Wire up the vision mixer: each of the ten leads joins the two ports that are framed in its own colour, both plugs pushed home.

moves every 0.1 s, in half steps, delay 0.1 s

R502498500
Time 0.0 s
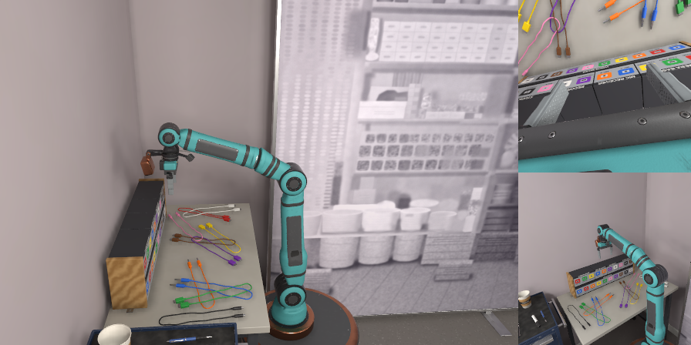C523 R413693652500600500508500400110

E502510
E506533
E511559
E514571
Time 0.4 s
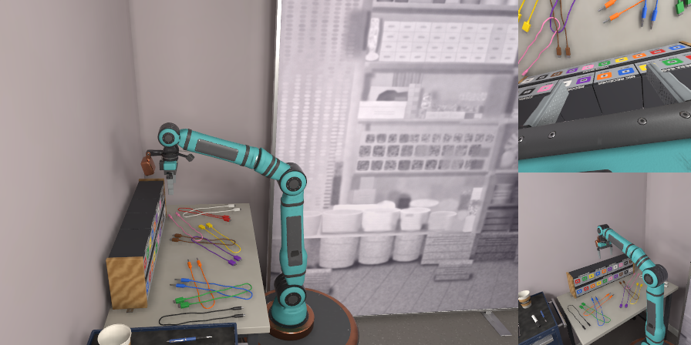C523 R413693651500600500508500400110

E512560
hold
hold
hold
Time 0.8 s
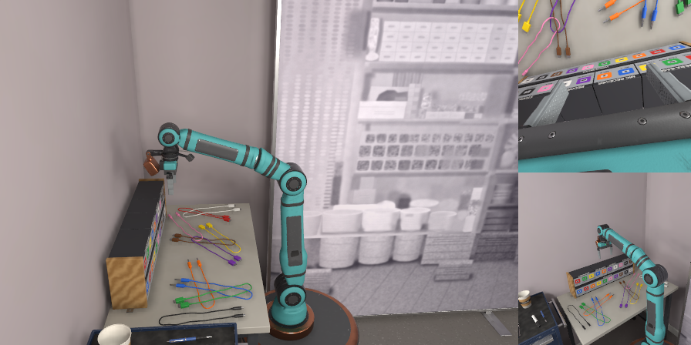C523 R413693651500600500508500400110

hold
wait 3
R514498505500500504500
R527496508499500508500
R553494518499500516500
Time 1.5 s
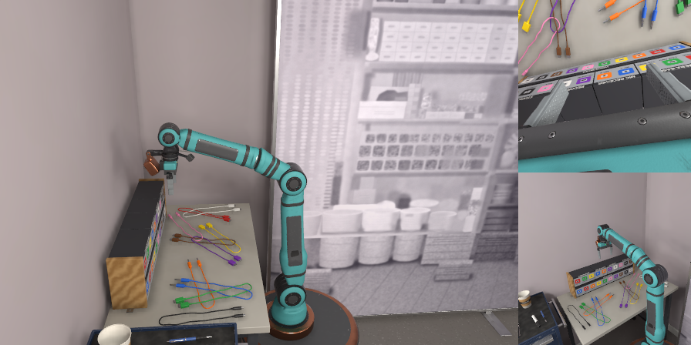C523 R415693652499600500508500400110

R574492526498500524500
R602490536498500532500
R619488541497500540500
R629488544497500544500
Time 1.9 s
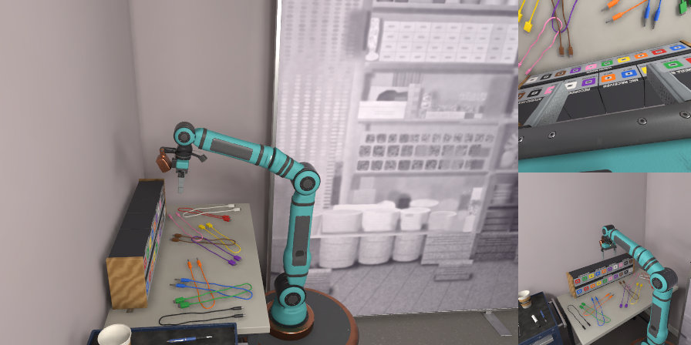C523 R427692656485599499508500400110

R633488546497500544500
R633488546497498542500
R629488544497500542500
R619488540499500538500
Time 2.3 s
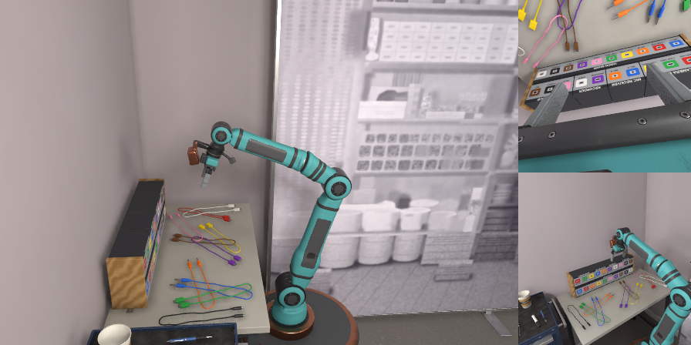C523 R452690665457590496508499400110

R603490535499500534500
R576492526500500526500
R551494516499500516500
R525496508499500508500
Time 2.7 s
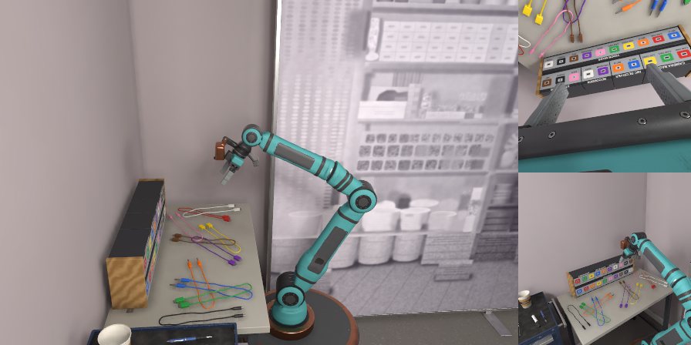C523 R466689670443582495508500400110

hold
hold
R500500502
hold
hold
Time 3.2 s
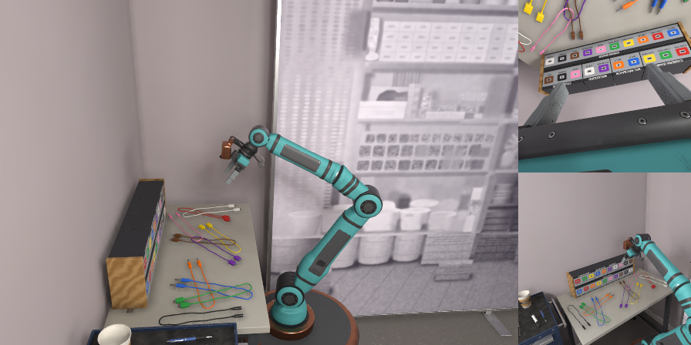C523 R469688671441581495508500400110

hold
hold
R500498502
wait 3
R493506509500504500489
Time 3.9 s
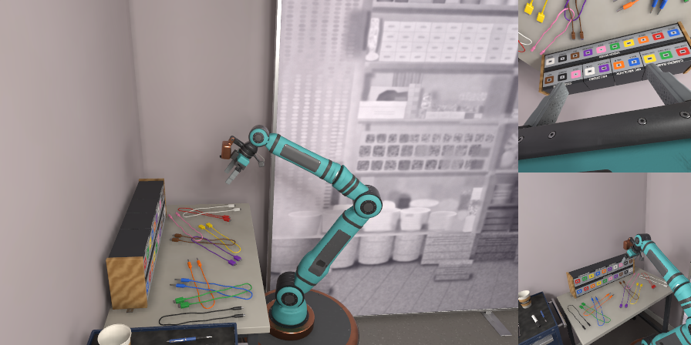C523 R469688671441581495508500400110

R484514521500508502478
R465532539500514502500
R448548559500520504490
R432564579500528506500
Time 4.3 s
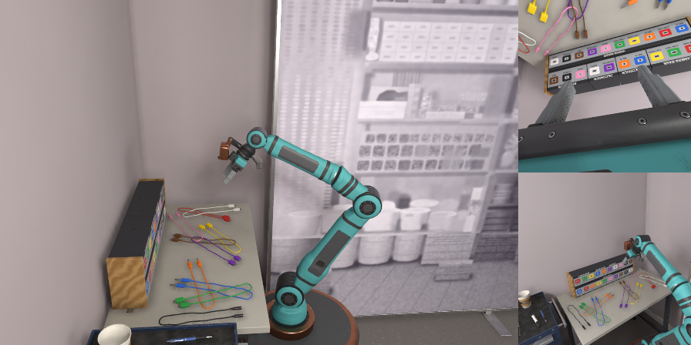C523 R462694678440580500499500400078

R421576593502534506489
R417580600502536508500
R414582603503538508489
R415584604503538508500
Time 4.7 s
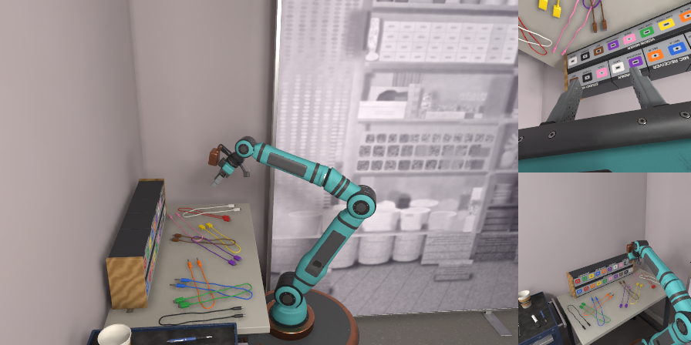C523 R448708695438577513478500402056

R414584604503538507489
R415584604504538507500
R415584604504538507489
R417584604505538507500
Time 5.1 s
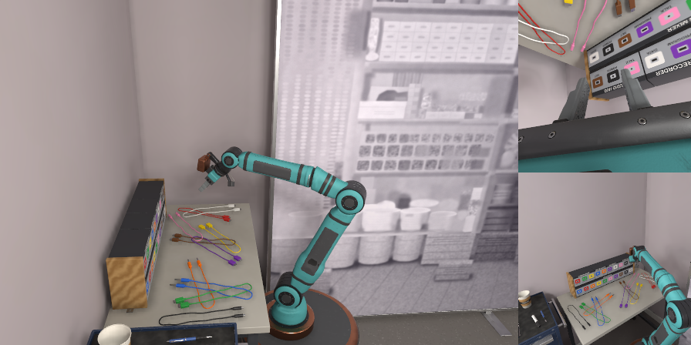C523 R433723713440575528457500410034

R417584604505538507489
R417584602504536507500
R419584600505536509500
R422584596505536508500
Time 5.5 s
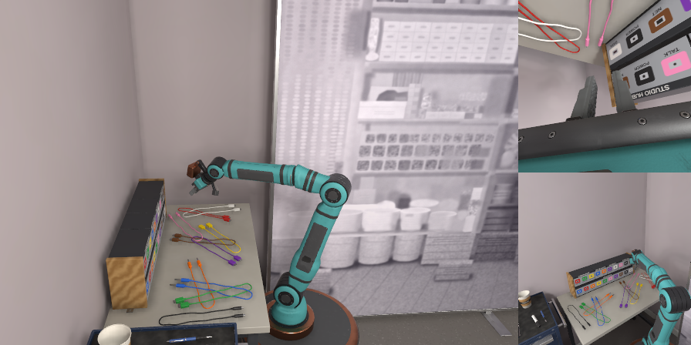C523 R420736728444572541441500419023

R427586590506536505500
R433590586507534505500
R437592579507532505500
R447592568506530506500
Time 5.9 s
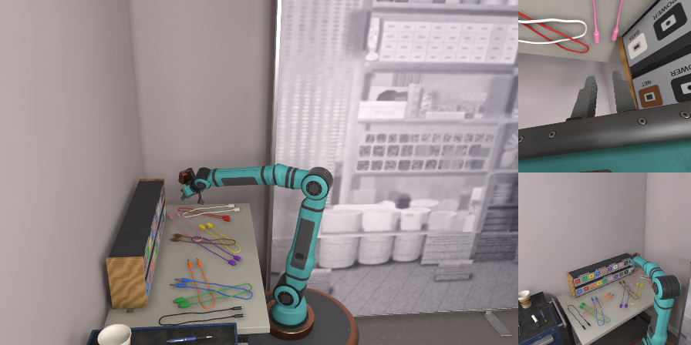C523 R408752744452569554426500433023

R457586553504526504500
R474570535505520504500
R487548520503514502500
R496524509
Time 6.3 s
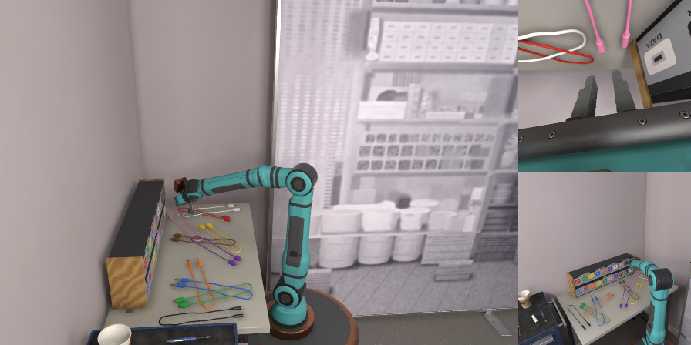C523 R402765752458567561417500444023

R499510502
hold
hold
hold
hold
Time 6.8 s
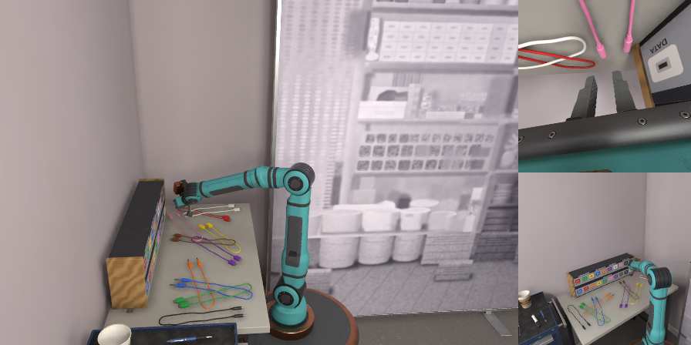C523 R402767752459567562417500445023

hold
R504496498
R505494496
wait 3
R496506507
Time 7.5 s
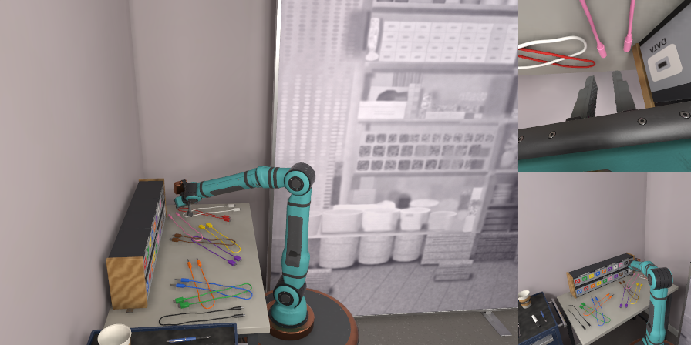C523 R402766752459567562417500445023

R489516517
R481532528
R477542535
R481550528
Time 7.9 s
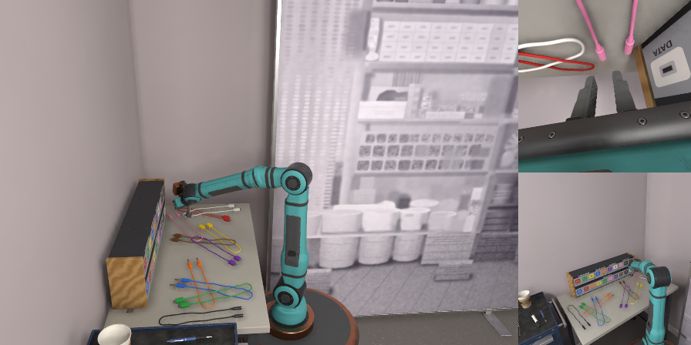C523 R399771756459567562417500445023

R488548518
R496542509
R501532503
R502518501
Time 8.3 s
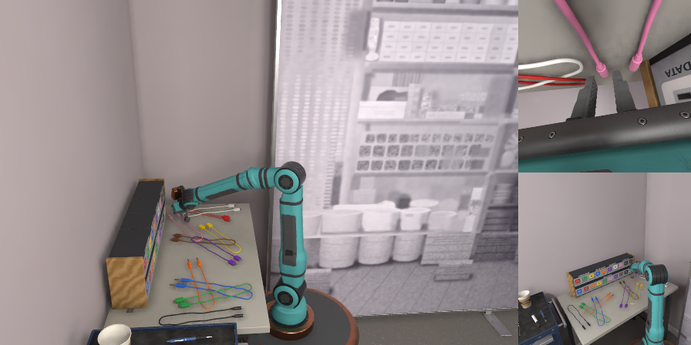C523 R397779758459567562417500445023

hold
R501500498
hold
R502498497501500498477
hold
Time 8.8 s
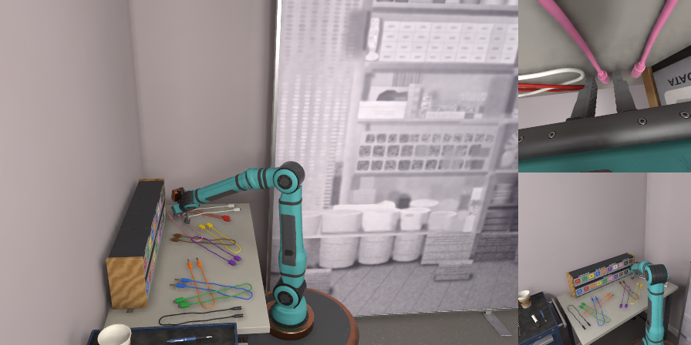C523 R397781758459567562417500445015

hold
hold
hold
hold
R503484499
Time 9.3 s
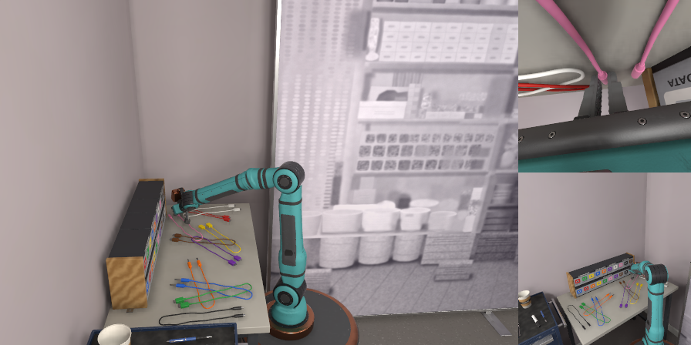C523 R397781758459567562417501445010

R505466496
R517436489
R529414478501498503500
R543410468501496503500
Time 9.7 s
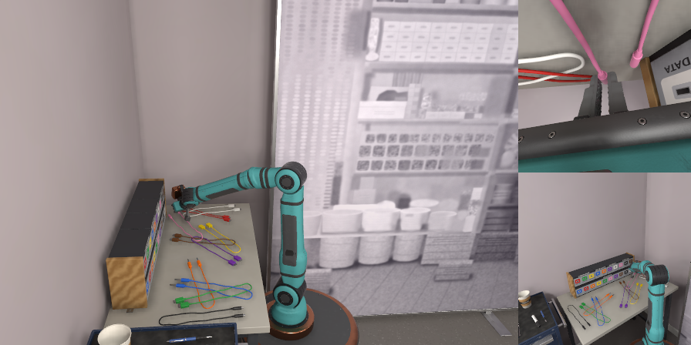C523 R399772757459567562417500444010

R551424464500496500500
R547444467500496500500
R540454470500496500500
R539440469502494501500
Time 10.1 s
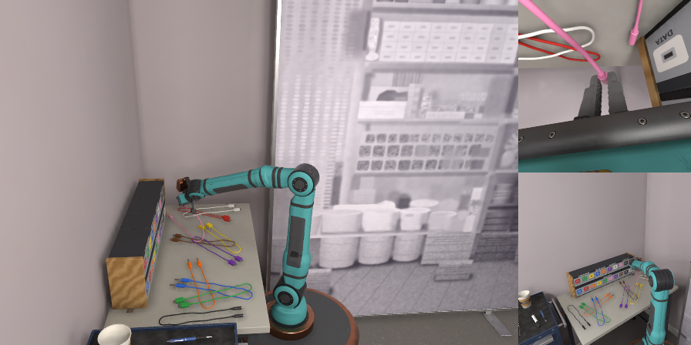C523 R407761751457567561418500442010

R541416466503490502500
R540382465505488504500
R534362468508484506500
R520348475509482507500
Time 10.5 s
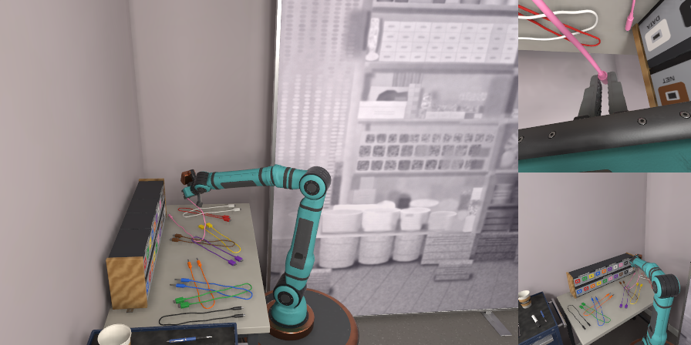C523 R413744746452564560422500437010

R511340480509482508500
R503334484509482511500
R499332486509482511500
R498332487510480513500
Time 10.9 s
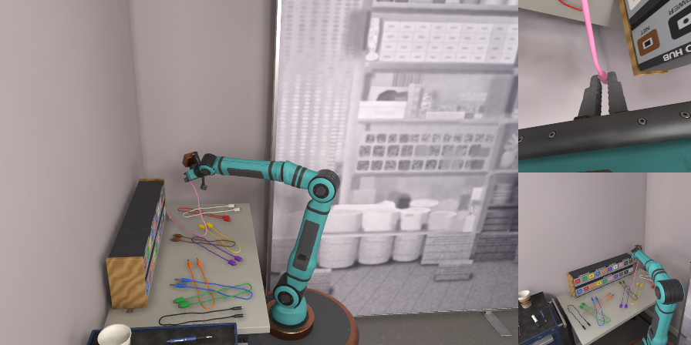C523 R414713742441558557431500428010

R499332487511480511500
R499334487511480512500
R498332486509482511500
R500332484507482512500
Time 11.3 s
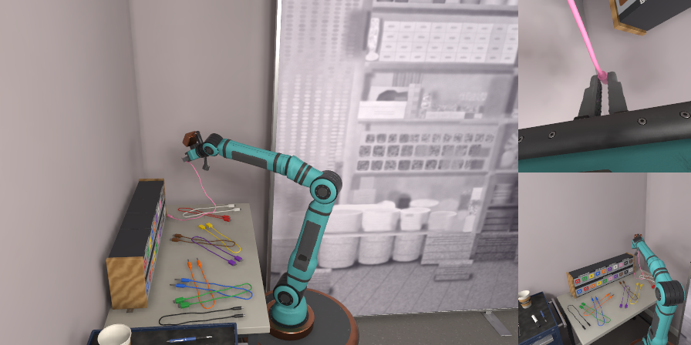C523 R414684740432551553439501420010

R501332482508480514500
R507332475509480516500
R512328465510482515500
R520328454510484515500
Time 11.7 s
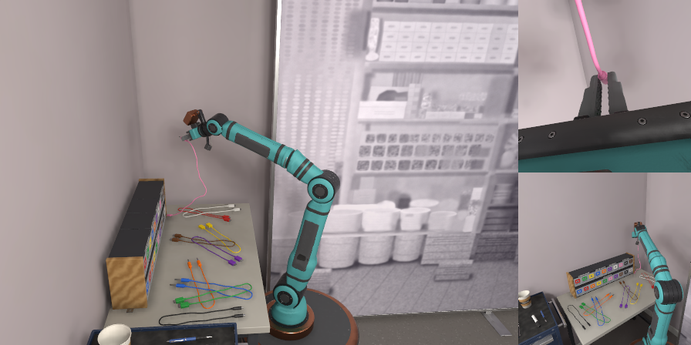C523 R414655735422542547449500414010

R527330444510484517500
R535332433508484518500
R543334424509484520500
R549336416508486520500
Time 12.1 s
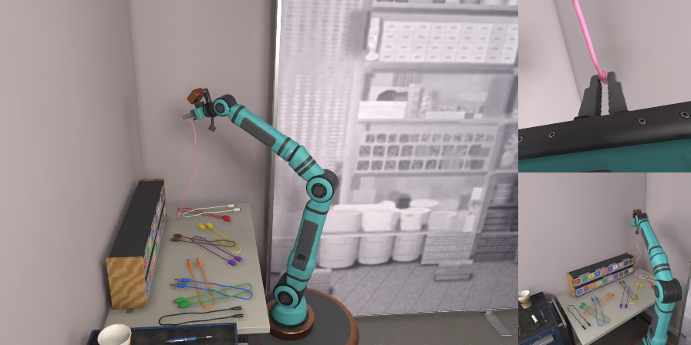C523 R419630726415533542456500410010

R552340410508486521500
R555344404509488520500
R555354401508490518500
R555386403506494515500
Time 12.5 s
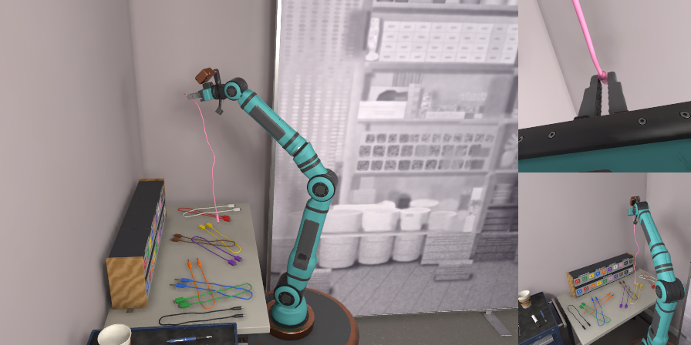C523 R428603710410521537462501407010

R552420405505498511500
R550450409503502507500
R545474418500504504500
R536488436499504503500
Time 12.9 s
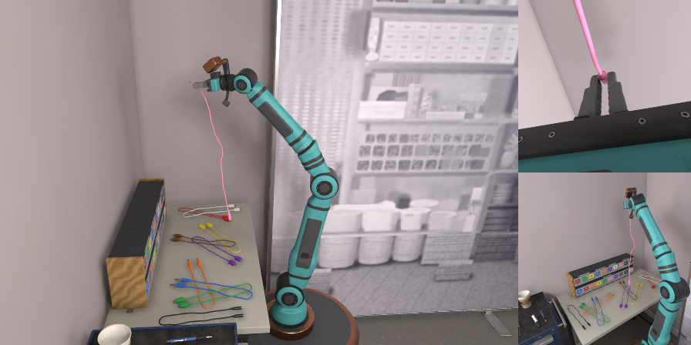C523 R437592692409516538461500408010

R523496462
hold
hold
hold
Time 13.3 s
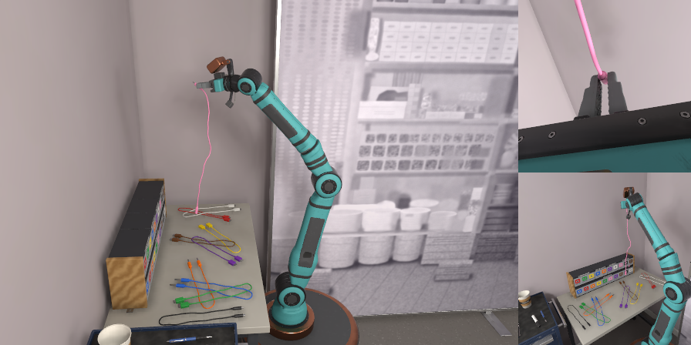C523 R439592689409516539461500408010

hold
hold
hold
hold
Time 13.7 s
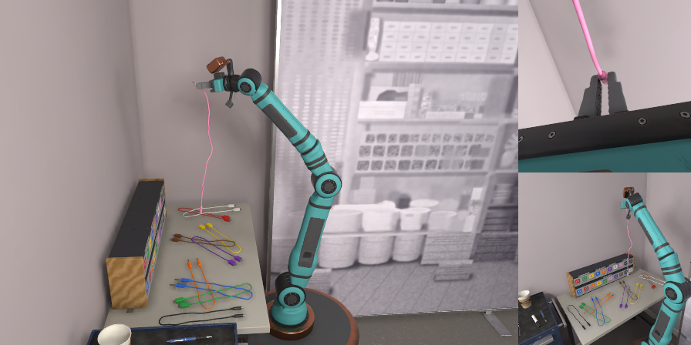C523 R439592689409516539461500408010

R503500501
hold
hold
hold
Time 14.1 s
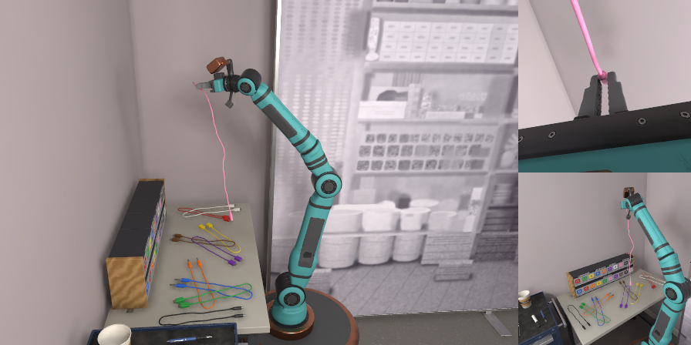C523 R439592689409516539461500408010

R513504479500502500500
R523508458499506498500
R533512440501508497500
R535514436498508496500
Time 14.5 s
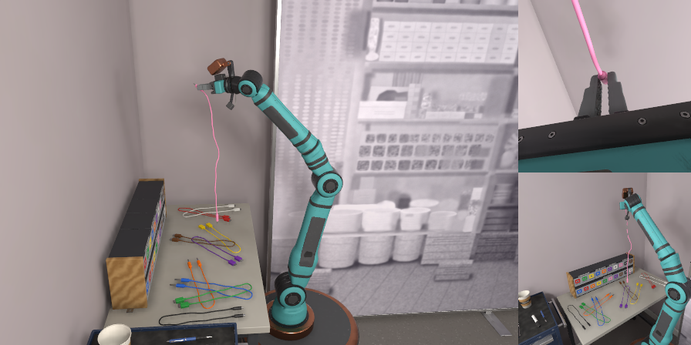C523 R441594683410516541458500409010

R536514435499508498500
R537514434499508498500
R536516433499510498500
R536520433498510496500
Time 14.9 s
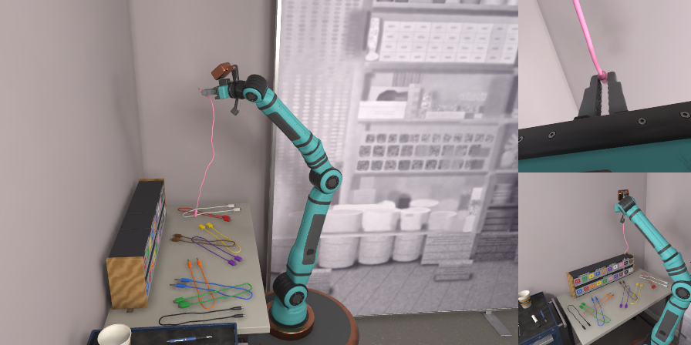C523 R448597671413517547453500412010

R535522432498510496500
R537528430497510495500
R538538426497512495500
R541546420497514495500
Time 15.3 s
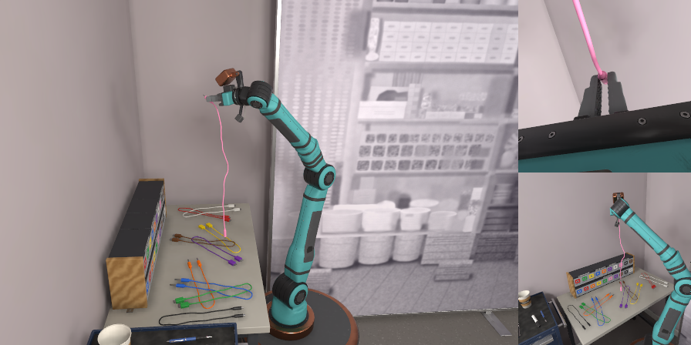C523 R453601660416520551448500415010

R543564416496516493500
R547586413494518490500
R545612420491520487500
R539632431490520485500
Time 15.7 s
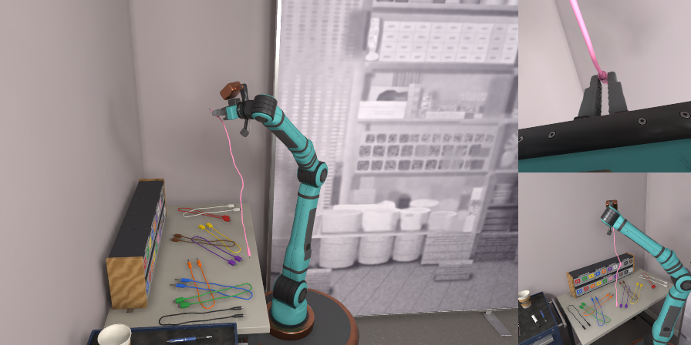C523 R461618644424526559439500421010

R525648456488520484500
R509656485486518483500
R487656519485512482500
R466650549483506481500
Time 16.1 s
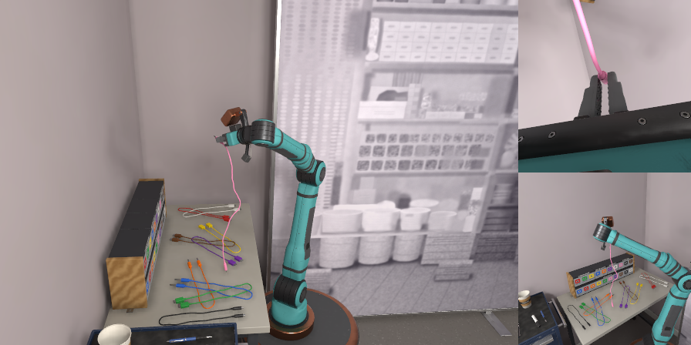C523 R462641641432535564432501427010

R453640570481504482500
R447632580481502482500
R444628581483498483500
R443626580483496483500
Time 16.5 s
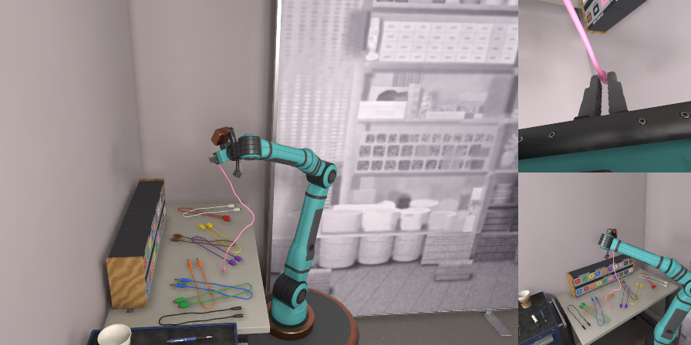C523 R453665654437549561431501428010

R440626574485490484500
R436628566486484485500
R430630557489476488500
R425630548491468489500
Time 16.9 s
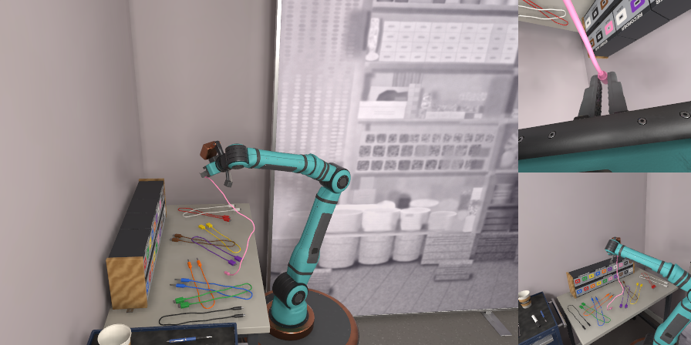C523 R440690667437560550438501421010

R421630539494460492500
R417630529495452494500
R416630521495446496500
R415628515496442497500
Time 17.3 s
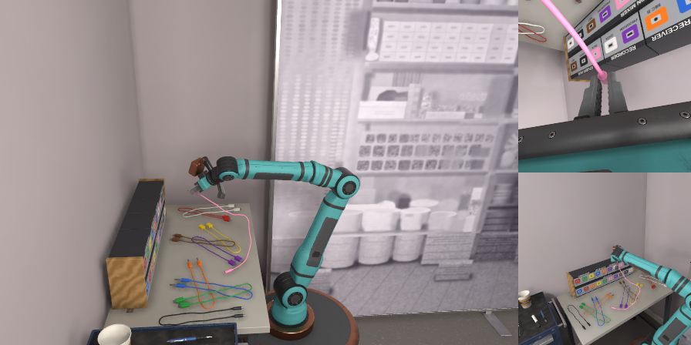C523 R426714671430565529463501407010

R416626514497442499500
R420624513499444498500
R424624511500450498500
R433622511500456498500
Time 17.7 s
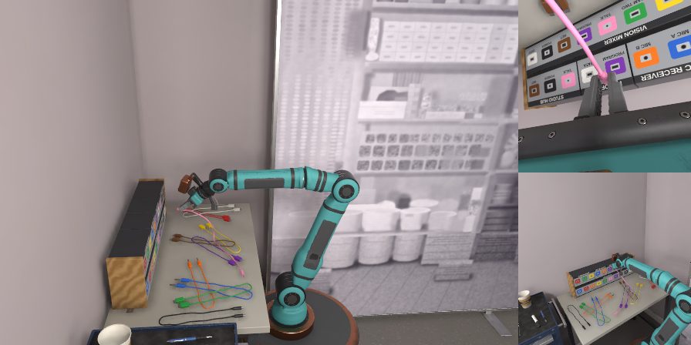C523 R412736673426567505494500400010

R443622509500466500500
R456620507500478500500
R466614503500488500500
R472602500
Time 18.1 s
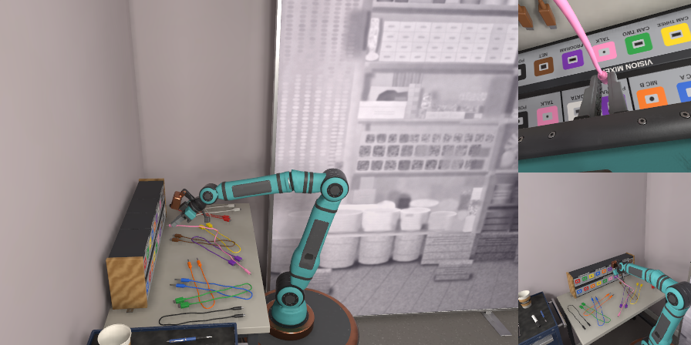C523 R405755674426567495507500400010

R474584498
R476562498
R480538498
R488518499
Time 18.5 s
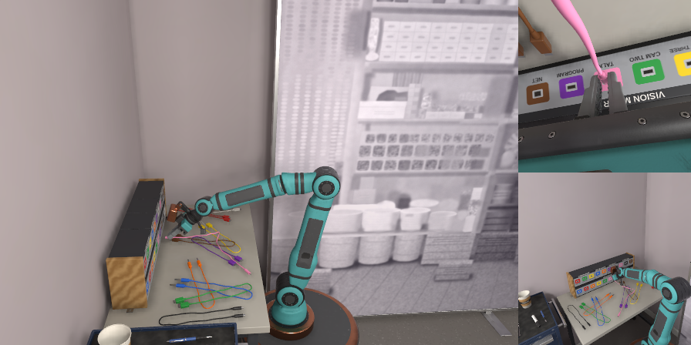C523 R400767674426567495508500400010

hold
hold
hold
R496496498
R492494497500498502500
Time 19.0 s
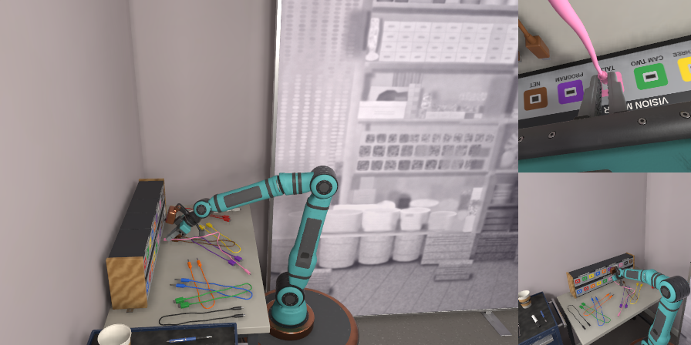C523 R399768674426567495508500400010

R486494497
R484496499
R482496498
R482498498
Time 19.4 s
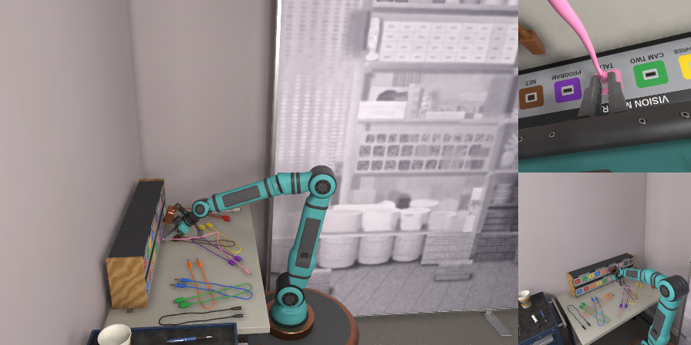C523 R396768673425566494508500400010

R480498498500500502500
R476498498
R474500498500500504500
R476500498
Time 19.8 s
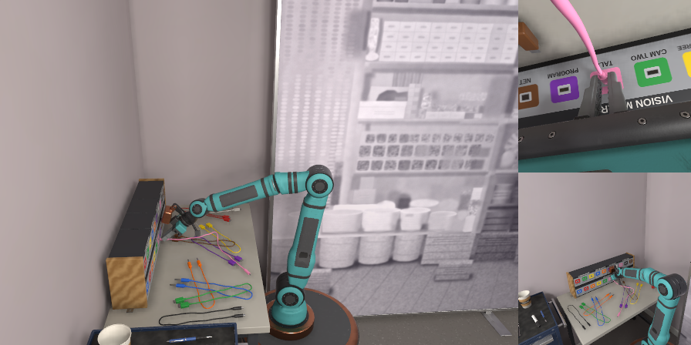C523 R394768673426567494509500400010

R478500498
hold
R490498499
R496498500500500502500
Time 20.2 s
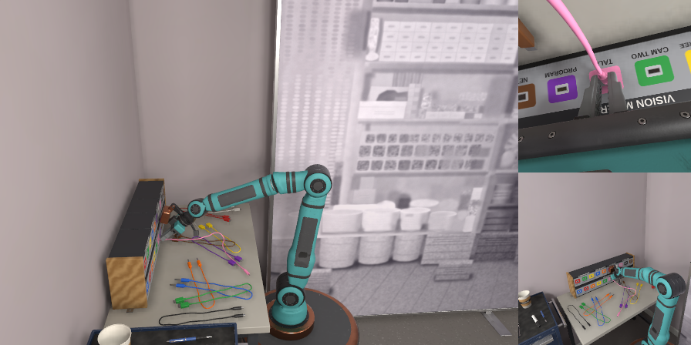C523 R393768673426567494509500400010

R500498500
R504498500
hold
R504498500500500500500
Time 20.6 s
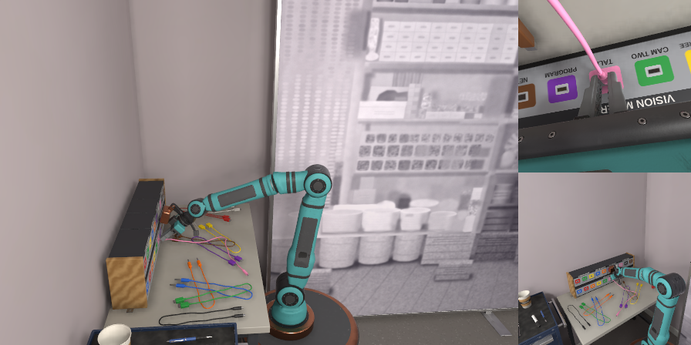C523 R393768673425566494509500400010

hold
hold
hold
R504496500500500500512
hold
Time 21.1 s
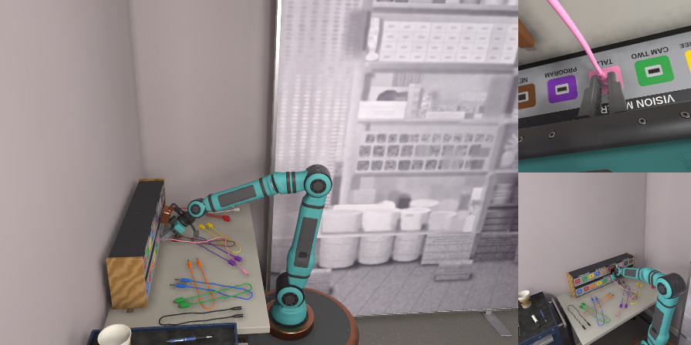C523 R393768673425566494509500400012

hold
hold
R502498500
R512490499
R524480500
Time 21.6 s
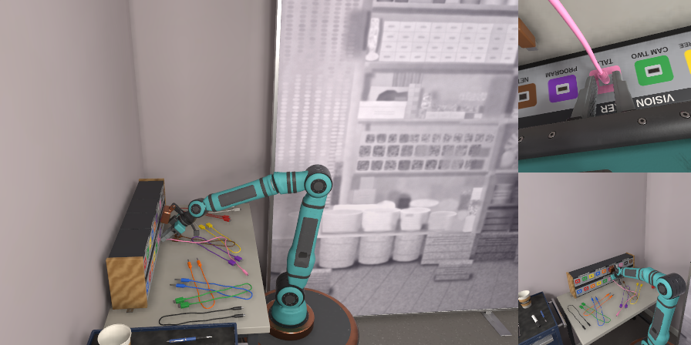C523 R393767673425566494509500400022

R544464502
R558448503500502498500
R566430500501504492500
R565420494501506488500
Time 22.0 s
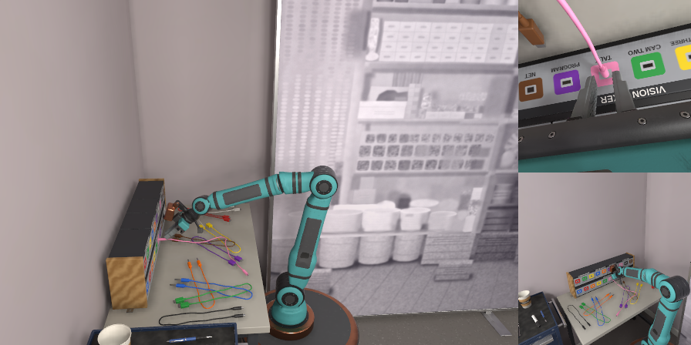C523 R401761673426567494508500400022

R551426492501506486500
R539438489501506486500
R531446484501508484500
R535448476499514482500
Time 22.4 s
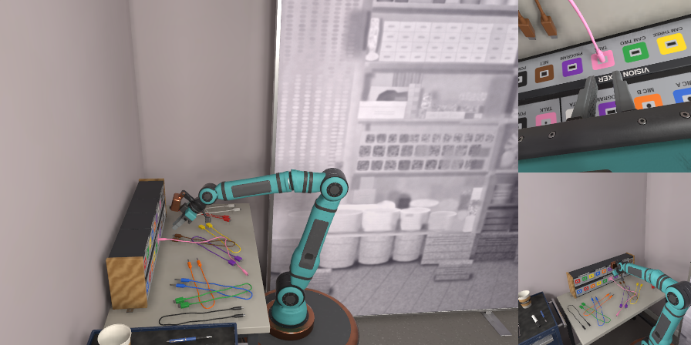C523 R409749672431573497505500400022

R548450452497528472500
R563454431497542462500
R572464408493554454500
R577478397490562453500
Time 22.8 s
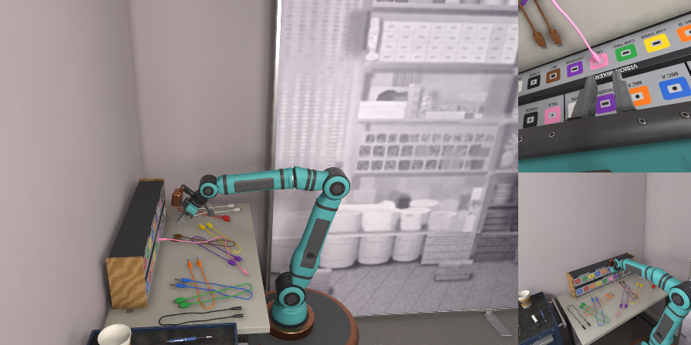C523 R417741663446584506487499401022

R573490394488562455500
R566496401487556462500
R552500422487542471500
R538500446490530478500
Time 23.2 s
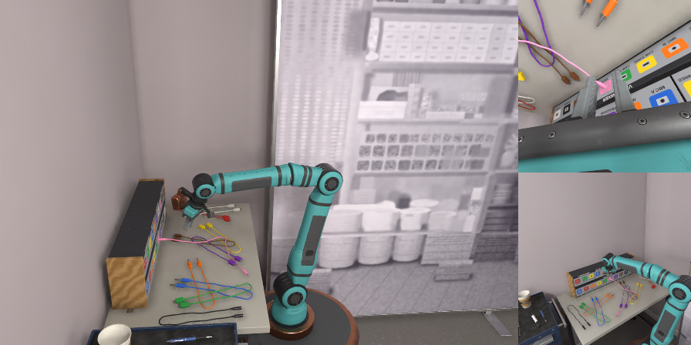C523 R430739644473595515451500413022

R522500469493516488500
hold
hold
hold
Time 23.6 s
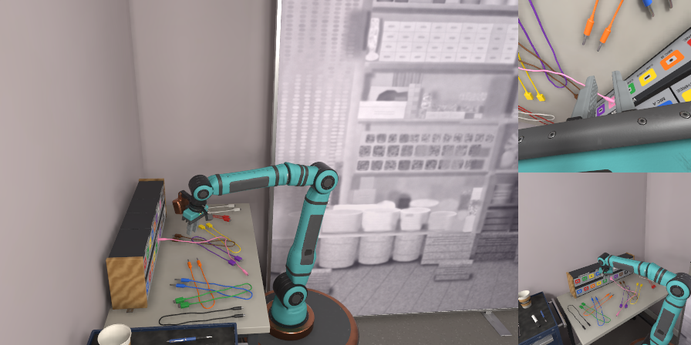C523 R433740640480597514445500417022

hold
hold
hold
R501498502
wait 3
R498502511501500502505
R495504525503498505500
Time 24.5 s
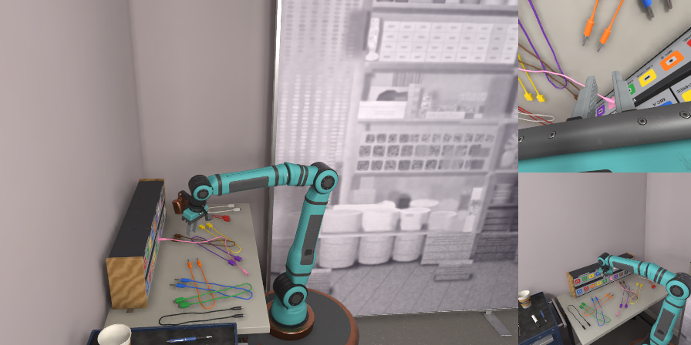C523 R432740641479597514445500417027

R488510551508494512500
R481514577509490518500
R472520604513488525500
R465526623516486530500
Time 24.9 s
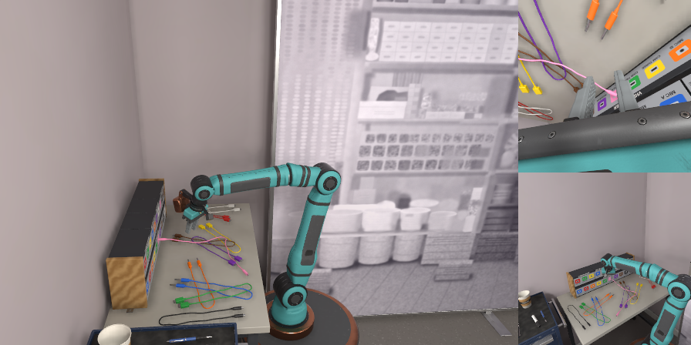C523 R429743652470594517449500414027

R465530633519484533500
R464532635519484533500
R464536632518484534500
R465540627517484534500
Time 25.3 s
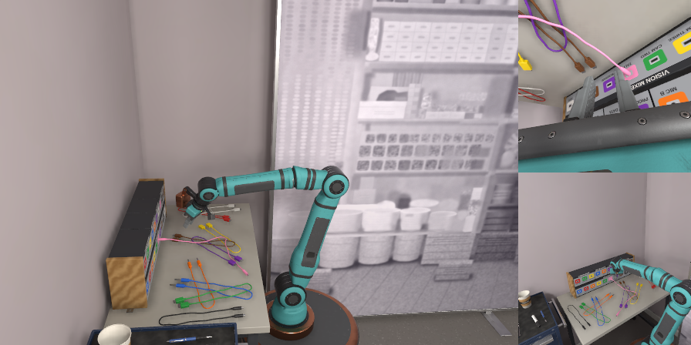C523 R421749678449583523458500409027

R468548619515484533500
R471554609514486531500
R476562590511488528500
R483566568509490522500
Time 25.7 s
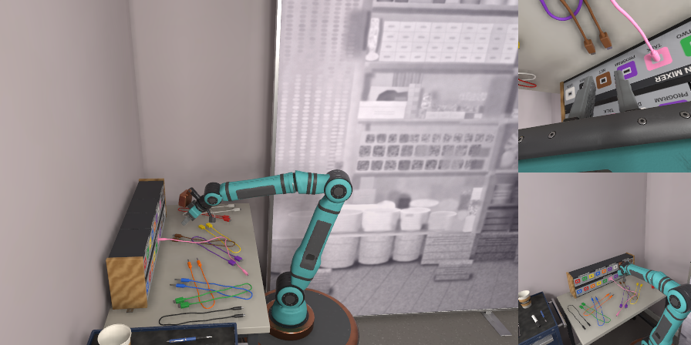C523 R416759695434572523466500406027

R490558544506494517500
R498542524
R501524508
hold
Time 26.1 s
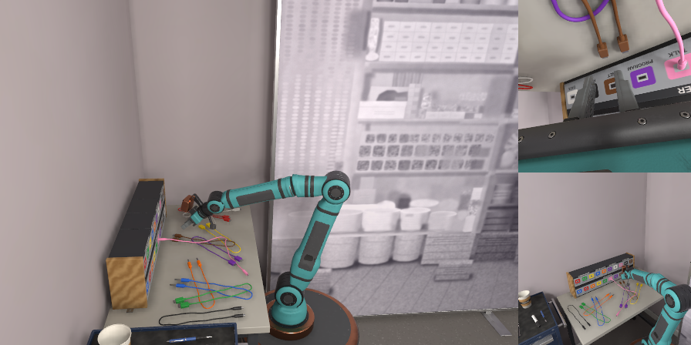C523 R415767700430567523468500405027

hold
hold
hold
R491506503
R478514505
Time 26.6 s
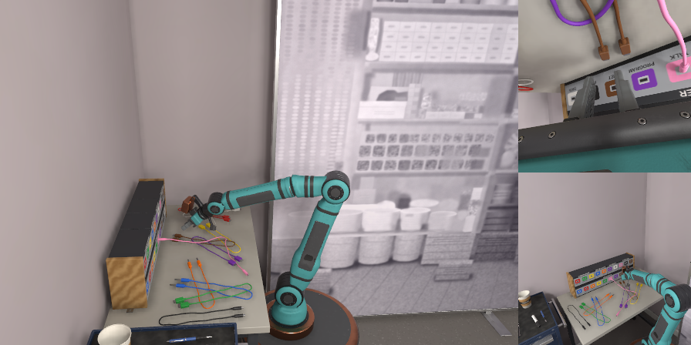C523 R415767700430567523468500405027

R465530508500502500500
R459540509500504500500
R465546508
R477546506
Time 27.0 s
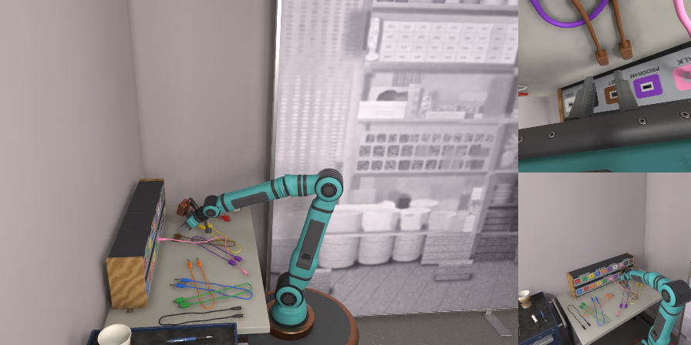C523 R408774701430567524467500406027

R488540502
R496532501
R500520500
hold
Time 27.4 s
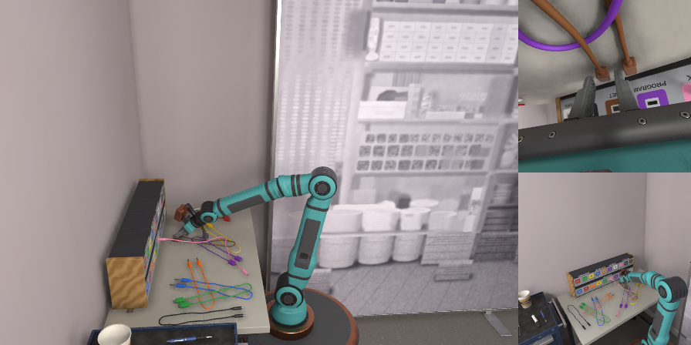C523 R406780701430567525467500406027

hold
hold
R502498499500500500473
hold
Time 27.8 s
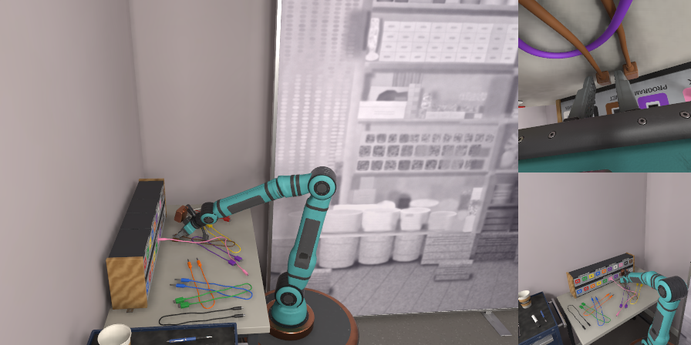C523 R406780701430567525467500406015

hold
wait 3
R502484499
R502468499
R502440499500498500500
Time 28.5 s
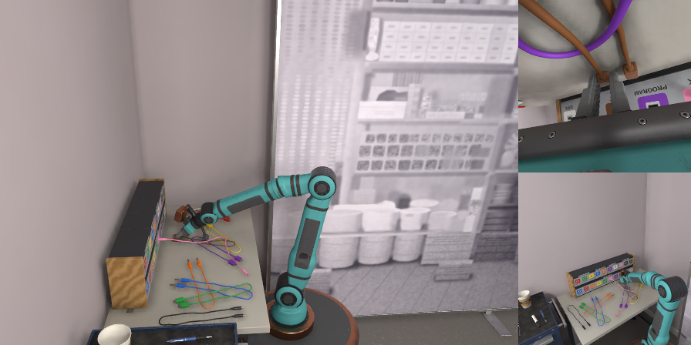C523 R406778701430567525467500406015

R503416501500496500500
R507392502501492502500
R512386504501490502500
R520402508501486502500
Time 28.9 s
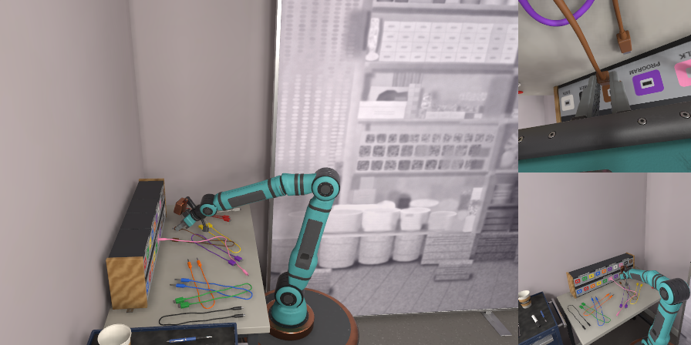C523 R407763702429567522470500405015

R523426512501484502500
R523452516501480502500
R519468518501478502500
R504480519500472502500
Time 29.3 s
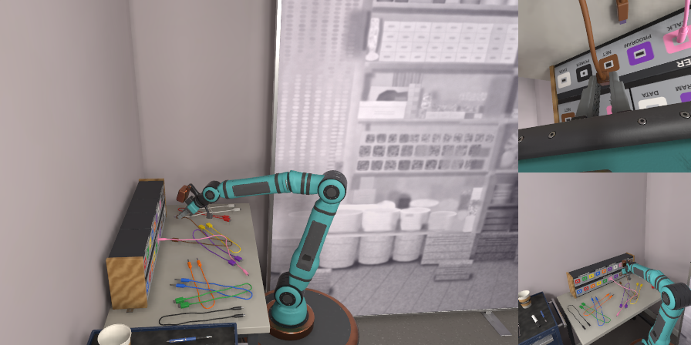C523 R410753704427567516479500402015

R488490521501468504500
R475498520501470504500
R470508517500474504500
R465522514500478504500
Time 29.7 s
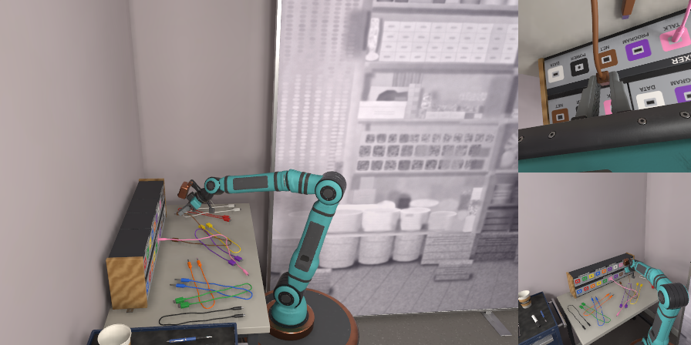C523 R408752707424565503496500400015

R462536511500478502500
R468540508500484502500
R476540503
R478544498
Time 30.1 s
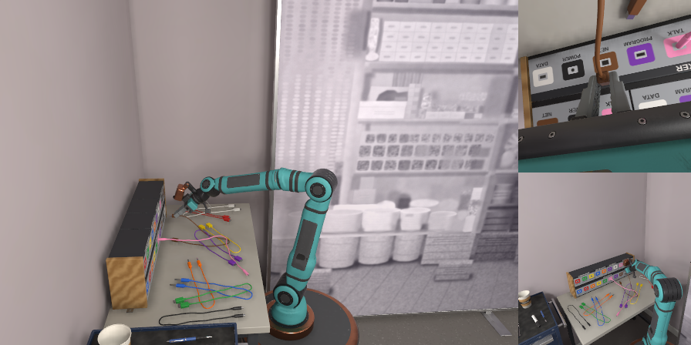C523 R402758709424565494508500400015

R476550496500498500500
R474548498
R476536498
R486518499
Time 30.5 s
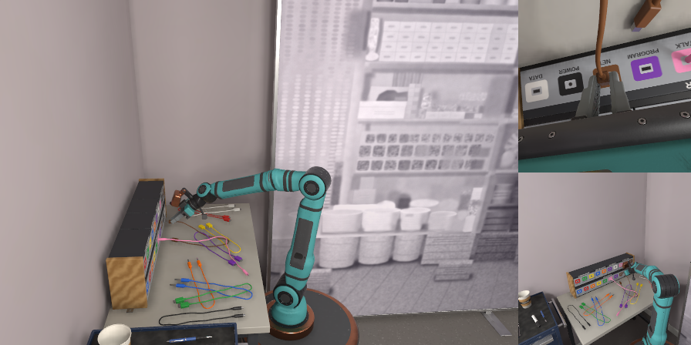C523 R397766709424564493509500400015

hold
hold
hold
hold
hold
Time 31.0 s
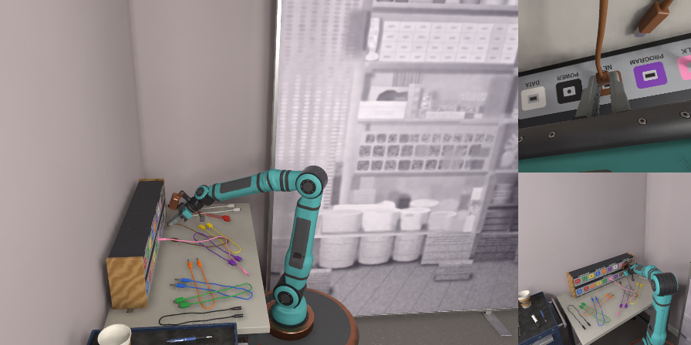C523 R396768709424564493509500400015

R500496498
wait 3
R498498498502500502500
R494498497
R488498497502500502500
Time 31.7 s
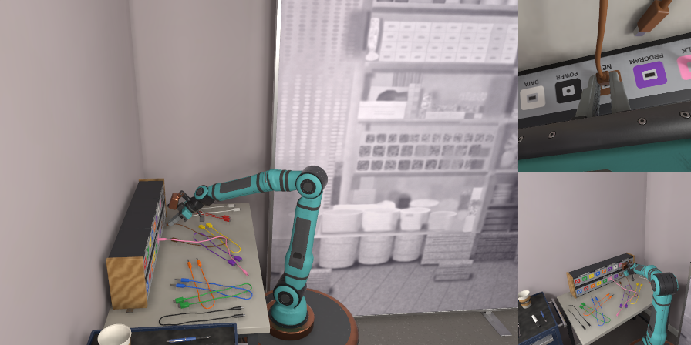C523 R395768708423564493509501400015

R486496497502500502500
R484496499
R482496498
R480498498500500502500
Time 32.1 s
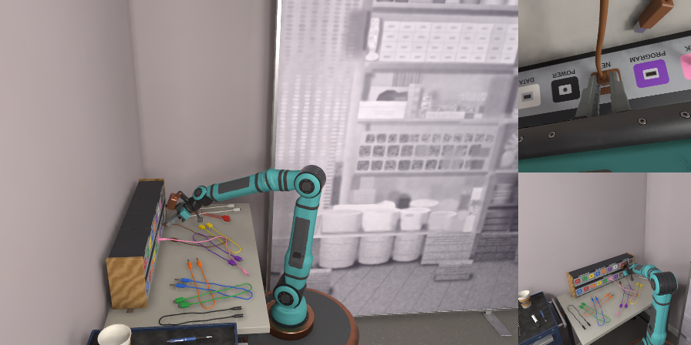C523 R393768708423564494509501400015

R476500498500500504500
R476500498
R476500498
hold
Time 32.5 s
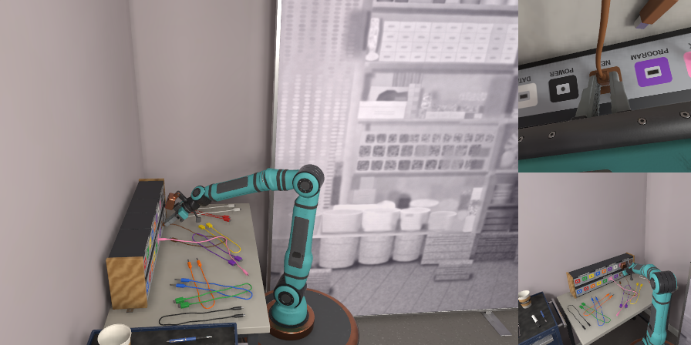C523 R390768708423563494509501400015

hold
R490500497
R496498498500500502500
R500498498
R504498498500500500500
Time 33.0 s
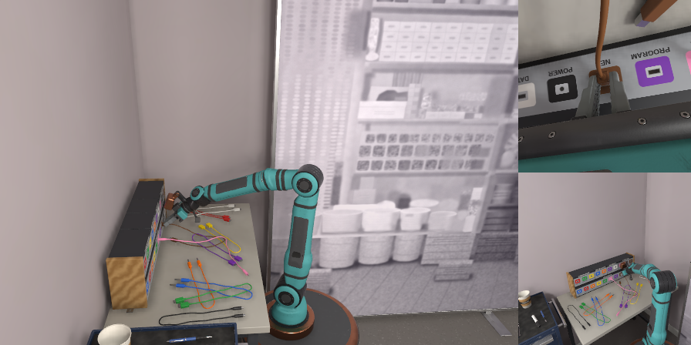C523 R390768708423563494509501400015

R504498498
hold
hold
R504498498500500500512
hold
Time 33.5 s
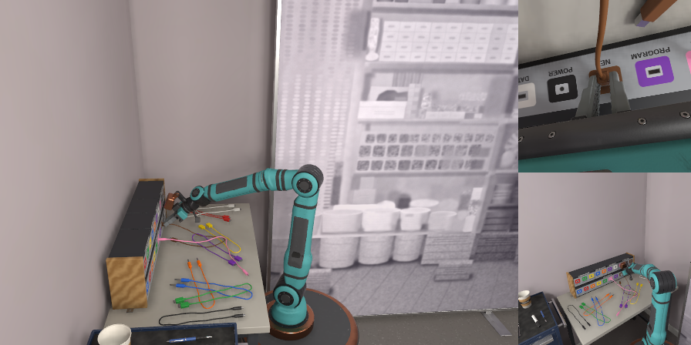C523 R390768708423563494508501400015

hold
hold
hold
R510490501
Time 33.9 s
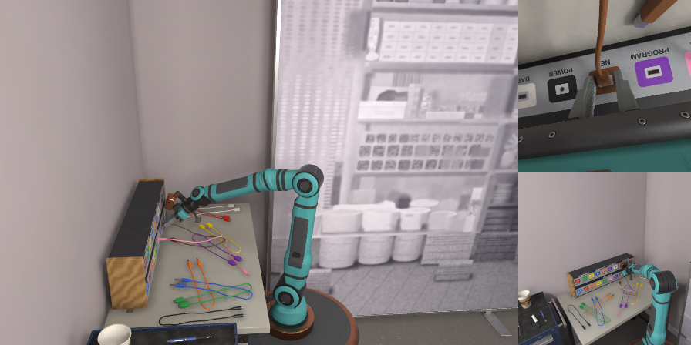C523 R390768708423563494508501400027

R522480502
R542464504
R558450505500502500500
R567432512500510498500
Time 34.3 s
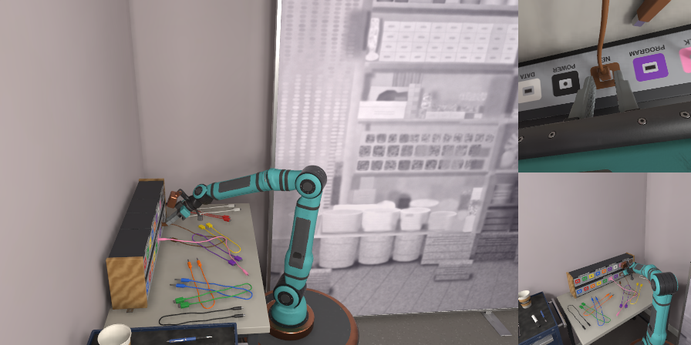C523 R398762709423563495508501400027

R571416520500518496500
R568404529501530492500
R567400537500540492500
R562414544498550490500
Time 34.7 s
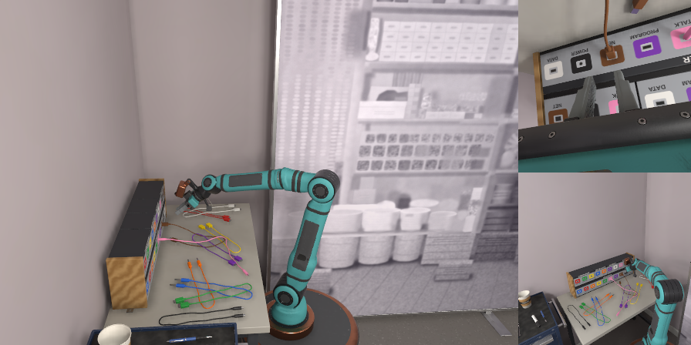C523 R408748713425566506493501400027

R561432550497560492500
R558452552497566492500
R554468553499570494500
R552480554498574494500
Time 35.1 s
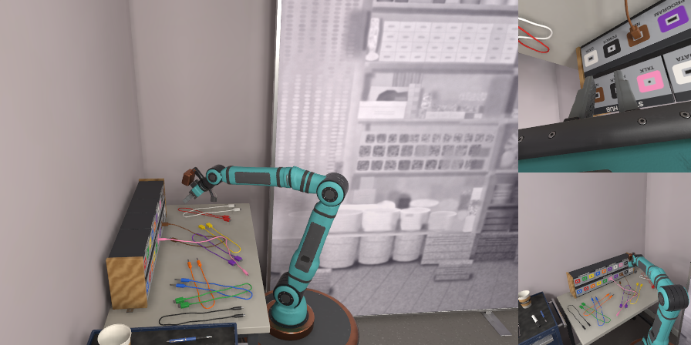C523 R419738722437570533453500412027

R553492557497578495500
R554496559497582495500
R557498557496584495500
R559498554496584496500
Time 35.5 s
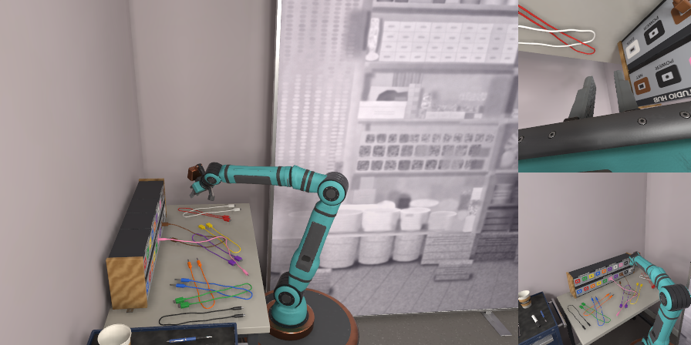C523 R427738731457573554421500438027

R559500551495584496500
R559502550495584497500
R559502548495584498500
R561502548494584498500
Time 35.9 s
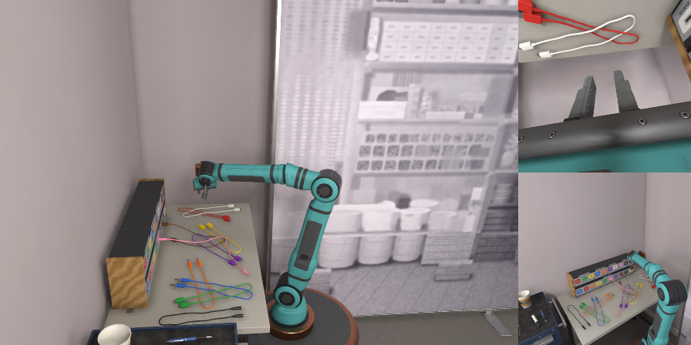C523 R437738740488575565401499483027

R559502545494584499500
R556502541492580500500
R551502534494574500500
R542502528494560499500
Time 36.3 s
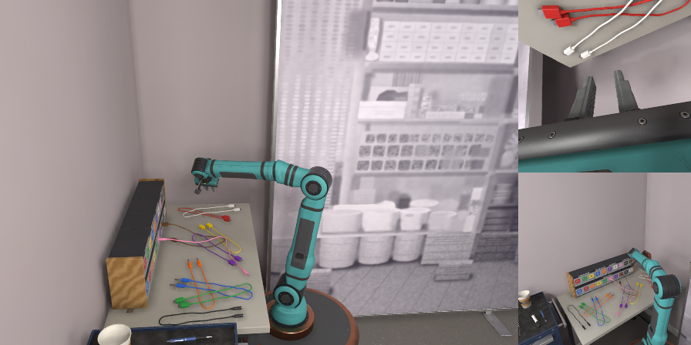C523 R446738748518578561405498530027

R531502518496544499500
R517502510497526499500
R509498505499514498500
hold
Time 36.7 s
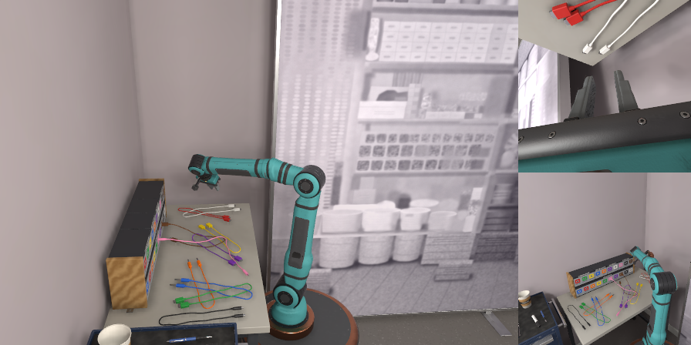C523 R450738750530579554413499549027

hold
R503500498
hold
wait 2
R507502505500506500500
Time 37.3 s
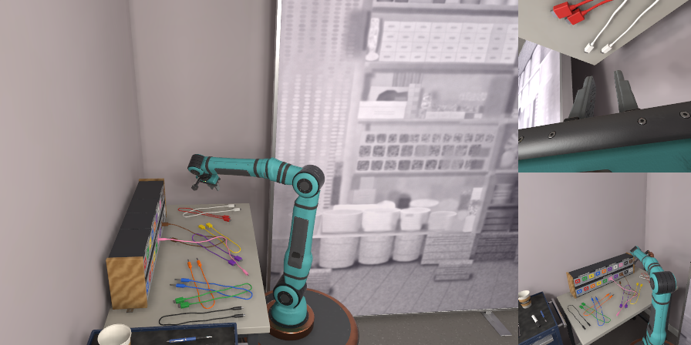C523 R450738750531578554413500550027

R515508514502514499500
R527518531505528497500
R539528544509542495500
R552542556509558492500
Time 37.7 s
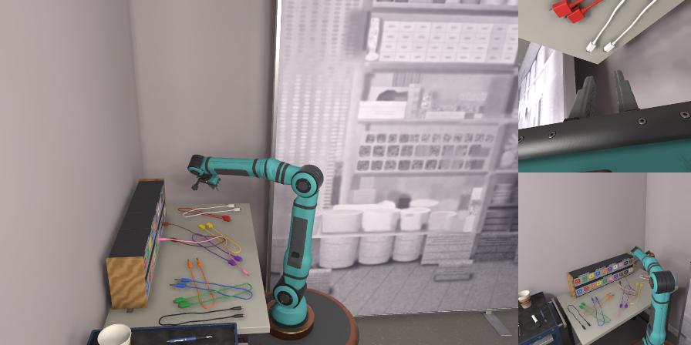C523 R454741755539577551421500561027

R560554565510568490500
R561566566509572486500
R560576562507570485500
R549582551506560487500
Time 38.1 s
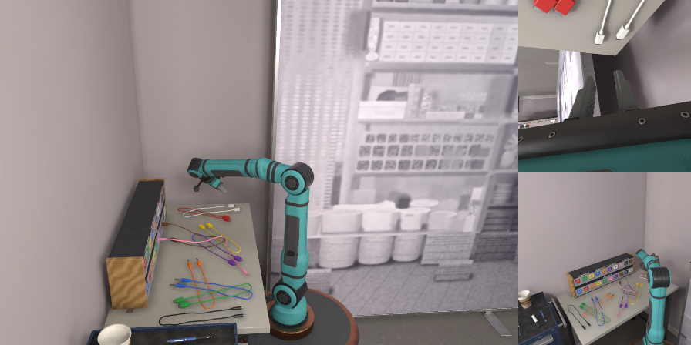C523 R463750765559572536448500585027

R539584537504546489500
R524568519503530493500
R512548509501516496500
R506526502
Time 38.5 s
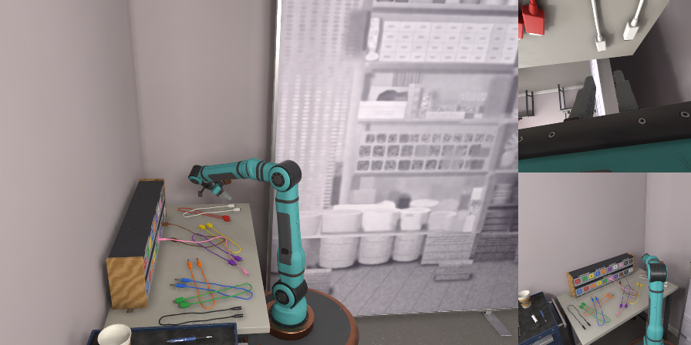C523 R469764771571567521472500596027

hold
hold
hold
hold
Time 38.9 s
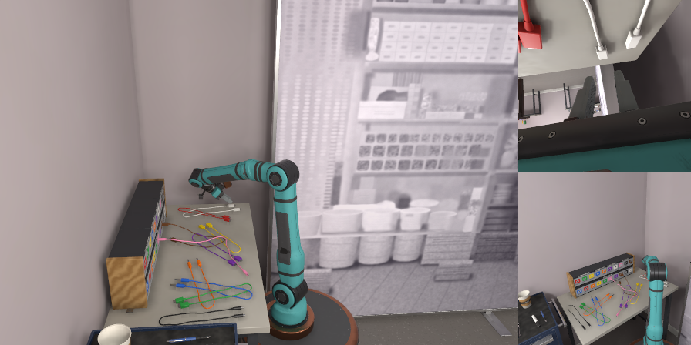C523 R469767771571567520473500596027

R512506501500502500500
R524514505
R539530509500504500500
R545540510500506500500
R539546508
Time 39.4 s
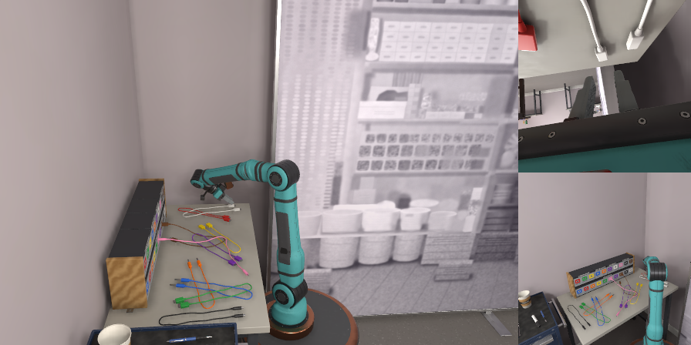C523 R473770772572567518475500597027

R528546505
R516542502
R506534499502500500500
R502520499
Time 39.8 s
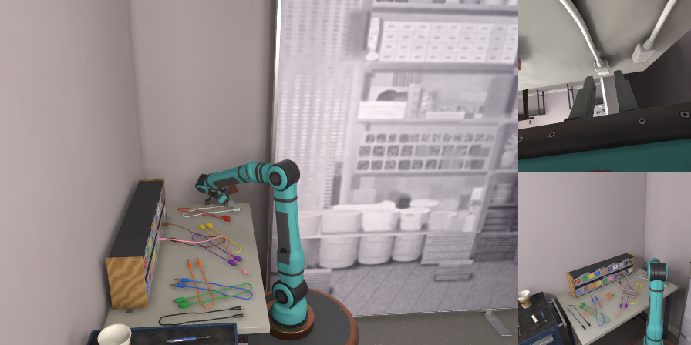C523 R477778774572567517476500597027

hold
R502500499
hold
R502498499500500500473
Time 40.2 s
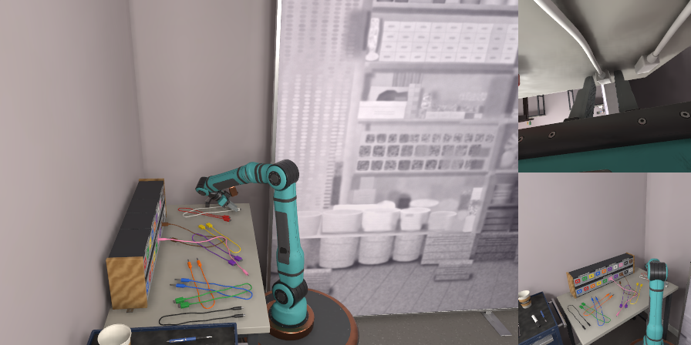C523 R477780774572567518476500597027

hold
hold
hold
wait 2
R500484498
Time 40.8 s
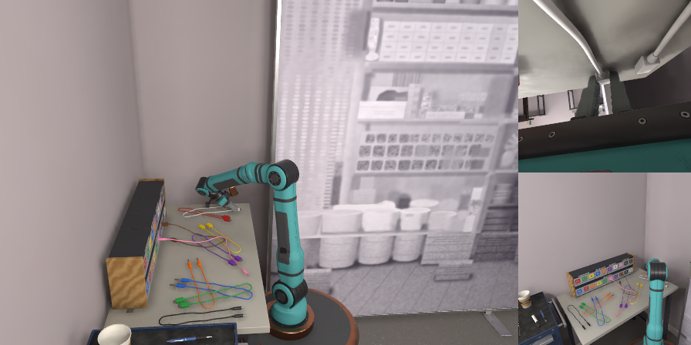C523 R477780774572567518476500597016

R499468494
R493442480500498500500
R484422463
R472412437500494500500
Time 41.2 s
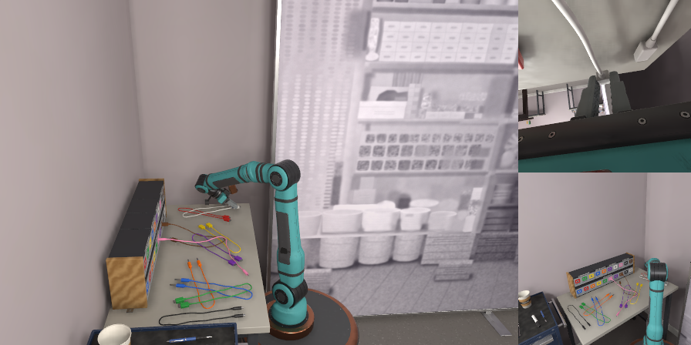C523 R475771770572567518475500597016

R464412416500492500500
R454422399499490502500
R450430390499490504500
R448436386495492509500
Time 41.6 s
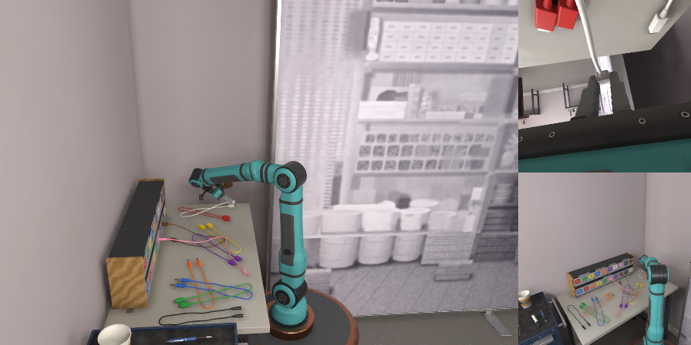C523 R468759755570567523470499595016

R446438384494492511500
R445440385494490513500
R445440384495490513500
R446440385495490515500
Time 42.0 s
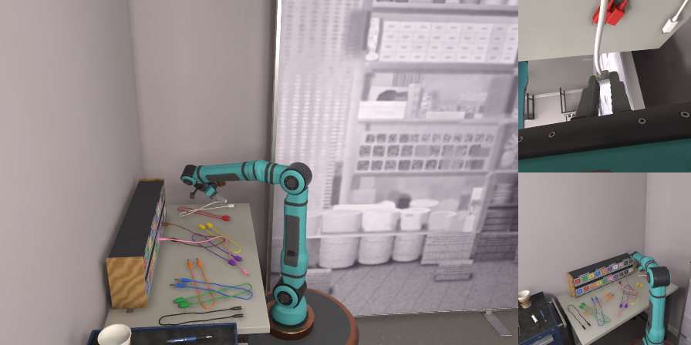C523 R457747733563573525464499593016

R446436389492488514500
R449422402493478512500
R452406419494464508500
R457386440498448504500
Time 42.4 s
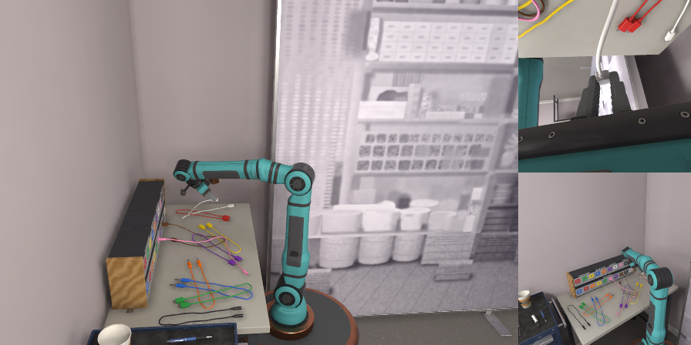C523 R449736719556578530453500588016

R463370464502434496500
R468360487509424489500
R473356502517418485500
R476354510523416486500
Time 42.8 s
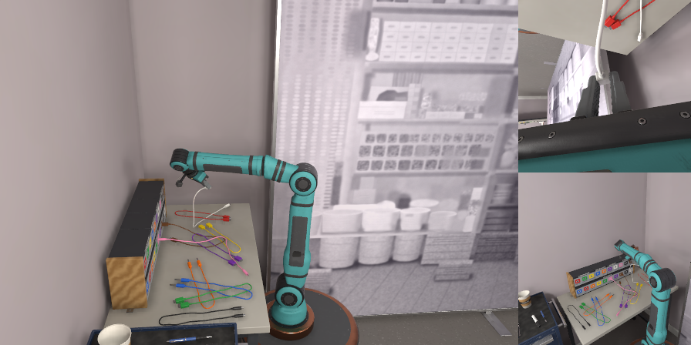C523 R442710715538573557417500556016

R475354514527416486500
R474354515529416490500
R471354514530416494500
R470354513531416499500
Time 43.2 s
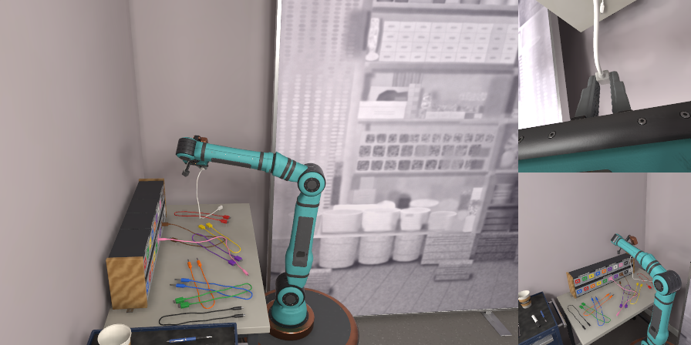C523 R437685717508560579400500510016

R471352511533414503500
R474346509532414507500
R481340506529414509500
R495332503524416512500
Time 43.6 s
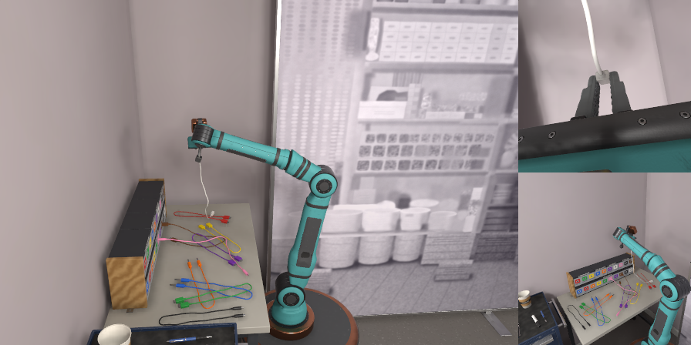C523 R433663718471548583406500466016

R510330501521418514500
R527328500519424516500
R542332499518430517500
R549346497516442519500
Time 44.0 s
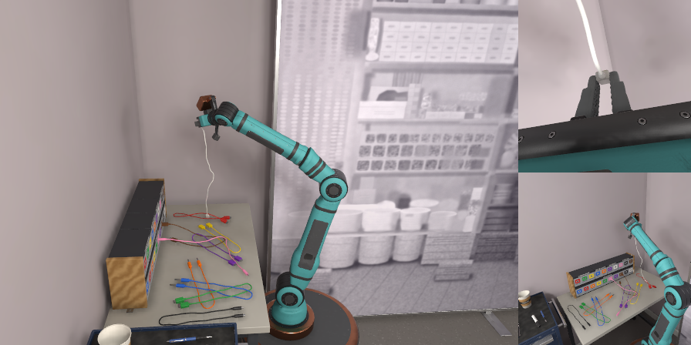C523 R436635718433536565430500428016

R554360498514452517500
R554374500511460517500
R552386500509464516500
R549398500507468515500
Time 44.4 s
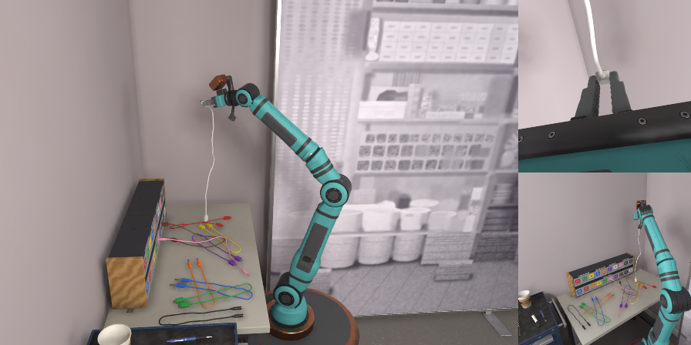C523 R445613718415526546452500412016

R548408501507470512500
R547424502505474511500
R547442504504478509500
R535464502502484506500
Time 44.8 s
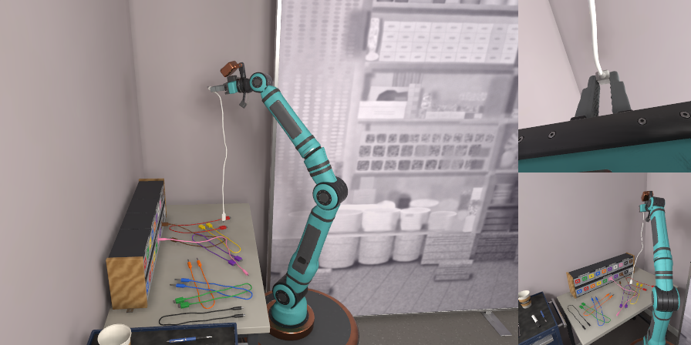C523 R453599718407519532467500406016

hold
hold
R504498501
hold
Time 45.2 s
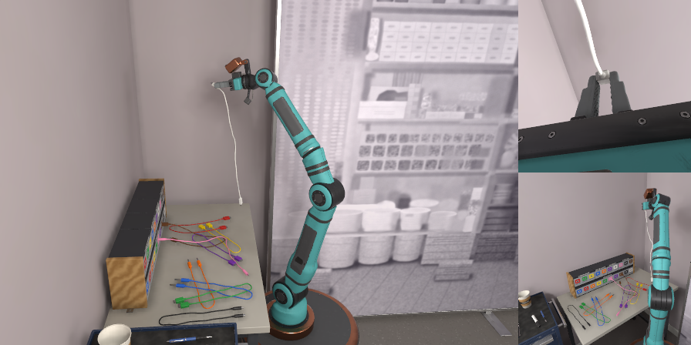C523 R455597718406518529471500404016

hold
R514520504499502498500
R525544507499504496500
R534582508497512490500
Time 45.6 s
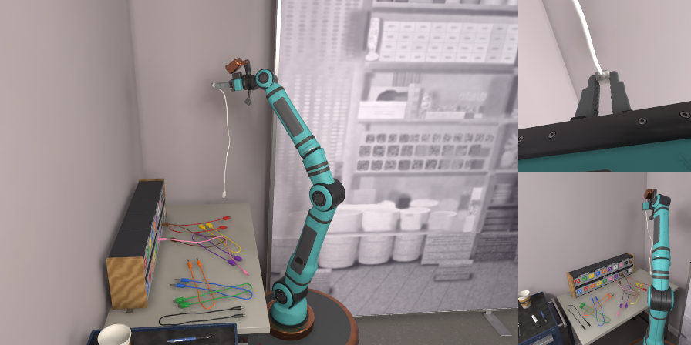C523 R456600719406518530470500405016

R533614513494520487500
R530640515492524484500
R524652519491526482500
R510658524491524478500
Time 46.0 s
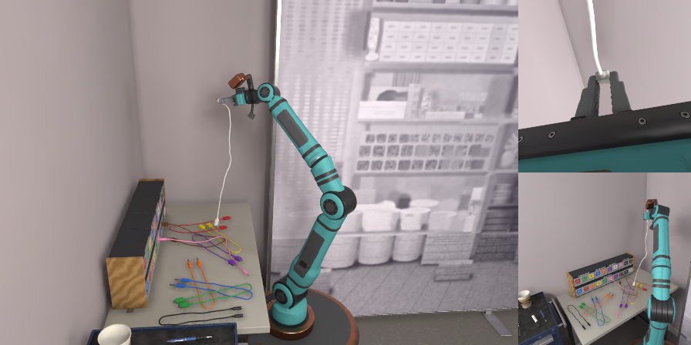C523 R462625722414528542456499410016

R491658533489520476500
R465652547487514475500
R444644555486508474500
R426640560485502474500
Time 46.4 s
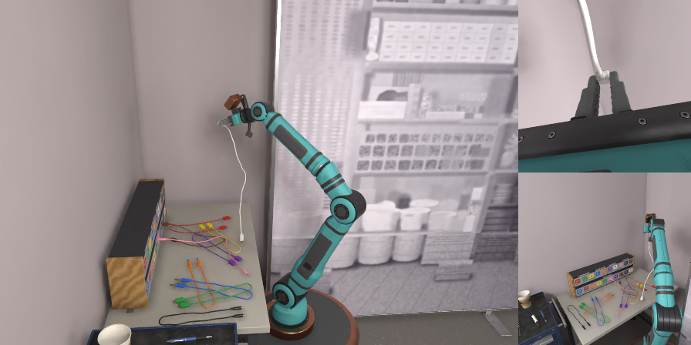C523 R455652729422543546449500414016

R420636561486500476500
R418634557487496478500
R418634550488492479500
R417634541490484483500
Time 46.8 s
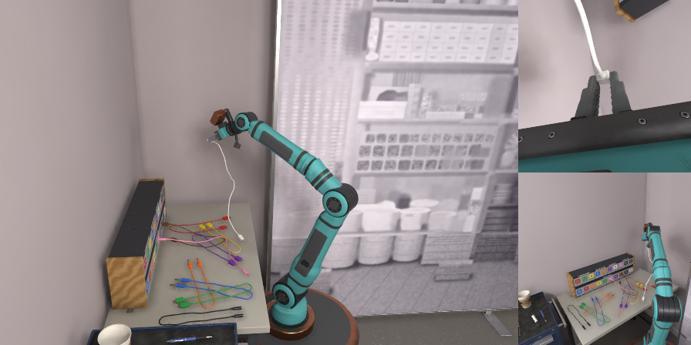C523 R442672738427555541451500413016

R417634532492480486500
R419632522494474489500
R420634514497470493500
R421632509498466495500
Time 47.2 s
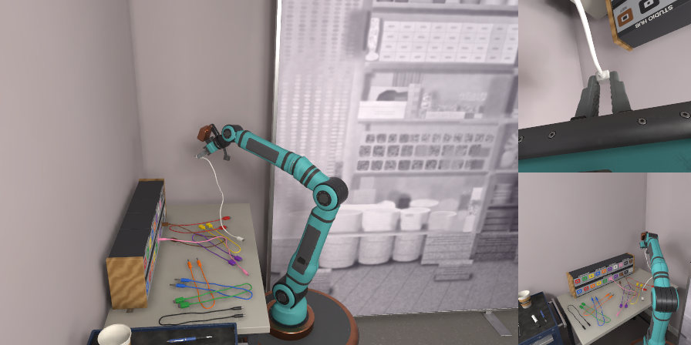C523 R426699743427563526466500406016

R422632504499464496500
R423630504499464496500
R424630504498464499500
R427630503498466498500
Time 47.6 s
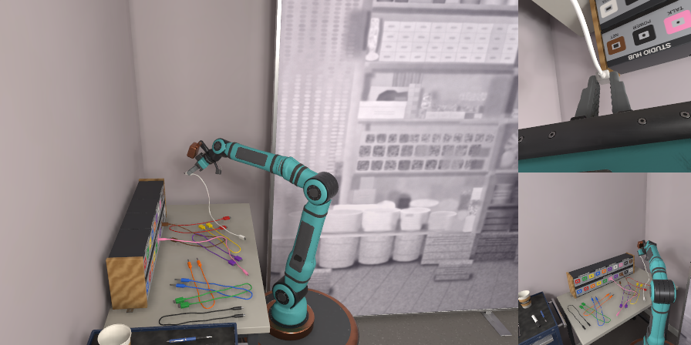C523 R414719743424564512485500401016

R429630501498468498500
R436626500500470498500
R444624499500476498500
R456620498500482498500
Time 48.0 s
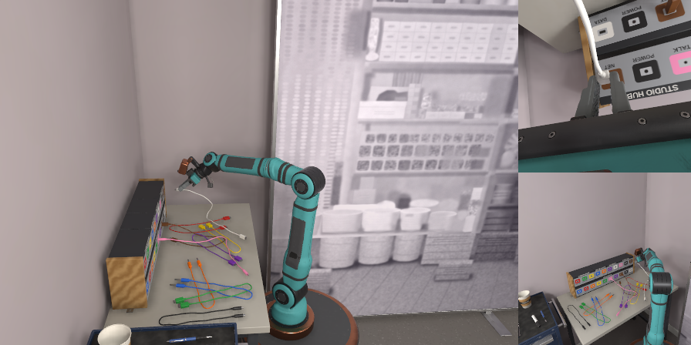C523 R401745744424565497504500400016

R466616497
R472606497
R474592496
R474568496
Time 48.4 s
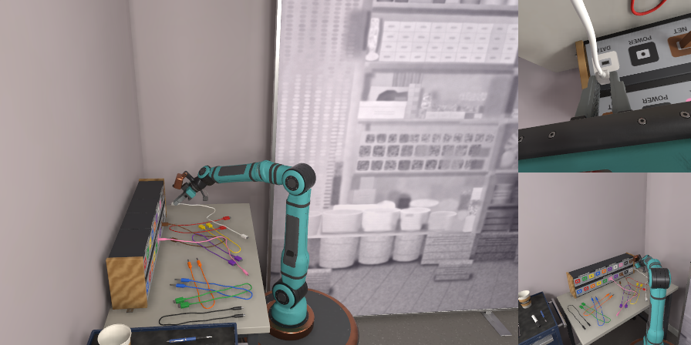C523 R396761744425566494507499400016

R478544496
R486522497
hold
hold
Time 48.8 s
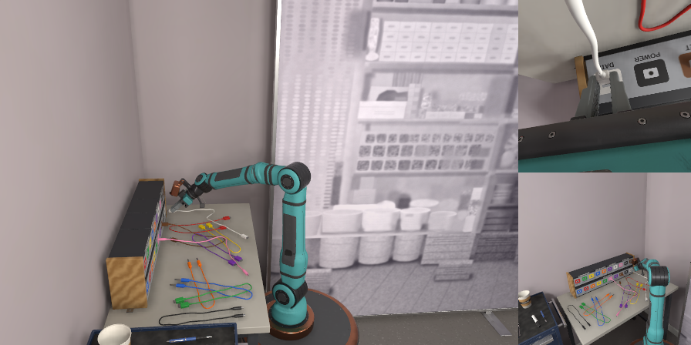C523 R392768743425566494507499400016

hold
R496496498502498500500
R490496497502496500500
R484498497502496500500
R482498497
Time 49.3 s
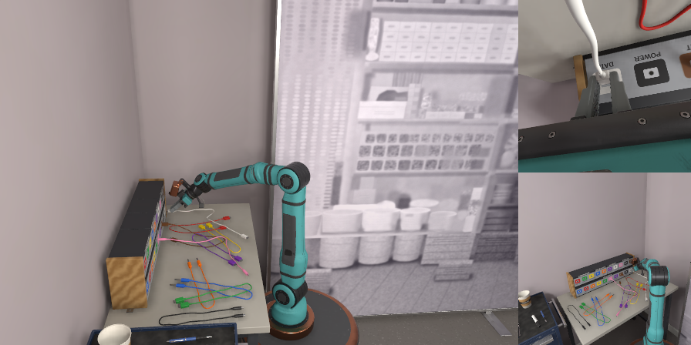C523 R391767743425566494509500400016

R480498496
R478496496500500502500
R476498496500500504500
R476498496
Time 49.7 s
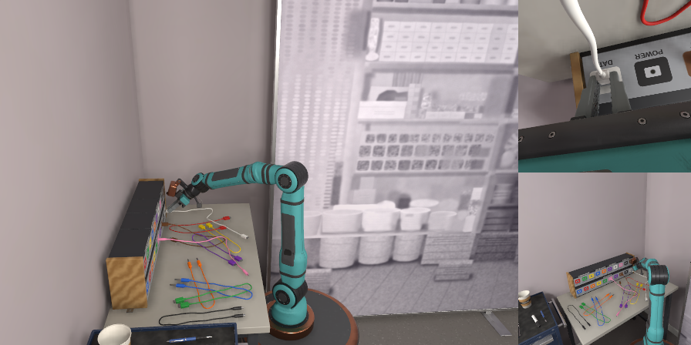C523 R388767743425566493509500400016

R480498498
R486498499
R490498499
R494498499502500504500
R500498498
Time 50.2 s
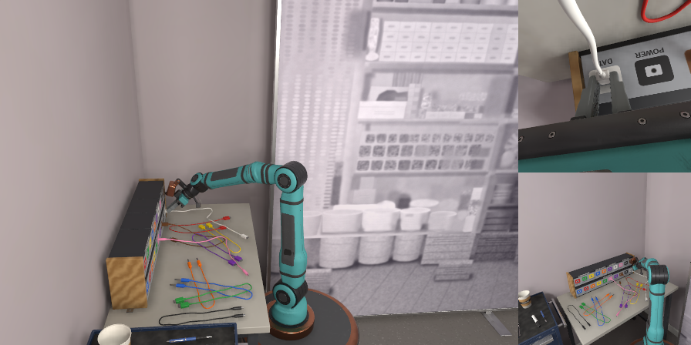C523 R387767743425566493509500400016

R502498498502500502500
R504496498
hold
hold
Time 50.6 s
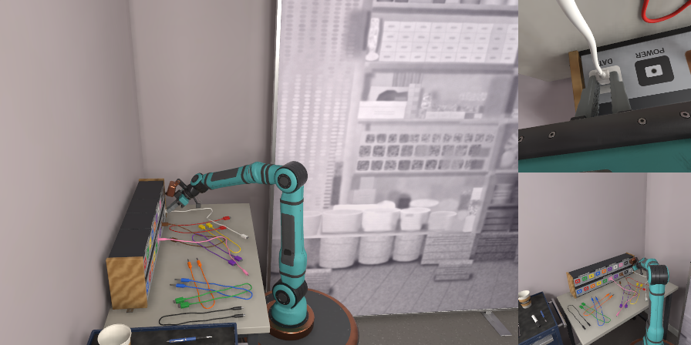C523 R387767743425566494509501400016

R502496498500498500512
hold
hold
hold
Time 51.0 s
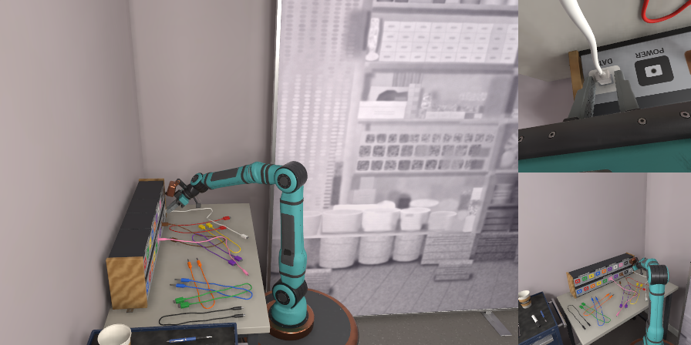C523 R388767743425566493509501400028

R504496498
R514490499
R526478501
R544460500
R558442500500500498500
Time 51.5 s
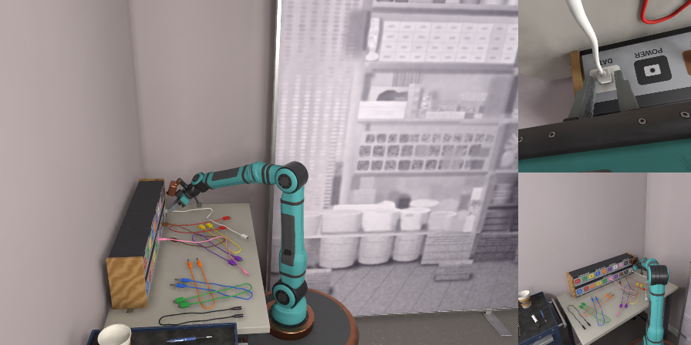C523 R390765743425566493509501400028

R565418492501502492500
R564396482502502484516
R556382461502502476500
R550378440503502468533
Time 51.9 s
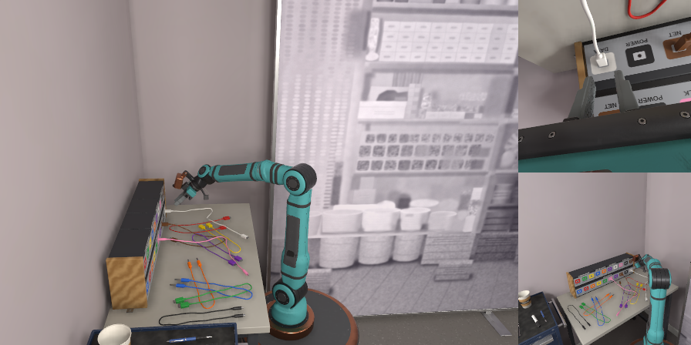C523 R402749740430571494509501400028

R544392410503504462500
R540412383502506456540
R538434361502506454540
R533452352501508454540
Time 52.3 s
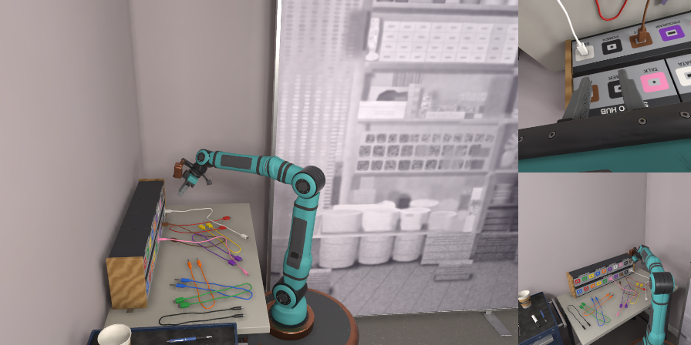C523 R409733722450586497506500400068

R531466356503506456526
R526476369502506462522
R520484399499504470500
R512488430499502480500
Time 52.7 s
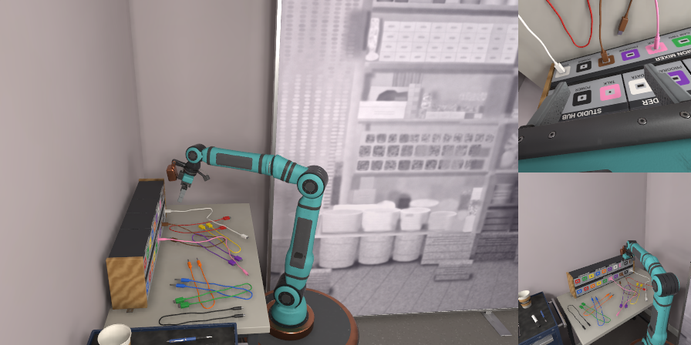C523 R413728700471596501502501400110

R507494460
hold
hold
hold
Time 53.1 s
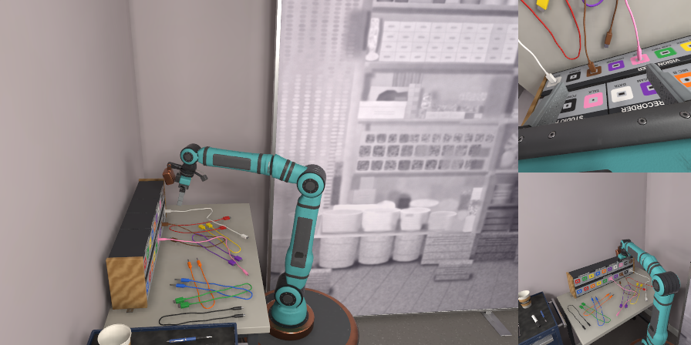C523 R414727695475597500502501400110

hold
R502508498500504504479
R500518494500510508460
R498538488500518518469
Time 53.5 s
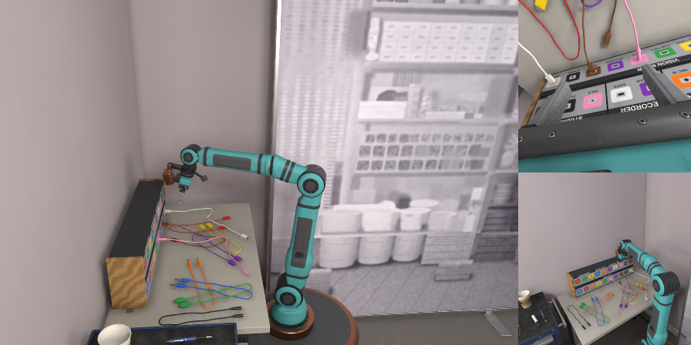C523 R414729695473596501500500400078

R496560482502526526470
R495584478503536536500
R494600474507542542479
R495610476510542543500
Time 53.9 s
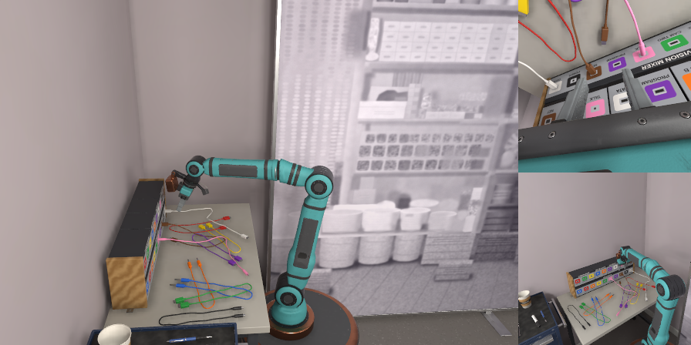C523 R412742692457590509480500402028

R496612478510538541500
R497606482508530531500
R500594487508522523500
R502570493505512513500
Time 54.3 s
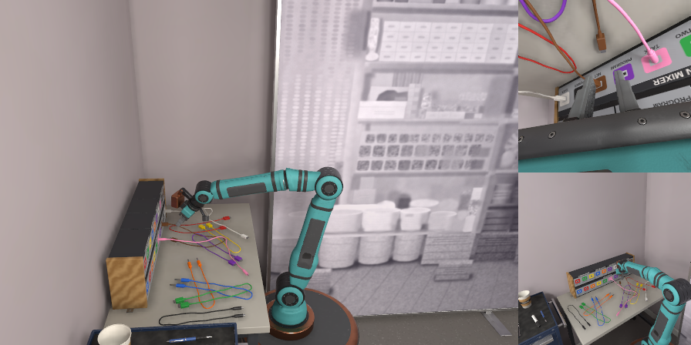C523 R411760689444579524461500408028

R503546497503506507500
R502522499
R502510499
hold
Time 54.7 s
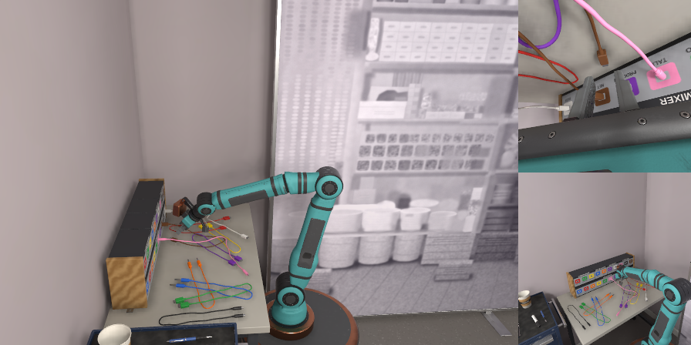C523 R411767688442577526458500409028

R502498499
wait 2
R491506504501502502500
R481516511
R466530518
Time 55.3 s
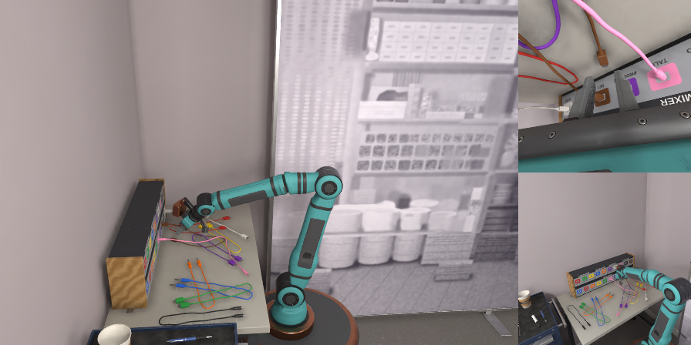C523 R409769689442577527458500409028

R459540521500504500500
R465546519
R476548514
R490542507
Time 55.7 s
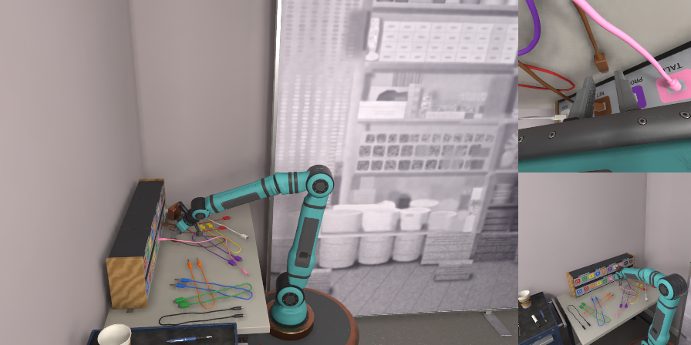C523 R403777692442577528456500410028

R498534501
R502522499
hold
hold
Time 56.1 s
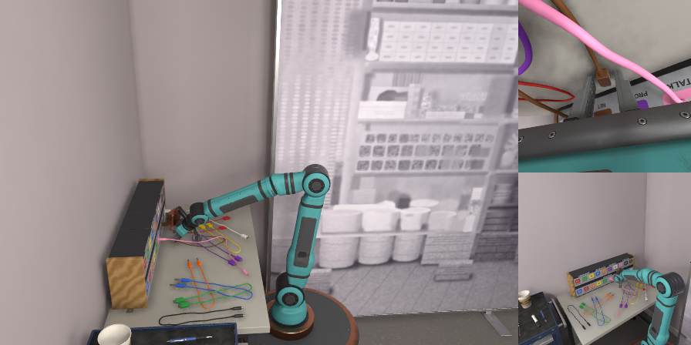C523 R403781692442577528456500410028

hold
R502496499500500500472
hold
hold
hold
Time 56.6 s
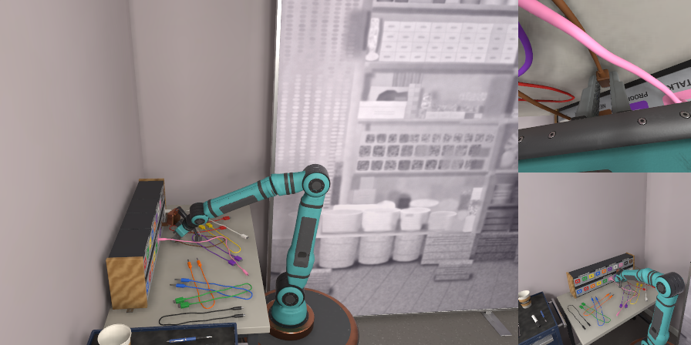C523 R403781692442577528456500410015

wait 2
R501486502
R501470502501498502500
R503440501
R503414501500496500500
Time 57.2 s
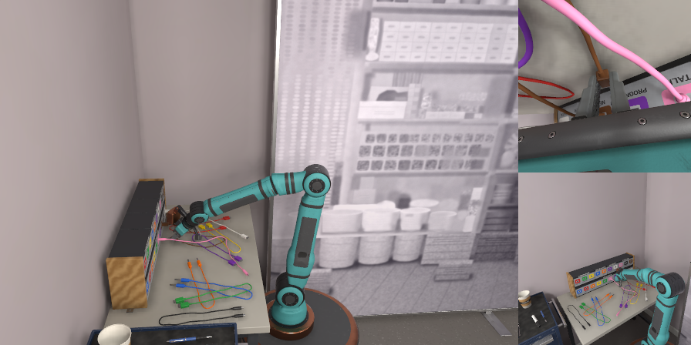C523 R403775692442576528457500410015

R509390509500492500500
R513376523500488500500
R523372542500486500500
R532374560500482500500
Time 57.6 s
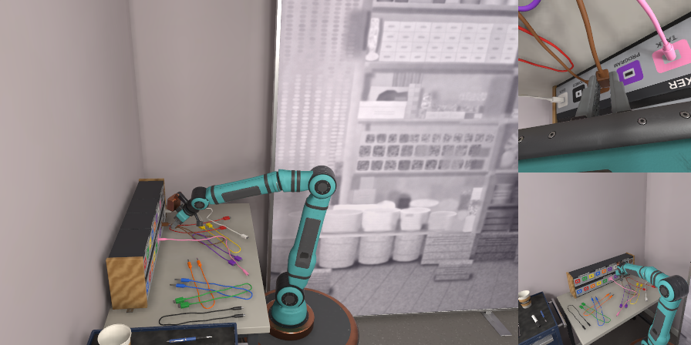C523 R406754697440577523464500407015

R537384580501478502500
R536394596501476502500
R522416611501472502500
R507436617501470502500
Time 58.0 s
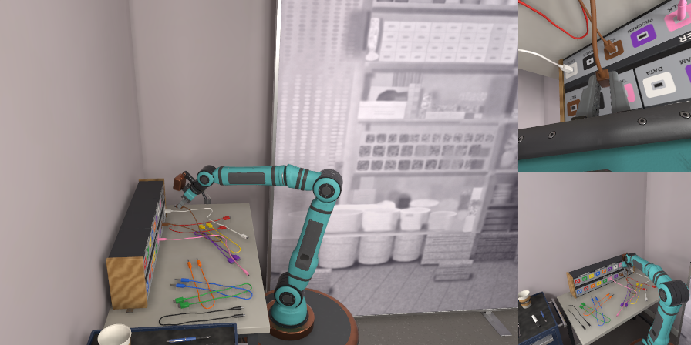C523 R411737714437576514478499402015

R491462607500472502500
R483480591502476502500
R480492570502482500500
R480500557502484500500
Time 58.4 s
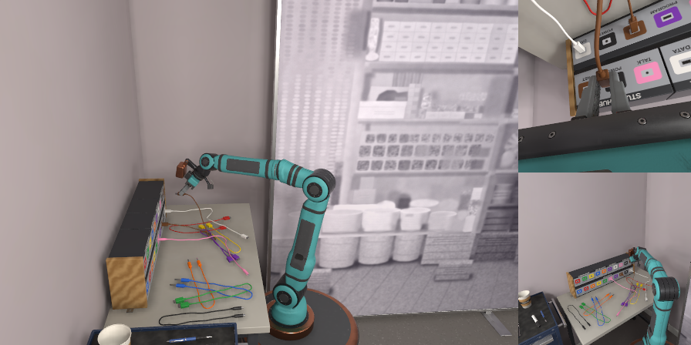C523 R408734728435576506491500400015

R475506562500484500500
R467510572500480502500
R463514572500480502500
R463516558502482500500
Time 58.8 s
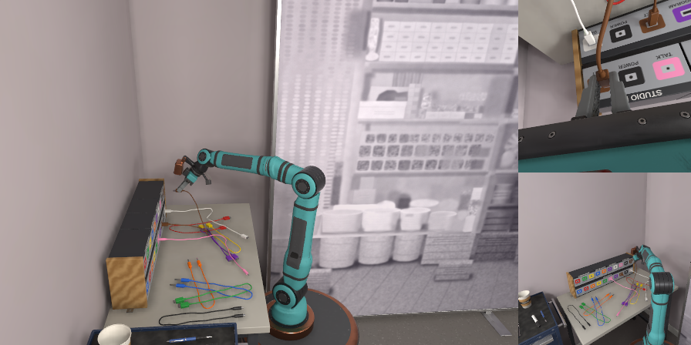C523 R402736739435576498502500400015

R467516533502488500500
R467518512
R468516500
R470514496
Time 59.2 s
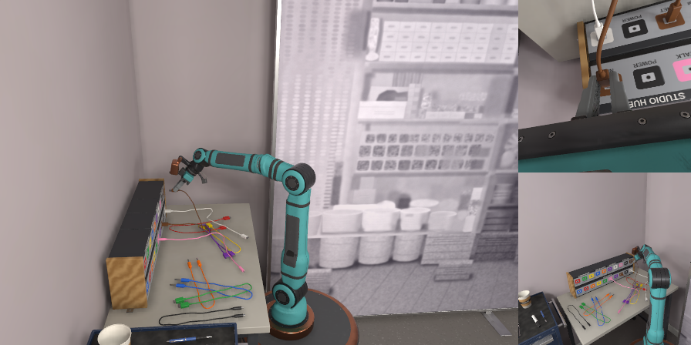C523 R396739744435576496507500400015

R480508497
hold
hold
hold
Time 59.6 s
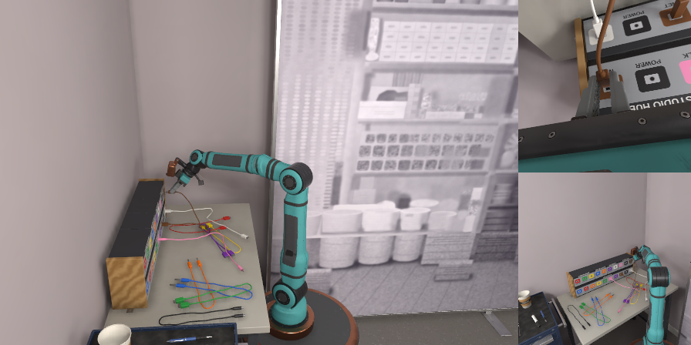C523 R394740744435576496507500400015

R498498496500498500500
R492498495
R488498495498498500500
R484496495
R484496495
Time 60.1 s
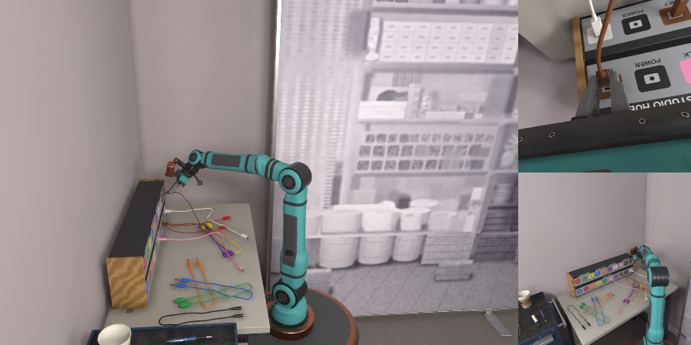C523 R391741743435576494508499400015

R482496497
R480498496500500502500
R476500496
R474500496500500504500
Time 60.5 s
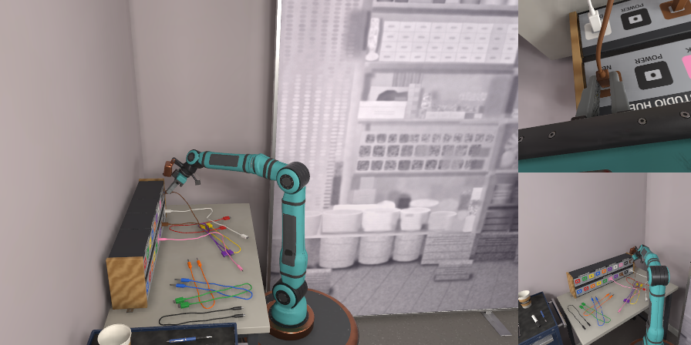C523 R389740743435576494508499400015

R476500496
hold
hold
R492500497
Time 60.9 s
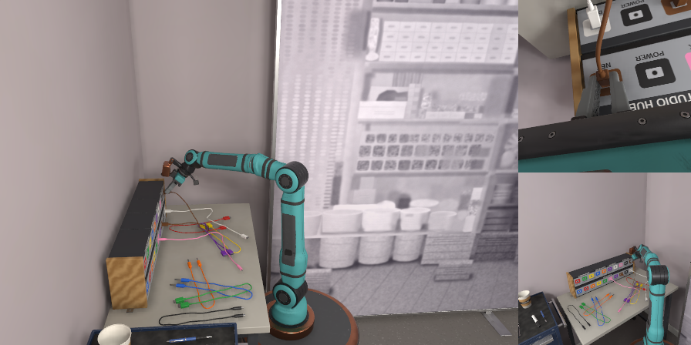C523 R387740743436576494508499400015

R496498498
R500498498502500502500
R504498498
hold
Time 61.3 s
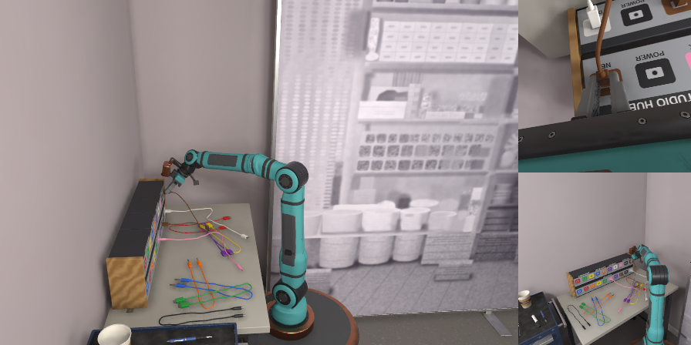C523 R387740743435576495508500400015

hold
R504498496500498500512
hold
hold
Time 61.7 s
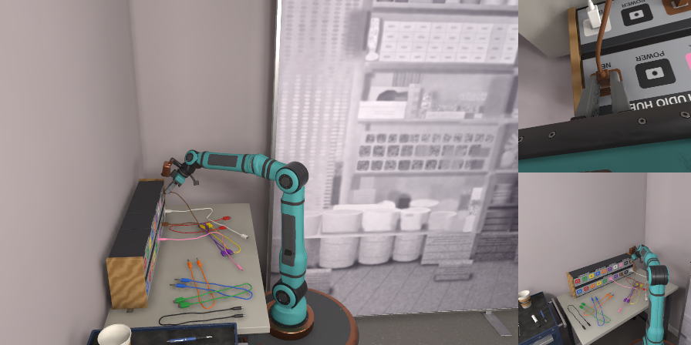C523 R388741743435576494509500400027

hold
R504496498
R512488499
R524480500
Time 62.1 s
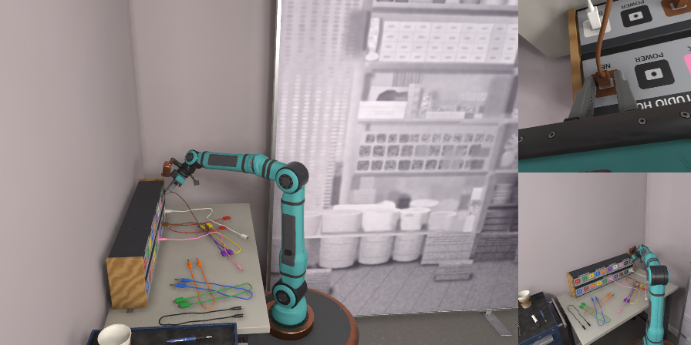C523 R389740743435576494509500400027

R544464500
R562454498500498500500
R577448487500492500500
R583452474500486500500
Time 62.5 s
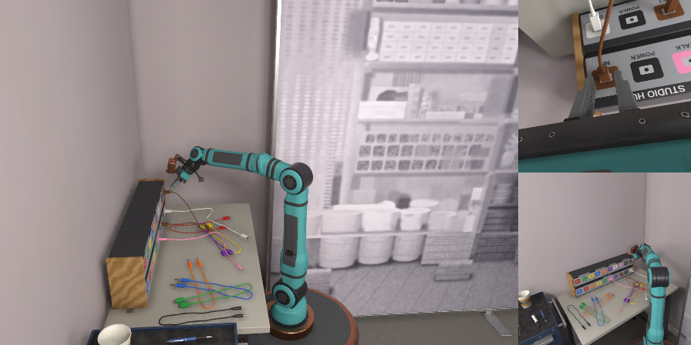C523 R397734742435576493510500401027

R570464469500484498500
R555476467500484498500
R550484461500480498500
R558490447500472498500
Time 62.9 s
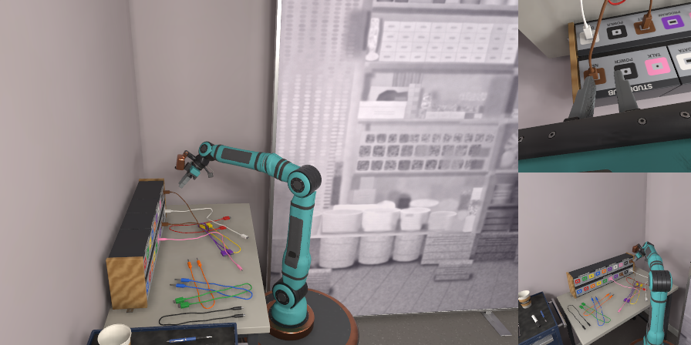C523 R408729737437576487520500402027

R577494422500458498500
R595500400500444498500
R607506383501434498500
R612512373501426498500
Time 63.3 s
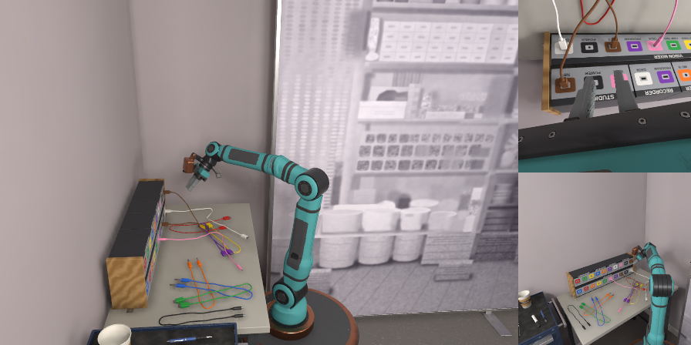C523 R422729722444577470548500412027

R612516370501422498500
R613520369500420497500
R614520371500420497500
R616520372500420497500
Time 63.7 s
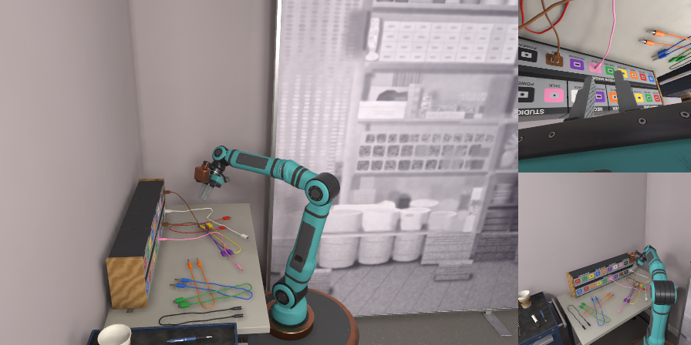C523 R444733697467578447585501447027

R617520374500420497500
R615520377499420498500
R607518389499426498500
R594516403499436498500
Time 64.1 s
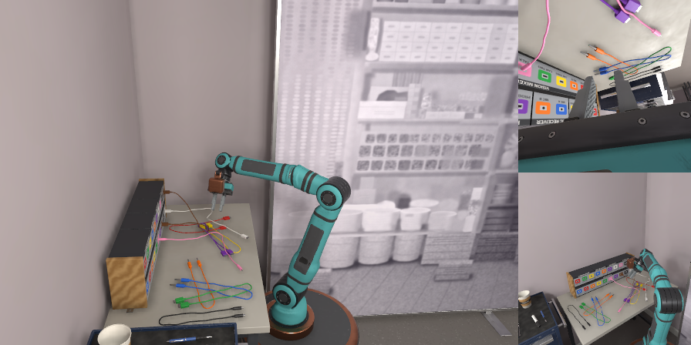C523 R461736678490578439599501485027

R572512429500452498500
R549508451500466500500
R526504474
hold
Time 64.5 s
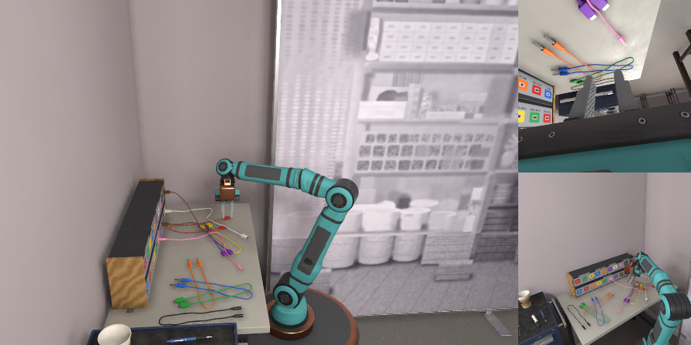C523 R470738668505579439600501509027

hold
hold
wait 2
R505506490498494500497
R512514475496488498500
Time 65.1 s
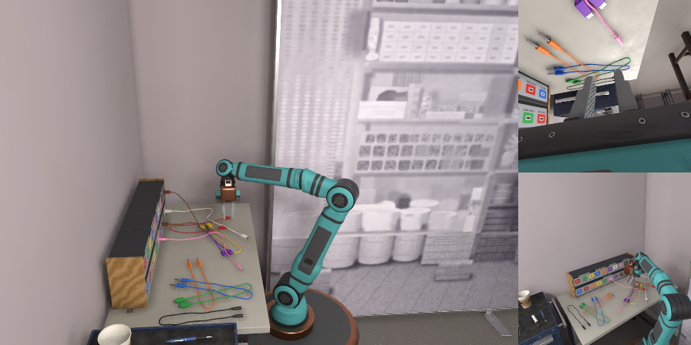C523 R471738668505579438600501509026

R521532450492476497500
R531548429488466497500
R536570415486458496500
R538584412485456495500
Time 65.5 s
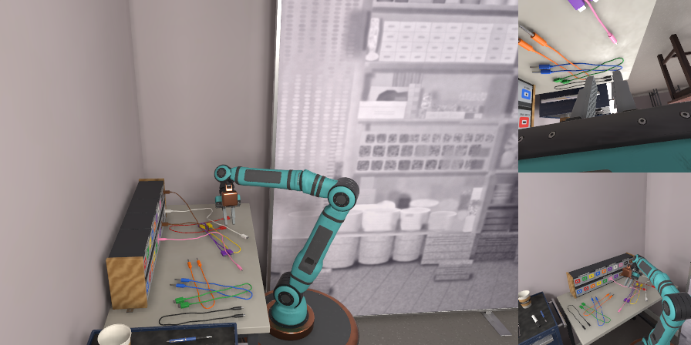C523 R474745659516575436597500524024

R534596424487460494500
R527596444489468496500
R517580466493480497500
R511556483
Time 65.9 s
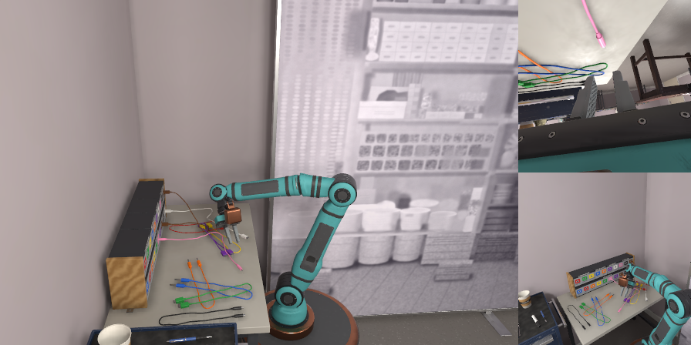C523 R479761646533570437589499545024

R505530494
hold
hold
hold
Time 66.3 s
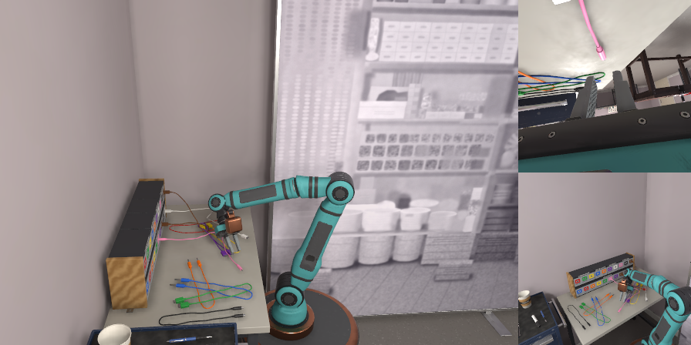C523 R480767645535569437588499548024

R505506491500498500500
R511516479
R519532465501498503500
R523542458501498503500
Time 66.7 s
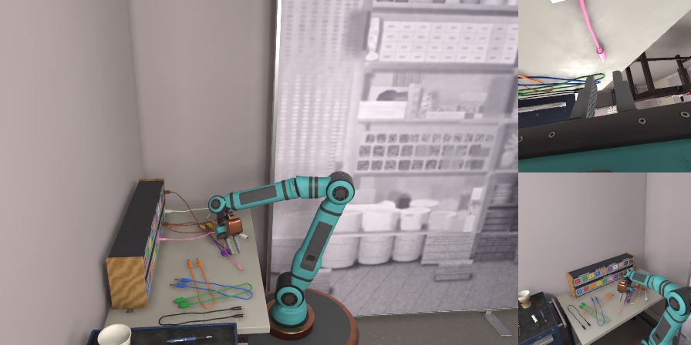C523 R482770641535570437587500549024

R522548464
R515548474
R508542486
R505534496
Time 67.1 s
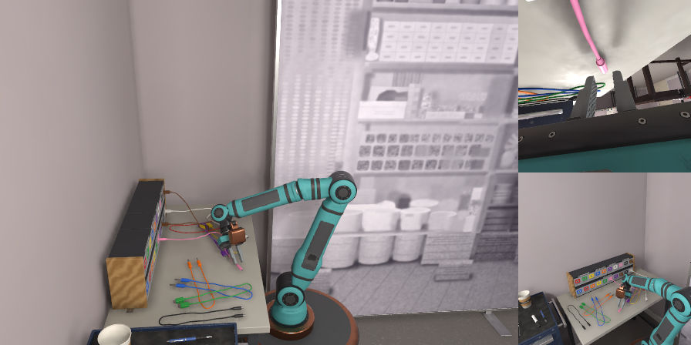C523 R484778637535570438587500549024

R503522499
R502510501
hold
hold
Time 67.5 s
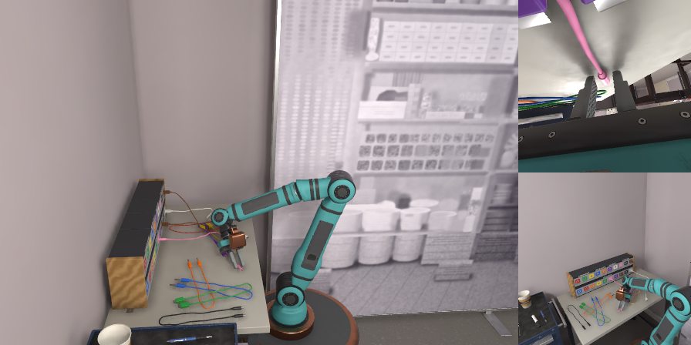C523 R484781637535570438587500549024

R502498501500500500476
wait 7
R502500501
hold
hold
R500486500500502500500
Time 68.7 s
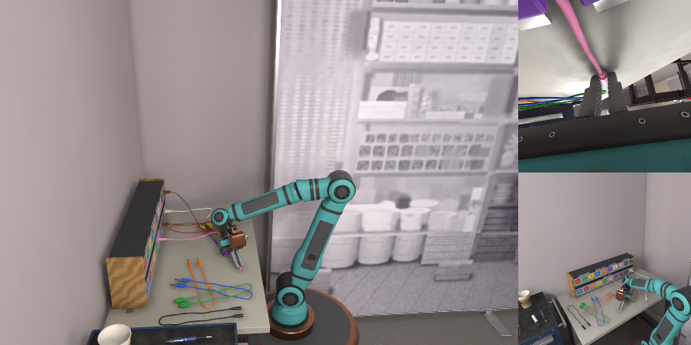C523 R484781637535570437587500549010

R500470500500506500500
R496438503500514500500
R490410506499524502500
R475388518499536502500
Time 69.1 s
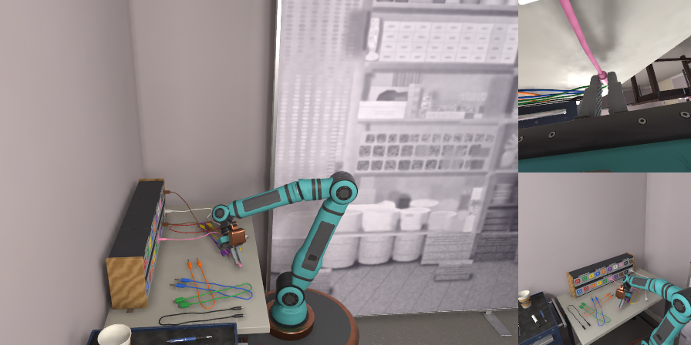C523 R483770637529570434592500540010

R456380532500546500500
R434382551500554500500
R415390567500560500500
R403400580500566500500
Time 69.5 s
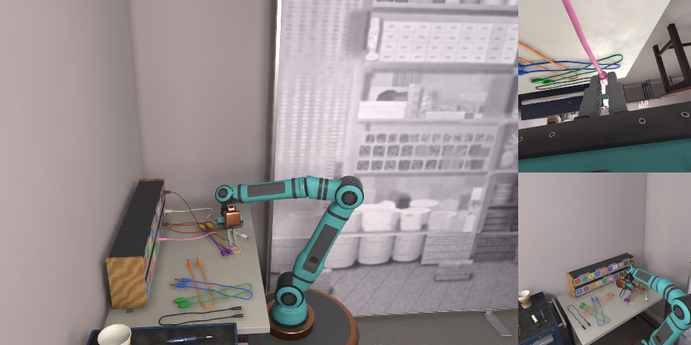C523 R473752645510570429599500514010

R395410588502568500500
R388422595502572502500
R382434601502574502500
R378448607500578502500
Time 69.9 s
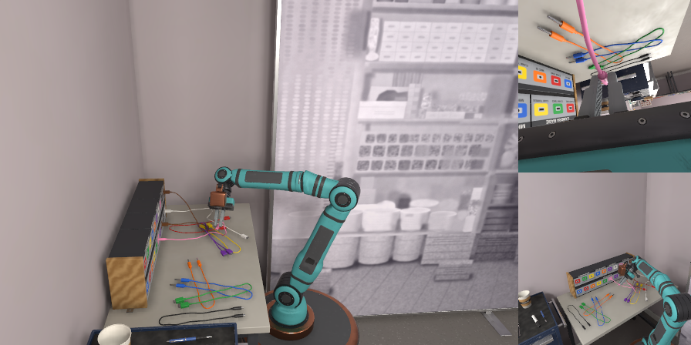C523 R454738660481570432596500473010

R376462612501580502500
R375478616501582502500
R375490620503582501500
R375500620503584500500
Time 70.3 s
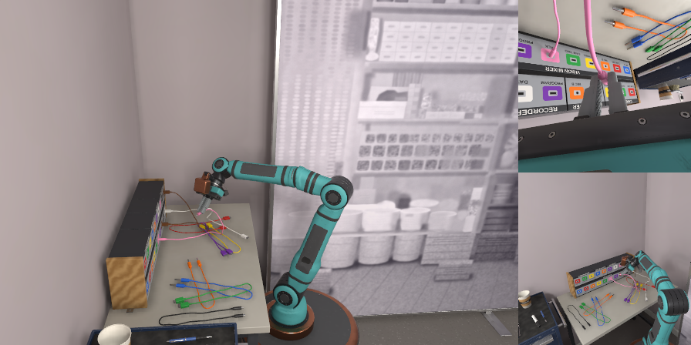C523 R430733682449571451569500428010

R377506620503582500500
R381510617502580501500
R390510610502576501500
R406512590502564501500
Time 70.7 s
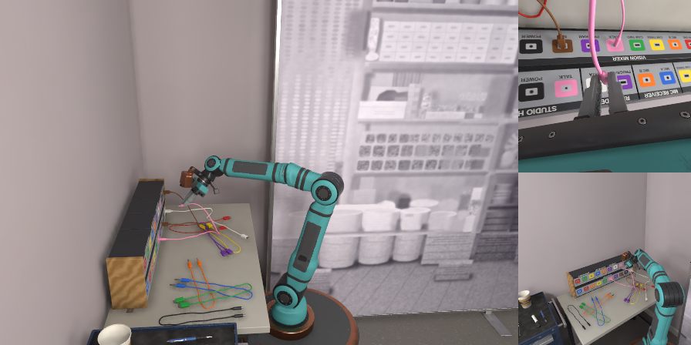C523 R410735702434572479529499404010

R425512566501550503500
R444516539501534502500
R456520516502522502500
R463520503502512500500
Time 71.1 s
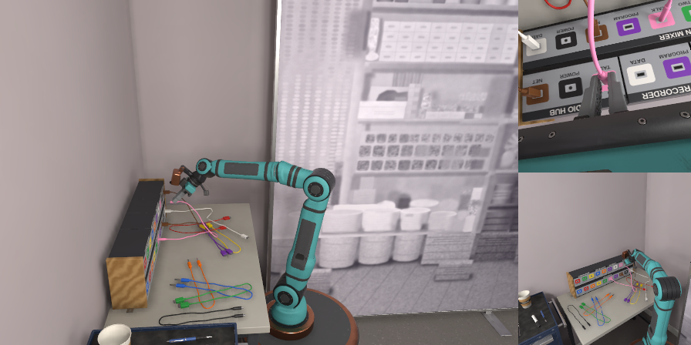C523 R401737708430571492511500401010

R468518498
R478512498
hold
hold
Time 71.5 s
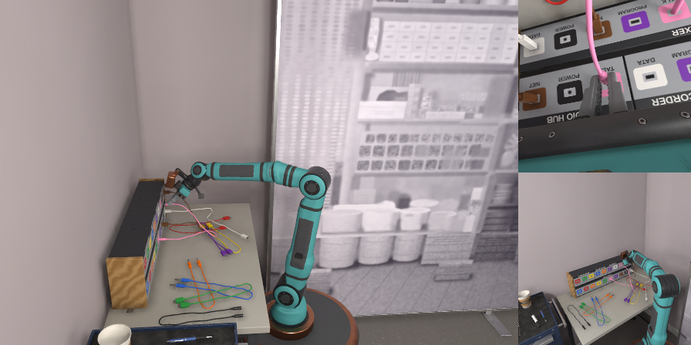C523 R396740708430571494508500400010

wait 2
R498498500500502502500
R494498499
R490498499500504502500
R486498499
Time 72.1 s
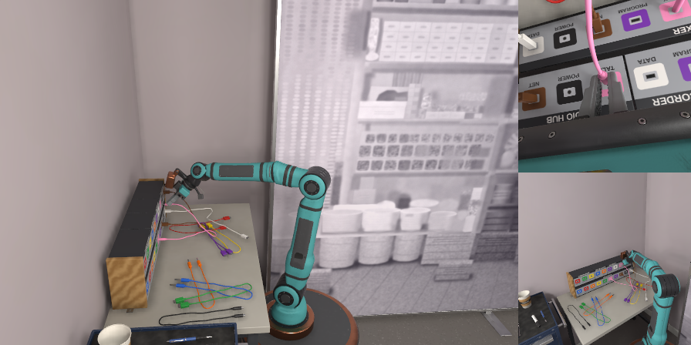C523 R395740708430571495507500400010

R484498497500502502500
R480498497
R478498497500500502500
R476500496
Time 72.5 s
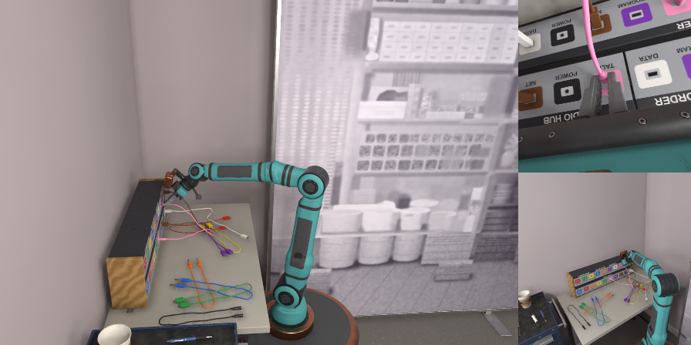C523 R392740708429571496506500400010

R476500498500500504500
R478500499
hold
hold
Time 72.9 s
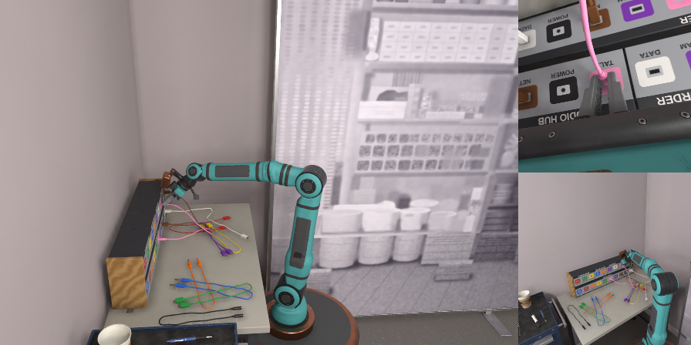C523 R390740708429571495507500400010

R492500499
R496500500500500502500
R502498500
R506498500
hold
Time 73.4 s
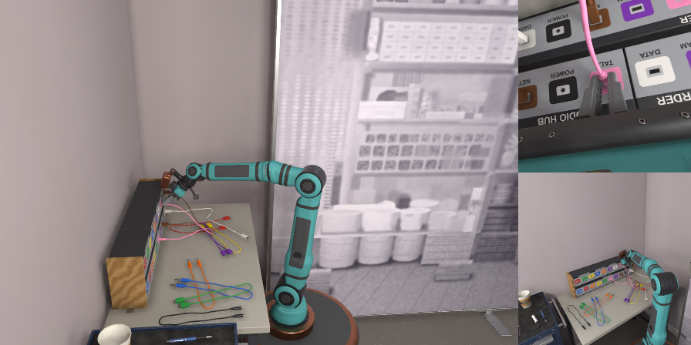C523 R390740708429571495507500400010

R506498500500500500500
hold
hold
hold
R506498500500500498512
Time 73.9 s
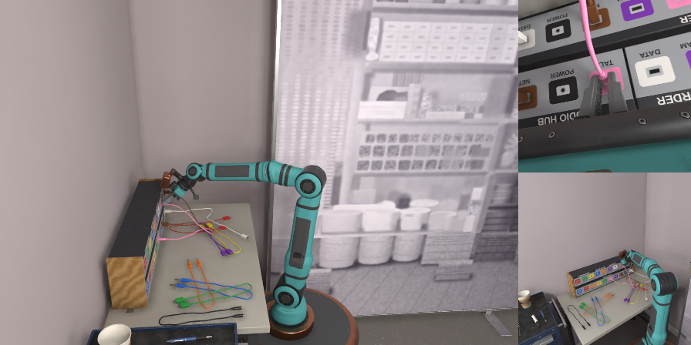C523 R390740708429570495507500400010

hold
hold
R502498498
R506494498
R516486499
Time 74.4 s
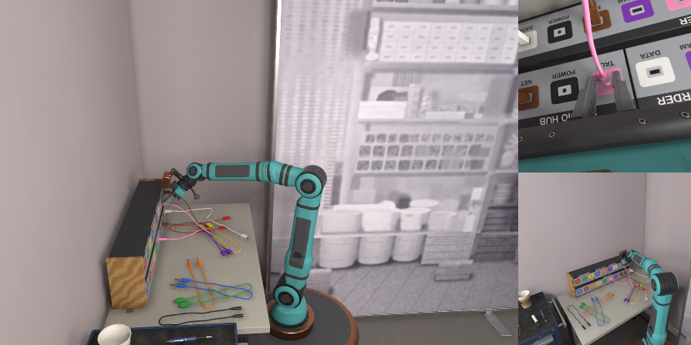C523 R391740708430571495507500400022

R534472500
R552458502
R568452499500496498500
R577452491500490494500
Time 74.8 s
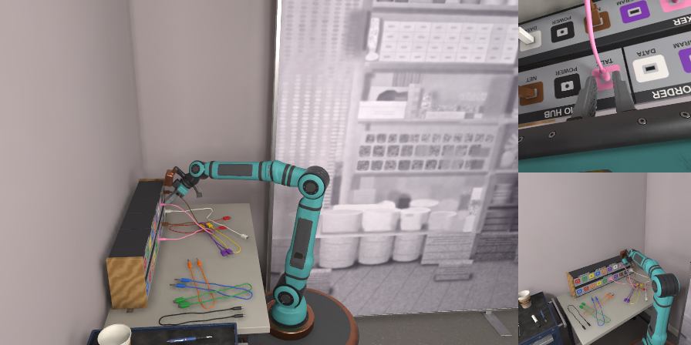C523 R398735708430571495507500400022

R573460487501484492500
R558470485501484492500
R550482482503478490500
R552490473504470488500
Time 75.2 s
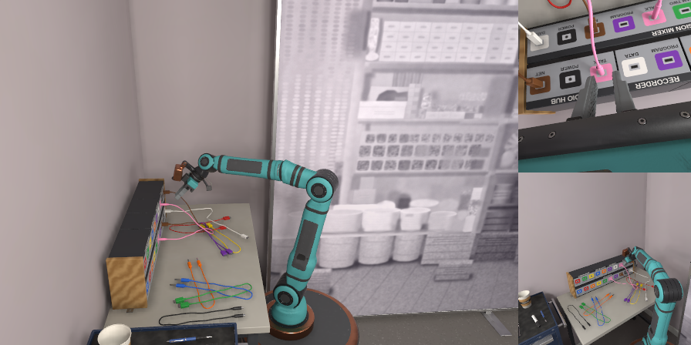C523 R408729706433574490515500401022

R566496461504454487500
R579504448505440485500
R588512441506428485500
R590518437508420486500
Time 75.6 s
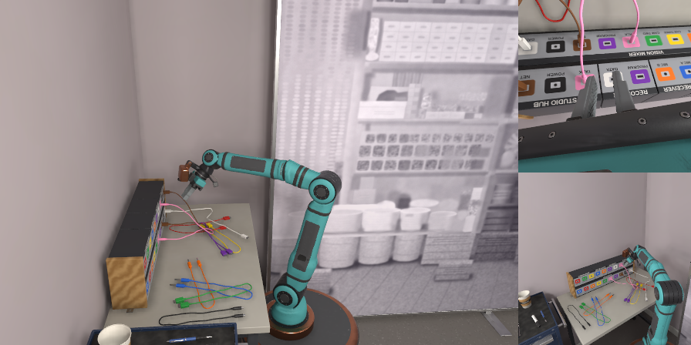C523 R421730698447580472547501412022

R588522436509416487500
R588524437509416487500
R588526439509416490500
R589526441511416491500
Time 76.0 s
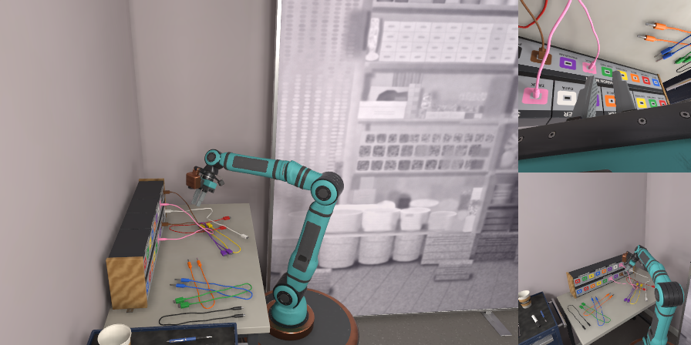C523 R436734687470585457583501444022

R586526445512420492500
R576522451513428494500
R562518461509442497500
R545512473508458498500
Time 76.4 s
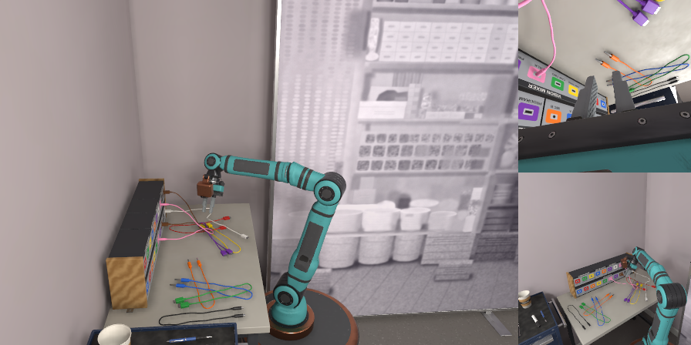C523 R449738679492589455599501485022

R528508484504474497500
hold
R506500498
hold
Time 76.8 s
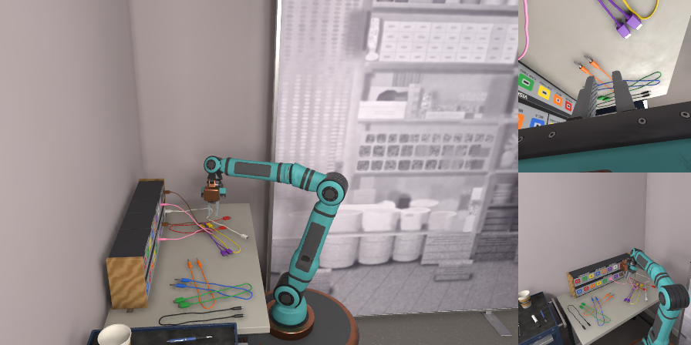C523 R452739677498590456600500496022

hold
R506504498496494500514
R510510496490486500500
R516526490480472501500
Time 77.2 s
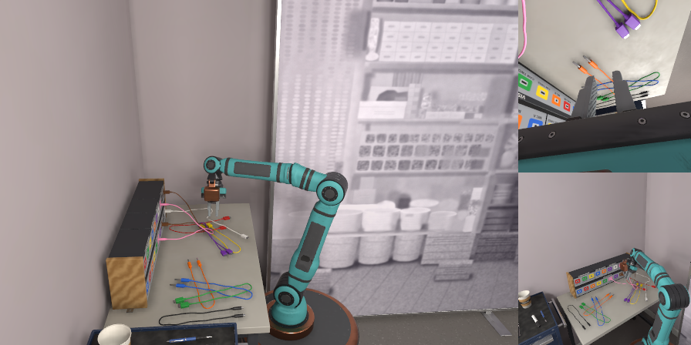C523 R453740676499589455600500498036

R524542486470460498500
R531562483462448495500
R534578483459442490500
R533592486463446489500
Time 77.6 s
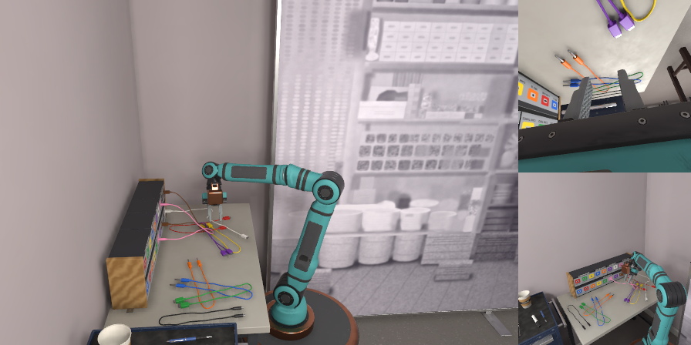C523 R458750674517578440596500527036

R528596489470456489500
R520582492480472490500
R511558496490484493500
R505532498
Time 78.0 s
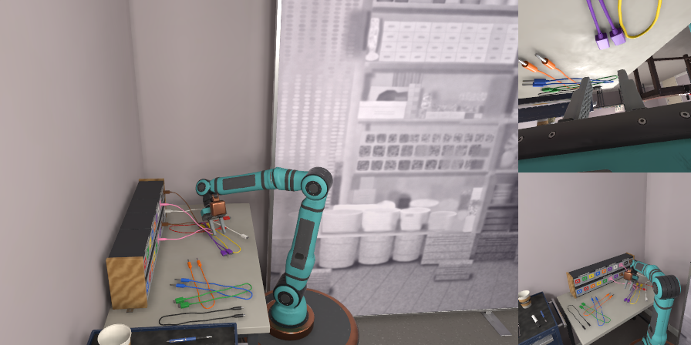C523 R461765672534567434589500546036

hold
hold
hold
hold
R504508497500502500473
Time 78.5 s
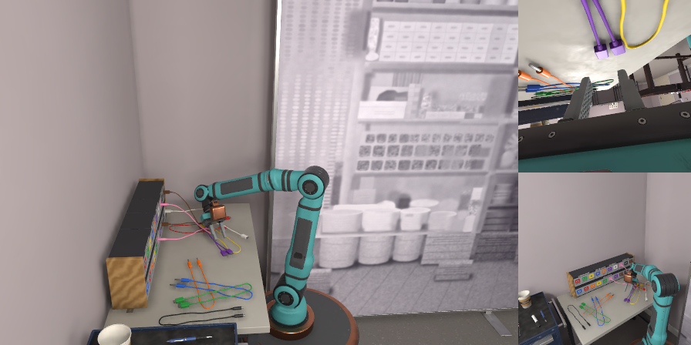C523 R461767672535567434588500547036

R506518492
R509534487
R511546483499502502500
R509550487
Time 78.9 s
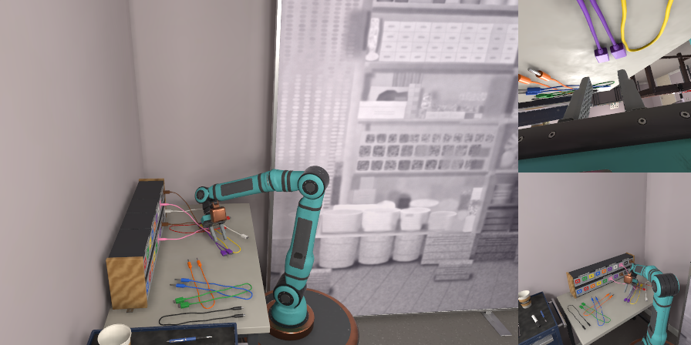C523 R462772670534567434589500546033

R506546492
R503538495500502500500
R502530496
R503520499
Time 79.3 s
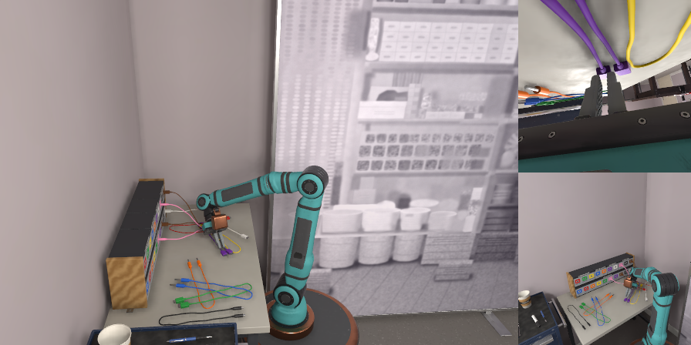C523 R463779669533567433589500545009

R503508499502500501528
hold
hold
hold
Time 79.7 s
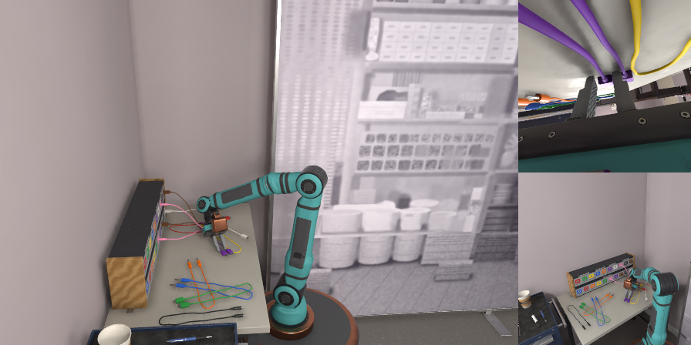C523 R463780669533567434589500545037

hold
R506498492
R511498483
R515498474
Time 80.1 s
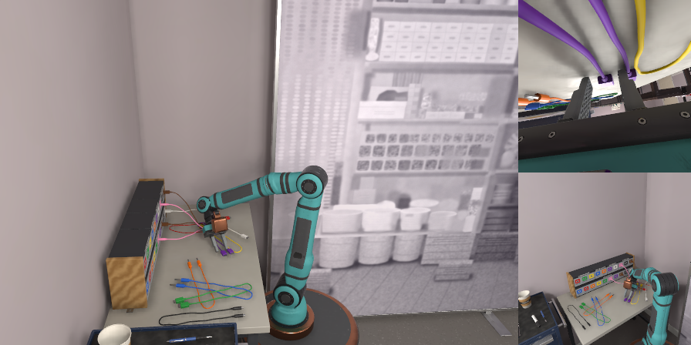C523 R463780668533567434589500545037

R514500473
R510500480
hold
hold
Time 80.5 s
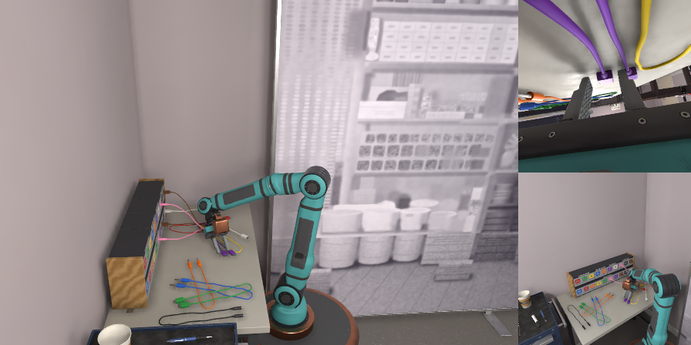C523 R465780665534567434589500545037

hold
R505502494
R507502490
hold
hold
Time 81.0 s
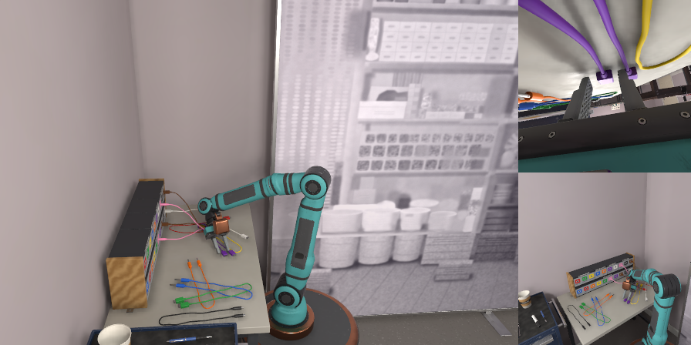C523 R465780664534567434589500545037

hold
R504502497499500502463
hold
hold
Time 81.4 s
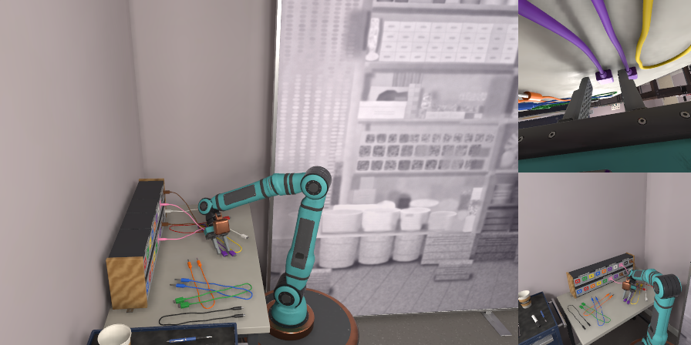C523 R466780664534567434589500545020

hold
hold
hold
R502488496502504501500
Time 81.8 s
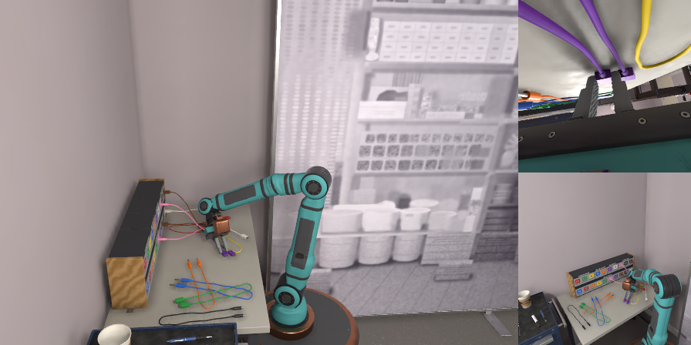C523 R466780664534567434589500545020

R501470498502508501500
R498436499502518501500
R490406502500528500500
R473380507500542500500
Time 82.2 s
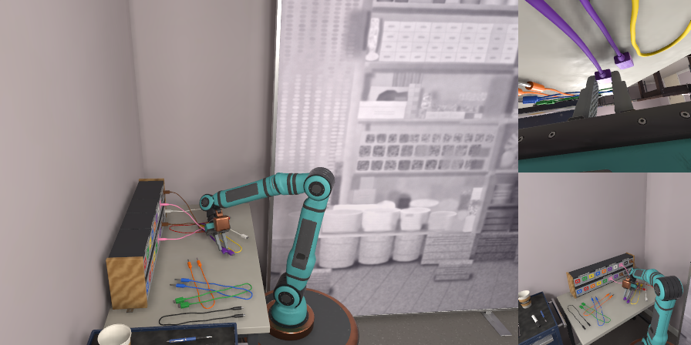C523 R464769664525568431594500534020

R454366514500554500500
R429364523502566501500
R413368531501576502500
R402382537502584502500
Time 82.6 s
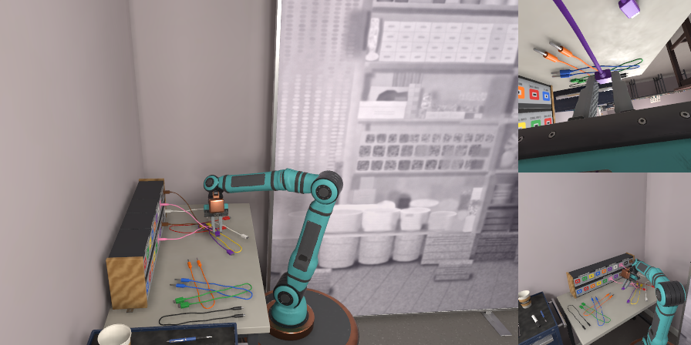C523 R452746668497569427600500496020

R397398542502588502500
R394420547502590502500
R393442550502590501500
R393462552501590502500
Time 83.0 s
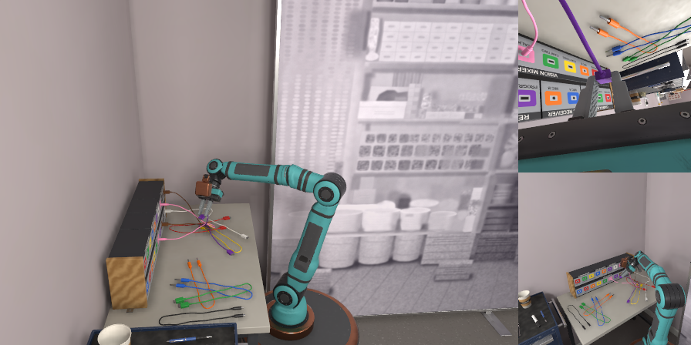C523 R436734675466570437588500452020

R394476553501590502500
R396490554503590500500
R400500554503588500500
R405518552503584500500
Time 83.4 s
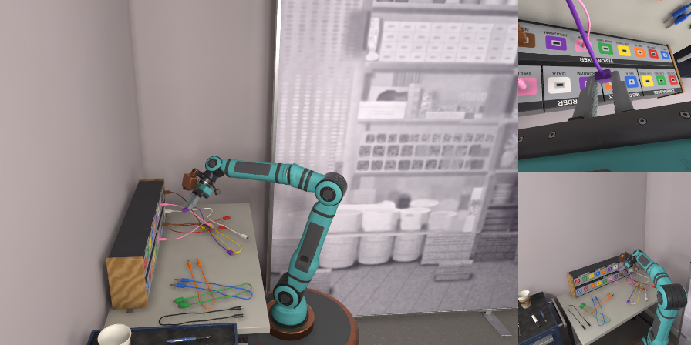C523 R418732684440571463552499415020

R414536548502578501500
R431560537502562501500
R448582523502544501500
R466602513502526500500
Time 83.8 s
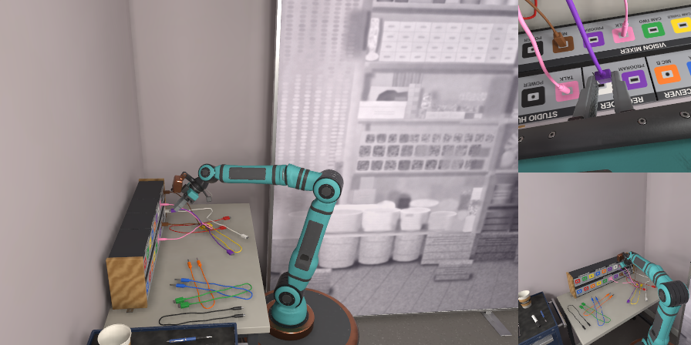C523 R405741691431571489515500401020

R477614504500516500500
R480612502
R480600500500506500500
R478576500
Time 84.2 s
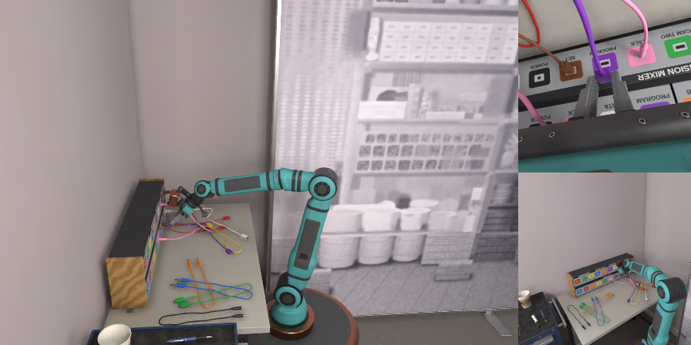C523 R401760691430571494508500400020

R478552498
R486526497
hold
hold
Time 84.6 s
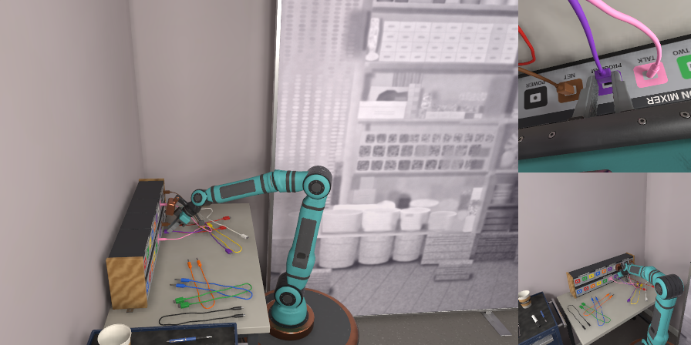C523 R398767691430572495507500400020

hold
R496496500502500504500
R490494499
R486496499502500506500
R482496499
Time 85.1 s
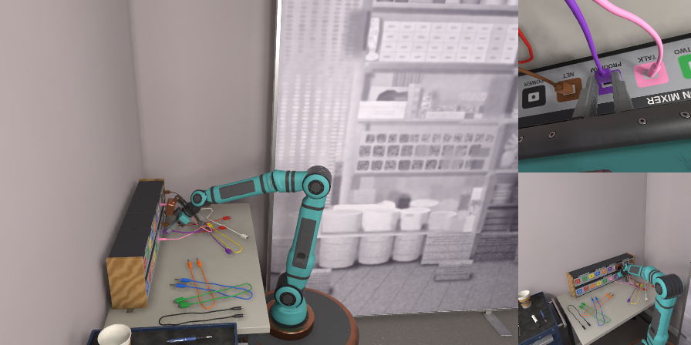C523 R396767691429570495507501400020

R480498499
R478498498500500502500
R476498498500500504500
R476498498
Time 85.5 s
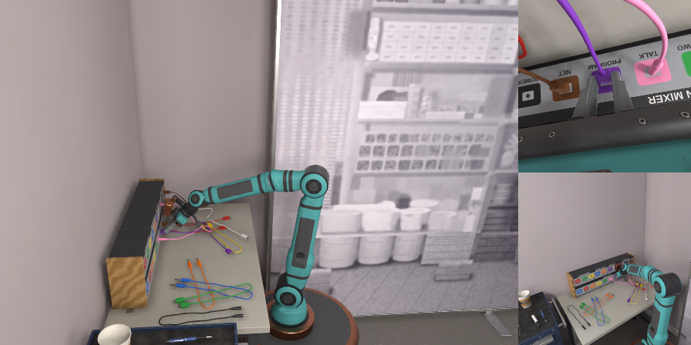C523 R393767691428570495508501400020

hold
hold
R490500499
R494498500
R500498500500500504500
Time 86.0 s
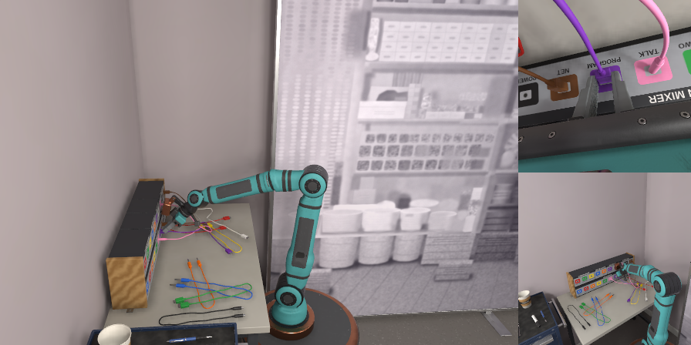C523 R393767691429570495508501400020

R504498500500500502500
hold
hold
hold
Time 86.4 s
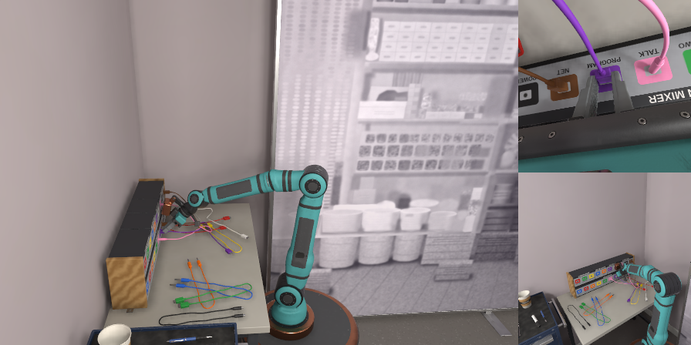C523 R393767691428569495508501400020

R502498500500500500512
hold
hold
hold
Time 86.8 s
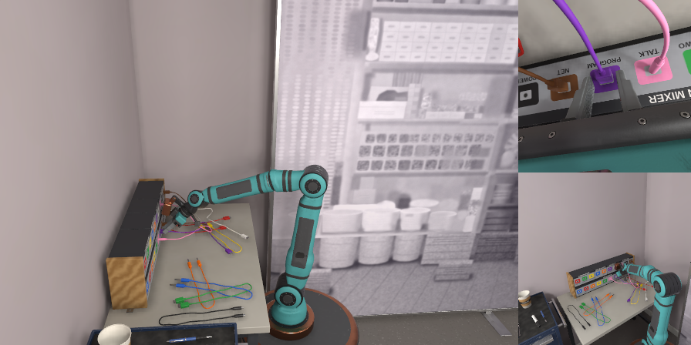C523 R393767691428569495508501400032

R508494501
R516486501
R532474500
R548460502
R562446501502498498500
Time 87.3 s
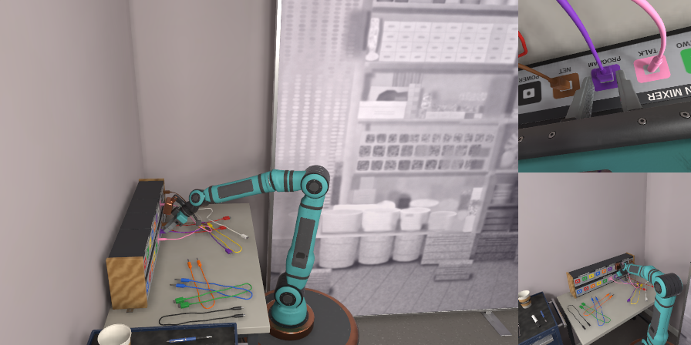C523 R396764691428569495508501400032

R568432499501496492500
R564428497501494488500
R554432497501494486500
R545442496501492488500
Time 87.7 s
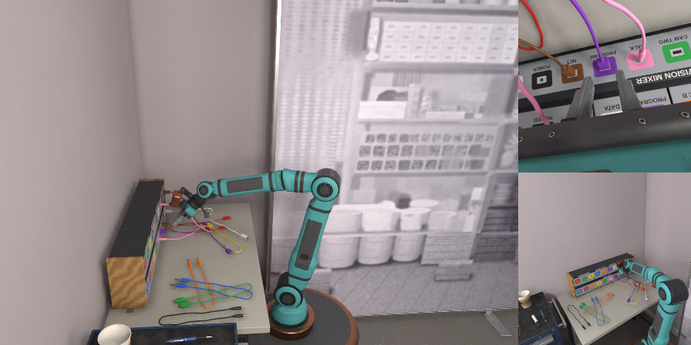C523 R407753691431573494510501401032

R537452496501492488500
R547456491502486486500
R569456483505474478500
R595456474508460471500
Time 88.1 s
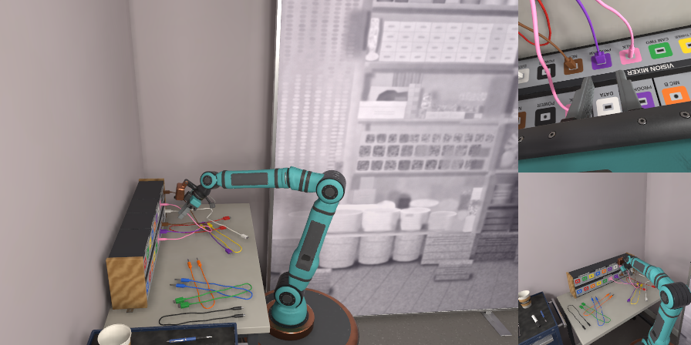C523 R416744689440579489519501402032

R617464466511446465500
R629476463514436462500
R634488462517432464500
R627494464520434467500
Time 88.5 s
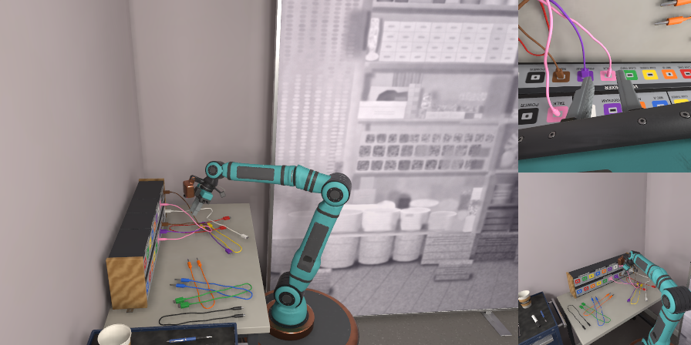C523 R434740684459589480547502412032

R613500470519440472500
R589502477517452477500
R564500485512466484500
R538500491507478490500
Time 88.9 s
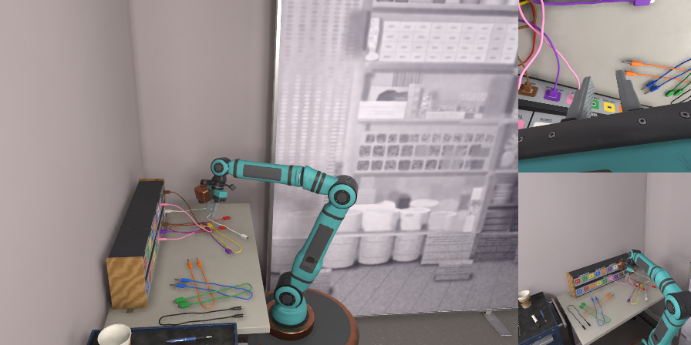C523 R452740679480596481573501432032

hold
R509500498
hold
R503498500
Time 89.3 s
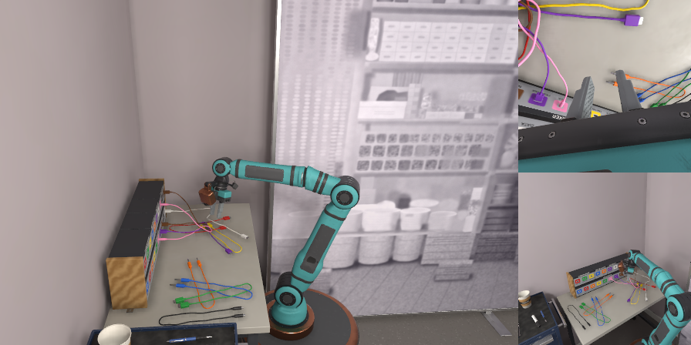C523 R455740678485597481578500437032

hold
R501498502500500500505
R502500499498494501500
R503504497495486504500
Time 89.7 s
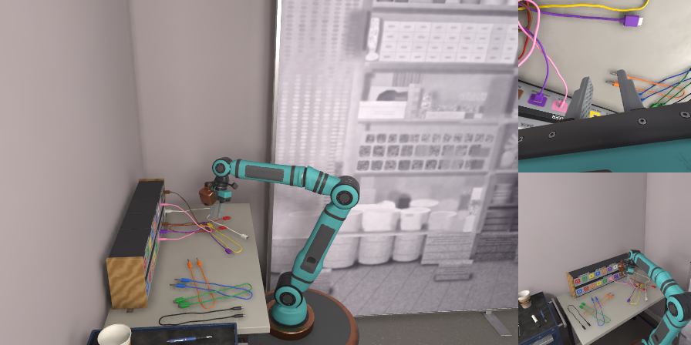C523 R455740678485597481579500439037

R508510497492470506500
R512514496486456508500
R514520493481442508500
R518524492477432509500
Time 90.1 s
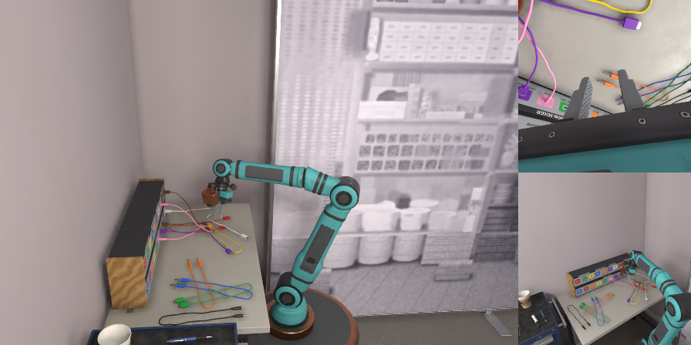C523 R457742677486595471591500458037

R520528491475426507500
R523528492472422505500
R523532495473424500500
R524536496474424497500
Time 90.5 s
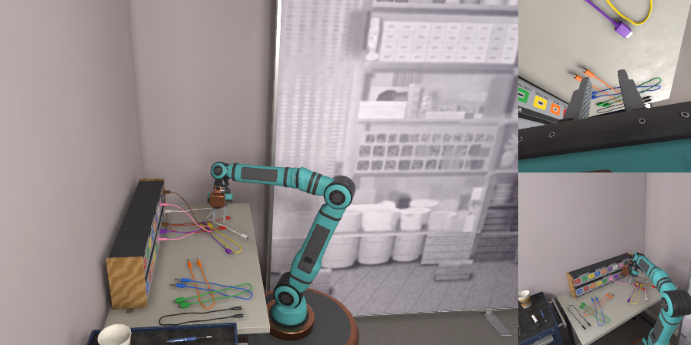C523 R460748676500589454600500501037

R524544496474426494500
R525552497475430493500
R523564499480436491500
R522572499482446491500
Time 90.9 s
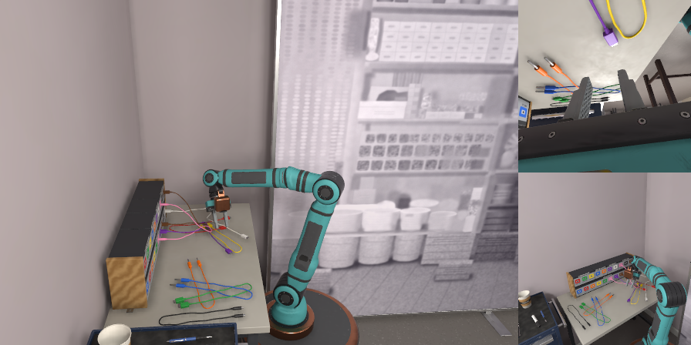C523 R464758675528580446589500546037

R515566501488460492500
R509550501493476496500
R504528501
hold
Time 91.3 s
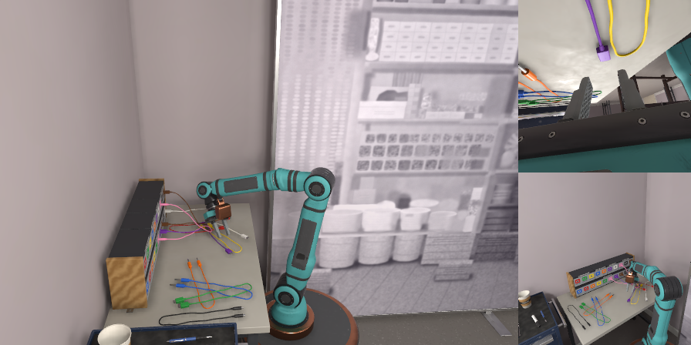C523 R466767676537577448581500558037

hold
hold
R505508496500502500472
R509518491
R512534487501504498500
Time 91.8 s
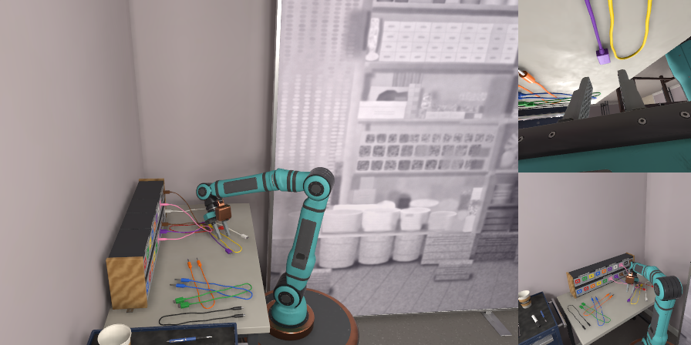C523 R466768675537577447582500558010

R513546485
R512550486
R509546491500502500500
R505538496
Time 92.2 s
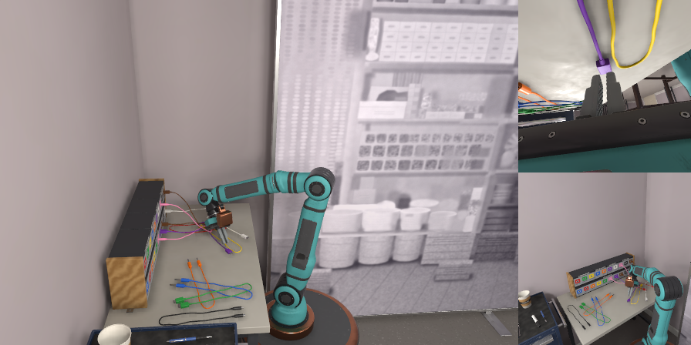C523 R468776673537576447582499557008

R503530499
R503518499
R503508499500500500529
hold
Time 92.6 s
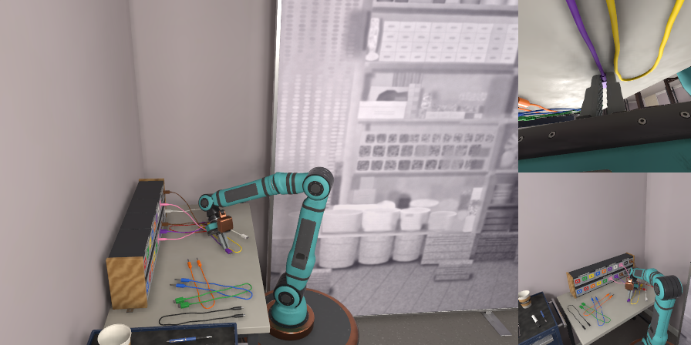C523 R468780673537576447583500556008

hold
hold
hold
R508500491
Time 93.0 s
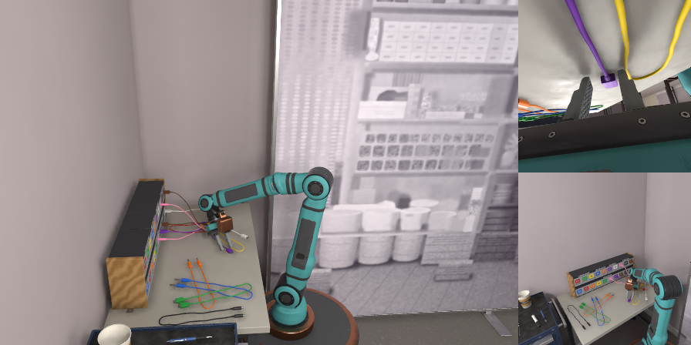C523 R468780673537576447583499556036

R514502483
R519500476
R517498475
R512498482
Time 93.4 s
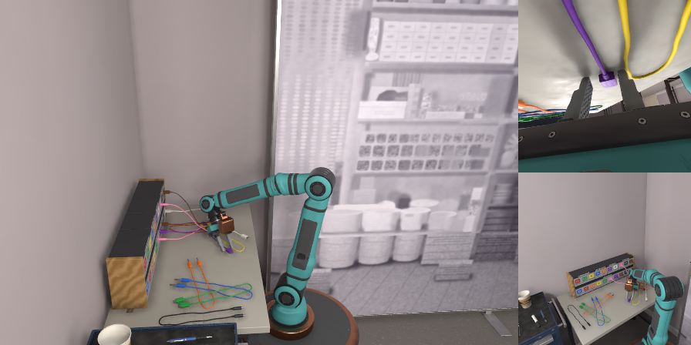C523 R470781670537576447583499556037

hold
hold
hold
R506498502
R509498504
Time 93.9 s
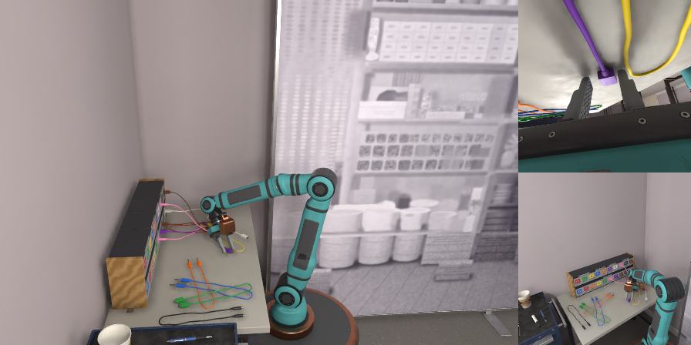C523 R471781669537576447583499556037

hold
hold
R502498501
R502498501500500500463
hold
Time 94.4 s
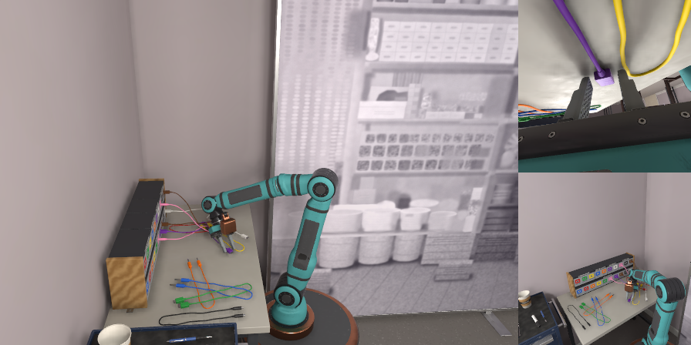C523 R472781669537576447583499556036

hold
hold
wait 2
R501484498502504501500
R500466500502508501500
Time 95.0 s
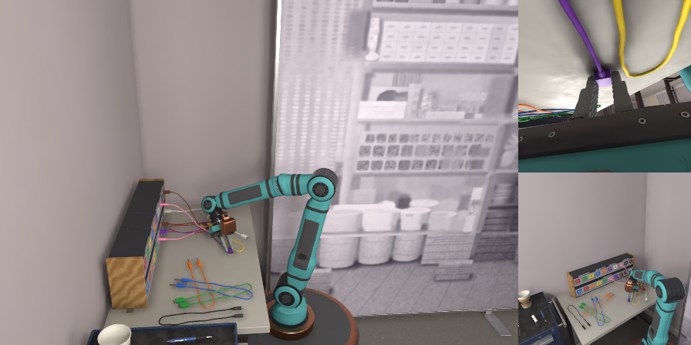C523 R472780669537576447583499556020

R497432498500518500500
R488404497499528502500
R470380495499544502500
R449368497499558502500
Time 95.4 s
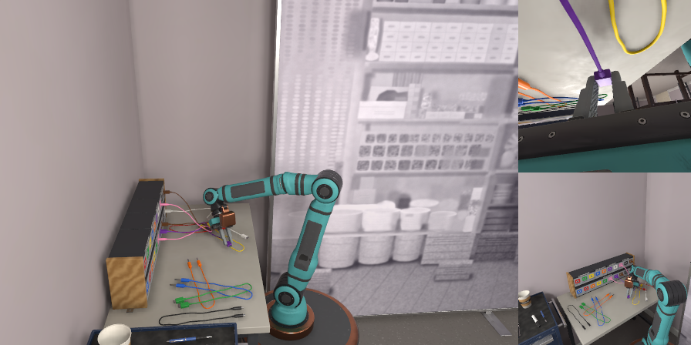C523 R469766669528577442590500543020

R426366498498570499500
R409372499498580499500
R397388501498586501500
R391404502498588502500
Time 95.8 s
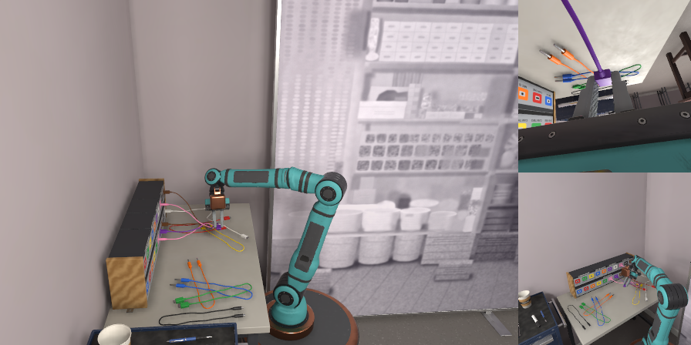C523 R452743669496577436600499493020

R390426504498590502500
R388446507498590502500
R391466509499590504500
R390482511500590504500
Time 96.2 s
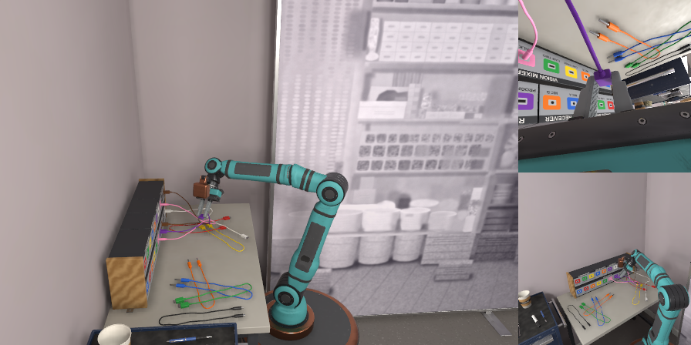C523 R436734670468577444586499449020

R391496513500590504500
R393502512501590504500
R397506514501588504500
R403510512500582503500
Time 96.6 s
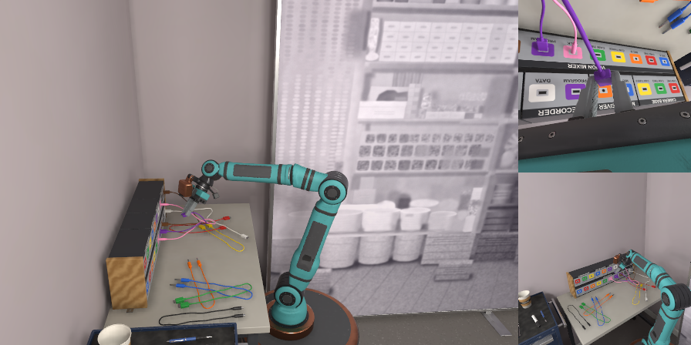C523 R415735672442577472543499410020

R415512512500570504500
R430512508500556504500
R446514505501540504500
R459518502502524502500
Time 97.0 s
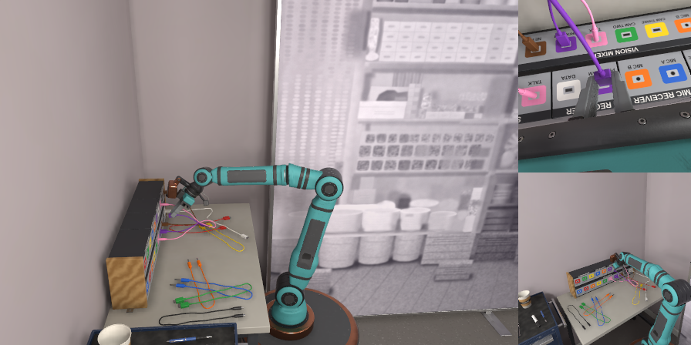C523 R403737674435576491513500401020

R464520499502514502500
R466518498
R478510498
R490504499
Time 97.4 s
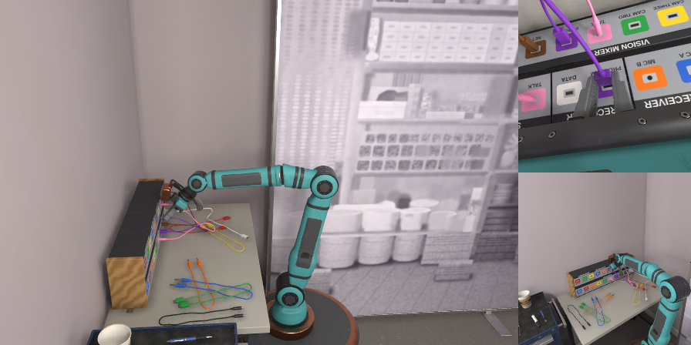C523 R398740673434575495509500400020

hold
hold
hold
hold
R496498500500502498500
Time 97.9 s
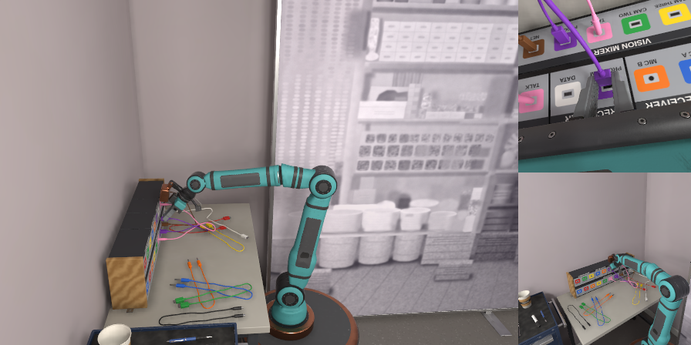C523 R398741673434575495509500400020

R490496499
R484496499500502498500
R484496499
R480498498
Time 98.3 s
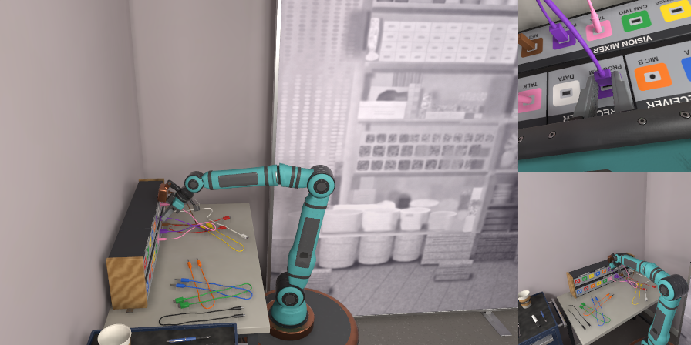C523 R395740673435576495508500400020

R478498498500500502500
R476500498
R474502498500500504500
R476502498
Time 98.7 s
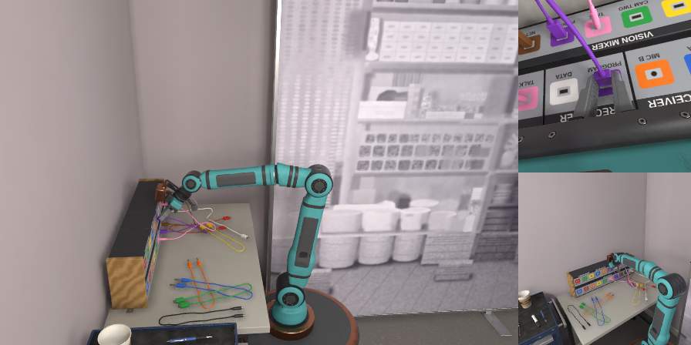C523 R393740673436577495508500400020

hold
R490500499
R494500500
R500500500500500502500
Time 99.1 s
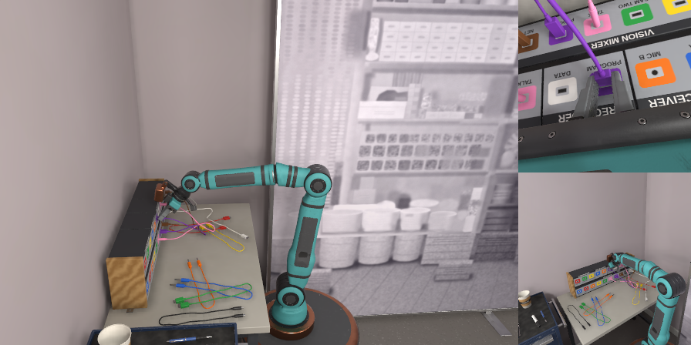C523 R393740673436576495508500400020

R504500500
hold
hold
R502500500500500500512
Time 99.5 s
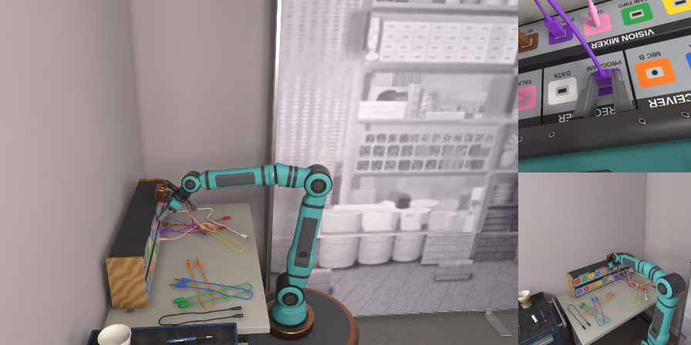C523 R393740673435576495508500400020

hold
R502498500
hold
R506494500
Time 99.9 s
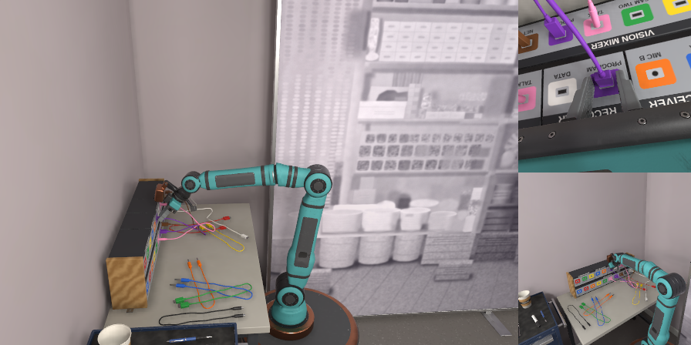C523 R393740673435576495508500400032

R514488501
R526480502
R548464504
R566452507500500498500
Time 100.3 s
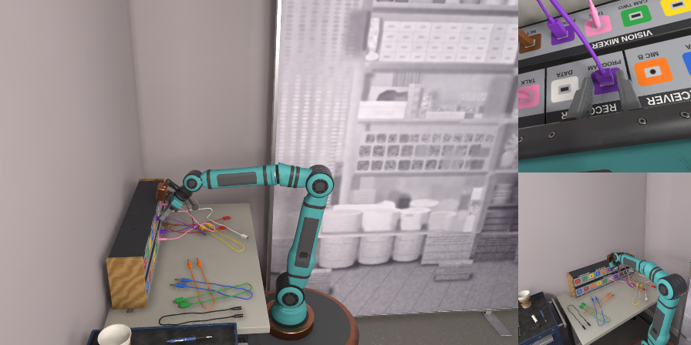C523 R398737673435576495508500400032

R577448512500500496500
R579454516500498494500
R567466517501498492500
R557476519501498492516
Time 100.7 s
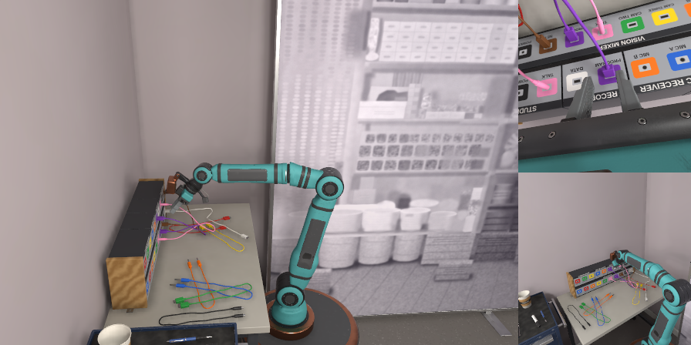C523 R409730676437578495508500400032

R562482527501496490500
R581482539501494488528
R609482558501490486500
R629482572502488484516
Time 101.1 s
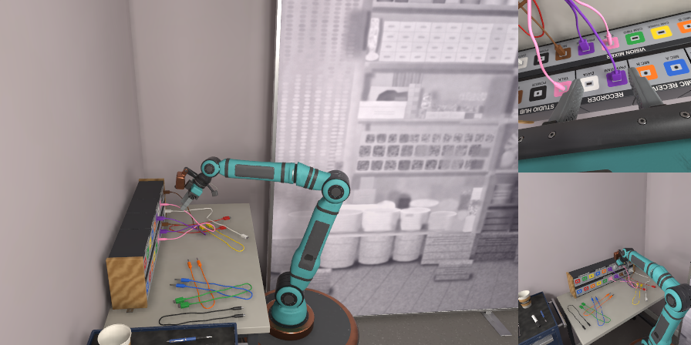C523 R422727682443582493512500401063

R641486581502486482500
R642488582503486480515
R633490578503486482500
R619490571503488484516
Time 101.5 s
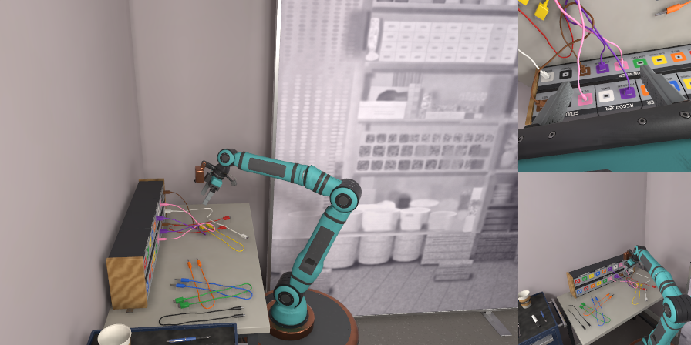C523 R446725696452587490520500402094

R591494554503490486500
R561496538
R532498522
hold
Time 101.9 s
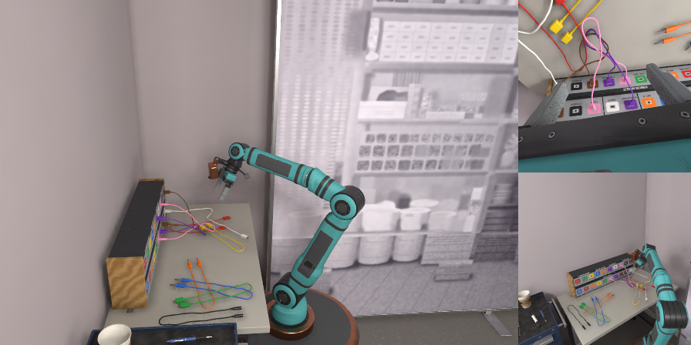C523 R458724703457590489525499403110

R505498503
hold
hold
R499504489500506500486
R494510476500512502472
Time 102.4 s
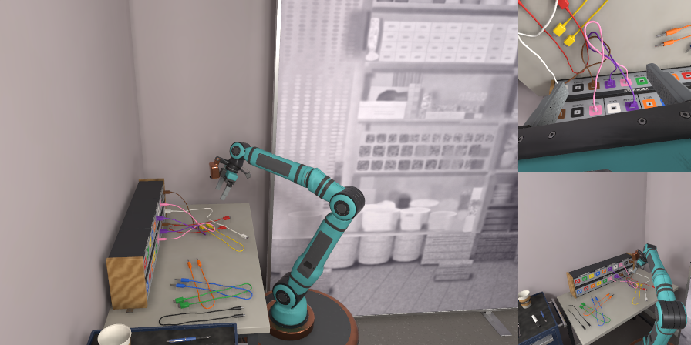C523 R458724703458590489524499403100

R489518454501524506500
R485526437500534510486
R485528428500540512500
R483528429498540512500
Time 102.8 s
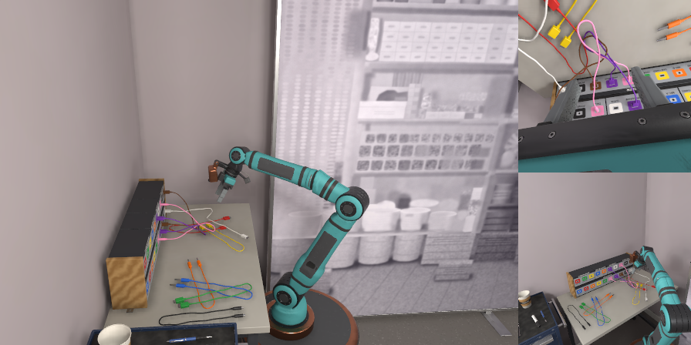C523 R456729694453588497506500400068

R484524433499538512500
R482524434500536512500
R484526435501534512486
R485526437501534510500
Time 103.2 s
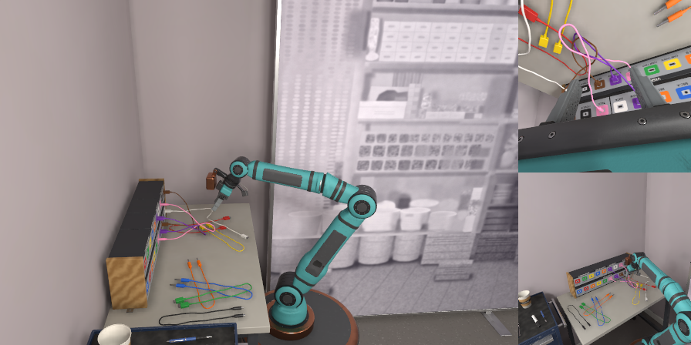C523 R453733684448585508486500401058

R486526438502534510500
R485524440502534510500
R485524438503534510487
R486526437503534509500
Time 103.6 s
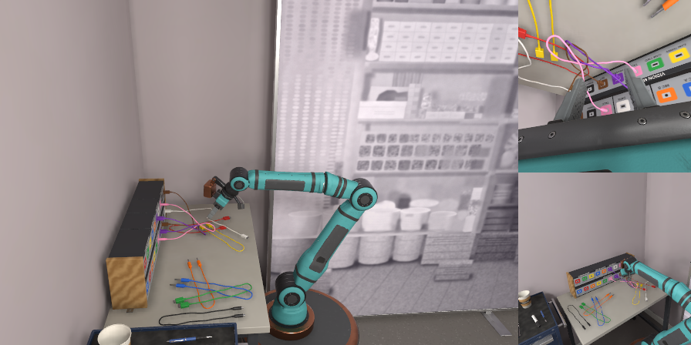C523 R451737673446582520466501406044

R485526435504536509500
R485528432504538509500
R486532429505540511486
R484540421506544510500
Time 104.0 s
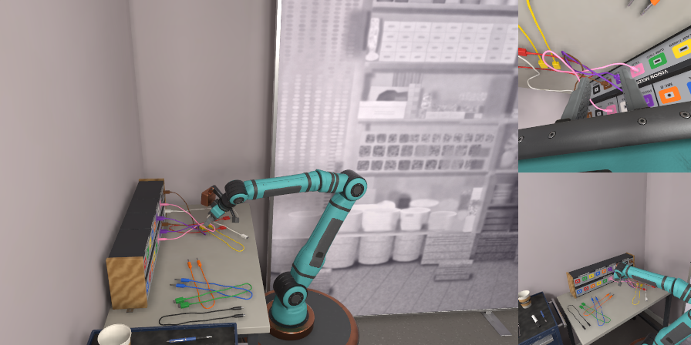C523 R448742662448578534446501416031

R483546415508548512500
R482556408510554510500
R484566404512558511500
R486576413512556508500
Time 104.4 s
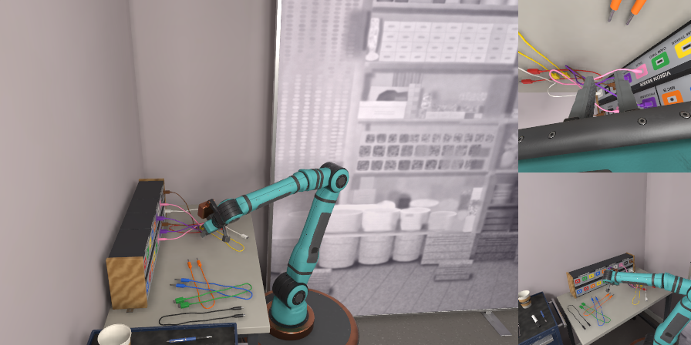C523 R445751647455573552424500435027

R491582427511550506500
R496572452508538503500
R499556474506526501500
R503532490
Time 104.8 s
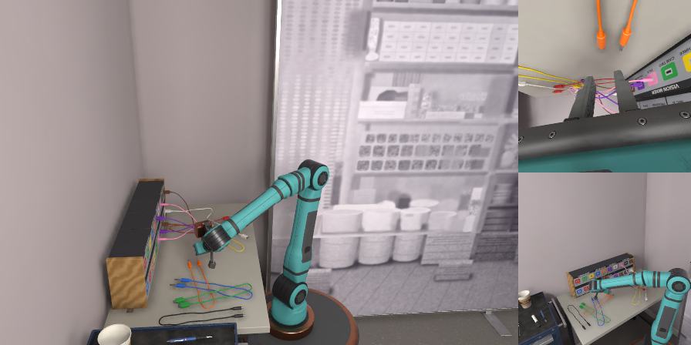C523 R443765635470567568409501459027

hold
R502504501
hold
hold
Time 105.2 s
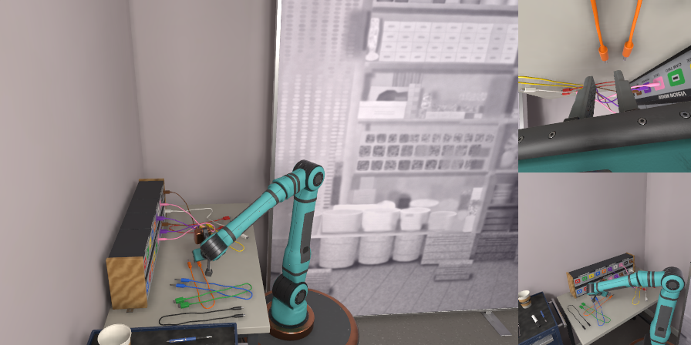C523 R443767635472567569408501461027

R502498501
R500500504
R496508514499498502500
R488518528499496502500
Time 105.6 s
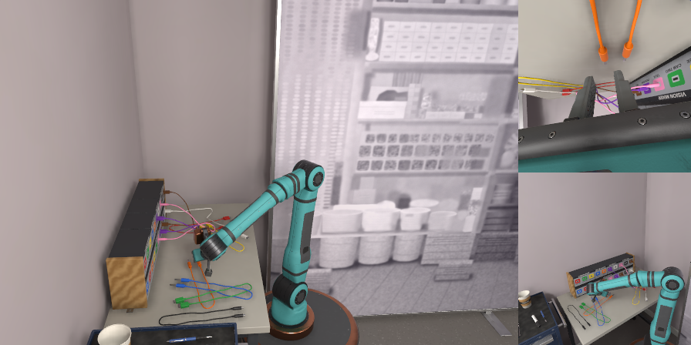C523 R442768636471567569408501461027

R483532541499494502500
R480540546499492502500
R483546538
R491544524
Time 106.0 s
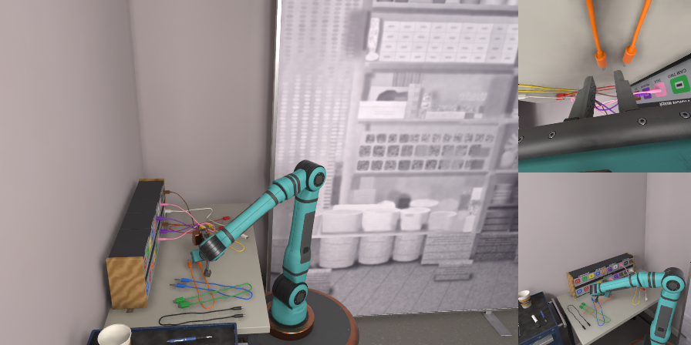C523 R439775643468567567409500458027

R497540512500498500500
R500532504
hold
hold
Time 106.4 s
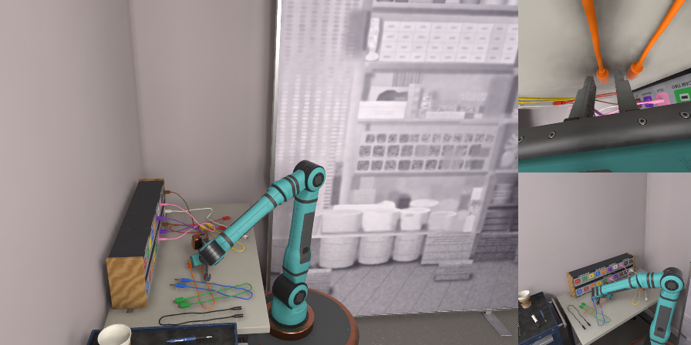C523 R439780643468567567410500457027

hold
R502498501497500501473
hold
R502498501500500500500
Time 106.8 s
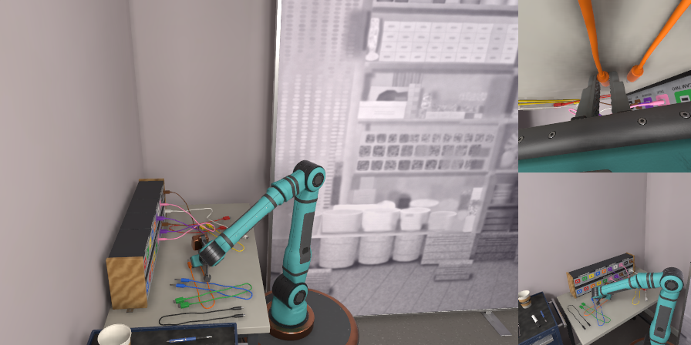C523 R439781643468567567410499457013

hold
hold
hold
R502484501
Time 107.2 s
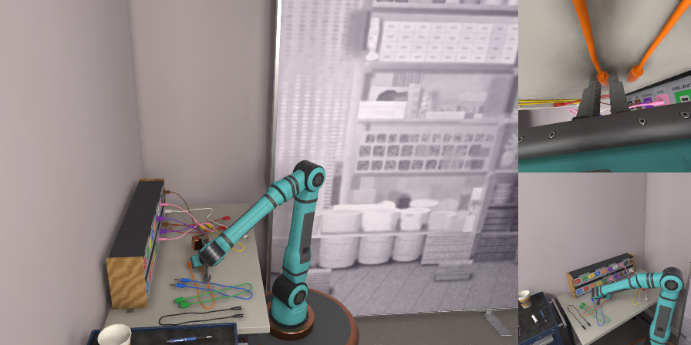C523 R439781643468567567410500457013

R502468501
R504436500
R509410500500498500500
R526396501500496500500
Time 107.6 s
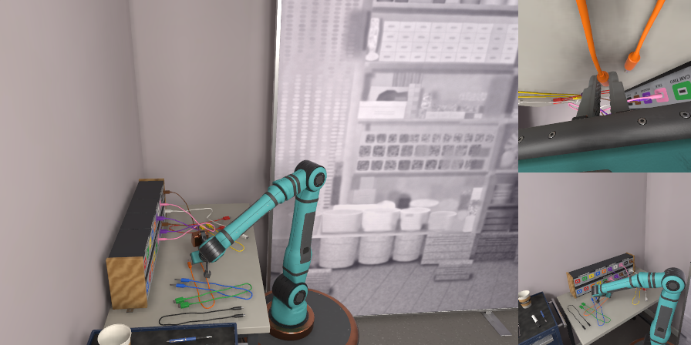C523 R439769643468567567410500456013

R545400504499492502500
R555426502499490502500
R555452503500490500500
R549464501502488501500
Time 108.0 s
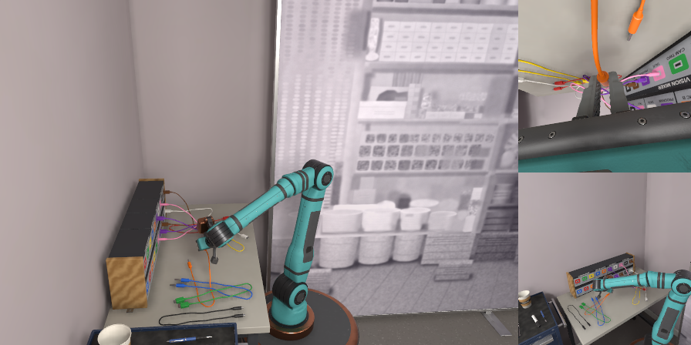C523 R448757643464567565413499451013

R548458499502484501500
R546428496505474503500
R538394495507464504500
R524364492508458506500
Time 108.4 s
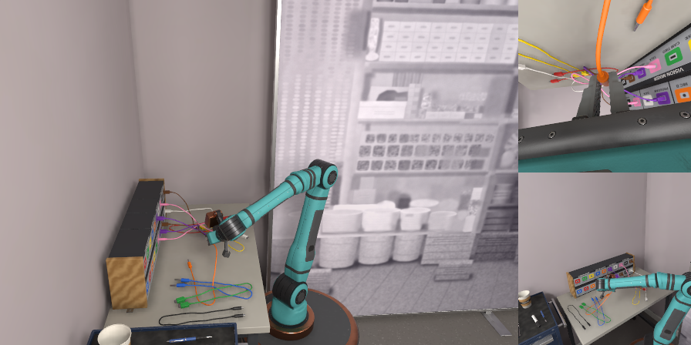C523 R454747643454565561420500440013

R510350493508454509500
R499342489509454511500
R493338487509452511500
R488336487508452512500
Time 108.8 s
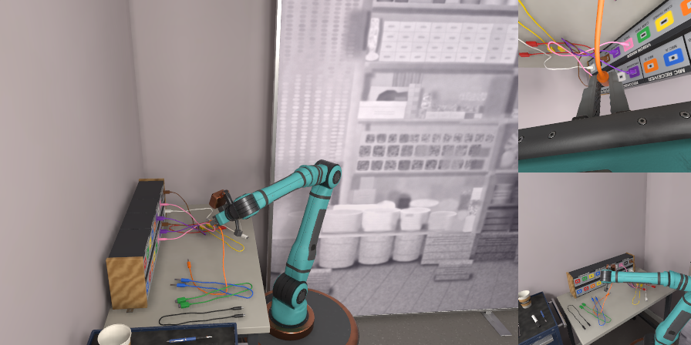C523 R455721641436560549439500421013

R487336487508452514500
R488336486507452514500
R489336484506452515500
R488334484505452515500
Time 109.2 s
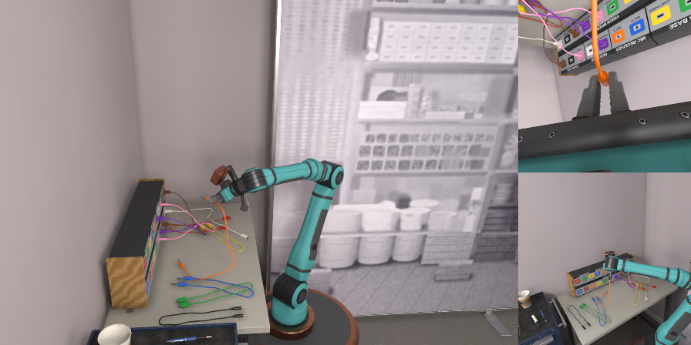C523 R453689638419552528467500406013

R490334485502452516500
R491332490501452516500
R489332496500454518500
R489338506501458518500
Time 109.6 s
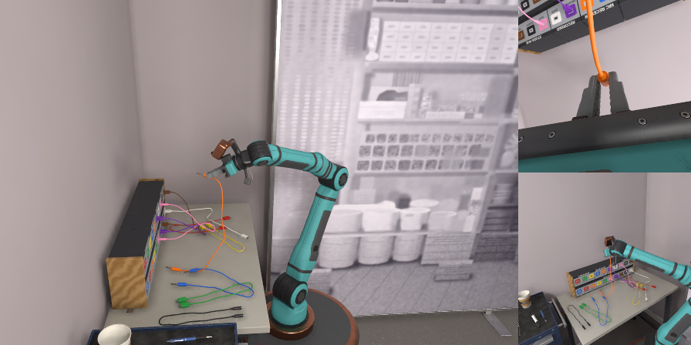C523 R451661637411545505495500400013

R487346513500462518500
R488360520498466518500
R489374524497470518500
R490388527499474516500
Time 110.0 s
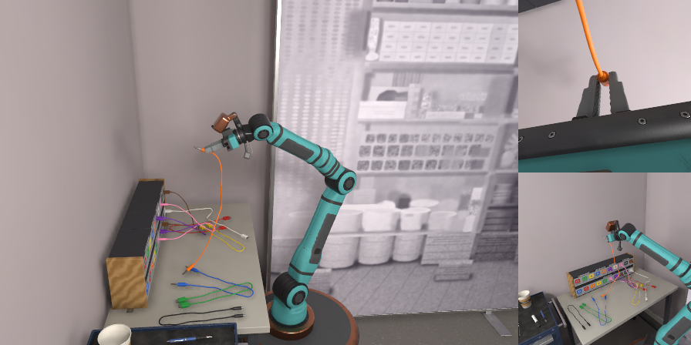C523 R449640640408537488513499401013

R488396531498478514500
R488402534498480514500
R488406536497482514500
R489408538497484514500
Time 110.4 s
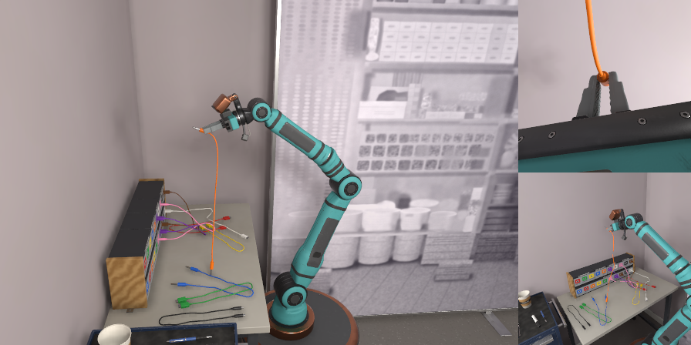C523 R447623646408530475526500403013

R491410539496484514500
R490410541497482512500
R491410541496482511500
R490416541496482511500
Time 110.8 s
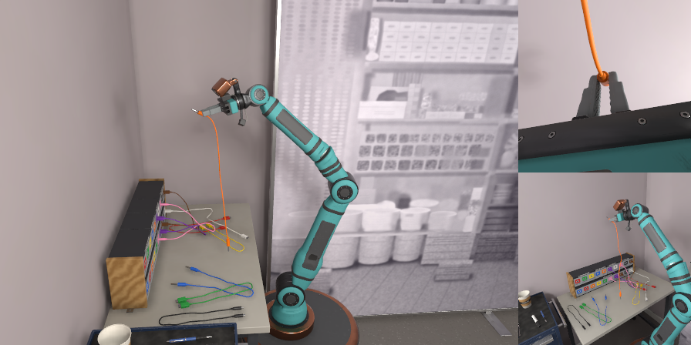C523 R445606653410522464537500407013

R490428541496480511500
R492446536496480509500
R496468524
hold
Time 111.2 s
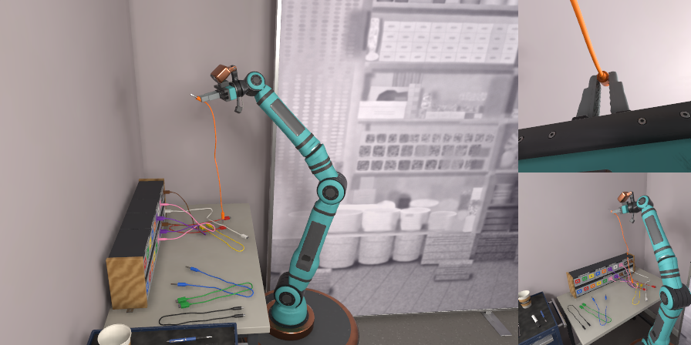C523 R444598659413518455546500411013

hold
hold
hold
hold
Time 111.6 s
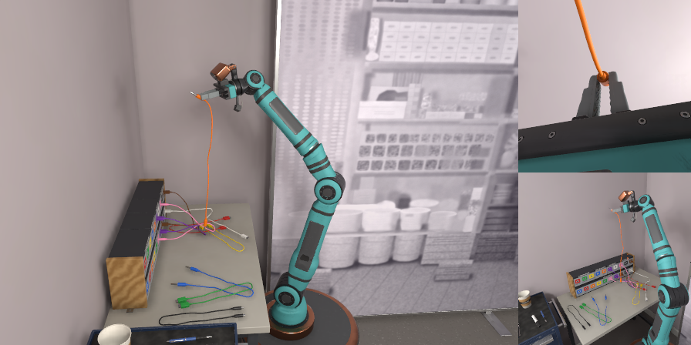C523 R444597659413517454546500411013

R499510511501490498500
R497524523502478496500
R493560530504470493500
R494594526505466491500
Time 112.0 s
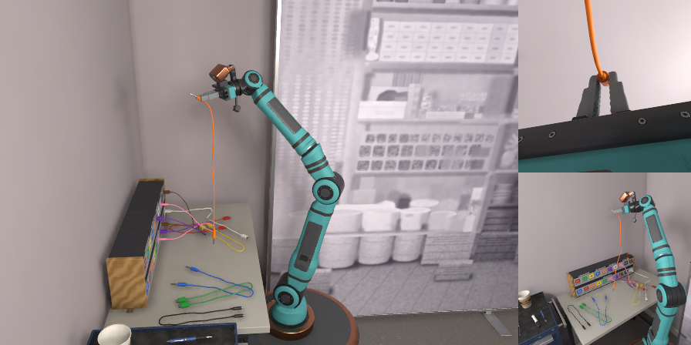C523 R443604662419520444557500418013

R496626521508464488500
R497642518512462487500
R494652508515464484500
R488654495518468484500
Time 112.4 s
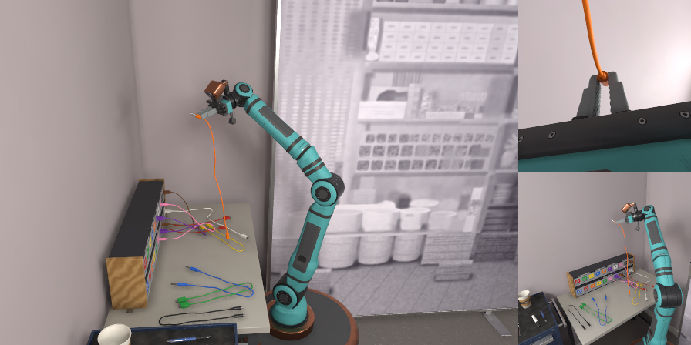C523 R441625665432528432571501430013

R480652469517476483500
R470646446518484484500
R464638426518492485500
R457632414520496484500
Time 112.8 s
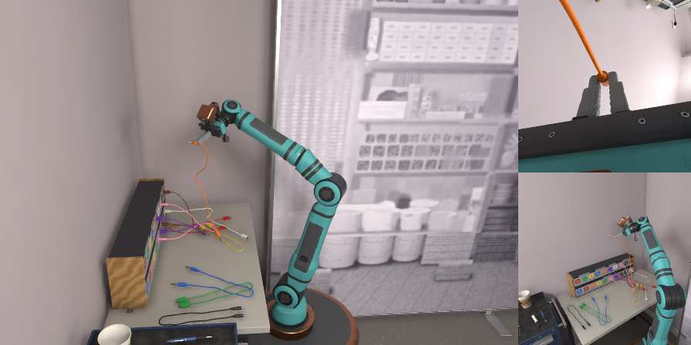C523 R436651657444541428579500439013

R457630409519500485500
R455628408519502485500
R459630413517508487500
R459632420516516488500
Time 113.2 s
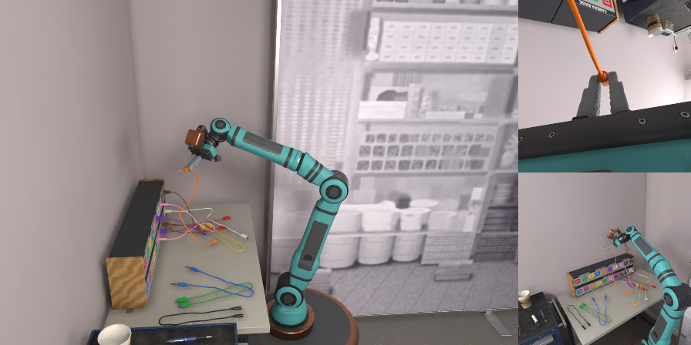C523 R427677640448555435578499437013

R463636430513526490500
R465638438511534491500
R469642450509542492500
R472642460507550493500
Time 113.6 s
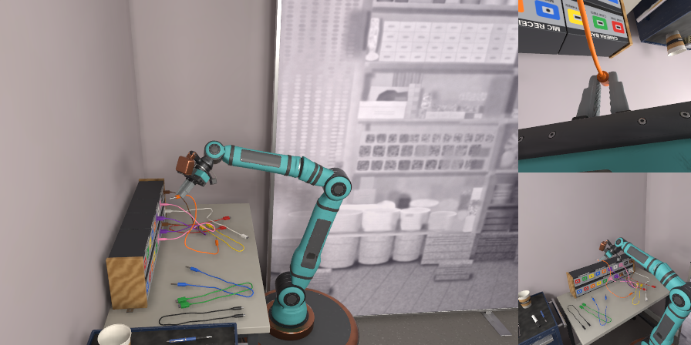C523 R421702629440562450564499423013

R477638469504556496500
R481630475502558497500
R482626479501556498500
R482624482501552498500
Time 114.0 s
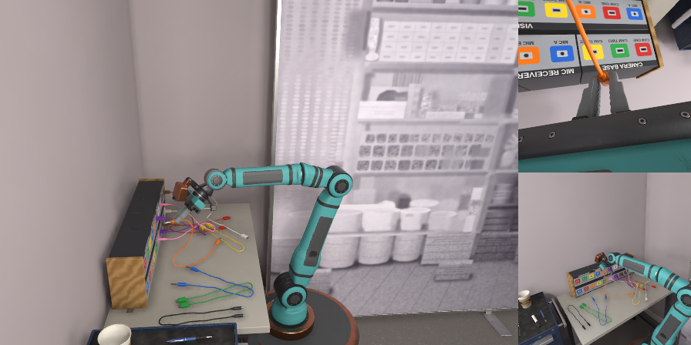C523 R417726625429565473535499406013

R484626482501548498500
R484626484501542498500
R483626487500534500500
R481620492500522500500
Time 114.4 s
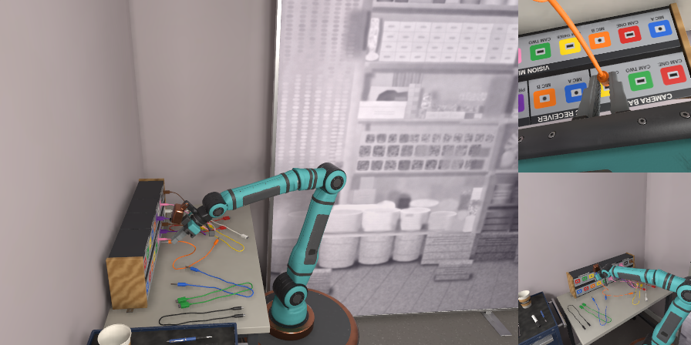C523 R414745623425566490513500401013

R478612495
R478598498
R476580498500502500500
R476556498
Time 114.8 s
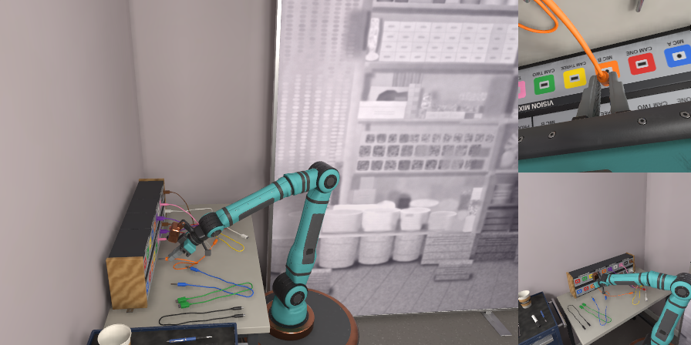C523 R409765622425566494508500400013

R482532498
R490512501
hold
hold
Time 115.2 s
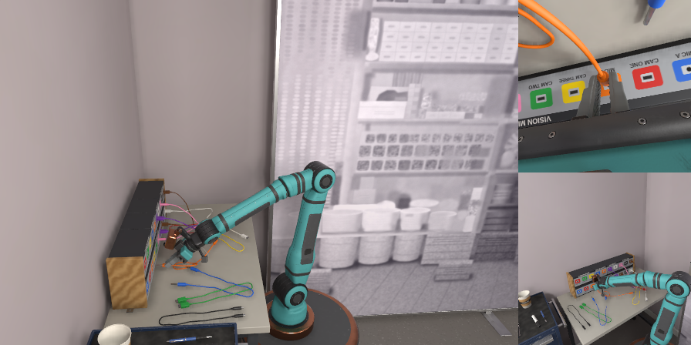C523 R407768622425566494508500400013

R502498500
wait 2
R496498500
R490498497500498500500
R486500497
R484500499
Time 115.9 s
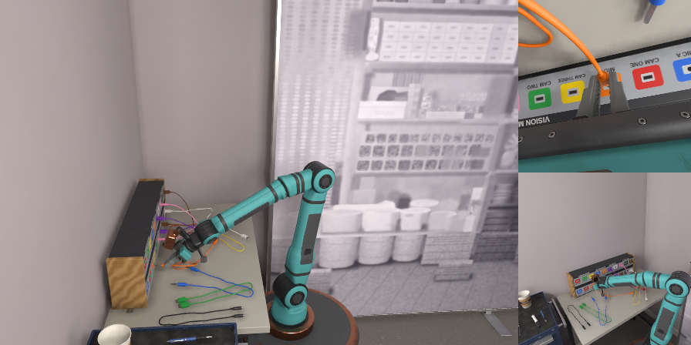C523 R405768621425566493509500400013

R486498499
R490498499
hold
hold
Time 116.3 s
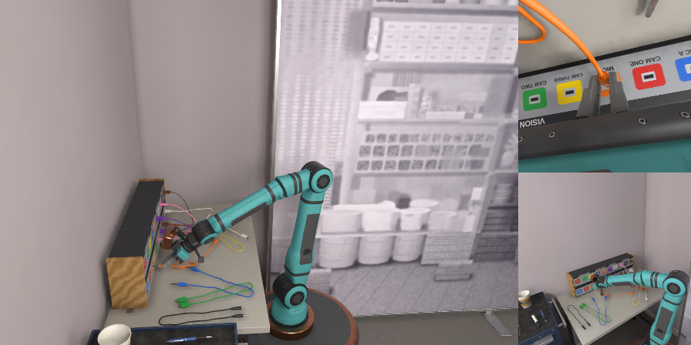C523 R404768621425566493509500400013

hold
R496498500
R488498499
R480498498
R474500498
R470500499
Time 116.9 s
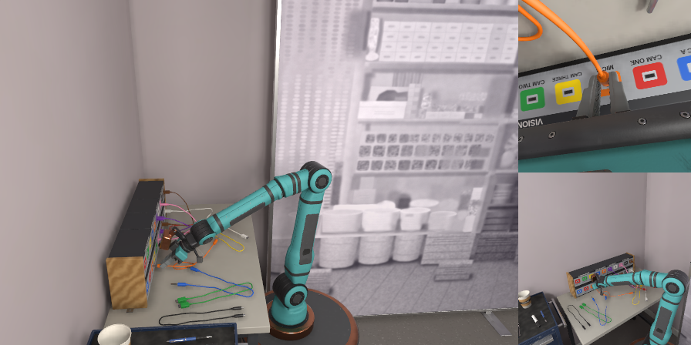C523 R401768621425566493509500400013

R466500499500500502500
R468500497
R470500497
R478500498500498504500
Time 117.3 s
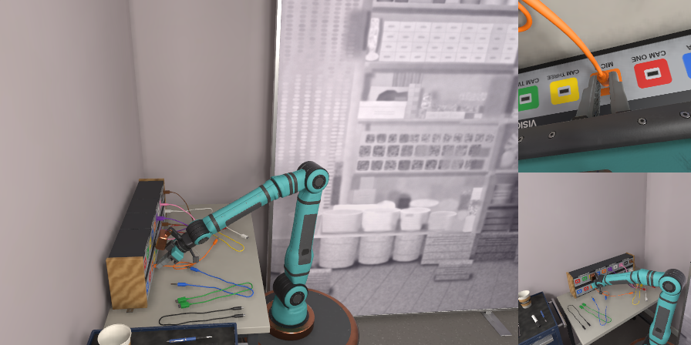C523 R397768621425566494508500400014

hold
R492500499
R498500500500500502500
R502498500
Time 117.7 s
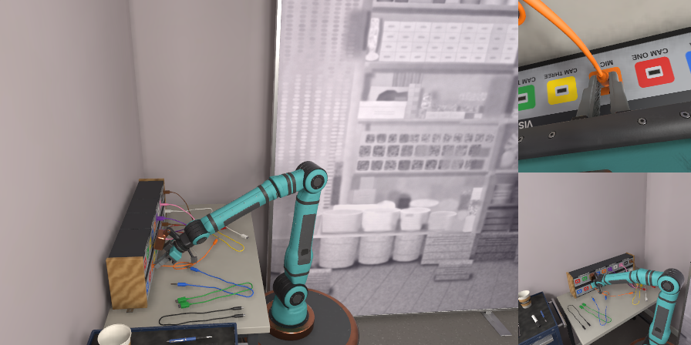C523 R397768621425566493509500400013

R506498501
R506498501500500500500
hold
R506498501
hold
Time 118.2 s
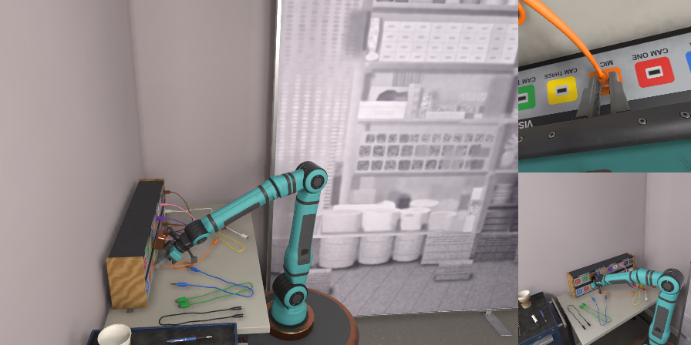C523 R397768621425566494509500400013

hold
R506498501500500500512
hold
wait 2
R506494501
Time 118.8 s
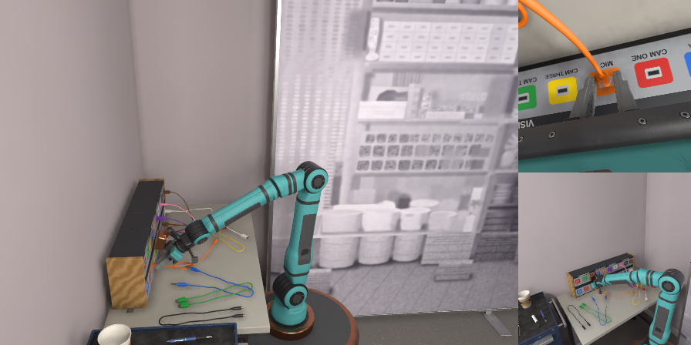C523 R397768621425566494509500400025

R516486501
R534472503
R552456507500498500500
R563436512500496500500
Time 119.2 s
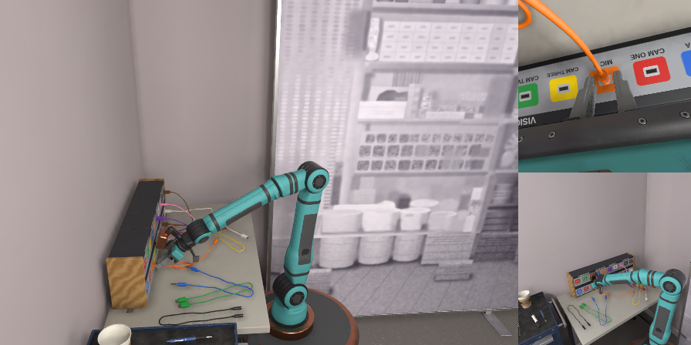C523 R402765621425566494509500400025

R568418520500490498500
R568400529500484496500
R566386538501476492500
R564390545501468492500
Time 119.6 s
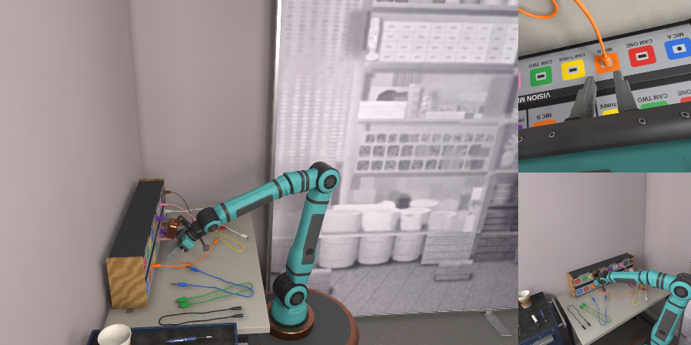C523 R412751625427567489515500401025

R560410551501460492500
R558428554501454494500
R556444558502450494514
R560456563502444494500
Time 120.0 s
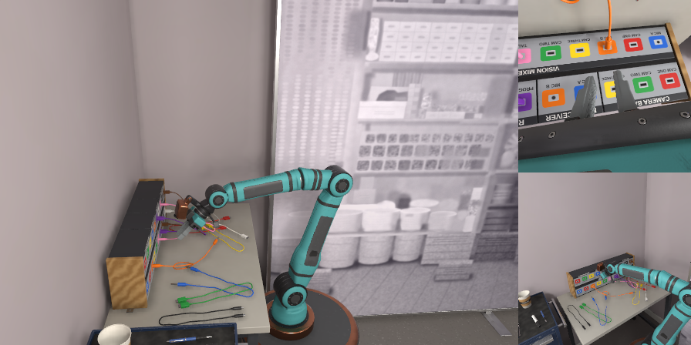C523 R422736634435571473538500407025

R562466567504440495525
R561474571505436496500
R561480573505434496500
R564486579504430495514
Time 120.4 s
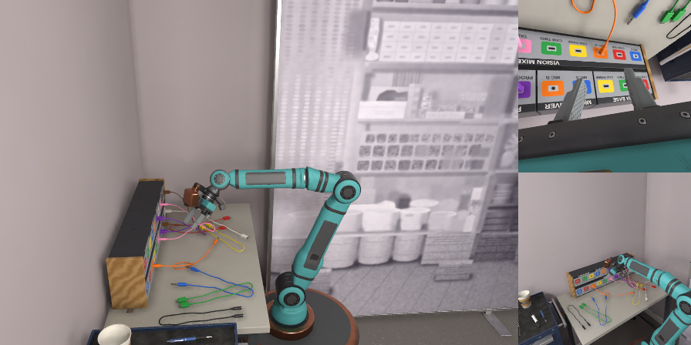C523 R432731645450573454568500426053

R570486588504424496500
R576486595506418495514
R578486602507416496500
R579486602509418496514
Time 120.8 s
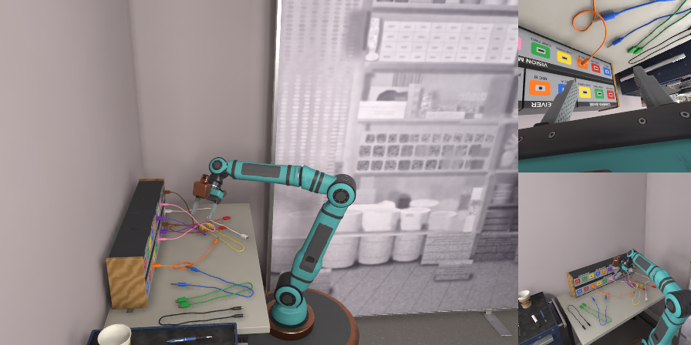C523 R446728662479576438595501469082

R573488596507424496500
R563490582507436495514
R547494561506452496500
R529496538504470496500
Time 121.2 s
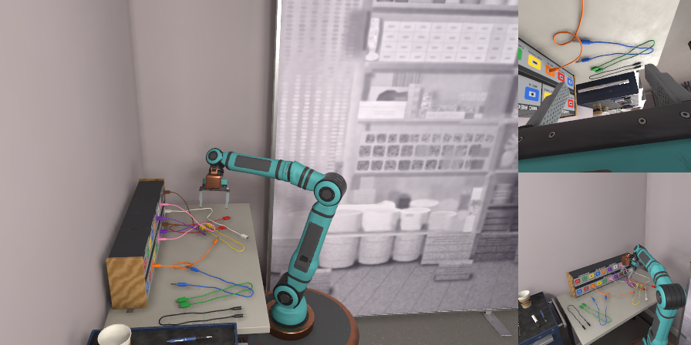C523 R456726676502578437600501505110

R516500519
R507500507502494498500
hold
R502500500
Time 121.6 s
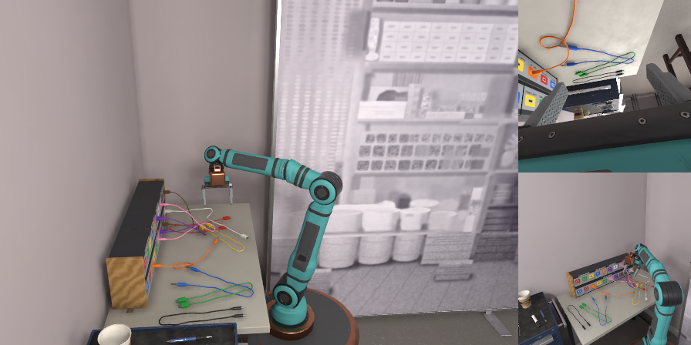C523 R458726679509579439599500515110

hold
hold
hold
R498502488500504500490
R495506469498510500479
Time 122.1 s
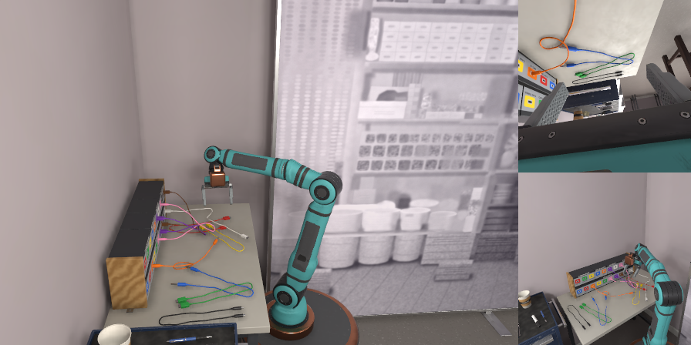C523 R458726678508579439599500514093

R487516437498522500500
R482524407496534499490
R474532377494546501500
R470536361492552502490
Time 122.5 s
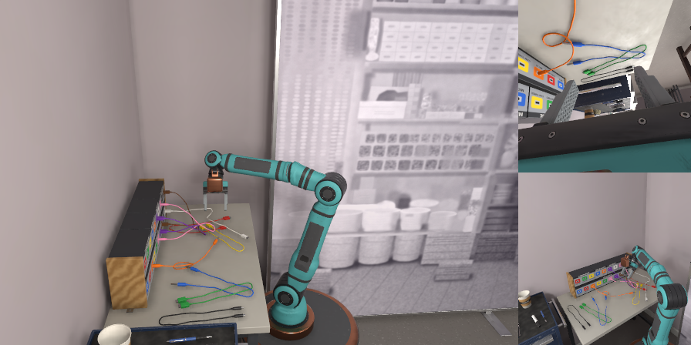C523 R455730665499578437600499497079

R468538357492554502500
R469536362492554503489
R472534371493550503500
R474530381493546504500
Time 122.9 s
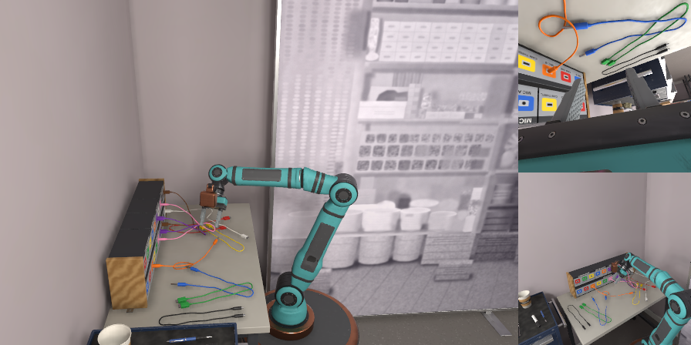C523 R449737641479575438594499467058

R475528388493544505490
R474528394493542505500
R477528397494542505500
R476528400494540506489
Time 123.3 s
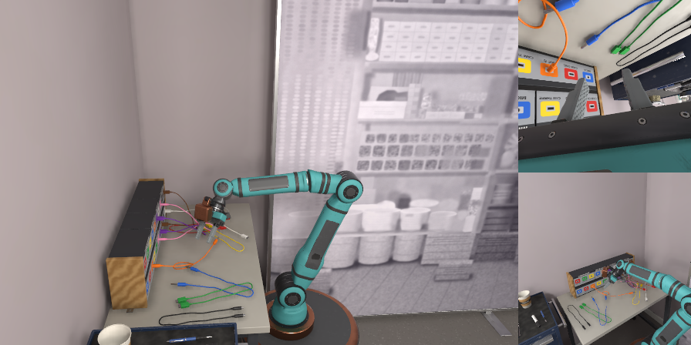C523 R444743622462573443583499444048

R478532399496540505500
R476534400496540505500
R477536401495540507500
R480540408496538507500
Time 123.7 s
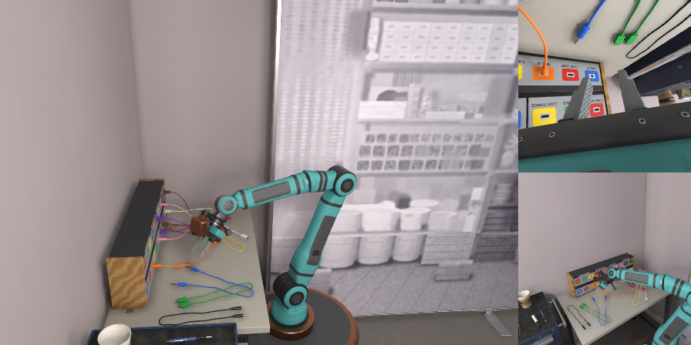C523 R439750604446571455565500424037

R481542413495536506500
R483548419495534506500
R485558425495532507500
R489566436497530505500
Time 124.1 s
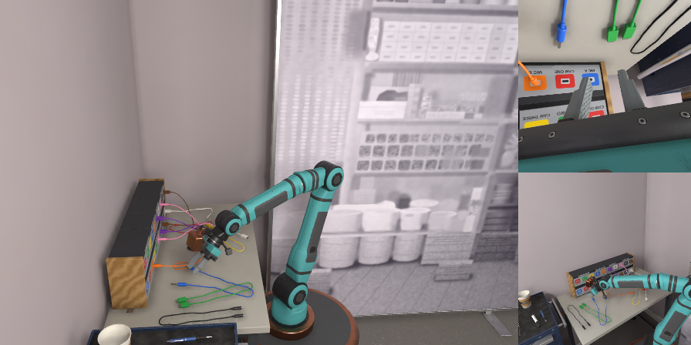C523 R436758592437569464550500413037

R492560454498524503500
R496544473498518504500
R501524489
hold
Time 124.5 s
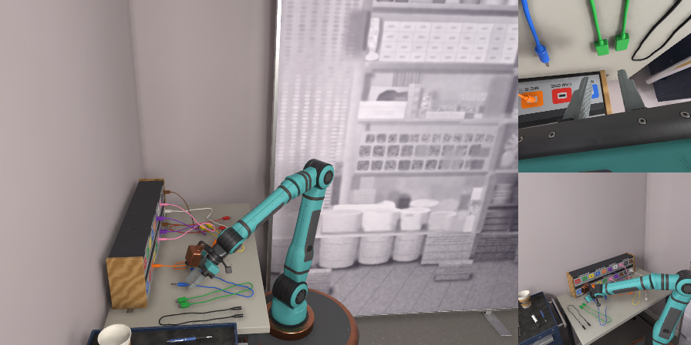C523 R435767585432567471539500408037

hold
hold
R500500500500500500473
R498508499
R496518498500502500500
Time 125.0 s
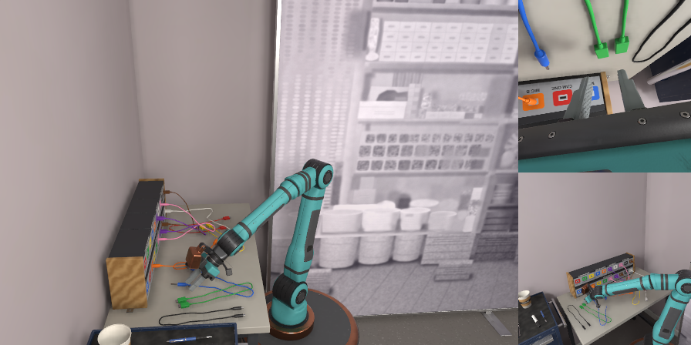C523 R435767585431567472539500408016

R493534495498504499500
R492546494498506499500
R493550495
R499546497500504500500
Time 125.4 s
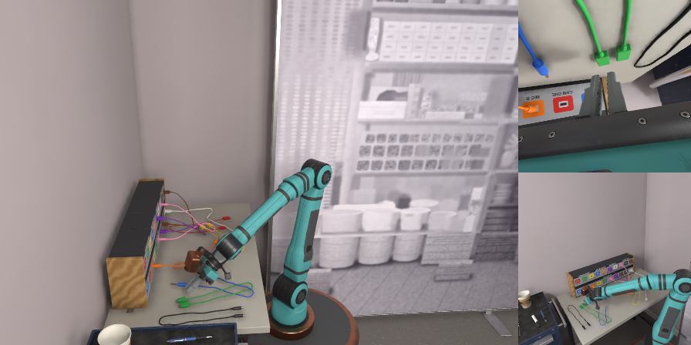C523 R434773584431567473536500407009

R501536498
R502528501
hold
R502506501500500500527
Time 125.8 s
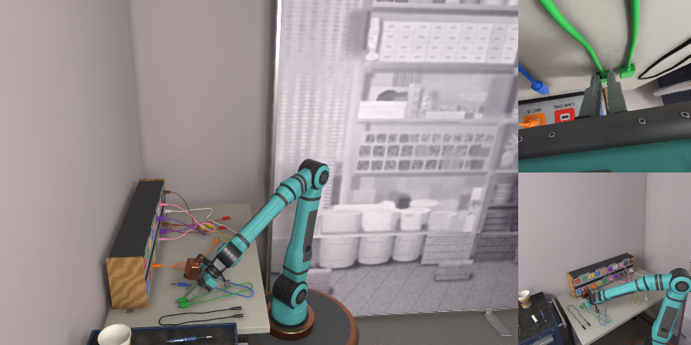C523 R433780584431567474535500406009

R502500501
hold
hold
R500498500
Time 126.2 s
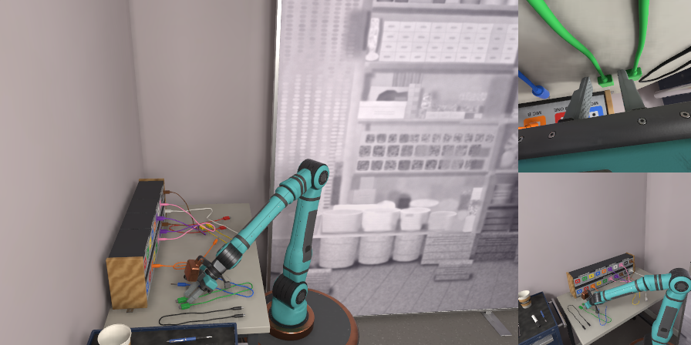C523 R433781584431567474535500406036

R493498497
R483498494
R476498491
R476498491
R481498493
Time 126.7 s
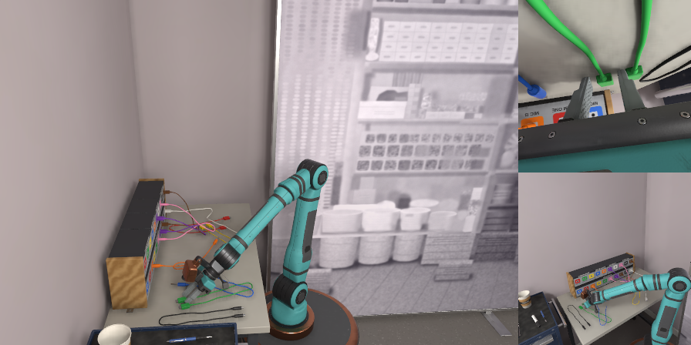C523 R430781583431567474535500406036

hold
hold
hold
hold
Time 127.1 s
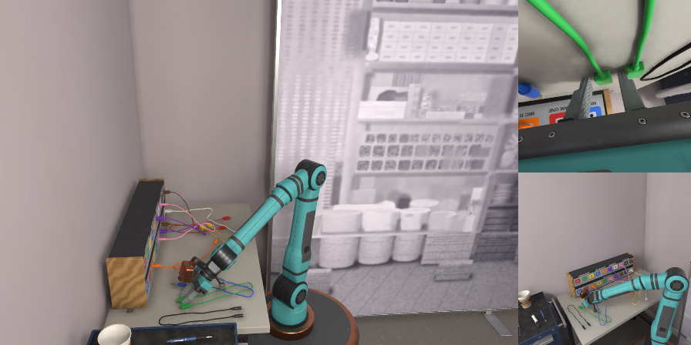C523 R428781582431567474535500406036

R501498503500500500464
hold
hold
R502498501
hold
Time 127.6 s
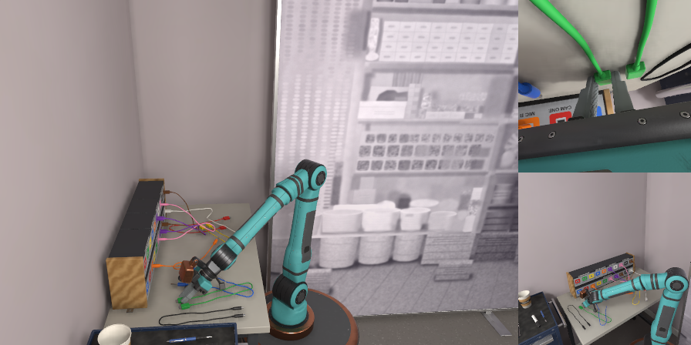C523 R428781582431567474535500406020

hold
R502484501
R502466501
R501434503500502500500
R500406504
R497382520500504500500
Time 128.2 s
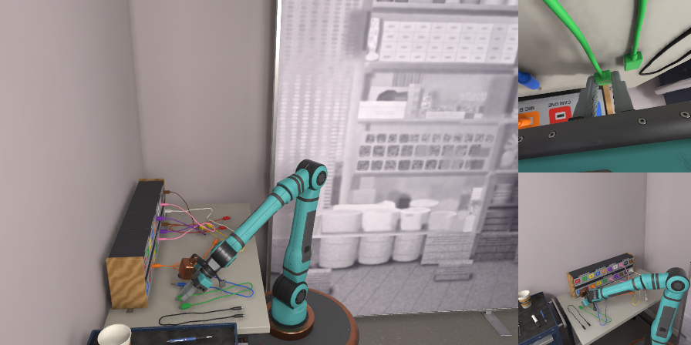C523 R428774582431567474535500406020

R492370538500506500500
R485370565500508500500
R480376586499510502500
R474388607499512502500
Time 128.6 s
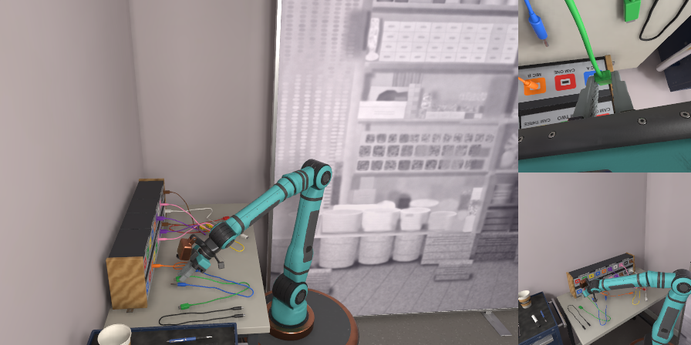C523 R426750592430568477531499405020

R469400622499512502500
R463420635502514501500
R461436643502514501500
R460456640502516501500
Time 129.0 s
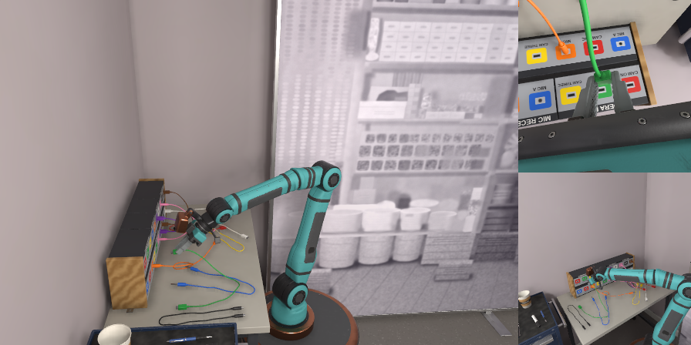C523 R421736610429567481525499403020

R461470631500514500500
R468484606502512500500
R474492585502510500500
R477500577502508500500
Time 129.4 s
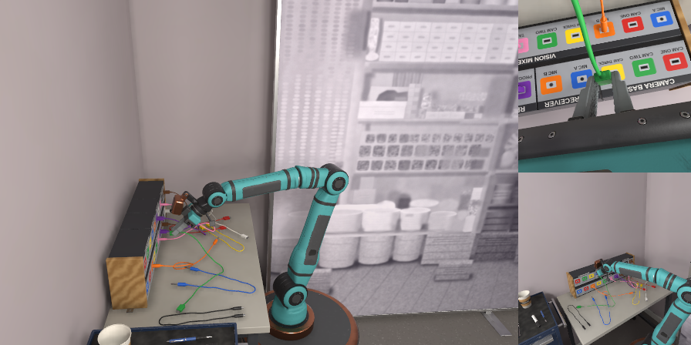C523 R414732631428568486518499402020

R475506583500508500500
R468522598500510500500
R461540605500512500500
R465568590502510500500
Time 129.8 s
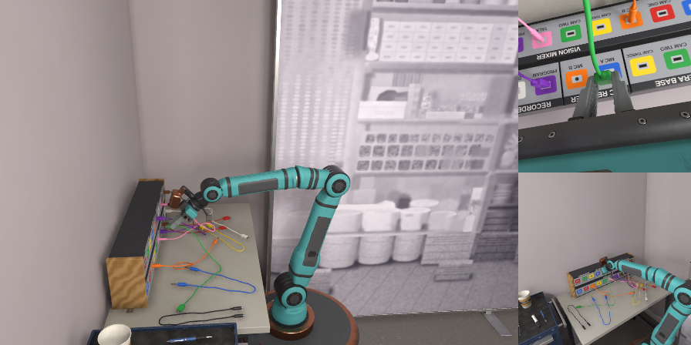C523 R408735649427568490512499401020

R472590561502508502500
R481610530
R483616510
R482610502500502500500
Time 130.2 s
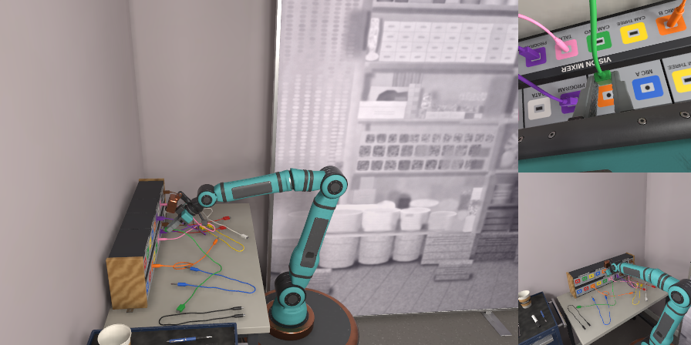C523 R404750656426567493509499400020

R480598498
R480572498
R480548498
R488526499
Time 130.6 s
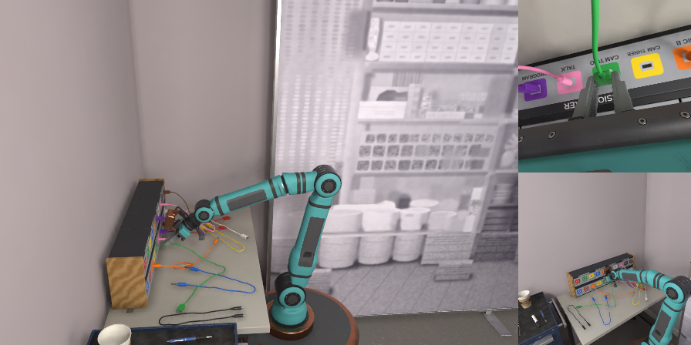C523 R400766656426567494508499400020

R494510500
hold
hold
R496496500
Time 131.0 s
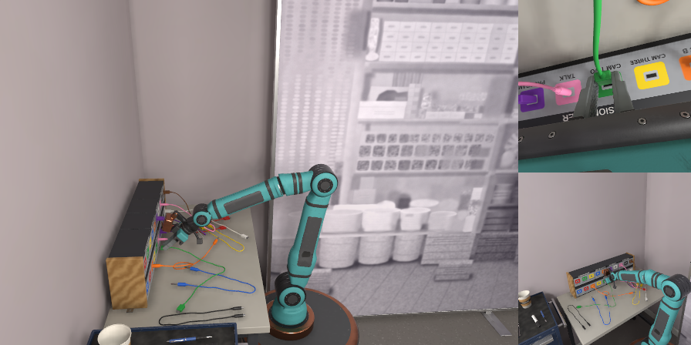C523 R399768656426567494508499400020

R490494499
R486494499502500498500
R484496497
R480498496500500500500
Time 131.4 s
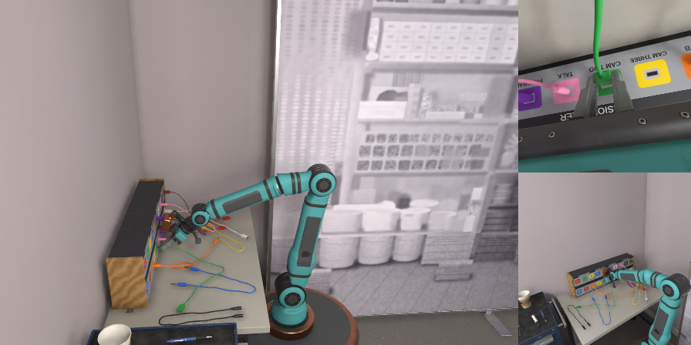C523 R396768656427568494508500400020

R478498498500500502500
R476500498500500504500
R474500498
hold
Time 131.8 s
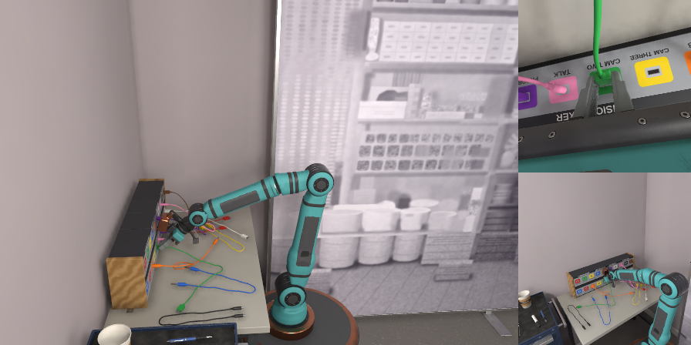C523 R394768656427568494508500400020

hold
R490500499
R494500500500500502500
R498498500
R502498500500500500500
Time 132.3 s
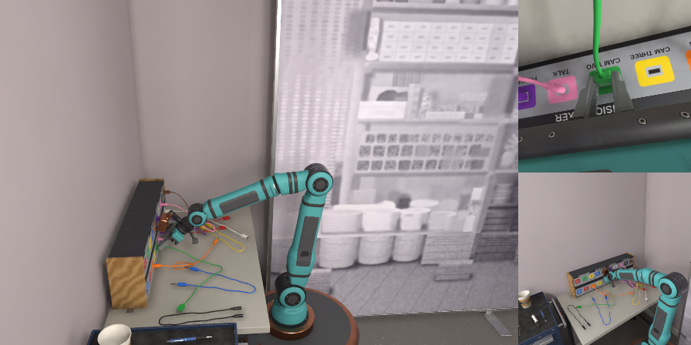C523 R394768656427568494508500400020

R504498500
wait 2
R502498500
hold
R502498500500500500512
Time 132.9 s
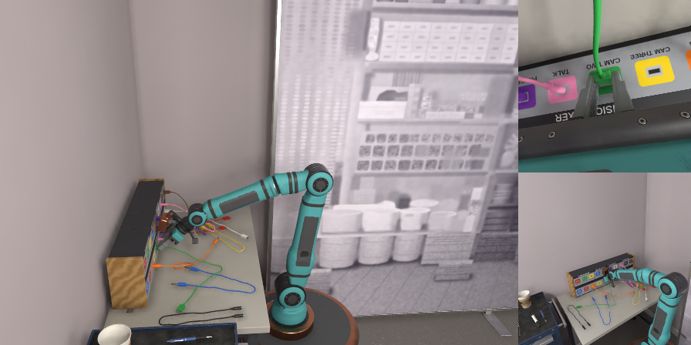C523 R394768656427568494508500400020

hold
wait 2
R506494500
R516488501
R532474503
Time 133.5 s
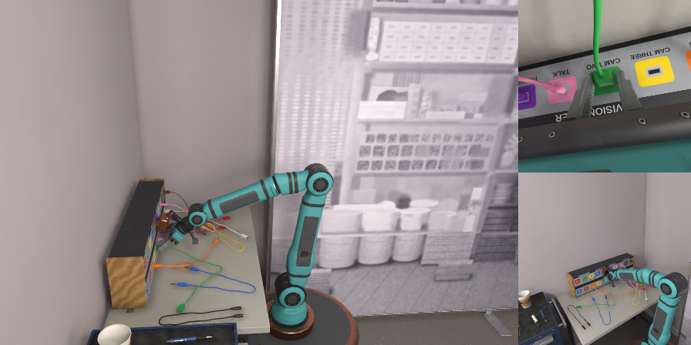C523 R395767656427568494508500400032

R548460504
R558444501500500498500
R563430495501500492500
R557424489501500488500
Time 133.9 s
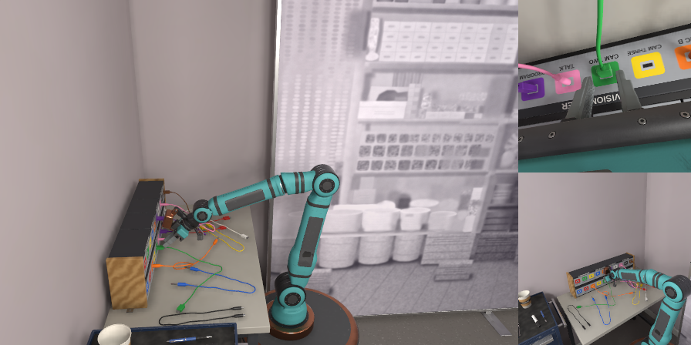C523 R402761656427568494508500400032

R547428486501500486500
R535440483501500486500
R528452482501500488500
R530454470501500484500
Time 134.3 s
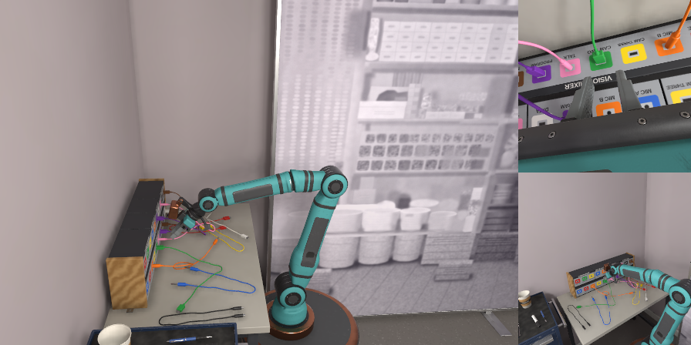C523 R410749653433574495508500400032

R540452451502500478500
R552452424502502470500
R562462399503502464500
R569474379503502460500
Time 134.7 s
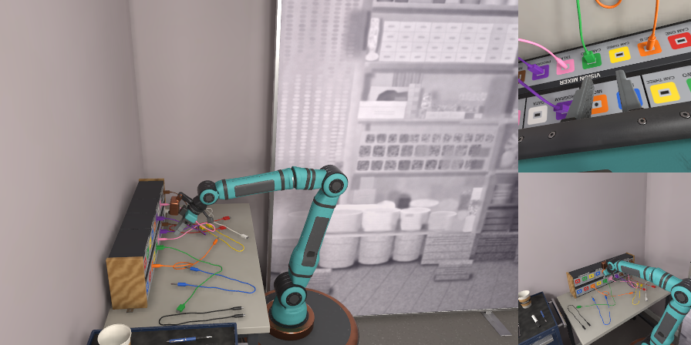C523 R418741642446584497507500400032

R571486369501502458500
R567496372501502460500
R560500384500502464500
R548502407502500470500
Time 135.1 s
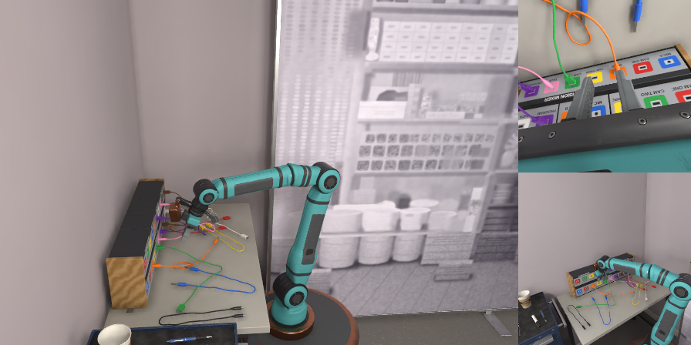C523 R429739620466594498505500400032

R534500434501500478500
R520500459
R511500481498500494500
hold
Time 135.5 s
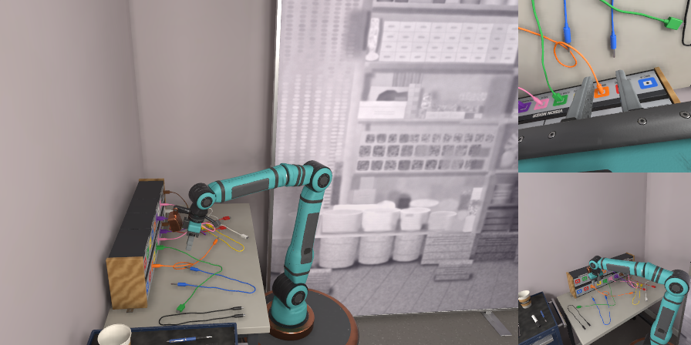C523 R433740611475597499505501400032

hold
hold
R502504498500500506495
R502512496499502514500
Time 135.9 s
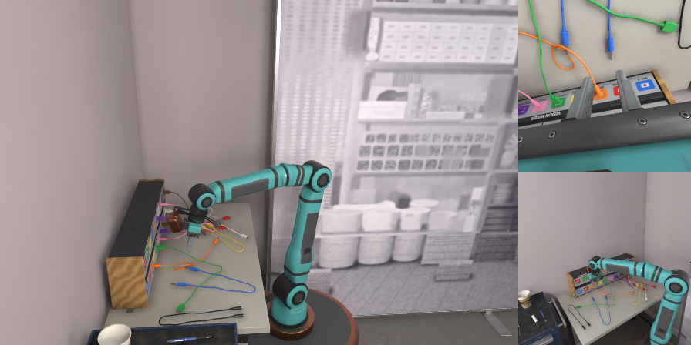C523 R434740611475597499505500400029

R503526490498506532500
R501542486500510546500
R501564482499512562500
R502580478500512568500
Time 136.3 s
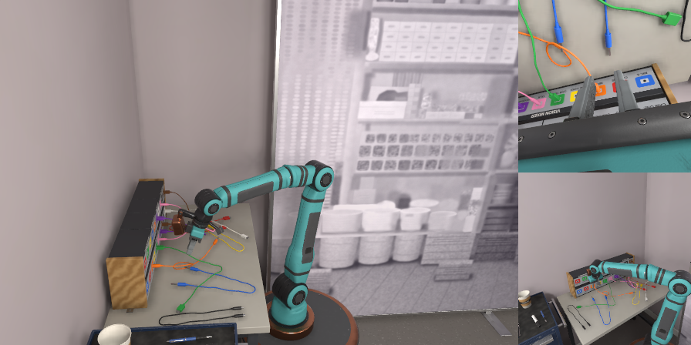C523 R434745609458591500501501400027

R504592480500510562500
R506594482499508550500
R504578488499504532500
R504556494
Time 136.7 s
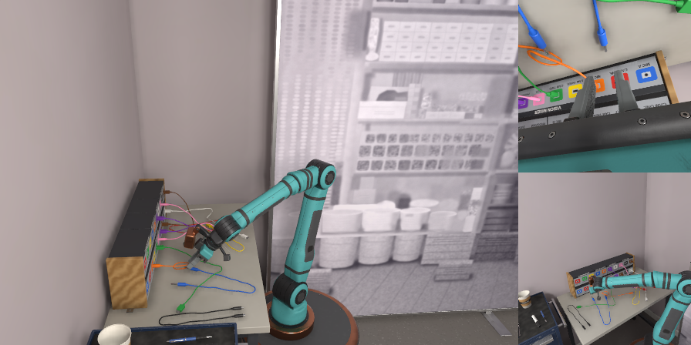C523 R434761606429571505494501400027

R504528500498500506500
R504512502
hold
hold
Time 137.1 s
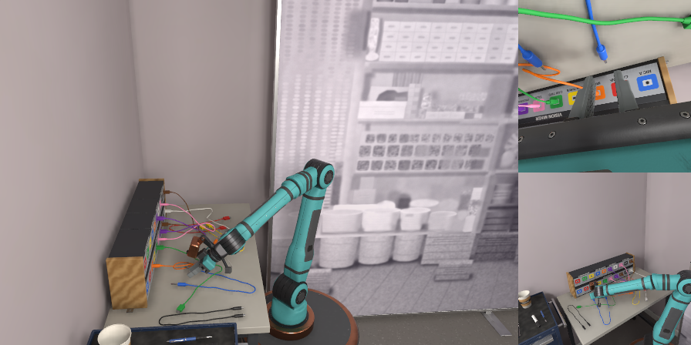C523 R434767606426567504494500400027

hold
R490506501
R478516501
R462530502502502502500
R456542503
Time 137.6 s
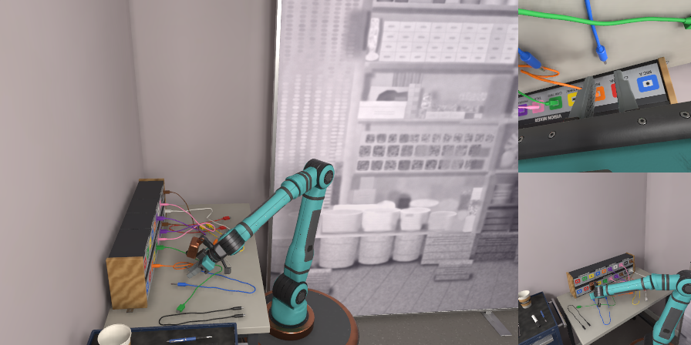C523 R431769606426567505494500400027

R462548500
R476548502
R488542503
R496534502
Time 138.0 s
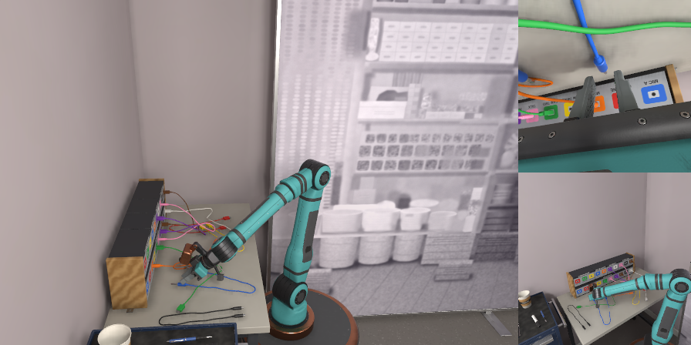C523 R425777606426567506493501400027

R500520500
hold
hold
hold
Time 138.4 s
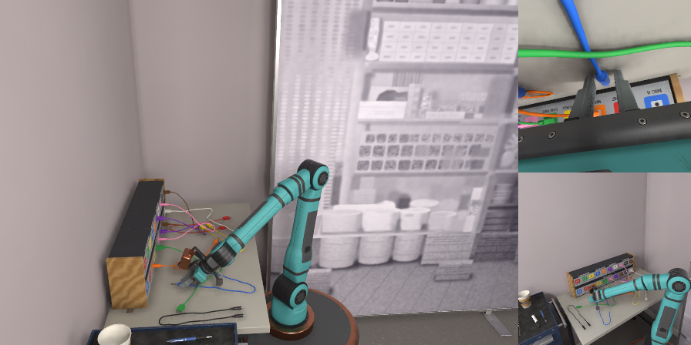C523 R425780606426567506493501400027

R502498502500500500473
hold
hold
hold
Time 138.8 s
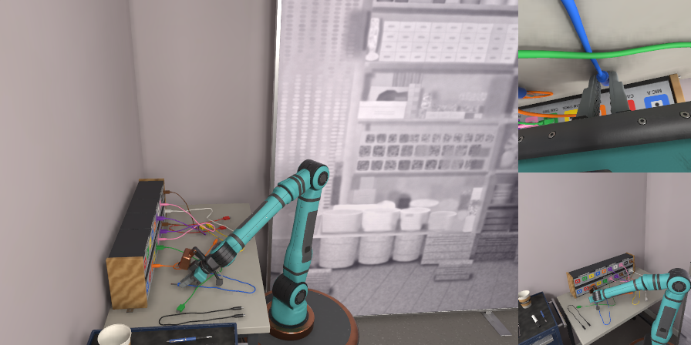C523 R425780606426567506493501400013

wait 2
R502484500
R502468500
R502436502
R500410506
R496394524
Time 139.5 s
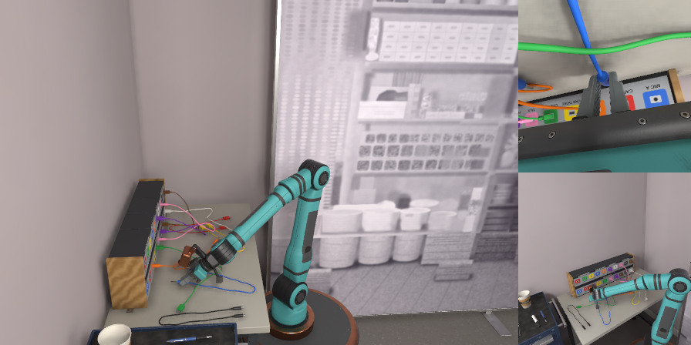C523 R425774606426567506493501400013

R489396549
R482418583500498502500
R475440608500496502500
R473452618500494502500
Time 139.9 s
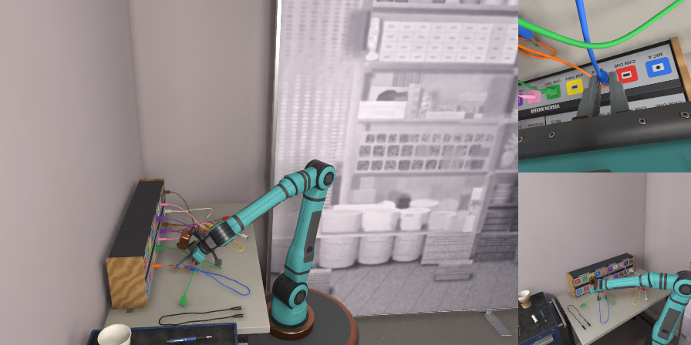C523 R422757618426567504494500400013

R474446612500492504500
R480416591500490508500
R488384568500486510500
R497358542500484512500
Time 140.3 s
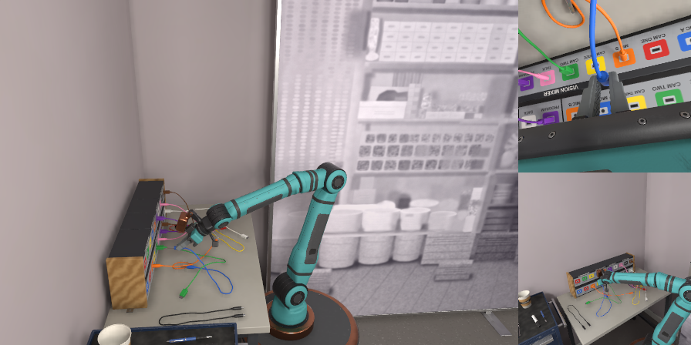C523 R418745635424565500501500400013

R500346520500484514500
R504340504499484516500
R506338496499484516500
R508336495499484514500
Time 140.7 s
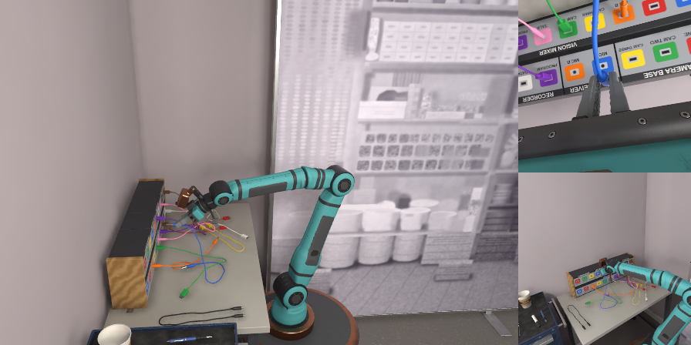C523 R418721637420559493509500400013

R509334493499484514500
R507334493498482514500
R509336491498482516500
R510336492495482515500
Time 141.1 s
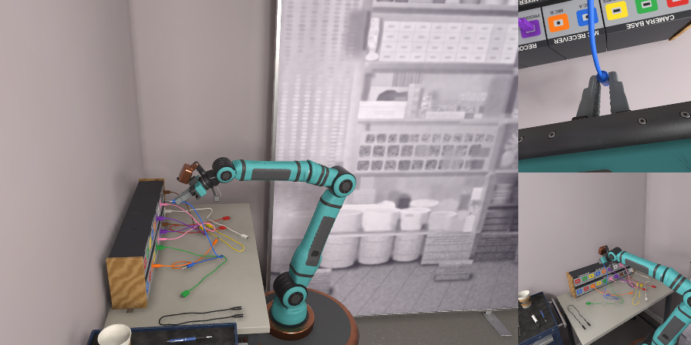C523 R419690636416552483521501402013

R514336493495484515500
R518334494494484515500
R526334496496484515500
R537332500495484517500
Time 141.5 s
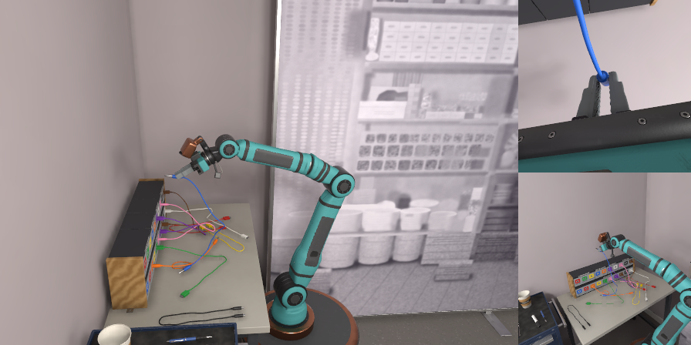C523 R421665635415545474529500404013

R549332503494486519500
R562332504494486519500
R572332507493488519500
R582334510492488521500
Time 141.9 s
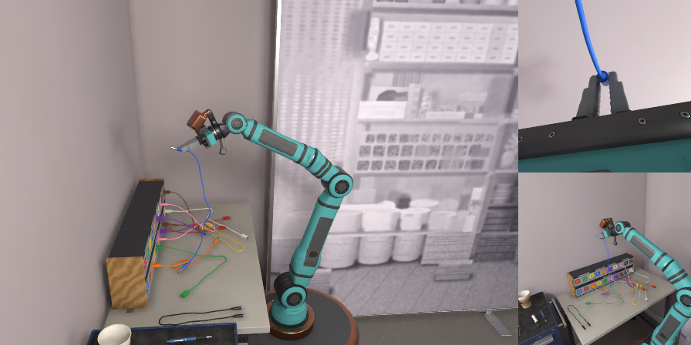C523 R430636635413535466537501407013

R588338512492488520500
R590348513489488519500
R585364512490488517500
R575394509493488514500
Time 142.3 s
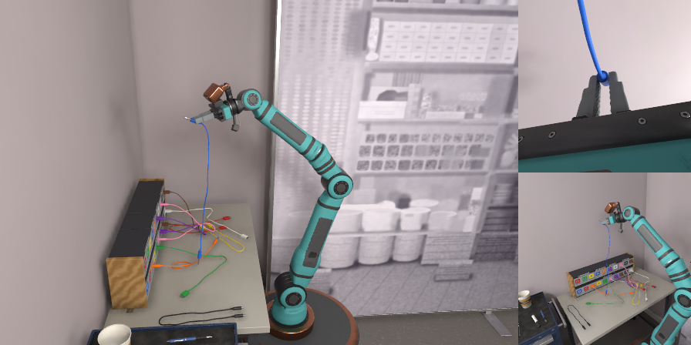C523 R444609637412524458543500410013

R565428508496486509500
R543462504497490505500
hold
hold
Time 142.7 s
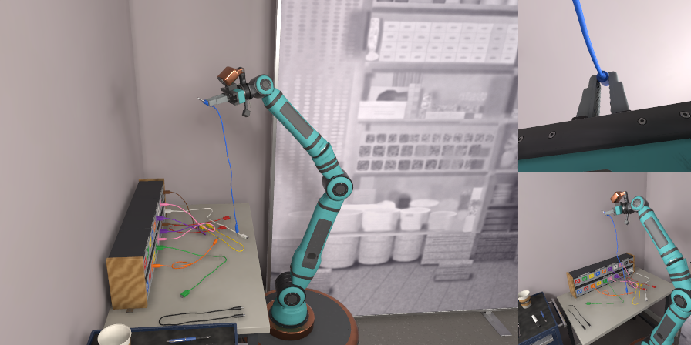C523 R454597638414518451549500413013

R502498501
hold
hold
R518518501501490498500
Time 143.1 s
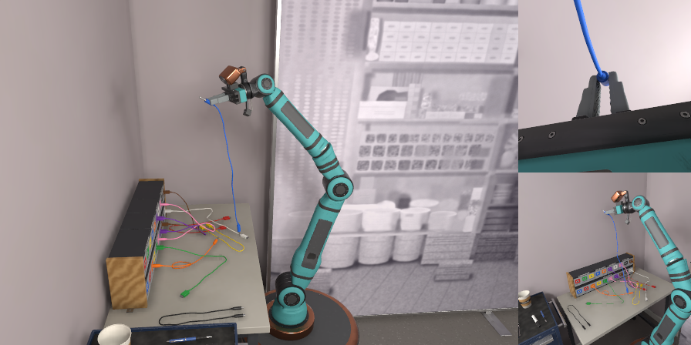C523 R455597638415517451550500413013

R531542502503480495500
R539582500505472491500
R539614499509466489500
R535640495512464486500
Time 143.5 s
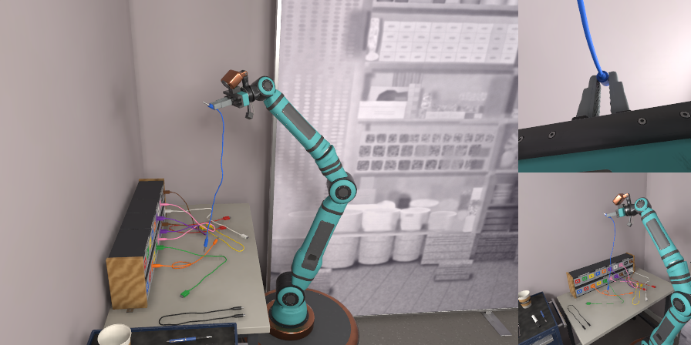C523 R460609638423522440562500421013

R531654493514462485500
R520658480515466483500
R511656466517472483500
R496640452518482484500
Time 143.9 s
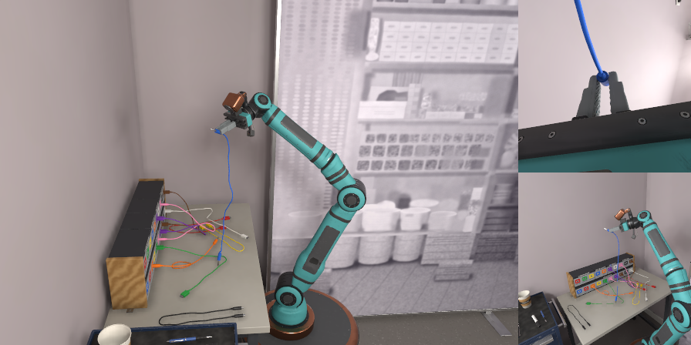C523 R464632636437531429575501434013

R486620441517490486500
R477604436514494489500
R471600431514498489500
R469600428514500489500
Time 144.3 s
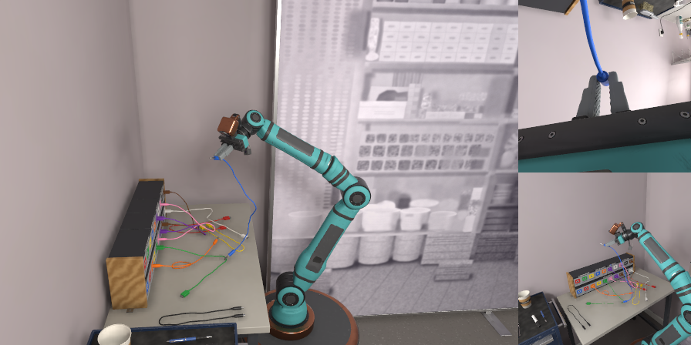C523 R461654626445543428579500439013

R466606423514500489500
R463612415514502489500
R456622413514506489500
R451628414514512489500
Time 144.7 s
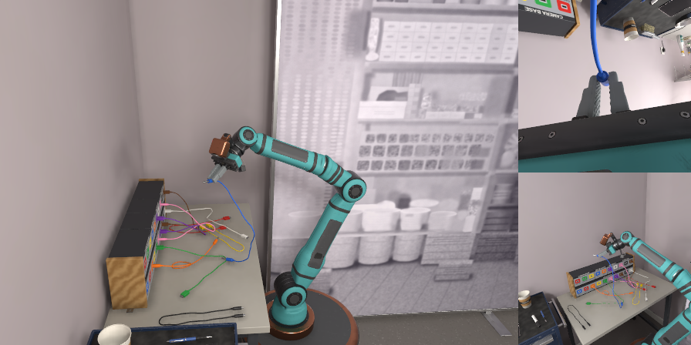C523 R454676610448554434579500438013

R443632420513520490500
R438632430511528491500
R429632440509538492500
R426632451506548495500
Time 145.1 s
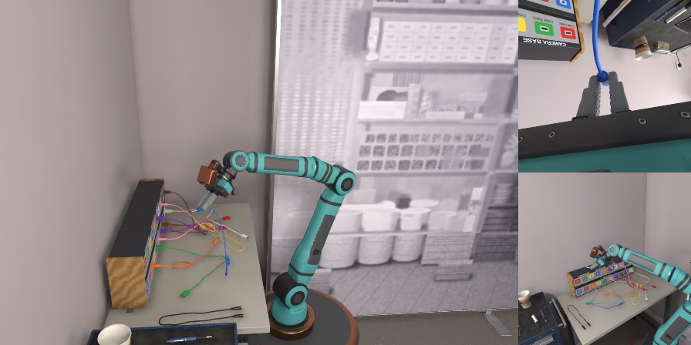C523 R445696599444561444571500429013

R424630458504554496500
R424630464503558497500
R422628469501558498500
R424628471501558498500
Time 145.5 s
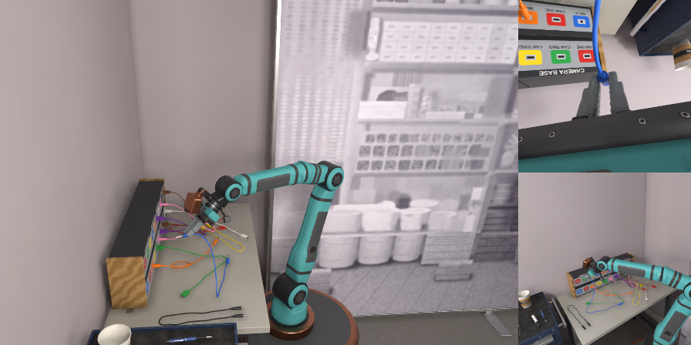C523 R430722592430565469541500409013

R432626476501552498500
R440624479501546498500
R450622485500536500500
R459620490500524500500
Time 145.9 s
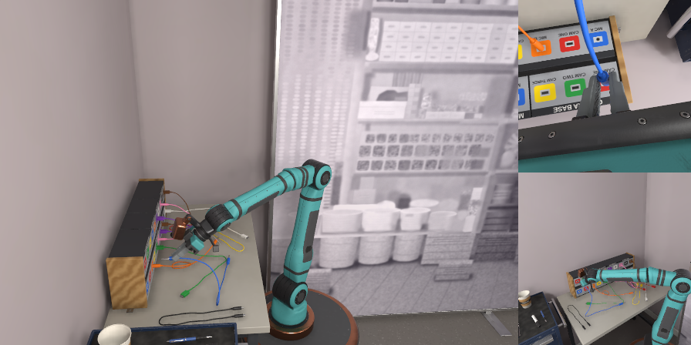C523 R419742588425566488516500401013

R466614495500514500500
R472602499
R474582500
R476558500
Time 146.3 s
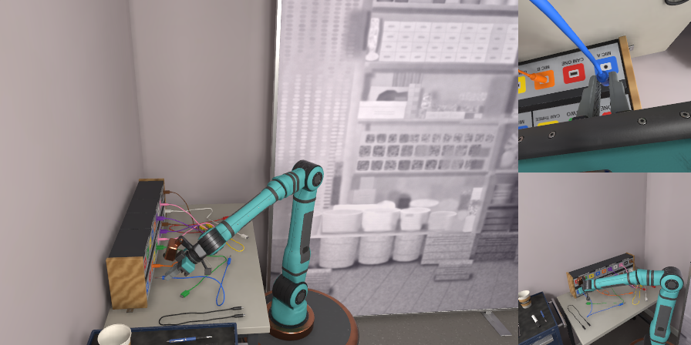C523 R412763587425566495508501400013

R482534501
R490514501
R498502502
hold
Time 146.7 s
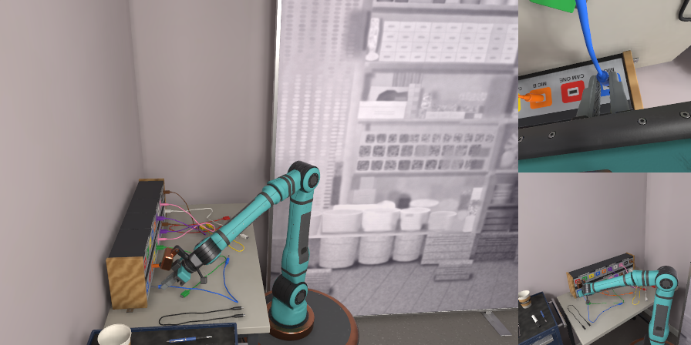C523 R410768586425566495508500400013

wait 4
R502496502
hold
hold
R496498502
R490498501
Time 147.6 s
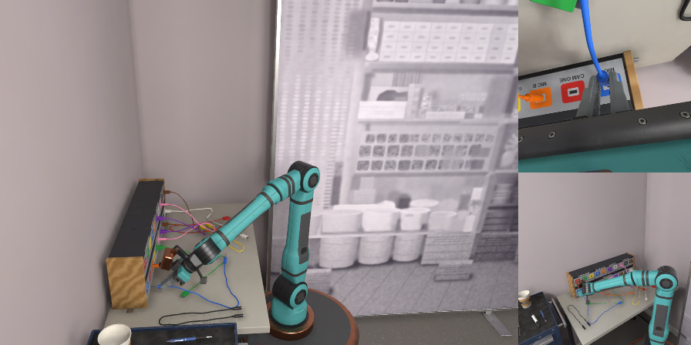C523 R410768586425566495508500400013

R486498501
R484498501498500500500
R488498501
R490496501
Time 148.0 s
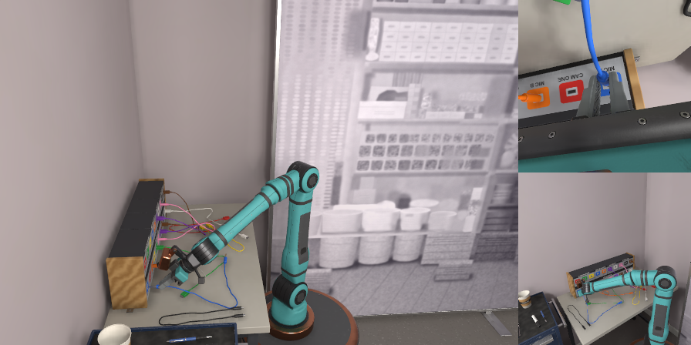C523 R407768586425566494508500400013

hold
hold
hold
R496498502
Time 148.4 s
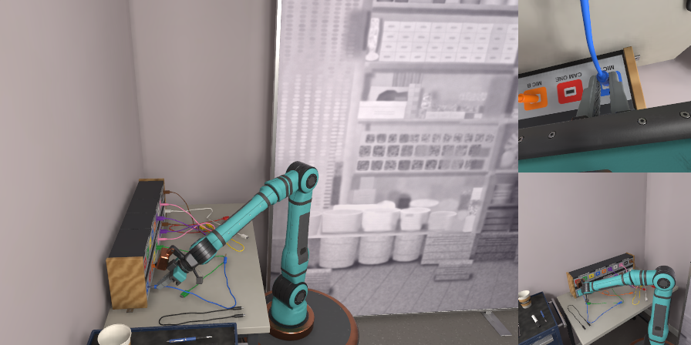C523 R406768586425566494508500400013

R488498501
R480498500
R474498500500500502500
R470498500
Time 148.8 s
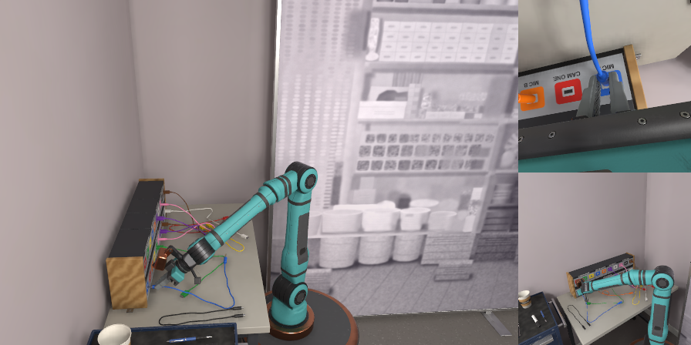C523 R403768586425566494508500400013

R468498499
R470498498
R472500498500500504500
R480498500
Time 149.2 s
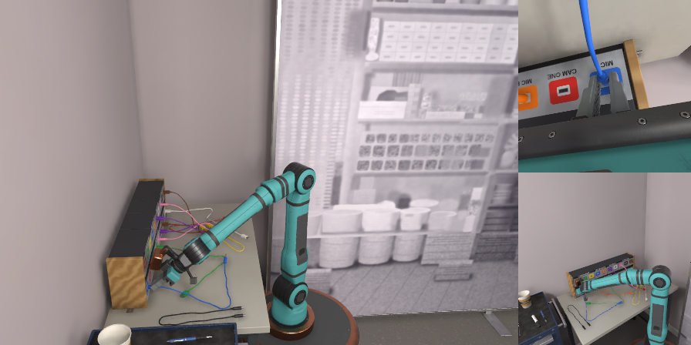C523 R399768586425566494508500400013

hold
R490498501
R496498502500500504500
R500496502500500502500
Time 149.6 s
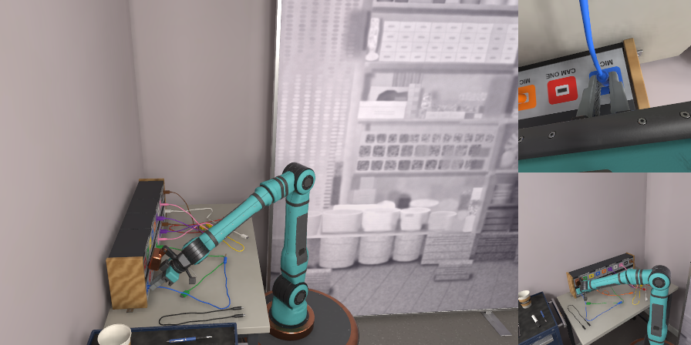C523 R399768586425566494508500400013

R504496502
R504496502
R504496502
hold
hold
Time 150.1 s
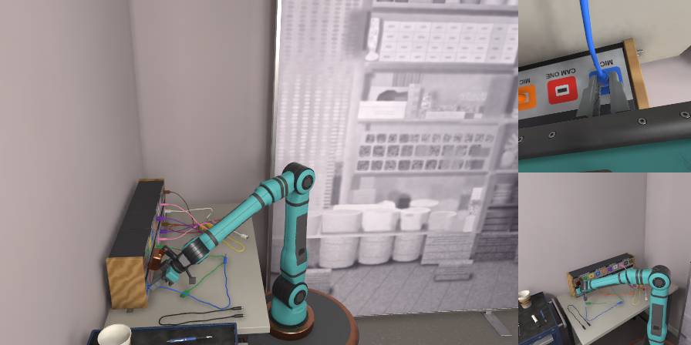C523 R399768586425566494508500400013

R504496502500500500512
hold
hold
hold
R508492503
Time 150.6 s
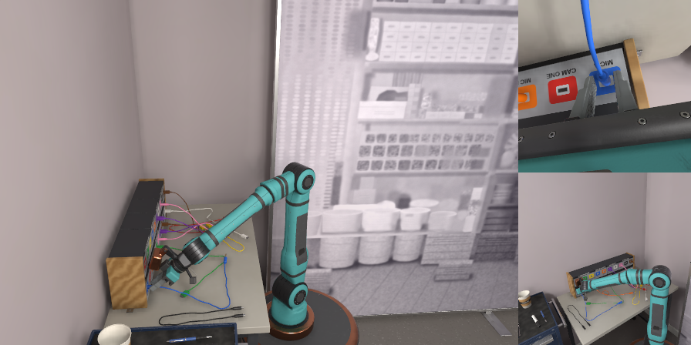C523 R400768586425566494508500400025

R518484503
R536470505
R553454508500502500500
R565436519500506498500
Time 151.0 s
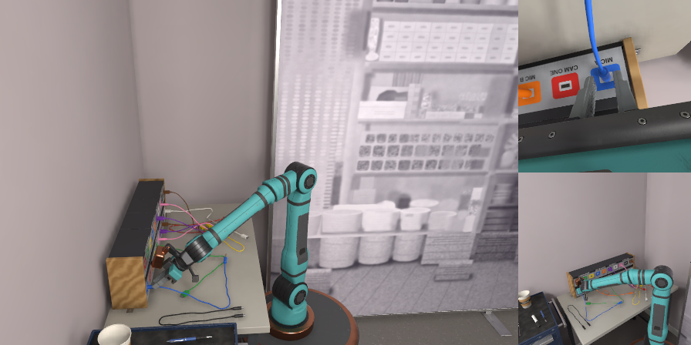C523 R406763587425566495507500400025

R569416536501510492500
R568404557499518488500
R566398576499526484500
R565408602499538480500
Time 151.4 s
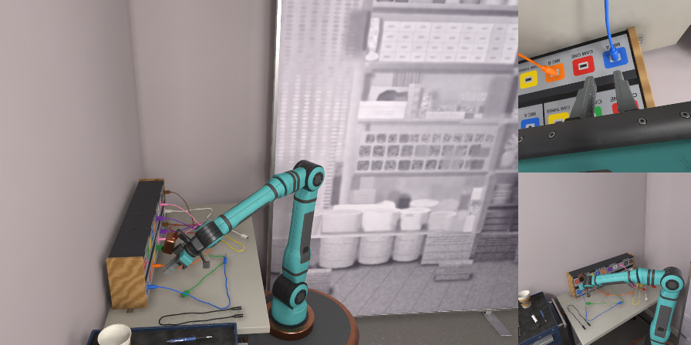C523 R416749595429570501498499400025

R566428627498552478500
R567452648496562478500
R565474660495570481500
R564488663493574481500
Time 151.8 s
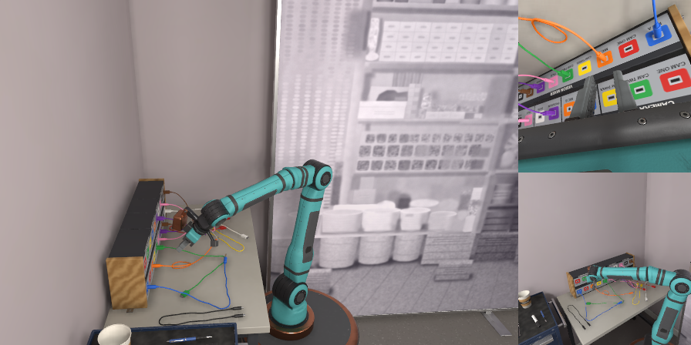C523 R428739621444580523461499408025

R562496665491576482500
R562500666492576484500
R562502664490578485500
R560502657490574488500
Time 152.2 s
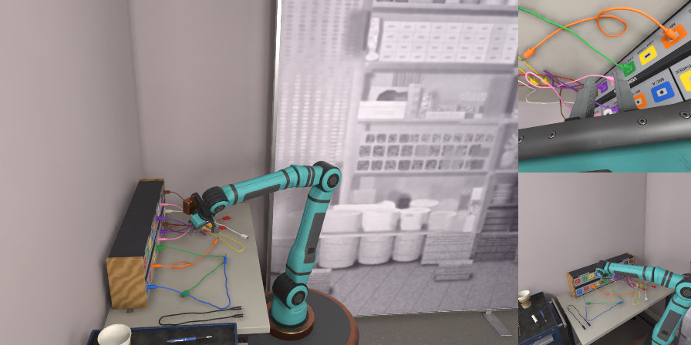C523 R439739649466586537425499434025

R556502642489568489500
R547500616492556491500
R534500584494542494500
R520500551497526496500
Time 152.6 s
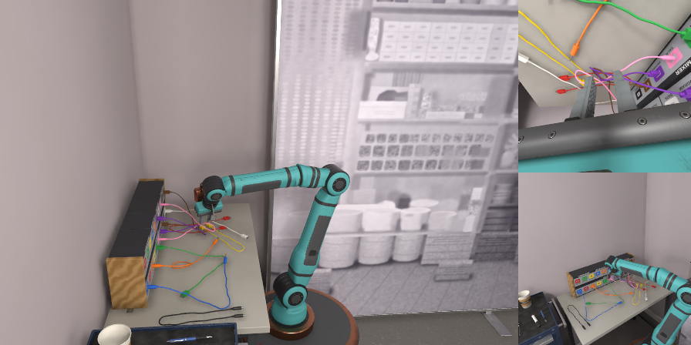C523 R446739667481590540409499459025

hold
hold
R501498503500502500500
R502498501
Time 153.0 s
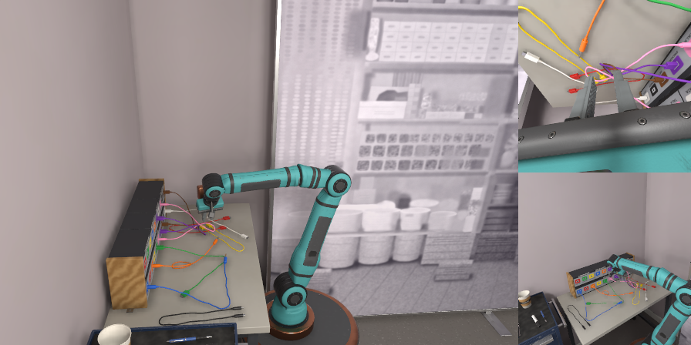C523 R447739670484590541407500464025

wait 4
R503500499
hold
hold
hold
R504502506500508500500
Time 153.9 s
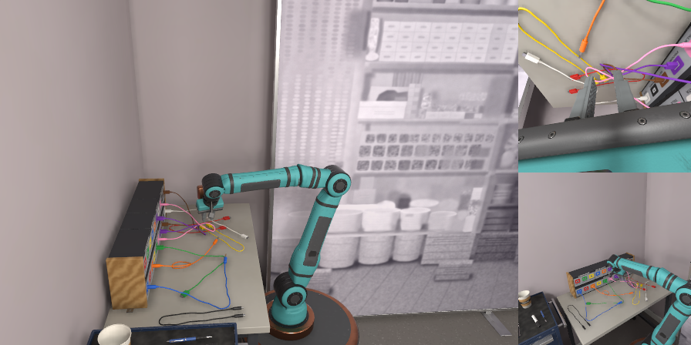C523 R447740670484590541407500464025

R506510511502516501500
R511526521502534501500
R515542530504550501500
R519562541504564501500
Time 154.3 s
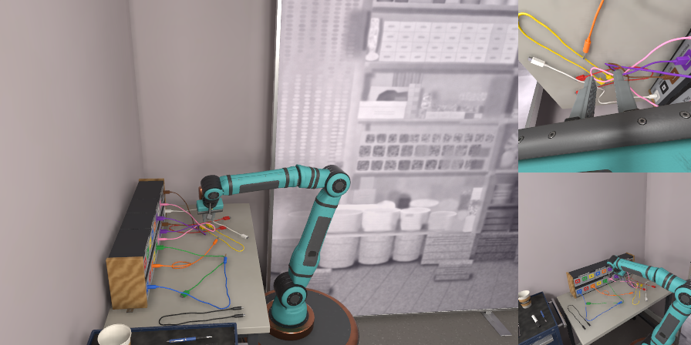C523 R448745674493589544401500485025

R520580543504570499500
R518594538504566498500
R516600528504554498500
R512582517504536500500
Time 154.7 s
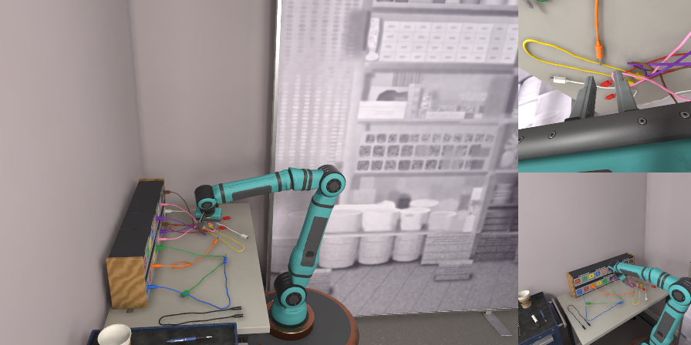C523 R451759679509589546402500519025

R508560509
R505530503
R502512501500502500500
hold
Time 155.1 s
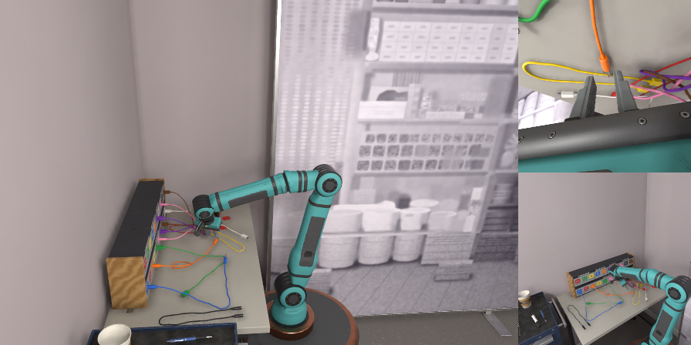C523 R452767681513588546404500527025

hold
hold
R505506509502496499503
R506516521506492498500
R510532535512486497500
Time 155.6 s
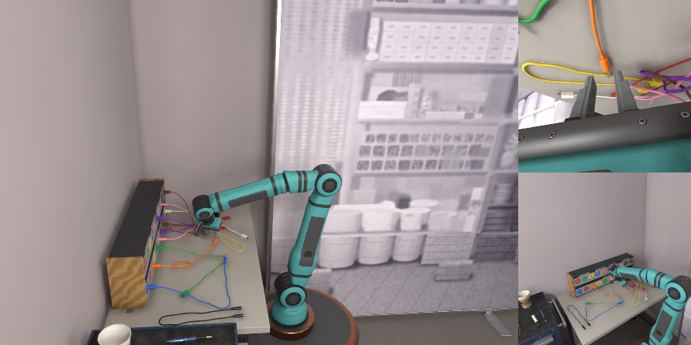C523 R452768681513588546404500526028

R511542543516482498500
R511548536514484499500
R509546525
R506542513504496499500
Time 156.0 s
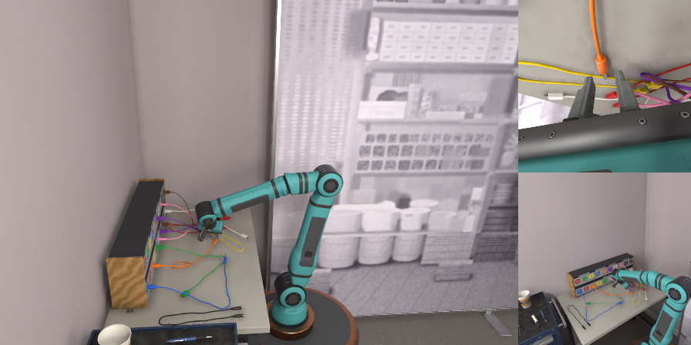C523 R453775688509584554402500517028

R503534506
R502520502
R502508500
hold
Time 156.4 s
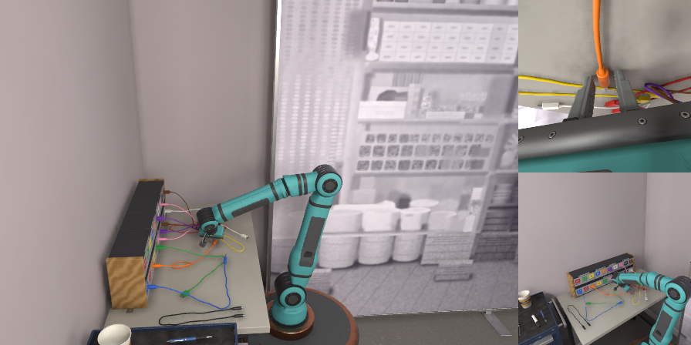C523 R453781689509583555401500516028

hold
R502498500500500500472
hold
hold
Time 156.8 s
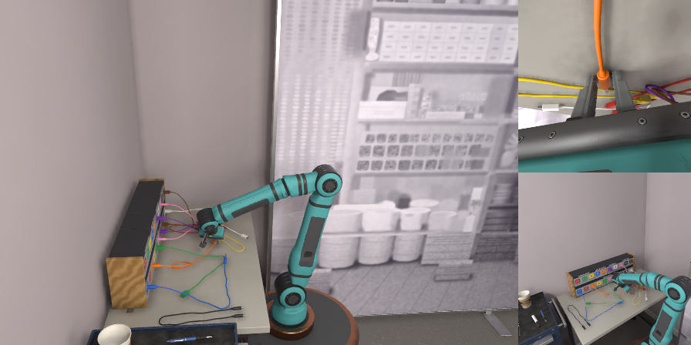C523 R454781689509583555401500516014

hold
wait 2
R500486500500496500500
R500468500500492500500
R498436500500486502500
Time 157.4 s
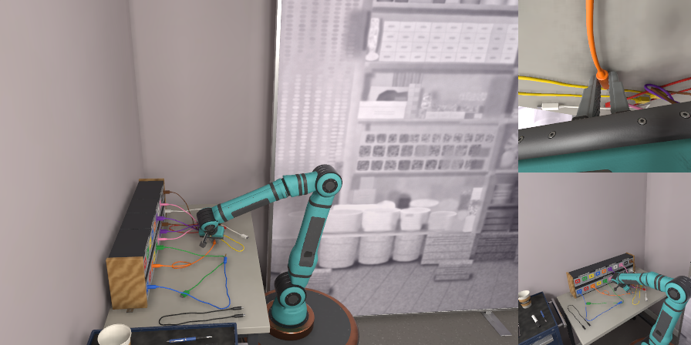C523 R453778689508583555401500514013

R493406497500476502500
R483380490500464502500
R470370482500452500500
R461380475502448500500
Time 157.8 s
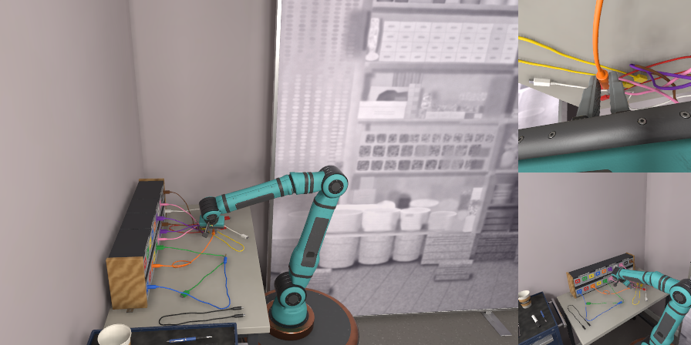C523 R451761687497583555400500495013

R459398472502450500500
R465424475502458502500
R471442480500464502500
R467446477499462502500
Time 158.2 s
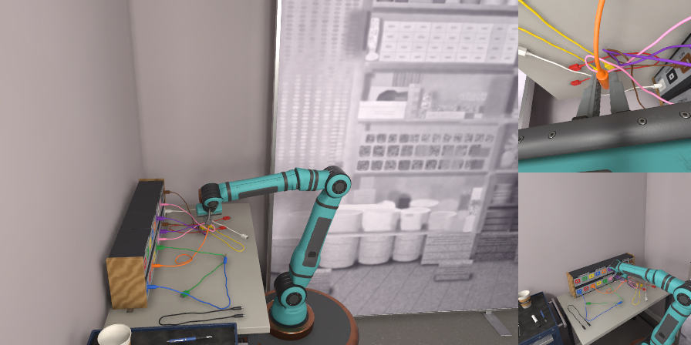C523 R444746683483583553405500469013

R457442469500452500500
R443440459500436500500
R434442448499424502500
R427452442501418503500
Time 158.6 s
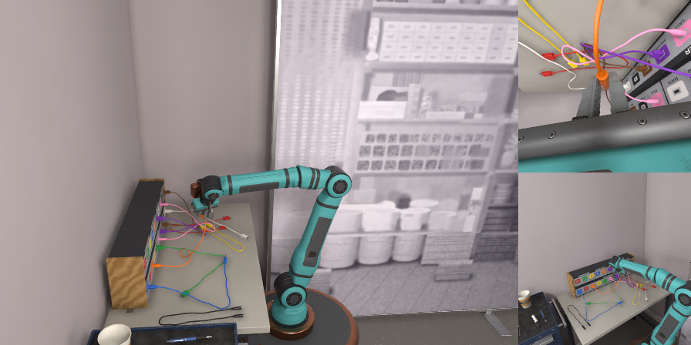C523 R435737677466583544421500439013

R425466439500414503500
R425482439500414503500
R428492439500414503500
R431498441499418503500
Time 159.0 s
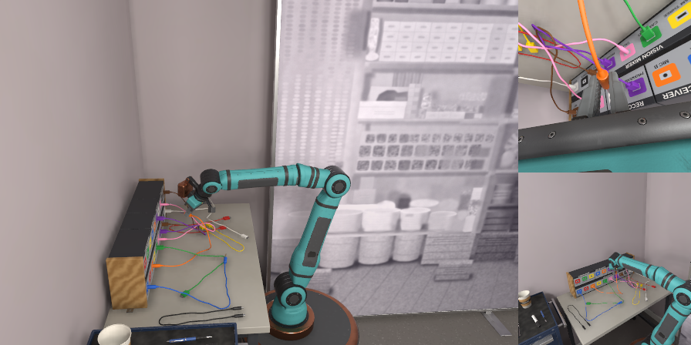C523 R422733666448583522461501408013

R435506445499424503500
R444514458499438502500
R456520469498454502500
R465526480498472502500
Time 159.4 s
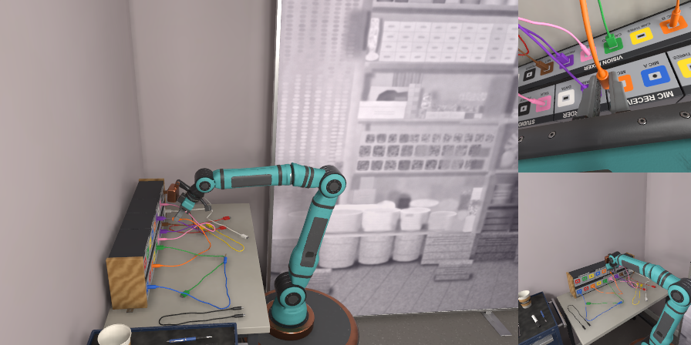C523 R411735658443582499502500400013

R468532488498484502500
R470530495498492500500
R472524499
R480514499500498500500
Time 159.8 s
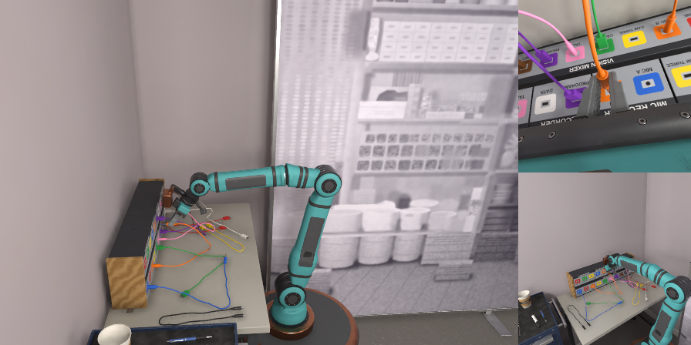C523 R406740656443582496507500400013

hold
hold
hold
R496498500500500498500
R492498501500498496500
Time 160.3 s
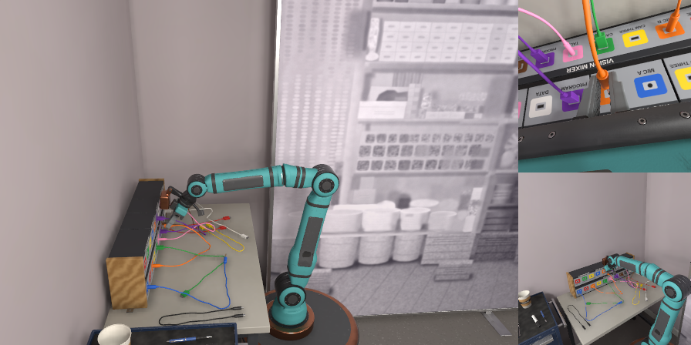C523 R404741656443582496507500400013

R486498501
R486498499
R488498499
R492498499
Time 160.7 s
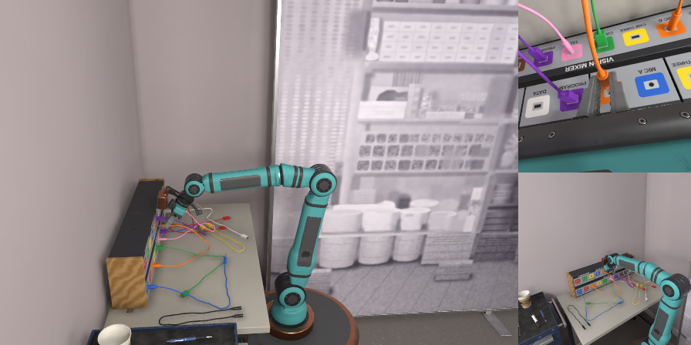C523 R402741656444583495508500400013

R496498500
hold
hold
hold
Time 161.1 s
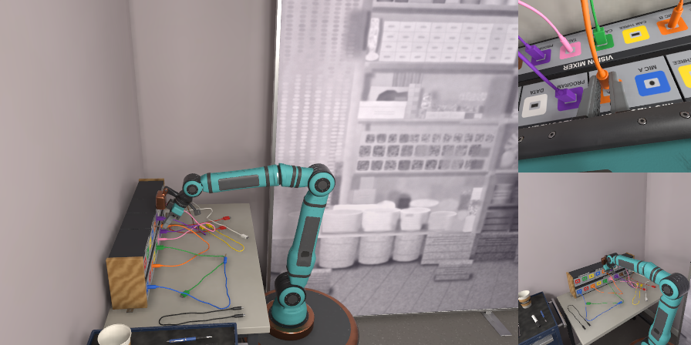C523 R401741656444583495508500400013

R496498500
R488498499
R480498498
R474500498
R470500498500500502500
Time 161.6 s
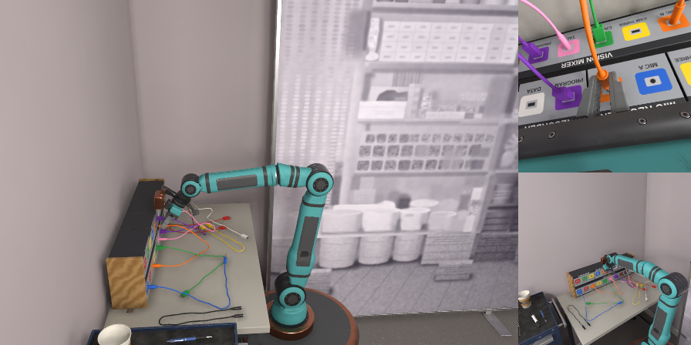C523 R397741656444583495508500400013

R468500497
R470500498
R472500498
hold
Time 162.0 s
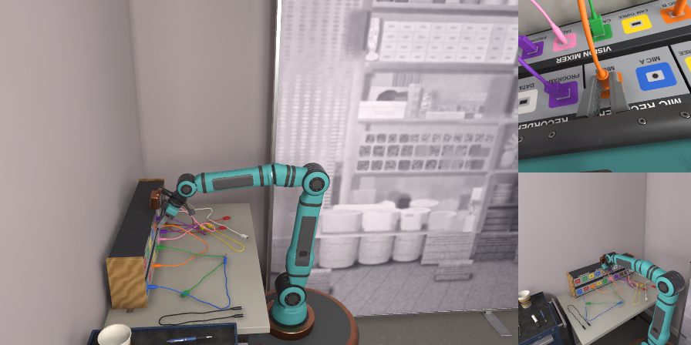C523 R394741656445583495508500400013

hold
R492500499
R496500500
R502498500500500502500
R506498500
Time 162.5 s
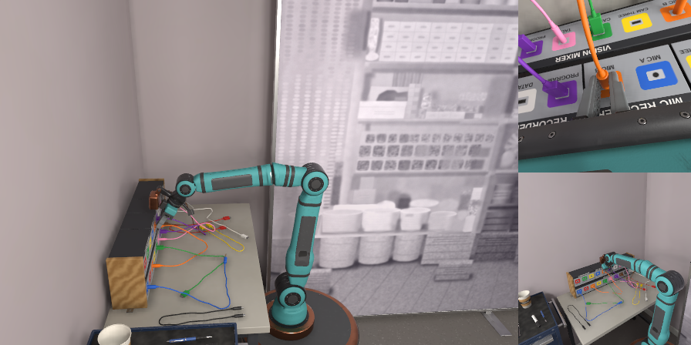C523 R394741656445583496508500400013

hold
hold
R504498500500500500512
hold
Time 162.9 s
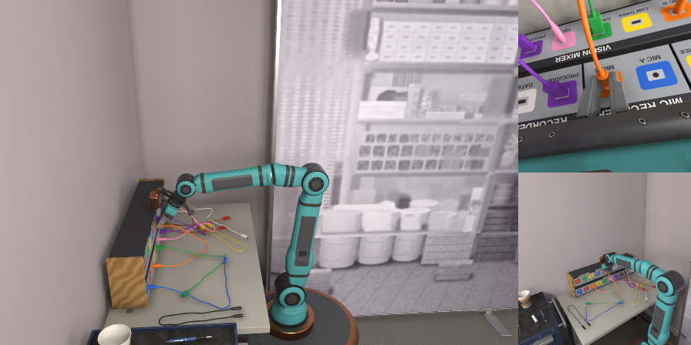C523 R394741656444583495508500400021

hold
hold
R504496500
R512490501
R524482502
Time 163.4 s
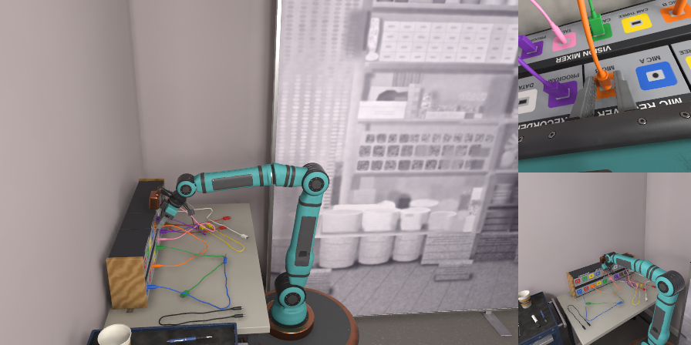C523 R395741656445583495508500400025

R542468505
R558456509500502500500
R570450524500510498500
R572452536500516496500
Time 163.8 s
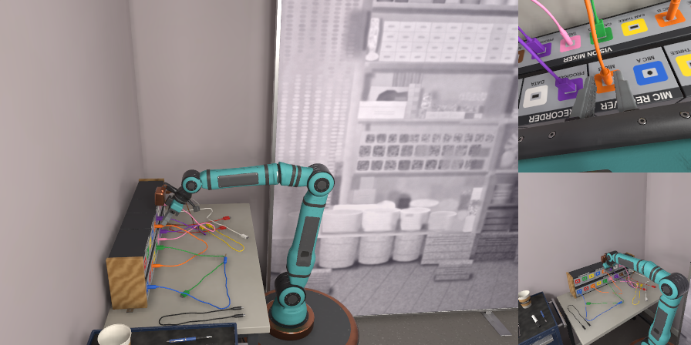C523 R405733658445583497505500400025

R558464540500520496500
R543474535500518496500
R538482542500524496500
R539484555502532496500
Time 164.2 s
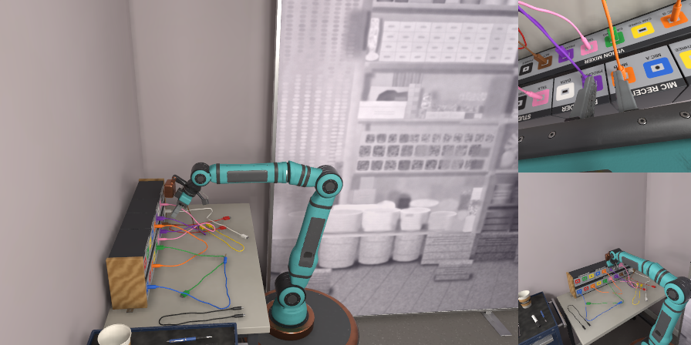C523 R412729665447585504492499400025

R548486575500548496500
R555486595500562496500
R556490608499574494500
R557492615498580494500
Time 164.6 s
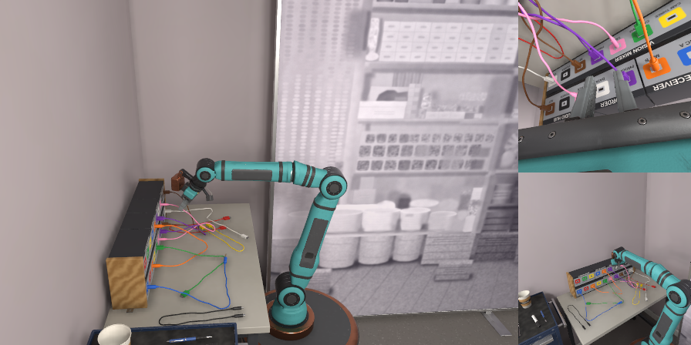C523 R420727679452586519462499408025

R556496615500582494500
R555496616500584496500
R557496615499584496500
R554496613497584497500
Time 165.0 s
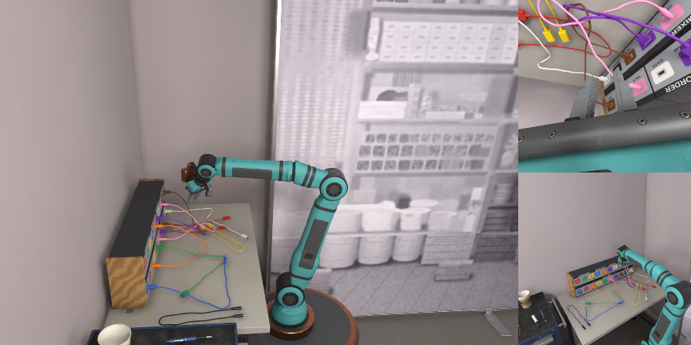C523 R429727699469588537423499436025

R556496611497582497500
R556498609498582496500
R557498609497584496500
R555498605499582497500
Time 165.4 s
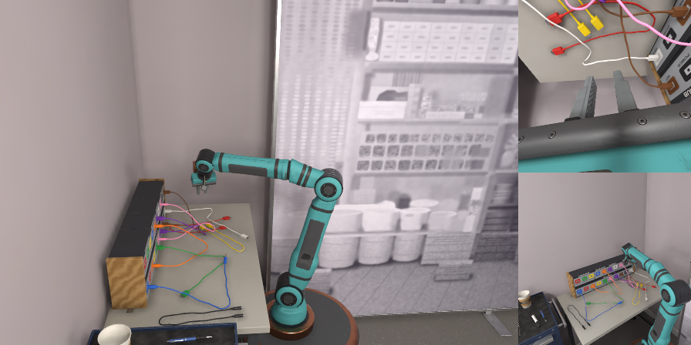C523 R439727717491589544402499480025

R550496598498576498500
R544498584498566498500
R534498561498548500500
R524498541500532500500
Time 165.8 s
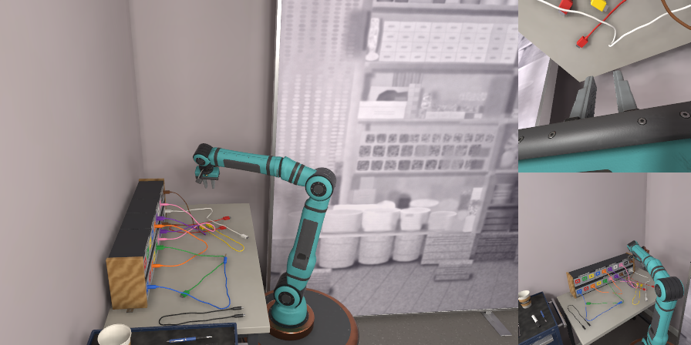C523 R446727732509590543402500521025

R515496521500518500500
hold
hold
hold
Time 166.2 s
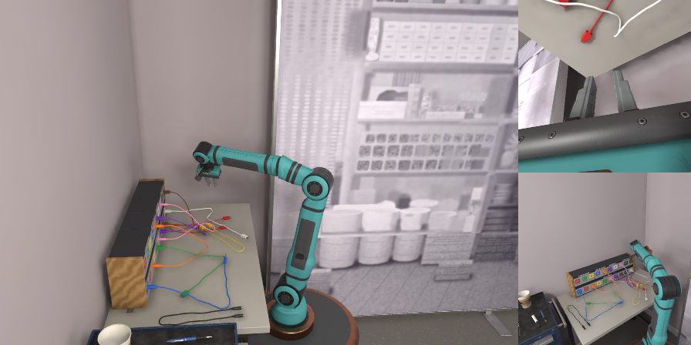C523 R448727735512590542404500528025

R501504498504494499506
R502512493506486498500
R505526488512472497500
R508540482516458498500
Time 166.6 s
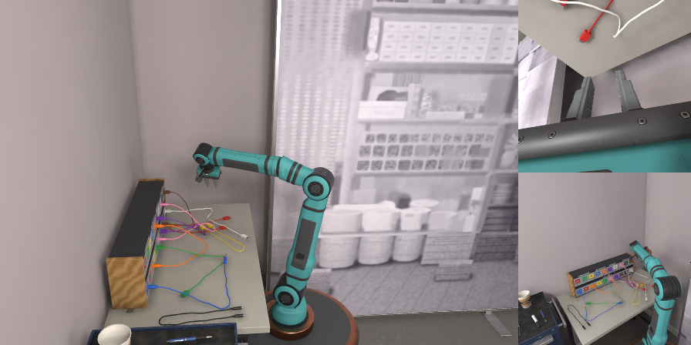C523 R448729734510589545402500521031

R507554476522444499500
R506564471524434501500
R504572468526430502500
R503578466528428507500
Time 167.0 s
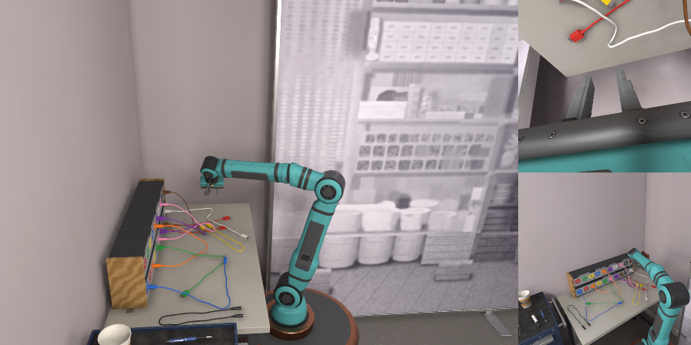C523 R448741729489580559402501480031

R503586466527428510500
R503592466524432512500
R501596468519440512500
R502594474515452510500
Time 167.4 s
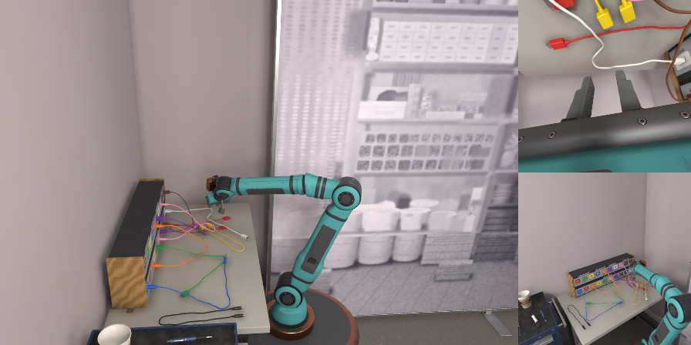C523 R449757724461570560417501445031

R501576484509466508500
R501554491504480505500
R500528497
hold
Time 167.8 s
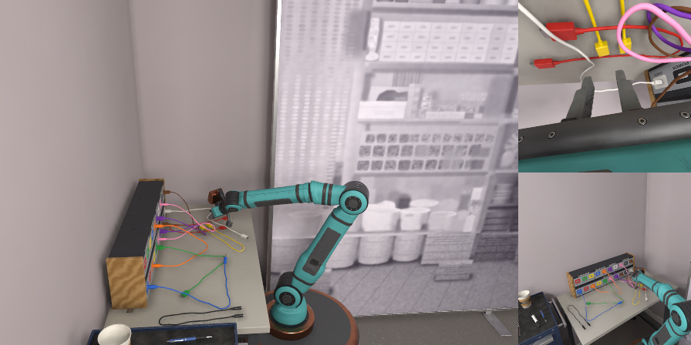C523 R449766722452567557424500435031

hold
hold
hold
R495506509502502501497
R487516518
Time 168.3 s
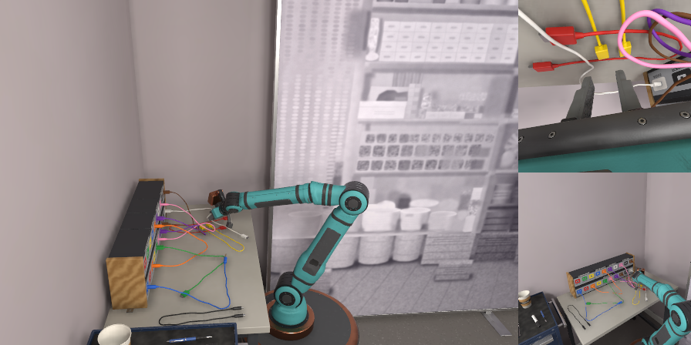C523 R448767723452567557424500435030

R477532530500504500500
R472542536500504500500
R476548532
R484548523
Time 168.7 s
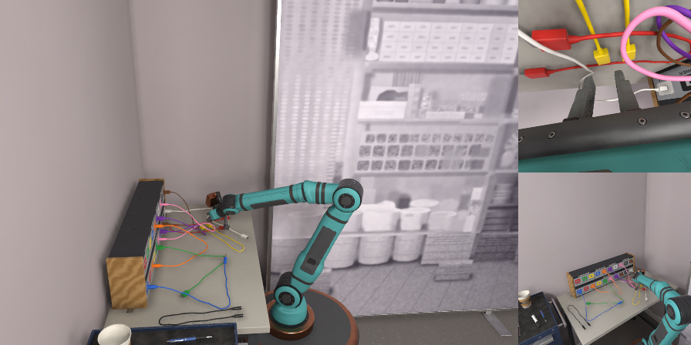C523 R444774728453567558423500437028

R494542511
R499534504
R502522501
hold
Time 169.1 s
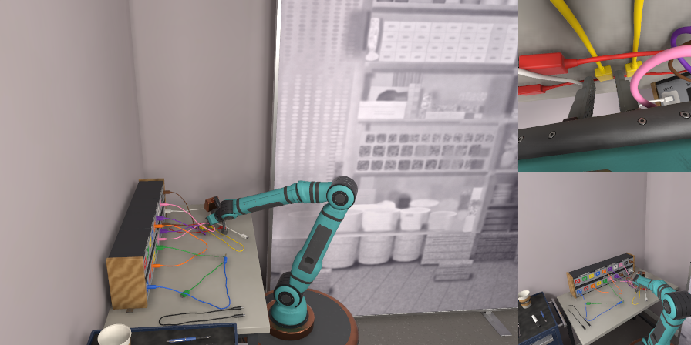C523 R443780730453567558422500437028

hold
hold
R503498500499500502472
hold
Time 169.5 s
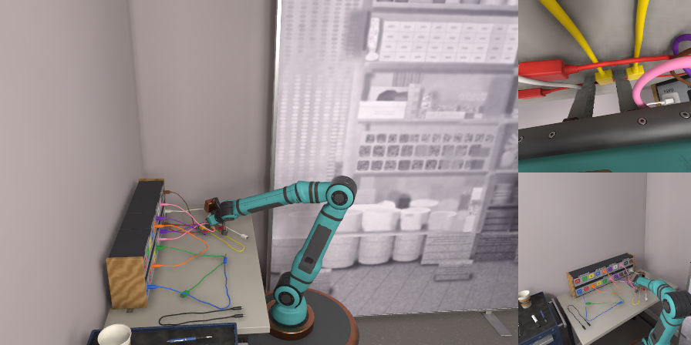C523 R443781730453567558422500437020

hold
hold
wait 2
R505488494
R509474489
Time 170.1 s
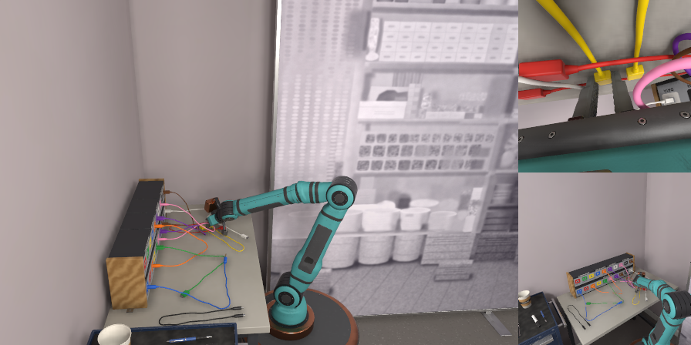C523 R443780729453567558422500437020

R509444492
R506416499
R500398516
R495398537500498500500
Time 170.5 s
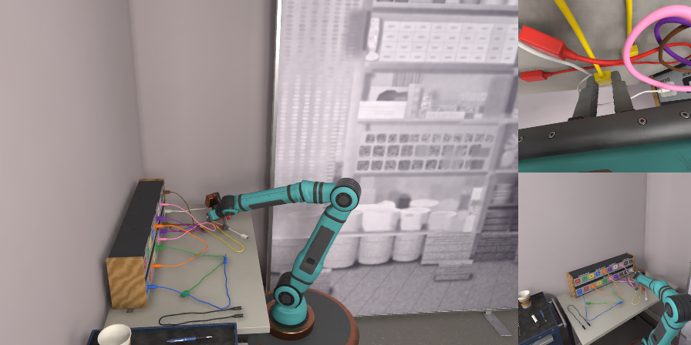C523 R444766730453567557423500437020

R489416574500496500500
R485438604501492498500
R481456622503490500500
R482462625503488503500
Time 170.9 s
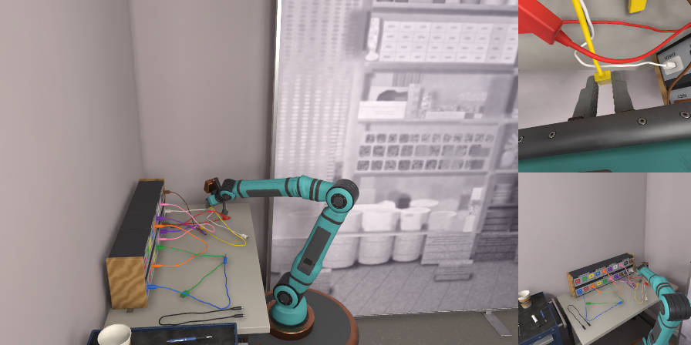C523 R441756744451567555425500434020

R482446610504484504500
R485418590506478505500
R488384558507472507500
R491360531508466509500
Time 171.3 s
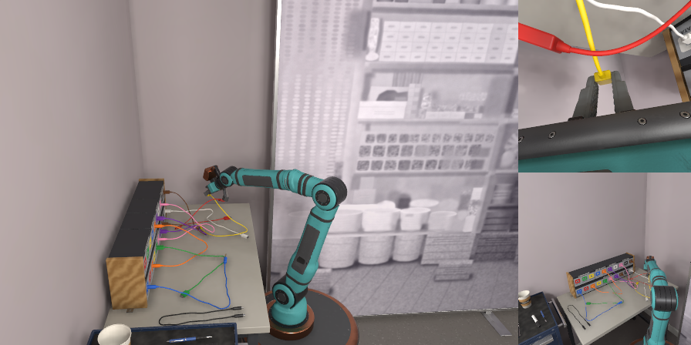C523 R438744760443565550434500425020

R493346507509464510500
R493340491510462513500
R494338482508462514500
R495338477507462515500
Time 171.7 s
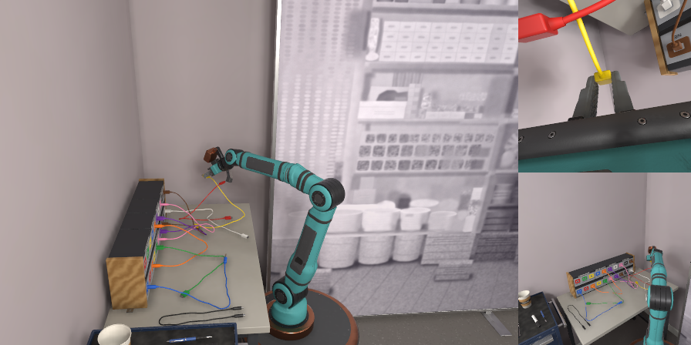C523 R436718761429559539451500413020

R496338477505462513500
R495340476506462513500
R496340476505460513500
R498338475503462516500
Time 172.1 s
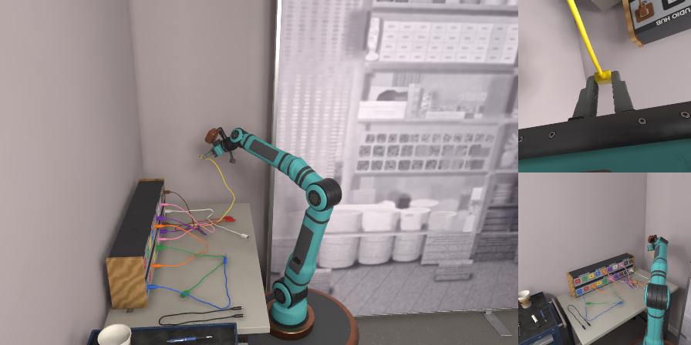C523 R435690756418552524472501404020

R499338473502462516500
R501338469502462516500
R506338461501464516500
R511336455500464516500
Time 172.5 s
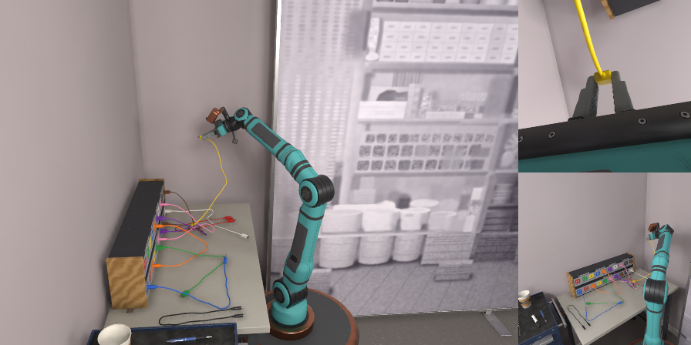C523 R435659750410543503497500400020

R517336445499466518500
R520336436498468520500
R526338425497470522500
R530338418496472522500
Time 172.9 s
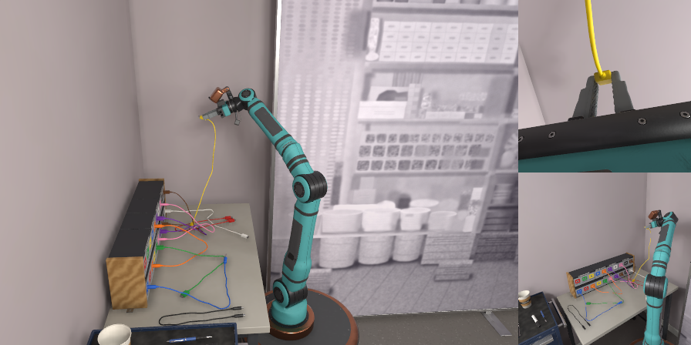C523 R438634741407534488513501401020

R534338412495474522500
R537342407494474521500
R540350400494474519500
R540364393494474517500
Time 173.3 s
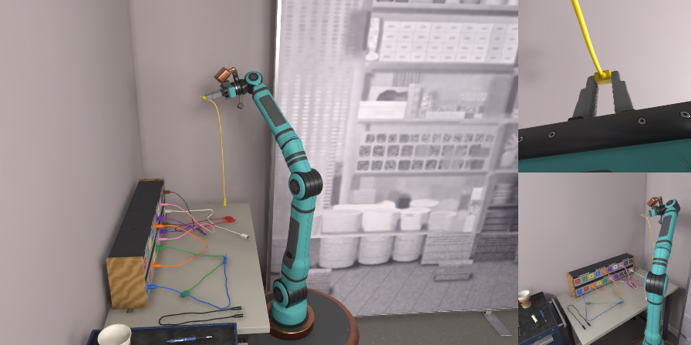C523 R444607725407523472529501404020

R539402384494472513500
R536440381495474509500
R530478394497478503500
R523500416498484499500
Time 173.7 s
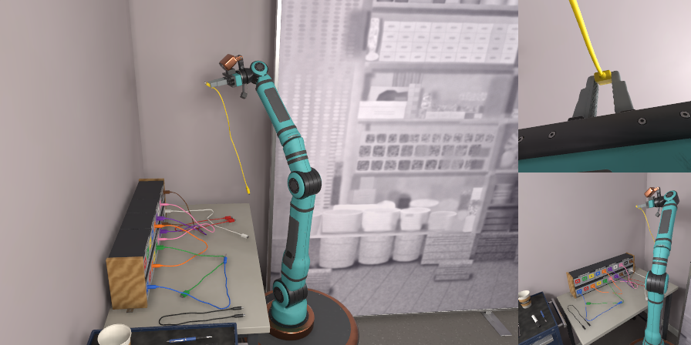C523 R450594704411517457544501410020

R514508451
R507504477
R504500493500498500500
R502500501
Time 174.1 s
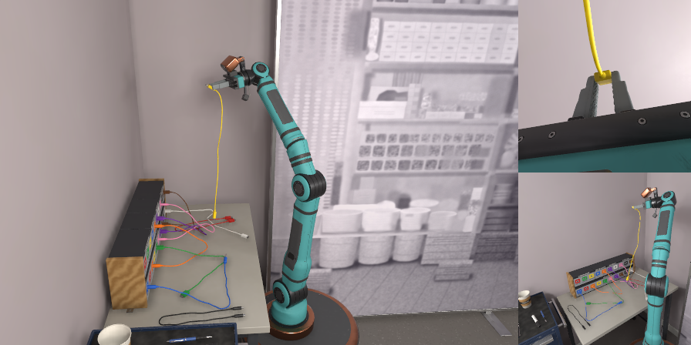C523 R451595699413517454546500411020

hold
hold
R508508481501496498500
R511522458502492496500
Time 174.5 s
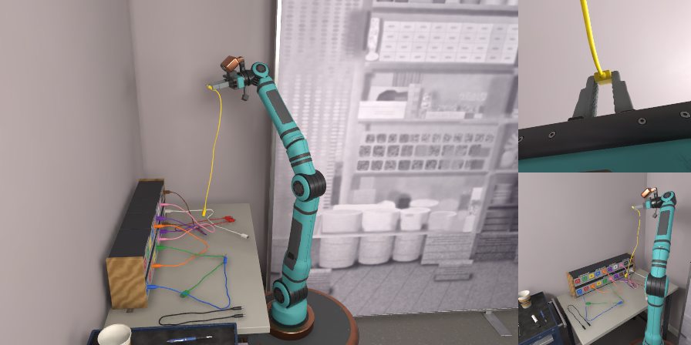C523 R451596698413518453548500412020

R518546428503488495500
R524568408507484492500
R524596403508482491500
R523616409508482486500
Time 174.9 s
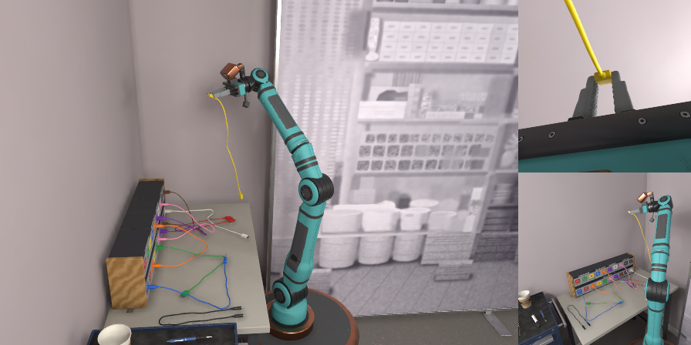C523 R454609683419522446555501417020

R519634419510482485500
R516642428511484484500
R502644432512486484500
R488642433513490483500
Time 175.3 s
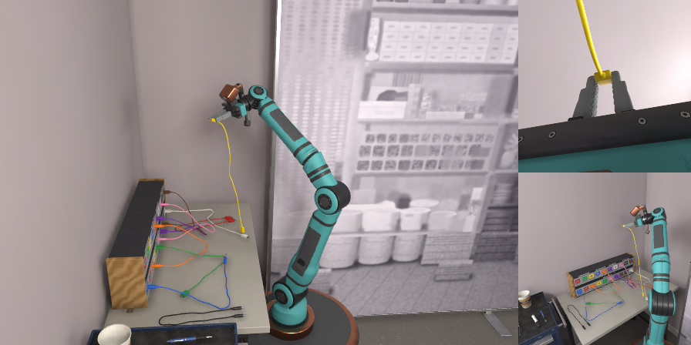C523 R455634670427533441563500422020

R472634436515494481500
R460624438515496481500
R449616439515498482500
R444612439516500482500
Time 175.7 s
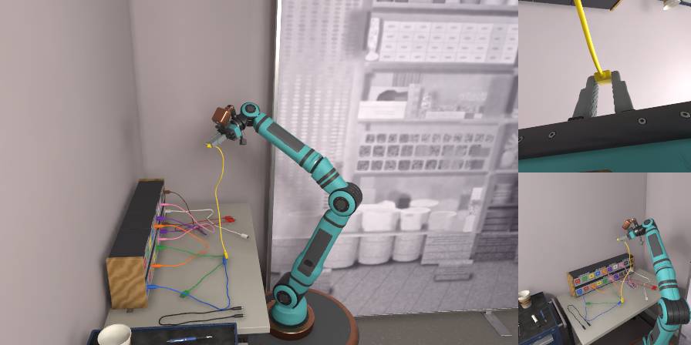C523 R448656659432546442565500424020

R439614440516504482500
R434620441516508482500
R430628443514514483500
R427632450511520486500
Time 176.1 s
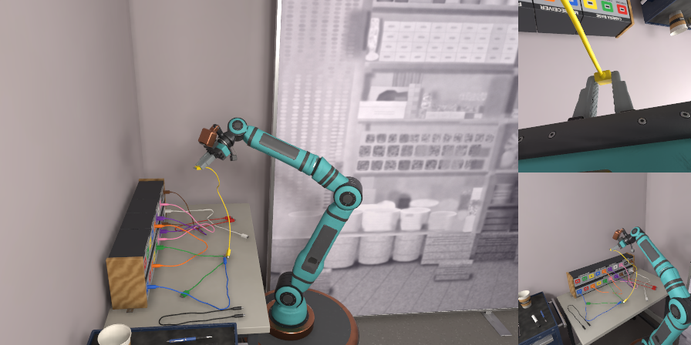C523 R438675650435557449562500422020

R425634456509528489500
R426634465507534490500
R427634472505540493500
R426634479503546495500
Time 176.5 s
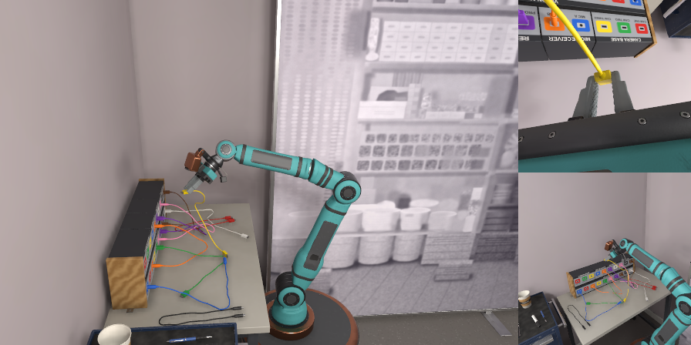C523 R425699643432563464547500412020

R430632483502548496500
R432630485501546498500
R439630487501540498500
R446628487501534498500
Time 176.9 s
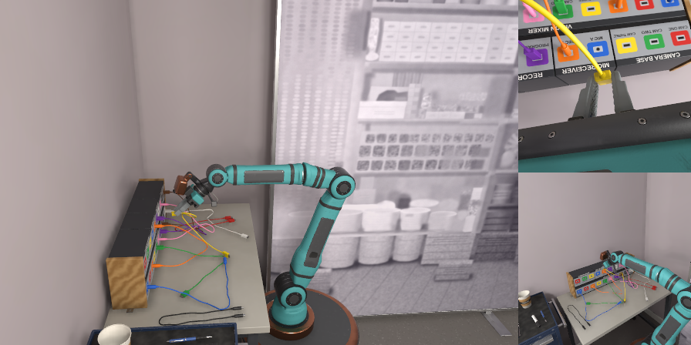C523 R414722641426565484521500402020

R455626490500528498500
R467622492500518500500
R476620497500510500500
R482618498
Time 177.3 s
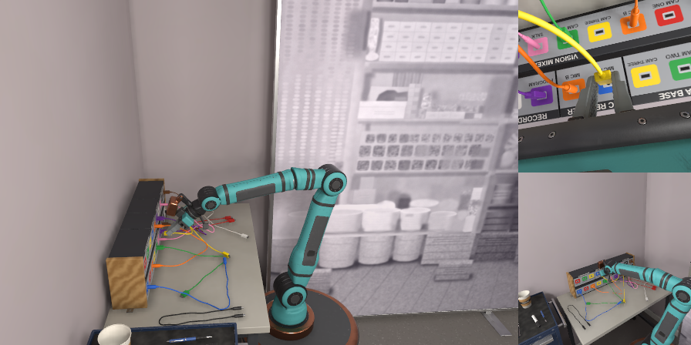C523 R407744639425566494509500400020

R484614499
R482604498
R480586498
R478562498
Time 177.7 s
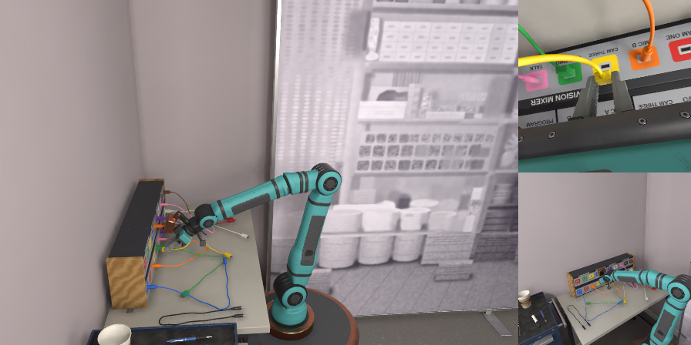C523 R403763639425566494508500400020

R482538499
R490518501
hold
hold
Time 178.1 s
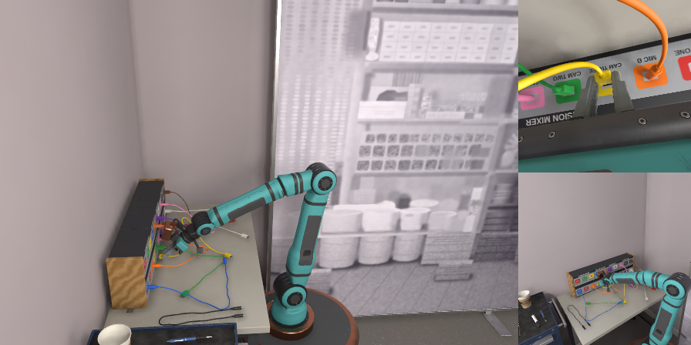C523 R400768639425566494508500400020

hold
R498496500
R492494499
R488494499500502498500
R486496499
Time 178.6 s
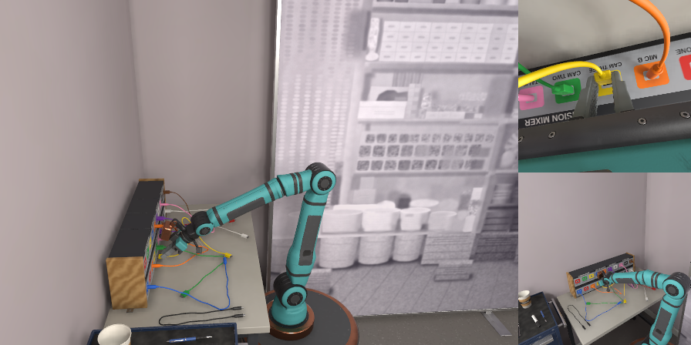C523 R399768638426567495508500400020

R486496499
R484496499
R482498499498500502500
R478500498
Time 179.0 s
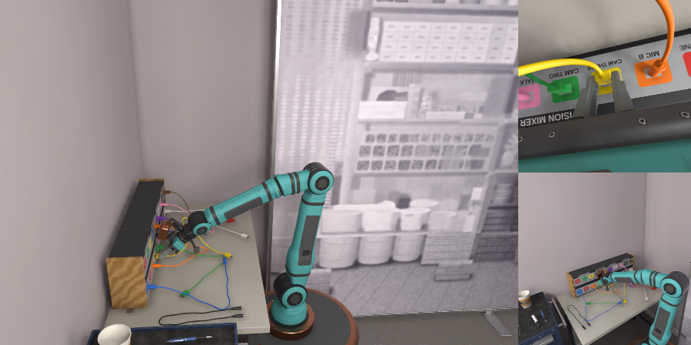C523 R397768638426567495508500400020

R478500498500500504500
R478500498
R484500499
hold
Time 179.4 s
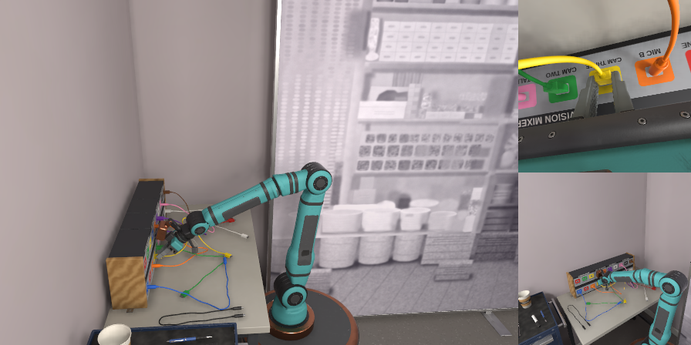C523 R395768638426567495508500400020

R488500499
R494498500
R498498500498500502500
R502498500
R502498500
R502498500500500500500
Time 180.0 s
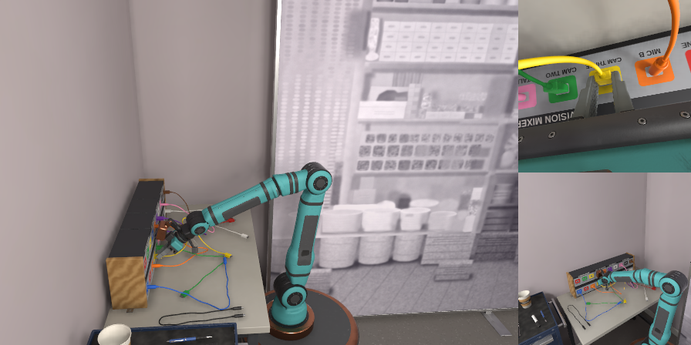C523 R395768638426567494508500400020

hold
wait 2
R502498500500500500512
hold
hold
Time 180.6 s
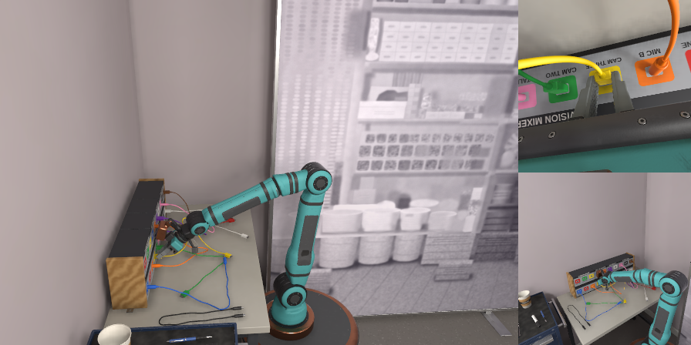C523 R395768638426567494508500400031

hold
R508494501
R516486501
R532474503
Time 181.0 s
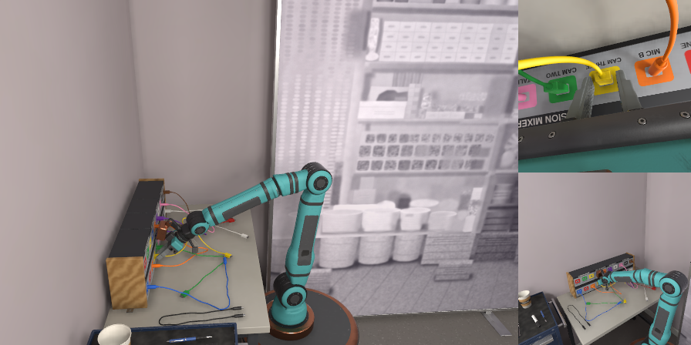C523 R397767638426567494508500400032

R548460506
R562442507
R570422508500502496500
R572404508501504492500
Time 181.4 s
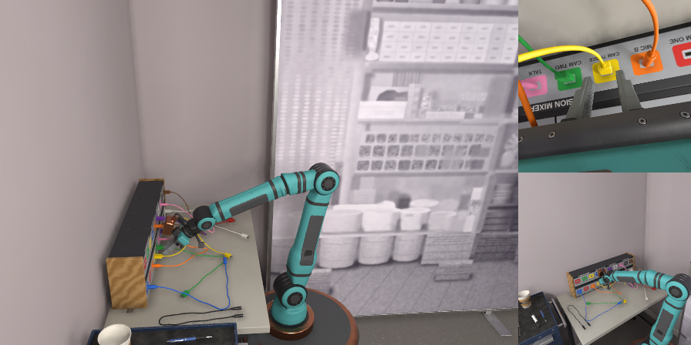C523 R407756639427568495507500400032

R575390510501504486500
R585386512501506482516
R601392518501510480500
R619408523499514476519
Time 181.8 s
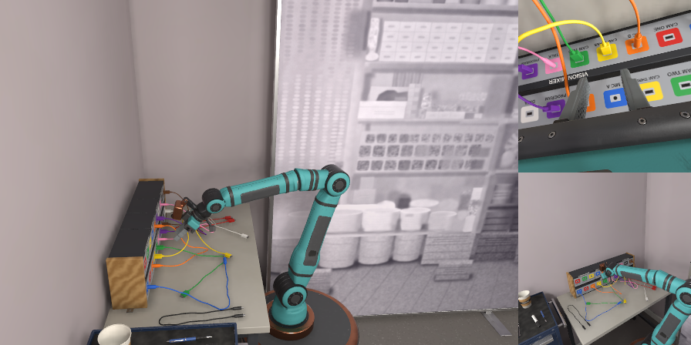C523 R420740641432574498504500400048

R633426527499518474500
R642442528498520474516
R648454531500522474500
R643464530499522474515
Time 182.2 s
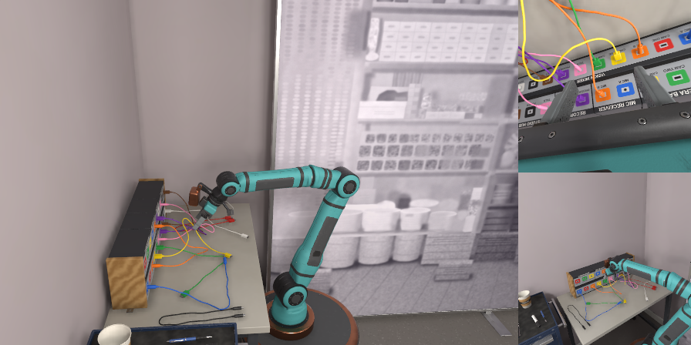C523 R443729646444583504493500400079

R630472527498520476500
R605480521498516480516
R575486514498512484500
R546490509
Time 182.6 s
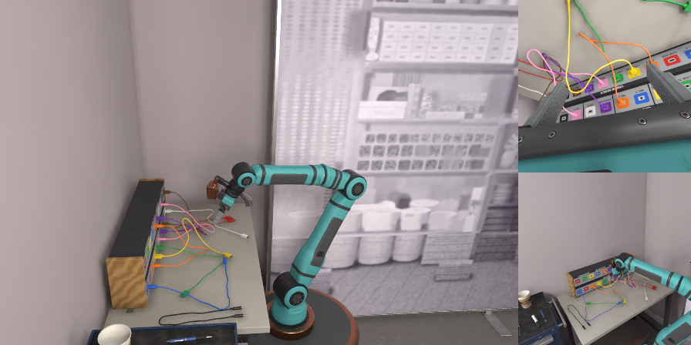C523 R463724650455589508483500402110

hold
hold
hold
hold
hold
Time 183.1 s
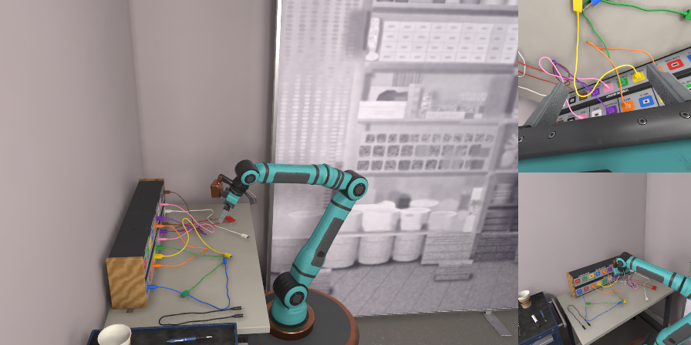C523 R465724650457590508481500402110

hold
R498500498
hold
hold
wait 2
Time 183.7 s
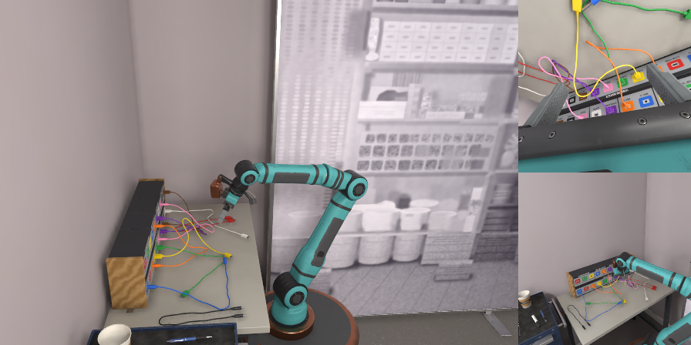C523 R465724650457590508481500402110

R500502500500494500491
R498506502500484500482
R497512505500466502500
R495520507501450504491
R493526511500434504500
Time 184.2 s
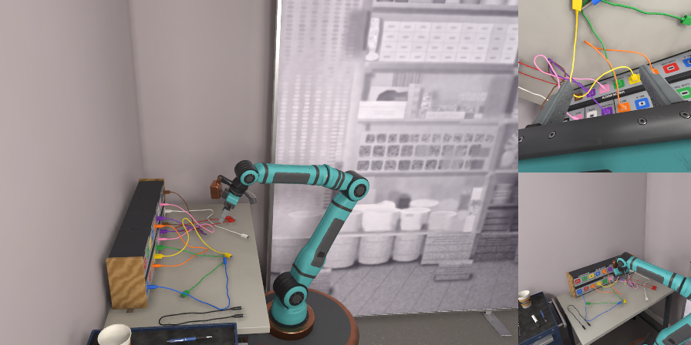C523 R464726651456590503494500400083

R492532512500424504491
R493532511498420504500
R496534511497418505491
R496534513498416506500
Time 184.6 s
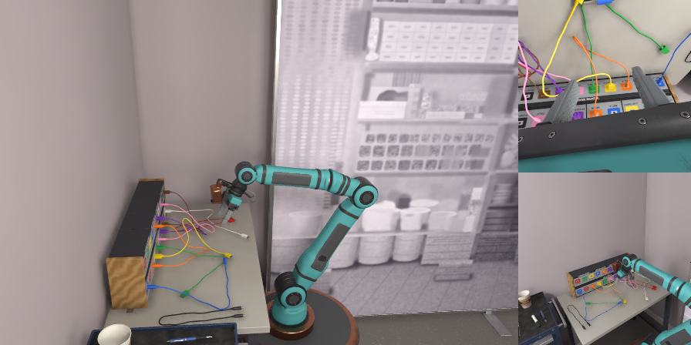C523 R463732653458589479543499410065

R495534515497414505491
R495534516498414503500
R497534516496414502491
R499534517494414503500
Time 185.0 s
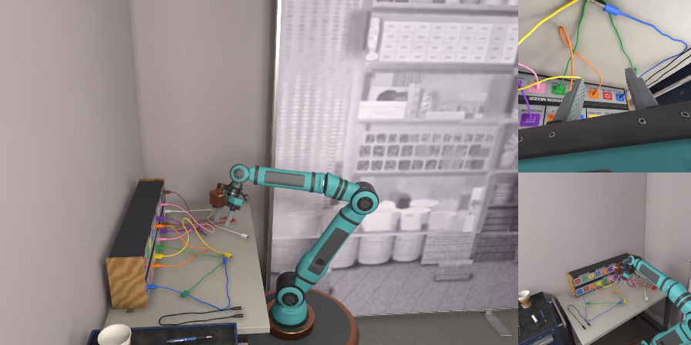C523 R463737655470587462578500437047

R501536519494412502491
R502536521496412502500
R504538522496414501500
R505540521496414499500
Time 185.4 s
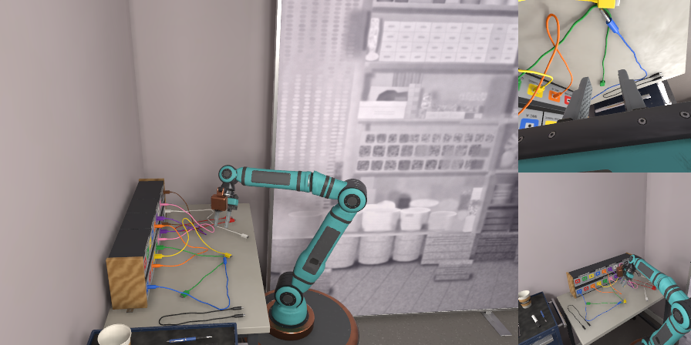C523 R463745659495586448600500491038

R506544522496416498500
R505550522496418498500
R504556523496420497500
R505564520497426497500
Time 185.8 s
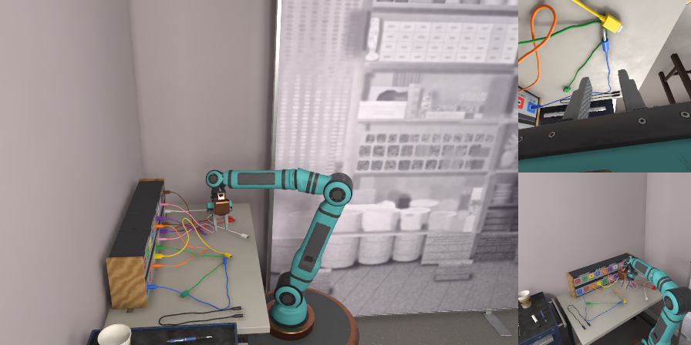C523 R463753663521584450592500539038

R505572519497432497500
R506566515499446497500
R505554511500462497500
R505534504
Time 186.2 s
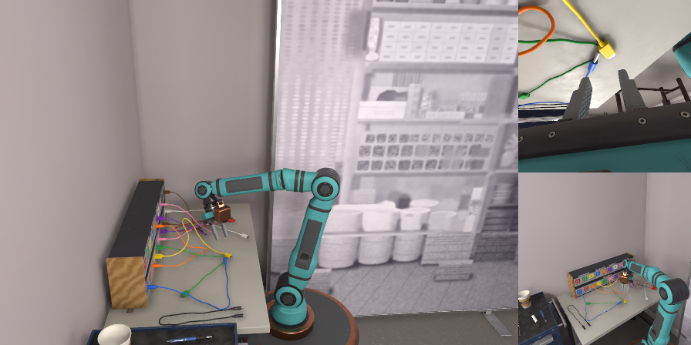C523 R464764665537583458575500566038

R504516501500492500500
hold
hold
R500498500
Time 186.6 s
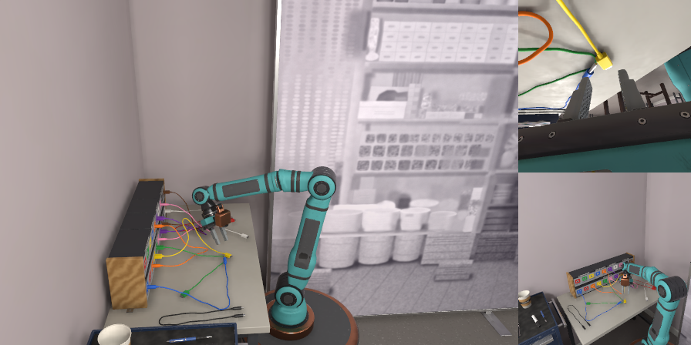C523 R464767666540583460571500570038

hold
R501500499501498501471
R504508496503492503500
R506520494506484506500
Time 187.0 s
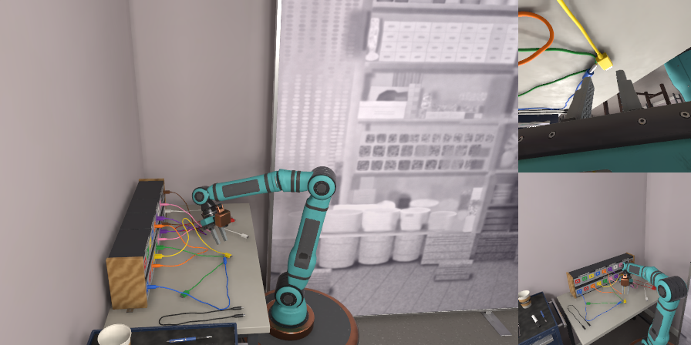C523 R464768665540584462569500572008

R506534489508474509500
R505544487511470512500
R504550489508474512500
R502548493505482509500
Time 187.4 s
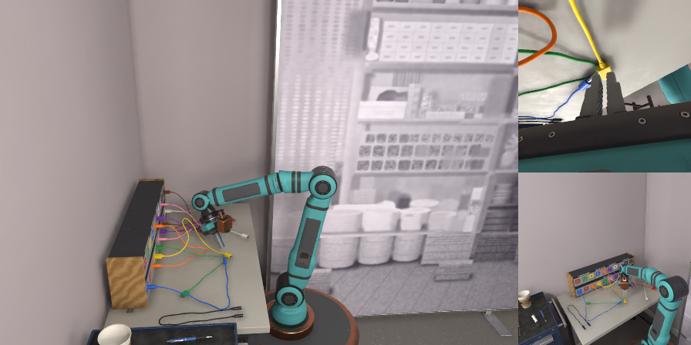C523 R464775663540587472558499581008

R503542498
R502532499
hold
hold
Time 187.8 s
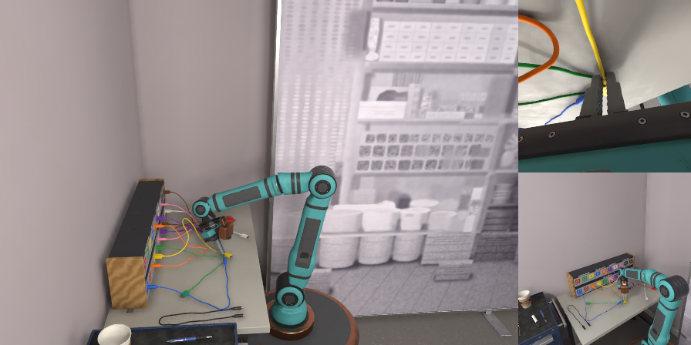C523 R465781663539588474555500584008

hold
R503498501500500500492
hold
hold
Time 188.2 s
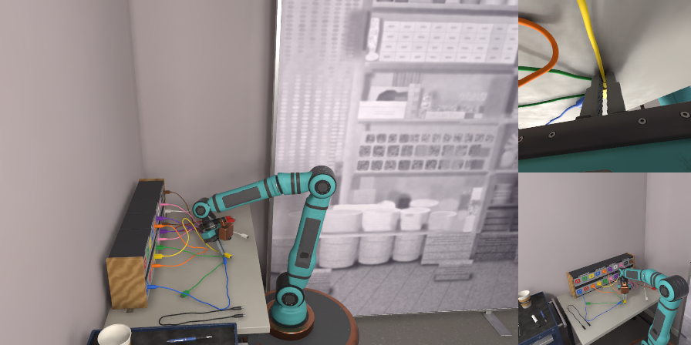C523 R465781663539588474555500584006

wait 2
R505498504
R509498511
R514498517
R517498522
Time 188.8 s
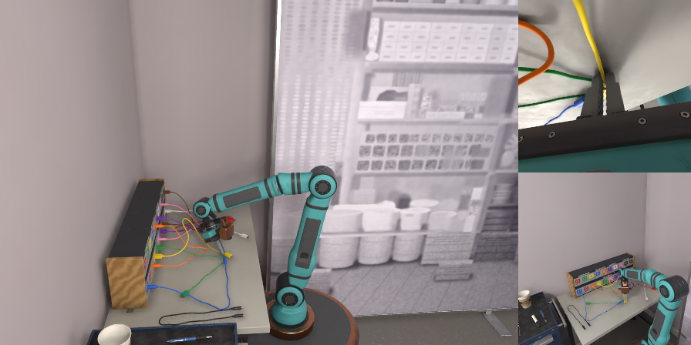C523 R466781665539588474555500584006

R516498525
R515498523
R511498517
R507498507500500500530
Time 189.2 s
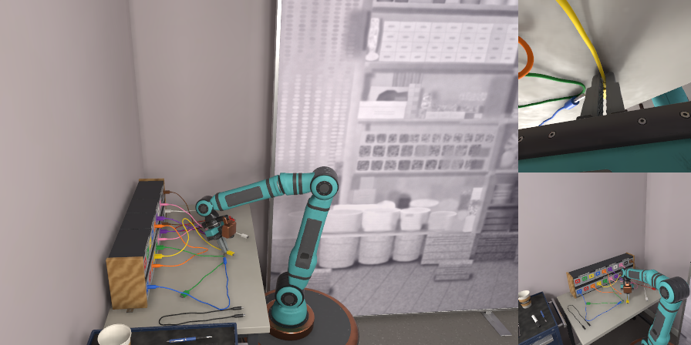C523 R468781668539588474555500584006

hold
hold
hold
hold
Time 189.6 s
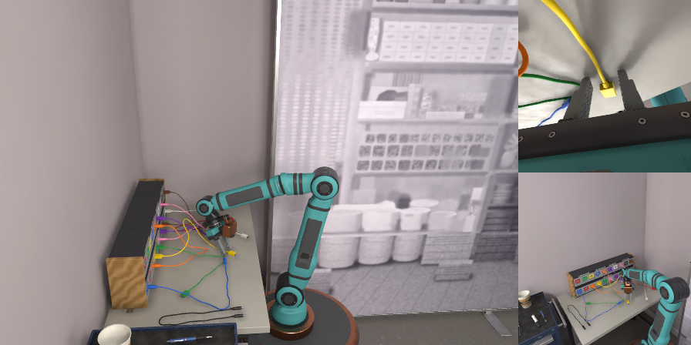C523 R468781669539588474555500584036

R507498496
R513498491
R521498489
R526498485
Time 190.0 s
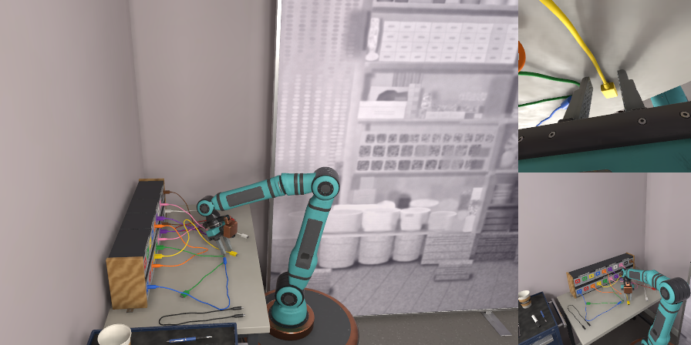C523 R470781668539588474555500584036

R526500485
R523498485
R517498489
hold
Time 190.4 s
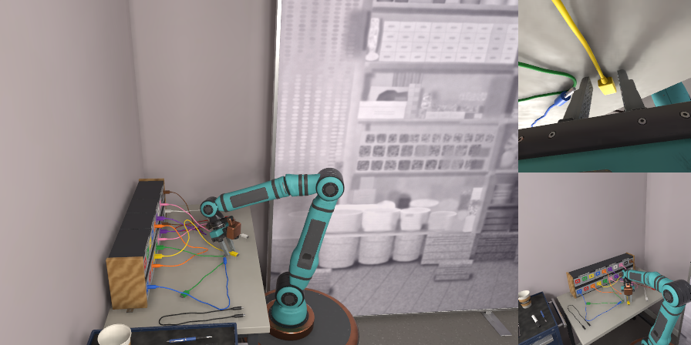C523 R474781665539588474555500584036

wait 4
R503498501
hold
hold
R506494498
R511490495
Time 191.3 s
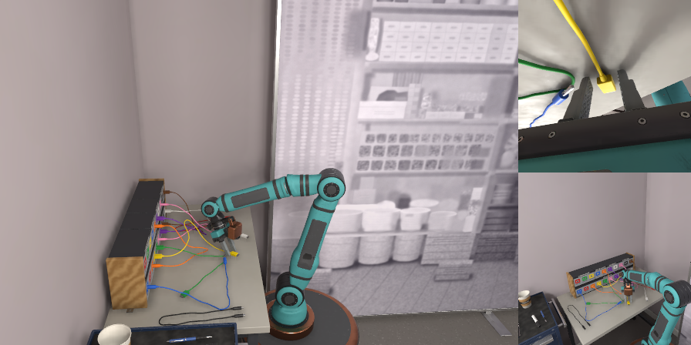C523 R474781665539588474555500584036

R518490491
R525494486
hold
R513498494
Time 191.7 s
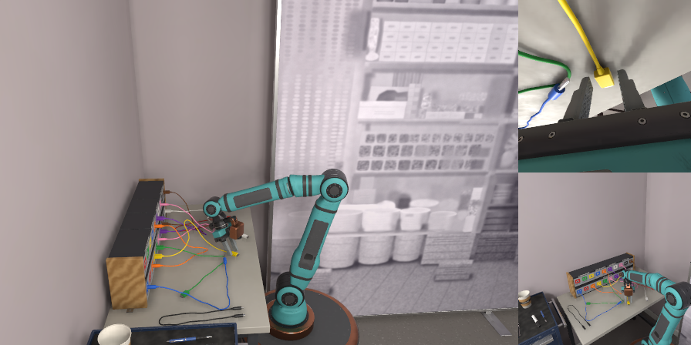C523 R478780663539588474555500584036

hold
hold
hold
R502498499500500500464
hold
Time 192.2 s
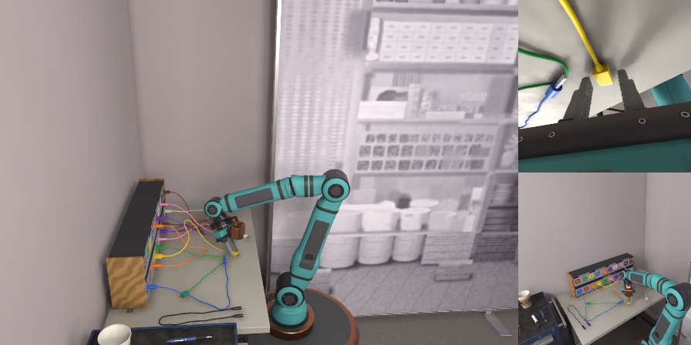C523 R478780663539588474555500584028

hold
hold
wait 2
R501498502500500500510
R501498502500500500508
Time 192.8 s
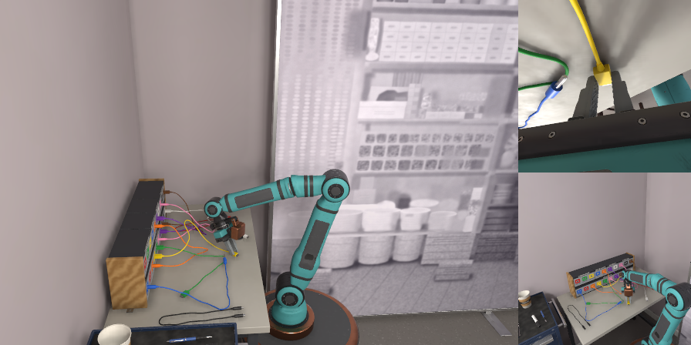C523 R478780663540588474555500584020

hold
hold
R503500501
R503504501
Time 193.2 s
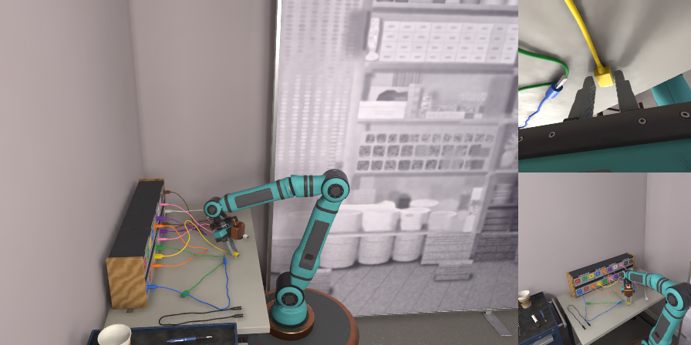C523 R478780663540588474555500584028

R503506501
hold
hold
hold
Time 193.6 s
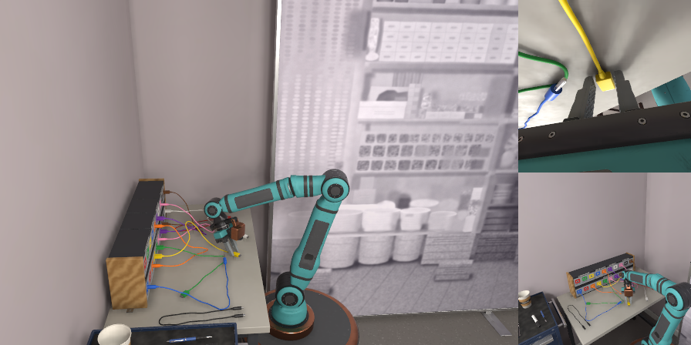C523 R478781663540588474555500584028

R502498499500500500472
hold
hold
hold
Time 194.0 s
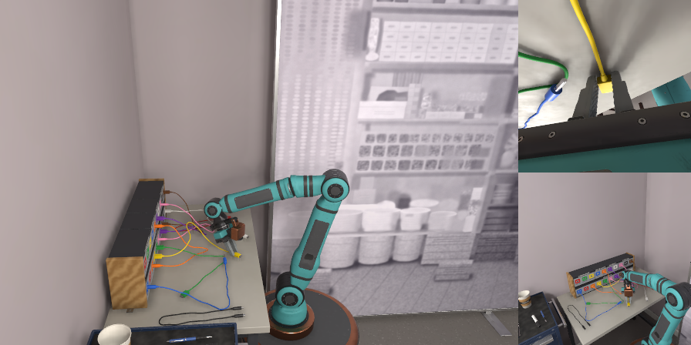C523 R478781663540588474555500584020

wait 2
R503486501501504502500
R502470499500508500500
R499440498500518500500
R493414493500528500500
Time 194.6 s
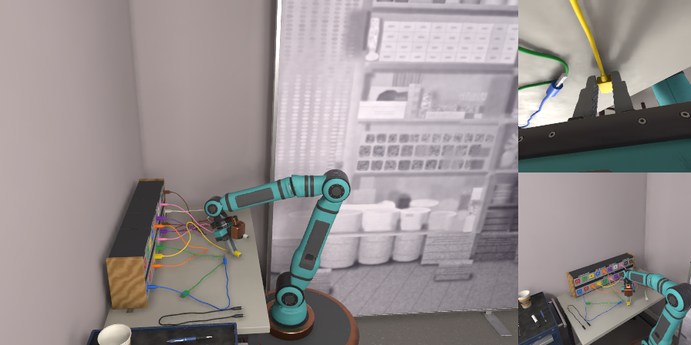C523 R478777663538588473559500581020

R480390482500544500500
R465378472500558500500
R447380459500570500500
R431388451500578500500
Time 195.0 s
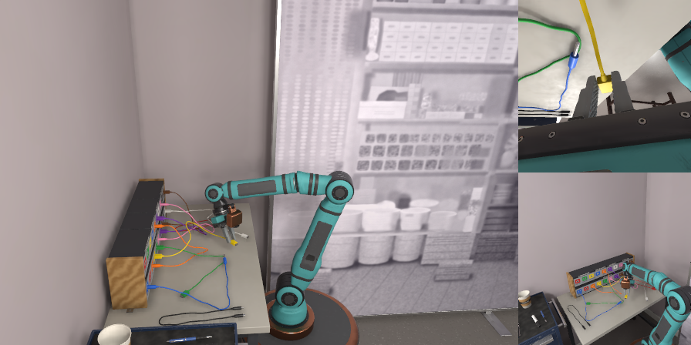C523 R472757659528588463581499559020

R423400443499582502500
R416410441497584501500
R414422441497584501500
R412436443498584501500
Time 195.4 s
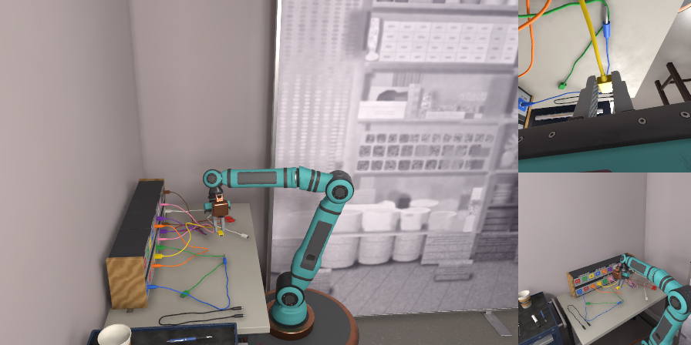C523 R458741649508589454599499514020

R413450443498584502500
R413462444498584504500
R414476445498584504500
R414488448499584504500
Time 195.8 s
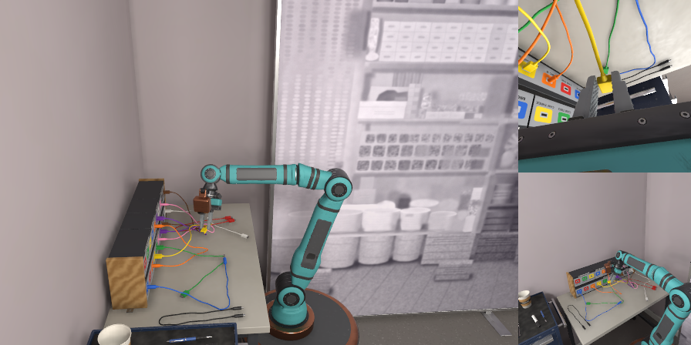C523 R441734638482589457591499460020

R415496448499584503500
R415502449499586503500
R417504450499584503500
R419504452500584503500
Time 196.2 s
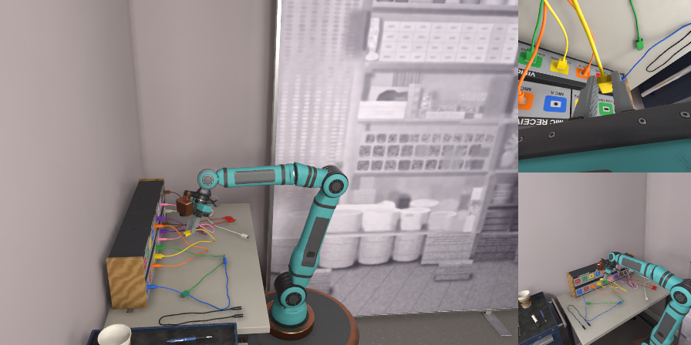C523 R426735630463589472561499420020

R421506453500580503500
R425508457501574503500
R437510466500562504500
R449510477499548504500
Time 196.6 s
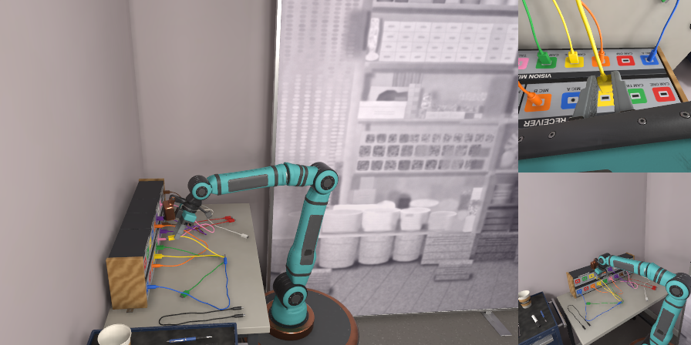C523 R415736624455588488526500403020

R461514485499532502500
R465516493500520500500
R466518497500512500500
R470516498
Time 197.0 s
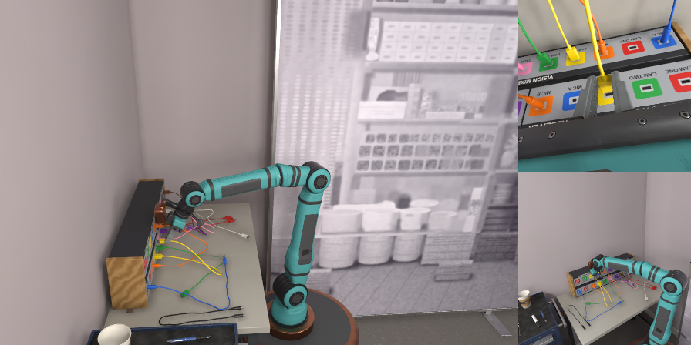C523 R407740622453588495510500400020

R482510500
hold
hold
R502498500
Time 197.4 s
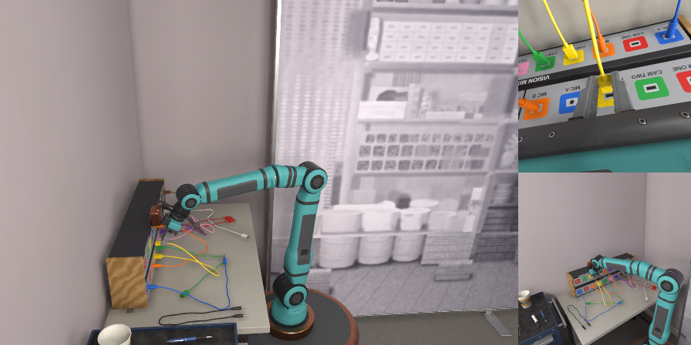C523 R405741621453588495510500400020

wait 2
R498498502
R494496501500502502500
R488496501
R484496498
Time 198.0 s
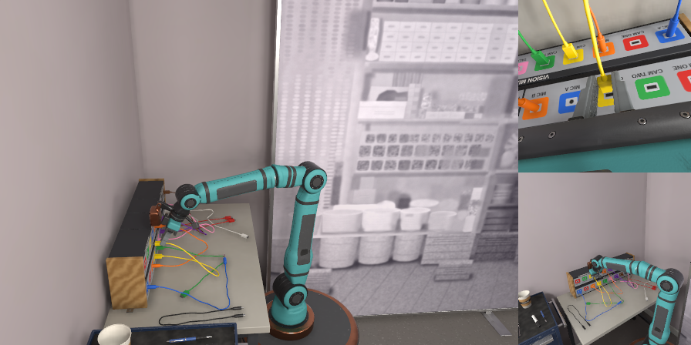C523 R404741621452588496509500400020

R484498499
R484498499
R482498498
R478498498500500502500
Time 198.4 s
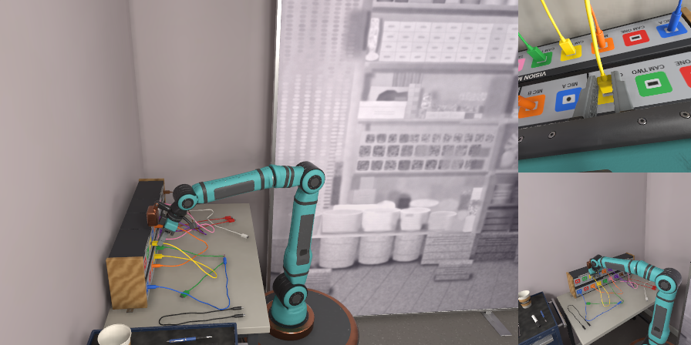C523 R402741621453588496509500400020

R476500498500500504500
R476500500499500506500
hold
hold
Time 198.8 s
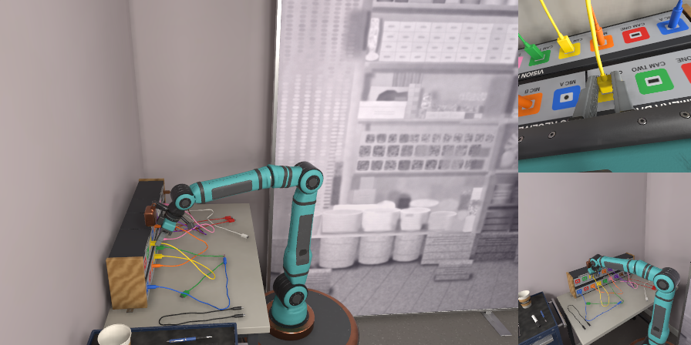C523 R400741621453588496508500400020

R490500499
R494500499500500504500
R500500500
R502498502500500502500
R504498502
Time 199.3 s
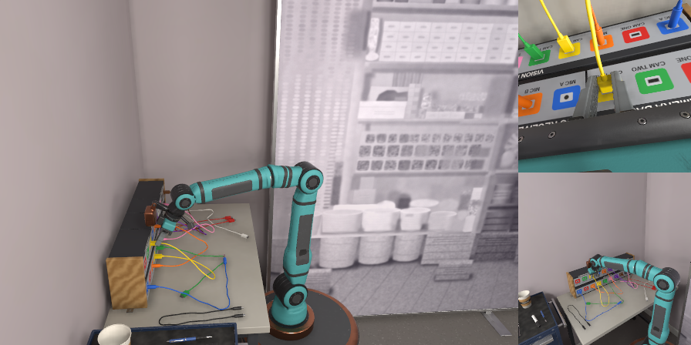C523 R400741621453588496508500400020

hold
hold
R502498502500500500512
hold
hold
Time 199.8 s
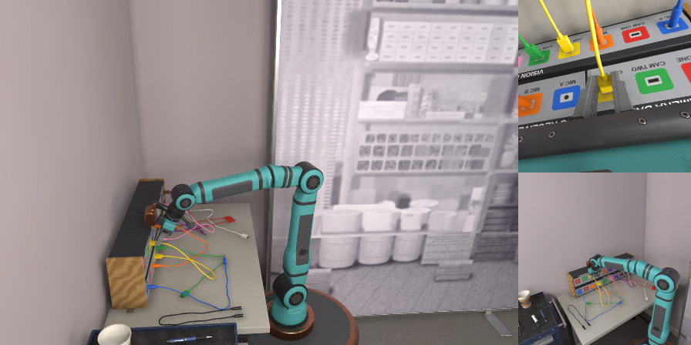C523 R400741621453588496508499400031

hold
R504496500
R514490501
R526480502
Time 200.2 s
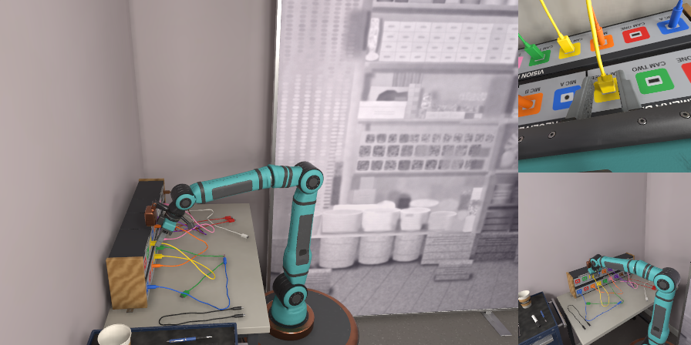C523 R401740621453588496508500400032

R546466506
R559454511500502500500
R572450524500506500500
R577454537500510498500
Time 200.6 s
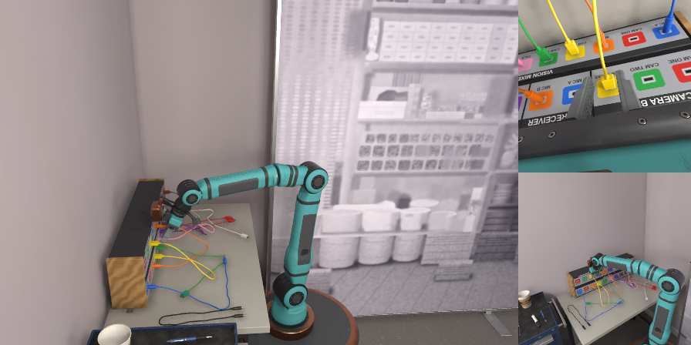C523 R410734623453588496507500400032

R565466541500512496500
R550476539500512496500
R544482544502514496500
R549482557500520496500
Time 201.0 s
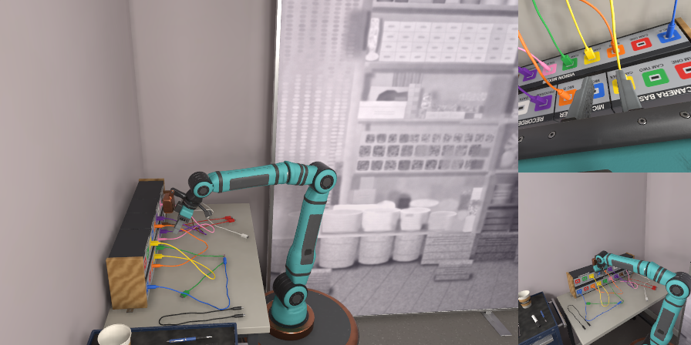C523 R420729631454589501499500400032

R566476584500530494500
R577472606500540494513
R586470624500548494500
R587472633499554494525
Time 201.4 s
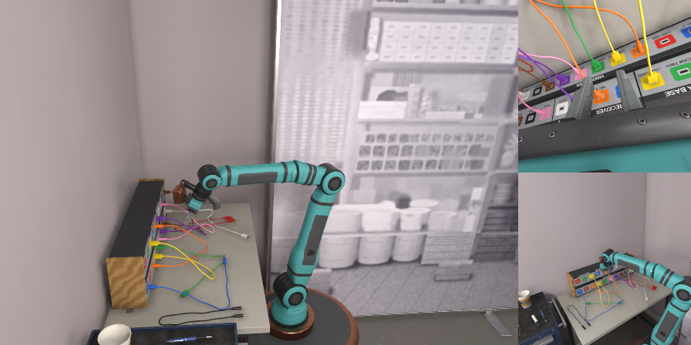C523 R431725646458590508479499402045

R589474639499556494500
R588474639500558494513
R589472639500558494500
R589472639499558494513
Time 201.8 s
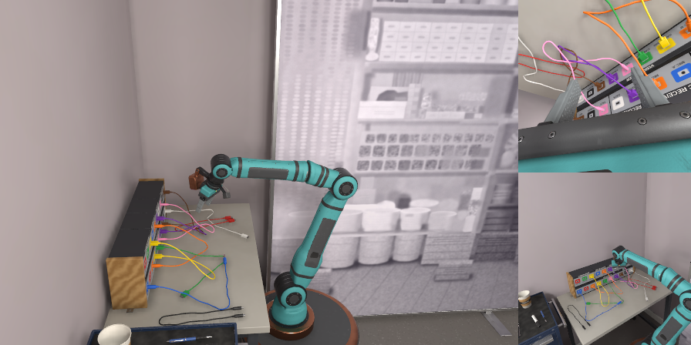C523 R446721670466592520448499415071

R589474638499558494500
R587474635498558494513
R579476624498554494500
R570478609499546496513
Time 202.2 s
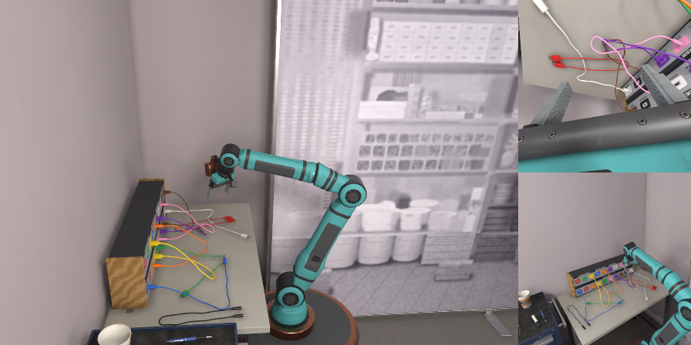C523 R462716695478594528420499439107

R554484583500534497500
R538488557500524497500
R520492532
hold
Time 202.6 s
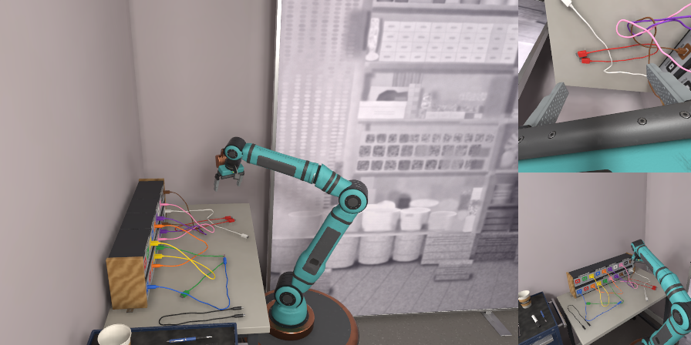C523 R468715704483594529413500451110

hold
hold
hold
R499504506502508501489
R496512516505516503477
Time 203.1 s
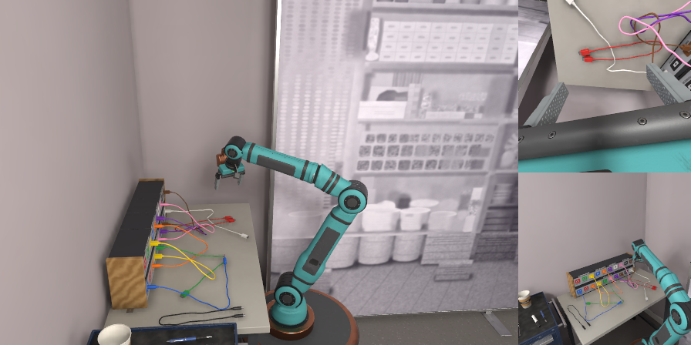C523 R468715705483594530412500452100

R492524532509532505500
R487536547512548504488
R485546561515564505500
R483556570518574502489
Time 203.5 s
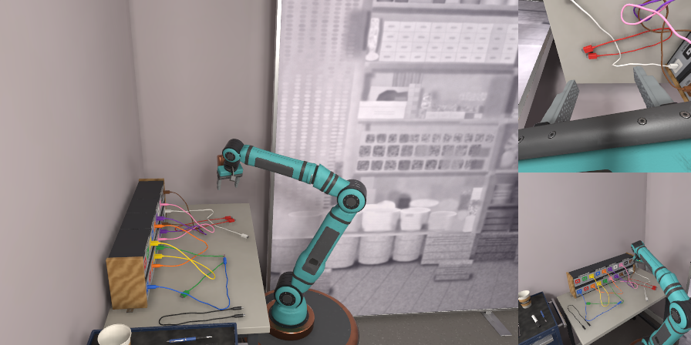C523 R467719711488592537404500470075

R483560576522580502500
R482560576522582499488
R483560576522582496500
R484560572521582494489
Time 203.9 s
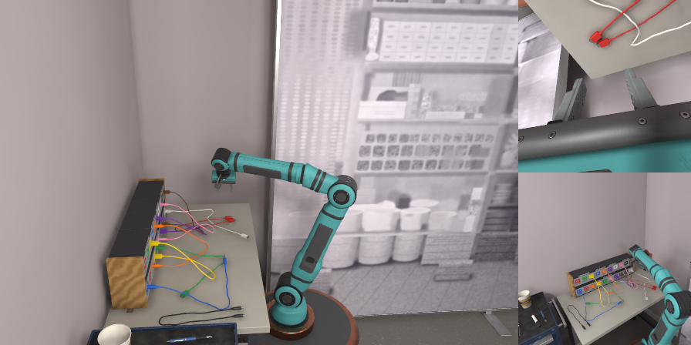C523 R463731725512586550403500523052

R486562571520582491500
R487562569519582489488
R489564565518580486500
R488566560516580484500
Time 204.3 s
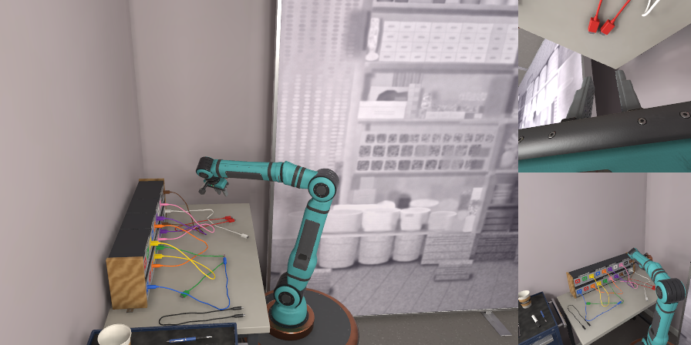C523 R461741736537580547421500562029

R490570555512578484500
R489576549512574484500
R491582540509568484500
R492586532506560485500
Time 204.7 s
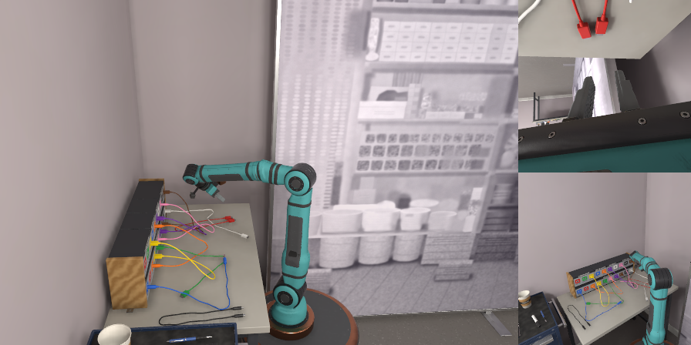C523 R458755746565571527462500592029

R496572520503544488500
R499552510502528492500
R502528500
hold
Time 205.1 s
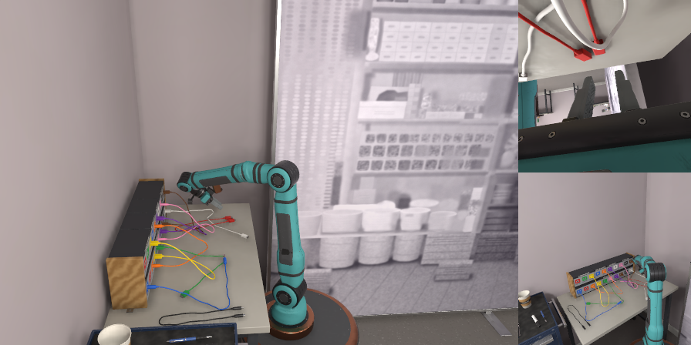C523 R457766749573567514482500598029

hold
hold
hold
R506506499500502500480
R513518498
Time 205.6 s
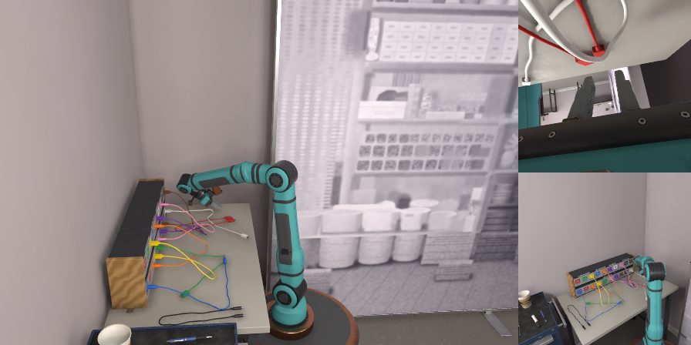C523 R457767749573567514482499598029

R518534499498502502500
R521546498
R519550497
R511546498
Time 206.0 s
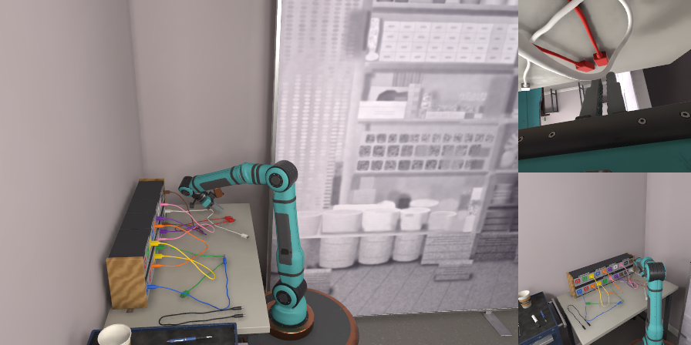C523 R460774749573567512483500599008

R507538497
R502530498
hold
R502508498500500500529
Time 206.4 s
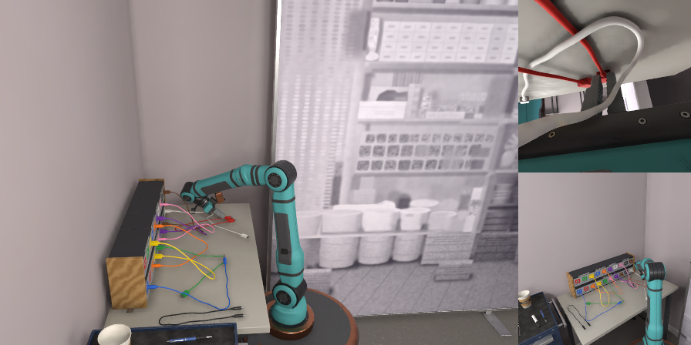C523 R461780749573567512483500599008

R502500498
hold
hold
hold
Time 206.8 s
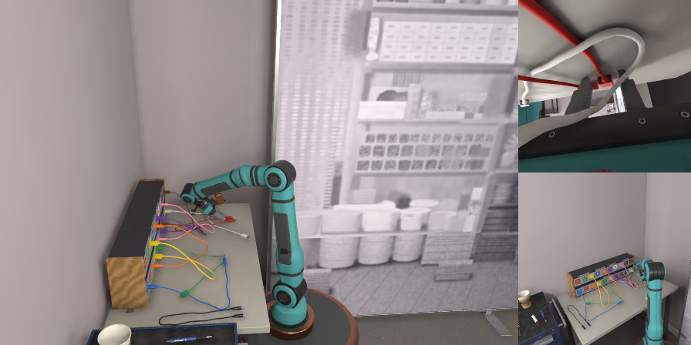C523 R461781749573567512483500599037

R510498500
R520498501
R530498503
R530496503
R522498502
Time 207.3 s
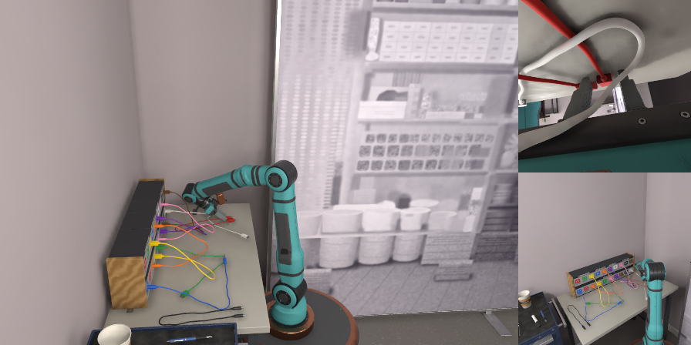C523 R465781749573567512483500599037

hold
R506498499
hold
hold
hold
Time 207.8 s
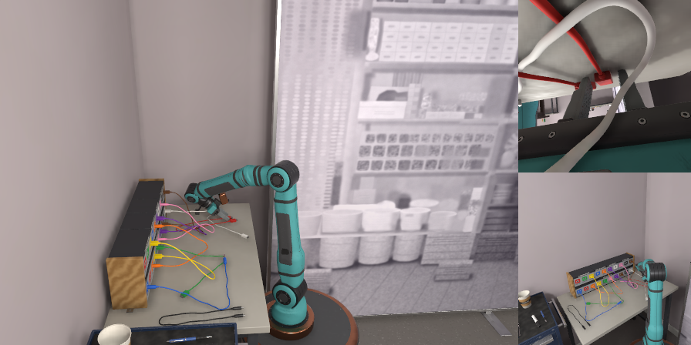C523 R466781750573567512483500599037

hold
R502496498
hold
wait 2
R500498498500500500463
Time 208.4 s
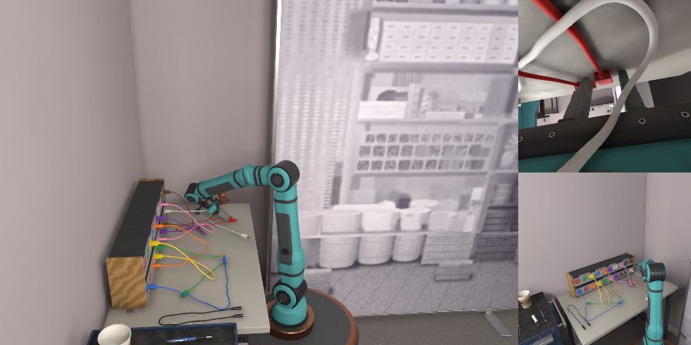C523 R466780749573567512483500599037

hold
hold
hold
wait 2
R502484498
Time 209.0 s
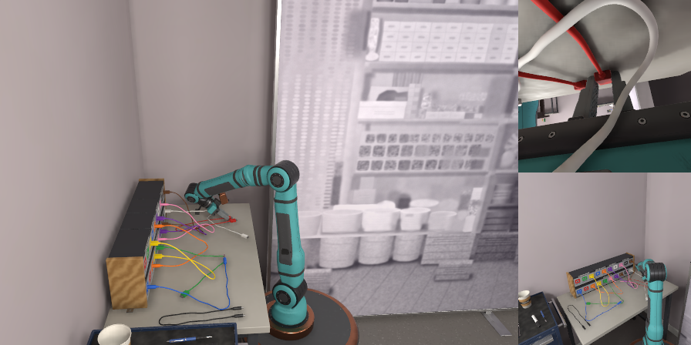C523 R466780749573567512483501599020

R502466498500498500500
R504436501500494500500
R506414503500488500500
R507412507502482500500
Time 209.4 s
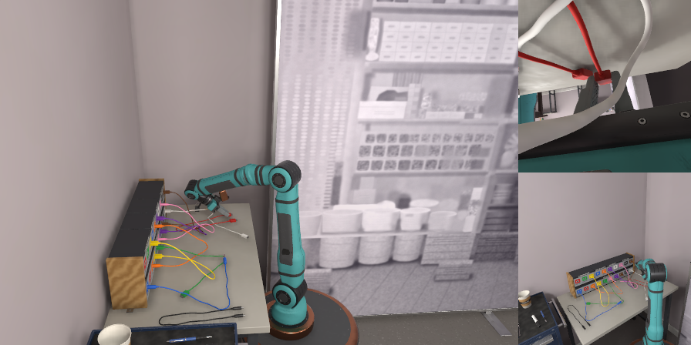C523 R466772750573567514480501598020

R507422507502478500500
R506434510502476500500
R504440509501472498500
R500426508501458498500
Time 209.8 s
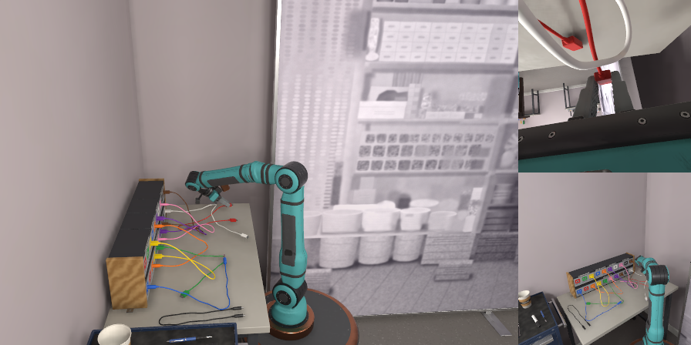C523 R467758752570567526464500593020

R494406511504444495500
R489382511504430495500
R484370509507422495500
R477364509509418494500
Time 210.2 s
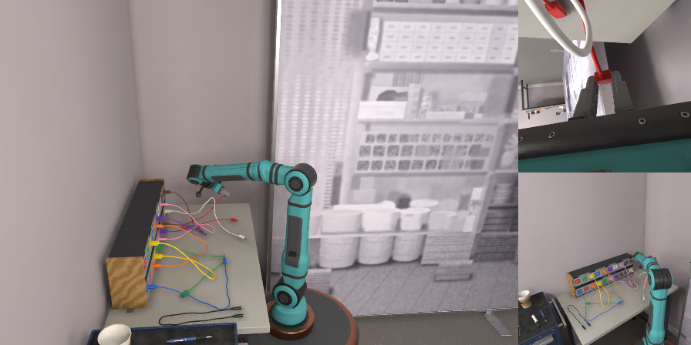C523 R465742754558565550434500576020

R473364506511416494500
R471362504512414495500
R470362502512412496500
R468360499512412498500
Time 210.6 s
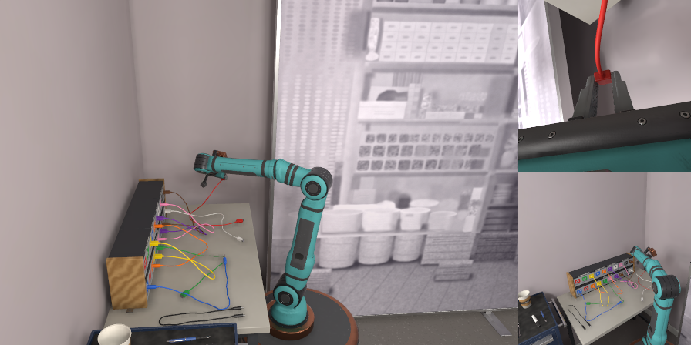C523 R459716755523559577404500528020

R465360498515412499500
R464360496513412501500
R463362493512412503500
R464362491512412506500
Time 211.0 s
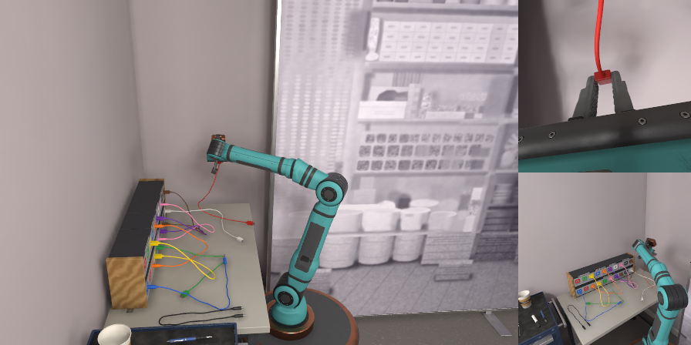C523 R454695754486554583401501483020

R466362488513414508500
R469368486512420510500
R474376486511426509500
R475382483508430510500
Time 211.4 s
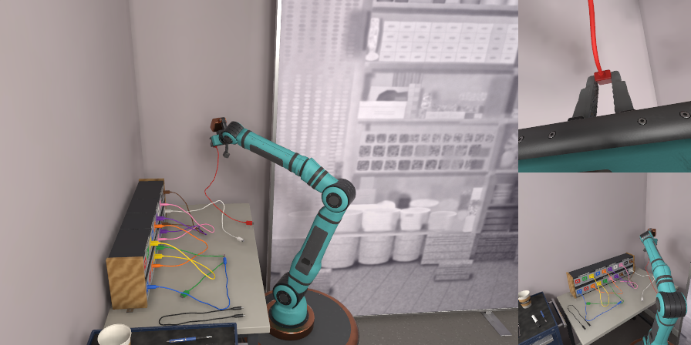C523 R447671751443548567424500435020

R481382475507432510500
R484380471507434513500
R487370458507432515500
R492358444507426517500
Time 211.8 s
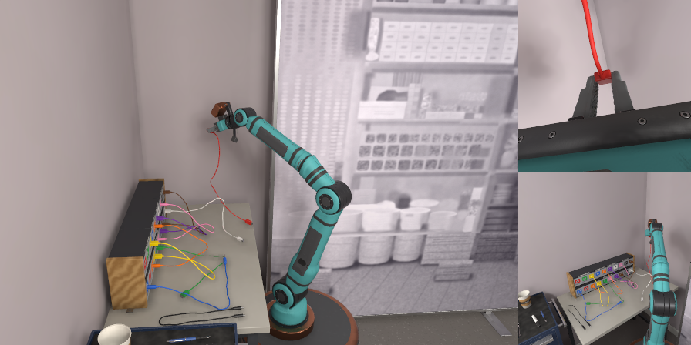C523 R444650746419541541455500411020

R500346428506424519500
R508338414505422522500
R515334401503424524500
R520334392501426524500
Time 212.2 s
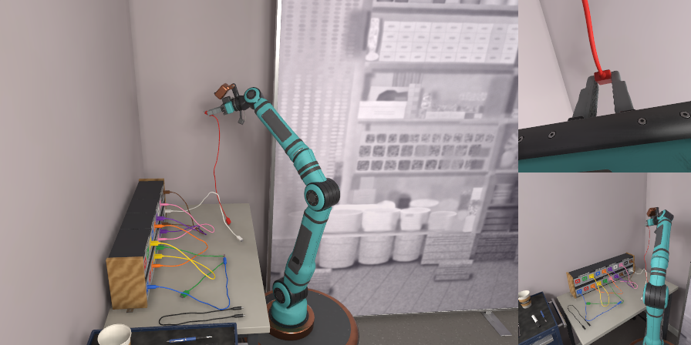C523 R445623731405530502497500400020

R525342390498430522500
R529354393495434520500
R529382401494440517500
R526418410495448513500
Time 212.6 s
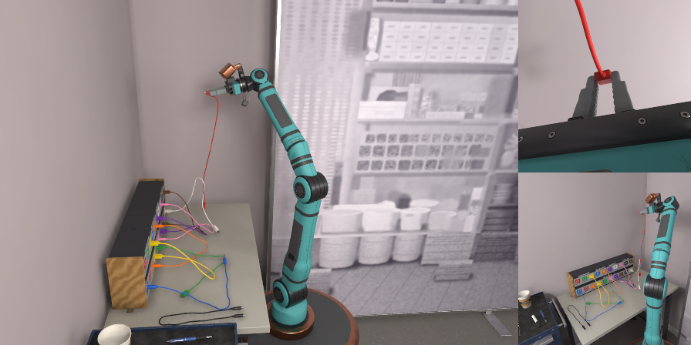C523 R450599713408519467534500406020

R520454431496462507500
R512478460
R506492483
hold
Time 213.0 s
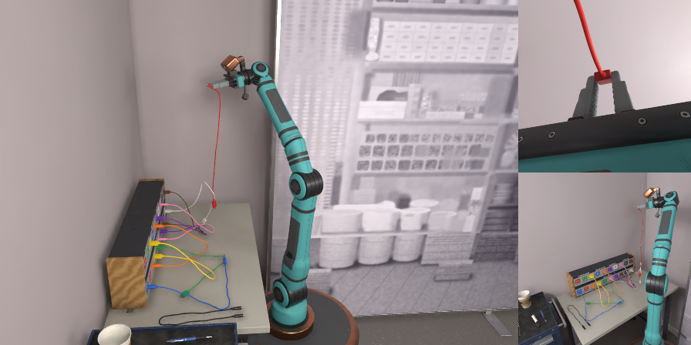C523 R451596706412517455545500411020

hold
hold
hold
R503500499
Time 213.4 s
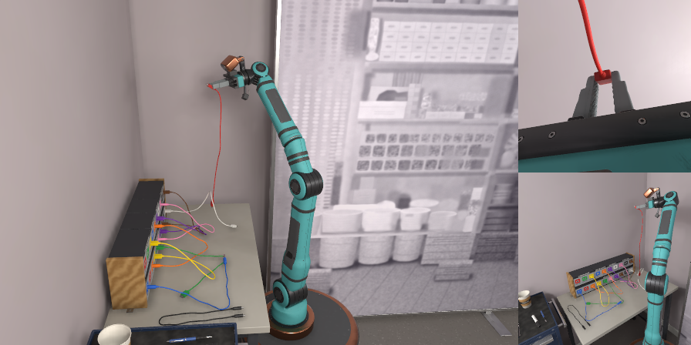C523 R451596706412517455545500411020

hold
hold
hold
R508508475500490500500
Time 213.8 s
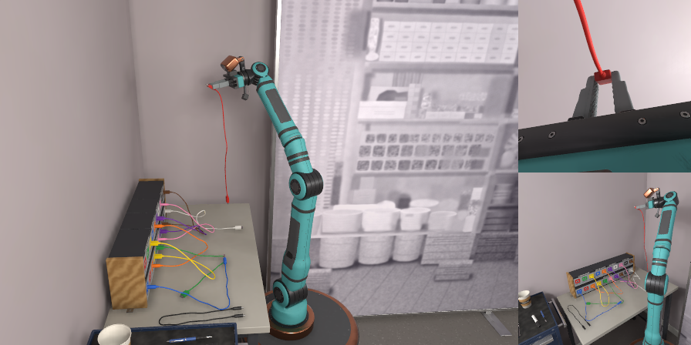C523 R451596706412517455546500411020

R512522450501480498500
R516552423503472495500
R516582408507468492500
R516608399509466489500
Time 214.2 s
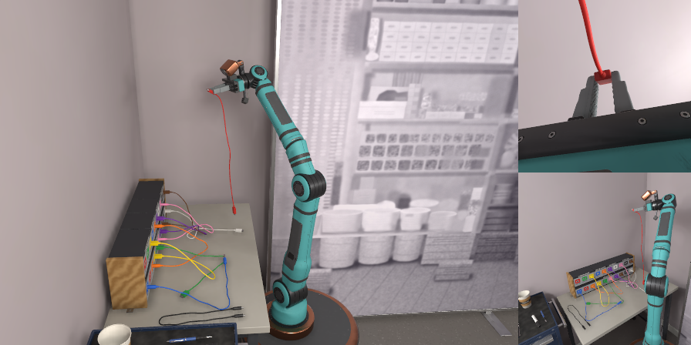C523 R453606693421520442559500419020

R516620397511466488500
R517626397511468486500
R515628400512470486500
R510630399512474487500
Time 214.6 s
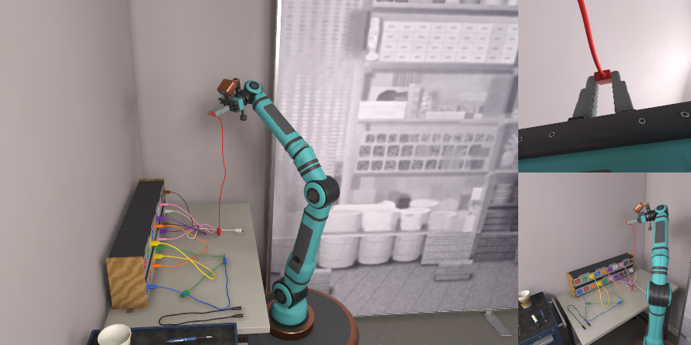C523 R455628675435529430573500432020

R503630400516478488500
R494626401516486488500
R487622404515492487500
R481618405514496489500
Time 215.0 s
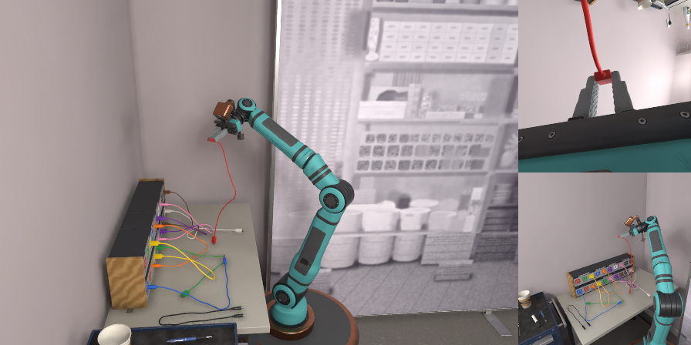C523 R454648660443538427579500438020

R479614408514500489500
R476612410514500489500
R477612411513500490500
R475612411513502490500
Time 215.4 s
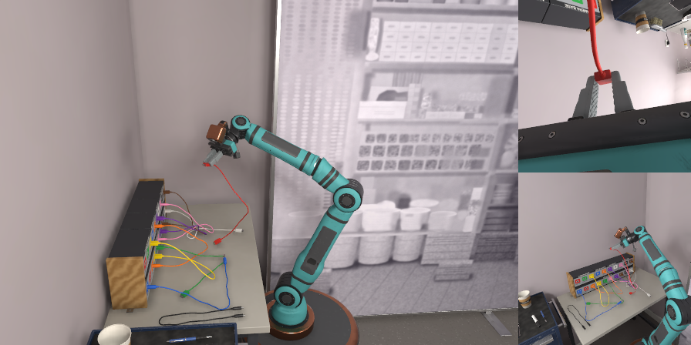C523 R449668643447548430579500439020

R473612412514504492500
R470610412513506490500
R462610415513512490500
R453610418511520491500
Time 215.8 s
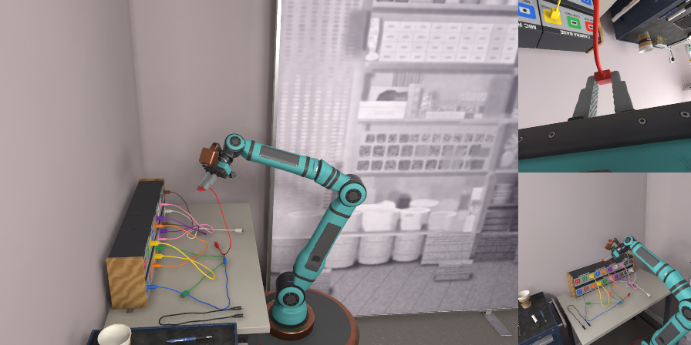C523 R443690626447558437576500436020

R440610423509532492500
R427610428508544493500
R426598440506548494500
R433578452504546496500
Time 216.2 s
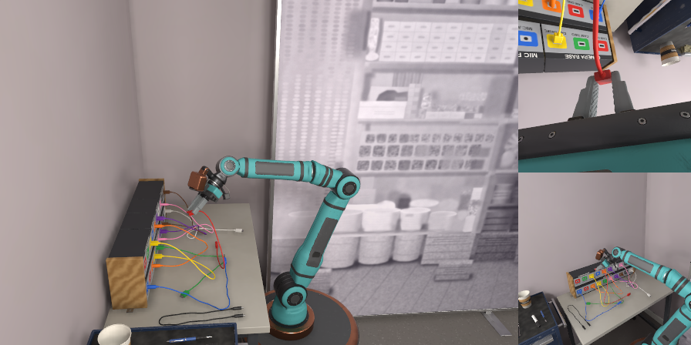C523 R433708616439563452561500421020

R443556466502540497500
R453542473501534498500
R452548476501536498500
R443564474501544498500
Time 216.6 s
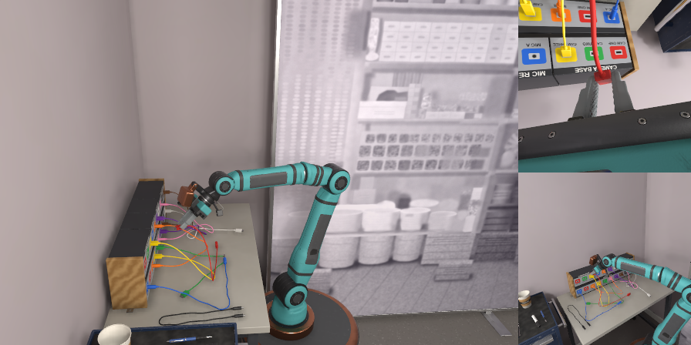C523 R423719610430565470539500408020

R434584471501550498500
R431602469501552498500
R441612474501542498500
R455616482500530498500
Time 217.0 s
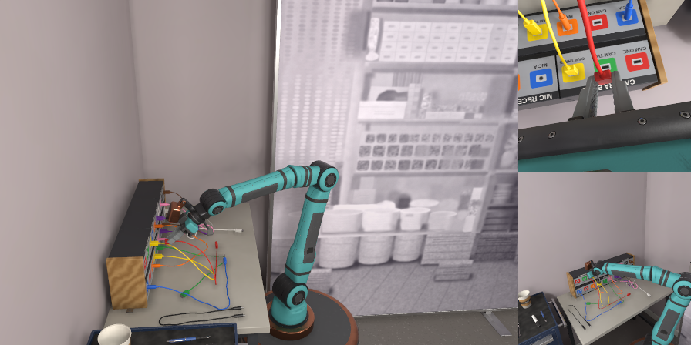C523 R412734605426566489515500401020

R471618492500516500500
R480618496
R482612498500502500500
R482602499
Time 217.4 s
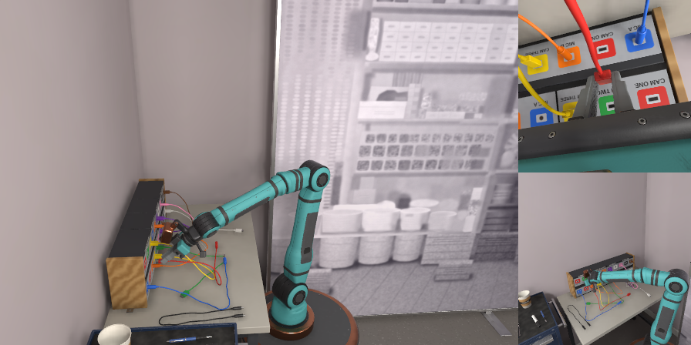C523 R407755604425566494508500400020

R478580500
R478554500
R484528501
hold
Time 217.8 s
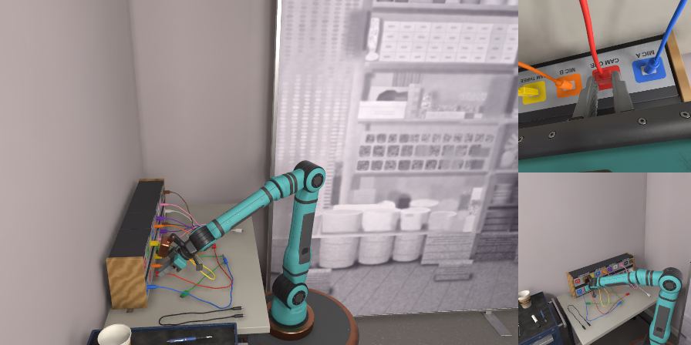C523 R403767604426567495508500400020

hold
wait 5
R496500502
R490502501500498498500
R486502501
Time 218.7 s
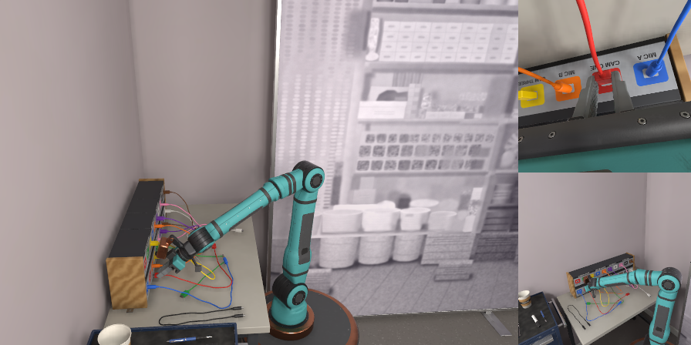C523 R402767604426567494508500400020

R484500501
R480498498
R478498498500500502500
R474500500500500504500
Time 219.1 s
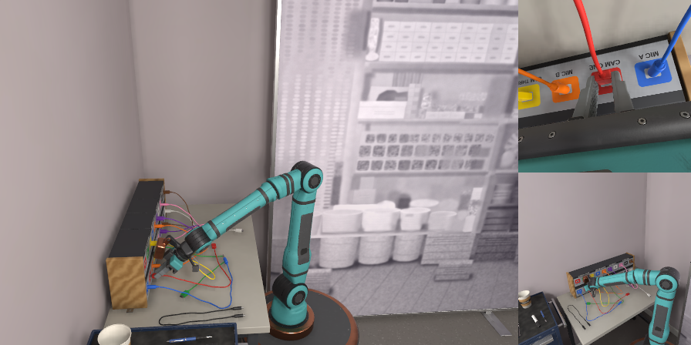C523 R399767603427568494509500400020

R476500500
R478500500
hold
R490500501
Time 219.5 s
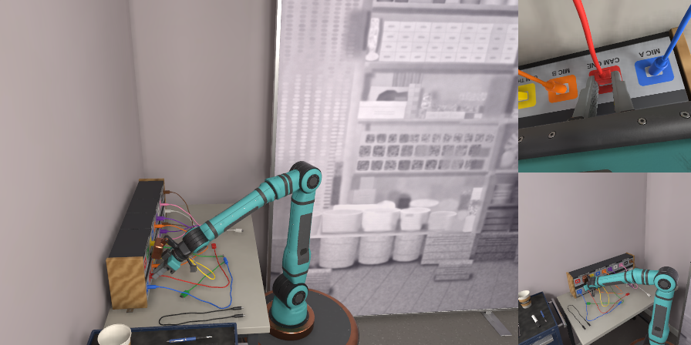C523 R398767603426567494508500400020

R494498501500500502500
R498498502
R502498502500500500500
R504498502
hold
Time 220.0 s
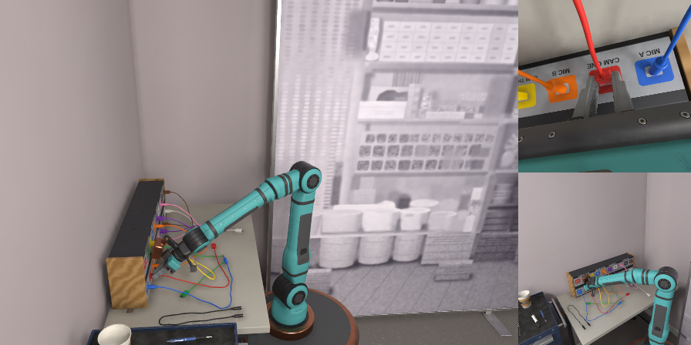C523 R398767603426567494508500400020

hold
R502498502500500500512
hold
hold
hold
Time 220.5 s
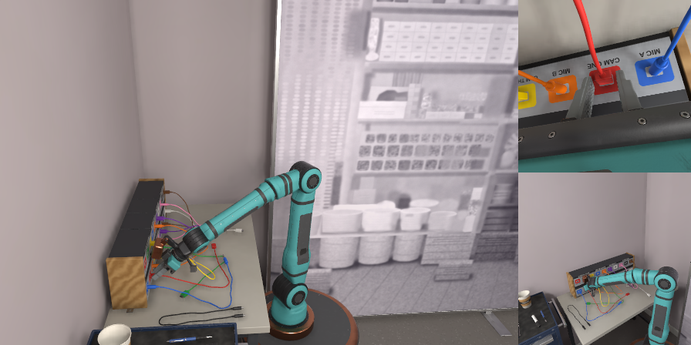C523 R398768603426567494509500400032

R504496502
R512488503
R526478504
R544462506
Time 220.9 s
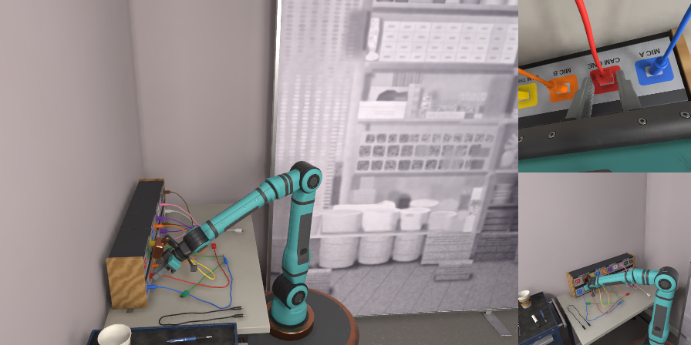C523 R401765604426567494509500400032

R560446507500500498500
R568422508501498494500
R569402512501496488520
R567386518502492482500
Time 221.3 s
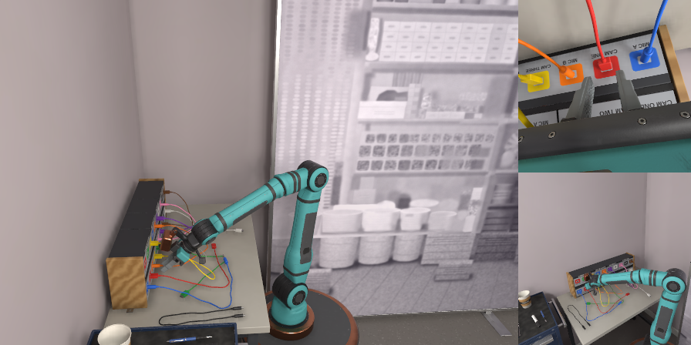C523 R410755605428569494509500400040

R570382525502486474531
R584392541506474464500
R601408557510462455520
R611430565512454453500
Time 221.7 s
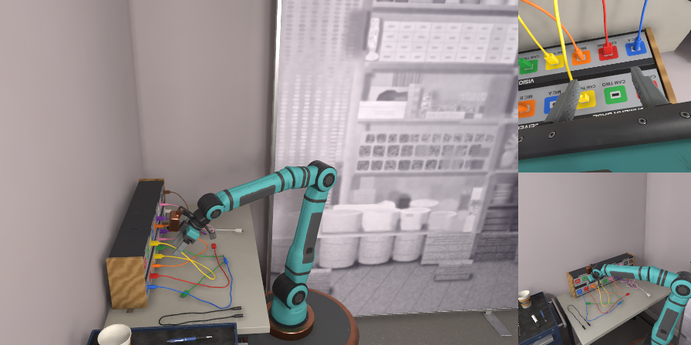C523 R426735613447584487526501403091

R606450565514452456519
R582470552513462464500
R556484537510472474500
R530494521
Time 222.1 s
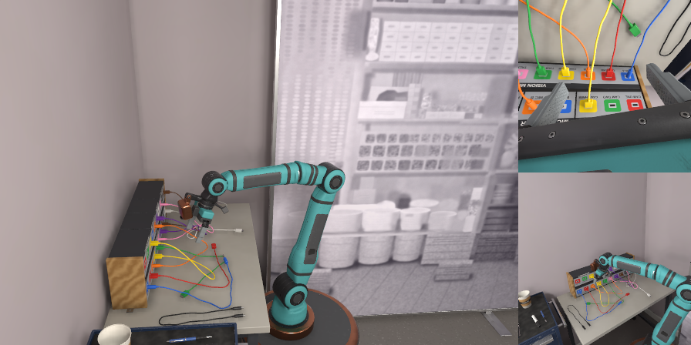C523 R440729621468593483546500411110

hold
hold
hold
hold
R502498501
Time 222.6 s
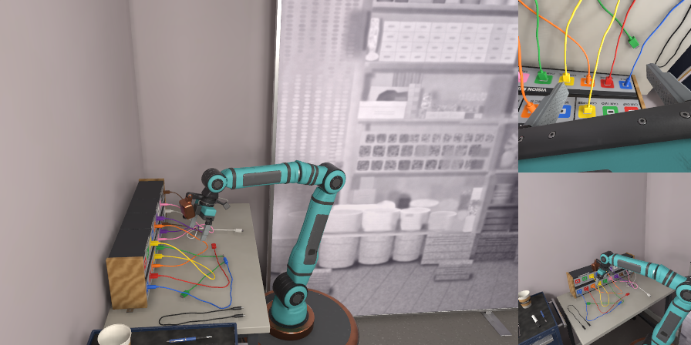C523 R441730622470594484547500412110

R500498500500500500460
R499506493499496502460
R498516483496490507460
R493536467493478512460
R488554452487468518460
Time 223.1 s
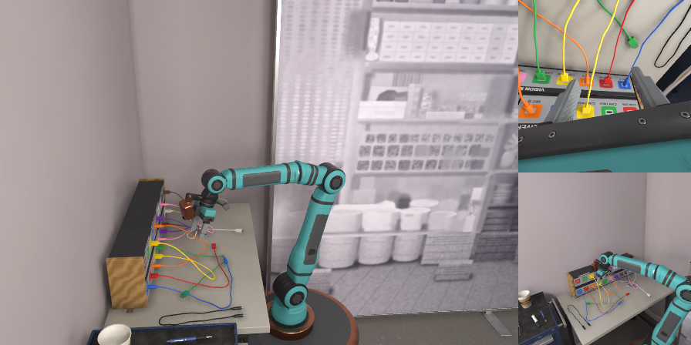C523 R440731620469593481551500414054

R484576434484458523460
R482592424479454524476
R484600424477454523500
R486602433477456522500
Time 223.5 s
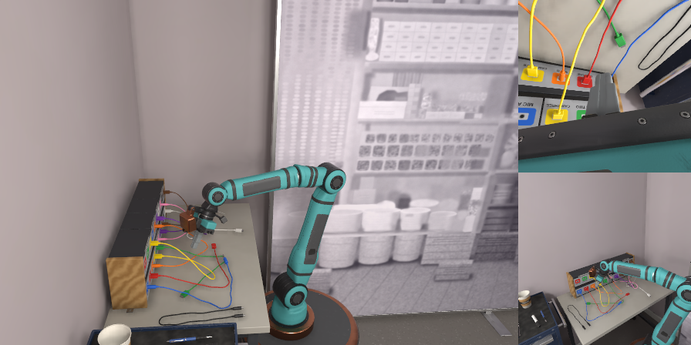C523 R437745609464586464570500429000

R491600447480464516500
R495592463485474513532
R499570478490484507500
R500548490493492505500
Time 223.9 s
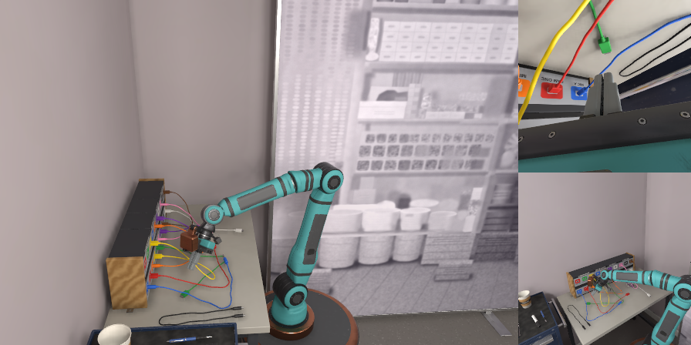C523 R435763599465578448583500445032

hold
R502510499
hold
hold
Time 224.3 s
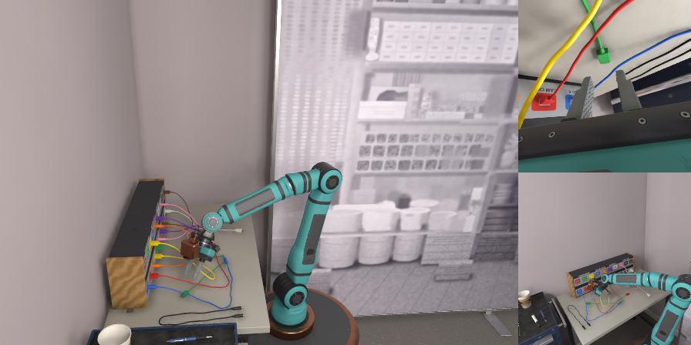C523 R435767599465577446584500446032

hold
R497506492
R491516482
R483532470
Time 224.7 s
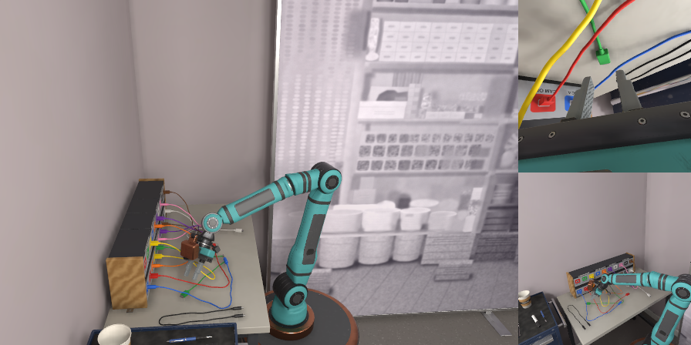C523 R434768598465577446584500446032

R480542465
R483548470
R489546479500502500500
R496540490
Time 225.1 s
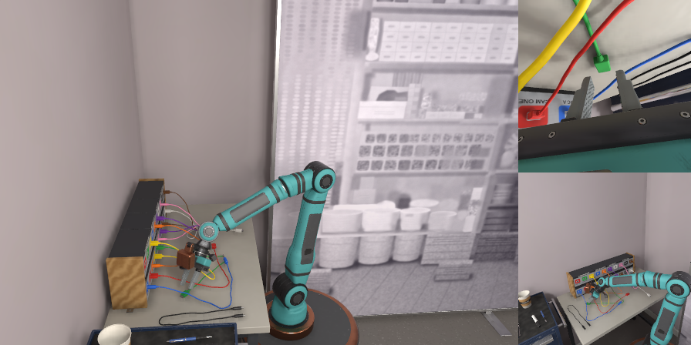C523 R431776592465577446584500446032

R501532497
R501520502
R501508502
hold
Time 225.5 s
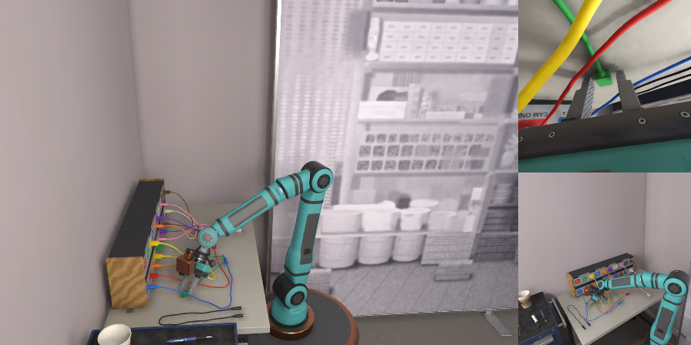C523 R431781592465577446584500445032

hold
R503498501500500500468
hold
hold
hold
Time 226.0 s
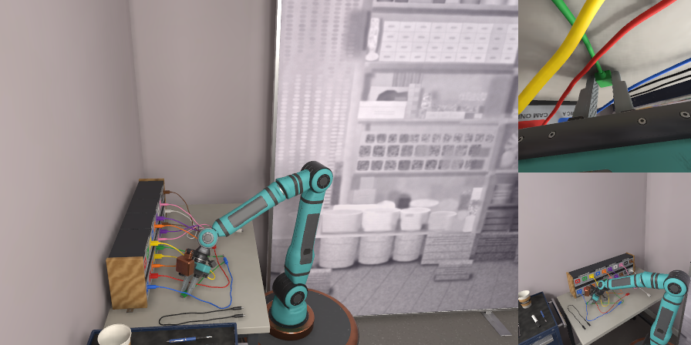C523 R431781592465577446584500445020

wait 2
R505488508
R510476515
R510446515500504500500
R507416510500508500500
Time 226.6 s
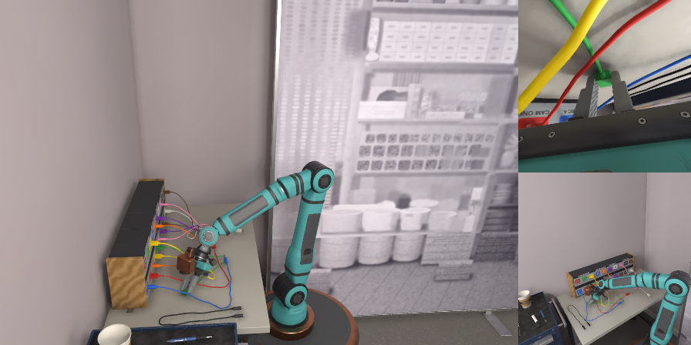C523 R432777594465577446584500445020

R497386507500514500500
R492370506500518500500
R484370509500524500500
R479380508501528502500
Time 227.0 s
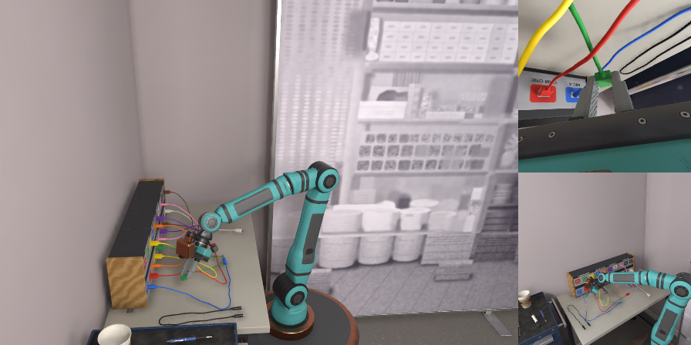C523 R431757595460577450578500437020

R479406509500528503500
R481428509500524503500
R477434511499528501500
R469430515500536500500
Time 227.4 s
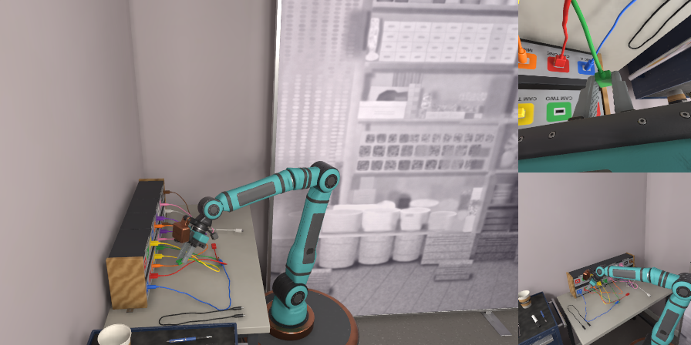C523 R426741597451577459564500424020

R459430519500548500500
R453442524502556501500
R458462522501550503500
R465482517501540503500
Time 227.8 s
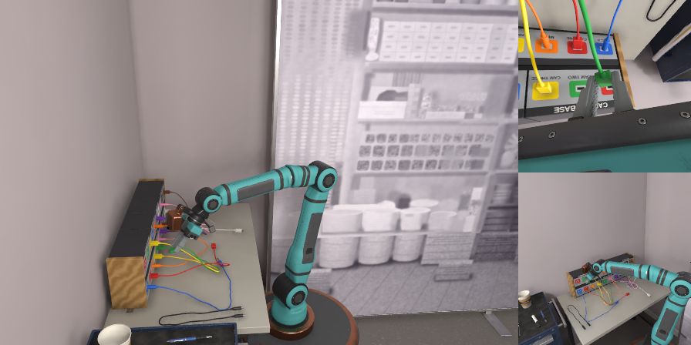C523 R418732600441577475539500408020

R468494516500538500500
R465502516500540500500
R463510517500540500500
R461520514502536501500
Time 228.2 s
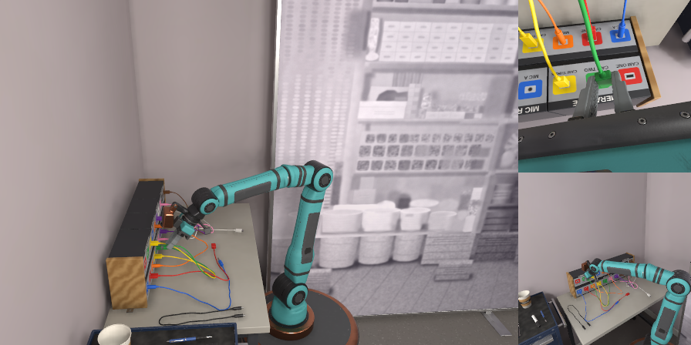C523 R413733603437577487520500402020

R465528509502524500500
R467532503500514502500
R470530501
R472522499
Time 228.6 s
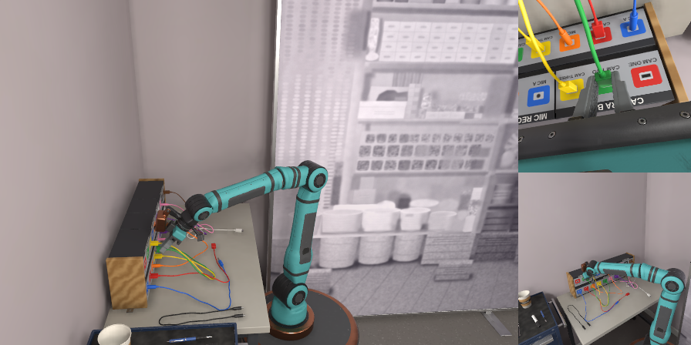C523 R406738604436577495509500400020

R480514500
hold
hold
hold
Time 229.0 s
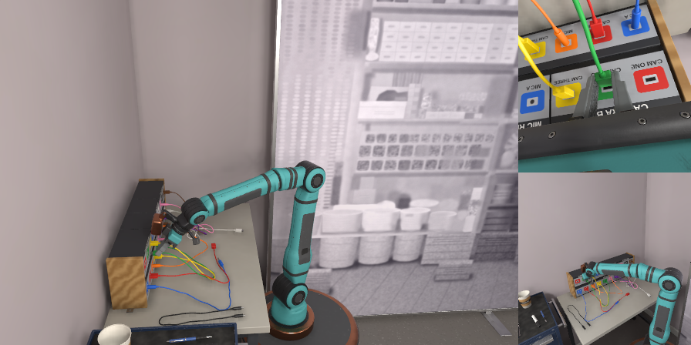C523 R404740604436576495508500400020

R496496502500502498500
R490496501
R486496501
R484498501500502500500
R482498501
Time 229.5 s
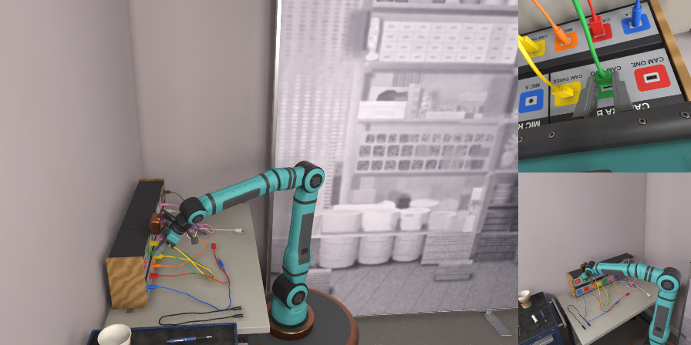C523 R401740604437577495507500400020

R478500500500500502500
R476500500
R474500500500500504500
hold
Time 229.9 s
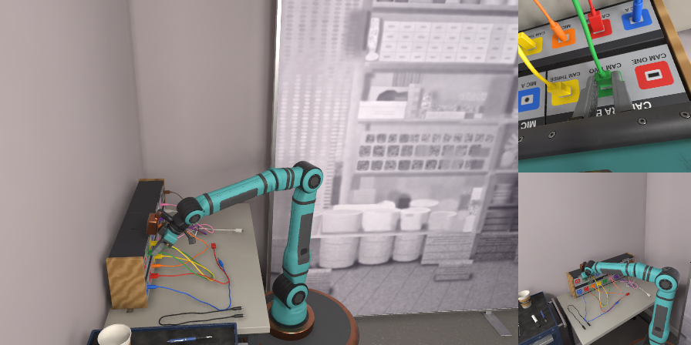C523 R399740603437577495507500400020

hold
R492500499
R496498500
R500498500500500502500
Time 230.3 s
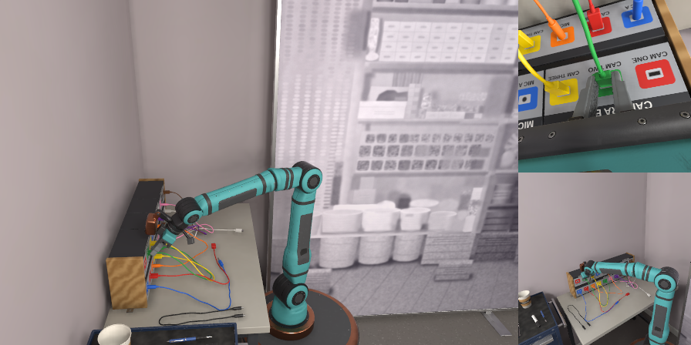C523 R399740603437577496507500400020

R504498502
R504498502
hold
hold
R504498502500500500512
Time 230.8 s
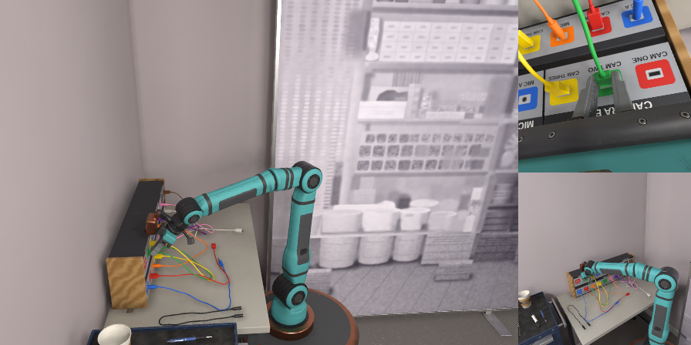C523 R399740603436577495507500400020

hold
hold
hold
R508492501
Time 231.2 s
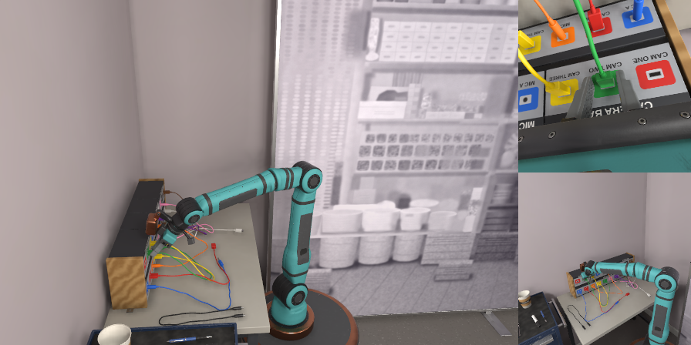C523 R399740604436577496507500400032

R518484501
R536470505
R556456508500502500500
R569450517500506500500
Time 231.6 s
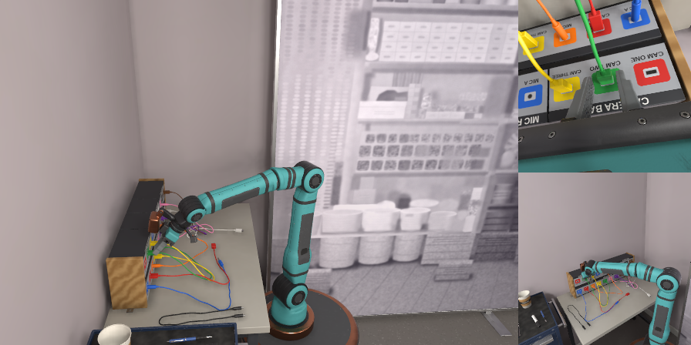C523 R405735604436577496507500400032

R572448527500512500500
R566458534500514498500
R550470534500514498500
R543480543500522498500
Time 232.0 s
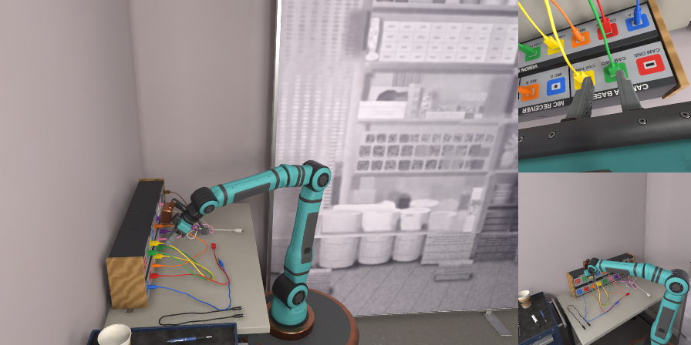C523 R416729610437577501499500400032

R548484560500534498500
R563488586500550498516
R576490612500566498500
R582494631500578498519
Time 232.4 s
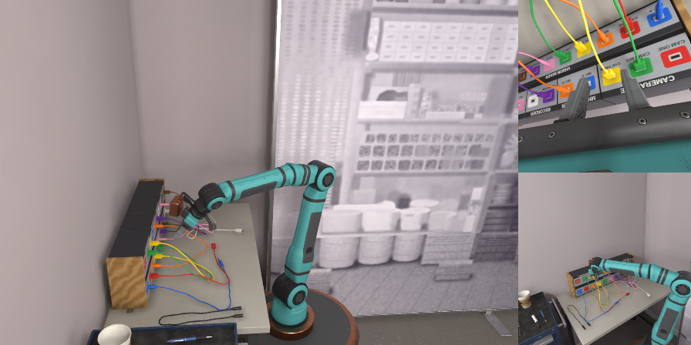C523 R425727622440578516474500403048

R582498638502586499500
R583500639502588499516
R584502639502590499500
R582502631500586497515
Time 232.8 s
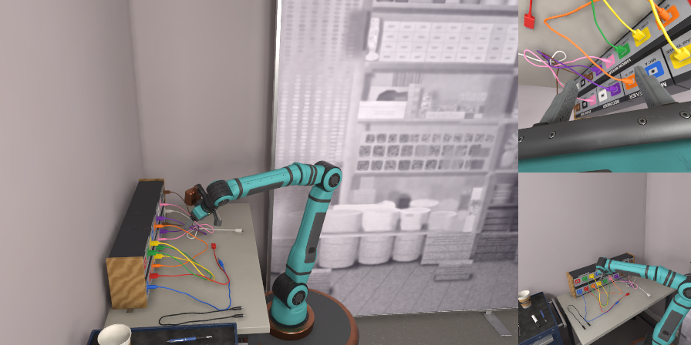C523 R439727646455578543430499428079

R576502619500578497500
R562502595501564498516
R546500569501546498500
R528500541501530498500
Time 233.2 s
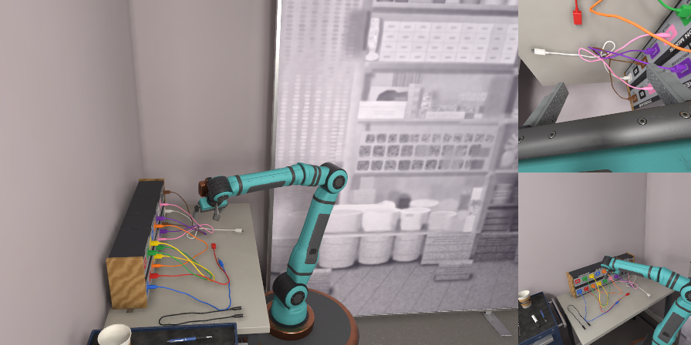C523 R449728663476579556408500461110

R516500520
hold
hold
R502498501
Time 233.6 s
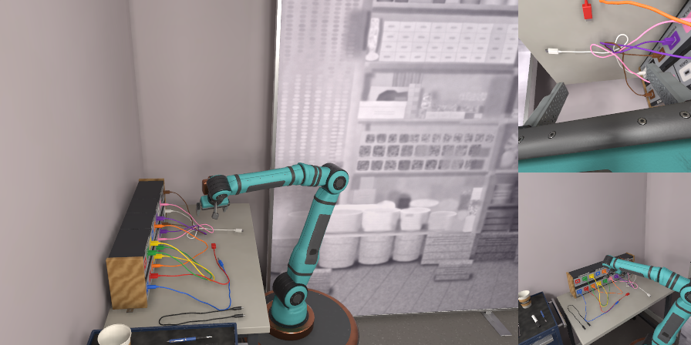C523 R451728666480579558406500467110

hold
R502500501502500501476
R505510504
R506526506502498501460
R512556515502498501475
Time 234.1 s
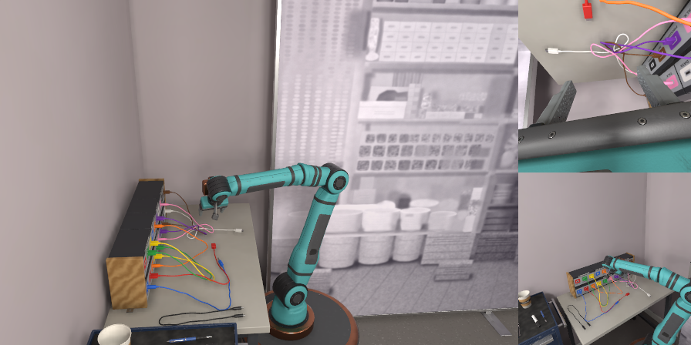C523 R452731666480578559406500467061

R514586522502496501470
R516612527504496501500
R516626527503496503500
R515626523
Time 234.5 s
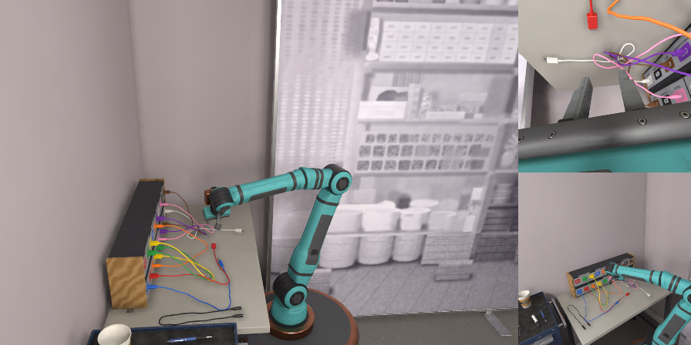C523 R453748670478577560406500465037

R513616516502498501500
R509590510502498501500
R505562504
R502532501
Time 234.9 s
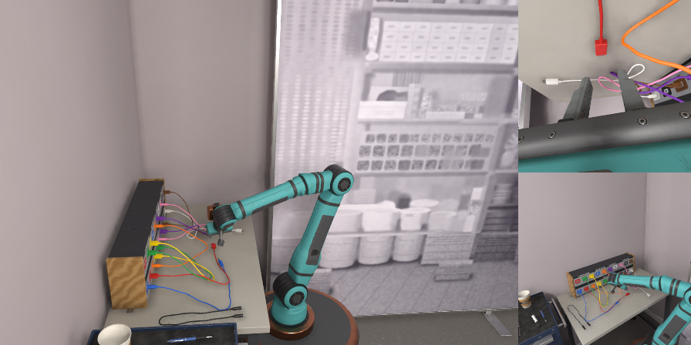C523 R455765673477576561407500464037

hold
hold
hold
R499506508500504500497
R495516519500510500500
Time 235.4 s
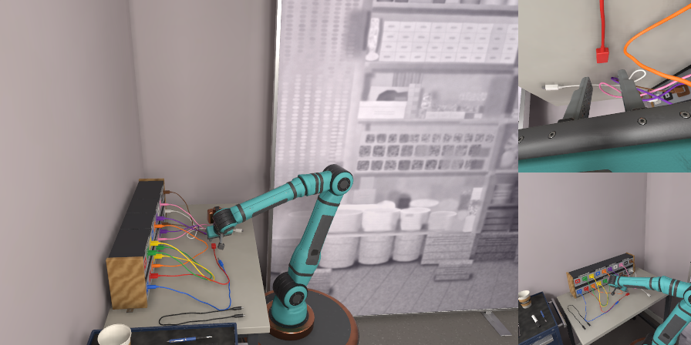C523 R455767672477576560407500464037

R490532532498516499500
R488544540498518499500
R490550535499516502500
R495548524499510502500
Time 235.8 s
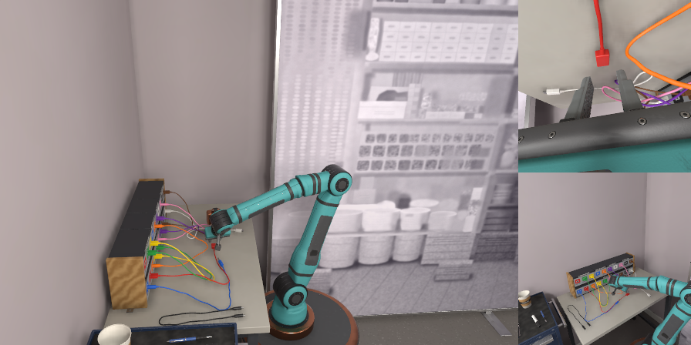C523 R453774679483577562404500474034

R499542510
R501532504500502500500
R502520500
hold
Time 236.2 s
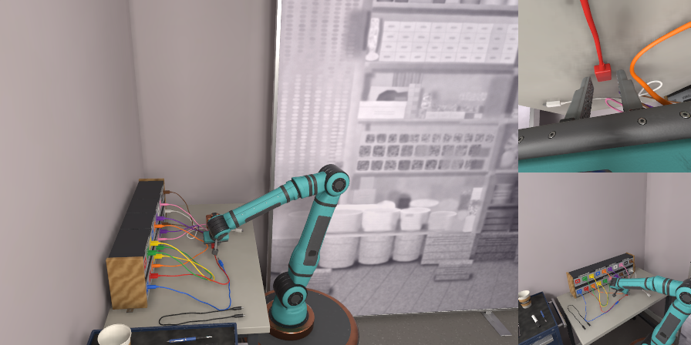C523 R452780680484577562403500476034

hold
hold
R502498500500500500466
hold
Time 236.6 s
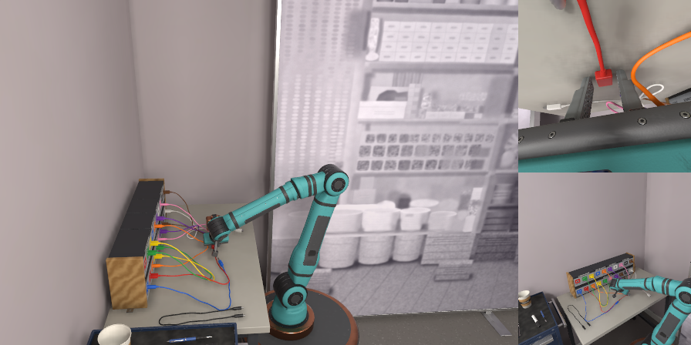C523 R452781680485577562403500476020

hold
hold
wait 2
R500486500500498500500
R500468500500496500500
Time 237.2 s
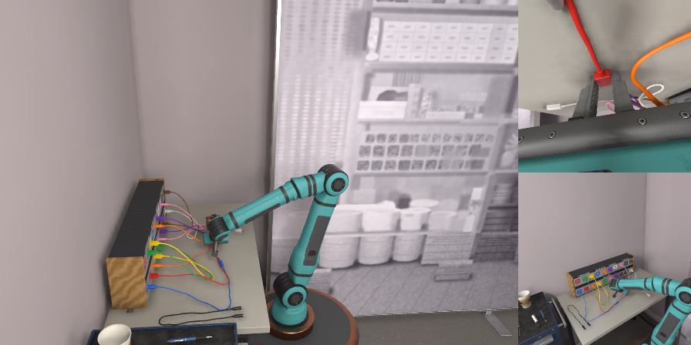C523 R452781680485577562403500476020

R499438496500490500500
R496410491500484500500
R487388472500474500500
R477380451500468500500
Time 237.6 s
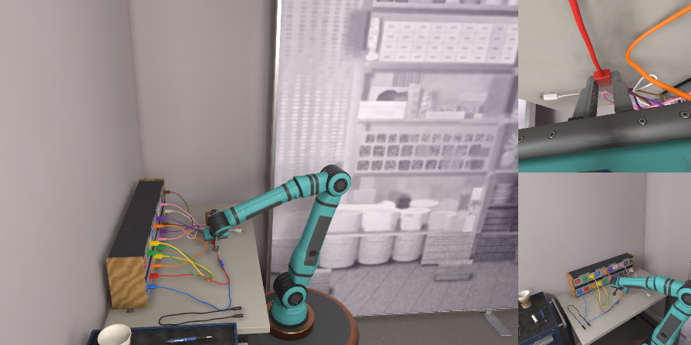C523 R451767678479577560405500467020

R465382424499462502500
R458390407499458502500
R450400390502454501500
R446408379502452501500
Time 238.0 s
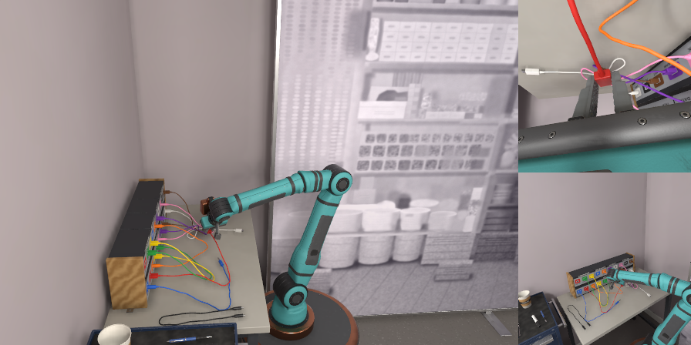C523 R445750666467577555414500449020

R443420370500450500500
R440430364499448502500
R438446358499446502500
R438458354499444501500
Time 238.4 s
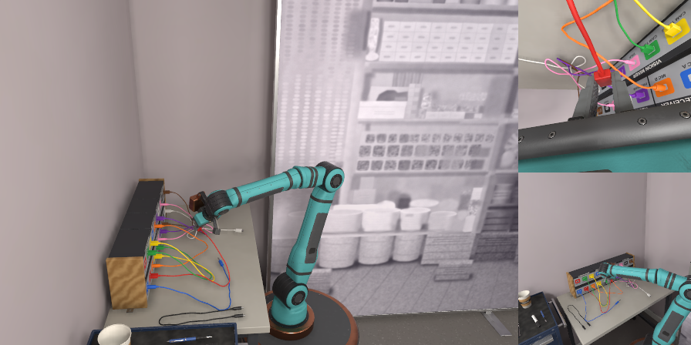C523 R434735641451576542436501423020

R439474348498442501500
R438484345498442501500
R438494344498442501500
R438500348498442501500
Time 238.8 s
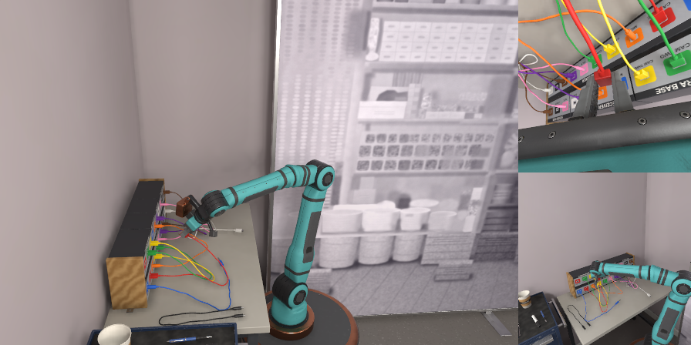C523 R424732618441576526461501408020

R440504356498444501500
R443508368498448501500
R452514397498458500500
R460520428498468502500
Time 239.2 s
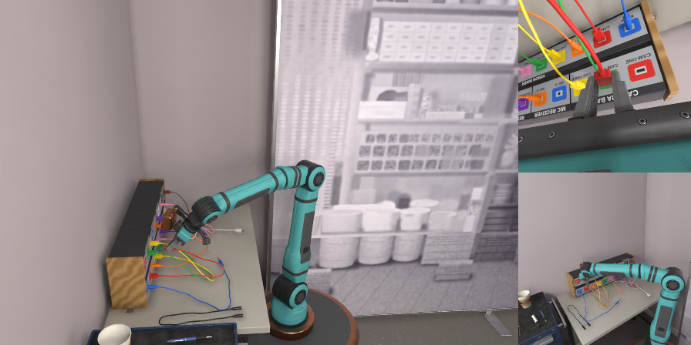C523 R413733592436577504495501400020

R466526460498480502500
R470532482498488500500
R468530495498494500500
R472524499
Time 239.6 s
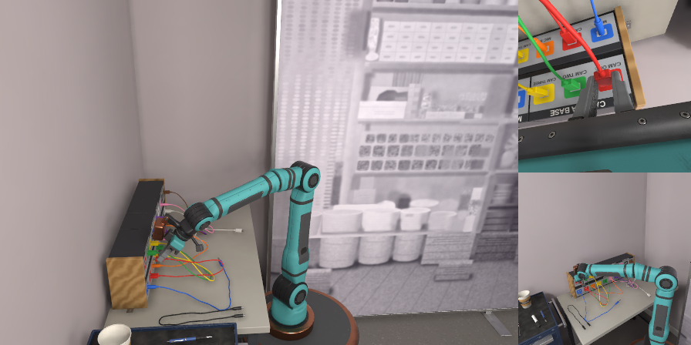C523 R407738586436576497505500400020

R480514501
hold
hold
R502496502
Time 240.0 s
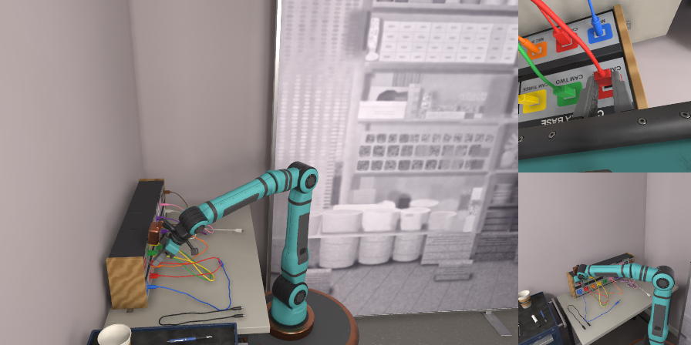C523 R404740586436576497505500400020

hold
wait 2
R498498502500498500500
R494498502502498500500
R488498501502498498500
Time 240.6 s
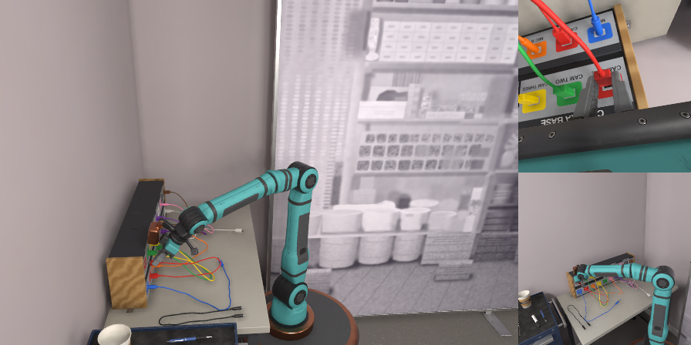C523 R404740586436576496506500400020

R486498501502498498500
R486498501
R486500499
R482500499500500502500
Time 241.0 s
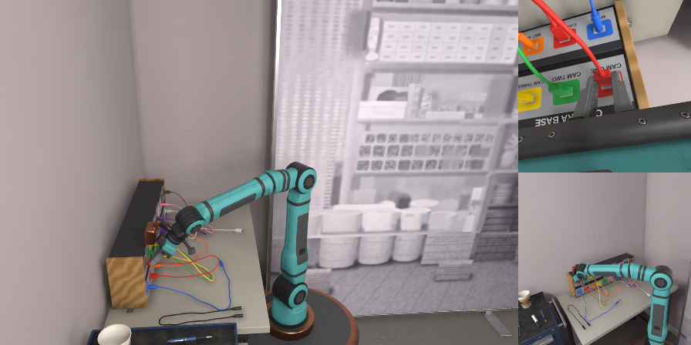C523 R401740586437577497507501400020

R478500499
R476500498500500504500
R476500498
hold
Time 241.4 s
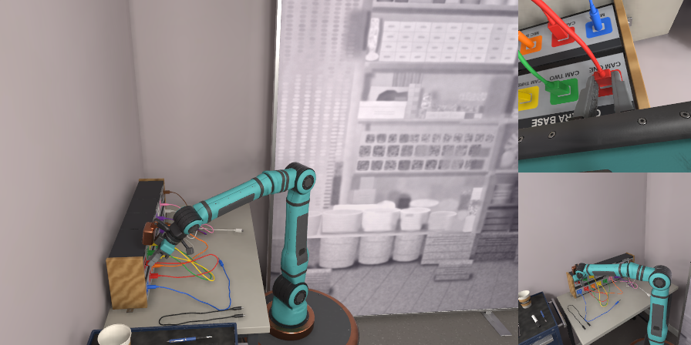C523 R399740586437577497506501400020

hold
R490500501
R494500502498500504500
R500498502
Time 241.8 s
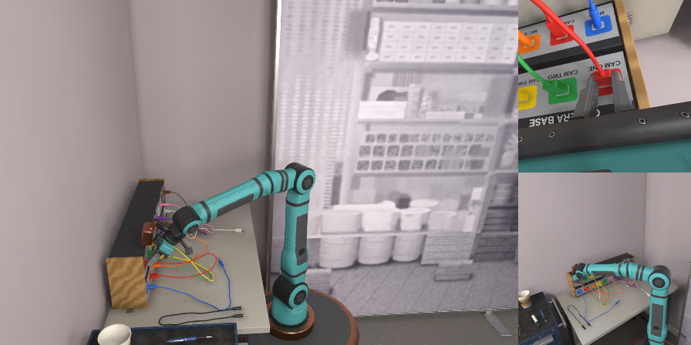C523 R399740586437577497507501400020

R504498502500500502500
R504498502500500500500
hold
hold
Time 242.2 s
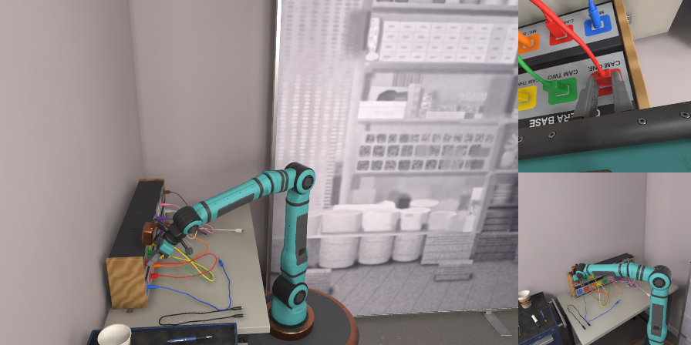C523 R399740586436577496507501400020

hold
R502498502500500500512
hold
hold
hold
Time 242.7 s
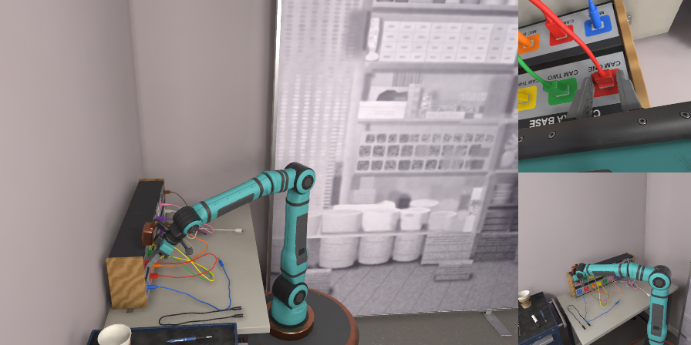C523 R399740586436577496507501400032

R508492503
R518484503
R534472504
R554458506500502500500
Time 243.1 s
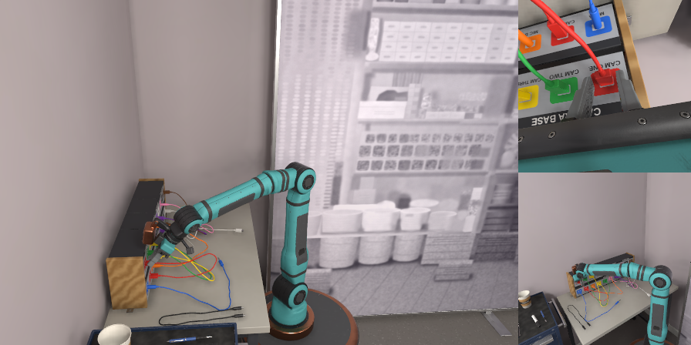C523 R403738586436577496507501400032

R565452511500504498500
R573450519500508496500
R567458522500510494500
R553470523500512492500
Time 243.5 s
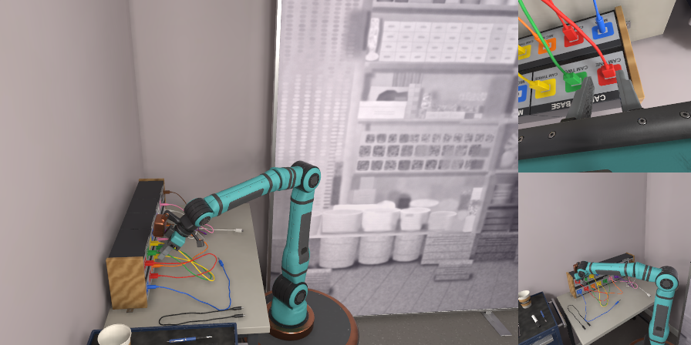C523 R414730589438578499502501400032

R547482530498520492500
R553494541498530490500
R569504561498546488500
R583516579497562484500
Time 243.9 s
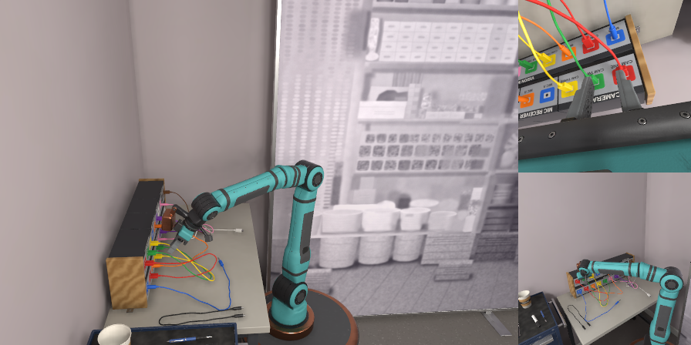C523 R424730596444582510483500402032

R589526591496574482500
R592534596494582483500
R588536592493580486500
R579534583494572487500
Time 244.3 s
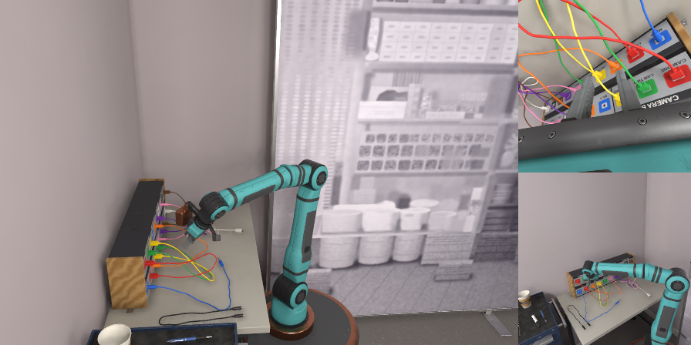C523 R439736612461588528440499420032

R566528567493558490500
R546520547496542493500
R528512529499526496500
R515504513500514497500
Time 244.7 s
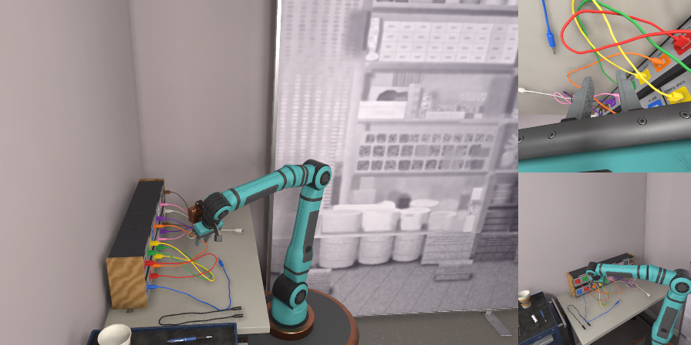C523 R446739619471590534424500435032

hold
hold
hold
R511504509503504503495
R522514518508510506500
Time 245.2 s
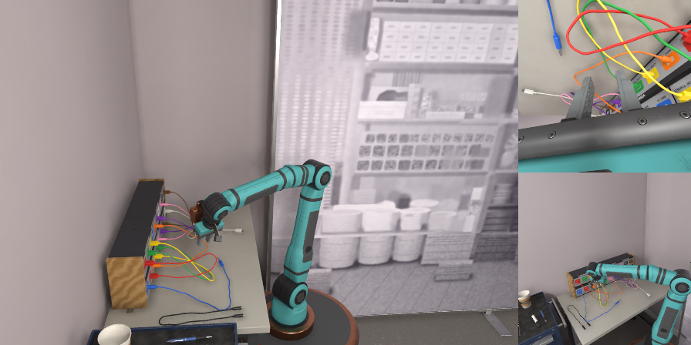C523 R447739620473590535422500437032

R543532536516522512500
R559548551525530517500
R573568560530538519500
R577582561533540519500
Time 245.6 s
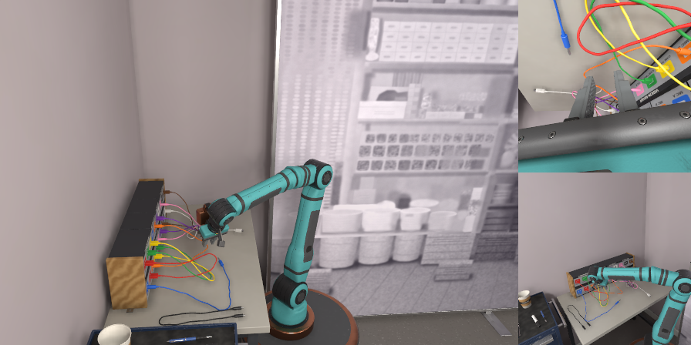C523 R456747628472582550413500451027

R568592555531536515500
R551594541524528510500
R533578525516518504500
R517554513508510501500
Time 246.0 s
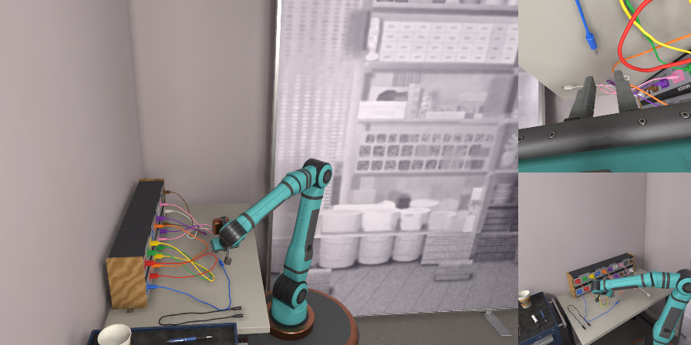C523 R465761635476571566406499466027

R509528505
R504512501
hold
R502500501500500500500
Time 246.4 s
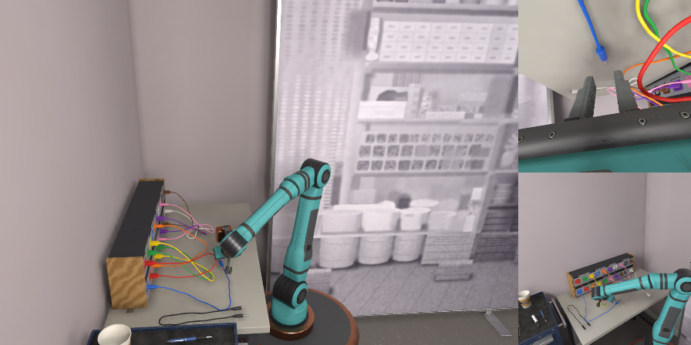C523 R466767636478570568405500469027

R502498501
hold
R500502506
R497510516500498500500
R493522529
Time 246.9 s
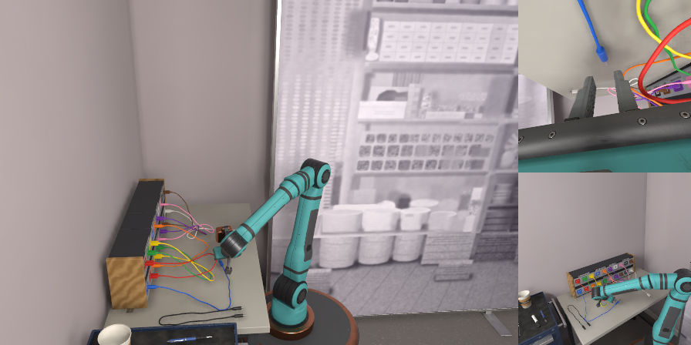C523 R465768637478570568405500469027

R489536541502496501500
R488544542501494503500
R491548533
R495544520
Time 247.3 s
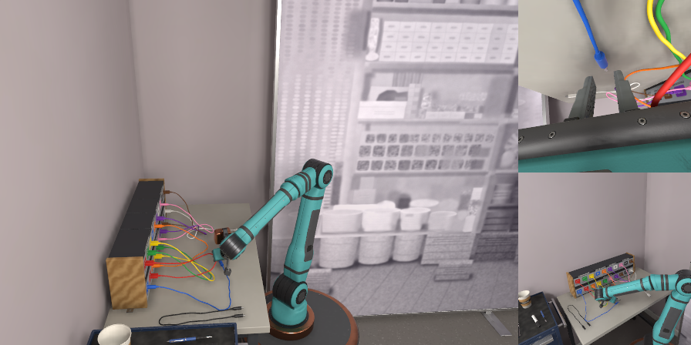C523 R463776644475569568406500466027

R499540508
R501528503
hold
R502504501
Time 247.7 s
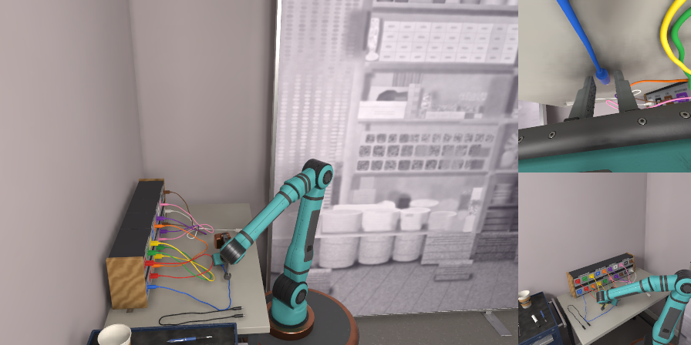C523 R463780645475569568406500466027

hold
R502498501500500500473
R502498501
hold
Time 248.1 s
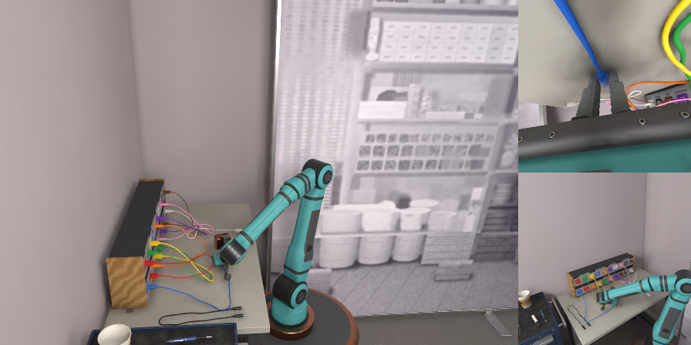C523 R463780645475569568406500466013

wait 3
R502484501500498500500
R500466500500494500500
R498434499500490500500
R492406499500484500500
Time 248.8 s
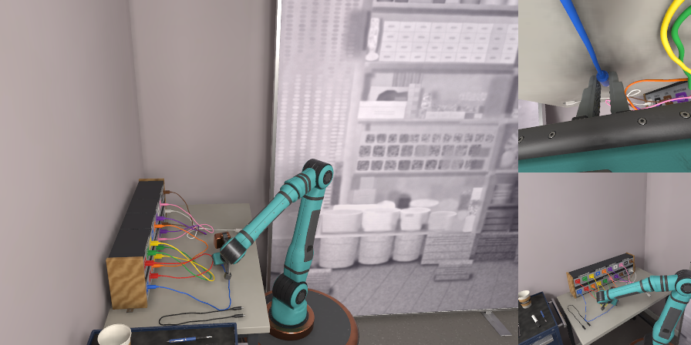C523 R463776644473569567407500463013

R477382497500474500500
R464370498500466500500
R454378498502462501500
R453396499501464503500
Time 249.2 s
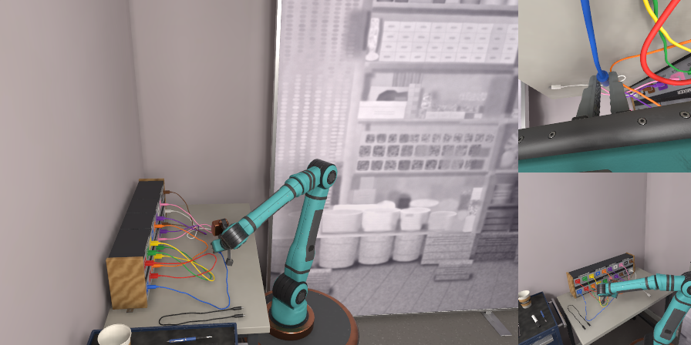C523 R459758644464570562413500450013

R459422498501468503500
R462440498501472503500
R452438496502466501500
R434432495502456501500
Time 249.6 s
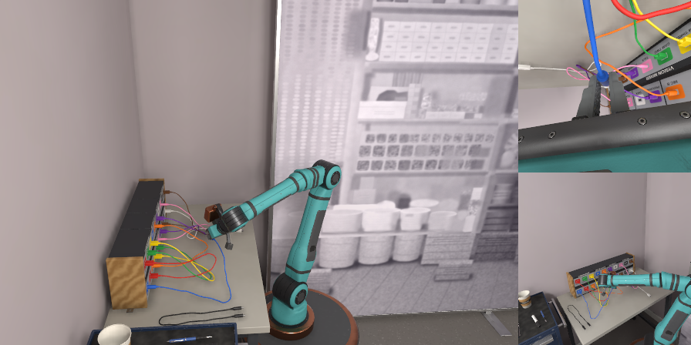C523 R451744644453569555424500435013

R412430492501442501500
R398438492500432503500
R406456491500434503500
R422474493499444503500
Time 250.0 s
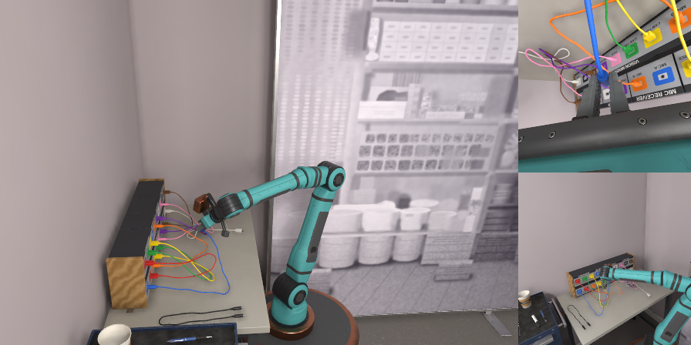C523 R434733642436569533455501411013

R439486495499456503500
R446494494499462503500
R438502491499456503500
R426508489501448502500
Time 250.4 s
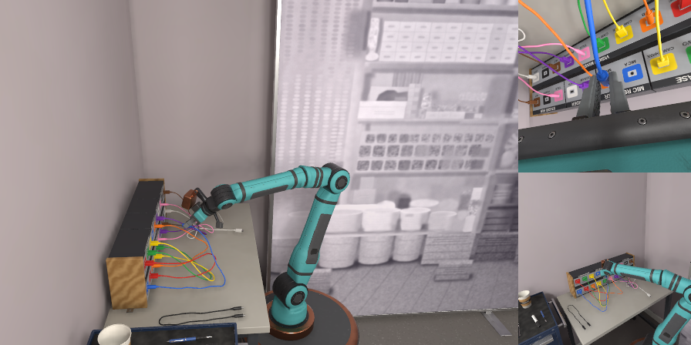C523 R423731641429569515479500402013

R427514491500452502500
R437520494500462502500
R452528496498476502500
R464532498498486502500
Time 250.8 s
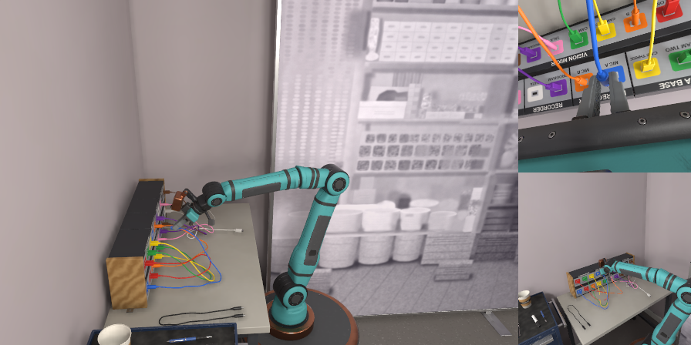C523 R411735640427569498504501400013

R470530497
R472526498500496500500
R480516499
hold
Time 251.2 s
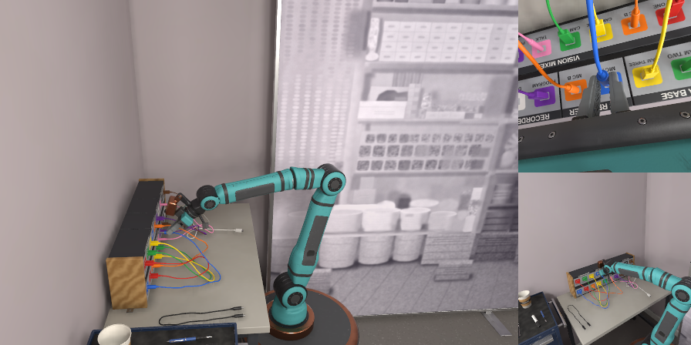C523 R406740639427568495507500400013

hold
hold
R498498500
R492498497500500498500
R486498497
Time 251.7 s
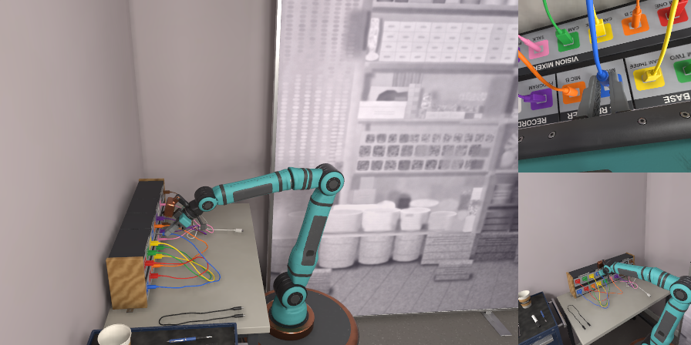C523 R405740639427568495507500400013

R484500497500500498500
R486498499500500498500
R492496499
R496496500
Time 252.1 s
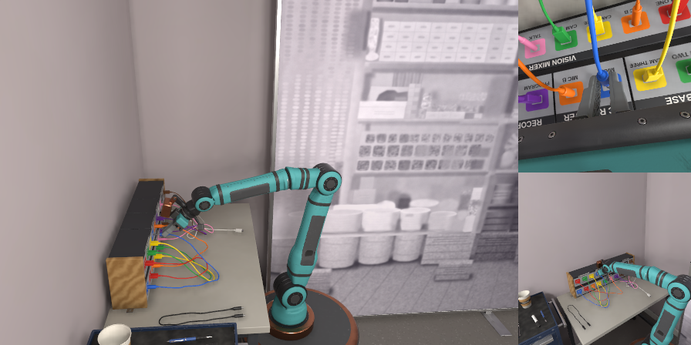C523 R403740639428570495507500400013

hold
hold
R494498500
R488498499500500502500
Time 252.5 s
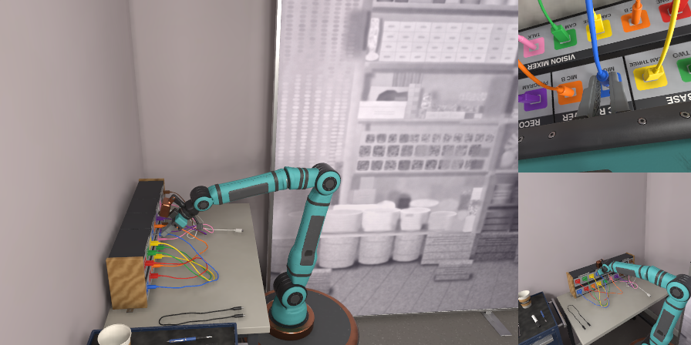C523 R402740639429570495507500400013

R480498498
R476500498
R472500498500500502500
R468500498
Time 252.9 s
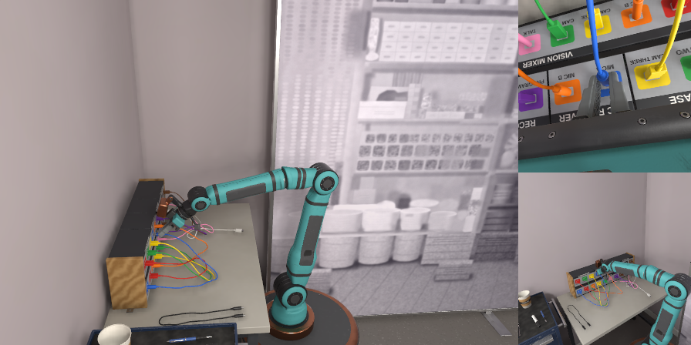C523 R398741638428570495507500400013

R468498498500500504500
R468500498
R476500498
hold
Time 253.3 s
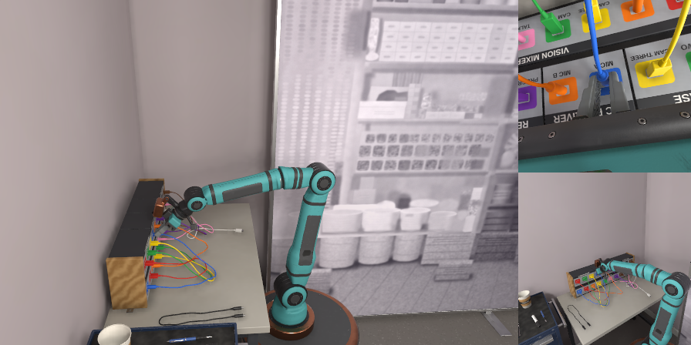C523 R395740638428570495507500400013

R492500499
R498498500
R502498500500498502500
R506498500
hold
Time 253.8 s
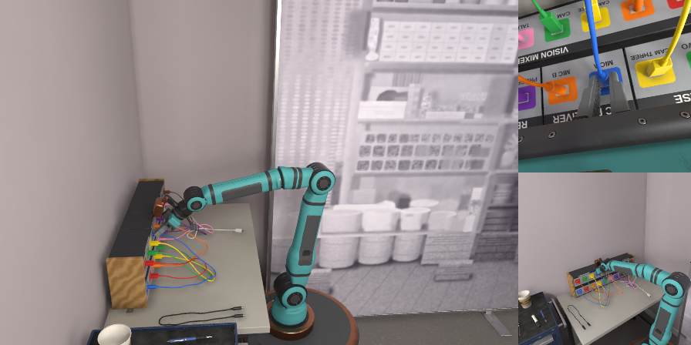C523 R395740638428570495508500400013

R506498500500500500500
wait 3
R506498500500500500512
hold
hold
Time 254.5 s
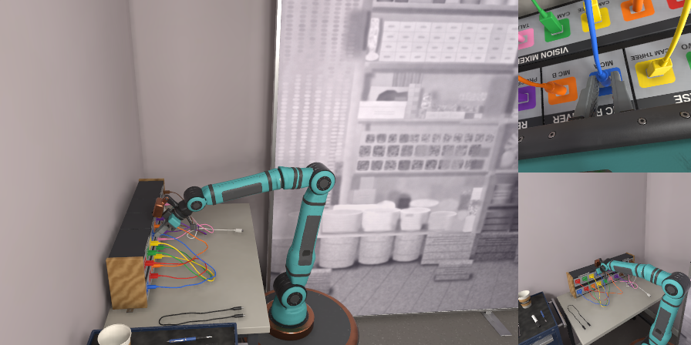C523 R396741638428570495508500400025

hold
R506494502
R516486503
R534472505
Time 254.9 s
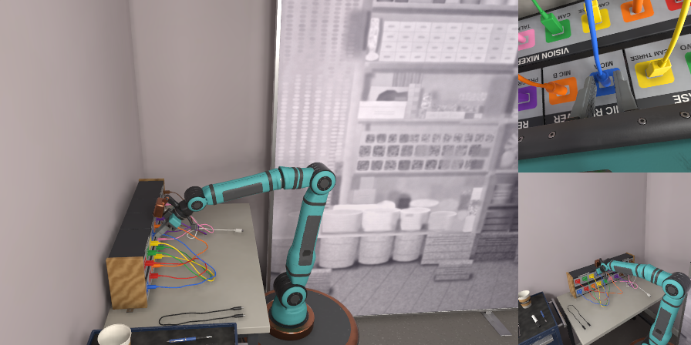C523 R397739638428570495508500400025

R552460506
R567452515500508498500
R576452530500518494500
R570460537501524492500
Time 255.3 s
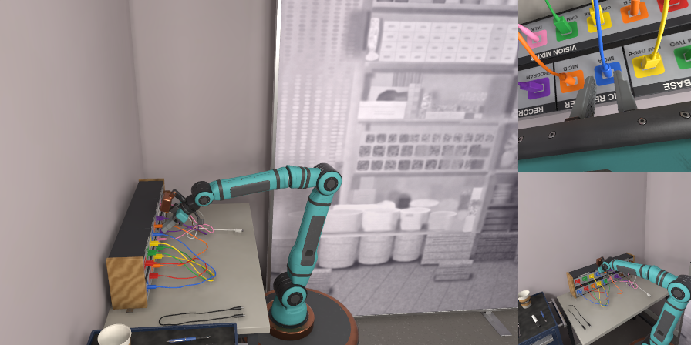C523 R407733641429570498504500400025

R555472536500524492500
R544480536500526492500
R542484540500530490500
R548486553497542490500
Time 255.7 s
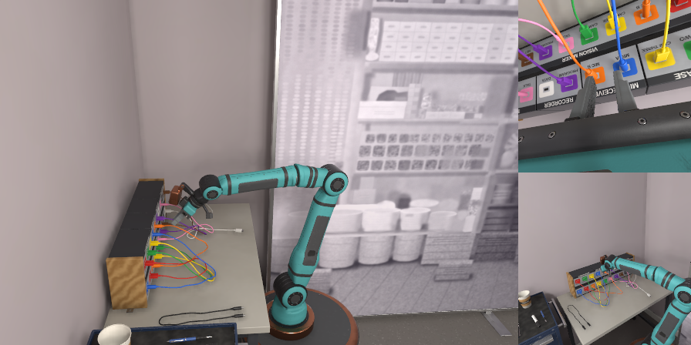C523 R416729648434575510485500401025

R557488568497556488500
R564488582496570489500
R566490588497578488500
R563494589496582491500
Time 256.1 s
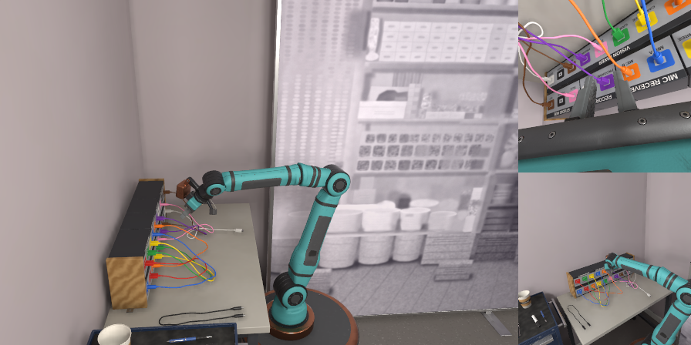C523 R425727660445579529453499412025

R561496588495584491500
R561498587495584493500
R563498584495584494500
R563498583494584495500
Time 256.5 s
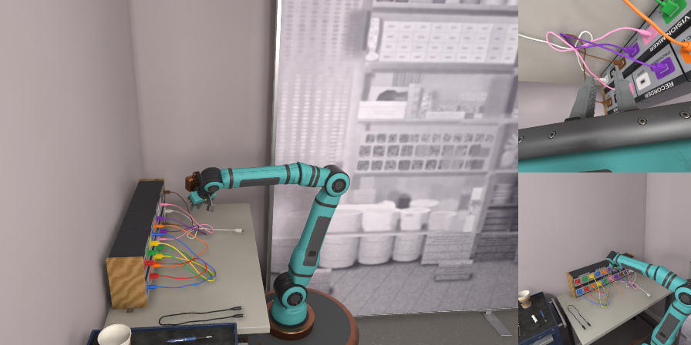C523 R437727677471582549413499450025

R563496582493584496500
R563498580491584496500
R563498579491584497500
R563498577492586498500
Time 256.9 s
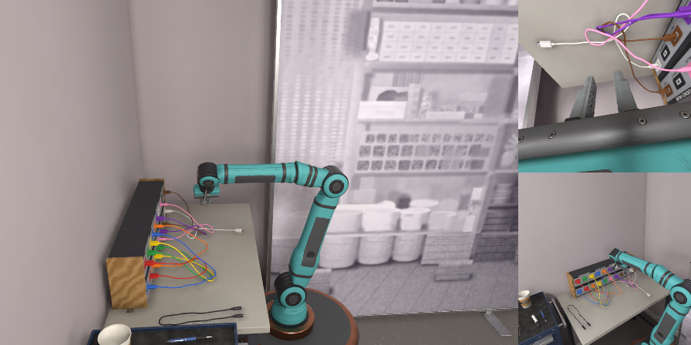C523 R446727689495585552400499492025

R562498576492586499500
R561498573492584500500
R559498573492584501500
R556498567492580502500
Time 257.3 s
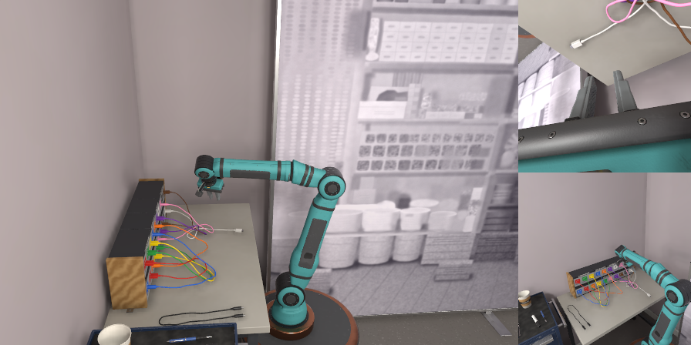C523 R457727703521588542412499547025

R549498561493572503500
R539498549495558503500
R529498535497540502500
R519498521499524501500
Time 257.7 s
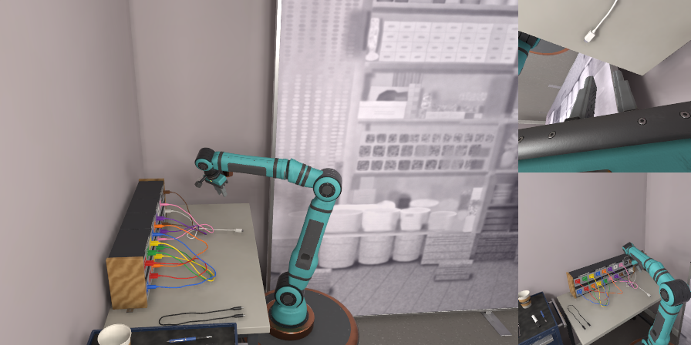C523 R464727711532590530431500573025

R510498510500512500500
hold
hold
hold
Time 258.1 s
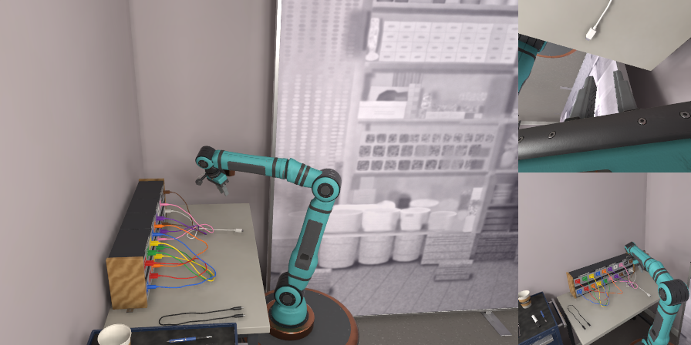C523 R464727712533590529434500575025

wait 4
R504506501500506500503
R509518502501516499500
R515538508503532497500
R520556511503546497500
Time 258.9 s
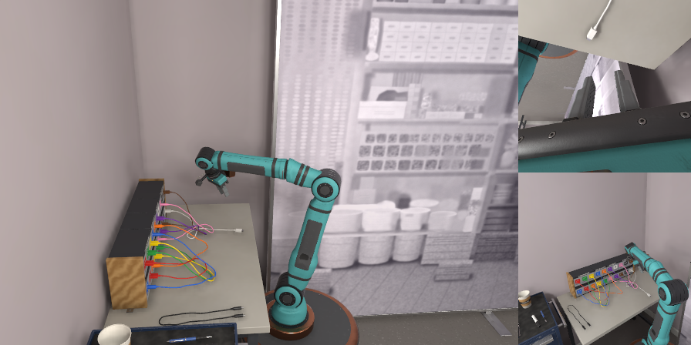C523 R466731713537589526443500582028

R525576516504562495500
R529590518503570495500
R528604516500574496500
R526612516501572498500
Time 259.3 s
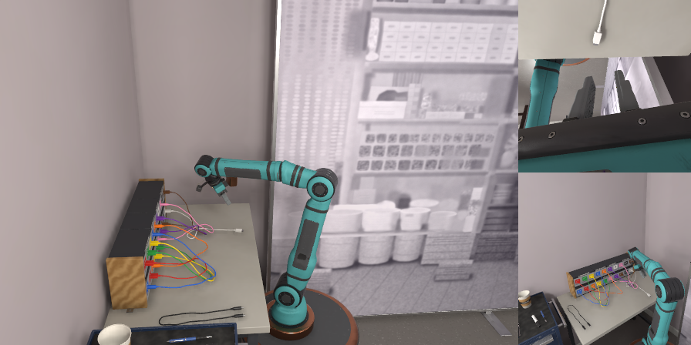C523 R469745715546588512476500597028

R521612514499562496500
R517604508501550494500
R510582504500532494500
R506556502500518494500
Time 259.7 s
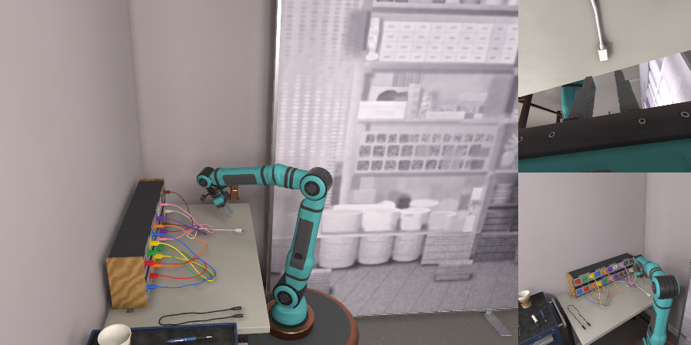C523 R472763717550587496508500600028

R504528500
hold
hold
hold
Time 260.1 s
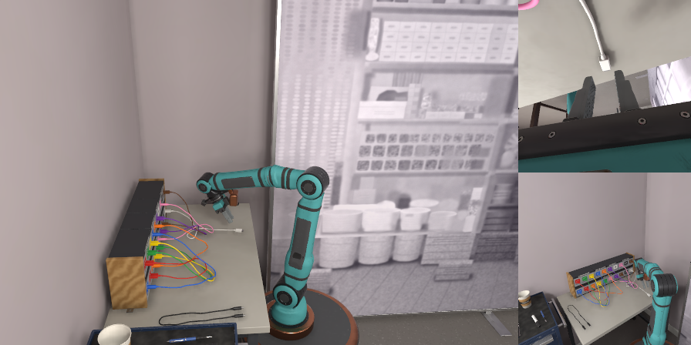C523 R472767717551586494511500599028

R514506498
R526516497500502496500
R542530496499502494500
R550540495499502492500
R544546495
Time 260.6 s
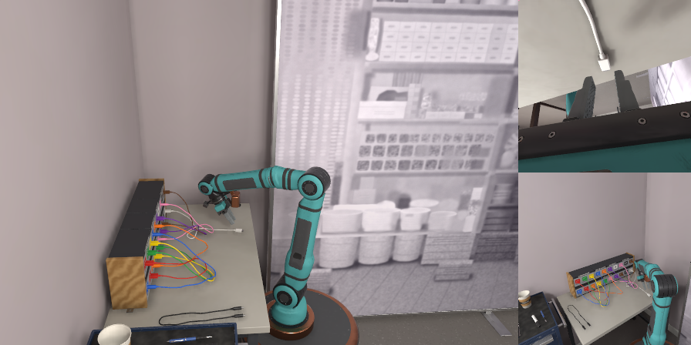C523 R478772717554584493512500599028

R532546496500502496500
R516542498
R508534499
R504522499
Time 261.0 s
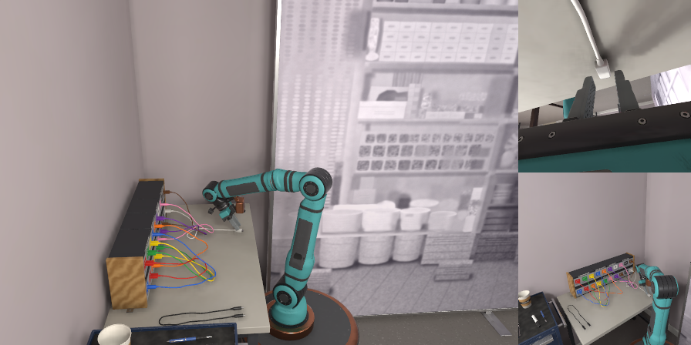C523 R482779716555583493513500599028

hold
hold
hold
R500498500500498500472
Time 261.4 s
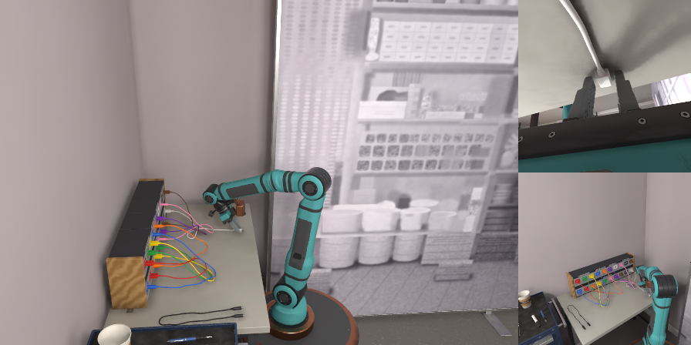C523 R482781716555583493513500599028

hold
hold
R502498498
hold
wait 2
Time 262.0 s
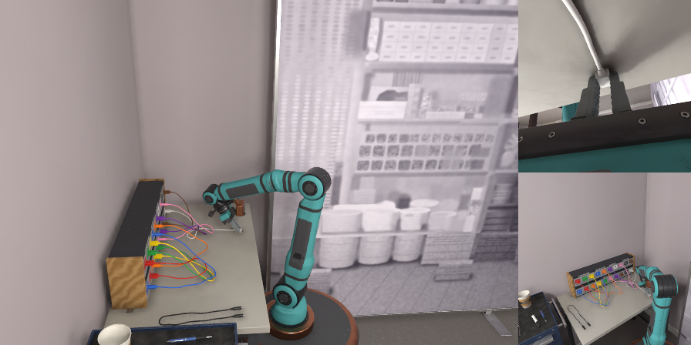C523 R482781716555583493512500599016

R502486500500496500500
R502468502500490500500
R500436502500476500500
R496410502500462500500
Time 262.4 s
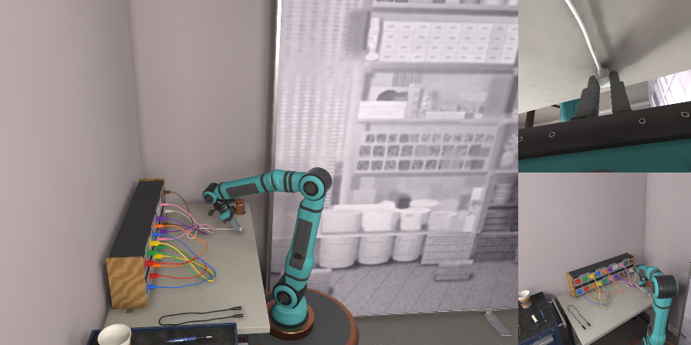C523 R482776717556583496506500600016

R484392501502444500500
R470388498502432500500
R454396494500424500500
R441408490500418498500
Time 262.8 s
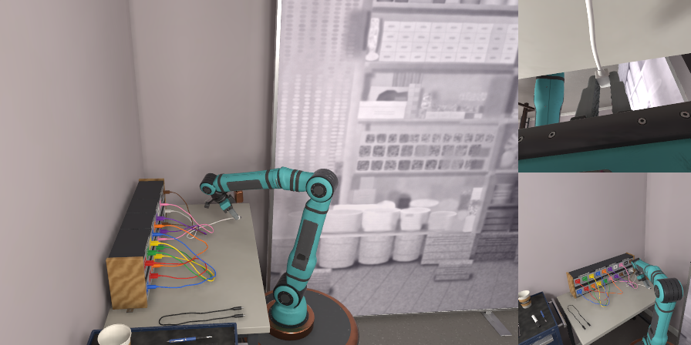C523 R477758716553583517469500595016

R433420487501416498500
R428426484500414500500
R425430483500416500500
R423432483502416501500
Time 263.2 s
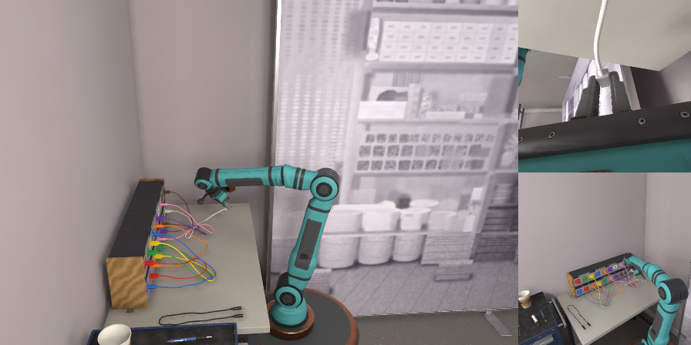C523 R463744714536583543423501564016

R423440482501416501500
R421448480501414502500
R420458480501414502500
R420466478501414502500
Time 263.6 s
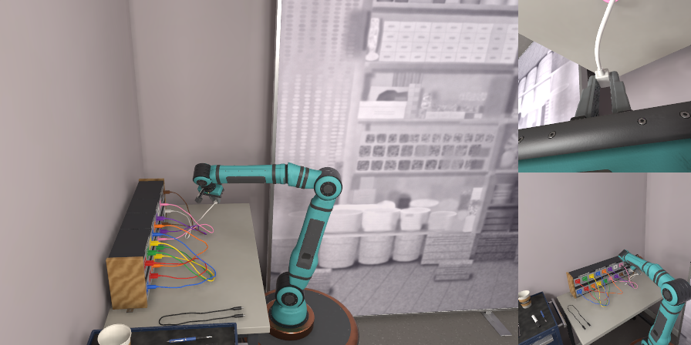C523 R451736711514582555403500524016

R419476475500414502500
R420484473500414502500
R420492473500414502500
R419496473500414502500
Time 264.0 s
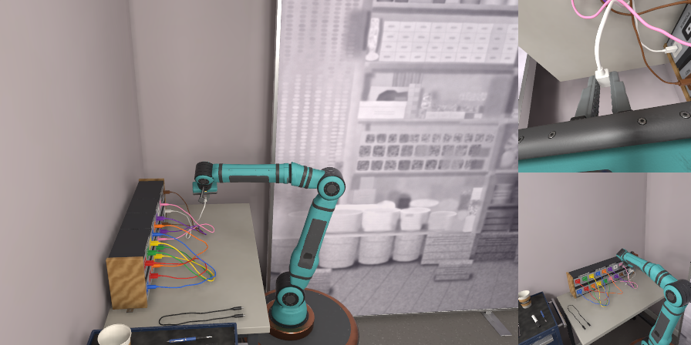C523 R435732706482582554405501468016

R421498470499414502500
R420500469499414502500
R422500467499416502500
R423500466499416502500
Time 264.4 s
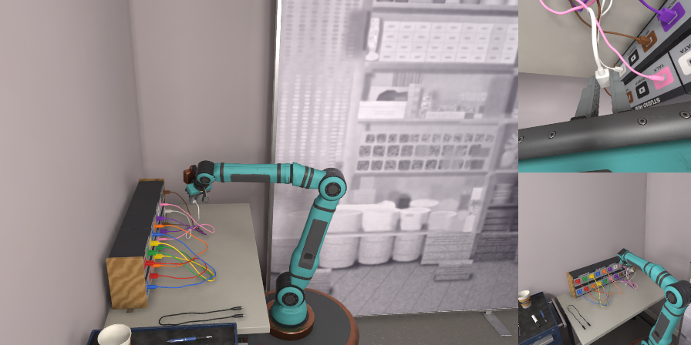C523 R423732701461582541429501430016

R425500465499416501500
R426500467498416501500
R429504468498420504500
R437508471497426503500
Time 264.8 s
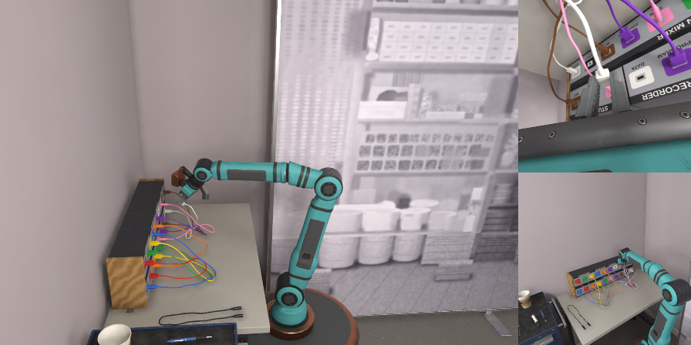C523 R409733694445582514476501403016

R447512476499440502500
R458516483498454502500
R465524489498468502500
R470530493498478500500
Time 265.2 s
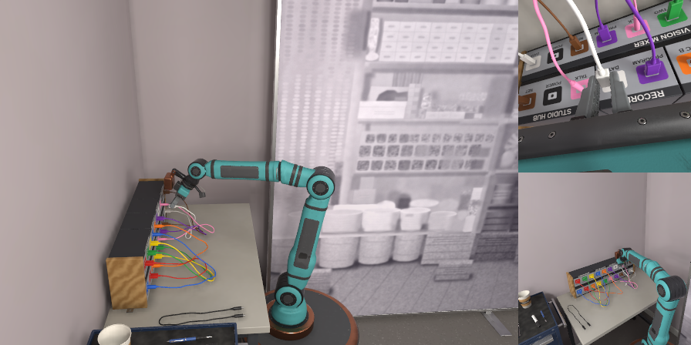C523 R401736691443582499503500400016

R470528496500488500500
R472524497500494500500
R480514497
hold
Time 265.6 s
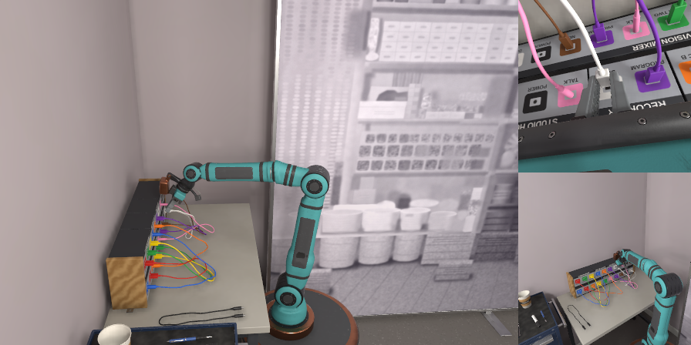C523 R396740691443582496507500400016

hold
R502498500
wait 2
R498498500500498500500
R494498500
R488498499498498500500
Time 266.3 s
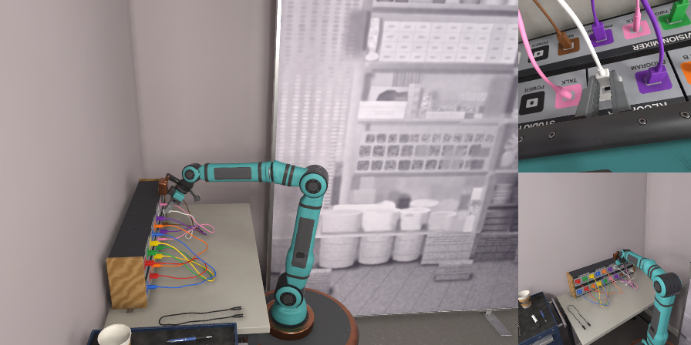C523 R396741691443582496508501400016

R486498499498498500500
R484498499
R484496499
R482496498500500502500
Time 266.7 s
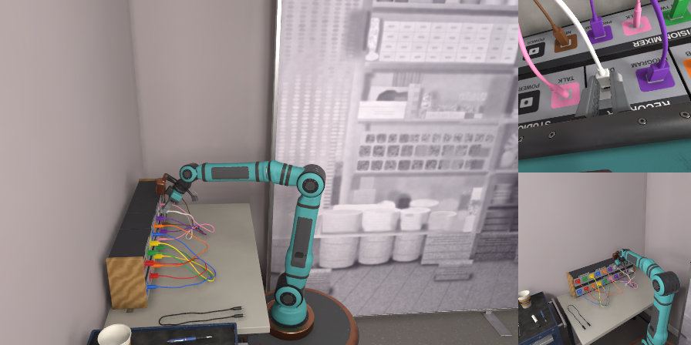C523 R393741691443582495509500400016

R478500498500500504500
R476500498
R478500498501500506500
R480500498
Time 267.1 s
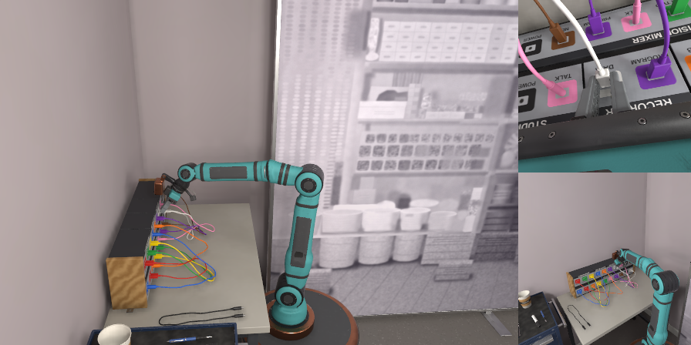C523 R391741690443582494509500400016

R486500499
R490500499500500504500
R496500500
R500498500500500504500
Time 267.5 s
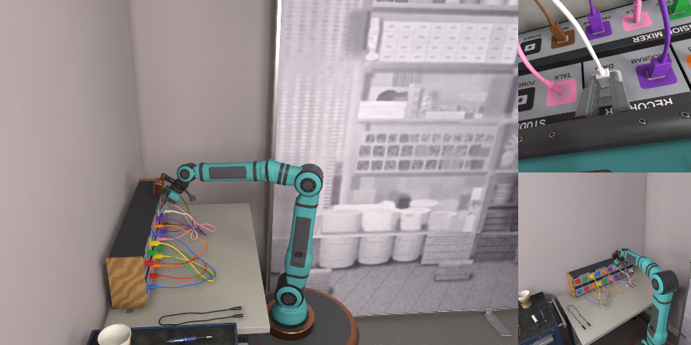C523 R391741690444582495509500400016

R504498500500500502500
R504498500
hold
hold
R504498500500500500512
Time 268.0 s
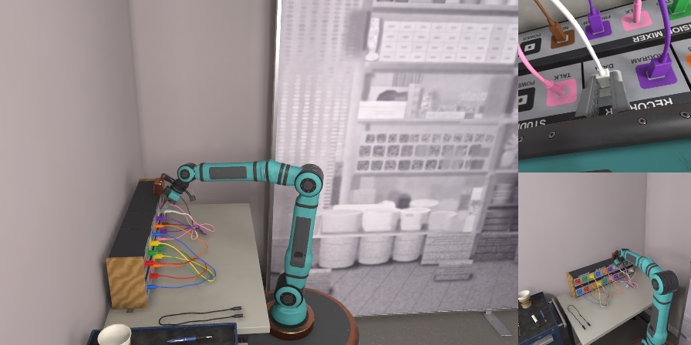C523 R391741690443582495509500400016

hold
hold
hold
R502496500
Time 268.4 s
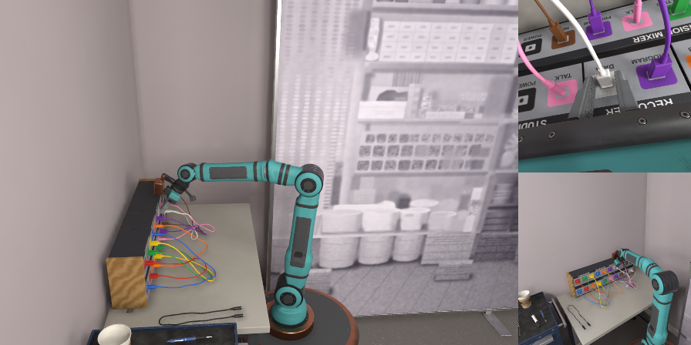C523 R391741691443582495509500400028

R510490501
R524482500
R542466500
R558454497500496502500
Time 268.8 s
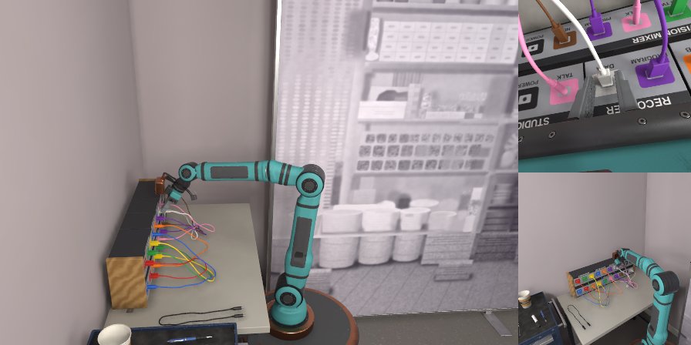C523 R395737691443582495509500400028

R568450482500488502500
R570454463500480502500
R558464454500476502500
R543474454500476500500
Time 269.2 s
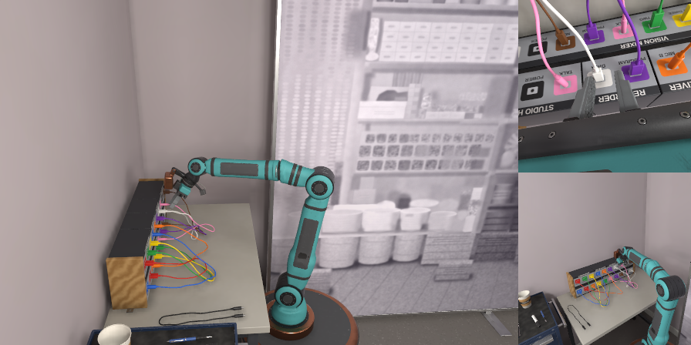C523 R406730685443581488520500402028

R535482452500474500500
R534486440500468500500
R543490416499454502500
R549494392499440502500
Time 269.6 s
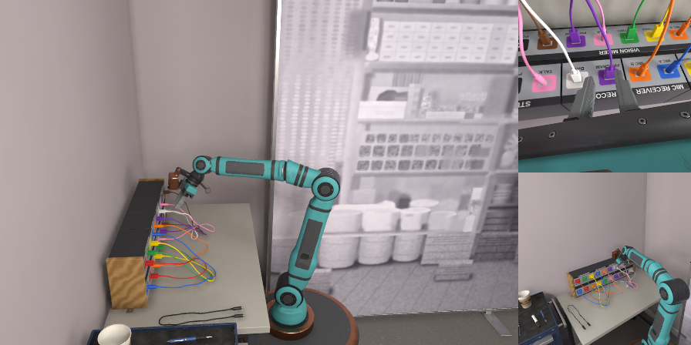C523 R412728673447581477541500409028

R553502377497428501500
R553506368497420501500
R551510366497416501500
R552510366497416500500
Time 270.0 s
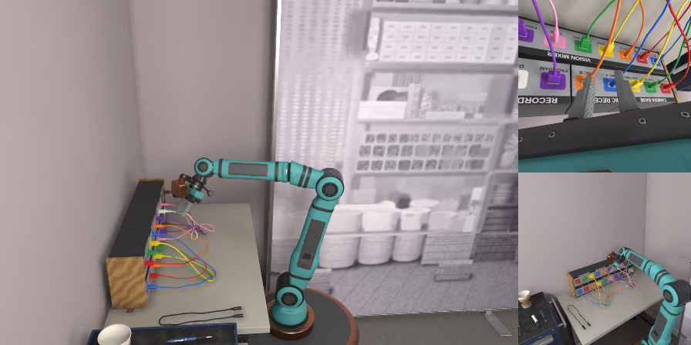C523 R421730651462581455577501437028

R552512367497416500500
R553512368497416500500
R552514371497414499500
R552514372496414500500
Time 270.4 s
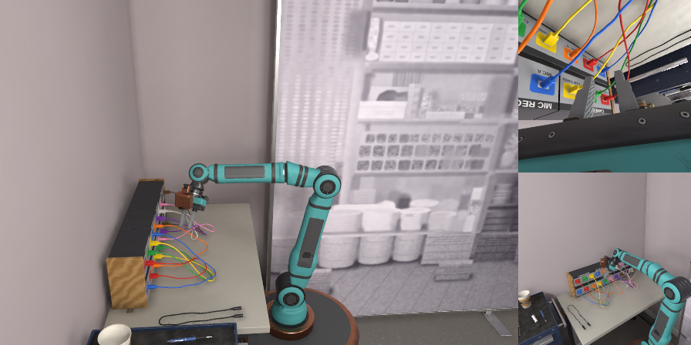C523 R430732629488581442598501481028

R552514373496416499500
R551514375496416498500
R552514378498416498500
R551514379498416498500
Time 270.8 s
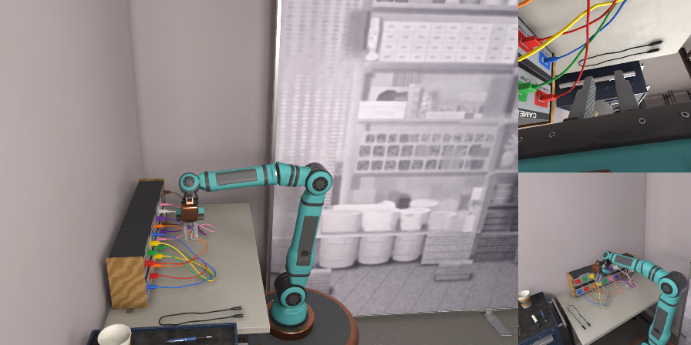C523 R437734610514580442597501525028

R553514381499416498500
R551514382497416497500
R547512393497424496500
R540510408497434498500
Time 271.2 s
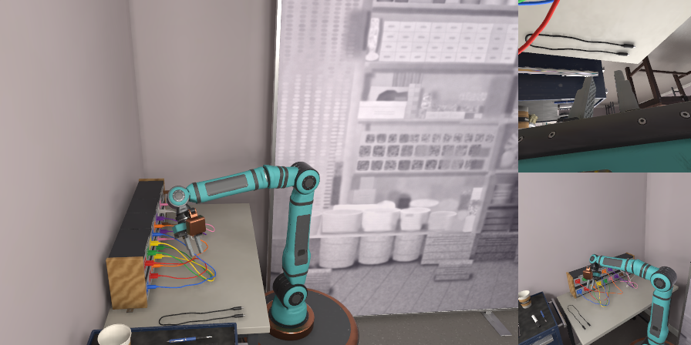C523 R446737590541579455574500567028

R530508432499450499500
R519504456499466499500
R510502477
hold
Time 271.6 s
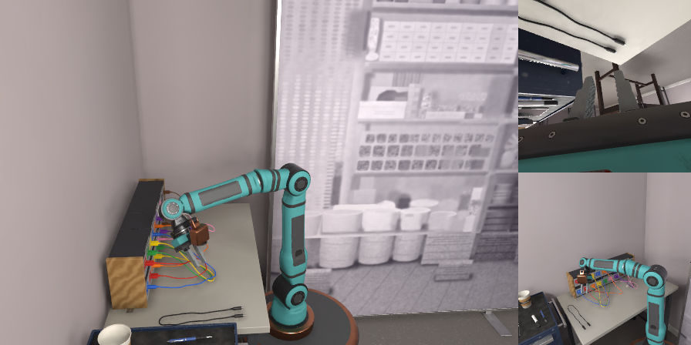C523 R450739580551579466555500583028

R504498499500498500500
hold
hold
hold
hold
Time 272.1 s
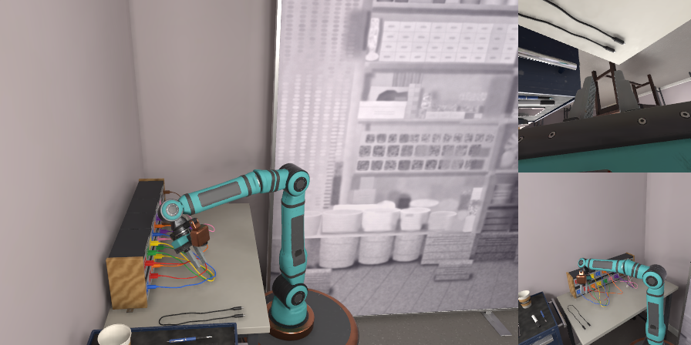C523 R450738580551579466555500584028

hold
R501498504
hold
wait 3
R509502496499496498500
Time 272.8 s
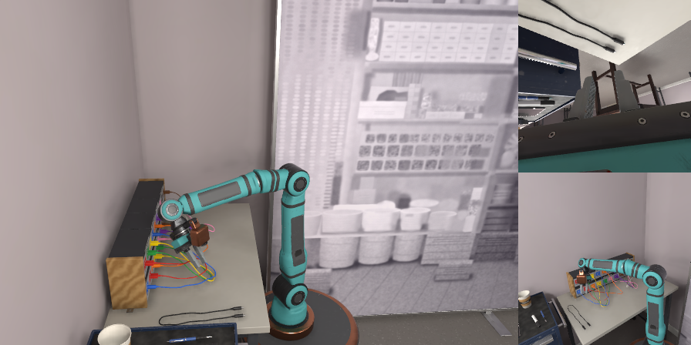C523 R450739580551579466555500584028

R521508488498492497500
R540520474496484493500
R558530461495476492500
R574544449493468488500
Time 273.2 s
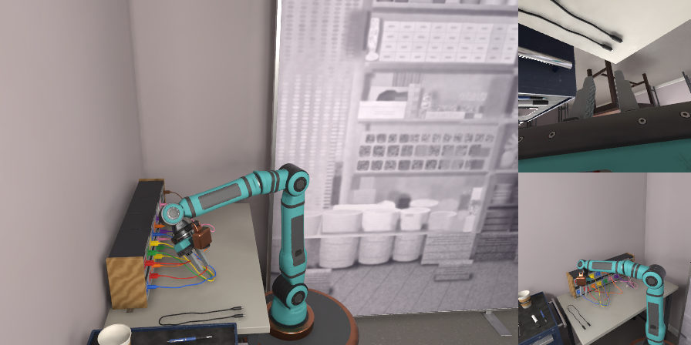C523 R457743575558576470546500589028

R585556442494462485500
R586568443495462485500
R581574449496464484500
R565580461495470487500
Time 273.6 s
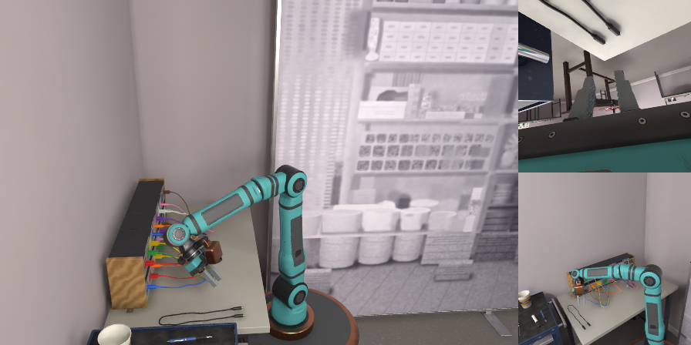C523 R469753566568571481528500596028

R548578472497478490500
R529564483497486495500
R515544493
R506522501
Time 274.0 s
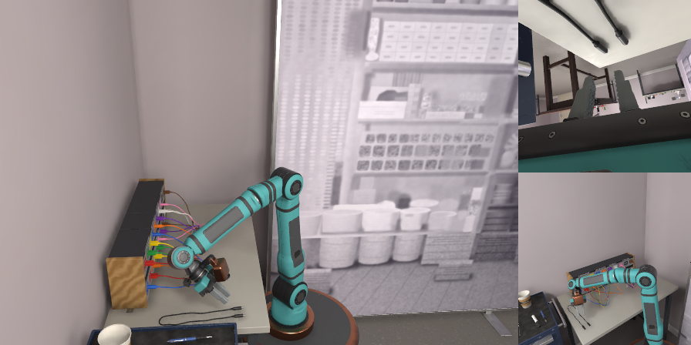C523 R475765562573567487517500599028

R502508502500500500500
hold
hold
hold
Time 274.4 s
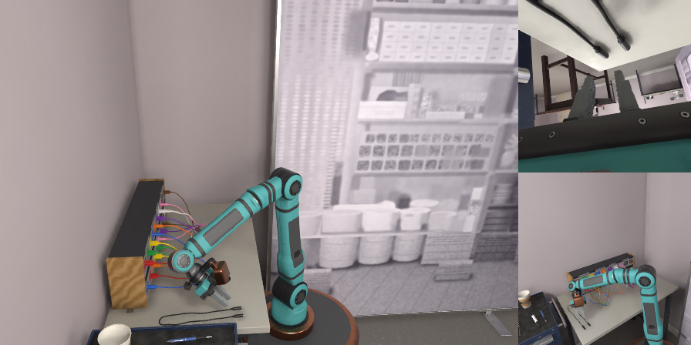C523 R475766562573567487517500599028

hold
R512506500500502500500
R526516498500504500500
R543530492500506500500
R551540491500508500500
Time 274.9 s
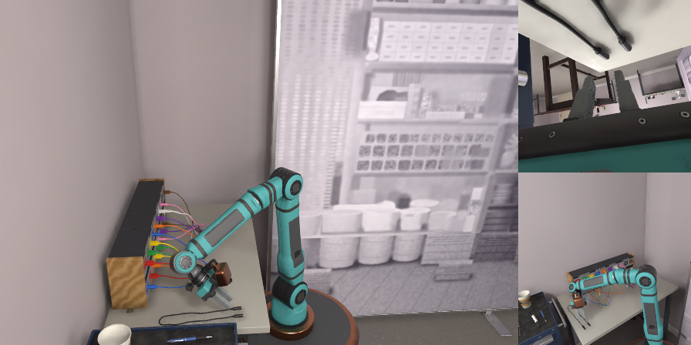C523 R479769561573567486519500598028

R545546491500508500500
R532548496
R518544498
R508536500
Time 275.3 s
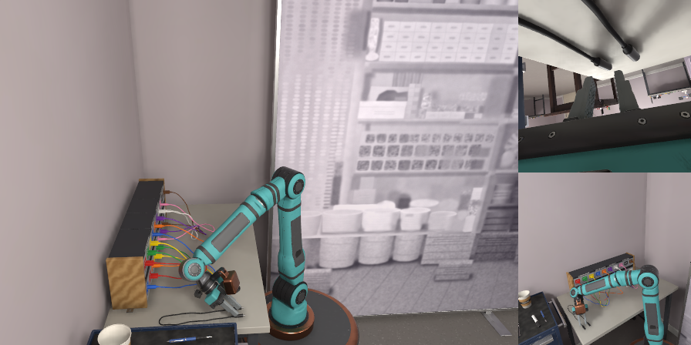C523 R485777560573567484522500597028

R504522501
hold
hold
hold
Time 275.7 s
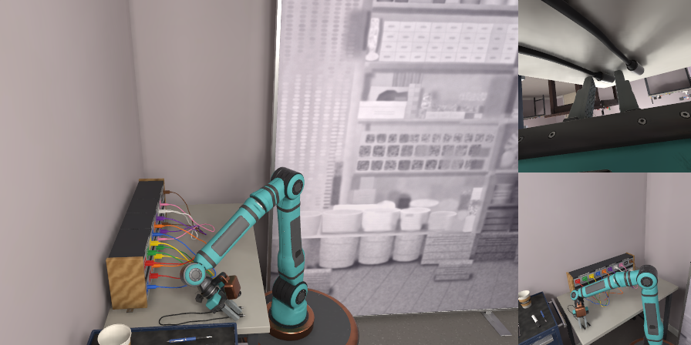C523 R485781560573567484522500597028

R500498502500500500472
hold
hold
hold
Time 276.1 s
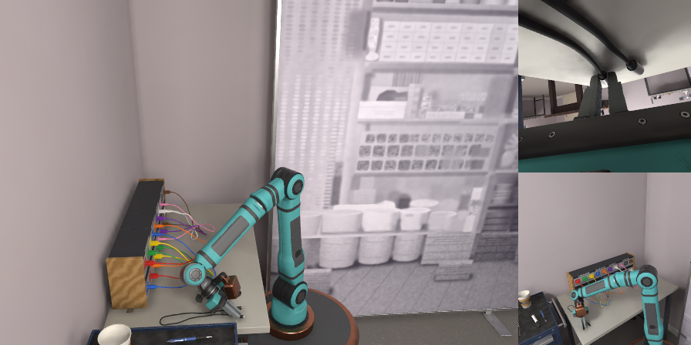C523 R485781560573567484522500597010

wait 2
R500486502500504500500
R500468500500510500500
R500436500498522500500
R500408500498532500500
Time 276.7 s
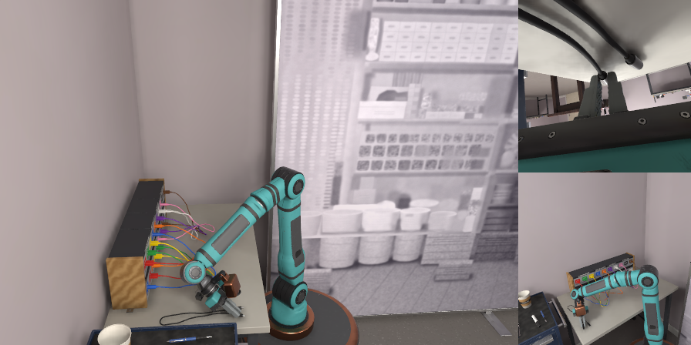C523 R485776560572567480528499596010

R497380505498546499500
R491360511497558497500
R485344521495572493500
R481336533494582492500
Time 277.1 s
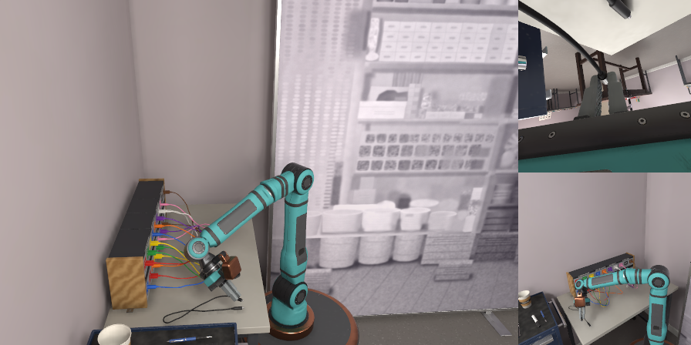C523 R483750562560565453562500579010

R478334539490590492500
R476332545489594494500
R471330549487596494500
R468330553486596496500
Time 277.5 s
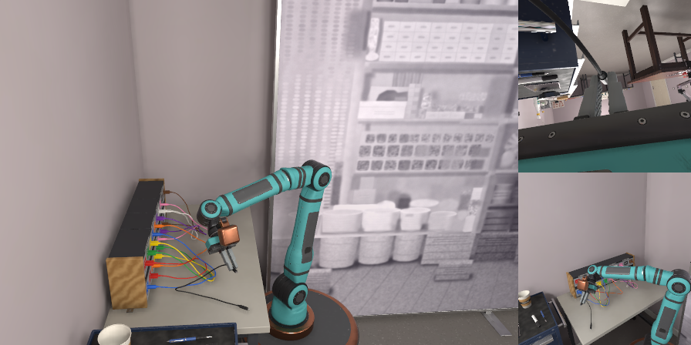C523 R479725568533560427591500541010

R466330555486596498500
R465332556485596500500
R465330560485596504500
R464332560486596506500
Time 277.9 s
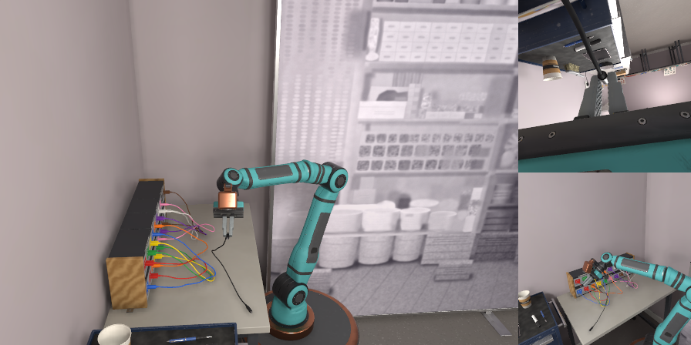C523 R472693579483553417598499479010

R468342559487588508500
R472356556488580508500
R475366552489574509500
R477370552490570510500
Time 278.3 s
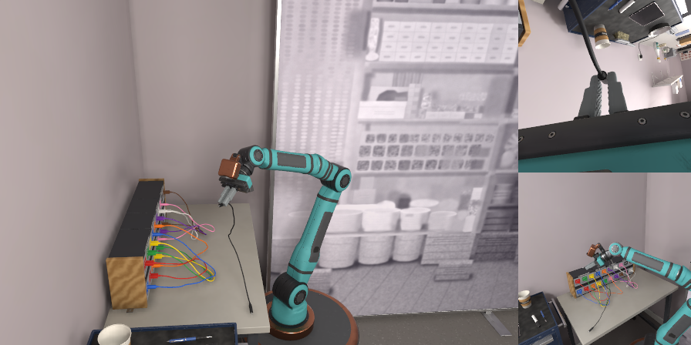C523 R468672588448547429580499441010

R476370552491568512500
R477364556492568512500
R479356559492570515500
R482346564492572517500
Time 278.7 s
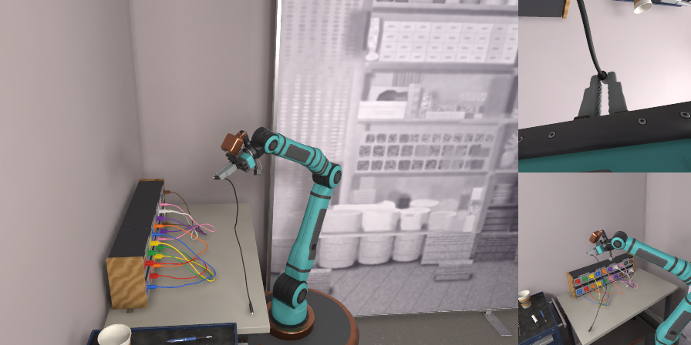C523 R464649598421541453551500414010

R485336568492574521500
R487328571496574522500
R492324573498574525500
R496328575501572525500
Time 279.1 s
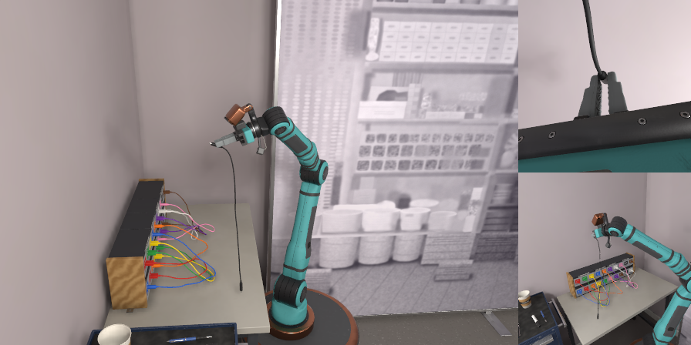C523 R462620610405530489511500401010

R499342578501568524500
R503368578504560520500
R504406576503550514500
R505442562504536510500
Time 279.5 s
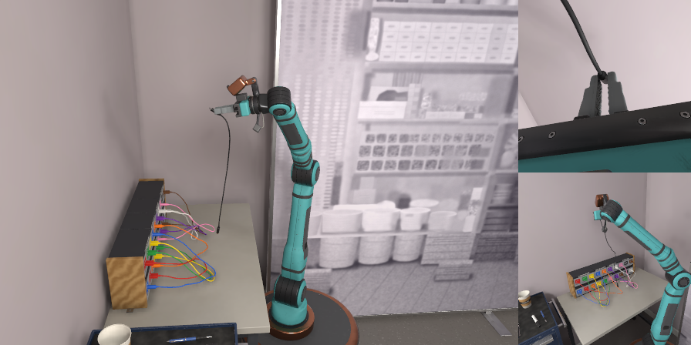C523 R462597624405519523476499403010

R503470538
R503486518503510503500
hold
hold
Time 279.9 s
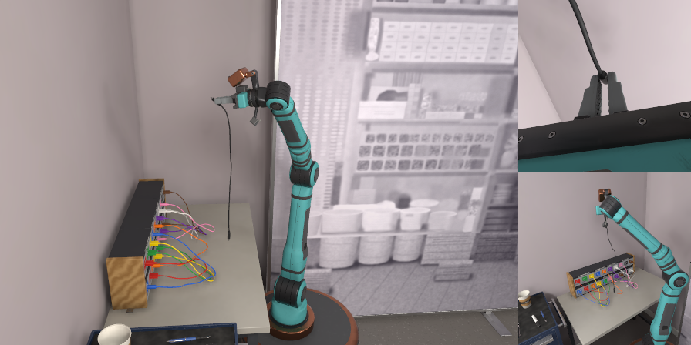C523 R462593629407516532467500406010

hold
hold
hold
hold
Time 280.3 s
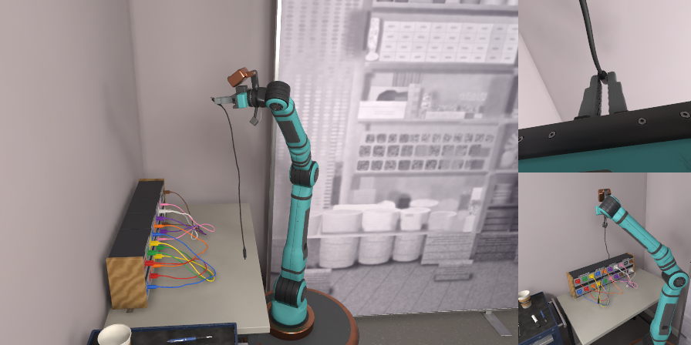C523 R462593629407516533467500406010

R504500499
hold
hold
hold
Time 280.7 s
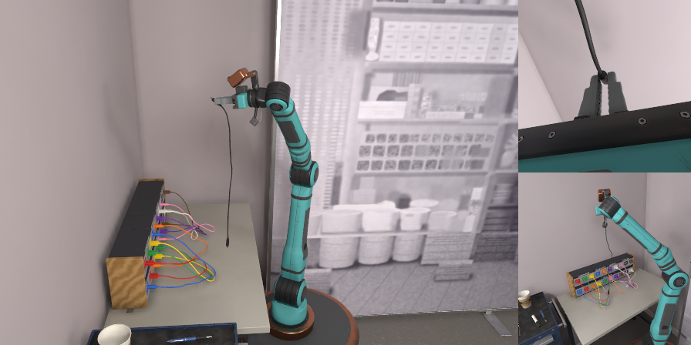C523 R462594628407516533467500406010

hold
R503494527500506500500
R505494556500514500500
R506506595499522498500
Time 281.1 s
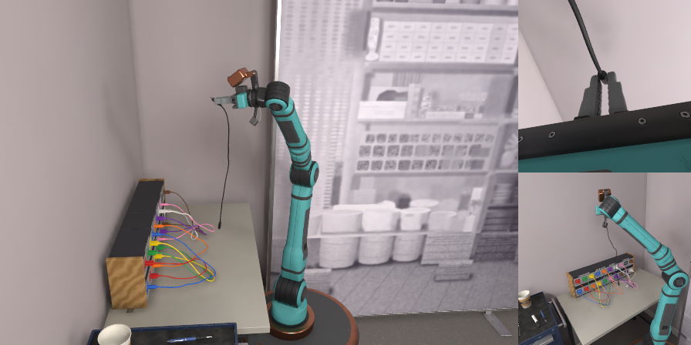C523 R462593632408516535464500407010

R506522622499526496500
R506544638498526494500
R507560641497526493500
R508582633494526489500
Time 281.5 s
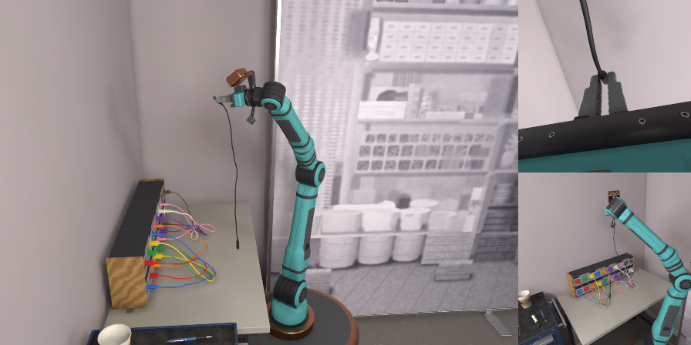C523 R462601657416520550449500414010

R508600620493526488500
R507622602490524487500
R508634586489522488500
R502644578488520487500
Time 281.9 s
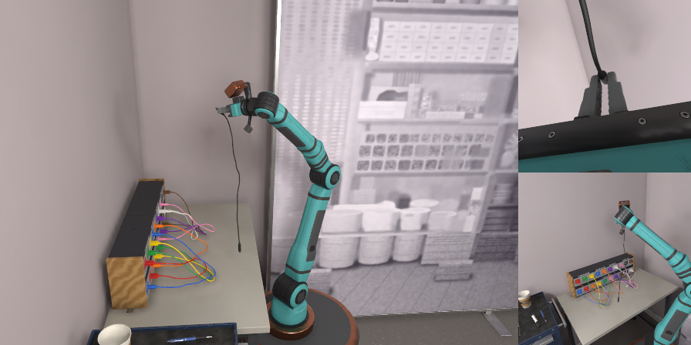C523 R463619673424527559438500421010

R495646572488518484500
R485636570487512485500
R478620567488508486500
R473608565489504488500
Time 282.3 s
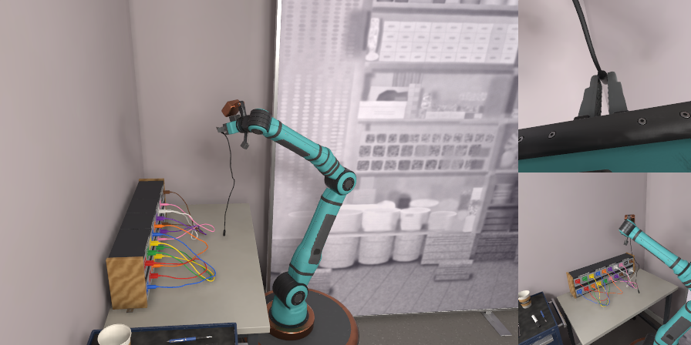C523 R460642686432537563432500427010

R468600562489502488500
R464596564489500488500
R461594564489500488500
R460598568489500488500
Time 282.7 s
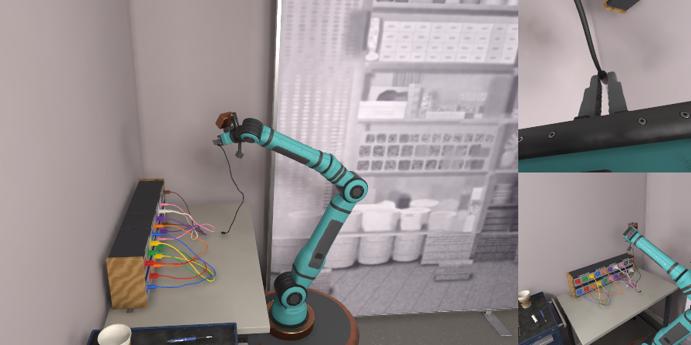C523 R455660697435545561431500427010

R458602572488500487500
R452610575488498487500
R445618576488494487500
R432624574488486487500
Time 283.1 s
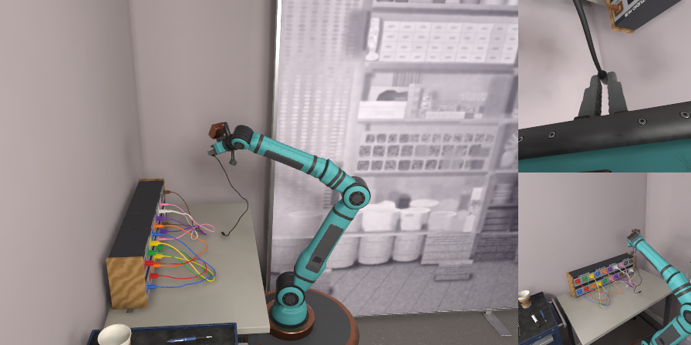C523 R447678709438555557432500426010

R422626569489476488500
R411624559491464489500
R404622550494456489500
R397618538494446492500
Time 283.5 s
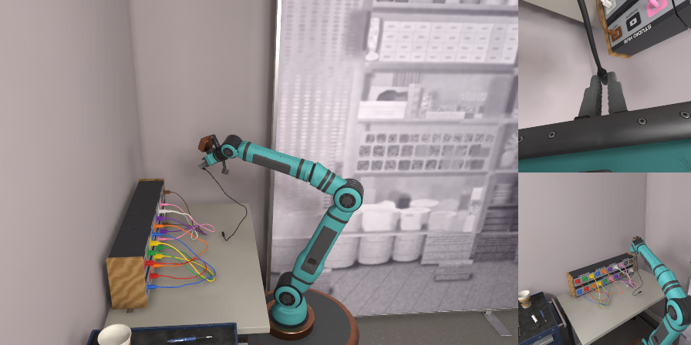C523 R430702721433563539450501413010

R393614529496440493500
R393610524497436495500
R397610518499438496500
R406612515499444496500
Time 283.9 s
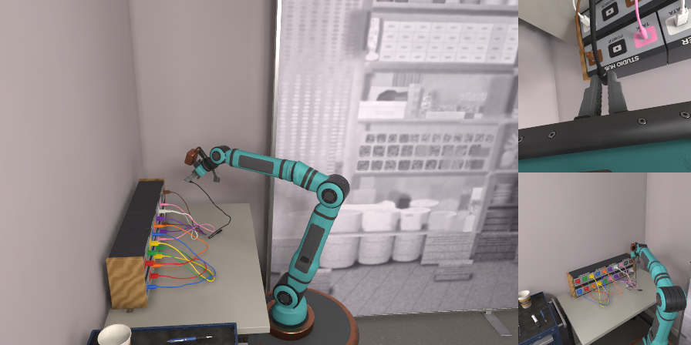C523 R411722725426566512485500401010

R419612512500450498500
R437616509500462498500
R454618504500474500500
R470620499500486500500
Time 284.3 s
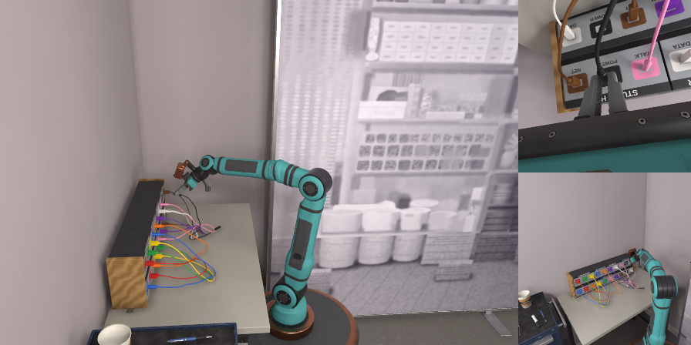C523 R400743726426567496506500400010

R480618499
R482612497
R482600497
R480578496
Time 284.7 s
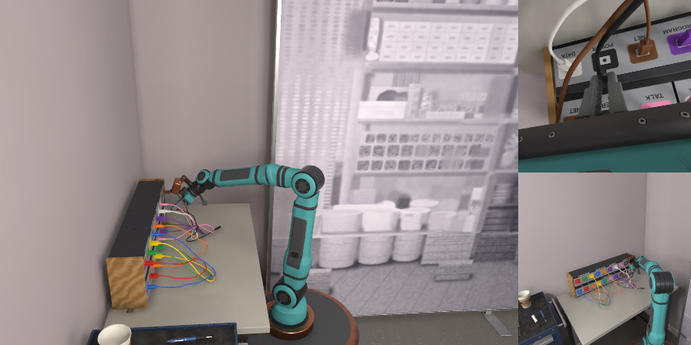C523 R396762726426567494508500400010

R480554496
R484530497
hold
hold
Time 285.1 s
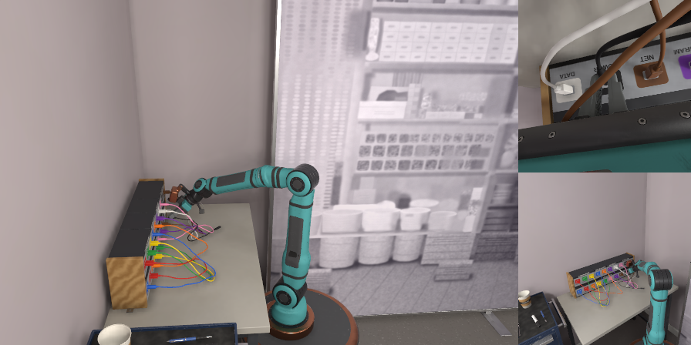C523 R393768726426567494508500400010

hold
hold
hold
hold
R500496498
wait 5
R500498498500500498500
R498498498500500494500
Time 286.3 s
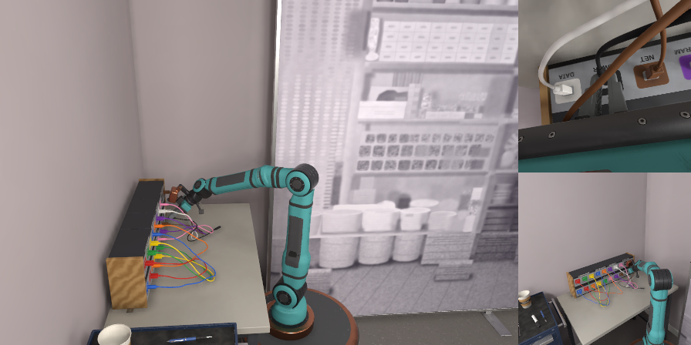C523 R393768726426567494508500400010

R494498500501500492500
R492498499501498490500
R492498499501498488500
R490498499501498488500
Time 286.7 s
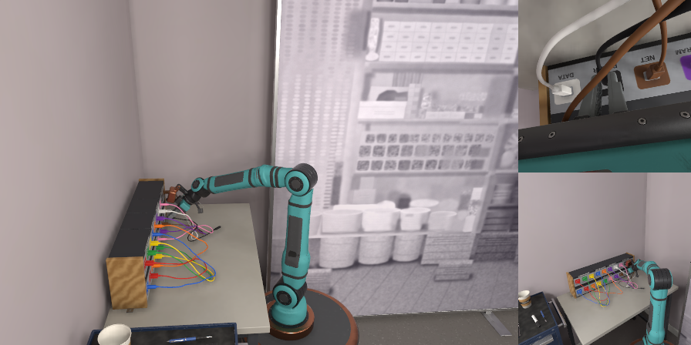C523 R392768726430571494508500400010

R490498497
R488498497
R490496497
R492498497
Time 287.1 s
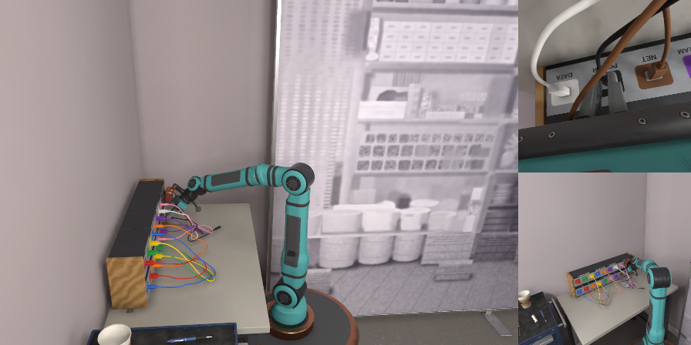C523 R390768725433574494508500400010

hold
hold
hold
hold
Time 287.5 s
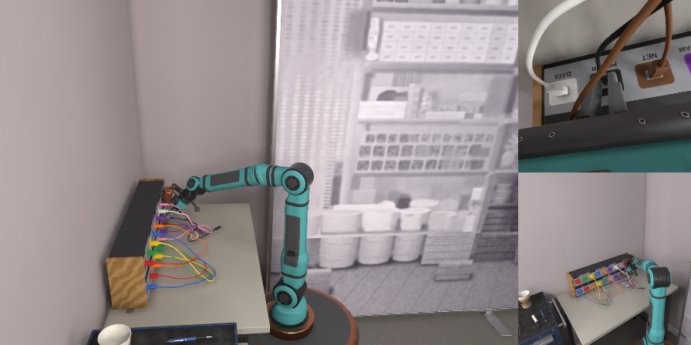C523 R389768725433574494508500400010

R500496500500500502500
R498496500499500506500
R498494500499500508500
R498494500499500508500
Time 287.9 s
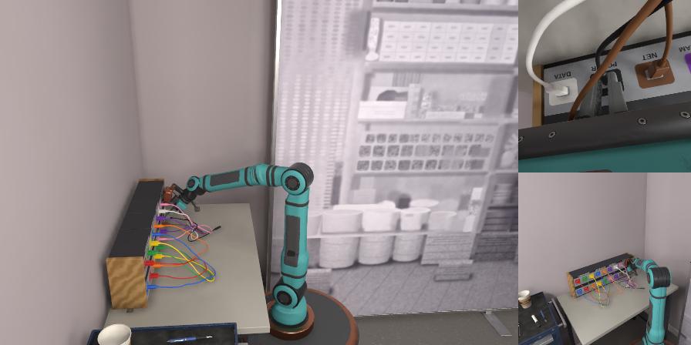C523 R389768725432573494508500400010

R498492500499500508500
R498492500499500510500
R496492500499500510500
R498490498499500510500
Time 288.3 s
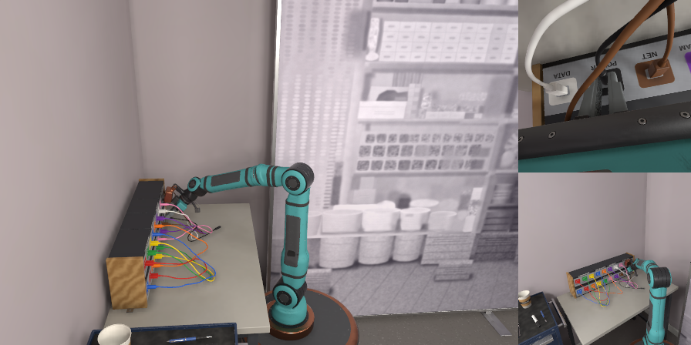C523 R389768725429570493509499400010

hold
R498492498
R498492498502500504500
hold
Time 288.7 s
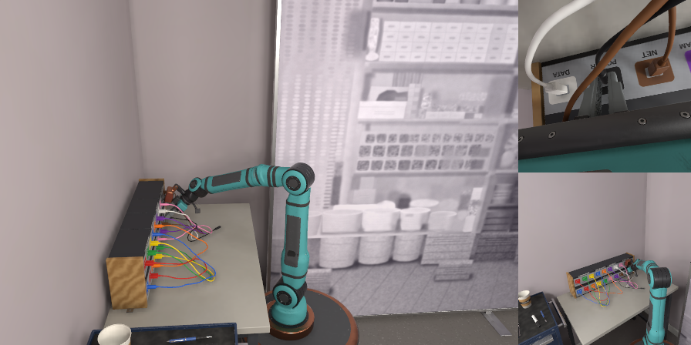C523 R389768725428569493508499400010

hold
R498494498500500504500
hold
hold
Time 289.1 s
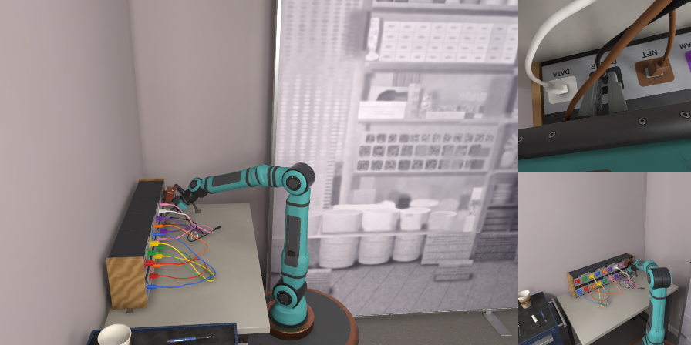C523 R389768725427568494508500400010

hold
R492494497
R486494497500500504500
R482496498499502506500
R480496498
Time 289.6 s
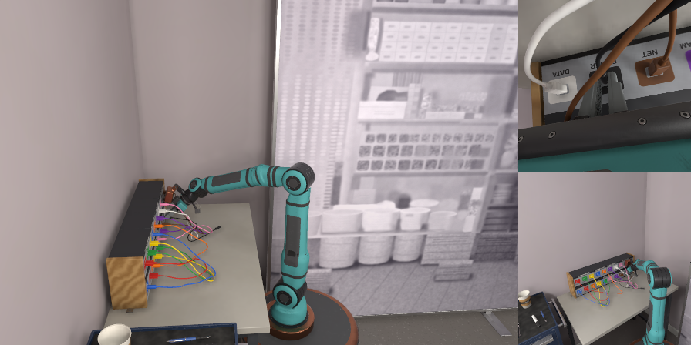C523 R388768725427568494508499400010

hold
hold
R490498499
R496498500
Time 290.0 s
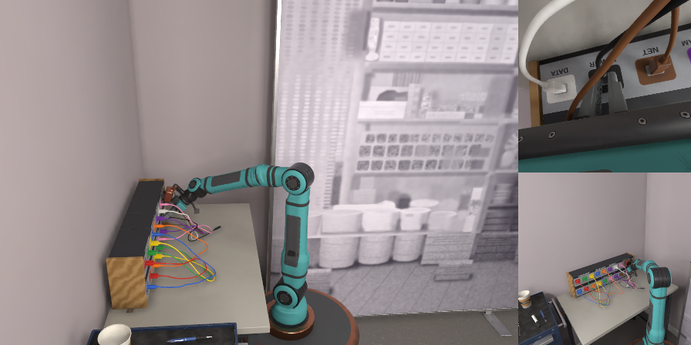C523 R388767725427568494508499400010

R500496500502500502500
R504496498
R504496498
R504496498
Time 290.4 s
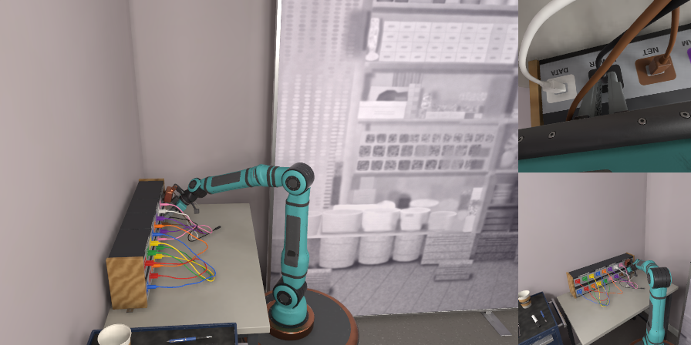C523 R388767725427568494508500400010

hold
hold
hold
R504496498500500500512
hold
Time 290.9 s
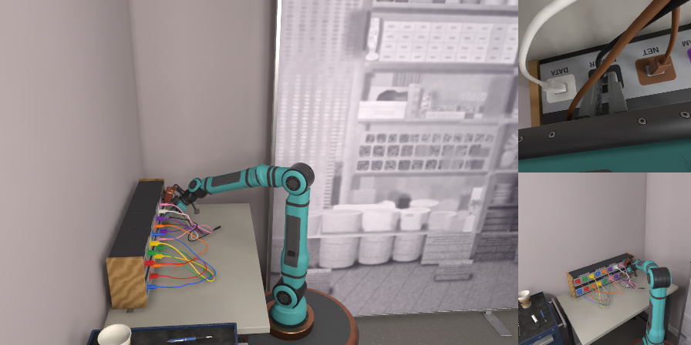C523 R388767725426567495507500400022

hold
hold
R502496500
R510490501
R522482500
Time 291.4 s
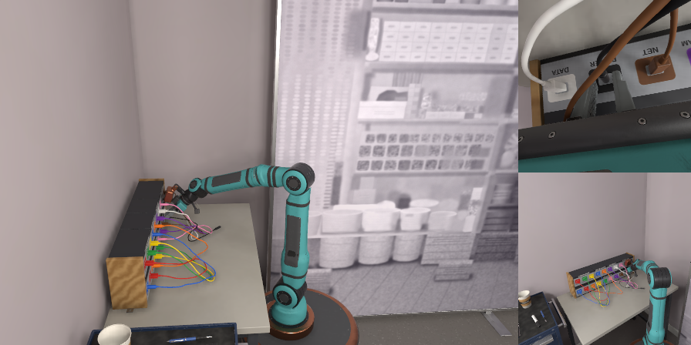C523 R389767726426567495507500400022

R542466501
R556452500500498500500
R568434499500494498500
R575420494500490496500
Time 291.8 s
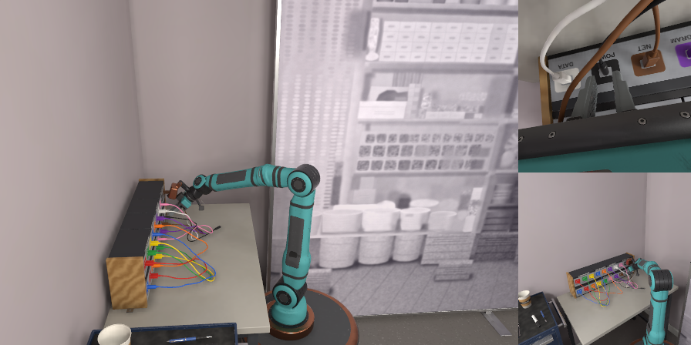C523 R397760726426567494509500400022

R579408487501482494500
R586404481501474494500
R599412469501458492500
R615428459502444490500
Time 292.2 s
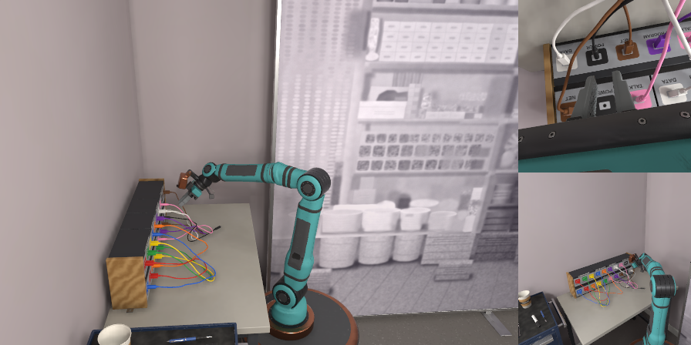C523 R411745723431570484523500403022

R625450450504430491500
R630470446505422491500
R630484445503418493500
R629494445504416493500
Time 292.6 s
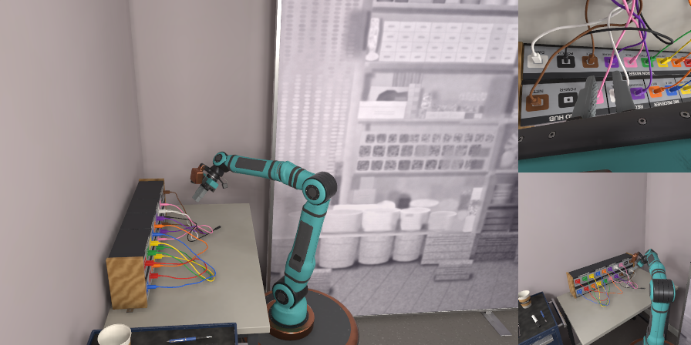C523 R435738713450574456566501425022

R630498447505416494500
R627498449506418494500
R618498456505424494500
R603500461504434495500
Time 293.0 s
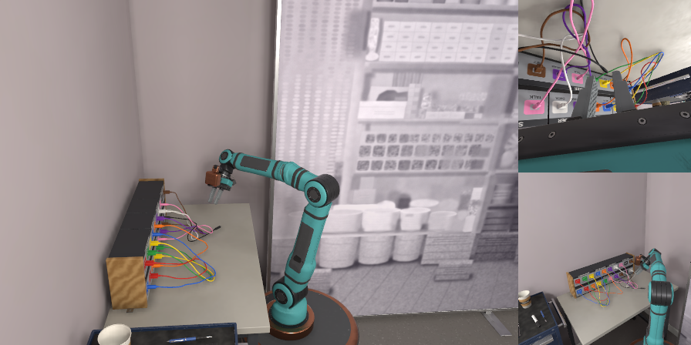C523 R456738705476578442593501463022

R578500473503450497500
R553500482501466497500
R528500490
hold
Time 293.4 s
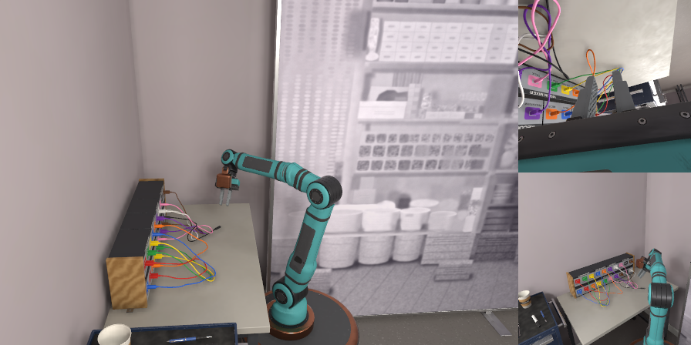C523 R465738702488578439598500480022

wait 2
R502498500
hold
R502498500502502500500
R500498500502510500500
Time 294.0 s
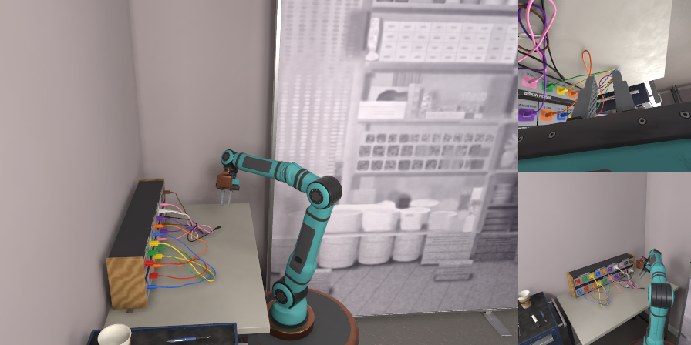C523 R465738702488579439598500481022

R494496503504524499500
R491494504508542498500
R487494507511560495508
R486492509513574494500
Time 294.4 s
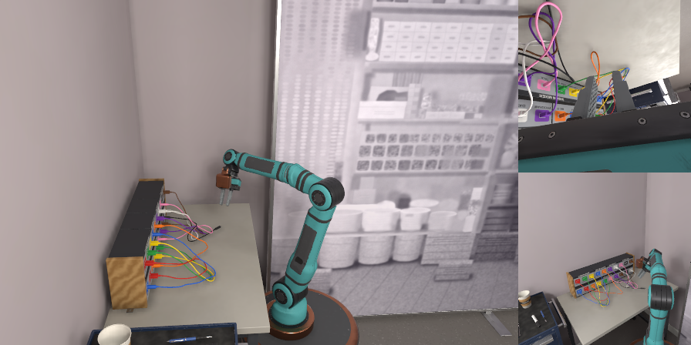C523 R463738702475582448590499456030

R483490512512582493514
R484490512514586492500
R485490514513586490508
R486490514511586489500
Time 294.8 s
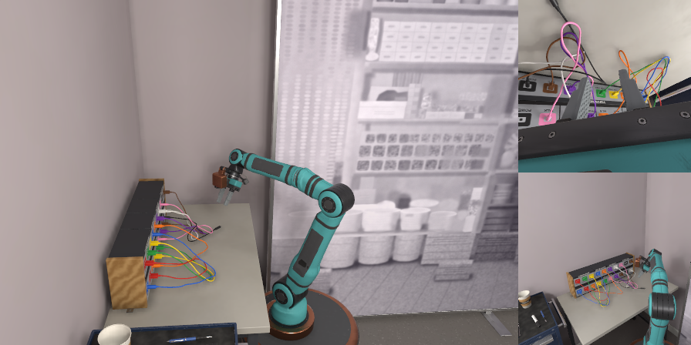C523 R460737704461586468562499422047

R489490514509588489509
R489492514507588488500
R490492513504588491508
R490492514502588492500
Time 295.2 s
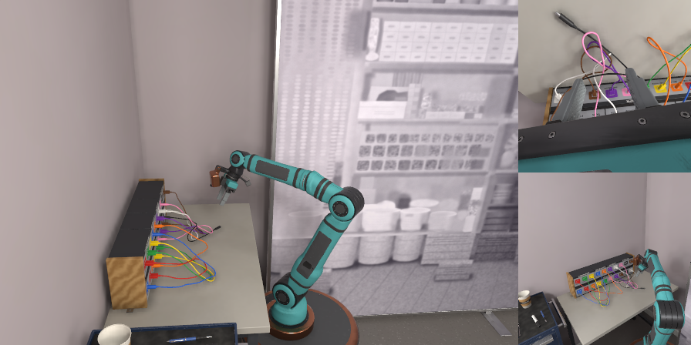C523 R458736707458590493515500401064

R492494513501588496509
R492496512502588498500
R491500513502588502508
R493504512503586505500
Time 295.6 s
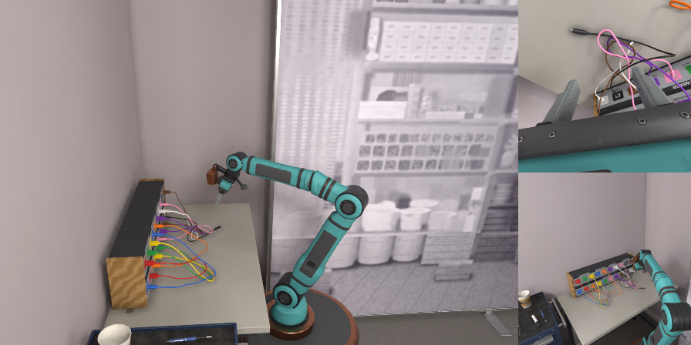C523 R456735709463591516463501407081

R493506514506586509508
R495506512508588509500
R496506511509588508500
R496506510510588507500
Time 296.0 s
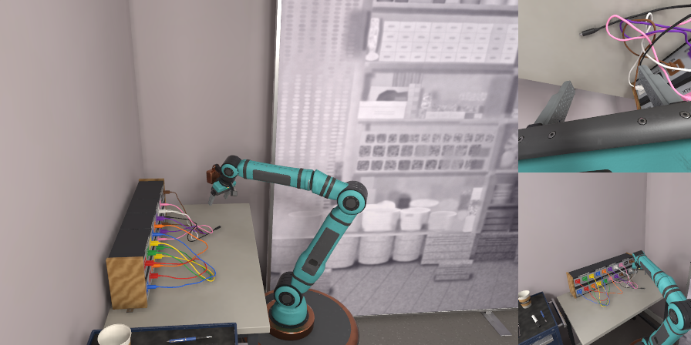C523 R455737711472589536421501438089

R497506510511586506500
R498506511513586505500
R500506509512584503500
R500506506512578501500
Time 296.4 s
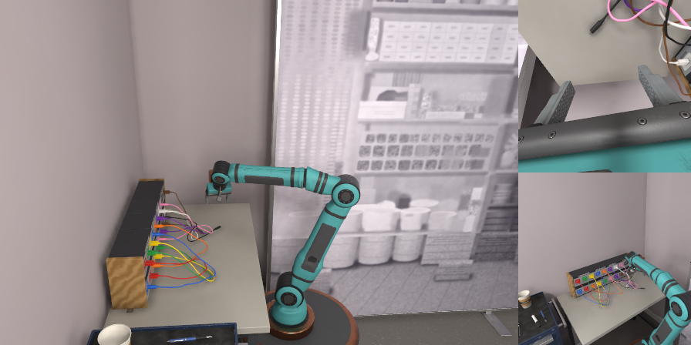C523 R455738712492585552401500485089

R501504504508564501500
R502502502506546500500
R504500502504528500500
hold
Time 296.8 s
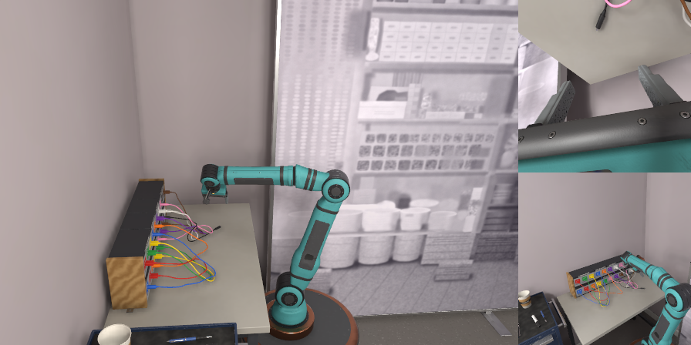C523 R455739713509583555401500517089

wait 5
R502500500
hold
hold
hold
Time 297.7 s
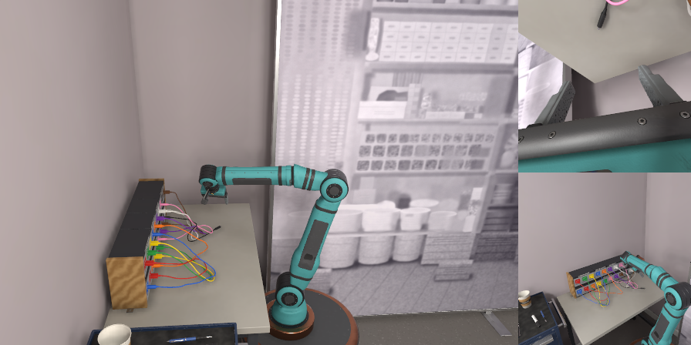C523 R455739713510583555402500518089

R498510502498508500469
R495526505494516501460
R486560511488532502460
R480590513487542505462
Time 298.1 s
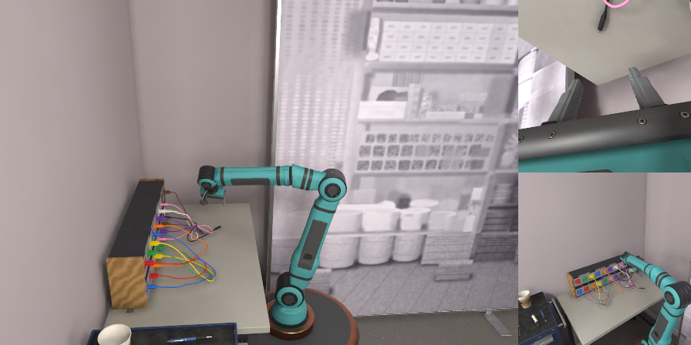C523 R454743714514584552404500526046

R480612512486542504500
R486616509489536504500
R493594505493522503500
R498566501496512502500
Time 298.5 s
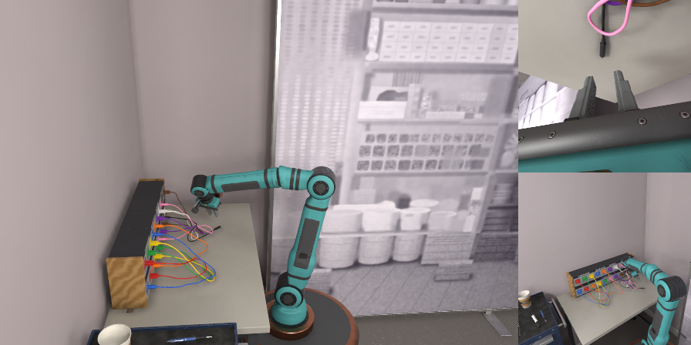C523 R450763716523588542412501547026

R502534499
hold
hold
hold
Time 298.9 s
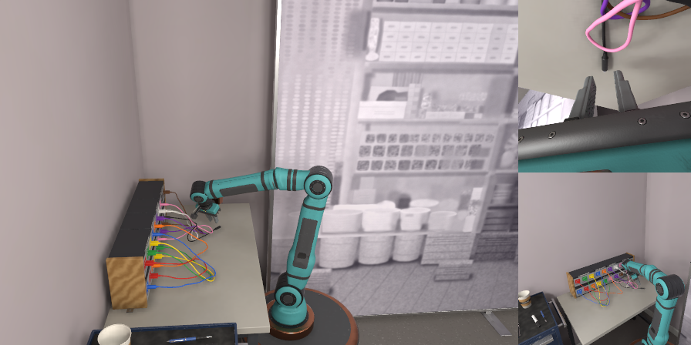C523 R450767716523588541413501549026

hold
R507506508500508500497
R511516517501516502500
R519530530501526502500
R523542538501532502500
R522548533500528500500
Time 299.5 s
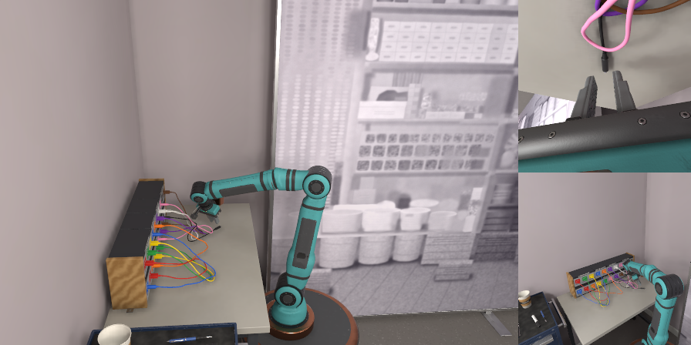C523 R453772720528588538420500559023

R515548524500520500500
R509542511
R504534505
R503520500
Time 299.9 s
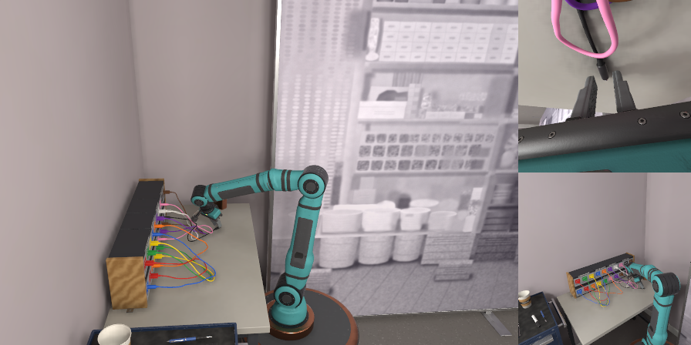C523 R454780723531588535425500566023

hold
R501500499
hold
hold
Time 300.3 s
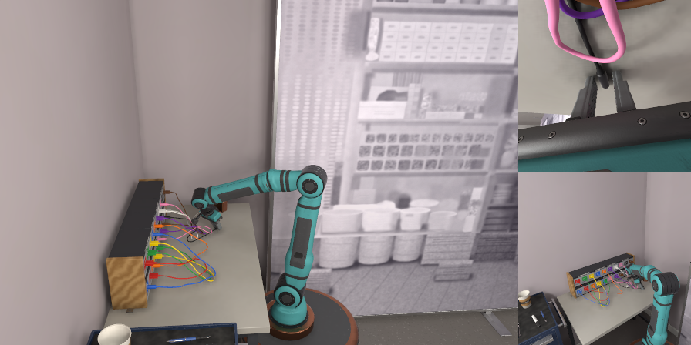C523 R455781723531588535425500566023

R502498499500500500477
hold
hold
hold
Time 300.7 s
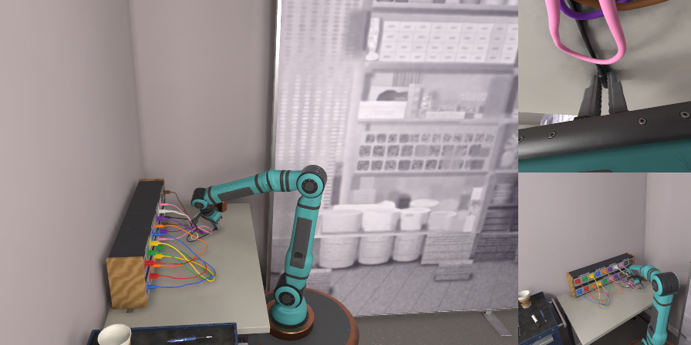C523 R455781723531588535425500566010

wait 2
R513494494
R523488487
R543478476
R555470465
R563458460500498500500
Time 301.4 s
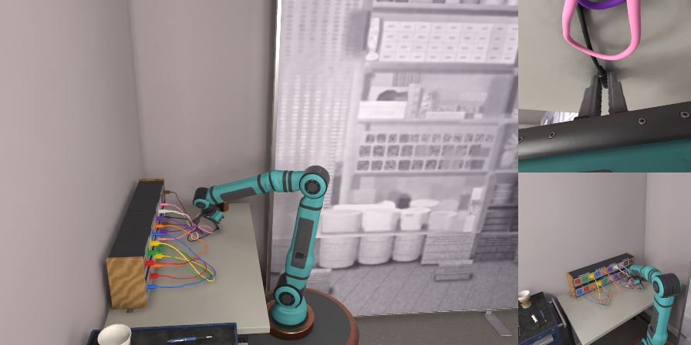C523 R459779721531588535425500566010

R562446461500494500500
R546420473500486500500
R524398485500478500500
R496382498500464500500
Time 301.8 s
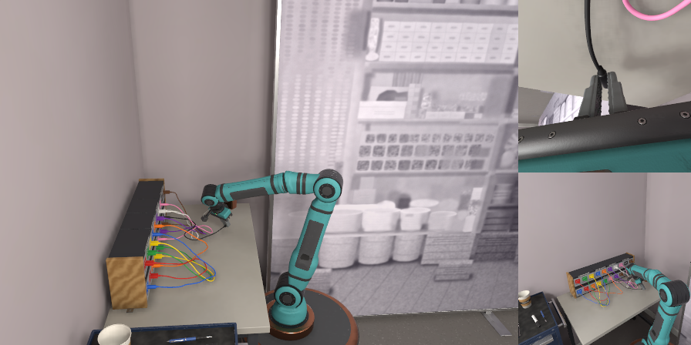C523 R468769715529588537422499562010

R473380508500450500500
R450392515500436500500
R430406519500426500500
R416422522500420500500
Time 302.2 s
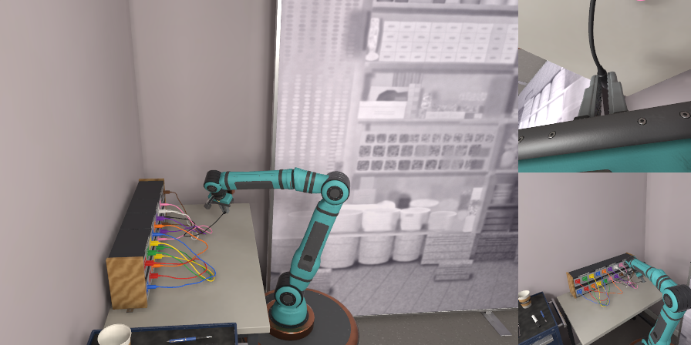C523 R463749716516589543407500536010

R408432522501418502500
R406444521500418502500
R405452520500416502500
R407462518500416502500
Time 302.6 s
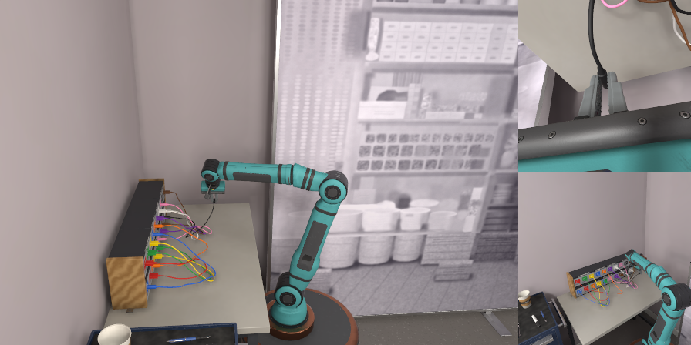C523 R447738719495589546401500488010

R407470519500416502500
R406480516499416502500
R406488516501416503500
R408494515501416503500
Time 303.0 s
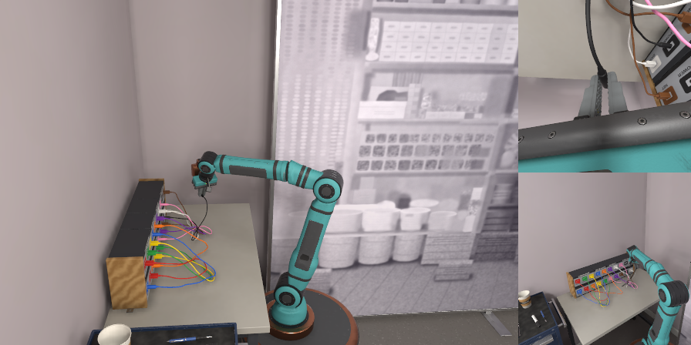C523 R429733723471589535423501436010

R408498514500418503500
R410498513499418501500
R412500512498418501500
R417502512499422503500
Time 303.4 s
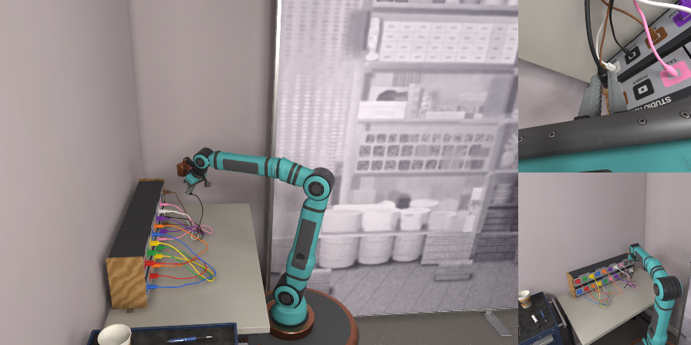C523 R415733725459589520457501410010

R422508510499430503500
R438512507499442502500
R452516504500456500500
R464522499500472500500
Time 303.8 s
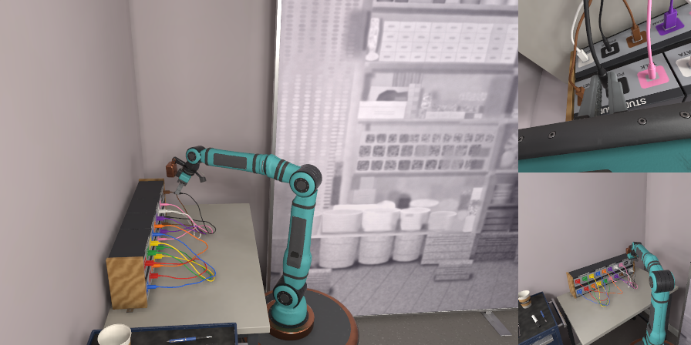C523 R402735726454589502496500400010

R468526496500482500500
R468526495
R470520495
R482510497
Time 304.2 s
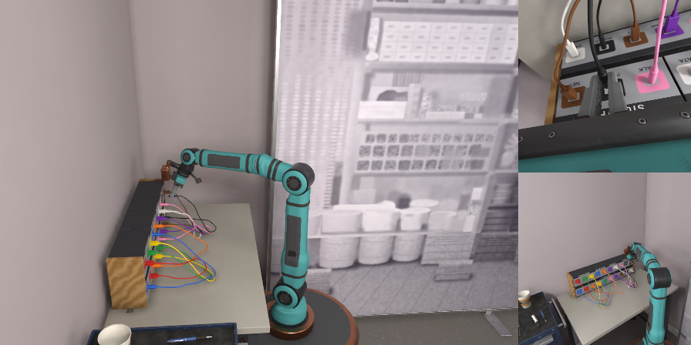C523 R395740726454589497507500400010

R492504497
hold
hold
hold
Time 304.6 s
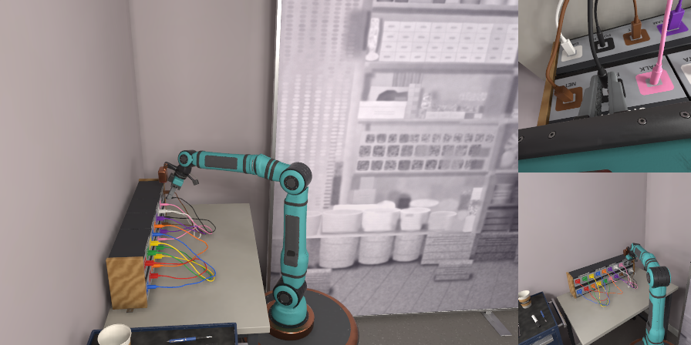C523 R394740726454589497506500400010

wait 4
R498498496500496500500
R492498495
R486498497502496500500
R482498497
R480498496500498502500
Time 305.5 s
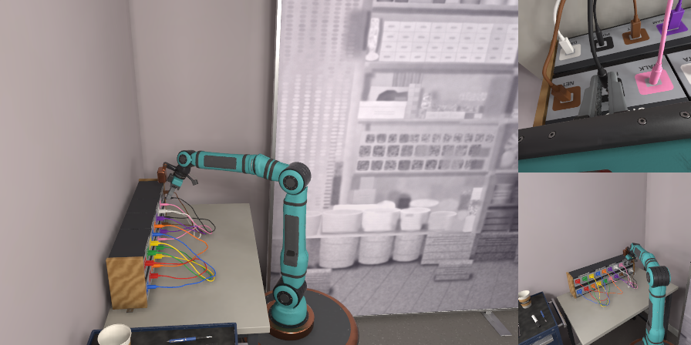C523 R392741726455589496508500400010

R476498496
R476498496500500504500
R476498496
hold
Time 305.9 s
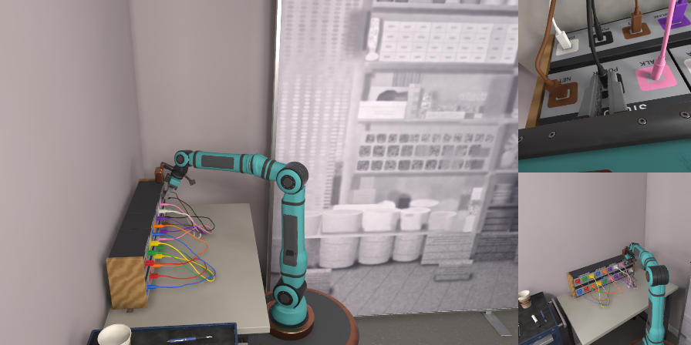C523 R389741725454589496509500400010

hold
R492498497
R496498498
R502498498500500502500
R504496498
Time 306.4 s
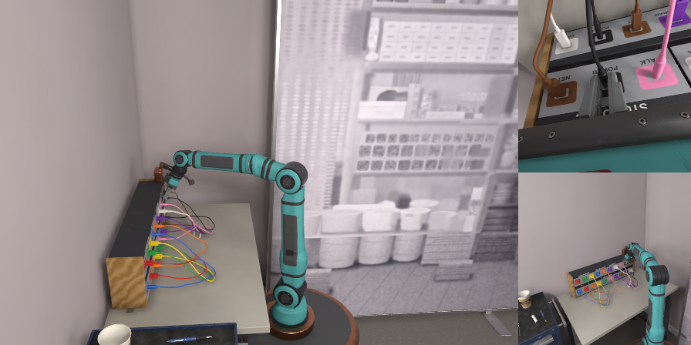C523 R388741725454589496509500400010

R506496499
hold
hold
hold
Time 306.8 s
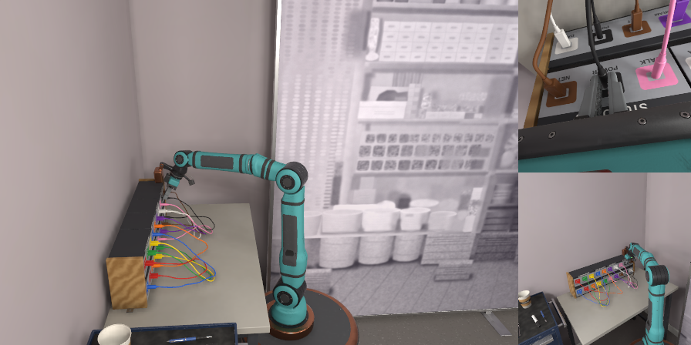C523 R388741725454589496509500400010

R504496496500498500512
hold
hold
hold
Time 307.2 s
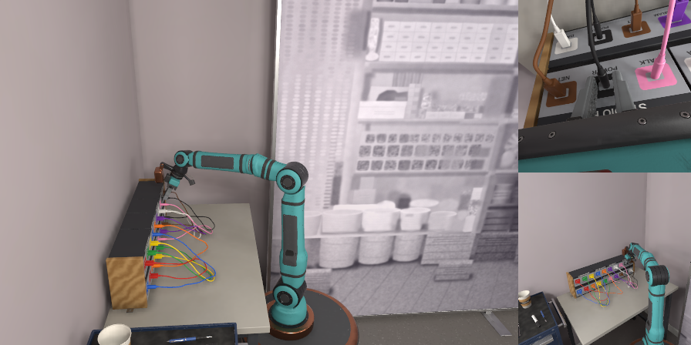C523 R389740725454589496509500400022

R504498498
R512490499
R524480500
R544464502
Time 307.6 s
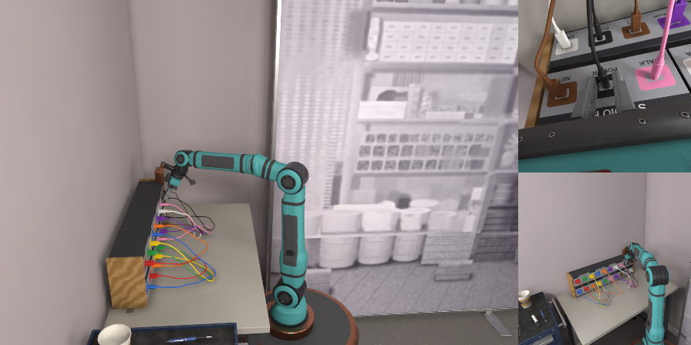C523 R391739725454589496509500400022

R560452500500502502500
R571446489499502508500
R570450478499500512500
R557462473501500512500
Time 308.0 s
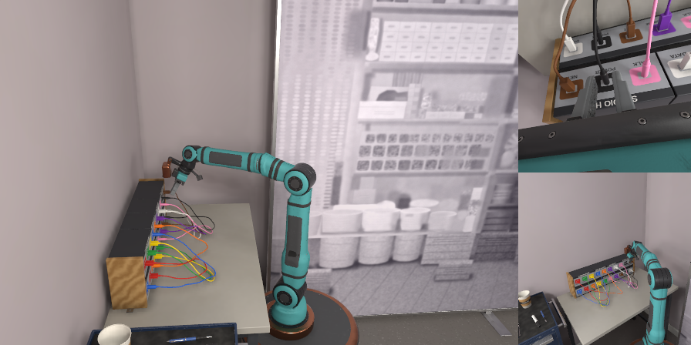C523 R402731724450586495509500400022

R543472472501500512500
R540468461499500514500
R545456446498500518515
R555436425498500520500
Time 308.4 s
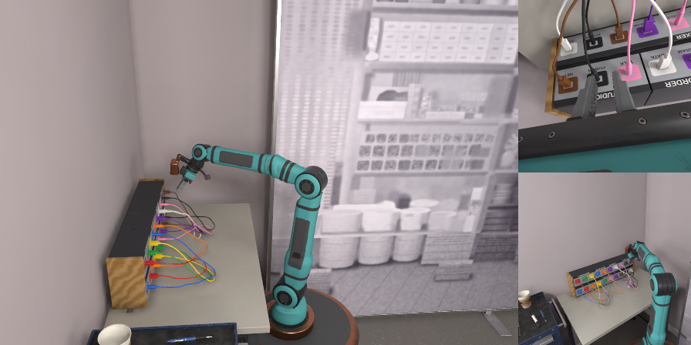C523 R408726718444582495509500400025

R563420405498500522526
R563410395498500524500
R564404389498500524515
R562402387498500522500
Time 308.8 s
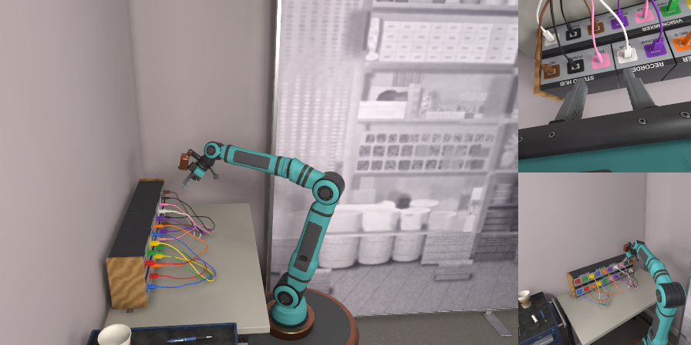C523 R419712701433574495508501400067

R560400387496500522514
R561400389496500522500
R561402391496500522515
R556410398498500520500
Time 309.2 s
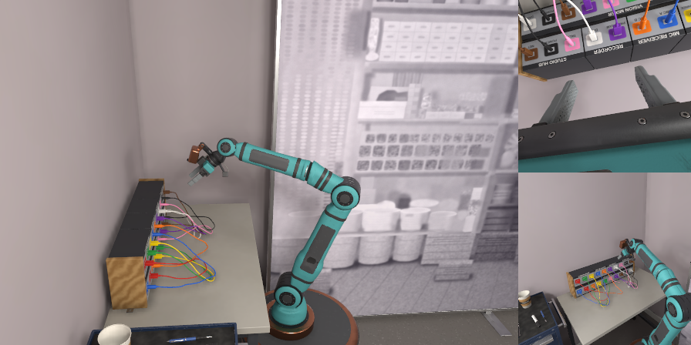C523 R429695681424565495508501400096

R549420412499498518514
R537440435499498514500
R526458456497498510500
R512478477
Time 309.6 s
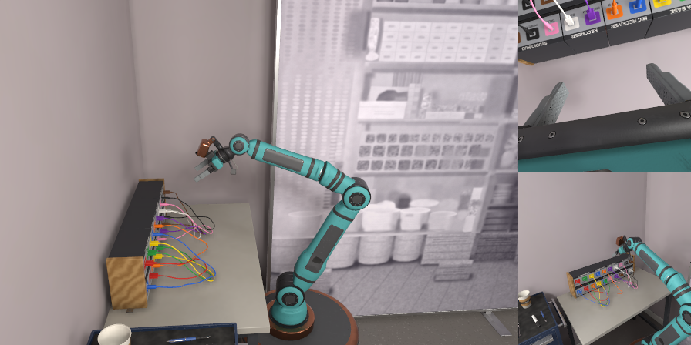C523 R436683668418558494508501400110

R505490490
hold
hold
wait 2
R500500500
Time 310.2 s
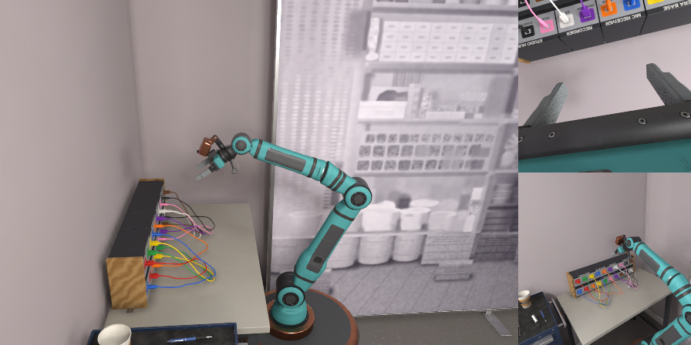C523 R436683667418557493508500400110

hold
R500500502
hold
hold
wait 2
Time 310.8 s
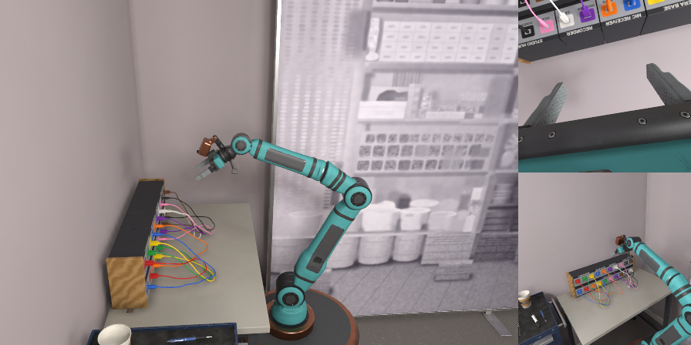C523 R436683668418557493508500400110

hold
hold
hold
hold
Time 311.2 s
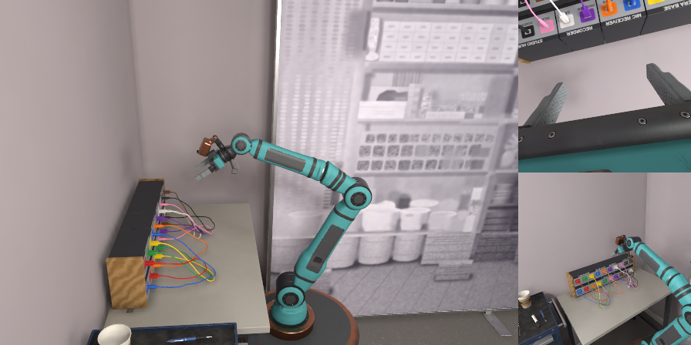C523 R436683668418557493508500400110

hold
hold
hold
hold
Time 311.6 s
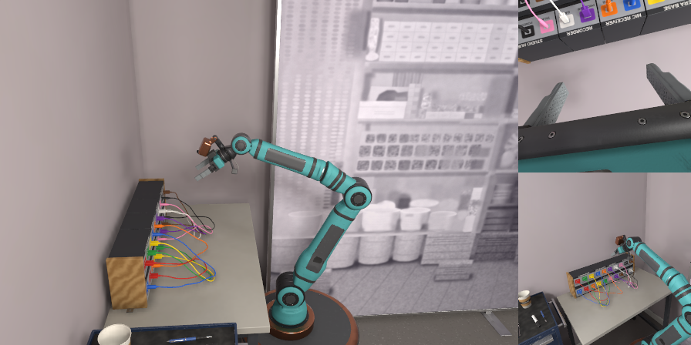C523 R436683668418557493508500400110

done
